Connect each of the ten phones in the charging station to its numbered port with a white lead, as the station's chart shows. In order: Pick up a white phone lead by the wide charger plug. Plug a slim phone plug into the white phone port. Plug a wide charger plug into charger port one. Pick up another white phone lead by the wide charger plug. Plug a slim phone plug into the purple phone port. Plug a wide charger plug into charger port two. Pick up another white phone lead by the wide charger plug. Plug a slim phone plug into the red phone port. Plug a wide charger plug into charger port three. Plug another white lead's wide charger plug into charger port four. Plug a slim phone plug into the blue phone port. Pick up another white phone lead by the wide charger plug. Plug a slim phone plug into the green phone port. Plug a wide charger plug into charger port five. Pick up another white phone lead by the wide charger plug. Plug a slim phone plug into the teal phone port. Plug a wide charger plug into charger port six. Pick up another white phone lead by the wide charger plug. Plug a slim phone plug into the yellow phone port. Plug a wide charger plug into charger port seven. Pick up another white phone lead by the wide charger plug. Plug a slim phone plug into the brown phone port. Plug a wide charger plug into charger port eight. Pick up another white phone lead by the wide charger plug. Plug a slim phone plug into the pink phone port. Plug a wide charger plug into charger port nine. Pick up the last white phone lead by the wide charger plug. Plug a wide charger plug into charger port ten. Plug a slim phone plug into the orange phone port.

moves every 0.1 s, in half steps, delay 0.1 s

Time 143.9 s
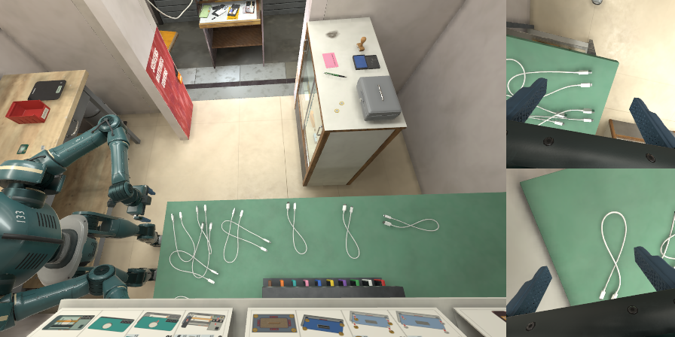C566 R403751207501600499500501600110e345725247 L372738318499600501499499600110e345686387

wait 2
B501502499
B501505497
B502508496
B502511495
B503513494
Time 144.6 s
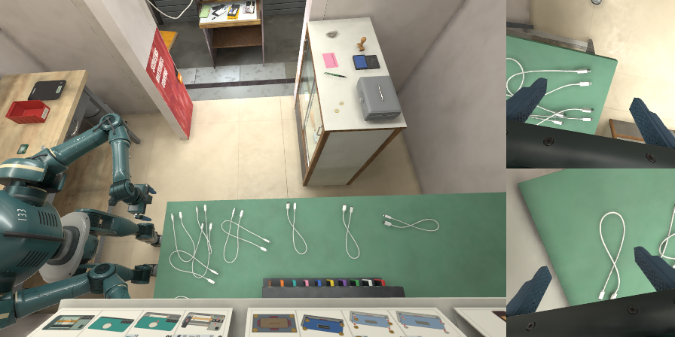C566 R403751208501600499500501600110e346725248 L373738319499600501500499600110e346686389

B503515492
B504517491
B504519490
B505521489
B505524488
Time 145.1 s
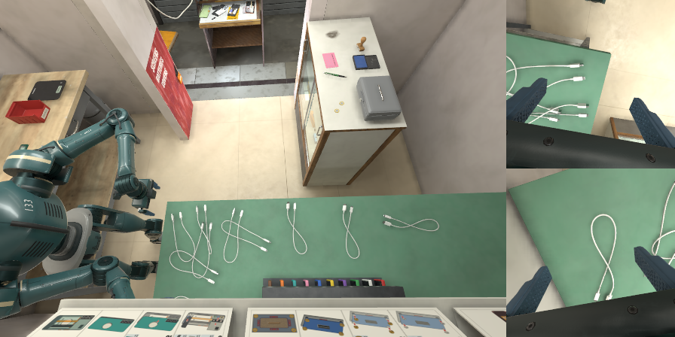C566 R402751213501600499504501600110e347725254 L377738325499600501503499600110e352686395

B506526487
B506527486
B507529485
B507531484
B507533484
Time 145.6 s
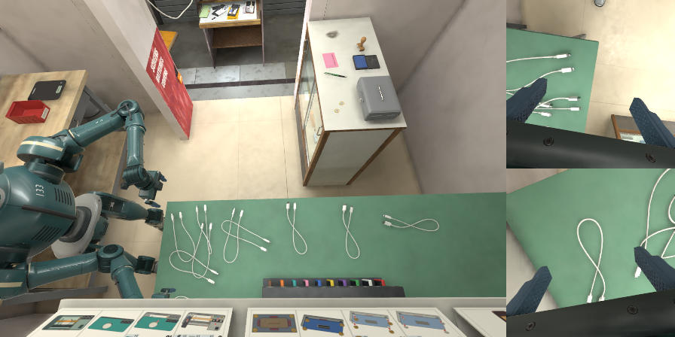C566 R402751221501600499509500600110e349725265 L382738335499600501508499600110e361686405

B508534483
B508535482
B508536481
B509537481
B509538480
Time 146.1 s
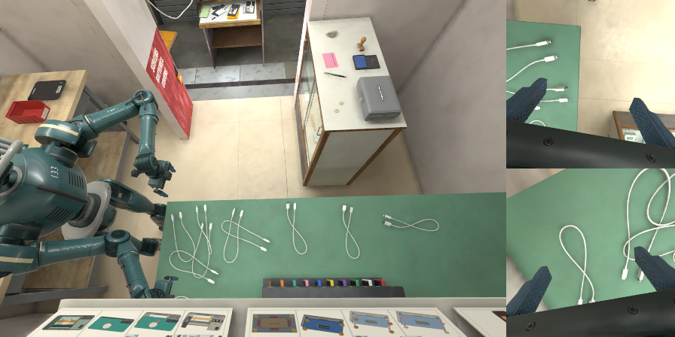C566 R403751232501600499516501599110e352725279 L391738346499600501515499599110e373686418

B509539480
B509540480
B510540480
B510540479
B509540479
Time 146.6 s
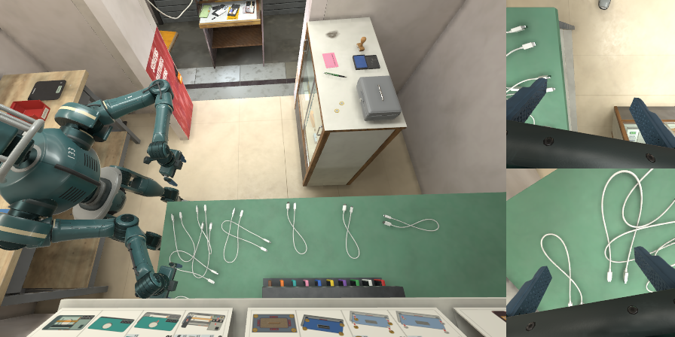C566 R404751244501600499523501597110e357725294 L401738359499600501522500597110e389686431

B509541479
B509540480
B511540481
B511540482
B511540482
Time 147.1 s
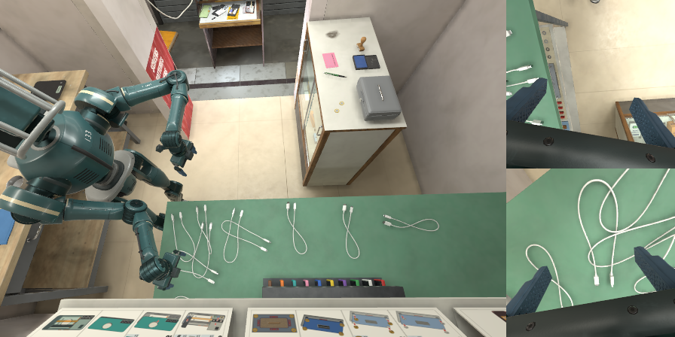C566 R406751255501600499531501595110e363725309 L412738370500600501530499595110e406686443

B510538481
B508536480
B507535481
B506534482
B506532482
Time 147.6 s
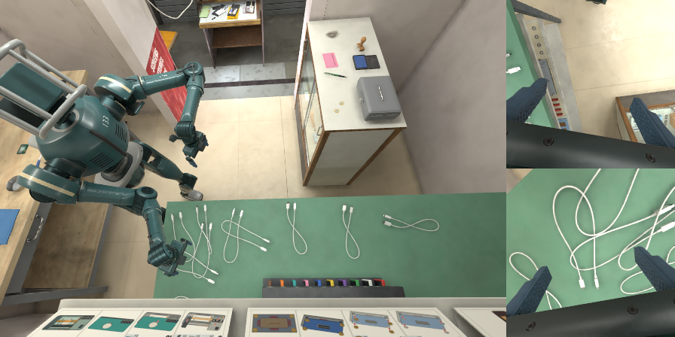C566 R410751266500600499537501593110e371725324 L424738381500600501537499593110e423686454

B507531483
B507529485
B506528486
B506526486
B505524487
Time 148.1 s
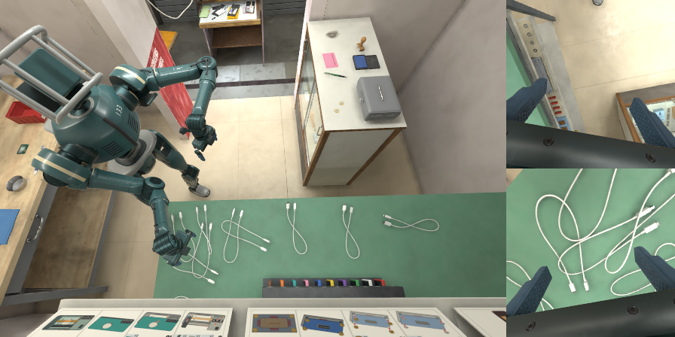C566 R413751275500600499543501590110e377725334 L433738388500600501542500591110e437686462

B505522489
B504520490
B504518491
B504516492
B503514493
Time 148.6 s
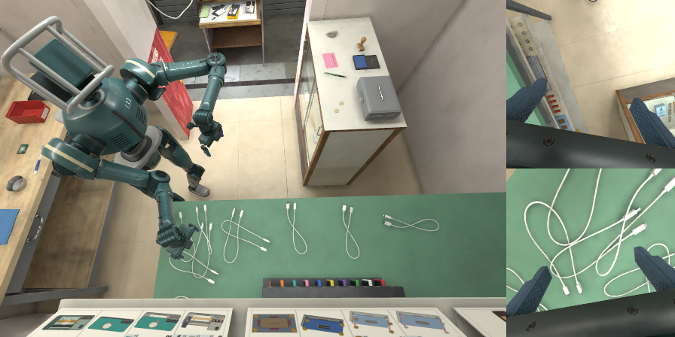C566 R415751281500600499546501589110e382725342 L440738393500600501546500589110e447686467

B502511494
B502508496
B501505497
B501503499
hold
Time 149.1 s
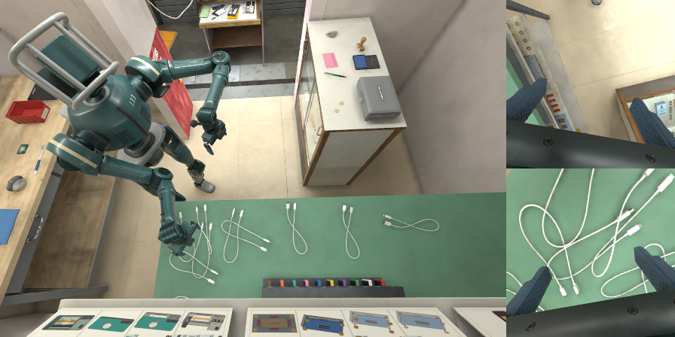C566 R416751283500600499548501588110e385725345 L443738395500600501547500588110e452686469

B504503499
B508506498
B514510497
B519514497
B524517495
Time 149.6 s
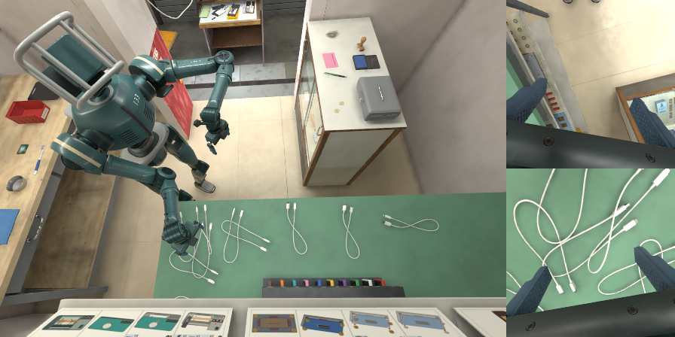C566 R420751283500600499548501588110e388725346 L448738395500600501548499588110e456686469

B529520494
B533523494
B537526494
B540528492
B543531491
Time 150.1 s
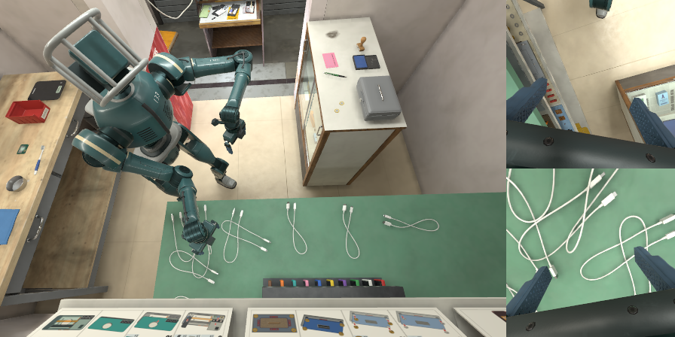C566 R439751284500600499550501587110e407725347 L469738395500600501550499587110e477686469

B547533491
B550535491
B552536490
B553537490
B554538490
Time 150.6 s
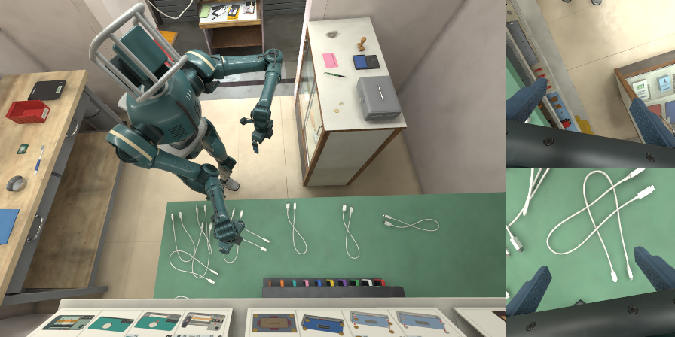C566 R467751284500600499553501585110e436725348 L500738394500600501553500585110e511686467

B554538490
B555538489
B555538489
B555538490
B553537490
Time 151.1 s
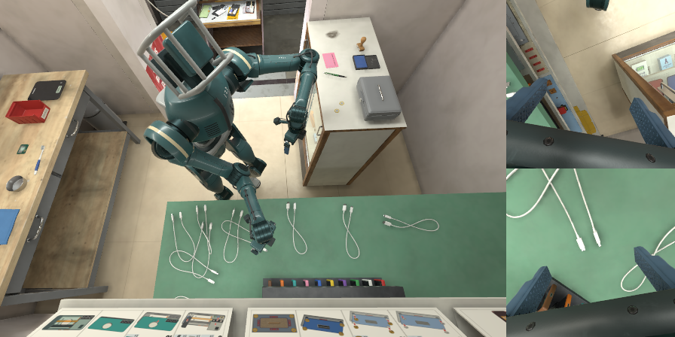C566 R498751282500600499557501583110e470725348 L536738391500600501556499583110e549686464

B551535490
B549534491
B546533492
B543531492
B540528492
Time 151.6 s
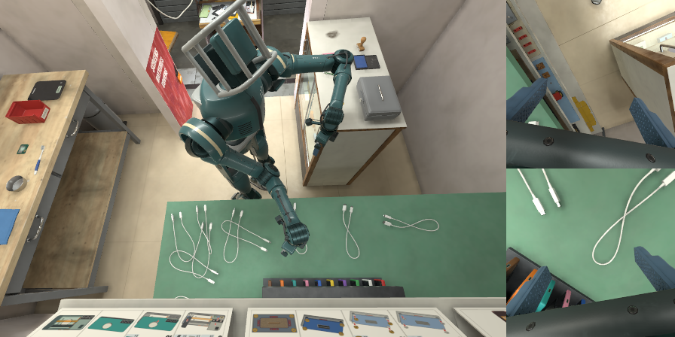C566 R526751281500600499559501581110e501725347 L568738388500600501559500581110e584686460

B537525493
B532523494
B527520495
B523516495
B518512496
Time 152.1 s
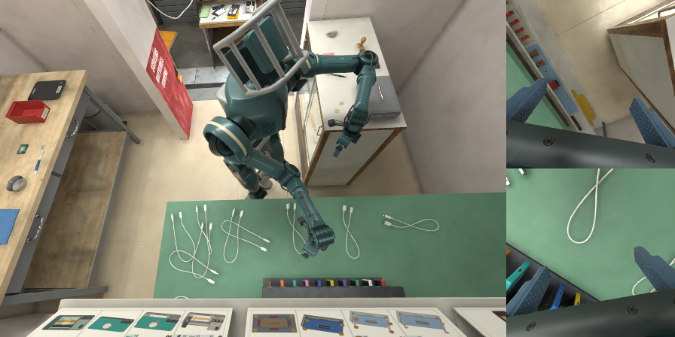C566 R545751279500600499561501579110e522725345 L589738385500600501561500579110e608686457

B514509497
B508506499
B503503500
hold
hold
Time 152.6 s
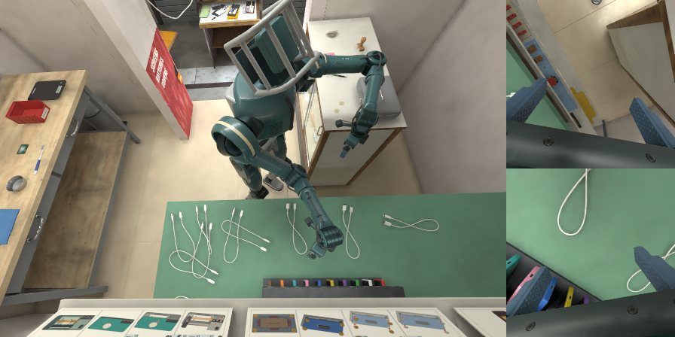C566 R550751278500600499562501579110e529725345 L595738384500600501561500579110e616686455

hold
hold
hold
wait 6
R500500500500500500460 L500500500500500500460
R500500500500500500460 L500500500500500500460
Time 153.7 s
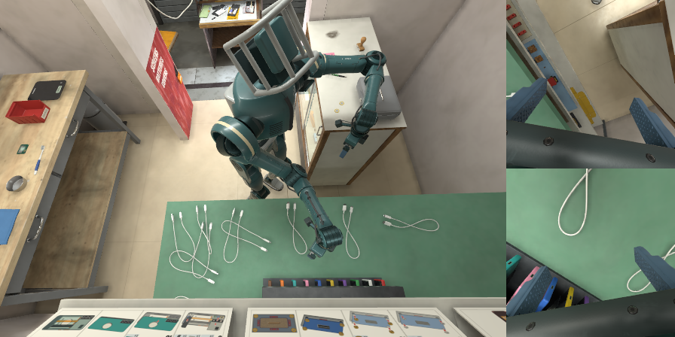C566 R550751278500600499562501579110e529725345 L595738384500600501561500579110e616686455

R500500500500500500460 L500500500500500500460
R500500500500500500460 L500500500500500500460
R500500500500500500460 L500500500500500500461
R500500500500500500460
R500500500500500500460
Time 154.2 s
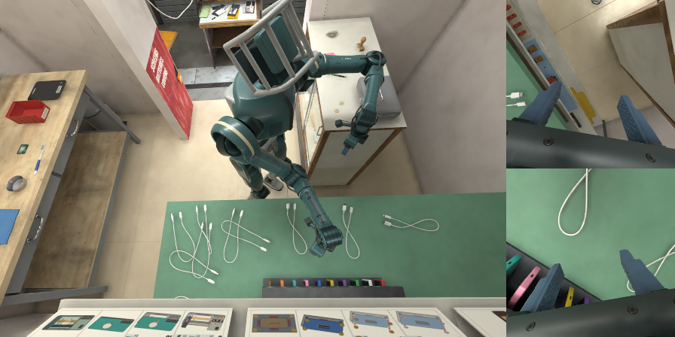C566 R550751278500600499562501579071e529725345 L595738384500600501561500579070e616686455

R500500500500500500466
hold
hold
hold
hold
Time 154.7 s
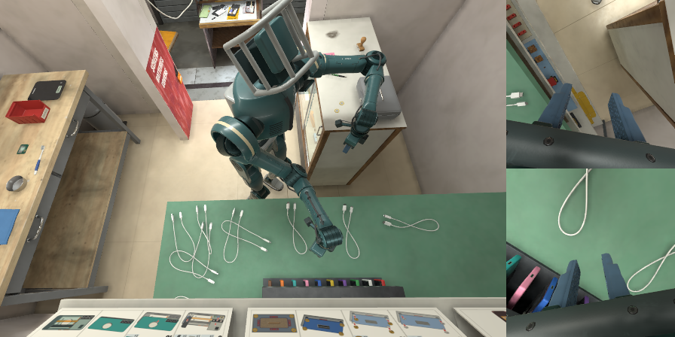C566 R550751278500600499562501579028e529725345 L595738384500600501561500579049e616686455

R502498500
R509494496497496496500
R523486492495488493500e498500492
R538478487490480490500e497500486
R552468484487474486500e497498482
R566458485484466483500e495496476
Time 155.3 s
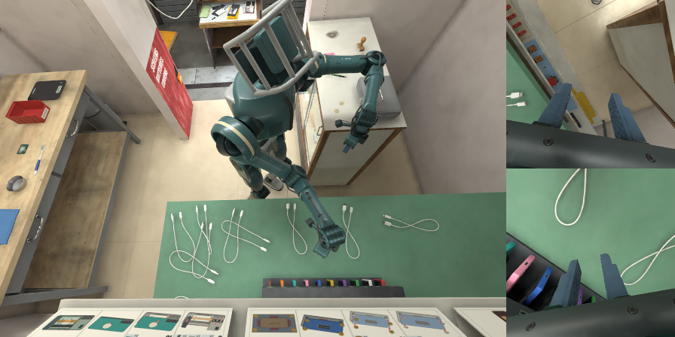C566 R554748276505600495555501584028e529725343 L595738384500600501561500579049e616686455

R579452489482458481500e495496472
R587448496480452481500e494494471
R593444507478446482500e494494467
R598446520478440482500e491494463
R596452535481434483500e491492461
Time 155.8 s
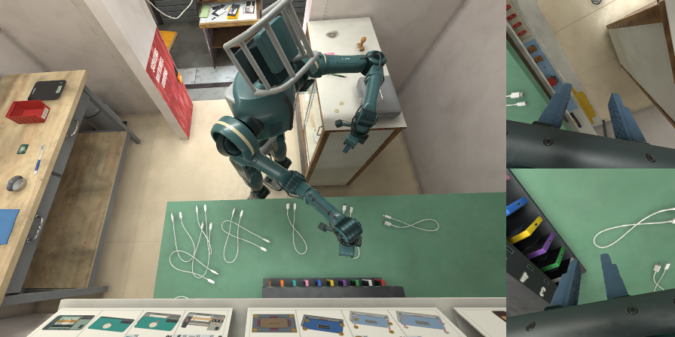C566 R576735274525596484518511598028e528723336 L595738384500600501561500579049e616686455

R590460546483432485500e488490460
R583474560486430490500e486490458
R572490570489430494500e486488458
R557508577491430498500e482490459
R539524576496434501500e480490459
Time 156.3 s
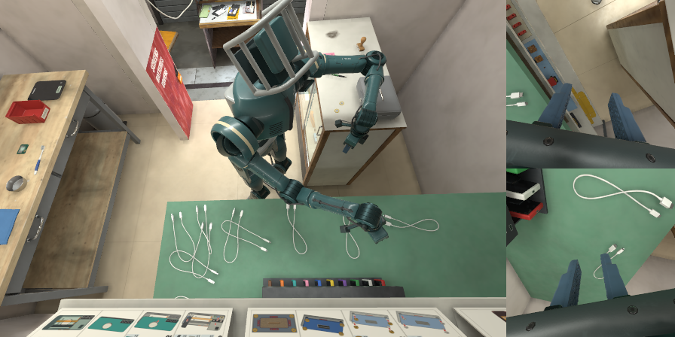C566 R599726288542590492459527587028e525720325 L595738384500600501561500579049e616686455

R522536573501438506500e480488459
R507548568506444509500e480488461
R493554560510450510500e479488463
R481558550512456512500e479488465
R473556540514464511500e479488467
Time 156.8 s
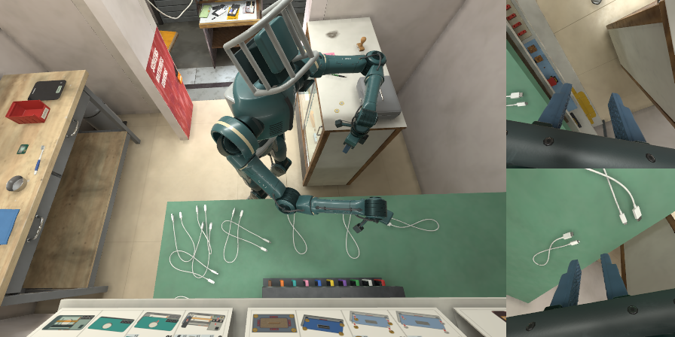C566 R605737307534593515418522553028e519717315 L595738384500600501561500579049e616686455

R467554531517470513500e480488469
R466548523516476511500e483490473
R467542517514482511500e484492479
R472534512512486510500e487492484
R475528507510490508500e489492486
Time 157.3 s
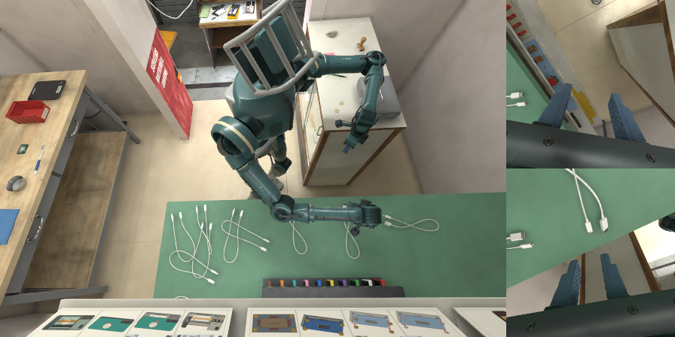C566 R597751315517592534405506531028e514714307 L595738384500600501561500579049e616686455

R480520504509494504500e490496488
R488514500507498503500e492496491
R494506501
hold
R498500500
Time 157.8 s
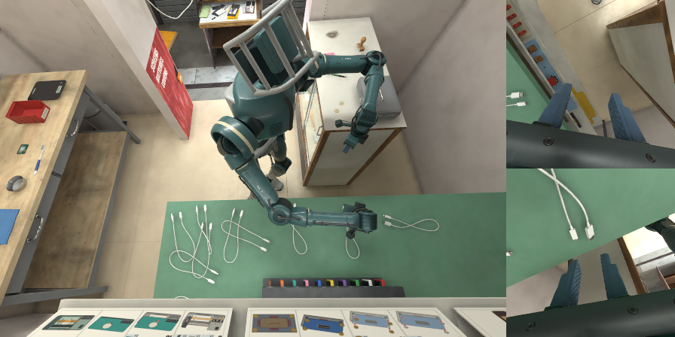C566 R592756316512590541404500527028e512713304 L595738384500600501561500579049e616686455

hold
hold
R500504500 L500504500
R500516500e502516502 L500516500e500516500
R500532500e502532502 L500532500e500532500
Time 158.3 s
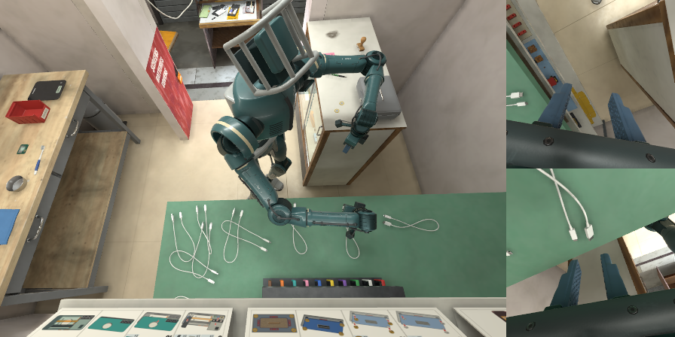C566 R592756316512590541404500527028e512713304 L595738384500600501561500579049e616686455

R500540500e502540502 L500540500e500540500
R502534500e502534500 L500534500e500536500
R500520500e502522498 L500520500e500524500
R500506500
hold
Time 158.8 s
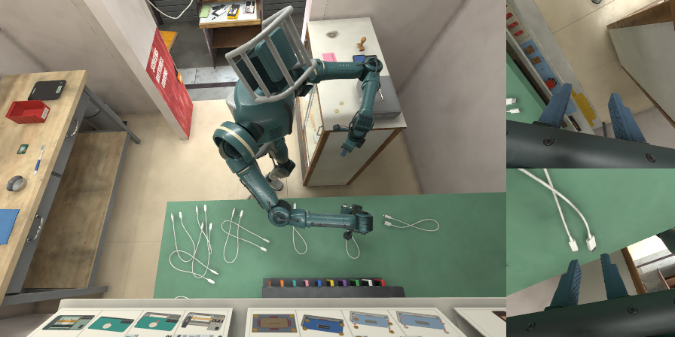C566 R592764316511590541404500527028e512722305 L595746384500600501561500579049e616694455

hold
hold
R501484504500498500500 L497500507499492506500
R502472510 L494498513501482514500
R506494521 L492496524501468524500
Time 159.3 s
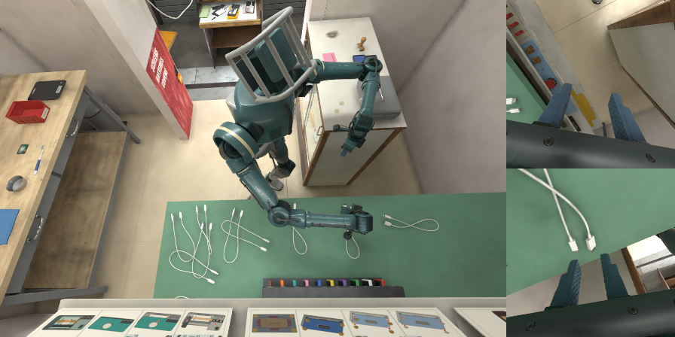C566 R592763316511590541404500526028e512721304 L594746384498600501560501580049e616694456

R508530529500500502500 L489496529500458531500
R507542525 L490494531499452535500
R505532515 L491490528499450537500
R502518508 L493488526499452537500
L493486526499452537500
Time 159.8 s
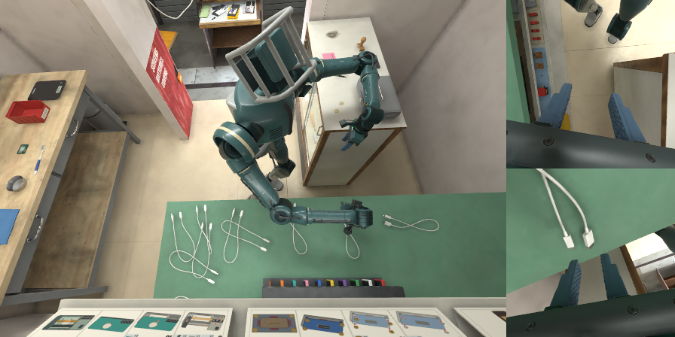C566 R594768322510591541403499526028e514723307 L592744391471596494523513597049e614696469

L494486523499452537500
L500484520499450537500
L503482518499450539500
L505480517499452537500
L507480517499454537500
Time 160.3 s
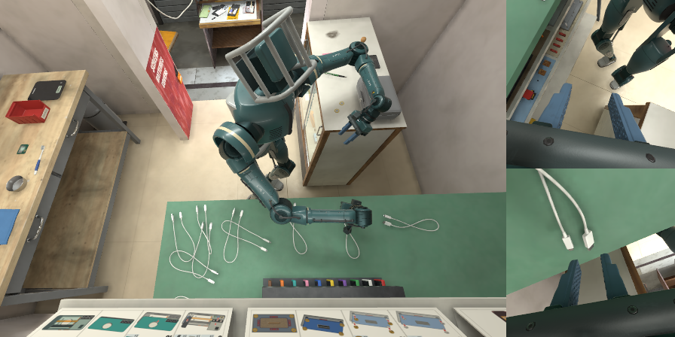C566 R594768322511591541403499526028e513724307 L591740397447581474472513595049e607696486

L509480515499456535500
L510484510499464527500
L507490507499476518500
L502496502500488508500
hold
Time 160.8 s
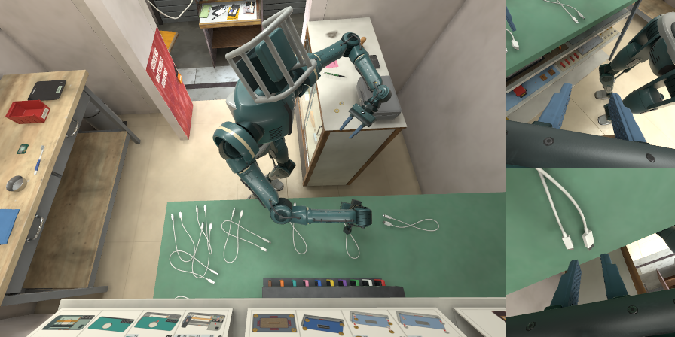C566 R594768322511591541403499526028e513724307 L593735401440565453438501579049e600693497

L500500500
hold
R500500500500500500503
R500506500507500497500
R500514502517502495500
R499526504529504492500
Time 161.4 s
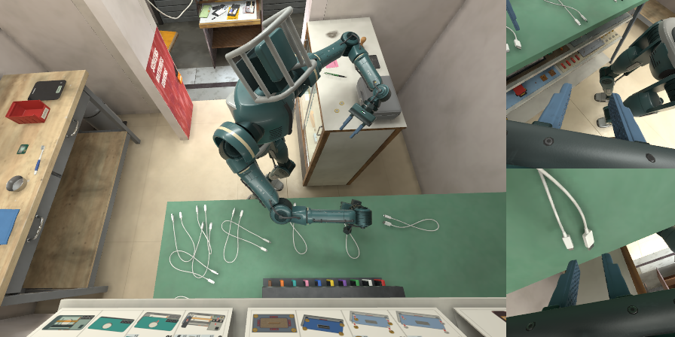C566 R594769322511590543403500526031e513724307 L594735401441564452437500578049e600693497

R499534506535506489500
R499536504527504491500
R500532502513502495500
R500524502
R500516500
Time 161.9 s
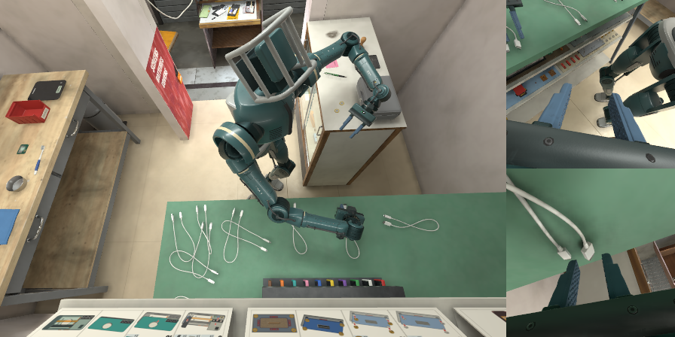C566 R594777323519576562404500529031e511730310 L593735401441564452437500578049e600693497

R500508500500500500500
hold
hold
R500504498498500500495
R499508496498502500469
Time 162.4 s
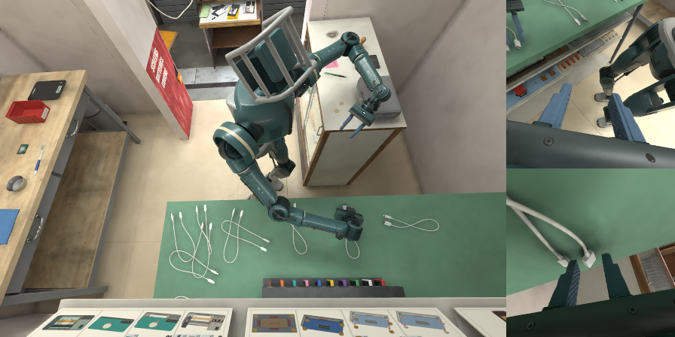C566 R594779323519576562404500529031e512730311 L594735401441564452437500578049e600693497

hold
hold
hold
R500502500
hold
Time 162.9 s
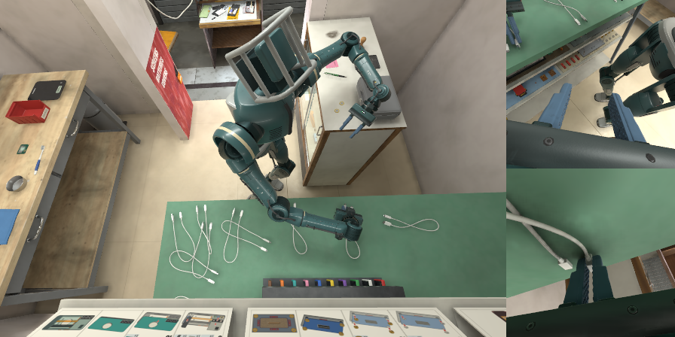C566 R593780323519577561405500530007e512730311 L593735401441564452437500578049e600693497

R500498500
R500486500
R500468500
R502440498500504502500
R503414493501512504500
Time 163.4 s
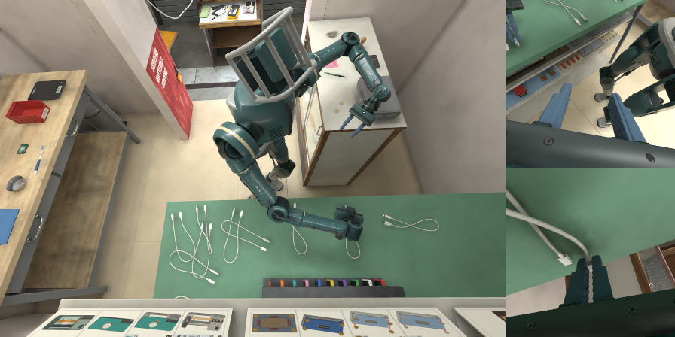C566 R593777323519577561405500530007e511730310 L594735401441564452437500578049e600693497

R504390489502524508500
R503378485502532510500
R505372485502538510500e489464465
R505372483504540511500
R505370483508542509500
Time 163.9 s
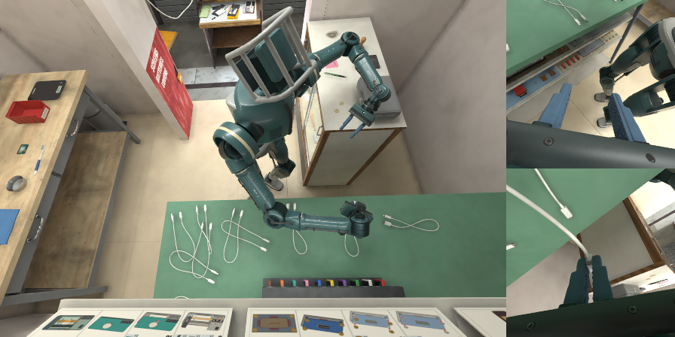C566 R594748320528578556414494552007e507723302 L593735401441564452437500578049e600693497

R507372482509542506500
R507370482509542506500
R505370483511544506500
R505370483515544503500
R505372483518544501500
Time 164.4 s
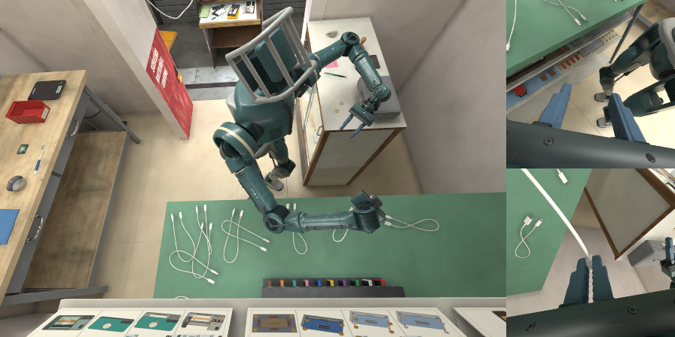C566 R596712315544576548442483580007e509711297 L594735401441564452437500578049e600693497

R507370482520544500500
R507368482522544498500
R505368483526544495500
R503368485529544494500
R504366487533542494500
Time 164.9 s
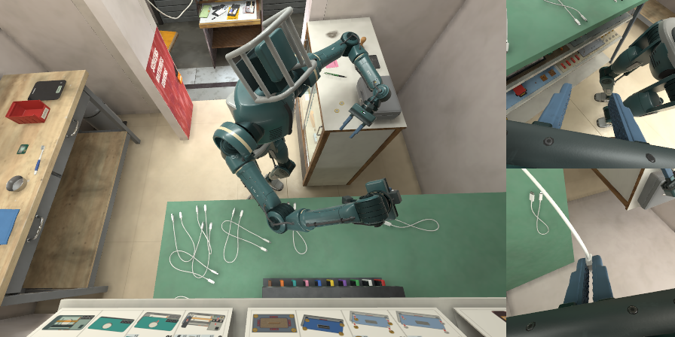C566 R597677310563567540478466592007e512696295 L594735401441564452437500578049e600693497

R503368493535540491500
R501378504537540491500e505444503
R497390517541538490500e501464504
R489422539544534487500e500496500
R483454560546532485500
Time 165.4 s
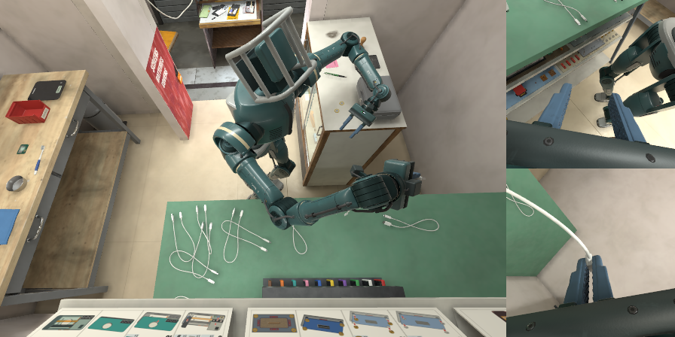C566 R597643310581549532507438578007e514681296 L593735401441564452437500578049e600693497

R479480573548528485500 L500500500
R477496584550524486500
R477506590550520486500
R475506590550516484500
R474506588552514484500
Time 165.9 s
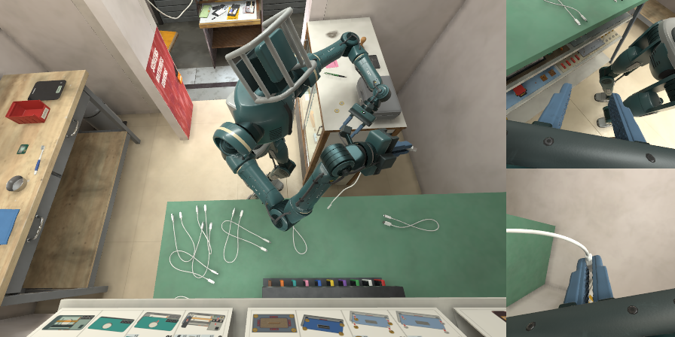C566 R591637330594523526511409540007e515693297 L593735401441564452437500578049e600694497

R477506584550512484500
R482504565540508486500
R488502543527504491500
R494502520514502497500
R497502507
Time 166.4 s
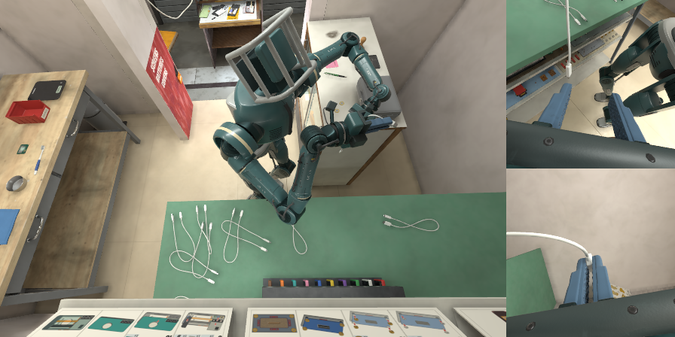C566 R586639349598501522500400502007e521705304 L594735401441564452437500578049e600694497

R500500500500500500500
hold
hold
R500500500
hold
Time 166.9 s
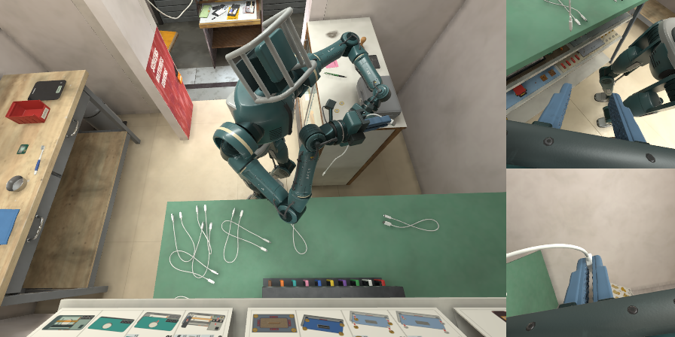C566 R586639350598500521500400500007e521705305 L593735401441564452437500578049e600694497

hold
hold
hold
hold
hold
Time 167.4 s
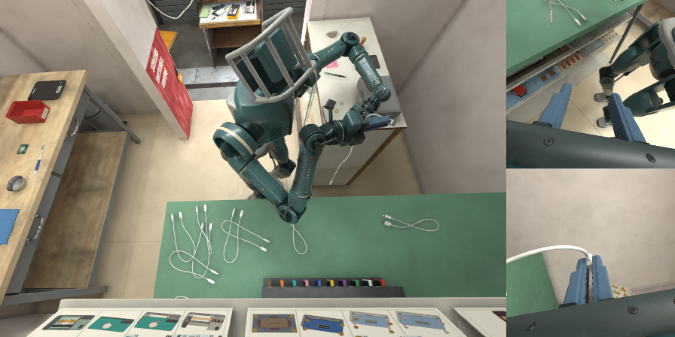C566 R586639350598500521500400500007e521705305 L593735401441564452437500578049e600694497

hold
B500500495
B501501485
B501501472
B501502460
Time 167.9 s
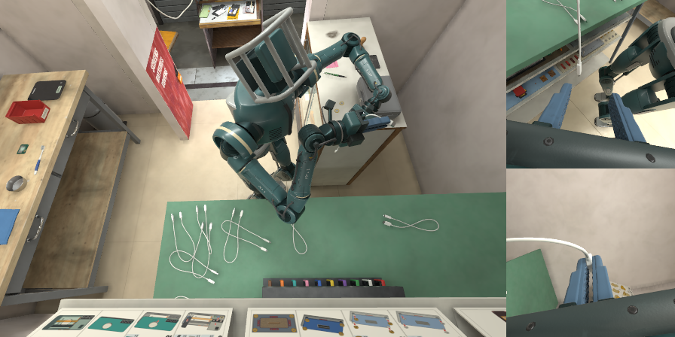C566 R584639349598500519500400500007e520705304 L593735399440564453438500579049e602694495

B502502450
B503503441
B503503434
B503504427
B503504424
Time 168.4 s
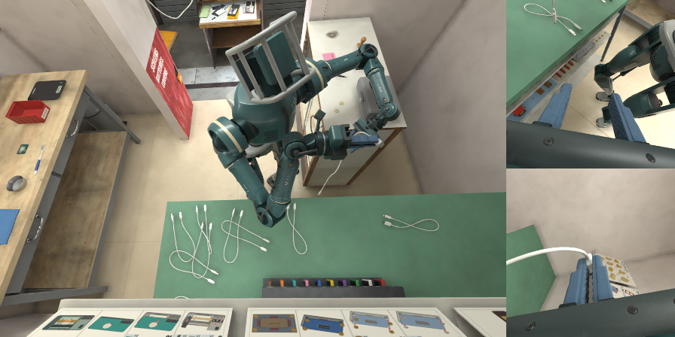C566 R572639332600500500500400500007e500705301 L591736380432564465455500589049e618694473

B503503423
B503503424
B503503427
B503503433
B502503440
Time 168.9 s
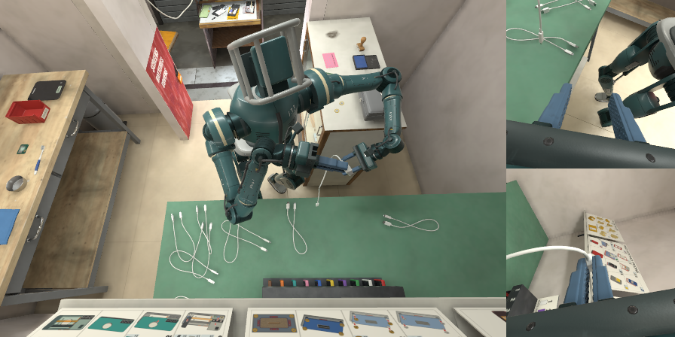C566 R549639314596500472500400500007e471705305 L580735354425564486482500598049e632694436

B502503449
B502502459
B501501470
B500500483
hold
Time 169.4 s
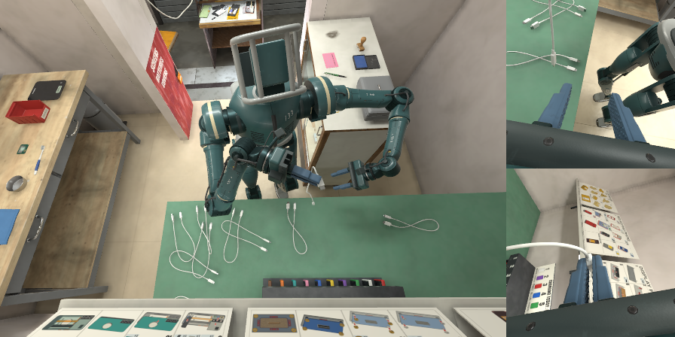C566 R532639306589500455500400500007e454705311 L570736340423564500500500600049e636694411

hold
hold
hold
hold
hold
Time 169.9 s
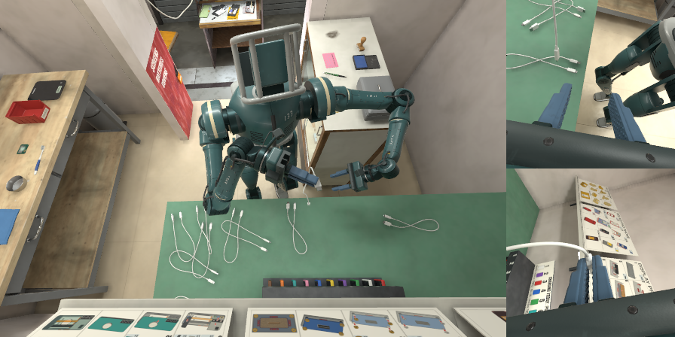C566 R531639305589500454500400500007e453705311 L570735340423564500501500600049e636694410

hold
hold
L484508489501500504500
L465518474500500508500
L438534455501500514500
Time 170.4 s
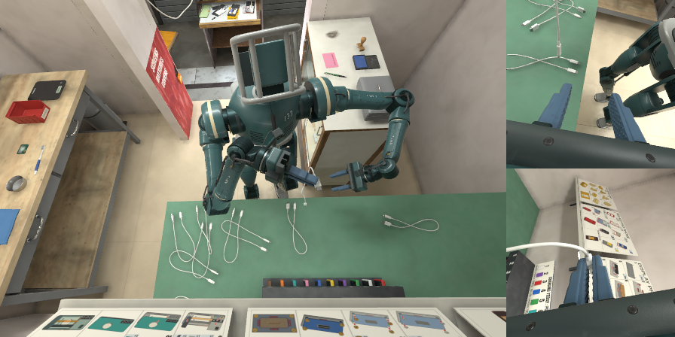C566 R531639306589500454500400500007e453705311 L568736339423563501501500600049e636694409

L420544442499500518500
L410548434500500520500
L412546435500500520500
L429536450501500516500
L455524466500498512500
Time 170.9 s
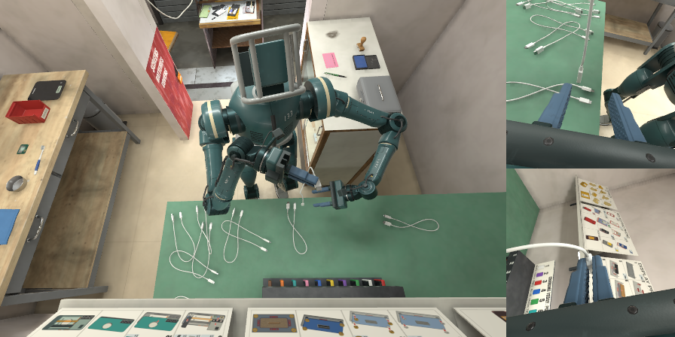C566 R531639305589500454500400500007e453705311 L548747324413550502502500600049e630708389

L478512482
L493504493
hold
hold
hold
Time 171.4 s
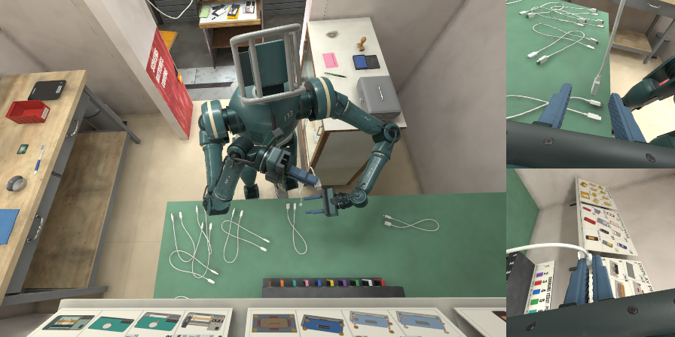C566 R531639305589500454500400500007e453705311 L541750319411545501501500600049e626713383

hold
hold
hold
hold
hold
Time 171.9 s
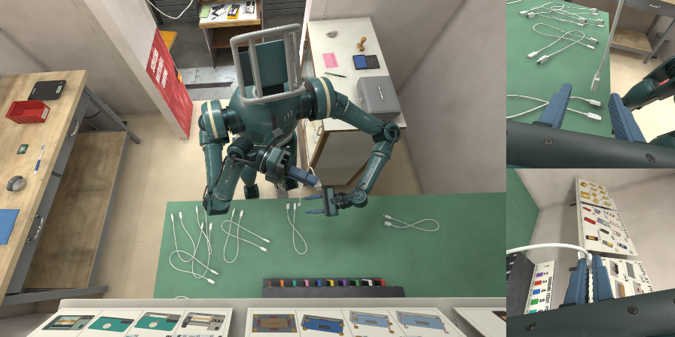C566 R531639305589500454500400500007e453705311 L542750319411545501501500600049e626713383

hold
hold
hold
hold
hold
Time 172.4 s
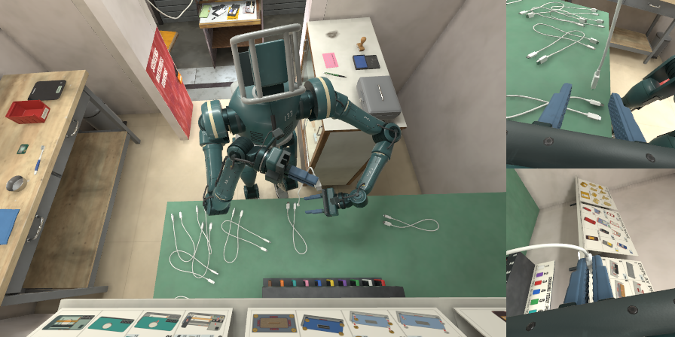C566 R531639305589500454500400500007e453705311 L542750319411545501501500600049e626713383

hold
hold
hold
hold
hold
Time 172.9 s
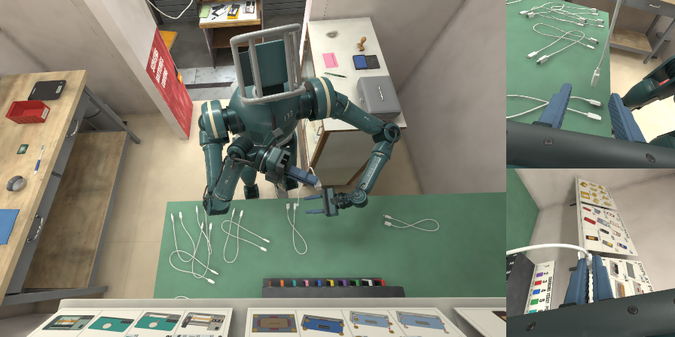C566 R531639305589500454500400500007e453705311 L542750319411545501501500600049e626713383

hold
hold
hold
hold
hold
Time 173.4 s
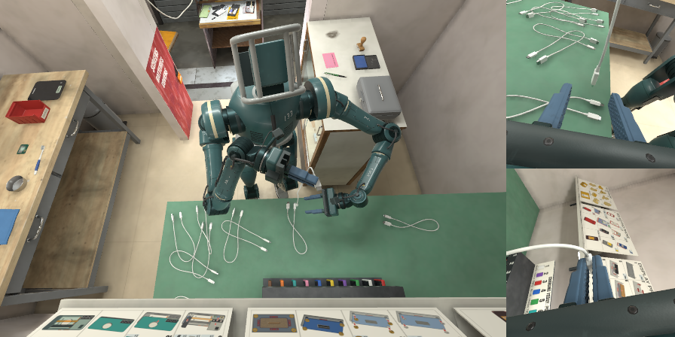C566 R531639305589500454500400500007e453705311 L542750319411545501501500600049e626713383

hold
hold
hold
hold
L498498502501498494490
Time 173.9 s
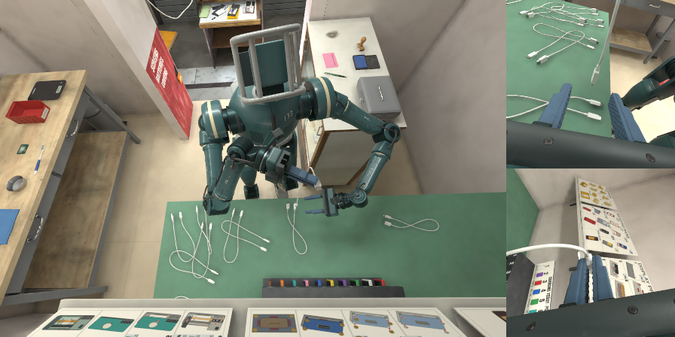C566 R531639305589500454500400500007e453705311 L542750319411545501501500600049e626713383

L497498505499494486500e508476500
L487498505500492480500
L476498505500492478500
L468500502500494480500
L465504499501498485500
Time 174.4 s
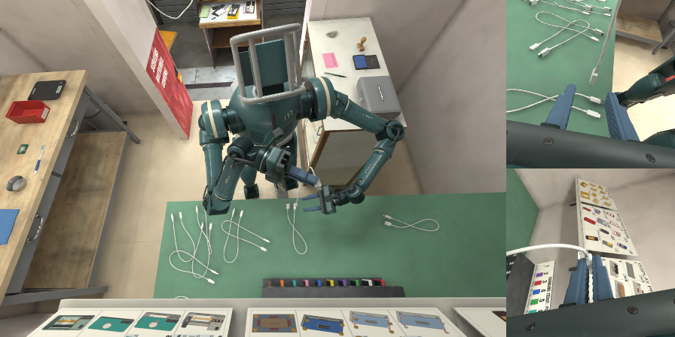C566 R531639305589500454500400500007e453705311 L539750320418557497496500600039e627708382

L471504497500500492500
L482502499499500494500
L492500502499500496500
L498500500
hold
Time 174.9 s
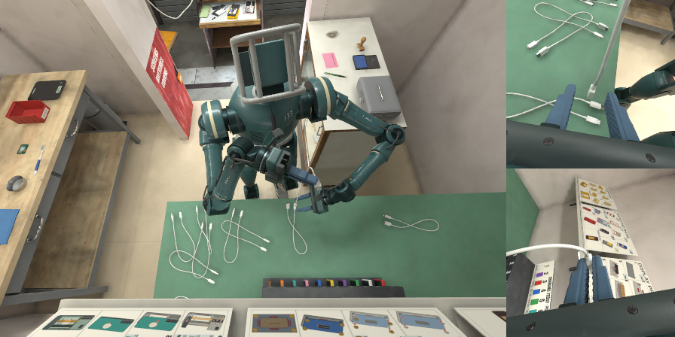C566 R531639305589500454500400500007e453705311 L533751320423564496495500600039e625706377

hold
L490510500500500500486
L484516501500500502460
L488512500
L496504501500500500500
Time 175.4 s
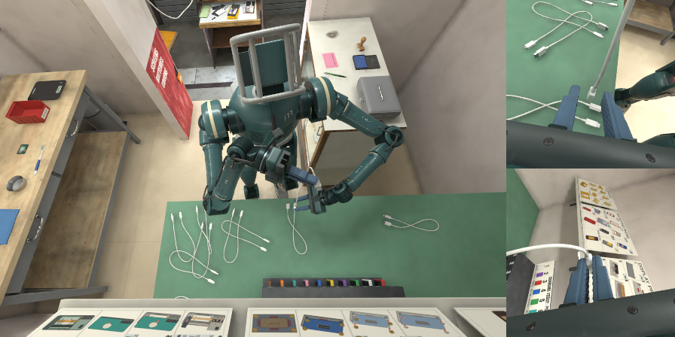C566 R531639305589500454500400500007e453705311 L530753320423563496495500600025e625708376

hold
hold
hold
R502502498
R504518491
R509538482500502500500
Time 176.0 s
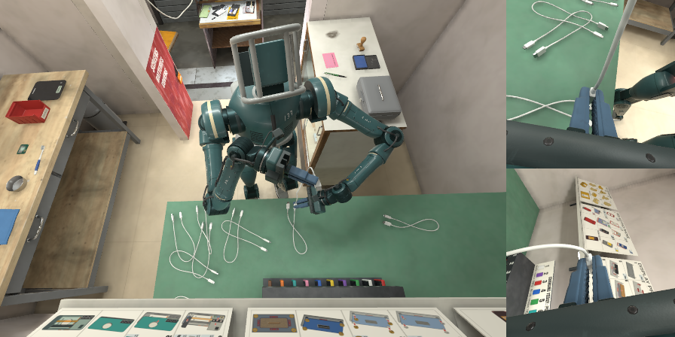C566 R531639305589500454500400500007e453705311 L530753320423564496495500600005e624708376

R516566466500504500500
R522590455500506500500
R521604451500506500500
R518608456500508500500 L502500498
R513610463500508500500e470578546 L513502493495506493500
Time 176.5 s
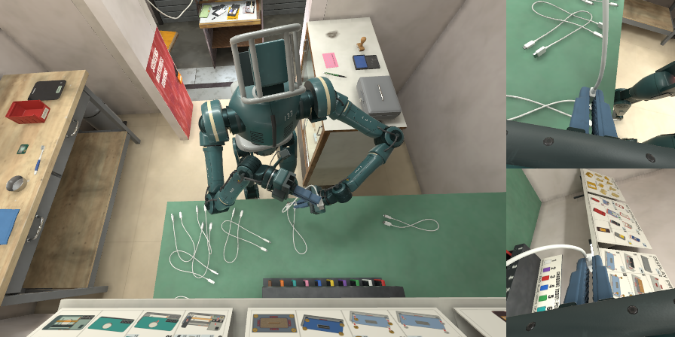C566 R536658296587500451500400500007e449722317 L530753320423564496495500600005e624708376

R508612470500506500500e465572550 L528506487487514486500
R503616473500506500500e466570557 L550512474477522478500
R499616474500508500500e469566561 L570516462472530469500
R499614474500508500500 L581516456467534464500
R497616472500506500500 L583514454466536462500
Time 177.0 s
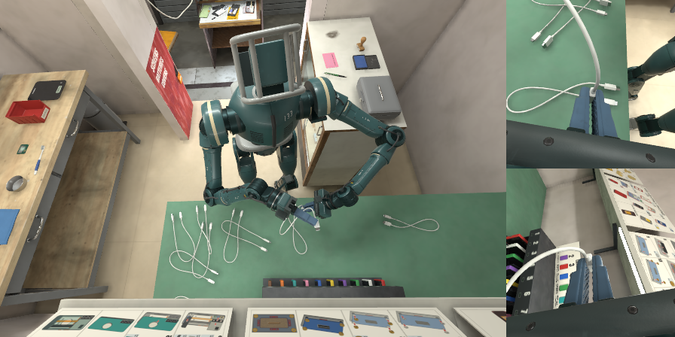C566 R538688288584500445500400500007e441742332 L541755315433574497512515598005e624705374

R496614470500506500500 L582512452466534462500
R500612465500508502500 L582510450466534462500
R503610461502508502500e489522537 L584508447467534464500e500476492
R504610456502506500500 L583506443467536464500
R503606453500506500500 L582502441466536462500
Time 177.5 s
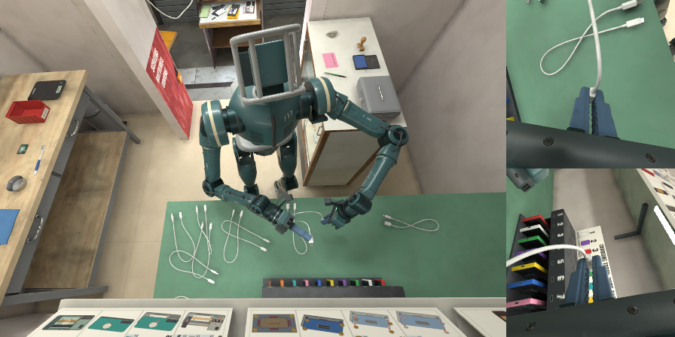C566 R537718279580500440500400500007e436752346 L563758301460591488551533580005e624700371

R505600452500506500500 L580500440466534462500
R505576462500506500500 L580496438465534464500
R503550475 L578494438465534464500
R502526487 L578490438465534464500
L575488437467536464500
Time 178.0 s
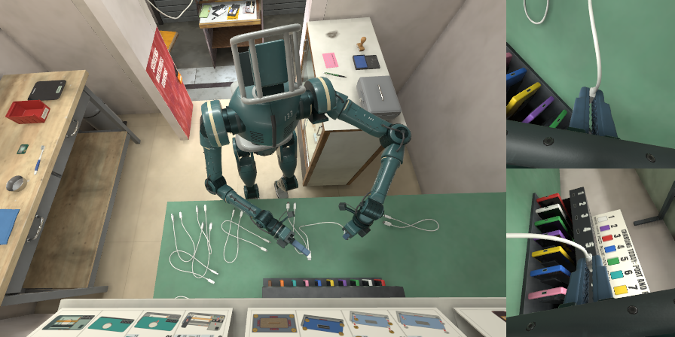C566 R539741268577500436500400500007e438754349 L585758285484593467583530546005e624697371

L573486435467536464500
L569486434465534464500
L563498437467532466500
L554512441472528471500
L532534455482516481500
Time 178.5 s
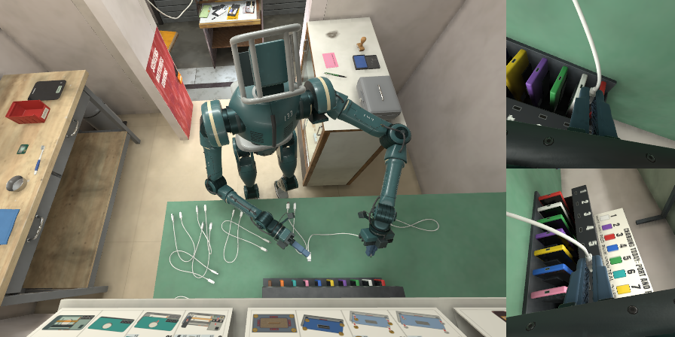C566 R539742267577500436500400500007e439754349 L604756267499582442599508509005e624698370

L513548471492506491500
L501544484
L500532492
L499516496
hold
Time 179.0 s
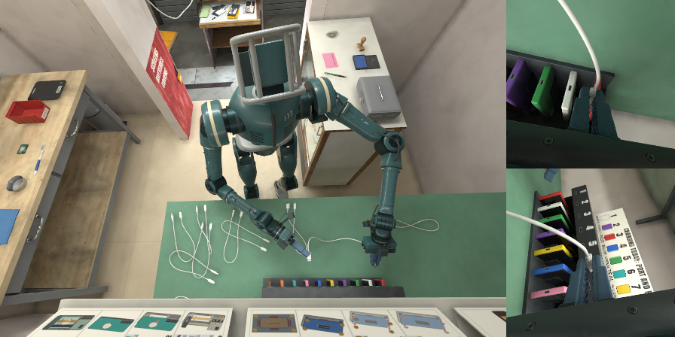C566 R539742267577500436500400500007e439754349 L609765260501577436600500501005e620703366

L498500500
hold
L498502500
L493506495
L486510490
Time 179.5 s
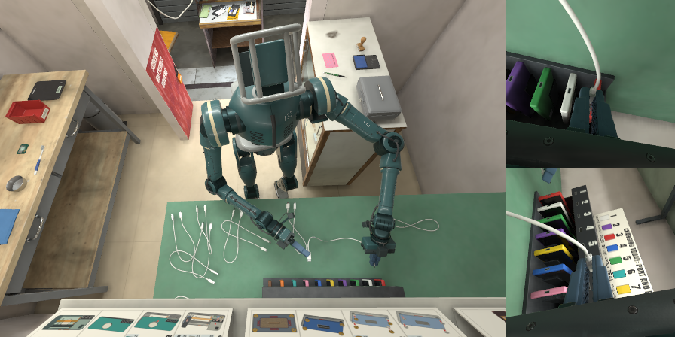C566 R539742267577500436500400500007e439754349 L608766260501577436600500501005e620703366

L476518482
L469524475502500500500
L468522471
L477516474502500500500
L488510480
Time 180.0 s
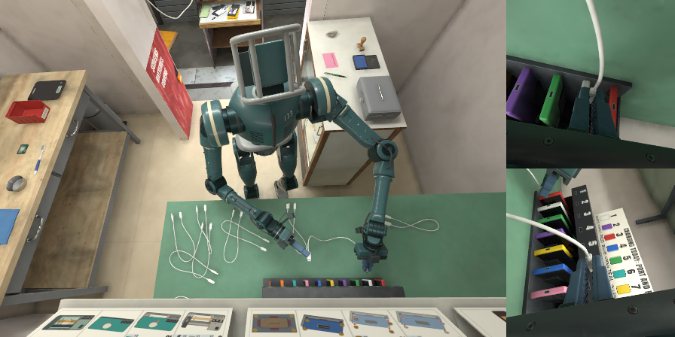C566 R539742267577500436500400500007e439754349 L601771254501577437600500501005e614706360

L497504486
L501500494
hold
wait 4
L502500500
hold
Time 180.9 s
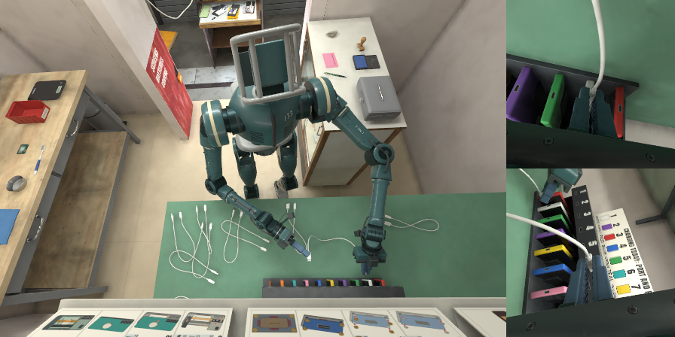C566 R539742267577500436500400500007e439754349 L601772251501578437600500501005e610707357

hold
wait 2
L500500498
L499500494
L500498492
L500498492
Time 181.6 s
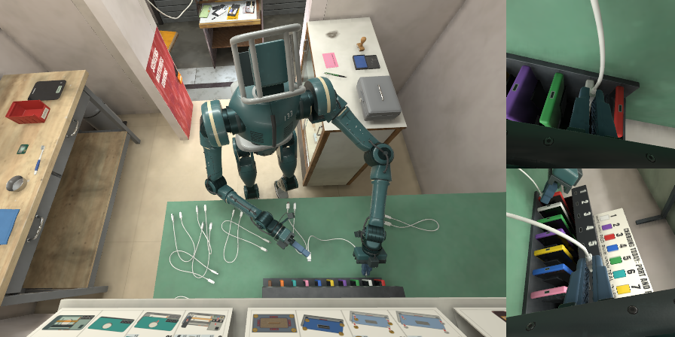C566 R539742267577500436500400500007e439754349 L601772250501578437600500501005e610707356

L500500490
L500500488
L500500488
L500500492
hold
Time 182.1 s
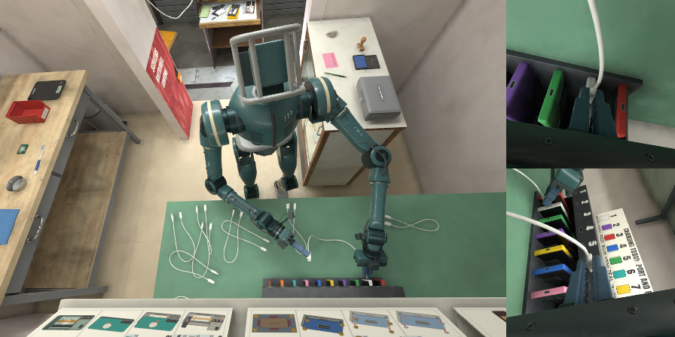C566 R539742267577500436500400500007e439754349 L601772248501578438600500501005e607707354

hold
L501498485
L500498478
L500498480498500500500
hold
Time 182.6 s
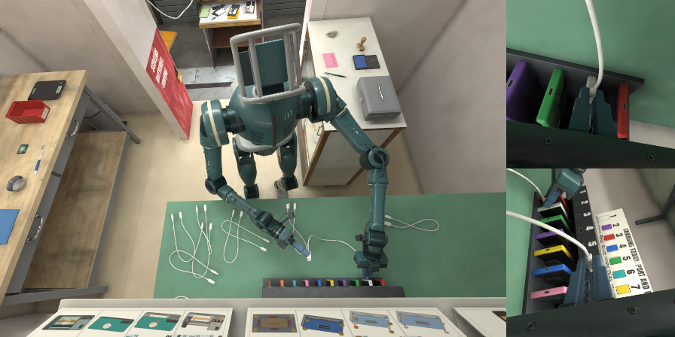C566 R539742268577500436500400500007e439754349 L601772247501579439600500501005e605708352

hold
L501496494
L500496500496500501510
L500496502496500501508
hold
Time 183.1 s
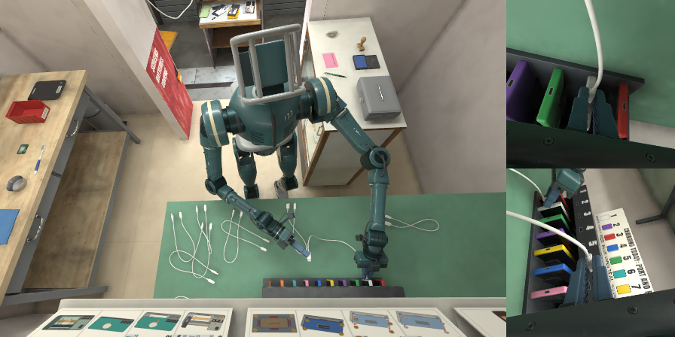C566 R539742267577500436500400500007e439754349 L601772247500578438600500500012e606708353

hold
hold
L501502504
L500502508
L499500506
hold
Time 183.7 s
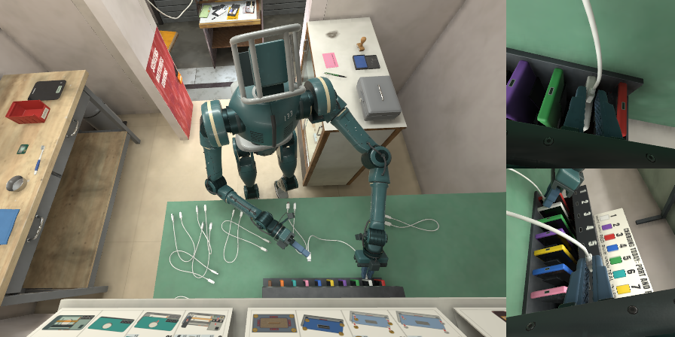C566 R539742267577500436500400500007e439754349 L601772248500578437600500501013e607707354

hold
L500500500500500500486
hold
hold
hold
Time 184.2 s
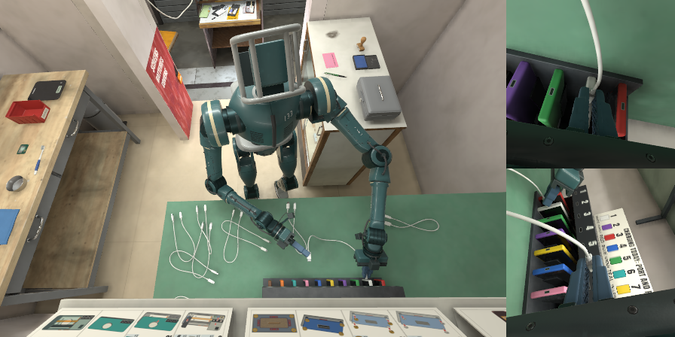C566 R539742267577500436500400500007e439754349 L601772248500578437600500501006e608707355

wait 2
L500500498
L499500494
L500500490
L500500488
hold
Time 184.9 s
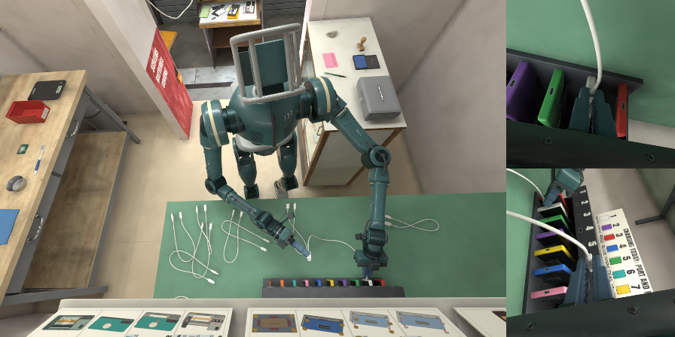C566 R539742268577500436500400500007e439754349 L601772248500578438600500501005e607708354

L500500490
hold
hold
L501500496
L500500500498500500517
L500500502
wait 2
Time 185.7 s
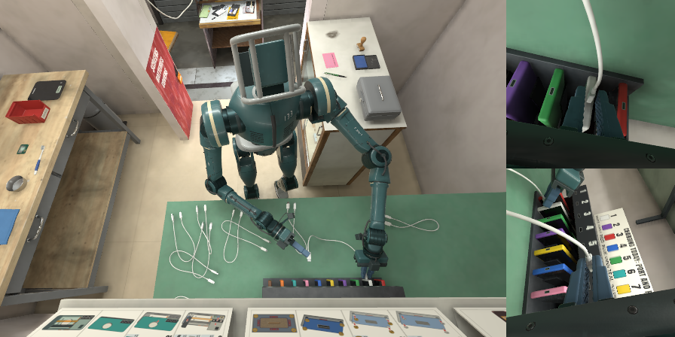C566 R539742267577500436500400500007e439754349 L601772248500578437600500500020e607707354

L500500502
L500492508
L499480516
L499462529e535472524
L501452536e543464531
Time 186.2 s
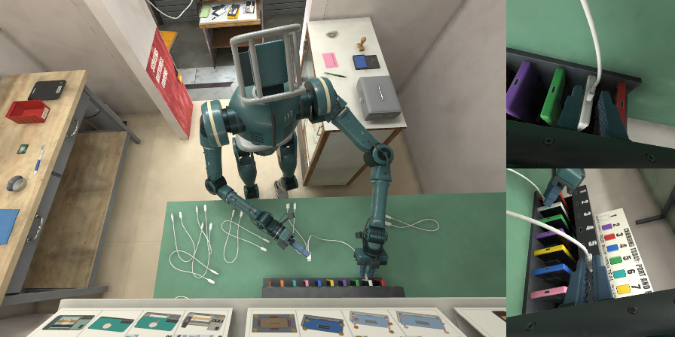C566 R539742267577500436500400500007e439754349 L601770250500578437600500501022e610706356

L500460533
L500474522
L500486510
hold
L500500500
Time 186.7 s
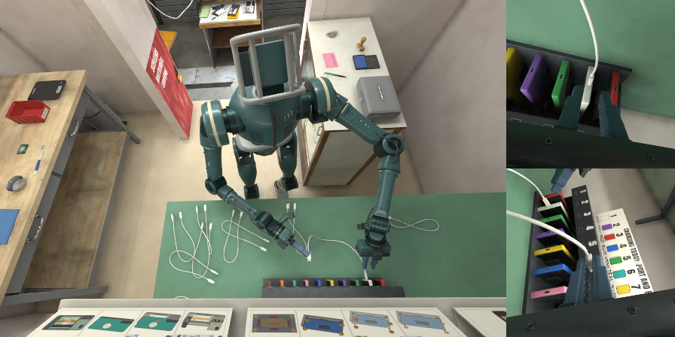C566 R539742267577500436500400500007e439754349 L601761257500578437600500501022e618700362

hold
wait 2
L500482508
L500460520500498500527
L500430541503496504500
L499412561507492507500
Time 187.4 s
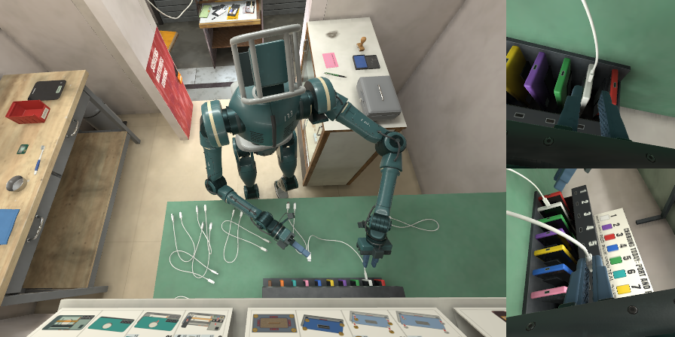C566 R539742267577500436500400500007e439754349 L601757259500578437600500501027e620698364

L501412579518484517500
L502420593527476525500
L499428602530470531500
L498432606533468532500
L497434611535468534500
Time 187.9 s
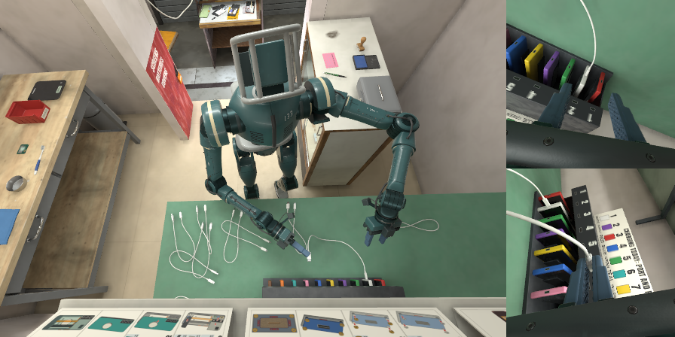C566 R539742267577500437500400500007e439754349 L601735281496587451597515520049e629688378

L492438609535466536500
L490442610535466536500
L490448610537466536500e514484554
L490456608537466536500e513488557
L487460604535466536500
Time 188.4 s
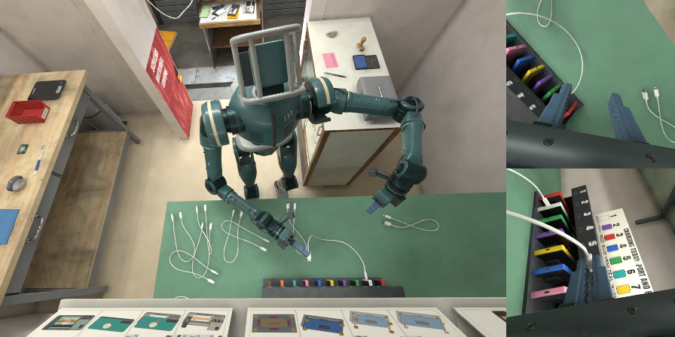C566 R539742267577500436500400500007e439754349 L599719310479595476577532556049e634683393

L485470605535468536500
L485474603535468536500
L485482601535466536500
L486488596535466536500
L485494594537466536500
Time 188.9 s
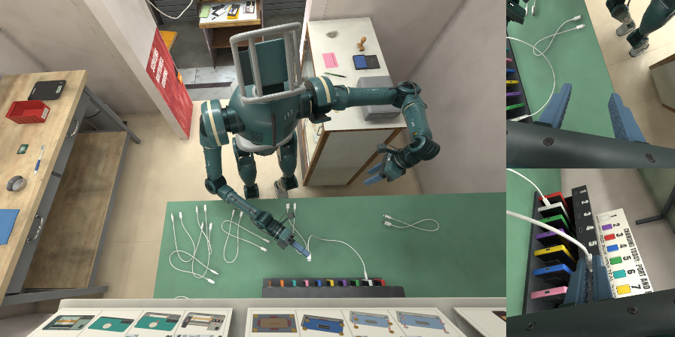C566 R539742267577500437500400500007e439753349 L596710337454588494544529585049e636683411

L487496592535466536500e490516585
L487500590535468534500e483516591
L488502584533468534500e478516588
Re500502498 L490502563526476528500e479510569
L494502542518484517500e484504546
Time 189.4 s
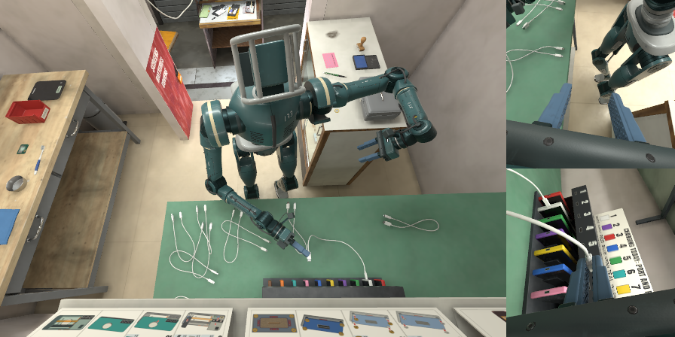C566 R539742267577500436500400500007e439755349 L593710362429570501509508599049e633687434

L498500521510492508500e492500522
Le497500507
hold
hold
B500500503
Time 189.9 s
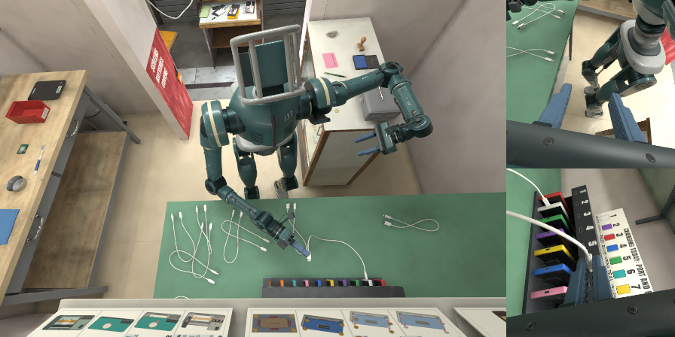C566 R539742267577500436500400500007e439755349 L592710367423564501501500600049e630687441

B500500513
B500500526
B500499540
B499499551
B499499561
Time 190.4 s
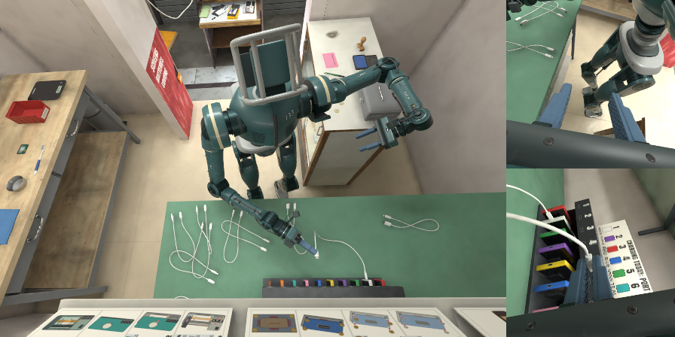C566 R549742270582500442500400500007e443755344 L595710374424564495494500600049e628687450

B500499568
B500499573
B500499575
B500499573
B500499569
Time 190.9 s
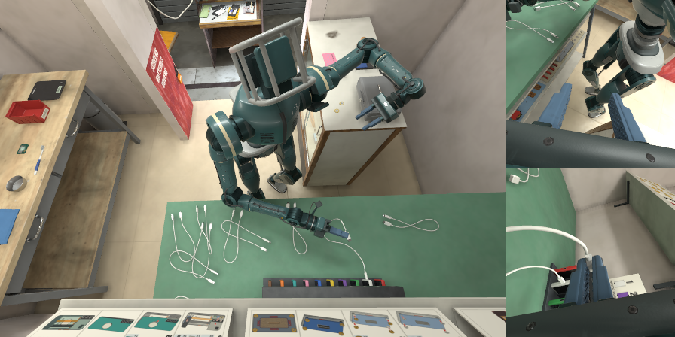C566 R583742287594500465500400500007e461755332 L600710399427564476469500595049e613687481

B499500563
B499500554
B500499543
B500499532
B500500518
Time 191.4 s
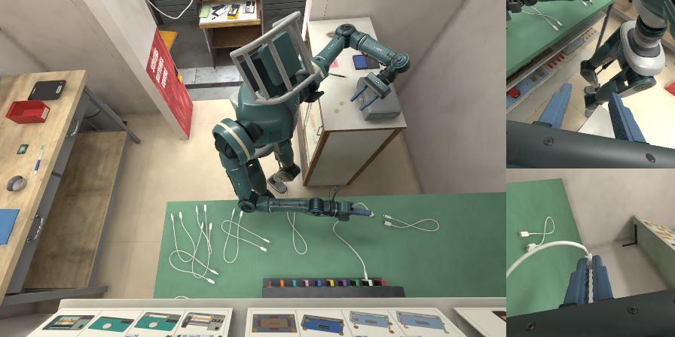C566 R607742309599500486500400500007e479755326 L600710422434564460448500586049e594687505

hold
hold
hold
hold
hold
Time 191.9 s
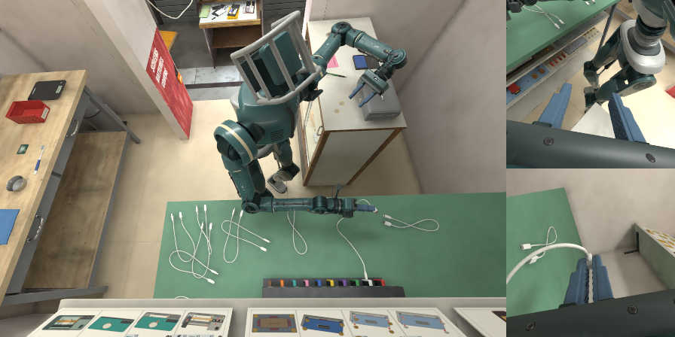C566 R610742312599500489500400500007e482755325 L600710425436564459446500584049e592687508

R496504480500506500500
R492508457500512500500
R486512427500520500500
R479514402500528500500
R475518389500534500500
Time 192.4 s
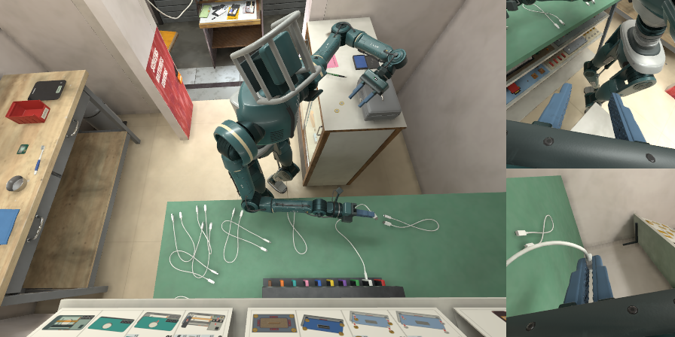C566 R609744303598500481500400500007e482756327 L600710425436564459446500584049e592687508

R474518387500536500500
R473520389500534500500
R471518390500534500500
R468518388500534500500
R471516392500534500500
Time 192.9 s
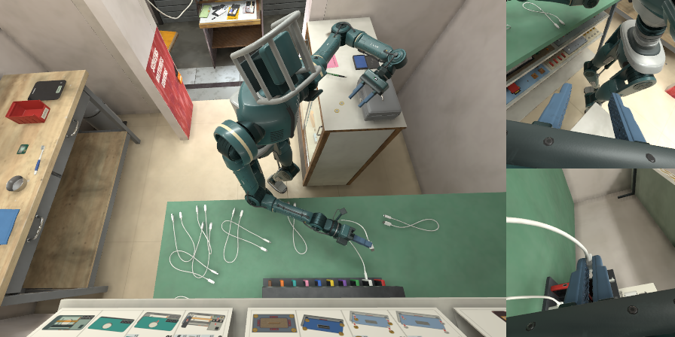C566 R601748273588500452500400500007e487758335 L600710425436564459446500584049e591687508

R484514407500526500500
R502508426502516500500
R511502451
R513500471500502500500
R506500487
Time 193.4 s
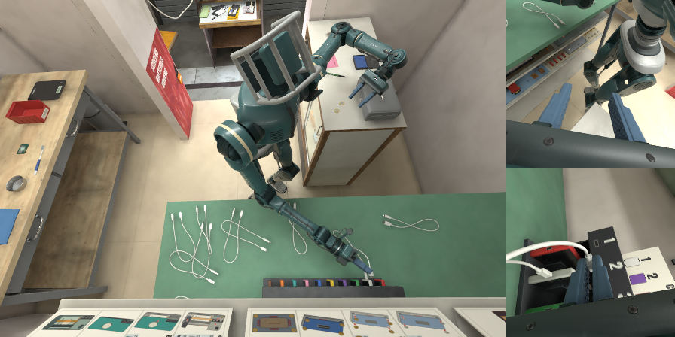C566 R599751251577500436500400500007e498753334 L600710425436564459446500584049e591687508

hold
hold
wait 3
R502500500
Re508500509
hold
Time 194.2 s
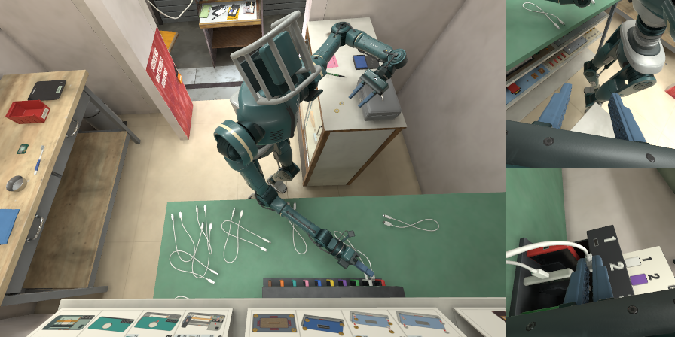C566 R599751249577500436500400500007e499752332 L600710425436564458446500584049e591687508

hold
Re509500513
hold
R500500502e511498514
Re513498514
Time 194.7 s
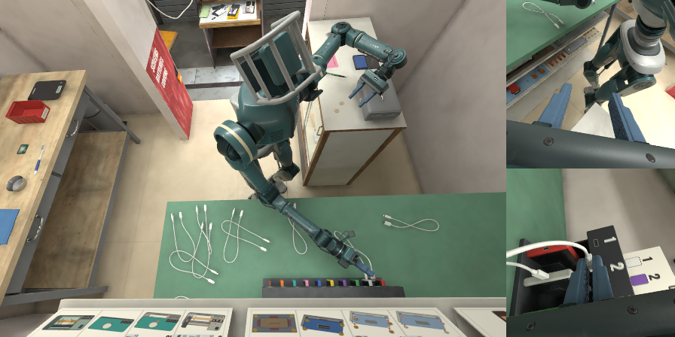C566 R599751249577500436500400500007e501752335 L600710425436564459446500584049e592688508

hold
Re515498513
Re520496521
R502498502e523494522
Re527492523
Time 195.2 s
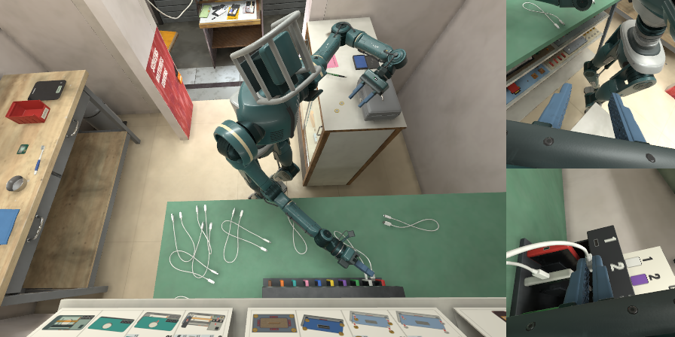C566 R599752249577500436500400500007e505752339 L600710425436564459446500584049e591687508

Re532488527
R502498502e536484530
R504498501e535482526
R508500500500504500500e523486512
R518498501500508500500e510490498
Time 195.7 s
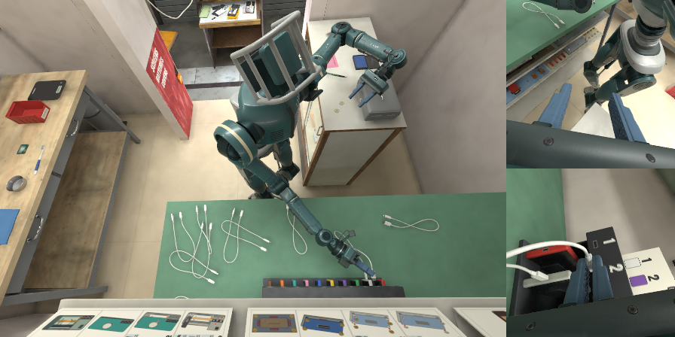C566 R600751249577500436500400500007e514748346 L600710425436564459446500584049e591687508

R529496501500512502500e510490490
R536492499500514502500e513486483
R540490498500516500500e514482475
R536492497500516500500e510480469
R527496493500512502500e508482466
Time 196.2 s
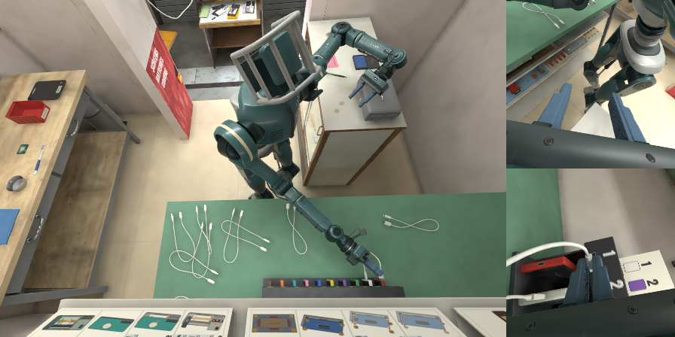C566 R608749249569500428500400500007e517745342 L600710425436564459446500584049e591687508

R516498487500508500500e504484469
R506500489e502488477
R500500492500500500500
hold
hold
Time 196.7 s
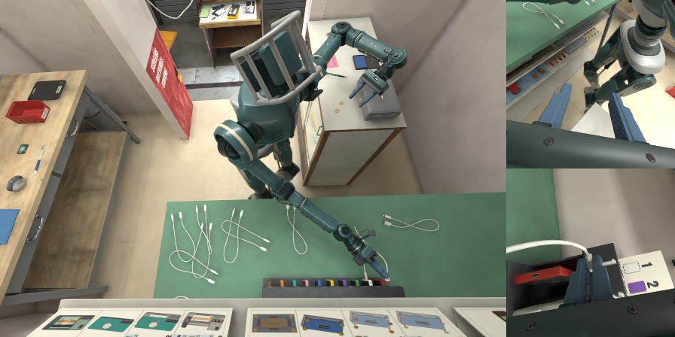C566 R612749247564500423500400500007e518741335 L600710425436564458446500584049e592687508

hold
R500500498
R499500496
R499500494
R498502492
R498500490
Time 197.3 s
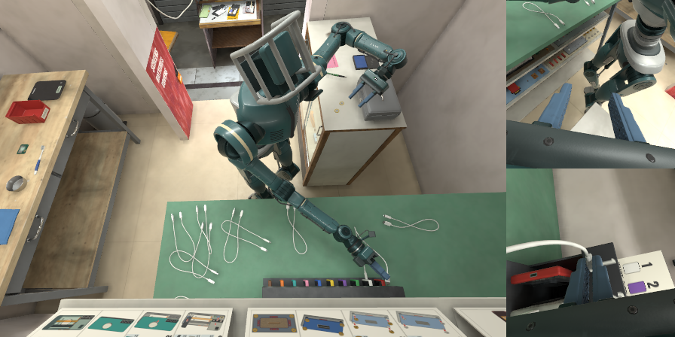C566 R611749246564500424500400500007e517741334 L600710425436564459446500584049e591687508

R500500490
R500500488
R498500480
R499500474
R496500468
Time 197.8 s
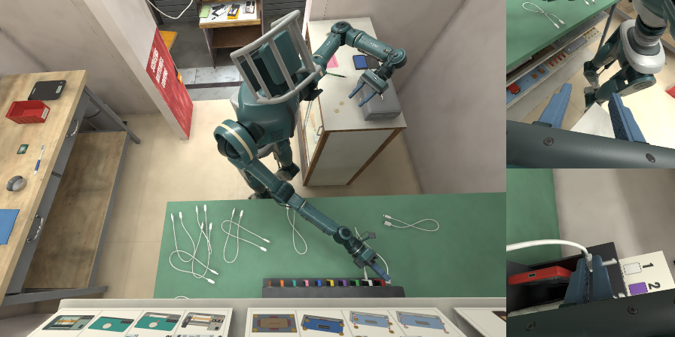C566 R612749245565500424500400500007e517740331 L600710426436564458446500584049e591687508

R494500467
hold
hold
hold
hold
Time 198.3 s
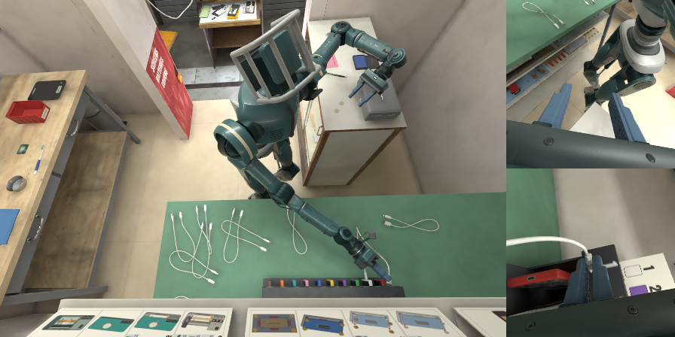C566 R613749244566500425500400500007e517739329 L600710426436564458446500584049e591687508

R489500486
R490498500
R489500504500510500500
R491500504500512500500
R496500499
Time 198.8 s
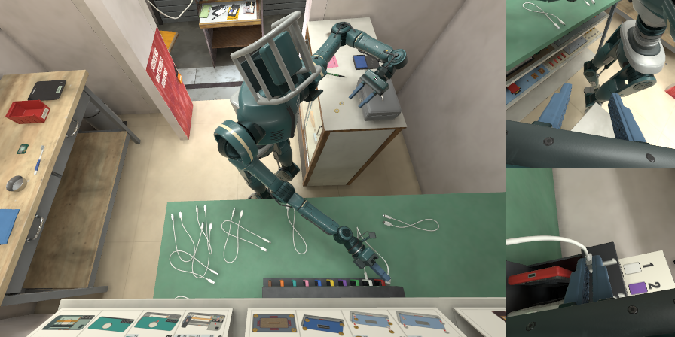C566 R611749245564500423500400500007e517740333 L600710425436564459446500584049e592687507

R499500496
R499502496
R501502496500496500500
R501502496500492500500
R504502497500490500500
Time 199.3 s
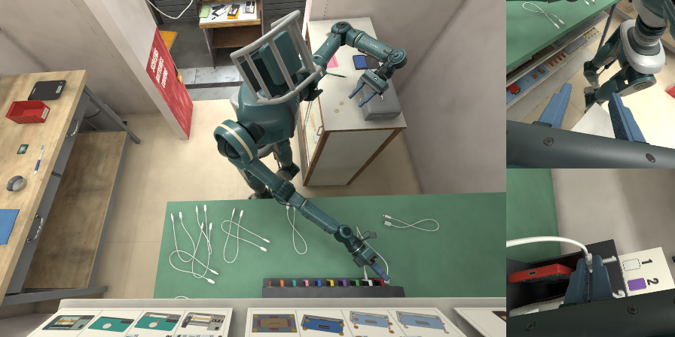C566 R611749245563500422500400500007e518740333 L600710425436564458446500584049e591687508

R504500497500492500500
R503498495500494500500
R501496496500500500500
R499496496500504500500
R497496496500508500500
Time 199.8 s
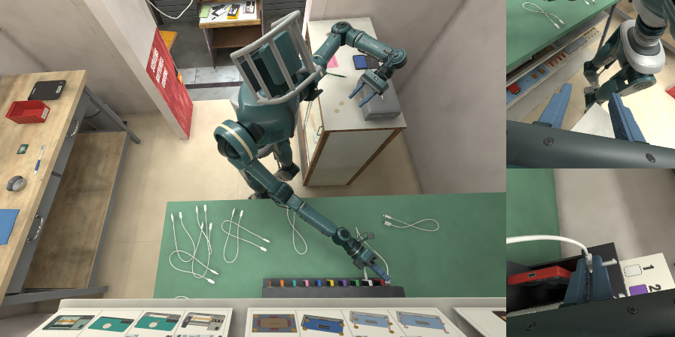C566 R612749245567500426500400500007e516741331 L600710425436564458446500584049e591687508

R495496497500510500500
R495498495500510500500
R495500495500508500500
R495502495500504500500
R497504493500500500500
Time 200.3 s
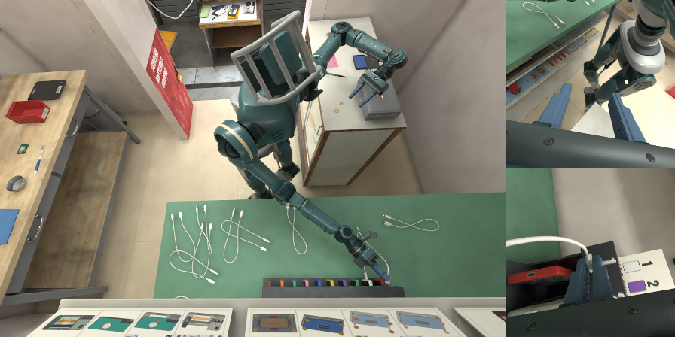C566 R612749245562500422500400500007e518740333 L600710425436564458446500584049e591687508

R497502486500496500500
R498500480500496500500
hold
hold
R494500481
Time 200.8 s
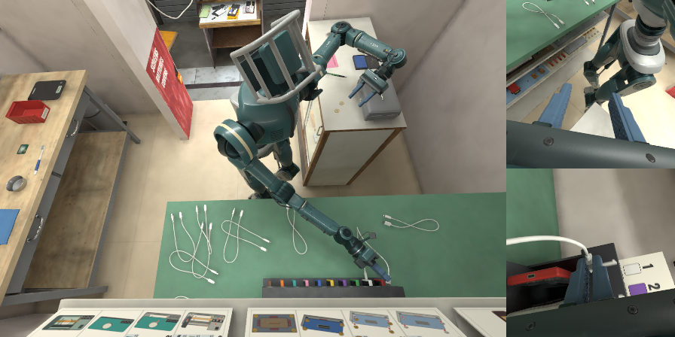C566 R612749244565500424500400500007e517739331 L600710426436564458446500584049e591687508

hold
hold
R493500487
R495500493
R493500507
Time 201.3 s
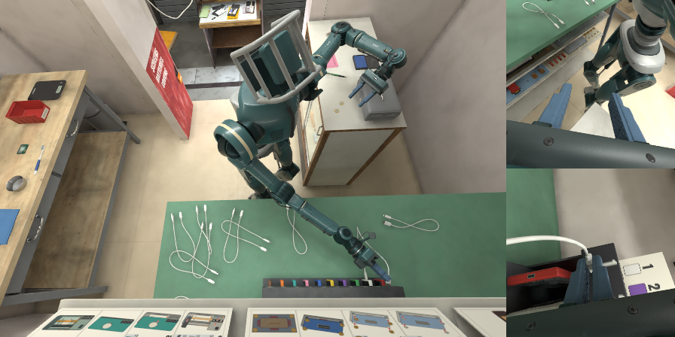C566 R612749244565500424500400500007e517740331 L600710425436564458446500584049e591687508

R492500520
R482500524
R467500519
R457500508500498498500
R454502503
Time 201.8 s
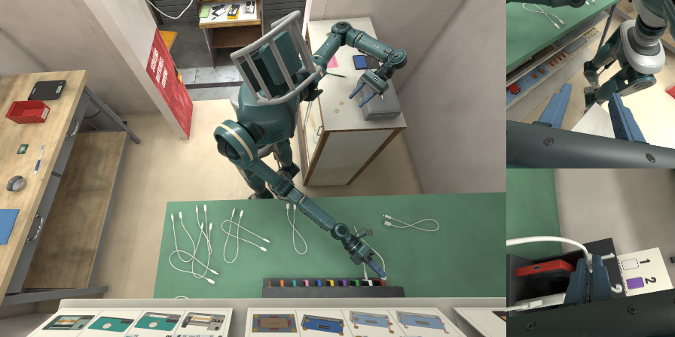C566 R608749248564500423501400500007e518744342 L600710425436564459446500584049e592687507

R462502501
R500500500
hold
hold
hold
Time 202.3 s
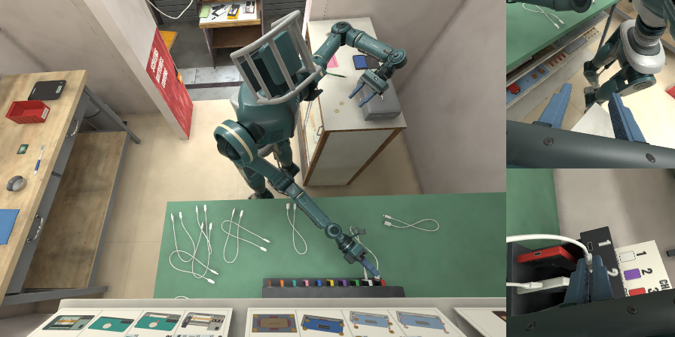C566 R603749248565500424500400500007e518745347 L600710425436564459446500584049e591687508

hold
R502500500
R508500500
R515498501
R527498501
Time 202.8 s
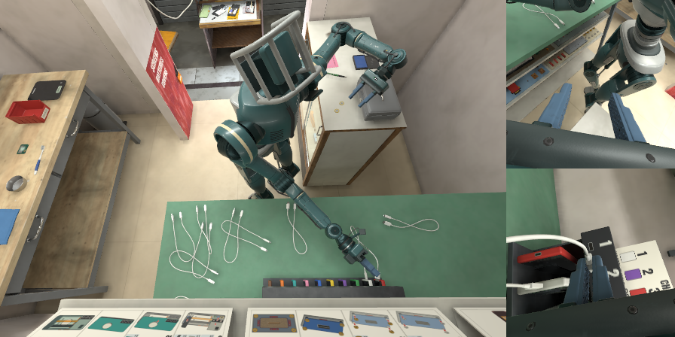C566 R603749248565500424500400500007e518745347 L600710425436564459446500584049e591687508

R534500498
R531500492
R520500488500500502500
R510500488
R504500491
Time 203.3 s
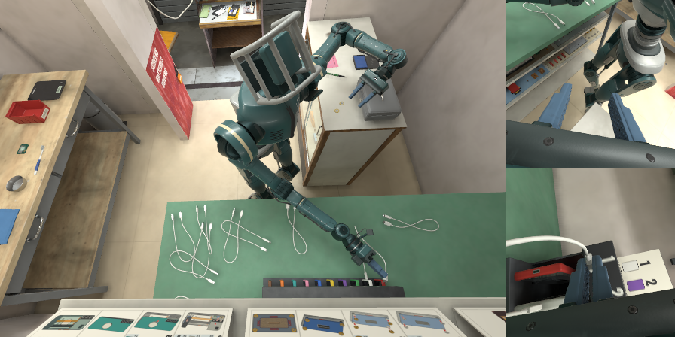C566 R610749247565500424500400500007e517743336 L600710425436564459446500584049e591687508

hold
R500500498
hold
R500500500
hold
R499498496500504500500
R499498494500508500500
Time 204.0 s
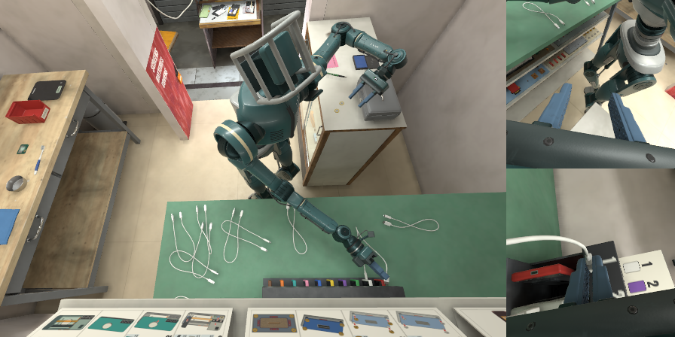C566 R611749246565500424500400500007e517742334 L600710425436564458446500584049e591687508

R501500494
R501502496
R499502496
R499504496502496500500
R501504496502492500500
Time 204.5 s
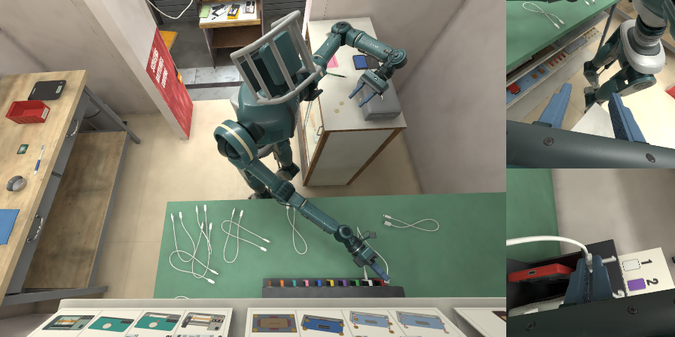C566 R611749245562500422500400500007e518740333 L600710425436564458446500584049e591687508

R503502495500490500500
R503502495500492500500
R501500496500494500500
R501498496500500500500
R499496494500504500500
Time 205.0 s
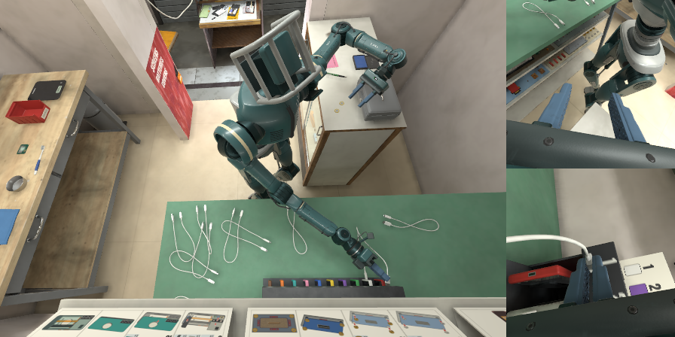C566 R611749245568500426500400500007e515741331 L600710425436564458446500584049e591687508

R497496494500508500500
R495496495500510500500
R495498495500510500500
R495500495500508500500
R495502493500504500500
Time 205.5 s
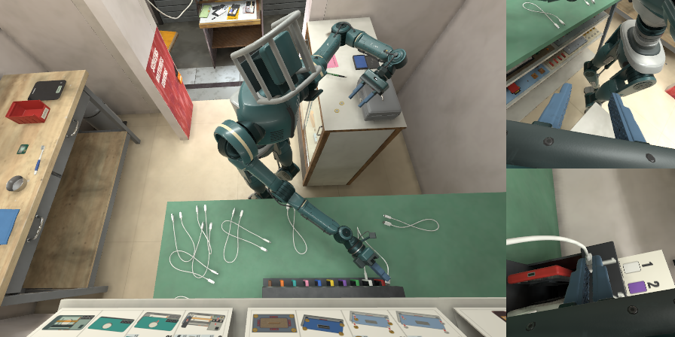C566 R612749245564500423500400500007e518740333 L600710425436564458446500584049e591687508

R497504493500498500500
R497504486500496500500
R498502480
R496500478502500500500
hold
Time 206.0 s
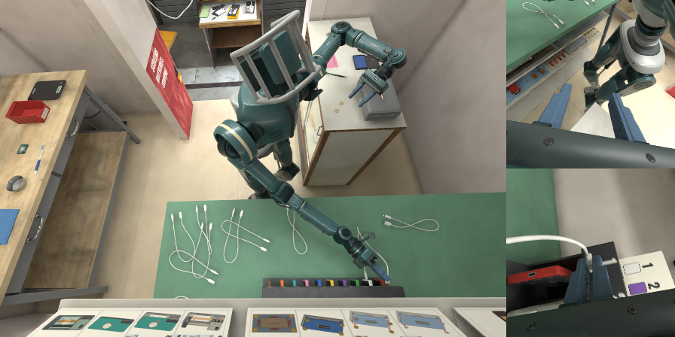C566 R612749245565500424500400500007e516740331 L599710426436564458446500584049e591687508

hold
hold
R495500487
R495500493
R495500505
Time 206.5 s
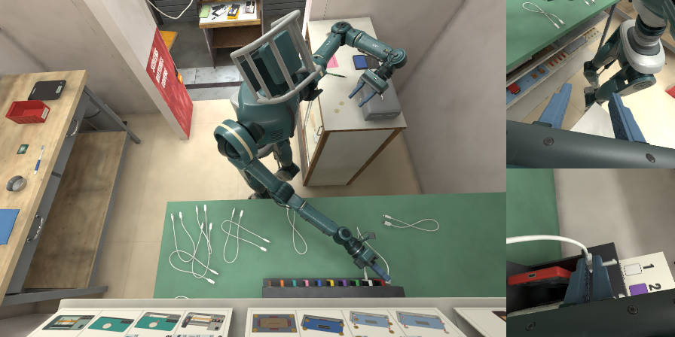C566 R612749245566500425500400500007e517740331 L600710425436564458446500584049e591687508

R491500518
R480500524
R467500519500500498500
R457500508
R454500503
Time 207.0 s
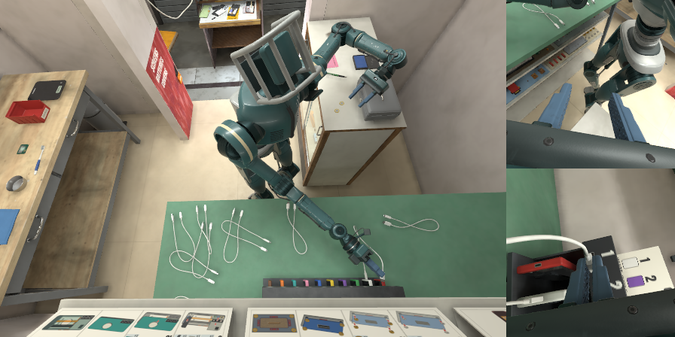C566 R606749248565500424500400499007e517744342 L600710425436564459446500584049e592687507

R462502501e511500545
R474502501e498506521
hold
R498500500
hold
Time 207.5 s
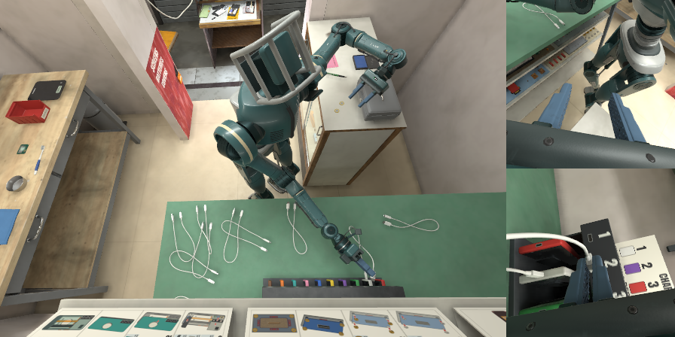C566 R599750249565500424500400500007e519745352 L600710425436564459446500584049e591687508

hold
hold
R500500500e488508492
Re484512489
hold
Re488508492
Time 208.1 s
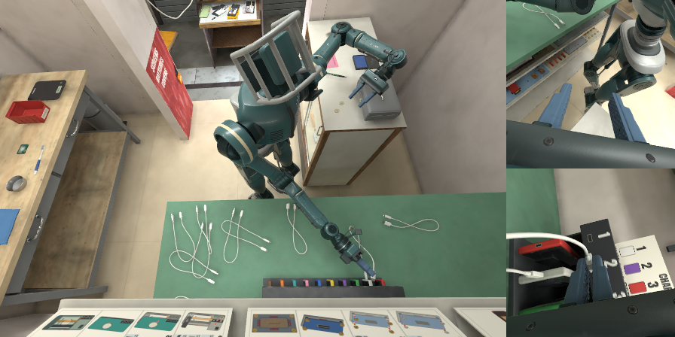C566 R599750248565500424500400500007e518746350 L600710425436564459446500584049e591687508

hold
hold
Re493504493
hold
hold
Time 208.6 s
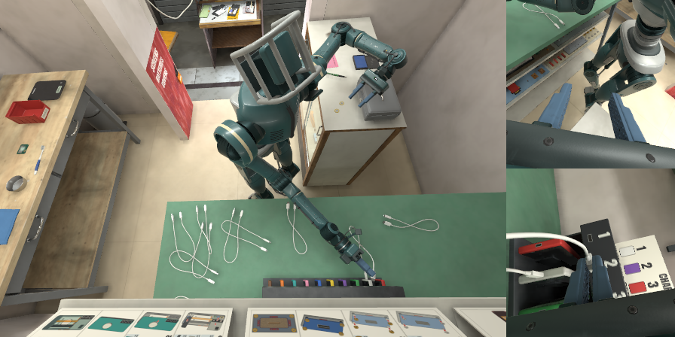C566 R599749249565500424500400500007e516747349 L600710425436564458446500584049e591687508

Re493504495
hold
hold
Re493504495
hold
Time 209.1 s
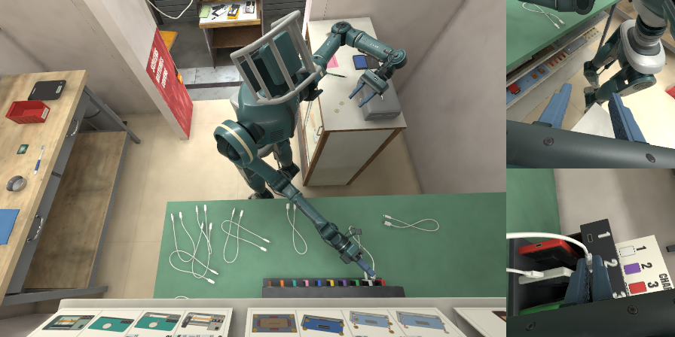C566 R599749249565500424500400500007e515748348 L600710425436564459446500584049e591687508

hold
R498500498
hold
hold
R510500500500496500500
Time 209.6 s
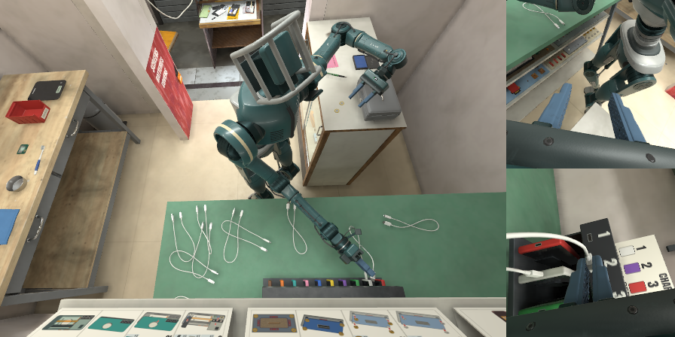C566 R599749249565500424500400500007e514749347 L600710425436564458446500584049e591687508

R522498500500490500500
R539496501500482500500
R551498498500476502500
R548500493500476502500
R535500489500480500500
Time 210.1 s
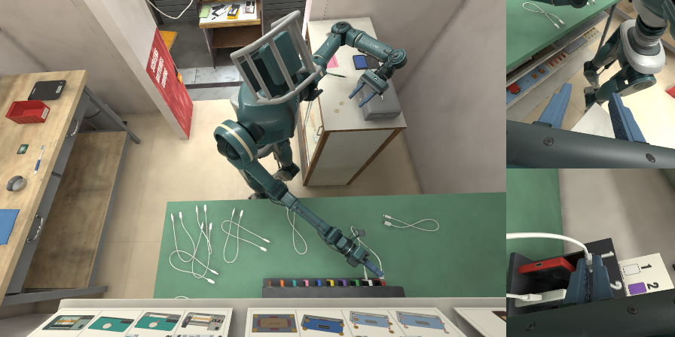C566 R608749248575500434500400500007e511747337 L600710425436564458446500584049e591687508

R518502486500488500500
R506502489
R501500494
hold
hold
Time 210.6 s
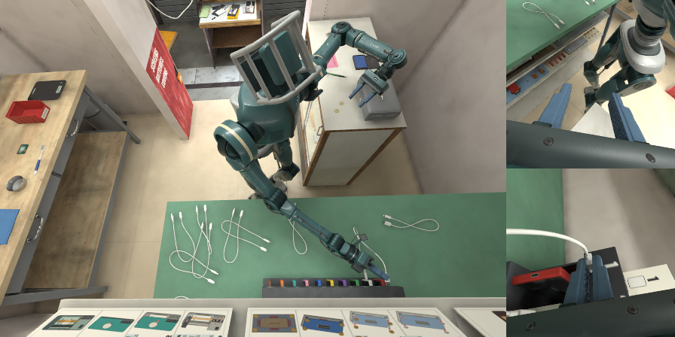C566 R612749246580500439500400500007e509743325 L600710425436564458446500584049e591687508

hold
R500498500
R502498500
R501498496
R501498494
R500500492
R500500490
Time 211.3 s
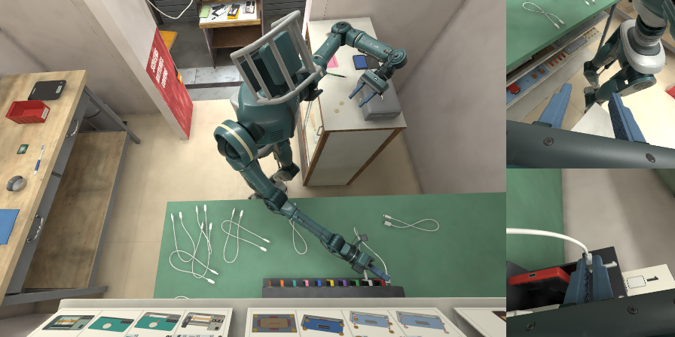C566 R612749245580500439500400500007e509742324 L600710425436564459446500584049e591687508

R499500484
R498500478
R499500472
R496500470500502500500
hold
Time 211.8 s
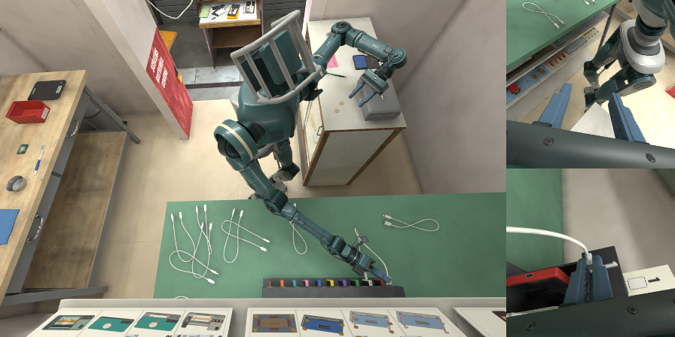C566 R612749244580500441500400500007e509740321 L600710426436564458446500584049e591687508

R496500480
hold
hold
R497500493
R496500501
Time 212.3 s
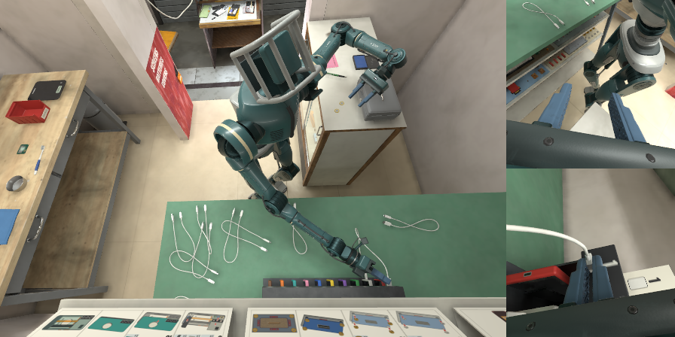C566 R612749243581500441500400500007e509739320 L600710426436564458446500584049e591687508

R495500505
R495500507
hold
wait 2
R495500505
R494500503
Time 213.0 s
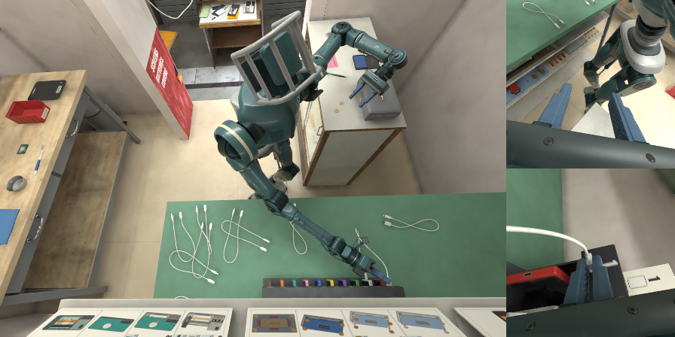C566 R612749243580500439500400500007e509740322 L600710425436564459446500584049e592687508

R496500499
R497500493
R495500487
hold
hold
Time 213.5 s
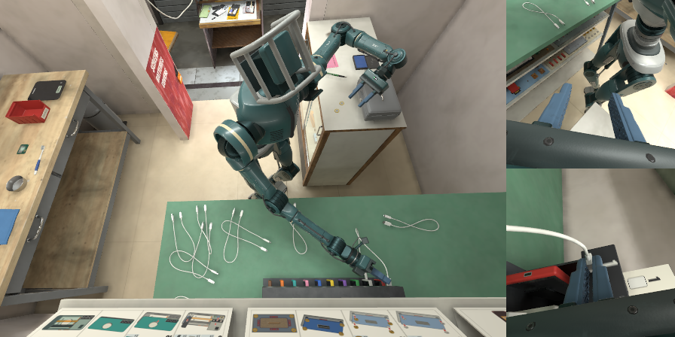C566 R612749243580500440500400500007e509739321 L600710425436564458446500584049e591687508

hold
R497500494
R496500501500504500517
hold
hold
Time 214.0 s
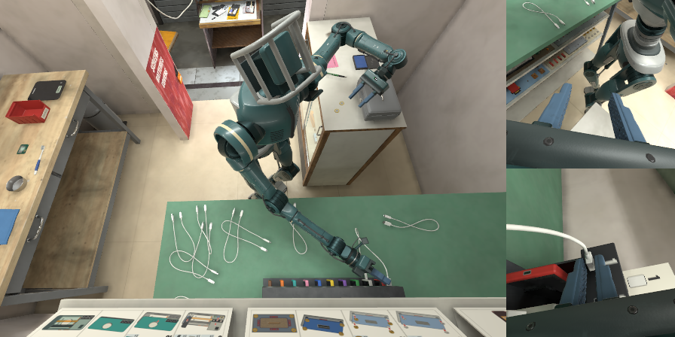C566 R612749243579500439500400500018e509740322 L600710425436564459446500584049e592687508

R500500502500500500500
R499502504 L502500498502498500478
R487502509 L504500487508494498500
R477498519 L505502473516486499500
R461494532 L509506453528476499500
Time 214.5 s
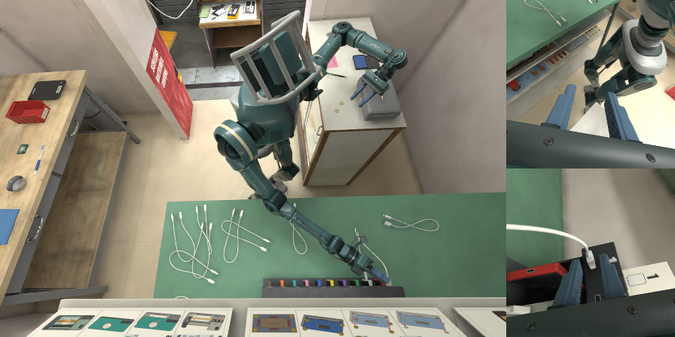C566 R610749244579500439500400500024e508742323 L600710423437566459443497582034e592687507

R450484546 L514506436540466496500
R456454555502498502500 L519506427544460496500
R469426561507496503526e470530536 L520508425544458494500
R463440560520490510500e459520508 L520510425541456492500
R446478559534482520500e441514479 L520512425539454491500
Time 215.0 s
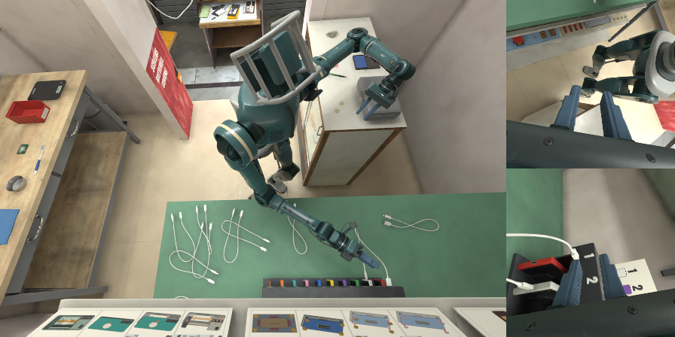C566 R599738258581505441503400495029e498754334 L605712405453583469419474553027e607686494

R436504557541476525500e434508464 L521514421537452489500
R431516556544474526500 L525516418534450485500
R430518558544474528500 L527522417529448482500
R424516559544474528500 L529526417526448479500e532478402
R420512562546474526500 L530530413522446477500
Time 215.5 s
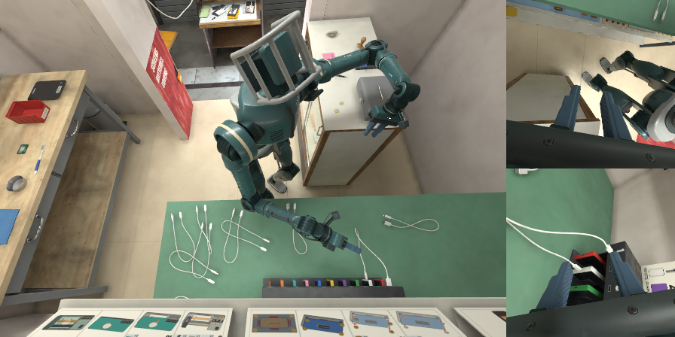C566 R581740274585542468530412462050e482756327 L611717384476595482403476503027e621683469

R418510562546474526500 L531534408517446474500
R414506563546474528500 L533542404513446473500
R412502564546474528500 L536546401507446470500
R411498566546474528500e468486471 L535552398500446469500
R407494567546474528500e450476461 L537558393494448469500
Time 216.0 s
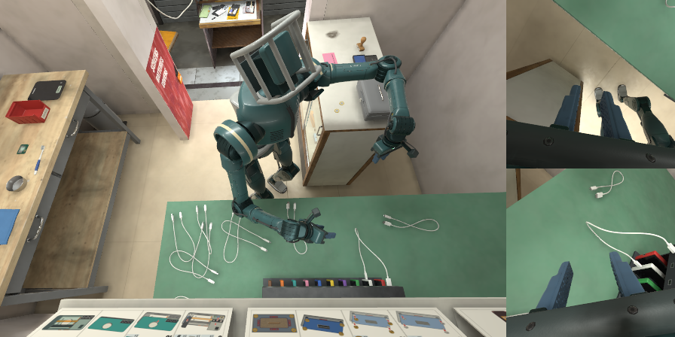C566 R558742291574567510559443442050e472753321 L620727358508599490411502454027e625679440

R404488563546474528500e427462451 L536562391486452468500
R402484564546476528500e415452449 L534564390479454467500
R402480562544476526500e412446456 L532564390476458470500
R405478557543476524500e414442464 L530566390470462473500
R425478545536482520500e430446473 L530568390466466474500
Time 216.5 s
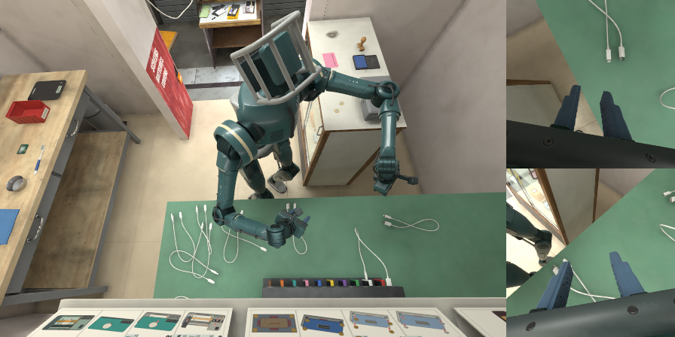C566 R533738309550570552581484443050e452744310 L628744328540591486441513420027e619685412

R449484530525488516500e452458483 L527572395466470474500
R474492513e478476490 L521574419472476479500
R493498503505498503500e493492497 L516576444479484486500
L511564473488492492500
L505546493
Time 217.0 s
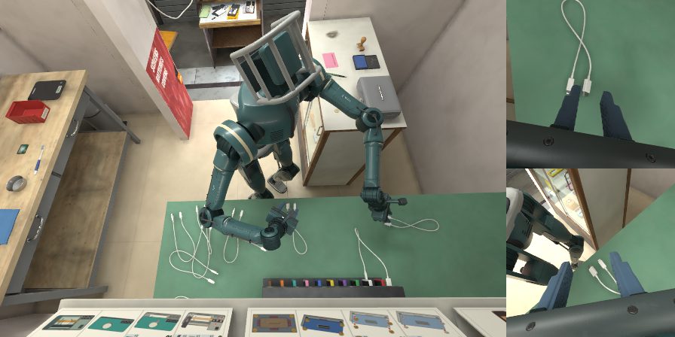C566 R524736315539565565586500448050e441735306 L633763306559577476462501408027e605699392

L504524501
L502508502
hold
hold
L508508500500500500503
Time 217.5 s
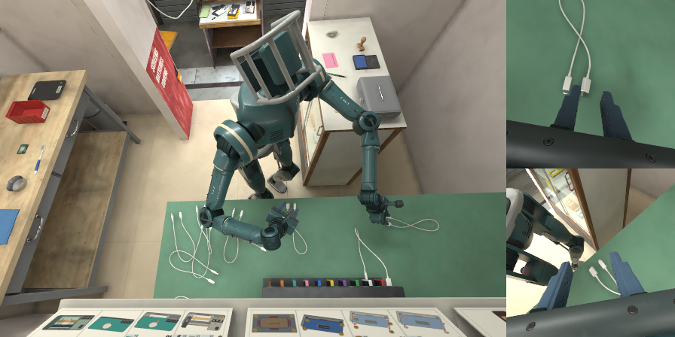C566 R524736315539565565586500448050e441735306 L634767306560576476462500407027e603702391

L516514499
L526524495
L531532494
L524534495
L512528498
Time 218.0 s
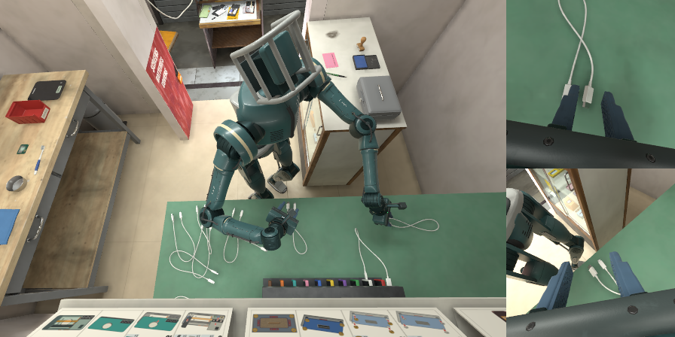C566 R524736315539565565586500448050e441735306 L639773305560576476462500407030e600706389

L504518499500498500500
L502514500
hold
hold
hold
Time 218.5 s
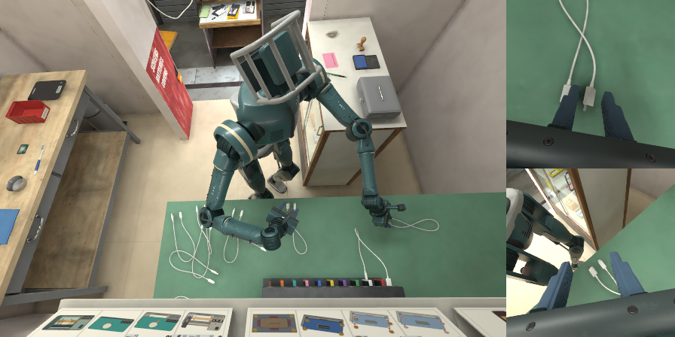C566 R524736315539565565586500448050e441735306 L640777305560577476463500407030e597709387

L500504502500500500495
L500508500
L500516500
L500520498
L500518498
L500512498
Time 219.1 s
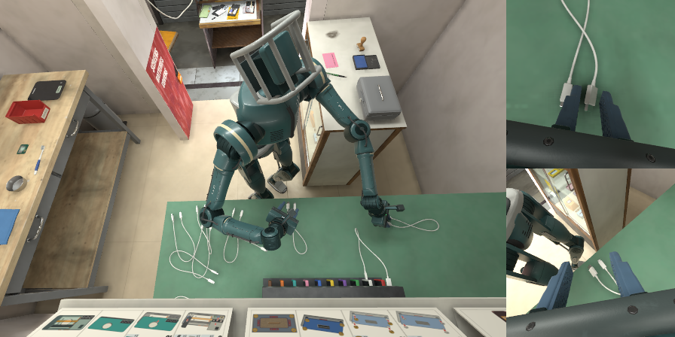C566 R524736315539565565586500448050e441735306 L640780305560577476463500407025e595711387

hold
L500502500
L500500500500500500474
hold
hold
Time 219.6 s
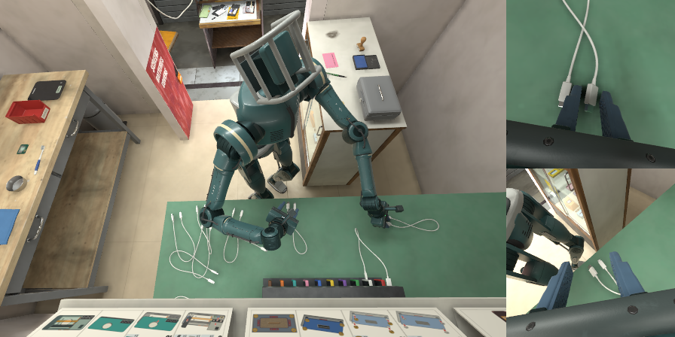C566 R524736315539565565586500448050e441735306 L640781304560577476463500407021e594712386

hold
hold
hold
L500498500
L500490500
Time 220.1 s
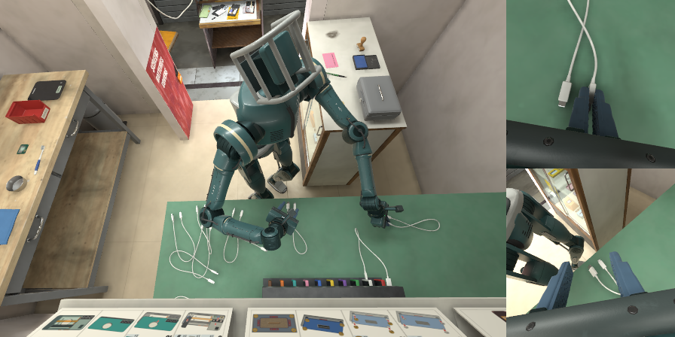C566 R524736315539565565586500448050e441735306 L640781304560577476463500407007e594712386

L498476500500502500500
L488462502500504500500
L472456505500510500500
L445470511500516500500
L423488513500522500500
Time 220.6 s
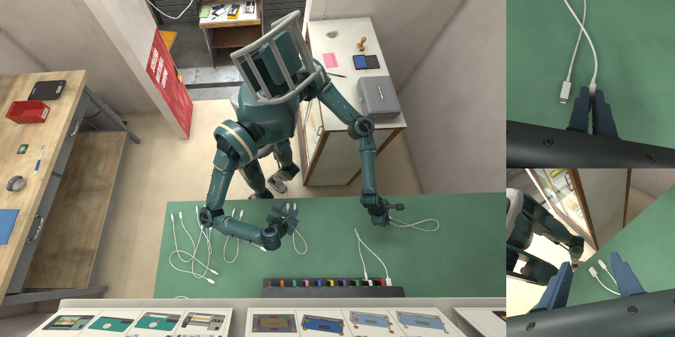C566 R524736315539565565586500448050e441735306 L637774305559576474459500409007e600707390

L413498515500526500500e530482529
L413500515500528500500
L413500515500526502500
L411500515500526502500
L412502517500526500500
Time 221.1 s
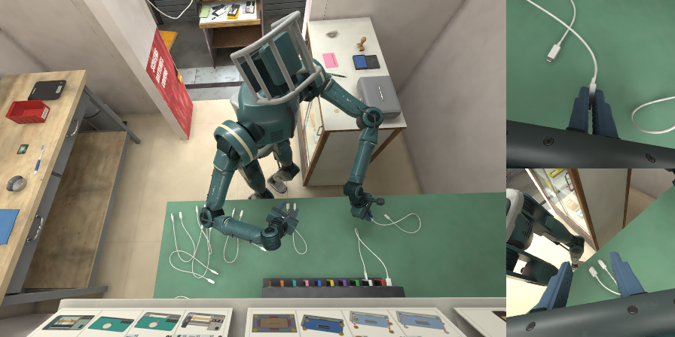C566 R524736315539565565586500448050e441735306 L615772309551576461440500420007e608703397

L412502517502526500500
L412502517502526500500
L412500517500526500500e497498496
L412502517500526500500e495498493
L416504516500524500500e492500489
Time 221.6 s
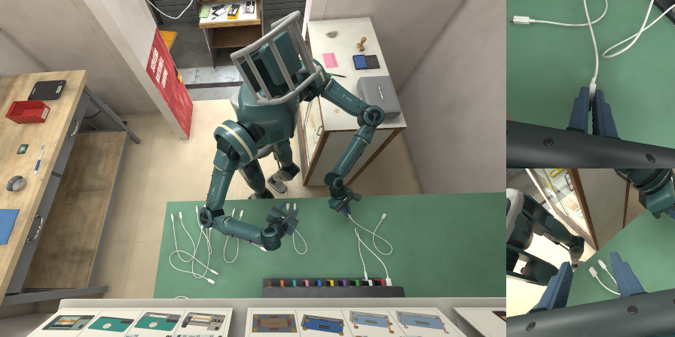C566 R524736315539565565586500448050e441735306 L591772314540576450422500437007e609703398

L434514515500518500500
L457522508500512502500
L476532505500508502500
L492532502
L498526500
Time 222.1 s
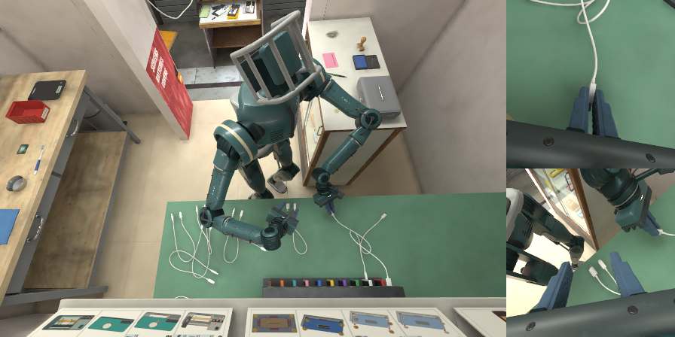C566 R524736315539565565586500448050e441735306 L576777317532577444413500450007e607705396

L500516500
L502508500
hold
hold
hold
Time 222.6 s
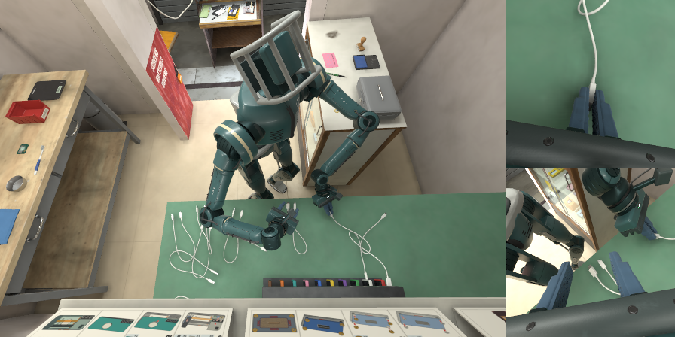C566 R524736315539565565586500448050e441735306 L576781317532577444413500450007e606708397

hold
L500500500
L498500498
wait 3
L500500500500500500516
hold
hold
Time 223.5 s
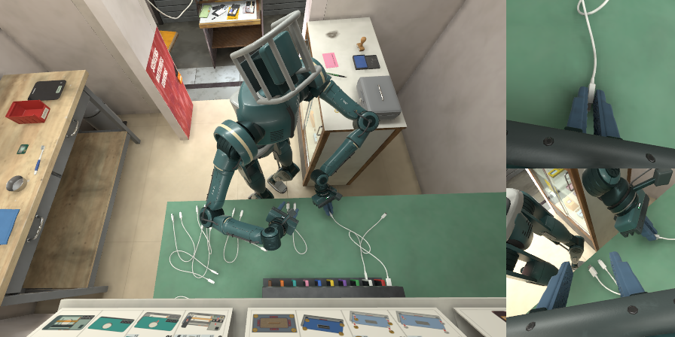C566 R524736315539565565586500448050e441735306 L576781317532577444413500450014e606708396

hold
L500492500
L500476500
L502454500e510468500
L502432500e512456500
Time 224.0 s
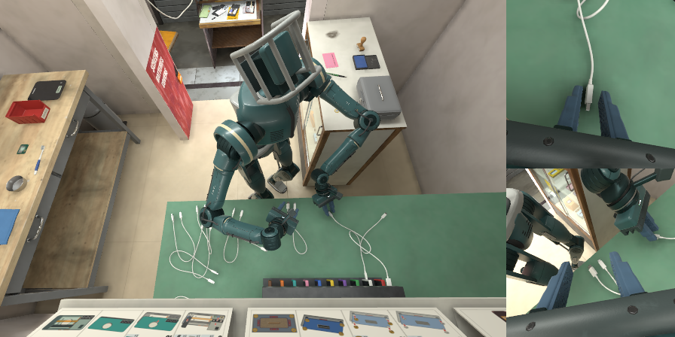C566 R524736315539565565586500448050e441735306 L576778317532577444413500450023e606707396

L500428500e513454502
L498444500
L500468500
L502488500
hold
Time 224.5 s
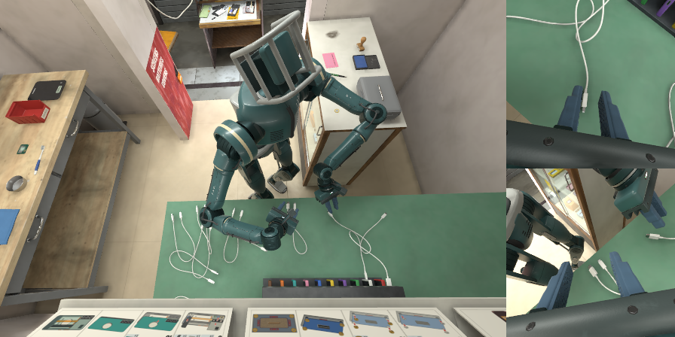C566 R524736315539565565586500448050e441735306 L576764317532577444413500450023e609698397

L500500500
hold
R501496494498504498478e489490496 L500500508504502501527
R503488481493512495500e474474491 L503498526509508506500
R505476462484524493500e464466491 L509496549519516513500
R508464444475536488500 L515496577530524519500
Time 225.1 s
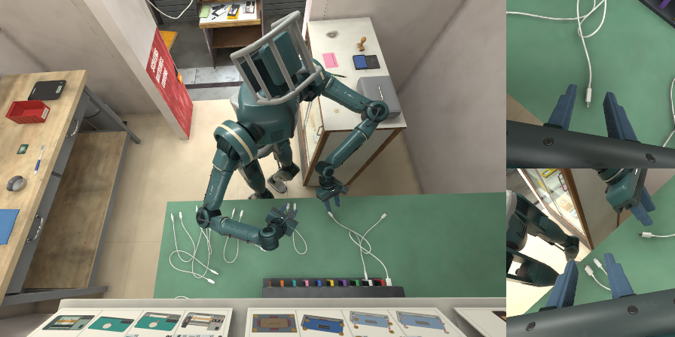C566 R524734312545566560582496443031e439732305 L576763320527580447411499454040e611696399

R509454429471544485500 L516492595535534524500
R508450423468546484500 L515486599532540529500
R508450423468548484500 L514478597522544530500
R505448422468550484500e487500509 L514472593514548530500
R503448422470550483500e502514510 L513468587503550528500
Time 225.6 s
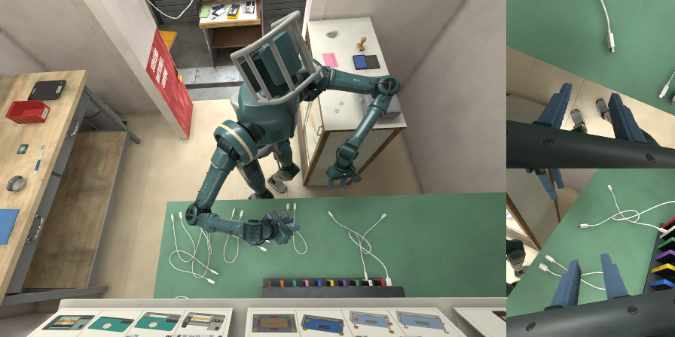C566 R526721292571569516550467420028e430726306 L580759345491594466402485485050e622688422

R501448422472550483500e503510506 L514464583493550528500
R498448425474550483500e500502502 L519464580484550525500
R494446428478552482500e502500500 L523462575477550521500
R489446431482554481500e507502497 L524460571472548513500
R485448432486554480500e511502494 L525462566467546510500
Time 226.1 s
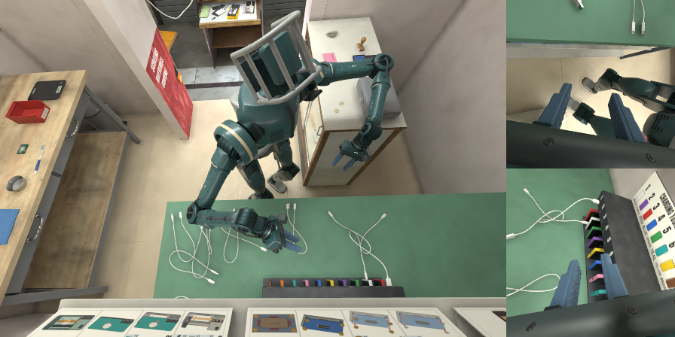C566 R525707272576555465503443418028e430728307 L585749367456584468412467532050e625688454

R483452434490554478500e531514492 L528462562462544505500
R480452439492554477500e564538492 L530464559460544502500
R477454443495554476500e592550493 L532466559459542498500
R473456446497556476500e609548495 L531466557458540496500
R471462453501554475500e618540498 L525472546464534495500
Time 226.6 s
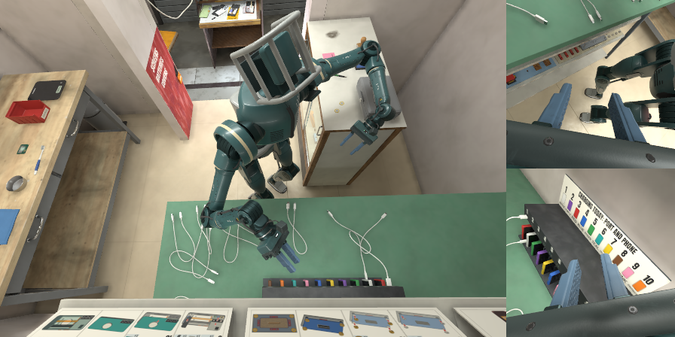C566 R519693255558536427452443434028e443734305 L593739383440570460434484573050e618690477

R468468459505554475500e620530501 L519480533473524495500
R465474466507554474500e624518507 L512490518485514497500
R463480477511552473500e625510513 L505496507
R459488487515550473500e623500517 L500500502
R456494494519550472500e618490520 L500500500500500500500
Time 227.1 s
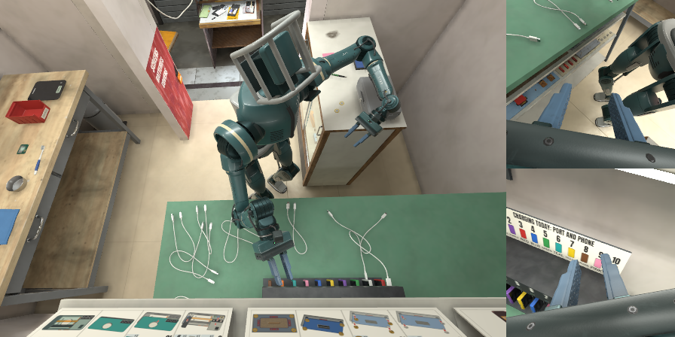C566 R509685246525530408414464465028e475741305 L597735390436564459446500584050e614690484

R454502505521548472500e613480525
R452510515525544471500e609472528
R452516524529542472500e605462529
R453522529533540471500e597450528
R455528533537538470500e591444527
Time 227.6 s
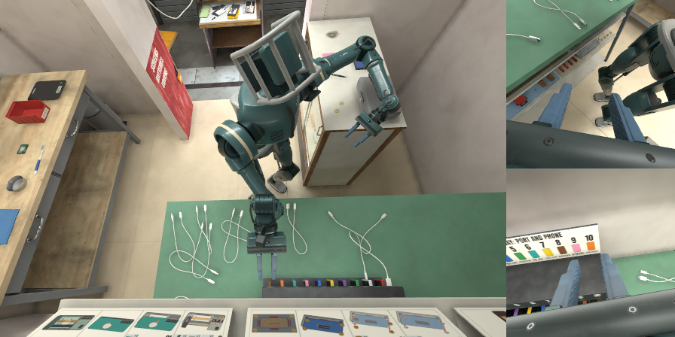C566 R496687250497548412400495500028e504735312 L597735390436564459446500584050e614690484

R458534537539534470500e582434525
R463538542541530472500e574426523
R468542545546526473500e567416522
R472546546550522472500e561406521
R477550549552516474500e548402515
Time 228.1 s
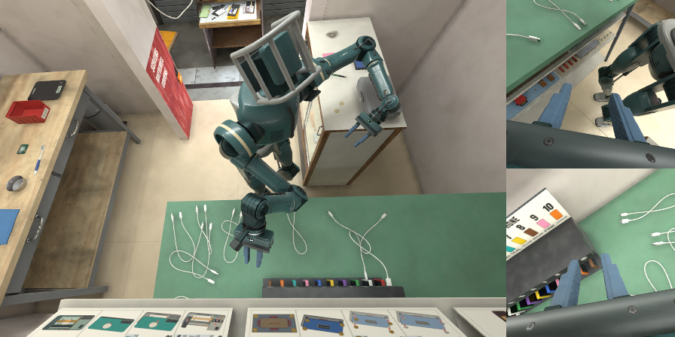C566 R486697260493579439407517532028e526716318 L597735390436564459446500584050e614690484

R482552552552510476500e537404513
R486554554555506477500e521406504
R485556552555502479500e504418491
R483556550555496481500e492432477
R478556547556490485500e483438473
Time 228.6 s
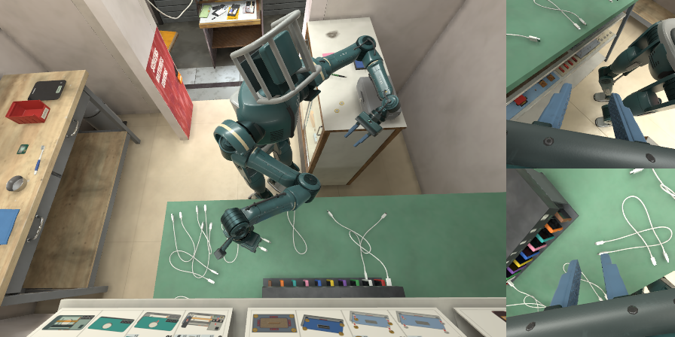C566 R481712275511598484414517548028e533692320 L597735390436564459446500584050e614690484

R476554543555484489500e476440470
R473554542553478492500e469450465
R470552536552472494500e467456466
R470550532550468495500e463460464
R471548530548466495500e461468465
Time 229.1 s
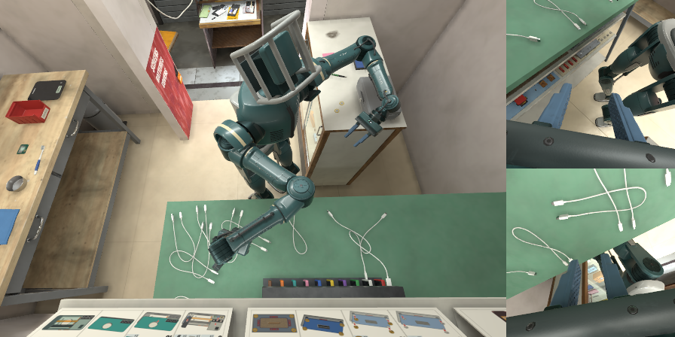C566 R474727286518591537406504535028e526677311 L597735390436564459446500584050e614690484

R474540525540472496500e463480468
R481530518528480499500e475494478
R488518510516488499500e488502488
hold
hold
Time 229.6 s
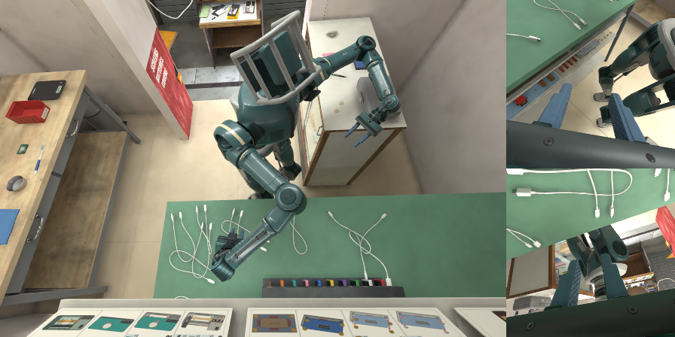C566 R469735291511576564401500516028e518673304 L597735390436564459446500584050e614690484

hold
B500501503
B499503511
B498506522
B496510534
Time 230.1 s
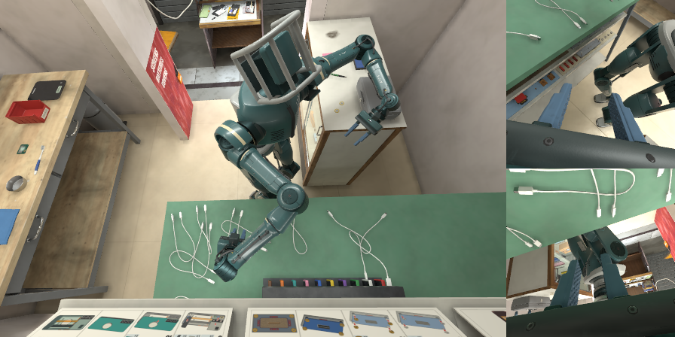C566 R472735291509577564401500514028e520673305 L597735392437564457444500583050e613690486

B495513545
L500500502 B494516555
B493518563
B492520569
B491521574
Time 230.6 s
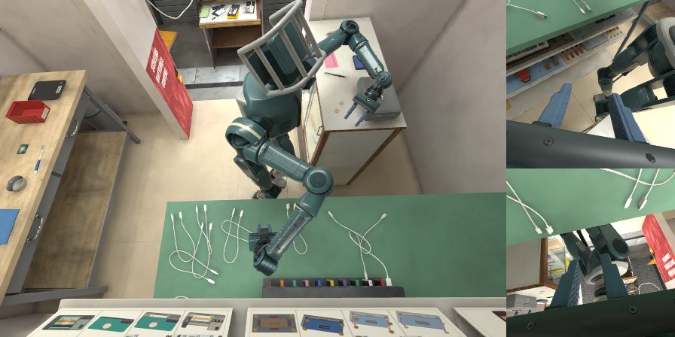C566 R499735296497577564400500495028e541673317 L602735420446564446429500570050e601690513

B490522577
B490522578
B491522577
B492521574
B492520569
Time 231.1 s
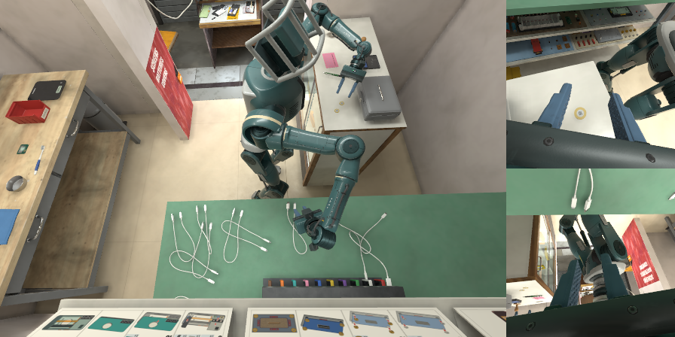C566 R535735314478577561406500466028e570673345 L599735461464564432412500547050e571690550

B492518563
R498500500500500500500 B494515555
B495513546
B496510534
B497507523
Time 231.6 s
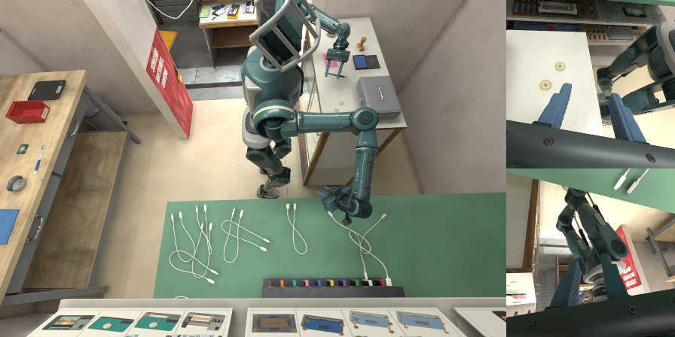C566 R558735332466577555415500447028e586673372 L589735490479564426404500527050e542690572

R500500498 B499503511
hold
hold
hold
hold
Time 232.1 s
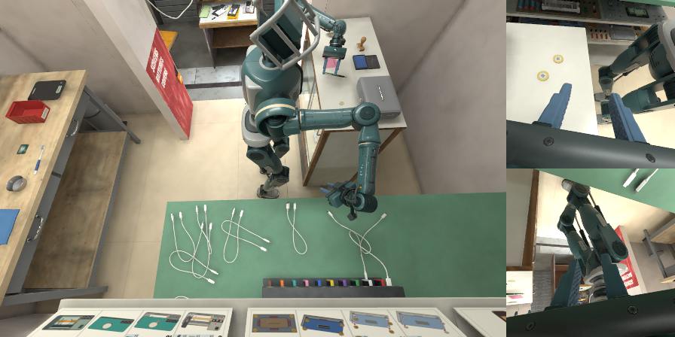C566 R561735335464577554417500445028e588673378 L587735493481564426403500525050e536690575

hold
hold
R510514486497500496500
R523530471493500495500
R537552450486500492500
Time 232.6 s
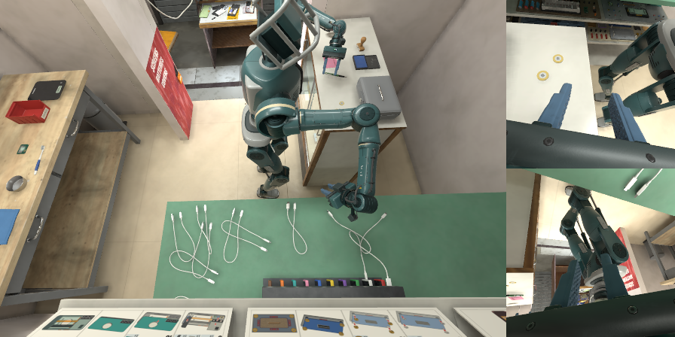C566 R562737333466578552417501445028e588673377 L587735494481564426403500525050e536690575

R550570431481502487500e498534460
R558578422479502484500e495534452
R557580424479502486500e493538452
R536582454484502489500
R513582485488500492500
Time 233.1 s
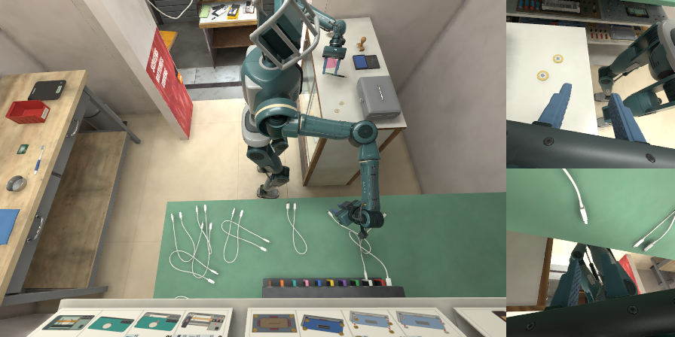C566 R575756315475589539416500446028e587682366 L587735494481564426403500525050e535690575

R499564504
R494540511
R495520507
hold
R500500500
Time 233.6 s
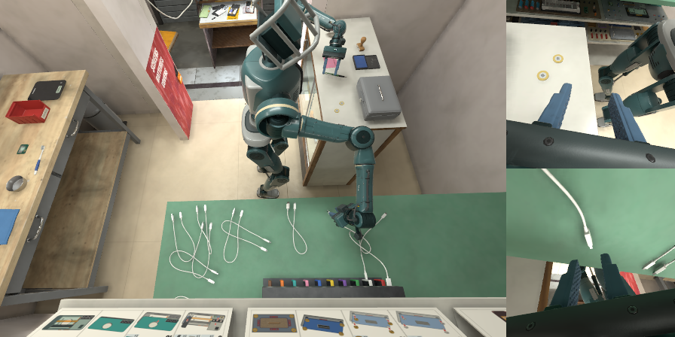C566 R575768316477590536416500446028e587690366 L587735494481564426403500525050e535690575

hold
R500500500502500500494
R500508500507500505500
R498518500514500510500
R498532500523500516500
R498540500528500517500
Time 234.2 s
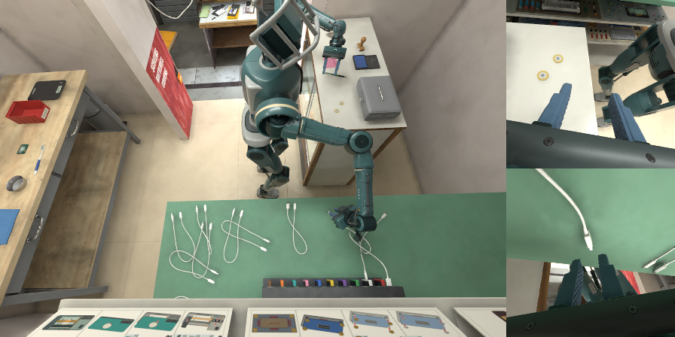C566 R575770316473586542416500446022e586693363 L587735494481564426403500525050e535690575

R496540499521500512500e474540450
R498534500509500506500e483526473
R500524500
R500516500
R500510500
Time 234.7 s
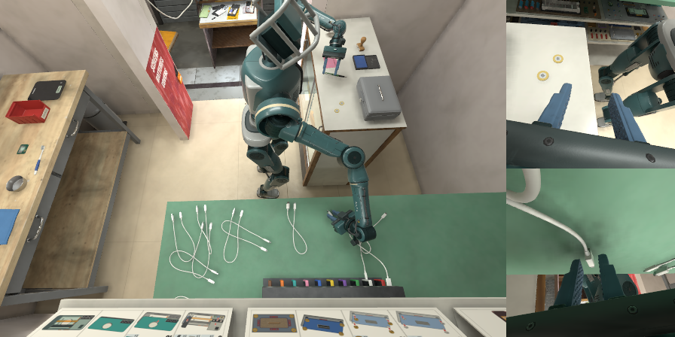C566 R574779316466578553416500445022e581703353 L587735494481564426403500525050e535690575

hold
hold
hold
R500500500502500502495
R500502500504500501478
R498502500502500502500
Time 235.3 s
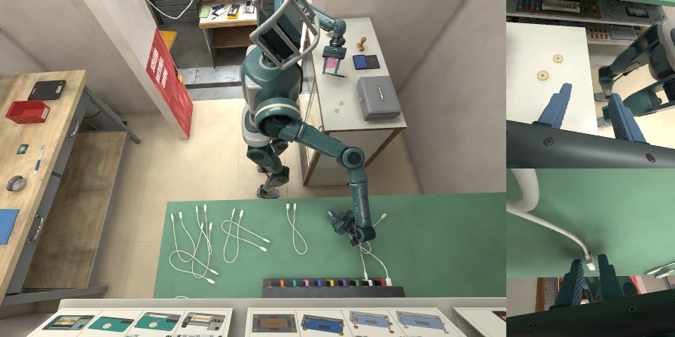C566 R574780316465577553416500445017e581704353 L587735494481564426403500525050e536690575

hold
R500502500
R500500500
R500486500
R500468498
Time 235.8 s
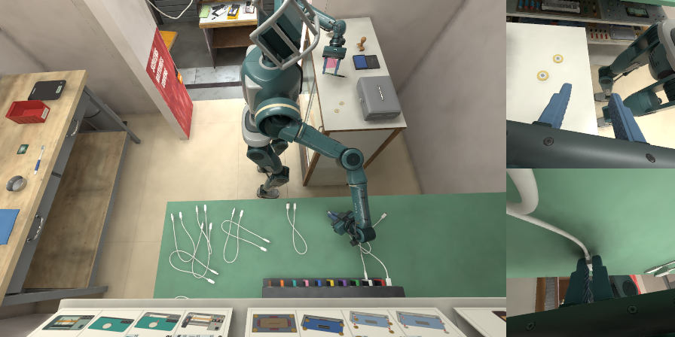C566 R574780316465577554416500445007e580704352 L587735494481564426403500525050e536690575

R491440494494496503500
R479418486489492508500e520450531
R465406476482484512500e522446541
R451404467475480517500e521460547
R444402462471478520500e518466553
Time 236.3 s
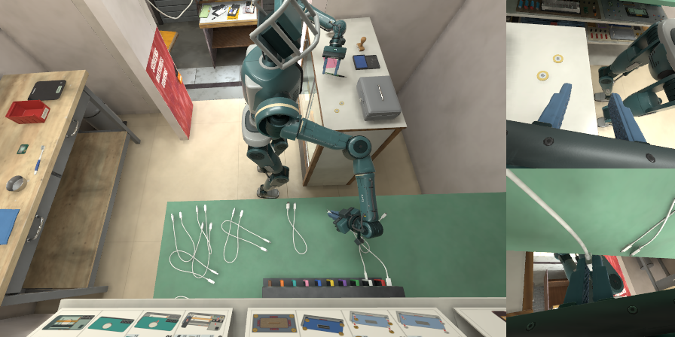C566 R568761312456579542421489439007e585694358 L587735494481564426403500525050e536689575

R443400460470476522500e515474548
R443398460470474524500e513480546
R444398462472476526500e510490541
R447394465477478529500e506498533
R447392469480480534500e505502526
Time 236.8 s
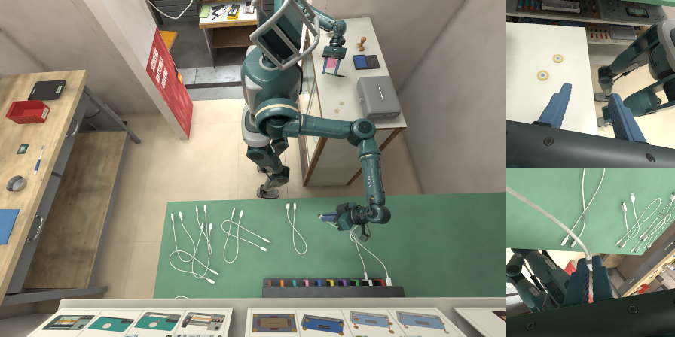C566 R553733302434575509441457431007e589687371 L587735494481564426403500525050e535690575

R450394471483482538500e503506518
R450392471483482540500
R452388473484482542500e500544508
R454386474484482542500e495566497
R471384485484484544500e489586494
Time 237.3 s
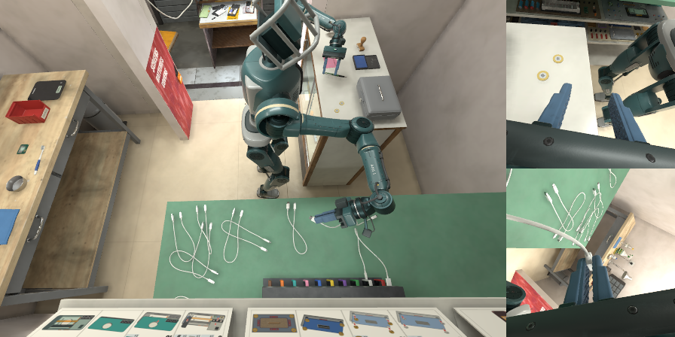C566 R540703294413548486473431433007e589691376 L587735494481564426403500525050e535690575

R492384502485488548500e483588487
R525392524487492551500e478590490
R549404542491498551500e473584487
R563412551493500548500e470574479
R567414552493502546500e468562470
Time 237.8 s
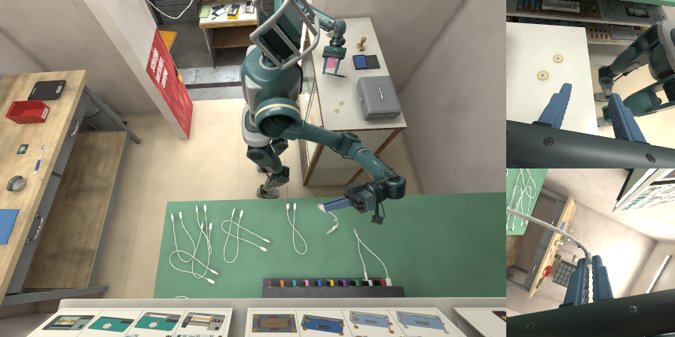C566 R544674300403505476511421440007e585713374 L587735494481564426403500525050e535690575

R567416554493504546500e468550459
R569416554493508546500e468540449
R572420557493512546500e468526441
R575422561493518546500e469514435
R577424563493522546500e470500430
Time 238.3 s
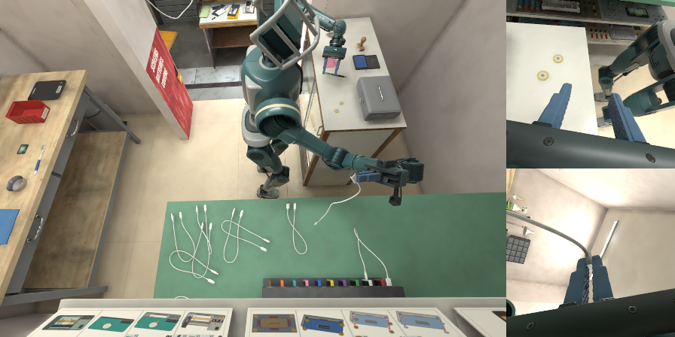C566 R563651315408464482539428443007e577725363 L587735494481564426403500525050e536690575

R577426563491522547500e470492430
R579426562491522547500e473484434
R579428562491524547500e475476435
R580436568489528547500e471474434
R579448572487530547500e463476434
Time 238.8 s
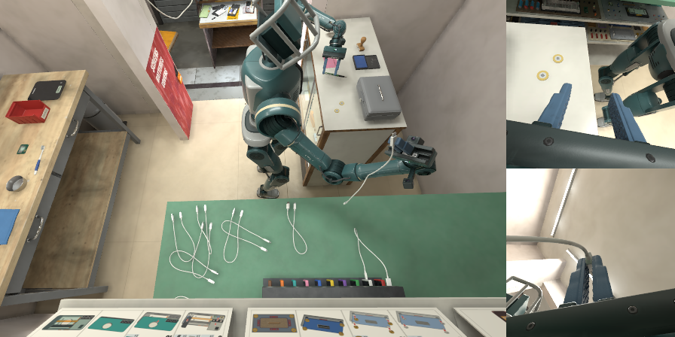C566 R584631333430429504554443438007e570722346 L587735494481564426403500525050e535690575

R572470578483534548500e452482432
R564492581478538547500e439482428
R562510582476540543500e436478431
R560518580473540540500e439472438
R560526580468540537500e447470449
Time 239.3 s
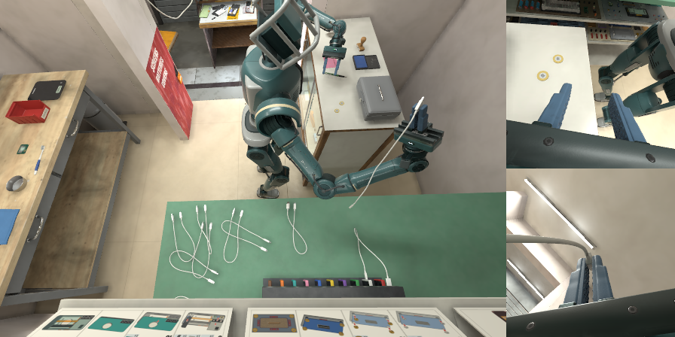C566 R603628355469411535553454429007e557716329 L587735494481564426403500525050e536690575

R557530583466540535500e453472458
R549530588463542530500e458462461
R538526592462542524500e463454464
R523518597460542516500e468452470
R511512602459540510500e477446476
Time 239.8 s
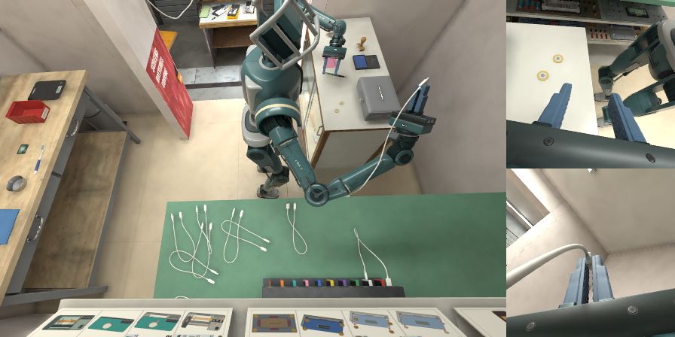C566 R615635380511425565539443428007e546707319 L587735494481564426403500525050e536690575

R501506602458538504500e484440481
R495502601460536502500e491440485
R493500599459536500500e506438497
R491500600459532498500e513432502 Le500496502
R491500600459530498500e518418509 Le502498500
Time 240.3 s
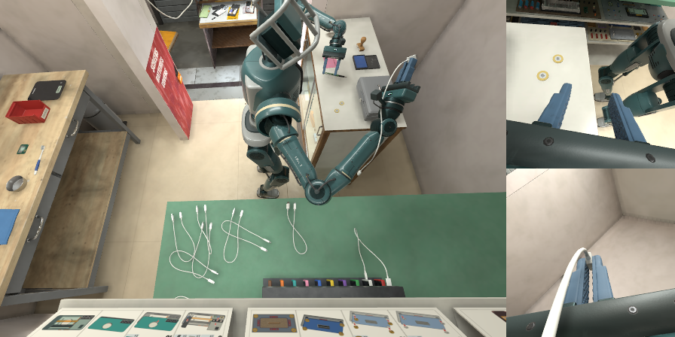C566 R615637408537453580517419444007e544693315 L587735494481564426403500525050e536690575

R490500598457530498500
R490500598456528496500
R490500596456526494500e532398541
R490500596456526496500e535394556
R489500592456524496500
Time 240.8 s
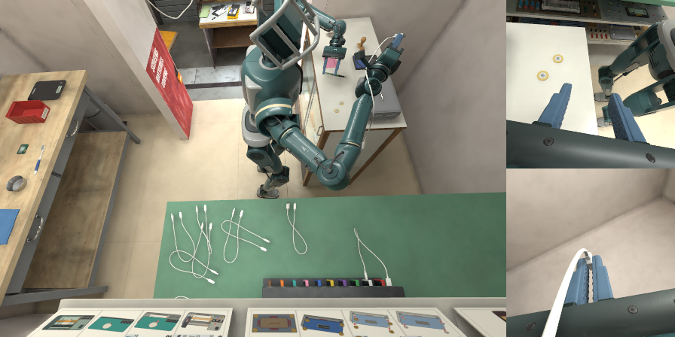C566 R612637437558487580503402482007e554663325 L587735494481564426403500525050e536689575

R491500571467518496500
R495498546479512498500
R498498521490506500500
hold
hold
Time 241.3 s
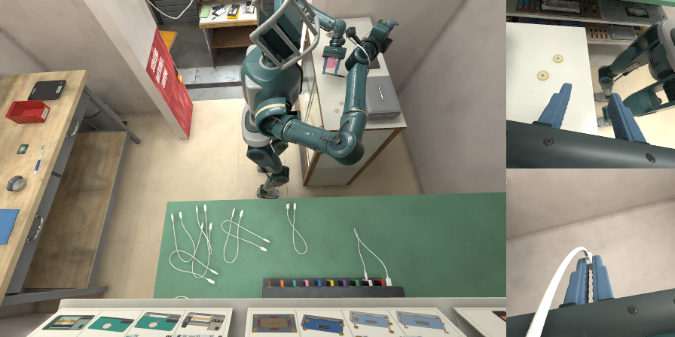C566 R611637448566501575500400501007e557650335 L587735494481564426403500525050e536689575

hold
hold
R500500500
hold
hold
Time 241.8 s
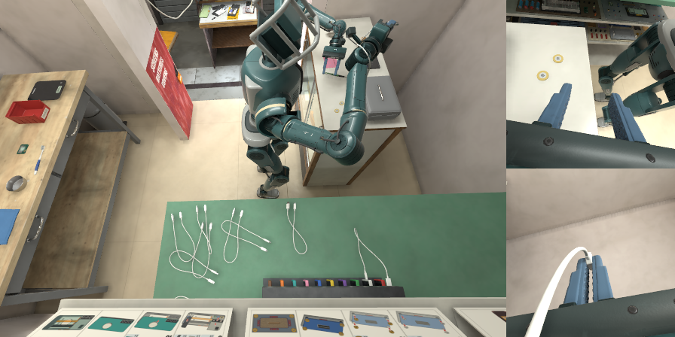C566 R611637448566500575500400500007e557650335 L587735494481564426403500525050e536689575

hold
hold
hold
hold
B500499496
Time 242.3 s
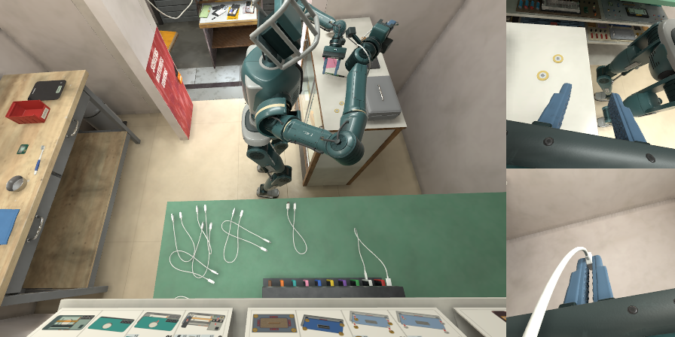C566 R611637448566500575500400500007e557650335 L587735494481564426403500525050e536689575

B501498487
B501496474
B501494462
B502492450
B502490441
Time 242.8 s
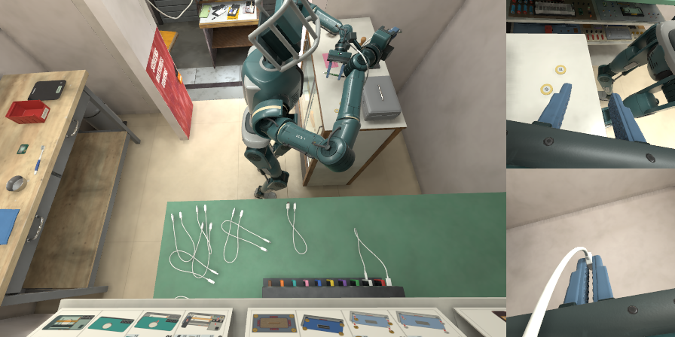C566 R612637436572500569500400500007e550650330 L592735484474564428406500533050e545689571

B502489433
B502488428
R498500500500502498500 B503487424
R500500500 B503487423
B502488425
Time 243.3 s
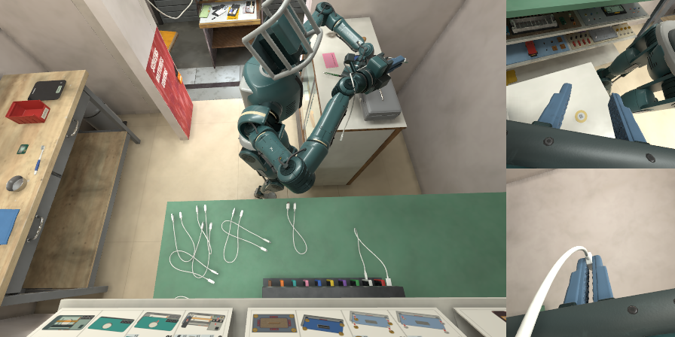C566 R607638401588500547500400500007e521650315 L600735452456564437418500557050e576689549

B502489429
B502489434
B502490443
B501492452
B501495463
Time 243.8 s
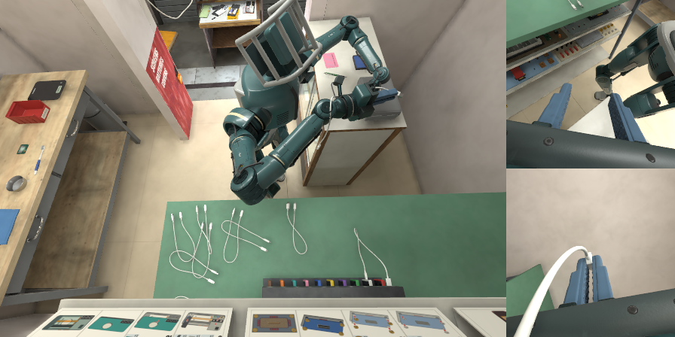C566 R594638370597500524500400500007e488650308 L600735422442564450434499575050e602689520

B501497476
B501498489
B501499493
B502498485
B504497472
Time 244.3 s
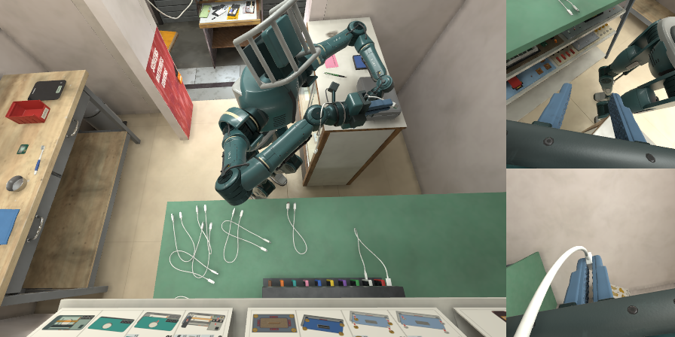C566 R588637362599500516500400501007e475650308 L599735412438564454440500580050e609689508

B505496459
B507495449
B508493440
B509492432
B509492426
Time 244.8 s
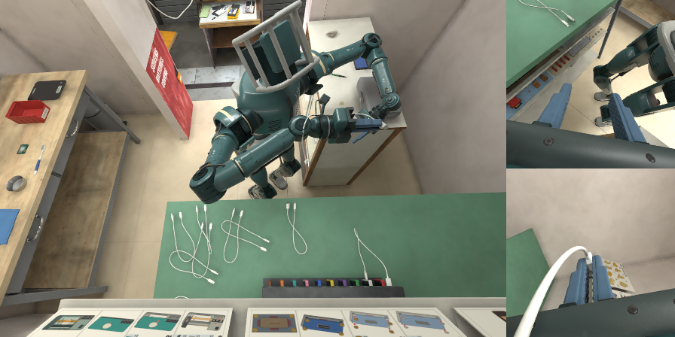C566 R577637343600500499500400501007e459650309 L595735391431564466455500589050e621689488

B509492424
B510491423
B510491425
B509492430
B508493436
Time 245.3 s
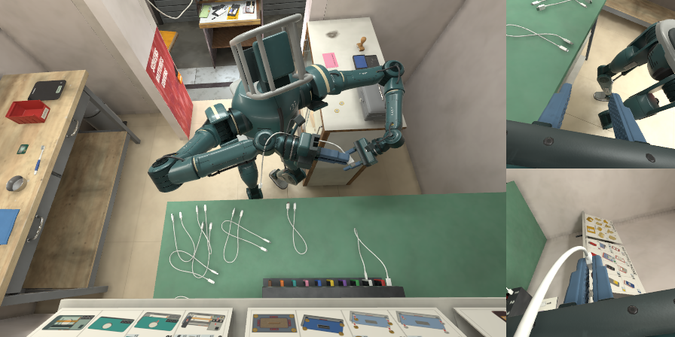C566 R550638318596500471500400500007e428650318 L582735359425564487482500598050e633689444

B507494444
B506495454
B504497465
B503498477
B501499490
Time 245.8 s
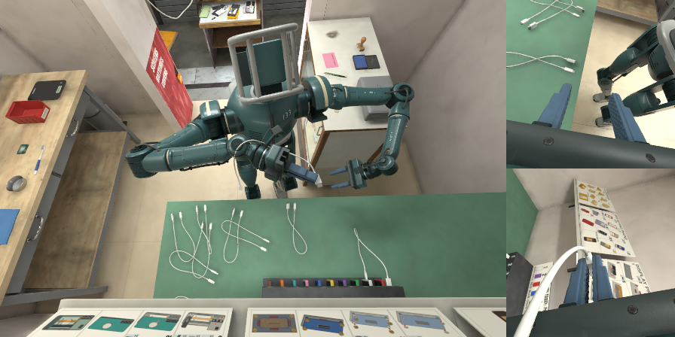C566 R530638307589500454500400500007e408650330 L569735341424564500500499600050e635689413

hold
hold
hold
hold
hold
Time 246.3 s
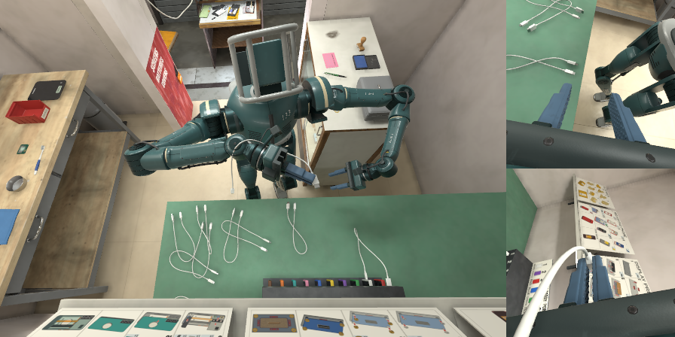C566 R529637306589500454500400501007e407650331 L568735341423564501501500600050e634689411

hold
hold
hold
L484508489501500504500
L465520474500500508500
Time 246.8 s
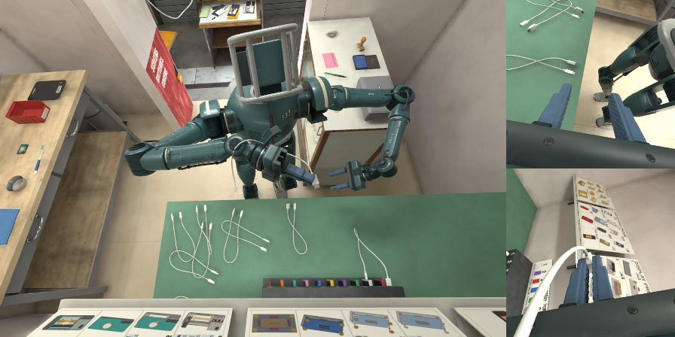C566 R529637306589500454500400501007e407650331 L568735340423564501501500600050e634689411

L438534455499500515500
L419546440499500518500
L410550434500500522500
L412548435500500522500
L429538450499500516500e470538428
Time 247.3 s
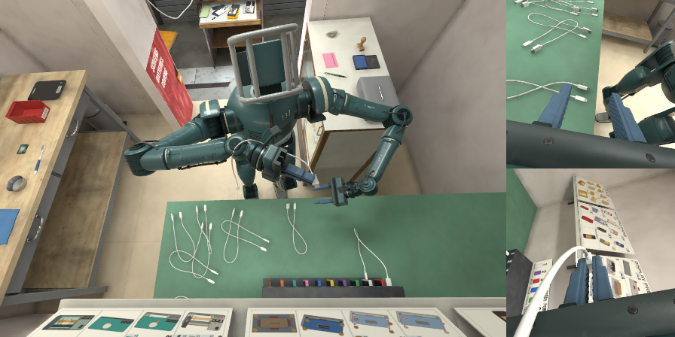C566 R529638306588500453500400500007e407650331 L548746327414551501501499600050e631697392

L453526466498498511500
L478512482
hold
hold
L500500500500500500500
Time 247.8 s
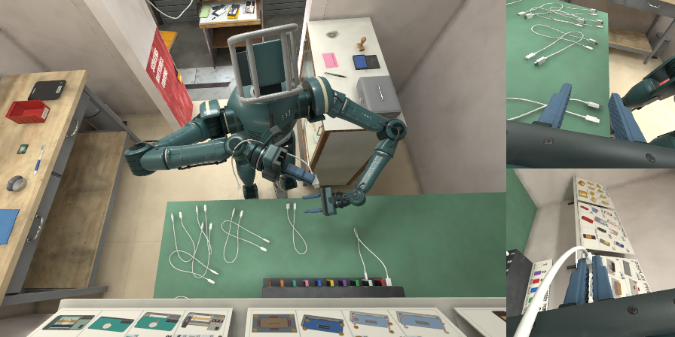C566 R529637306589500454500400501007e407650331 L540751320411545501501500600050e626703381

hold
hold
hold
Re504524481
Re511548463
Re518560458
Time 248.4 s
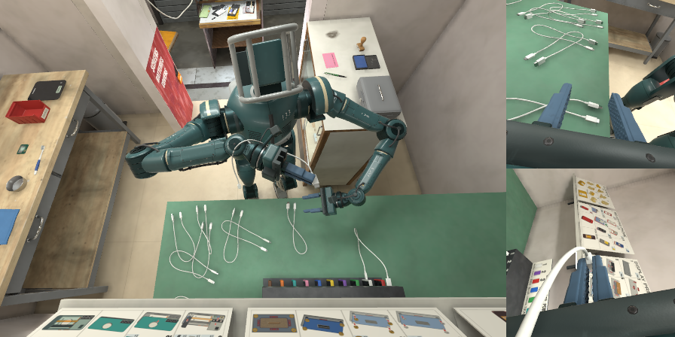C566 R529637306589500453500400500007e407652330 L540750320411545501501500600050e626703381

Re523560461
R502500500e527560462
Re532562463
Re536566465
R500502500e545570467
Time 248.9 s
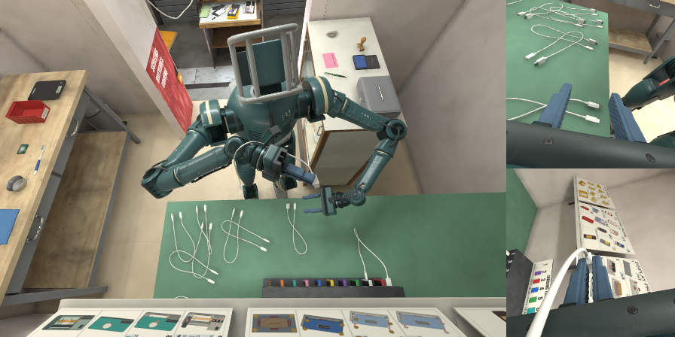C566 R529637306589500454500400501007e413667319 L540751320411545501501500600050e626703381

Re550566472
R500500500500500500500e552566476
R502500500e561568478
Re568570483
Re577568489
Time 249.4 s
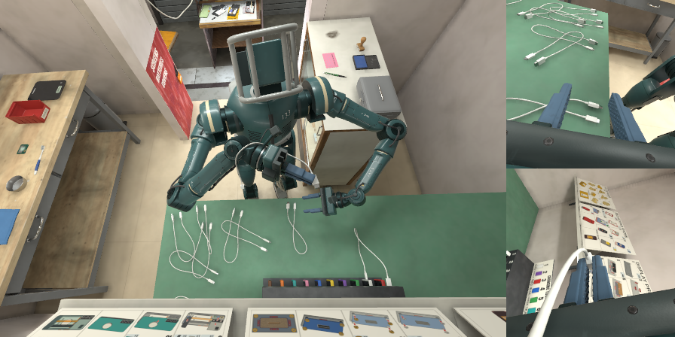C566 R529638306589500454500400500007e427686312 L540751320411545501501500600050e626703381

Re585562496
Re584558502
R502500502e589554509
Re595548516
Re577536518
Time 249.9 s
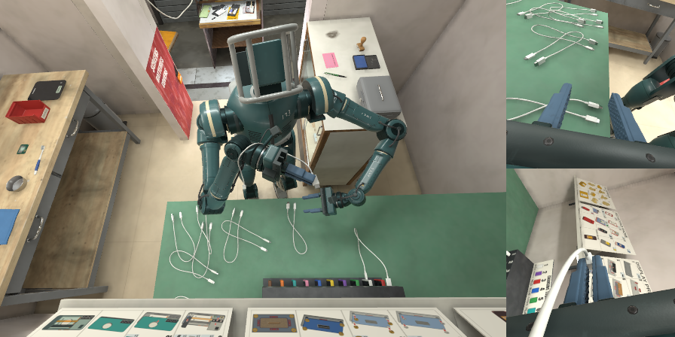C566 R529637306589500454500400501007e449702311 L540750320411545501501500600050e626703381

hold
hold
R498500500
hold
hold
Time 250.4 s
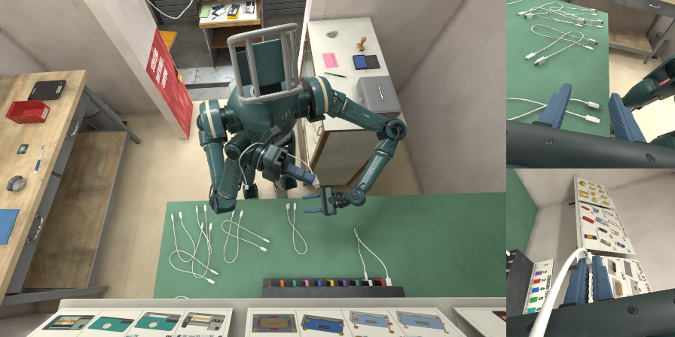C566 R529637306588500453500400501007e458707313 L540751320411545501501500600050e626703381

hold
R488484502497500493500
R474462505490500481500e500506502
R455432509484500468500e500510502
R437410512478500459500e500508502
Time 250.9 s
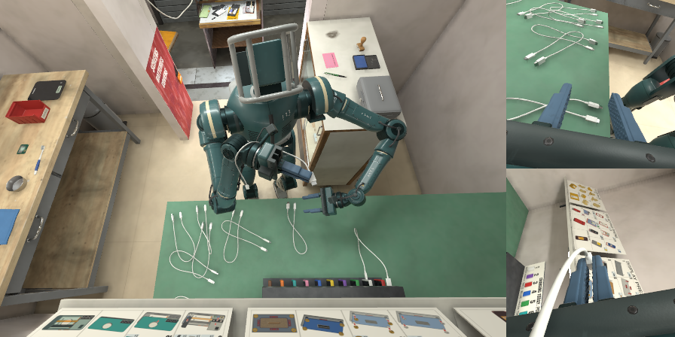C566 R526632307588490454491401505007e458707313 L540751320411545501501500600050e626703381

R426400516477500454500e500508502
R420402519476500452500e505508503
R411406523475500452500e509506504
R405410526475500452500e509506502
R400416529476500450500e513504504
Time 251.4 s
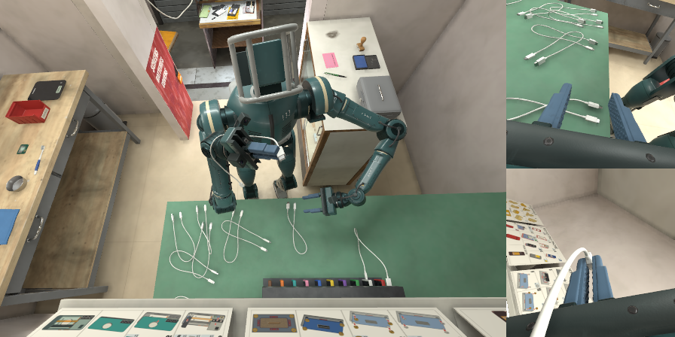C566 R504606313575445462452416526007e459709314 L540751320411545501501500600050e626703381

R394422532476500450500e515500503
R395432536475502452500e519500504
R399440538475502452500
R406448540476500450500
R413458543475498452500
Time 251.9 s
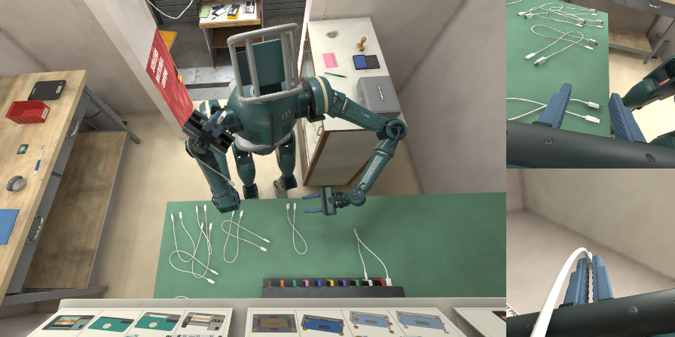C566 R476587322542412479422453541007e462708315 L540750320411545501501500600050e626703381

R425470555469498457500
R442482568463496466500
R473496583454494484500
R505510591449494502500
R525522589452496513500
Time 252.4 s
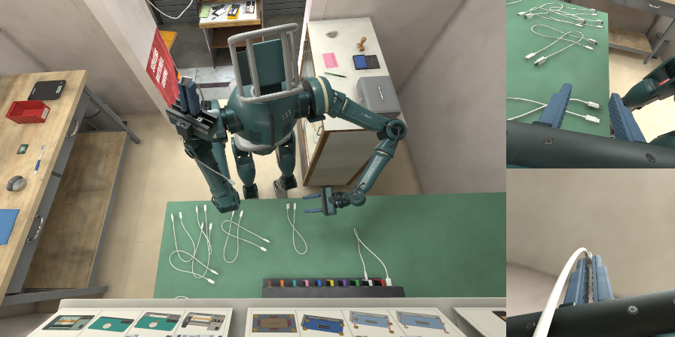C566 R462582341517402513412491547007e462708315 L540751320411545501501500600050e626703381

R536526583455496521500
R532522563465496519500
R522516541476498513500
R514508520
R507502505496500503500
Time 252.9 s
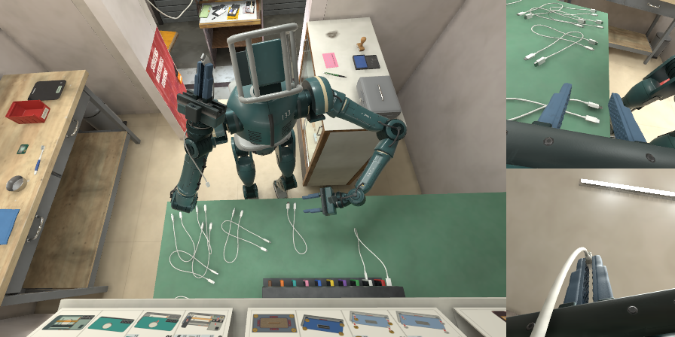C566 R470588358529415543412494546007e423701314 L540750320411545501501500600050e626703381

hold
hold
hold
hold
hold
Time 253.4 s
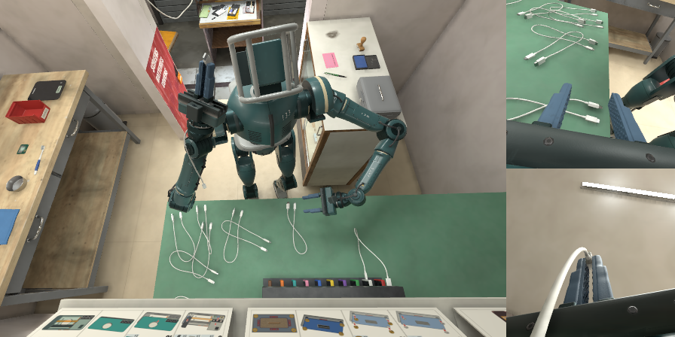C566 R470588358529415544412493546007e421700314 L540751320411545501501500600050e626703381

hold
hold
hold
hold
hold
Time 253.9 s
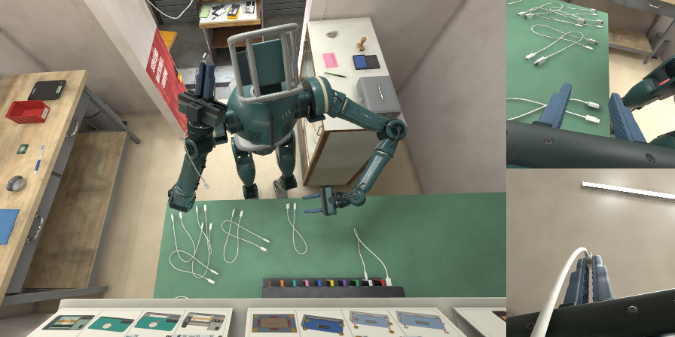C566 R470588358529415544412493546007e422700314 L540751320411545501501500600050e626703381

hold
hold
hold
hold
hold
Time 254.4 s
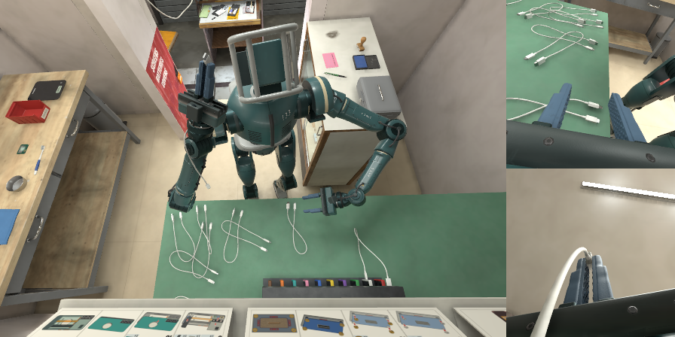C566 R470588358529415544412493546007e422700314 L540751320411545501501500600050e626703381

hold
hold
hold
R492498502502490502500
R483498505505476503500
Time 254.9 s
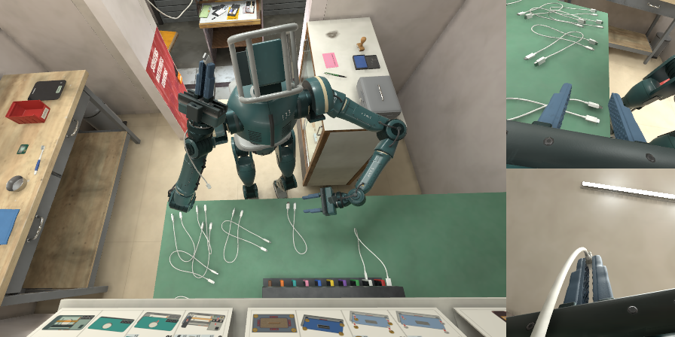C566 R470588358529415544411493545007e422700314 L540751320411545501501500600050e626703381

R471498508505458505500
R461496509507442507500
R456494504510436508500
R455492500510434508500
R458492494512434508500e527512493
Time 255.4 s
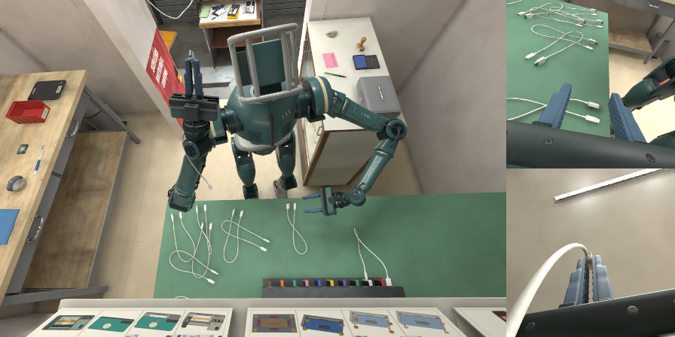C566 R461587359513413548401485500007e421700314 L540751320411545501501500600050e626703381

R461492487512434510500e537512493
R468490482512434512500e533512494
R472490479512436512500e528510495
R477490476513436514500e529512494
R484490470511436516500e532510496
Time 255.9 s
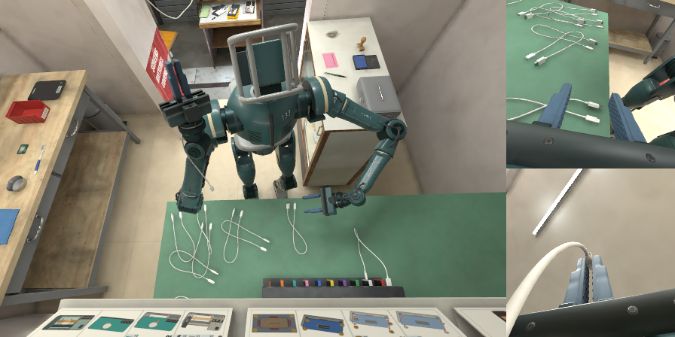C566 R451584355495408540422478441007e428702313 L540751320411545501501500600050e626703381

R490490467511436516500e528510497
R492490467513436516500
R494492467513436516500
R498492466513436514500
R501492465513436514500
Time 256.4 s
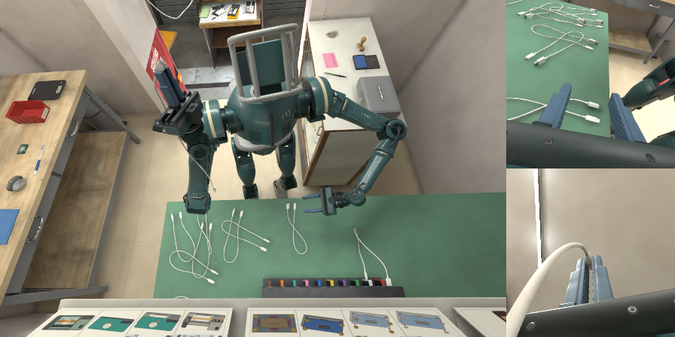C566 R448581347490404524474479406007e435704312 L540751320411545501501500600050e626703381

R504494467513436514500
R506494466512436512500
R507496464512436512500
R511496463514434511500
R514498465514434510500
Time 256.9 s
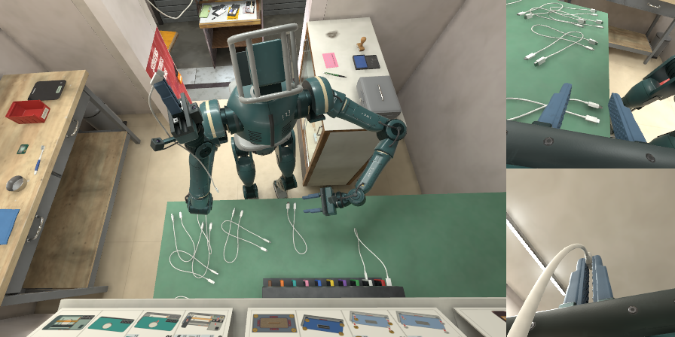C566 R450580337493401507535491407007e437705312 L540751320411545501501500600050e626703381

R516500468514436508500
R518500468516436507500
R520502468518436507500e492498500
R521504470518436507500
R523504469517436505500
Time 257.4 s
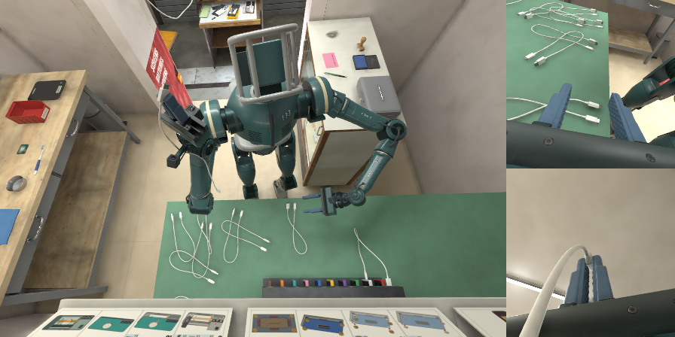C566 R455580328501400490583506444007e438705312 L540751320411545501501500600050e626703381

R527506470519436504500
R529508470521436504500
R529508472523436502500
R532510474523438502500
R536512475525440501500
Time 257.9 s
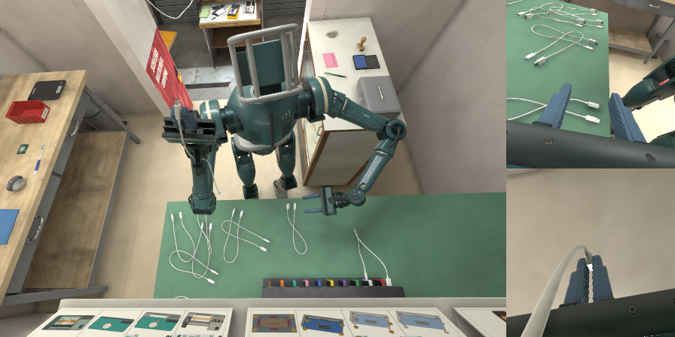C566 R462582320514404476599514504007e440705312 L540751320411545501501500600050e626703381

R540516474527440501500
R545518477529438501500
R547520479531440500500
R549520478533442500500
R553524480535444500500
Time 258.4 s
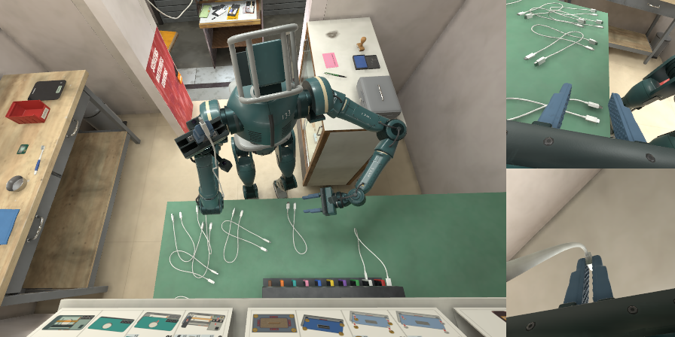C566 R473586314532412465580505559007e447706312 L540751320411545501501500600050e626703381

R553526482535446500500
R542520486526460499500
R527514491518474501500
R513508495510486500500
hold
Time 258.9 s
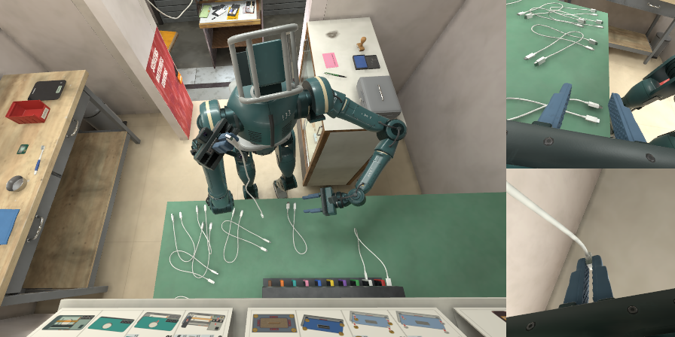C566 R484592310546421459552487584007e457707313 L540751320411545501501500600050e626703381

hold
hold
hold
hold
hold
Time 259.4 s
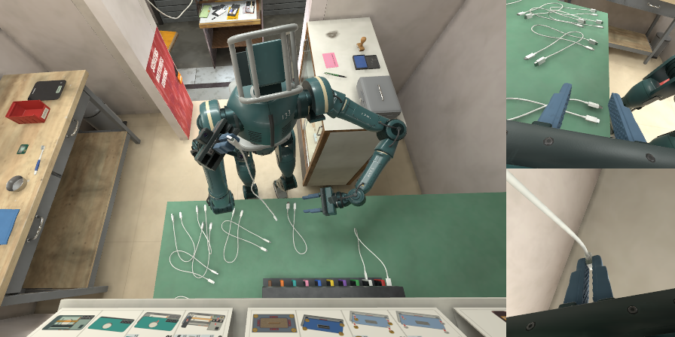C566 R484592310546422459552486584007e457708313 L540751320411545501501500600050e626703381

hold
hold
hold
hold
hold
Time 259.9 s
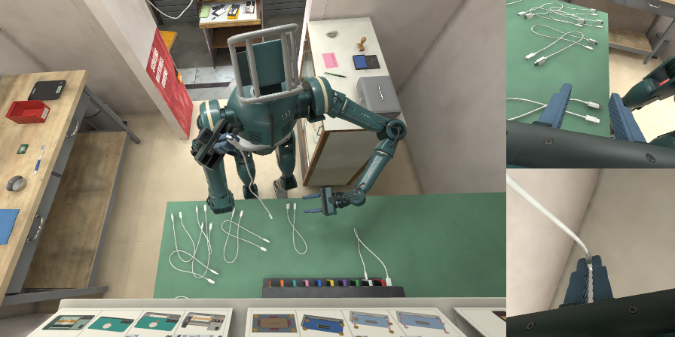C566 R484592310546422459552486584007e457708313 L540751320411545501501500600050e626703381

hold
hold
hold
hold
hold
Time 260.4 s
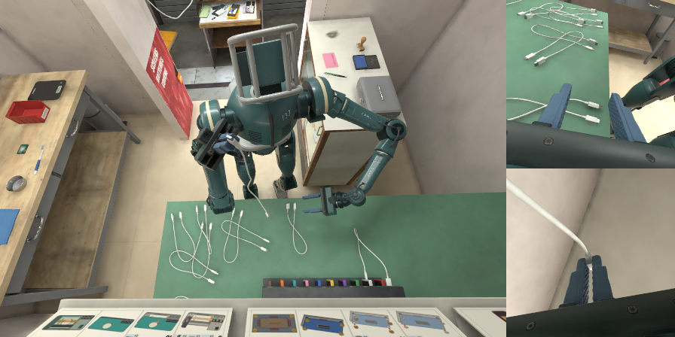C566 R484592310546422459552486584007e457708313 L540751320411545501501500600050e626703381

hold
hold
hold
hold
hold
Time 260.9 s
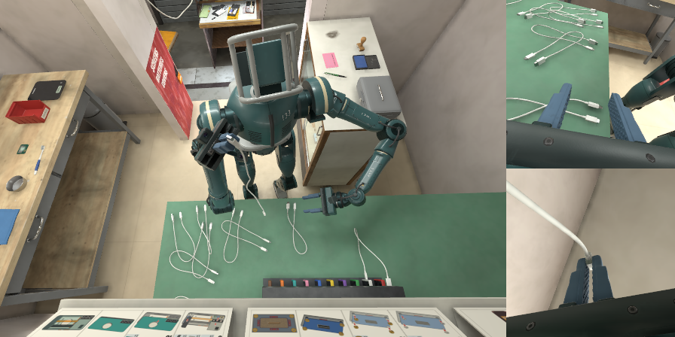C566 R484592310546422459552486584007e457708313 L540751320411545501501500600050e626703381

hold
hold
hold
hold
hold
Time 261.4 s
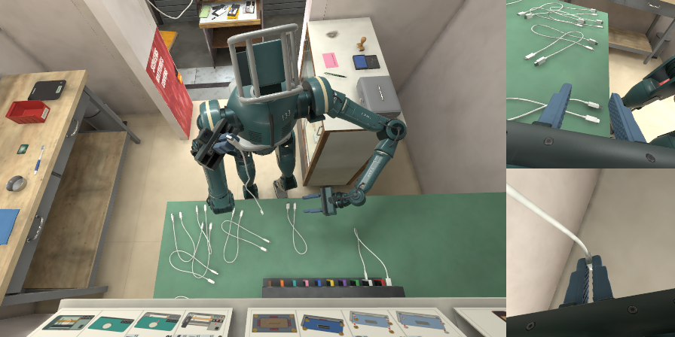C566 R484592310546422459552486584007e457708313 L540751320411545501501500600050e626703381

hold
hold
hold
hold
hold
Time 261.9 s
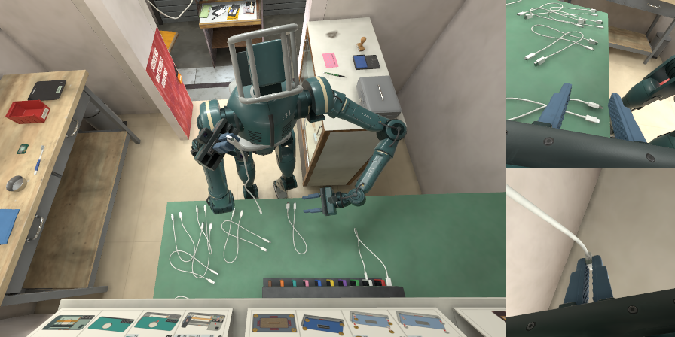C566 R484592310546422459552486584007e457708313 L540751320411545501501500600050e626703381

hold
hold
hold
hold
hold
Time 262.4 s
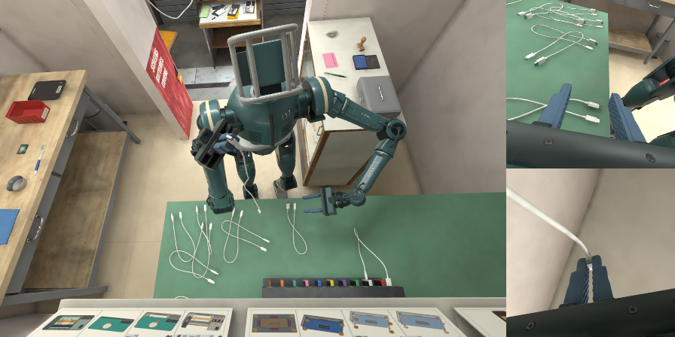C566 R484592310546422459552486584007e457708313 L540751320411545501501500600050e626703381

hold
hold
hold
R508504498506494501500
R518510497512486500500
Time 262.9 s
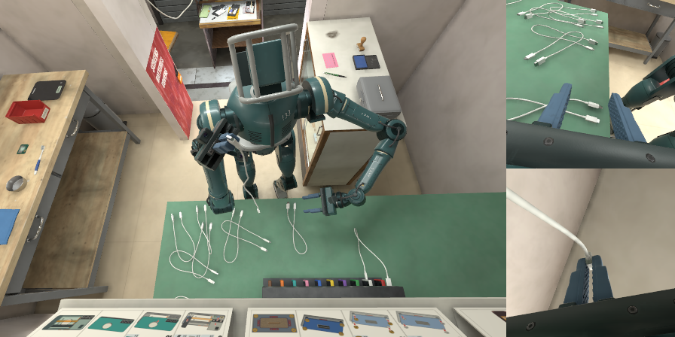C566 R484592310547422459552486585007e457708313 L540751320411545501501500600050e626703381

R531518494522474500500
R542526488531466500500
R546532487535464500500
R549536489539464501500
R551538490541464502500
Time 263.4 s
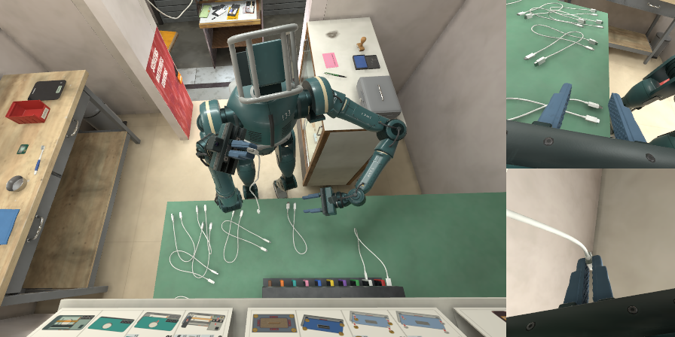C566 R495599307560434454524460588007e467709316 L540751320411545501501500600050e626703381

R551538492541466502500
R551542492543470502500
R549546493543472502500e520504510
R550548495545472504500e505506503
R548550497545474504500e494504499
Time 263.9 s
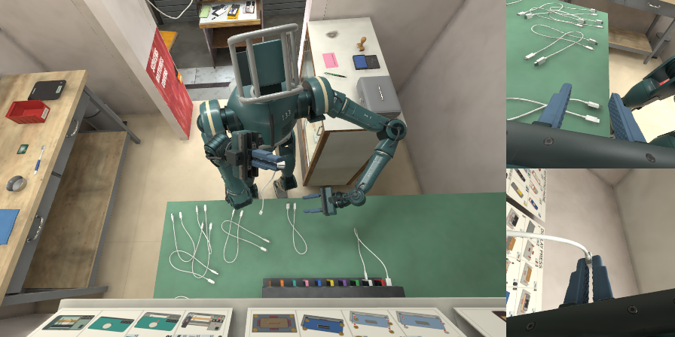C566 R508610305573452451503431572007e474709319 L540750320411545501501500600050e626703381

R549554499548478505500e496504499
R549556501548480505500e494504499
R549558503550480507500e496502499
R545562504551484509500e507504503
R544564506549488509500e502504502
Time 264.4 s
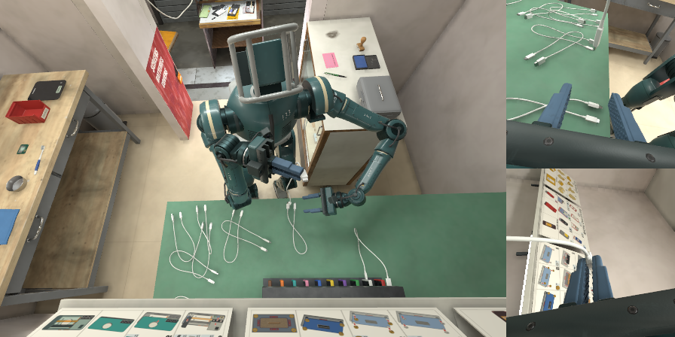C566 R521624305584478451496406534007e473710319 L540751320411545501501500600050e626703381

R541562511547490509500e502504502
R530550508538492507500e505502503
R519534504525494505500e498500500
R511516502513498504500e495498497
Re495498497
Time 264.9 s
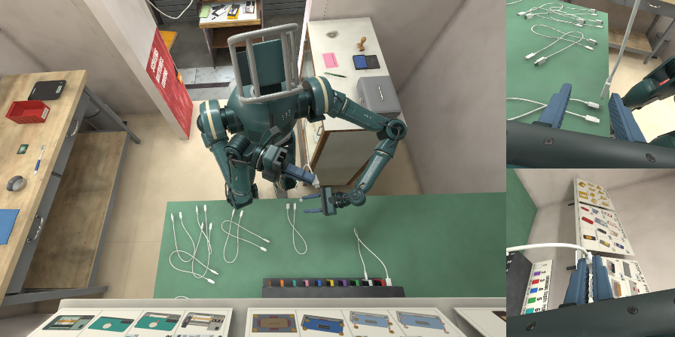C566 R529638306589500454500400501007e474711319 L540750320411545501501500600050e626703381

hold
hold
hold
hold
hold
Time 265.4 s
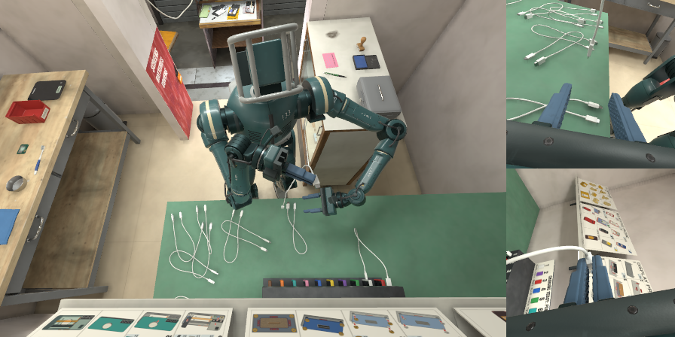C566 R530638306589500454500400500007e473711319 L540751320411545501501500600050e626703381

hold
hold
hold
hold
hold
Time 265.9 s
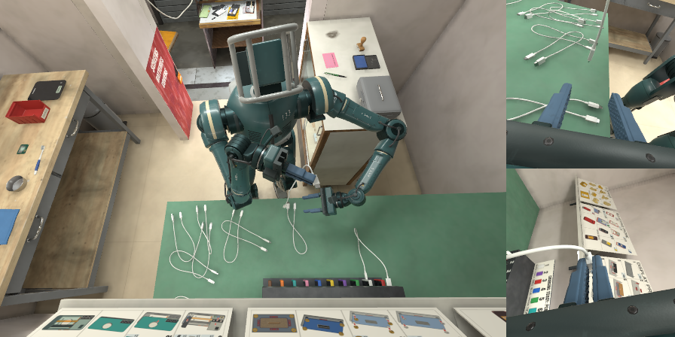C566 R529638306589500454500400500007e473711319 L540751320411545501501500600050e626703381

hold
hold
hold
hold
hold
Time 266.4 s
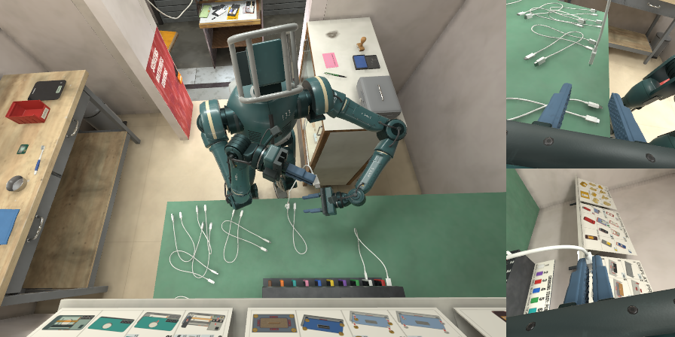C566 R529638306589500454500400500007e473711319 L540751320411545501501500600050e626703381

hold
hold
hold
hold
hold
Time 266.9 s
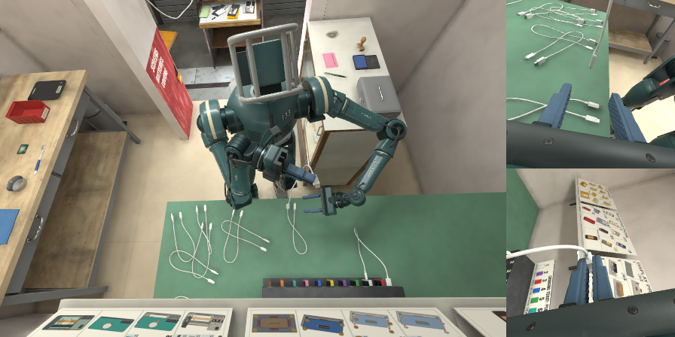C566 R529638306589500454500400500007e473711319 L540751320411545501501500600050e626703381

hold
hold
hold
hold
hold
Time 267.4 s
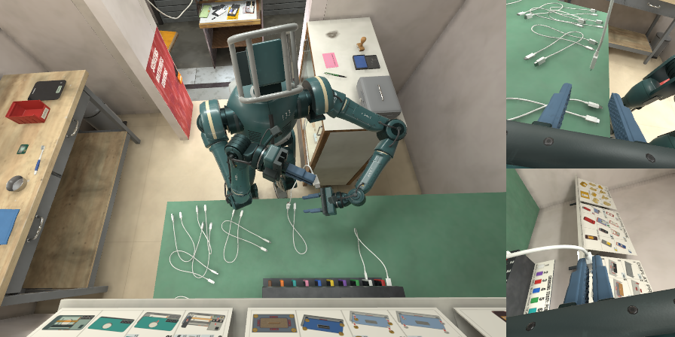C566 R529638306589500454500400500007e473711319 L540751320411545501501500600050e626703381

hold
hold
hold
hold
hold
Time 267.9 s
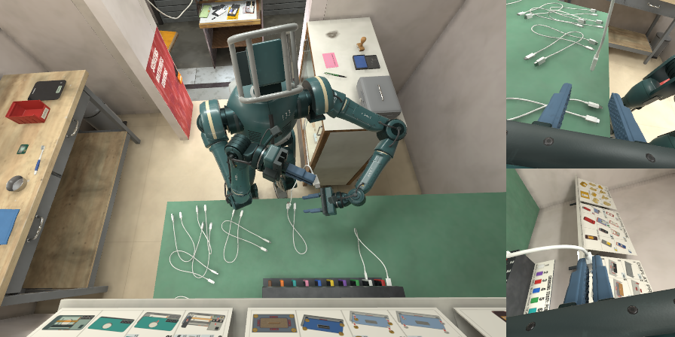C566 R529638306589500454500400500007e473711319 L540751320411545501501500600050e626703381

hold
hold
hold
hold
hold
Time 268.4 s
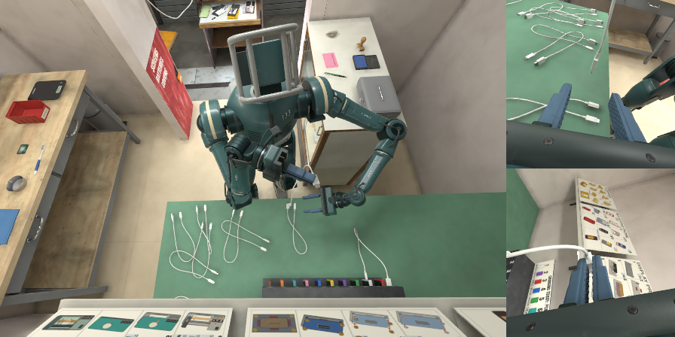C566 R529638306589500454500400500007e473711319 L540751320411545501501500600050e626703381

hold
hold
hold
hold
L488498500499502494490
L473494499495504487500
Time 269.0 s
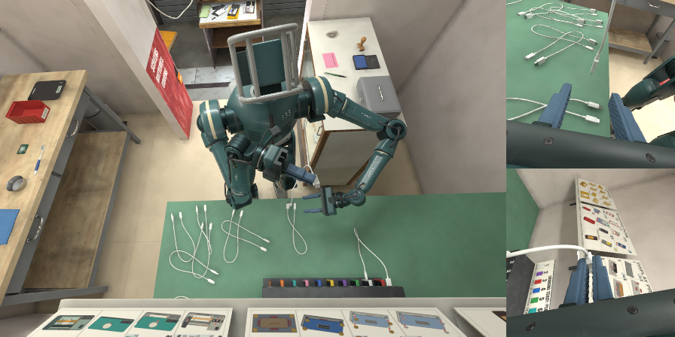C566 R529638306589500454500400500007e473711319 L540751320411545501501500600050e626703381

L457494500494504481500
L449498502496502478500
L453502501499502482500
L463504499499500486500
L473504499500500490500
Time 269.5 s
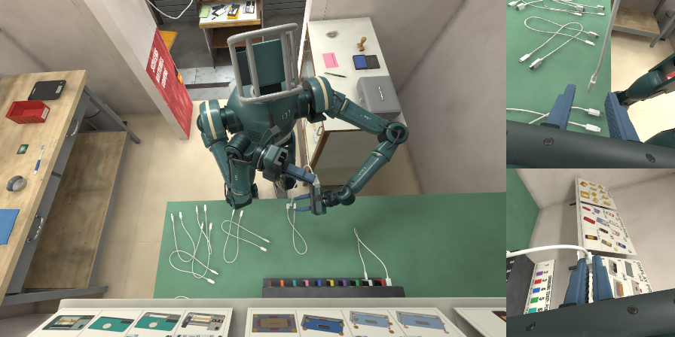C566 R529638306589500454500400500007e473711319 L529750320419559502504503600040e623698373

L482502501499500494500
L490500502
hold
hold
hold
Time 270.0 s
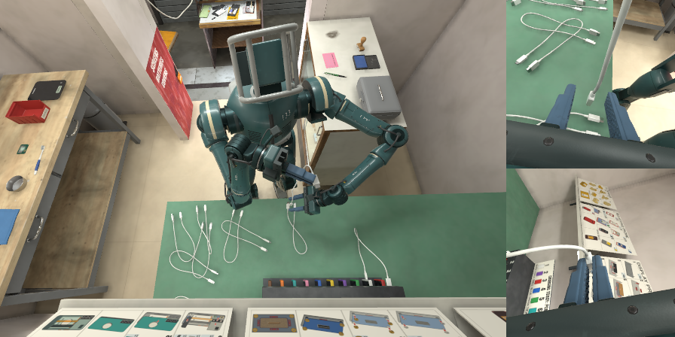C566 R529638306589500454500400500007e473711319 L525750320422563501504503600040e621696369

L506496499500500500486
L508492498500500500460
L506494499
hold
hold
hold
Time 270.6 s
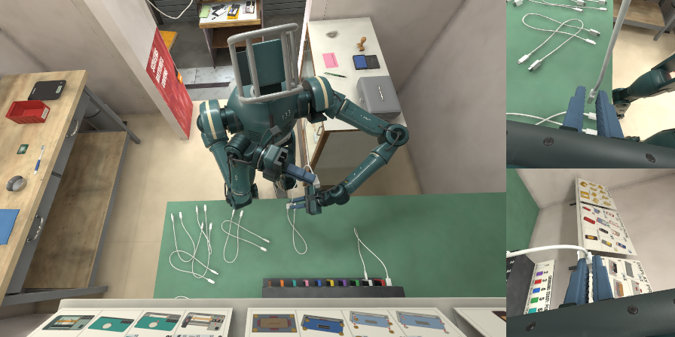C566 R529638306589500454500400500007e473711319 L526749320422563501504503600011e621695370

hold
R500504498
R502518491
R506538480500502500500
R511566463500504500500
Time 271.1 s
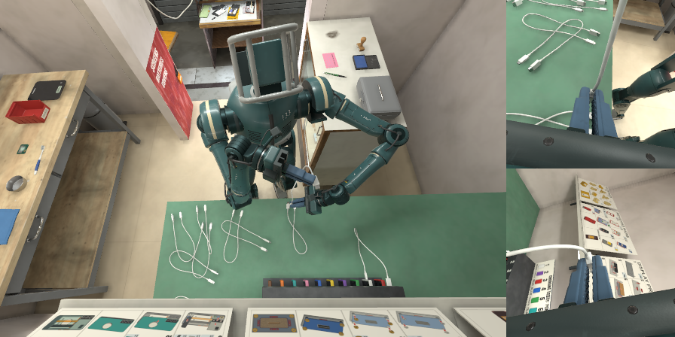C566 R530639306589500454500400500007e473713319 L526749320422563501504503600005e621695370

R515590452500504500500
R515602448500506498500
R511606451500506500500 L502500500
R506610458500506500500 L511502494495506493500
R501614463500506500500 L521508484487512486500
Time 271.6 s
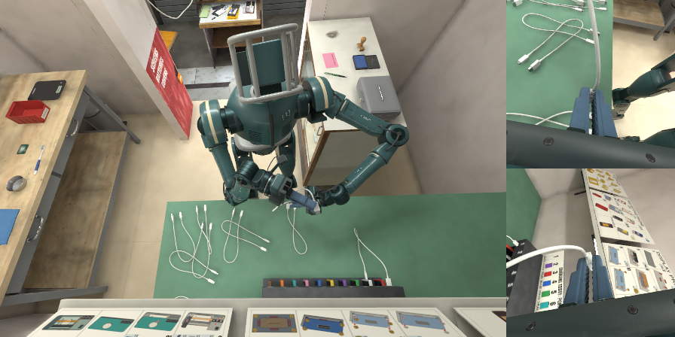C566 R533662294586500450500400500007e466734329 L526749320422563501504503600005e621695370

R494616469500508500500 L537514470477520478500
R491614473500508500500 L551518460470528471500e488474480
R487614476500506500500 L558518452467532466500
R485616476500506500500 L559518448465532464500
R483616477502508500500e447538561 L561516446465532464500
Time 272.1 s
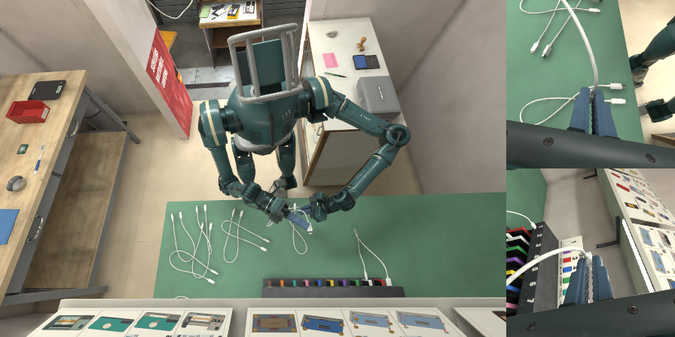C566 R531693285583500444500400500007e455753348 L537753312438578500527521594005e619690366

R485614474500508500500e449528551 L563514445465532464500
R487612466500506500500e457518539 L562510443465532464500
R492610459500506500500e464508523 L560508440465532464500
R495608454500506502500 L559506438465532464500
R495602454500506502500 L559504436465532464500
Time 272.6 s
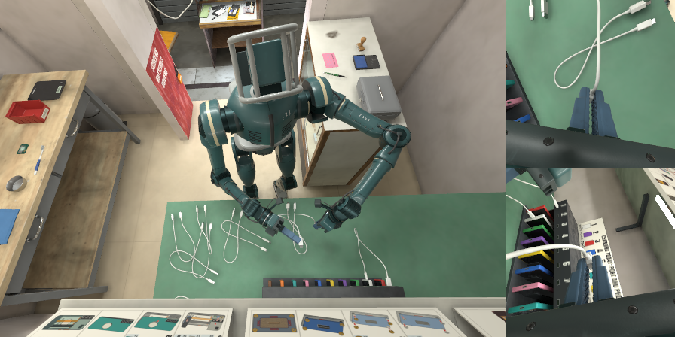C566 R528724277580500439500400500007e442760360 L553756296465593486563534570005e616686362

R497578462500506500500 L559498434465532464500
R497552474 L557496434465532464500
R498526488 L557494434465532464500
R499508496 L554492431465532464500e493488493
L550490431465532466500
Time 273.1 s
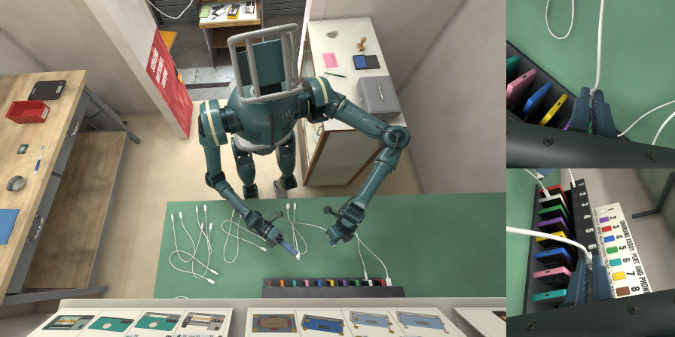C566 R527742268577500437500400500007e436759358 L569756279488592463590526535005e614684360

L546488432465532466500
L543500435467528468500
L535516440472524473500
L522536455483516485500
L509548472493506495500
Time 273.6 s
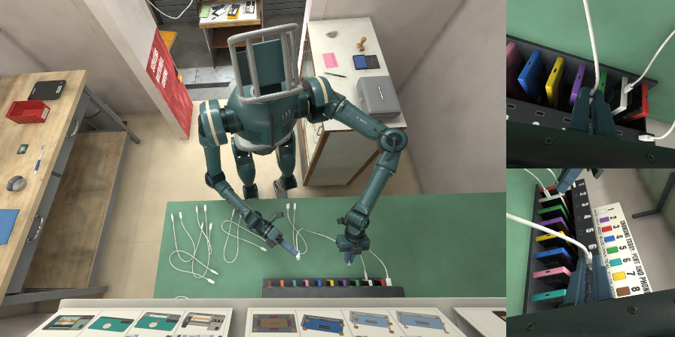C566 R527742268577500437500400500007e436759358 L581756261500579438600502504005e611685357

L501544485
L498530492
L499516496
hold
hold
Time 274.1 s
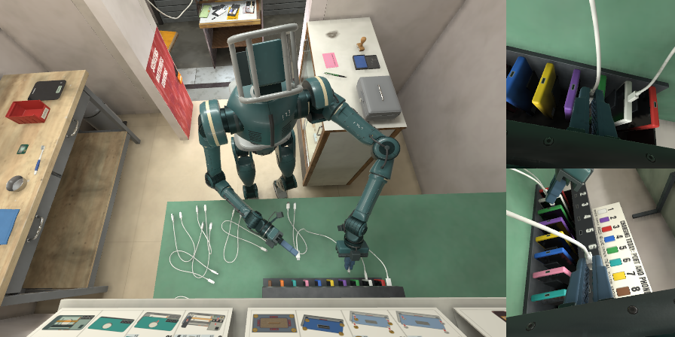C566 R527742268577500437500400500007e436759358 L582765256500577436600500501005e608691354

hold
hold
L496504499
L489512496
L478522492
L471526487
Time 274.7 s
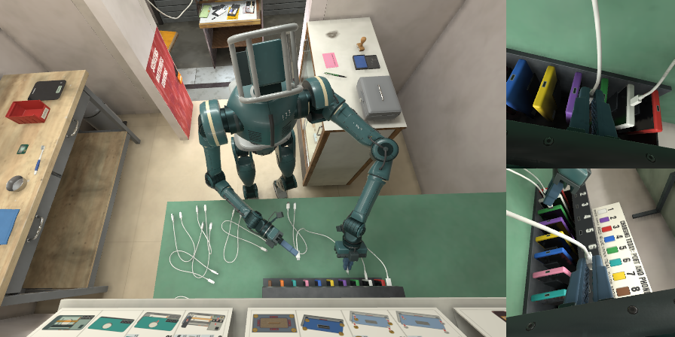C566 R527742268577500437500400500007e436759358 L581767256500577436600500501005e607692353

L474524483
L482518483
L491508485
L498502490
L501500494
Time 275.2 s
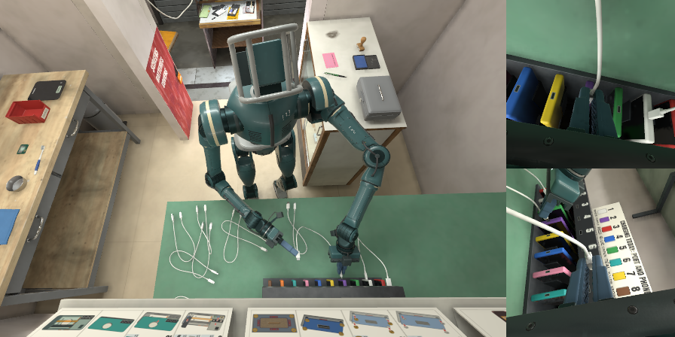C566 R527742268577500437500400500007e436759358 L576772251500577436600500501005e601696349

L500500498
hold
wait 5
L502500500
L502500498
L501500496
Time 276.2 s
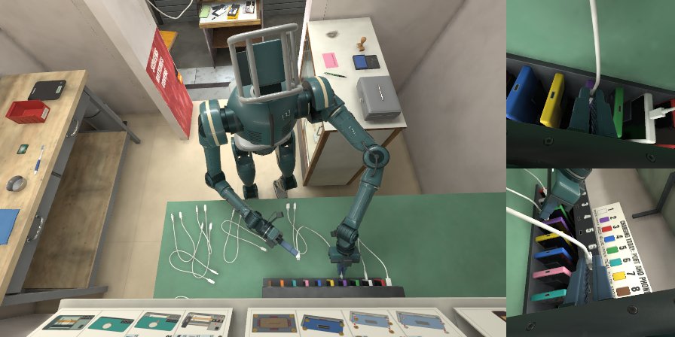C566 R527742268577500437500400500007e436759358 L576772251500577436600500501005e600696349

L501500494
L500500490
L502500487498500498500
L501500482
L501500475
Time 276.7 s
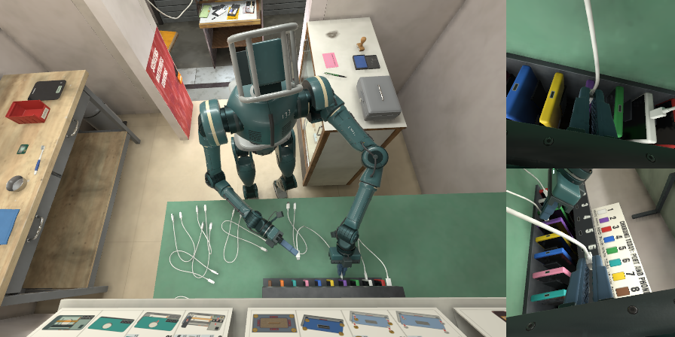C566 R527742269577500437500400500007e436759358 L576772251501577436600500501005e599696348

hold
L501500475
hold
hold
L502500489
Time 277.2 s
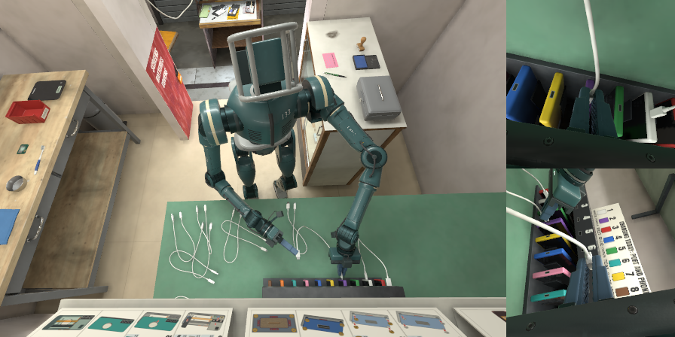C566 R527741269577500437500400501007e436759358 L576772250501578437600500501005e599697348

L500500500
L499500506492500500500
L499498506492500500500
L498496502494500501500
L499498496
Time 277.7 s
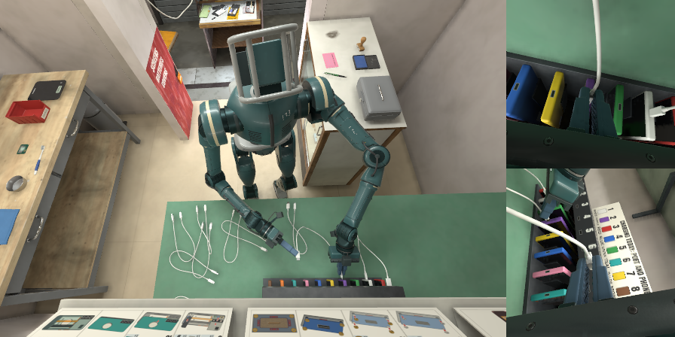C566 R527742268577500437500400500007e436759358 L576771251501574433600500501005e601697349

L497502496502500500500
L496502499504500499500
L498502498508500500500
L498504498510500500500
L500504498508500500500
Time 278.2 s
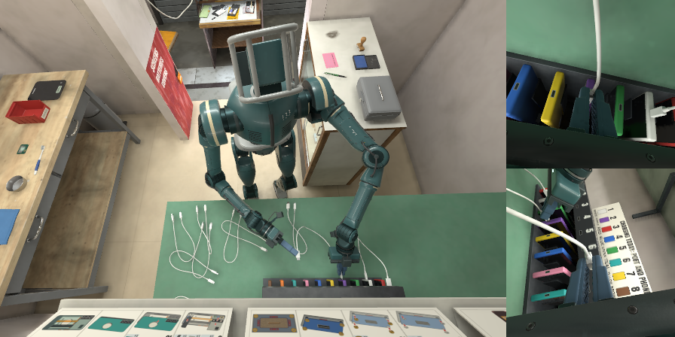C566 R527742268577500437500400500007e436759358 L576771251501577436600500501005e600696349

L502504498506500501500
L504502497502502500500
L506502497496500499500e500492500
L506500497492500500500e504496501
L504498497492500500500
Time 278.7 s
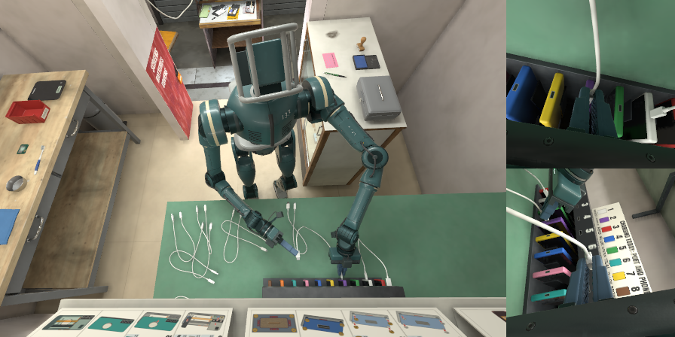C566 R527742268577500437500400500007e436759358 L576772250501577437600500501005e599695348

L501496496492498500500
L499496496492498500500
L497496496496500501500
L497498494502500502500
L500500490504500499500
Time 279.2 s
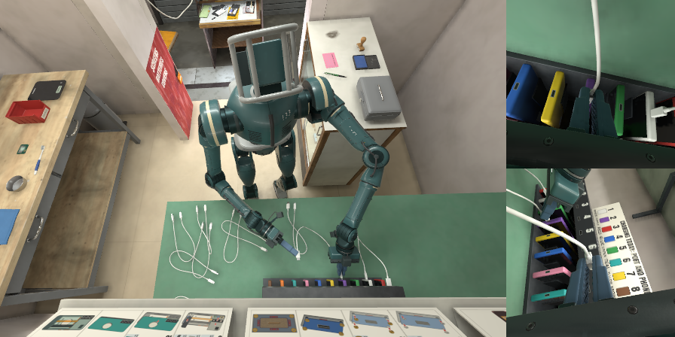C566 R527742268577500437500400500007e436759358 L576771250501575434600500501005e600696349

L503500483504500499500
hold
L504500487
hold
hold
L501500485
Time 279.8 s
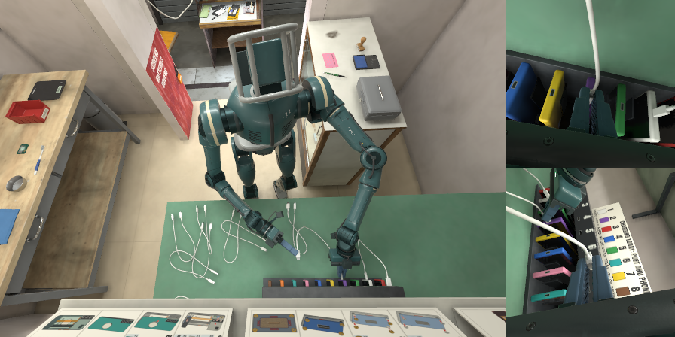C566 R527742268577500437500400500007e436759358 L576771249501577436600500501005e598695347

L502500477
hold
hold
hold
L502502489
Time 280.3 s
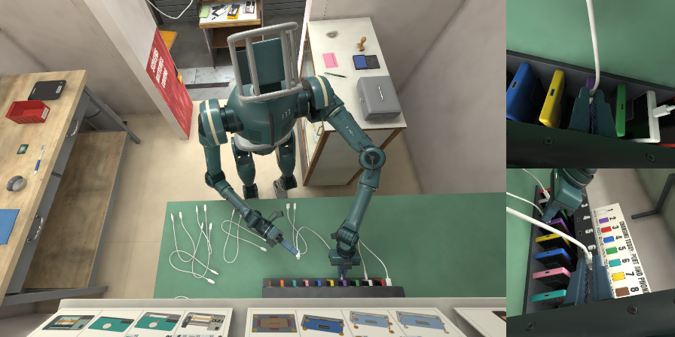C566 R527741269577500437500400501007e436759358 L576771249501578437600500501005e597696347

L502502500
L501500504
L502500508
L500500510
L500500510
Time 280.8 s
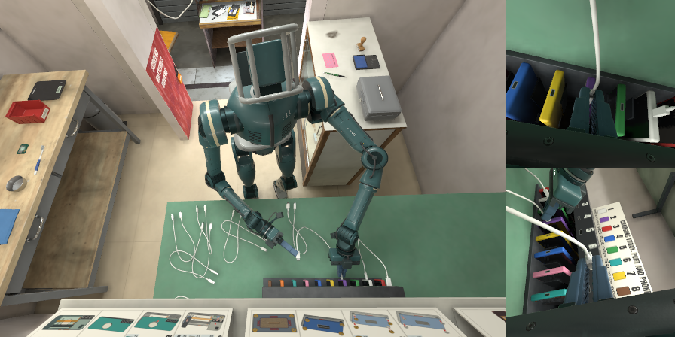C566 R527742268577500437500400500007e436759358 L576771249501576436600500501005e599695347

L500500508
L501500504
hold
hold
L501500496
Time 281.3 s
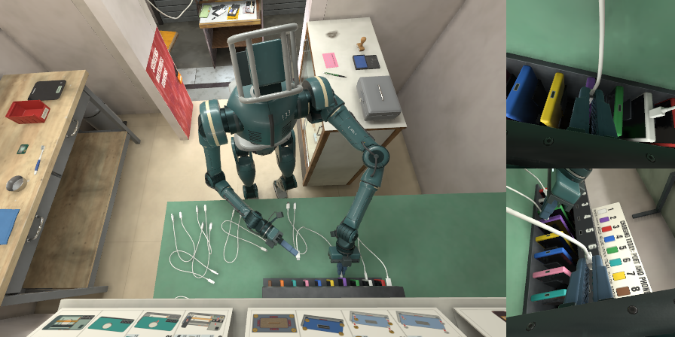C566 R527742268577500437500400500007e436759358 L576771251501577436600500501005e600695348

L500500492
L500500490
L500500488
L501500484
L500500480
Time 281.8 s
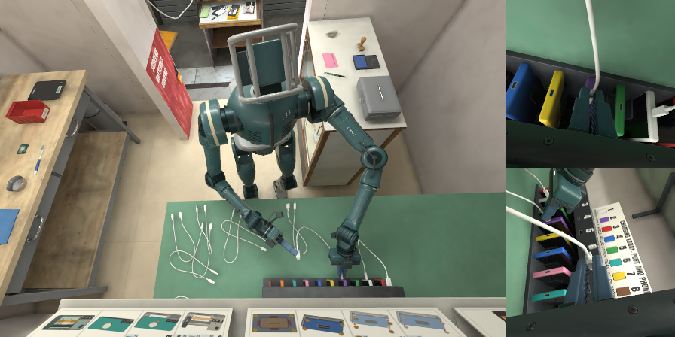C566 R527742268577500437500400500007e436759358 L576771249501577436600500501005e598695347

L500500480
hold
hold
L500500492
L502500502496500501517
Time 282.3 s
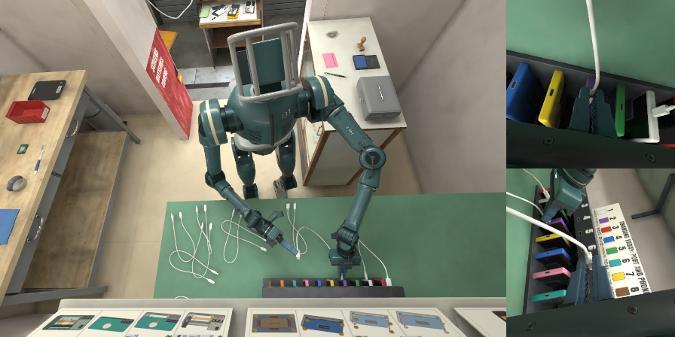C566 R527742269577500437500400501007e436759358 L576771249501578437600500501005e597696347

L500500502
hold
hold
L500500502
L500492510e506484501
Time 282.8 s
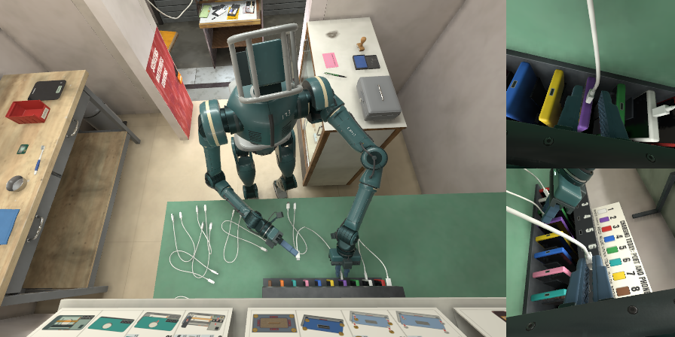C566 R527742268577500437500400500007e436759358 L576771249501577436600500501022e598695347

L499480518e518476511
L499462529e530466519
L501456536e538464527
L500460533
L498474523
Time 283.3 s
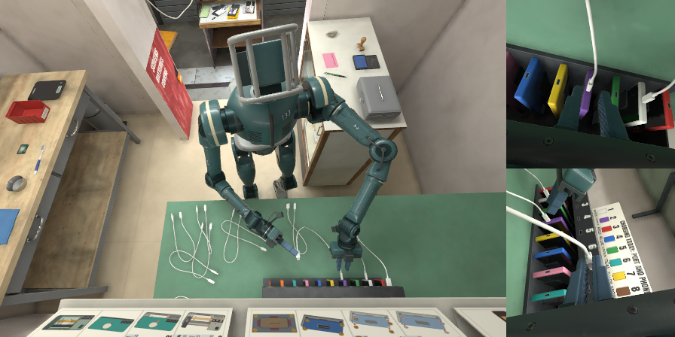C566 R527742268577500437500400500007e436759358 L576763256501576435600500501022e604689351

L500488510
L501496504
hold
L500500500
L500498500
L500482508
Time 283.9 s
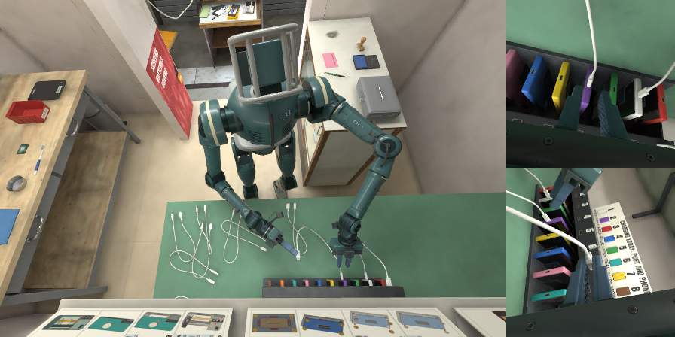C566 R527742268577500437500400500007e436759358 L576761258501577436600500501022e607686353

L500462520500500500527
L504438544505496503500
L507426568510490510500
L513438589520482521500
L520460602528474529500
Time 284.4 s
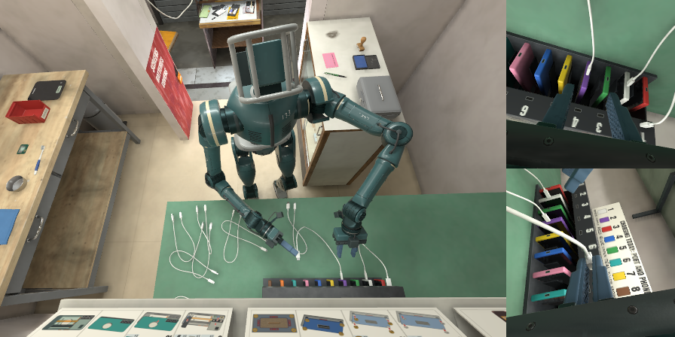C566 R527742268577500437500400500007e436759358 L577747270500580440600505507048e614679360

L523476608533468532500e544478569
L521480608535466534500
L516480607535468534500
L514478607535468534500
L514476607535468534500
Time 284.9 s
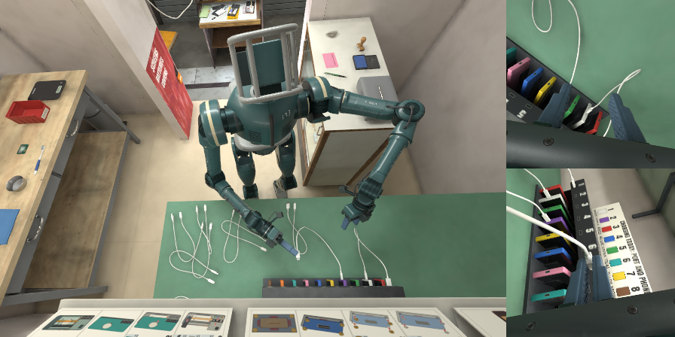C566 R527742268577500437500400500007e436759358 L582740298488592464588527540049e626674379

L514474605535466534500
L512470606535466534500e521508577
L510468604535468534500
L507464602535468536500
L509462600535466536500
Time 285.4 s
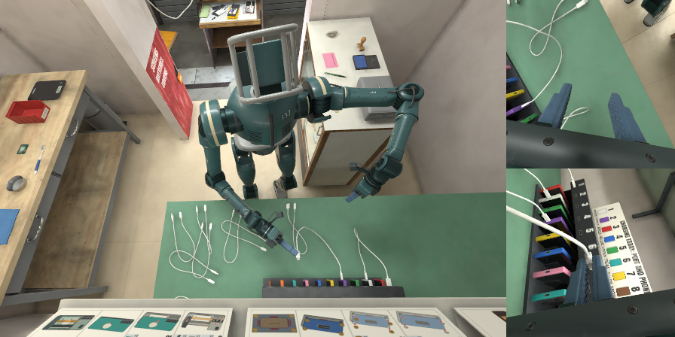C566 R527742268577500437500400500007e436759358 L586732326466593486561533572049e633677401

L509460598535466534500
L508456596535468534500
L508454594535468536500
L509454592535466536500
L511452588535468534500
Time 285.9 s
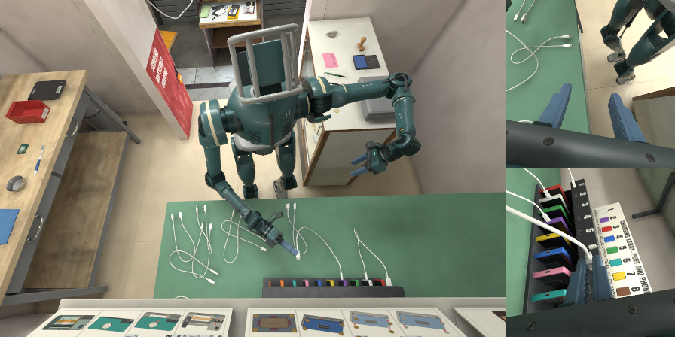C566 R527742268577500437500400500007e436759358 L588719354438579499522518596049e633688428

L510452582533470532500
L506462564525476526500e480538555
L504474544518484519500e484528536
L502486520510492510500e493512516
L501496506e498502502
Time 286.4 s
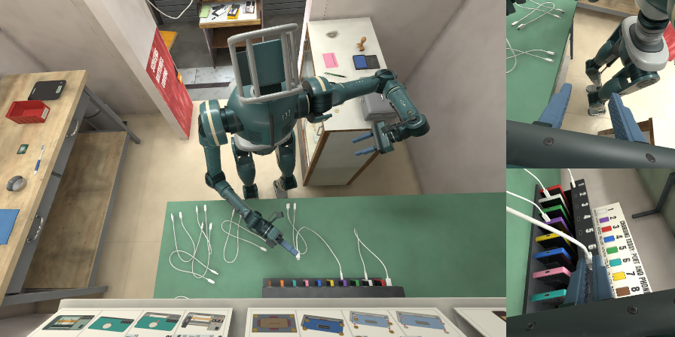C566 R527742268577500437500400500007e436759358 L590710369424565500501502600049e629696440

hold
hold
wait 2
R502500500
R502500502
hold
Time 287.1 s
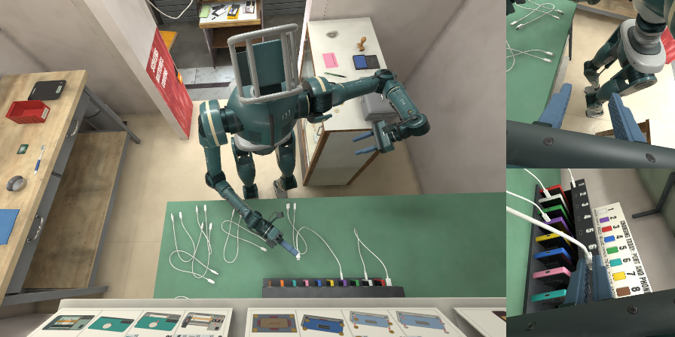C566 R528742268577500437500400500007e437759358 L590710369424565500501501600049e629696440

hold
hold
B500500504
B500500516
B501500533
B501500548
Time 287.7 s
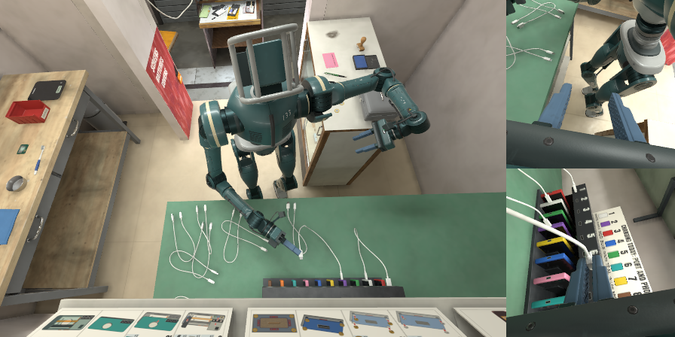C566 R532742269579500439500400500007e438759357 L591710372424565498498501600049e628696443

B502501560
B502501565
B502501567
B501500563
L500500500 B501500553
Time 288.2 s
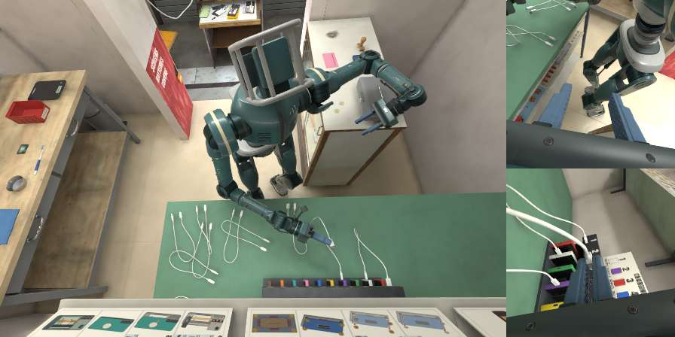C566 R565742280591500459500400500007e452759345 L599710393426564480475501597049e619696470

B501500540
B501500523
hold
hold
hold
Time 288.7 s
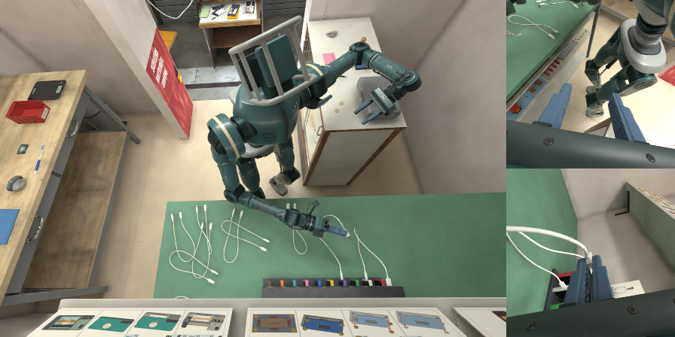C566 R578742287595500468500400500007e461759339 L600710403429564473465501594049e611696484

hold
hold
R505506483500506500500
R509512460500514500500
R515520430500524500500
R520528404500532500500
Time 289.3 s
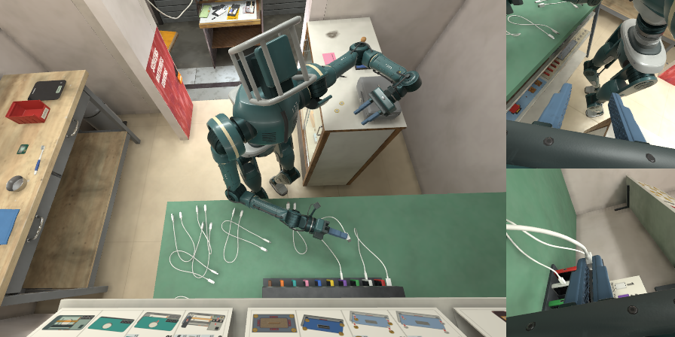C566 R578743283593500464500400500007e464759340 L600710403428565473465501594049e611696484

R520532394500536500500
R520532394500536502500
R522526412502526502500
R525516430502516500500
R519506452500508500500
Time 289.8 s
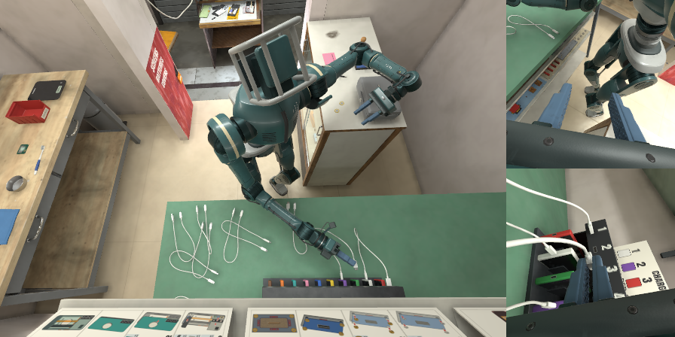C566 R584750257579500439500400500007e484755340 L600710403429565473465501594049e611696484

R515502471
hold
R501500496
R500500500
hold
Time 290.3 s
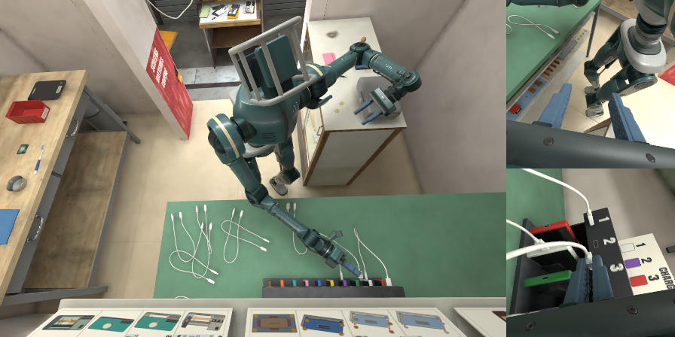C566 R587751249577500436500400500007e488750334 L600710403428565473465501594049e611696484

hold
hold
hold
R498500498
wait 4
R510498500
R520496500
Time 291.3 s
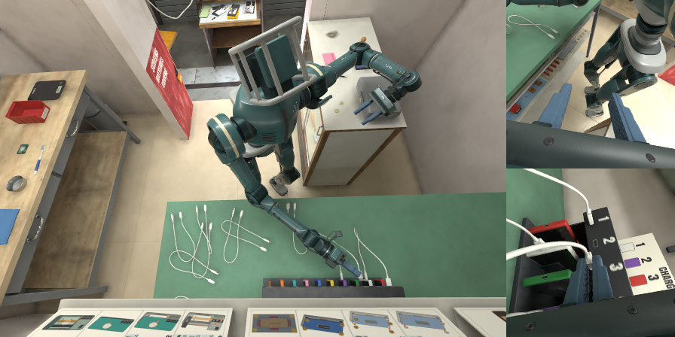C566 R587751249577500436500400500007e488750334 L600710403428565473465501594049e611696484

R536492499500502500500
R546490497
R544492496
R535494489
R520496488
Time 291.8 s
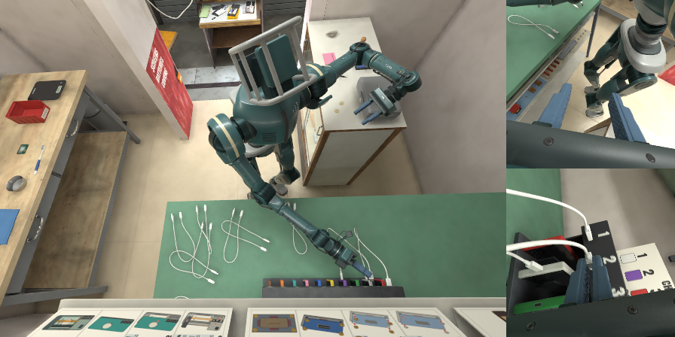C566 R597749248577500436500400500007e497744332 L600710403428565473465501594049e611696484

R506498489
hold
hold
hold
R502500500
R502500498
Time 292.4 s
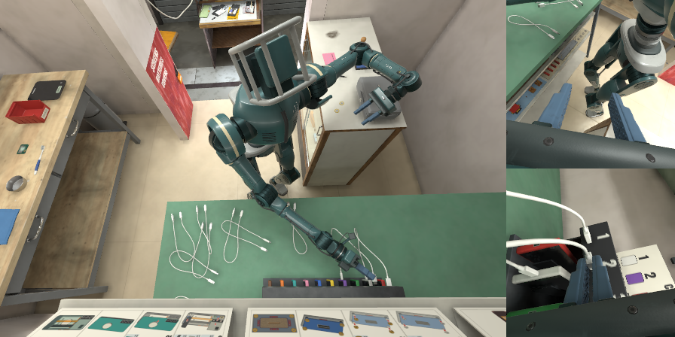C566 R599749246577500436500400500007e499740329 L600710403428565473465501594049e611696484

R501500496
R498500492
R500500490
R500500490
R500500488
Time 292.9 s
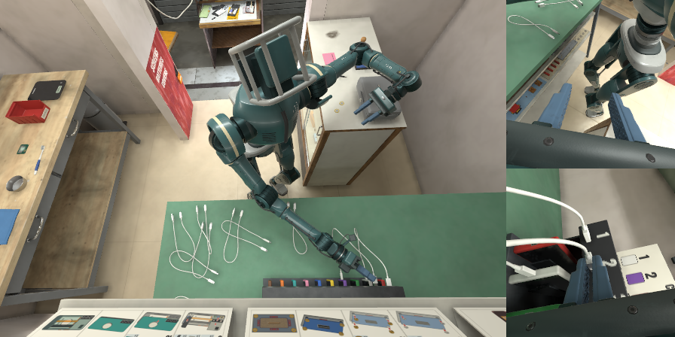C566 R599749245577500436500400500007e499738327 L600710403428565473465501594049e611696484

R499500482
R499500476
R499500474
R497500474
hold
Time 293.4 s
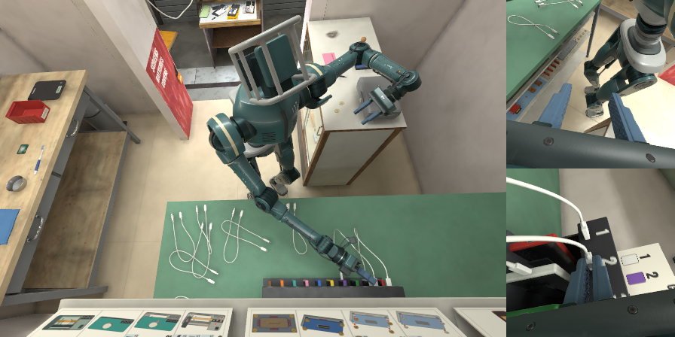C566 R599749243578500437500400500007e499735323 L600710404429565473465501594049e611696484

hold
hold
R499500494
R498500502
R499500504
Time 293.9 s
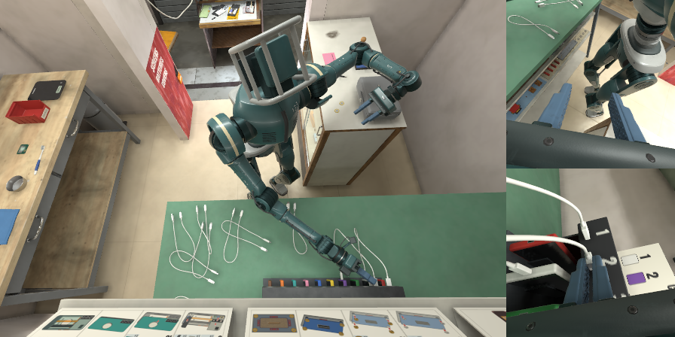C566 R599749243577500437500400500007e499735323 L600710403428564473465501594049e611696484

R497500507
hold
hold
R498500502
R498500500500500500517
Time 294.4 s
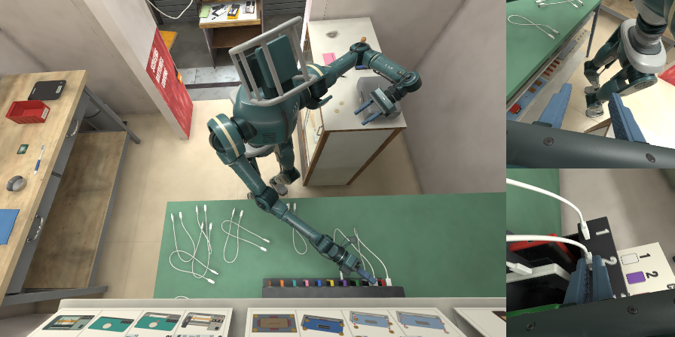C566 R599749243577500436500400500007e499736325 L600710403428564473465500594049e611696484

R498500498
hold
hold
R498500502 L500502498
R490500512 L500514490505500495500
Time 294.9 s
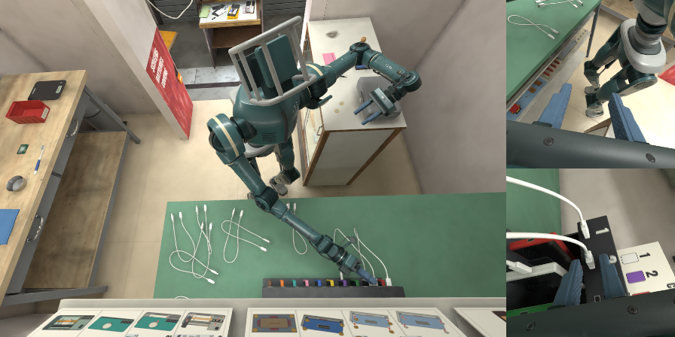C566 R599749243577500436500400500024e499736324 L600710403428564473465501594049e611696484

R480500524 L497532476510500488500
R463494540 L493554454515504481500
R451478552500498500500 L488570437514506479500
R460446559496498503500 L481570424508508488500
R475416560489496508504 L474562417500508498500
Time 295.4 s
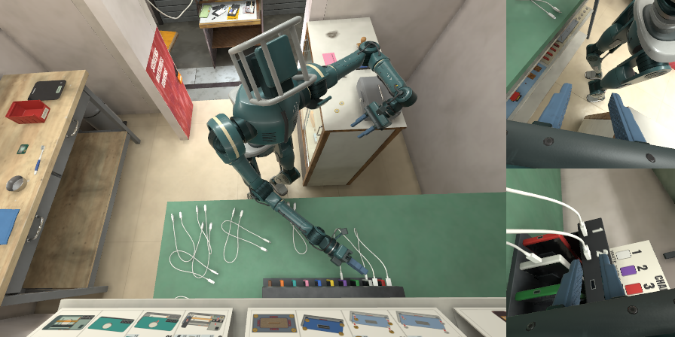C566 R590746252577501436501400500024e494749337 L598723392437576483468495595049e617690477

R480416557477488521500 L469552412492502510500
R477436551468482533500e461518489 L467542411485494519500
R478454545462478538500e441516460 L472530426485490519500
R479466541460476538500e437508445 L482518448490490514500
R479474541460474536500e433500437 L493506475495492507500
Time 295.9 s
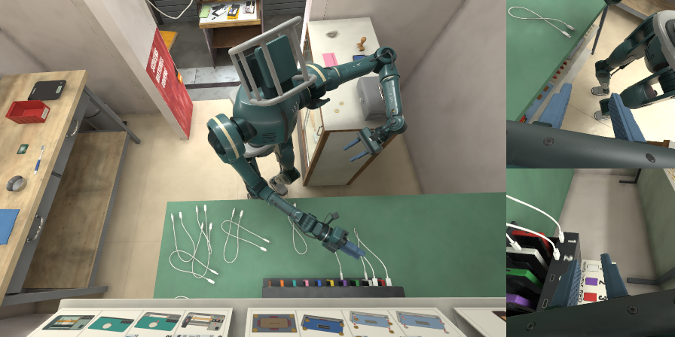C566 R583728266584506446524406526028e489755344 L590735371429566476468499595049e627684458

R479480541462472536500e432492432 L498500492496496503500
R477486539462470536500e434482429
R477490539462468536500 L500500500
R477494539462466534500
R475498539464466533500
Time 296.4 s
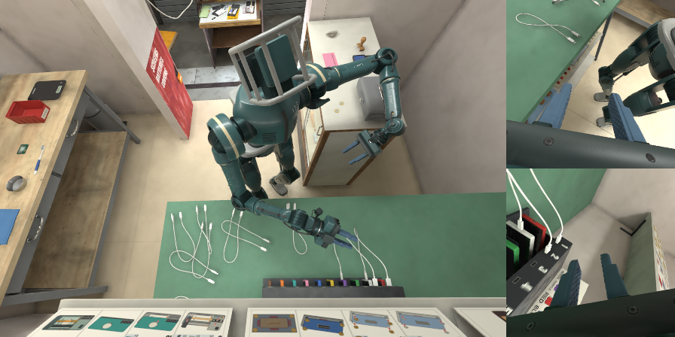C566 R577724277591520465539434564028e471752328 L590735369428564473465500594049e627684457

R473502540463464531500
R473506540465462531500
R471512538465462531500
R468514537467460529500
R466518537469458528500
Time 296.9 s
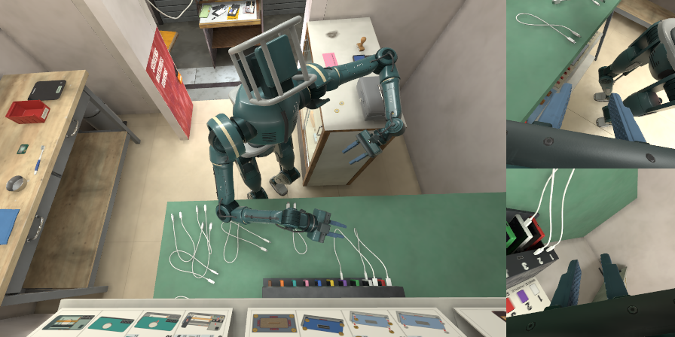C566 R570726288591539486527471592028e457742313 L590735369428564473465500594049e627684457

R464520537468458526500
R462524538470456526500
R462526538472454526500
R460530538472454524500
R458532537474452523500
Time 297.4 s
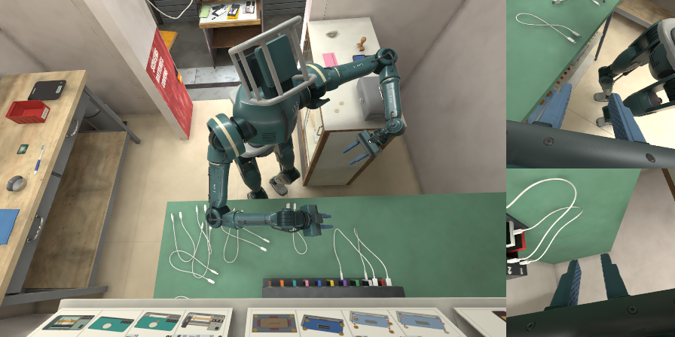C566 R560732299580559507490501600028e449731306 L590735369428564473465500594049e627684457

R456534535478450523500
R454536535478450523500
R452536536479450520500
R451536534483448519500
R451538532485446519500
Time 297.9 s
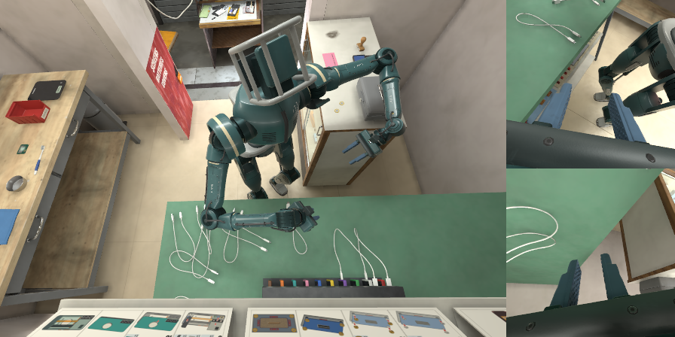C566 R547741309558577525445514583028e446726303 L590735369428564473465500594049e627684457

R449538532487444519500
R445538533491444518500
R445538531493444518500
R444542529493444518500
R447546533495446517500
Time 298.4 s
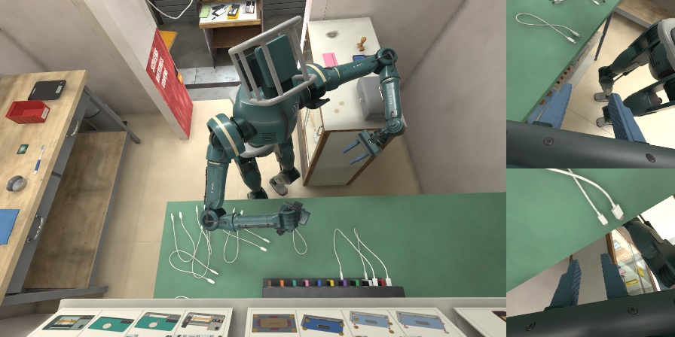C566 R533752317527588540410508543028e446724301 L590735369428564473465500594049e627684457

R456556537496456513500
R468564537496466511500
R483554530497482507500
R497536519
R502520510500500500500
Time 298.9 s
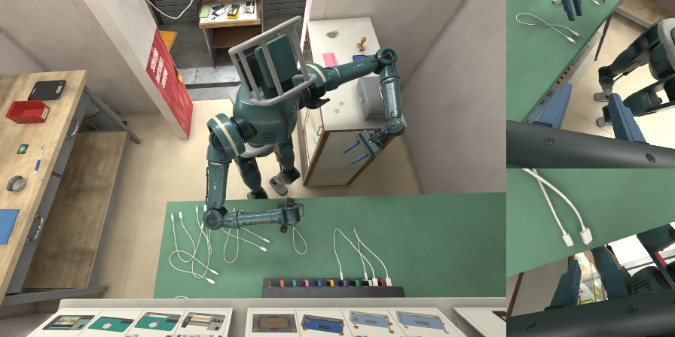C566 R525766326505590542401500513028e448727303 L590735369428564473465500594049e627684457

hold
R500500500
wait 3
L500500498
hold
hold
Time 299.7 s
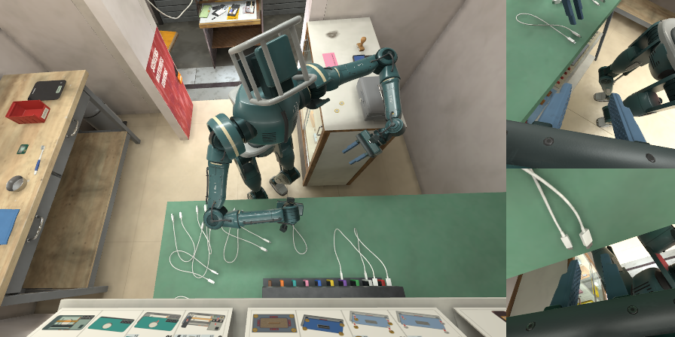C566 R525768327505590542401500513028e448728304 L590735369428564473465500594049e627684457

hold
R500508500508498498503
R502518502520498498500
R503530504530496496500
R505540503534496496500
R502542502526496497500
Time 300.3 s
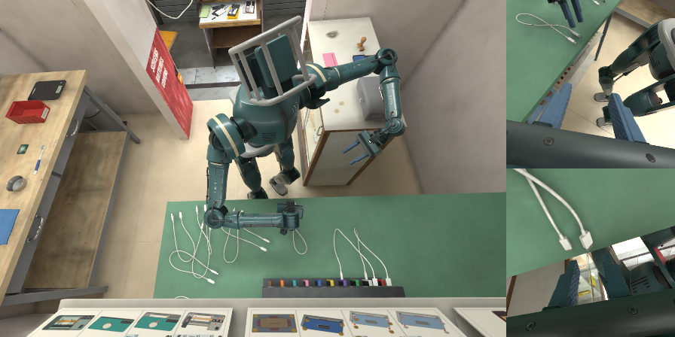C566 R525771327506584554401500511031e448731305 L590735369428564473465500594049e627684457

R500536500512498498500
R500526502
R500516500500500500500
R500508500
hold
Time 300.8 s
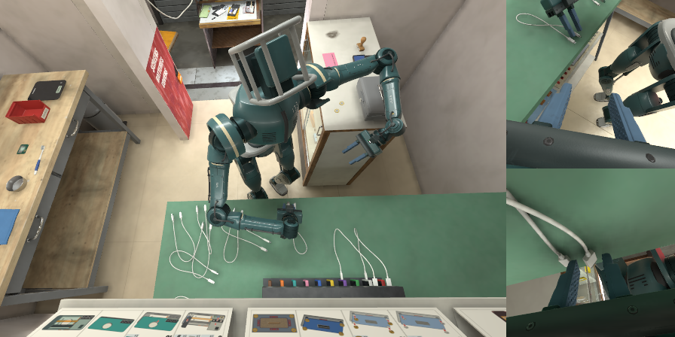C566 R525779327506577564400500509031e449734308 L590735369428564473465500594049e627684457

hold
hold
R500500498500500500496
R498502498500500500469
hold
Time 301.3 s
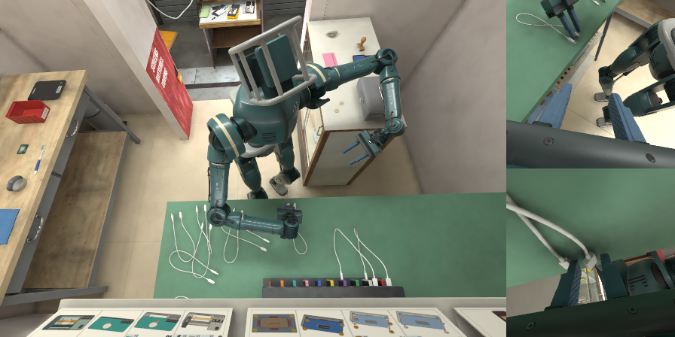C566 R525780327506577564400500509023e449735308 L590735369428564473465500594049e627684457

hold
R500500500
R500498500
R500486500
R502466500500502500500
R502438498498508502500
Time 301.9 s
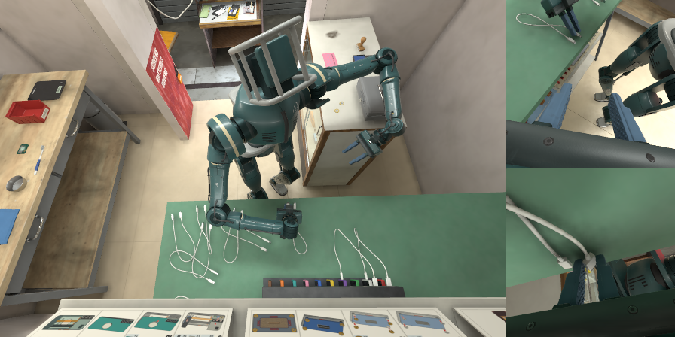C566 R525779327506577564400500509016e449734308 L590735369428564473465500594049e627684457

R503412493496516503500
R506390489493530505500
R509374484490544510500
R509368482490550510500
R509368484492552510500
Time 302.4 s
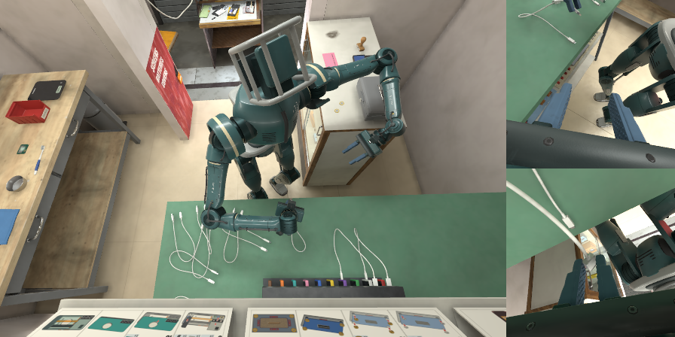C566 R526754325516581556405497531016e445726303 L590735369428564473465500594049e627684457

R509370484495554507500
R509368482498558502500
R509370482502558500500e498438478
R509368482506558497500e500434480
R509370482509558494500
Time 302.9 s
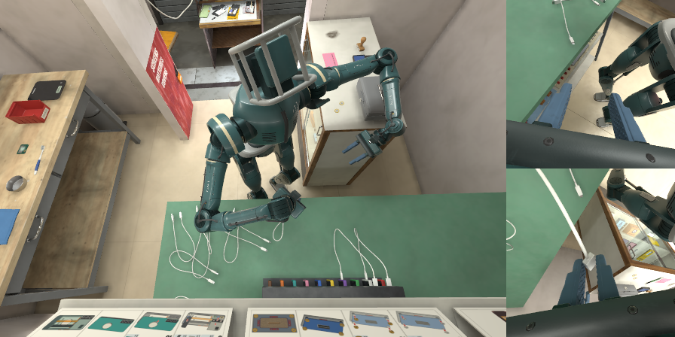C566 R529718320537584539434495575016e444711296 L590735369428564473465500594049e627684457

R509372484513556491500
R509374484517554491500
R509372484518554488500
R509376484522554486500
R509378484525552483500
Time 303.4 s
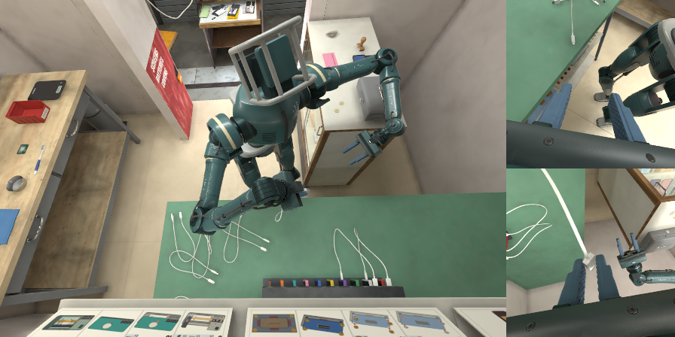C566 R531684315560577522479488597016e446694293 L590735369428564473465500594049e627684457

R508380486527548481500
R504382491528546478500
R503384495532544478500
R506392501536540477500
R519416504538536476500
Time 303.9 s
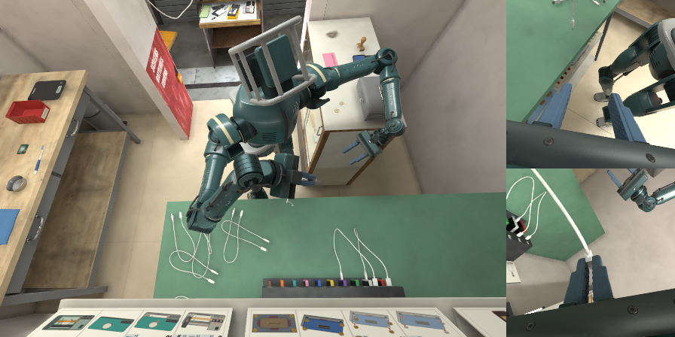C566 R532651312580560509518462591007e448679292 L590735369428564473465500594049e627684457

R532438508540536474500
R545464514541534472500
R554486518541530472500e510508498
R561500519545526471500e509518496
R563504521547522471500e524522495
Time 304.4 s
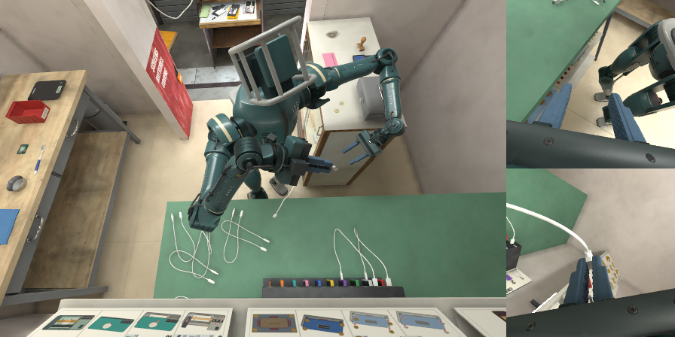C566 R542636315593537499530427562007e451675293 L590735369428564473465500594049e627684457

R563506522547520471500
R563506522547518469500
R563504521547514469500
R558506517545512471500
R543504514536510477500
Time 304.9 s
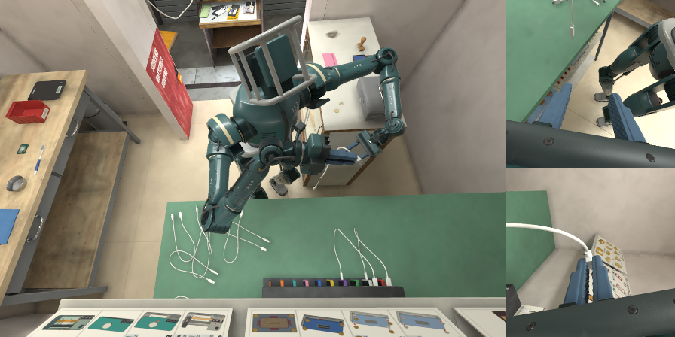C566 R559638321599511493513403520007e461682291 L590735369428564473465500594049e627684457

R528502509525506483500
R513500504513504491500
R504500501
hold
hold
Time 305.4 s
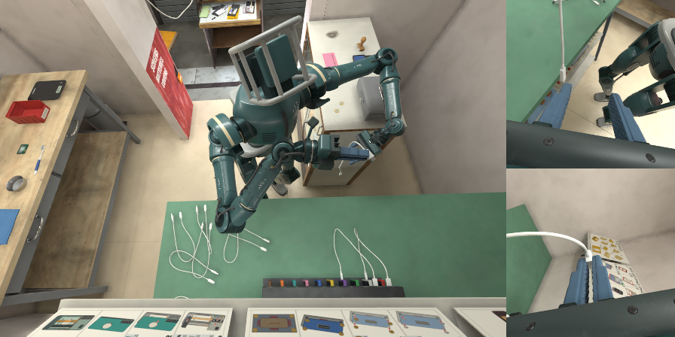C566 R566638323599500488500400500007e469687292 L590735369428564473465500594049e627684457

hold
hold
hold
hold
hold
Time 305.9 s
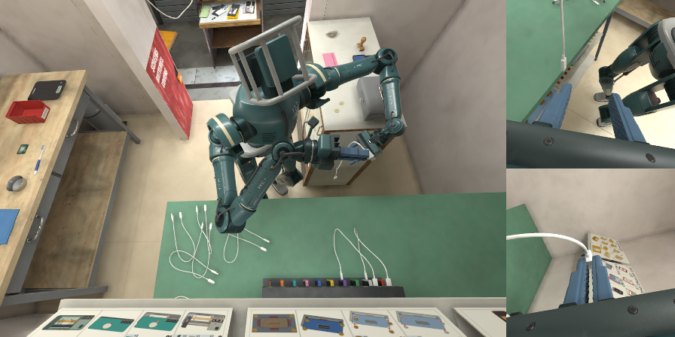C566 R566638323599500488500400500007e469687292 L590735369428564473465500594049e627684457

hold
hold
B502499496
B508498484
B516495467
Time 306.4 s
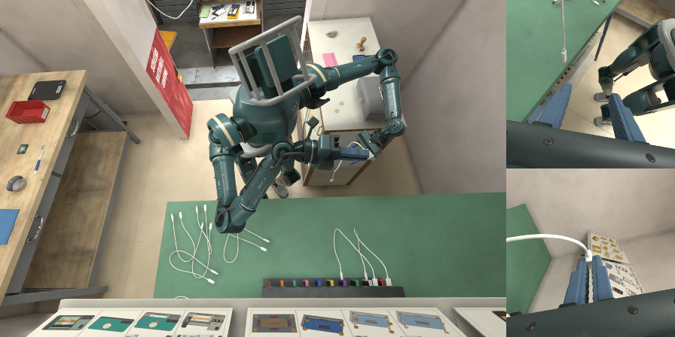C566 R566638323599500488500400500007e469687292 L589735368428564474466500594049e627684456

B522493456
B523493457
B516495469
hold
hold
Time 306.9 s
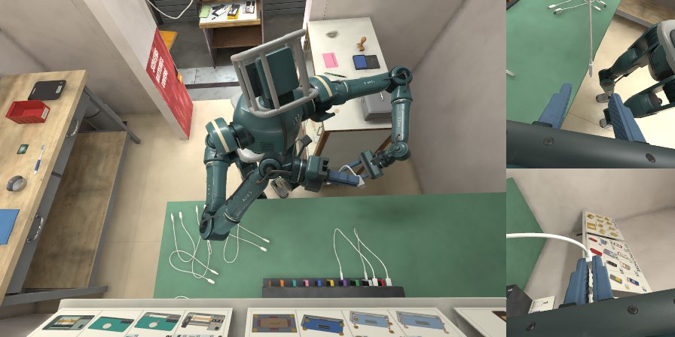C566 R556638304597500475500400499007e456687287 L585735346425564484479500598049e635684428

hold
hold
hold
hold
hold
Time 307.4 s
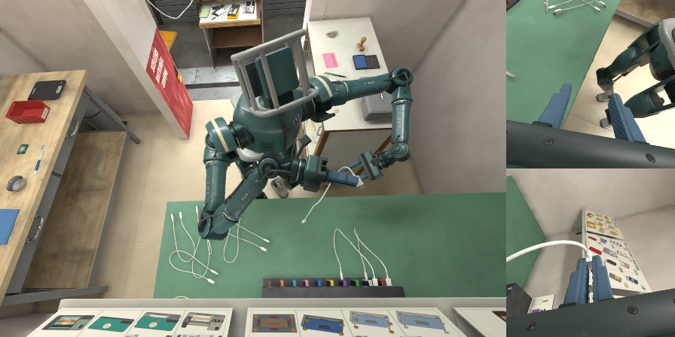C566 R556638305597500475500400500007e455687287 L585735347425564484478500598049e635684429

hold
hold
hold
L487508486499500504500
L471520467498500509500
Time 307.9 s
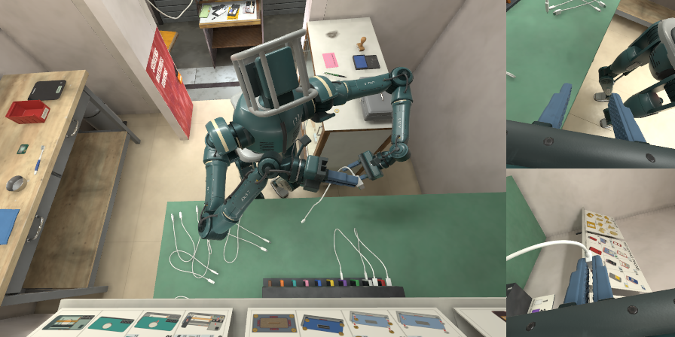C566 R556638305597500475500400500007e455687287 L585735347425564484479500598049e635684429

L450534442496500513500
L435544425495500517500
L427548416496500521500
L429548416496500521500e492534394
L444538433495498517500
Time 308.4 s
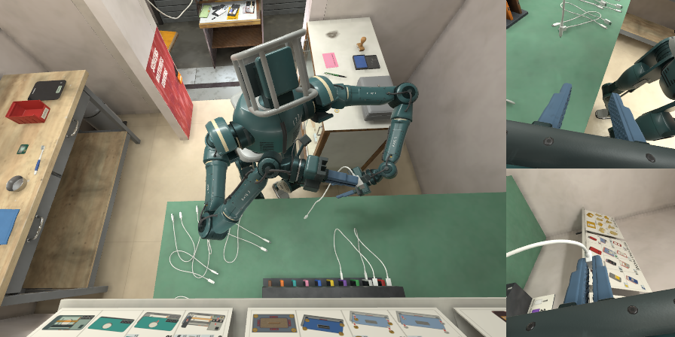C566 R556638305597500475500400500007e455687287 L571744331417553482479500598049e636688408

L463526456496498511500
L482510479
hold
hold
L502500500500500500500
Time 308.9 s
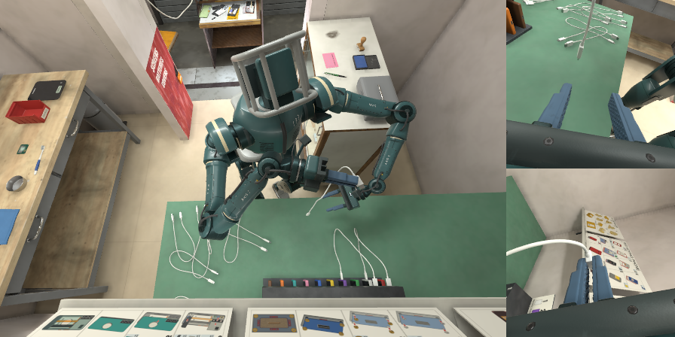C566 R556638305597500475500400500007e456688287 L563750321413545481479500598049e633694395

hold
hold
hold
hold
hold
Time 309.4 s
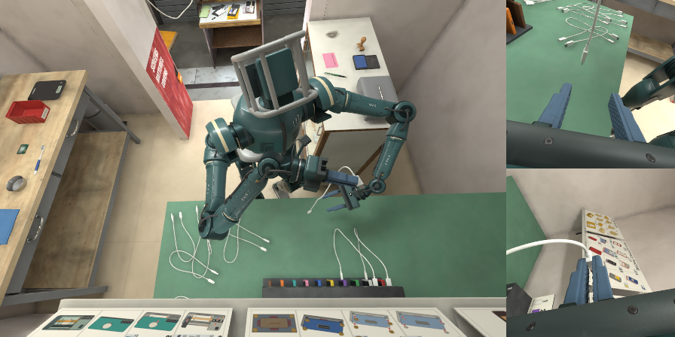C566 R556638305597500475500400500007e456688287 L563750321413545481479500598049e633694395

hold
hold
hold
hold
hold
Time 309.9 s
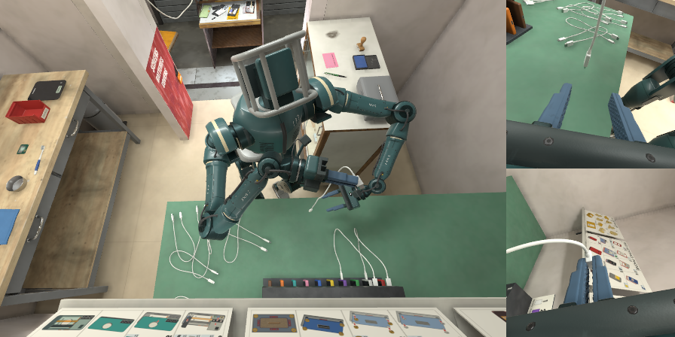C566 R556638305597500475500400500007e456688287 L563750321413545481479500598049e633694395

hold
hold
hold
hold
hold
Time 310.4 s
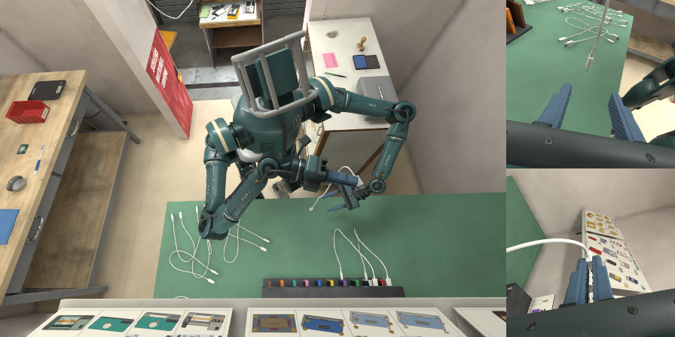C566 R556638305597500475500400500007e456688287 L563750321413545481479500598049e633694395

hold
hold
hold
hold
hold
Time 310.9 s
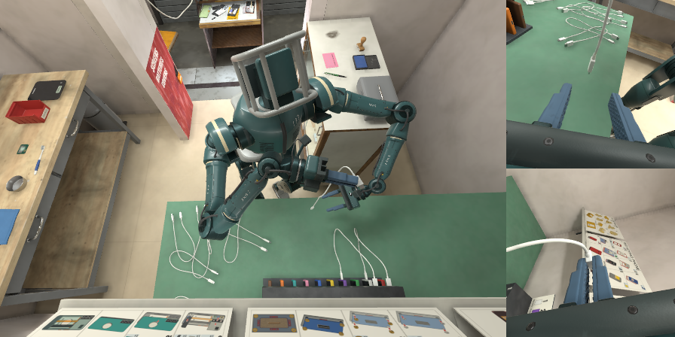C566 R556638305597500475500400500007e456688287 L563750321413545481479500598049e633694395

hold
hold
hold
hold
hold
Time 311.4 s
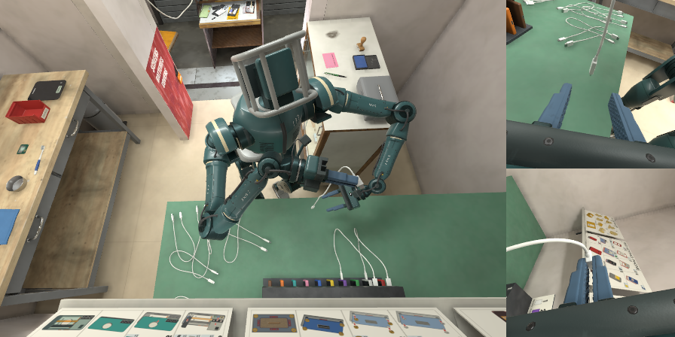C566 R556638305597500475500400500007e456688287 L563750321413545481479500598049e633694395

hold
hold
hold
hold
hold
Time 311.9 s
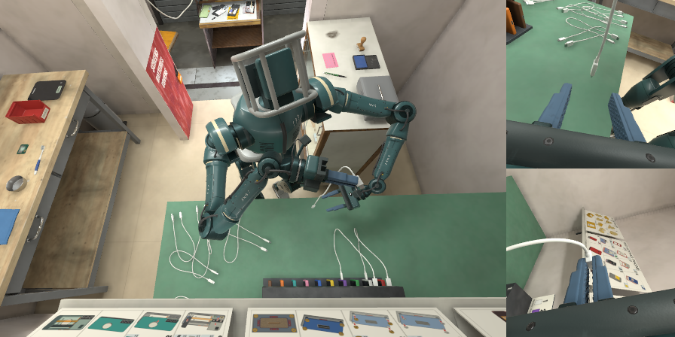C566 R556638305597500475500400500007e456688287 L563750321413545481479500598049e633694395

hold
hold
hold
hold
hold
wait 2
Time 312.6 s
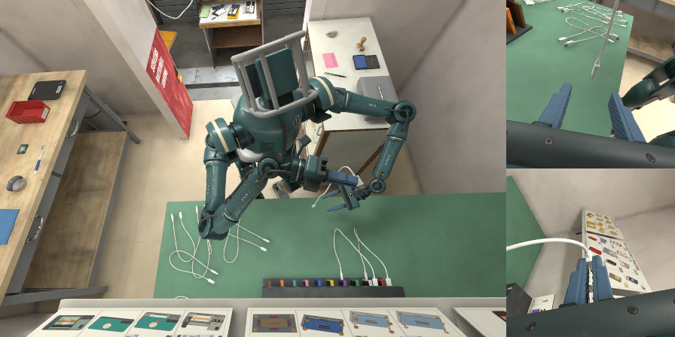C566 R556638305597500475500400500007e456688287 L563750321413545481479500598049e633694395

hold
B500500498
B500500495
B500500491
B500500488
B500500485
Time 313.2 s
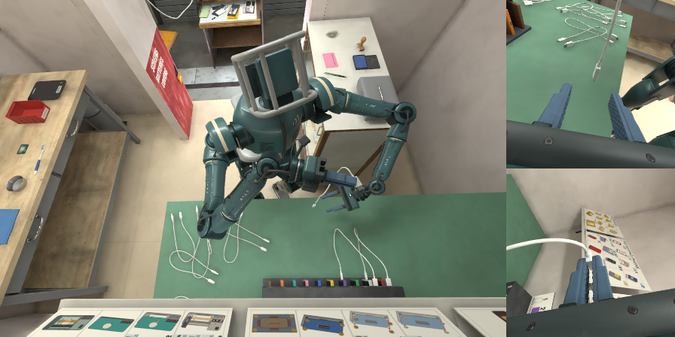C566 R554638304596500473500400500007e454688288 L562750320413545482480500598049e633694393

B499500485
B499500486
B500500489
B500500492
hold
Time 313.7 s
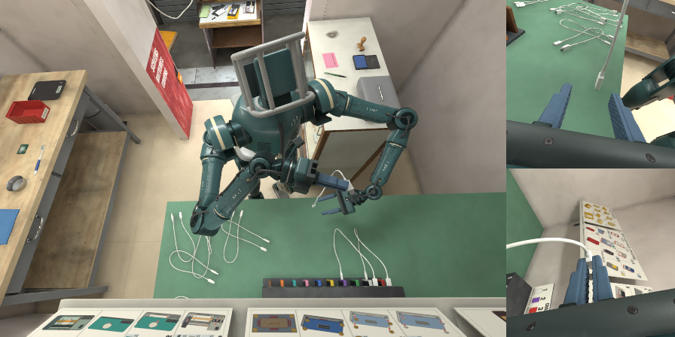C566 R549638302595500469500400500007e448688291 L557750317412545487485500599049e633694387

B500500499
B500500499
hold
B500500498
B500500497
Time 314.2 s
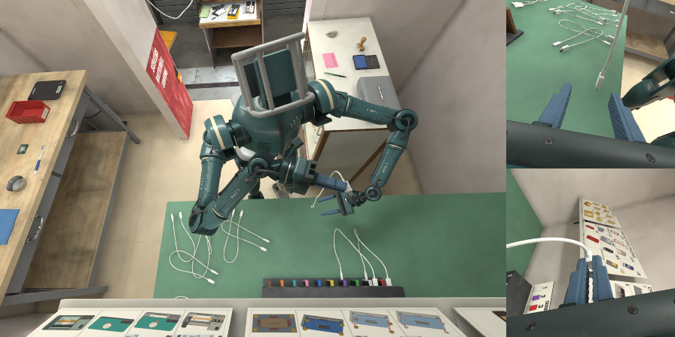C566 R548638301595500468500400500007e447688291 L557750316412545487486500599049e633694385

B500500497
B500500496
B500500496
B500500495
B500500495
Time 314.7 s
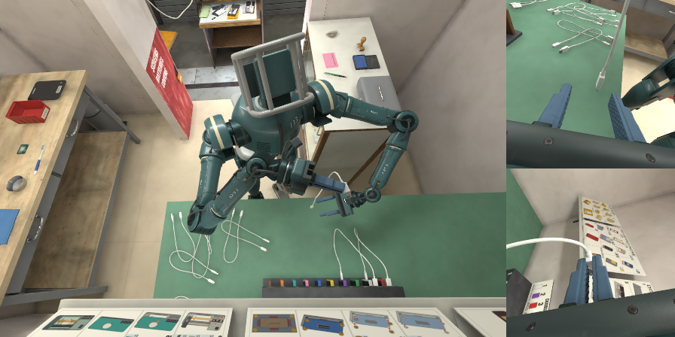C566 R547638301594500467500400500007e446688292 L555750316412545489487500599049e632694384

B500500494
B500500494
B500500493
B500500493
B500500493
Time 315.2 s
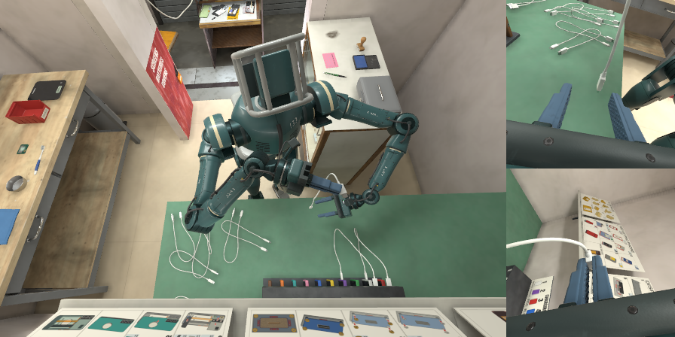C566 R545638300593500464500400500007e443688293 L554750315411545491489500599049e632694381

B500500492
B500500492
B500500492
B500499492
B500499491
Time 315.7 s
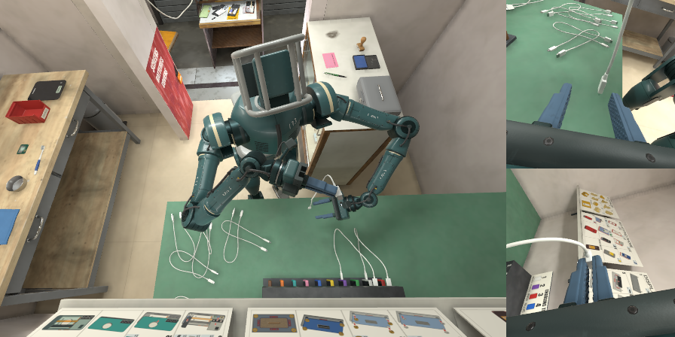C566 R542638298592500462500400500007e440688295 L551750313411545493492500600049e631694377

B500500491
B500500491
B500500491
B500500491
B499500491
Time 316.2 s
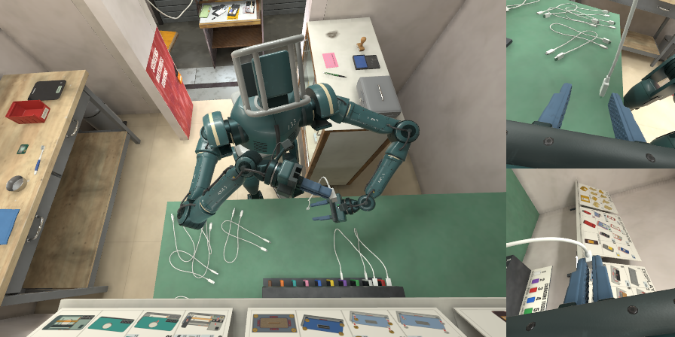C566 R538638297591500459500400500007e437688297 L548750311411545496496500600049e630694373

B499500491
B500500491
B500500491
B500500492
B500500492
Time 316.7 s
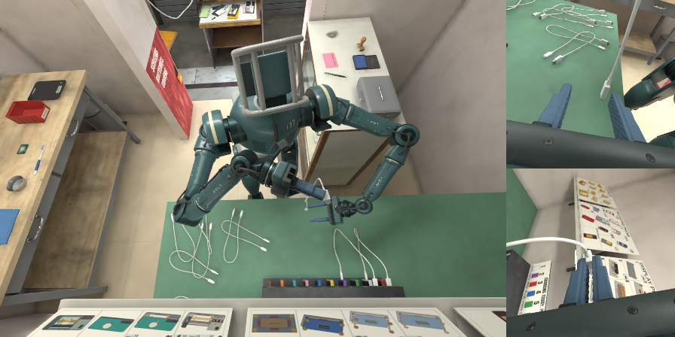C566 R534638296590500456500400500007e433688299 L545750310411545499499500600049e629694368

B500500492
B500500492
B500500493
B500500493
B500500493
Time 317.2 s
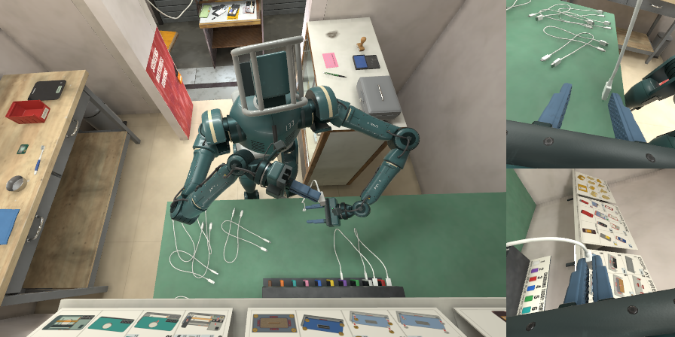C566 R531638295588500453500400500007e430688301 L542750309411545502502500600049e628694365

B500500494
B500500495
B500500495
B500500495
B500500496
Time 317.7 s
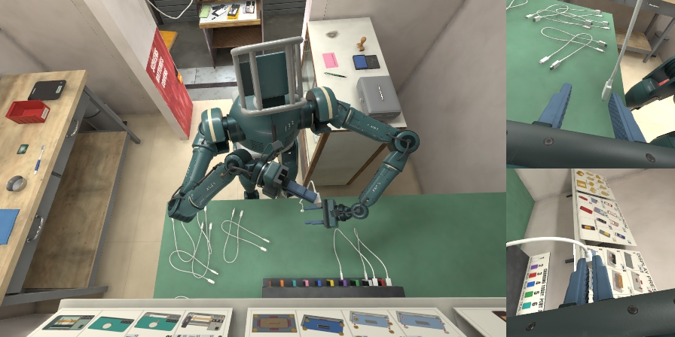C566 R529638294587500451500400500007e428688303 L540750308411545504504500600049e627694362

B500500497
B500500497
hold
B500500498
hold
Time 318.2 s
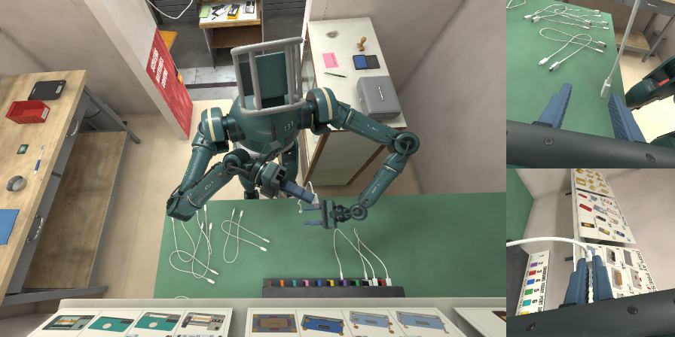C566 R528638294587500450500400500007e427688304 L539750307411545505505500600049e627694360

hold
B500500497
B500500492
B500500492
hold
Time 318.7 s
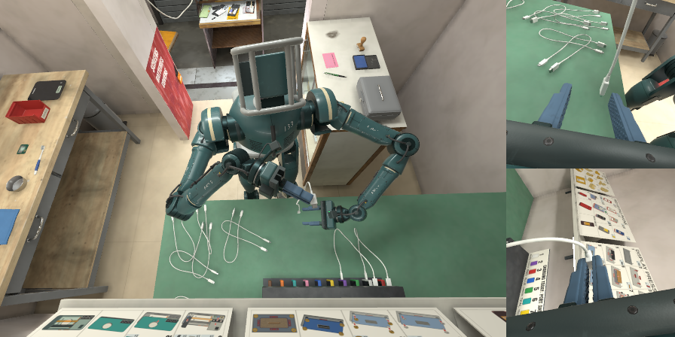C566 R526638294586500449500400500007e425688305 L538750307411545506507500600049e626694359

hold
hold
hold
hold
hold
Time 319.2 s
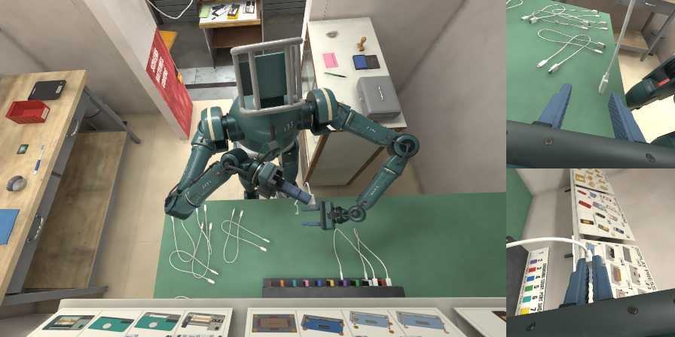C566 R526638294586500448500400500007e425688305 L537750307411545507507500600049e626694358

hold
hold
hold
hold
hold
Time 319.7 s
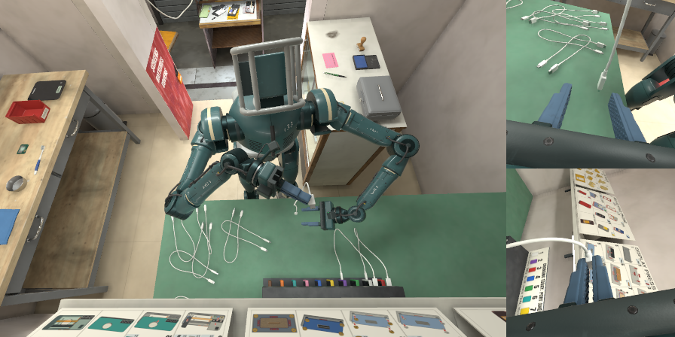C566 R526638294586500448500400500007e425688305 L537750307411545507507500600049e626694358

hold
hold
hold
hold
hold
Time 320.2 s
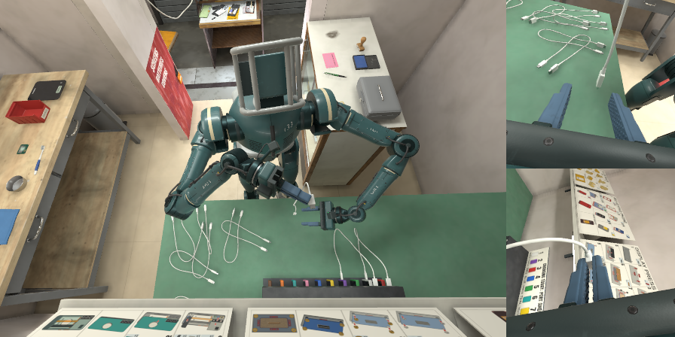C566 R526638294586500448500400500007e425688305 L537750307411545507507500600049e626694358

hold
hold
hold
hold
hold
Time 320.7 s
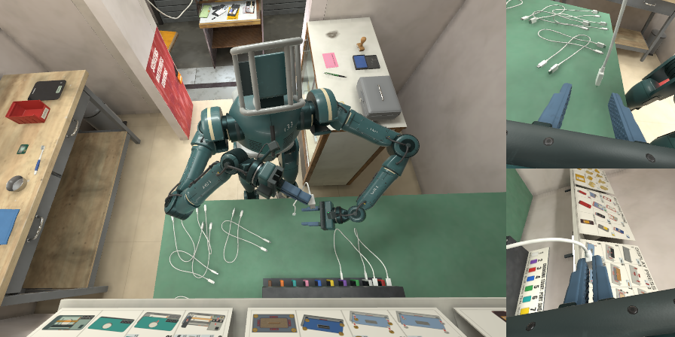C566 R526638294586500448500400500007e425688305 L537750307411545507507500600049e626694358

hold
hold
hold
hold
hold
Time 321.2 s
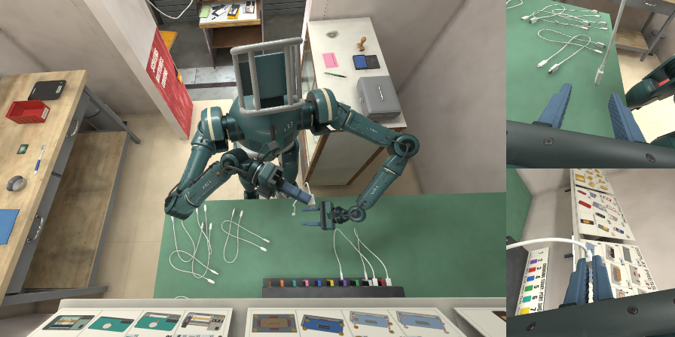C566 R526638294586500448500400500007e425688305 L537750307411545507507500600049e626694358

hold
L498500500500500498490
L493502505499496494500
L486506513498490488500
L475510517498486480500
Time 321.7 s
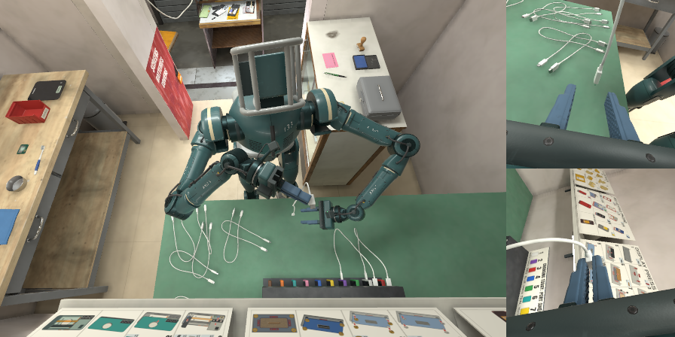C566 R526638294586500448500400500007e425688305 L536751308412548504505501600039e626693358

L465510517497486476500
L459508510498492480500
L462506501499498486500
L471504499500500490500
L482504499501500494500
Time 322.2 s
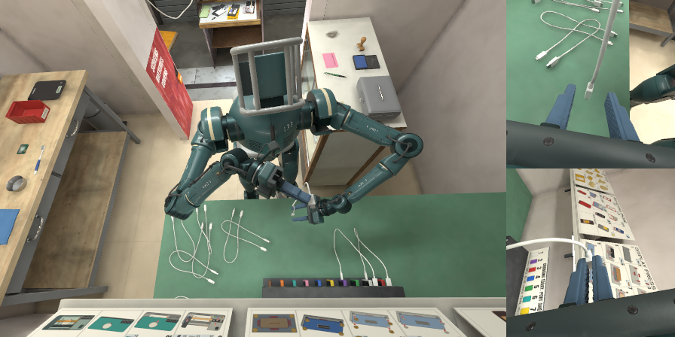C566 R526638294586500448500400500007e425688305 L527753310422562497498502600039e623684353

hold
L498500500
hold
hold
L505492495500500498486
L509486492500500498460
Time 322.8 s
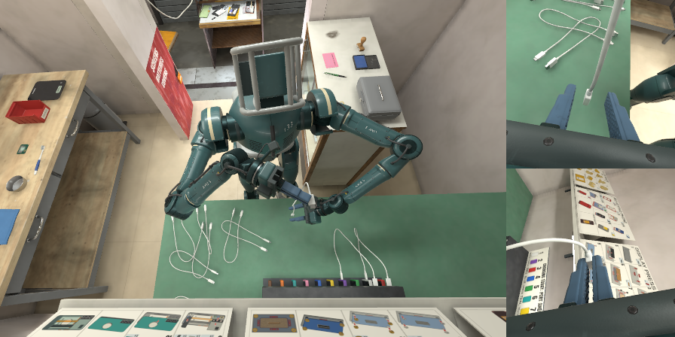C566 R526638294586500448500400500007e425688305 L525753310423564497498502600039e620681350

L507490495
hold
hold
hold
hold
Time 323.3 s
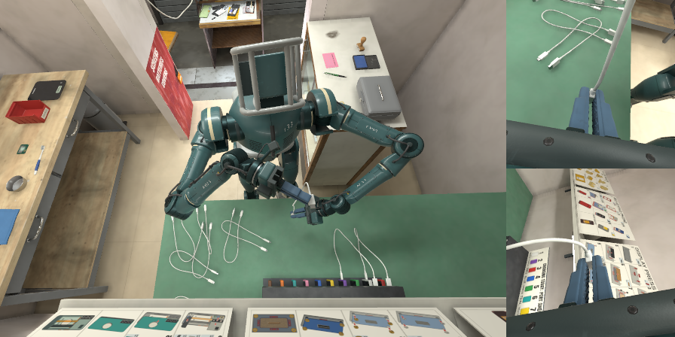C566 R526638294586500448500400500007e425688305 L526751309423564497498502600006e621680351

R502502500
R507518495
R516538487500502500500
R526566475
R535590469500504500500
R538604466500504500500e516574507
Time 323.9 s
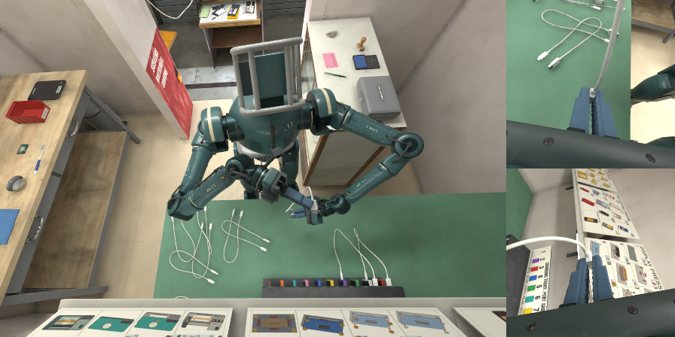C566 R529646291585500447500400500007e426694305 L526751309423564497498502600005e621680351

R537606470500504500500e510574512 L504500499
R530610476500504500500e510578519 L517502495495506495500
R527612483500506500500e508580523 L534506487487512486500
R522614486 L561512476479522476500
R520616488500504500500 L583516468472530469500
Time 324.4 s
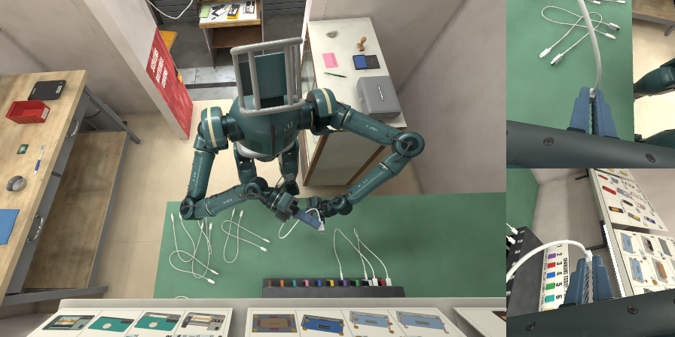C566 R538675283583500444500400500007e429715309 L530752308426568497502506600005e621679352

R518616486500506500500e504580542 L595518464467534466500
R517614484 L598516461467534464500e509492515
R517612481500504500500 L598512457466534462500e511508514
R516614477500506500500 L597510455466534462500e511504516
R519612472 L599510453467534464500e506498511
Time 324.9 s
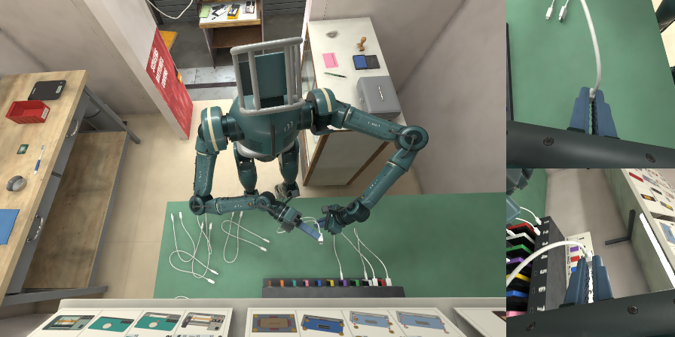C566 R543705279581500441500400500007e430735321 L554756298450586494537529588005e624677355

R521610470500504500500 L598506451467534464500
R521608463500504502500 L598502449465534464500e509506513
R521600463500504500500 L596500447465534464500e511510516
R519578472500504500500 L595498445466534462500
R513554481 L595496443466534462500
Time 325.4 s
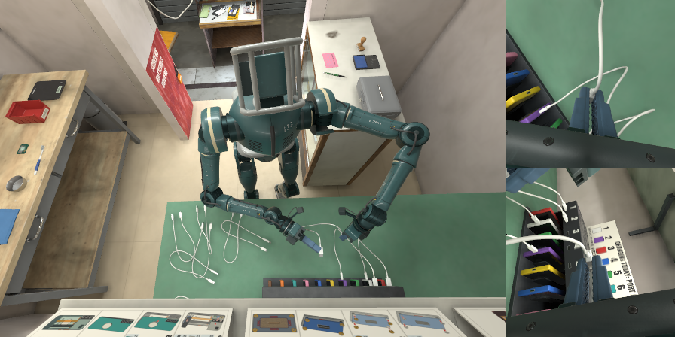C566 R548735270578500438500400500007e438750333 L581757284475594476573534559005e626678359

R504524491 L591492442467534464500
L591490442465534464500
R500500500 L589486442465534464500
L585486443467534466500
L575498443469532467500e499510496
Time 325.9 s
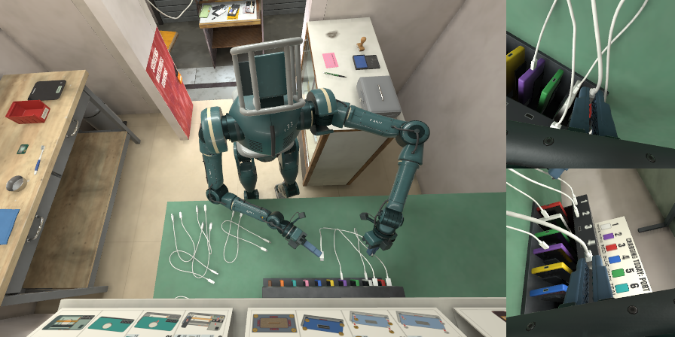C566 R550742267577500437500400500007e442752337 L606755269495587452596518522005e628680362

L565514447472526471500
L539532458482516483500
L515548473493506493500
L503544483
L500530490
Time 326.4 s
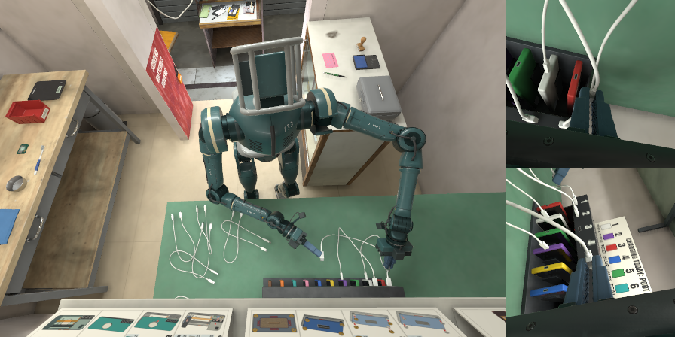C566 R550742267577500437500400500007e442752337 L620762256501577436600500501005e626686357

L499516496
hold
hold
hold
L494504499
L487512498
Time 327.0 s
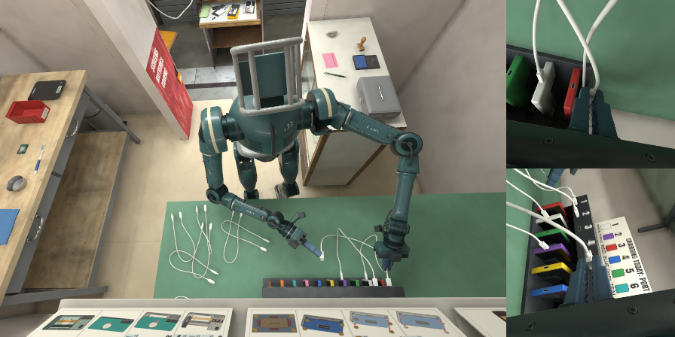C566 R550742267577500437500400500007e442752337 L620765255501577436600500501005e625687356

L479522496
L474528493
L475526488502500500500
L481520485
L489510486
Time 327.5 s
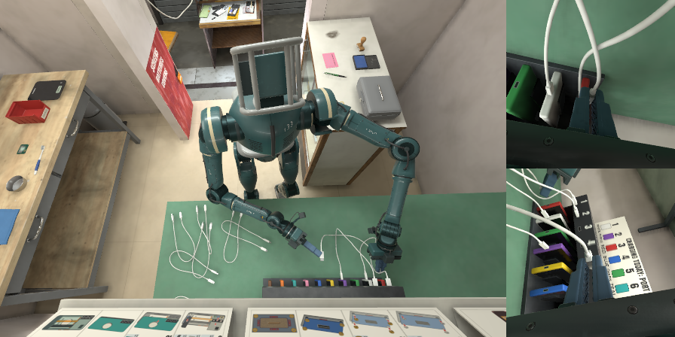C566 R550742267577500437500400500007e442752337 L615770254501577436600500501005e623690353

L498504490
hold
L500500498
hold
hold
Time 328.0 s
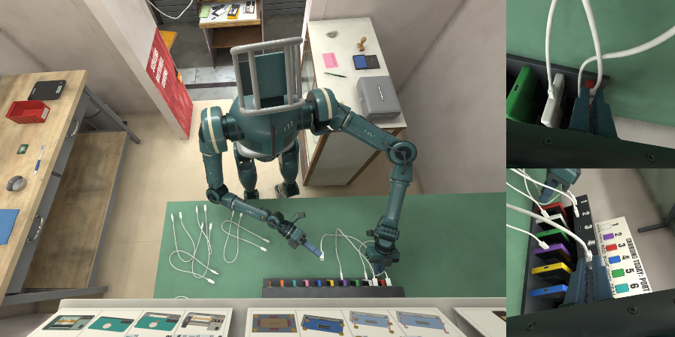C566 R550742267577500437500400500007e442752337 L613772251501577436600500501005e621691350

hold
L502500498
L501500494
L498502492
L500500492
L500500490
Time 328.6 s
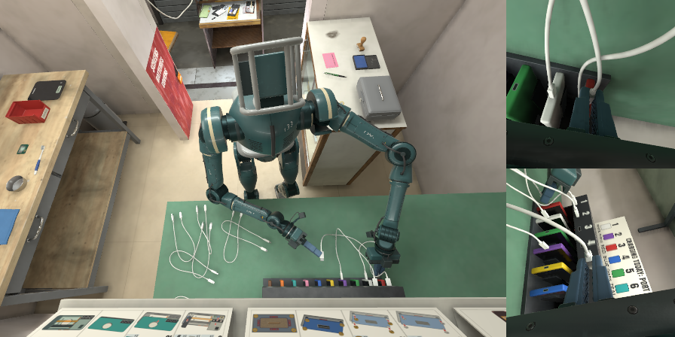C566 R550742267577500437500400500007e442752337 L613772250501577436600500501005e620691349

L499500486
L499500486
L500498488
hold
L500498490
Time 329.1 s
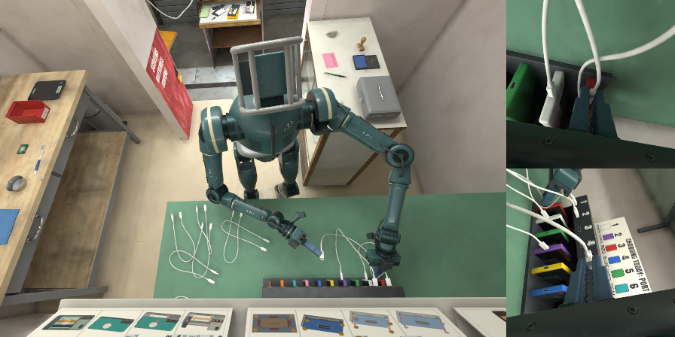C566 R550742268577500437500400500007e442752337 L613772249501578437600500501005e619692348

hold
hold
L501498484
L500498478
L500498480
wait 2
L499498494
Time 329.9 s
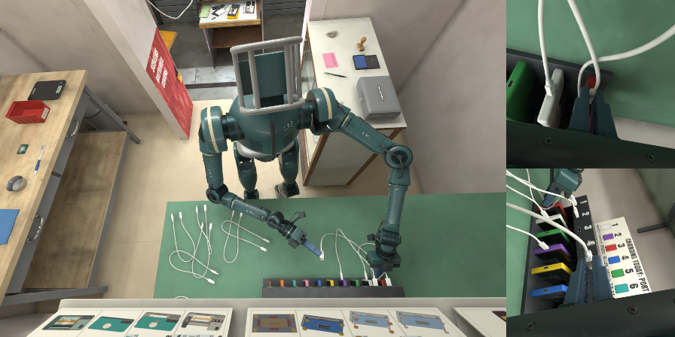C566 R550741268577500437500400500007e442752337 L613772247501578437600500501005e618693347

L500498500498500500517
L500498502
hold
hold
L500500500
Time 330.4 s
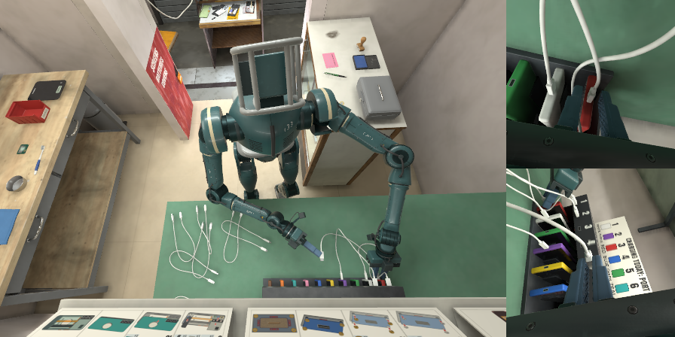C566 R550742267577500437500400500007e442752337 L613772247501577437600500501022e618692347

L499492506
L499480516e513478514
L502464530e522464528
Re500500498 L501454536
L500460533
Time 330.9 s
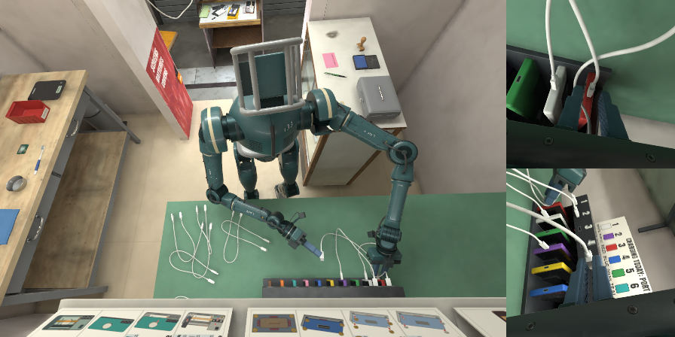C566 R550742267577500437500400500007e442752337 L613767251501577437600500501022e621688351

L498476523
L500486510
hold
L500500500
hold
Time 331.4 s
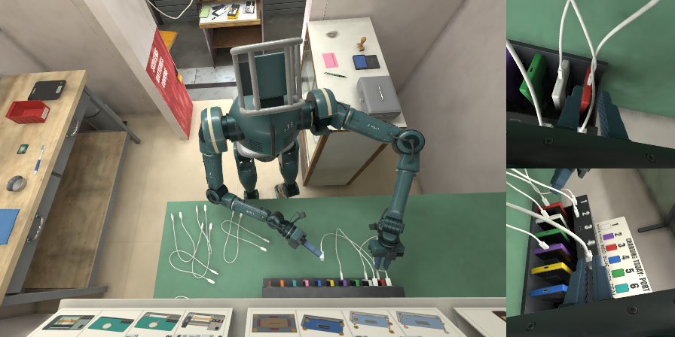C566 R550742267577500437500400500007e442752336 L613761256501577437600500501022e625684357

L498498502
L500482510
L500462520500500502527
L495438540504496511500
L491426557508490521500
L483438562515484534500
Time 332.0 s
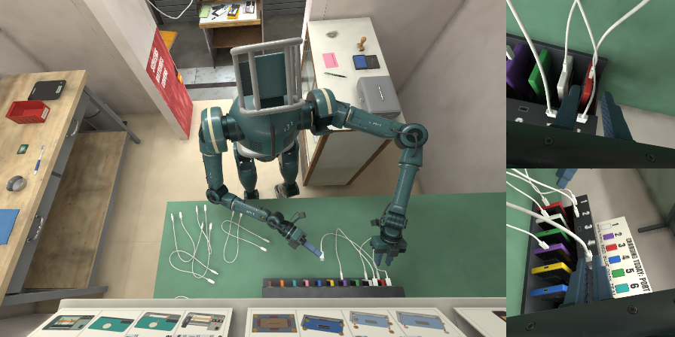C566 R550742267577500437500400500007e442752336 L613753261499578438600503503033e628681363

L477462559520478543500
L474478554522476549500
L473482552522476549500
L476482554524476548500
L476482554525476548500
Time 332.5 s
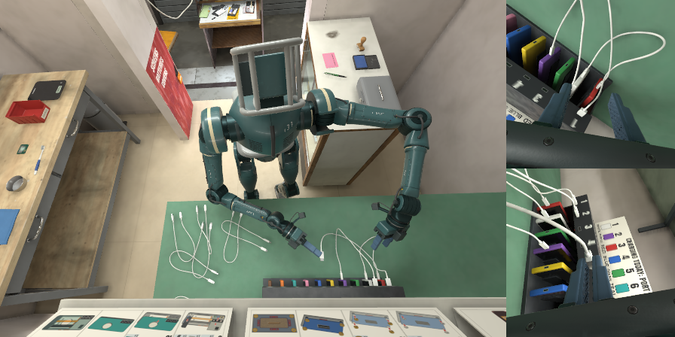C566 R550742267577500437500400500007e442752336 L607743277479583449589538525049e634680376

L473480552525476548500
L474478554527476546500
L476474556527476544500
L476470557529476543500
L477468559531478543500
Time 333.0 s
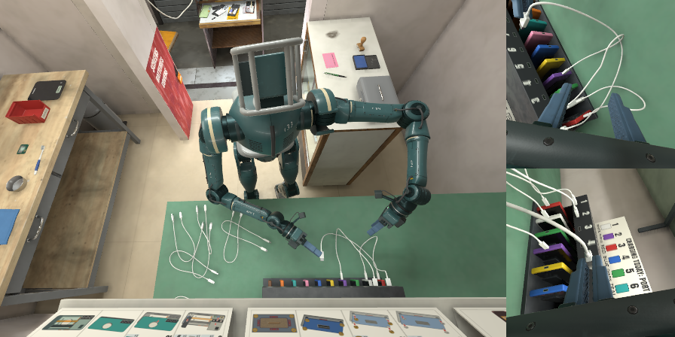C566 R550742267577500437500400500007e442752336 L600736291454580461558560555049e636683386

L477466561531478543500
L476462568533478543500
L477458572535480542500
L477456582540482539500
L479454592541484535500
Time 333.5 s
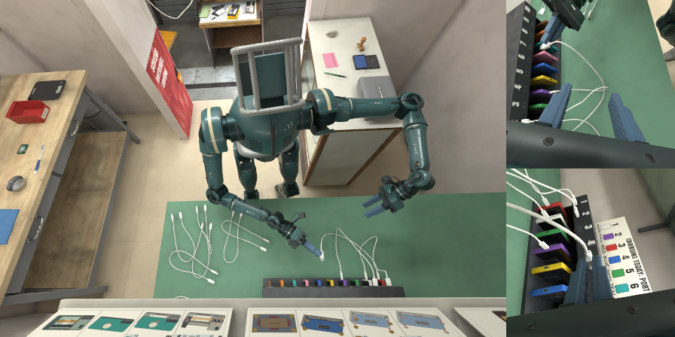C566 R550742267577500437500400500007e442752336 L594726309431567471519555581049e637687400

L483452605544488526500
L487454614546494518500
L492460620548500505500e486526554
L496466617546506495500e487524541
L499476592535510493500
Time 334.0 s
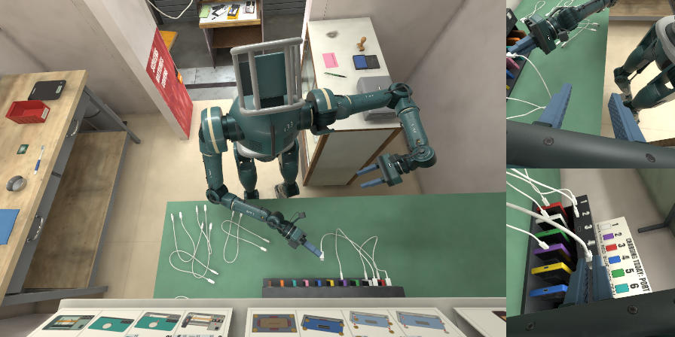C566 R550742267577500437500400500007e442752336 L590714337421560489502520598049e635693417

L500486563525508493500
L502494532
L502498510504502499500
hold
hold
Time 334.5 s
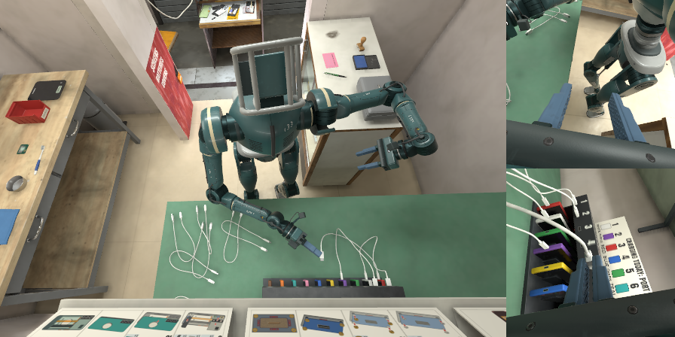C566 R550742267577500437500400500007e442752337 L590710352424564505507500600049e633695422

hold
B500500501
B500500510
B500500526
B501500543
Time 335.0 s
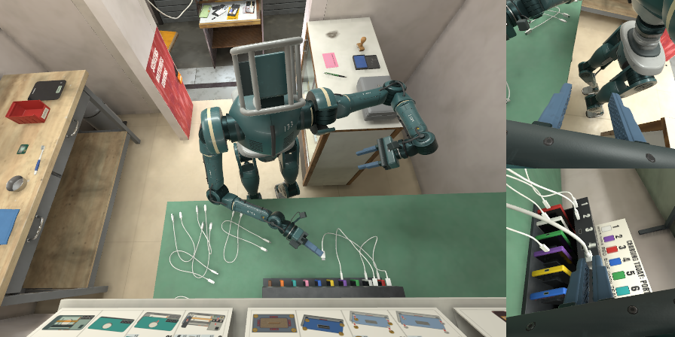C566 R553742268579500438500400500007e442752336 L591710354423564504505500600049e633695423

B501501555
B501501563
B501500564
B500500559
B500500548
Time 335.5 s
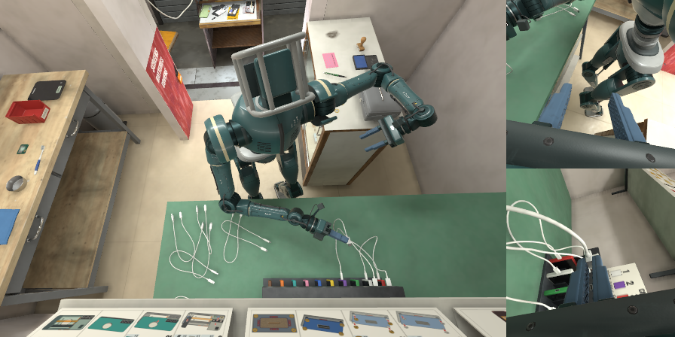C566 R580742282590500456500400500007e457752325 L600710374424564487483500599049e626695449

B500500532
B501500515
hold
hold
hold
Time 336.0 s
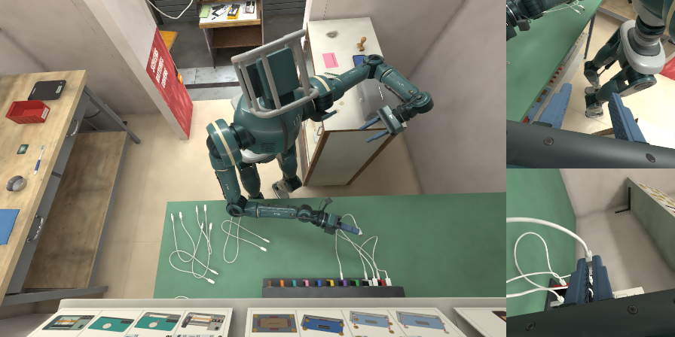C566 R590742289593500464500400500007e465752321 L601710382426564481476500597049e621695461

hold
hold
hold
R493504485500504500500
R483510467500508500500
R469518445500516500500
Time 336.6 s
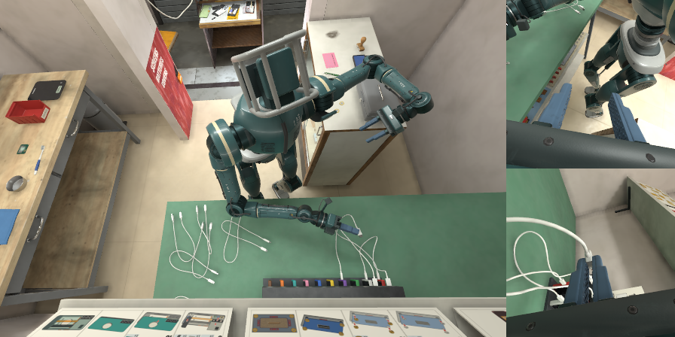C566 R589742288593500463500400500007e465752321 L601710382426564481476500597049e621695461

R459522424500522500500
R453524415500524500500
R453522415500524500500
R451526414500524500500e501510518
R456524417500522500500e509506515
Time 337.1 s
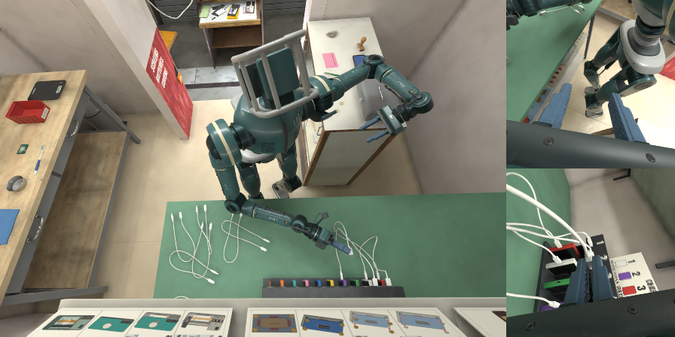C566 R579747268585500447500400500007e463756326 L601710382426564481476500597049e621695461

R476516427500516500500e521500504
R501508441500510500500e531492492
R513502459
R512500475
hold
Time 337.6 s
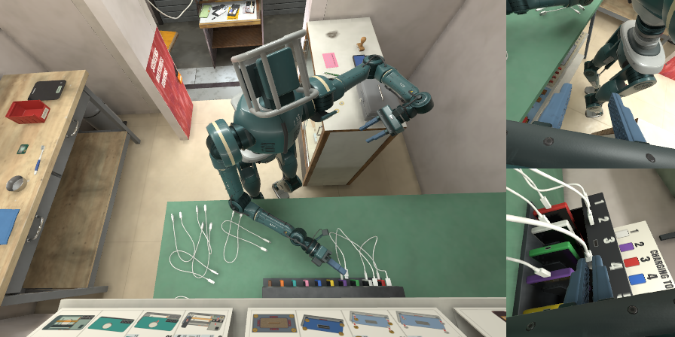C566 R574751250577500436500400500007e468755326 L601710382426564481476500597049e621695461

R502500498
hold
hold
hold
hold
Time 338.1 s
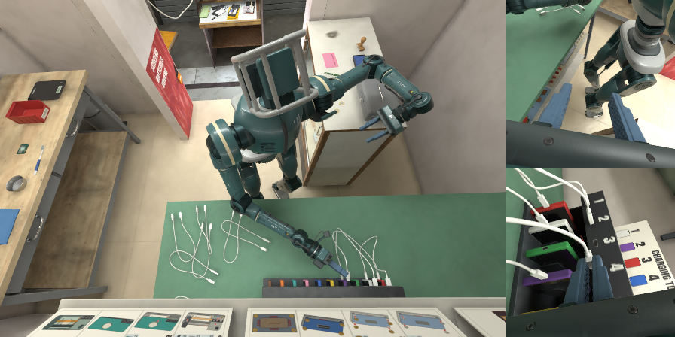C566 R575751249577500436500400500007e470754325 L601710382426564481476500597049e621695461

R508498500500498500500
R518496501500496500500
R535492500500492500500
R545490500500490500500
R542490494500492500500
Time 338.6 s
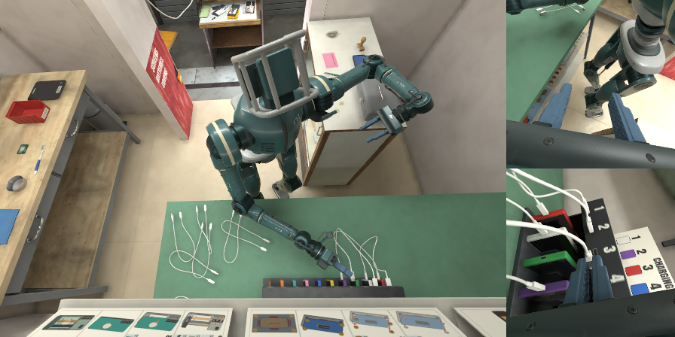C566 R580750249580500440500400500007e472753323 L601710382426564481476500597049e621695461

R533494492500492500500
R519496490
R506498491
R501500494
hold
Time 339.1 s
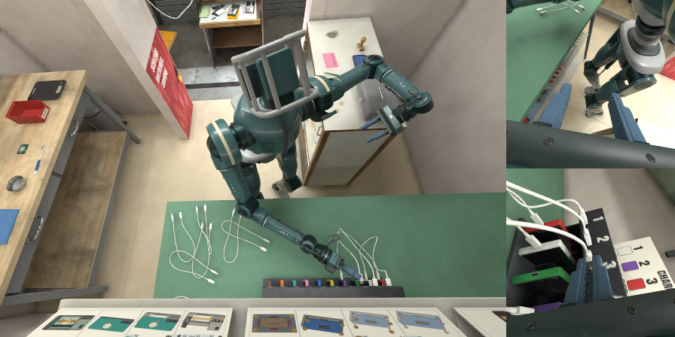C566 R586749247582500443500400500007e478748319 L601710382426564481476500597049e621695461

hold
R500500498
R499500496
R499500494
R499500494
R500500492
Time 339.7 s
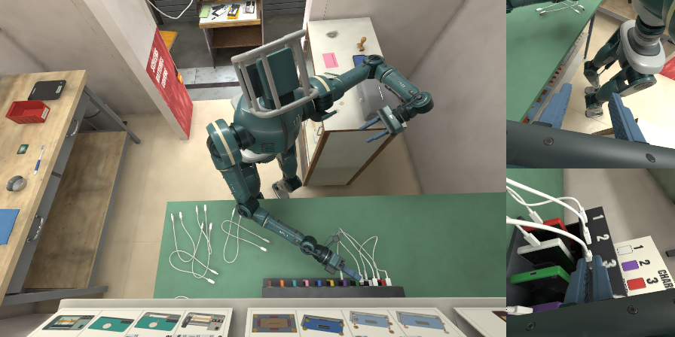C566 R586749246582500443500400500007e478747318 L601710382426564481476500597049e621695461

R500500490
R500500488
R499500484
R498500478
R499500474
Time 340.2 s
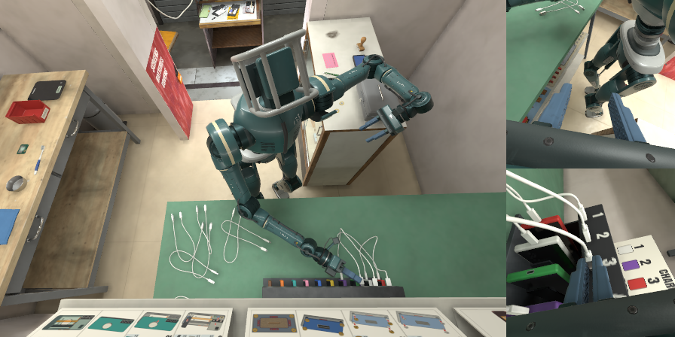C566 R586749244583500444500400500007e479746317 L601710382426564481476500597049e621695461

R499500476
hold
hold
hold
R498500492
R498500500
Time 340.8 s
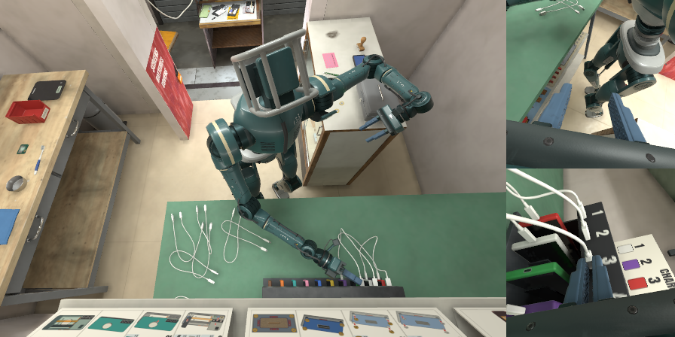C566 R586749243583500444500400500007e479745316 L601710382426564481476500597049e621695461

R499500504
R499500506
hold
hold
hold
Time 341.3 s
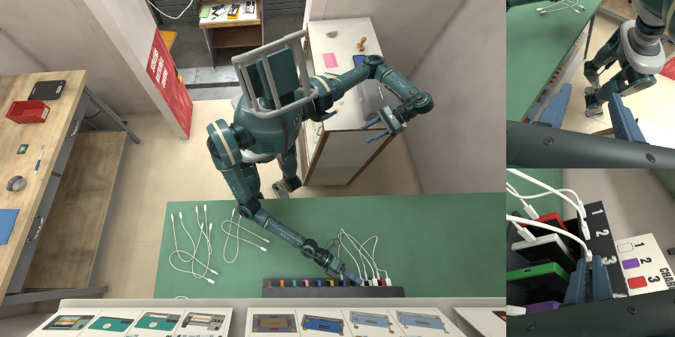C566 R586749243582500443500400500007e480746317 L601710382426564481476500597049e621695461

R497500505
R498500502
R498500498
R498500492
R498500488
R497500486
hold
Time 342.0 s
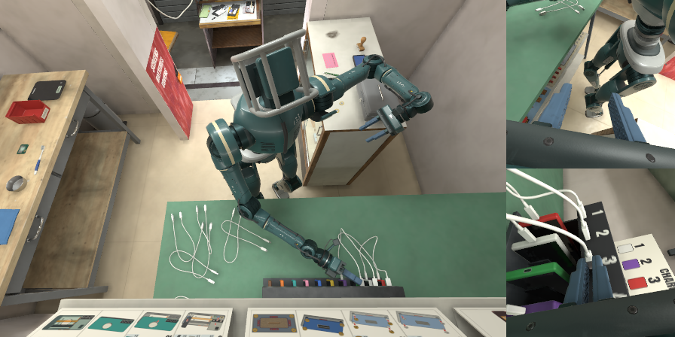C566 R586749243583500444500400500007e480745317 L601710382426564481476500597049e621695461

hold
R499500494
R498500500502504500517
hold
hold
hold
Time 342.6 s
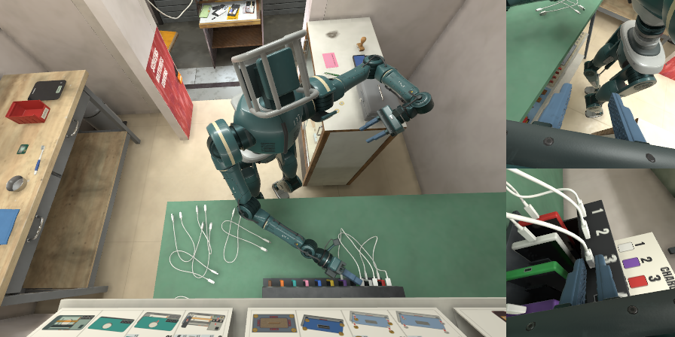C566 R586749242582500443500400499018e479746317 L601710382426564481476500597049e621695461

R498500502 L500502498
R487500509 L498514488505500493500
R473498519 L494532477508502486500
R455492533 L486554458511504482500
R445478545498500500500 L480568441513508481500
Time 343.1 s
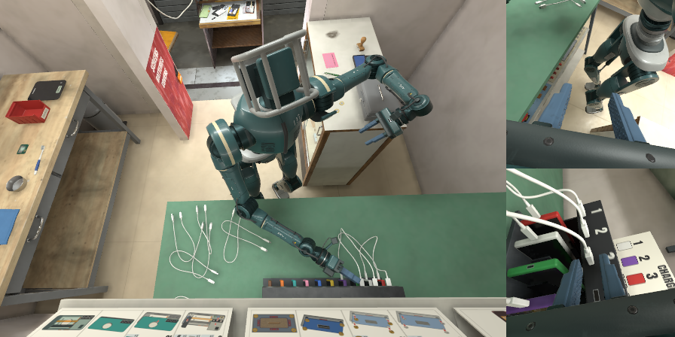C566 R583749245582500443500400499024e475748317 L601713379429568484476499597049e622693459

R457444551e425498480 L472568428506508489500
R475408550496502503504e441472458 L465564421498506498500
R479386537490504510500 L460554416492500510500
R474380523483506516500 L457544415489494516500
R465382509479510520500e472432436 L466530431489490518500
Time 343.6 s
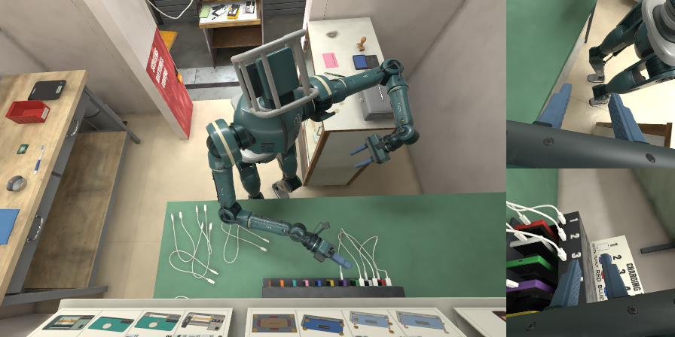C566 R573731257581501441503400503028e458745310 L592730360432572490481496598049e632686441

R460380504476510525500e475420434 L477518454492490514500
R456380504473506532500e473406436 L490508478495492507500
R455386509474504535500e473398442 L497502493
R452400513473498542500e466390451
R452422517475492548500e458390463
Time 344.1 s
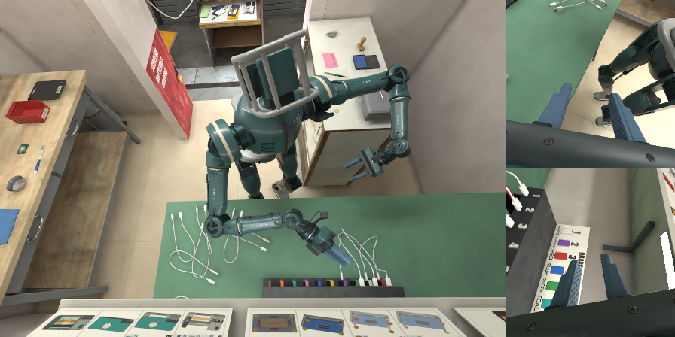C566 R562699260576507435529407524028e450722294 L587735350426565482475500597049e634686433

R453452519475484552500
R457482522477480551500
R460510524481476550500
R462532526483472548500
R463550528482468546500
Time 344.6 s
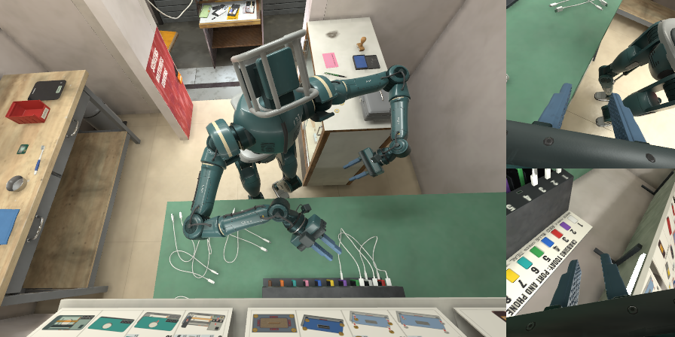C566 R550690265576529442561437549028e437699289 L587735350426565481475500597049e634686433

R464564527484466546500
R465576529484462544500
R463584530486460543500e462488515
R463592530487460541500e466490515
R463594530487458539500
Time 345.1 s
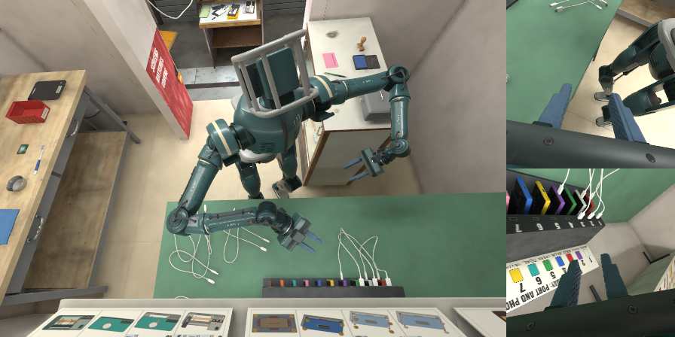C566 R540708273575554461559473576028e425694293 L587735350426565481475500597049e634686433

R461598528487456539500
R462594526489458537500
R469574520491466528500
R480548514494478520500
R489524508498490511500
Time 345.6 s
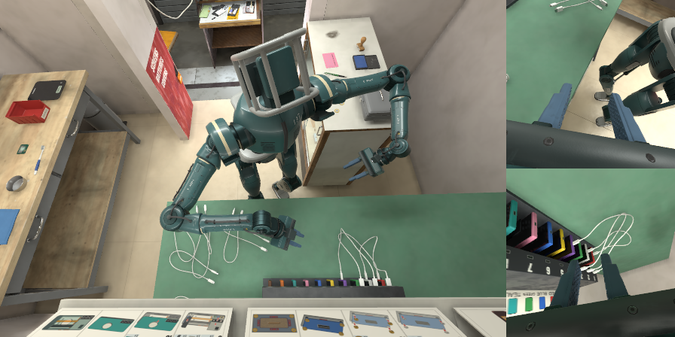C566 R530732280565574481532497595028e420695295 L587735350426565481475500597049e634685433

R496508503
R500502498500500500500
hold
R500500500 B500500499
B500500489
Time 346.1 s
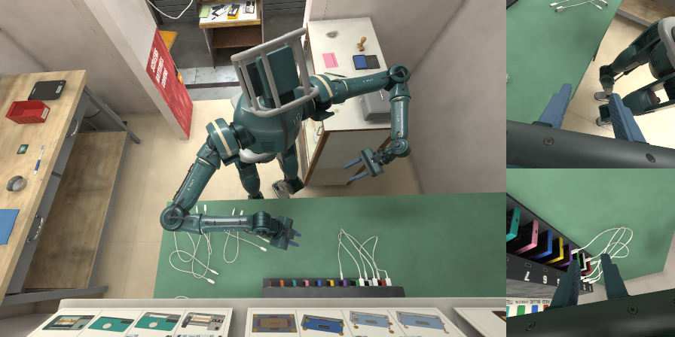C566 R529735281562576483527500596028e420695295 L587735350426565481475500597049e634685433

B500500472
B500500455
B500500444
B500499442
B500499447
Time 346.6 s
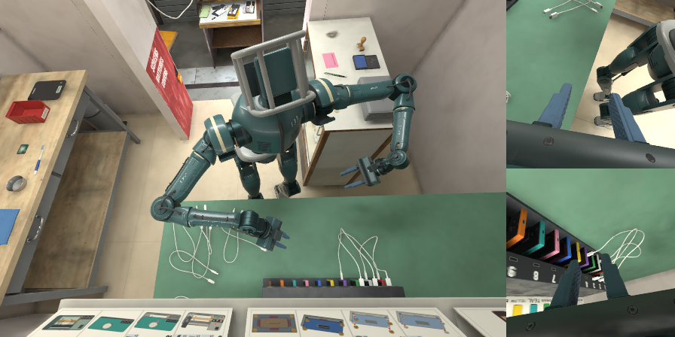C566 R511735278559576474541500591028e403695310 L579735338424565492489500599049e637685411

B500500459
B500500476
hold
hold
hold
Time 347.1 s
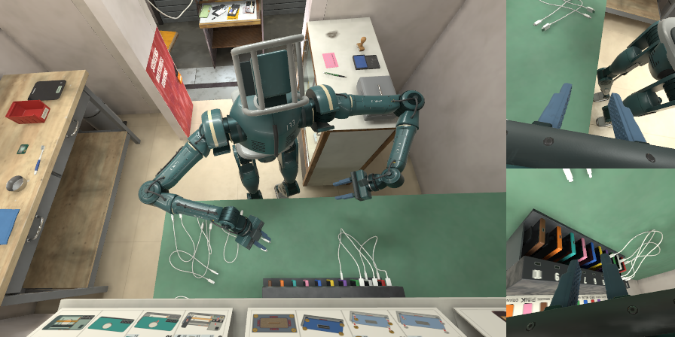C566 R498735278556576468550500587028e396695319 L571735330424565500500500600049e637685399

hold
hold
R496522509503500506500
R489548518507500513500
R480580532513500524500
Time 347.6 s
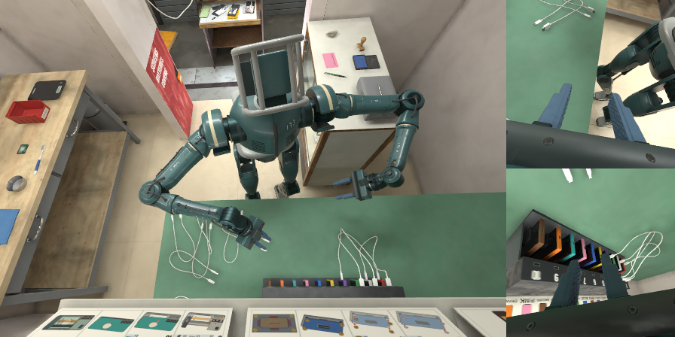C566 R498737279555577469550500587028e396696318 L572735330424565500500500600049e637685400

R475604541518500529500
R490610531515498526500
R506600511509498517500
R514572499503500507500e532524484
R513542495
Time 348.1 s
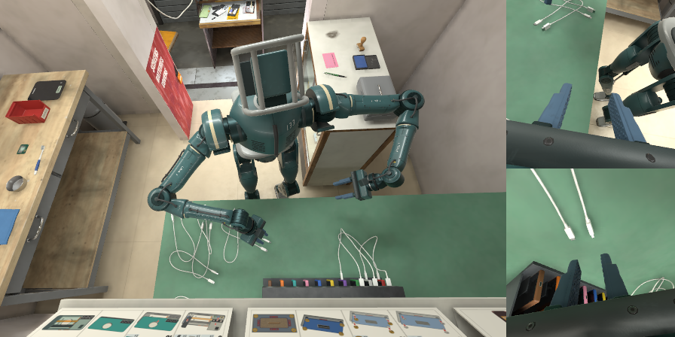C566 R495762286538590479549500587028e402703315 L572735330424565500500500600049e637685400

R507518497
hold
hold
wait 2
R502508500497498493494
R502518500491496483500
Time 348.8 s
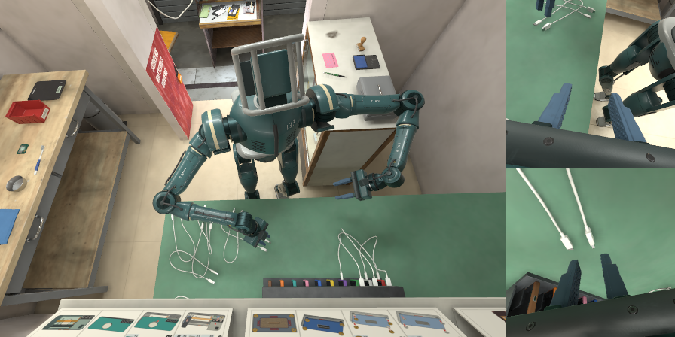C566 R497768285537590479549500587028e405705314 L572735330424565500500500600049e637685400

R502532502487492474500
R503542504484490468500
R501542504487494476500
R500536502494498489500
R500526500497500496500
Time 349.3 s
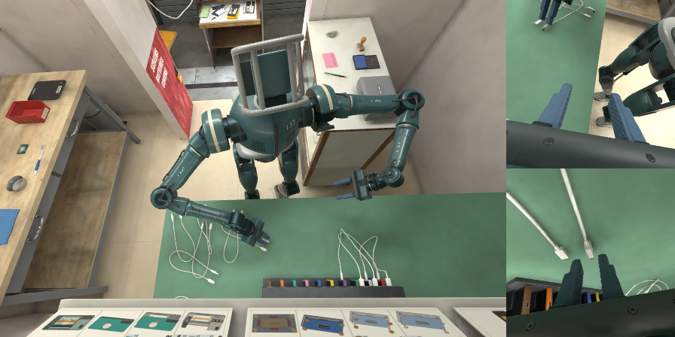C566 R498776286556578473544500590022e398711321 L572735330424565500500500600049e637685400

R500518500
R500508500
R500502500
hold
hold
R500500500500498500495
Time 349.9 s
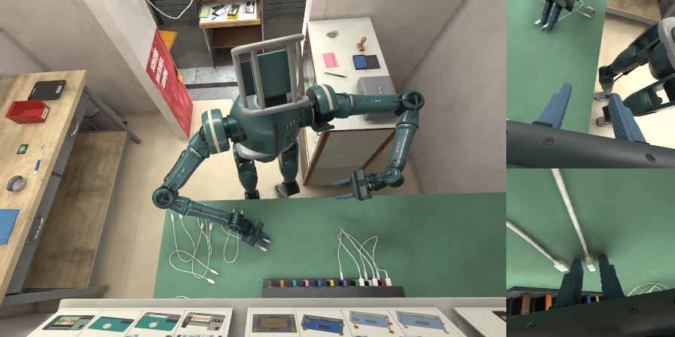C566 R498780286558577472544500590022e399713322 L572735330424565500500500600049e637685400

R498498502500498500478
hold
hold
hold
R500498500
R500484500
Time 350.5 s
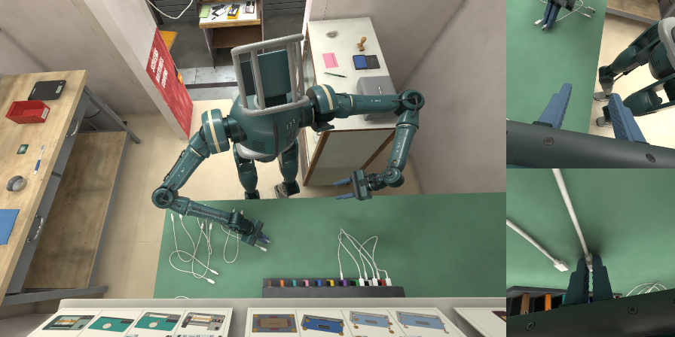C566 R498780286558577472543500590007e398713322 L572735330424565500500500600049e637685400

R500466498
R491438498503502495500
R481412497506504491500
R462392495511508486500
R449380491517512481500
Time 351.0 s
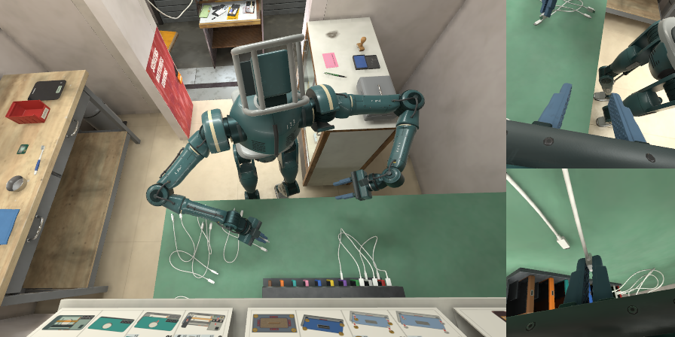C566 R496767286560575473545497589007e394707324 L572735330424565500500500600049e637685400

R443376491520512478500
R441374491520512476500
R441376491520512476500
R441376491520512476500
R441376489517512474500
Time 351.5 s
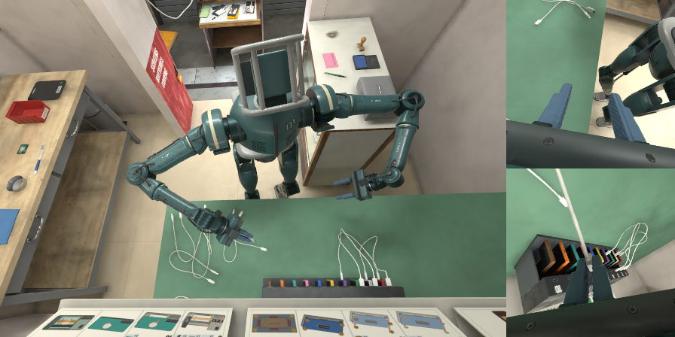C566 R481735284571567477552473581007e380692339 L572735330424565500500500600049e637685400

R439374489517514474500
R439374491520514476500
R441374491520512476500
R441374489520512476500
R441376489520512476500
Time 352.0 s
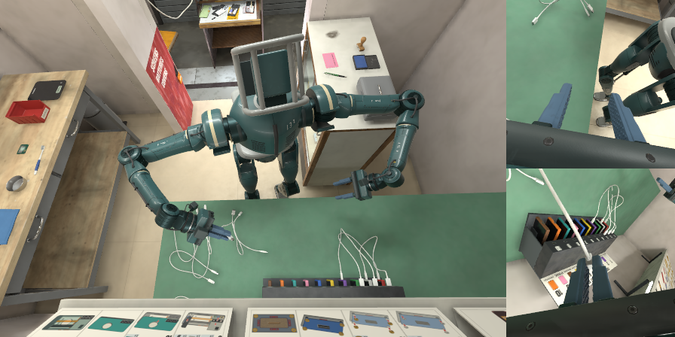C566 R463697281583552478552446566007e374685352 L572735330424565500500500600049e637685400

R441376491518512476500
R443374491518512476500
R452372493520514476500
R462368493521514474500
R479364496521514474500
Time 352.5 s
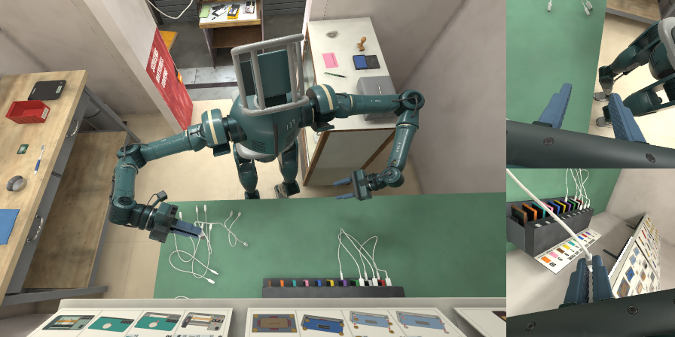C566 R449667279589538476545427550007e374684351 L572735330424565500500500600049e637685400

R491370498520514476500
R498396498515512481500e517476470
R500430500510508486500
R500466500504504491500
hold
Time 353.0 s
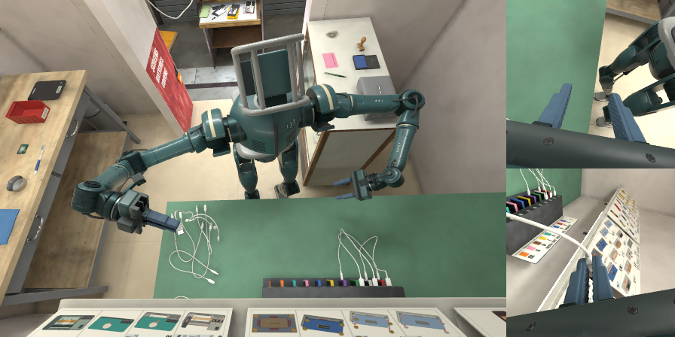C566 R446637279592525471534412534007e379679341 L572735330424565500500500600049e637685400

hold
hold
R500500502
hold
hold
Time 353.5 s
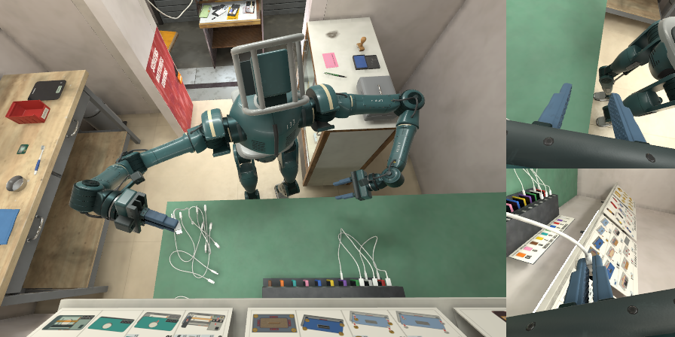C566 R446636279593523471533411533007e379679341 L572735330424565500500500600049e637685400

hold
hold
hold
hold
hold
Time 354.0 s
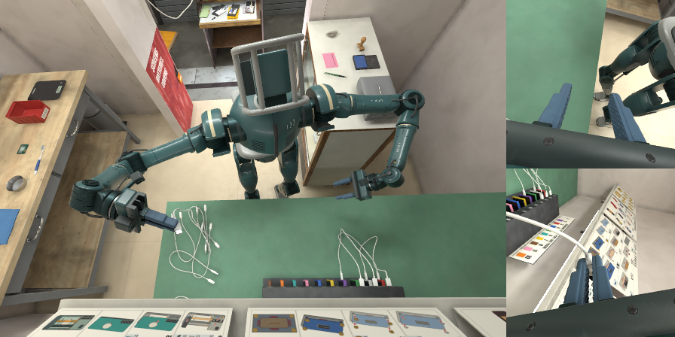C566 R446636279593524471533411533007e379679341 L572735330424565500500500600049e637685400

hold
hold
hold
hold
hold
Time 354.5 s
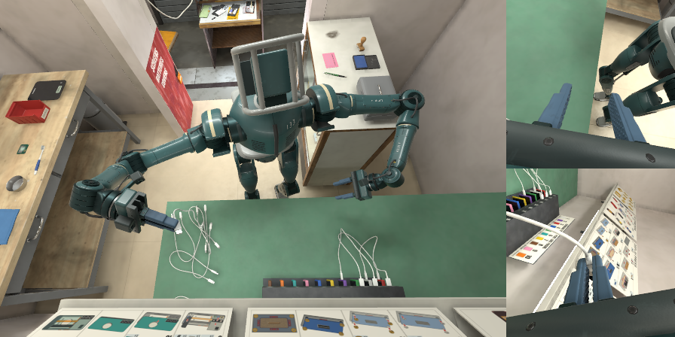C566 R446636279593524471533411533007e379679341 L572735330424565500500500600049e637685400

hold
hold
hold
hold
hold
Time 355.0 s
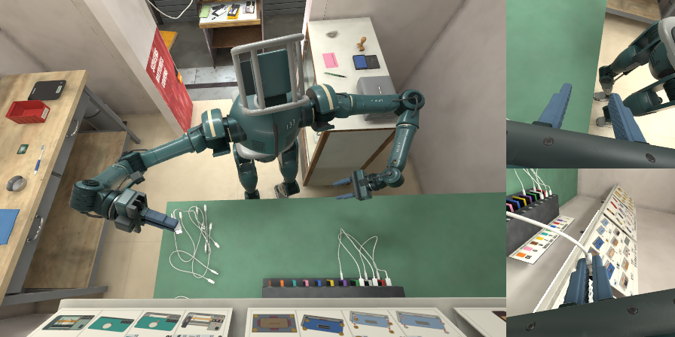C566 R446636279593524471533411533007e379679341 L572735330424565500500500600049e637685400

hold
hold
hold
hold
hold
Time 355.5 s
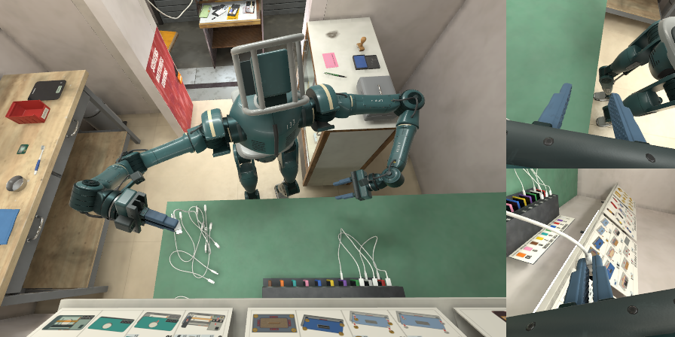C566 R446636279593524471533411533007e379679341 L572735330424565500500500600049e637685400

hold
hold
hold
hold
hold
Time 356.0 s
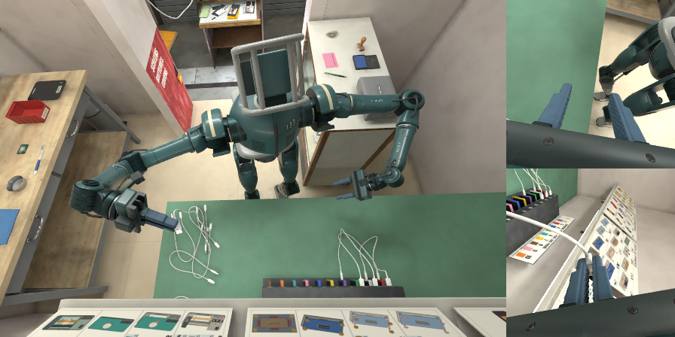C566 R446636279593524471533411533007e379679341 L572735330424565500500500600049e637685400

hold
hold
hold
hold
hold
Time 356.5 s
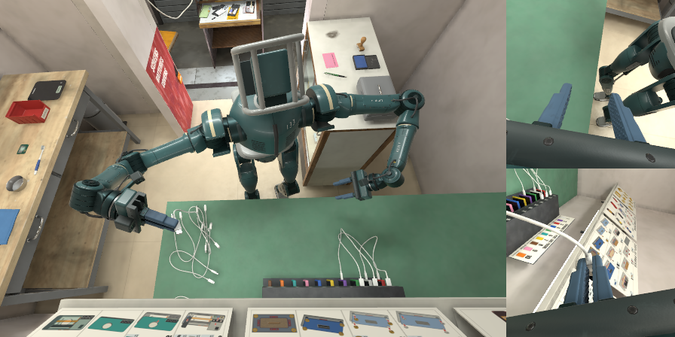C566 R446636279593524471533411533007e379679341 L572735330424565500500500600049e637685400

hold
hold
hold
hold
hold
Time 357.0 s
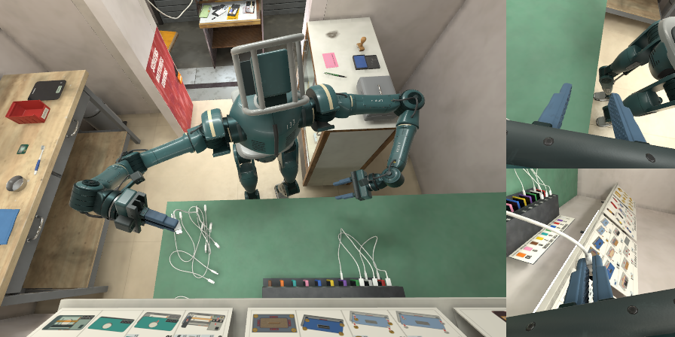C566 R446636279593524471533411533007e379679341 L572735330424565500500500600049e637685400

hold
hold
hold
hold
hold
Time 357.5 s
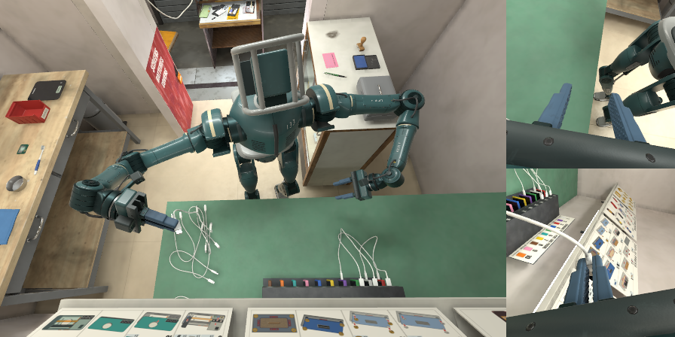C566 R446636279593524471533411533007e379679341 L572735330424565500500500600049e637685400

hold
hold
hold
hold
hold
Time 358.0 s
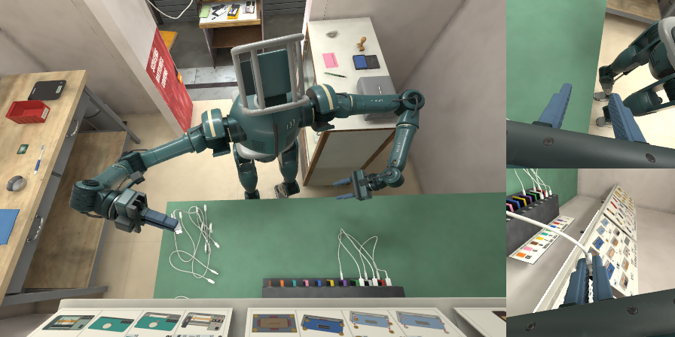C566 R446636279593524471533411533007e379679341 L572735330424565500500500600049e637685400

hold
hold
hold
R517500503502500498500
R536500505503502495500
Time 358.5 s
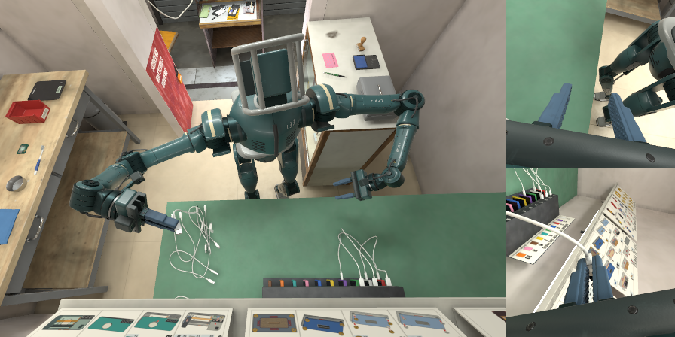C566 R446636279593523470533411533007e379679341 L572735330424565500500500600049e637685400

R559502511507504493500
R578502516508506490500
R591502517508506490500
R593502519510506488500
R591502519510506488500e510490486
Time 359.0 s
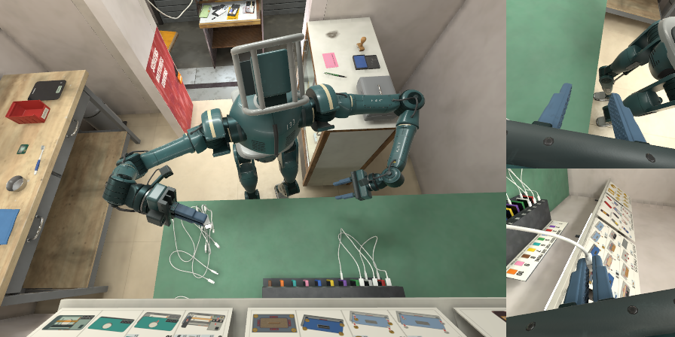C566 R466636282593518468527407525007e380680340 L572735330424565500500500600049e637685400

R591502519508506488500
R591500519508508488500
R593502517510506488500
R593502517510506488500
R591502517510506488500
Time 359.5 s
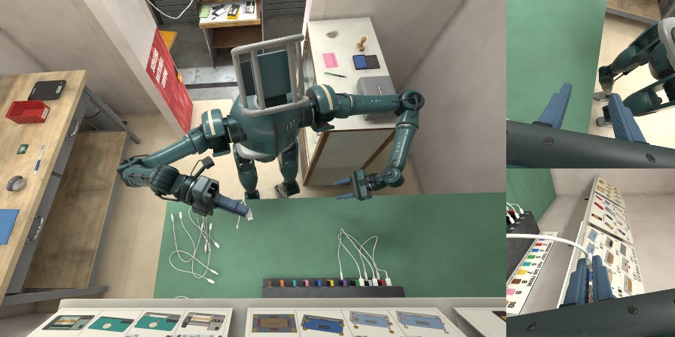C566 R491637287593511464518403516007e384676333 L572735330424565500500500600049e637685400

R591502519510506488500
R591502519510508488500e544458463 L498502498
R593502517510508488500 L484510489501500504500
R591504517508506488500 L466518474500500508500
R589506516510506488500 L442532454499500515500
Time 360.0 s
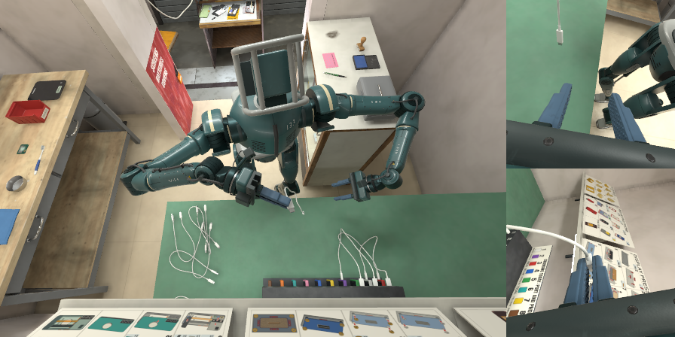C566 R516637292591505459508401507007e396667322 L569737329423563500500499600049e637685398

R584504514510508490500 L419544438500500520500
R565502512506506491500 L409550430500500522500
R544500508505504493500 L412548431498500521500e468538398
R519500504 L429536448499500516500e469536422
R504498501 L452524464498498513500e476526450
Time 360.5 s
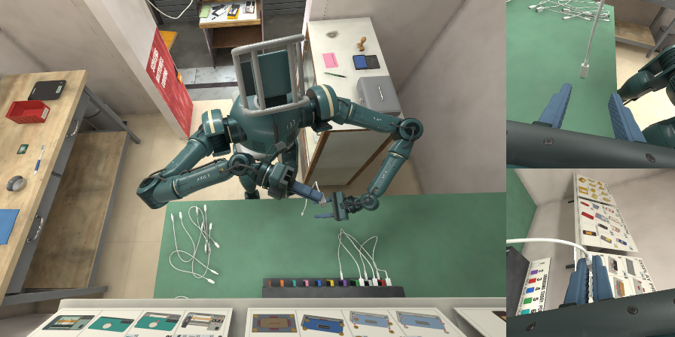C566 R533638295589500455500400500007e414663310 L548748312413549501501500600049e632691374

L478512482499498506500e487516476
hold
L500498500
L500498500
R500500500
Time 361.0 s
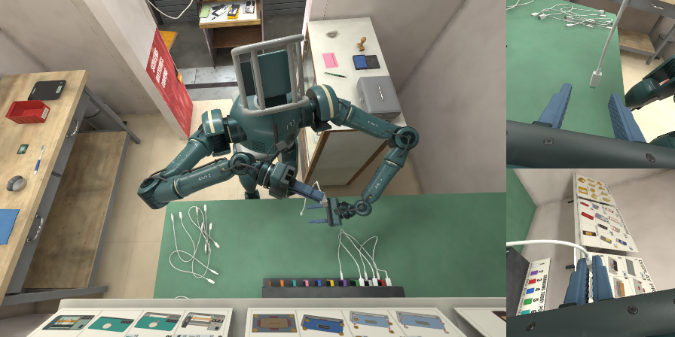C566 R534638295589500455500400500007e415663309 L544750309411545500500500600049e629695367

hold
hold
hold
hold
hold
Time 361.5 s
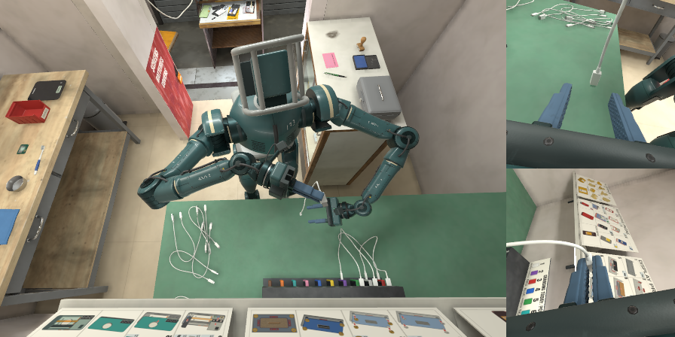C566 R534638295589500455500400500007e415663309 L544750309411545500500500600049e629695367

hold
hold
hold
hold
L496500501500510500490
L490500500498520498500
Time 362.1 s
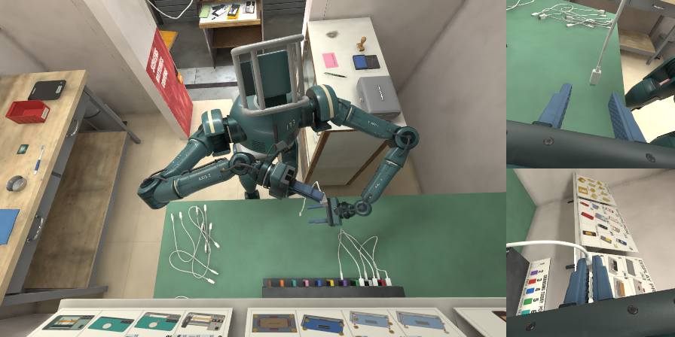C566 R534638295589500455500400500007e415663309 L544750309411545500500500600049e629695367

L484500499497534496500
L480498500497548496500
L480496500497554496500
L482498499497554496500
L485498497497554496500e430496424
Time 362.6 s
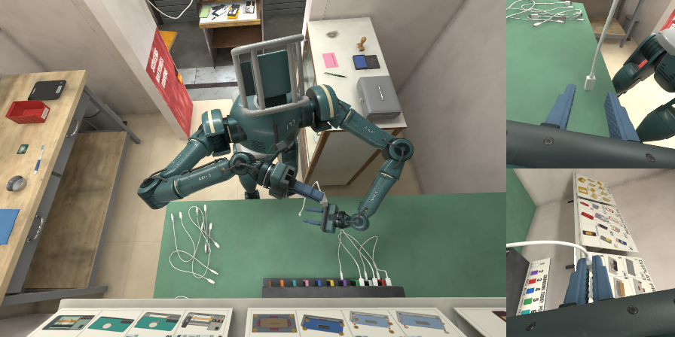C566 R534638295589500455500400500007e415663309 L540750309417547529534502594039e620696353

L489498494497556496500
L492498491497556494500
L496500489497554494500
L499500486497554496500
L503500485497556496500
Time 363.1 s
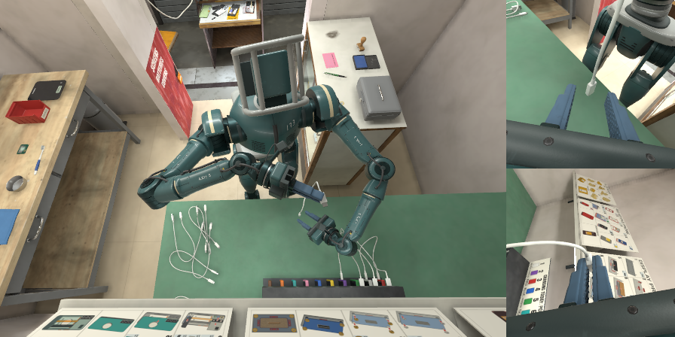C566 R534638295589500455500400500007e415663309 L537750307444551565576502565039e599696335

L503500485495556495500
L502500489493550493500e410488468
L496504511489534494500e467472486
L494506532485518495500
L496506533487506496500
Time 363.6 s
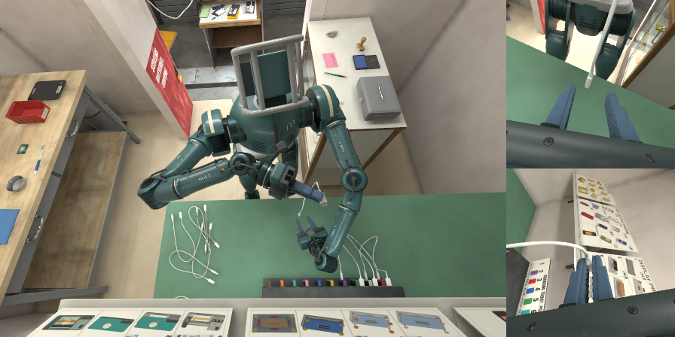C566 R533638295589500455500400500007e415663309 L537750306481558579597500524039e580692327

L496502523491500498500
L496502511
hold
L500500500
hold
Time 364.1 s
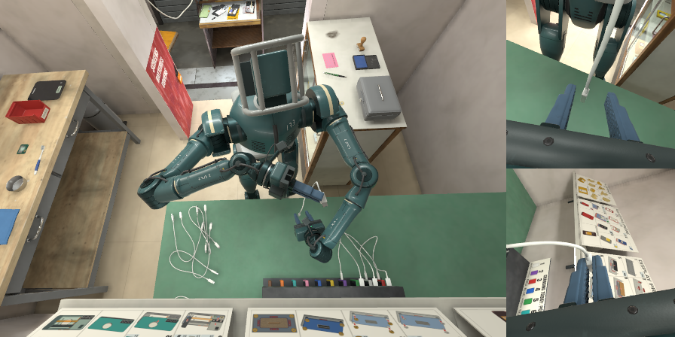C566 R533638295589500455500400500007e415663309 L536750310483563576597500522039e584690328

L498500500500500500486
L492506500
L485510499500500500464
L490508500
L496502501
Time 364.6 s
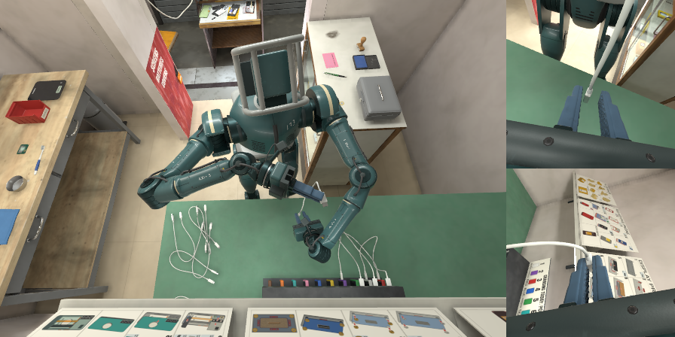C566 R534638295589500455500400500007e415663309 L535751310483563576597500522018e583691327

hold
hold
hold
R498502498
R490512488
R477524476500502500500e471516510
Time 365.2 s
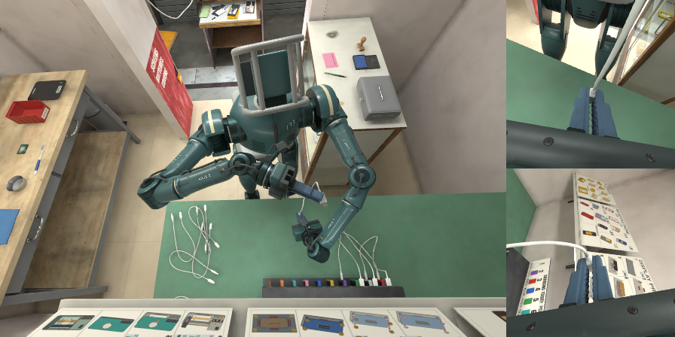C566 R533639295589500455500400500007e414663310 L534752310483563576597500522005e583691327

R457544457
R442558442500504500500
R435566435500504500500
R432570434500504500500 L500502498
R433572439500504500500e443538541 L506506491492502500500
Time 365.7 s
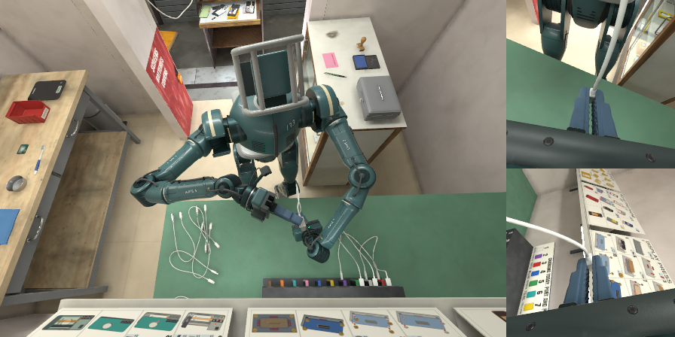C566 R520652281588500452500400500007e402674314 L534752310483563576597500522005e583691327

R434576441500506500500 L512512479479504498500
R433578450500506500500 L521518463462504495500
R434584456500506500500 L527524448450504493500
R436590463500506500500 L531522439442506495500
R442592472500506502500 L531520437442506495500
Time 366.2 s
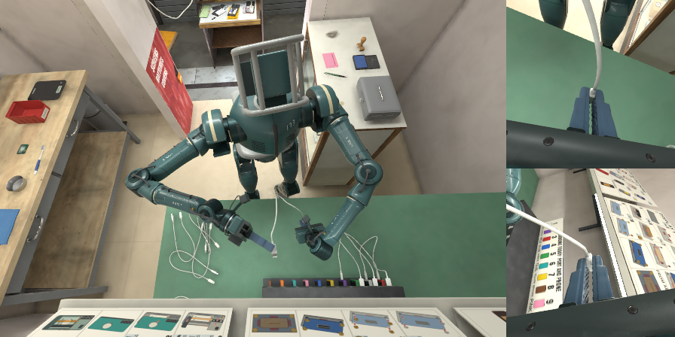C566 R502674267585500448500400500007e388685326 L539756301488583554598503518005e586687328

R458588484500506502500 L527514440448504494500e527460515
R474586491 L524508444454504495500e521466512
R489584494502504500500 L522504447456504494500
R504582499502506500500 L523502449456504494500
R517584503500506500500 L523500449456504494500
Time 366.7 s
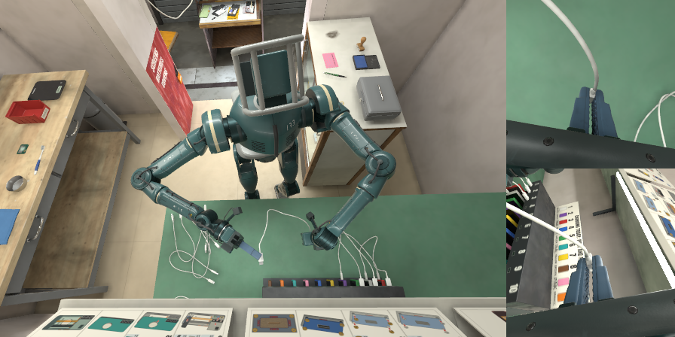C566 R493697264583501444501400500007e384699334 L546759286494599511599505512005e594678332

R527590503500506500500 L524496443452506495500
R541598500502506500500 L526490434446506494500
R552600496500506500500 L530484431444506492500
R561598490500506500500e570600505 L528480434442506493500
R567594487500506500500e578590505 L524486436444506494500
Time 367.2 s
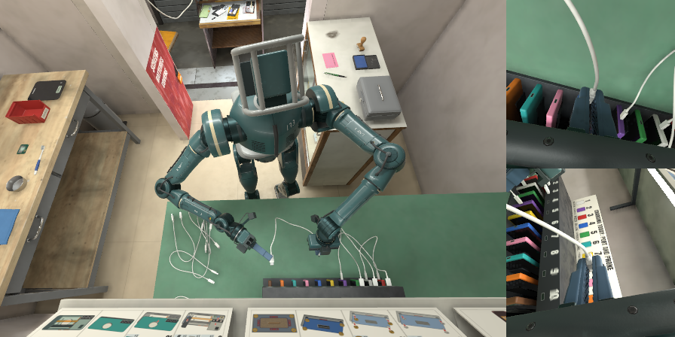C566 R504722264580500440500400500007e394725335 L553757269499593464600503505005e599672336

R569590487502506500500e583582509 L521498437448506496500e520532506
R557574487 L515520450465504497500e516556501
R541552490500504502500 L510540466481500497500
R524530495 L504544479
R508512498 L500534488
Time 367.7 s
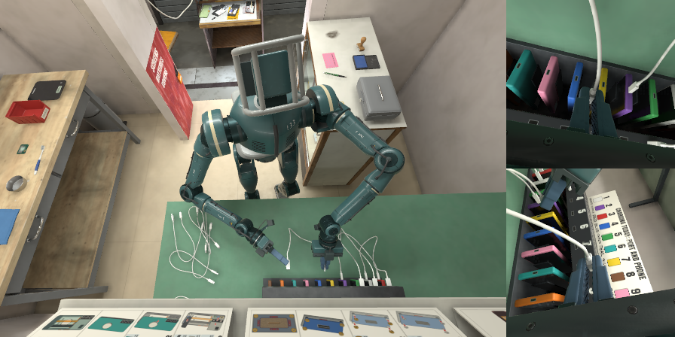C566 R518741260577500436500400500007e413745337 L557761256500577436600500501005e603680337

L501520494
hold
hold
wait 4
L502500500
hold
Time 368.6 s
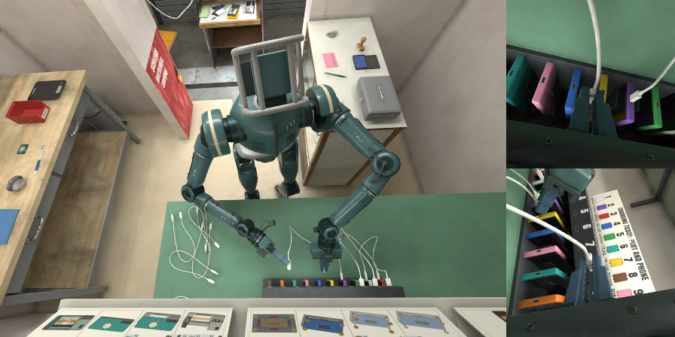C566 R519741260577500436500400500007e415746337 L557765254501577436600500501005e601684336

hold
hold
L494504499
L487512498
L481522496
L475528495502502500500
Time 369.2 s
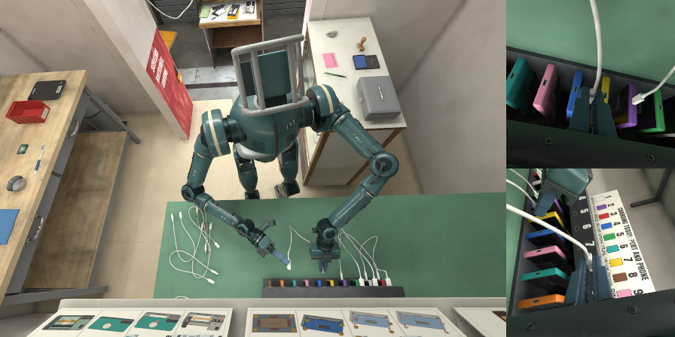C566 R519741260577500436500400500007e415746337 L556767254501577436600500501005e600685335

L478524490
L483516485
L491508485
L498502490
L501500496
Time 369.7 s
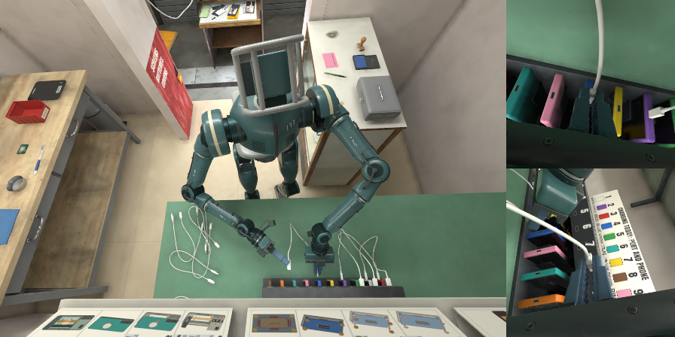C566 R519741260577500436500400500007e415746337 L551772251500577436600500500005e595689332

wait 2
L498500498
hold
L499500496
L501500494
L500500492
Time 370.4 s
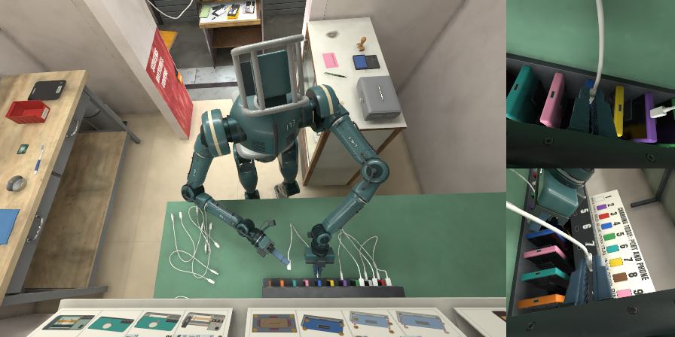C566 R519741260577500436500400500007e415746337 L551771250500577436600500500005e594689332

L500500490
L499500486500498500500
L499500486
L500498490500500500500
hold
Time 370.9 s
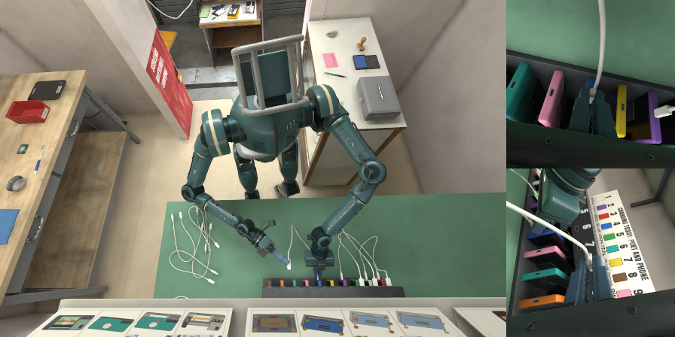C566 R519741260577500436500400500007e415746337 L551772248501578437600500501005e592690331

L502498491
hold
L502498489
L501498484
L502498477
L502496479
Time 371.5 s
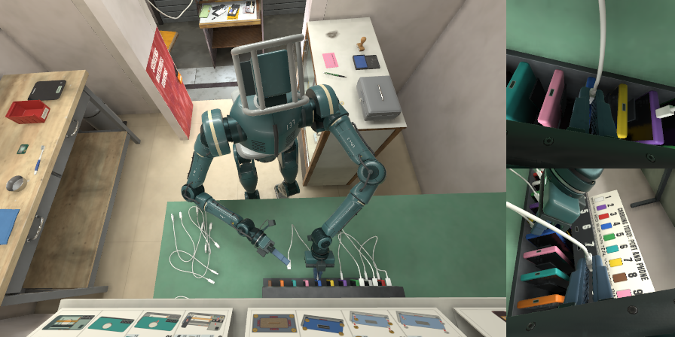C566 R519741260577500436500400500007e415746337 L551772247501578437600500501005e591690331

hold
hold
L503498493
L502496500496500501510
L502496500498500500508
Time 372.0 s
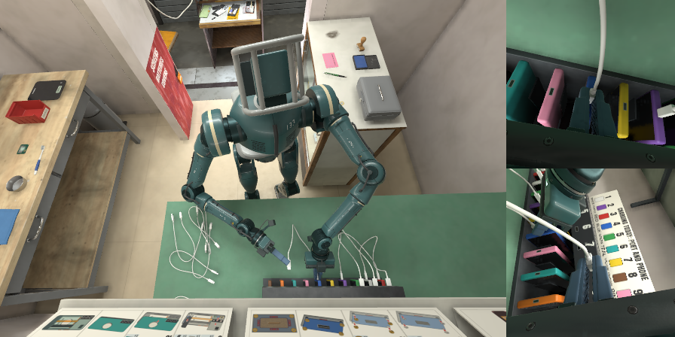C566 R519741260577500436500400500007e415746337 L551772246501578437600500501005e591690330

L500498500
L500500500
hold
L501500504
L500500508
hold
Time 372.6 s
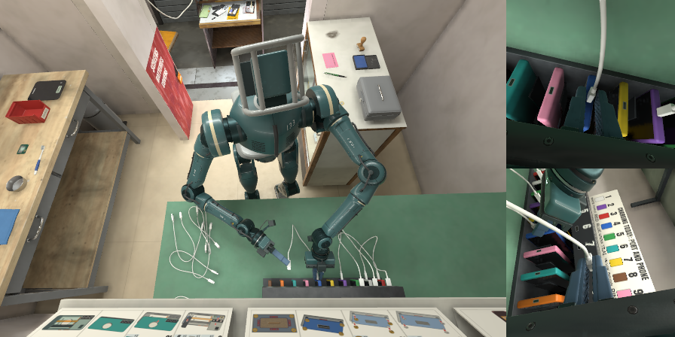C566 R519741260577500436500400500007e415746337 L551772247500577437600500501013e592690331

L500500502
hold
L500500500500500500486
hold
L500500500
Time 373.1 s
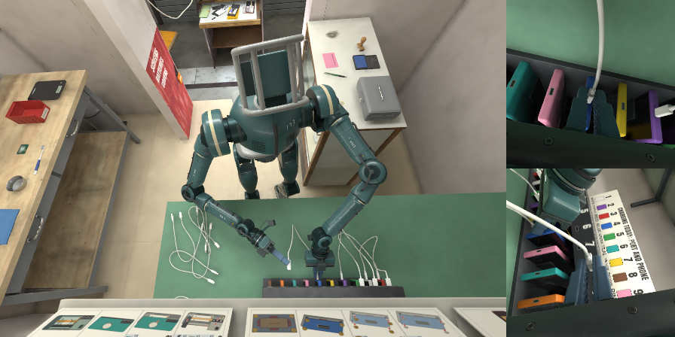C566 R519741260577500436500400500007e415746337 L551771248500577437600500501006e592690331

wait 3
L500500498
L501500496
L500500492
L500500488
hold
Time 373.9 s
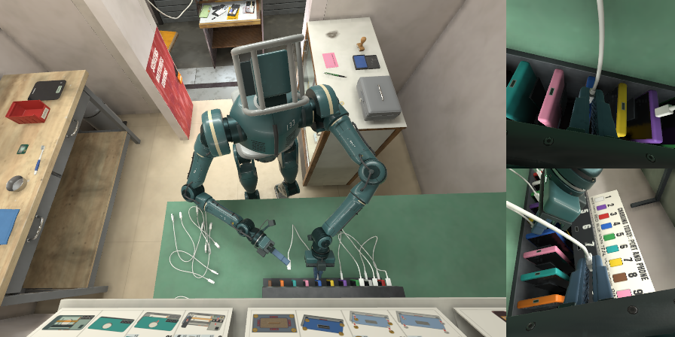C566 R519741260577500436500400500007e415746337 L551771248500578437600500501005e592690331

L502500487
hold
hold
L501500494
L500500500498500500517
hold
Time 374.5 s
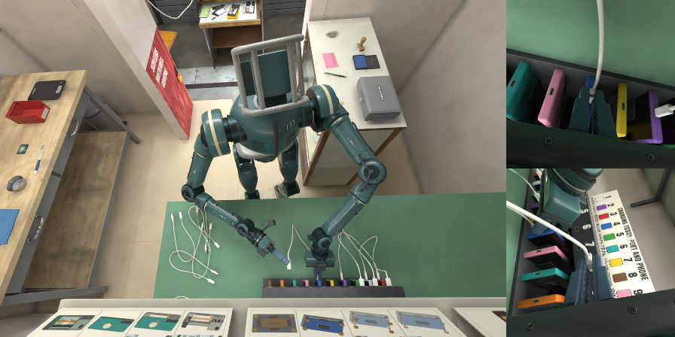C566 R519741260577500436500400500007e415746337 L551771248500578437600500501005e592689331

hold
hold
L500498502
L500492508
L501480516
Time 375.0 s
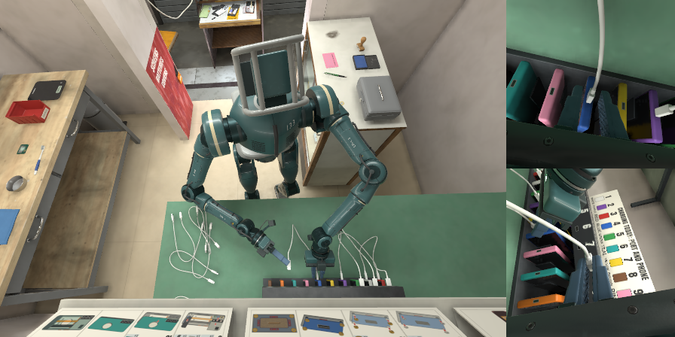C566 R519741260577500436500400500007e415746337 L551771248500577437600500501022e592689331

L501464528
L501454536
L498460533
L498474523
L500488510
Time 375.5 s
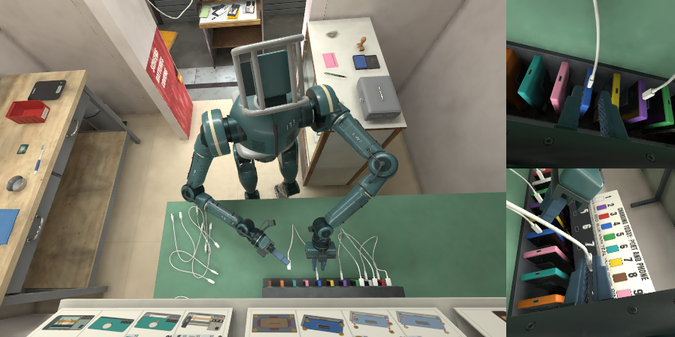C566 R519741260577500436500400500007e415746337 L551762255500577437600500501022e598683334

hold
hold
L500482510
L500462522500498500527
L506438544505494505500e527450525
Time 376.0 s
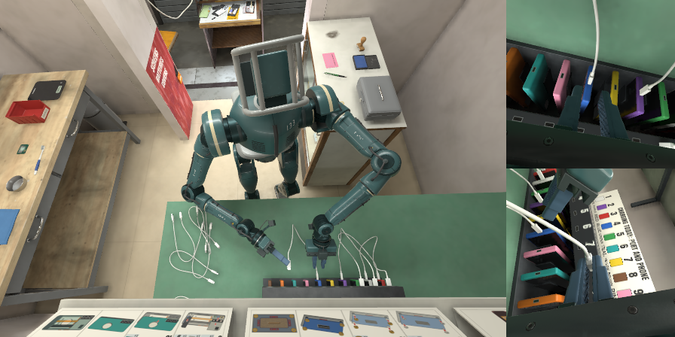C566 R519741260577500436500400500007e415746337 L551758258500577437600500501022e600681335

L510430563512488512500e535440536
L520452572520480521500
R504500499 L526484572528472529500
R514504497 L528502572533468532500
R529508494 L526504570535466534500
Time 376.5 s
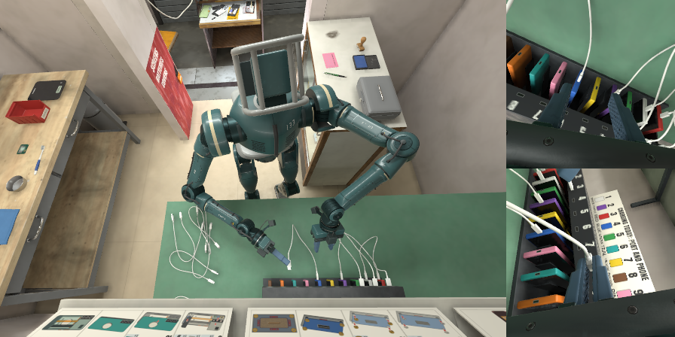C566 R519741260577500436500400500007e415746337 L556747275496587450597516520049e610670345

R551512492 L524502571535466534500
R570516491 L521500569533468534500
R579520489 L521500569533468532500
R579520489500500500500 L519498568535468532500
R579518489 L517492566535468534500
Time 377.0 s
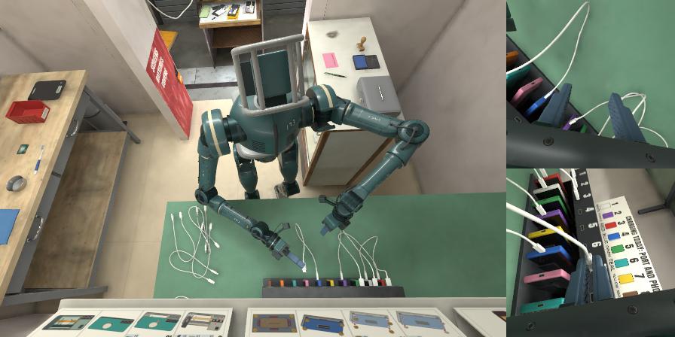C566 R536746257577500436500400500007e429750335 L562747294479594475577532555049e622673358

R579520487 L517490566533466534500
R579520487 L516488564533466532500e532514559
R575516486 L516486562533468532500e528514560
R564512484 L515484558533468532500e523516559
R551508480 L515482558533468532500e522520563
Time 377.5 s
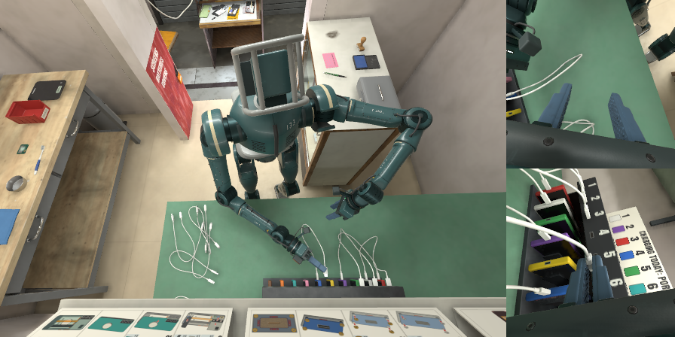C566 R556751253577500436500400500007e452752334 L566743311455589493545530584049e632677373

R533502483 L514480554533468534500e518516562
R520500488 L514478552533468534500e517520566
L516476550533468532500e513520567
L515476548530472531500
L511480537523478524500
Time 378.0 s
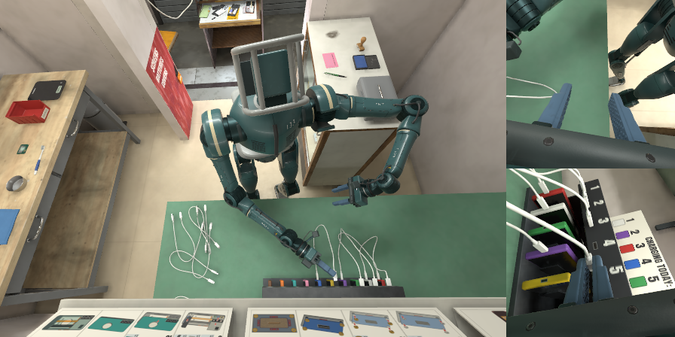C566 R563751250577500436500400500007e463749332 L570737325430572500510510599049e637682391

L508488523515484515500
L504494509510492508500
hold
L500500500
hold
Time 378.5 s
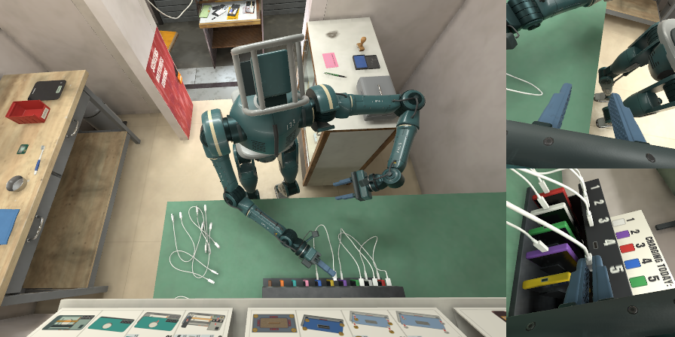C566 R563751250577500436500400500007e463749332 L571735330423564500500500600049e637684399

R502500500
R510498500
R520496500
R533494500
R544490498
R544492494
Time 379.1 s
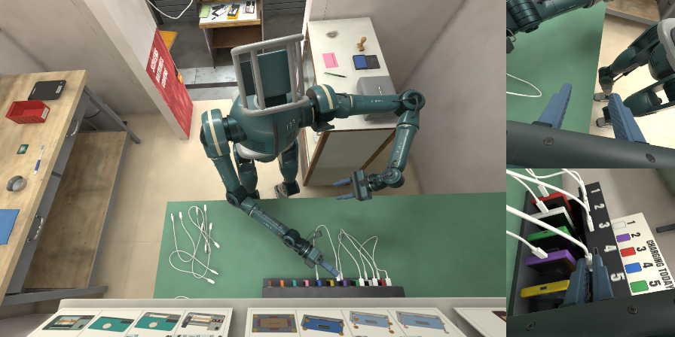C566 R567750249577500436500400500007e467748332 L571735330423564500500500600049e637684399

R535494491
R518496488
R506498489
hold
R500500498500498500500
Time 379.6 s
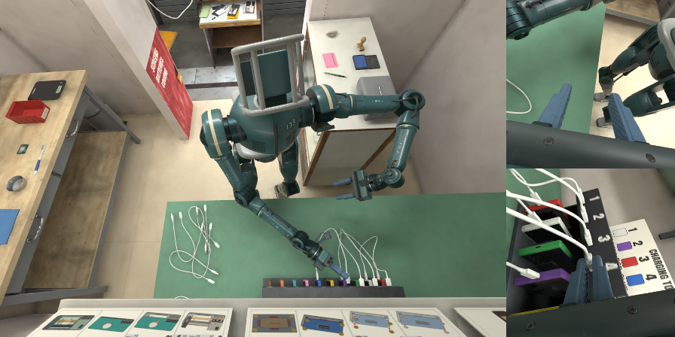C566 R575749247577500436500400500007e476744331 L572735330423564500500500600049e637684399

R498502500
hold
hold
R502500498
R501500496500502500500
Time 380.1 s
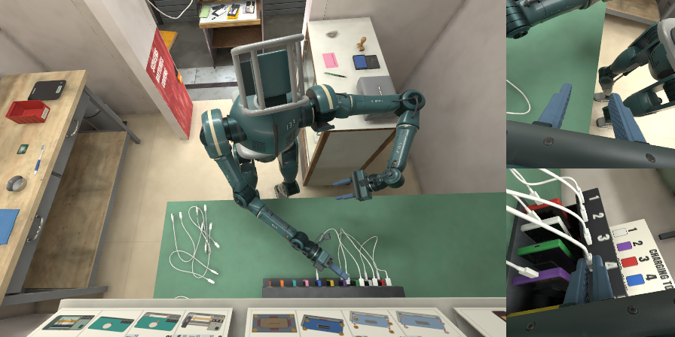C566 R574749247578500437500400500007e475744330 L572735330423564500500500600049e637684399

R501500494
R501500494
R500498492
R500500490
R499500486
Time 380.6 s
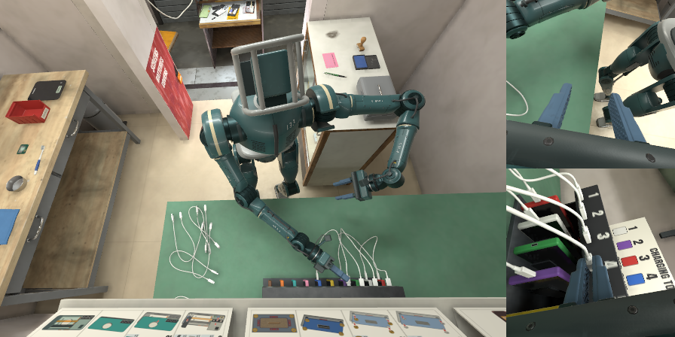C566 R575749245577500436500400500007e476743330 L572735330423564500500500600049e637684399

R499500482
R500500478
R499500476
R499500476
hold
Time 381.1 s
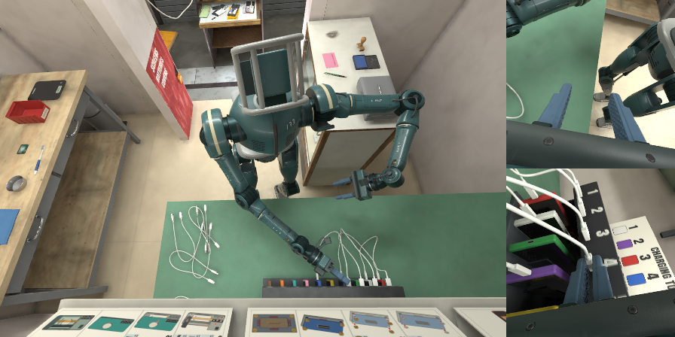C566 R575749243578500437500400500007e477740328 L571735330423564500500500600049e637684399

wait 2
R499500494
R498500502
R499500506
R499500506
R499500506
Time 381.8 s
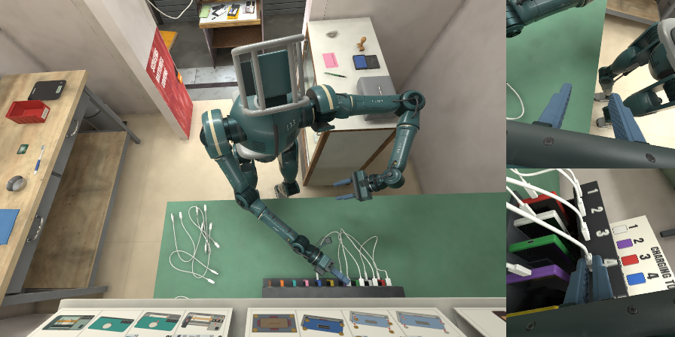C566 R575749243577500436500400500007e477741328 L572735329423564500500500600049e637684399

hold
hold
R499500504
R498500500500498500517
hold
R498500500500500500500
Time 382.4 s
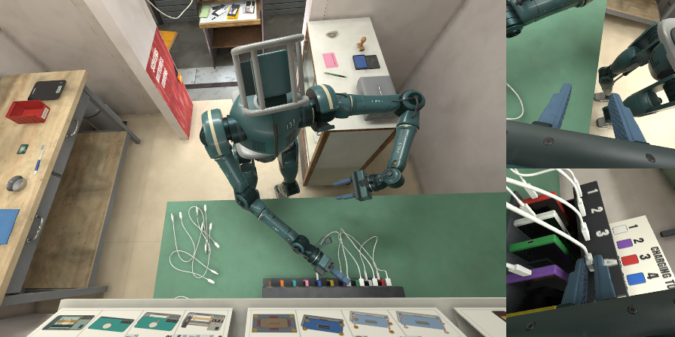C566 R574749243577500437500400500019e477741328 L571735330423564500500500600049e637684399

hold
R500500502
R489500508
R475500519
R458494535
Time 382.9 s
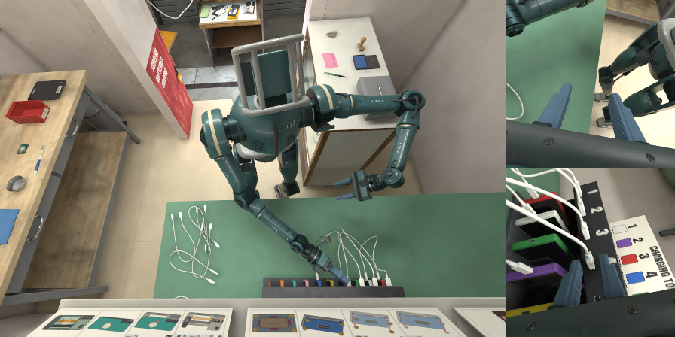C566 R573749244577500436500400500024e476742329 L572735330423564500500500600049e637684399

R448480549
R458446555498500502500e415518494
R469412553497498507504
R458402538494494522500
R439412522489490541500
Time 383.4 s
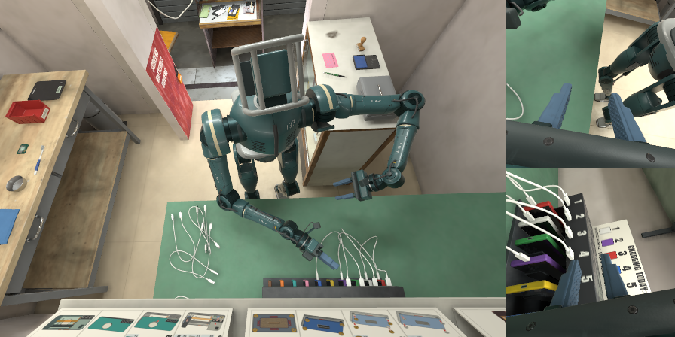C566 R562735257578503437504400501028e456747328 L572735330423564500500500600049e637684399

R422430507487488551500
R413444500488488555500
R408456497487488558500
R404466496487486558500e417358469
R401478493489486557500e424372488
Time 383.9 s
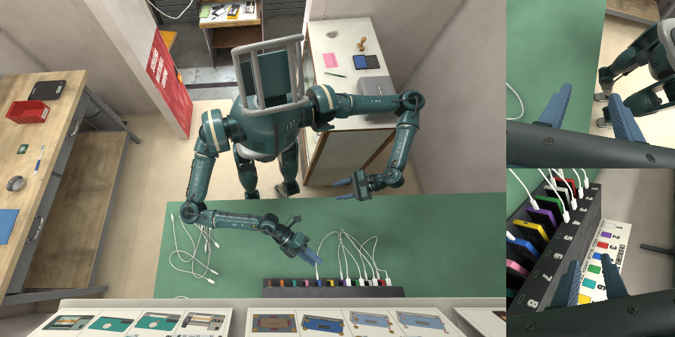C566 R540720260575533443549414515028e428716306 L572735330423564500500500600049e637684399

R399490493489486557500e432396505
R397506493487486558500e440422516
R393518492487488558500e449440520
R390532490487488558500e452456524
R390540488486486556500e454468525
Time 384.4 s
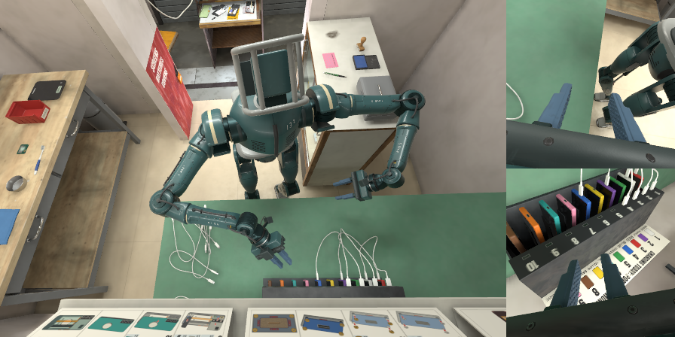C566 R512722259556562445583452531028e410691308 L571735330423564500500500600049e637684399

R388548487486488556500
R392552490488490553500
R415544492492492542500
R446528494495494527500
R473514497497498515500
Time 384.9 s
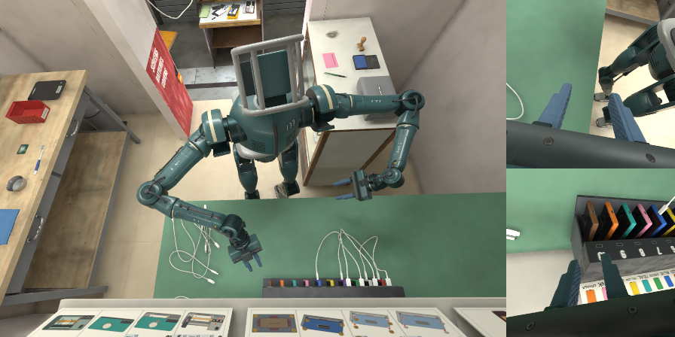C566 R486734257530576442591496542028e400687315 L571735330423564500500500600049e637685399

hold
hold
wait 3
R502500498
hold
hold
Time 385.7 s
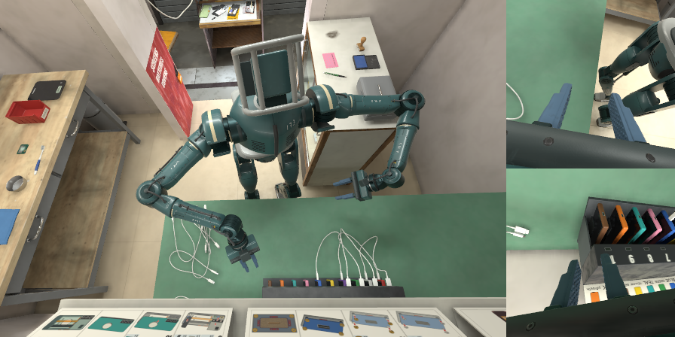C566 R484735256527577442590500543028e399687315 L572735330423564500500500600049e637685399

hold
B500500497
B500500485
B500500469
B500500454
B500500443
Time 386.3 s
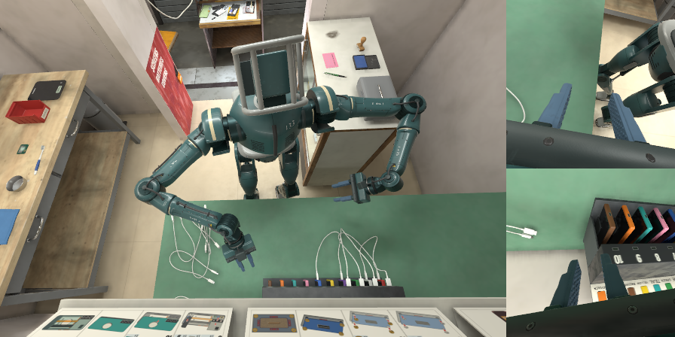C566 R478735257525577441592500539028e396687320 L568735327423564504504500600049e637685393

B500500435
B500500430
B500500431
B500500434
B500500443
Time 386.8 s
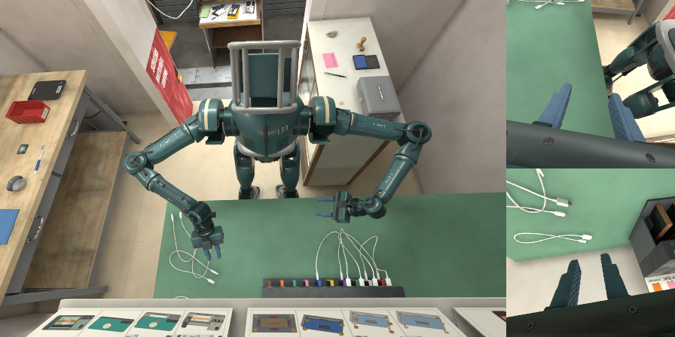C566 R444735267510577436599500515028e379687347 L549735313427564522528500596049e631685361

B500500454
B500500469
B500500484
hold
hold
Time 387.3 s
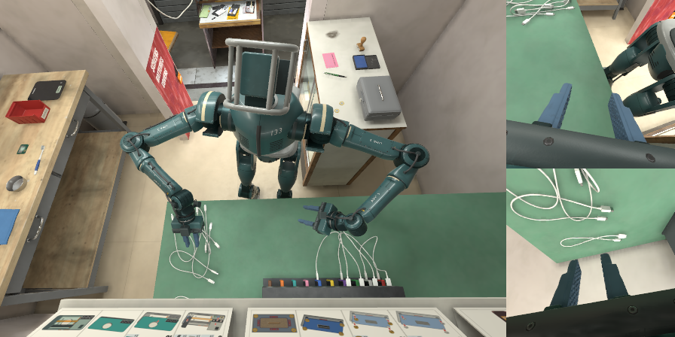C566 R424735277500576436600500500028e373687367 L535735307431564533543500591049e624685341

hold
hold
R501522504506500501500
R502548510516500501500
R501584518529498501500
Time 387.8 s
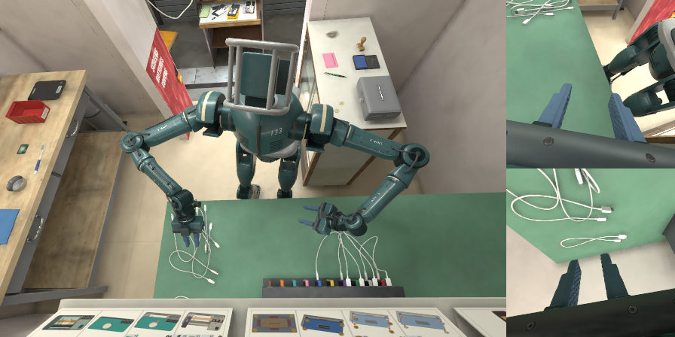C566 R425738278500579438600500501028e373688365 L535735307431564533542500591049e624685342

R500608520535498500500
R502612508528500499500e522526465
R502596489516500501500
R501566482
R499540486
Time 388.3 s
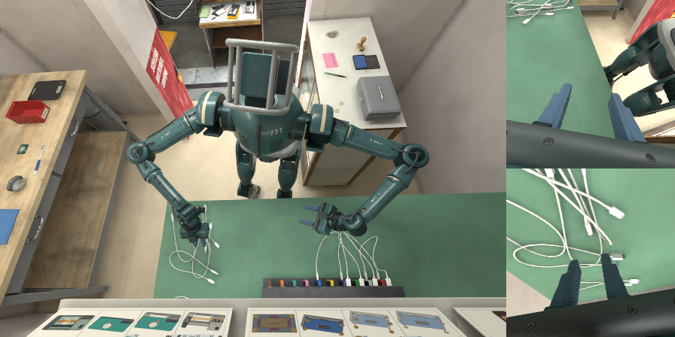C566 R425762279501590457600500501028e378694358 L535735307431564533542500591049e624685342

R500518492
hold
hold
hold
R496492511504500499500
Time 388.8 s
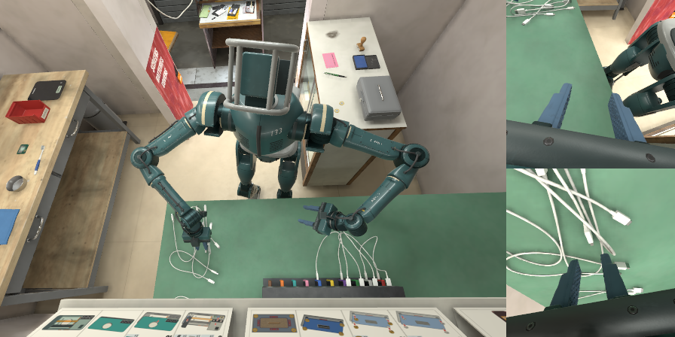C566 R425768277500590457600500501028e379696356 L535735307431564533542500591049e624685342

R494484522508500500500
R491474538514500499500
R488466553520500500500
R486470564522500500500
R485478570524500499500
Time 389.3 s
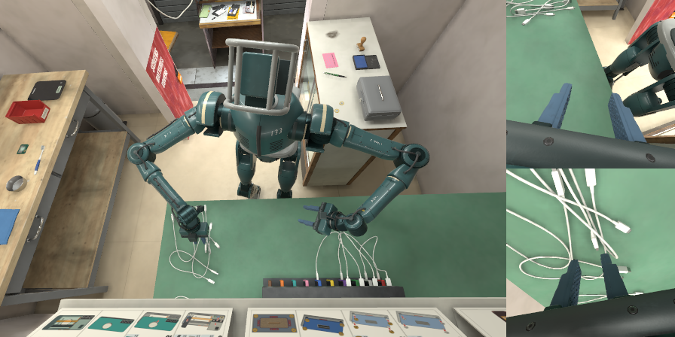C566 R423763285500594467600500501028e377693359 L535735307431564533542500591049e624685342

R483492572527500501500
R483500570527500501500e486484523
R488506555520500500500e489488518
R491506536512500500500e496500511
R497506519508500500500
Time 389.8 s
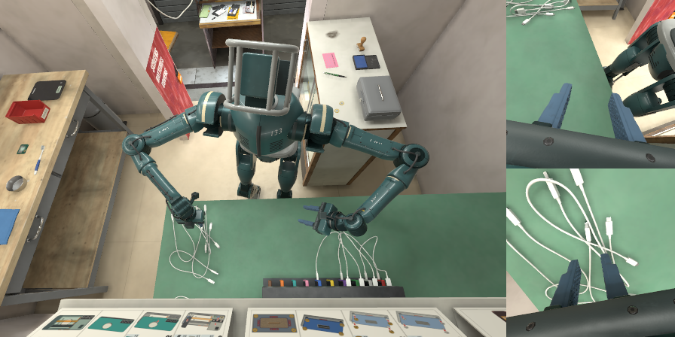C566 R419760303500599487600500501028e373689366 L535735307431564533542500591049e624685342

hold
R500502500
hold
R502500498498498500503
R508500488496490499500
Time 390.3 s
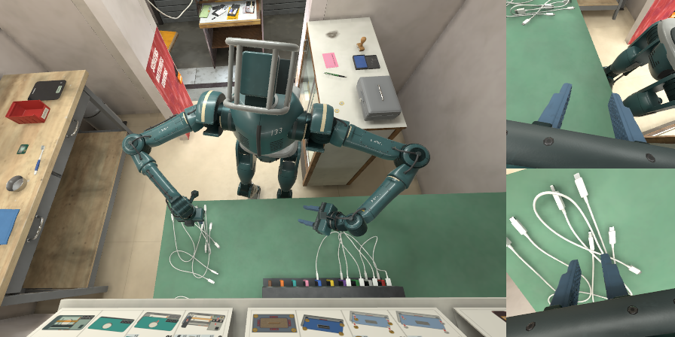C566 R419761305500600491600500501028e373690367 L535735307431564533542500591049e624684342

R518502478493480497500
R531504461489464494500
R545504447484450493500
R550504440482444493500
R551504437482442493500
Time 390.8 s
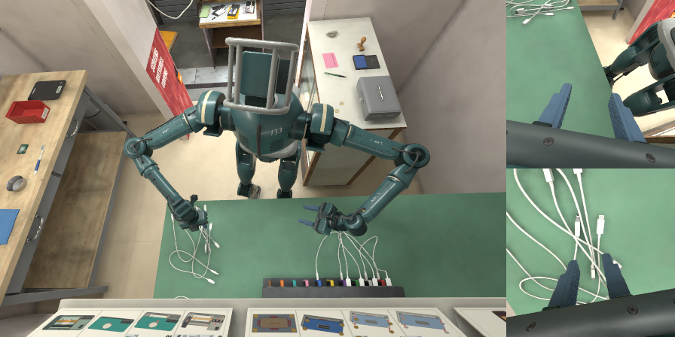C566 R425762297507598483596498527031e375691363 L535735307431564533542500591049e624684342

R551510439482442491500e525512463
R548518444482446491500e526514465
R533536461487462494500
R517550481493478497500
R507546493
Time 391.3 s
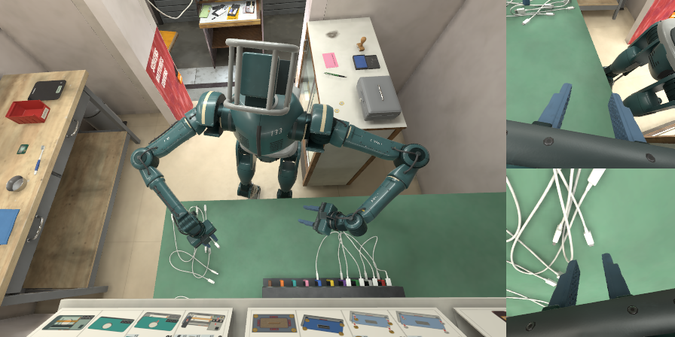C566 R438767282524594476572499569031e381696353 L535735307431564533542500591049e624685342

R502534500
R500518500
hold
hold
hold
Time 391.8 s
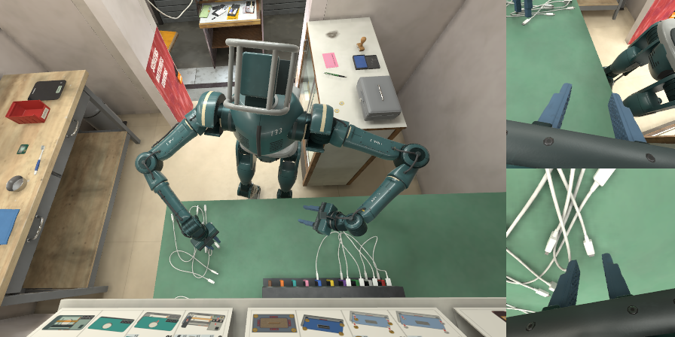C566 R439774281525594476570499572031e383700352 L535735307431564533542500591049e624685342

hold
R500504500500500500490
R500510500
R500518500
R500522500
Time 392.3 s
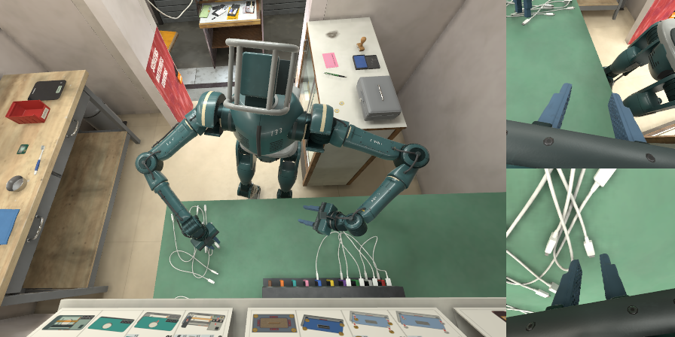C566 R439775281525594476570500572021e383700352 L535735307431564533542500591049e624685342

R500524502
R502524502
R502518500
R500512500498502500500
R500506500
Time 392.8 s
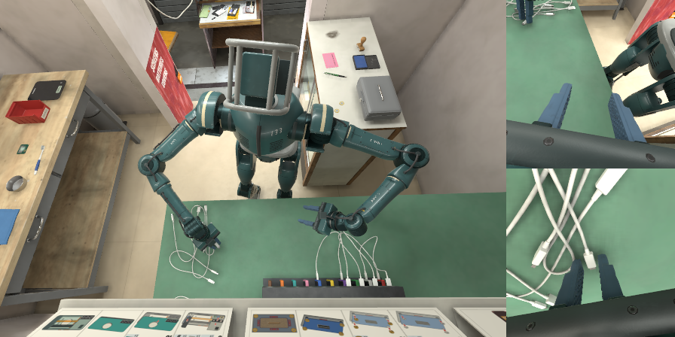C566 R439781281525594477570499572021e384703351 L535735307431564533542500591049e624685342

hold
hold
R500504500502500500479
hold
hold
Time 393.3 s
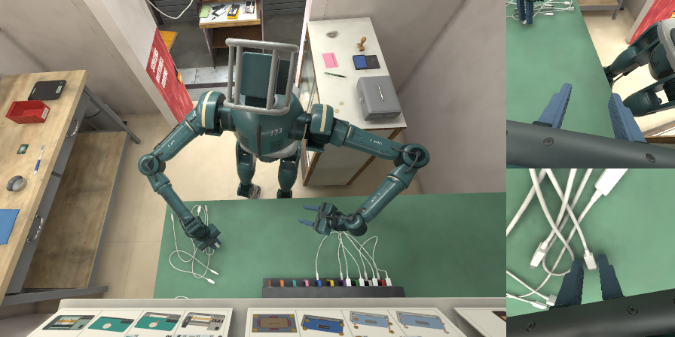C566 R439781281525594475570500571018e384703352 L535735307431564533542500591049e624685342

hold
R501502504
R501496504
R500484502
R500466502
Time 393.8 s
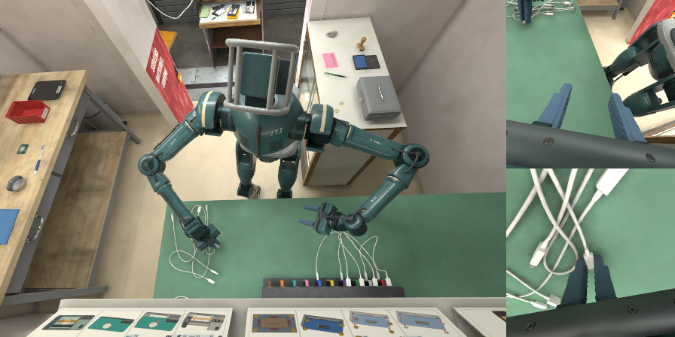C566 R439781281525594476570500571011e384703352 L535735307431564533542500591049e624685342

R499452504500498500500e487472509
R492442512497496496500e477468521
R486436521495494493500
R481434528492494491500
R479434530492494491500
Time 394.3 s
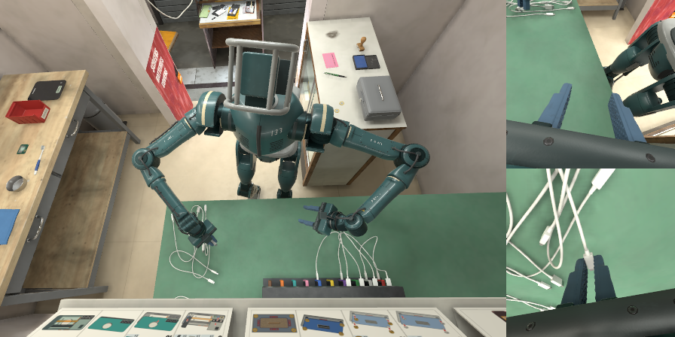C566 R437768284528593474568500573011e379697356 L535735307431564533542500591049e624685342

R480434532492492491500
R480434532492492489500
R481432530492494489500
R483432530492496489500
R485432529491496487500
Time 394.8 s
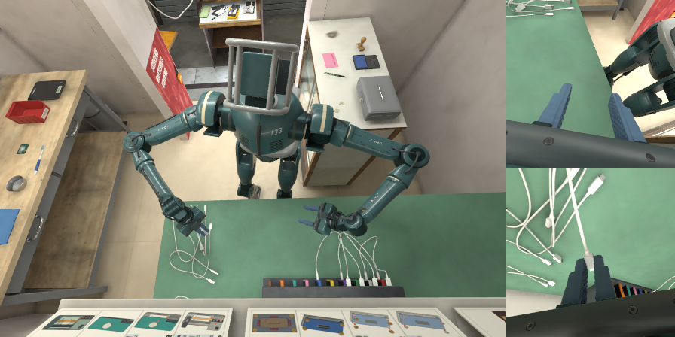C566 R432750293537587469564500577011e370692372 L535735307431564533542500591049e624685342

R487432529491496487500
R487430527491498487500e484480554
R489430527491498485500
R489428527489498486500
R489428529490498488500
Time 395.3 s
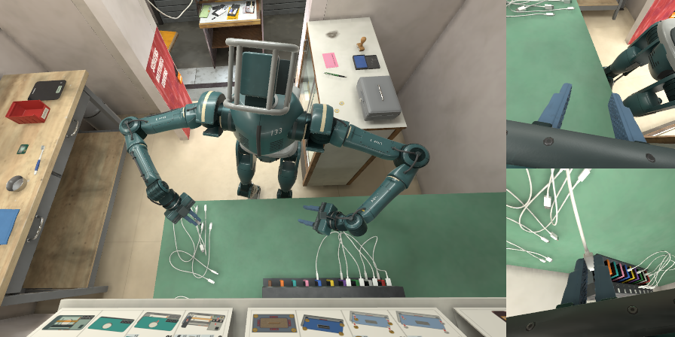C566 R428731300548579462562500578011e366687387 L535735307431564533542500591049e624685342

R491428526489498486500
R494426522489498486500
R499426516491498485500
R503428514491498485500
R506430511489500486500
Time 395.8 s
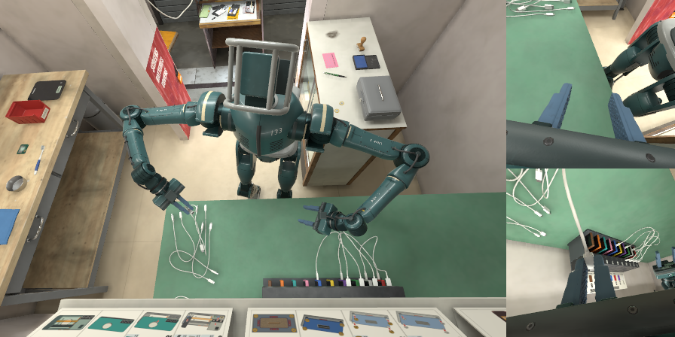C566 R426711307558569456561500579011e365686399 L535735307431564533542500591049e624685342

R510430508489500486500
R511430506489500486500
R511430504489500486500
R513430504489500486500
R515430501489500486500
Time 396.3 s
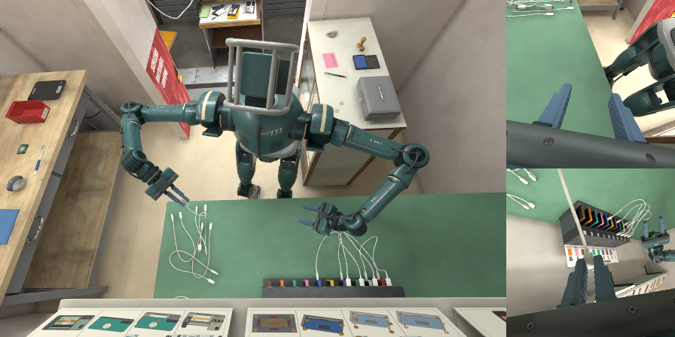C566 R429692309566556450561500579011e365684403 L535735307431564533542500591049e624685342

R516430499491498485500
R518428497489498486500
R521426492489500486500e501488485
R522424488489502484500e502482479
R524424485489500486500
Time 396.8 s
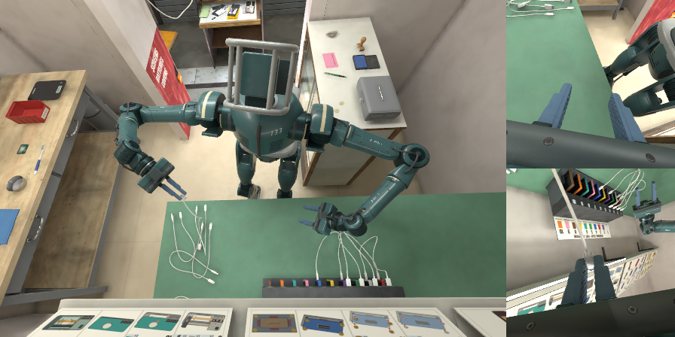C566 R433672309572542445560500580011e365682400 L535735307431564533542500591049e624685342

R525424483489500486500
R525426481489500486500
R523430483489500486500
R518446488491500487500
R513462491494500491500
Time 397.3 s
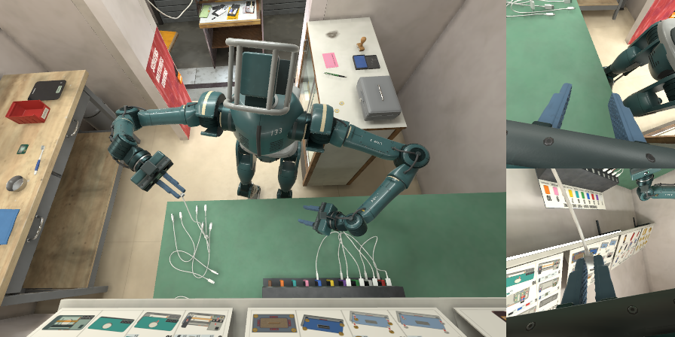C566 R440652304577527442560500580011e366678391 L535735307431564533542500591049e624685342

R505482495
hold
R500500500498500500500
hold
hold
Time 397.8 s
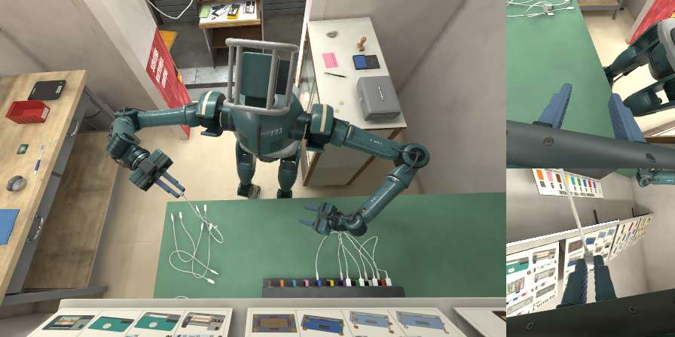C566 R441647303578522441560500580011e366677388 L535735307431564533542500591049e624685342

hold
hold
hold
hold
hold
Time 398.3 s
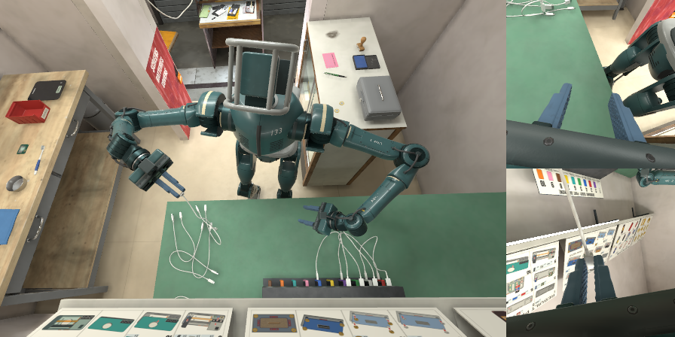C566 R441647303578522441560500580011e366677388 L535735307431564533542500591049e624685342

hold
hold
hold
hold
hold
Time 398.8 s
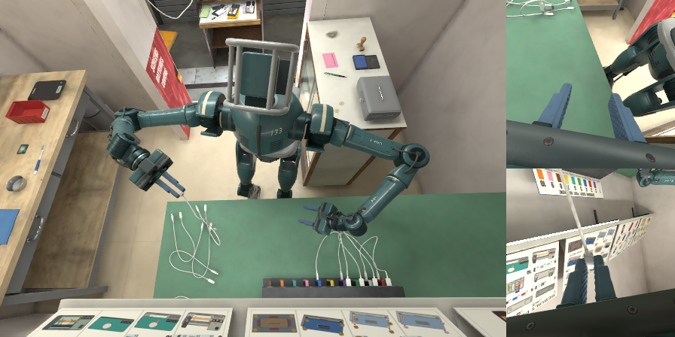C566 R441647303578522441560500580011e366677388 L535735307431564533542500591049e624685342

R511494494
R524490485
R540484474e511476463
R552480464
R554482453
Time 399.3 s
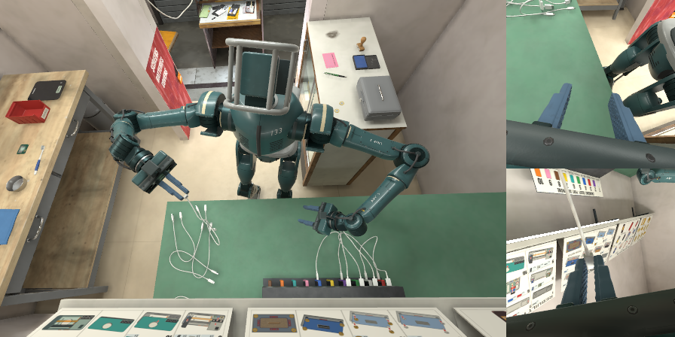C566 R446646300578522441560500580011e368675383 L535735307431564533542500591049e624685342

R549488446
R539496438
R530504431500502500500
R523510426
R519512427e529492452
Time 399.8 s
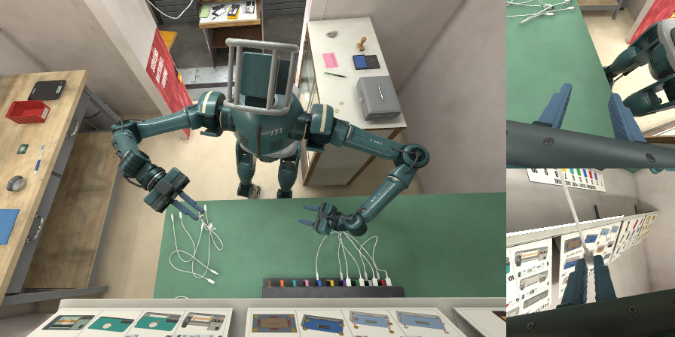C566 R458643284578522441560500580011e375669367 L535735307431564533542500591049e624685342

R515518428
R513518430
R512526435502500502500
R511534441503500504500
R507540454503502504500
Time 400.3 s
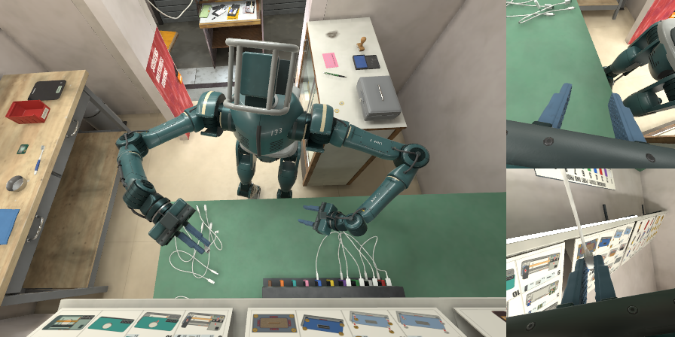C566 R462648265578523441560500580011e383670353 L535735307431564533542500591049e624685342

R503544465503502506500
R501548475503500507500e508504490
R501552484506500509500e505506493
R501554494508500509500e500508498
R503560504510500510500
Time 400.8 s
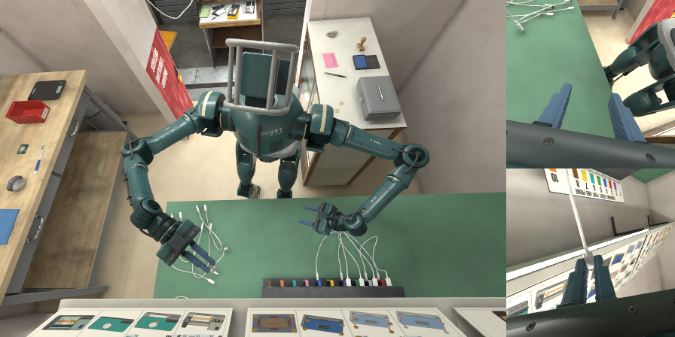C566 R463660256576529442560500580011e387673348 L535735307431564533542500591049e624685342

R503564514511500514500
R503566524511500516500
R502566530511500516500
R503564536511500516500
R504562540511498516500e487494517
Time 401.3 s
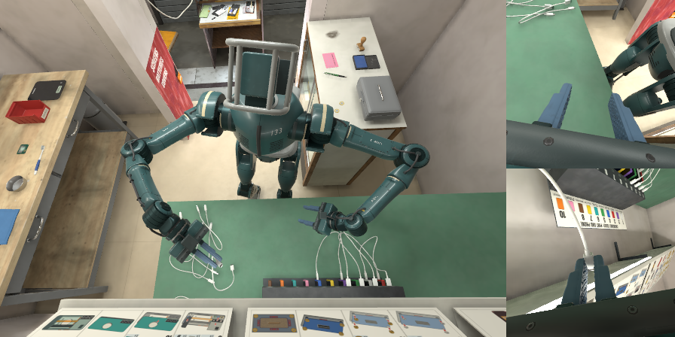C566 R464678260571544446561500580011e385674350 L535735307431564533542500591049e624685342

R504564542511498516500e489490516
R507568549511496514500
R509572555511496514500
R509572559511496514500
R509572559511494514500
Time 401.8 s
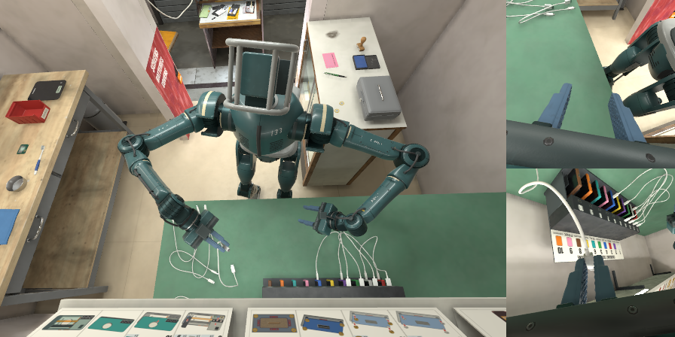C566 R466696273565559452559501581011e381674355 L535735307431564533542500591049e624685342

R509572559511494514500e489504514
R509572559510494512500e492500512
R514570561509492513500
R517572558509492515500
R521574557509492515500
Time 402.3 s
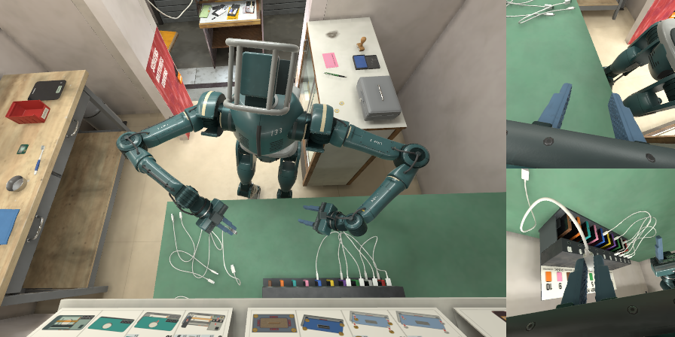C566 R469715289560570461554500584011e378675358 L535735307431564533542500591049e624685342

R525572556509490515500
R529570554509488517500
R530572551509488517500e526502466
R532572551507488515500
R534570549507488515500
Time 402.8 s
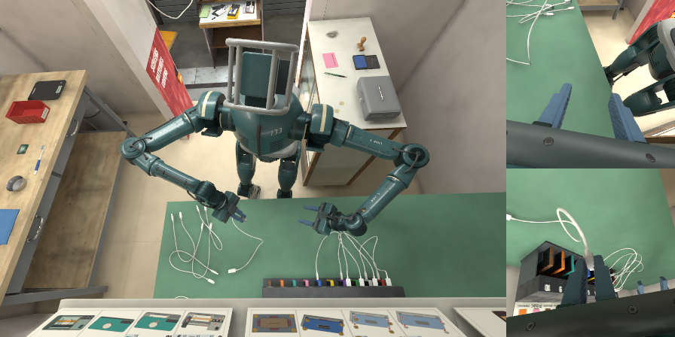C566 R476735304552581473546500589011e382677353 L535735307431564533542500591049e624685342

R535570546507488515500
R538572542507488515500
R541568533505486513500
R542566527505486513500e554524453
R543564522504488511500e562522453
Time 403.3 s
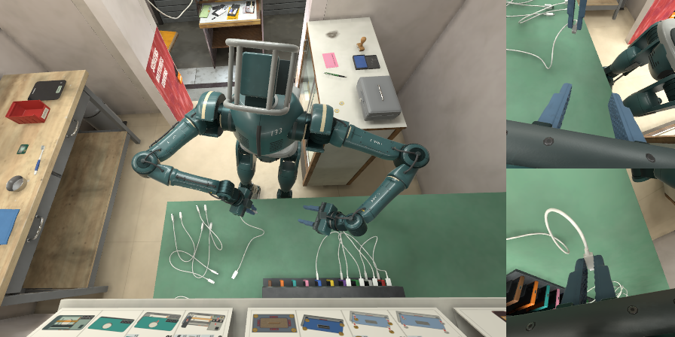C566 R486754315543589484535501594011e393683341 L535735307431564533542500591049e624685342

R547562520504488511500
R546562518502488510500
R541562514502488508500
R531548510501492506500
R522536508503496504500
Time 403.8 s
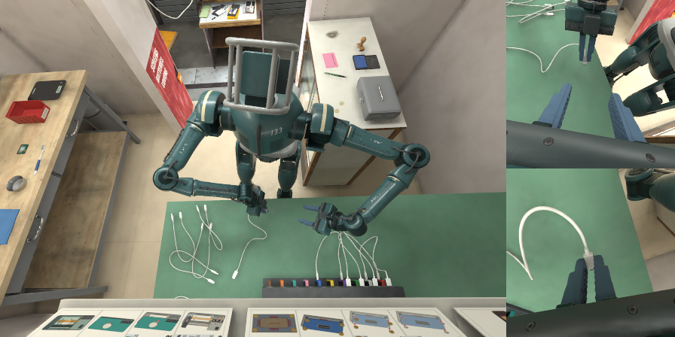C566 R498771320535593491524500597011e409691330 L535735307431564533542500591049e624684342

R515532503500498502500
R513530502500498502500
R508524500
R506516499
R502508500
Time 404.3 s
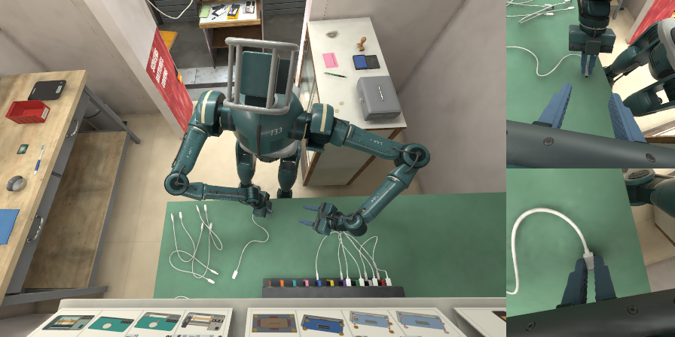C566 R502780321533594493521500598011e416697328 L535735307431564533542500591049e624684342

hold
hold
hold
R500500500500500500517
R500498500
R500488500
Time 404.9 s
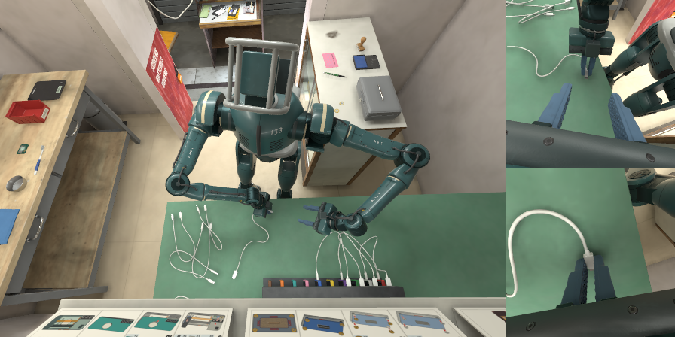C566 R502781321533594493521500598012e416698328 L535735307431564533542500591049e624684342

R500474500
R500458500e495466497
R500442500
R502434500
R502436500
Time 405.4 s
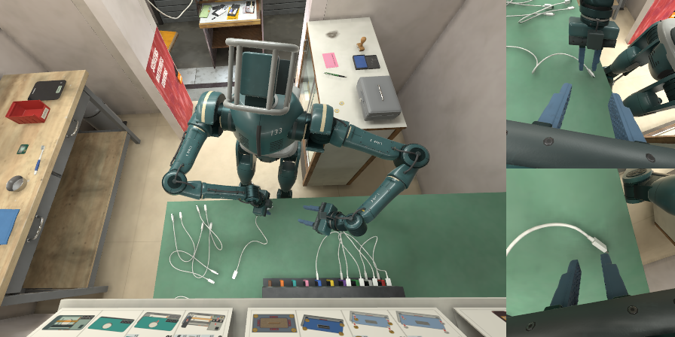C566 R502772321533594493521500598028e415692328 L535735307431564533542500591049e624685342

R500452500
R500468500
R500484500
hold
hold
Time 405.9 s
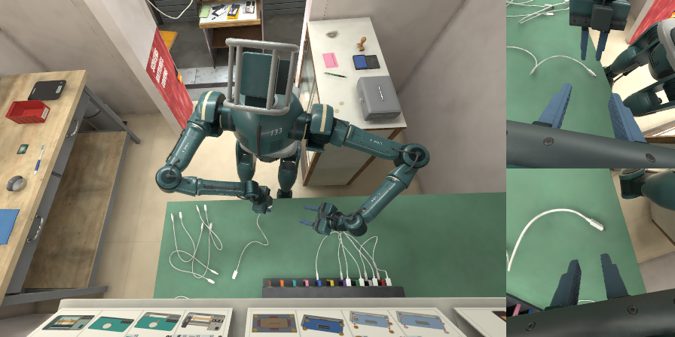C566 R502761321533594493521500598028e413685328 L535735307431564533542500591049e624685342

R493500483500510498500
R485500464498522500500
R474498440496538501500
R464498419496550501500e487494507
R456498411496556501500e489492506 Le502502500
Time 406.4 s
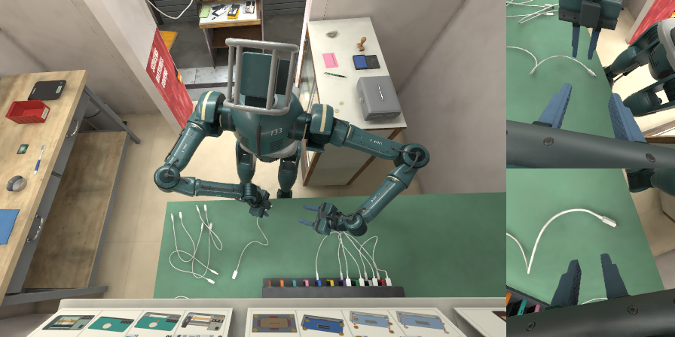C566 R499761314532594486536501593028e411685329 L535735307431564533542500591049e624685342

R456496411496556501500
R457494413494558499500
R453498415496558499500
R454496417496556499500
R454496417496558499500e507500497
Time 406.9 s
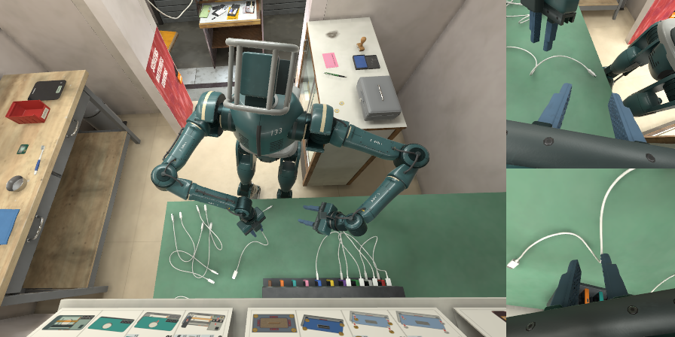C566 R487760290520593469579504562028e409685330 L535735307431564533542500591049e624685342

R454496421495558497500e515498493
R453494425495556497500
R454496427495556497500
R454496429495558497500
R454498429495558497500
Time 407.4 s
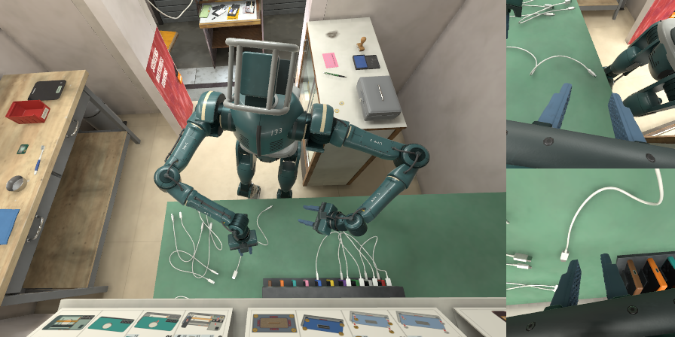C566 R474759269502592460599503513028e412686329 L535735307431564533542500591049e624685342

R454502431495554497500
R460524438497542496500e533520490
R467542447498528498500e537530489
R480544461498514500500e533528492
R492534479
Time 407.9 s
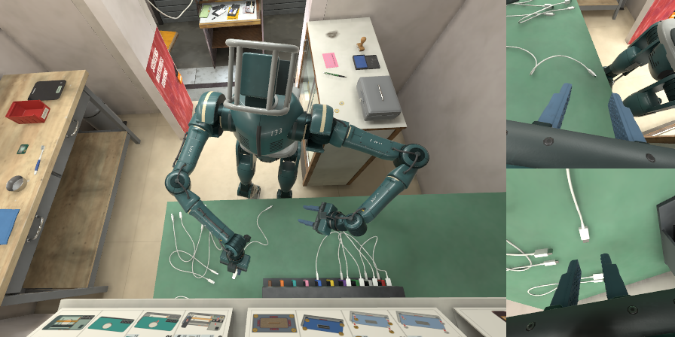C566 R463763252487591460595500469028e421692326 L535735307431564533542500591049e624685342

R498518492
hold
R500500500500500500500
R500500500
hold
R500502500498500500503
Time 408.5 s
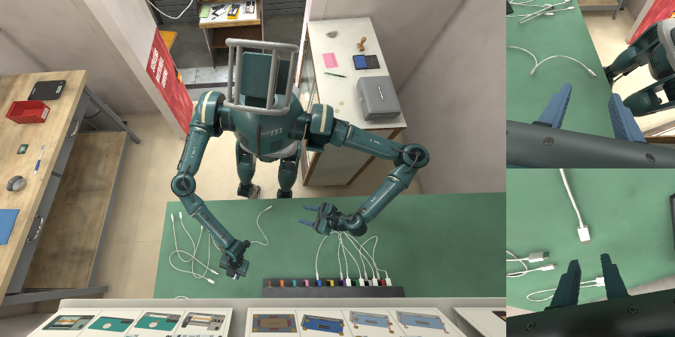C566 R462768249486591460594500467028e423695325 L535735307431564533542500591049e624685342

R500508502493502503500
R499516504483504507500
R497530507472506512500
R496540509468506512500
R499540506475504509500
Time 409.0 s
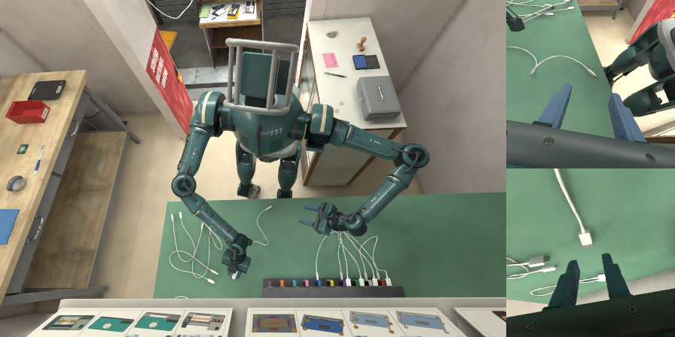C566 R461773250479582447593501464031e423696326 L535735307431564533542500591049e624685342

R500534502
R500526502496500501500
R500516500
R500508502
R500502500
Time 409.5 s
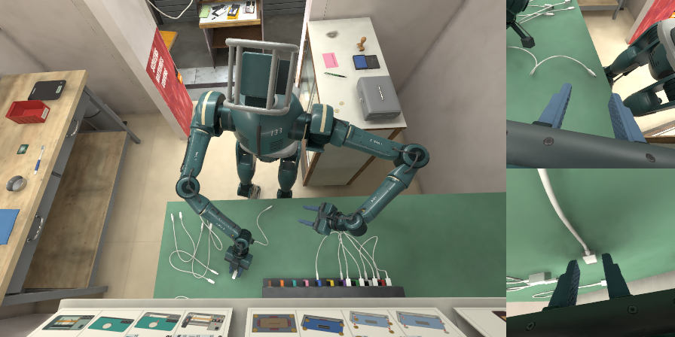C566 R461780251476577441593500463031e424702326 L535735307431564533542500591049e624685342

hold
hold
R502506500500500500494
R500510498500500500469
R500508498
hold
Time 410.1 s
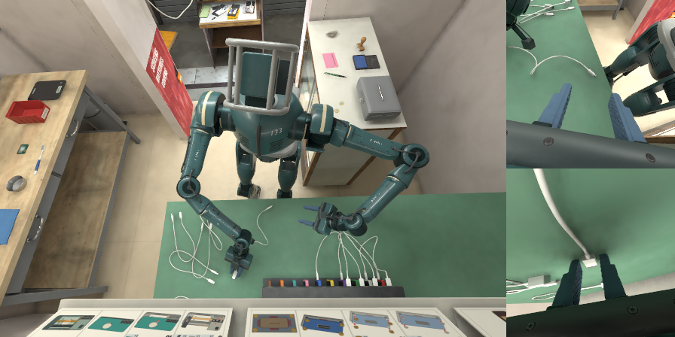C566 R462781251476577441593500463020e425703326 L535735307431564533542500591049e624685342

hold
R500498500
R500486500
R500466500e491474498
R504436509497502494500e475454499
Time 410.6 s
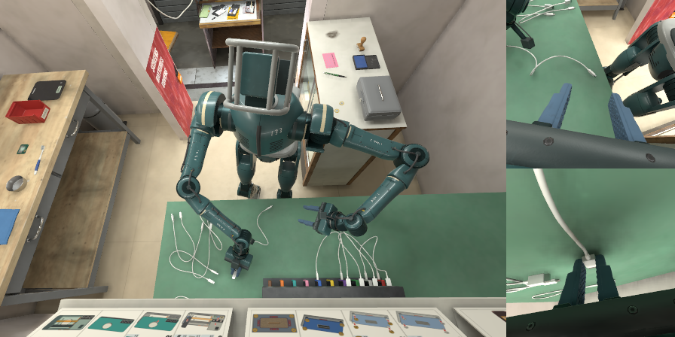C566 R461779250476577441593500463015e425702326 L535735307431564533542500591049e624685342

R510412520497504486500e458442504
R517392537495506476500e439440514
R524382552494508469500e433440521
R528378560493508465500e436444527
R530380561493508465500e442448529
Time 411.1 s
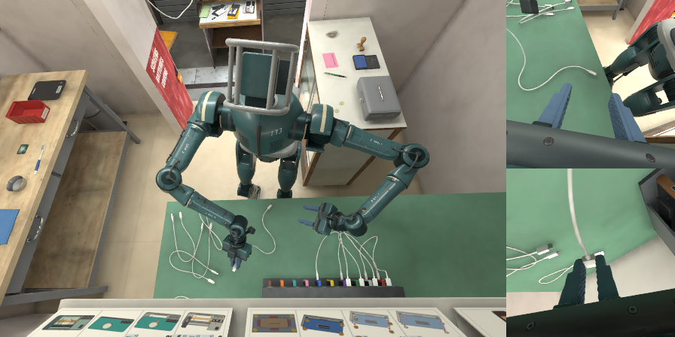C566 R466752260489577438589480459015e412688329 L535735307431564533542500591049e624685342

R530380561491506465500e445452533
R530376561491506463500e451458534
R530376561491506463500e457462533
R530376561491504465500e465464531
R532376561491502465500e469464530
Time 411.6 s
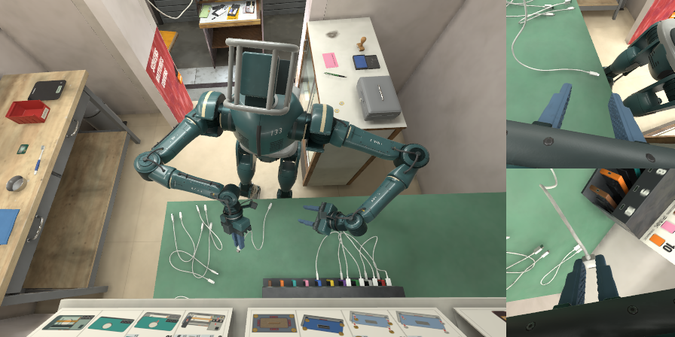C566 R474720277510572431575449458015e398675337 L535735307431564533542500591049e624685342

R532376561489502463500e475464529
R530376561489502463500e479464528
R530372561489500465500e483462528
R530372561488500468500e490460524
R530370559485498466500e494462523
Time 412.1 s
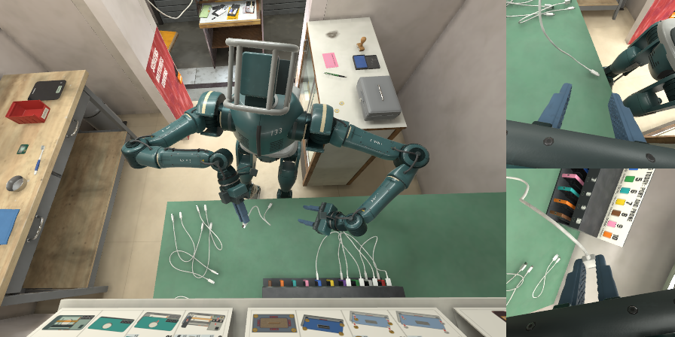C566 R482686293530558424554424464015e392665345 L535735307431564533542500591049e624685342

R526366550485496466500e494464523
R520364539485496466500e496468521
R512358522483494465500e494478520
R504362501479492463500e490494514
R496400468474488458500e480532504
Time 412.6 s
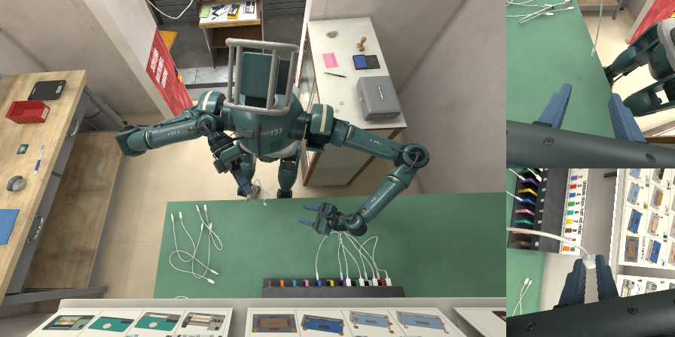C566 R487649303548533419528407478015e391656351 L535735307431564533542500591049e624685342

R491444441471486457500
R490480439475488466500
R493498454481490477500
R498504478
R498502492
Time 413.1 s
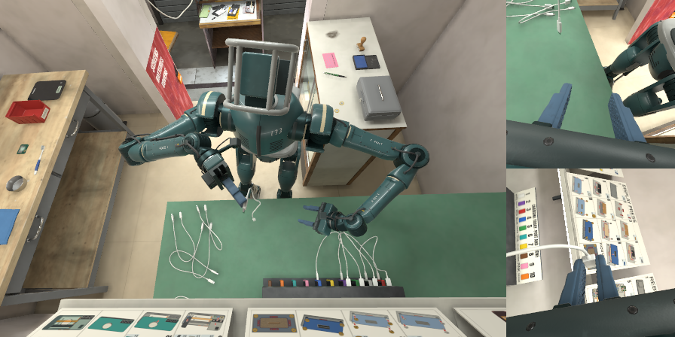C566 R486638292562500421500400500015e386671350 L535735307431564533542500591049e624685342

hold
R502502500500500500500
R500502500
hold
hold
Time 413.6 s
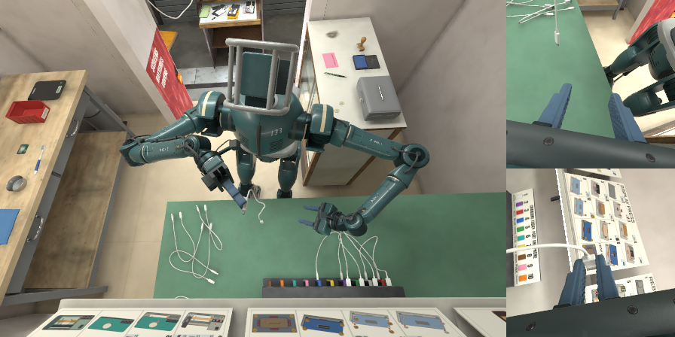C566 R486638291562500421500400500015e386671349 L535735307431564533542500591049e624685342

hold
hold
hold
hold
hold
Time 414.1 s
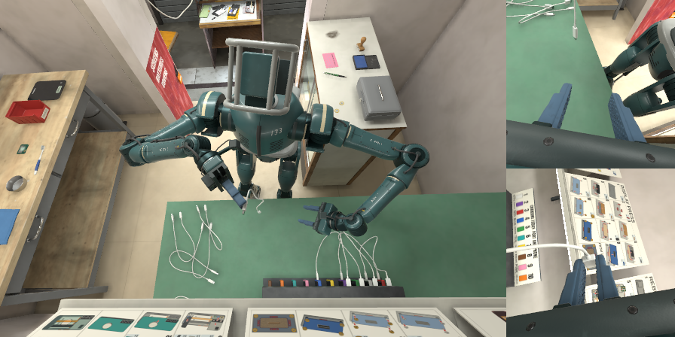C566 R486638291562500421500400500015e386671350 L535735307431564533542500591049e624685342

hold
hold
B500500501
B500500507
B500500518
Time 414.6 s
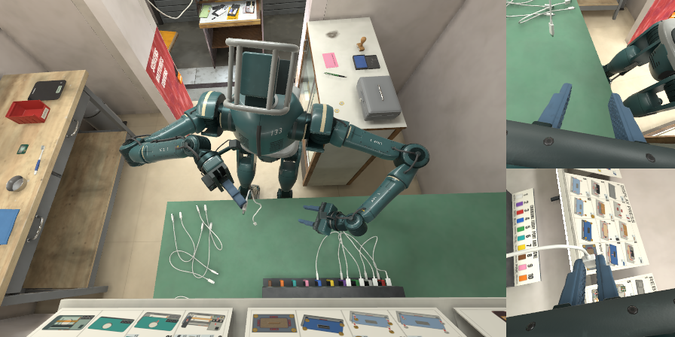C566 R486638291562500422500400500015e386671349 L536735307430564532542500591049e624685343

R502500500 B500500531
B500500543
B500500554
B500500562
B500500568
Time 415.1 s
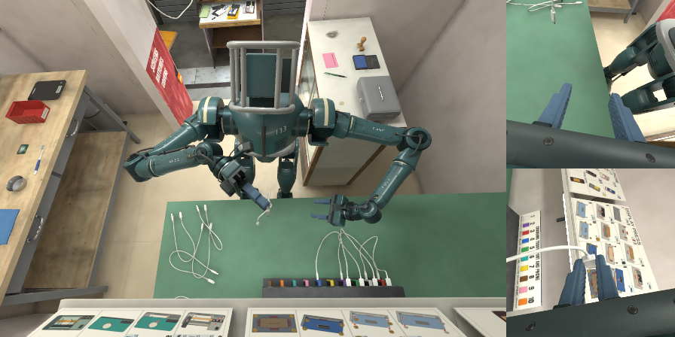C566 R502638290573500432500400500015e393671335 L549735313426564522528500596049e631685358

B500500574
B500500577
B500500576
B500500574
B500500570
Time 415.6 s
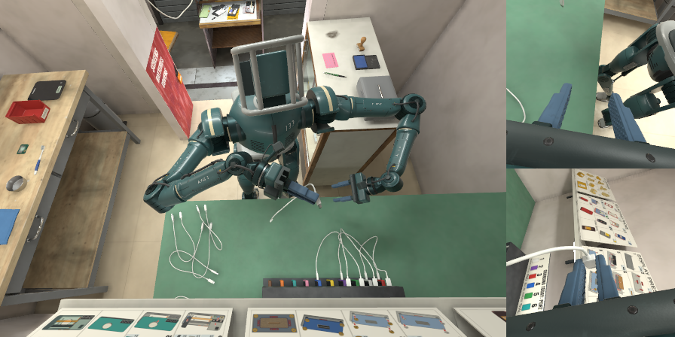C566 R533638295589500455500400500015e415671308 L571735329423564500500500600049e637685395

B500500563
B500500555
B500500544
B500500532
B500500520
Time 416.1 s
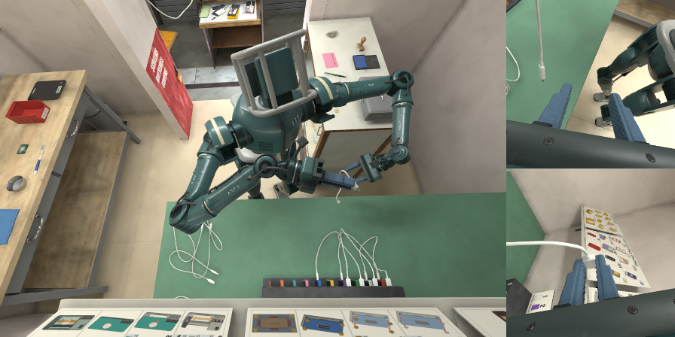C566 R554638304597500474500400500015e438671291 L585735346425564484480500598049e635685426

hold
hold
B500500500
hold
hold
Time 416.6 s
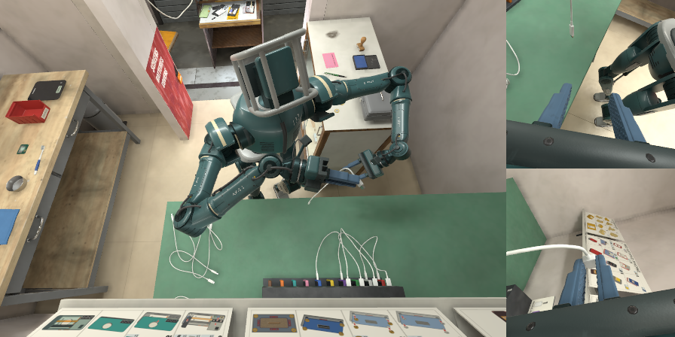C566 R556638305597500476500400500015e442671289 L586735348425564483477500597049e634685430

hold
L487510484499500504500
L471520467498500509500
L453534444496500513500
L437546425495500517500
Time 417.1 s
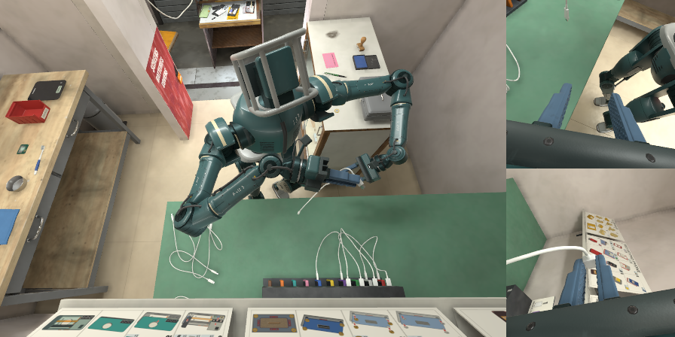C566 R557638305597500476500400500015e442671289 L582738343423561482477500597049e635685426

L429552414496500521500
L429550416496500521500e491540390
L445538435495500515500e489532421
L463526456496498511500
L482514479
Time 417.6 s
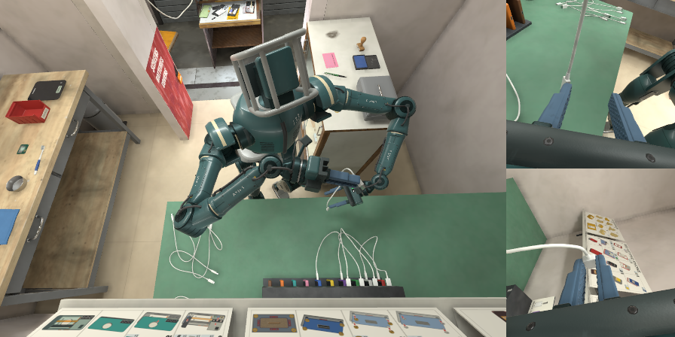C566 R557639305597500476500400500015e442671289 L565750323414547481478500598049e634693400

L495504493
hold
hold
hold
hold
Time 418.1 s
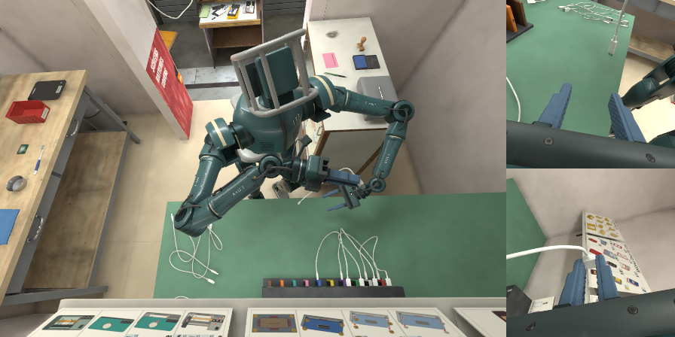C566 R557638305597500476500400500015e442671289 L564751321413545480477500597049e633695397

hold
hold
hold
hold
hold
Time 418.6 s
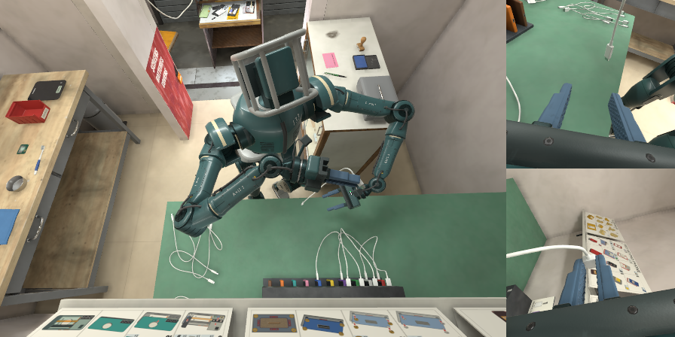C566 R557638305597500476500400500015e442671289 L564751321413545480477500597049e633695397

hold
hold
hold
hold
hold
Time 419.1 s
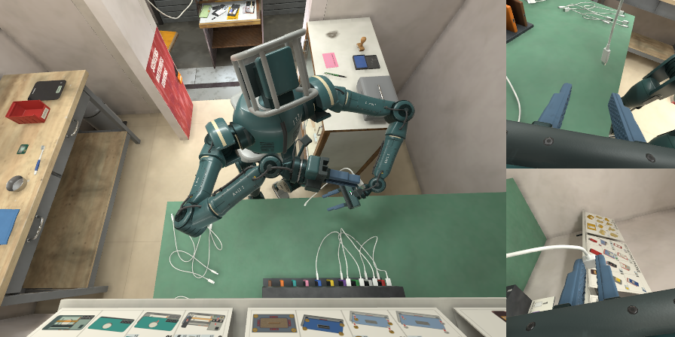C566 R557638305597500476500400500015e442671289 L564751321413545480477500597049e633695397

hold
hold
hold
hold
hold
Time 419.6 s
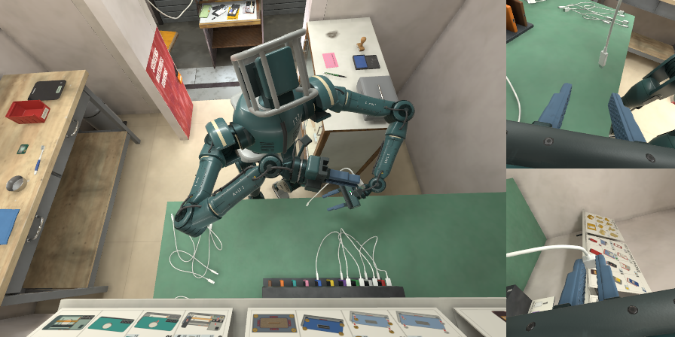C566 R557638305597500476500400500015e442671289 L564751321413545480477500597049e633695397

hold
hold
hold
hold
hold
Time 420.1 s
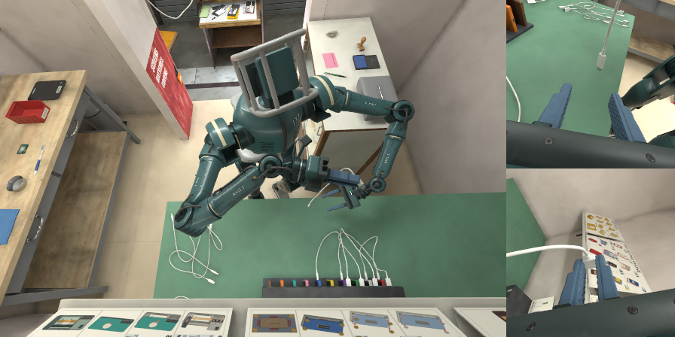C566 R557638305597500476500400500015e442671289 L564751321413545480477500597049e633695397

hold
hold
hold
hold
hold
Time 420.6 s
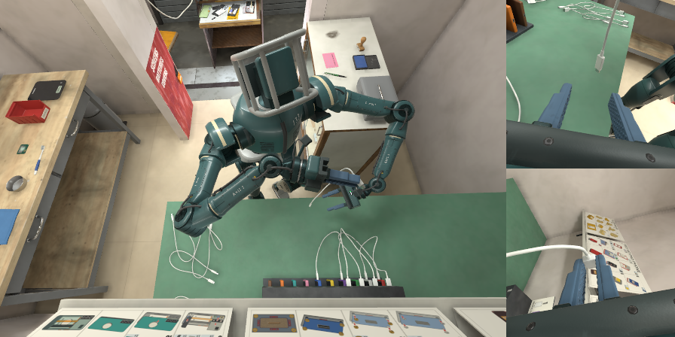C566 R557638305597500476500400500015e442671289 L564751321413545480477500597049e633695397

hold
hold
hold
hold
hold
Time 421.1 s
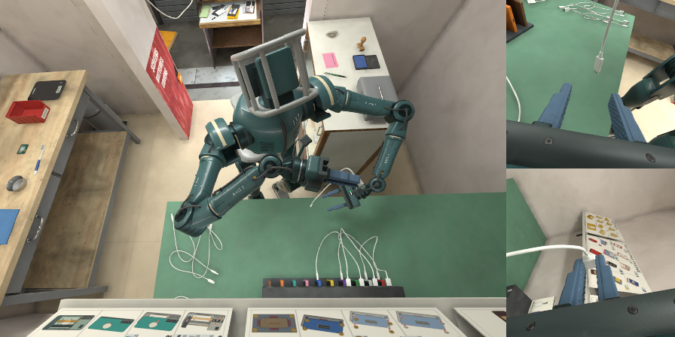C566 R557638305597500476500400500015e442671289 L564751321413545480477500597049e633695397

hold
hold
hold
hold
hold
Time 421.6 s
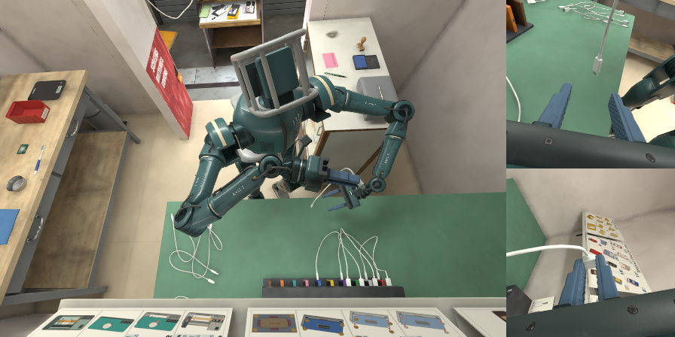C566 R557638305597500476500400500015e442671289 L564751321413545480477500597049e633695397

hold
hold
hold
hold
hold
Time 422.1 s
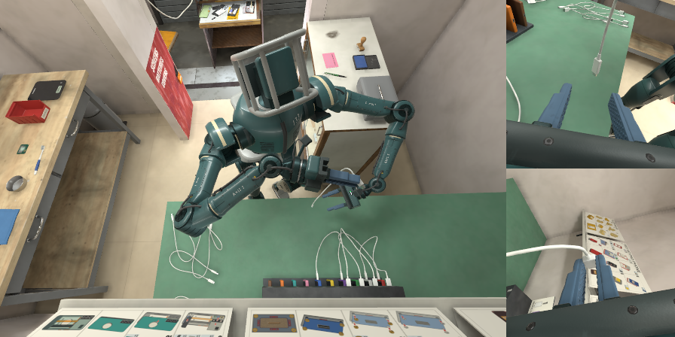C566 R557638305597500476500400500015e442671289 L564751321413545480477500597049e633695397

hold
hold
L494498501503492495490
L484496501506482491500
L470496504513468481500
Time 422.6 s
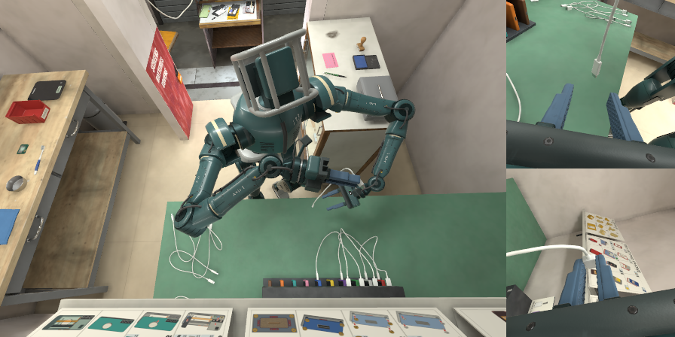C566 R557638305597500476500400500015e442671289 L563751321415548477473499596041e633694398

L460494504516460477500
L456496494512470479500
L456502484509488482500
L466506482508498486500
L477504488505500493500
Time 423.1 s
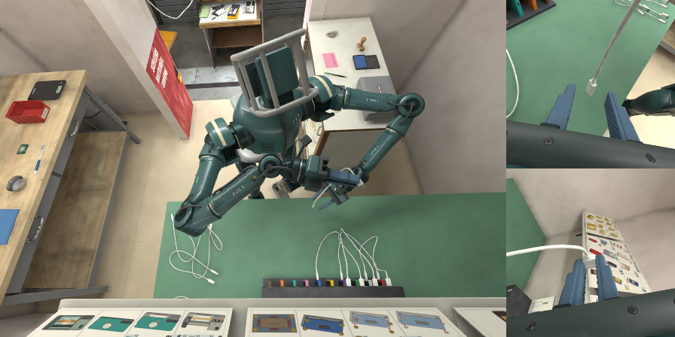C566 R557638305597500476500400500015e442671289 L552750320432565466452496588039e631678391

hold
L498500498
L500500500500500498500
hold
hold
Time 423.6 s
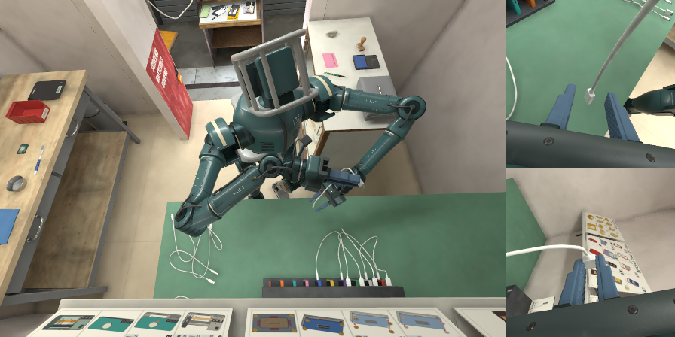C566 R557638305597500476500400500015e442671289 L550751319434567466452497588039e628674385

L500500500
hold
L502498500502500500486
L504494499
L506494497500498500463
hold
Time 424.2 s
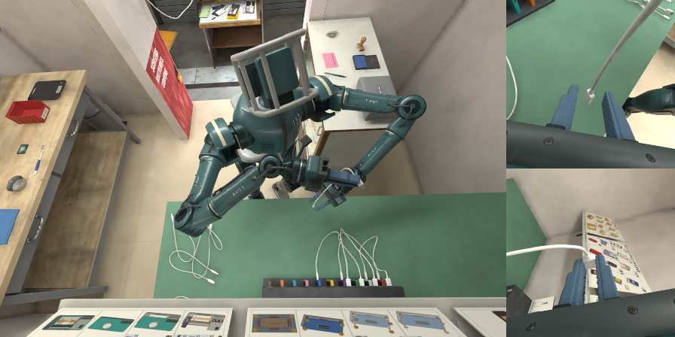C566 R557638305597500476500400500015e442671289 L550750319434567467452496588028e628673385

L502500500500500500500
hold
hold
hold
hold
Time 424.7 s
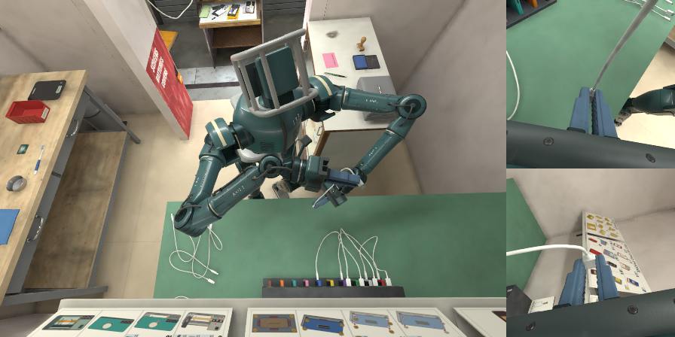C566 R557638305597500476500400500015e442671289 L551750318434567466451496587005e628673385

hold
R492516489499502506500
R483536473497504515500
R471562453493506526500 L498500500
R460584438490508534500
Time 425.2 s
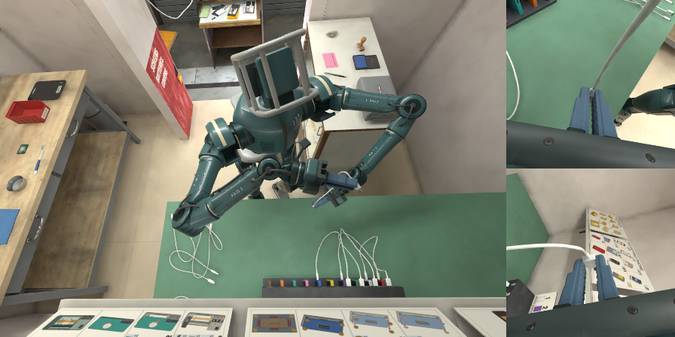C566 R555642303597505475505400501015e439672290 L551750318434567466451496587005e628673385

R453596434491508540500e442508515
R451600434492508542500e448506516 L502500500500502500500
R449600434490510543500e458508514 L507502495497506494500
R449602436490510543500e468510512 L512506488491514487500
R446604441490510545500 L520508476485524476500
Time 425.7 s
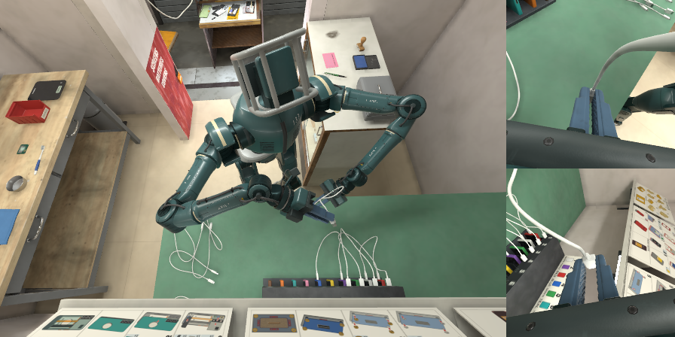C566 R543667285587536466540409508015e426674293 L551750318434568467453498588005e628673385

R445604445490512545500 L530510466482532469500e482486469
R448608451489512547500 L535512461479538465500e482482469
R451612456487512549500 L537514460477538464500e482488471
R454614462489512549500 L537512458477538464500
R457614467489512551500 L537508458479538463500
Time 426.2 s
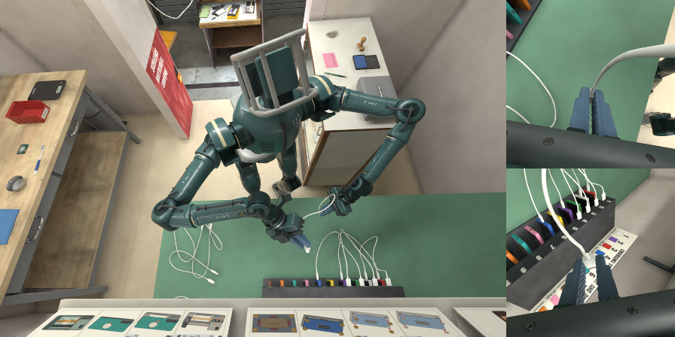C566 R528696271561564453575435510015e422677295 L559753309446579472484523596005e624670378

R459616469488512553500e537510483 L538508456479538463500
R464616470486512554500e549508480 L540508454476538462500
R468614471485512552500 L540508452477538464500
R471608475487512549500 L539504450477536464500e488506480
R478582480491510538500 L539502450477536464500e490508481
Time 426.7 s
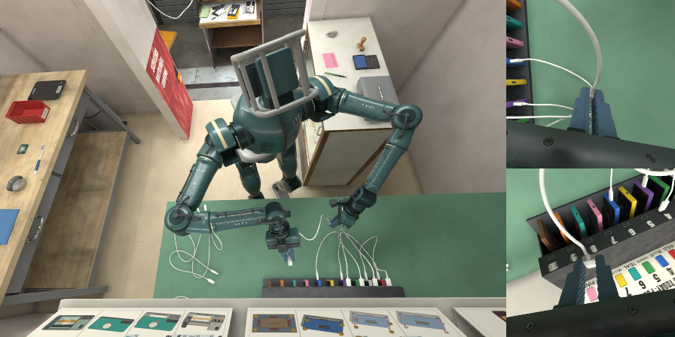C566 R518728263520578440598479505015e432681290 L570755297465589471530540587005e619669371

R485554487495506525500 L539504448477538464500e486502480
R493528495496504513500 L537502448479538463500
L537498446479538463500
L536496444477538464500e489510484
R500498500 L536496444477538464500e491518483
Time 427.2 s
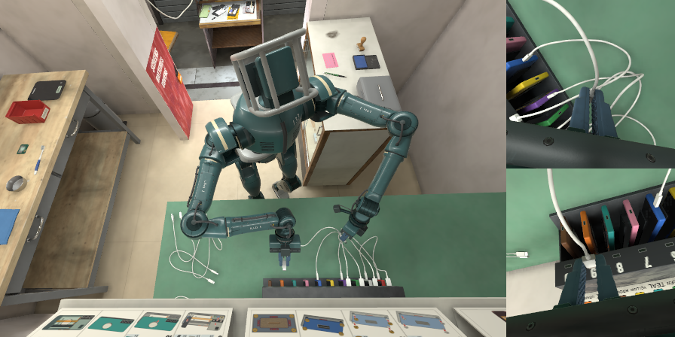C566 R514741259500576435600500500015e441684288 L580756283483591461570539560005e615671365

L534496445477536464500e491516485
L532492443477536464500e486510482
L530492441477538464500e484506483
L530494441477538464500e486514482
L526506444479534467500e491534483
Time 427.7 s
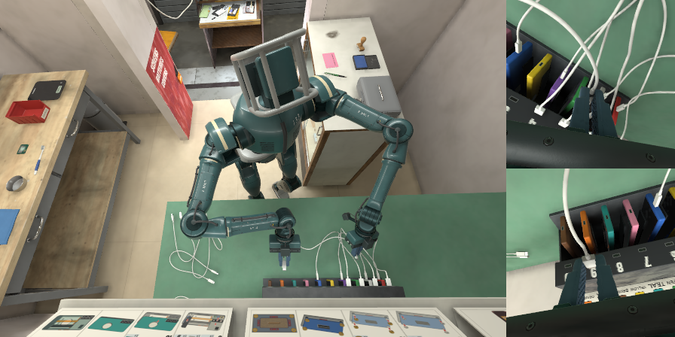C566 R514741259500576435600500500015e441684288 L589754267496584446596519523005e612674361

L522522447483528473500e488546482
L513538459489516484500e484546483
L505548475495506493500
L501542485
L500528492
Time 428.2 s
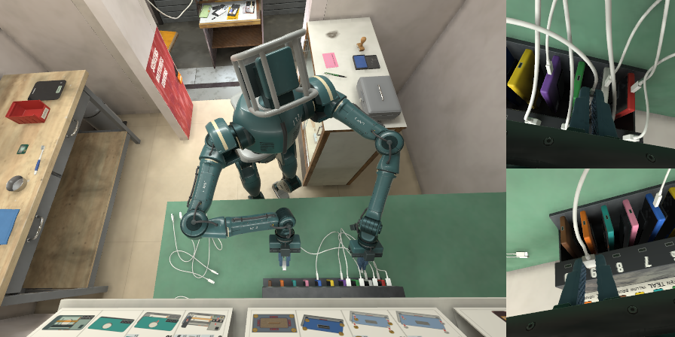C566 R514741259500576435600500500015e441685288 L594762255500577436600500500005e608685356

L499514496
hold
hold
hold
L496506499502500500500
L491512498504500501500
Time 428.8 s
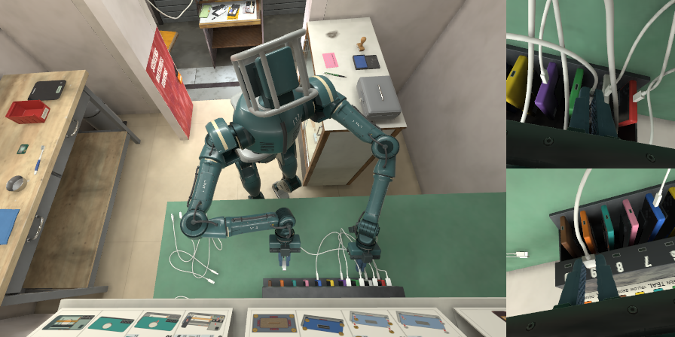C566 R514741259500576435600500500015e441685288 L593765254500577436600500501005e607688354

L483522497506500501500
L479528498506500501500
L480526492506500499500
L487516486504500499500
L492508489
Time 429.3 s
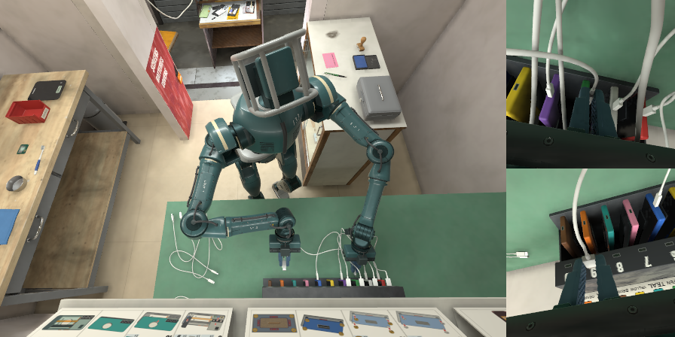C566 R514741259500576435600500500015e441685288 L589771253500580440600500500005e603692351

L498502492
hold
hold
L500500498
hold
hold
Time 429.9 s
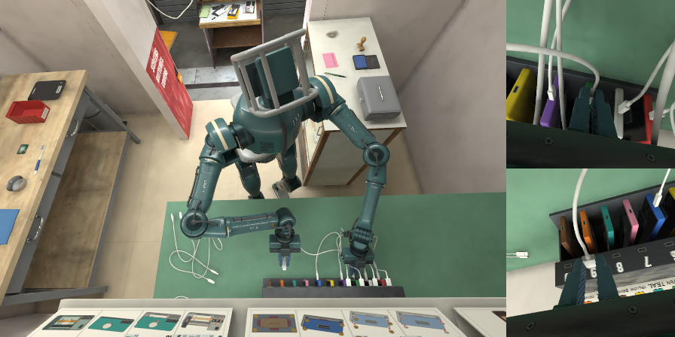C566 R514741259500576435600500500015e441685288 L588772251500580440600500500005e600694350

L500500500
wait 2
L500500498
L501500496
L501500494
L500500492
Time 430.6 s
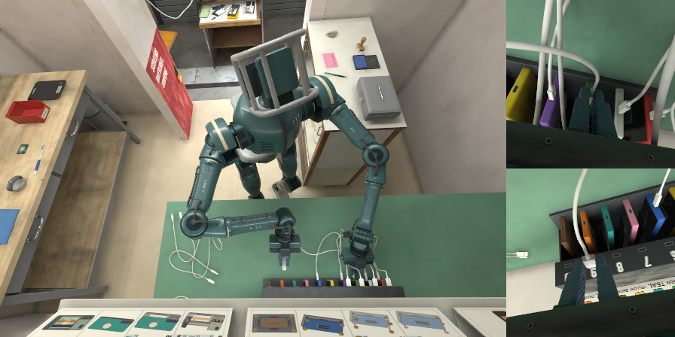C566 R514741260500576435600500500015e441685288 L588772251500580440600500500005e600695350

L502500487
L501500482
L501500475
L501500471
hold
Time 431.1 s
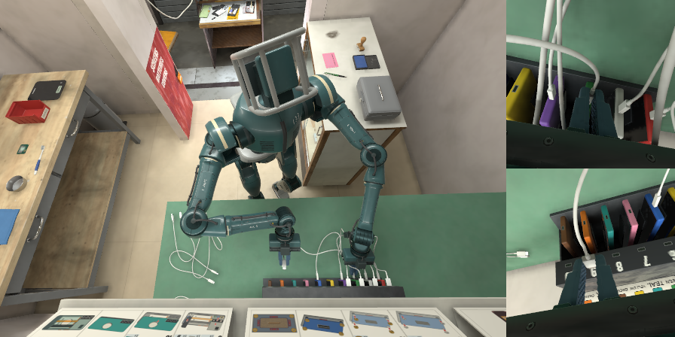C566 R514740260500576435600500500015e441684288 L588772251500582442600500500005e599696349

hold
L502500487
L502500500
L501500506492500500500
L499496506492500500500
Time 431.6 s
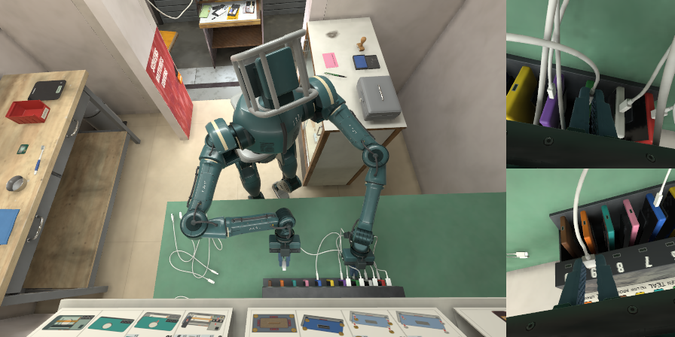C566 R514741259500577436600500500015e441685288 L588772250500580440600500500005e600695350

hold
L500498498498500500500
L497502496502500500500
L495502497504500501500
L496502499506500501500
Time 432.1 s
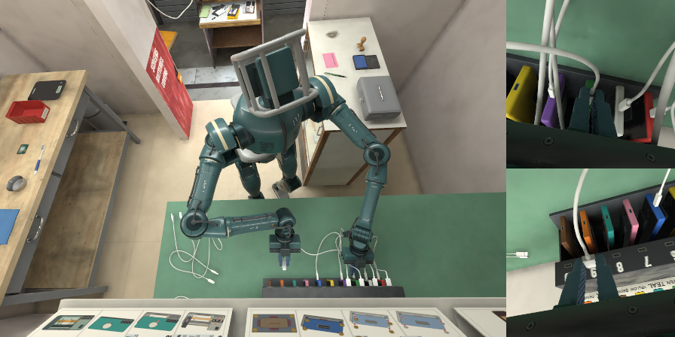C566 R514741259500576435600500500015e441684288 L588771251500579438600500500005e601694350

L500504498508500500500
L502504498510500500500
hold
L504502497
L506500497496500499500
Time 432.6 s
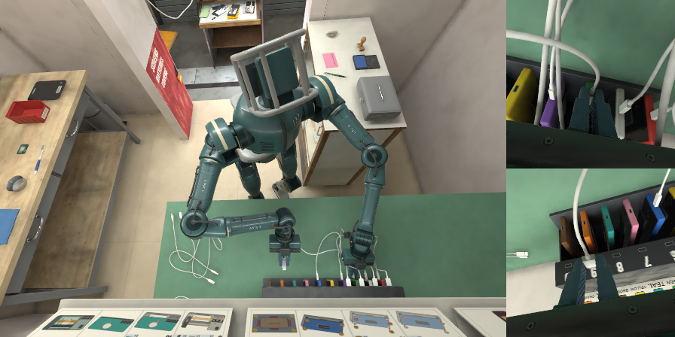C566 R514741260500576435600500500015e441685288 L588772251500582443600500500005e599695349

L507498497492500500500
L505498495490500500500
L501496496490500500500
L499494496
L497496494
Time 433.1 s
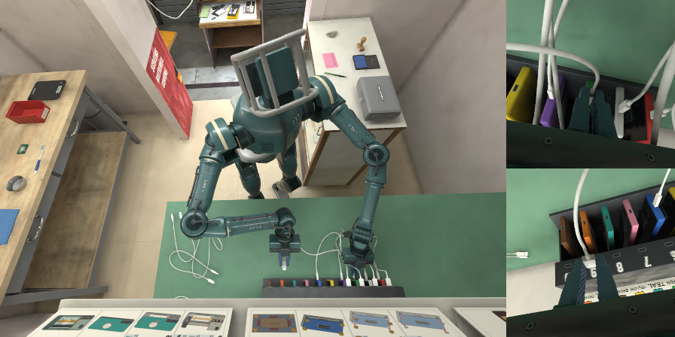C566 R514741260500576435600500500015e441685288 L589772251500579438600500500005e601695350

L497498494502500500500
L500498488504500499500
L501500484504500499500
L501500484
hold
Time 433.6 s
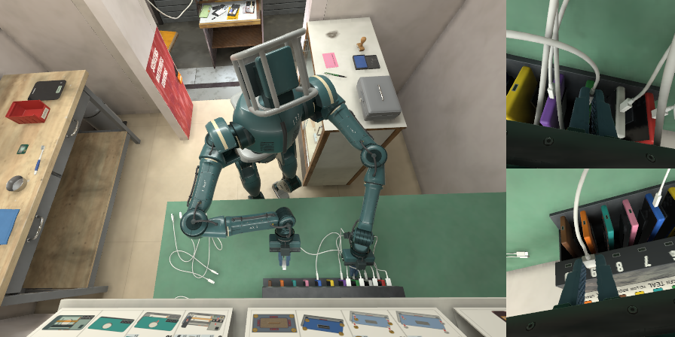C566 R514741260500576435600500500015e441684288 L588772250500581441600500500005e599696349

hold
hold
L501500484
L502500477
L501500475
hold
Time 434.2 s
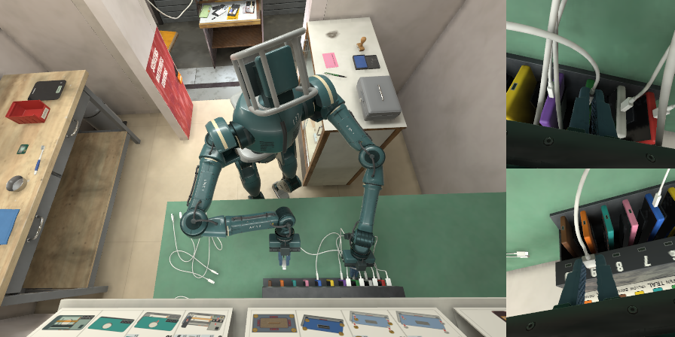C566 R514740260500576435600500500015e441684288 L588772249500582442600500500005e597697348

hold
L502500487
L502500498
L501500504e511484506
L499500506e507488503
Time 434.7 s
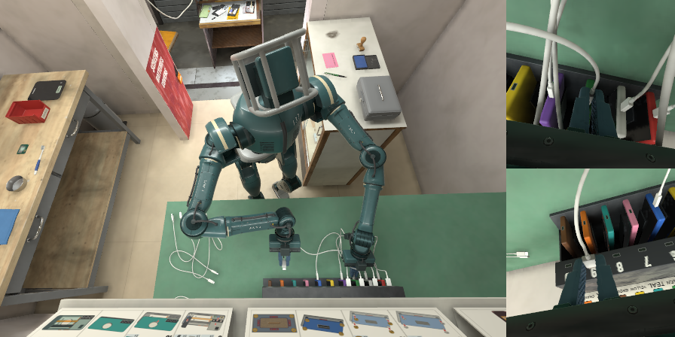C566 R514741259500576435600500500015e441685288 L588772249500581442600500500005e598696349

L500500510e507488503
L500500510
hold
L501500504
hold
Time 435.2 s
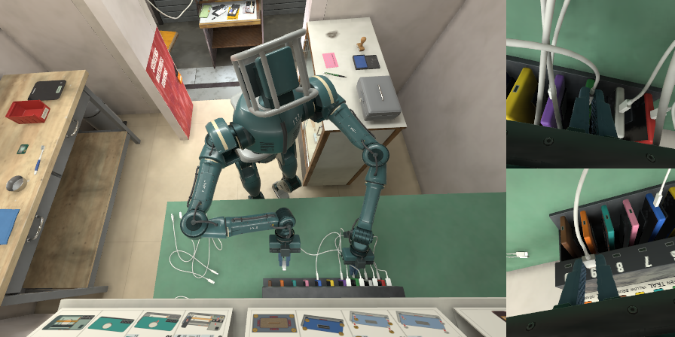C566 R514741259500576436600500500015e441684288 L588772251500580441600500500005e600693349

hold
hold
L501500506
L502498510
L507494515
L516488517
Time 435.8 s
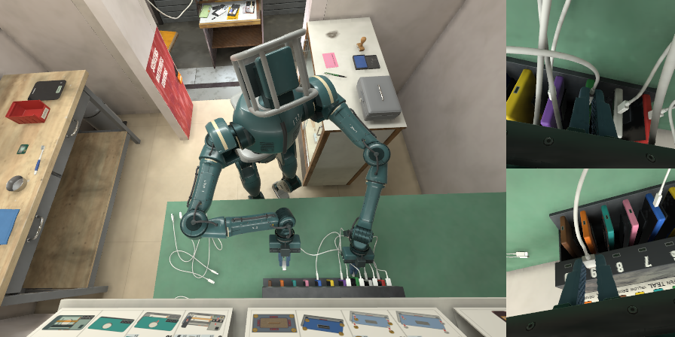C566 R514741259500576435600500500015e441684288 L589772252500580440600500500005e601692350

L527480515
L537476511
L542480508
L546482507
hold
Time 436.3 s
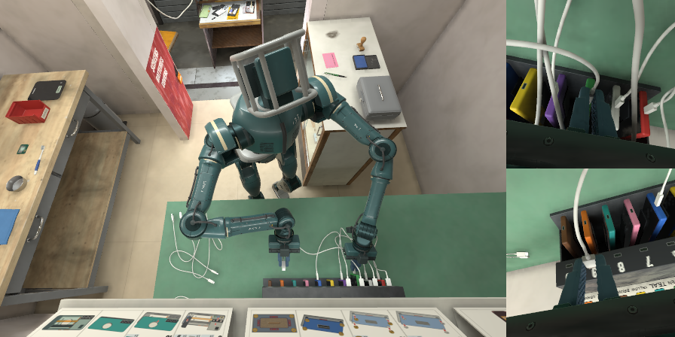C566 R514741259500577436600500500015e441684288 L589768255496581441600502496006e605690353

hold
hold
hold
hold
hold
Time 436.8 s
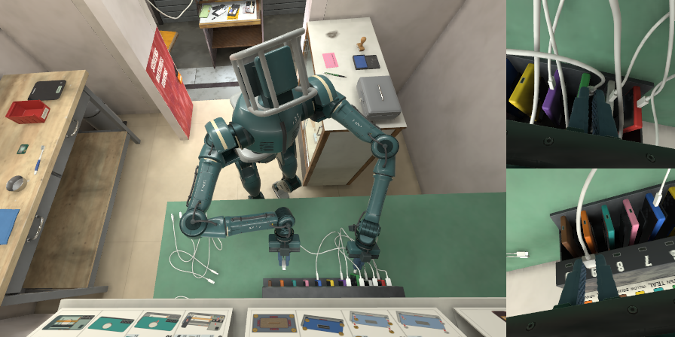C566 R514741260500576435600500500015e441684288 L594766256499580440600501499000e607688355

hold
L503498506500498500500
L507500505
hold
hold
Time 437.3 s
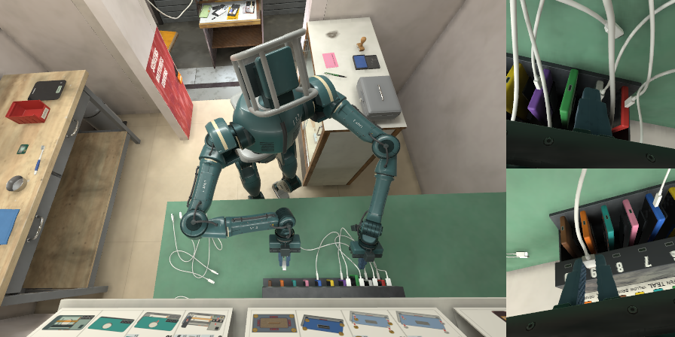C566 R514741259500576435600500500015e441684288 L596767257500580441600500501000e608688355

L500500500
hold
hold
hold
L500486508500500500512
L499470516
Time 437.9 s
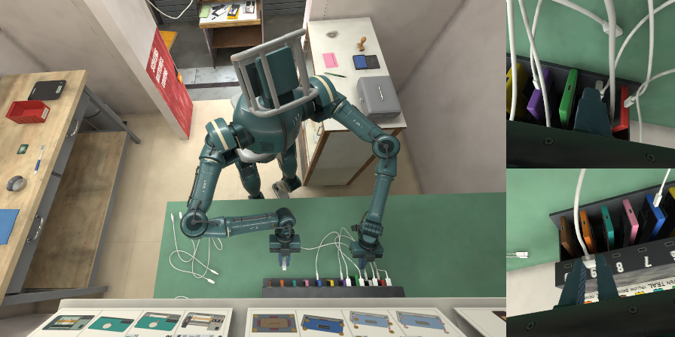C566 R514741259500576435600500500015e441684288 L596767257500580441600500501000e608688355

L499450527
L501434536
L500424541
L500426545502498502538
L499436557508490511500
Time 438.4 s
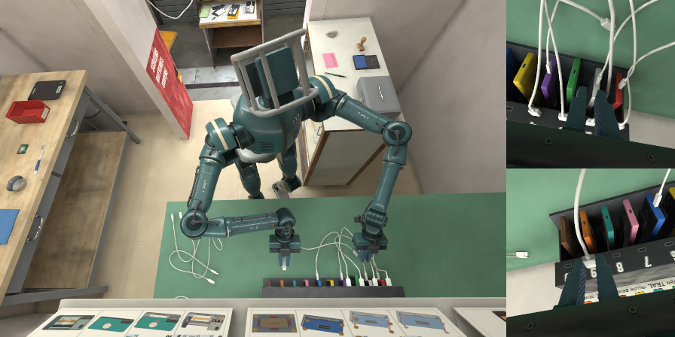C566 R514741259500576435600500500015e441684288 L596753264500580440600500501012e614676362

L499454569516480519500
L499478578522472528500e525472546
L497498582527466534500
L495508582529464535500
L493508581530462537500
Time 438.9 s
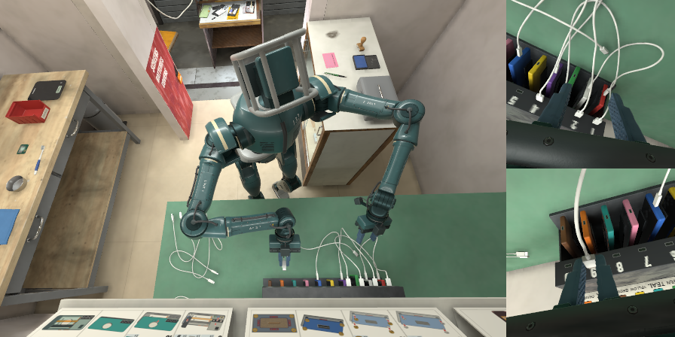C566 R514741259500576435600500500015e441684288 L596742283495588452596517522050e622667375

L491506581530462537500
L491504579530462537500
L489500580530462537500e521506547
L488498578530464537500e519506547
L488498576530464537500e517506548
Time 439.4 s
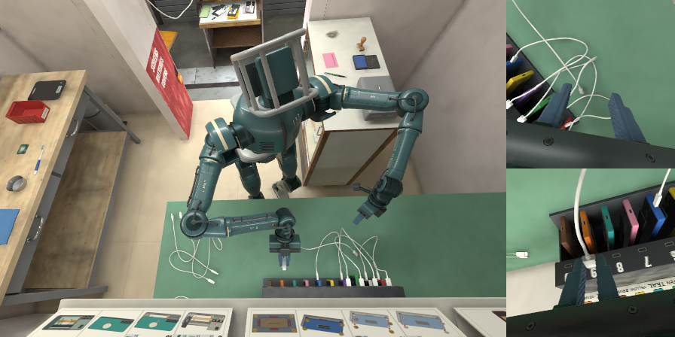C566 R514741259500576436600500500015e441684288 L594743304478593472572535560050e628668387

L487496572527464536500e518512552
L485492572527462536500e517516556
L487490572529462535500e515516558
L486490568530464537500e514520561
L486488564528464537500e512528563
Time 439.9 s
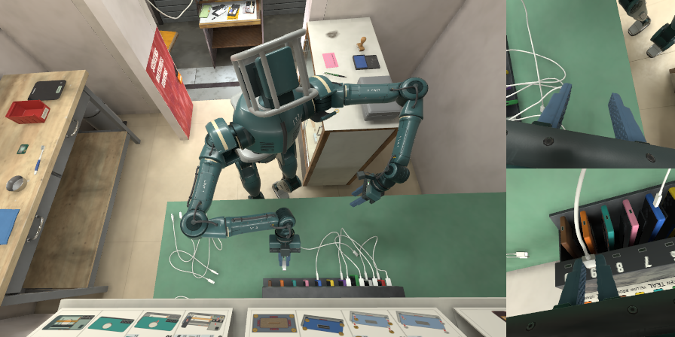C566 R514741259500576436600500500015e441684288 L590741324455588484534534588050e633671402

L488486563527464536500e509534568
L489484561527464536500e505534568
L491484559529464535500e501530567
L490484555527466534500e496524566
L492486542519474527500
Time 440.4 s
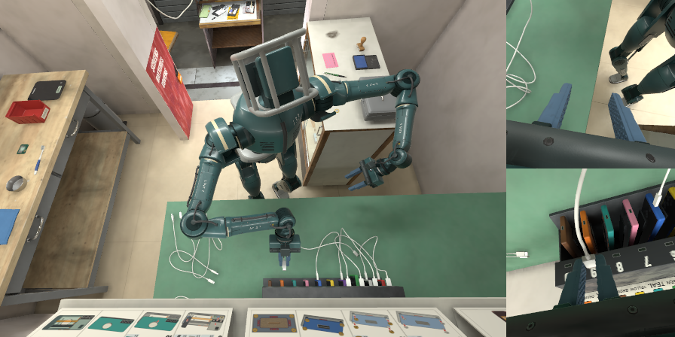C566 R514741259500576435600500500015e441684288 L587737341433573485492513599050e635679421

L495490527514482518500
L498496513508492509500
L501500504
hold
hold
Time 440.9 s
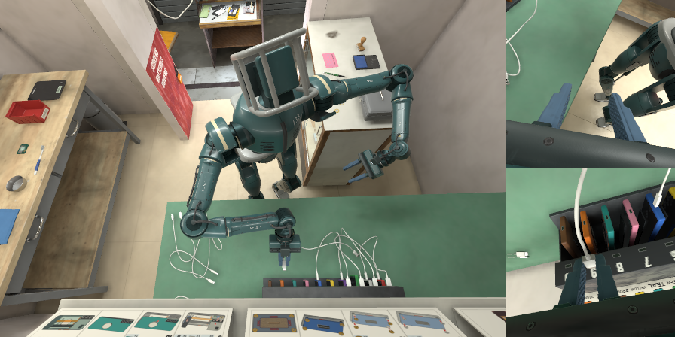C566 R514741259500576436600500500015e441684288 L586735348425564482477500597050e634682430

R500488510
R501476524
R502458540
R504444554501500496500
R517432556503498485500
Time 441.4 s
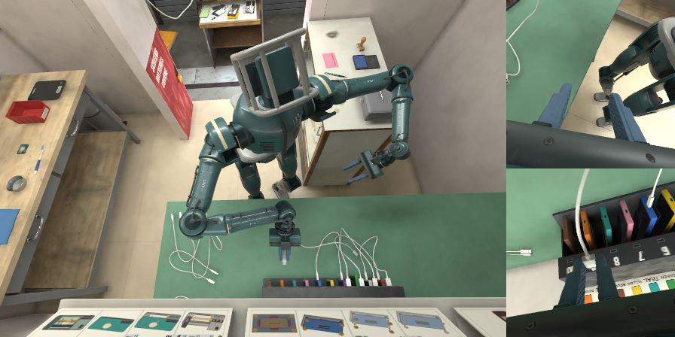C566 R514734266501576435600499500015e441682288 L586735348425564483477500597050e634682430

R530428551508494476500
R543424543510492466500e487474507
R554420538512490455500
R560418535511488451500
R557416534511488451500
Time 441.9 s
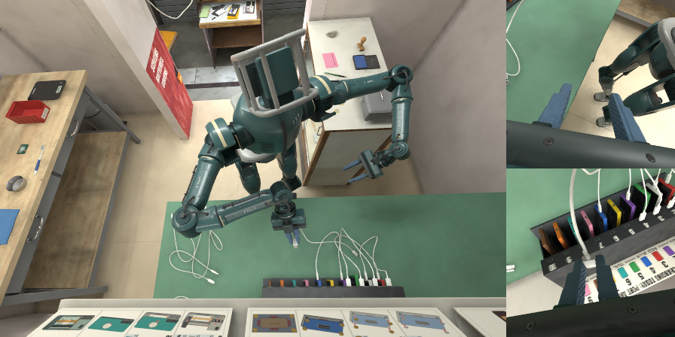C566 R525714278528577442595469506015e438676289 L586735348425564483477500597050e634682430

R555414532511488453500
R553412535511488453500e489492504
R550410535511490453500e491492504
R546408536509490453500e494494503
R543408534510488455500
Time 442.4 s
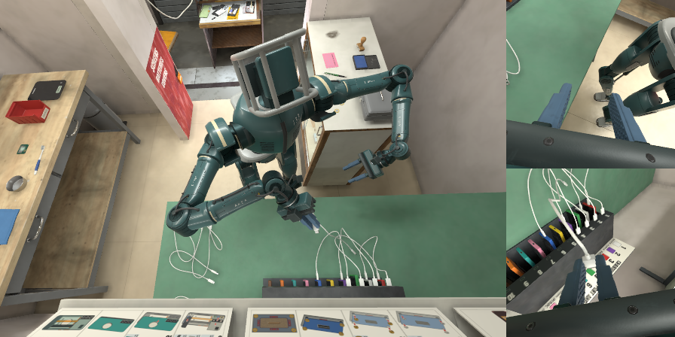C566 R539690288564561454572431509015e435675290 L586735348425564483477500597050e634682430

R541406535510488455500
R539406535512490455500
R537402534510490455500
R533400532510490455500e514498497
R531402533510490455500e518498497
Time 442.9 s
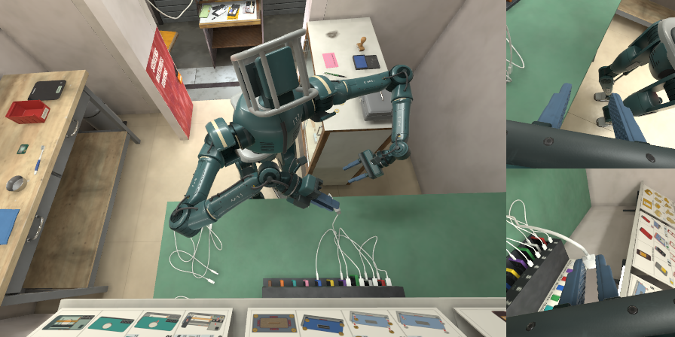C566 R550664297588533466537408507015e437675290 L586735348425564483477500597050e634682430

R529400533510490457500e525502493
R524406532509490460500e533504494
R519426523506492468500e528504495
R511452514506494477500e518506497
R505476507
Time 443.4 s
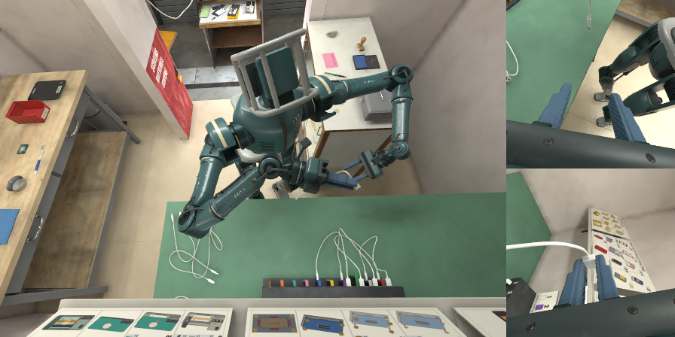C566 R556641305597503476503400501015e444675288 L586735348425564483477500597050e634682430

hold
hold
hold
hold
hold
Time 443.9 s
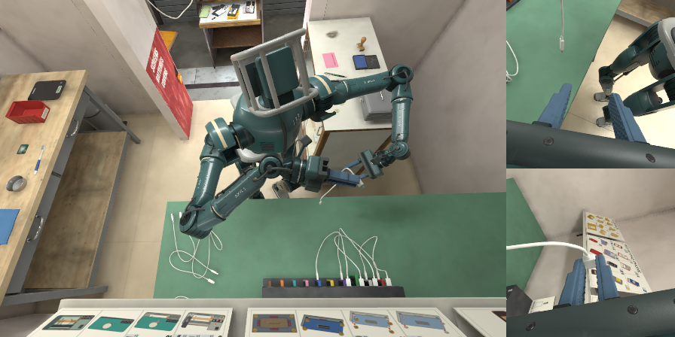C566 R557639305597500476500400500015e445675288 L586735348425564483477500597050e634682430

hold
hold
hold
hold
L497502496
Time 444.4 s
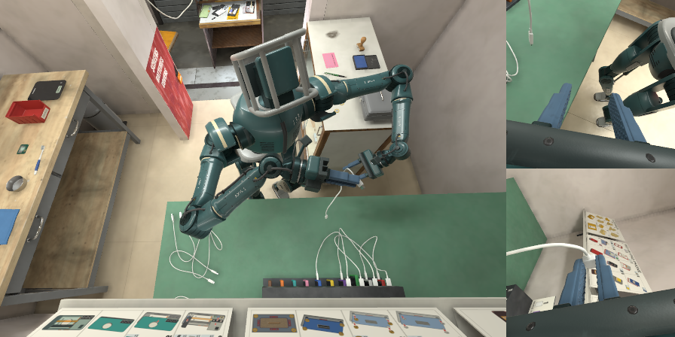C566 R557639305597500476500400500015e445675288 L586735348425564483477500597050e634682430

L487508484499500504500
L474518468498500509500
L453534444496500513500e508496427
L434546423496500519500e506504395
L429550414496500521500
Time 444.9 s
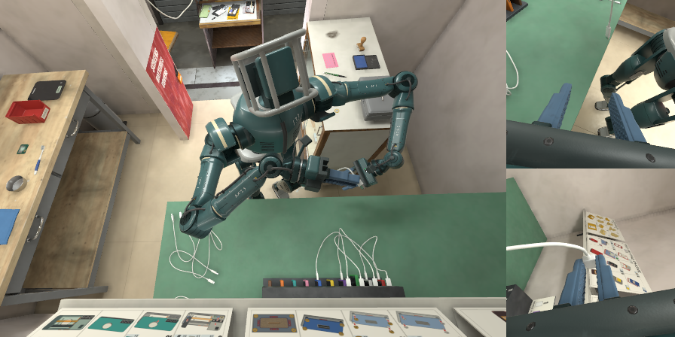C566 R557639305597500476501400500015e445675288 L578741339421558482478500597050e635682420

L431548415496500519500
L445538435495498515500
L463524456496498511500
L483510477497498507500
hold
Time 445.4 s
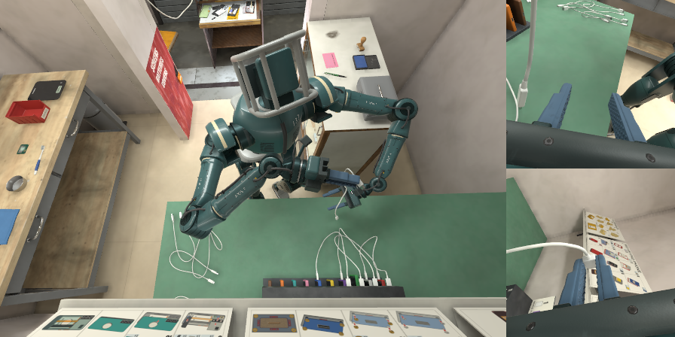C566 R557639305597500476500400500015e445675288 L564751322413546480478500597050e633690396

L500500500
hold
hold
hold
hold
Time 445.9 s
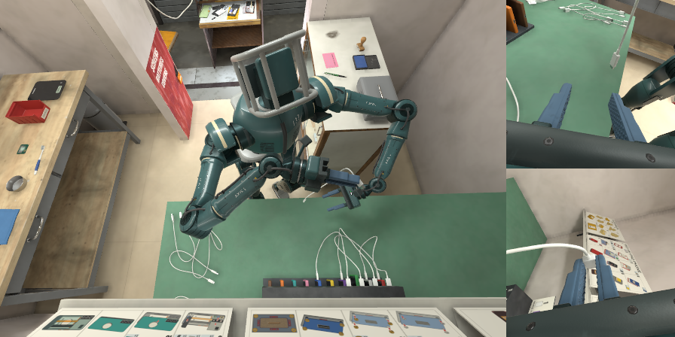C566 R557639305597500476500400500015e445675288 L564751321413545479477500597050e633691395

hold
hold
hold
hold
hold
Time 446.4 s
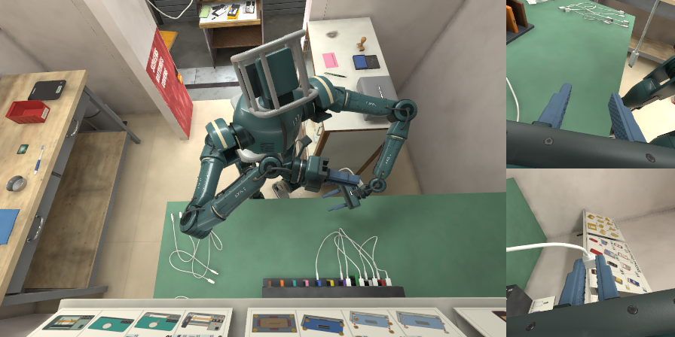C566 R557639305597500476500400500015e445675288 L564751321413545479477500597050e633691395

hold
hold
hold
hold
hold
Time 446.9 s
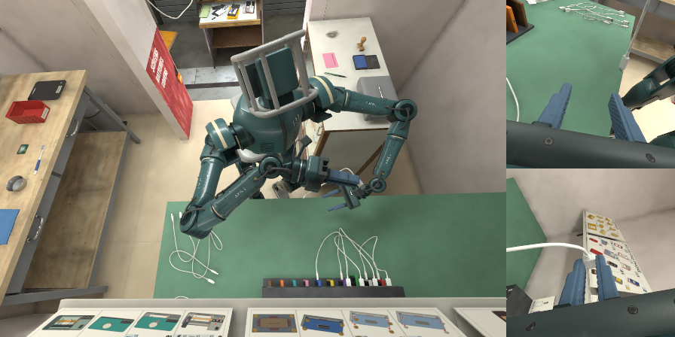C566 R557639305597500476500400500015e445675288 L564751321413545479477500597050e633691395

hold
hold
hold
hold
hold
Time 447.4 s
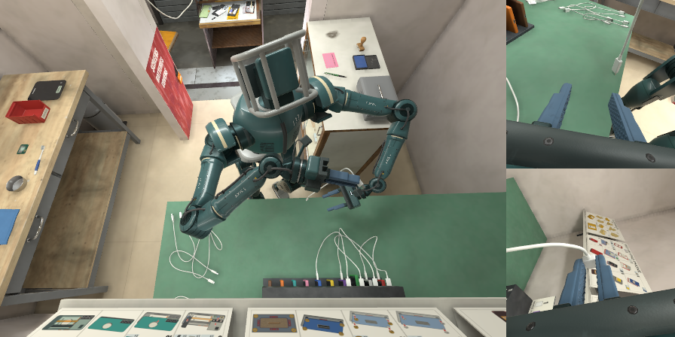C566 R557639305597500476500400500015e445675288 L564751321413545479477500597050e633691395

hold
hold
hold
hold
hold
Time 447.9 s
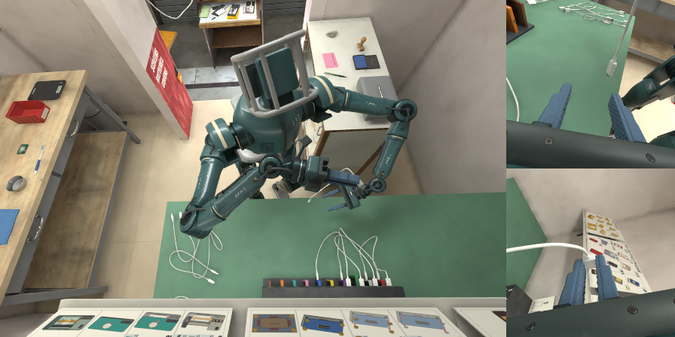C566 R557639305597500476500400500015e445675288 L564751321413545479477500597050e633691395

hold
hold
hold
hold
hold
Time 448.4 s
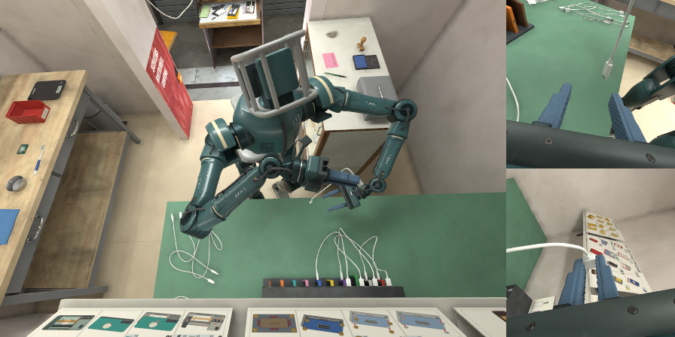C566 R557639305597500476500400500015e445675288 L564751321413545479477500597050e633691395

hold
hold
hold
hold
hold
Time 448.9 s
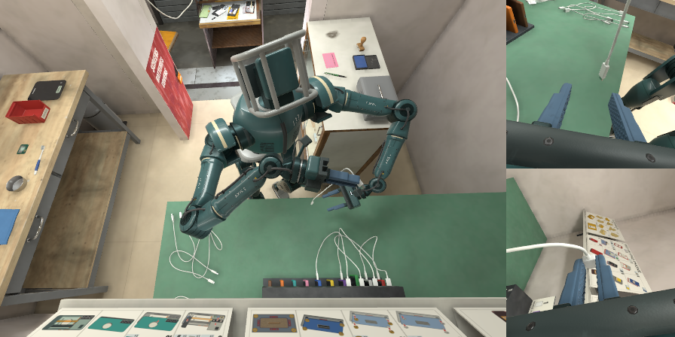C566 R557639305597500476500400500015e445675288 L564751321413545479477500597050e633691395

hold
hold
hold
hold
hold
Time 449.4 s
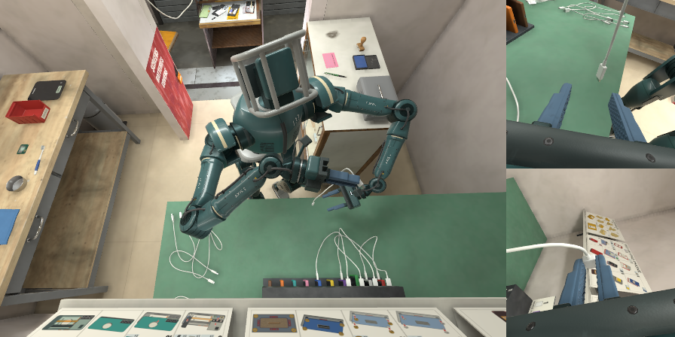C566 R557639305597500476500400500015e445675288 L564751321413545479477500597050e633691395

hold
hold
hold
hold
hold
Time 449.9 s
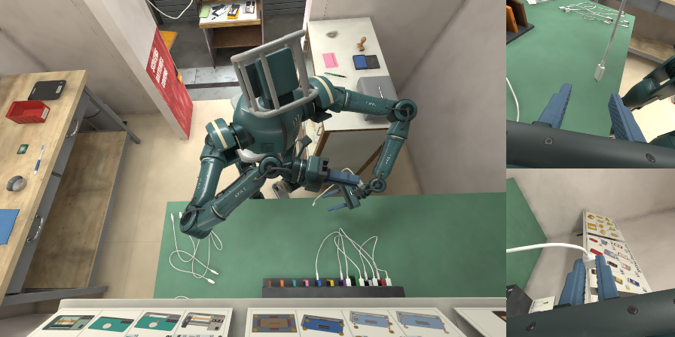C566 R557639305597500476500400500015e445675288 L564751321413545479477500597050e633691395

hold
hold
hold
hold
hold
hold
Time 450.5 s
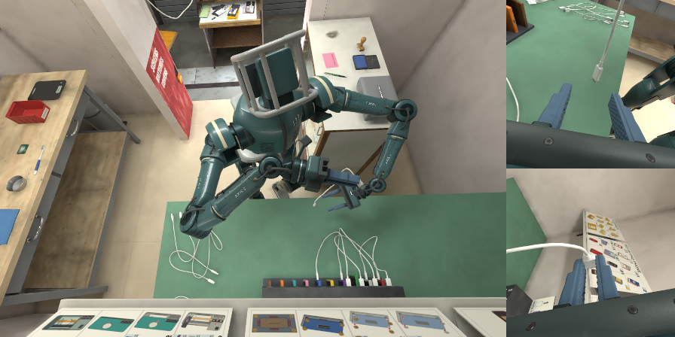C566 R557639305597500476500400500015e445675288 L564751321413545479477500597050e633691395

hold
hold
L492502502503492495490
L485504505504482491500
R498500500 L471506508509470482500
L461508508510462478500
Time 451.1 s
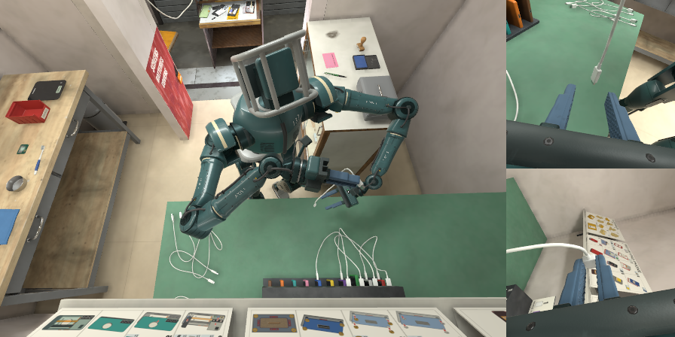C566 R557639305597500476500400500015e445675288 L561752322418550473468499595040e634690397

L456504496508474480500
L459504486507490484500
L468506484506498489500
L480506490505500493500
L491502496
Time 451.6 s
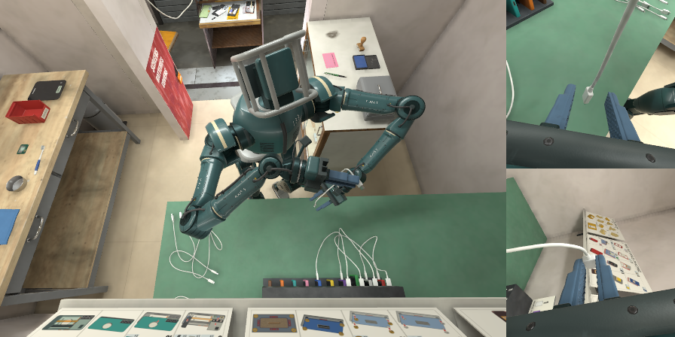C566 R556639305597500476500400500015e445675288 L551753320431564465454499589040e630676387

hold
hold
L508490498500500498486
L516482497500500498460e502480510
L512486498
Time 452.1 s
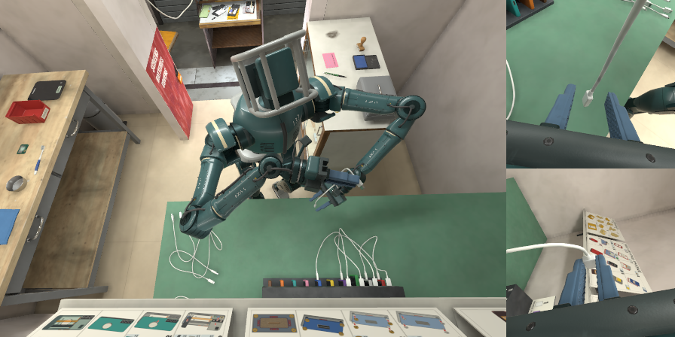C566 R557639305597500476500400500015e445675288 L551752319432565465454499589040e628673385

hold
L500500500
hold
hold
hold
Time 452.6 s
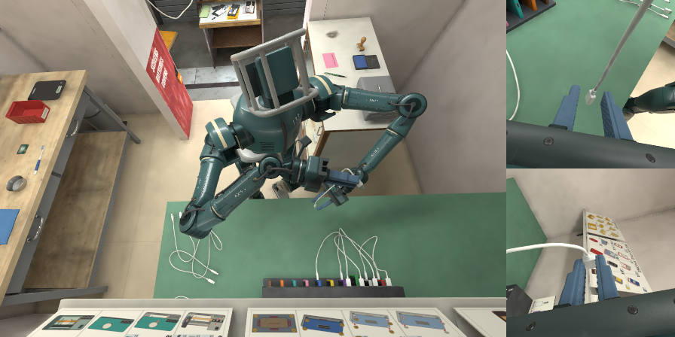C566 R556639305597500476500400500015e445675288 L553751319432565465454499589025e628671386

hold
hold
hold
hold
hold
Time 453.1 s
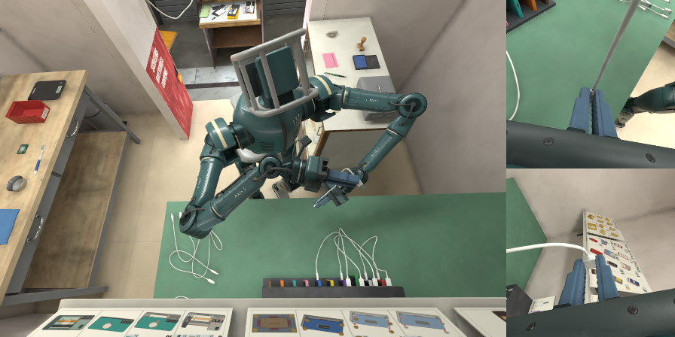C566 R556639305597500476500400500015e445675288 L553751319432565465454499589005e628671386

R494516489499502506500
R485536474496504513500
R471564453495506525500
R459586437493508536500 L500500500
R454596429491508540500e440506516
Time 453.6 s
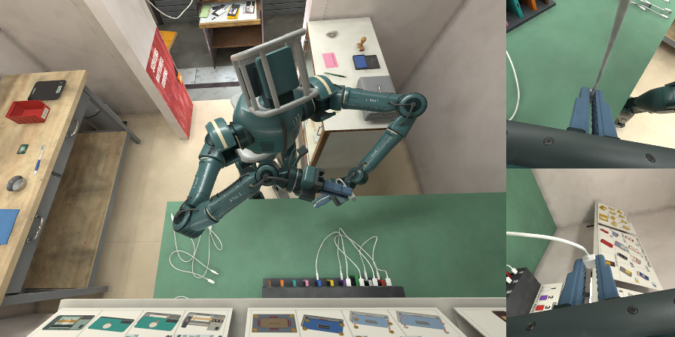C566 R552649298595513473514401503015e439676289 L553751319432565465454499589005e628671386

R454600431489510541500e448504516
R451600434490510543500 L505502495497506494500
R450602438490510543500 L514506487491514487500
R448606441490510545500 L522510475485524476500
R447608445491510547500 L530512466481532467500
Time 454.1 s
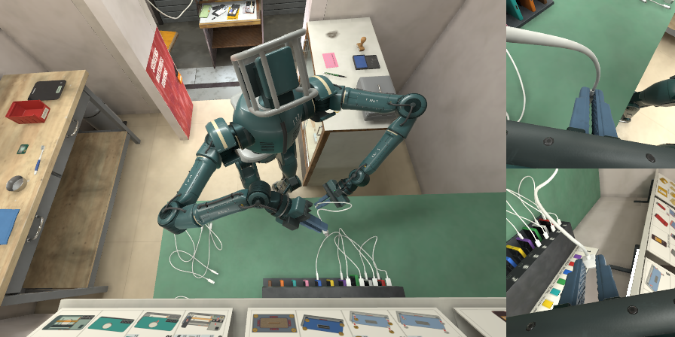C566 R539676280581544462551414509015e426679293 L555751317434568467460506592005e628671385

R446610451489512547500 L533512461479536463500
R449612459489512547500e496506501 L535512461479536463500
R455614466487512549500e511502494 L535512459477536464500e487502476
R459616469487512551500e526506489 L536512456477536464500e495520483
R464620472488512553500e540514484 L540512456479536463500e495520483
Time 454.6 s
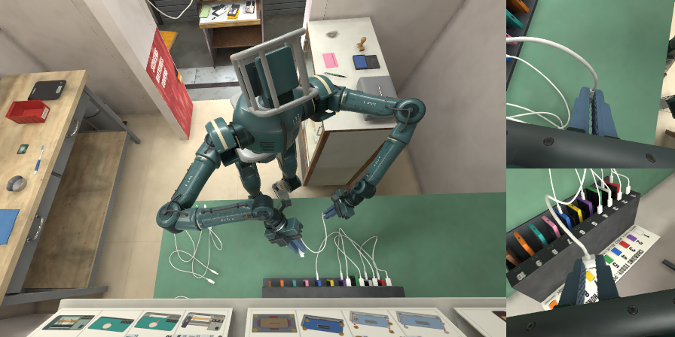C566 R525707269550570449584446509015e423682293 L563755307449582472499532595005e623668377

R466618474488514553500e551518480 L540508454478536461500e488504478
R469616475488514553500e559522480 L538506452476536462500e483498473
R473610477487512549500e566524481 L539506450477538464500e485502476
R480584481491508538500 L539504450477538464500e488508480
R488554488495506525500 L539504450477536464500e486506478
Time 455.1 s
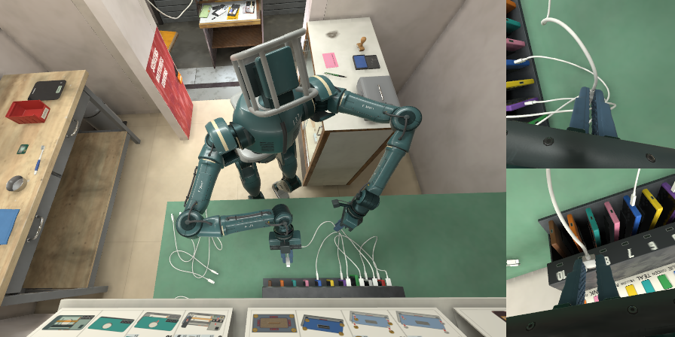C566 R517738262508577437600491502015e437687289 L574757294469589468544543579005e620671371

R493526495496504513500 L537500446476536462500e484500479
L537498446476536462500e481500475
R500500500 L536498444477536464500e486508480
L536496444479536463500e491516485
L536494444479536463500e491516485
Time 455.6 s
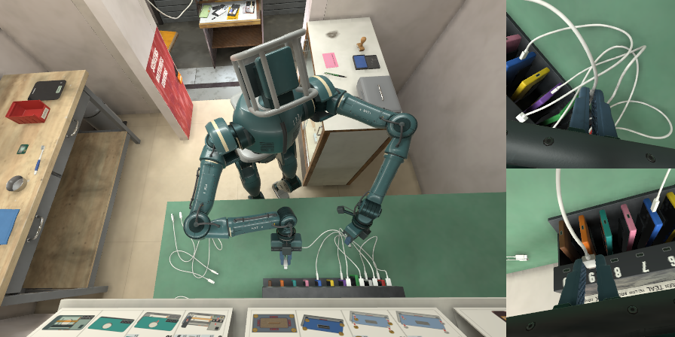C566 R516742261500576436600500500015e442689287 L584757279487589456581535548005e616673365

L532494443477536464500
L530492441477536464500
L530494441477536464500
L526506444479532467500e491534485
L523522449483526473500
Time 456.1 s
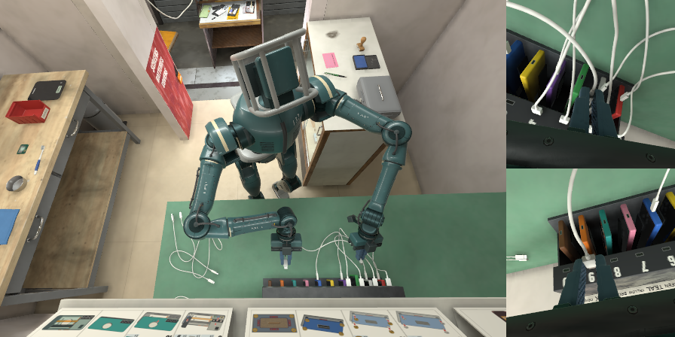C566 R516742261500576436600500500015e442689287 L593756263498581441599510511005e613676361

L515540461489516484500
L505548473495506493500
L499540486
L500528492500500500500
hold
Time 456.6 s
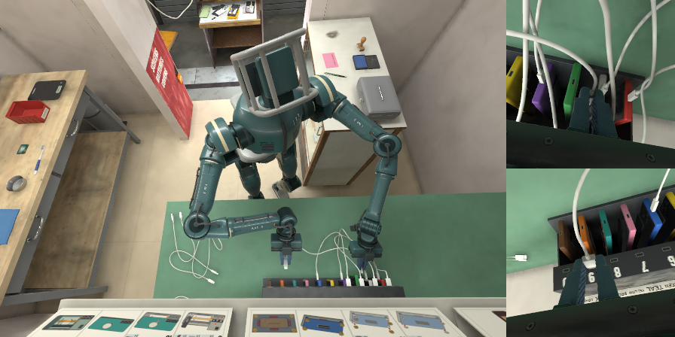C566 R516742261500577436600500500015e442689288 L595766255500577436600500501005e609687356

L500504500
hold
hold
L494504503
L489510506502500500500
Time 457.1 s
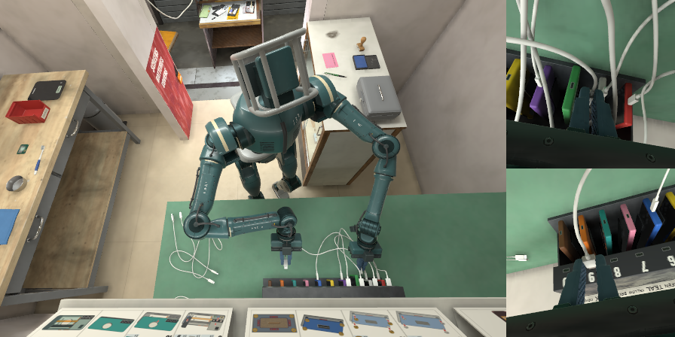C566 R516742261500577436600500500015e442689288 L595767255500577436600500500005e608689355

L480516512506500501500
L472522515508500500500
L473520509506500501500
L480516500506500499500
L491508494
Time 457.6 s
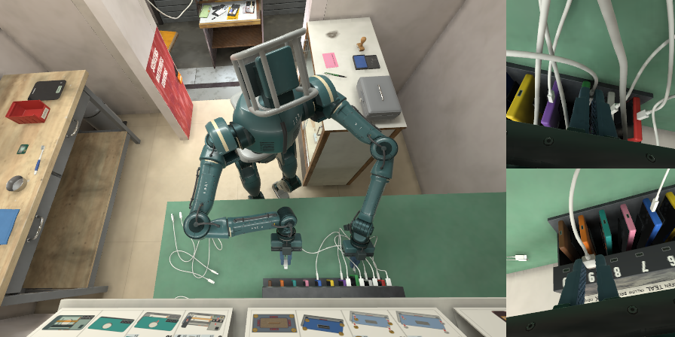C566 R516742261500577436600500500015e442689288 L589771258500580440600500500005e606689354

L497502493
hold
hold
hold
L502500498
L501498496
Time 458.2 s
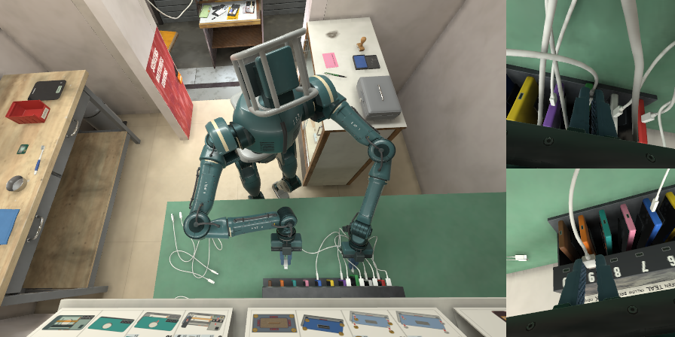C566 R516742261500577436600500500015e442689288 L589772257501580441600500500005e604691353

L500498492
L500500488
L499500486
L499500484
L501500484
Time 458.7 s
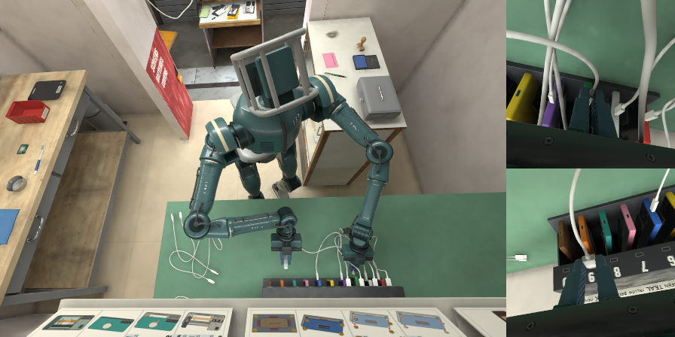C566 R516742261500577436600500500015e442689288 L589772254500581441600500500005e603692352

L501500485
L500500488
L500500492
L500500492
L502500487
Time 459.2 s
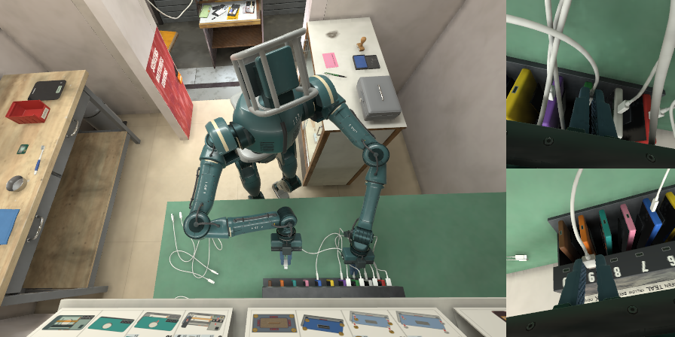C566 R516742261500576436600500500015e442689288 L589772251500581441600500500005e600694350

L501500482
L501500475
L501500475
hold
hold
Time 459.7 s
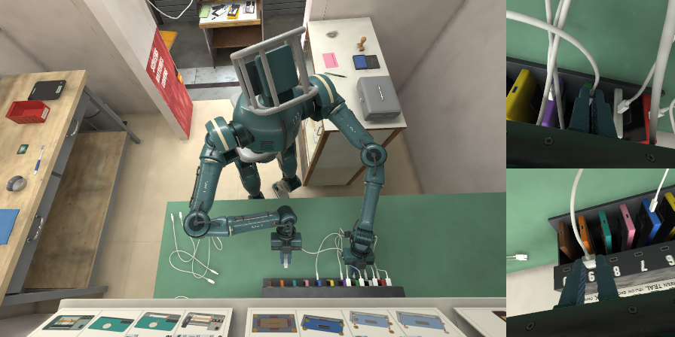C566 R516742261500576435600500500015e442689288 L589772251500582443600500500005e599696349

L502500487
L500500500492500502500
L500498502490500500500
L498496502490500500500
L498494500
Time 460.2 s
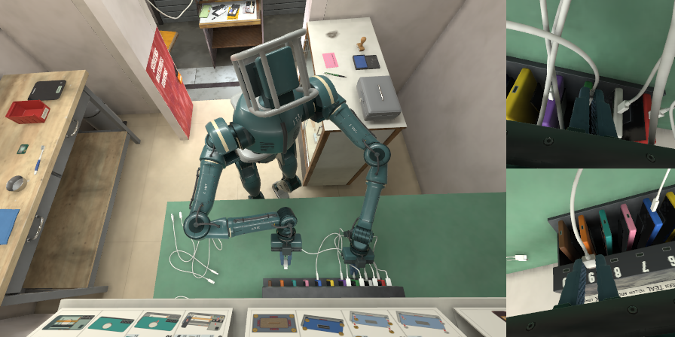C566 R516742260500577436600500500015e442689287 L589772251500579439600500500005e601694350

L500500498
L499502496
L495502497504500501500
L495502497508500500500
L498504498510500500500
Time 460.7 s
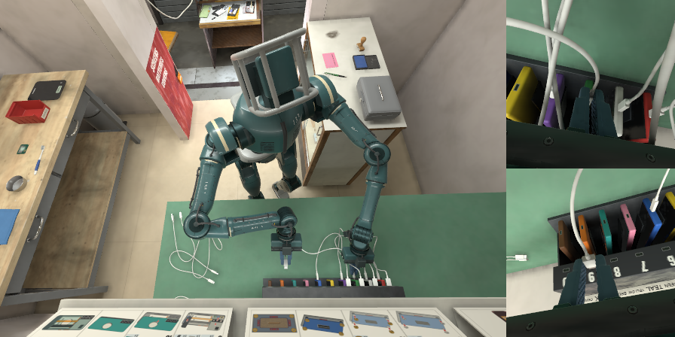C566 R516742261500576436600500500015e442689287 L588771251500580439600500500005e601694350

L502504498508500500500
L504504497
L506502497
L507500497498500498500
L507498497492498500500
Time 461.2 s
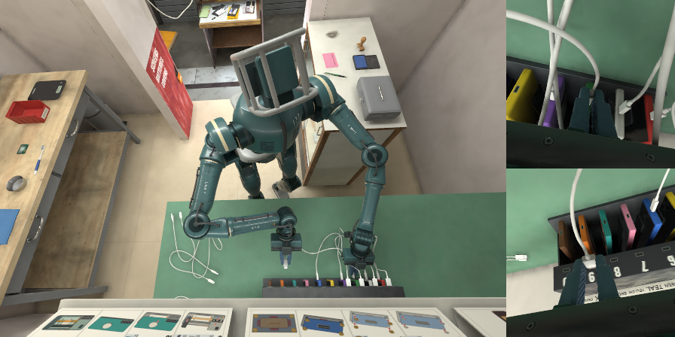C566 R516742261500576436600500500015e442689288 L588772251500582443600501500005e599695350

L506498497490498500500
L503496495490500500500
L501494496
L499496496
L497496494502500500500
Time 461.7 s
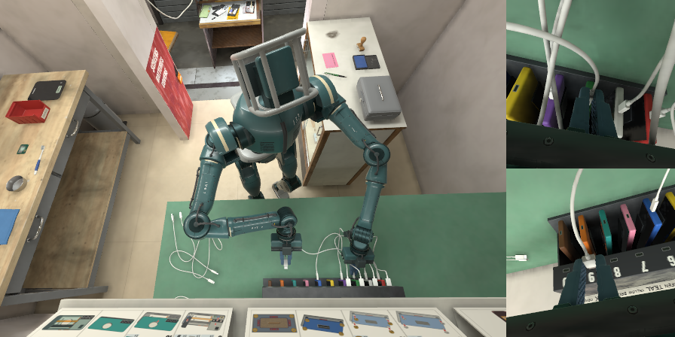C566 R516742261500577436600500500015e442689287 L589772251500579439600501500005e601694351

L500498488504500499500
L503500483
L505500485500498500500
hold
hold
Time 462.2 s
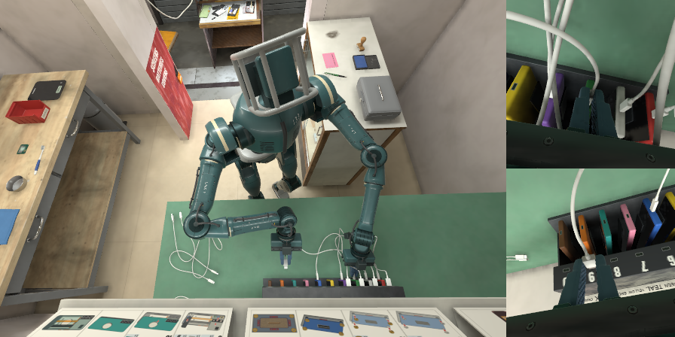C566 R516742261500576436600500500015e442689288 L589772250500581441600500500005e599696349

hold
L501500484
L502500477
L502500477
L504500477
hold
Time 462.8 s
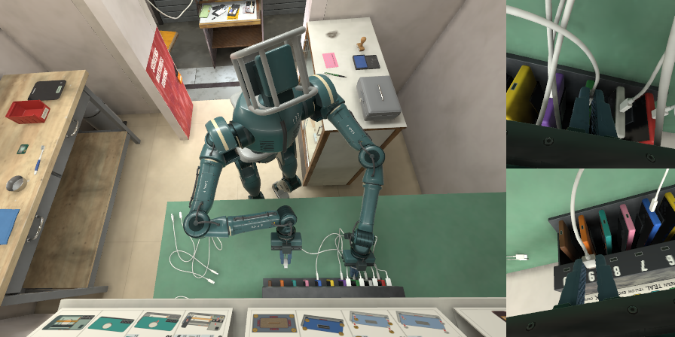C566 R516742261500576435600500500015e442689288 L588772250500582443600501501005e597697349

hold
L502500487494500499500
L502500498
L501500504
L501500506
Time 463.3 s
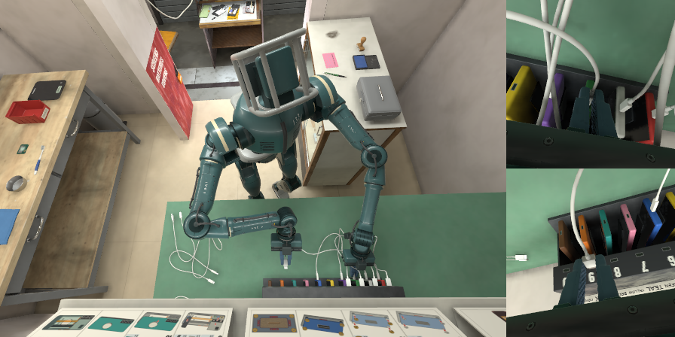C566 R516743260500577436600500500015e442689287 L589772250500581441600500500005e599696349

L500500510
L500500510e507488503
Le502490500
hold
L500500502
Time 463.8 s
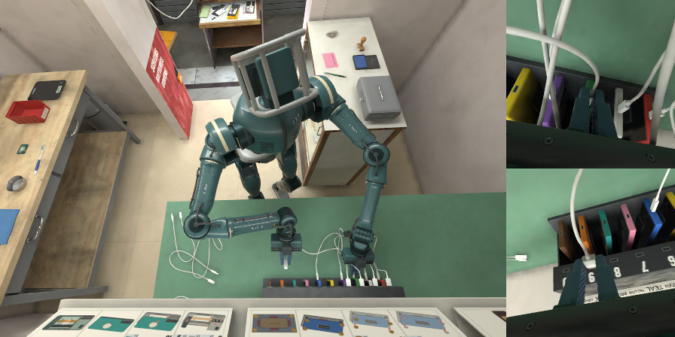C566 R516742261500577436600500500015e442689287 L589772251500580441600500500005e600694350

hold
hold
hold
L502500498
L501500494
L502500489
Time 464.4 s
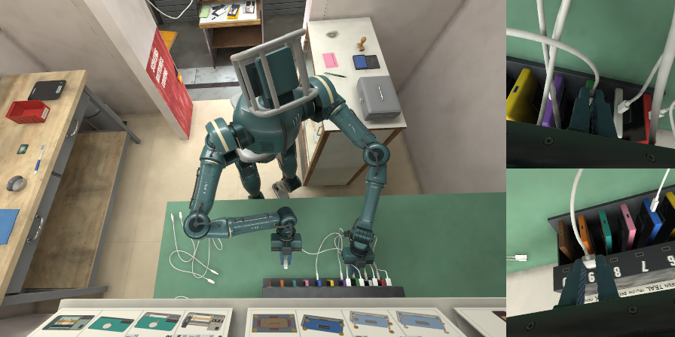C566 R516742261500576436600500500015e442689288 L589772251500581441600500500005e600693350

L501500485
L501498484
L501498482
L503500481
L503500481
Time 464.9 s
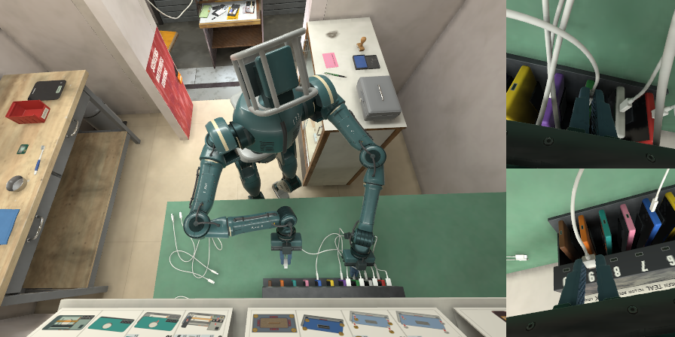C566 R516742261500576435600500500015e442689288 L589772250500581442600500500005e598696349

L503500481
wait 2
L502500489
L502500498496500499517
L502500500
L500500502
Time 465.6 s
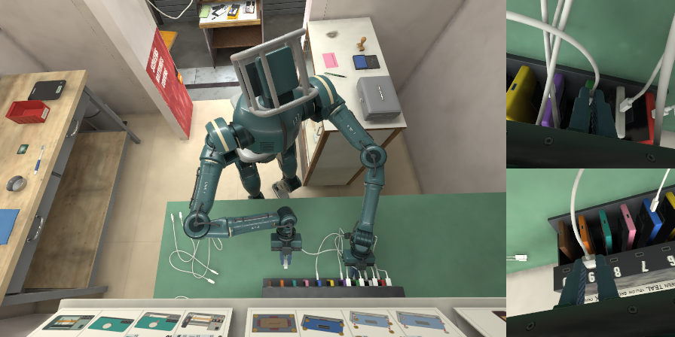C566 R516742261500577436600500500015e442689287 L589771249500581441600500500010e598695349

hold
L498498502
L499492506
L501480514
L499462529
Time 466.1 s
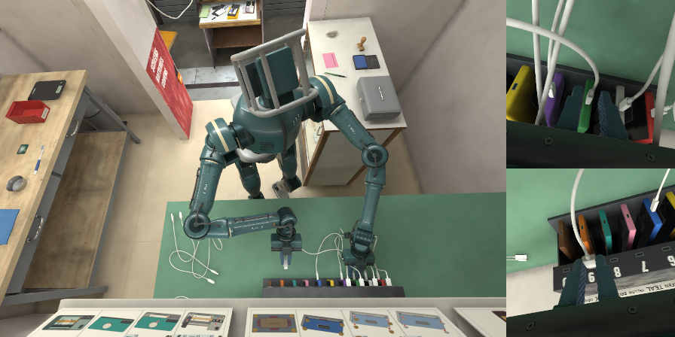C566 R516742261500577436600500500015e442689287 L589771250500581441600500500022e600694349

L499452537
L500458531
L500472520
L500488510
hold
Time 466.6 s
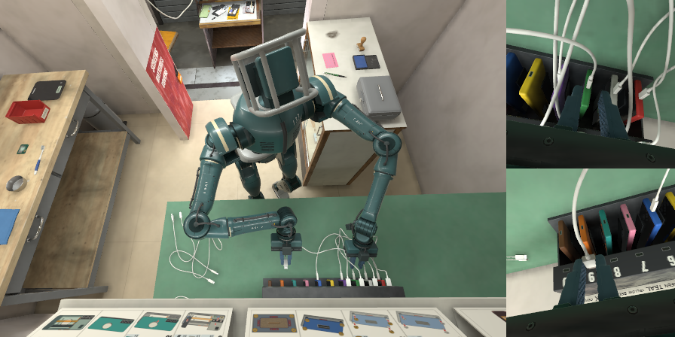C566 R516742261500576436600500500015e442689288 L589761257500580441600500500022e607683354

hold
L498500500
hold
L498496502
L500482510
L502462522500498502528e516462519
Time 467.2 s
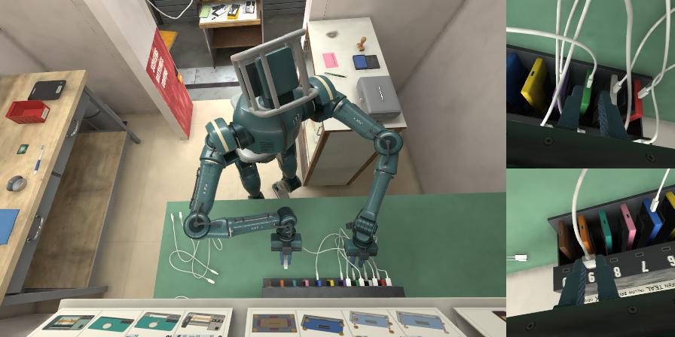C566 R516742261500577436600500500015e442689288 L589760258500581441600500500022e607682355

L501438547505492507500e527442536
L501428571511484514500e538438552
L504452585519474525500e541456557
L505482591527466534500e539476554
L503500589530464537500e536492550
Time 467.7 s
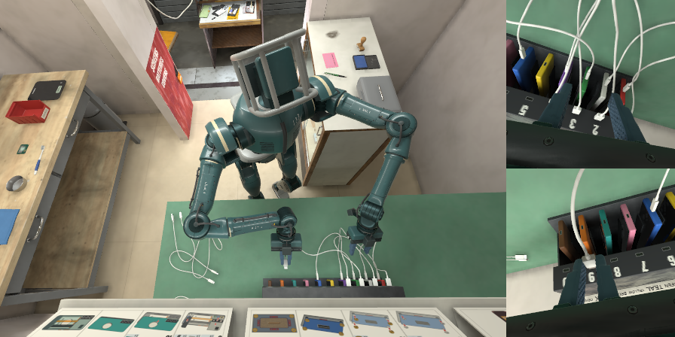C566 R516742261500576436600500500015e442689288 L589746272498585447599510512050e615669365

R504502499 L500502587530462537500e534498549
R516502497 L498502588530462537500e532500551
R532502496 L498500586530462537500
R557506491 L498498584530462537500
R577508489 L496496584530462537500
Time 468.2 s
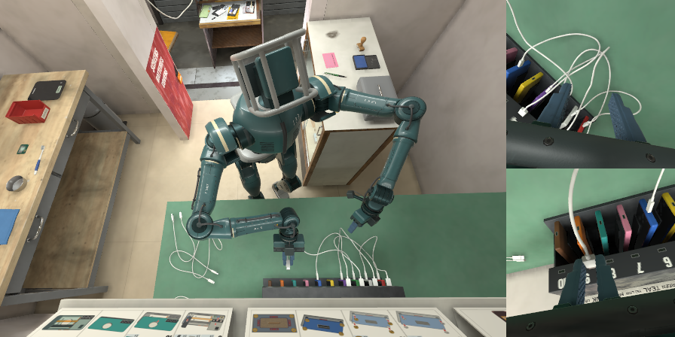C566 R519743260500577436600500500015e446690287 L589746296483593467580532550050e624668379

R587508487 L493494583530462537500
R591508487e589506505 L493492581530462539500
R589510487e585502510 L493488579530462539500
R587508487 L492488577530462537500e518512564
R576506483 L494486574530462537500e515512566
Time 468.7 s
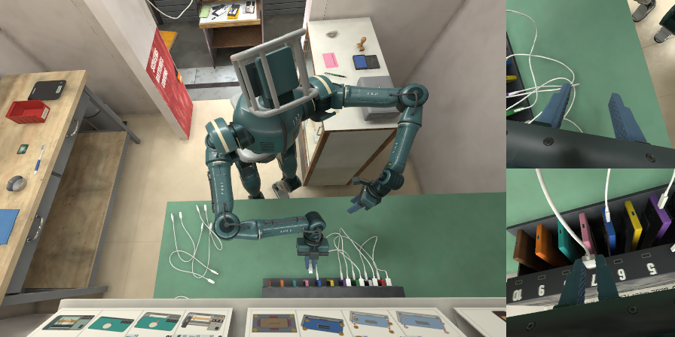C566 R544746256500577436600500500015e473692288 L588744320457589482539536585050e633672399

R561502478 L494482573530464537500
R539502480 L493482571530464537500
R524500485 L494480566530462537500e507532580
R511500492 L496480564529462535500e503538577
L497480560527466534500e498532574
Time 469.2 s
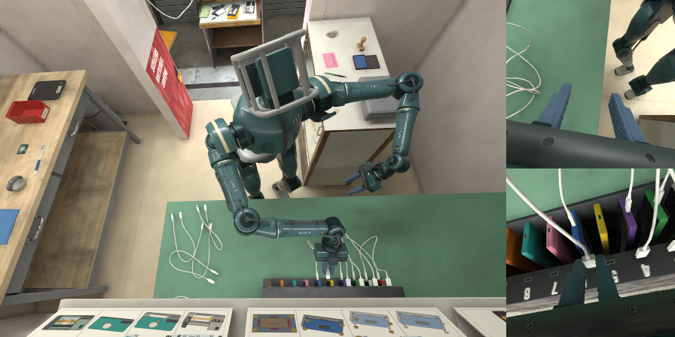C566 R556746252500577436600500500015e482693291 L586739337437576486501519598050e635677416

L499484547521474526500
L500490531514482518500
L499496515508492509500
L499498504503498504500
hold
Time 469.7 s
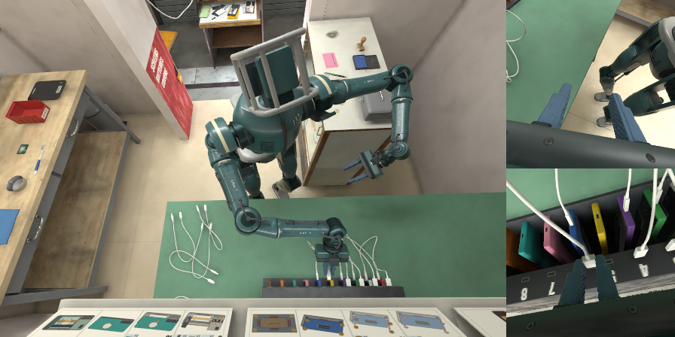C566 R557746251500577436600500500015e483693292 L586735348425564482477500597050e634682430

hold
hold
R506502499
R511506496
R521510494502500502500
R527512491
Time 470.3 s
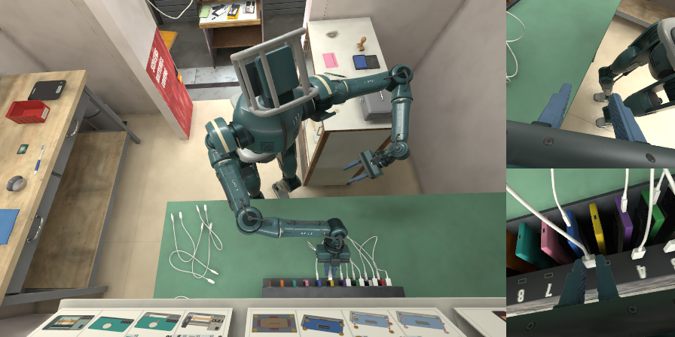C566 R558747251500577436600500500015e484693292 L586735348425564483477500597050e634682430

R522510490502500500500
R514506487
R506502487
R500502490
hold
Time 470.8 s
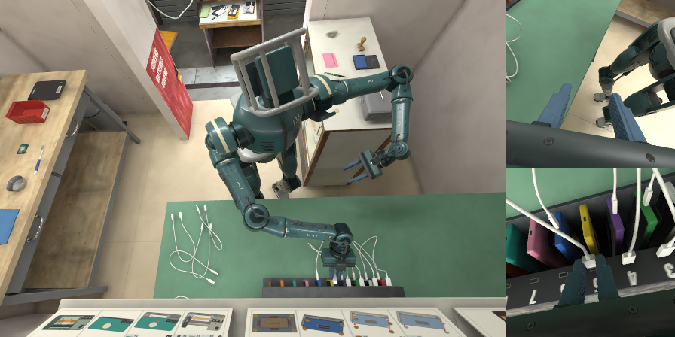C566 R562749247500578437600500500015e490695295 L586735348425564483477500597050e634682430

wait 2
R500498498500498500500
R502498498
R501500496
R501500494
R500500492
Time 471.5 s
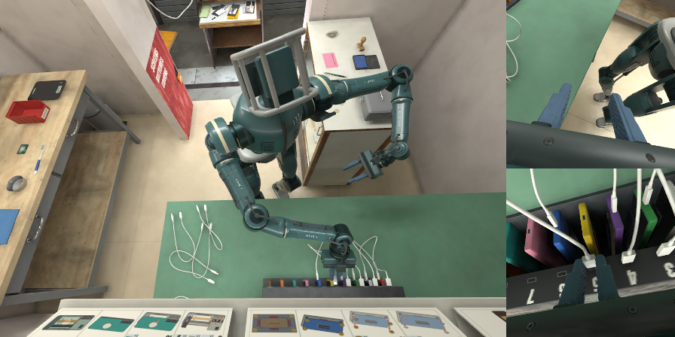C566 R562749246500578437600500501015e490695295 L586735348425564483477500597050e634682430

R500500490
R500500488
R499500484
R500500478
R499500474
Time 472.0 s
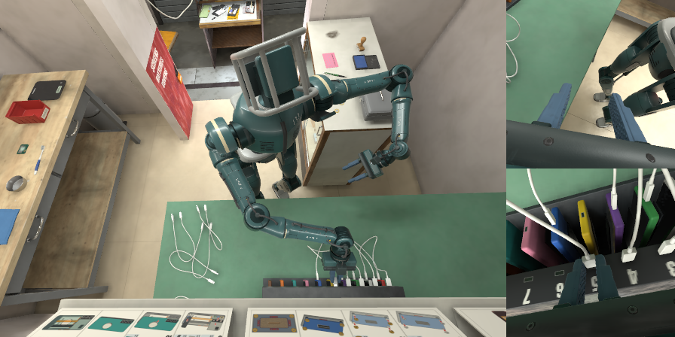C566 R563749245500578438600500501015e490695295 L586735348425564483477500597050e634682430

R499500476
hold
hold
R498500492
R498500500
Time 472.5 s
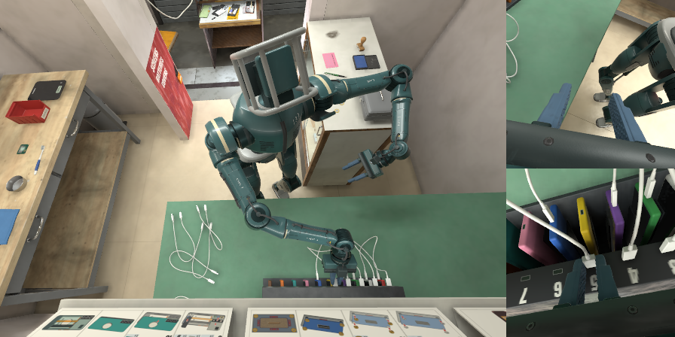C566 R563749243500578438600500501015e491695296 L586735348425564483477500597050e634682430

R499500504
R499498506
hold
R499498506
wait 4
R498498502
R500498500
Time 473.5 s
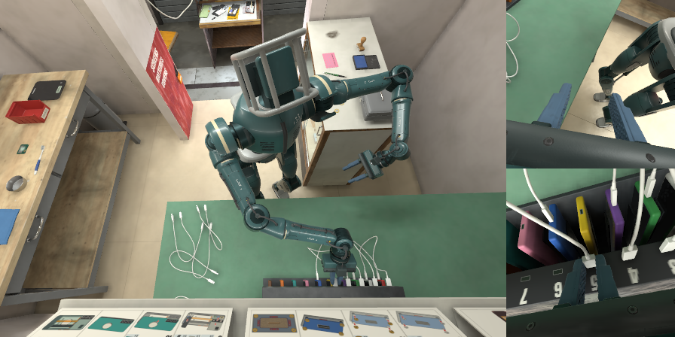C566 R563749243501577437600500501015e490695295 L586735348425564483477500597050e634682430

R499498494
R500498488
R499498486
hold
hold
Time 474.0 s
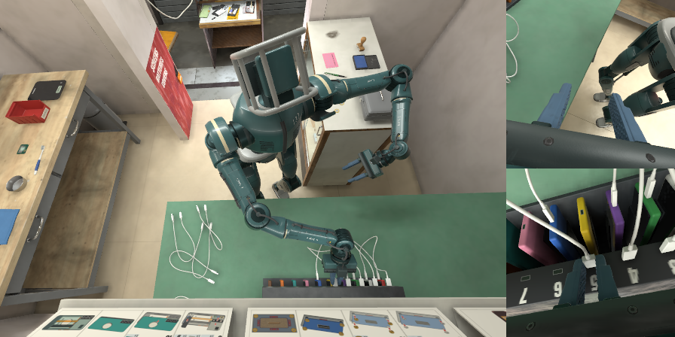C566 R563749243500579438600501501015e491695296 L586735348425564483477500597050e634682430

R499500494
R500500500496500499517
hold
R500500502
R500500502500500500500
R498498502
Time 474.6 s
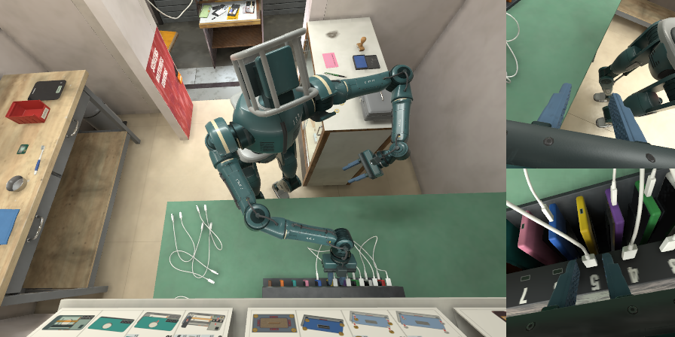C566 R563749243500577437600500501032e490696295 L586735348425564483477500597050e634682430

R500488510
R500474520
R500452535e488470492
R499434547e486456490
R498412555498496500500 Le500498498
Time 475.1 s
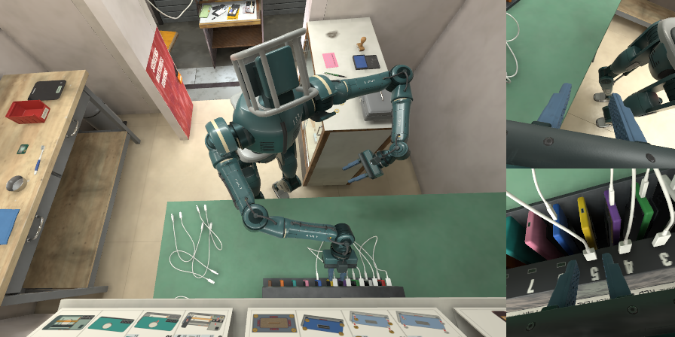C566 R563743248501577437600500501032e489692294 L586735348425564483477500597050e634683430

R500400555492488500496
R502416540481472496500
R500446522472458493500
R502468510468452492500
R503476507466450492500
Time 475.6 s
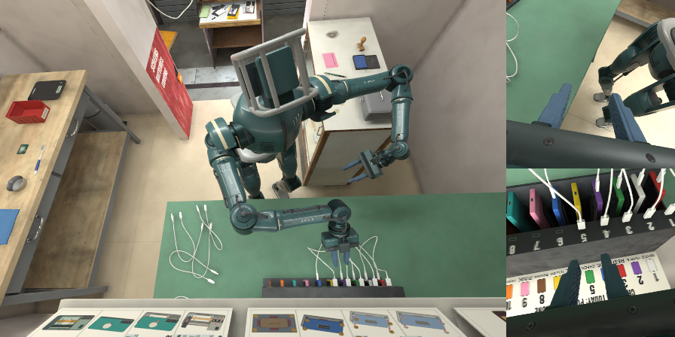C566 R563722259516568429598498520028e479681290 L586735348425564483477500597050e634682430

R502482510466450494500
R500484512467448496500
R499488516469448498500
R498490521469448498500
R497490525469448500500e433502499
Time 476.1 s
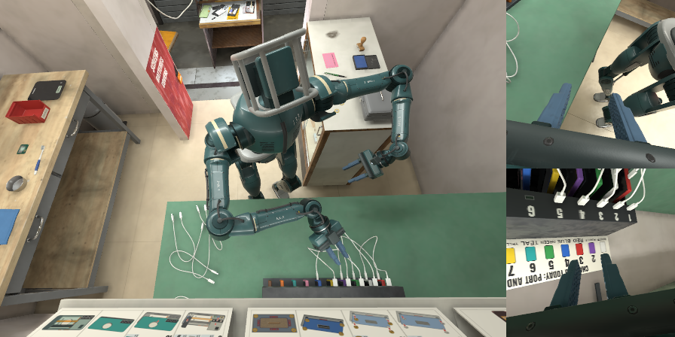C566 R563717263554544428577507563028e461681287 L586735348425564483477500597050e634682430

R495492527468448502500e431500501
R492494532468448504500e436500504
R489500537471448506500e440502507
R487500539471446506500e441500509
R483502540471446508500
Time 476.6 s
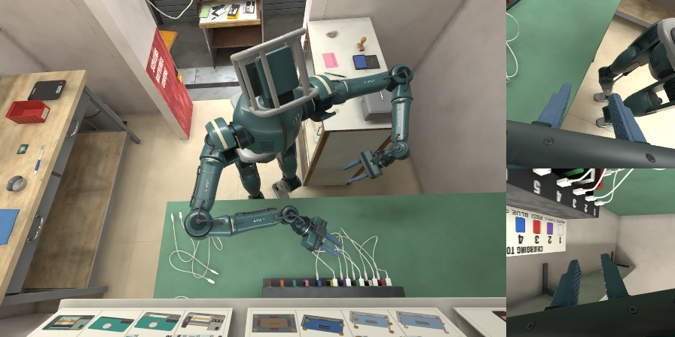C566 R561715271583528452539531587028e443682287 L586736348425564483477500597050e634683430

R477502541471446510500
R476508543474446511500
R472512544474446511500
R468514545474446513500
R464518546474446515500
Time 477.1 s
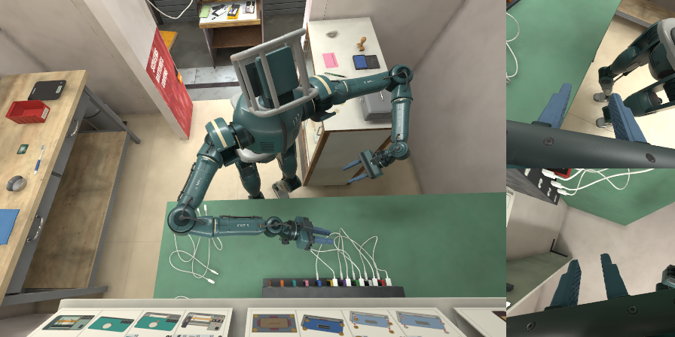C566 R555717283596528491492556583028e431679291 L586735348425564483477500597050e634682430

R460518544476446515500
R455520543477446517500
R451522542477446519500
R448524538479446520500
R444524537480446522500
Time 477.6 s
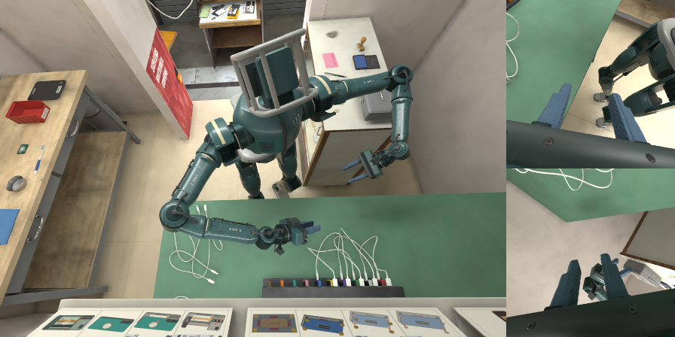C566 R543722294585544529447567552028e428673293 L586735348425564483477500597050e634682430

R439524534480446522500
R437526530482446524500
R432524529483446526500
R430524526483448528500
R427522522485448529500
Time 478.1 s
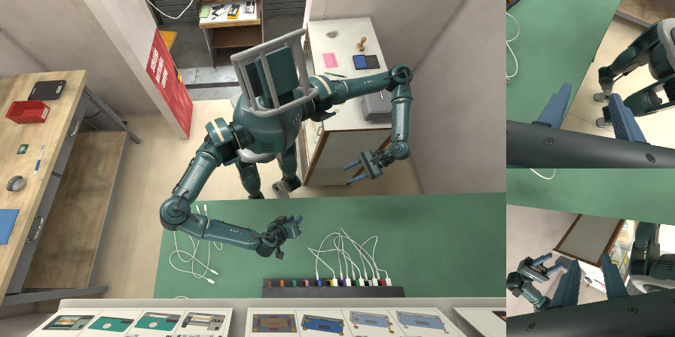C566 R526729303552567554419558506028e430667293 L586735348425564483477500597050e634682430

R424520519487448529500e520494496
R421516515488448531500e520496496
R421514511488448535500e526486497
R420510507491450536500e528492495
R419508503493452536500e523502494
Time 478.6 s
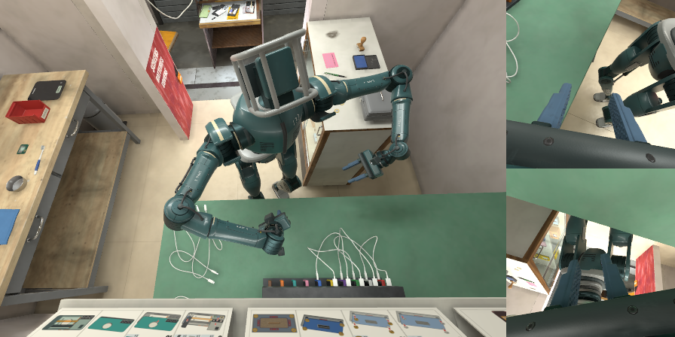C566 R505734307502582558415532459028e436663293 L586735348425564483477500597050e634683430

R419506501493452536500
R423504501493454536500
R441502499493464528500
R461502499496476519500
R480500500498486511500
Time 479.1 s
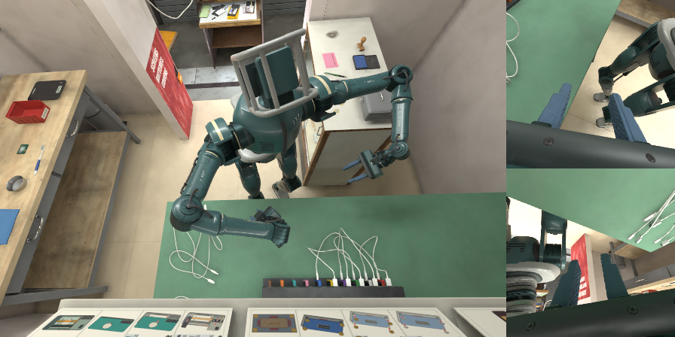C566 R485735307456579544433504426028e441662292 L586735348425564483477500597050e634683430

hold
hold
hold
B500498497
B498494487
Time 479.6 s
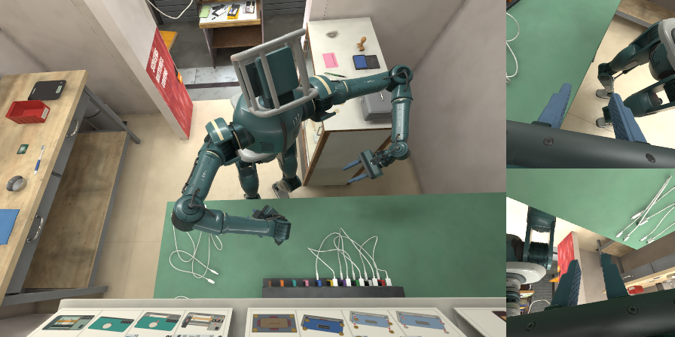C566 R482735307450577540438500422028e442661292 L586735348425564483477500597050e634683430

B496487473
B494480460
B493474448
B491470440
B490467435
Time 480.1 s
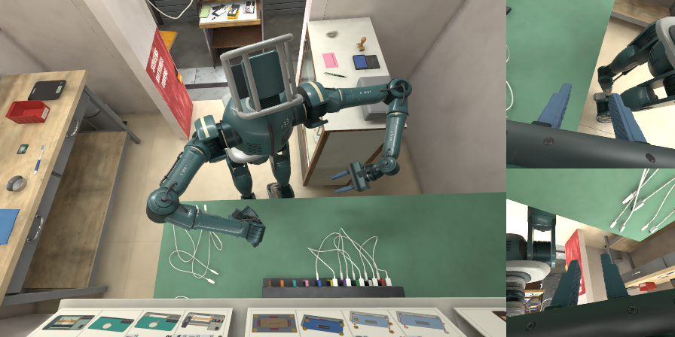C566 R460735309456577546427500431028e422661298 L568735335423564493491500600050e628683413

B490467434
B490468436
L502500500 B491471440
B492475448
B494480459
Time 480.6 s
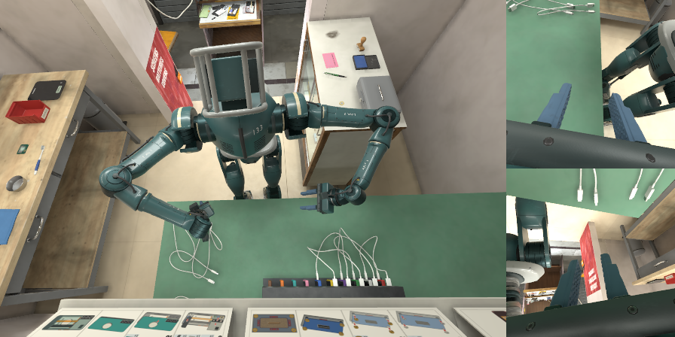C566 R422735320468577556413500450028e382661318 L533735319424564511515500599050e610683381

B496486473
B498493487
hold
hold
hold
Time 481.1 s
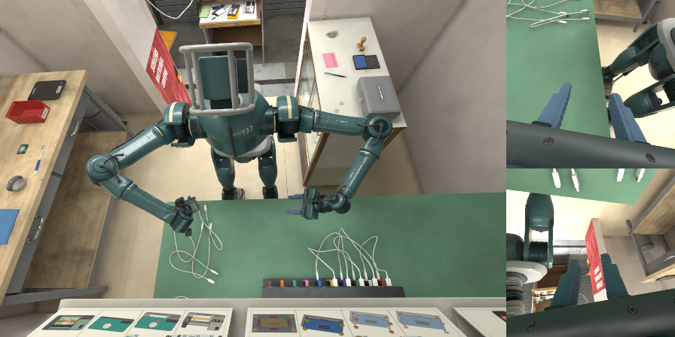C566 R411735325472577558410500456028e368661328 L522735317425564517521500598050e601683370

hold
R501522496493500497500
R504548491486500492500
R507584482477500488500e477548498
R508610478469500486500e477566496
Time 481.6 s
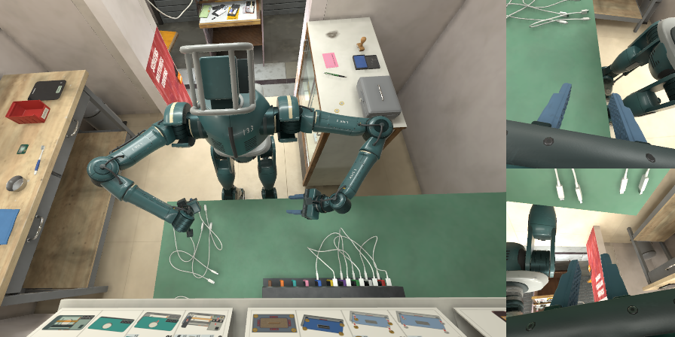C566 R412742323475581552410500456028e368663328 L522735317425564516521500598050e601683370

R502614491473500487500e474576501
R496596509484500491500e478562504
R493568516
R492542514
R496520509
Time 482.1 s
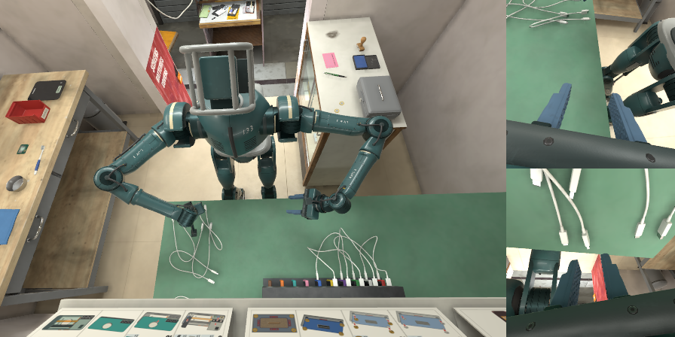C566 R412767323482590539410500456028e362679328 L522735317425564516521500598050e601682370

hold
hold
hold
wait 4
R500506502507500505496
R501516506516502509500
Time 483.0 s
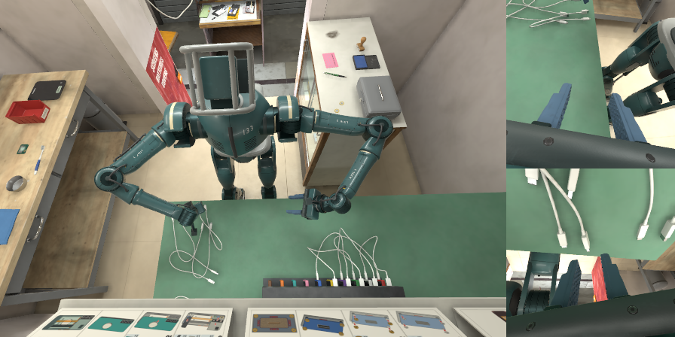C566 R411768324482590538410500456028e362680328 L522735317425564516521500598050e601682370

R502530510527502513500
R502540510531502514500
R501540506522502510500e533550479
R501534504509500504500e513544493
R498526502502500502500e504528499
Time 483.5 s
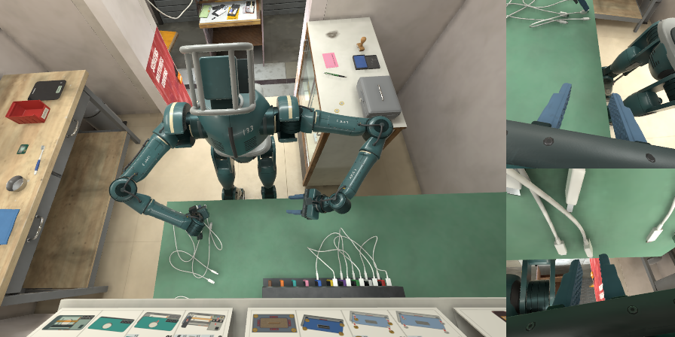C566 R412776326474578557409500458024e371689321 L522735317425564516521500598050e601682370

R500516500e504518499
R500508498
hold
hold
hold
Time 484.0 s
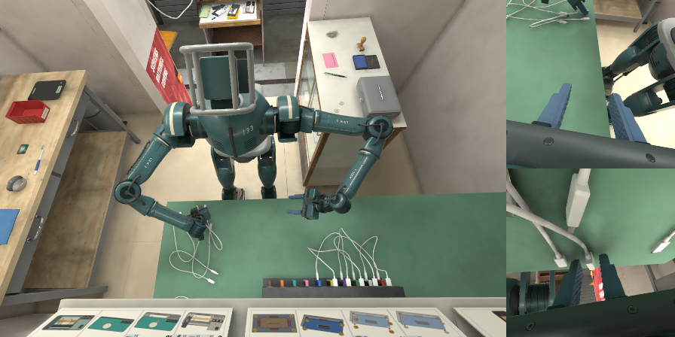C566 R411780326473577558409500458024e372694321 L522735317425564516521500598050e601683370

R500500500500500500495
R500500498502500502476
hold
R502502500500500500500
hold
R500498500
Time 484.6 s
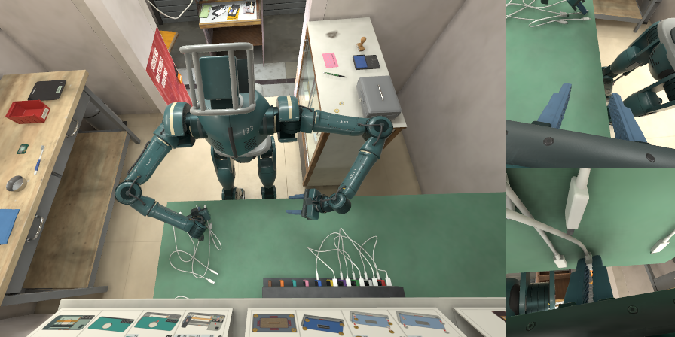C566 R411780326473577558409500458007e372694321 L522735317425564516521500598050e601683370

R500486500
R502468498
R505444493497498496500
R510428486495496493500
R518426476490492490500
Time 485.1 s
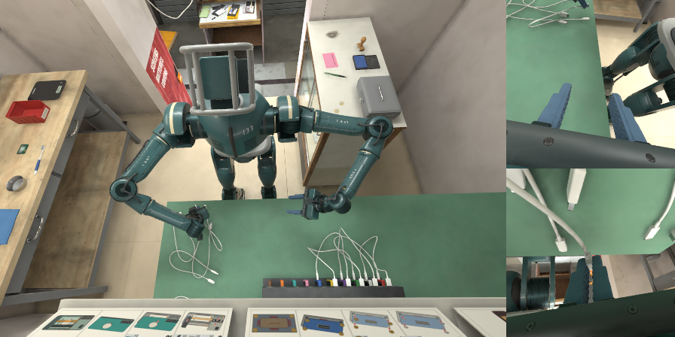C566 R412771324474578556410501457007e370690321 L522735317425564516521500598050e601683370

R523432469485488487500
R526436465485486485500
R528436464485488485500
R528436464485488485500e497462507
R526436465483486485500e498458509
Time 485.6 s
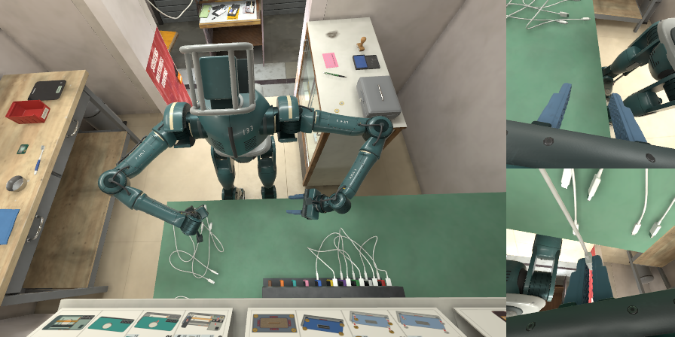C566 R419753316479588542415505447007e367679324 L522735317425564516521500598050e601683370

R527436462483486485500
R527436462483486485500
R527436462483486485500
R527436462483486485500
R526434465483486485500
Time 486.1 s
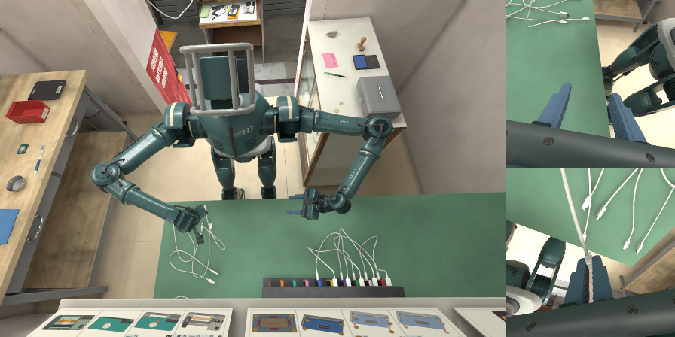C566 R426736306488596525424507435007e367670326 L522735317425564516521500598050e601683370

R526434465481484485500
R524432465479484486500
R523432469479484488500
R521430472479482486500e498472513
R520428476479482486500e495472515
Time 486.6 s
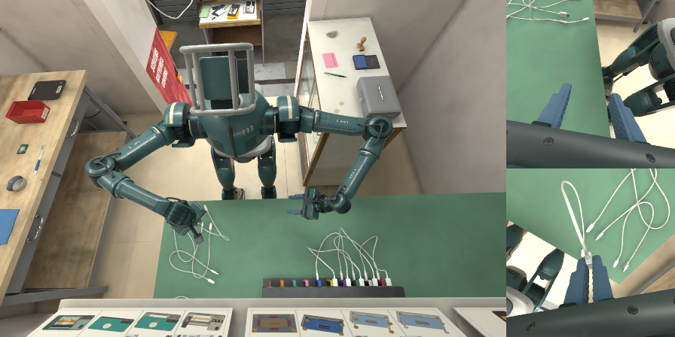C566 R432717297498600506436503423007e367663328 L522735317425564516521500598050e601683370

R515424481477482486500e489476518
R511424484475482486500e486480521
R510422486475480486500e484480523
R508420490475480488500
R507420493475480488500
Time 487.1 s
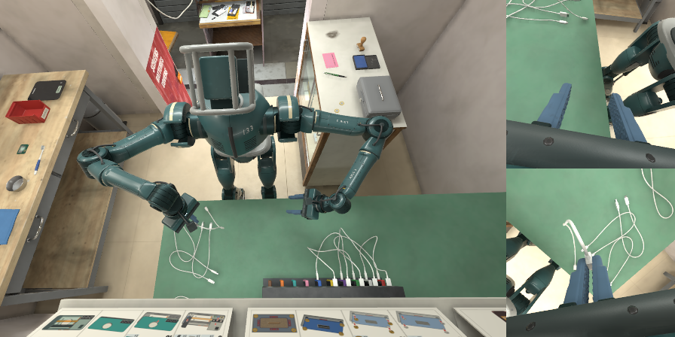C566 R436697292512598484450492414007e364657333 L522735317425564516521500598050e601682370

R505422493473480489500
R501420496473480489500
R502420498471480489500
R502420500471480489500
R500420500472480491500
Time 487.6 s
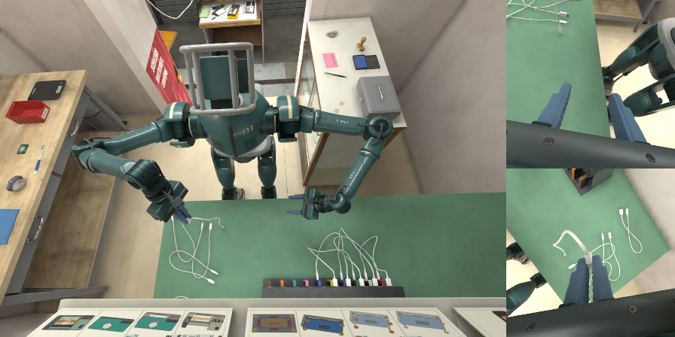C566 R437675290526589464465473410007e360654339 L522735317425564516521500598050e601682370

R500418500472480491500e486490525
R500418500470480492500e488488525
R500416500468480492500
R500418500468480494500
R500420500470482493500
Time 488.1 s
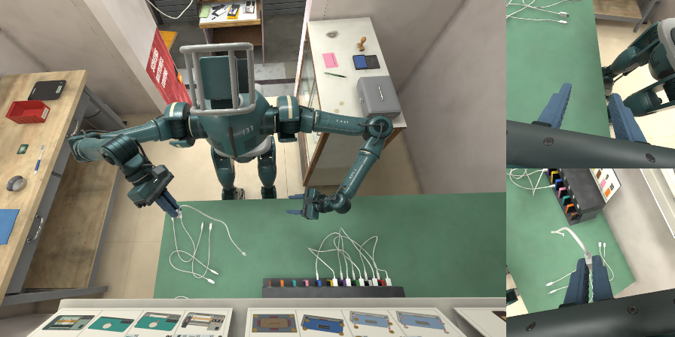C566 R437653291541574447480451415007e357652345 L522735317425564516521500598050e601683370

R500422500470482493500
R500438500477486494500
R500460500485490497500
R500480500491496498500
hold
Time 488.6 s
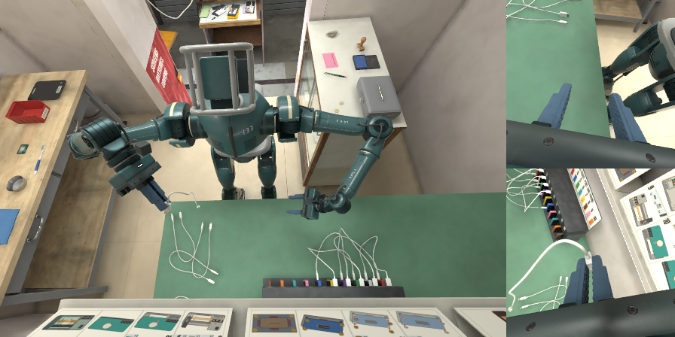C566 R437637291551561439488435425007e356651347 L522735317425564516521500598050e601683370

hold
hold
hold
hold
hold
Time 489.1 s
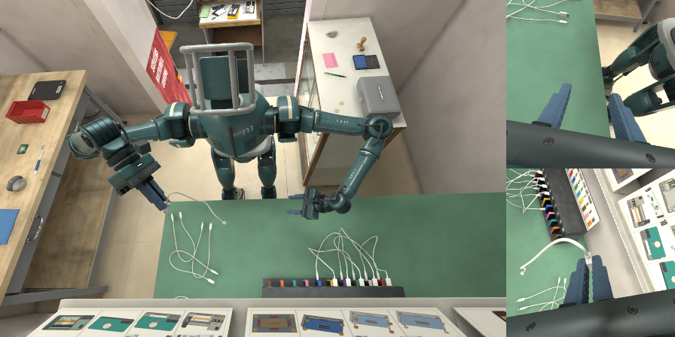C566 R437636291551560438487434426007e355651347 L522735317425564516521500598050e601683370

hold
hold
hold
hold
hold
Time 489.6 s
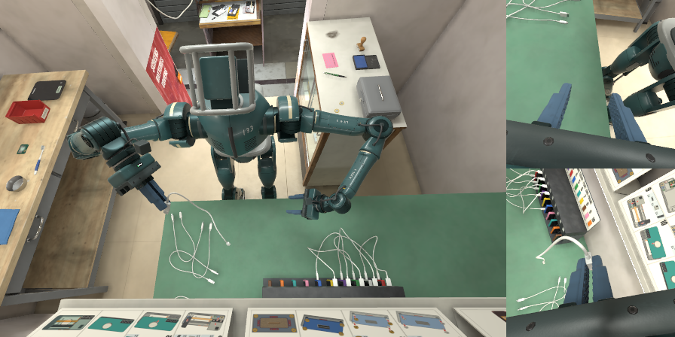C566 R437636291551560438487434426007e355651347 L522735317425564516521500598050e601683370

hold
hold
hold
hold
hold
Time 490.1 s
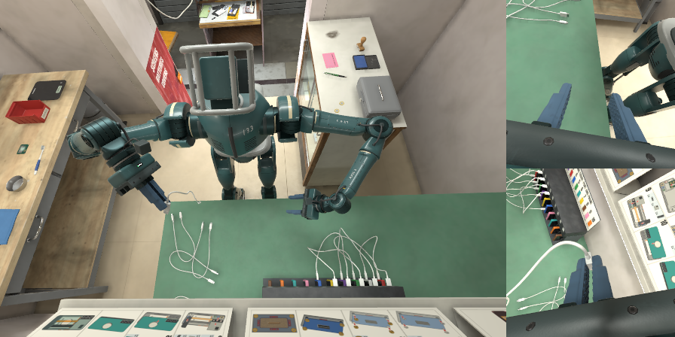C566 R437636291551560438487434426007e355651347 L522735317425564516521500598050e601683370

hold
hold
hold
hold
hold
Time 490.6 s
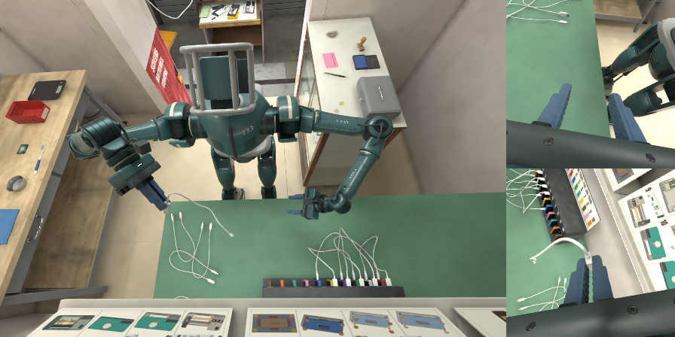C566 R437636291551560438487434426007e355651347 L522735317425564516521500598050e601683370

hold
hold
hold
hold
hold
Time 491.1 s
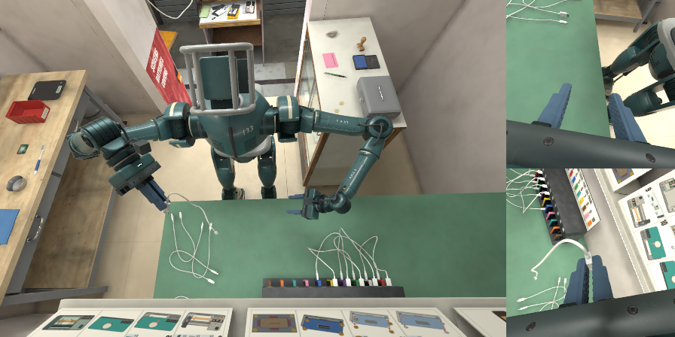C566 R437636291551560438487434426007e355651347 L522735317425564516521500598050e601683370

hold
hold
hold
hold
hold
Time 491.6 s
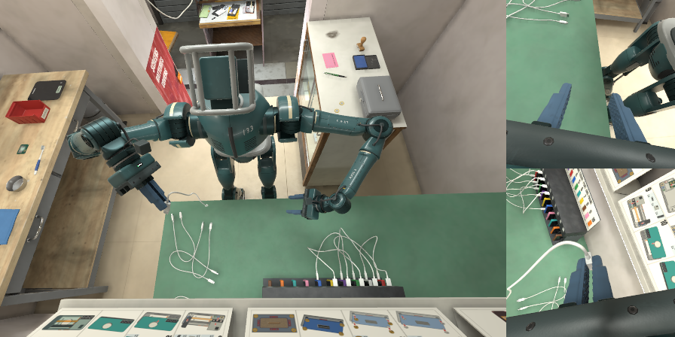C566 R437636291551560438487434426007e355651347 L522735317425564516521500598050e601683370

hold
hold
hold
hold
hold
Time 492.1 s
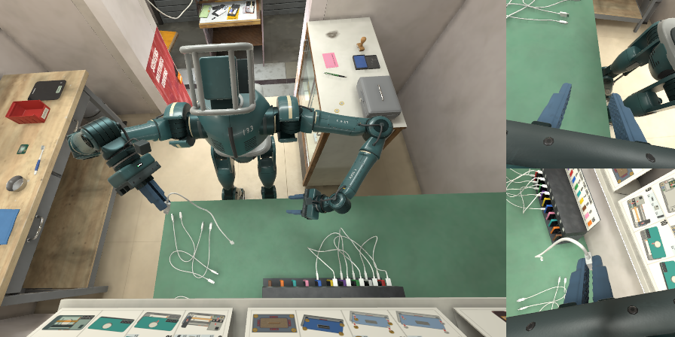C566 R437636291551560438487434426007e355651347 L522735317425564516521500598050e601683370

hold
hold
hold
hold
hold
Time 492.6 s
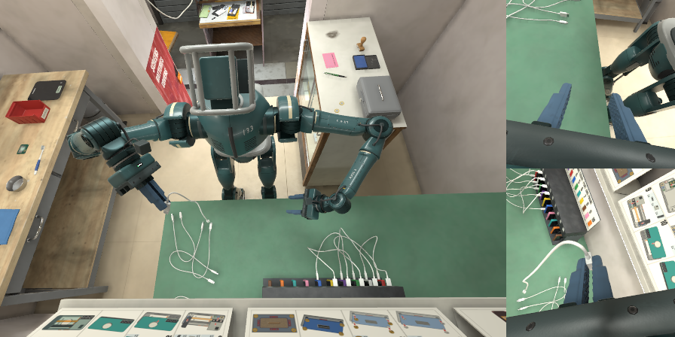C566 R437636291551560438487434426007e355651347 L522735317425564516521500598050e601683370

hold
hold
hold
hold
hold
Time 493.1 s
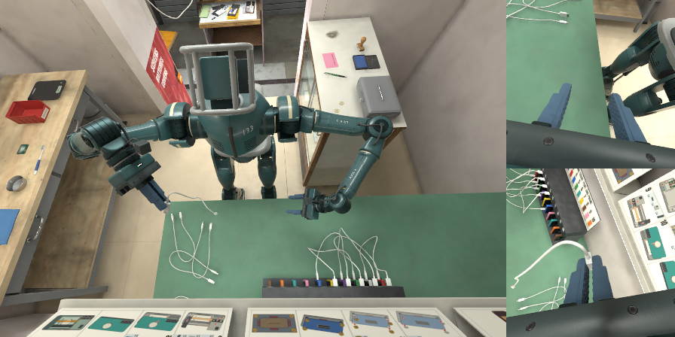C566 R437636291551560438487434426007e355651347 L522735317425564516521500598050e601683370

hold
hold
hold
hold
hold
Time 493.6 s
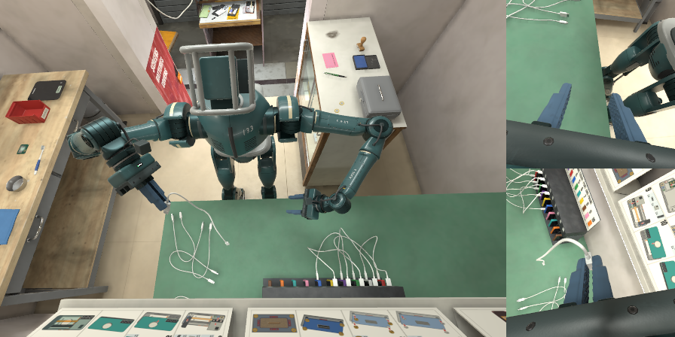C566 R437636291551560438487434426007e355651347 L522735317425564516521500598050e601683370

hold
hold
hold
hold
hold
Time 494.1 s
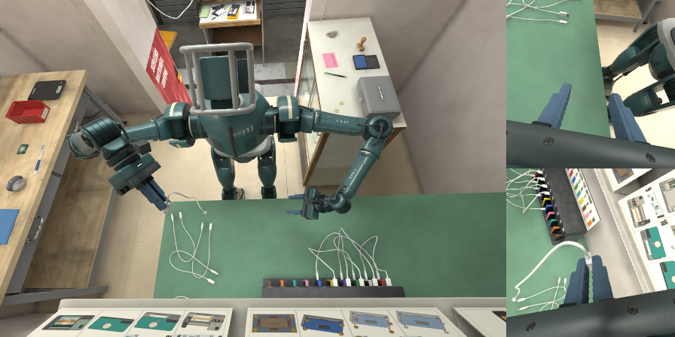C566 R437636291551560438487434426007e355651347 L522735317425564516521500598050e601683370

hold
hold
hold
hold
hold
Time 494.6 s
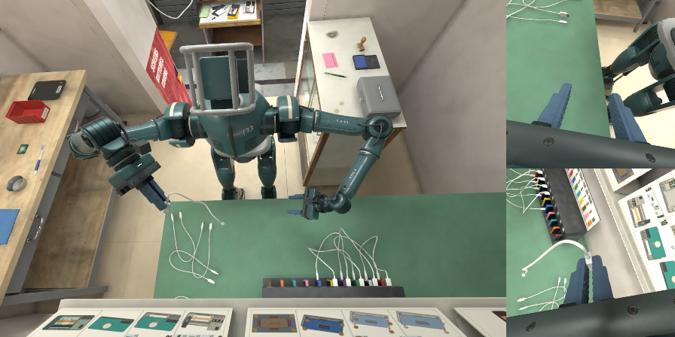C566 R437636291551560438487434426007e355651347 L522735317425564516521500598050e601683370

hold
hold
hold
hold
hold
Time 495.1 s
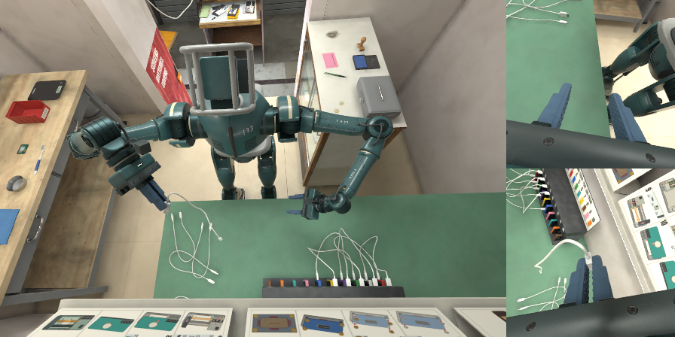C566 R437636291551560438487434426007e355651347 L522735317425564516521500598050e601683370

hold
hold
hold
hold
hold
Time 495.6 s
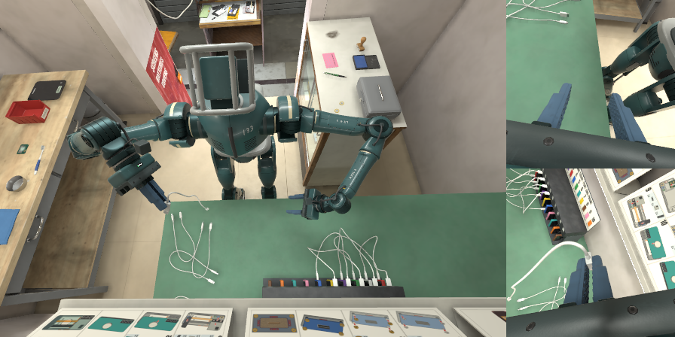C566 R437636291551560438487434426007e355651347 L522735317425564516521500598050e601683370

R502500500498498500500
R514500499492494500500
R529502501484492499500
R551504498471486497500
R571504499460480495500e498512492
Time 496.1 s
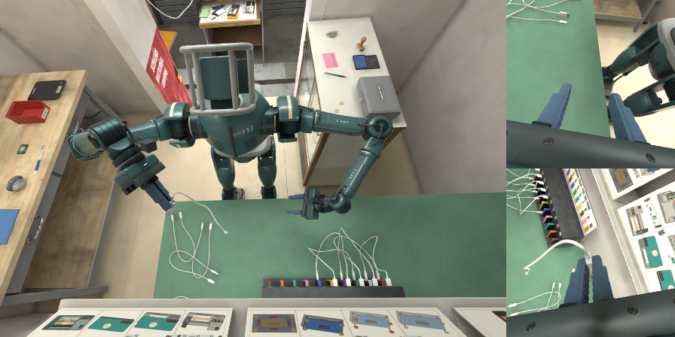C566 R441637291554554435490428431007e355652347 L522735317425564516521500598050e601683370

R579504499454478495500e500512490
R580506501453478497500
R580506501451478497500
R578506501451480497500
R576504502453480497500
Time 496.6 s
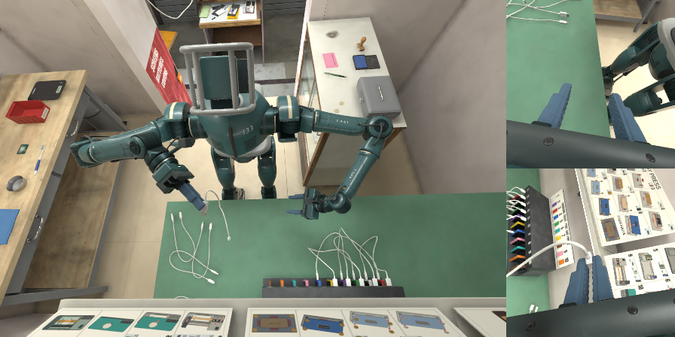C566 R462638290569523431499406467007e357655342 L522735317425564516521500598050e601683370

R574504504455482498500
R560504503463486499500
R539502503475490499500
R516500501488496500500
hold
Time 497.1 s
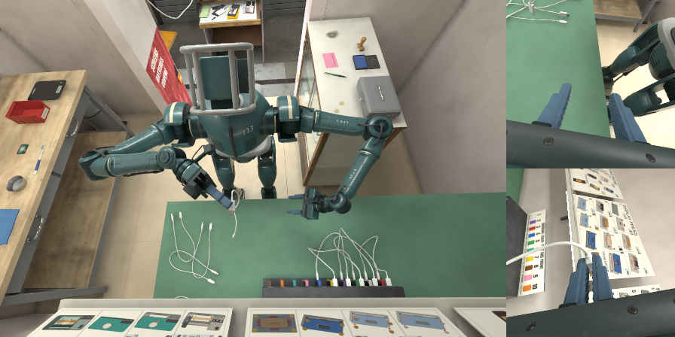C566 R478639291578501437500400499007e363660333 L522735317425564516521500598050e601683370

R500500500500500500500
hold
hold
B500501502
B501506511
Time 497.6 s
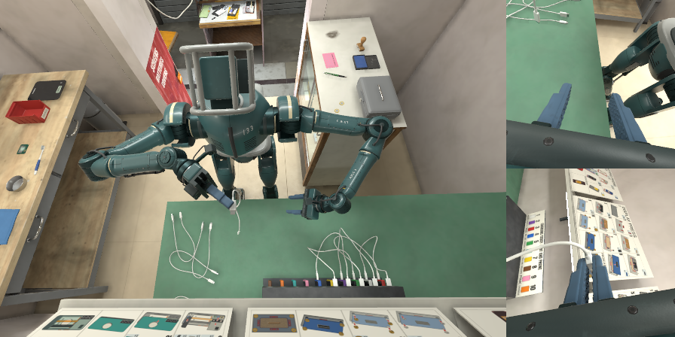C566 R478639291578500437500400500007e364660332 L522735317425564516521500598050e601683370

R500500500 B501514526
B502522542
B502527552
B502528554
B502525548
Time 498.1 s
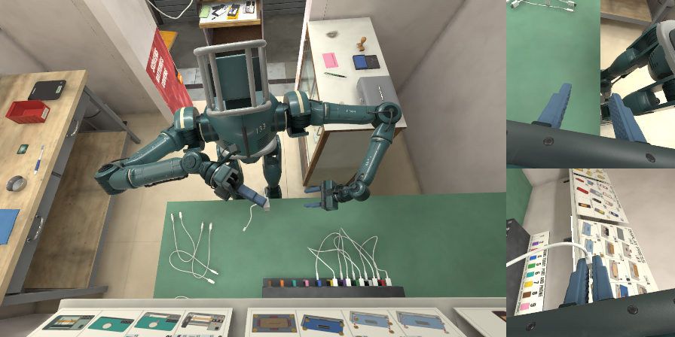C566 R503639293586500448500400500007e380660321 L543735324423564506508500600050e612683385

B502518536
B501510519
hold
hold
hold
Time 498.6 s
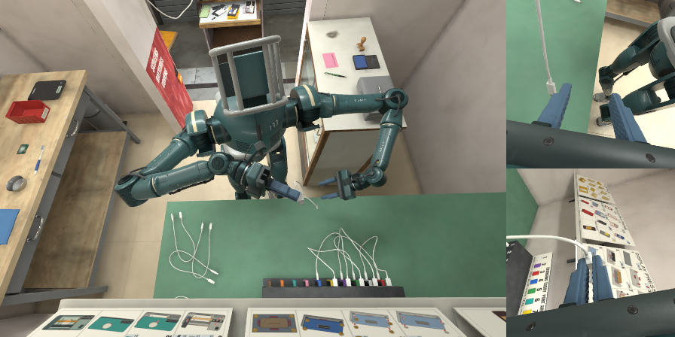C566 R519639296590500456500400500007e398660311 L556735331423564499499500600050e621683401

hold
hold
hold
hold
hold
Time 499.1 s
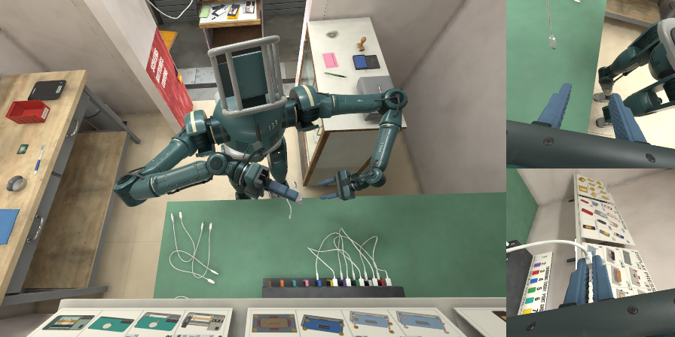C566 R518639296590500456500400500007e398660311 L556735331423564499499500600050e621683400

hold
hold
L484508489501500504500
L465520474500500508500
L440534454499500515500
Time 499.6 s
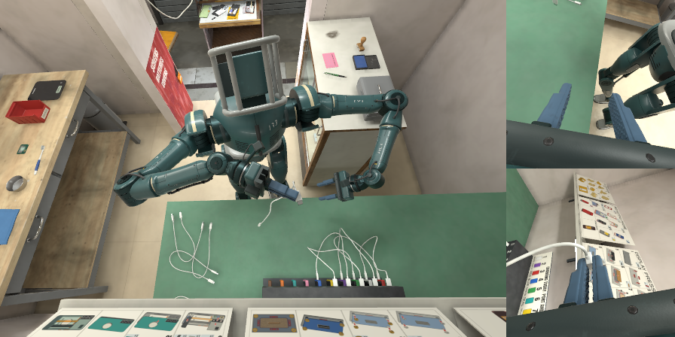C566 R518639296590500456500400500007e398660311 L554737329422562500499500600050e621682399

L421542440499500518500
L412548433500500520500
L414548435500498520500e468536398
L431538450499498516500e471532424
L455524466498498513500
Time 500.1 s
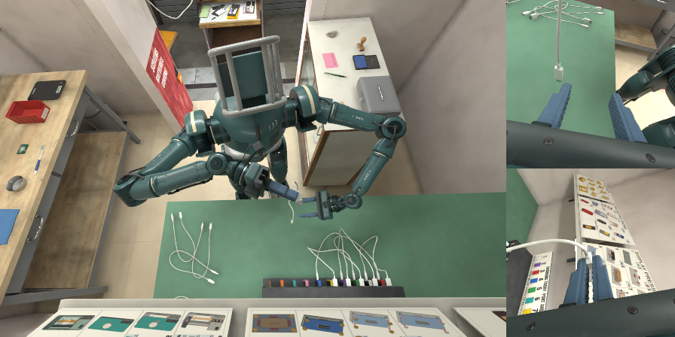C566 R518639296590500456500400500007e398660311 L533748313413549500500499600050e616687374

L478512482
hold
hold
hold
hold
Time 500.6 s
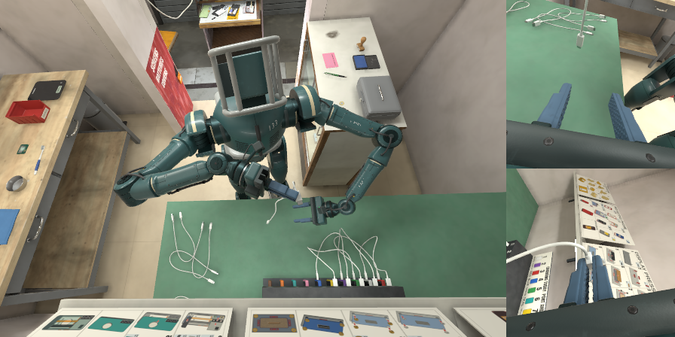C566 R518639296590500456500400500007e398660311 L529750310411545499499500600050e613691367

hold
hold
hold
hold
hold
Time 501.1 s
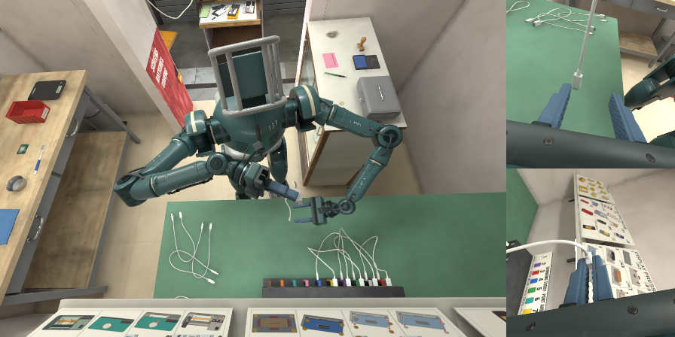C566 R518639296590500456500400500007e398660311 L529750310411545499499500600050e613691367

hold
hold
hold
hold
hold
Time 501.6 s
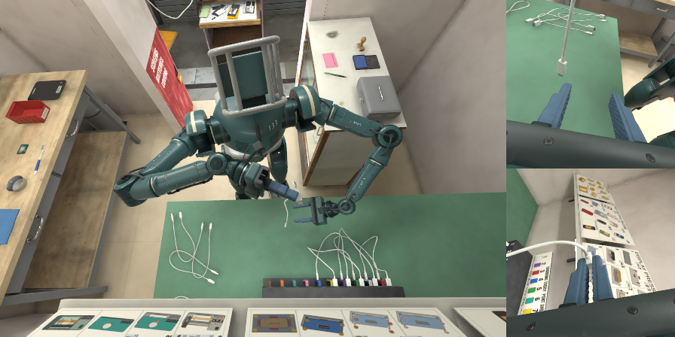C566 R518639296590500456500400500007e398660311 L529750310411545499499500600050e613691367

hold
hold
hold
hold
hold
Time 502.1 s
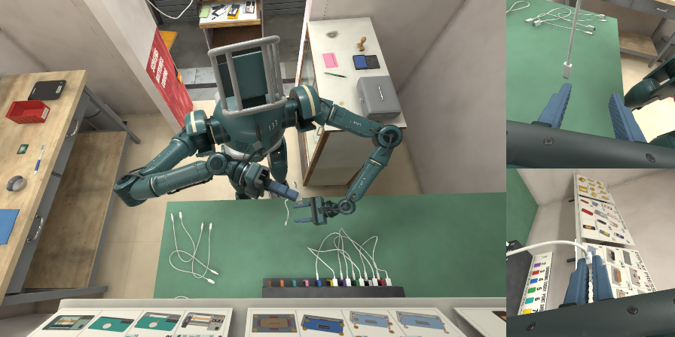C566 R518639296590500456500400500007e398660311 L529750310411545499499500600050e613691367

hold
hold
hold
hold
hold
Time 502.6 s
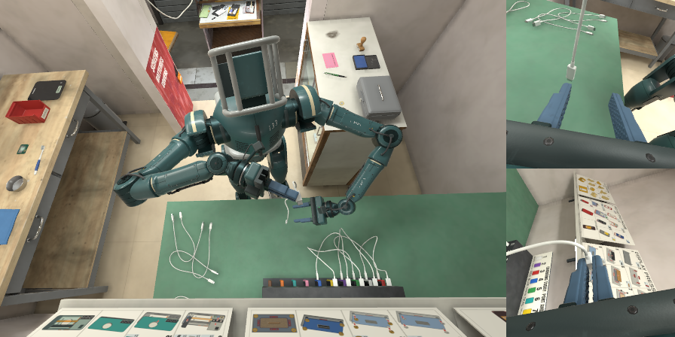C566 R518639296590500456500400500007e398660311 L529750310411545499499500600050e613691367

hold
hold
hold
hold
hold
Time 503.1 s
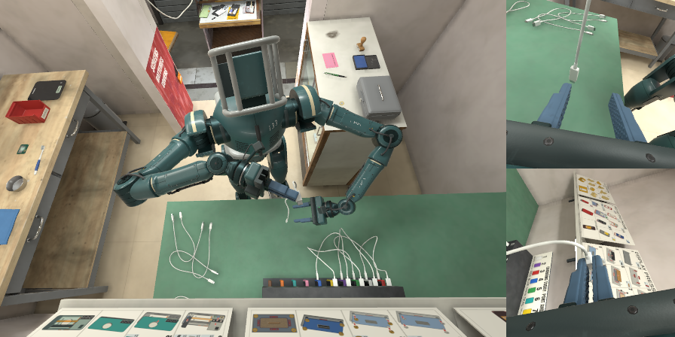C566 R518639296590500456500400500007e398660311 L529750310411545499499500600050e613691367

hold
hold
hold
hold
hold
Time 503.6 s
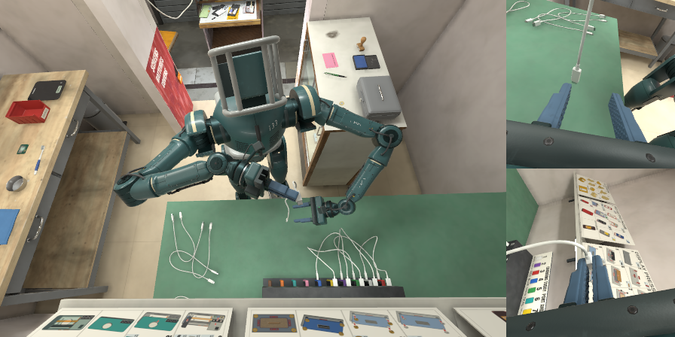C566 R518639296590500456500400500007e398660311 L529750310411545499499500600050e613691367

hold
hold
hold
hold
hold
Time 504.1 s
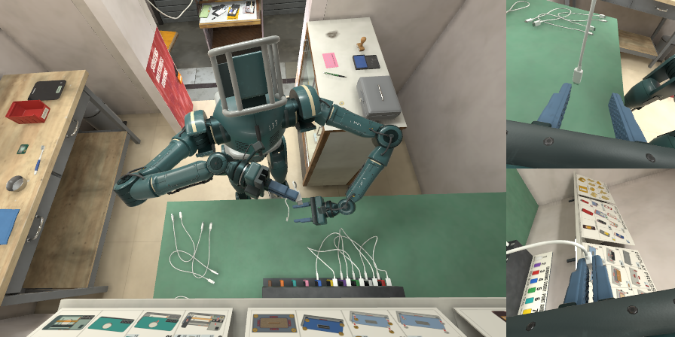C566 R518639296590500456500400500007e398660311 L529750310411545499499500600050e613691367

hold
hold
hold
hold
hold
L496500499500510498489
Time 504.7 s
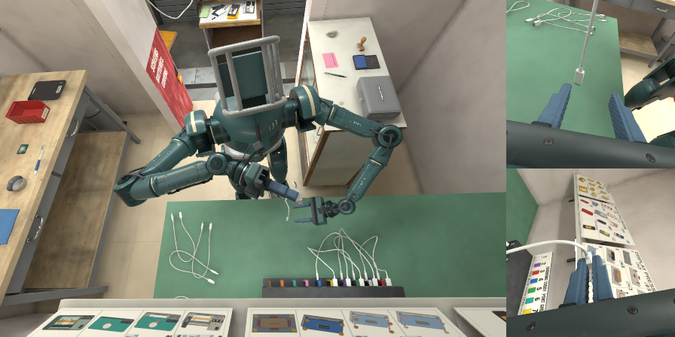C566 R518639296590500456500400500007e398660311 L529750310411545499499500600050e613691367

L491500496500522498500
L486498490497536496500
L482500489495548497500
L483498487495556495500
L487500486497556494500
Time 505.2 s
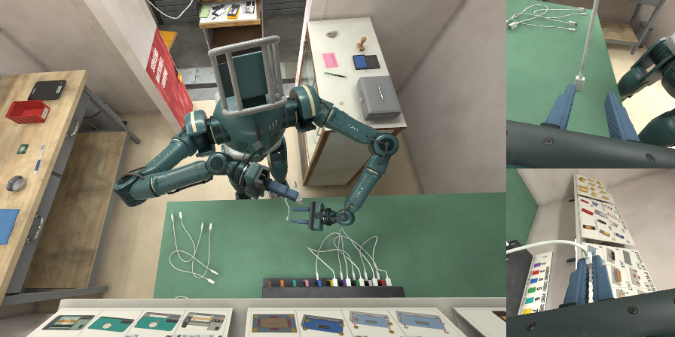C566 R518639296590500456500400500007e398660311 L526750308414547520524502597039e606692356

L490498481497556494500e420498422
L494500481495556495500e410500422
L498500478495558495500
L502500477495558495500
L504502477495556493500
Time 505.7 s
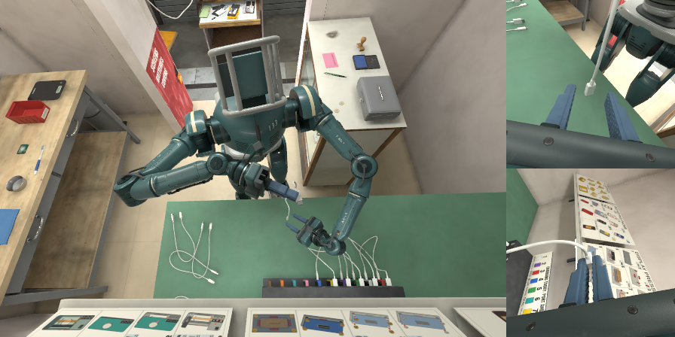C566 R518639296590500456500400500007e398660311 L524750303438552559570503571039e583693336

L503502481492552491500
L493504503490536492500
L487506527486518492500
L490506531487508494500
L492502522491502496500
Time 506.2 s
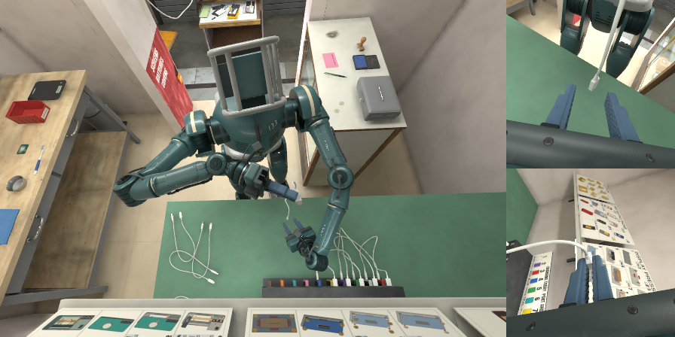C566 R518639296590500456500400500007e398660311 L523751302467561572592502540039e567692328

L494502509
hold
hold
hold
hold
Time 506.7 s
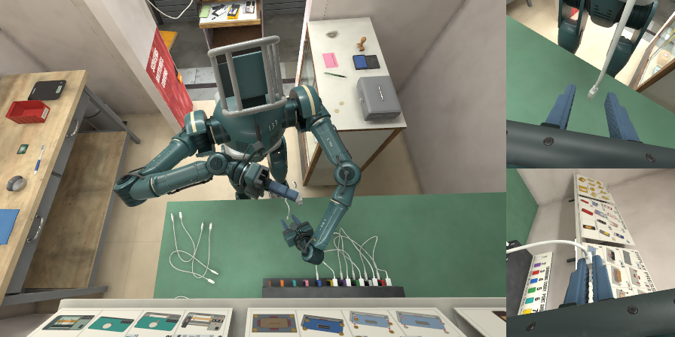C566 R518639296590500456500400500007e398660311 L522751305469564570592502539039e571690329

L500500502500500500486
L501498504e500490498
L499494504
L498494502500500498500
hold
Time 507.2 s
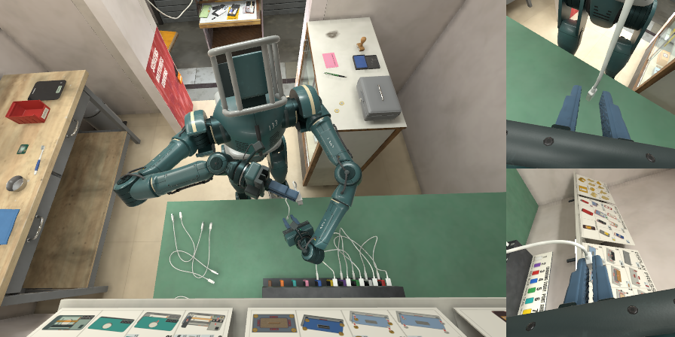C566 R518639296590500456500400500007e398660311 L522750306469564570592502539025e571688330

hold
L500502500500500500474
hold
hold
hold
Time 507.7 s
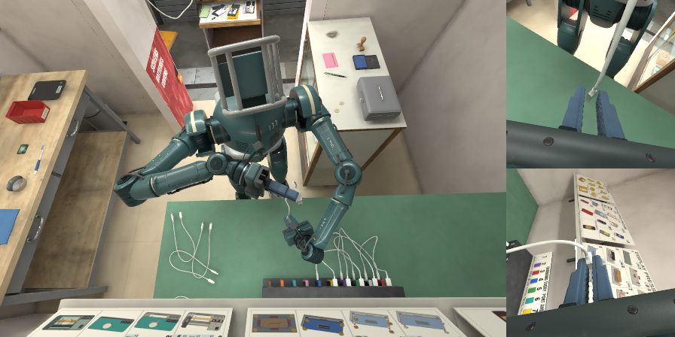C566 R518639296590500456500400500007e398660311 L522750306470564570592501539012e571688330

hold
hold
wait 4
L498500500
hold
hold
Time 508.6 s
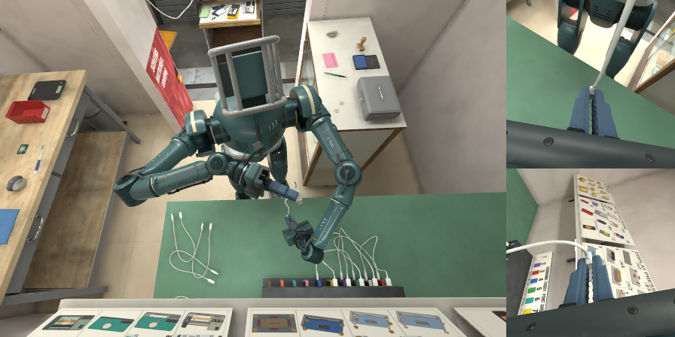C566 R518639296590500456500400500007e398660311 L521750306470564570592501539005e571688329

hold
R488510488
R473524475500502500500
R453542456
R438558441500504500500
R430564434500504500500
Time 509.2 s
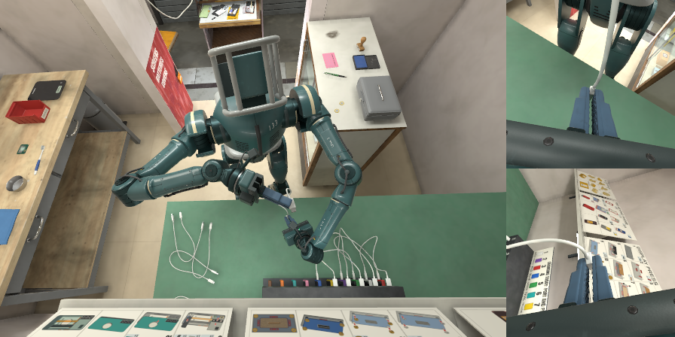C566 R513644291589500455500400500007e392665313 L521750306470564570592501539005e571688329

R430566434500504500500e438544538 L502500498
R429568436500504500500e439538544 L504506491491502498500
R428572441500506500500e447534545 L507512482481504496500
R425576449500506500500e454536546 L510520468464506493500
R426580455500506502500 L514526455451510489500
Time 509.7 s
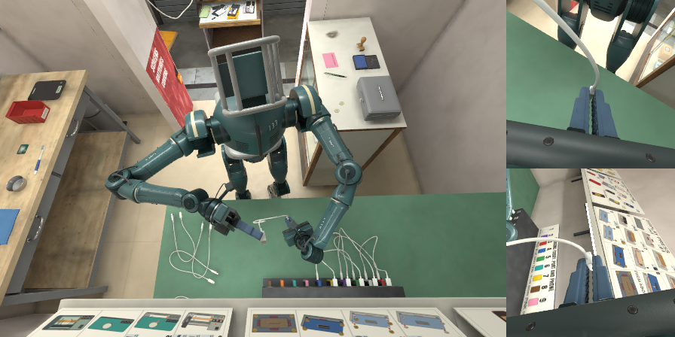C566 R494662274587500451500400500007e376677323 L522752304472569566593502537005e571687330

R426584465500506502500 L516526446445510488500
R430586473500506500500 L517522442443510489500
R450576483500504500500 L515514450453508491500
R468566490500504500500 L511508459464508493500
R477558494500504500500 L509506464468506494500
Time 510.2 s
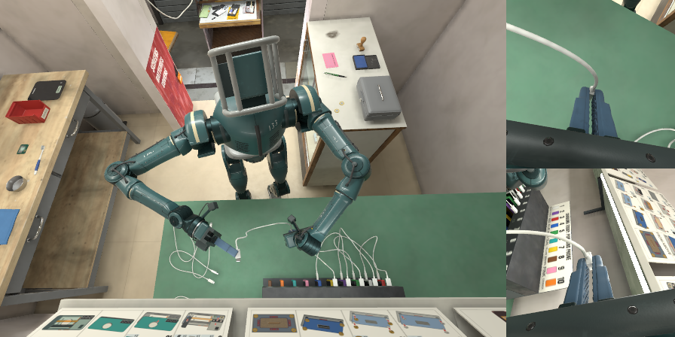C566 R475684265585500447500400500007e366687335 L526758291484594529596508527005e575679332

R481558496502504500500 L508504468470506493500
R494554499500504500500 L507502470472506493500e503476506
R502552502500504500500 L507502472475504495500e501478504
R504552501 L505500471475504495500
R504552501502504500500 L507500472475504495500
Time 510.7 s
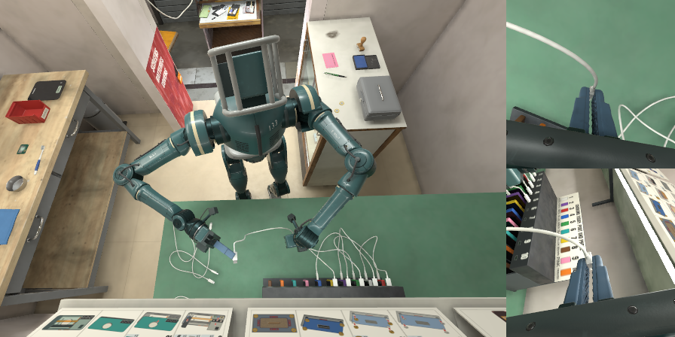C566 R472699265583500444500400500007e365700339 L528759282491599503598509519005e577674333

R514568499500506500500 L509498460466506492500
R533594500500506500500 L512496447453508491500
R548604495500506500500e559626509 L512488437445510488500e507486507
R555602489500506500500e574624514 L510484437443512489500e518506507
R562600486500506500500e584612514 L507490440447510488500e515520501
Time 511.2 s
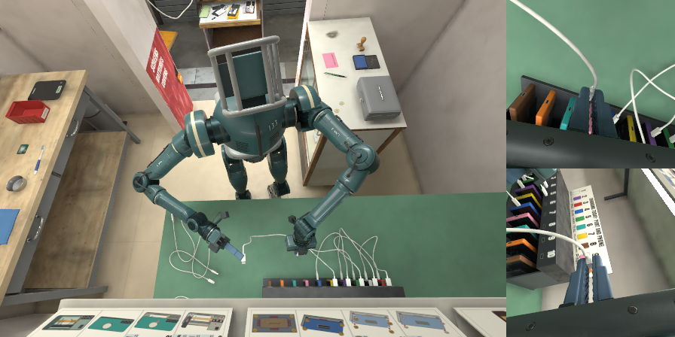C566 R478719264580500441500400500007e373724341 L531758270498595467599506510005e577669335

R564594484500506502500e588596514 L505502442451510489500
R554576486502506502500 L503524453464508493500
R539552491 L502542469
R522530496500502500500 L501544482e498554492
L500532488498500500500e504546497
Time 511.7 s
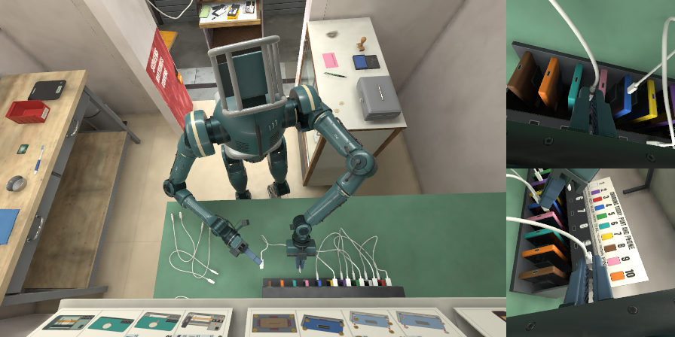C566 R493741260577500437500400500007e393746344 L532761256500577436600500501005e578677333

L503518495e502524500
Le502512500
L500500500
hold
hold
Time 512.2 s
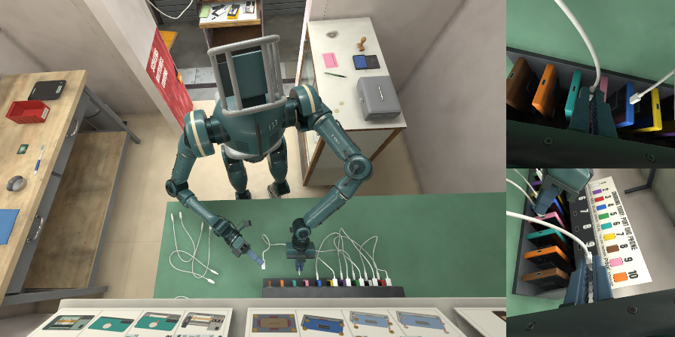C566 R494742260577500436500400500007e395746344 L532766255500577436600500501005e579684333

hold
hold
R498498498
hold
R498500498
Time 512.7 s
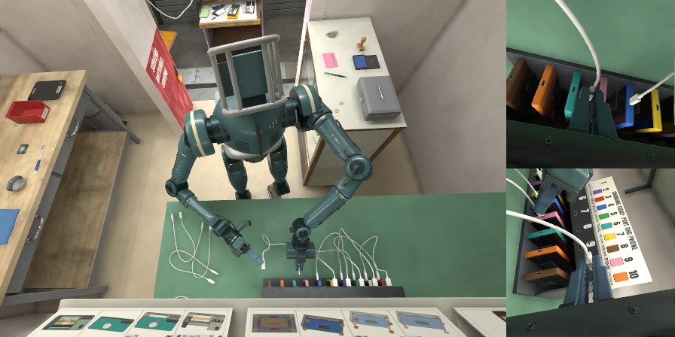C566 R493742260577500436500400500007e394746344 L532766255500577436600500501005e579684333

hold
hold
L495504497
L489508496498500498500
L478516494
L474520491496500501500
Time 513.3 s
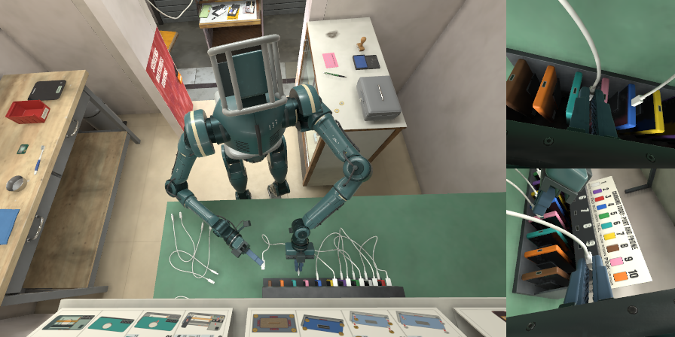C566 R493742260577500436500400500007e394746344 L531767254501576435600500501005e578685332

L477518486496500501500
L485512485
L493506487
L498502490
hold
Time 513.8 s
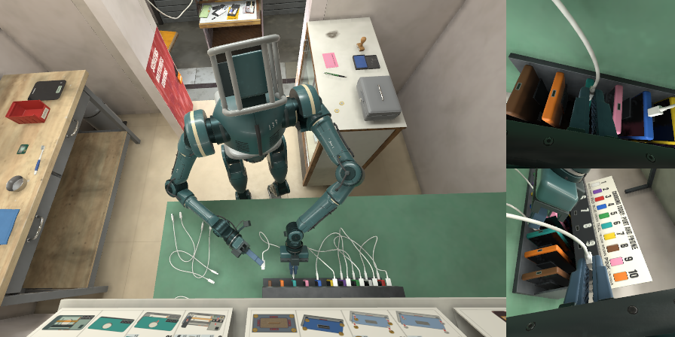C566 R493742260577500436500400500007e394746344 L526771251501575434600500501005e573689330

hold
hold
L502498500
L502498498
L501500496
L501500494
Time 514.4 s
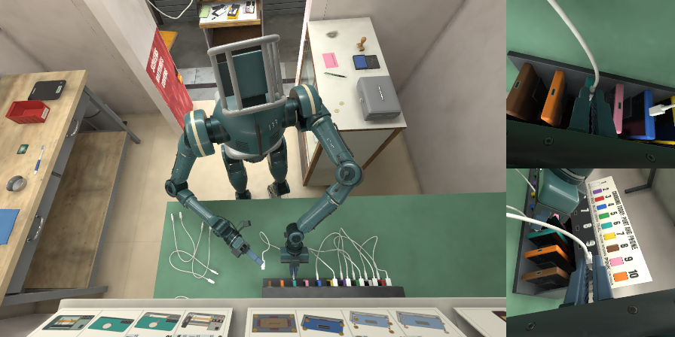C566 R493742260577500436500400500007e394746344 L526771250501575434600500501005e572689330

L500500490
L501500485
L500500480
L501500473
L501500471
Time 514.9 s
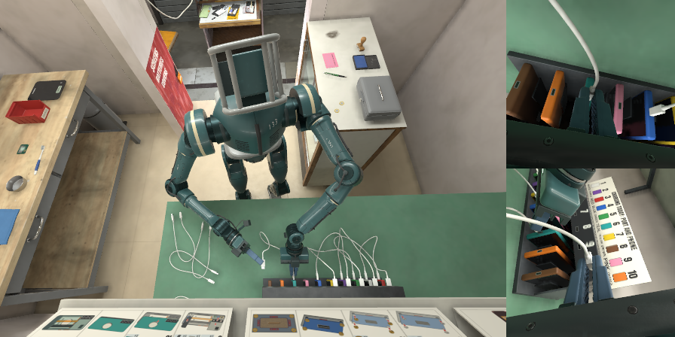C566 R493742260577500436500400500007e394746344 L526771250501576435600500501005e571689330

hold
hold
L502500487
L502500500492500500500
R500502498 L501498504490500500500
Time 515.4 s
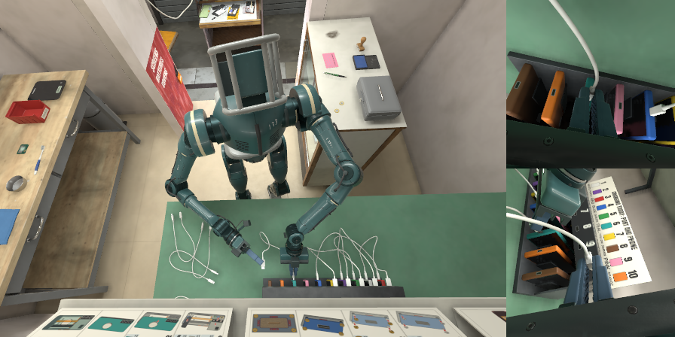C566 R493742260577500436500400500007e394746344 L526771250501576435600500501005e571689330

L500496502490500500500
L500496500
L500498498498500500500
L497500496
L498502498504500501500
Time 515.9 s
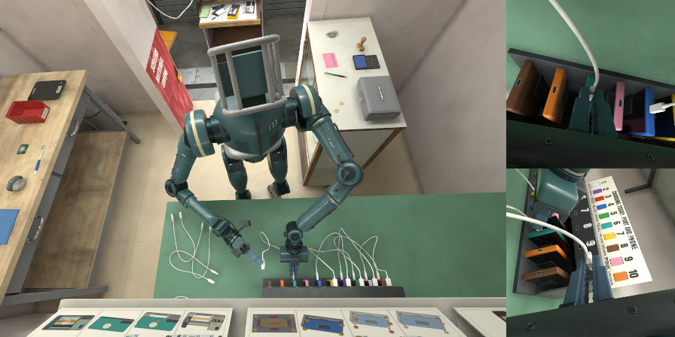C566 R493742260577500436500400500007e394746344 L526770250501572431600500501005e573690330

L498504498508500500500
L498504498510500500500
L500504498508500500500
L504502497506500499500
L506500497502500500500
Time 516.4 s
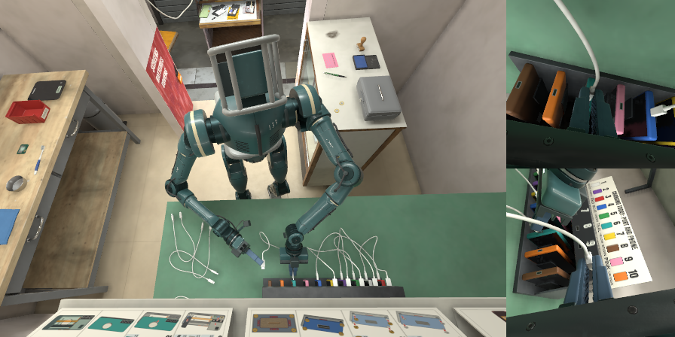C566 R493742260577500436500400500007e394746344 L526771250501577436600500501005e571689330

L506500497496500501500
L506498497492500500500
L503496495489500498500
L501496496490500500500
L497496494492498500500
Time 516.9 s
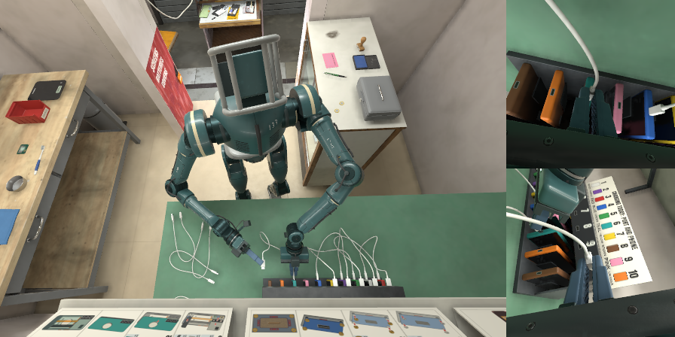C566 R493742260577500436500400500007e394746344 L526771250501574433600500501005e572690330

hold
L497498494502500500500
L500500490504500501500
L503500483504500501500e487490494
L503500483
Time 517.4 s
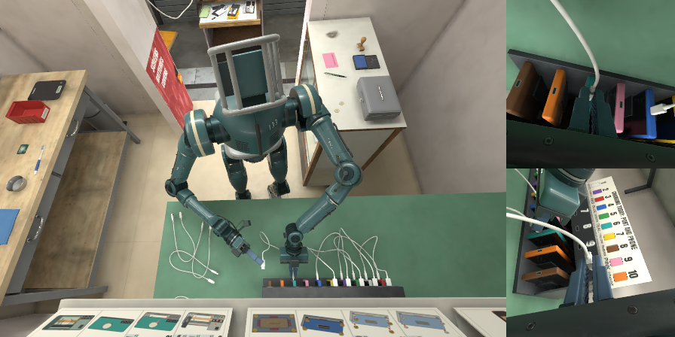C566 R493742260577500436500400500007e394746344 L526770250501575434600500502005e572690330

hold
hold
hold
hold
L503502485
L502500477
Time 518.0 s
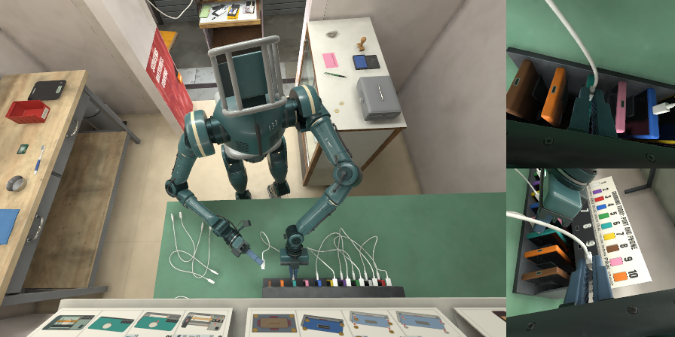C566 R493742260577500436500400500007e394747344 L526770249501575434600500501005e570689329

hold
L504502477
hold
hold
L504500489
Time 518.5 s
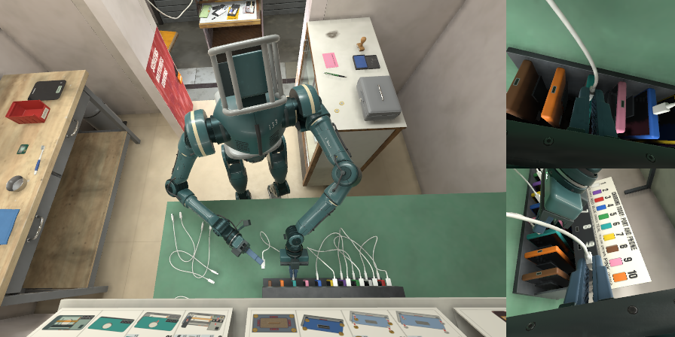C566 R493742261577500436500400500007e394747344 L526770248501576435600500501005e569689329

L502500500
L503500504
L502500508
L500500510
L500500510
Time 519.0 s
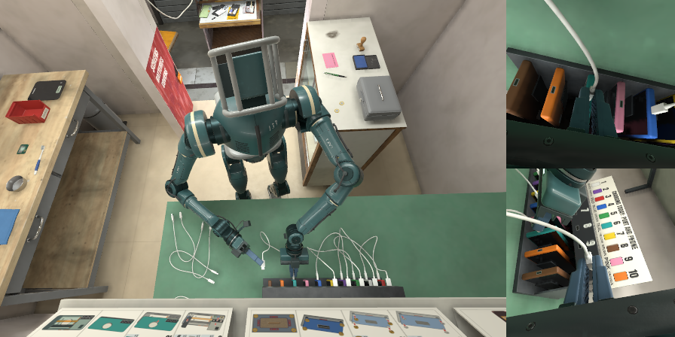C566 R493742260577500436500400500007e394747344 L526770249501575433600500501005e571689329

hold
L501500504
hold
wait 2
L500500498
L501500494
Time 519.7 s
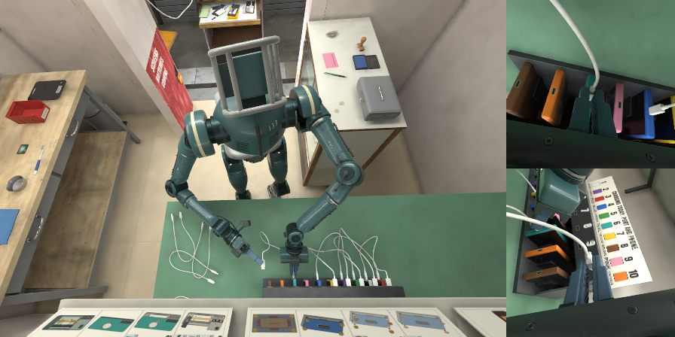C566 R493742260577500436500400500007e394747344 L526770250501575434600500501005e572688330

L500500490
L500500488
L499500484
L500500480
L500500480
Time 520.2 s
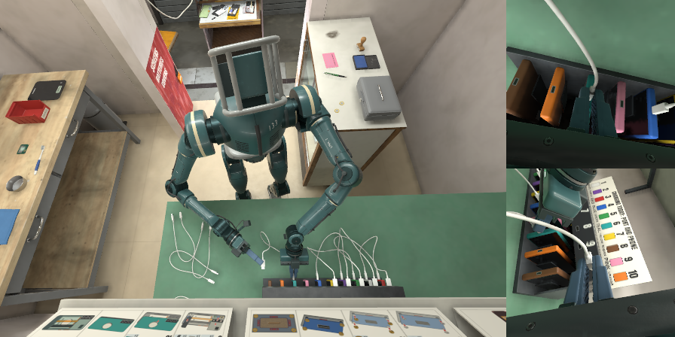C566 R493742260577500436500400500007e394747344 L526770249501575434600500502005e570689329

hold
hold
hold
L500500490
L500500500496502501517
hold
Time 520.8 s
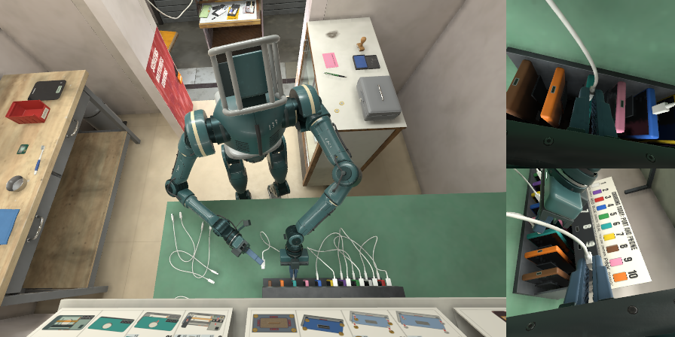C566 R493742260577500436500400500007e394747344 L526770248501576435600500502005e570689329

L500500500498500500500
L500500502
hold
L500492508
L499480518
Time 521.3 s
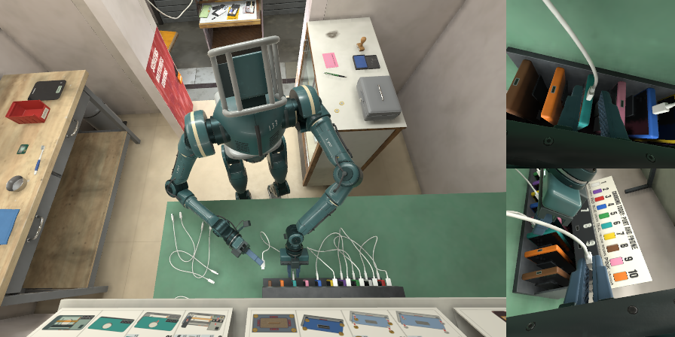C566 R493742260577500436500400500007e394747344 L526770249501575434600500501022e571689329

L500464531
L499458539
L500462533
L500474522
L500488512
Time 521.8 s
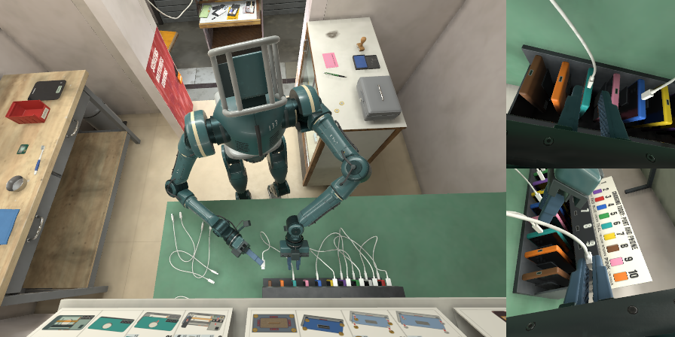C566 R493742260577500436500400500007e394747344 L526762256501575433600500501022e576682332

hold
hold
hold
L500482508
L500460522500500500527
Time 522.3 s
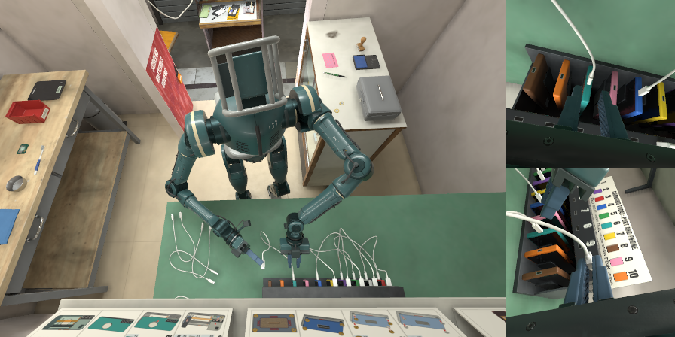C566 R493742260577500436500400500007e394747344 L526760258501575434600500501022e577681333

L506438544505494505500
L514432562513488514500
L526454570523478522500
R502500500 L534484573530472529500e551478541
R514504497 L536502571533468534500e551488543
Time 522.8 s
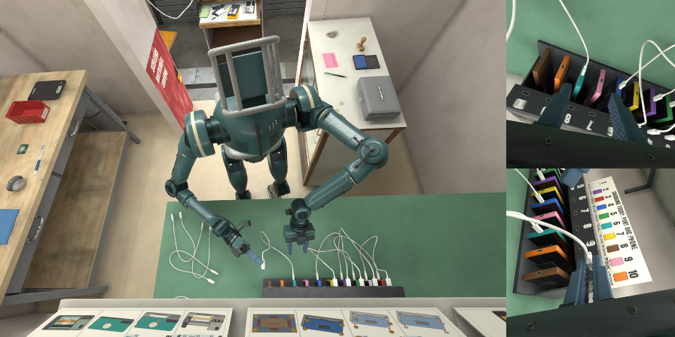C566 R493742260577500436500400500007e394747344 L530746272499582443598511514049e587670340

R529508494e535520500 L536504571535466536500e554500547
R551512492e561532499 L534506571535468534500
R571514488e579534497 L532502569535468534500
R581518489e589532495 L529500568535466534500
R579518489e587526496 L529498568533468534500
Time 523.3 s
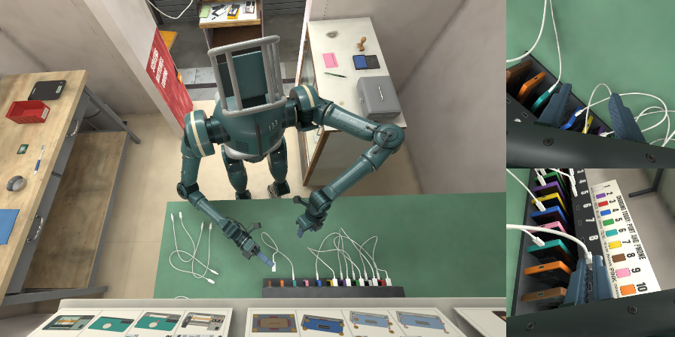C566 R506745258577500436500400500007e406752343 L539747291484593468582531549049e601670353

R579518489e586518494 L527496568533468534500
R579516487e582508490 L525490565533468534500
R581518487e579502487 L524488563535468534500
R577518485e575498486 L524488561535468534500
R566512483e564492484 L523484559533468534500
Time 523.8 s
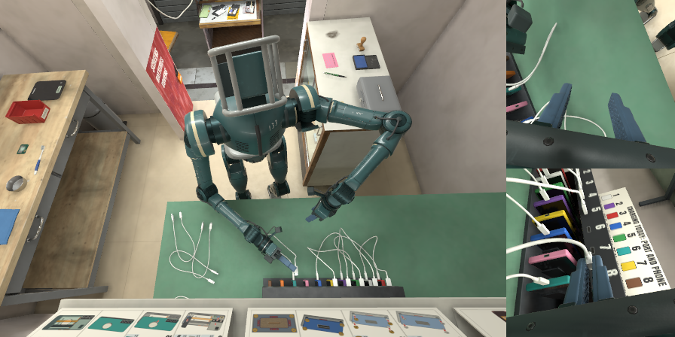C566 R527750254577500436500400500007e428756340 L546744309461591489551532580049e613675369

R551506480e549486480 L523482557533468534500
R533502483e533486481 L523480555533468534500
R520502488e518490486 L525478554533468532500
R509500492e509494492 L524476550533470532500
Re502498498 L523476546533470532500
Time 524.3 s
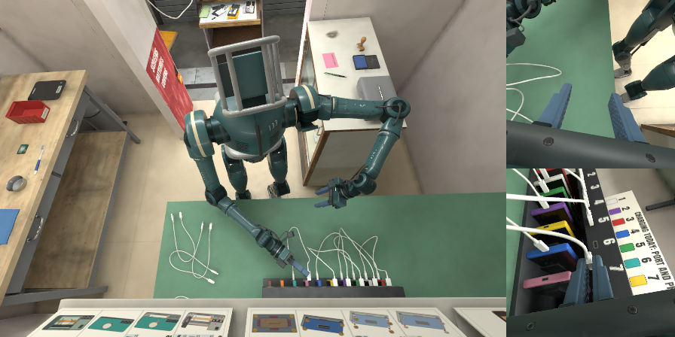C566 R538751249577500436500400500007e440753335 L552739324435576498516516598049e620681389

L519482535525476526500
L513488524518486517500
L506494511508494509500
hold
hold
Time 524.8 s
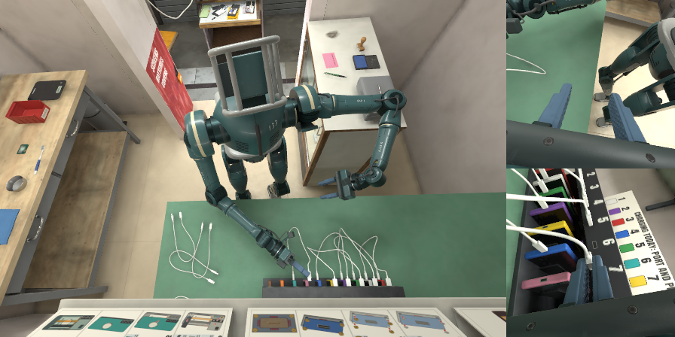C566 R538751249577500436500400500007e440753335 L556735331423564499499500600049e621685401

hold
hold
hold
R500502502
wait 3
R510498500
R520496500
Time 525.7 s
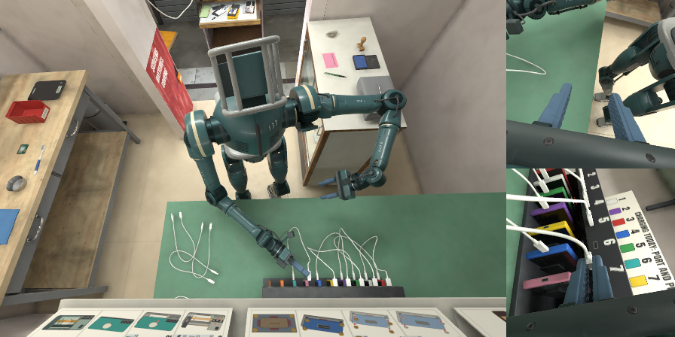C566 R538751249577500436500400500007e440753335 L556735331423564499499500600049e621685401

R532494498
R542492496500498502500
R541490492
R533492490
R516496489
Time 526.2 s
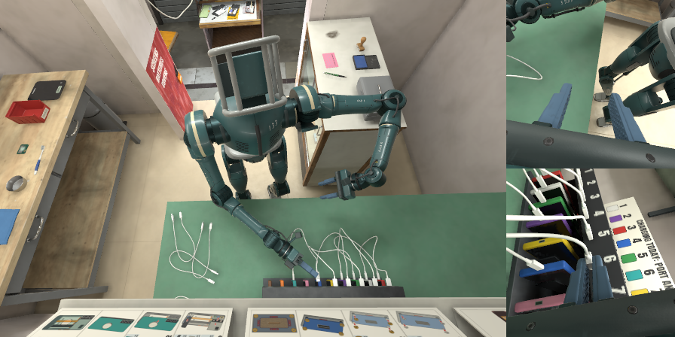C566 R547749248578500437500400500007e448750333 L556735331423564499499500600049e621685401

R506500489
hold
hold
hold
R498498500
R500498498498502500500
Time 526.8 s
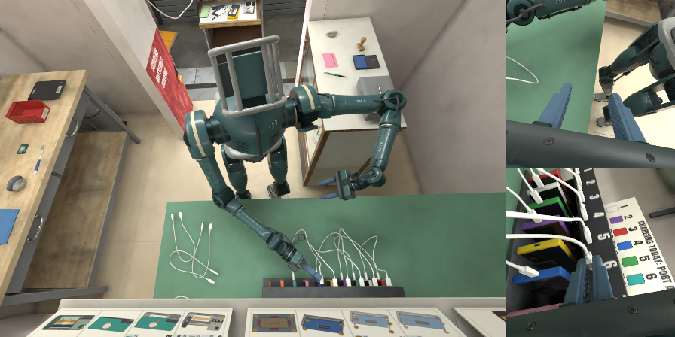C566 R549749246578501437500400500007e450748331 L556735331423564499499500600049e621685401

R499500496
R501500494
R500500490
R500500488
R500500488
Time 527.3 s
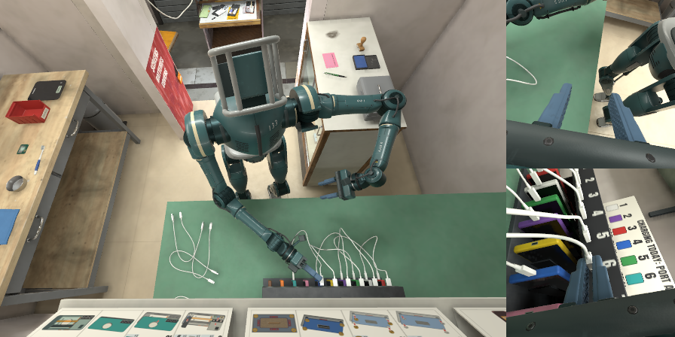C566 R549749245577500436501400501007e451747329 L556735331423564499499500600049e621685401

R499500484
R498500480
R497498476
R497498476
hold
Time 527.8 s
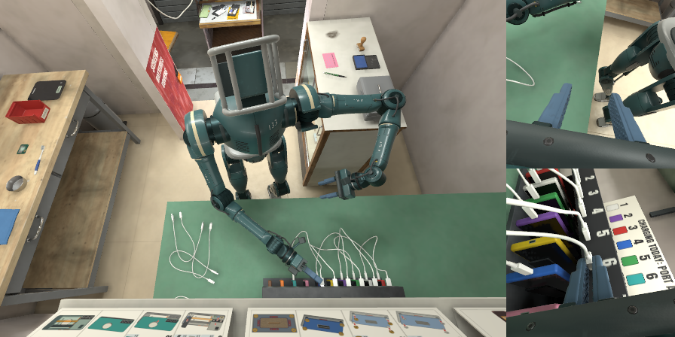C566 R549749243578500438501400500007e449744326 L556735331423564499499500600049e621685401

hold
R499500494
R498500502
R497500505
R497500507 L498500500
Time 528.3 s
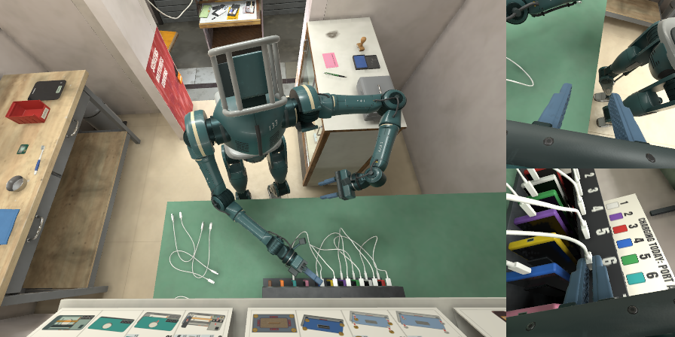C566 R549749242577500436501400500007e450745327 L556735331423564499499500600049e621685401

hold
hold
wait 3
R498500502
R498500498
R498498492
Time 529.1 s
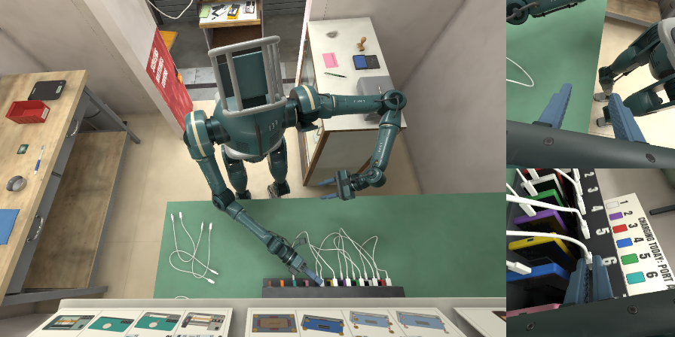C566 R549749242577500436501400500007e451745327 L556735331423564499499500600049e621685401

R498498488
R497498486
R497498486500502498500
hold
hold
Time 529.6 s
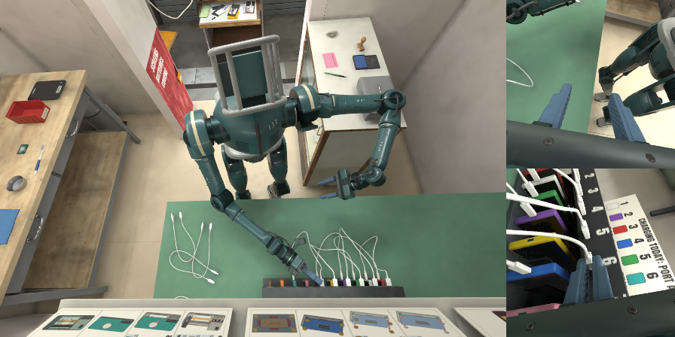C566 R549749242578500437500400500007e450744325 L556735331423564499499500600049e621685401

R499500494
R498500500500502500517
R498500502
hold
hold
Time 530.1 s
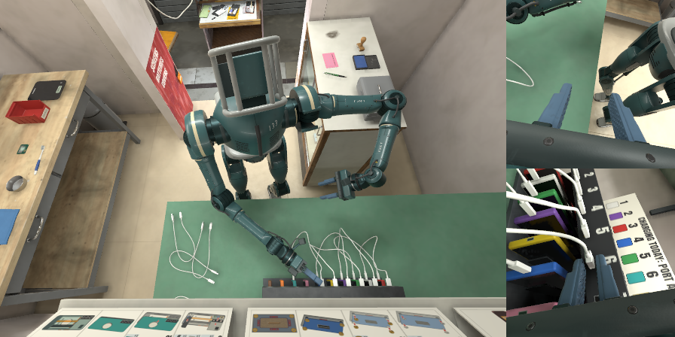C566 R549749242577500437500400500020e450745327 L556735330423564499499500600049e621685401

R498500502
R489500508
R475498519
R460494538
R451480552e473552572
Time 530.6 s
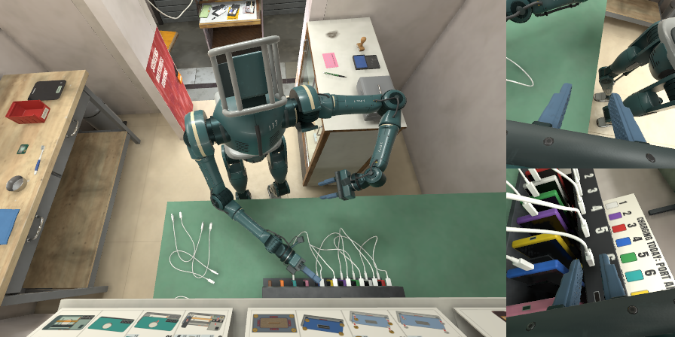C566 R546749245577500437500400500024e448748330 L556735331423564499499500600049e621685401

R458444559504500499500e497546582
R470412557510498498504e522530573
R458404545526498499500e530516551
R437414532545498500500
R423426525555500500500
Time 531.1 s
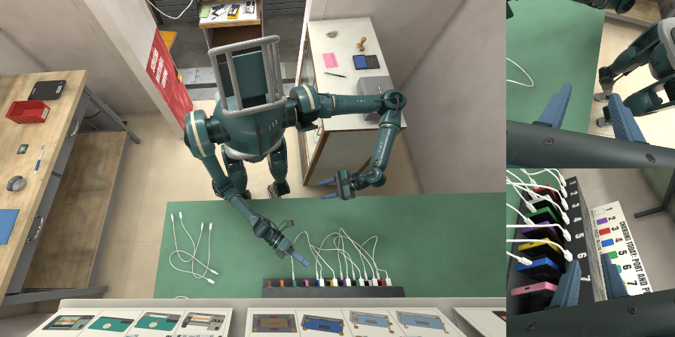C566 R535733259578506437500400491028e448758348 L556735331423564499499500600049e621685401

R421436521559500499500
R421448521559504501500e491478445
R418456520560510503500e486472436
R418468520558514505500e481466432
R418474520558516507500e459460426
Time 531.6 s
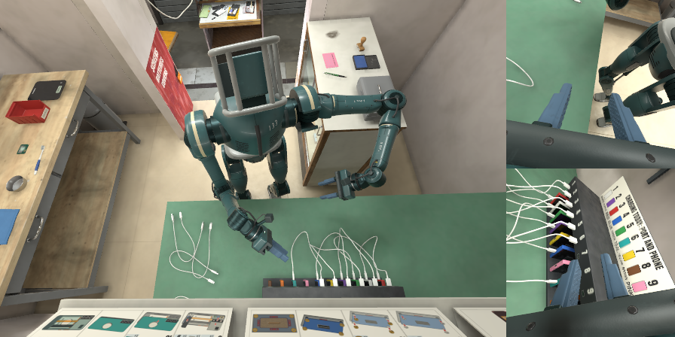C566 R513718265576537446499419442028e449754339 L556735331423564499499500600049e621685401

R418484520557520509500e436456423
R416490520555524510500e427454428
R416500520553528512500e424456441
R416506520551530513500e422456454
R419514522549532513500e418458467
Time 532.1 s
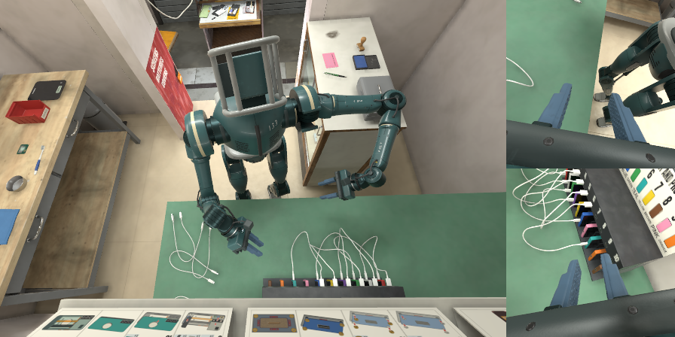C566 R491714271562567459487457411028e433743322 L556735331423564499499500600049e621685401

R419520522547536513500e410458477
R419526522546538516500e397454485
R417532522544538516500e393450494
R419536524542538516500e401454505
R421540525542540516500e413458515
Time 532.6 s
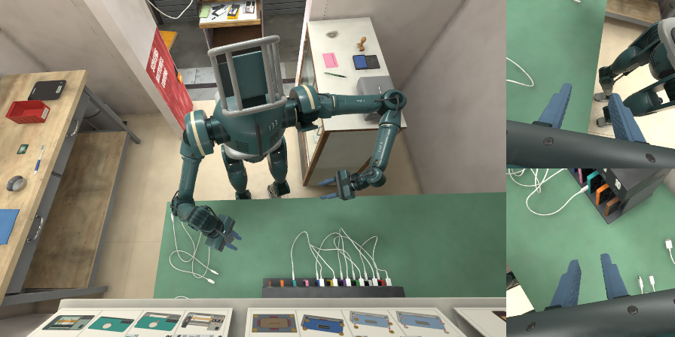C566 R469720277541588475459493409028e408731317 L556735331423564499499500600049e621685401

R424544527540542517500e423462521
R426548526538542517500e430466526
R426550528536542520500e432462527
R428550528535542522500e432452529
R428552528535542522500e438446528
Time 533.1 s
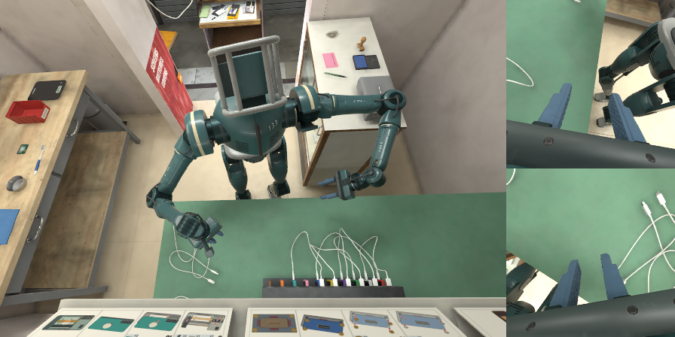C566 R448733285520598498427514433028e386721323 L556735331423564499499500600049e621685401

R428556530535542522500e446450529
R430558530533544522500e454454527
R433558531531544523500e466460523
R433562533531544525500e474478523
R436566537531540523500
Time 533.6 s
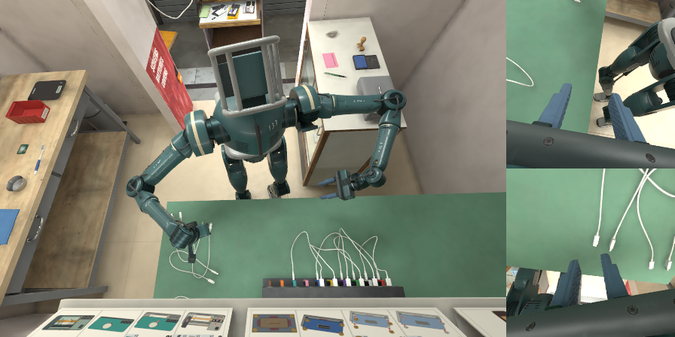C566 R429748293504597524404511473028e373708330 L556735331423564499499500600049e621685401

R450570536524530518500
R466568535517522513500
R483554530
R496538519
R500520508500500500500
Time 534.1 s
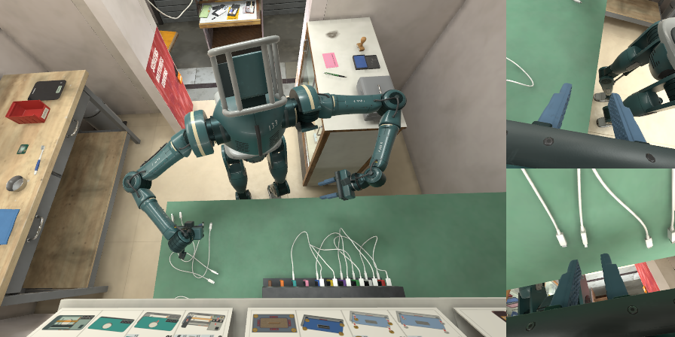C566 R417766302500591542400500499028e369709336 L556735331423564499499500600049e621685401

R500506502
hold
hold
hold
R502506500508502500494
R504516501518506499500
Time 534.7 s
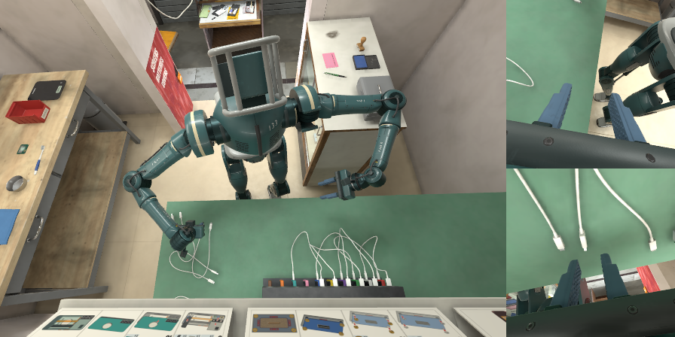C566 R417768303500591542400500499028e369709336 L556735331423564499499500600049e621685401

R508530500528510499500
R509538502535512500500e537532469
R506540501526508499500e530520474
R502534500e518514486
R500526500502500500500e507508497
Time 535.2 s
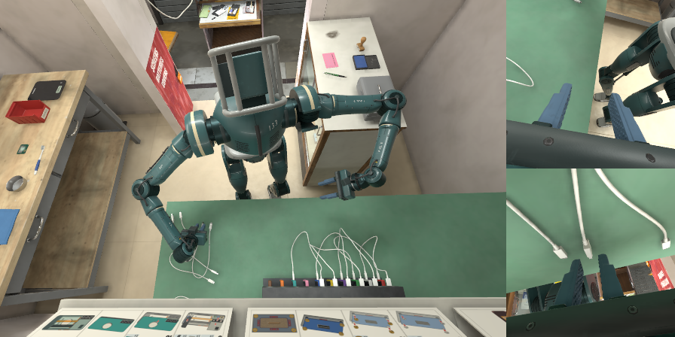C566 R419776304505578562400500507022e376716330 L556735331423564499499500600049e621685401

R500518500
hold
R500502500
hold
hold
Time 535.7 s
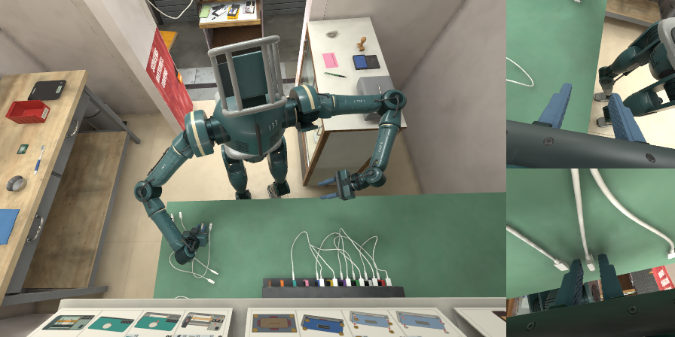C566 R419780304505577563400500507022e377717329 L556735331423564499499500600049e621685401

R500502500502502500495
R500502500502502502478
hold
R500500500500500500500
hold
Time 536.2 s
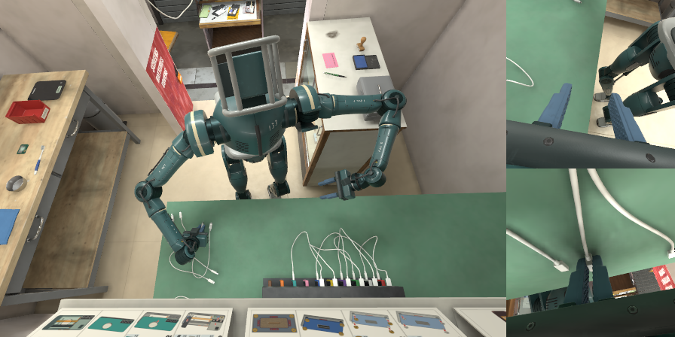C566 R419780304505577564400500508007e378717329 L556735331423564499499500600049e621685401

R498498500
R498486500
R502468500
R509446492495494497500
R517432484488490492500e488464492
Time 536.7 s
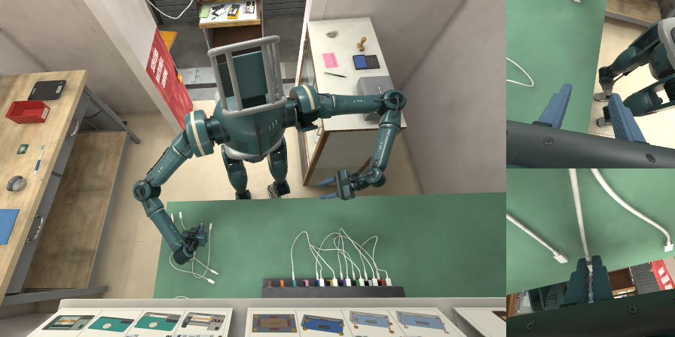C566 R419776304505577563400500508007e377716330 L556735331423564499499500600049e621685401

R526430477481484487500e492462489
R535438471479480484500
R538442466476478482500
R540444464474478483500
R542444463472478483500
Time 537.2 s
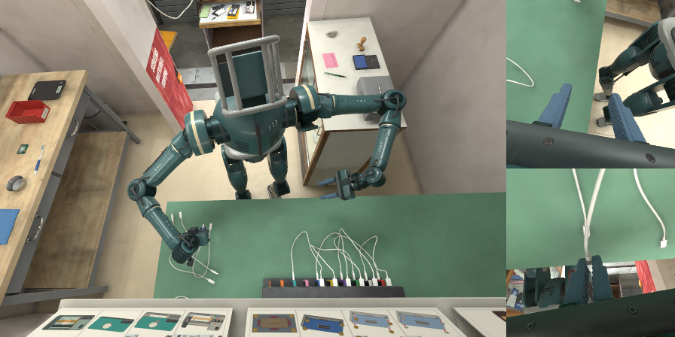C566 R427758296506587548401513489007e376709327 L556735331423564499499500600049e621684401

R542444463472476481500
R542444463472476483500
R542442463470476483500
R542442463470474483500
R542442463471474485500
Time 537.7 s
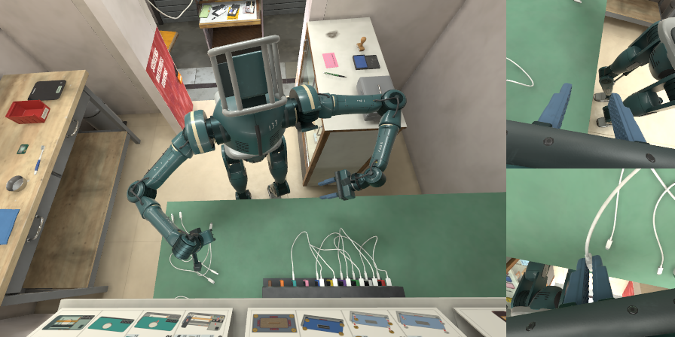C566 R439743286512596525410521463007e378706323 L556735331423564499499500600049e621685401

R542442463471474485500
R542442463471474485500
R542442463469474486500
R540440464467474486500
R538436466465472486500
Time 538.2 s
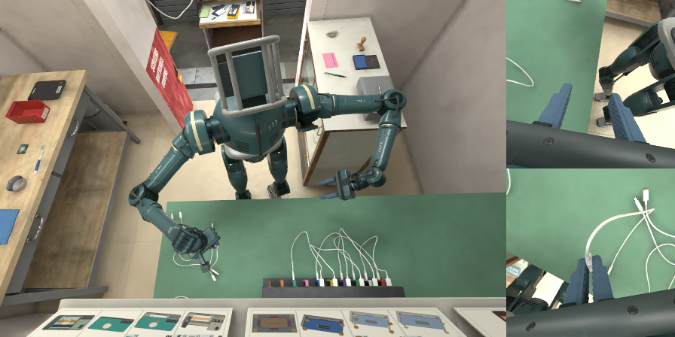C566 R450727276522598502425518436007e383702318 L556735331423564499499500600049e621685401

R535432469463470487500
R531428472459468487500
R528428476459468487500
R524424479457466488500
R519422482453466489500
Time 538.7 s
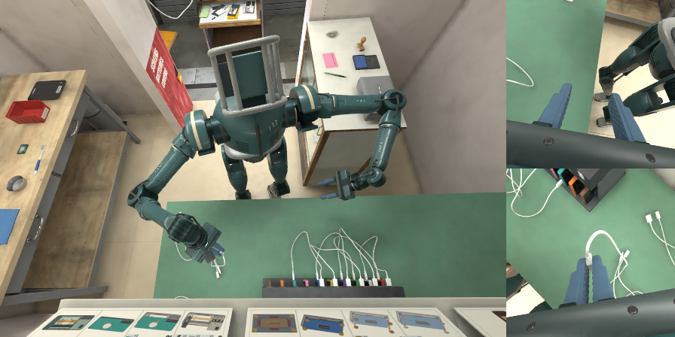C566 R459708268536590475449497414007e384698315 L556735331423564499499500600049e621684401

R514420487451466489500
R510420490451466489500
R509420492451466491500
R507422495452468493500
R506422497450468493500
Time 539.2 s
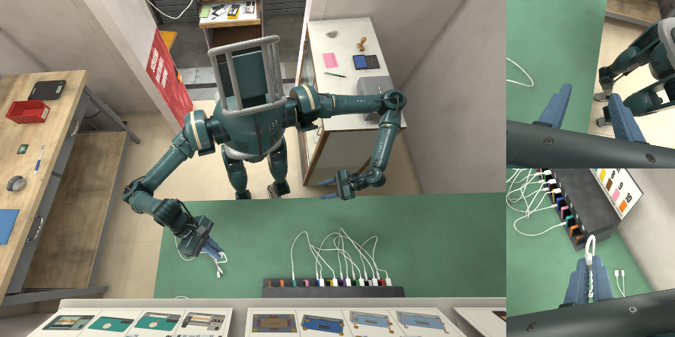C566 R462686265555569453476460412007e381696318 L556735331423564499499500600049e621685401

R502420498448468492500
R500420498448470494500
R500422500448472494500
R500422500446474494500
R500422500446474494500
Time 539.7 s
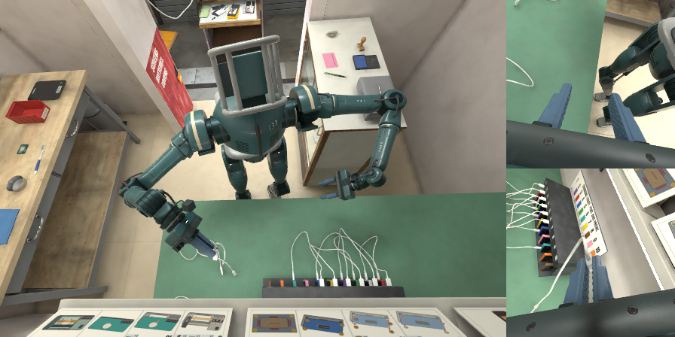C566 R462665265572540444495422437007e377696322 L556735331423564499499500600049e621685401

R500422500446474496500
R500422498446476494500
R502424500446476494500
R500428500446478496500
R500444500458484496500
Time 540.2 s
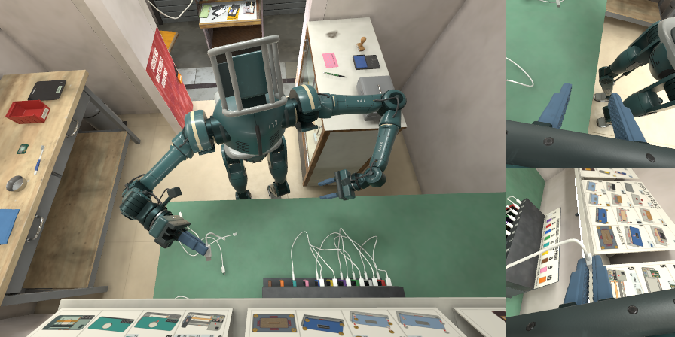C566 R463644265586510450501402482007e378698321 L556735331423564499499500600049e621685401

R500464502473490497500
R500482502485494499500
hold
hold
hold
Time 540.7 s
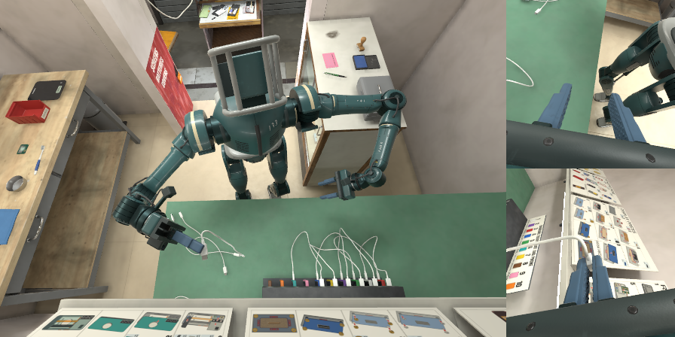C566 R462637265590500456500400500007e382700317 L556735331423564499499500600049e621685401

R500500500
hold
hold
hold
hold
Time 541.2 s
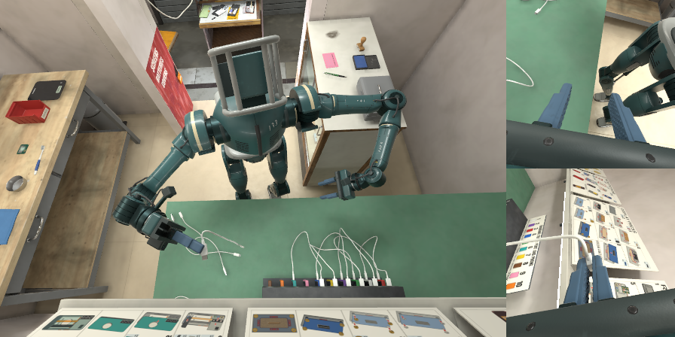C566 R462637265590500456500400500007e382700317 L556735331423564499499500600049e621685401

hold
hold
hold
hold
hold
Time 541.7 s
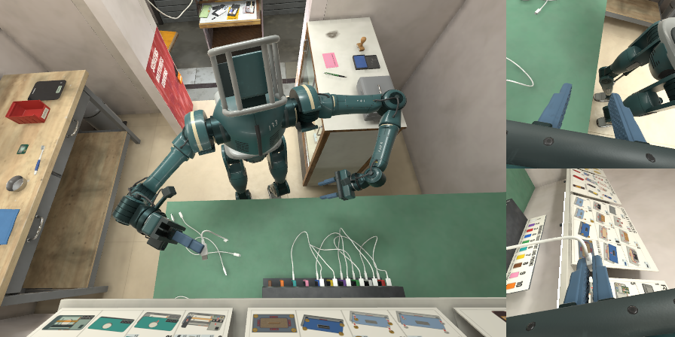C566 R462637265590500456500400500007e382700317 L556735331423564499499500600049e621685401

hold
hold
hold
hold
hold
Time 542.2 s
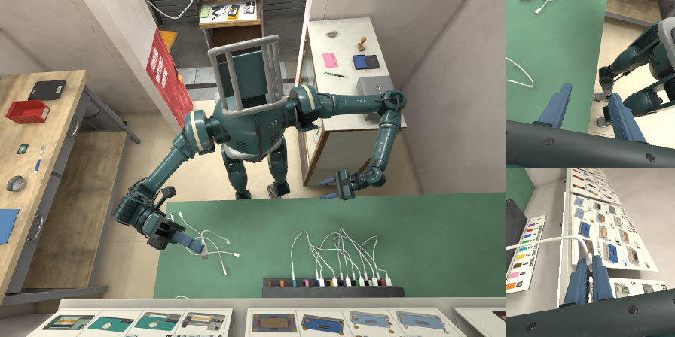C566 R462637265590500456500400500007e382700317 L556735331423564499499500600049e621685401

hold
hold
hold
hold
hold
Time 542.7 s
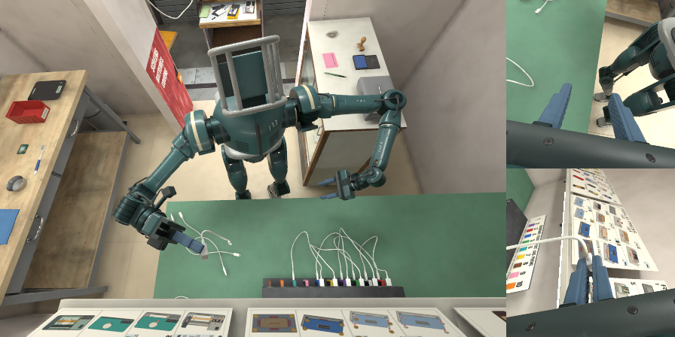C566 R462637265590500456500400500007e382700317 L556735331423564499499500600049e621685401

hold
hold
hold
hold
hold
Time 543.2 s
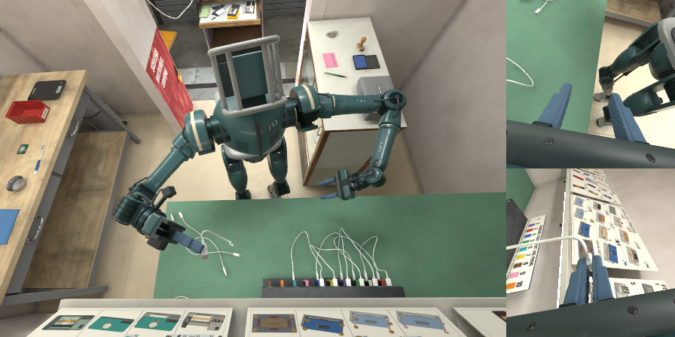C566 R462637265590500456500400500007e382700317 L556735331423564499499500600049e621685401

hold
hold
hold
hold
hold
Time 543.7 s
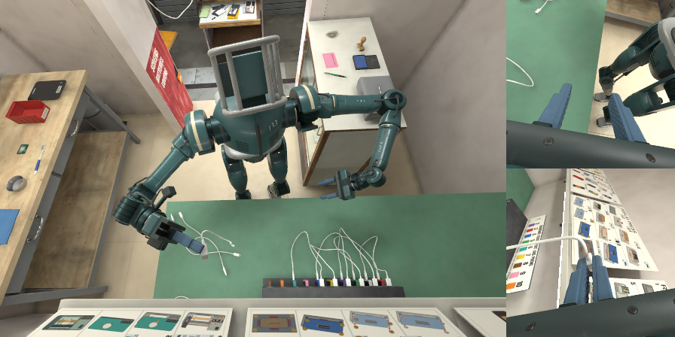C566 R462637265590500456500400500007e382700317 L556735331423564499499500600049e621685401

hold
hold
hold
hold
hold
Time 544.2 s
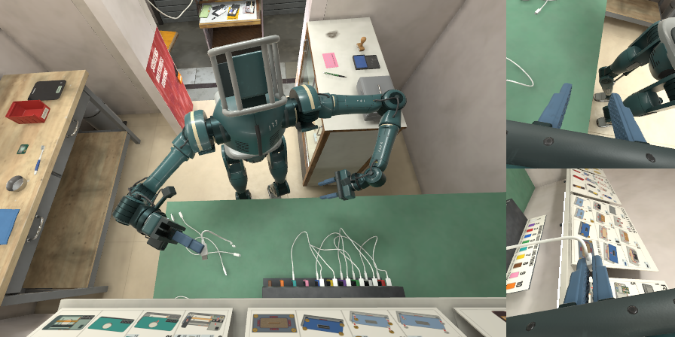C566 R462637265590500456500400500007e382700317 L556735331423564499499500600049e621685401

hold
hold
hold
hold
hold
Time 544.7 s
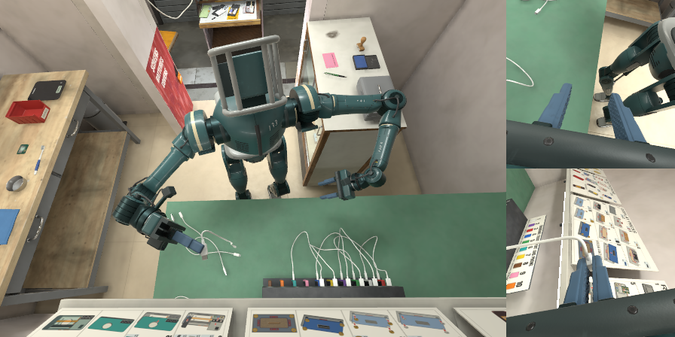C566 R462637265590500456500400500007e382700317 L556735331423564499499500600049e621685401

hold
hold
hold
hold
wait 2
R516500509
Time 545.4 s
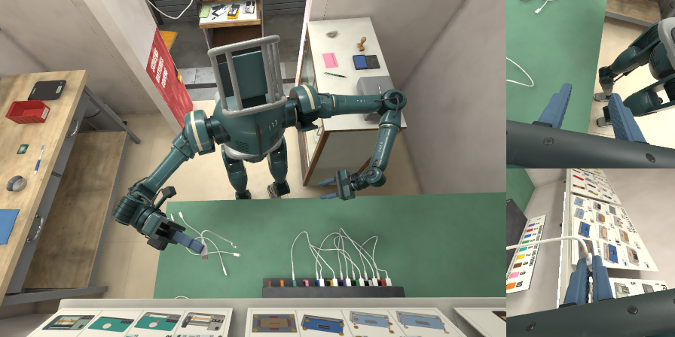C566 R462637265590500456500400500007e382700317 L556735331423564499499500600049e621685401

R534502518
R559502531
R578502544
R589502550
R589504550
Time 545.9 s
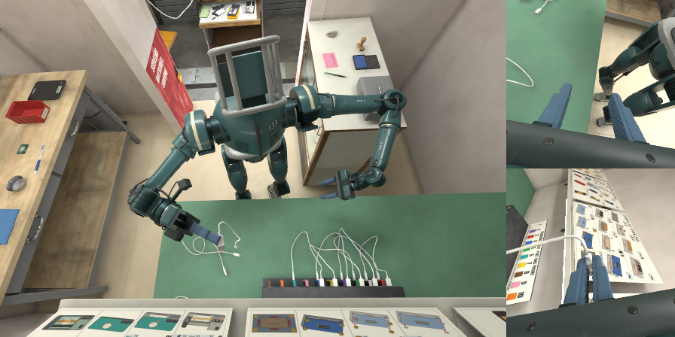C566 R474638272590500456500400500007e385698315 L556735331423564499499500600049e621685401

R589504550
R589504550 L498502498
R589504550 L486508489501500504500
R589504550 L467518476502500508500
R589504548 L440534454501500514500
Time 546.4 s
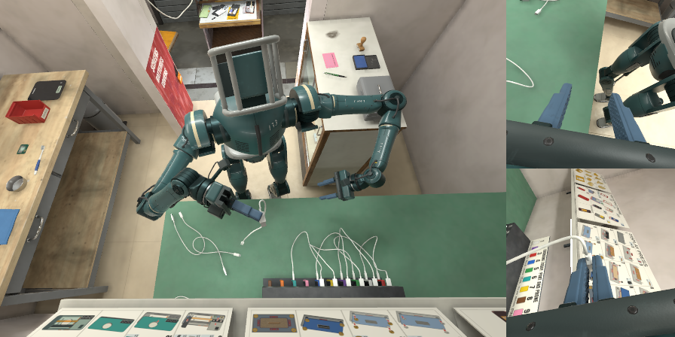C566 R498639285590500456500400500007e398694306 L555736330423564499499500600049e621684399

R584504545500500502500 L419546438499500518500
R566502536 L410550432498498523500
R543502524500500500500 L414548433498498523500
R519500513 L431538448499498516500e471534424
R505500505 L452524464500498510500
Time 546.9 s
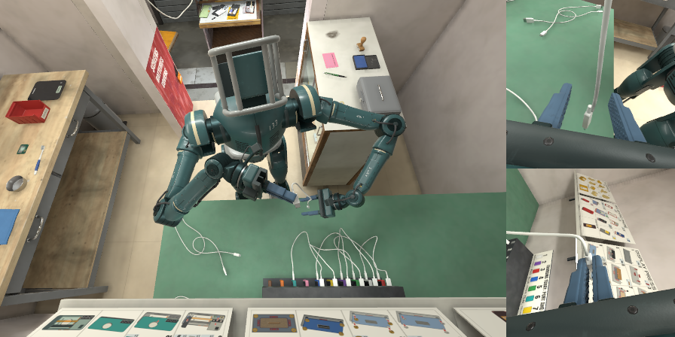C566 R518639295589500455500400500007e416689299 L535747315413550500499500600049e616691375

L478512482
L493504495498500502500
hold
hold
hold
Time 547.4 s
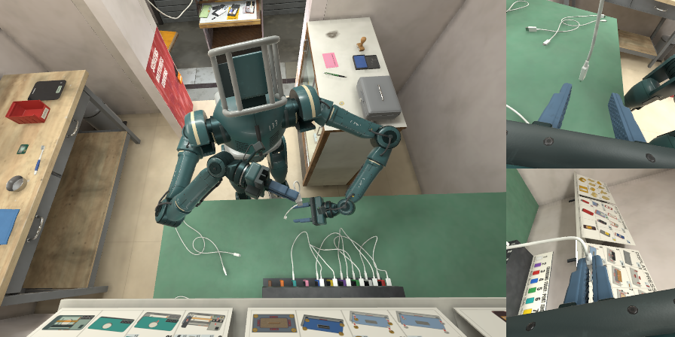C566 R518639296590500456500400500007e417689299 L528751310411545499499500600049e613695368

hold
hold
hold
hold
hold
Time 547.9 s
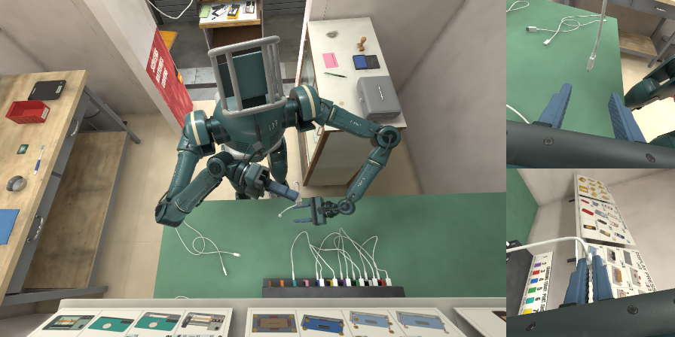C566 R518639296590500456500400500007e417689299 L528751310411545499499500600049e613695368

hold
hold
hold
hold
hold
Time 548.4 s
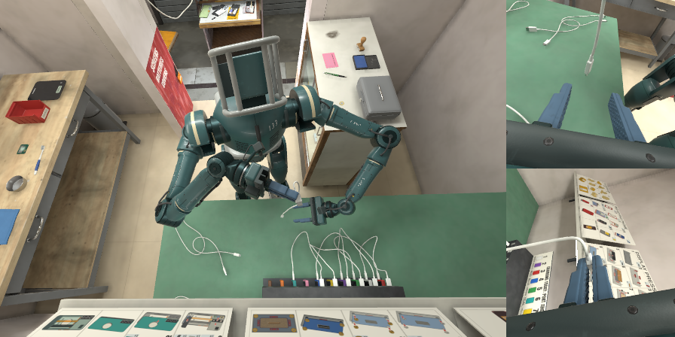C566 R518639296590500456500400500007e417689299 L528751310411545499499500600049e613695368

hold
hold
hold
hold
hold
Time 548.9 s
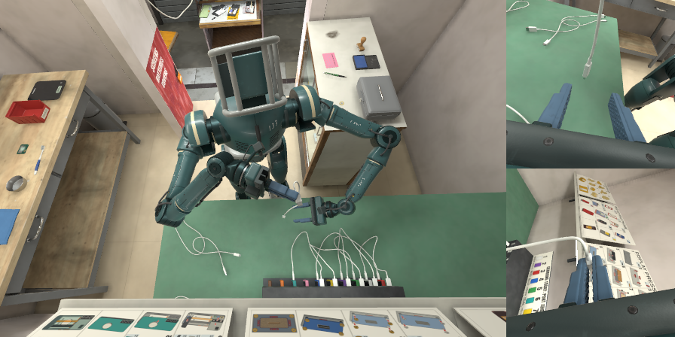C566 R518639296590500456500400500007e417689299 L528751310411545499499500600049e613695368

hold
hold
hold
hold
hold
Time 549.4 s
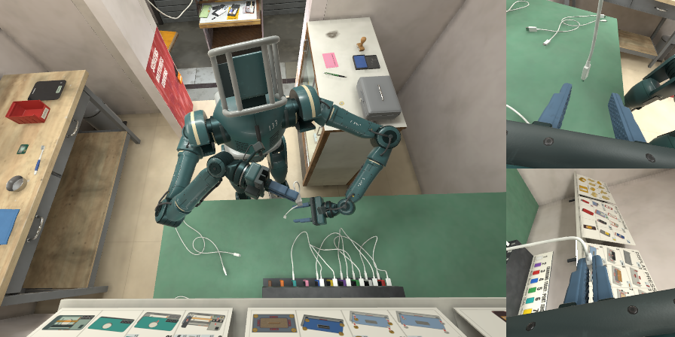C566 R518639296590500456500400500007e417689299 L528751310411545499499500600049e613695368

hold
hold
hold
hold
hold
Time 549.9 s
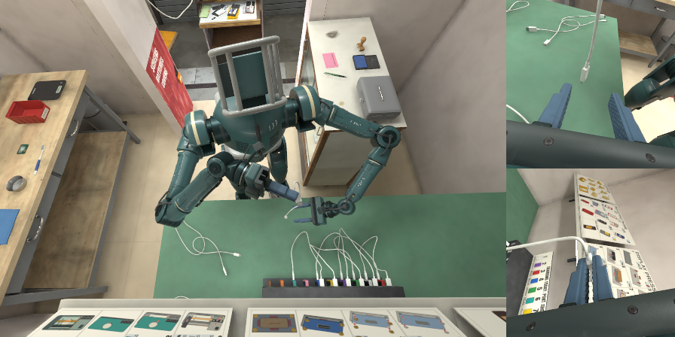C566 R518639296590500456500400500007e417689299 L528751310411545499499500600049e613695368

hold
hold
hold
hold
hold
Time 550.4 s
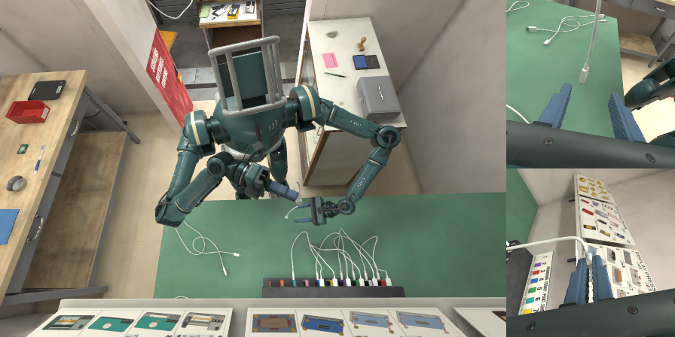C566 R518639296590500456500400500007e417689299 L528751310411545499499500600049e613695368

hold
hold
hold
hold
L501498494499508496490
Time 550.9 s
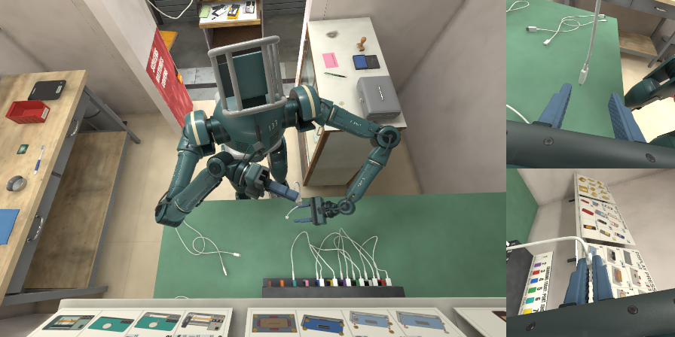C566 R518639296590500456500400500007e417689299 L528751310411545499499500600049e613695368

L500498490499518494500
L499496482498530490500
L499496476497538486500
L494496479497540482500
L485498487496534480500
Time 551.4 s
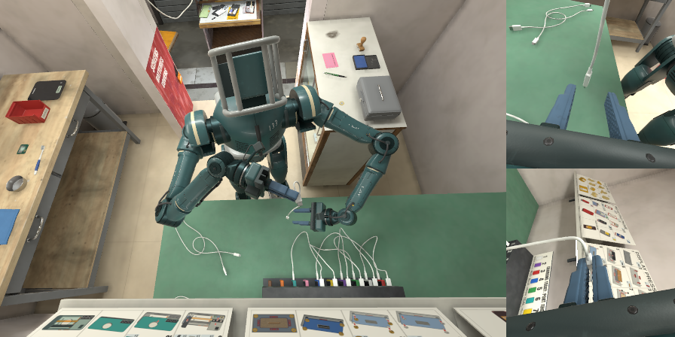C566 R518639296590500456500400500007e417689299 L528750306416551516519501598039e608693358

L473502499497520482500
L467504508495508487500
L472506512496502491500
L481504508497500493500e495482493
hold
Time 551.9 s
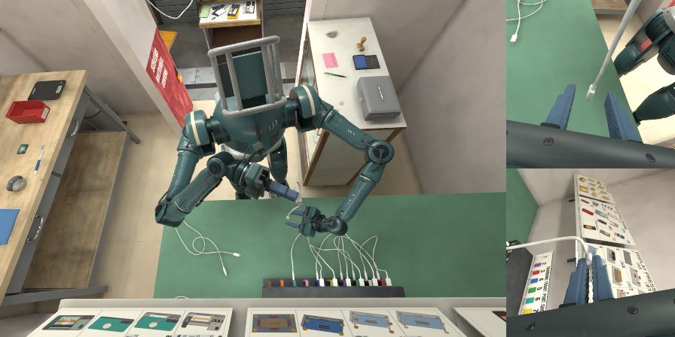C566 R518639296590500456500400500007e417689299 L522751306428563528536500593039e600689349

hold
hold
L502498498500500500486
L504498497500500502460
hold
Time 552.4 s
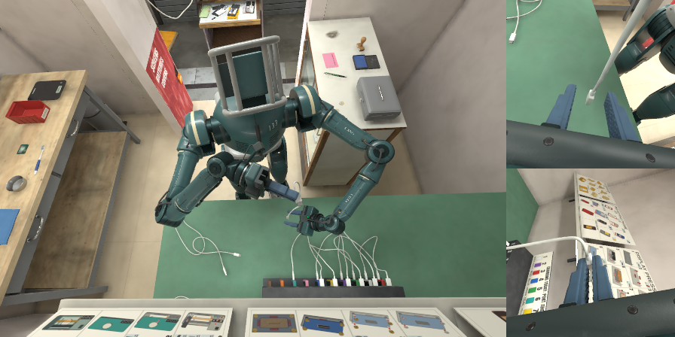C566 R518639296590500456500400500007e417689299 L521751306429565527536500593034e600687349

hold
hold
hold
hold
R500502498
R494514489
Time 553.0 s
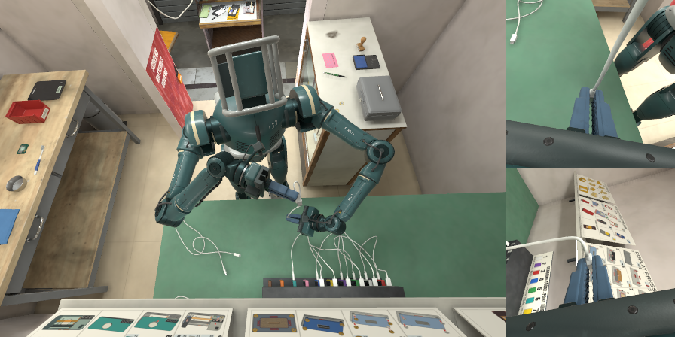C566 R518639296590500456500400500007e417689299 L521751306428564527536500593005e600688349

R487530474500502500500
R477550454500504500500
R470568439500504500500
R464580431500504500500
R463584434500506500500 L502500500498500498500
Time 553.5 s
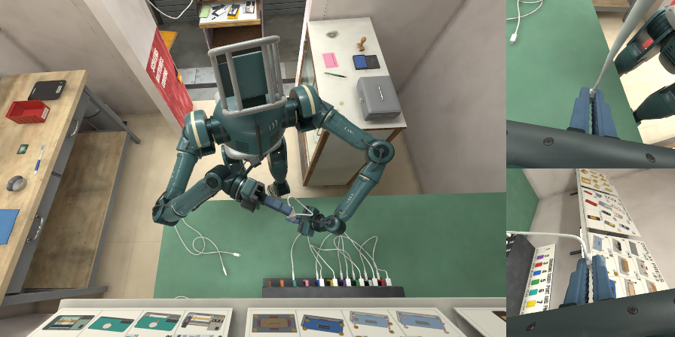C566 R514650287589500454500400500007e409698302 L521751306428564527536500593005e600688349

R464586438500508500500 L509504494493504493500
R463588444500506500500 L522508486484510489500
R460592451500506500500 L538516474472520481500
R458596459500506500500 L550522466465526474500
R462600471500508500500e453538550 L557520459459528469500
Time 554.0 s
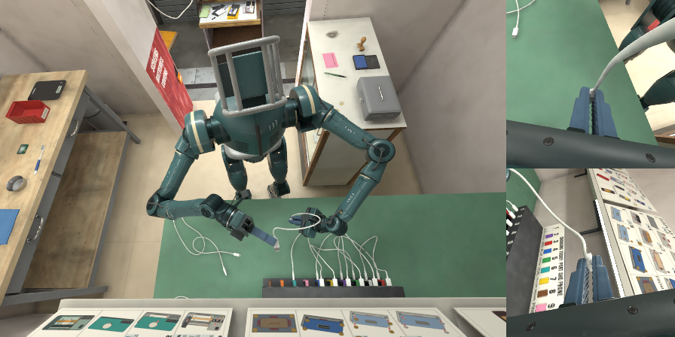C566 R504673271586500449500400500007e394713313 L526753303436573524543508590005e600685348

R467604478500508502500e463540550 L558518454455528468500
R478608490500508502500e479552551 L560514450455530468500
R487610496500508500500e498572555 L559512448457530469500
R498610502500506500500e520594561 L559510446457530469500
R508610500500506500500e539600566 L557506444456530470500
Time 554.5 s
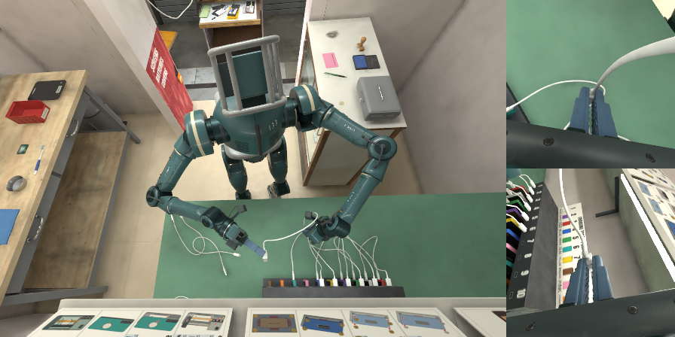C566 R496701266582500443500400500007e387727327 L542757291464593505570524567005e598679348

R519608492500508500500e555594563 L554500443456528470500
R526606485502508500500e563582555 L554498443455528468500
R532602478502508500500e570566546 L552494441457528467500
R534596473500506500500e568550534 L550490440457530469500
R528572478500504500500e553534522 L548486440456530470500e510504510
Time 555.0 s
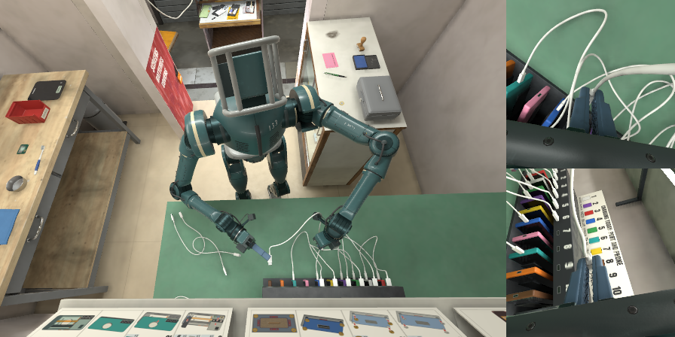C566 R502733262578500438500400500007e405752344 L558757273490594468593520531005e599673349

R519548484500504502500e535520512 L546486440456528470500e514514511
R509524492e518508507 L540494441460526473500e511524506
Re505502503 L534510445465524476500e509540502
L522534457477516484500e501546494
L511548471e491544485
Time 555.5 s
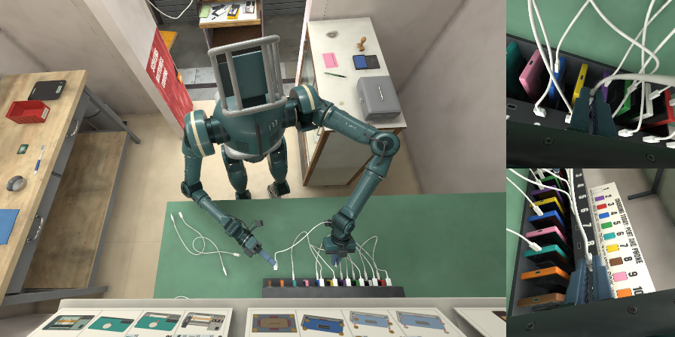C566 R505742260577500436501400500007e409755345 L568756259500580439600503504005e601678351

R500498500 L503544483498500498500e489534486
L500530492e492520491
L499514496e495508495
L500506500
hold
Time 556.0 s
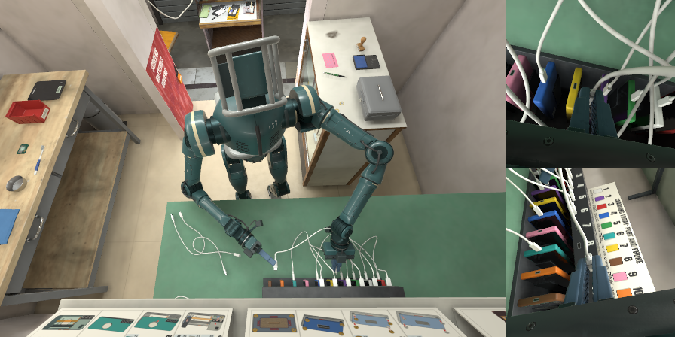C566 R506742260577501436501400500007e410755345 L569765254501577436600500501005e599686348

hold
R503494504 L499494504502498502500
R503488507500498498500 L500486508505496503500
R507476513 L499474515507494505500
R509464517500496500500 L496466521512492508500
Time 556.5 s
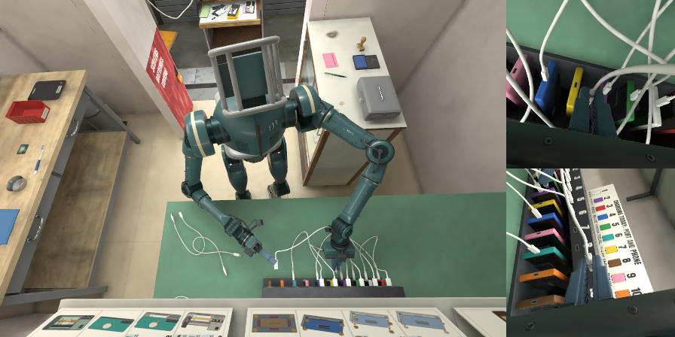C566 R506740261577500437500400500007e410755345 L569763256501578438600502503005e599685348

R510454522500496500500 L493466526514490511500
R507446525500496500500 L490472531519488515500
R506438529500496500500 L483482538526484517500
R504428532500494500500 L478490543530480521500
R500422535500494500500 L472500546537476525500
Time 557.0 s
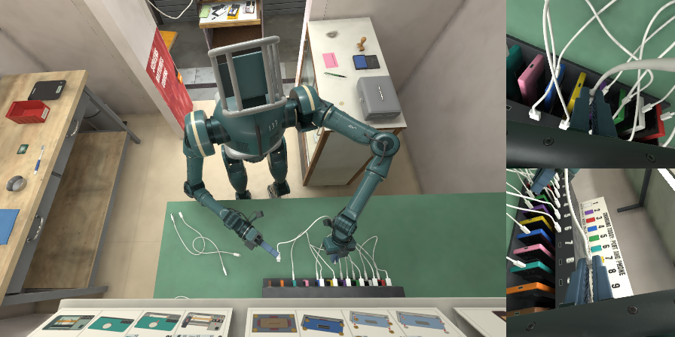C566 R508725267580500440500400500007e412756346 L566756264497588453598513517005e601678351

R501418536500494500500 L469504549540474529500
R501416536500494498500 L467506549540472529500
R503414536500492498500 L468504547540472527500
R504414534500492500500 L468500545540474527500
R506414531500494500500 L467498543538476527500e497508496
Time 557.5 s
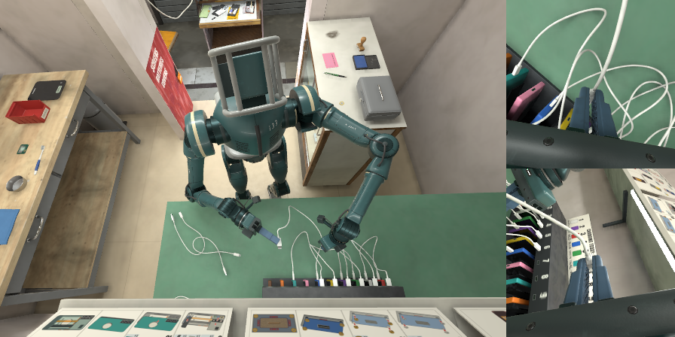C566 R508703277583500445500400500007e415754339 L557757277481597484585525547005e600680350

R508412531500494500500 L469496541538476527500
R508412529500492500500 L469494541538474527500
R510408529500492500500 L469490539540474527500
R512404528498492500500e544446434 L468490537540474527500
R511406526498492500500e547438436 L470490532538474527500
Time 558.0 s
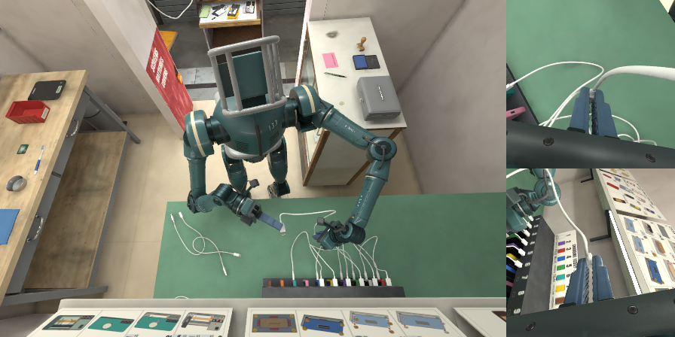C566 R511679285587500450500400500007e423744324 L549755288457590511564521574005e600683349

R511408524500492500500e544432441 L473488528535476526500
R512412522500494500500 L478488523531478523500
R514416522500496500500 L479490518528480519500
R516420519 L483492516526482517500
R515428515500498498500 L486492511521486516500
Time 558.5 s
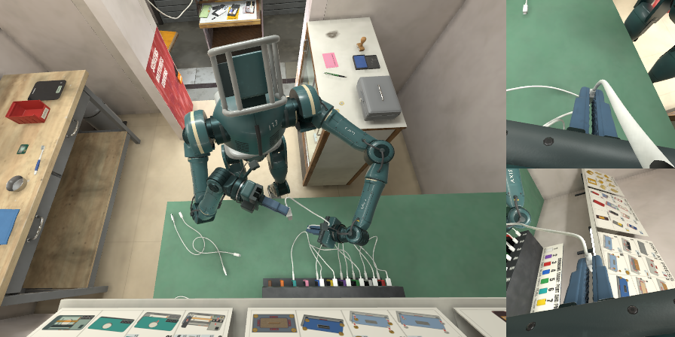C566 R514655292589500455500400500007e435726308 L542752295436573524543507590005e600689349

R510448512 L491494508517490513500
R503466507500498498500e519472490 L497498505512492510500
R499480504
L502504502
L502504502
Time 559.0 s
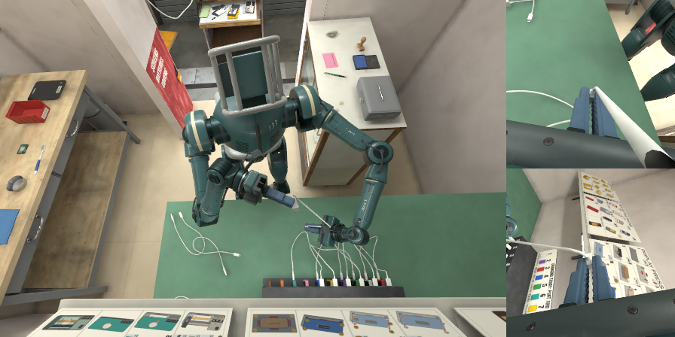C566 R517646294590501456501400500007e441714303 L540750296430566526536501593005e600691349

hold
R496494501
R498498502 L500504500507498503500
R501502504 L498504498512498500500
R507510505 L493500493521496494500
R512516508 L488496490528494487500
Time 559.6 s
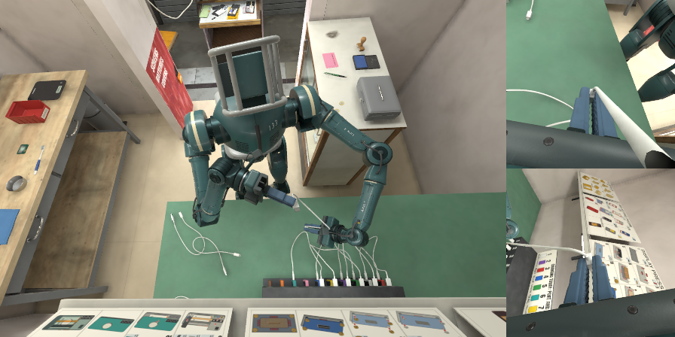C566 R517646294590500455500400500007e441715303 L539750296431566529535495594005e599691348

R514518508 L486494489531494482500
R514518508 L485494487531496480500
R509514504 L485492487531496480500
R507510503 L486492489529494482500e446494462
R505506503 L488494492522496486500
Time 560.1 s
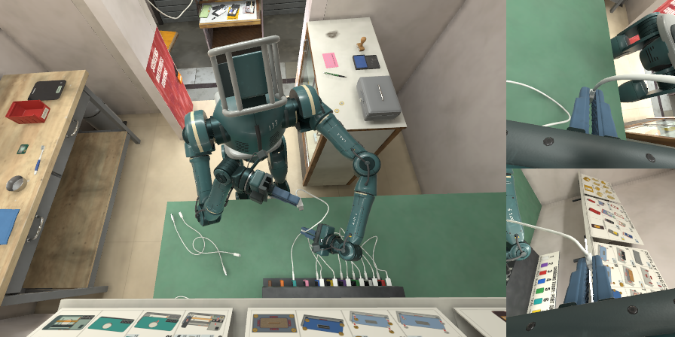C566 R520650296590499456499400500007e442718305 L536748292440566545526463589005e587689338

R502504502 L493496493513498491500
L495498497
hold
R500500500
hold
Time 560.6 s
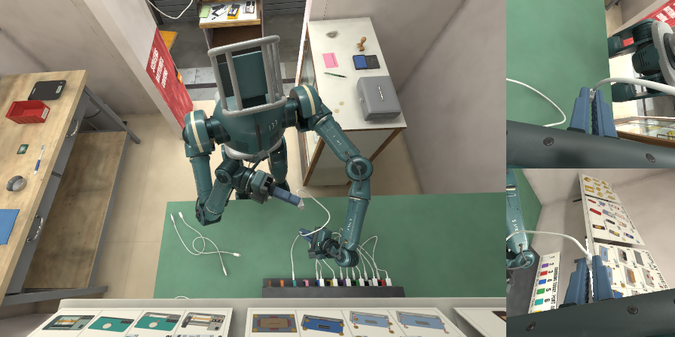C566 R521651296590499456499400500007e443719305 L534747291443565550522454586005e581689334

hold
R493494497 L508500500502502498500
R482488493 L516500501504504499500
R467480488500500502500 L527502503508506498500
R458476484e480484490 L536502505512510498500
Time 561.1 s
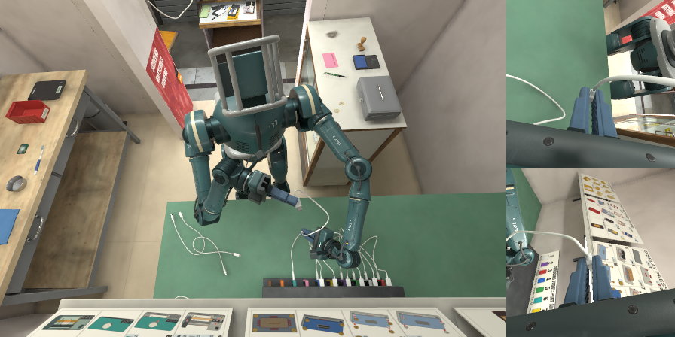C566 R518650295590500456500400500007e441718305 L536747291444565552524452585005e580689334

R451478479e480488494 L540500505512512498500
R451482477e473492495 L540500507510510500500
R455492476e467498498 L536502507503506506500
R459504477500502500500e466510502 L532504506494502509500
R463516475500504500500e473520509 L527502505485498515500
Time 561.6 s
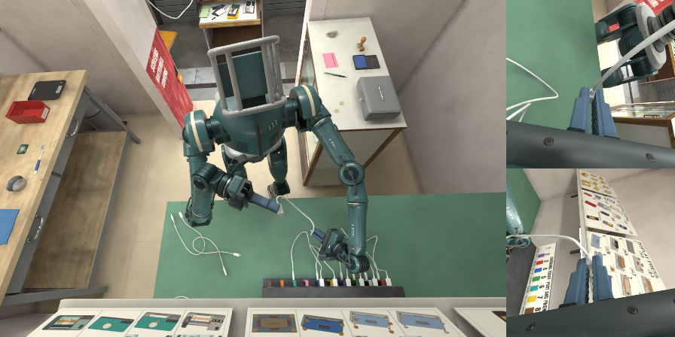C566 R506645290590500456501400500007e434715303 L547748293448560560531448579005e575694332

R466522474e472528513 L522500506477494521500
R472528471500502500500 L517502505474494521500
R474532468500504500500 L517502503471494520500
R476532462 L515500501468496516500
R480532459 L515500501468498514500
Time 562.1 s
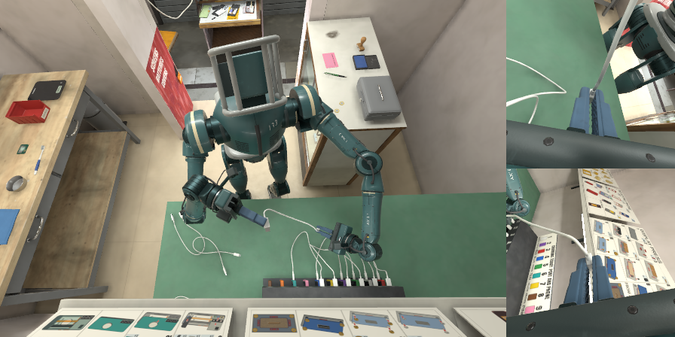C566 R497652282588500453500400500007e426723307 L552748294435562544534473590005e590692340

R482530461502502500500 L514502499470500512500
R485526462 L514502497473502509500
R488520470500502500500 L512502498479502506500
R492512481 L506502499487500505500
R496506491500502500500
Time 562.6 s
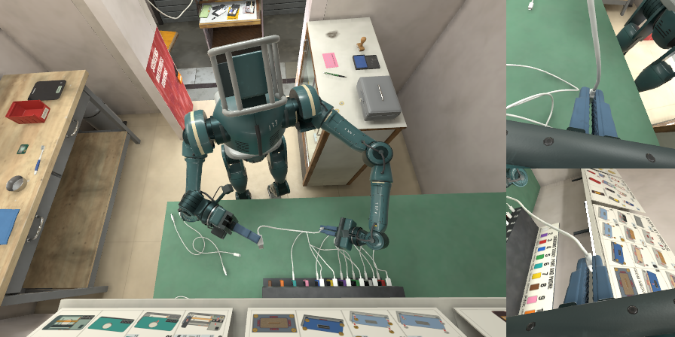C566 R493659272588500452500400500007e422729311 L555749294429565528536499593005e600691349

hold
L500500500
hold
R500500500 L500500500498500498500
R497506494 L502502498493504495500
R490516488e498516511 L505504495488508492500
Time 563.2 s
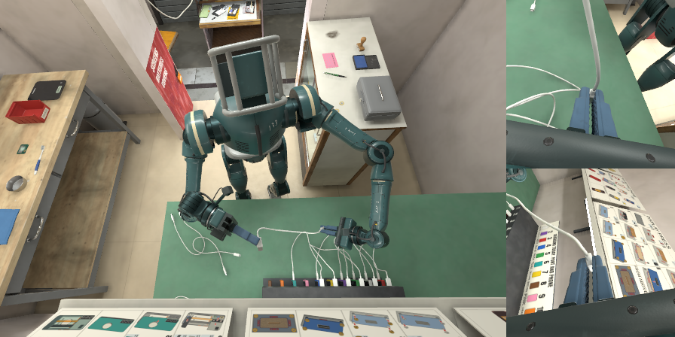C566 R493660271587500451500400500007e421729311 L555749294429565527536501593005e601691350

R479534477500502500500 L508506490477516484500
R472546471500504500500 L511510486467524476500e502470502
R468554470500506500500 L515510481460528473500e502466502
R466556470500506500500 L514510477460528471500
R469558475500504500500 L516510475460526471500
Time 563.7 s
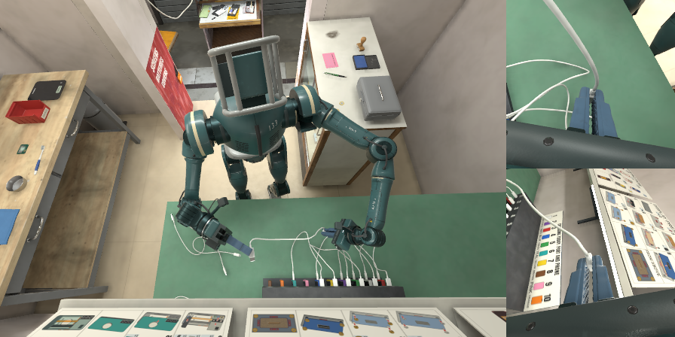C566 R486672264585500448500400500007e416738319 L559751289450585517558518580005e602684351

R470560479500504500500 L515510473462526473500
R471562485500504500500 L515508471465524474500
R473562489e487536547 L512506467465524476500
R478562494500502500500e491534547 L514506465465524476500
R481560496500502500500e491530547 L513506463467522478500
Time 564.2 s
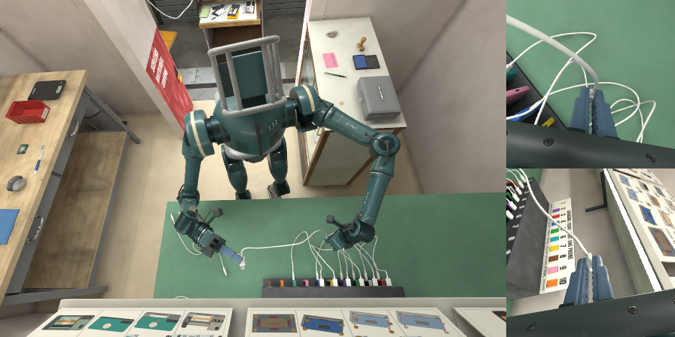C566 R479687260584500446500400500007e411746329 L562754282472596497577525558005e602681352

R485558497500502500500 L513504461467522478500
R489556498500504500500 L514502459465522476500
R496558501 L514502459465524476500
R502558502500504500500 L514502457465524476500
R507558503500504500500 L514502457465524474500e498490500
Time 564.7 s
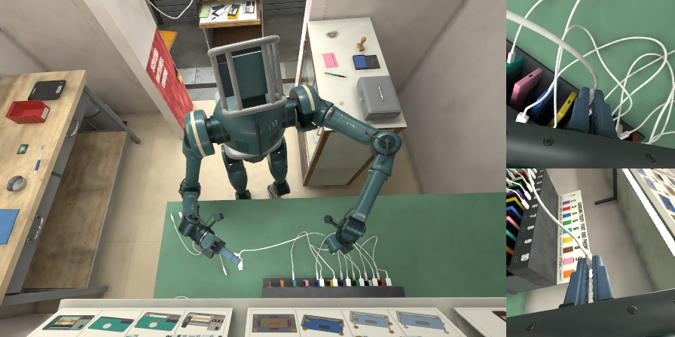C566 R476703260583500444500400500007e410753341 L566755271489595470592521532005e602679352

R511560504500504500500 L510500457462524473500e498490500
R517562505500504500500 L508500458463524475500e497500496
R525564503500506500500 L507502462465524476500e500506498
R537564501500506502500 L506508468472520481500
R547564501500506502500e541520531 L503512471479514486500
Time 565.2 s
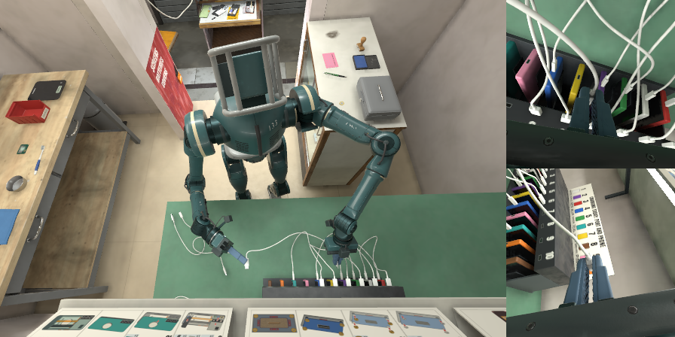C566 R481719261580500440500400500007e413758352 L568755260500581441600504506005e602678351

R559566501e550518527 L502522477486508490500
R569566499502504500500 L501528484
R577562497 L502530489
R577558497500504500500 L503532493502500502500
R560542497 L501526496
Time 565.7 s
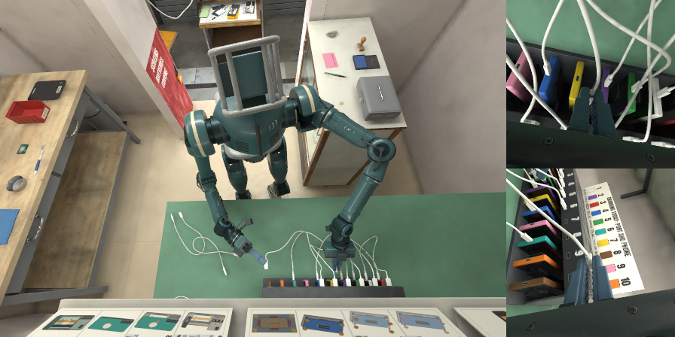C566 R498736260578500437500400500007e425762359 L569762255501576435600499500005e600683349

R538528499 L502516498
R516514499 L500508498
R504504499
hold
hold
hold
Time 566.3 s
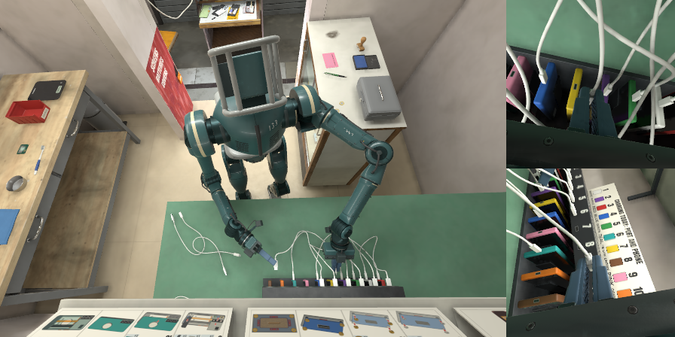C566 R505741260577500436500400500007e431763359 L569765254500577436600500500005e599686347

L496504501
L490512500502498500500
L481522497
R500500500 L477528494504500501500
L480526490
L485516487
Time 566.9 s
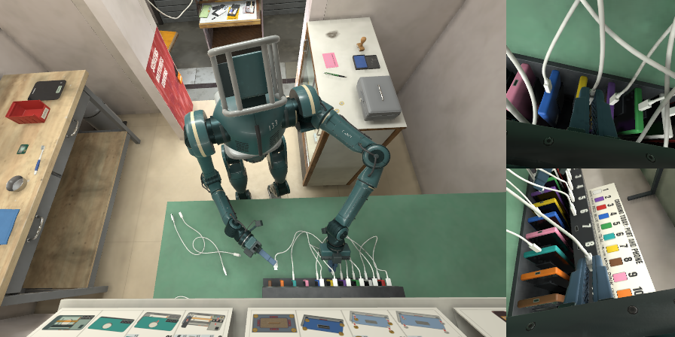C566 R505741260577500436500400500007e431763359 L566769254501578437600500501005e596688345

L493508487
L498502490
hold
hold
hold
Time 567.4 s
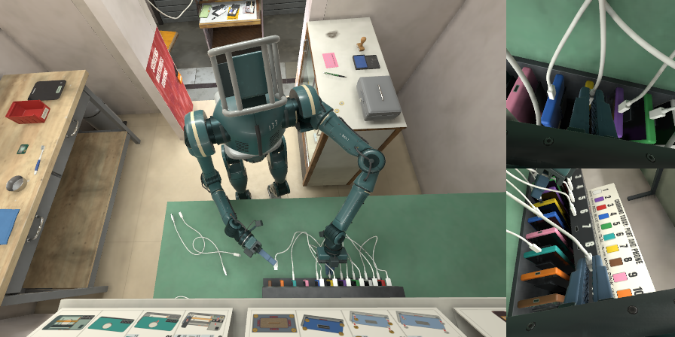C566 R505741260577500436500400500007e431763359 L564772251500578438600500501005e593690342

hold
L500500498
L501500494
L500500492
L500500492
L500500492
L501500485
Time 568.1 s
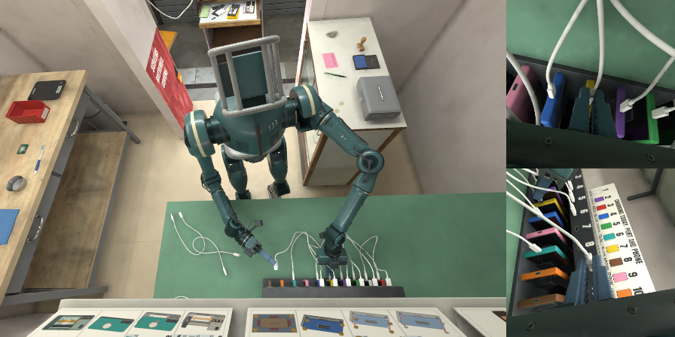C566 R505741260577500436500400500007e431763359 L563772250500578438600500501005e592690342

L501500484
L501498484
hold
hold
hold
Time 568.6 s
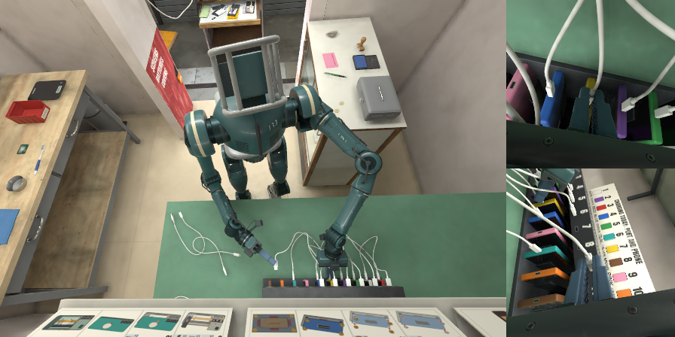C566 R505741260577500436500400500007e431763359 L564772248500579438600500501005e590690340

L501498484
L500498478
L501498475
hold
L502498477
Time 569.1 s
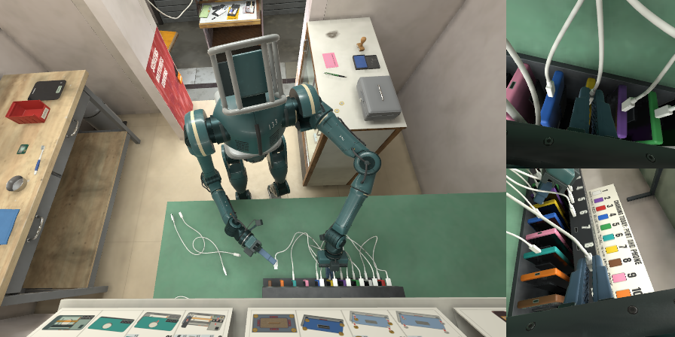C566 R505741260577500436500400500007e431763359 L564772248500580439600500501005e590690340

hold
hold
L502498487
L502498498
L501498504
L499498506
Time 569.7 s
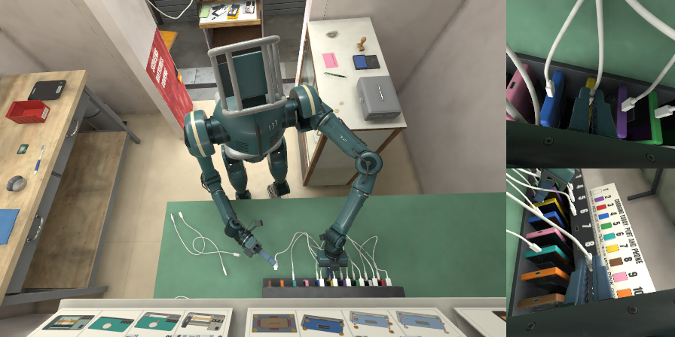C566 R505741259577500436500400500007e431763359 L564772248500579438600500501005e591690340

L498498511500500500500
L500498510
hold
hold
hold
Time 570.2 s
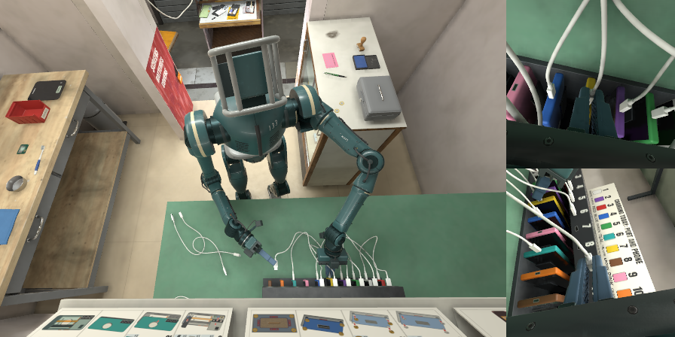C566 R505741260577500436500400500007e431763359 L564772250500579438600500501005e592690342

L499500496
L500500492
L500500490
L500498490
L499498486
L500498480
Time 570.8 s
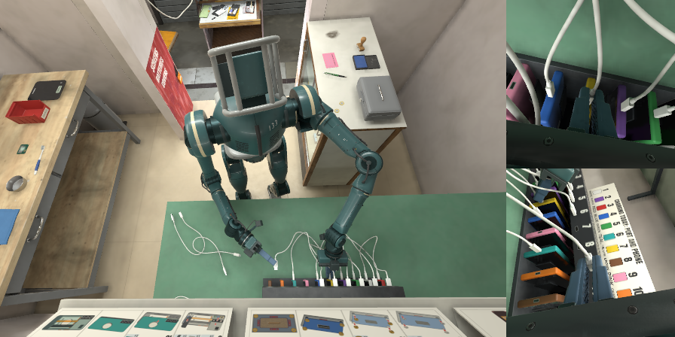C566 R505741260577500436500400500007e431763359 L564772248500579438600500501005e591690341

L500498480
L500498480
hold
hold
L500498490
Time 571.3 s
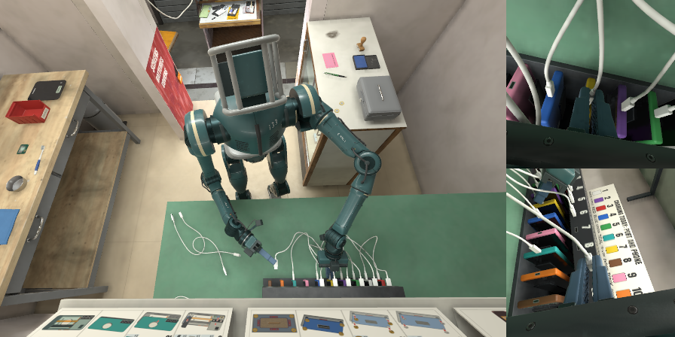C566 R505741260577500436500400500007e431763359 L564772248501580440600500501005e590690340

L500498500496500501517e505490503
L500498502e502490502
Le502500502
hold
L500500502
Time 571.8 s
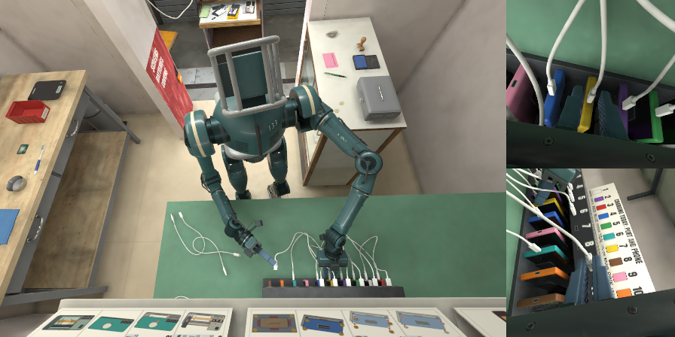C566 R505741260577500436500400500007e431763359 L563771248500579438600500501022e590689340

L501490506
L501480516
L499464529
L499454537
L500460533
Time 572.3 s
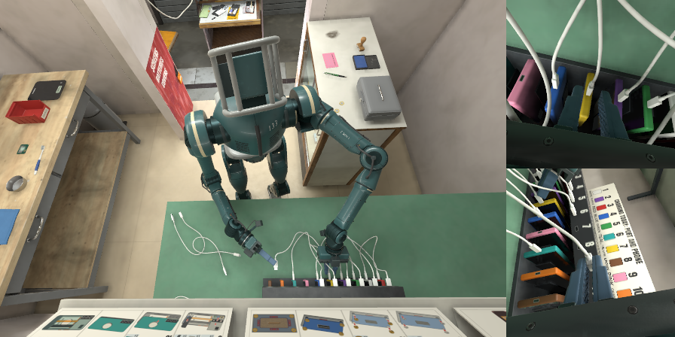C566 R505741260577500436500400500007e431763359 L564766253500579438600500501022e594686343

L500474522
L500488510
hold
hold
L500482508
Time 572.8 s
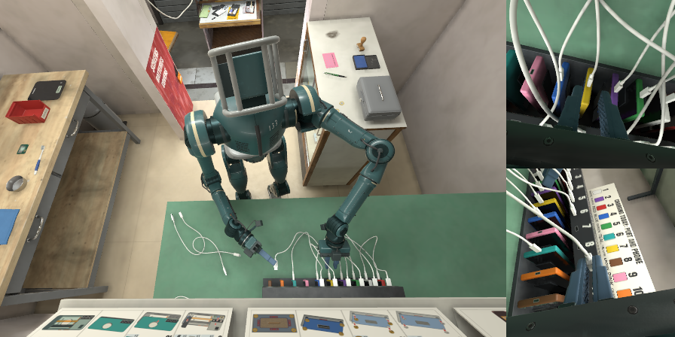C566 R505741260577500436500400500007e431763359 L564761257500579438600500501022e598682347

L500460520500498500527
L500438543505494505500
L500430563512488512500
L502452573520478521500e527458544
L502482575528472529500e524478538
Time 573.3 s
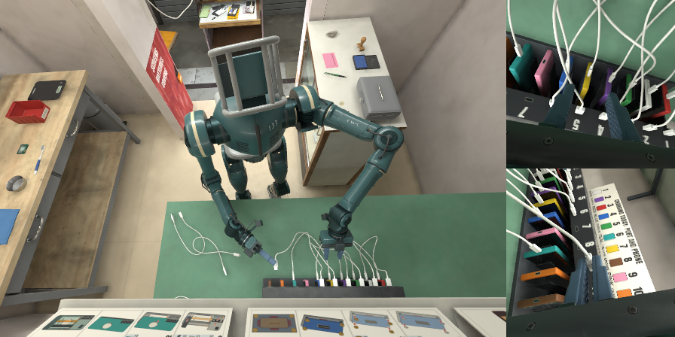C566 R505741260577500436500400500007e431763359 L564748267500582443600506508047e603675354

L500500573533468532500
L499506571535466532500
L497504572533466534500
R502500500 L495500572533466534500
R511506496 L493498571533466532500
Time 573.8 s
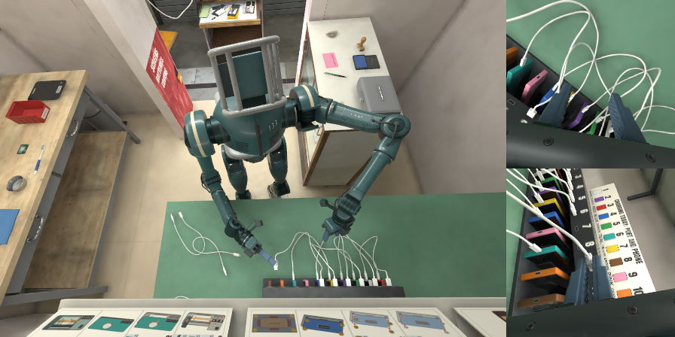C566 R505741260577500436500400500007e431763359 L563747287487593467587527542049e610673364

R521514492 L492496567533468532500
R536522485 L490494565533468534500
R551530480 L490490565533468534500e518506539
R557534477e536492475 L490490565533468532500
R556532475 L489486561533466532500
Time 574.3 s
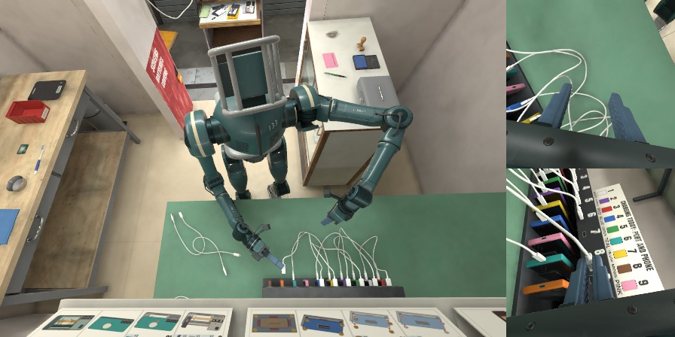C566 R515747256577500436500400500007e435762355 L561745305465593488559532574049e615675374

R548522476 L487484560533466532500
R536510477 L489482557533468532500
R525504483 L489480557533468534500
R516500489 L490478553531468533500
R509500494 L489476551531468533500
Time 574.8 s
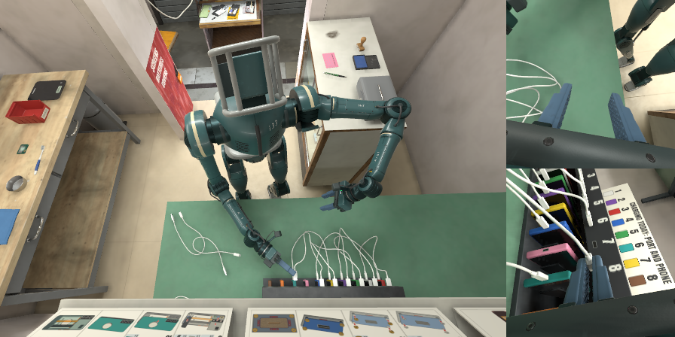C566 R525751250577500436500400500007e442759347 L558739322437578499520517596049e620681390

L491476547530470531500
L493482536525476524500
L496488523516484517500
L498494513508492509500
hold
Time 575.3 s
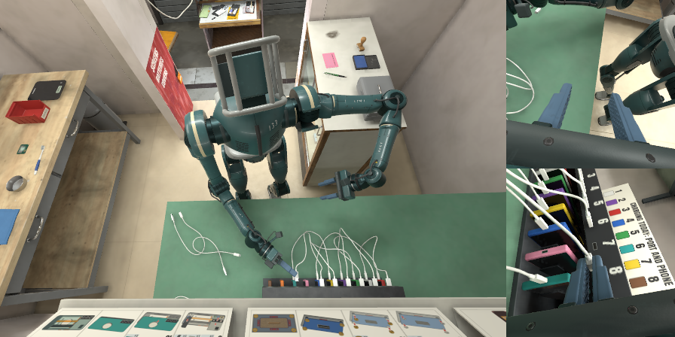C566 R526751249577500436500400500007e442759347 L556735330424565499499501600049e621684400

hold
hold
R508500500
R518496501
R535494500
R544492498
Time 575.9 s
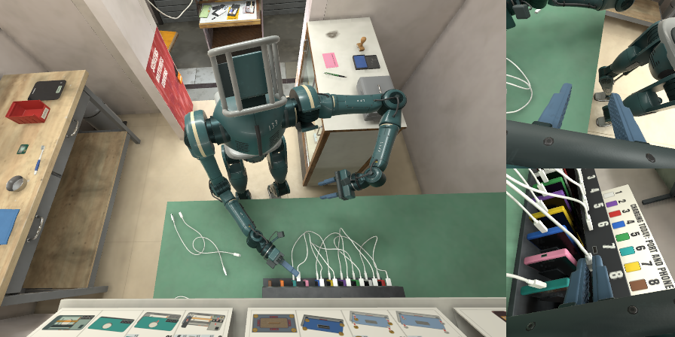C566 R528750249577500436500400500007e444758346 L556735331424565499499500600049e621684401

R541492492
R532494488
R518498486
R506498489
hold
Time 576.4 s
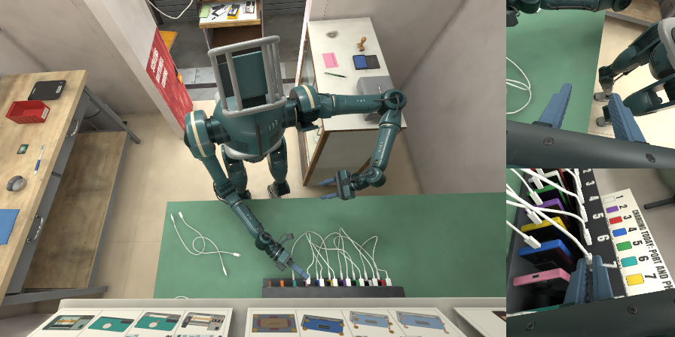C566 R537749247577500436500400500007e450755343 L556735331424565499499500600049e621684401

hold
hold
R500502498
R499502496
R501500494
R501500494
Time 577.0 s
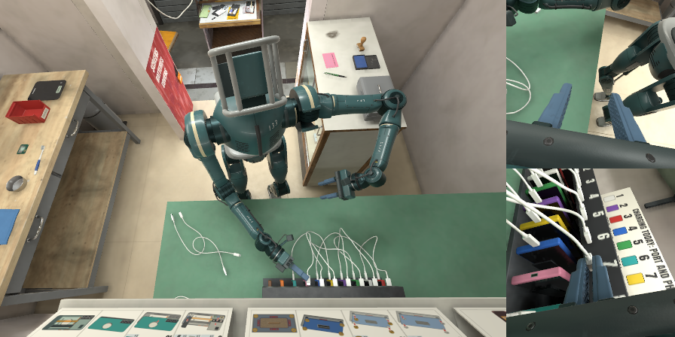C566 R536749246577500436500400500007e450755341 L556735331424565499499500600049e621684401

R500500492e503496495
R500500490e503494493
R499500486e502492487
R499500482e499492484
R497500476e500490480
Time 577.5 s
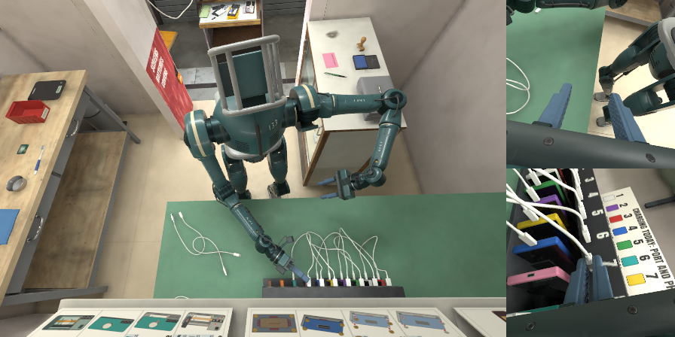C566 R537749244578500437500400500007e450753339 L556735331424565499499500600049e621684401

R499500472e502488479
hold
hold
hold
R498500492
R498500500
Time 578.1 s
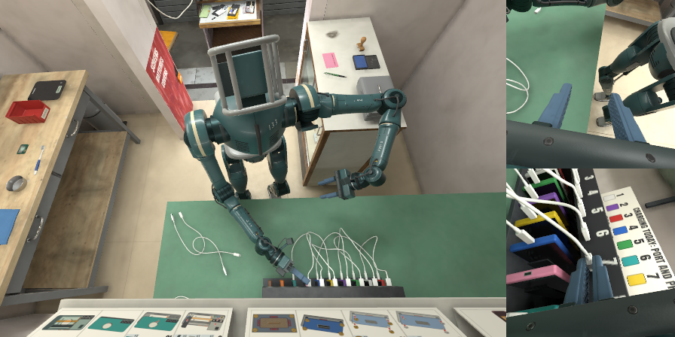C566 R537749243578500438500400500007e449752337 L556735331424565499499500600049e621684401

R499500504
R497500507
R497500507500500500500
hold
hold
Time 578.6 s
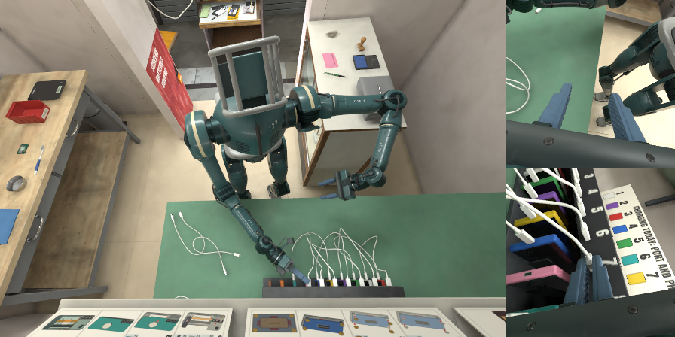C566 R537749243577500436500400500007e450753338 L556735330424565499499500600049e621684401

R498500502
R498500500500500500517
hold
hold
hold
R498502500
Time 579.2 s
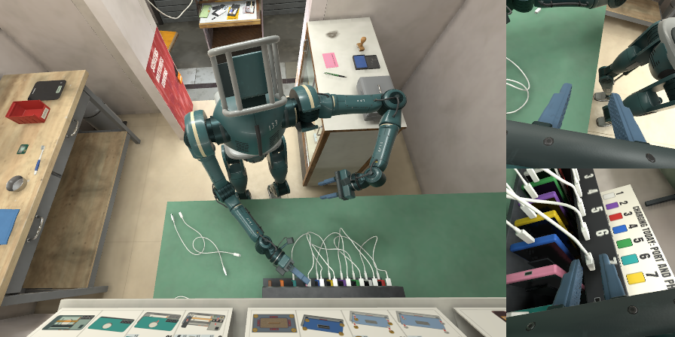C566 R537749243577500436500400500024e450753338 L556735331424565499499500600049e621684401

R487500509
R476498521
R458492538
R451478552500498500504
R456446559497496505500
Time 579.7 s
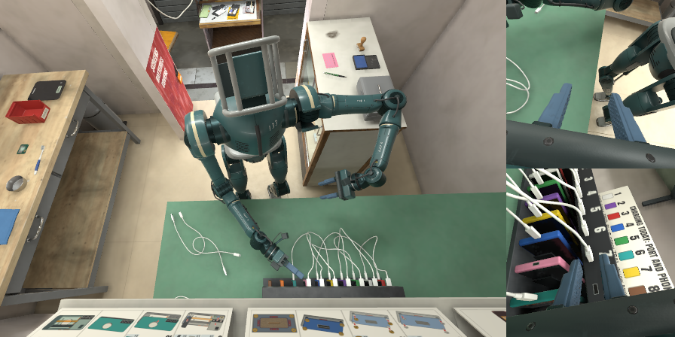C566 R530748249577501436500400500024e447757344 L556735331424565499499500600049e621684401

R464422558492492512500
R455446541486484525500e444504492
R439486522479476539500e393492453
R430514509478474547500e381480441
R426524506479474549500e388470446
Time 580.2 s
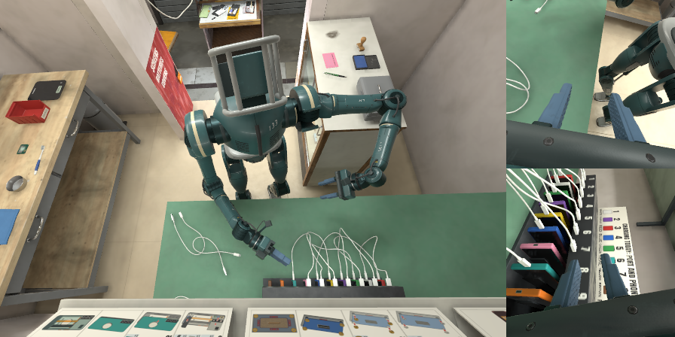C566 R516737260583512446522403513028e434760349 L556735331424565499499500600049e621684401

R422530505482476552500e400464454
R417534502486478554500e411458460
R412536497488480555500e420454464
R407536495491484557500e427452469
R401534494493488558500e434450472
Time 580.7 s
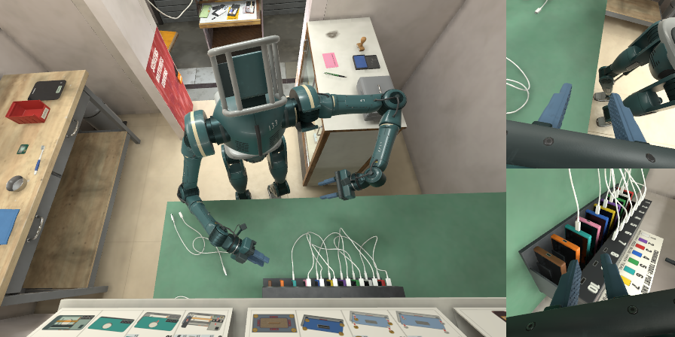C566 R494746261578547459561428533028e408750337 L556735331424565499499500600049e621684401

R395534494495490558500e440450475
R390530490497492560500e447450480
R388530489497496560500e454452482
R384526490499500559500e460452483
R386528489501502559500e467458486
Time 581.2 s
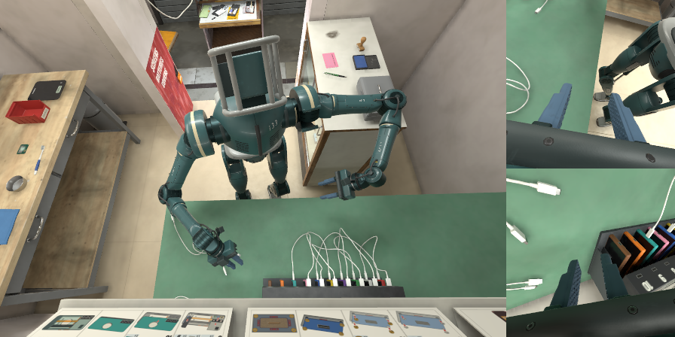C566 R465755259545580461587471540028e392737332 L556735331424565499499500600049e621684401

R411540480501502549500e486474489
R442554472500502535500e502494491
R473552475501502518500
R497536482
R504518491
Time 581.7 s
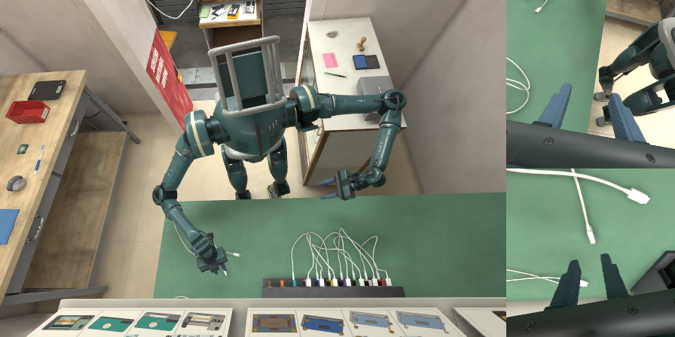C566 R448766253516591461592500539028e389732329 L556735331424565499499500600049e621684401

hold
hold
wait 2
R502508502491498496494
R502518502482496493500
R502530502471496487500e463502542
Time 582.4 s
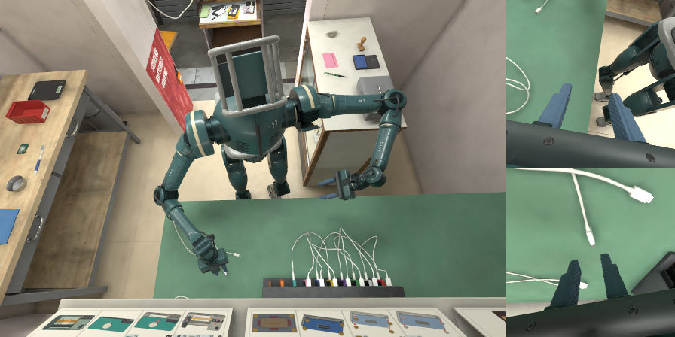C566 R448768253518590459592500539027e389733330 L556735331424565499499500600049e621684401

R504538499464494484500e460502548
R505542503475494488500e475508539
R503536504489496494500
R500526500
R500518500
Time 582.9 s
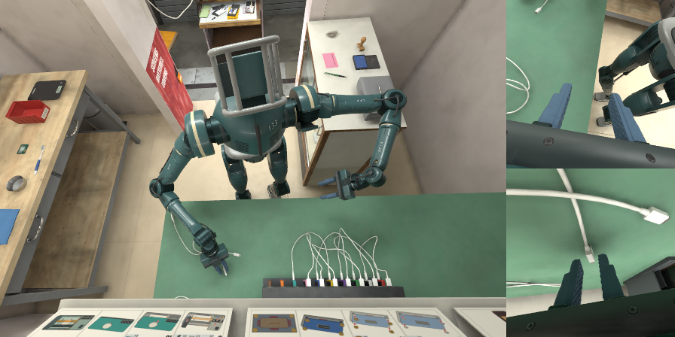C566 R449778253528577442590500543022e383734339 L556735331424565499499500600049e621684401

R500508500
hold
hold
R500500500500500500495
R502500502500500500478
hold
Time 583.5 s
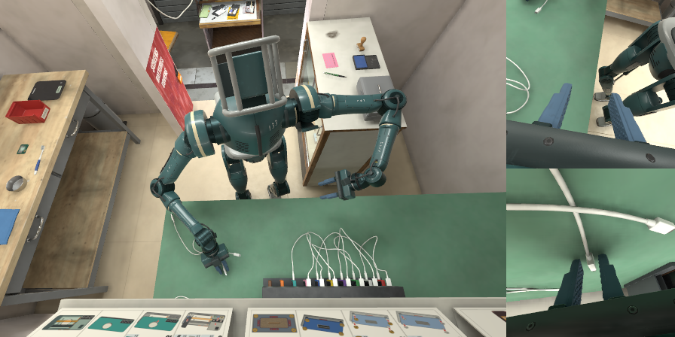C566 R449780253528576442590500543021e383735340 L556735331424565499499500600049e621684401

hold
hold
R500498500
R500486500
R500466500
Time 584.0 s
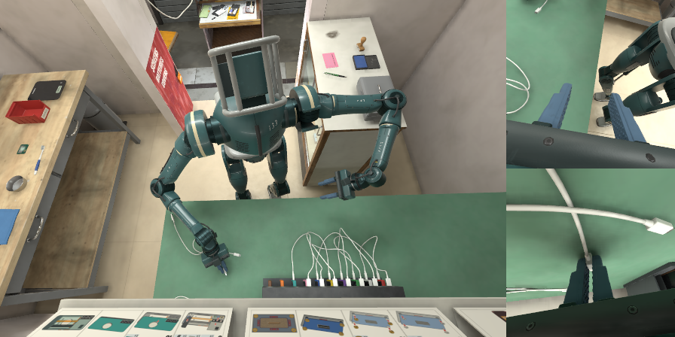C566 R450780253528577442590500543007e383735340 L556735331424565499499500600049e621684401

R499442504502500498500
R500426510503500493500
R503420516504500489500
R504424522505502485500
R503426526505502485500e479476506
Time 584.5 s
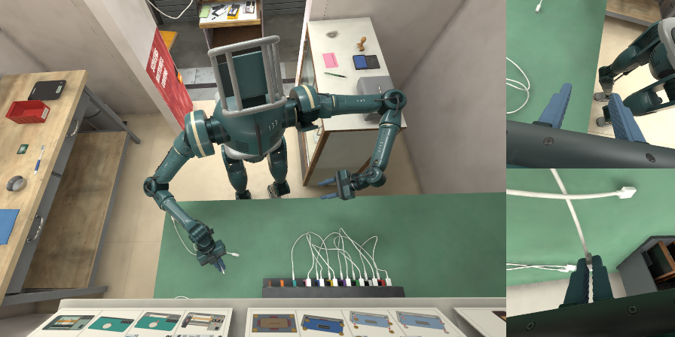C566 R450762256532576443590494543007e379729338 L556735331424565499499500600049e621684401

R503426526507502482500
R505426526507502482500
R505426526507502482500
R503426526505502483500
R503426526505500483500
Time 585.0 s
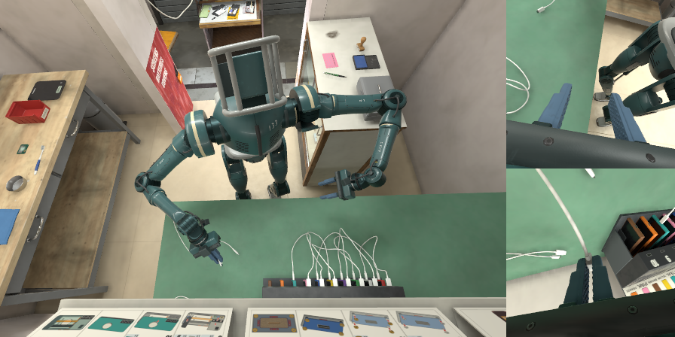C566 R451742263543573447589477540007e373722340 L556735331424565499499500600049e621684401

R505426526507500484500
R505424524507502484500
R504424522507502482500e488482502
R502424522507502482500e492484500
R502424520507502482500
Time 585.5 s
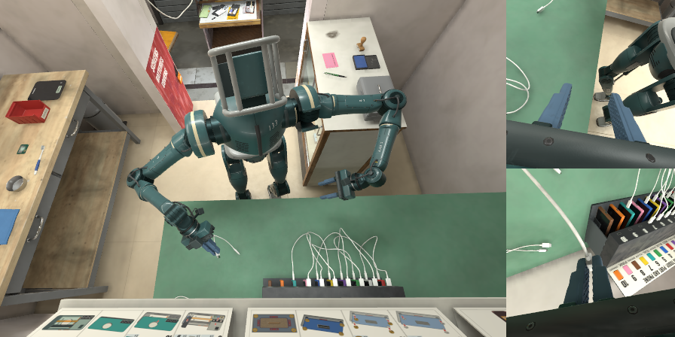C566 R452722270553569450585461537007e369714340 L556735331424565499499500600049e621684401

R503422516505502483500
R502420512505500483500
R502420510507500482500
R502420508506502480500
R501422506506502480500
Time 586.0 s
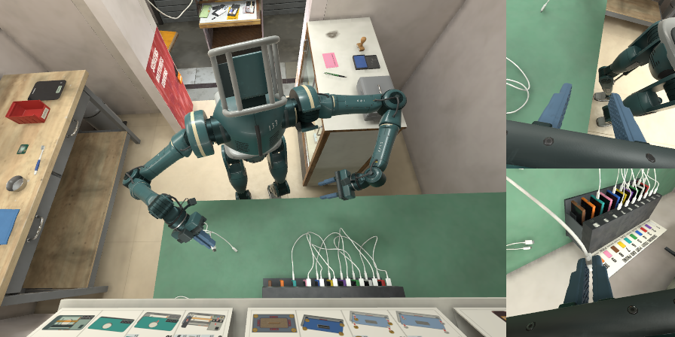C566 R452701274563562453578446533007e368709338 L556735331424565499499500600049e621684401

R501420504507502482500
R502420502507502482500
R502422502507502482500
R500420502506502480500
R500420502506502480500
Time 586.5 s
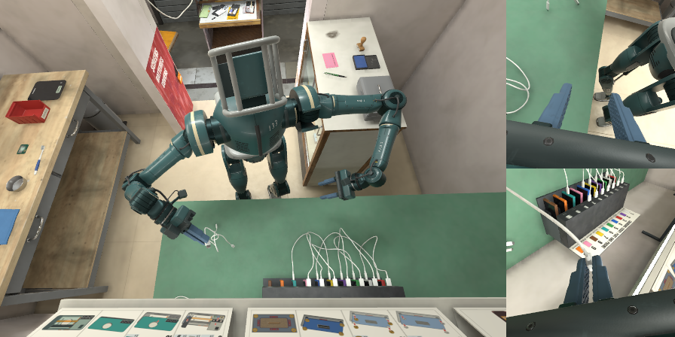C566 R453679275572553455568432528007e371705331 L556735331424565499499500600049e621684401

R500420500507502482500
R502420500507502482500
R502420500505502483500
R500420500504502481500
R500420500506502480500
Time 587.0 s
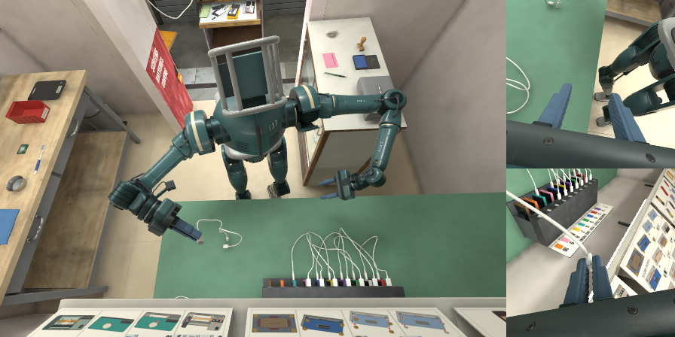C566 R453657275579543457556420522007e377699322 L556735331424565499499500600049e621684401

R500420500507502482500
R502424500507502482500
R500440500504502487500
R500460500502502491500
R500480500
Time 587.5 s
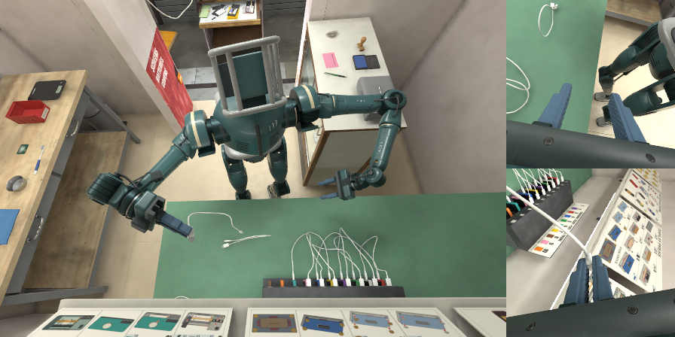C566 R453639275584534457544412517007e383690315 L556735331424565499499500600049e621684401

hold
R500500500500500498500
hold
hold
hold
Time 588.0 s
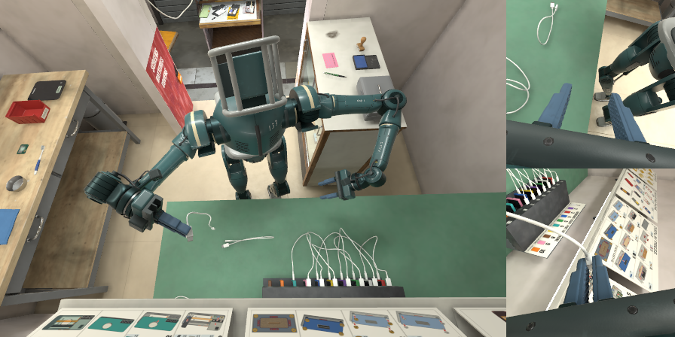C566 R453637275584532457542411516007e384689315 L556735331424565499499500600049e621684401

hold
hold
hold
hold
hold
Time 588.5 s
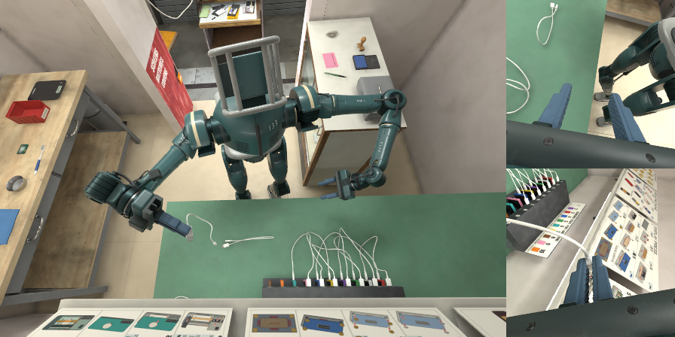C566 R453637275584532457542411516007e383689315 L556735331424565499499500600049e621684401

hold
hold
hold
hold
hold
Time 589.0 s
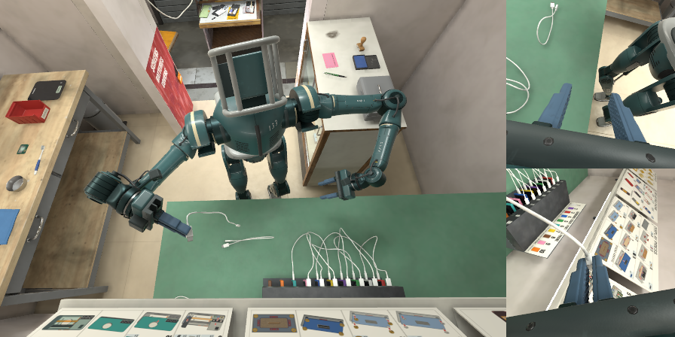C566 R453637275584532457542411516007e383689315 L556735331424565499499500600049e621684401

hold
hold
hold
hold
hold
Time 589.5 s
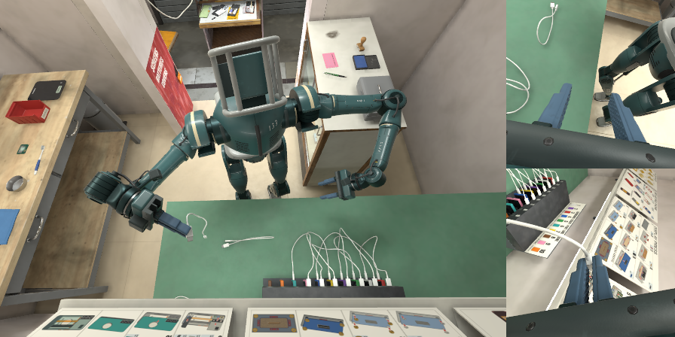C566 R453637275584532457542411516007e383689315 L556735331424565499499500600049e621684401

hold
hold
hold
hold
hold
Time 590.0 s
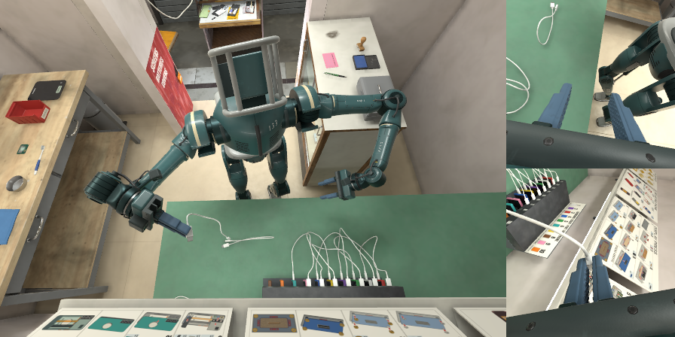C566 R453637275584532457542411516007e383689315 L556735331424565499499500600049e621684401

hold
hold
hold
hold
hold
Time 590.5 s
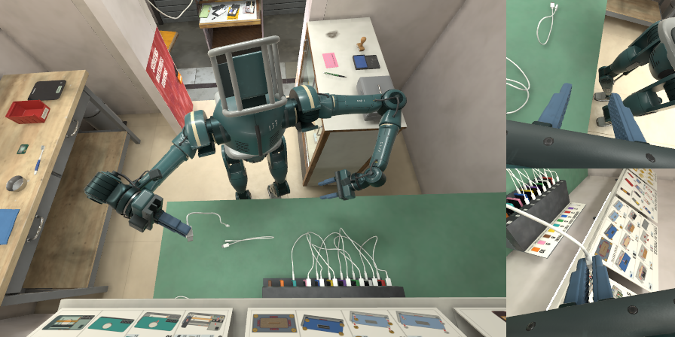C566 R453637275584532457542411516007e383689315 L556735331424565499499500600049e621684401

hold
hold
hold
hold
hold
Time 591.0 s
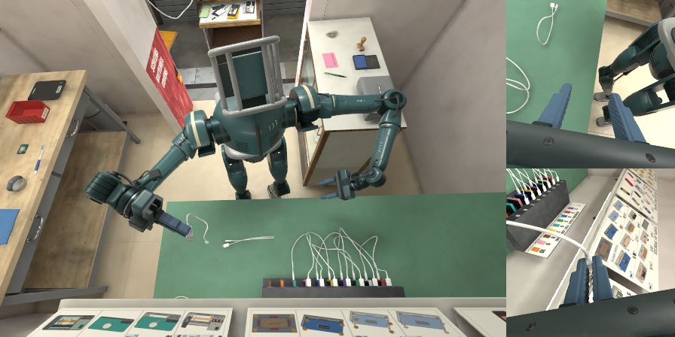C566 R453637275584532457542411516007e383689315 L556735331424565499499500600049e621684401

hold
hold
hold
hold
hold
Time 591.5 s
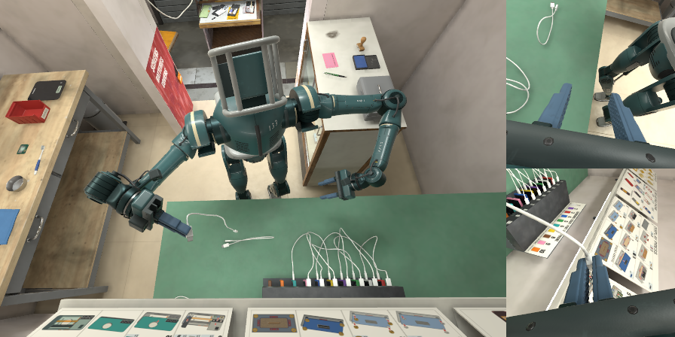C566 R453637275584532457542411516007e383689315 L556735331424565499499500600049e621684401

hold
hold
hold
hold
hold
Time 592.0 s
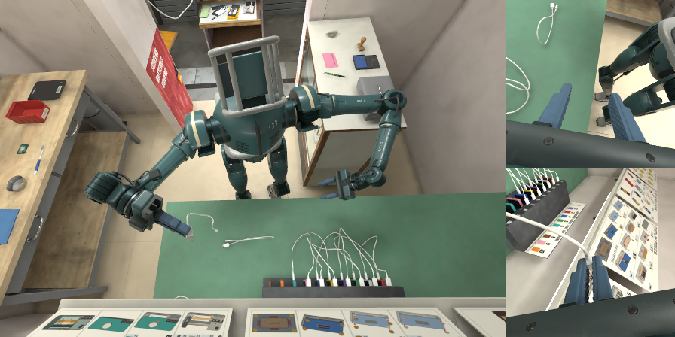C566 R453637275584532457542411516007e383689315 L556735331424565499499500600049e621684401

hold
hold
R515500505502500498500
R532500510503500493500
R558502517504500489500
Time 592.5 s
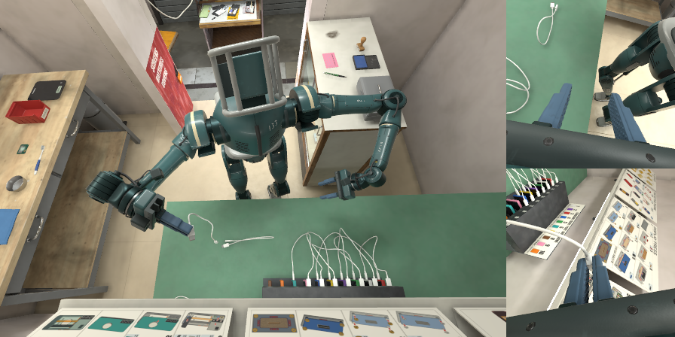C566 R455637276585531457541410516007e384689315 L556735331424565499499500600049e621684401

R578504526505502485500
R589504530505502483500
R589502530505502483500e536512477
R589502530507502482500e546506473
R589504530507502482500
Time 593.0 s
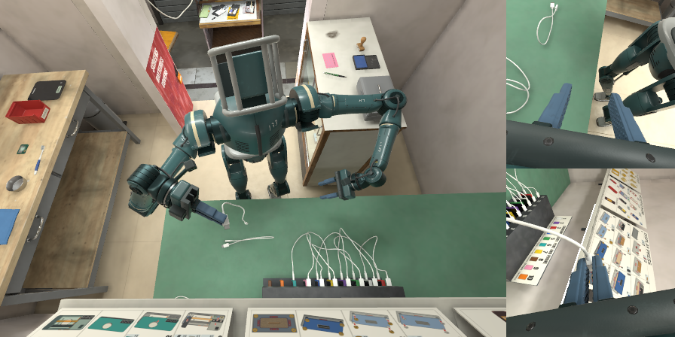C566 R476638283588521457528405511007e390692310 L556735331424565499499500600049e621684401

R589504528507500482500
R589502530507500482500 L497500496
R589504530507502482500 L484508489501500504500
R589504530505502483500 L467520476500500508500e498496460
R589504528505502483500e577508477 L440534454499500515500e494496428
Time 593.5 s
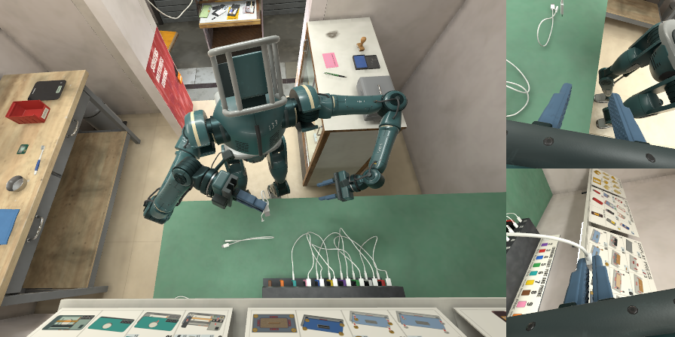C566 R501639290590509457512401504007e404693303 L554736329422563500499500600049e621684399

R585504527507502482500 L421544438500500520500e484508397
R565504520506502487500 L412550431500500522500
R541500514502502491500 L414548433500500520500
R520500508501500496500 L429538448499498516500
L452524464498498513500
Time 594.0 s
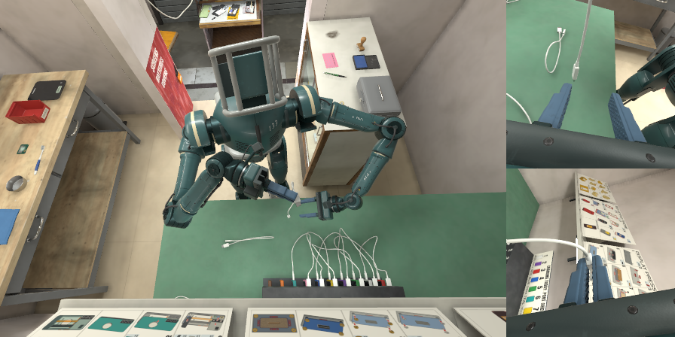C566 R518639296590500455500400500007e422694299 L533748313413549500500499600049e616689374

L478512482
hold
L500500500
hold
hold
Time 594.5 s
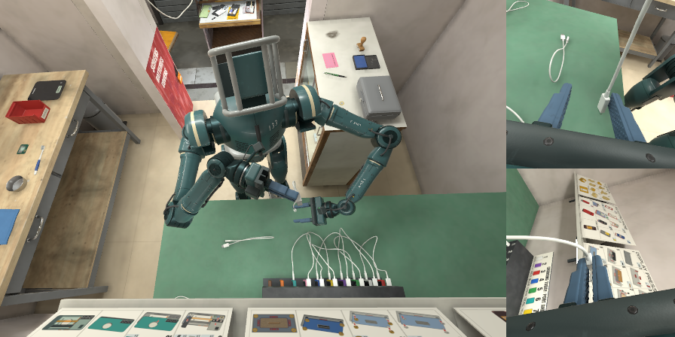C566 R518640296590500456500400500007e422694299 L528751310411545499499500600049e613693368

hold
hold
hold
hold
hold
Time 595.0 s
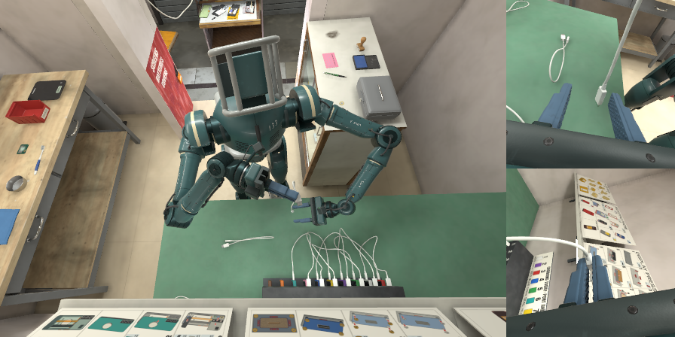C566 R518640296590500456500400500007e422694299 L528751310411545499499500600049e613693368

hold
hold
hold
hold
hold
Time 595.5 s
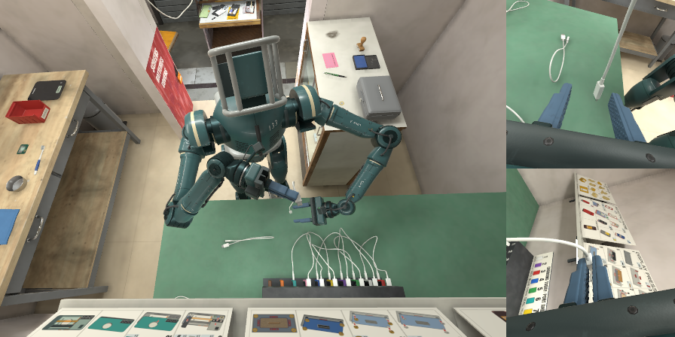C566 R518640296590500456500400500007e422694299 L528751310411545499499500600049e613693368

hold
hold
hold
hold
hold
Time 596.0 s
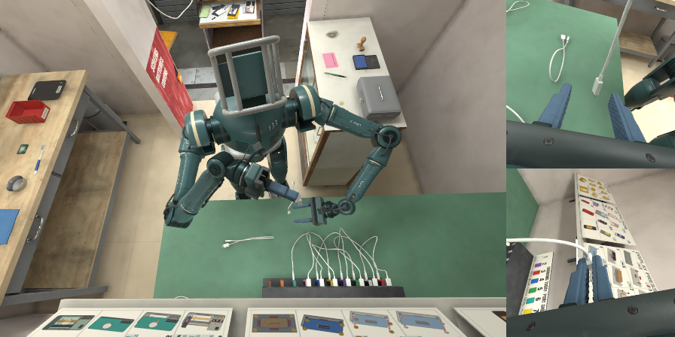C566 R518640296590500456500400500007e422694299 L528751310411545499499500600049e613693368

hold
hold
hold
hold
hold
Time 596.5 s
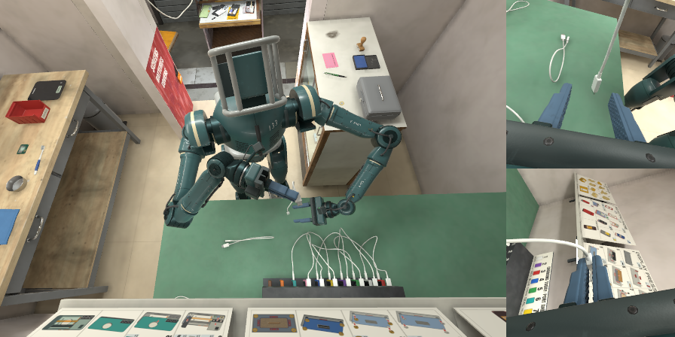C566 R518640296590500456500400500007e422694299 L528751310411545499499500600049e613693368

hold
hold
hold
hold
hold
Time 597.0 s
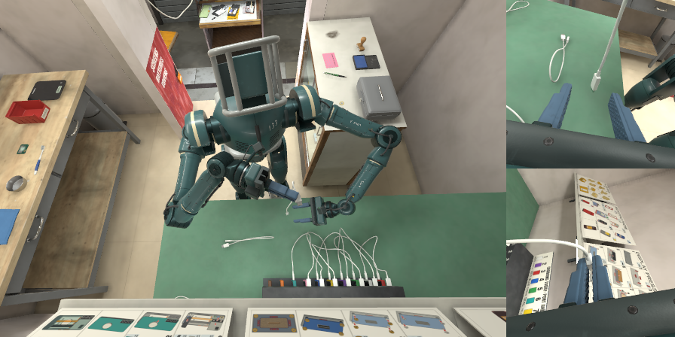C566 R518640296590500456500400500007e422694299 L528751310411545499499500600049e613693368

hold
hold
hold
hold
hold
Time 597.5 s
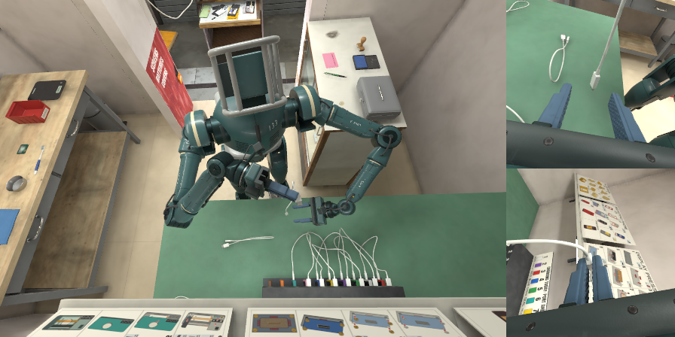C566 R518640296590500456500400500007e422694299 L528751310411545499499500600049e613693368

hold
hold
hold
hold
hold
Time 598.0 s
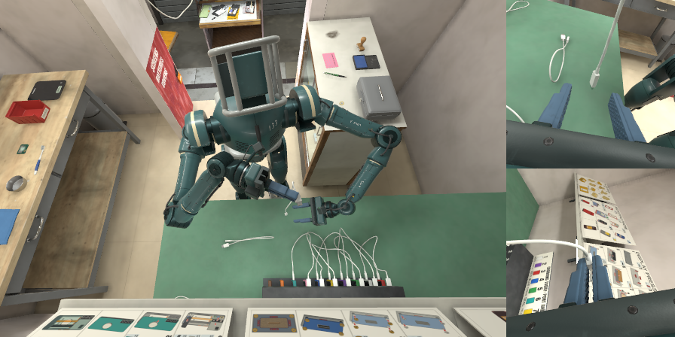C566 R518640296590500456500400500007e422694299 L528751310411545499499500600049e613693368

hold
hold
L500500502501492496490
L499500506502482487500
L494500511502470477500
Re500498500 L488500512501462473500e504430509
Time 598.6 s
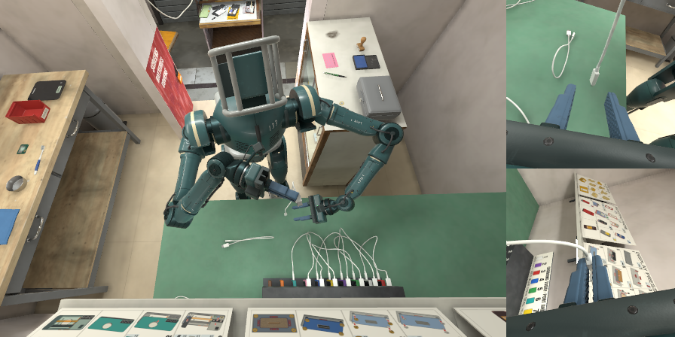C566 R518640296590500456500400500007e422694299 L528751311414551492490499599039e614691370

L474500503501472475500e485428476
L462504493504490481500e467438445
L465506488504498487500
L476504492502500491500
hold
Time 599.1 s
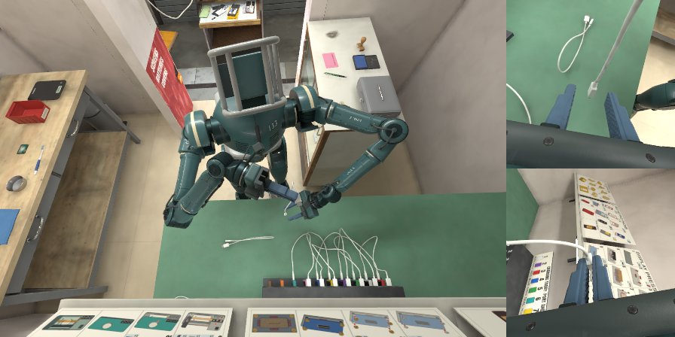C566 R518640296590500456500400500007e422694299 L521752310427566480474501597039e610675363

hold
hold
hold
L494502499500500500486
L489504498498500498460
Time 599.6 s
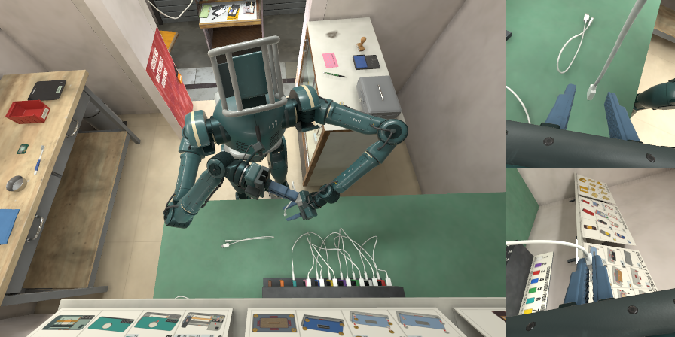C566 R518640296590500456500400500007e422694299 L520752310428567480474501597039e608674361

hold
L498500498500500500500
hold
hold
hold
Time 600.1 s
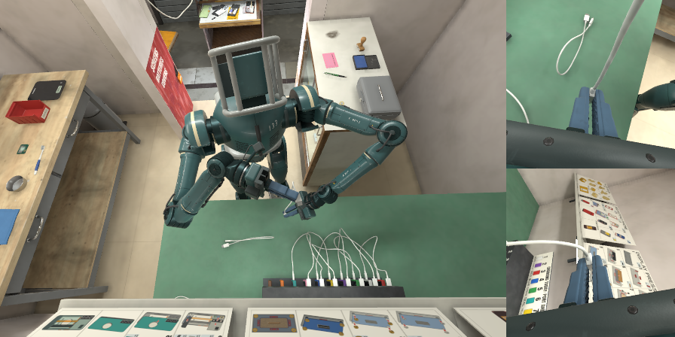C566 R518640296590500456500400500007e422694299 L519752310428567480474502597006e607673359

R498502498
R490512490
R479524476500502500500
R461542455500504500500
R448556441500504500500
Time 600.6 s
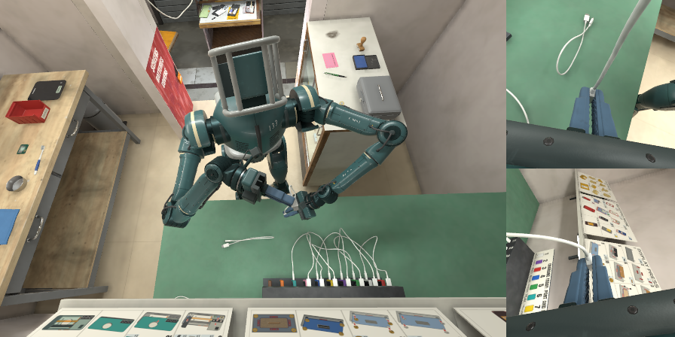C566 R515643292589500455500400500007e419697299 L519752310428567480474502597005e607673359

R441564434500504500500
R439568434500504500500
R439568438500504500500 L499498494495506495500
R436572443500506500500 L496496489489514486500
R431574450500506500500 L492492479483524477500
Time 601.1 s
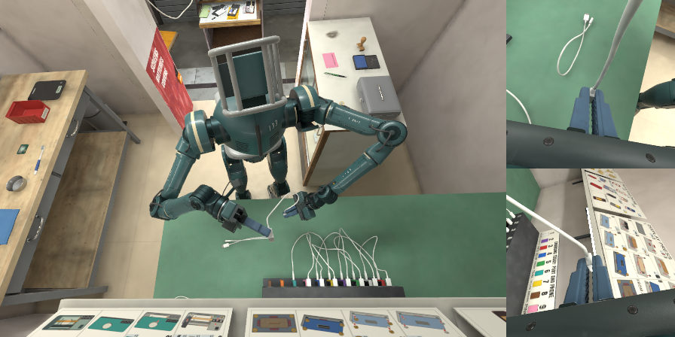C566 R499661276588500452500400500007e399712309 L519752309430568480477505597005e606673359

R429576457500506500500 L490490469478530468500
R428576465500506500500 L491488465475534464500
R428580473500506500500 L491488463472536463500
R431584479500506500500 L492490461472536463500
R436588484500506500500 L492492459472536463500
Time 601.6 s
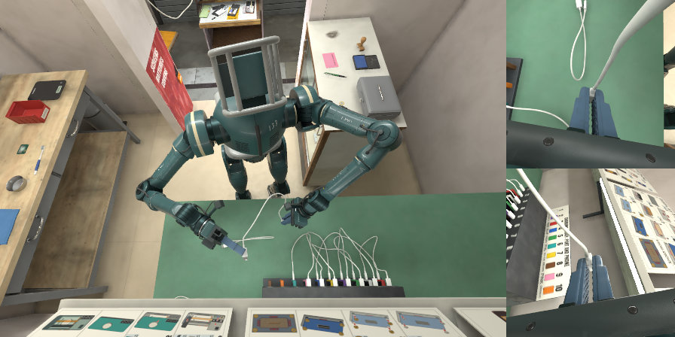C566 R480682266585500447500400500007e379717328 L516749300447583482512529595005e593659349

R446594492500506500500 L492494457473538464500e444472472
R455600498500506500500 L493496454475536464500e459494475
R468604502500508500500e474492544 L493498454475534464500e469508475
R478606502500508500500e497536539 L493500452473534464500e473516477
R487606496500506502500e527594544 L493502451473536466500e477522474
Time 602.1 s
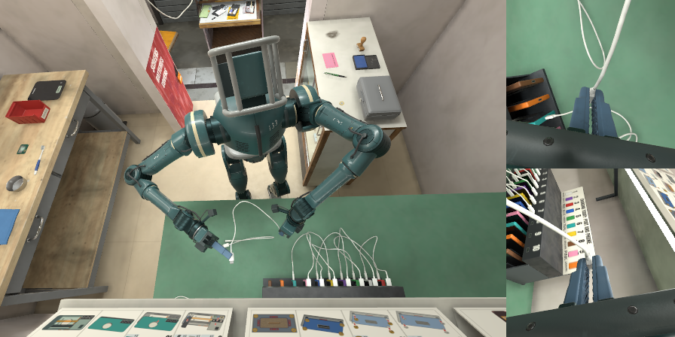C566 R468708265582500442500400501007e366713344 L514748288470592474554538575005e579653342

R494610489502506502500e554628549 L492504449473536464500e477528474
R501610482500506500500e570624548 L490506447473536464500e465520474
R508604476500508500500e577602538 L488508447473536464500e456514474
R508582478e566572524 L488508445472536463500e457518476
R505556485500504502500e545542514 L486510446473536464500e455518476
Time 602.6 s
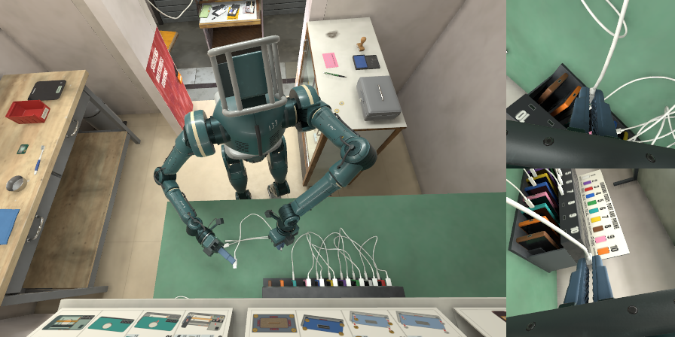C566 R468736261578500437499400500007e381742356 L511749274489590458586529542005e570659335

R502528491e522518506 L483510444473536464500e461528479
Re506504501 L481514445473536464500e461532479
L484524446476532468500e468544480
L484536450479528474500e474556481
L491548463487518484500e489568484
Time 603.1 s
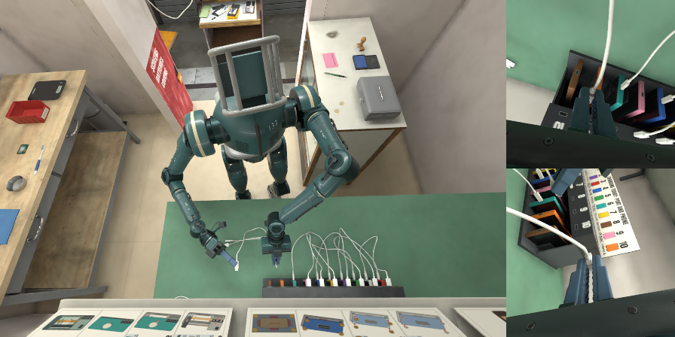C566 R468742259577500436500400500007e387747358 L507754259500580439600505507005e559668329

L497552474493508493500e496564489
L501544485e495544493
L500530492e493528495
L501516496
hold
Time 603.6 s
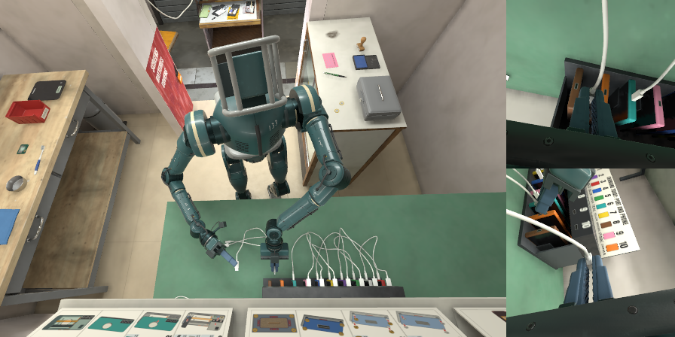C566 R468741259577500436500400500007e387747358 L506765254501576435600500501005e557681326

hold
hold
hold
hold
hold
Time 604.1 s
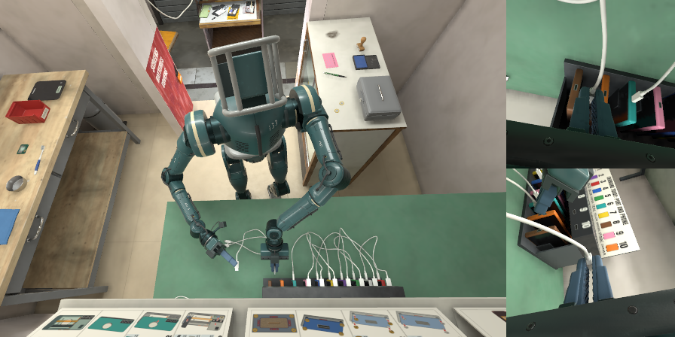C566 R468741259577500436500400500007e387747358 L506765254501576435600500501005e557682326

hold
hold
hold
hold
hold
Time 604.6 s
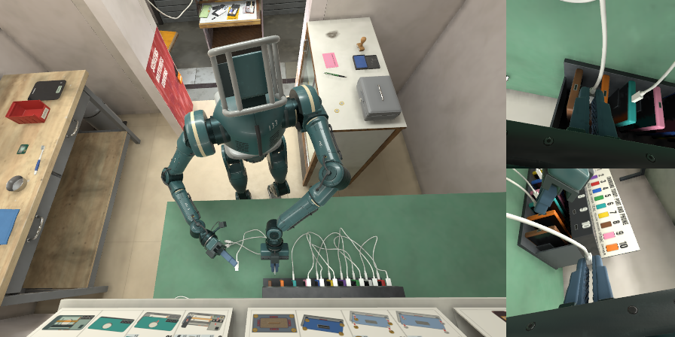C566 R468741259577500436500400500007e387747358 L506765254501576436600500501005e557682326

hold
hold
hold
hold
hold
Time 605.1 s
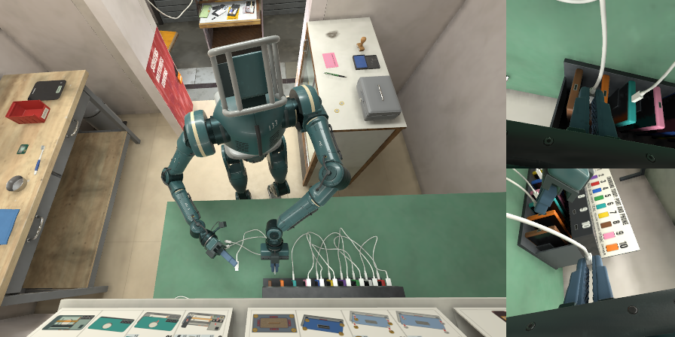C566 R468741259577500436500400500007e387747358 L506765254501576436600500501005e557682326

hold
hold
hold
L494504499
L489512498502500500500
L481522497504500499500
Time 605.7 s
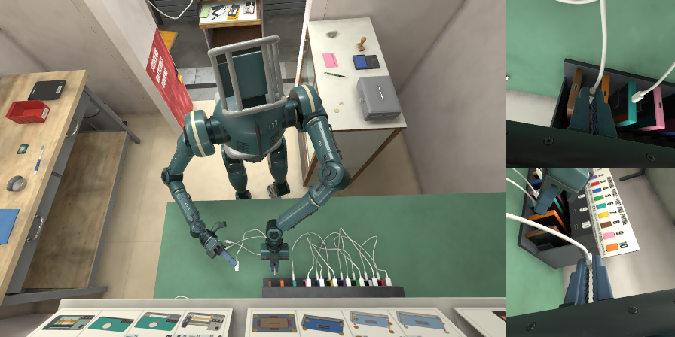C566 R468741259577500436500400500007e387747358 L506765254501576435600500501005e556682326

L477526496504500499500
L480520490
L485514487502500502500e490526500
L493506487e500526500
L500504492e504518501
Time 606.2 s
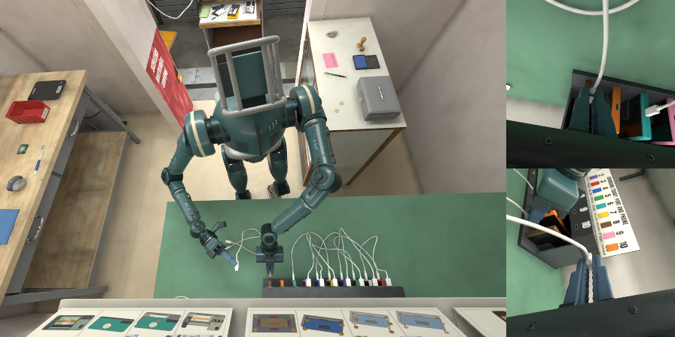C566 R468741259577500436500400500007e387747358 L501771251501578438600500501005e551688325

L501500496e502510500
L500500498
hold
hold
hold
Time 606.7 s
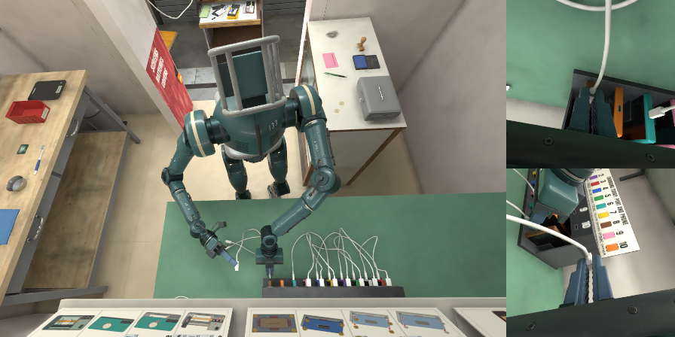C566 R468741259577500436500400500007e387747358 L501771250500579438600500501005e551691325

L500498498
L501500496
L501500494
L498500492
L498500490
L500500488
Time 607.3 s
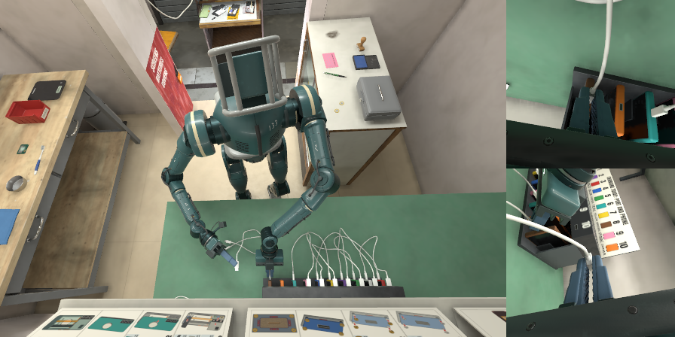C566 R468741259577500436500400500007e387747358 L501771249500578438600500501005e551691325

L501500485
L501498485
hold
hold
hold
L503498483
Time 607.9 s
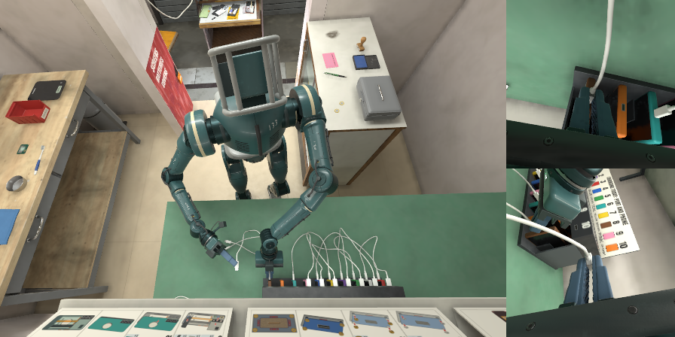C566 R468741259577500436500400500007e387747358 L501771248500579439600500501005e550692325

L503498475
hold
hold
hold
L502498491
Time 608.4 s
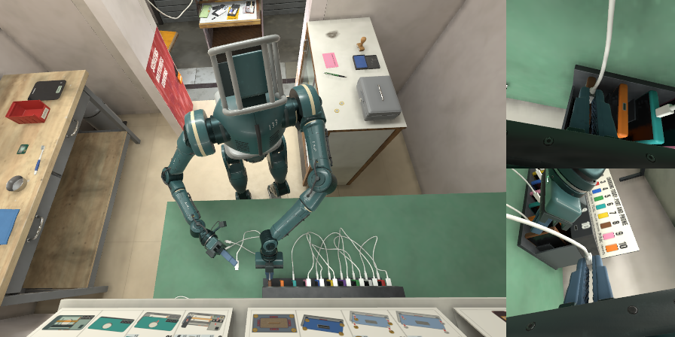C566 R468741259577500436500400500007e387747358 L501771247500580439600500501005e549692325

L502498500496500499517
L502498502
hold
hold
L500498502
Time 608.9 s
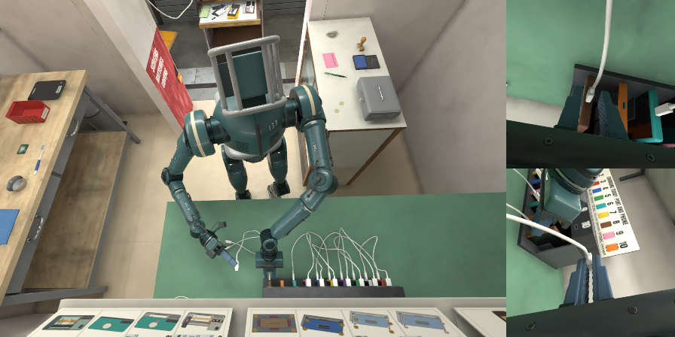C566 R468741259577500436500400500007e387747358 L501771247501578438600500501022e549692325

L500490508
L499480516
L499464527
L499454535
L500460533
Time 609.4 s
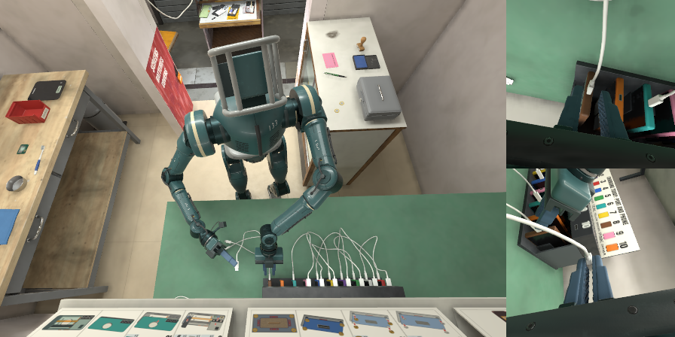C566 R468741259577500436500400500007e387747358 L501765251501578438600500501022e552687325

L500474522
L500488510
hold
L500500500
hold
L500496502
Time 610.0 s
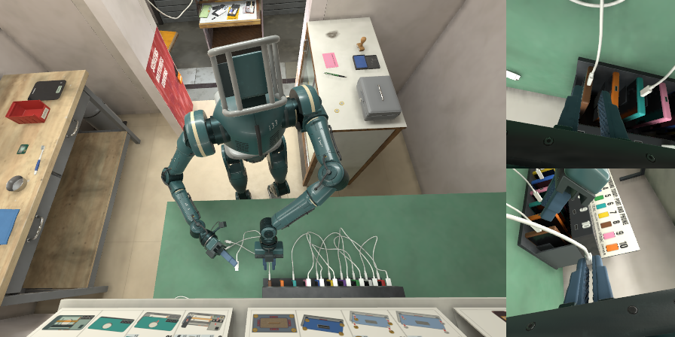C566 R468741259577500436500400500007e387747358 L501760256501578438600500501022e556682326

L500482510
L500462520500498502527
L506442542508494509500
L516434562518486517500
L525454566526478528500
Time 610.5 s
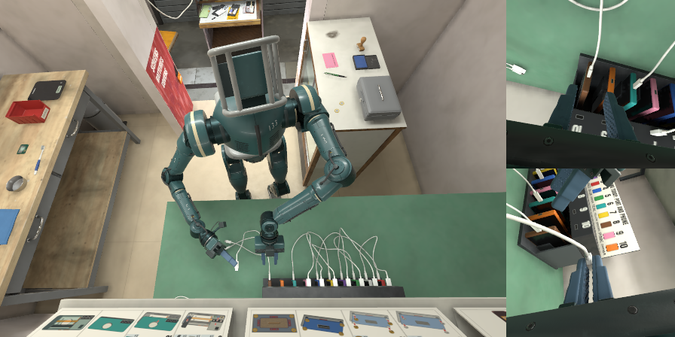C566 R468741259577500436500400500007e387747358 L502751262499581441600504504040e560676327

R502502500 L529482566531472535500
R514504497 L532500561536470538500
R529506494 L532504559536470540500
R551512492 L532502559536468540500
R570516491e525504461 L531500557536468538500e566516536
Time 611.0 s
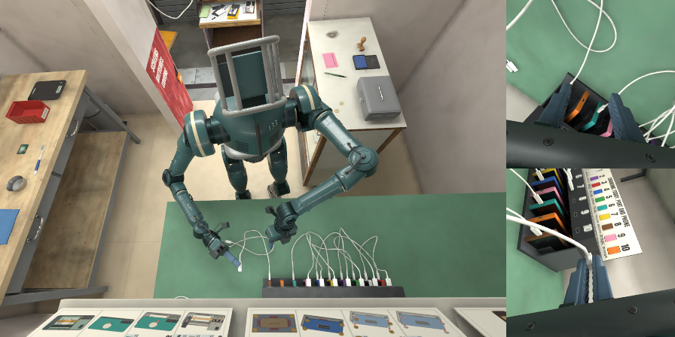C566 R472742258577500436500400500007e388748356 L510747279483592465589530535049e579674334

R577518489e529502452 L531498557537468536500
R579518489e543510459 L534494559537470536500
R582520490e565526475 L536492558535470536500
R582520490e579534487 L536488558535468536500
R581520489e584530490 L540486560535466536500
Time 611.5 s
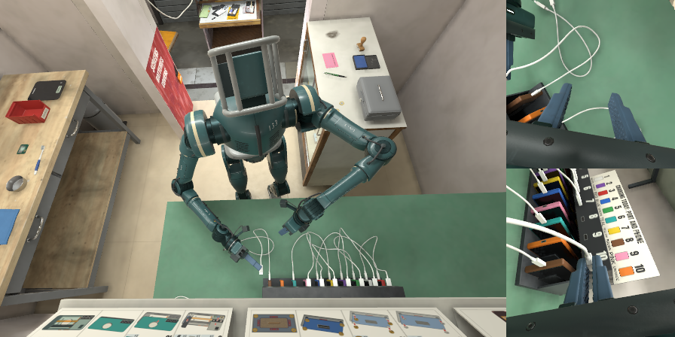C566 R494747255577500436500400500007e399751346 L519745295459590487561538570049e597679346

R577518487e579522489 L544482559535466536500
R566512483e566512483 L552480561535466536500
R551508480e551504480 L561478564535468534500
R533504483e533498481 L570478568534468530500
R520502488e520496486 L581478572536468528500
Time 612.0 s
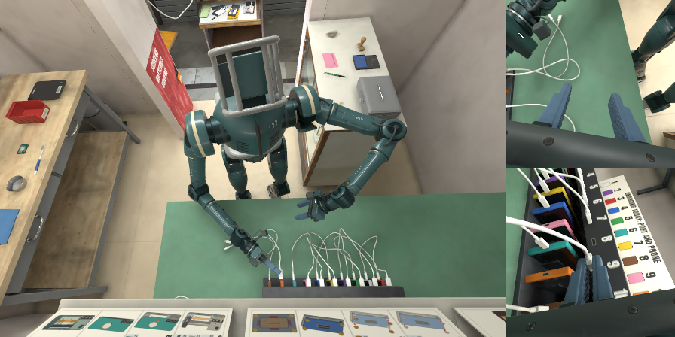C566 R511751251577500436500400500007e418756342 L533740312434575497523525594049e614686369

R509500494e509498492 L590480576533472522500
Re504500497 L592482574529478515500
Re500500500 L570488556522486508500
Re500500500 L548494538515492503500
R500500498e500500500 L524500518
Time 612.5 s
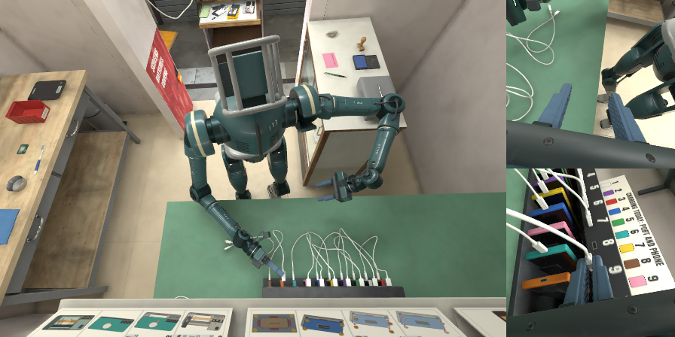C566 R513751249577500436500400500007e420755340 L554735329423564498499502600049e621688399

Re502500500
Re502500500 L500500500
Re500500500
Re500500500
Re500500500
R502500500 L500500500
R508498500
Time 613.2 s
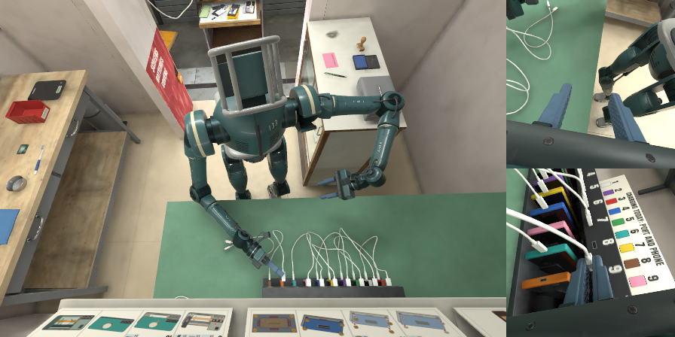C566 R513751249577500436500400500007e421755340 L556735331423564499499500600049e621688401

R518496501
R535496500
R544494498
R544492494
R535494491
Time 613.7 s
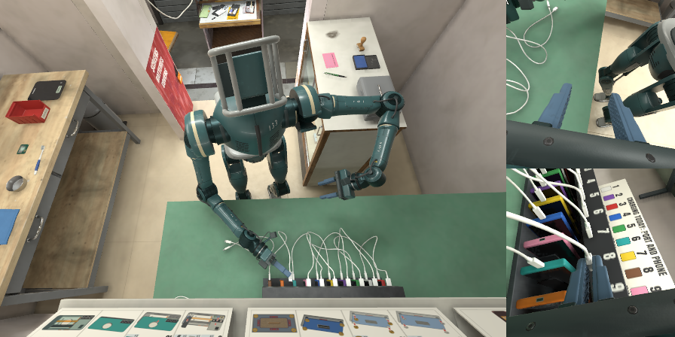C566 R521749249577500436500400500007e428756340 L556735331423564499499500600049e621688401

R518496488
R504500489
R499500494
R500500498498498500500
hold
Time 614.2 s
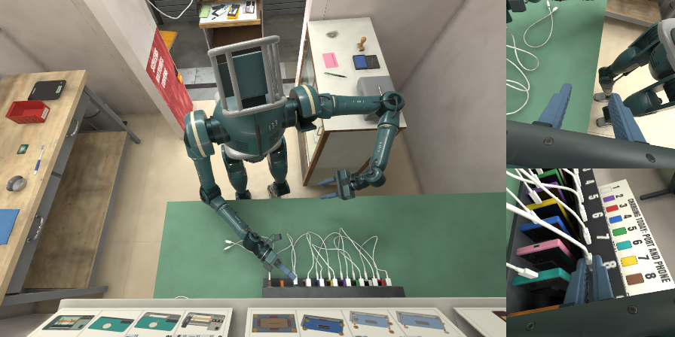C566 R524749247577500436500400500007e433755338 L556735331423564499499500600049e621688401

R500500498500500500500
R500500500
hold
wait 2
R500500498
R499502496
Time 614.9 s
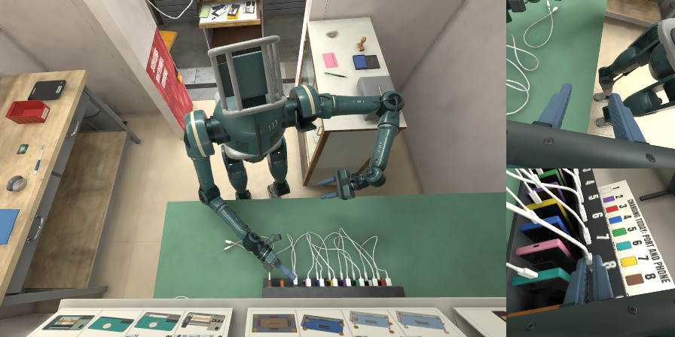C566 R524749246577500436500400500007e432754337 L556735331423564499499500600049e621688401

R501502494
R500500492
R498498490
R498500490
R500500488
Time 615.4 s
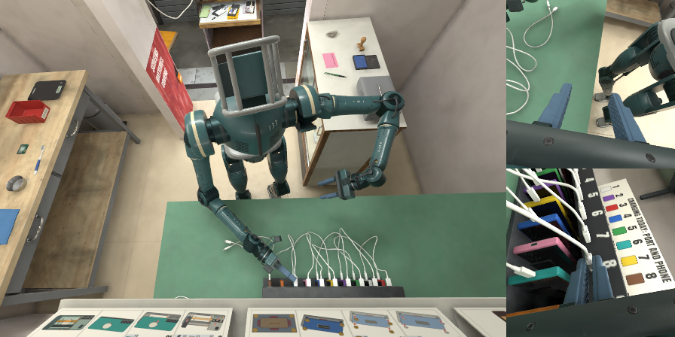C566 R524749245577500437500400500007e431753334 L556735331423564499499500600049e621688401

R501500484
R500500478
R499500474
R499500474
R499500482
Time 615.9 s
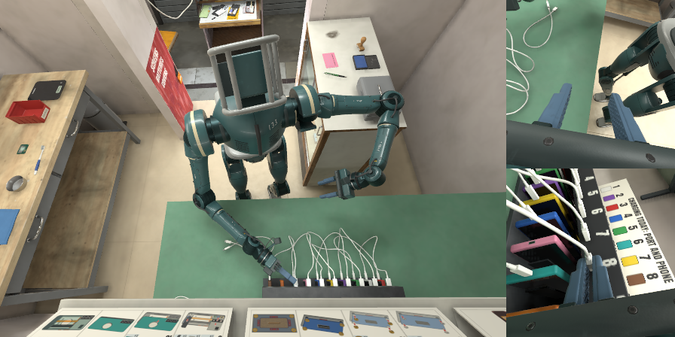C566 R525749243578500438500400500007e427749328 L556735331423564499499500600049e621688402

hold
hold
R501500494
R498500502
R499500504
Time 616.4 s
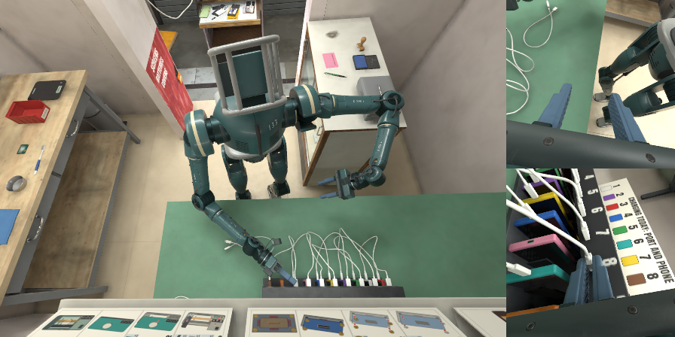C566 R525749243578500437500400500007e428749329 L556735331423564499499500600049e621688402

R499500506
hold
R497500507
hold
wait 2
R499500504
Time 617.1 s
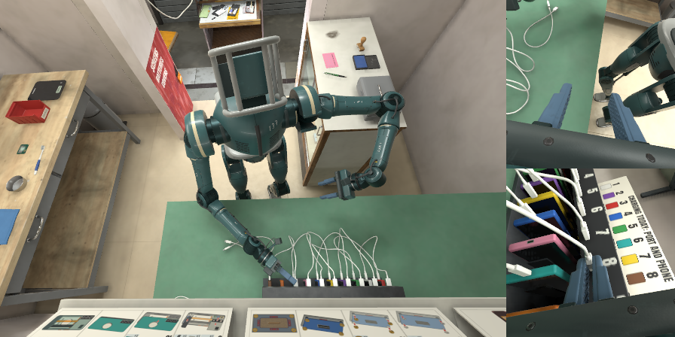C566 R525749243577500436500400500007e430752332 L556735331423564499499500600049e621688401

R498500502
R498500498
R499500494
R500500488
R499500486
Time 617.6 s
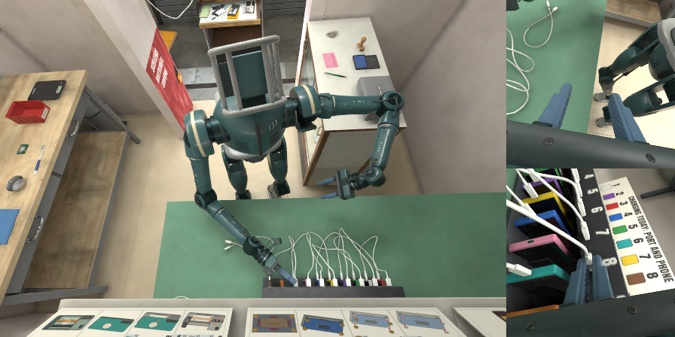C566 R525749243578500437500400500007e429750330 L556735331423564499499500600049e621688402

hold
hold
R499500494
R498500500500502500517
R498500502
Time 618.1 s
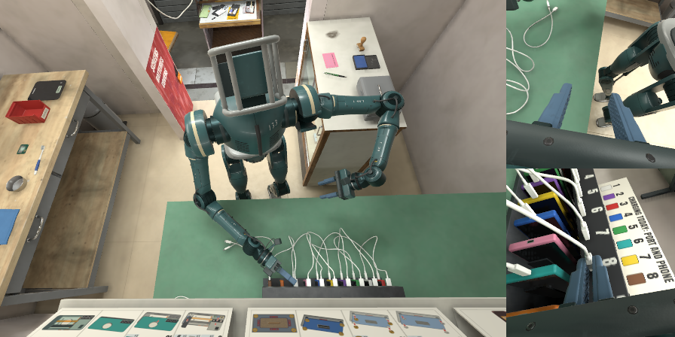C566 R525749243578500437500400500008e428749329 L556735331423564499499500600049e621688402

hold
hold
R500500502
R489502508
R476500521
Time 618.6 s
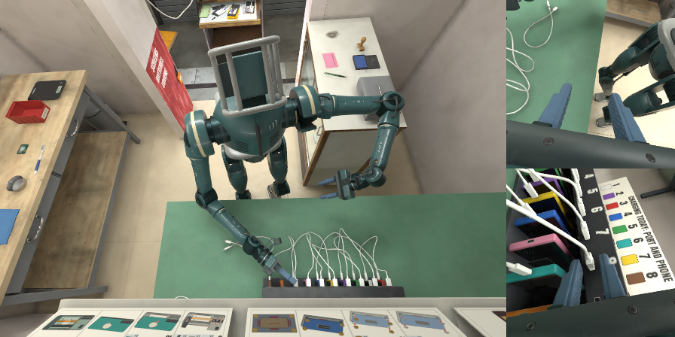C566 R524749243577500437500400500024e429751331 L556735331423564499499500600049e621688401

R458492538
R451478552
R463442560502498500500
R479410561504492501504e525524554
R489396557512478508500
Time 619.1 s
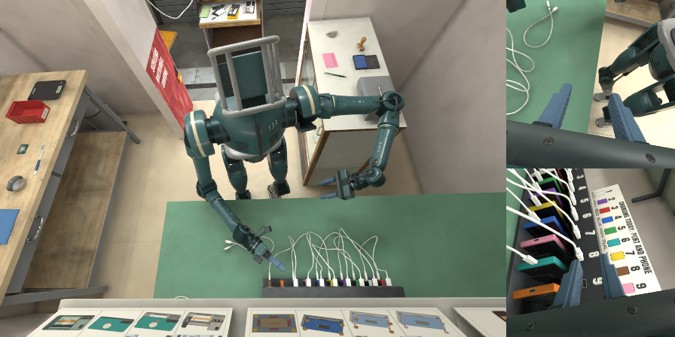C566 R514740256578501438500400499024e427759346 L556735331423564499499500600049e621688401

R492396554519464515500
R487406549525458522500
R481422548530456527500
R475438548531462535500
R466454543531470543500
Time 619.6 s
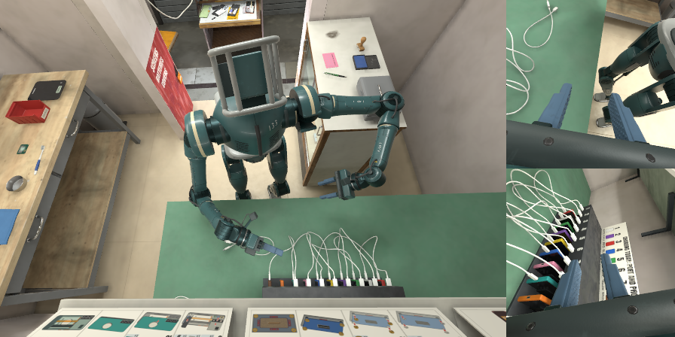C566 R510717270591527468522404481028e422751333 L556735331423564499499500600049e621688401

R456474537529480547500e485422421
R449492530528488552500e490428437
R444510525525496554500
R439524520521504557500e471432457
R435538512517512556500e451426467
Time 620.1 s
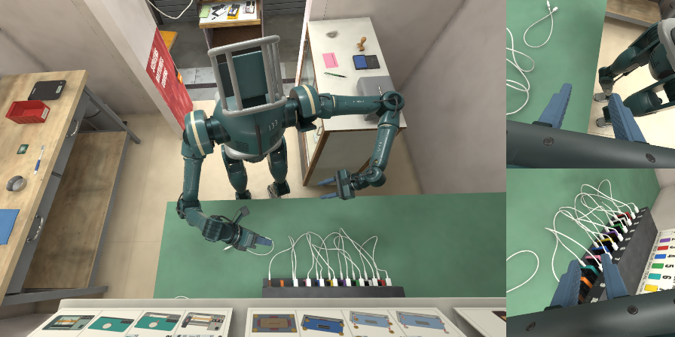C566 R497715278571570490563431464028e417732314 L556735331423564499499500600049e621687401

R432550509512518555500e440422475
R432560505508524553500e442428485
R431566503504528552500e451436491
R433570501500530551500e462440493
R433576501497534549500e472446493
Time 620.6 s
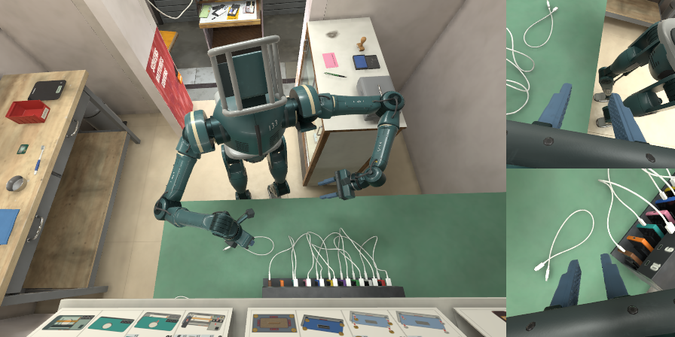C566 R479730280525596487577472443028e403713308 L556735331423564499499500600049e621687401

R433578499493536546500e484452493
R433578499490536545500e493460493
R433582501488536543500e505476493
R433586499486536541500e515488491
R442586495490528532500e509506496
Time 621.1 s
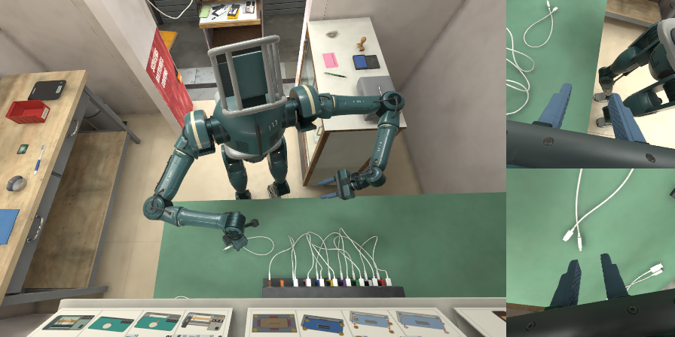C566 R461752280478595479560496420028e399702307 L556735331423564499499500600049e621687402

R453576489494518520500
R468558492498508509500
R482538493498502502500
R493520495
R498506498
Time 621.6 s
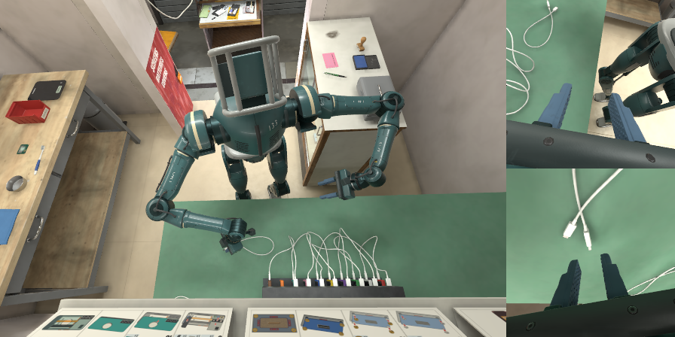C566 R451768278463590478551500414028e400705307 L556735331423564499499500600049e621688401

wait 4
R502500500
hold
hold
hold
R500506500496502509495
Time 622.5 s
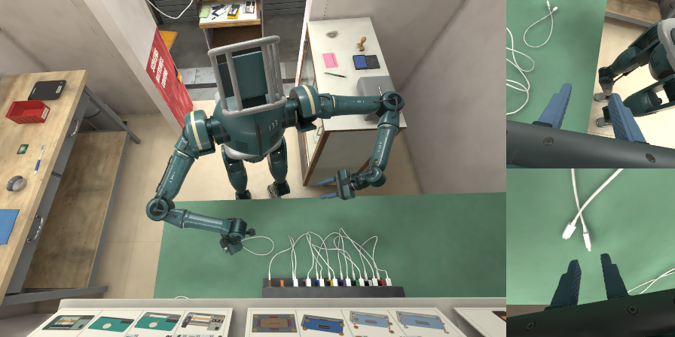C566 R451768278464591478551500414028e400706307 L556735331423564499499500600049e621688402

R500514500491504518500
R500528502485508529500e557506479
R500538502480510536500e576498473
R500536500483506528500e565496479
R500532498490504514500e540494488
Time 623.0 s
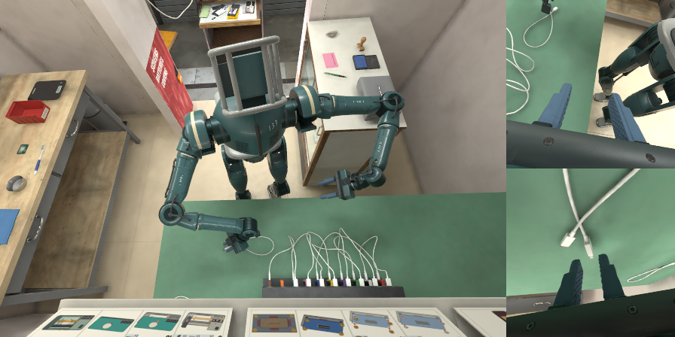C566 R451775278442576471545500411023e414707302 L556735331423564499499500600049e621688402

R500526500e521494494
R500518500e512498498
Re504498499
R500504500
hold
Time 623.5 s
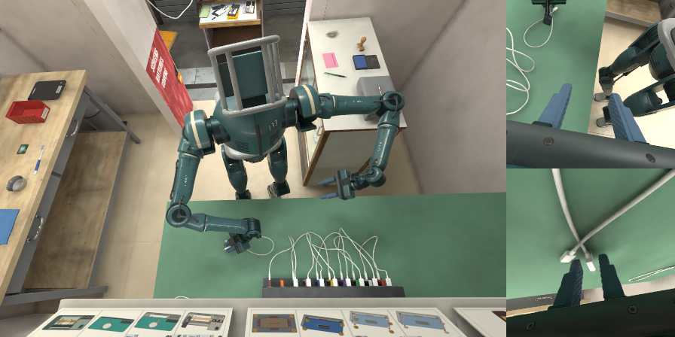C566 R451780278440574470544500410023e417706301 L556735331423564499499500600049e621687401

hold
R498502500501500496495
R498504500503502493477
R498504500
hold
hold
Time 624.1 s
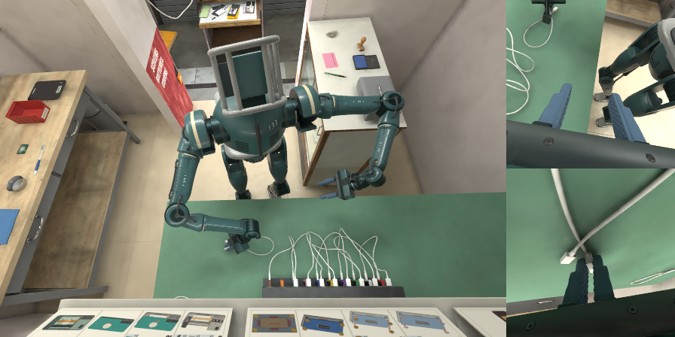C566 R451780278442576472543500410008e416706302 L556735331423564499499500600049e621687401

R500498500
R500486500
R500468500500500498500
R504444501499500496500
R511424504498498492500e486442492
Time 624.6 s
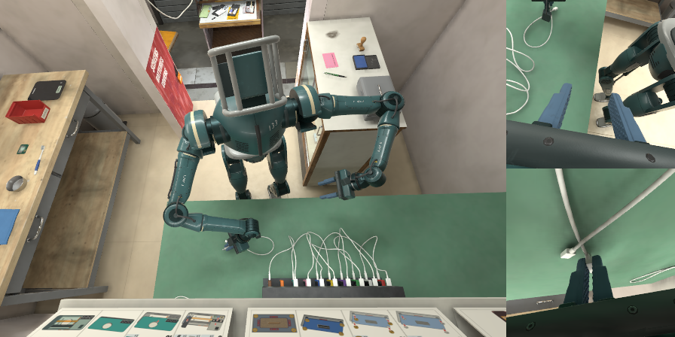C566 R451777278442577472544500410007e415704302 L556735331423564499499500600049e621687401

R518422507498496488500e485438495
R522424508497496484500e481436497
R524426510496496480500e480438502 Le500502500
R525428512496496480500e477448506
R526426509496494480500
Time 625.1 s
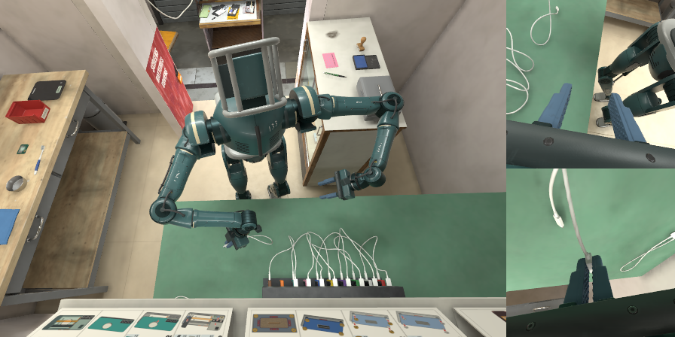C566 R456757280453582467546491412007e410689301 L556735331423564499499500600049e621688402

R525430512496494480500
R526426509496494480500
R524428510496494480500
R525428512496492480500
R525428512494492481500
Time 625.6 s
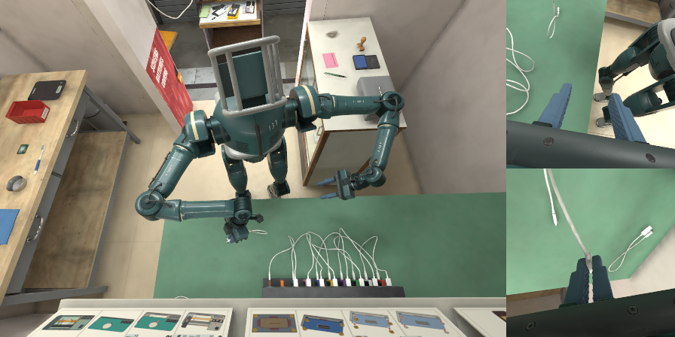C566 R463737283472588462548479415007e404679303 L556735331423564499499500600049e621688402

R524426510494492481500
R522424508494492479500
R520424506494492479500
R518422507492492479500
R513422506492492479500
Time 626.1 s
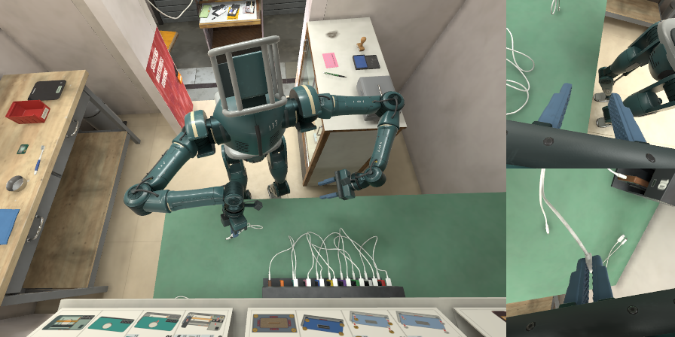C566 R469717285492589455549465421007e398672307 L556735331423564499499500600049e621688402

R511422504492492481500e473474519
R509422502492490481500e474476521
R507420503492490479500e474484521
R504420501492490479500e474488521
R504420499492490479500e476486521
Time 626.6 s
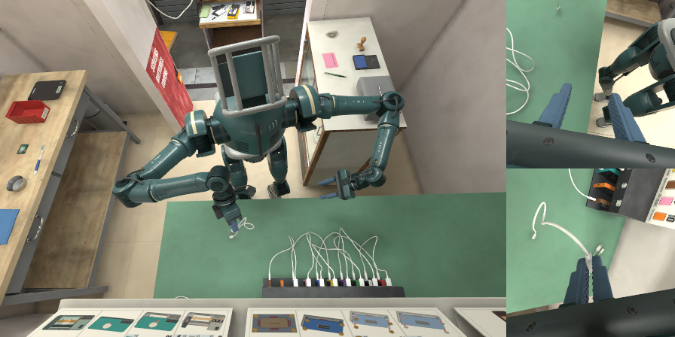C566 R472695287513585449548449428007e392666312 L556735331423564499499500600049e621688401

R502420502490490480500
R502420502490490480500
R500420500490488480500
R500418498488488482500
R500418498488488482500
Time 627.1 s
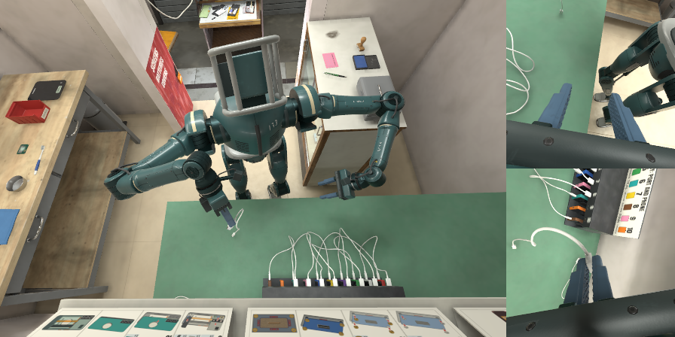C566 R472673287533576444543435438007e386663318 L556735331423564499499500600049e621687401

R500418500488488480500
R500418500488488480500
R500420500488488480500
R500420500488490482500
R500422500488490482500
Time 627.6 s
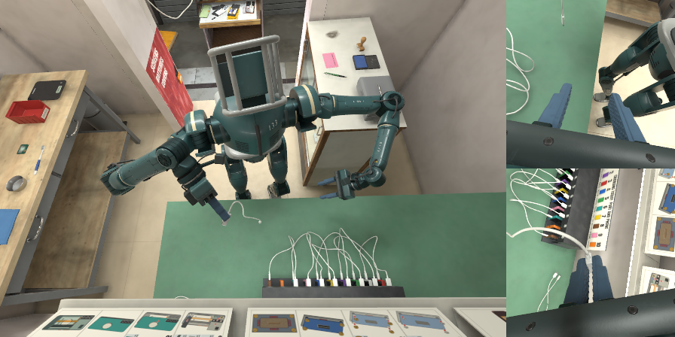C566 R472651287552562441537421451007e383662320 L556735331423564499499500600049e621687401

R502438500489490486500
R500460500492494491500
R500480500497498494500
hold
hold
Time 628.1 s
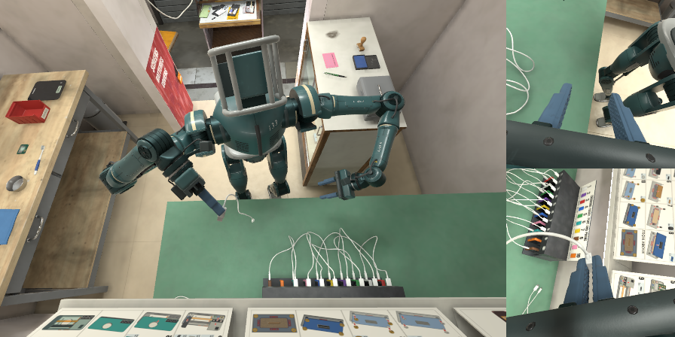C566 R472637287562551440531414459007e383661321 L556735331423564499499500600049e621687401

hold
hold
hold
R500502500
hold
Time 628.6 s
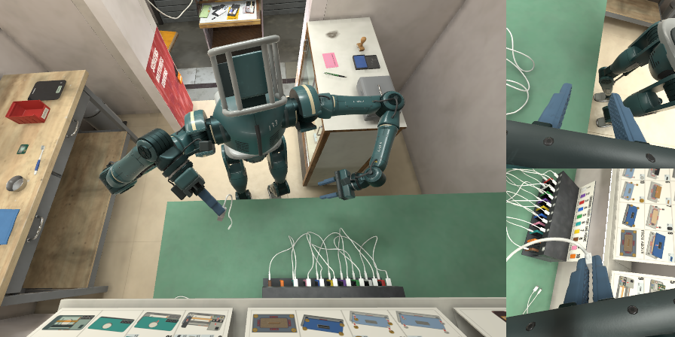C566 R472637287562551440531414459007e383661321 L556735331423564499499500600049e621687401

hold
hold
hold
hold
hold
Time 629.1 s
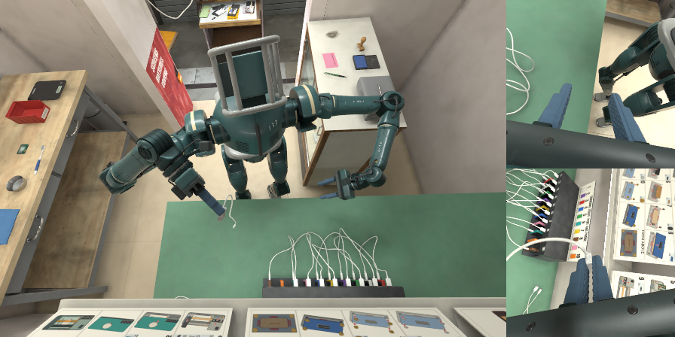C566 R472637287562551440531414459007e383661321 L556735331423564499499500600049e621687401

hold
hold
hold
hold
hold
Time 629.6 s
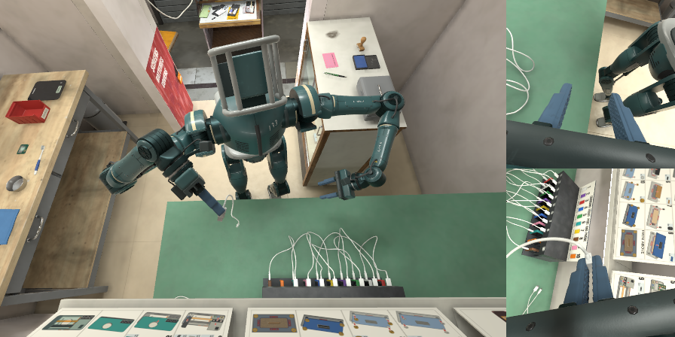C566 R472637287562551440531414459007e383661321 L556735331423564499499500600049e621687401

hold
hold
hold
hold
hold
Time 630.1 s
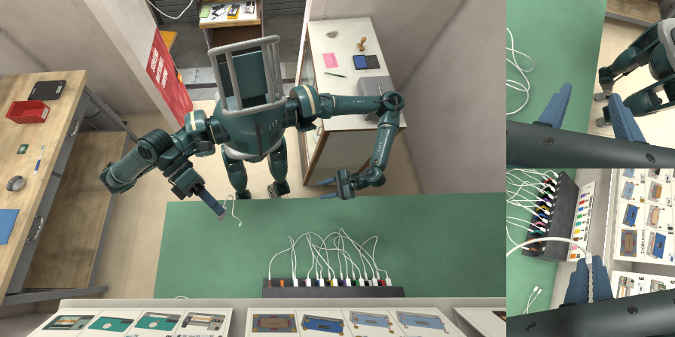C566 R472637287562551440531414459007e383661321 L556735331423564499499500600049e621687401

hold
hold
hold
hold
hold
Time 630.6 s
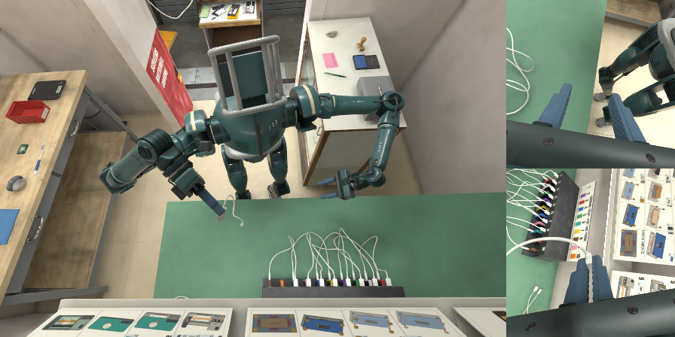C566 R472637287562551440531414459007e383661321 L556735331423564499499500600049e621687401

hold
hold
hold
hold
hold
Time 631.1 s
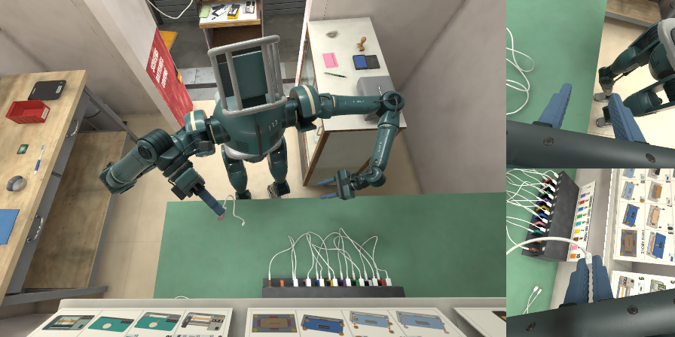C566 R472637287562551440531414459007e383661321 L556735331423564499499500600049e621687401

hold
hold
hold
hold
hold
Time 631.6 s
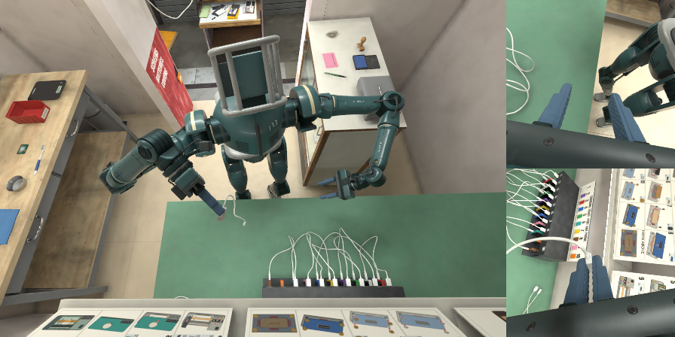C566 R472637287562551440531414459007e383661321 L556735331423564499499500600049e621687401

hold
hold
hold
hold
hold
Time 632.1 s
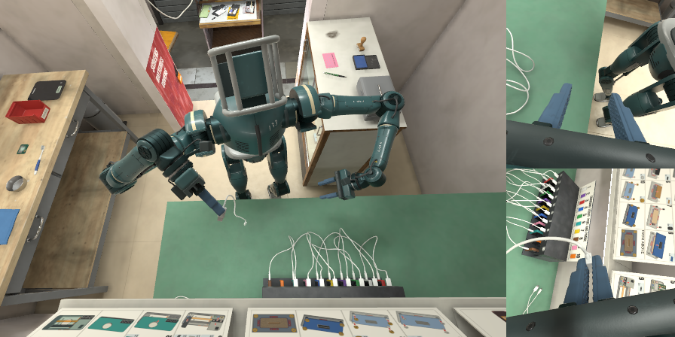C566 R472637287562551440531414459007e383661321 L556735331423564499499500600049e621687401

hold
hold
hold
hold
hold
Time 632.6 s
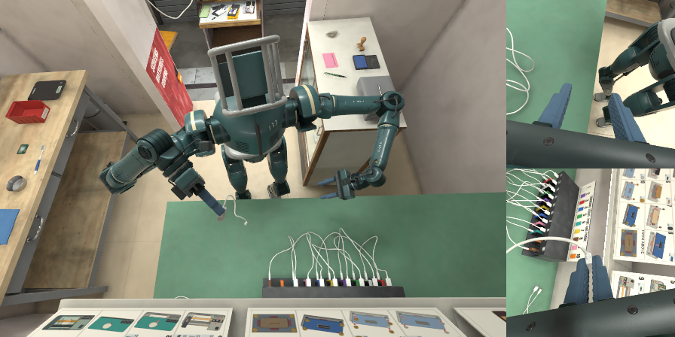C566 R472637287562551440531414459007e383661321 L556735331423564499499500600049e621687401

hold
hold
R502500500
R515502501497496496500
R533502504493494493500
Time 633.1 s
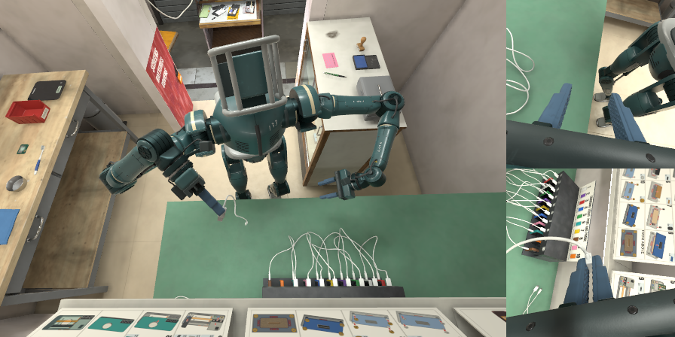C566 R472637287562551440531414459007e383661321 L556735331423564499499500600049e621687401

R558502507487490486500
R580504511482484481500
R589506516479482477500
R589504518479482477500 L498502498
R589504520479482477500 L484510489501500504500
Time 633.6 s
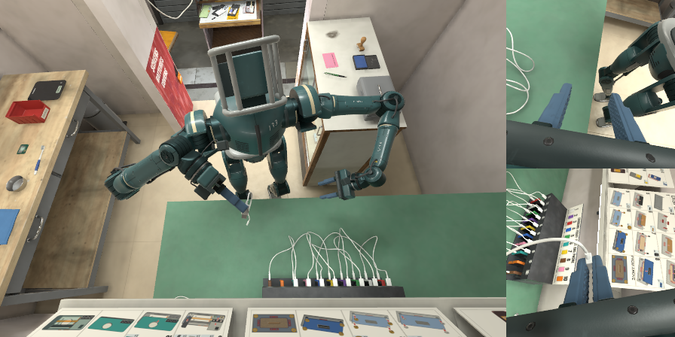C566 R489638289574534443523406474007e387664316 L556735331423564499499500600049e621687401

R589504520479482477500e537514472 L466520474500500508500
R587504520479482477500 L442534454501500514500
R583504521479484477500 L421544438500500520500
R564504516484486483500 L412550431500500522500
R543502512490490488500 L414548433500498520500
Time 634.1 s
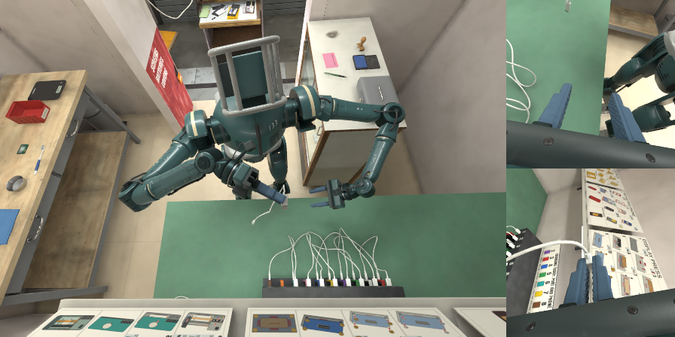C566 R512639294587507452505400495007e399669308 L544742322417556500500500600049e620691388

R518500507 L431536448499498516500e472536428
R505500503498498498500 L452526464498498511500e479522453
L478514482
L495504493498500502500
hold
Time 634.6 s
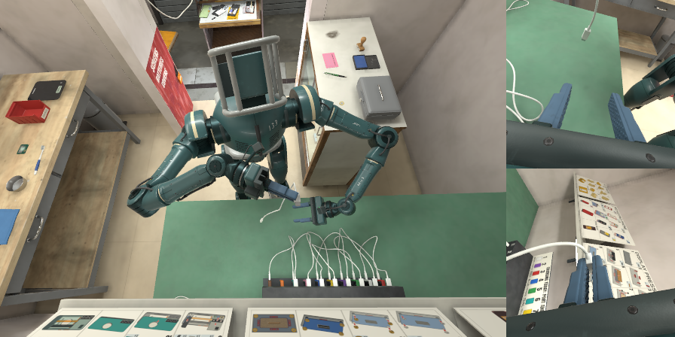C566 R518640296590500456500400500007e403672305 L528751310411546499499500600049e613699371

hold
hold
hold
hold
hold
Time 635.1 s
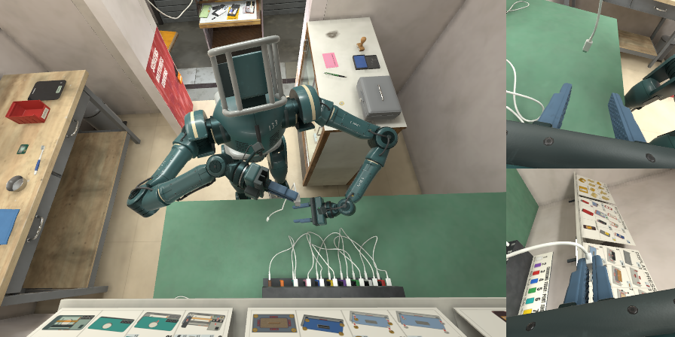C566 R518640296590500456500400500007e403672305 L528751310411545499499500600049e613700370

hold
hold
hold
hold
hold
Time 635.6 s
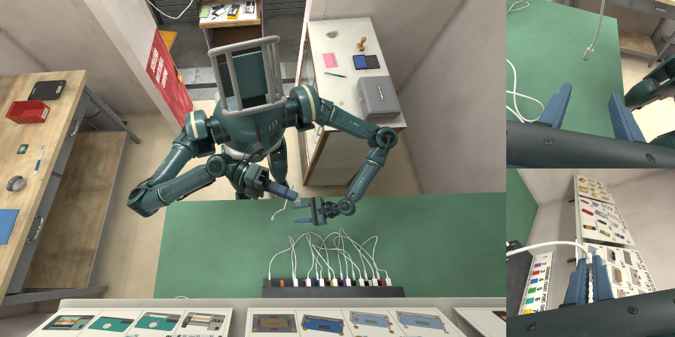C566 R518640296590500456500400500007e403671305 L528751310411545499499500600049e613700371

hold
hold
hold
hold
hold
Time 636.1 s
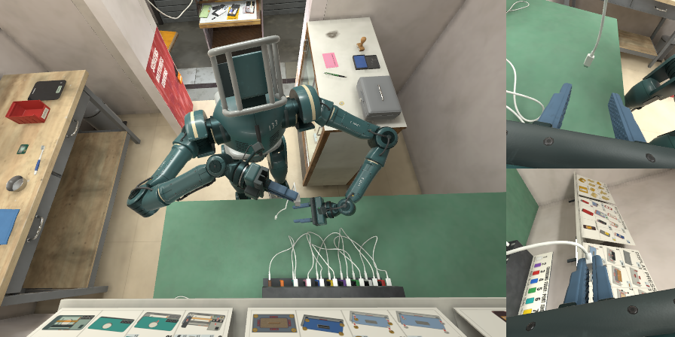C566 R518640296590500456500400500007e403671305 L528751310411545499499500600049e613700371

hold
hold
hold
hold
hold
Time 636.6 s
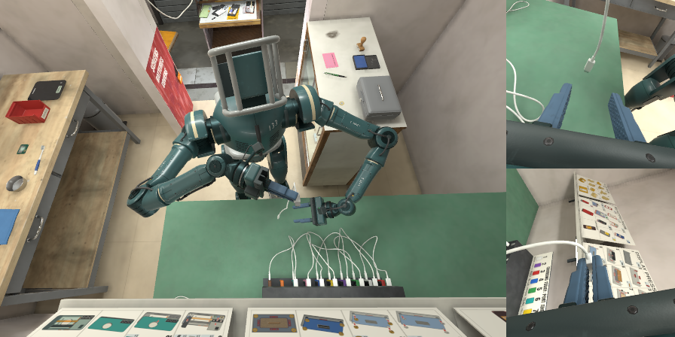C566 R518640296590500456500400500007e403672305 L528751310411545499499500600049e613700371

hold
hold
hold
hold
hold
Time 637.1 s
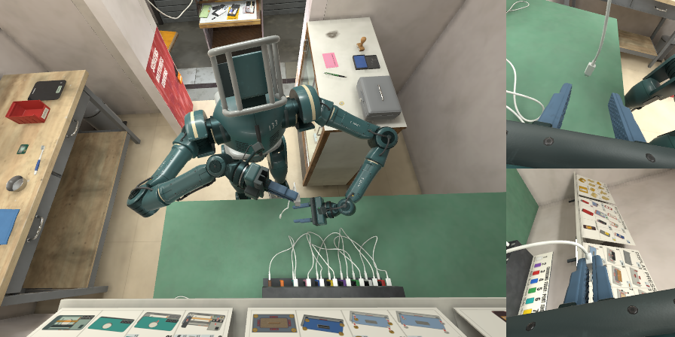C566 R518640296590500456500400500007e403672305 L528751310411545499499500600049e613700371

hold
hold
hold
hold
hold
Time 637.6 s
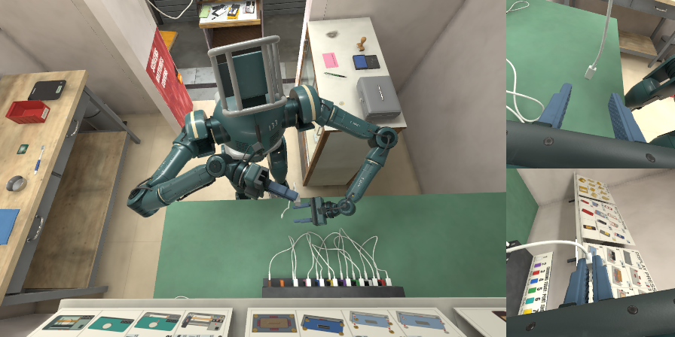C566 R518640296590500456500400500007e403672305 L528751310411545499499500600049e613700371

hold
hold
hold
hold
hold
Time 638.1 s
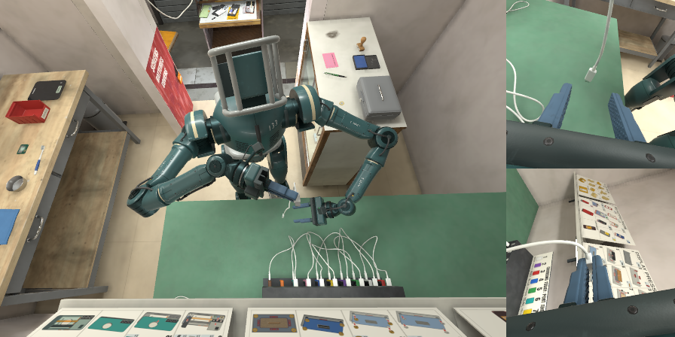C566 R518640296590500456500400500007e403672305 L528751310411545499499500600049e613700371

hold
hold
hold
hold
hold
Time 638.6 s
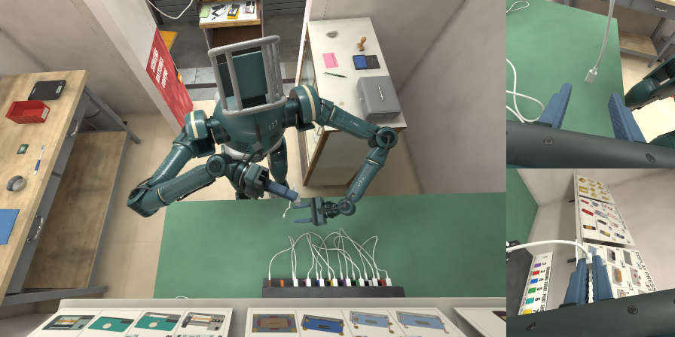C566 R518640296590500456500400500007e403672305 L528751310411545499499500600049e613700371

hold
hold
hold
hold
hold
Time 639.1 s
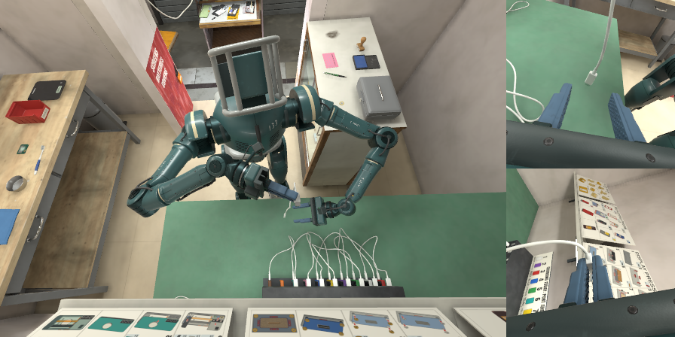C566 R518640296590500456500400500007e403672305 L528751310411545499499500600049e613700371

hold
hold
hold
L496500499500510498490
L490500500497522496500
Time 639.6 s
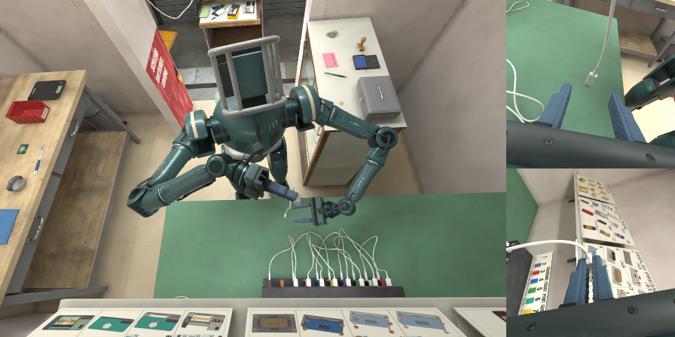C566 R518640296590500456500400500007e403672305 L528751310411545500500500600049e613700371

L481500497495536497500
L479502496495548495500
L480502494493556493500
L484504493493558493500
L486504492493558493500
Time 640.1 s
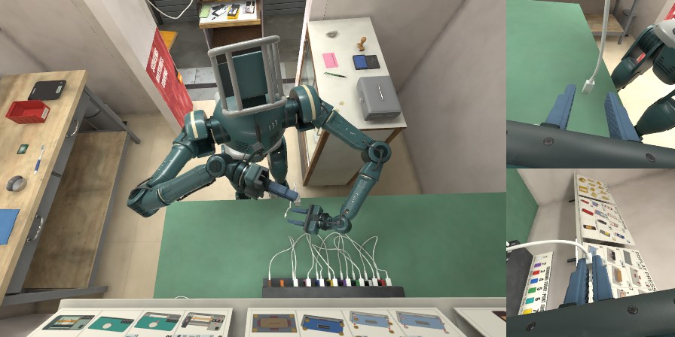C566 R518640296590500456500400500007e403671305 L524751309420550533540504592039e604701356

L492504489492558491500e423492425
L495502485492558491500e415486429
L497504482493556493500e410490436
L499504484492556491500
L500504488490554492500
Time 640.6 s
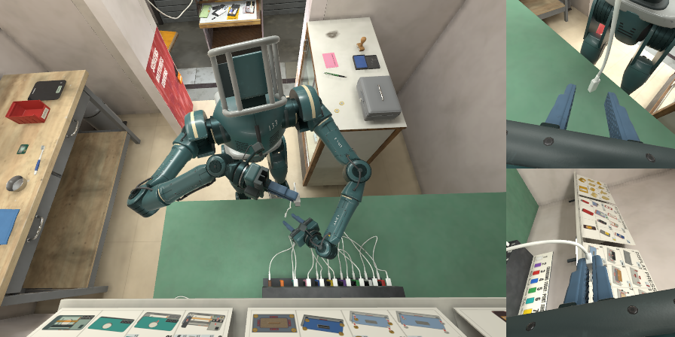C566 R518640296590500456500400500007e403672305 L522752305450557565581506558039e582699336

L491506508488538490500
L485508529486518490500
L488506533487506494500
L492504522491500498500
L494502509
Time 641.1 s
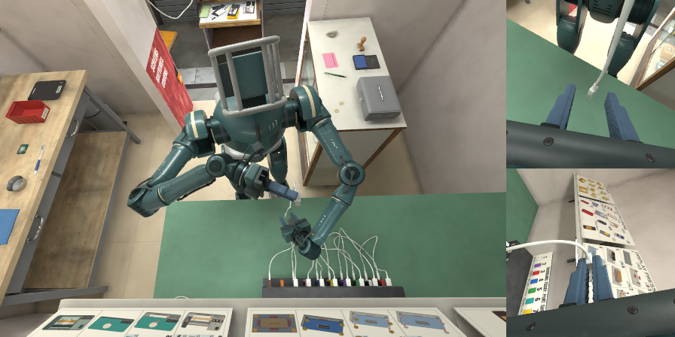C566 R518639296590500456500400500007e403672305 L520753309471568568593504536039e575696332

hold
L500500500500500500500
hold
L500498500500500500486
L500494500
L502490500
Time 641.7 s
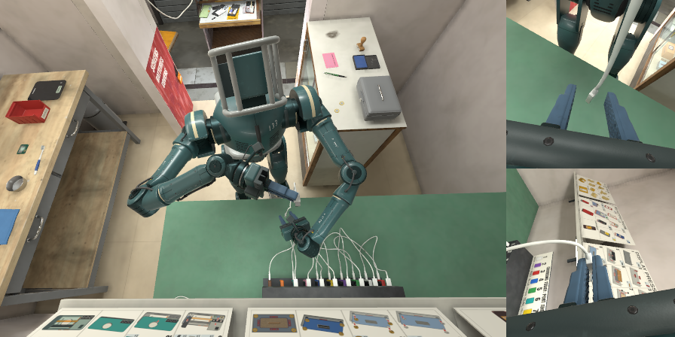C566 R518640296590500456500400500007e403672305 L519753310471568567593504537034e576696332

hold
hold
L500500502500500500474
hold
L502500500
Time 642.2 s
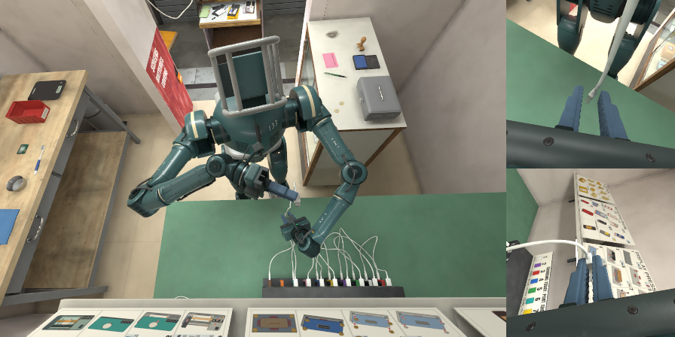C566 R518640296590500456500400500007e403672305 L520752310471568567593504537017e577695333

hold
hold
hold
hold
hold
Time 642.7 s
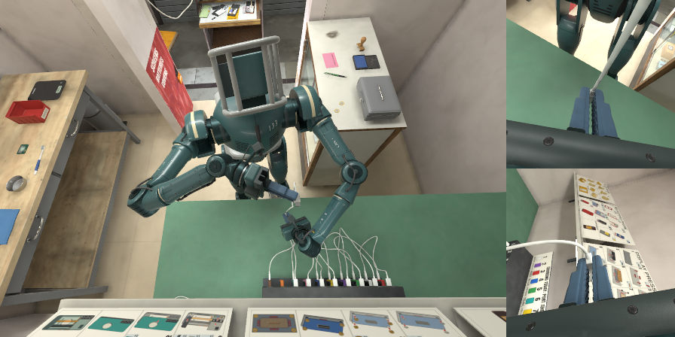C566 R518640296590500456500400500007e403672305 L520752310471568567593504537005e577695333

R498502498
R490510490500502500500
R475522476
R457540455500502500500
R440556440500504500500
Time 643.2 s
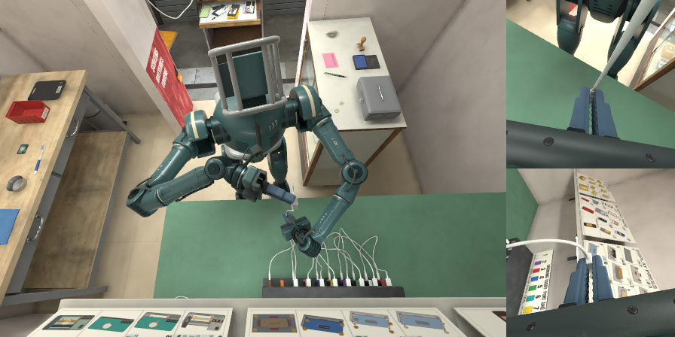C566 R516642294589500455500400500007e400674306 L520752310471568567593504537005e577695333

R433564436500504500500e428540540
R433566436500504500500 L500500498498502500500
R431566438500504500500 L504506491489502498500
R430570442500506500500 L512512479481504496500
R427572449500506500500 L523516461466506492500
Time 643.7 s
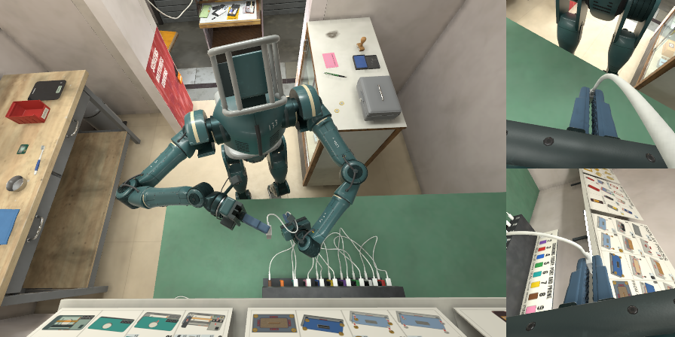C566 R498658277588500452500400500007e381685317 L520753309471570565593505536005e577694333

R427574457500506500500 L531520447453508489500
R426578465500506502500 L533520439445510488500e525462512
R428582473500506502500 L534518434443510489500
R431588479500506500500 L534512430443510489500
R442590485500506500500 L532508435447508488500
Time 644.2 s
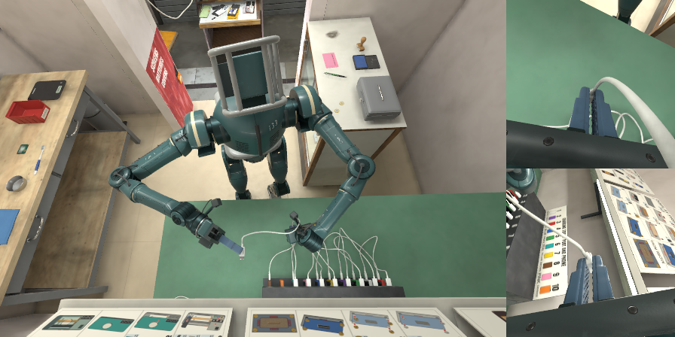C566 R478679267585500448500400500007e368690333 L528758295483593531596509525005e582687335

R464576493 L525504448460506491500
R484558499500504500500 L517500462470504493500
R492546500500504500500 L514498469475504495500
R490550500502504500500 L513500471477504496500
R492554500 L514498469475504497500
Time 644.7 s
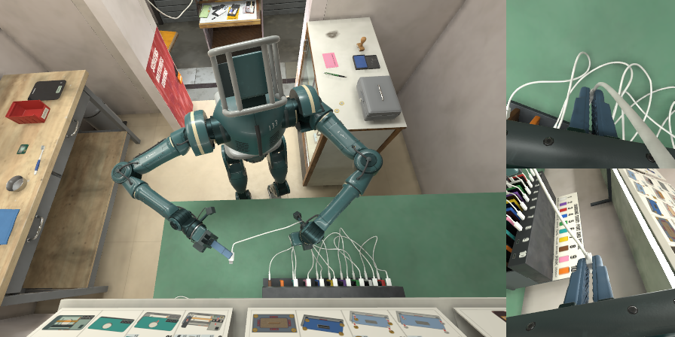C566 R470697265583500444500400500007e364698340 L534759282492600497598509516005e586683337

R500566500500504500500 L517494460468506494500
R508578500500506500500 L521492451462508491500
R516590497500508500500 L524490444455508490500
R525600491500508500500 L527484438449508489500
R536606485502506500500 L526486436449508489500
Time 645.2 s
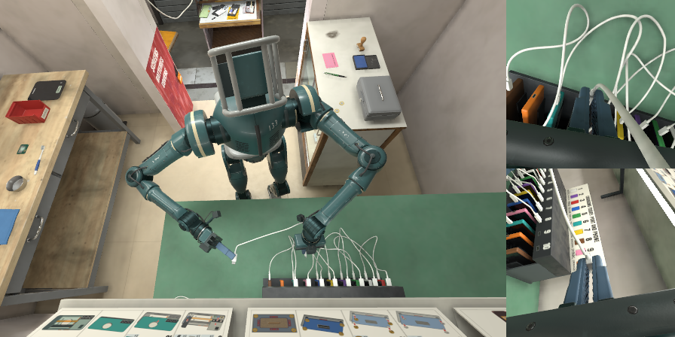C566 R470716265581500441500400501007e368717344 L539757270497594466600506508005e590681340

R543602482502506502500 L521500439453508491500
R539586482500506502500 L515522450466508494500
R528564487 L508540466483504497500e492532491
R517536493500502500500 L503544481494500499500e486528490
L500536490e486520489
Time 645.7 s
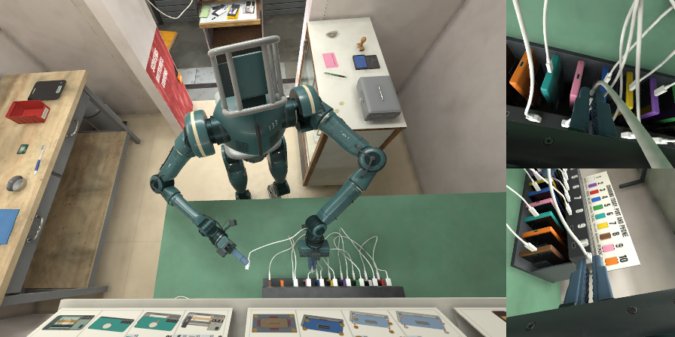C566 R480740260577500437500400500007e382737345 L544760256500577436600500500005e591686340

L501522496e493510495
Le498506498
R500500500 L500502500
L500502500
hold
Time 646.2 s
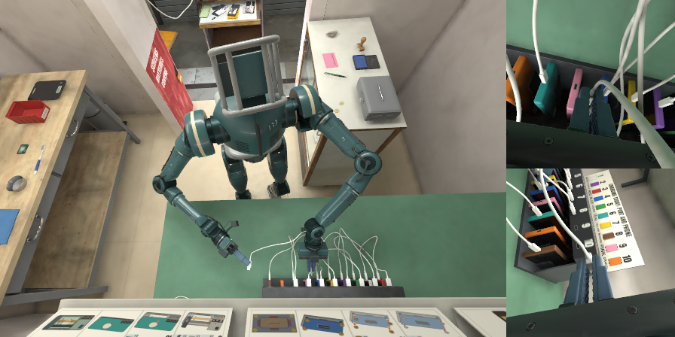C566 R481741260577500436500400500007e383739345 L544765254500576436600500501005e589689339

hold
R500494500 L498496502502500500500
R500490502 L499490504504498501500
R502480508500498500500 L496478509507496505500
R503468514 L495468517510492508500
R503458518500496500500 L492464524512490510500
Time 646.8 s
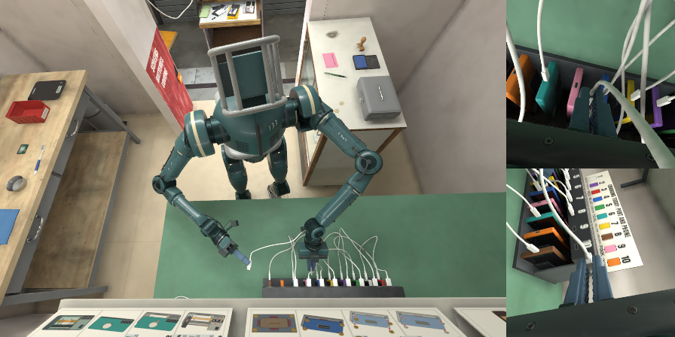C566 R481739260577500437500400500007e382738345 L544763255500578438600502502005e589687339

R506450521e493496505 L493466526516490509500
R509442525500496500500e499502506 L492474530519488513500
R512436530500494500500 L490482534521486516500
R515430534500494500500 L491488540526484519500
R517422535500494500500 L490496543533480522500
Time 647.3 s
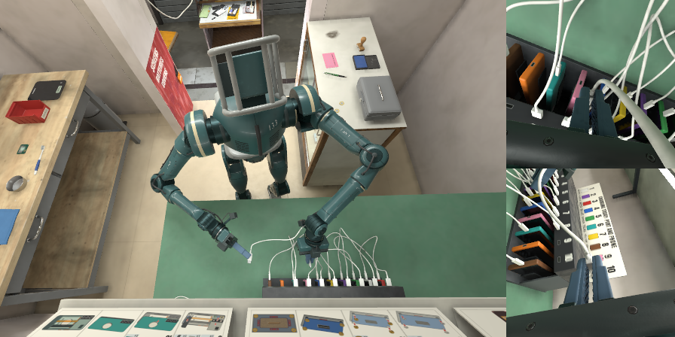C566 R483725267580500440500400500007e381737346 L541755263497587450598512514005e592681341

R521418537500494498500 L488500545537474525500
R526418538500494498500 L486502545542470529500
R530418537500494500500 L484502546548466529500
R531418535500494500500 L482498544554462528500
R533420532500494500500 L479494541556460528500
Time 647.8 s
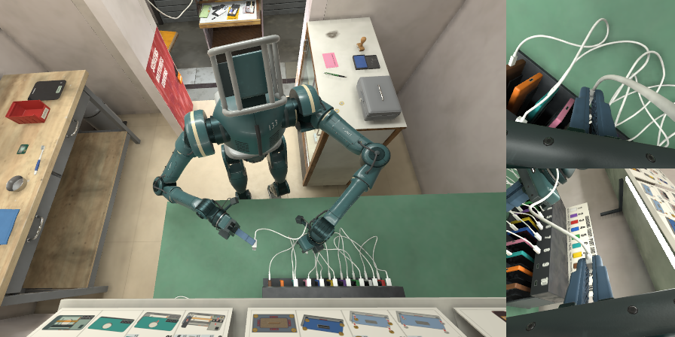C566 R489704277583500444500400500007e385738341 L538755275483597482586523545005e593683342

R535422532500494500500 L479492537558458526500
R537424532500494500500 L480490534557458522500
R537422532500492500500 L477490531554460518500
R535422532500492500500 L479488526549464513500
R534424530500492500500 L480488522544468508500
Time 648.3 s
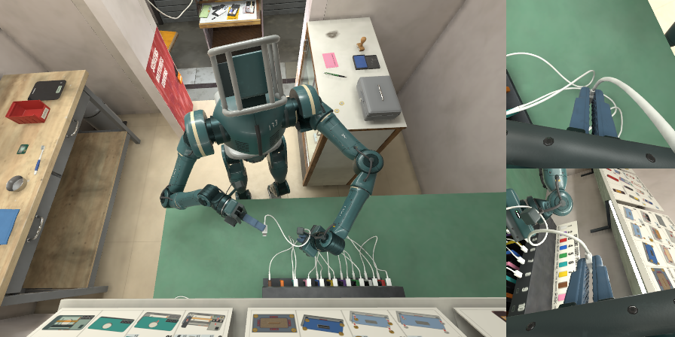C566 R498683285586500448500400500007e397734325 L532752285461590521557505582005e588689339

R534426528500492498500 L483490518542472504500
R534430526500494500500e544444445 L487492515537474501500e481504487
R531434523500496500500e537438450 L488492512533478500500
R528440521500496500500 L492490510528480499500
R528446517500496500500 L493494507528482499500
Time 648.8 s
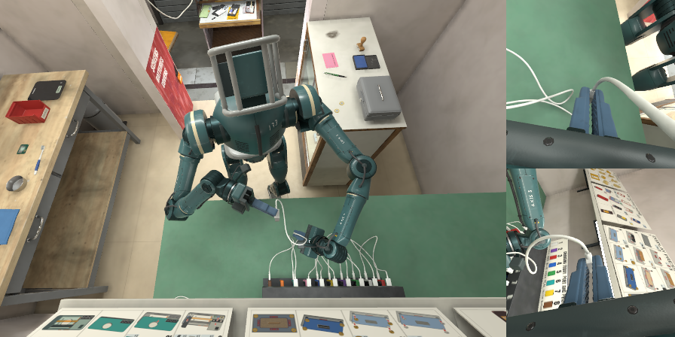C566 R507663292588500453500400500007e410720309 L528749290450576541534474590005e583691335

R527450513 L495494505526486497500
R521462512500498498500 L496496503520490498500
R514474508 L498496502512492500500
R507486505498498500500 L498498502506494499500
R502494502
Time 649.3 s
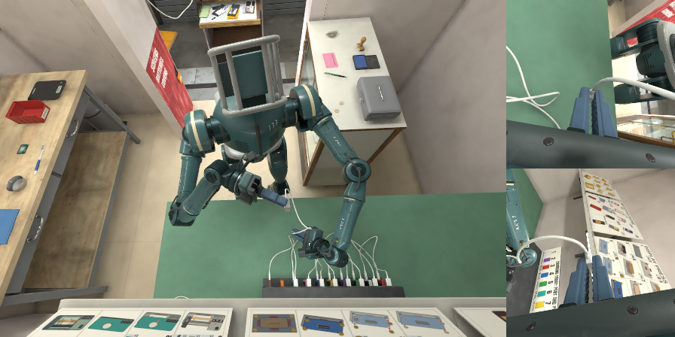C566 R513652296589500455500400500007e420710302 L527748291445568549523455587005e579693334

R500498500500500500500
hold
hold
R491496498 L504500499502502502500
R478490494 L510500500506504501500
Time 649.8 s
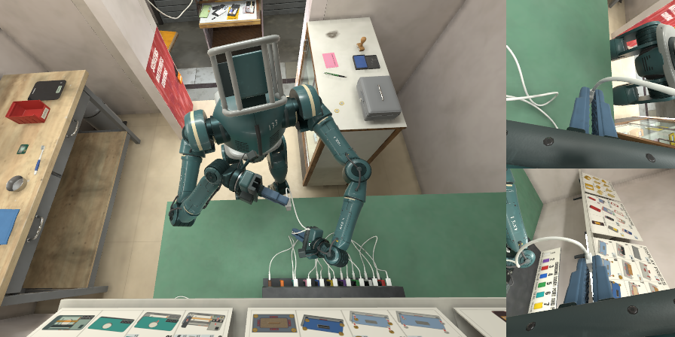C566 R513651296590500456500400500007e420709302 L527748291445568549521455587005e580693334

R461480487 L517500503512506500500
R448472482 L523500504516510499500
R441474479 L527500505516510499500
R441480477 L526500507513510502500
R444492474 L524500508505506505500
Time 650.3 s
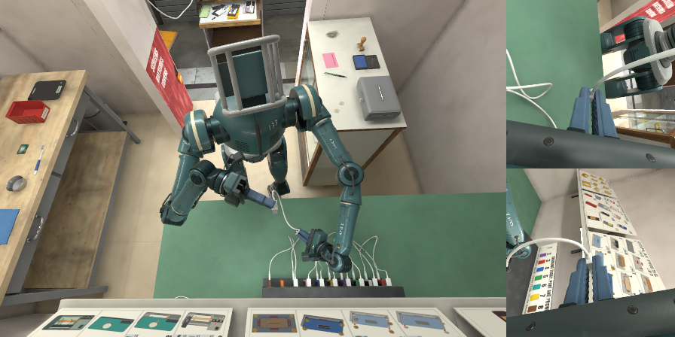C566 R501645292590500456500400500007e409707304 L533747292449561560527445579005e572697331

R447504469500502500500e461520520 L522502506498504509500
R451514467 L517502505489500514500
R457524466500504500500 L513504506481496518500
R461528465 L509502504474492521500
R465530464500504500500 L507500505470490522500
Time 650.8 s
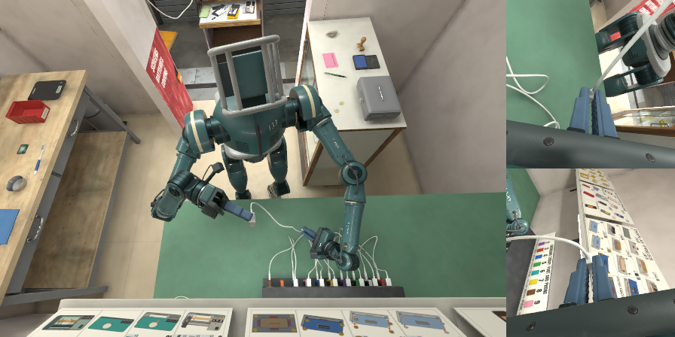C566 R489648284589500454500400500007e400711309 L537748293443560557533453582005e579697334

R469530463 L507500503470490522500
R473528464500502500500 L506500501469492520500
R473528464 L506502499467496517500
R473532466502502500500 L506502499465502511500e537496534
R471536467502504500500 L505504495464508501500
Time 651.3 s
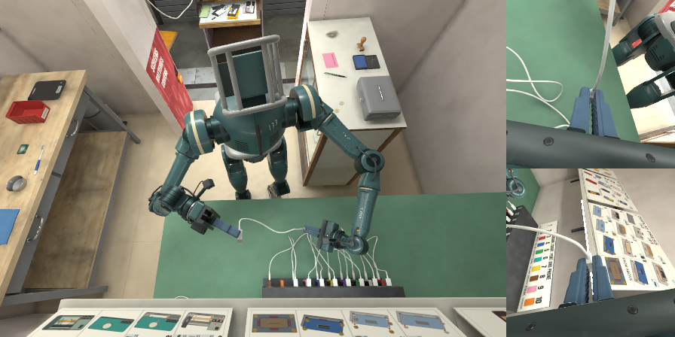C566 R480656275588500453500400500007e393718316 L539748294429561535533486593005e596698346

R469540467500504500500 L504506491462514493500
R463546466500506500500 L506510487462522483500
R459554467500506500500 L507512482460526473500
R457560469500504500500 L506512477459528467500
R458562473500504500500 L507512474459528467500
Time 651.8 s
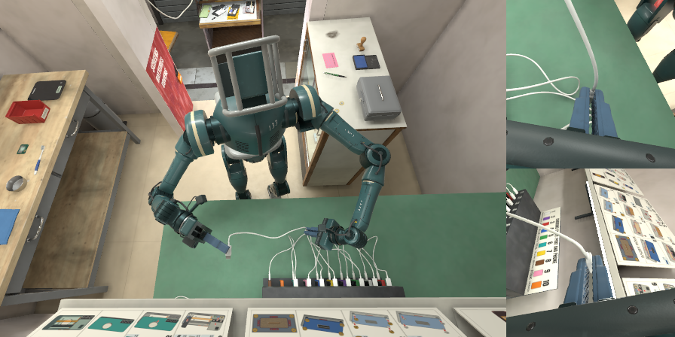C566 R471667266586500449500400500007e388726325 L540751291440577521548514586005e599694349

R459562477500506500500e491536547 L507510472461528469500
R462560483e494536544 L507510472464526470500
R465560488500504500500e494532544 L506508468465524474500
R468560492e496530544 L504508467467522478500
R473558495e500528541 L503504465467522478500
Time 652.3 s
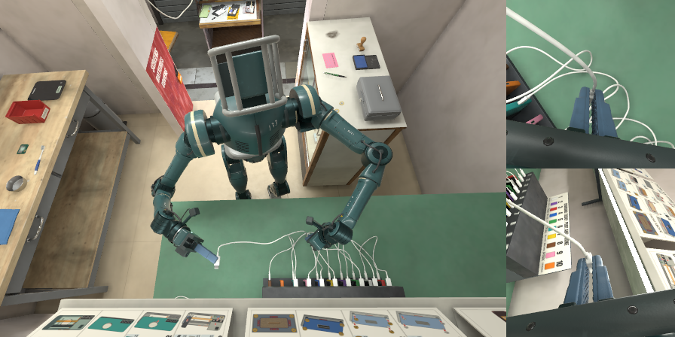C566 R460684261584500446500400500007e385735337 L542754284467595502573524563005e597688346

R475558497500502500500e503528538 L505504464467522478500
R479556498 L505504462467522478500
R484556499500504500500 L505504460467522478500
R487556498 L502502459467522478500e490486492
R492556502502504500500 L502500457465524476500
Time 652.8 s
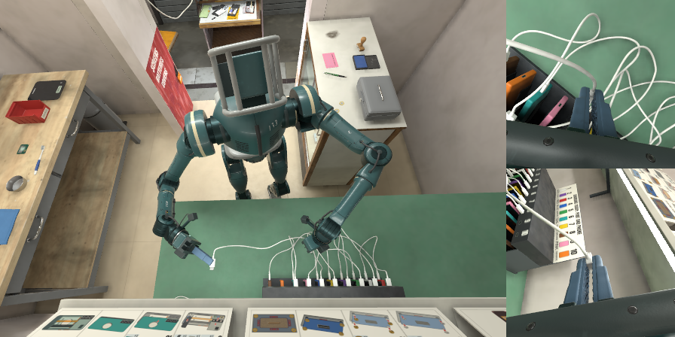C566 R454699260583500444500400500007e386743348 L543755274485596477589523539005e595685344

R498558502502504502500 L504500456463524475500
R505558503500504502500 L504500458463524475500
R513560504500504500500 L503502461465524476500
R523562504500506500500 L501504465467522478500
R535564503500506500500 L502508469472518481500
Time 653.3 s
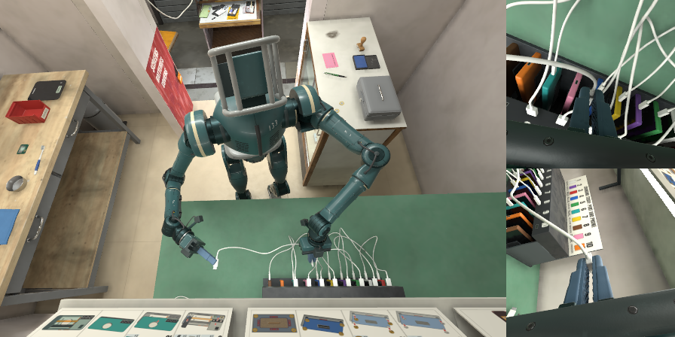C566 R454715261581500441500400500007e390749357 L544755262498585448599510511005e593683343

R545562502500506500500 L501514473479512486500
R557562499 L500520478488508492500
R567564497500504502500e553526510 L501528484
R575562496 L502532489
R575556496500502500500 L501532494500498502500
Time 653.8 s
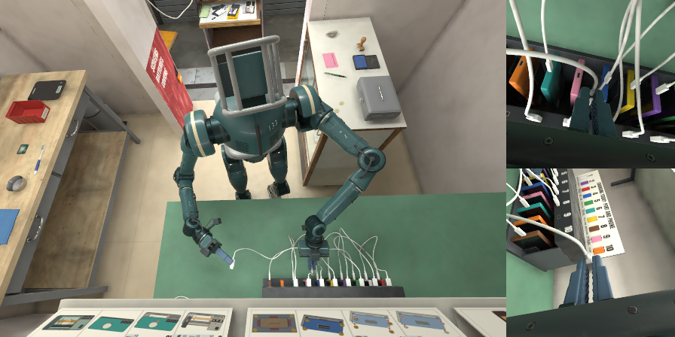C566 R467732260578500438500400500007e400756362 L544760255500576435600499500005e591688341

R558542497500502500500 L499526496
R538526499 L499516496
R518512501
hold
hold
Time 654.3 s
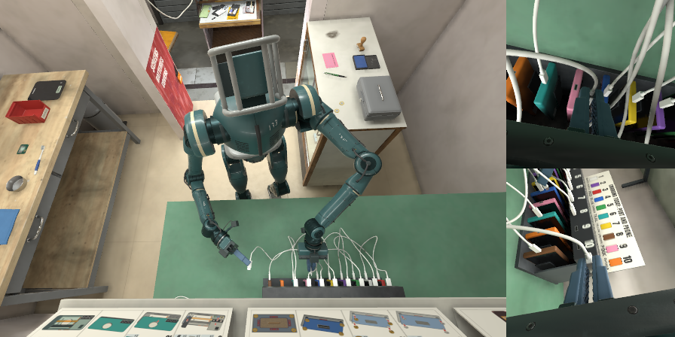C566 R481741260577500436500400500007e410760362 L544765254500576435600500500005e590691340

hold
hold
hold
R498500500
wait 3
L496506499502500500500
L489514498504500499500
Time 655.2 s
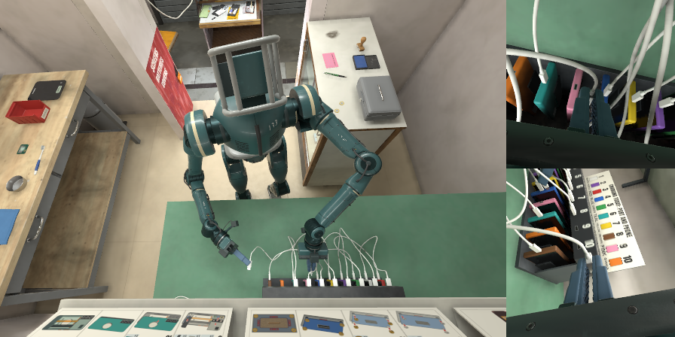C566 R480741260577500436500400500007e410760362 L544765254500576436600500501005e590691340

L481524497506500499500
L477528496508500500500
L480524492506500501500
L485518487504500501500
L491508487
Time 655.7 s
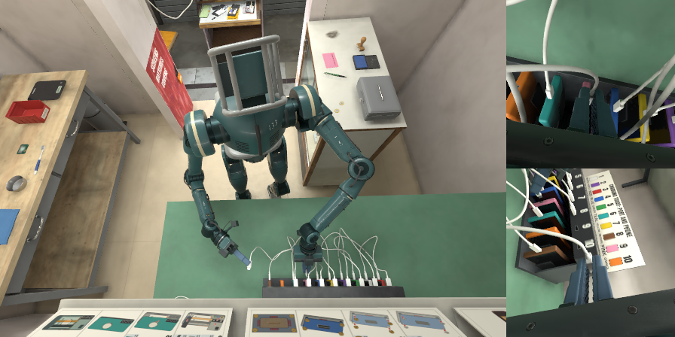C566 R480741260577500436500400500007e410760362 L539771253500580440600500501005e584694336

L496502491
L499500494
hold
hold
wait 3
L502500500
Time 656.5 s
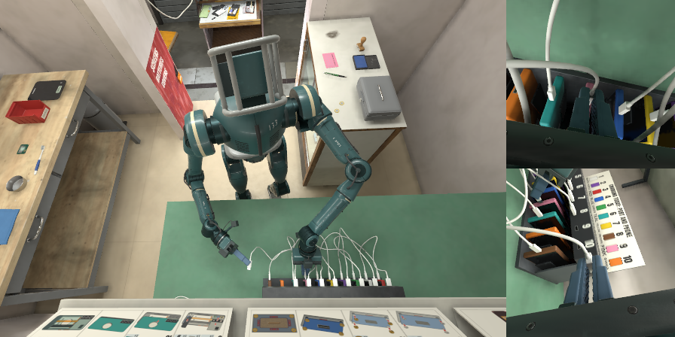C566 R480741260577500436500400500007e410760362 L538772251500580440600500501005e582695335

hold
hold
L500500498
L499500496
L501500494
L500500492
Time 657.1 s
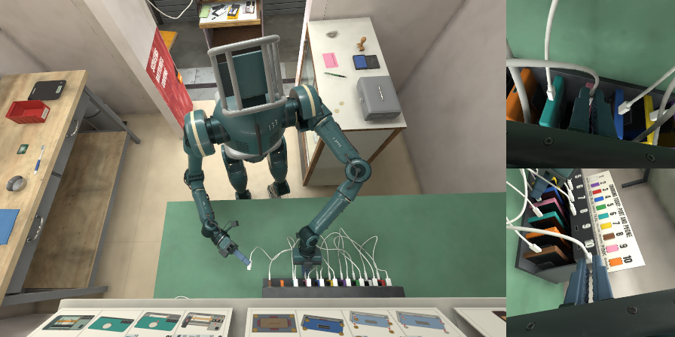C566 R480741260577500436500400500007e410760362 L538772251500580441600500501005e581695335

L500500490
L501500484
L500500478
L501500471498500498500
hold
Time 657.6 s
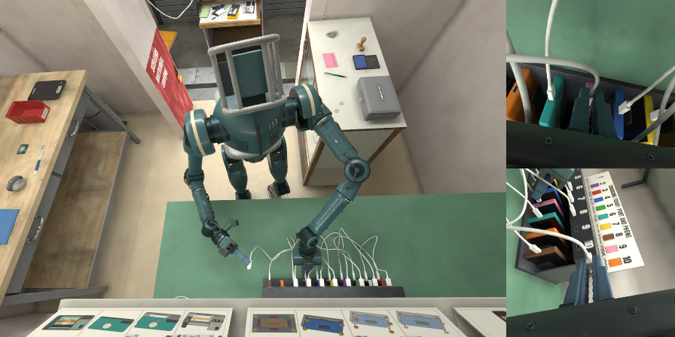C566 R481741260577500436500400500007e410760362 L538772250500581442600500501005e581695335

hold
hold
hold
L502502477
L501502473
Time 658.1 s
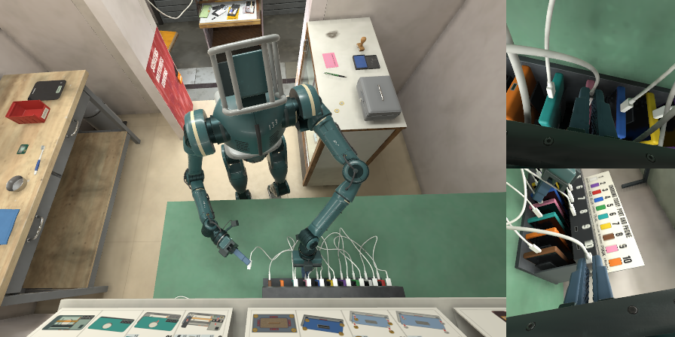C566 R480741260577500436500400500007e410760362 L538772249501581442600500501005e579695334

hold
L501502473
hold
hold
L501502485
L502502498
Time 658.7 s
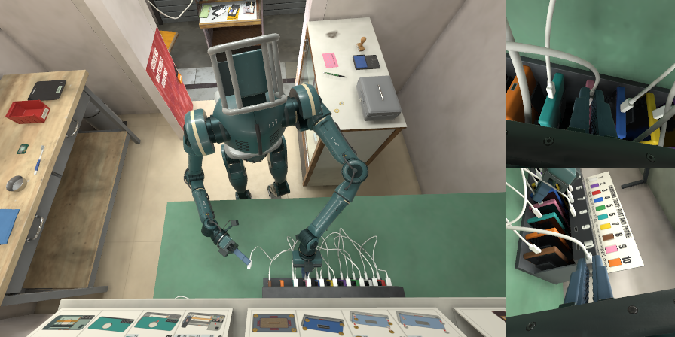C566 R480741260577500436500400500007e410760362 L538772249501582443600500501005e579695334

L500502502
L499502506
L500502508
L500500510
L500500508
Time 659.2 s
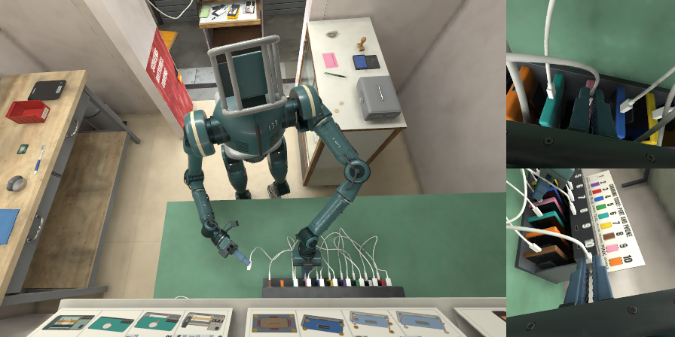C566 R480741259577500436500400500007e410760362 L538772249501580440600500501005e581695334

hold
hold
hold
L500500498
L500500492
L500500490
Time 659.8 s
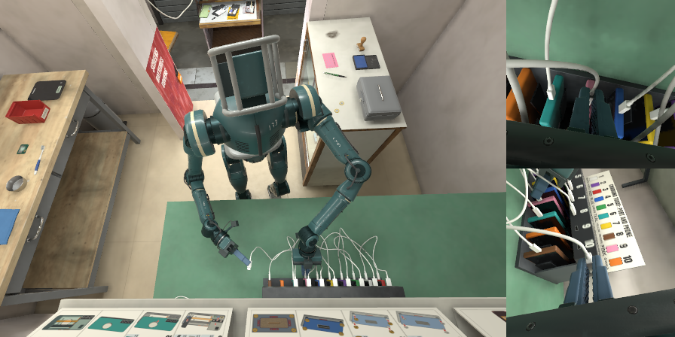C566 R480741260577500436500400500007e410760362 L538772250501580441600500501005e581695335

L500502488
L500500480
L501500471
L500500469
hold
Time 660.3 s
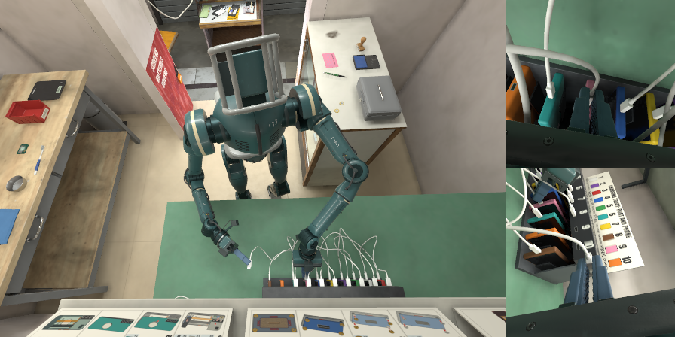C566 R481741260577500436500400501007e410760362 L538772249501582442600500501005e579695334

hold
hold
L501502485
L502502498494500501517
L502502500
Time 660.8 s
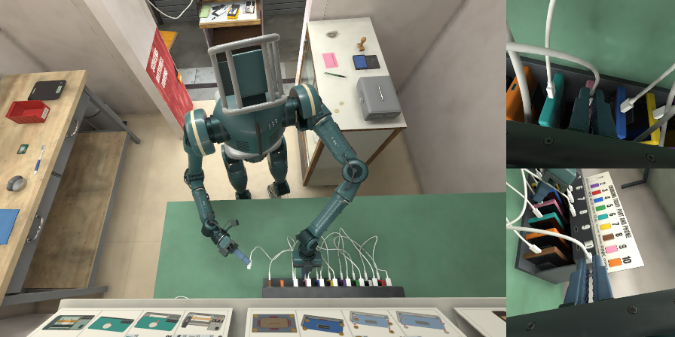C566 R480741260577500436500400500007e410760362 L538772249501582442600500501005e579695334

hold
hold
L498498502
L500490508
L501478516
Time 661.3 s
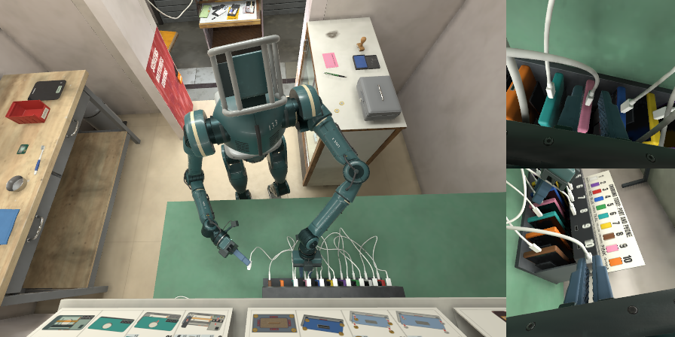C566 R480741260577500436500400500007e410760362 L538772249501581441600500501022e580695334

L501462526
L500452535
L500458531
L500472520e514474508
L500488510
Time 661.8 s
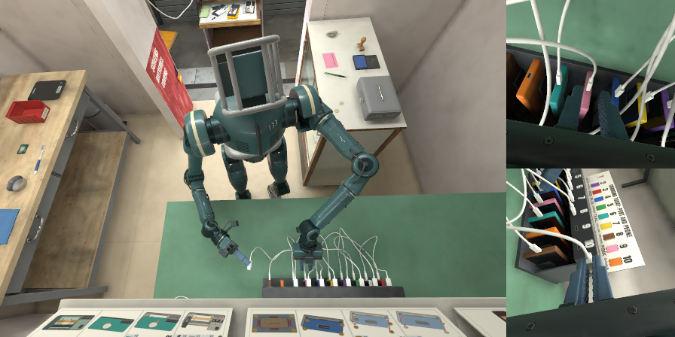C566 R480741260577500436500400500007e410760362 L538763256501580441600500501022e586689337

hold
L500500500
hold
L500496500
L500482508
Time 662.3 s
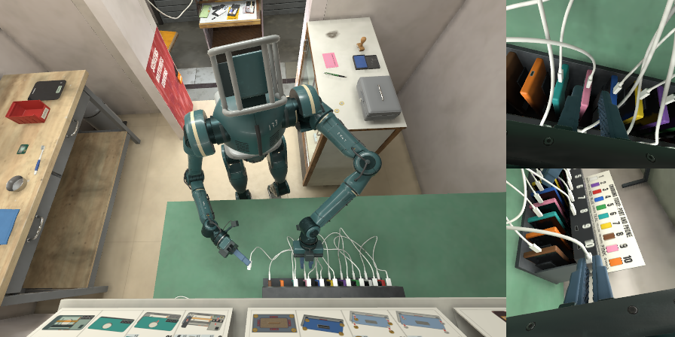C566 R480741260577500436500400500007e410760362 L538761257501581441600500501022e587687338

L500464520500500500527
L502442540505494507500
L505432556511488516500
L508450562517480527500
L509478559523472534500
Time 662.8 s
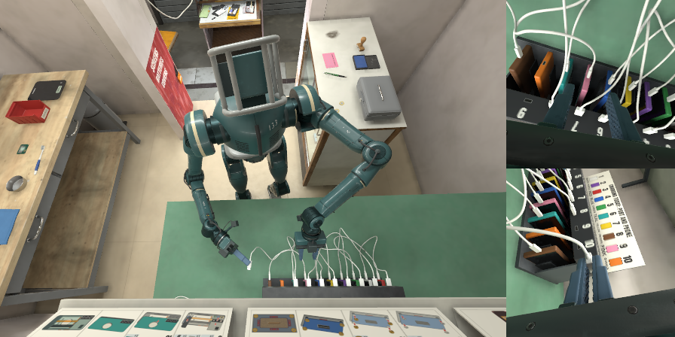C566 R480741260577500436500400500007e410760362 L539748267497583445599508507047e593680343

L509496555528468537500
L508502553528468539500
L508502553528468539500
R502500500 L508500553528468537500
R509506496 L508496551530470537500
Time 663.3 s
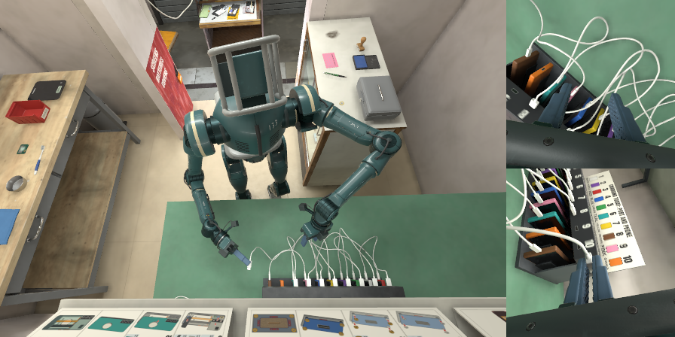C566 R481741260577500436500400500007e410760362 L541747282480591463584535541049e603681353

R520514490 L508496553530470537500
R537524483 L511492555529468535500
R551530480 L511492555531468535500
R557534477 L511490555531470535500e525508548
R556532475 L513488557533470534500e527506554
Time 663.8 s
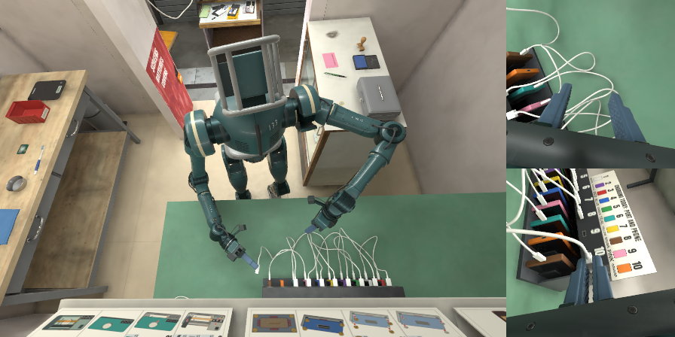C566 R489747256577500436500400500007e415760359 L544745296458588479553543573049e612685365

R548520476 L516484560533470534500e523508557
R537510479 L518482562535470534500
R525504483 L521480565535472532500
R516502487 L524480571537474532500
R509500494 L532478579538474529500
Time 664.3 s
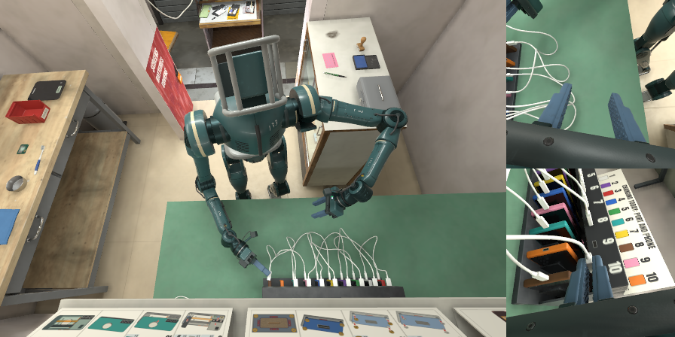C566 R500751250577500436500400500007e425760352 L549740313436576491518527595049e618687382

L536478581540478527500
L529482566532484520500
L521488547523490512500
L511494524511496506500
hold
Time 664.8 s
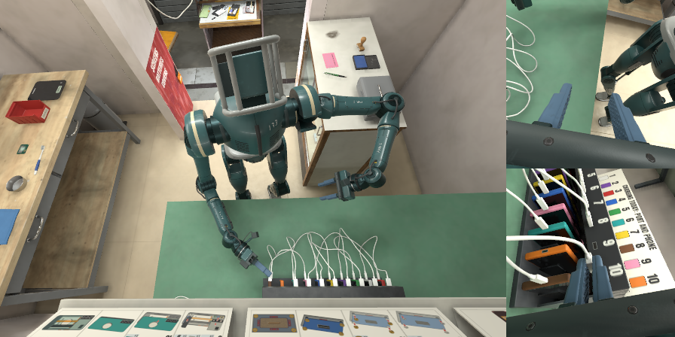C566 R501751249577500436500400500007e426760351 L556735330424565499499501600049e621688401

hold
hold
R508498498500496500500
R520496498500492500500
R534494498500486500500
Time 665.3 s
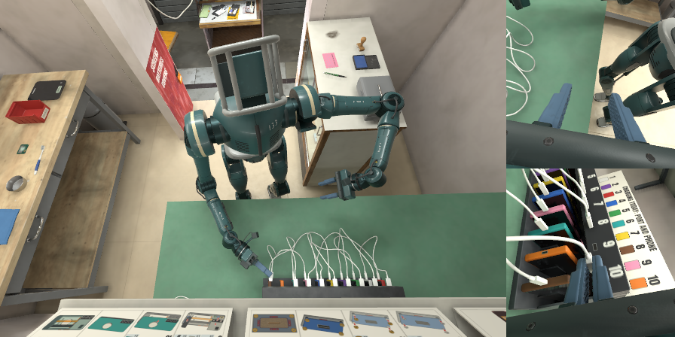C566 R502751249578500438500400500007e426760351 L556735330423564499499500600049e621688401

R544492498500482500500
R544490494500482500500
R535492489500486500500
R518496488
R504500491
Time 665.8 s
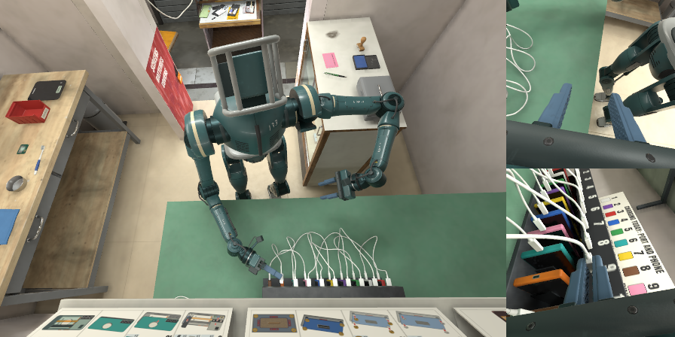C566 R512749247586500449500400500007e430757342 L556735330423564499499500600049e621688401

R499500494
hold
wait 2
R500500498
R502502498
R501502496
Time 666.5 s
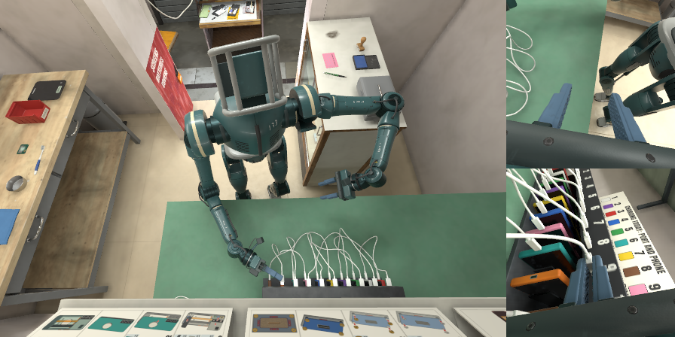C566 R512749246586500449500400500007e431756341 L556735330423564499499500600049e621688401

R501500494
R500498492
R500500490
R499500486
R499500482500500500500
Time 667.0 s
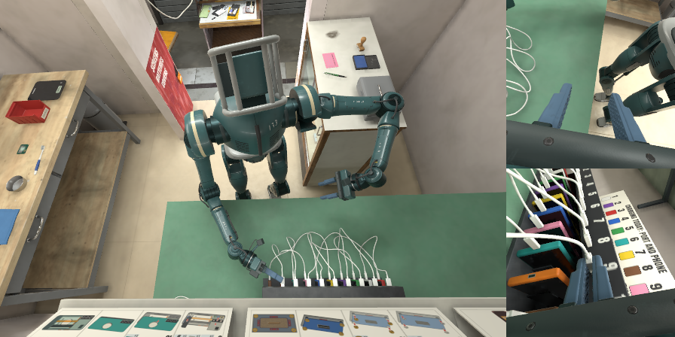C566 R512749245586500449500400500007e432756340 L556735330423564499499500600049e621688401

R498500478
R499500474
hold
hold
hold
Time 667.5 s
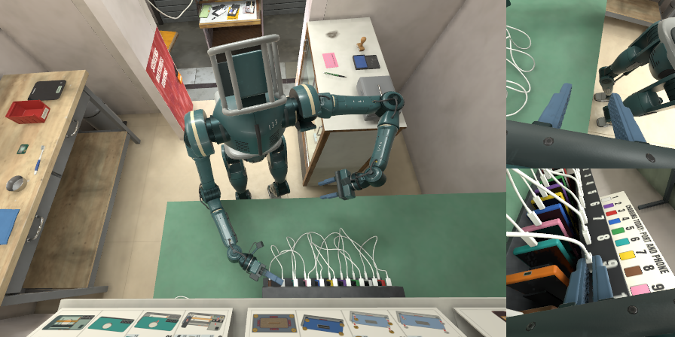C566 R512749242587500451500400500007e433754337 L556735331423564499499500600049e621688401

R498500492
R498500500
R499500504e502506512
R497500507
hold
hold
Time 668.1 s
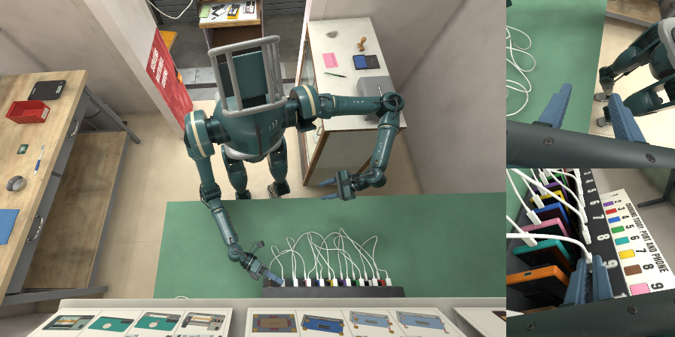C566 R512749243586500449500400500007e433755339 L556735330423564499499500600049e621688401

R498500502
R498500500500498500517
hold
hold
hold
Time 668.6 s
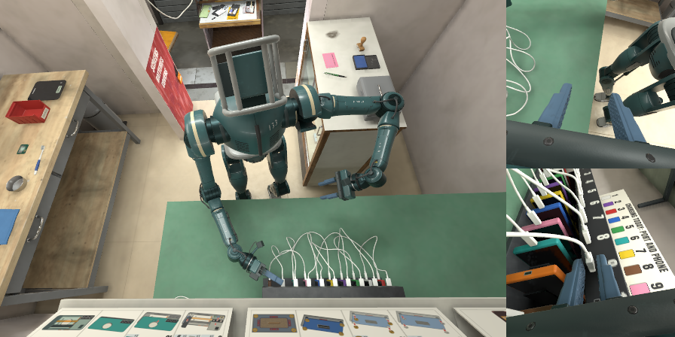C566 R512749243586500450500400500022e433755338 L556735330423564499499500600049e621688401

R498500500
R487500507
R472498515
R453492531
R441478544502500500500
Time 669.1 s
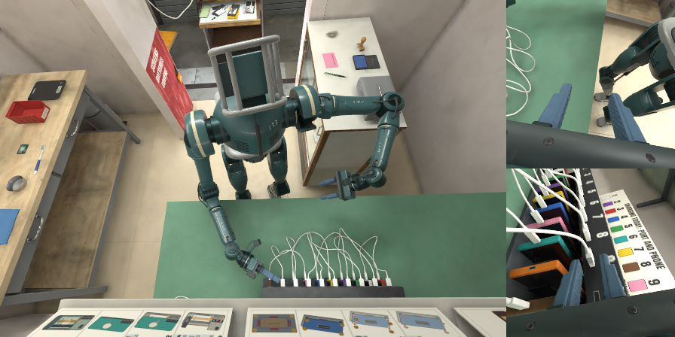C566 R508749245586500450500400500024e430756340 L556735330423564499499500600049e621688401

R453448552509500496500e439508534
R471422550519500492504e450500518
R482434534536498485500
R485462517549496480500
R483484505555496477500
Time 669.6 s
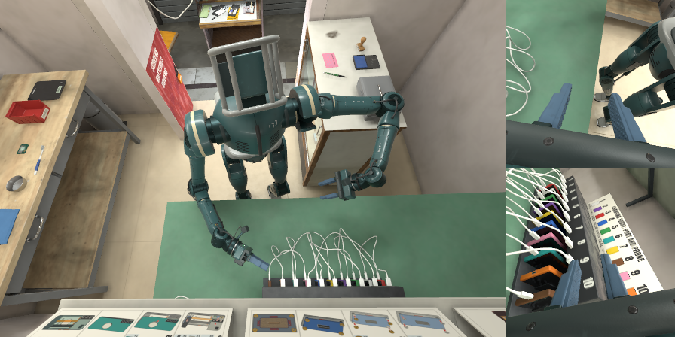C566 R498735257587504451493402480028e417757346 L556735330423564499499500600049e621688401

R482492501557498477500
R484496501557498477500
R484498501555498479500e501498496
R482500499555500481500e501498496
R482498499557502481500
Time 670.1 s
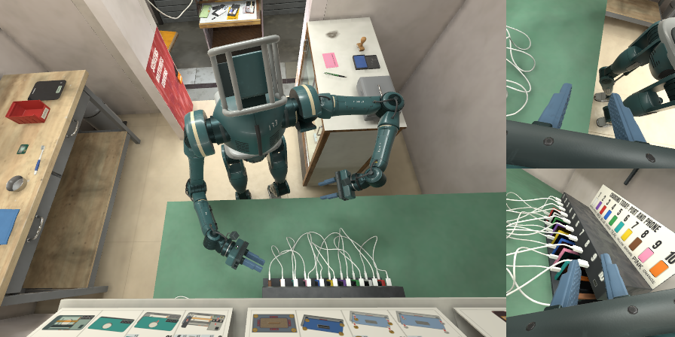C566 R493733257589510456476429434028e415756345 L556735330423564499499500600049e621688401

R482498499557504481500
R482500499558504483500
R482500499558506485500
R482500499558508485500
R481500497558508485500e498496492
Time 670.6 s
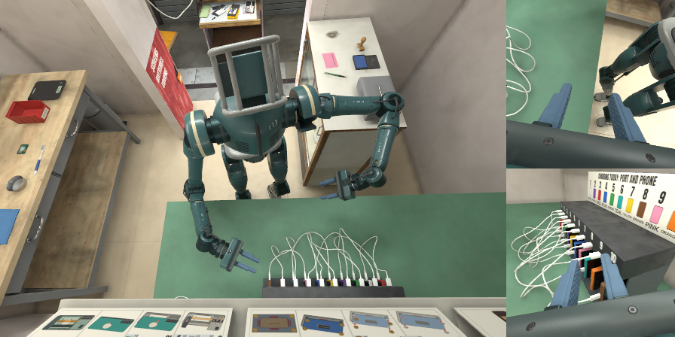C566 R488733257590518460464477410028e413755343 L556735330423564499499500600049e621688401

R479500498556508485500e500496492
R479502498557510487500e498496492
R479502498557514487500
R479500498557516487500
R479500498557516489500
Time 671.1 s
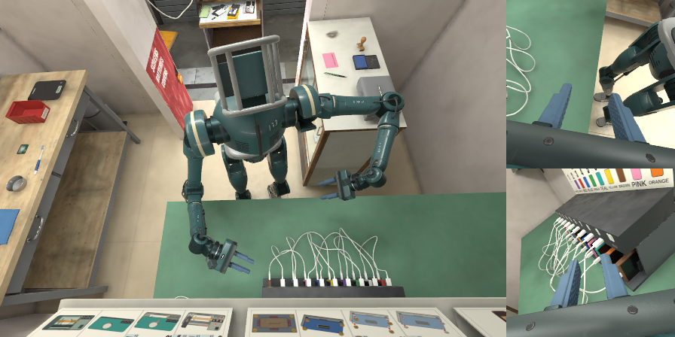C566 R483733257589527462455531416028e413753341 L556735330423564499499500600049e621688401

R479502498557516489500
R479502498555518489500
R479502498555520489500e500494490
R479502496555522491500e502494489
R477502496555524491500e502494489
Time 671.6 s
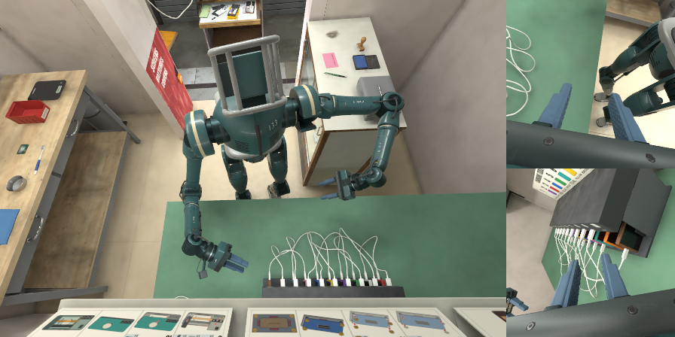C566 R477734256586537464449572452028e411752338 L556735330423564499499500600049e621688401

R477502496553524490500
R477502496553526490500
R477500496553528490500
R477500496551530492500
R477502496551530492500
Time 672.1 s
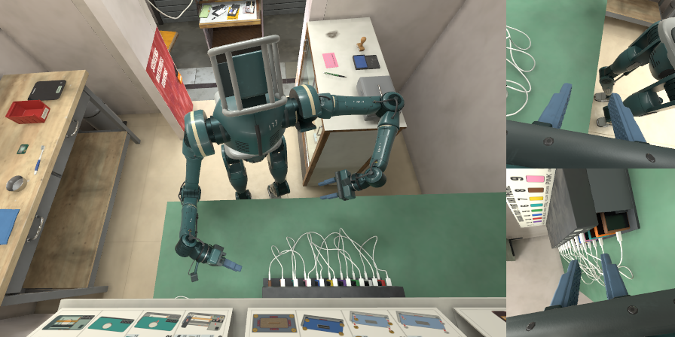C566 R471734255581547465452588505028e411750336 L556735330423564499499500600049e621688401

R477502494551532492500e506496489
R477502494549534493500e508496490
R477502494547536491500e506496491
R475502497547536491500e504496491
R475502497545536491500e506496491
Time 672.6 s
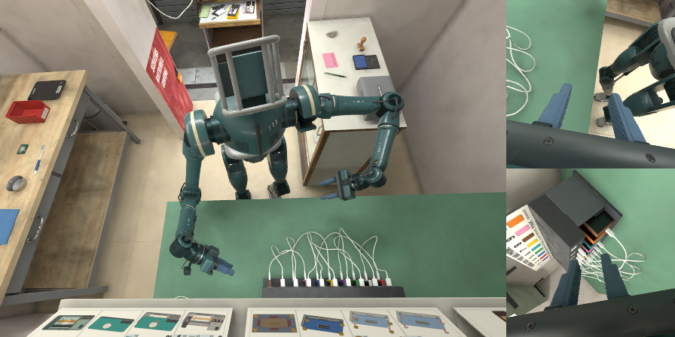C566 R464735254574557464470576557028e412749333 L556735330423564499499500600049e621688401

R475500495545538491500
R477502494545540491500
R477502494543542492500
R475500495541544490500
R475500495539544491500
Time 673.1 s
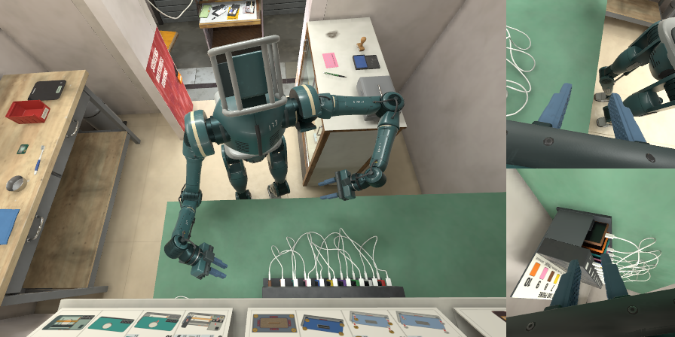C566 R457735253566565463503547588028e414747330 L556735330423564499499500600049e621688401

R475500495539544492500e490490490
R473500495539544492500e482486489
R473502495539544492500e474482491
R475502495537542491500e480484490
R481500497527534493500
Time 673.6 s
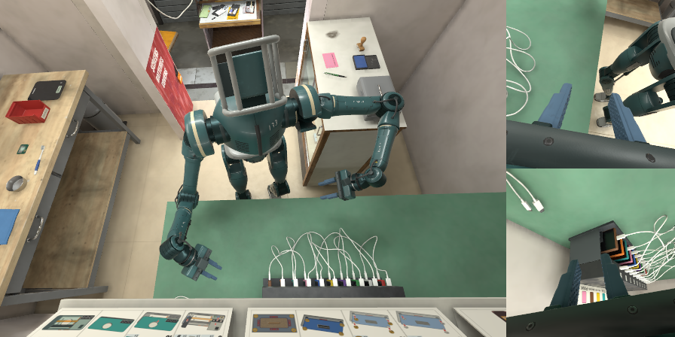C566 R450735251556574463544512589028e411744328 L556735330423564499499500600049e621688401

R487500498520522496500
R496498499510510498500
hold
hold
hold
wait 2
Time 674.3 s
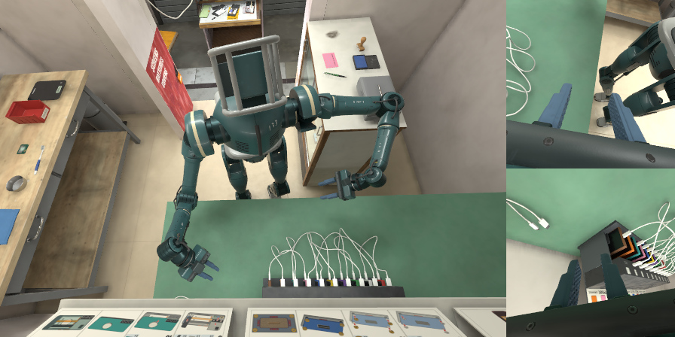C566 R448735251553577464556500583028e410743326 L556735330423564499499500600049e621688401

R502502500
hold
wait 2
B499498502
B498493507
B496486513
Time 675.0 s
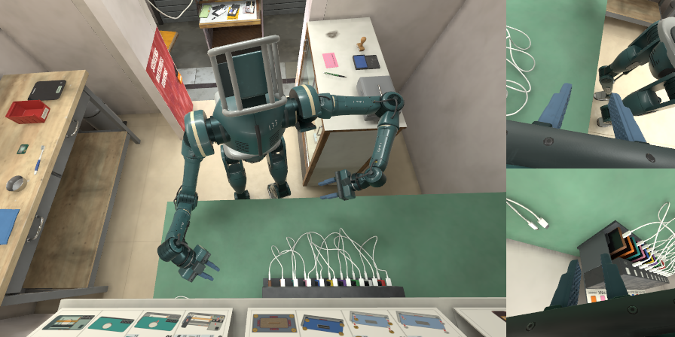C566 R448735251553577464556500583028e410743326 L556735331423564499499500600049e621688401

B494479520
B492474526
B490470530
B489467532
B490466533
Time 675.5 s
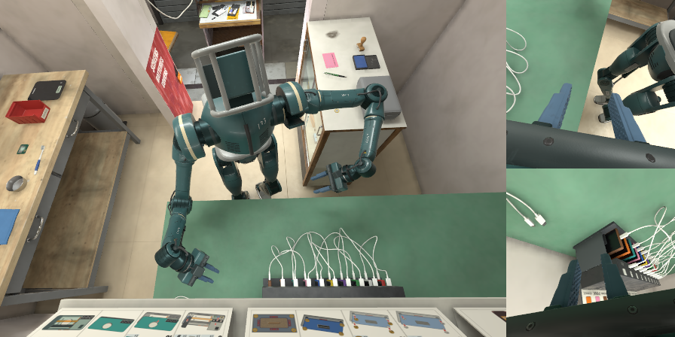C566 R448735249556577469548500588028e404743321 L548735338424564492490500599049e608688413

R498500500 B491467532
B491470529
B492475525
B494481519
B496488513
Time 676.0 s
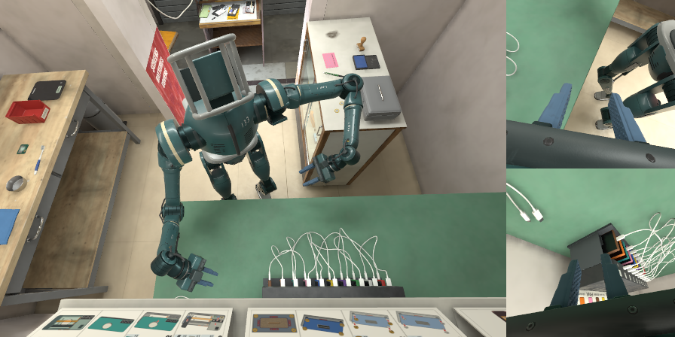C566 R448735246559577475538500592028e396743313 L538735346425564484479500598049e589688427

B498495505
hold
hold
hold
hold
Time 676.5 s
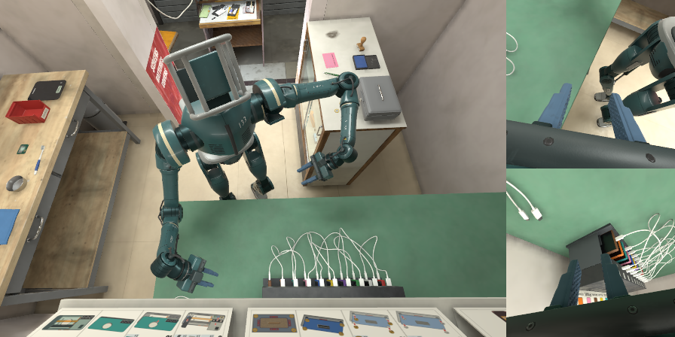C566 R448735246560577476537500593028e395743311 L537735347425564483478500597049e585688430

R499514484501500504500
R497530462504500509500
R495550432507500515500
R493566410508500519500
R490572406508502523500
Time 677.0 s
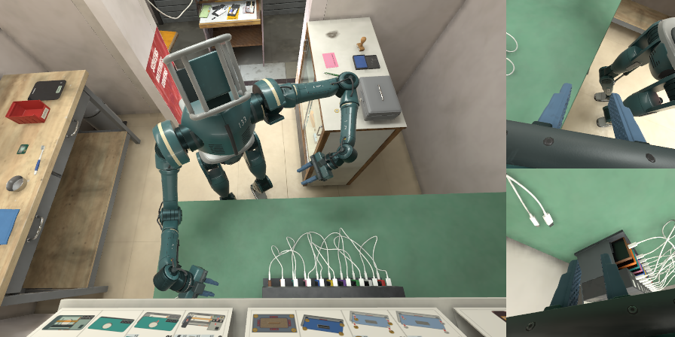C566 R447743235553582480537499593028e396739308 L536735347425564483478500597049e585688430

R491568410506502523500
R499572423505502517500
R513578442502500512500
R520568466
R519546482498502502500
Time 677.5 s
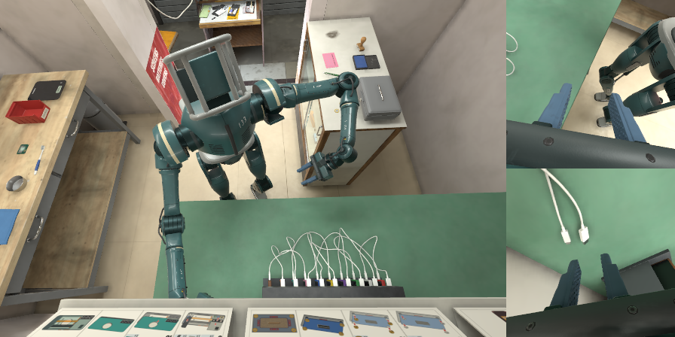C566 R448763215540590485537499593028e405724296 L536735347425564483478500597049e585688430

R511524494
R504510499
R502502500
hold
hold
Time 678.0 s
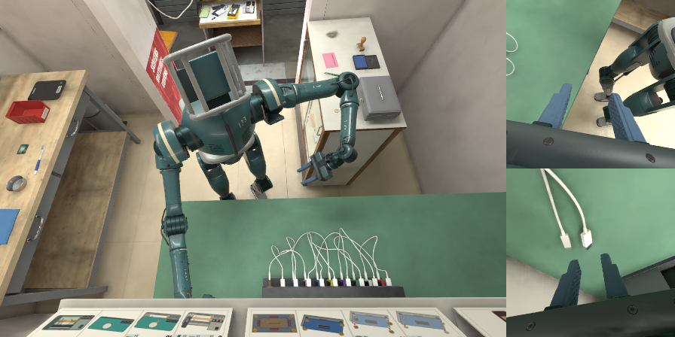C566 R450768214540590484538500593028e409723295 L536735347425564483478500597049e585688430

hold
R500508498497502493503
R502516498493506485500
R502530498489512474500
R502540498486514468500
R498542498489510476500
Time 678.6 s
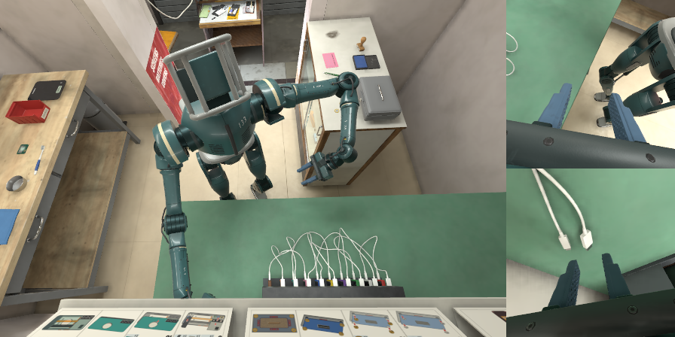C566 R450771213549585478542500591031e406729298 L536735347425564483478500597049e585688430

R500534498494506489500
R500526500497502496500
R500518502
R500508500
hold
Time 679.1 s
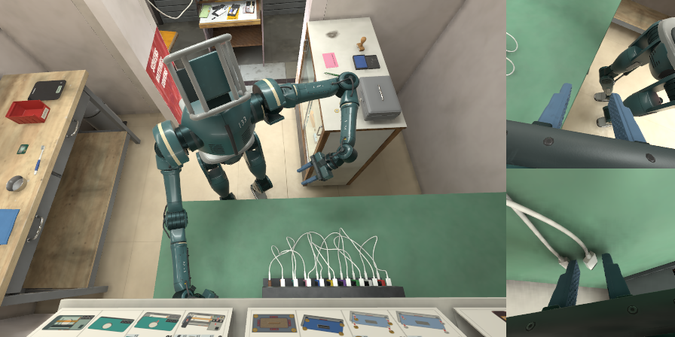C566 R450780213556577470546500589031e404735303 L536735347425564483478500597049e585688430

hold
hold
R500500502500500500495
R500500502500500498469
hold
hold
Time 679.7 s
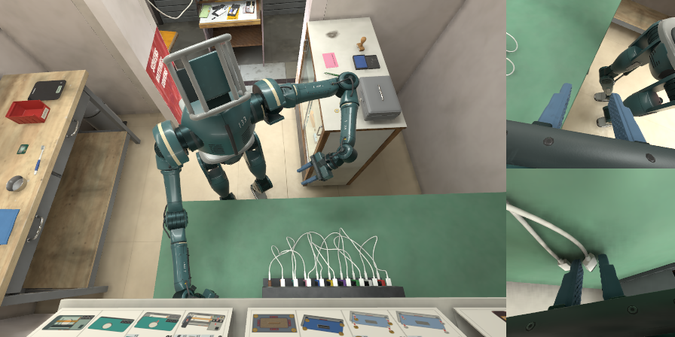C566 R450780213557577470546500589018e404735303 L536735347425564483478500597049e585688430

hold
R498496500e507504503
R498484500e505504503
R500470502500500502500e496500501
R498446511497498507500e486504503
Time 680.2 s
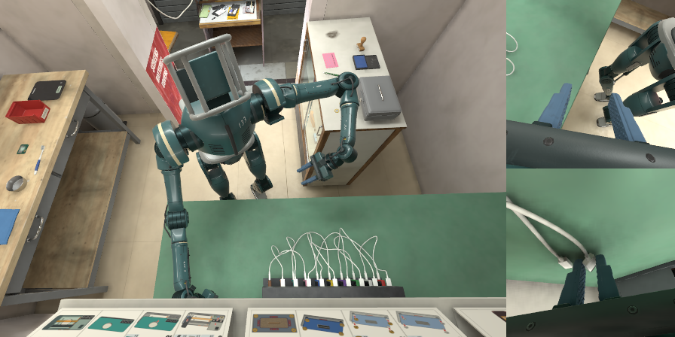C566 R450779213557577470546500589016e405736304 L536735347425564483478500597049e585688430

R498426523496492511500
R496424542494484522500
R494426554492478530500
R494430562484466534500
R495430560476452535500
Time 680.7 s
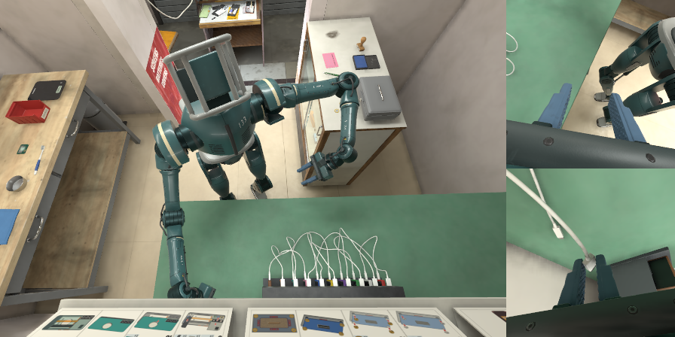C566 R449761222547583471537511592016e399737305 L536735347425564483478500597049e585688430

R496436554470442534500
R499442547469438530500
R500448543469436528500
R499452537468434526500
R499452535468434526500
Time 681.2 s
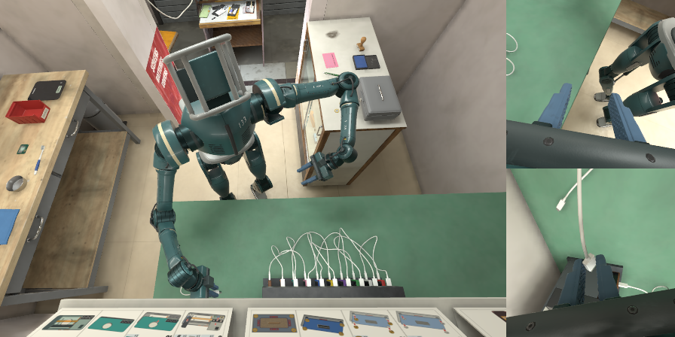C566 R448744236536588468481540589016e389734304 L536735347425564483478500597049e585688430

R500454533471434528500e478476490
R502456530471434528500
R499458529473434528500
R499458527473434530500
R499458525473434530500
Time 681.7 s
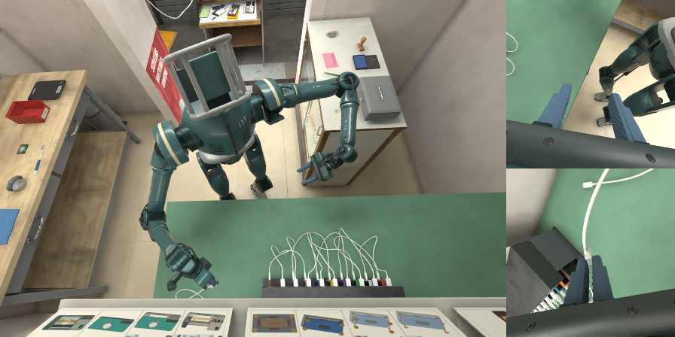C566 R448732245533588465424547546007e382727302 L536735347425564483478500597049e585688430

R501458524473434528500
R500458522475434527500
R500460522473434530500
R500458520473434528500
R499456518472434526500e474456493
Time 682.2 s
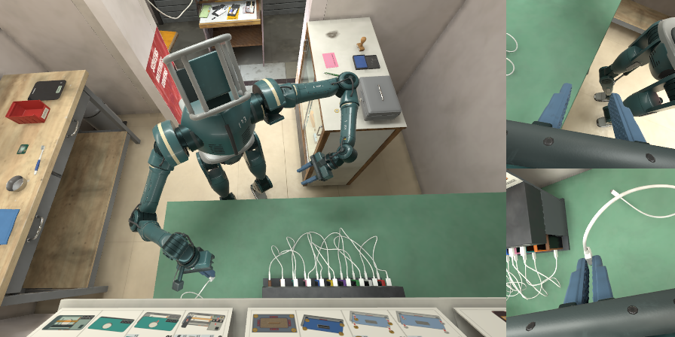C566 R448721251531587463405525481007e377717298 L536735347425564483478500597049e585688430

R499458518472434526500e476454492
R499458516470434526500e485464495
R501456514470434526500
R501452514470434526500
R501450514470434524500
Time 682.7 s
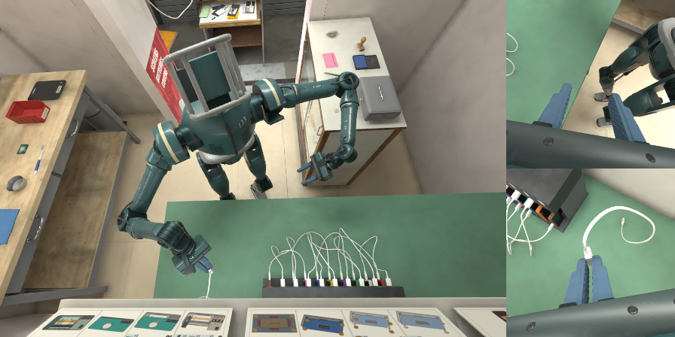C566 R448709256533585459433491427007e373707297 L536735347425564483478500597049e585688430

R503444514468434524500
R502440512466434523500
R502436510466436523500
R503430507463436521500
R506422509459436518500
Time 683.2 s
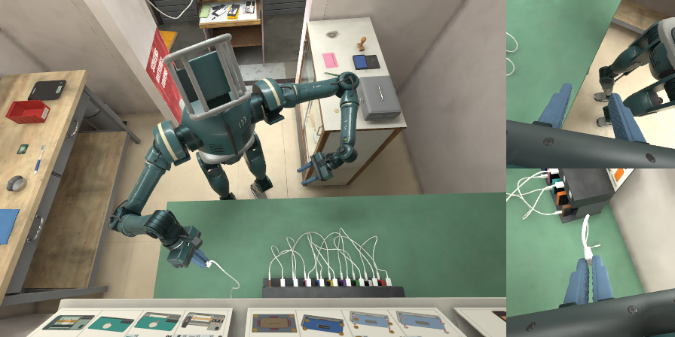C566 R448694259540580456491455411007e371699295 L536735347425564483478500597049e585688430

R506414511456438513500
R507406513452444505500
R511398514451450497500
R520398519453456489500
R529402525458460482500
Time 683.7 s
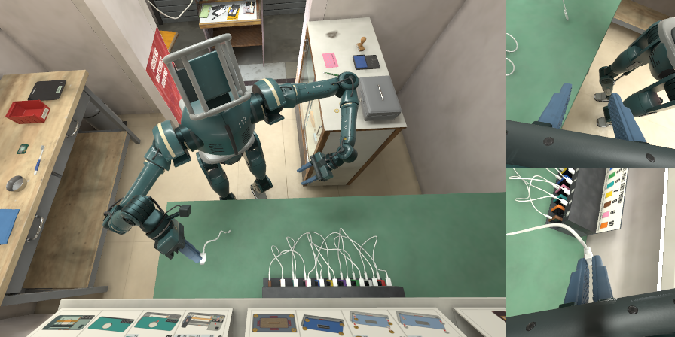C566 R450670263558565451538425446007e371692295 L536735347425564483478500597049e585688430

R544412536467464476500e524500489
R560422546473466475500e539508482
R571436550481470473500
R575446553487474474500
R578456556489476476500
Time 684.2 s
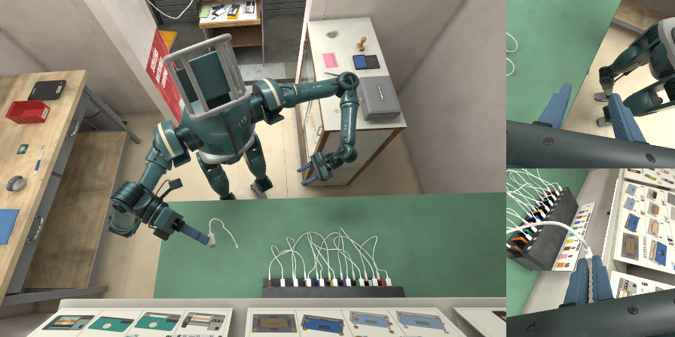C566 R464647273584536458532407484007e378691291 L536735347425564483478500597049e585688430

R578466558492480477500
R581476560492484479500
R581484560494488481500 L498502498
R581492560495492483500 L487508486499500504500
R578498558495494485500 L472518469498500509500
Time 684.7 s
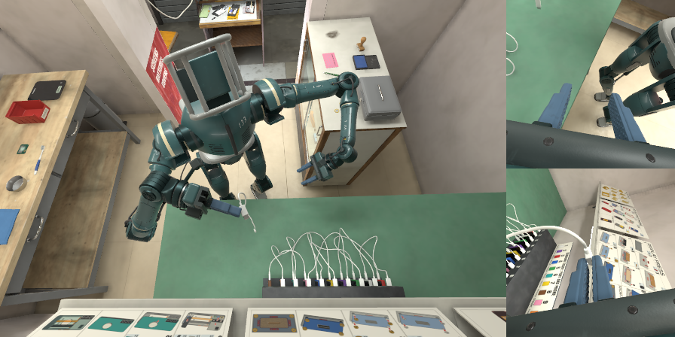C566 R485639288595515472514401496007e394692287 L536735346425564483478500597049e585688430

R578502558497496484500e575510498 L453534444496500513500
R574504555497496486500 L435546425497500519500
R557504542498498490500 L427550416496500521500
R538502529498498492500 L429548418494498522500
R517500515 L443536436495498517500
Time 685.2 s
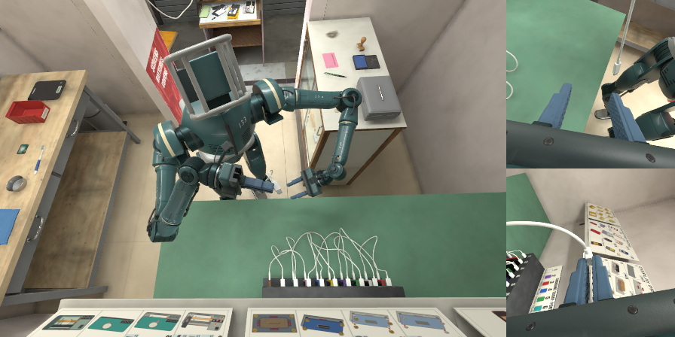C566 R505639303597502475502400499007e412694287 L523745331417553482478500598049e586694411

L463524458498498511500e488526449
R500500500 L481512477e493510475
L495504493498500500500e498500492
hold
hold
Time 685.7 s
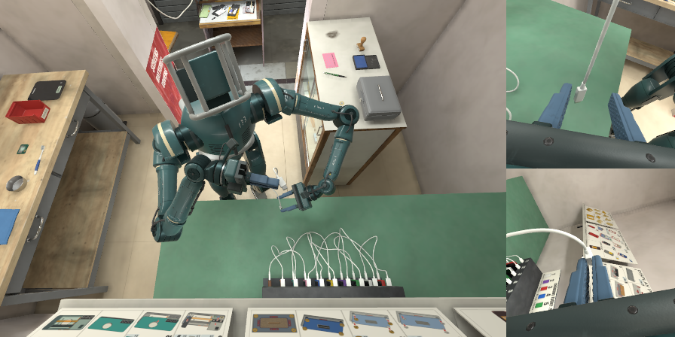C566 R507639305597500476500400499007e414694287 L514751321413545480478500598049e584701399

hold
hold
hold
hold
hold
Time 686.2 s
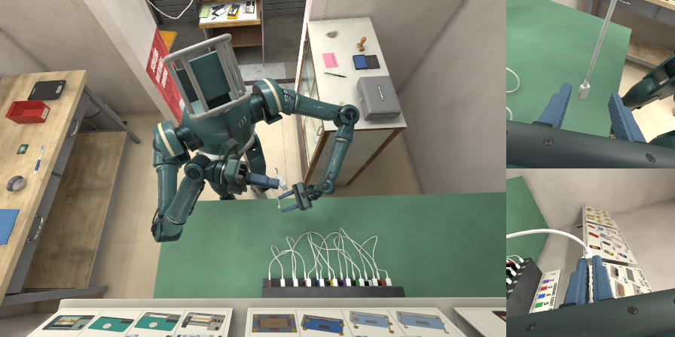C566 R507639305597500476500400499007e414694287 L514750321413545480478500597049e584701399

hold
hold
hold
hold
hold
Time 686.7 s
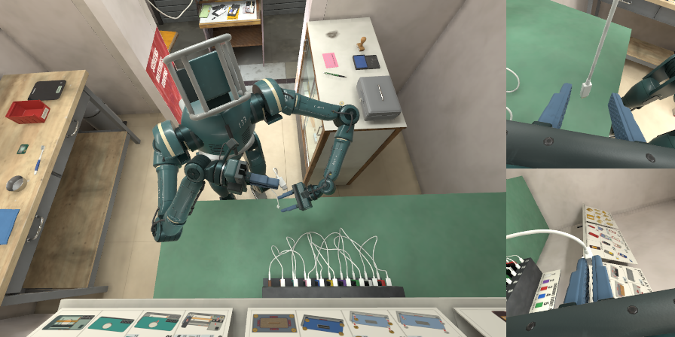C566 R507639305597500476500400499007e414694287 L514750321413545480478500597049e584701399

hold
hold
hold
hold
hold
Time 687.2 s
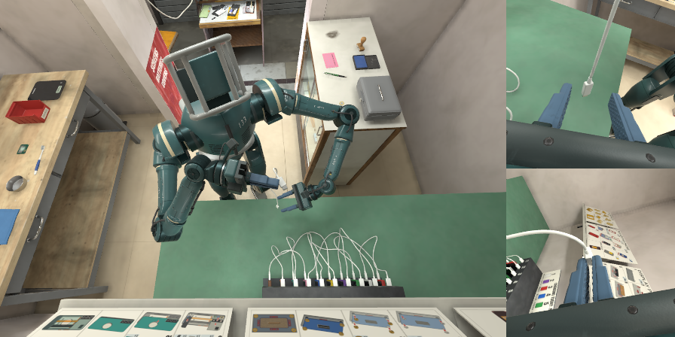C566 R507639305597500476500400499007e414694287 L514750321413545480478500597049e584701399

hold
hold
hold
hold
hold
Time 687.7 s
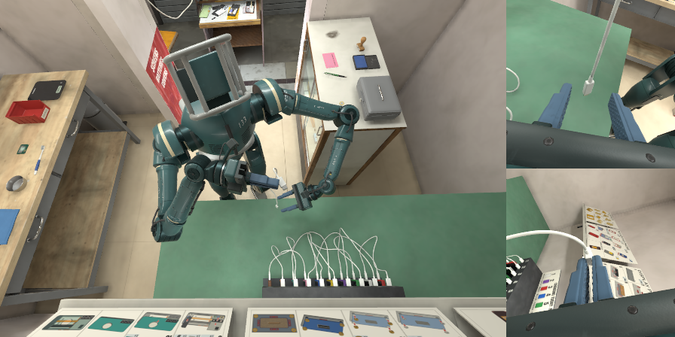C566 R507639305597500476500400499007e414694287 L514750321413545480478500597049e584701399

hold
hold
L498500498500510500490
L495500495500522498500
L492500491499538494500
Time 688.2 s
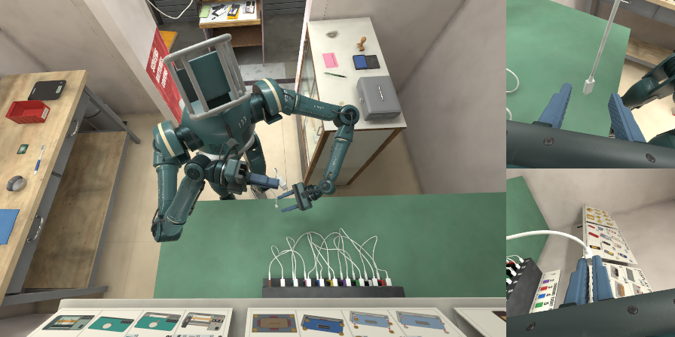C566 R507639305597500476500400500007e414694287 L514750321413545482480500598046e583701398

L492500489498552492500
L493500487499560494500
L498500488499560494500
L504500487498560492500
L509500484498560492500e432488401
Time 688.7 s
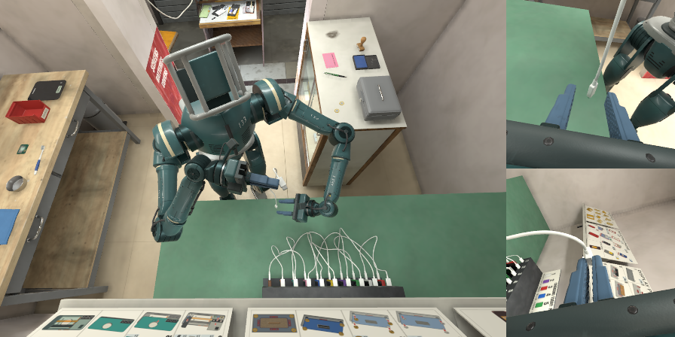C566 R507639305597500476500400499007e414694287 L512750318416550523527501596039e575702376

L513500483498562492500
L511500486496558491500
L495504505493540487500
L478506525489520486500
L477506529490508490500
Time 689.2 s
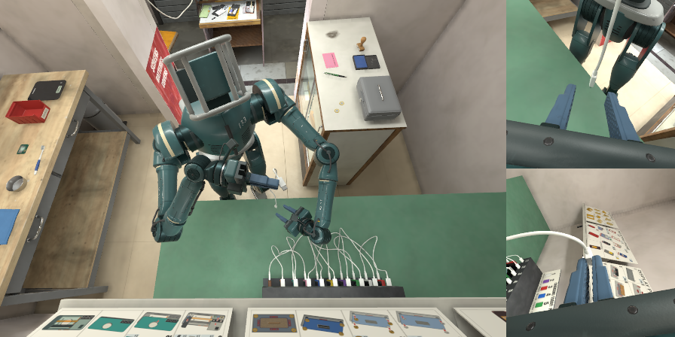C566 R507639304597500476500400499007e414694287 L514750315442557558570500571039e557699355

L483504519493502493500
L491502508
hold
hold
hold
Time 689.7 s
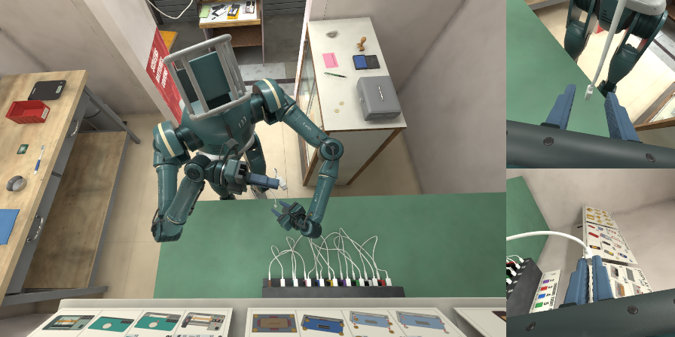C566 R507639305597500476500400499007e414694287 L510751319447563556573500569039e561697358

hold
L494504501500500500486
L489508504500500500460
hold
hold
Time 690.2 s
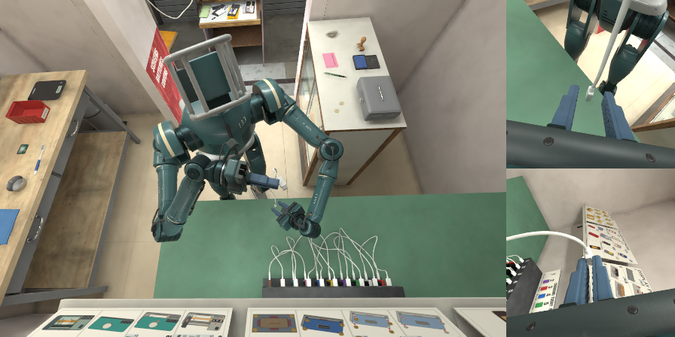C566 R507639305597500476500400499007e414694287 L509752320447563557573500569027e561698357

L500500498
hold
hold
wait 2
R498500498
R489504486 L502500502
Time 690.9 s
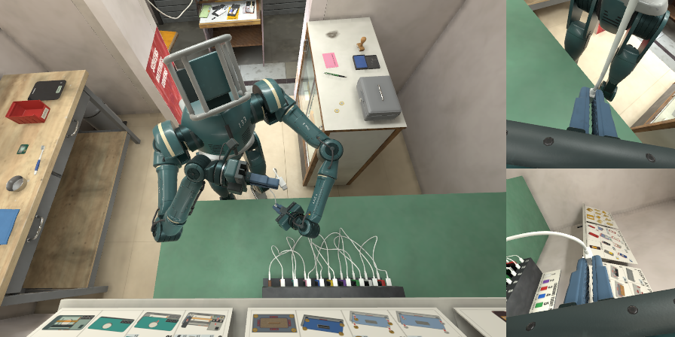C566 R507639305597500476500400499007e414694287 L509752320447563557573500569005e561698357

R476510468500502500500 L506500501
R456520439500504500500 L512498500498502500500
R439530416500504500500 L518498499
R431534407500504500500 L524498497496502499500
R434538411500506500500 L530500496493502497500
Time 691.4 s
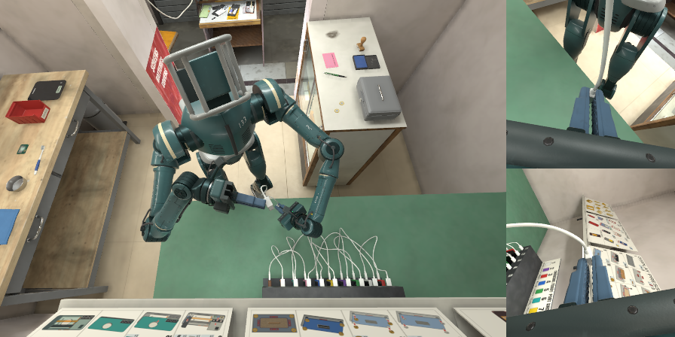C566 R496644290596500474500400500007e401701287 L512752320447564556573501568005e561697358

R444540421500506500500 L535500491489504494500
R454544429500508500500 L540500486482508491500
R458550439500508500500 L545500477473510489500e512472508
R460554449500508500500e451536530 L547500471467512488500
R455556458500510500500 L548500464462514485500
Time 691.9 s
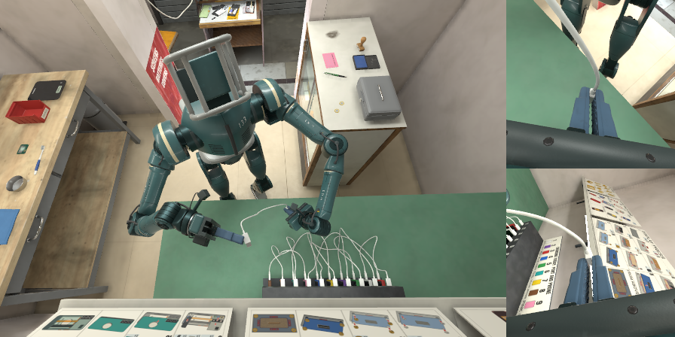C566 R482656271595500468500400500007e381711294 L522752316456576547578507563005e564693360

R451560467500510500500 L545500459460516483500
R444562472500510500500 L540500452460516483500
R437566478500512500500 L531500447458516482500
R437568481500512500500 L522500443456516482500
R440570487500512500500 L513500439456516482500
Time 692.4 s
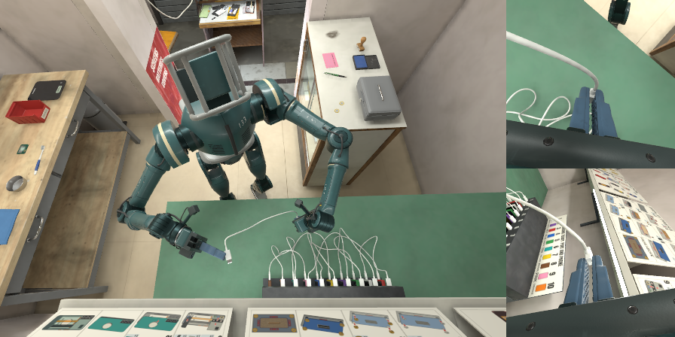C566 R467673263591500458500400500007e364718306 L533752303474595520588514546005e567687363

R449574489500512500500 L502502436456516482500
R457578490500512502500e457520561 L492502434456518482500e497486496
R470582492500512502500 L483502432456518482500
R480584492500512500500 L474502430456516482500
R493588493500514500500 L467502425454516482500
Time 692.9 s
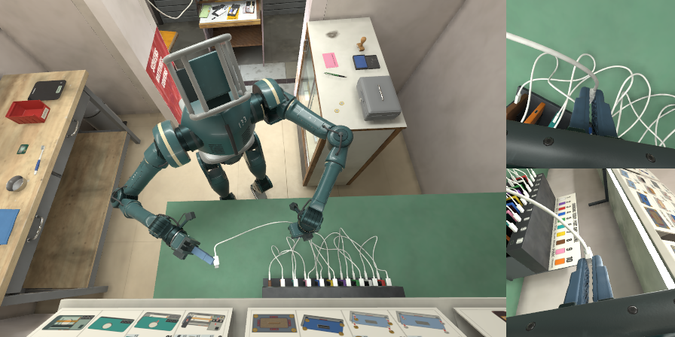C566 R456694261586500449500400500007e350723323 L531753285491598482596513525005e567684363

R501590496500514500500 L463502422454518482500
R508592498502514500500 L463504422456518484500
R514594497502512502500 L463508424459516486500
R520592498500510502500 L466512429463514487500
R522584500500510500500 L472518440471510489500
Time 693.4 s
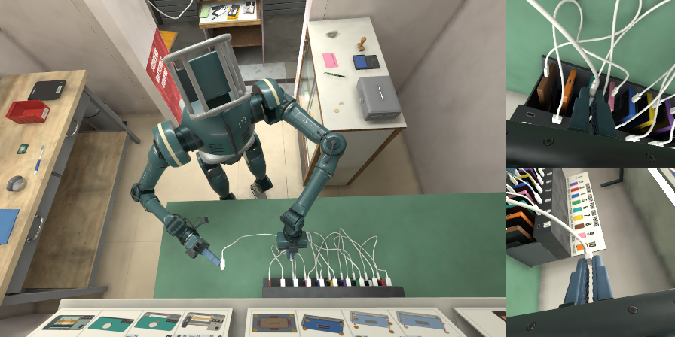C566 R457718259579500439500400500007e358741336 L521754265499584446600504505005e561686356

R523576502500508500500 L481526455480506494500
R525570501500506500500 L490532467489502496500
R524562499500506500500e542534529 L498538478
R522554498e542530527 L502538487
R518538499502502502500e532520518 L505530495
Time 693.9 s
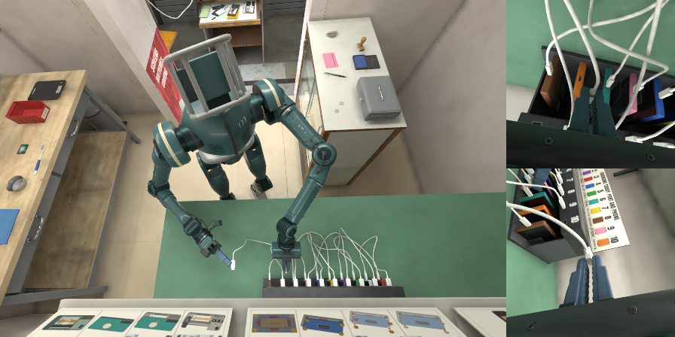C566 R464737259575499434500400501007e369753346 L518762255501577436600500500005e554693351

R512524500502502502500e521512512 L504518497
R504512499500502500500e509506506 L502508498
Re502502502
L500500500
hold
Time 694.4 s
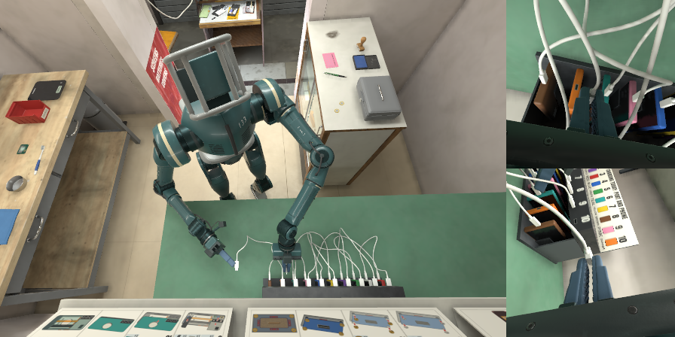C566 R466742259574500433500400500007e374756349 L518765254501577436600500501005e552696350

L500500500
L496506499
L490512500502500500500
L484520499
L477526496502500502500
L480524492502500502500
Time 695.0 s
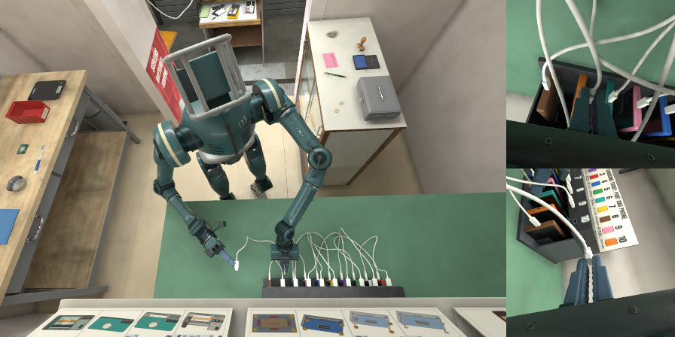C566 R466741259574500433500400500007e374756349 L516769254501577436600500501005e550698349

L488516488
L494508489
L496504491
hold
hold
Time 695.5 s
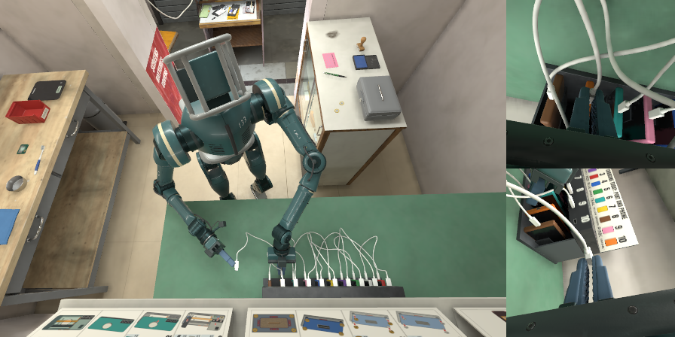C566 R466741259574500433500400500007e374756349 L513772251500578437600500501005e546701347

hold
L502498498
L501498496
L501500494
L501500494
L498500492
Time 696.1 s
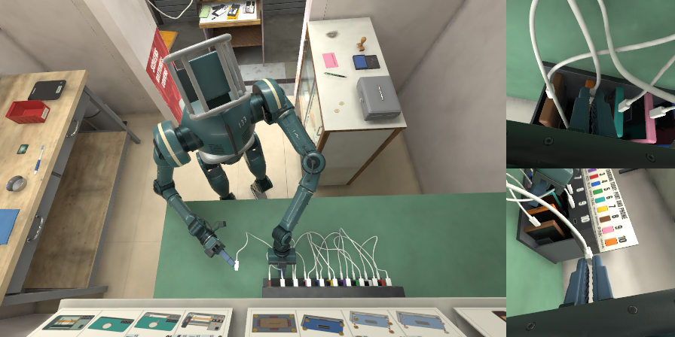C566 R466741259574500433500400500007e374756349 L514772250500578437600500501005e545701347

L498500490
L500500488
L501500485
hold
L500498492
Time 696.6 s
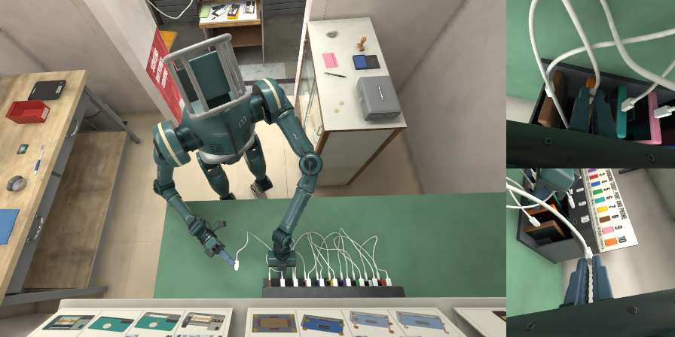C566 R466741259574500433500400500007e374756349 L513772248500578438600500501005e542701346

hold
hold
L501498485
L500498478
L500498480
hold
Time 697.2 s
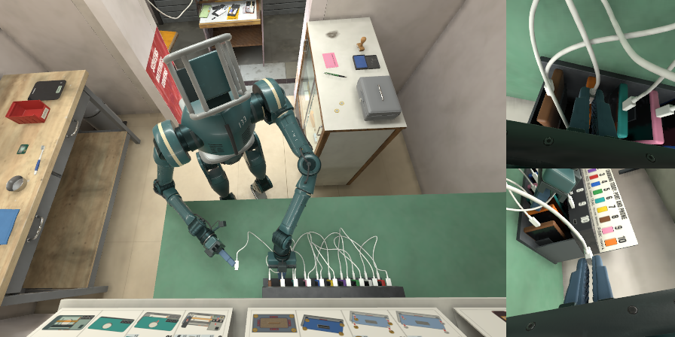C566 R466741259574500433500400500007e374756349 L513772247500579438600500501005e541702345

hold
L501498494
L500498500498500500510
L500498502498500500508
hold
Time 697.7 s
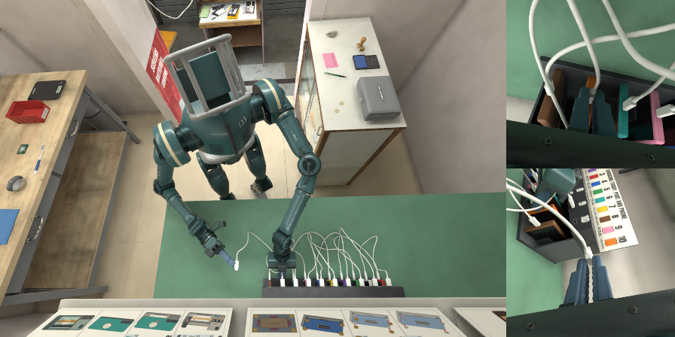C566 R466741259574500433500400500007e374756349 L513772247500578438600500501010e541702345

hold
hold
L501500504
L499500506
hold
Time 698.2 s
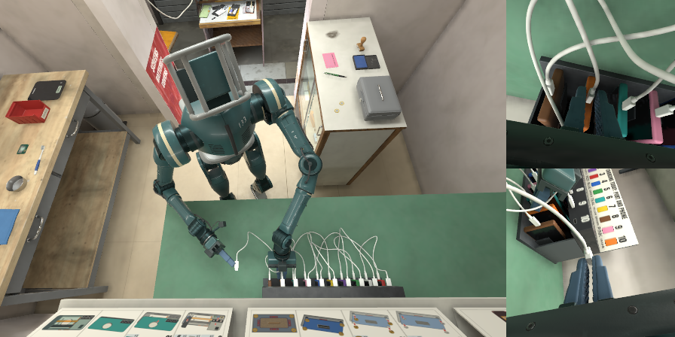C566 R466741259574500433500400500007e374756349 L513772247500578437600500501013e542701345

L500500502
hold
L500500500500500500486
hold
hold
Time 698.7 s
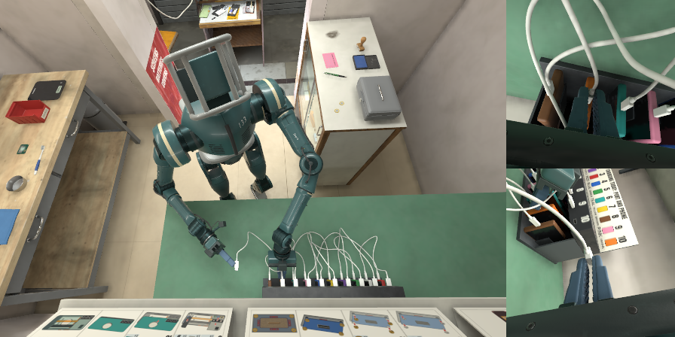C566 R466741259574500433500400500007e374756349 L513772248500578437600500501006e543701346

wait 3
L500500498
L499500494
L500500492
L500500488
hold
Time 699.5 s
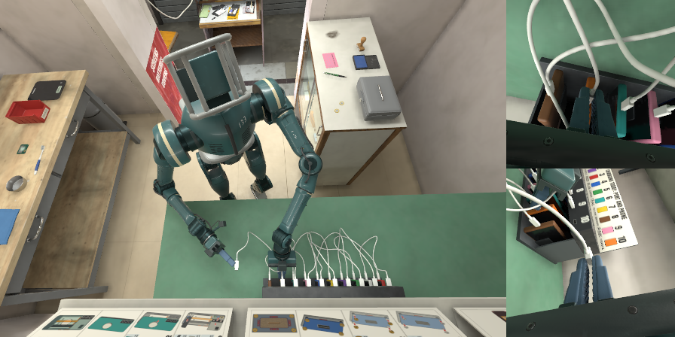C566 R466741259574500433500400500007e374756349 L513772248500578438600500501005e542701346

hold
hold
L501500494
L500500500498500500517
L500500502
hold
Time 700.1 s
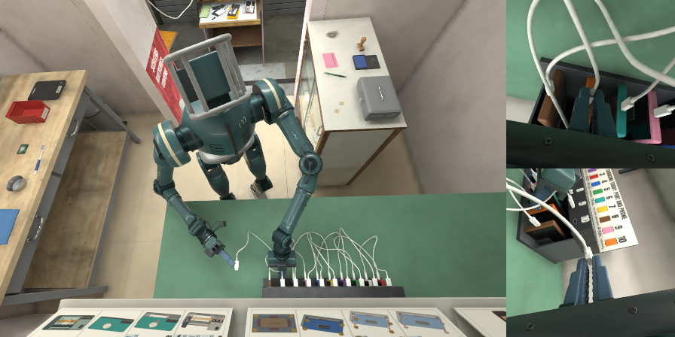C566 R466741259574500433500400500007e374756349 L513772248500578438600500501008e542701346

hold
hold
L499492506
L499480516
L501462528
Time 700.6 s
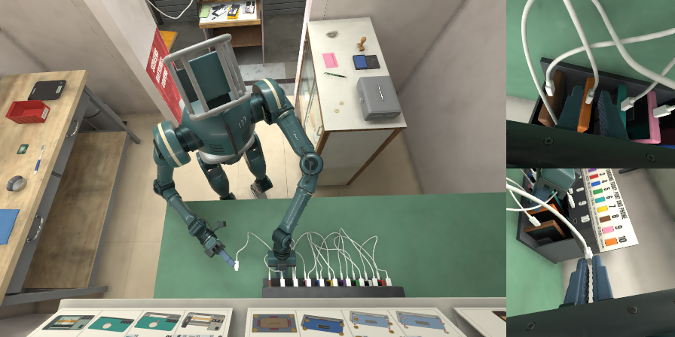C566 R466741259574500433500400500007e374756349 L513771249500578437600501501022e543701346

L501454536
L500460533
L500472522
L500486510
hold
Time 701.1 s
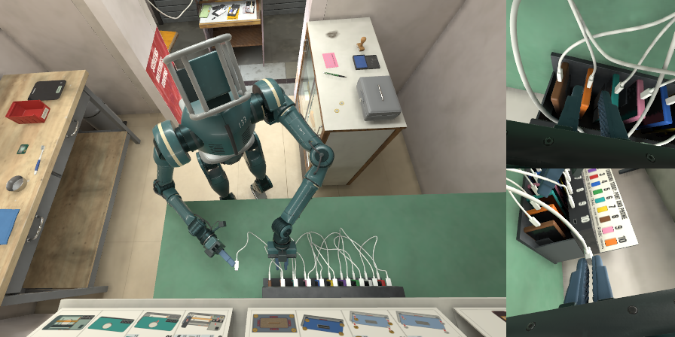C566 R466741259574500433500400500007e374756349 L513761256500578437600500501022e552694350

hold
L500482510
L501460524500500500527
L503438546506492509500
L504432564512484522500e546452538
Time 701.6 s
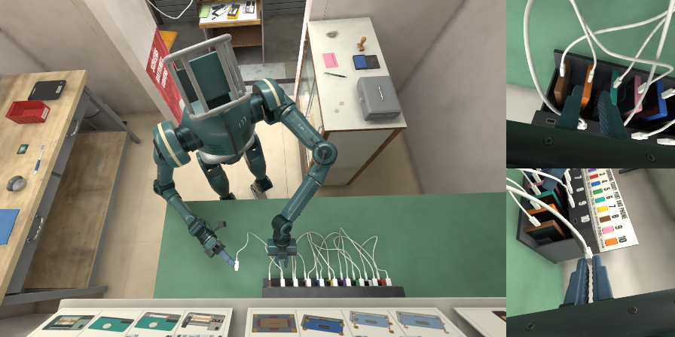C566 R466741259574500433500400500007e374756349 L513757259500578437600500501026e555690351

L507450570517476533500
L511480567522470541500
L510496563525466546500
L510500561525466546500
L510500563525466544500
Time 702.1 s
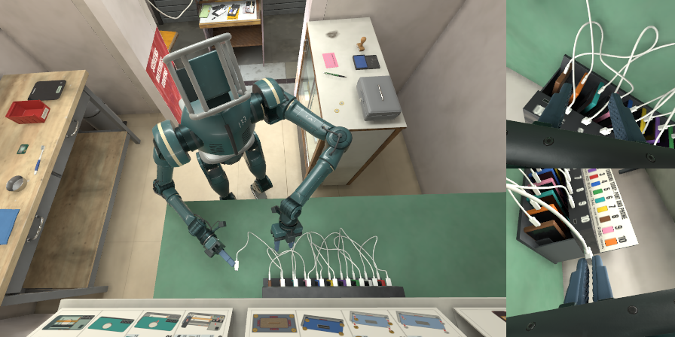C566 R466741259574500433500400500007e374756349 L515746276488585449592528526049e567685363

R502500500 L510498563525466544500
R509506496 L510496563527466544500
R521512492 L512494563527466544500
R538522485 L512492565527466544500
R551532480e557520487 L513490567529466543500
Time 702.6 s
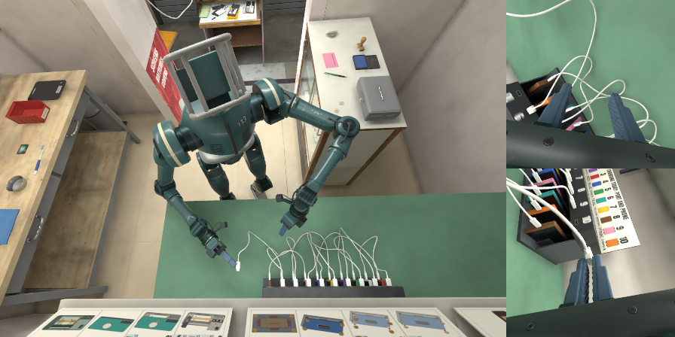C566 R468743258574500433500400500007e376756348 L518745293467587462561550561049e577689377

R559534479e562520484 L515488568531466543500
R557530477e555512479 L518486572530468541500
R548520476e544504475 L523482575530468541500
R539510478e536502477 L526482581532468541500
R525504483e525500483 L529482588536468538500
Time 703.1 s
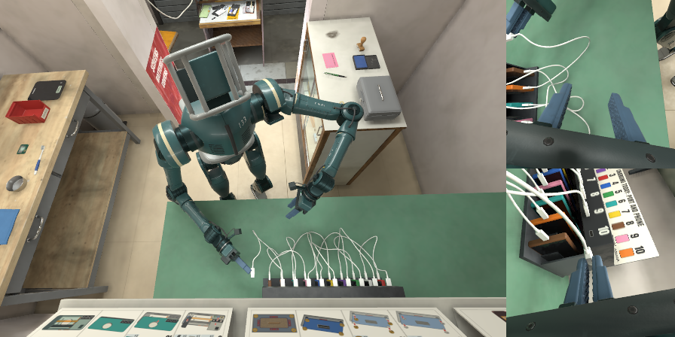C566 R482750252574500433500400500007e390760343 L523741313444578471517545588049e584692397

R516502489e517500491 L535480595537470536500
R507500495e509500496 L542480604539474531500
L545482607540478529500
R500500500 L535488589532486520500
L523492559523492512500
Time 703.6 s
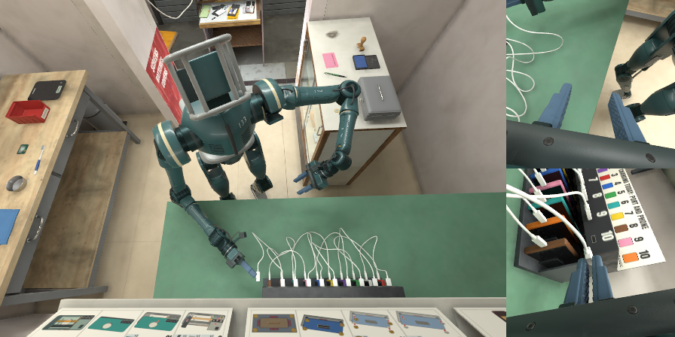C566 R486751249574500433500400500007e394760340 L533736339428566479481511598049e586691424

L514496530513498506500
hold
hold
hold
hold
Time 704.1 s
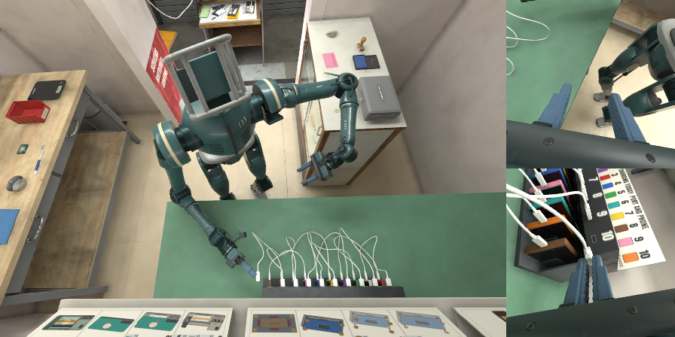C566 R486751249574500433500400500007e394760340 L536735347425564483478500597049e585690430

R508498500
R520496500
R536494497
R546492495
R546490493e553502500
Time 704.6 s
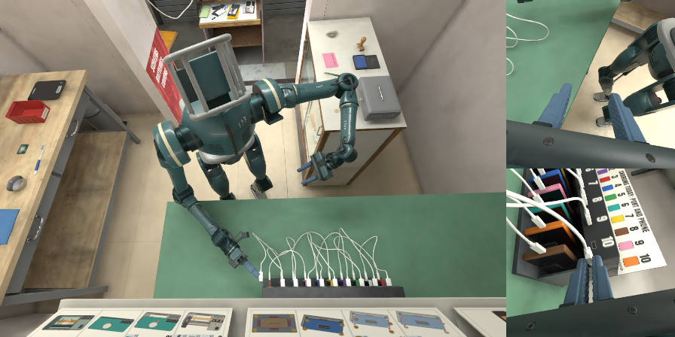C566 R490750249574500433500400500007e399761340 L536735347425564483478500598049e585690430

R535494489e544500496
R520496488e523496492
R506498489e506496491
Re499498494
hold
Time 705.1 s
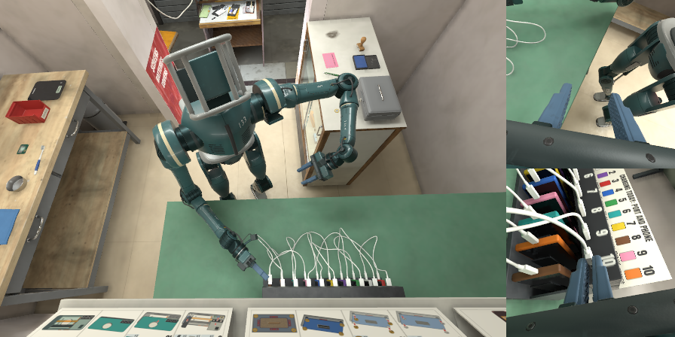C566 R498749246574500433500400500007e408760339 L536735347425564483478500598049e585690430

hold
R500500498500498500500
R497502496
R497502494
R501500494
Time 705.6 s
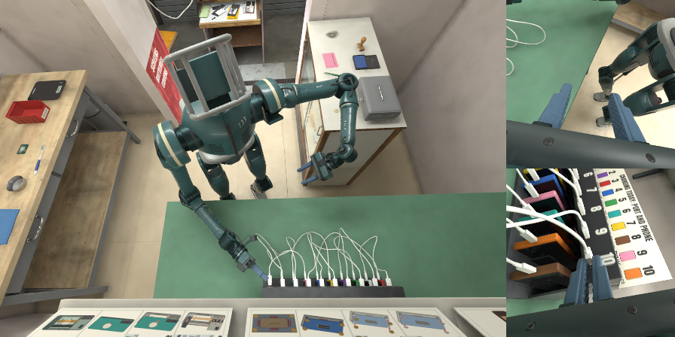C566 R497749245574500433500400500007e407760337 L536735347425564483478500598049e585690430

R500498492
R500500492
R498500490
R498500490
R498500490
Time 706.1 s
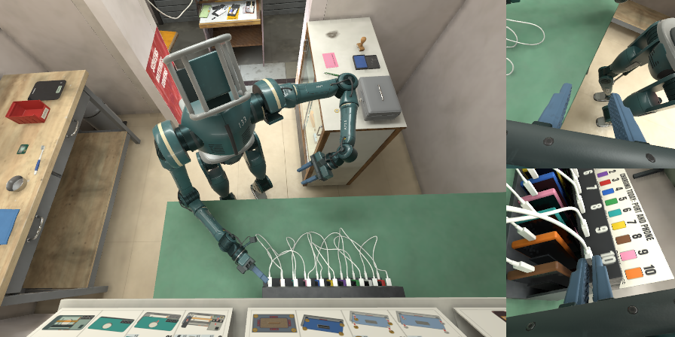C566 R497749244575500434500400500007e406759335 L536735347425564483478500598049e585690430

hold
hold
R500500488
R499500482
R498500480
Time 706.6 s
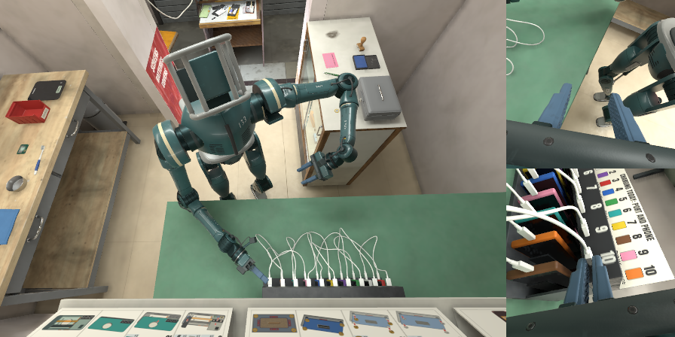C566 R498749243575500434500400500007e405758334 L536735347425564483478500598049e585690430

R498500480 L500502498
R498500480
hold
hold
R499498494
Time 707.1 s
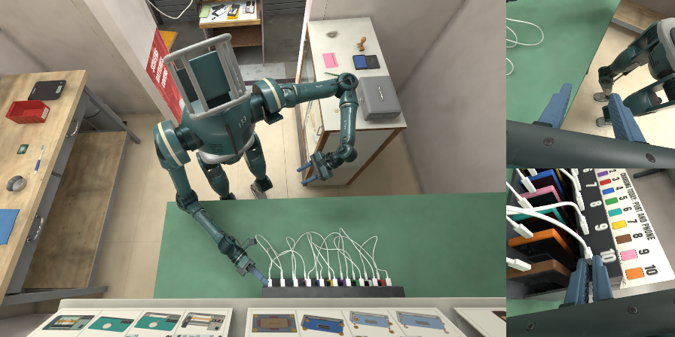C566 R498749242575500434500400500007e405758332 L536735347425564483478500598049e585690430

R498498500
R499500504
R499500506
hold
hold
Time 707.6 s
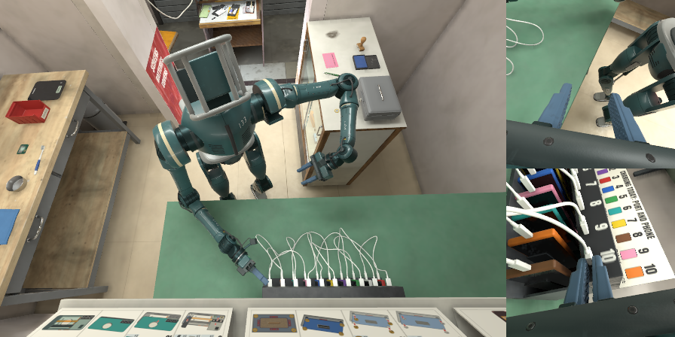C566 R498749242574500433500400500007e406758334 L536735347425564483478500598049e585690430

R498500502
R498500500500500500517
hold
hold
R500500500
R500500502
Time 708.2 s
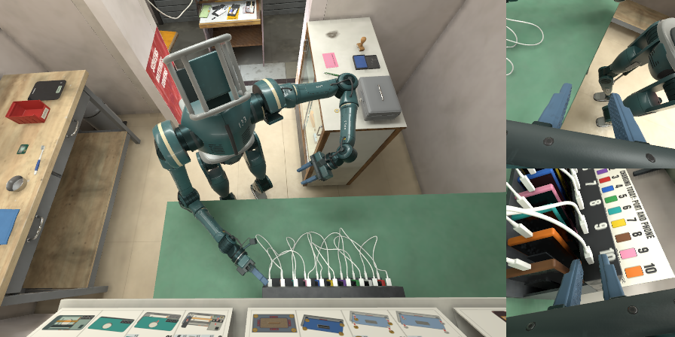C566 R497749242574500433500400500024e406758334 L536735347425564483478500598049e585690430

R491500508
R481500518
R465498529
R453496540500500500526
R446484549
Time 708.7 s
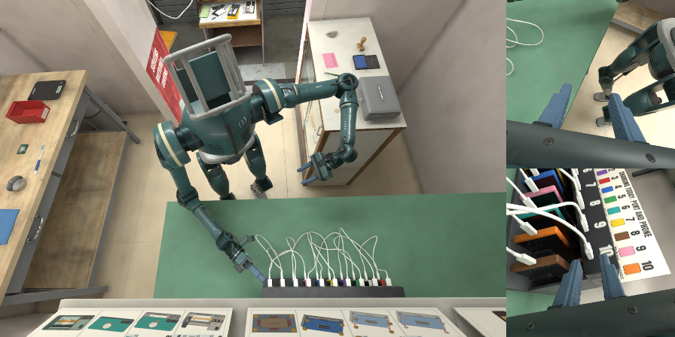C566 R493749246574500433500400500024e403760338 L536735347425564483478500598049e585690430

R443470554
R443458554
R447452551e467504551
R457458541e475502539
R473470528e482500524
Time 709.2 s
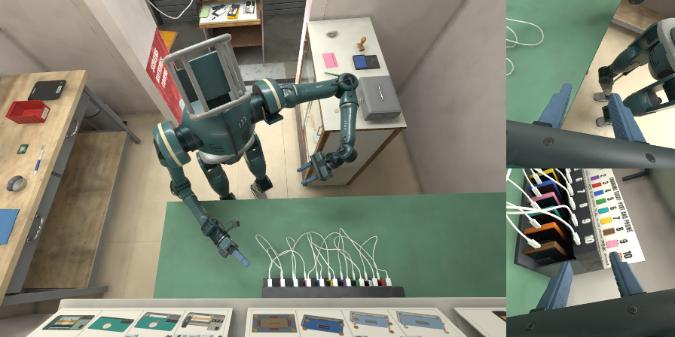C566 R478740260574501433500400500050e392762352 L536735347425564483478500598049e585690430

R488484512e492500510
Re498500502
R500500500
hold
hold
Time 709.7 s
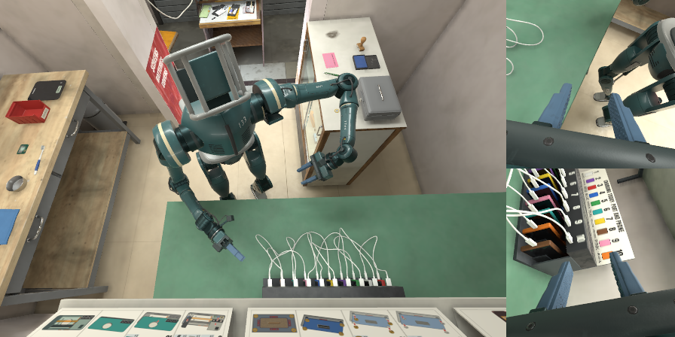C566 R474736264574500433500400500050e390762355 L536735347425564483478500598049e585690430

hold
hold
hold
hold
hold
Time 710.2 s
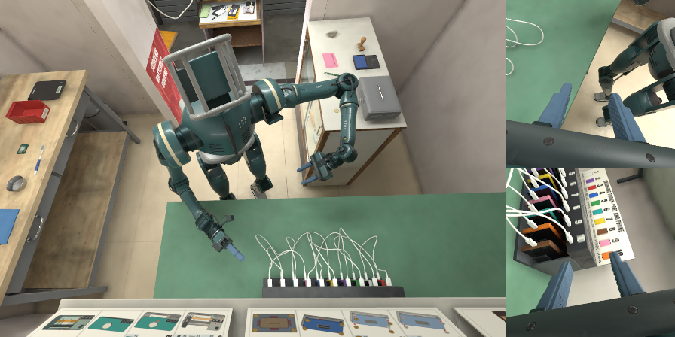C566 R474736264574500433500400500050e390762355 L536735347425564483478500598049e585690430

done
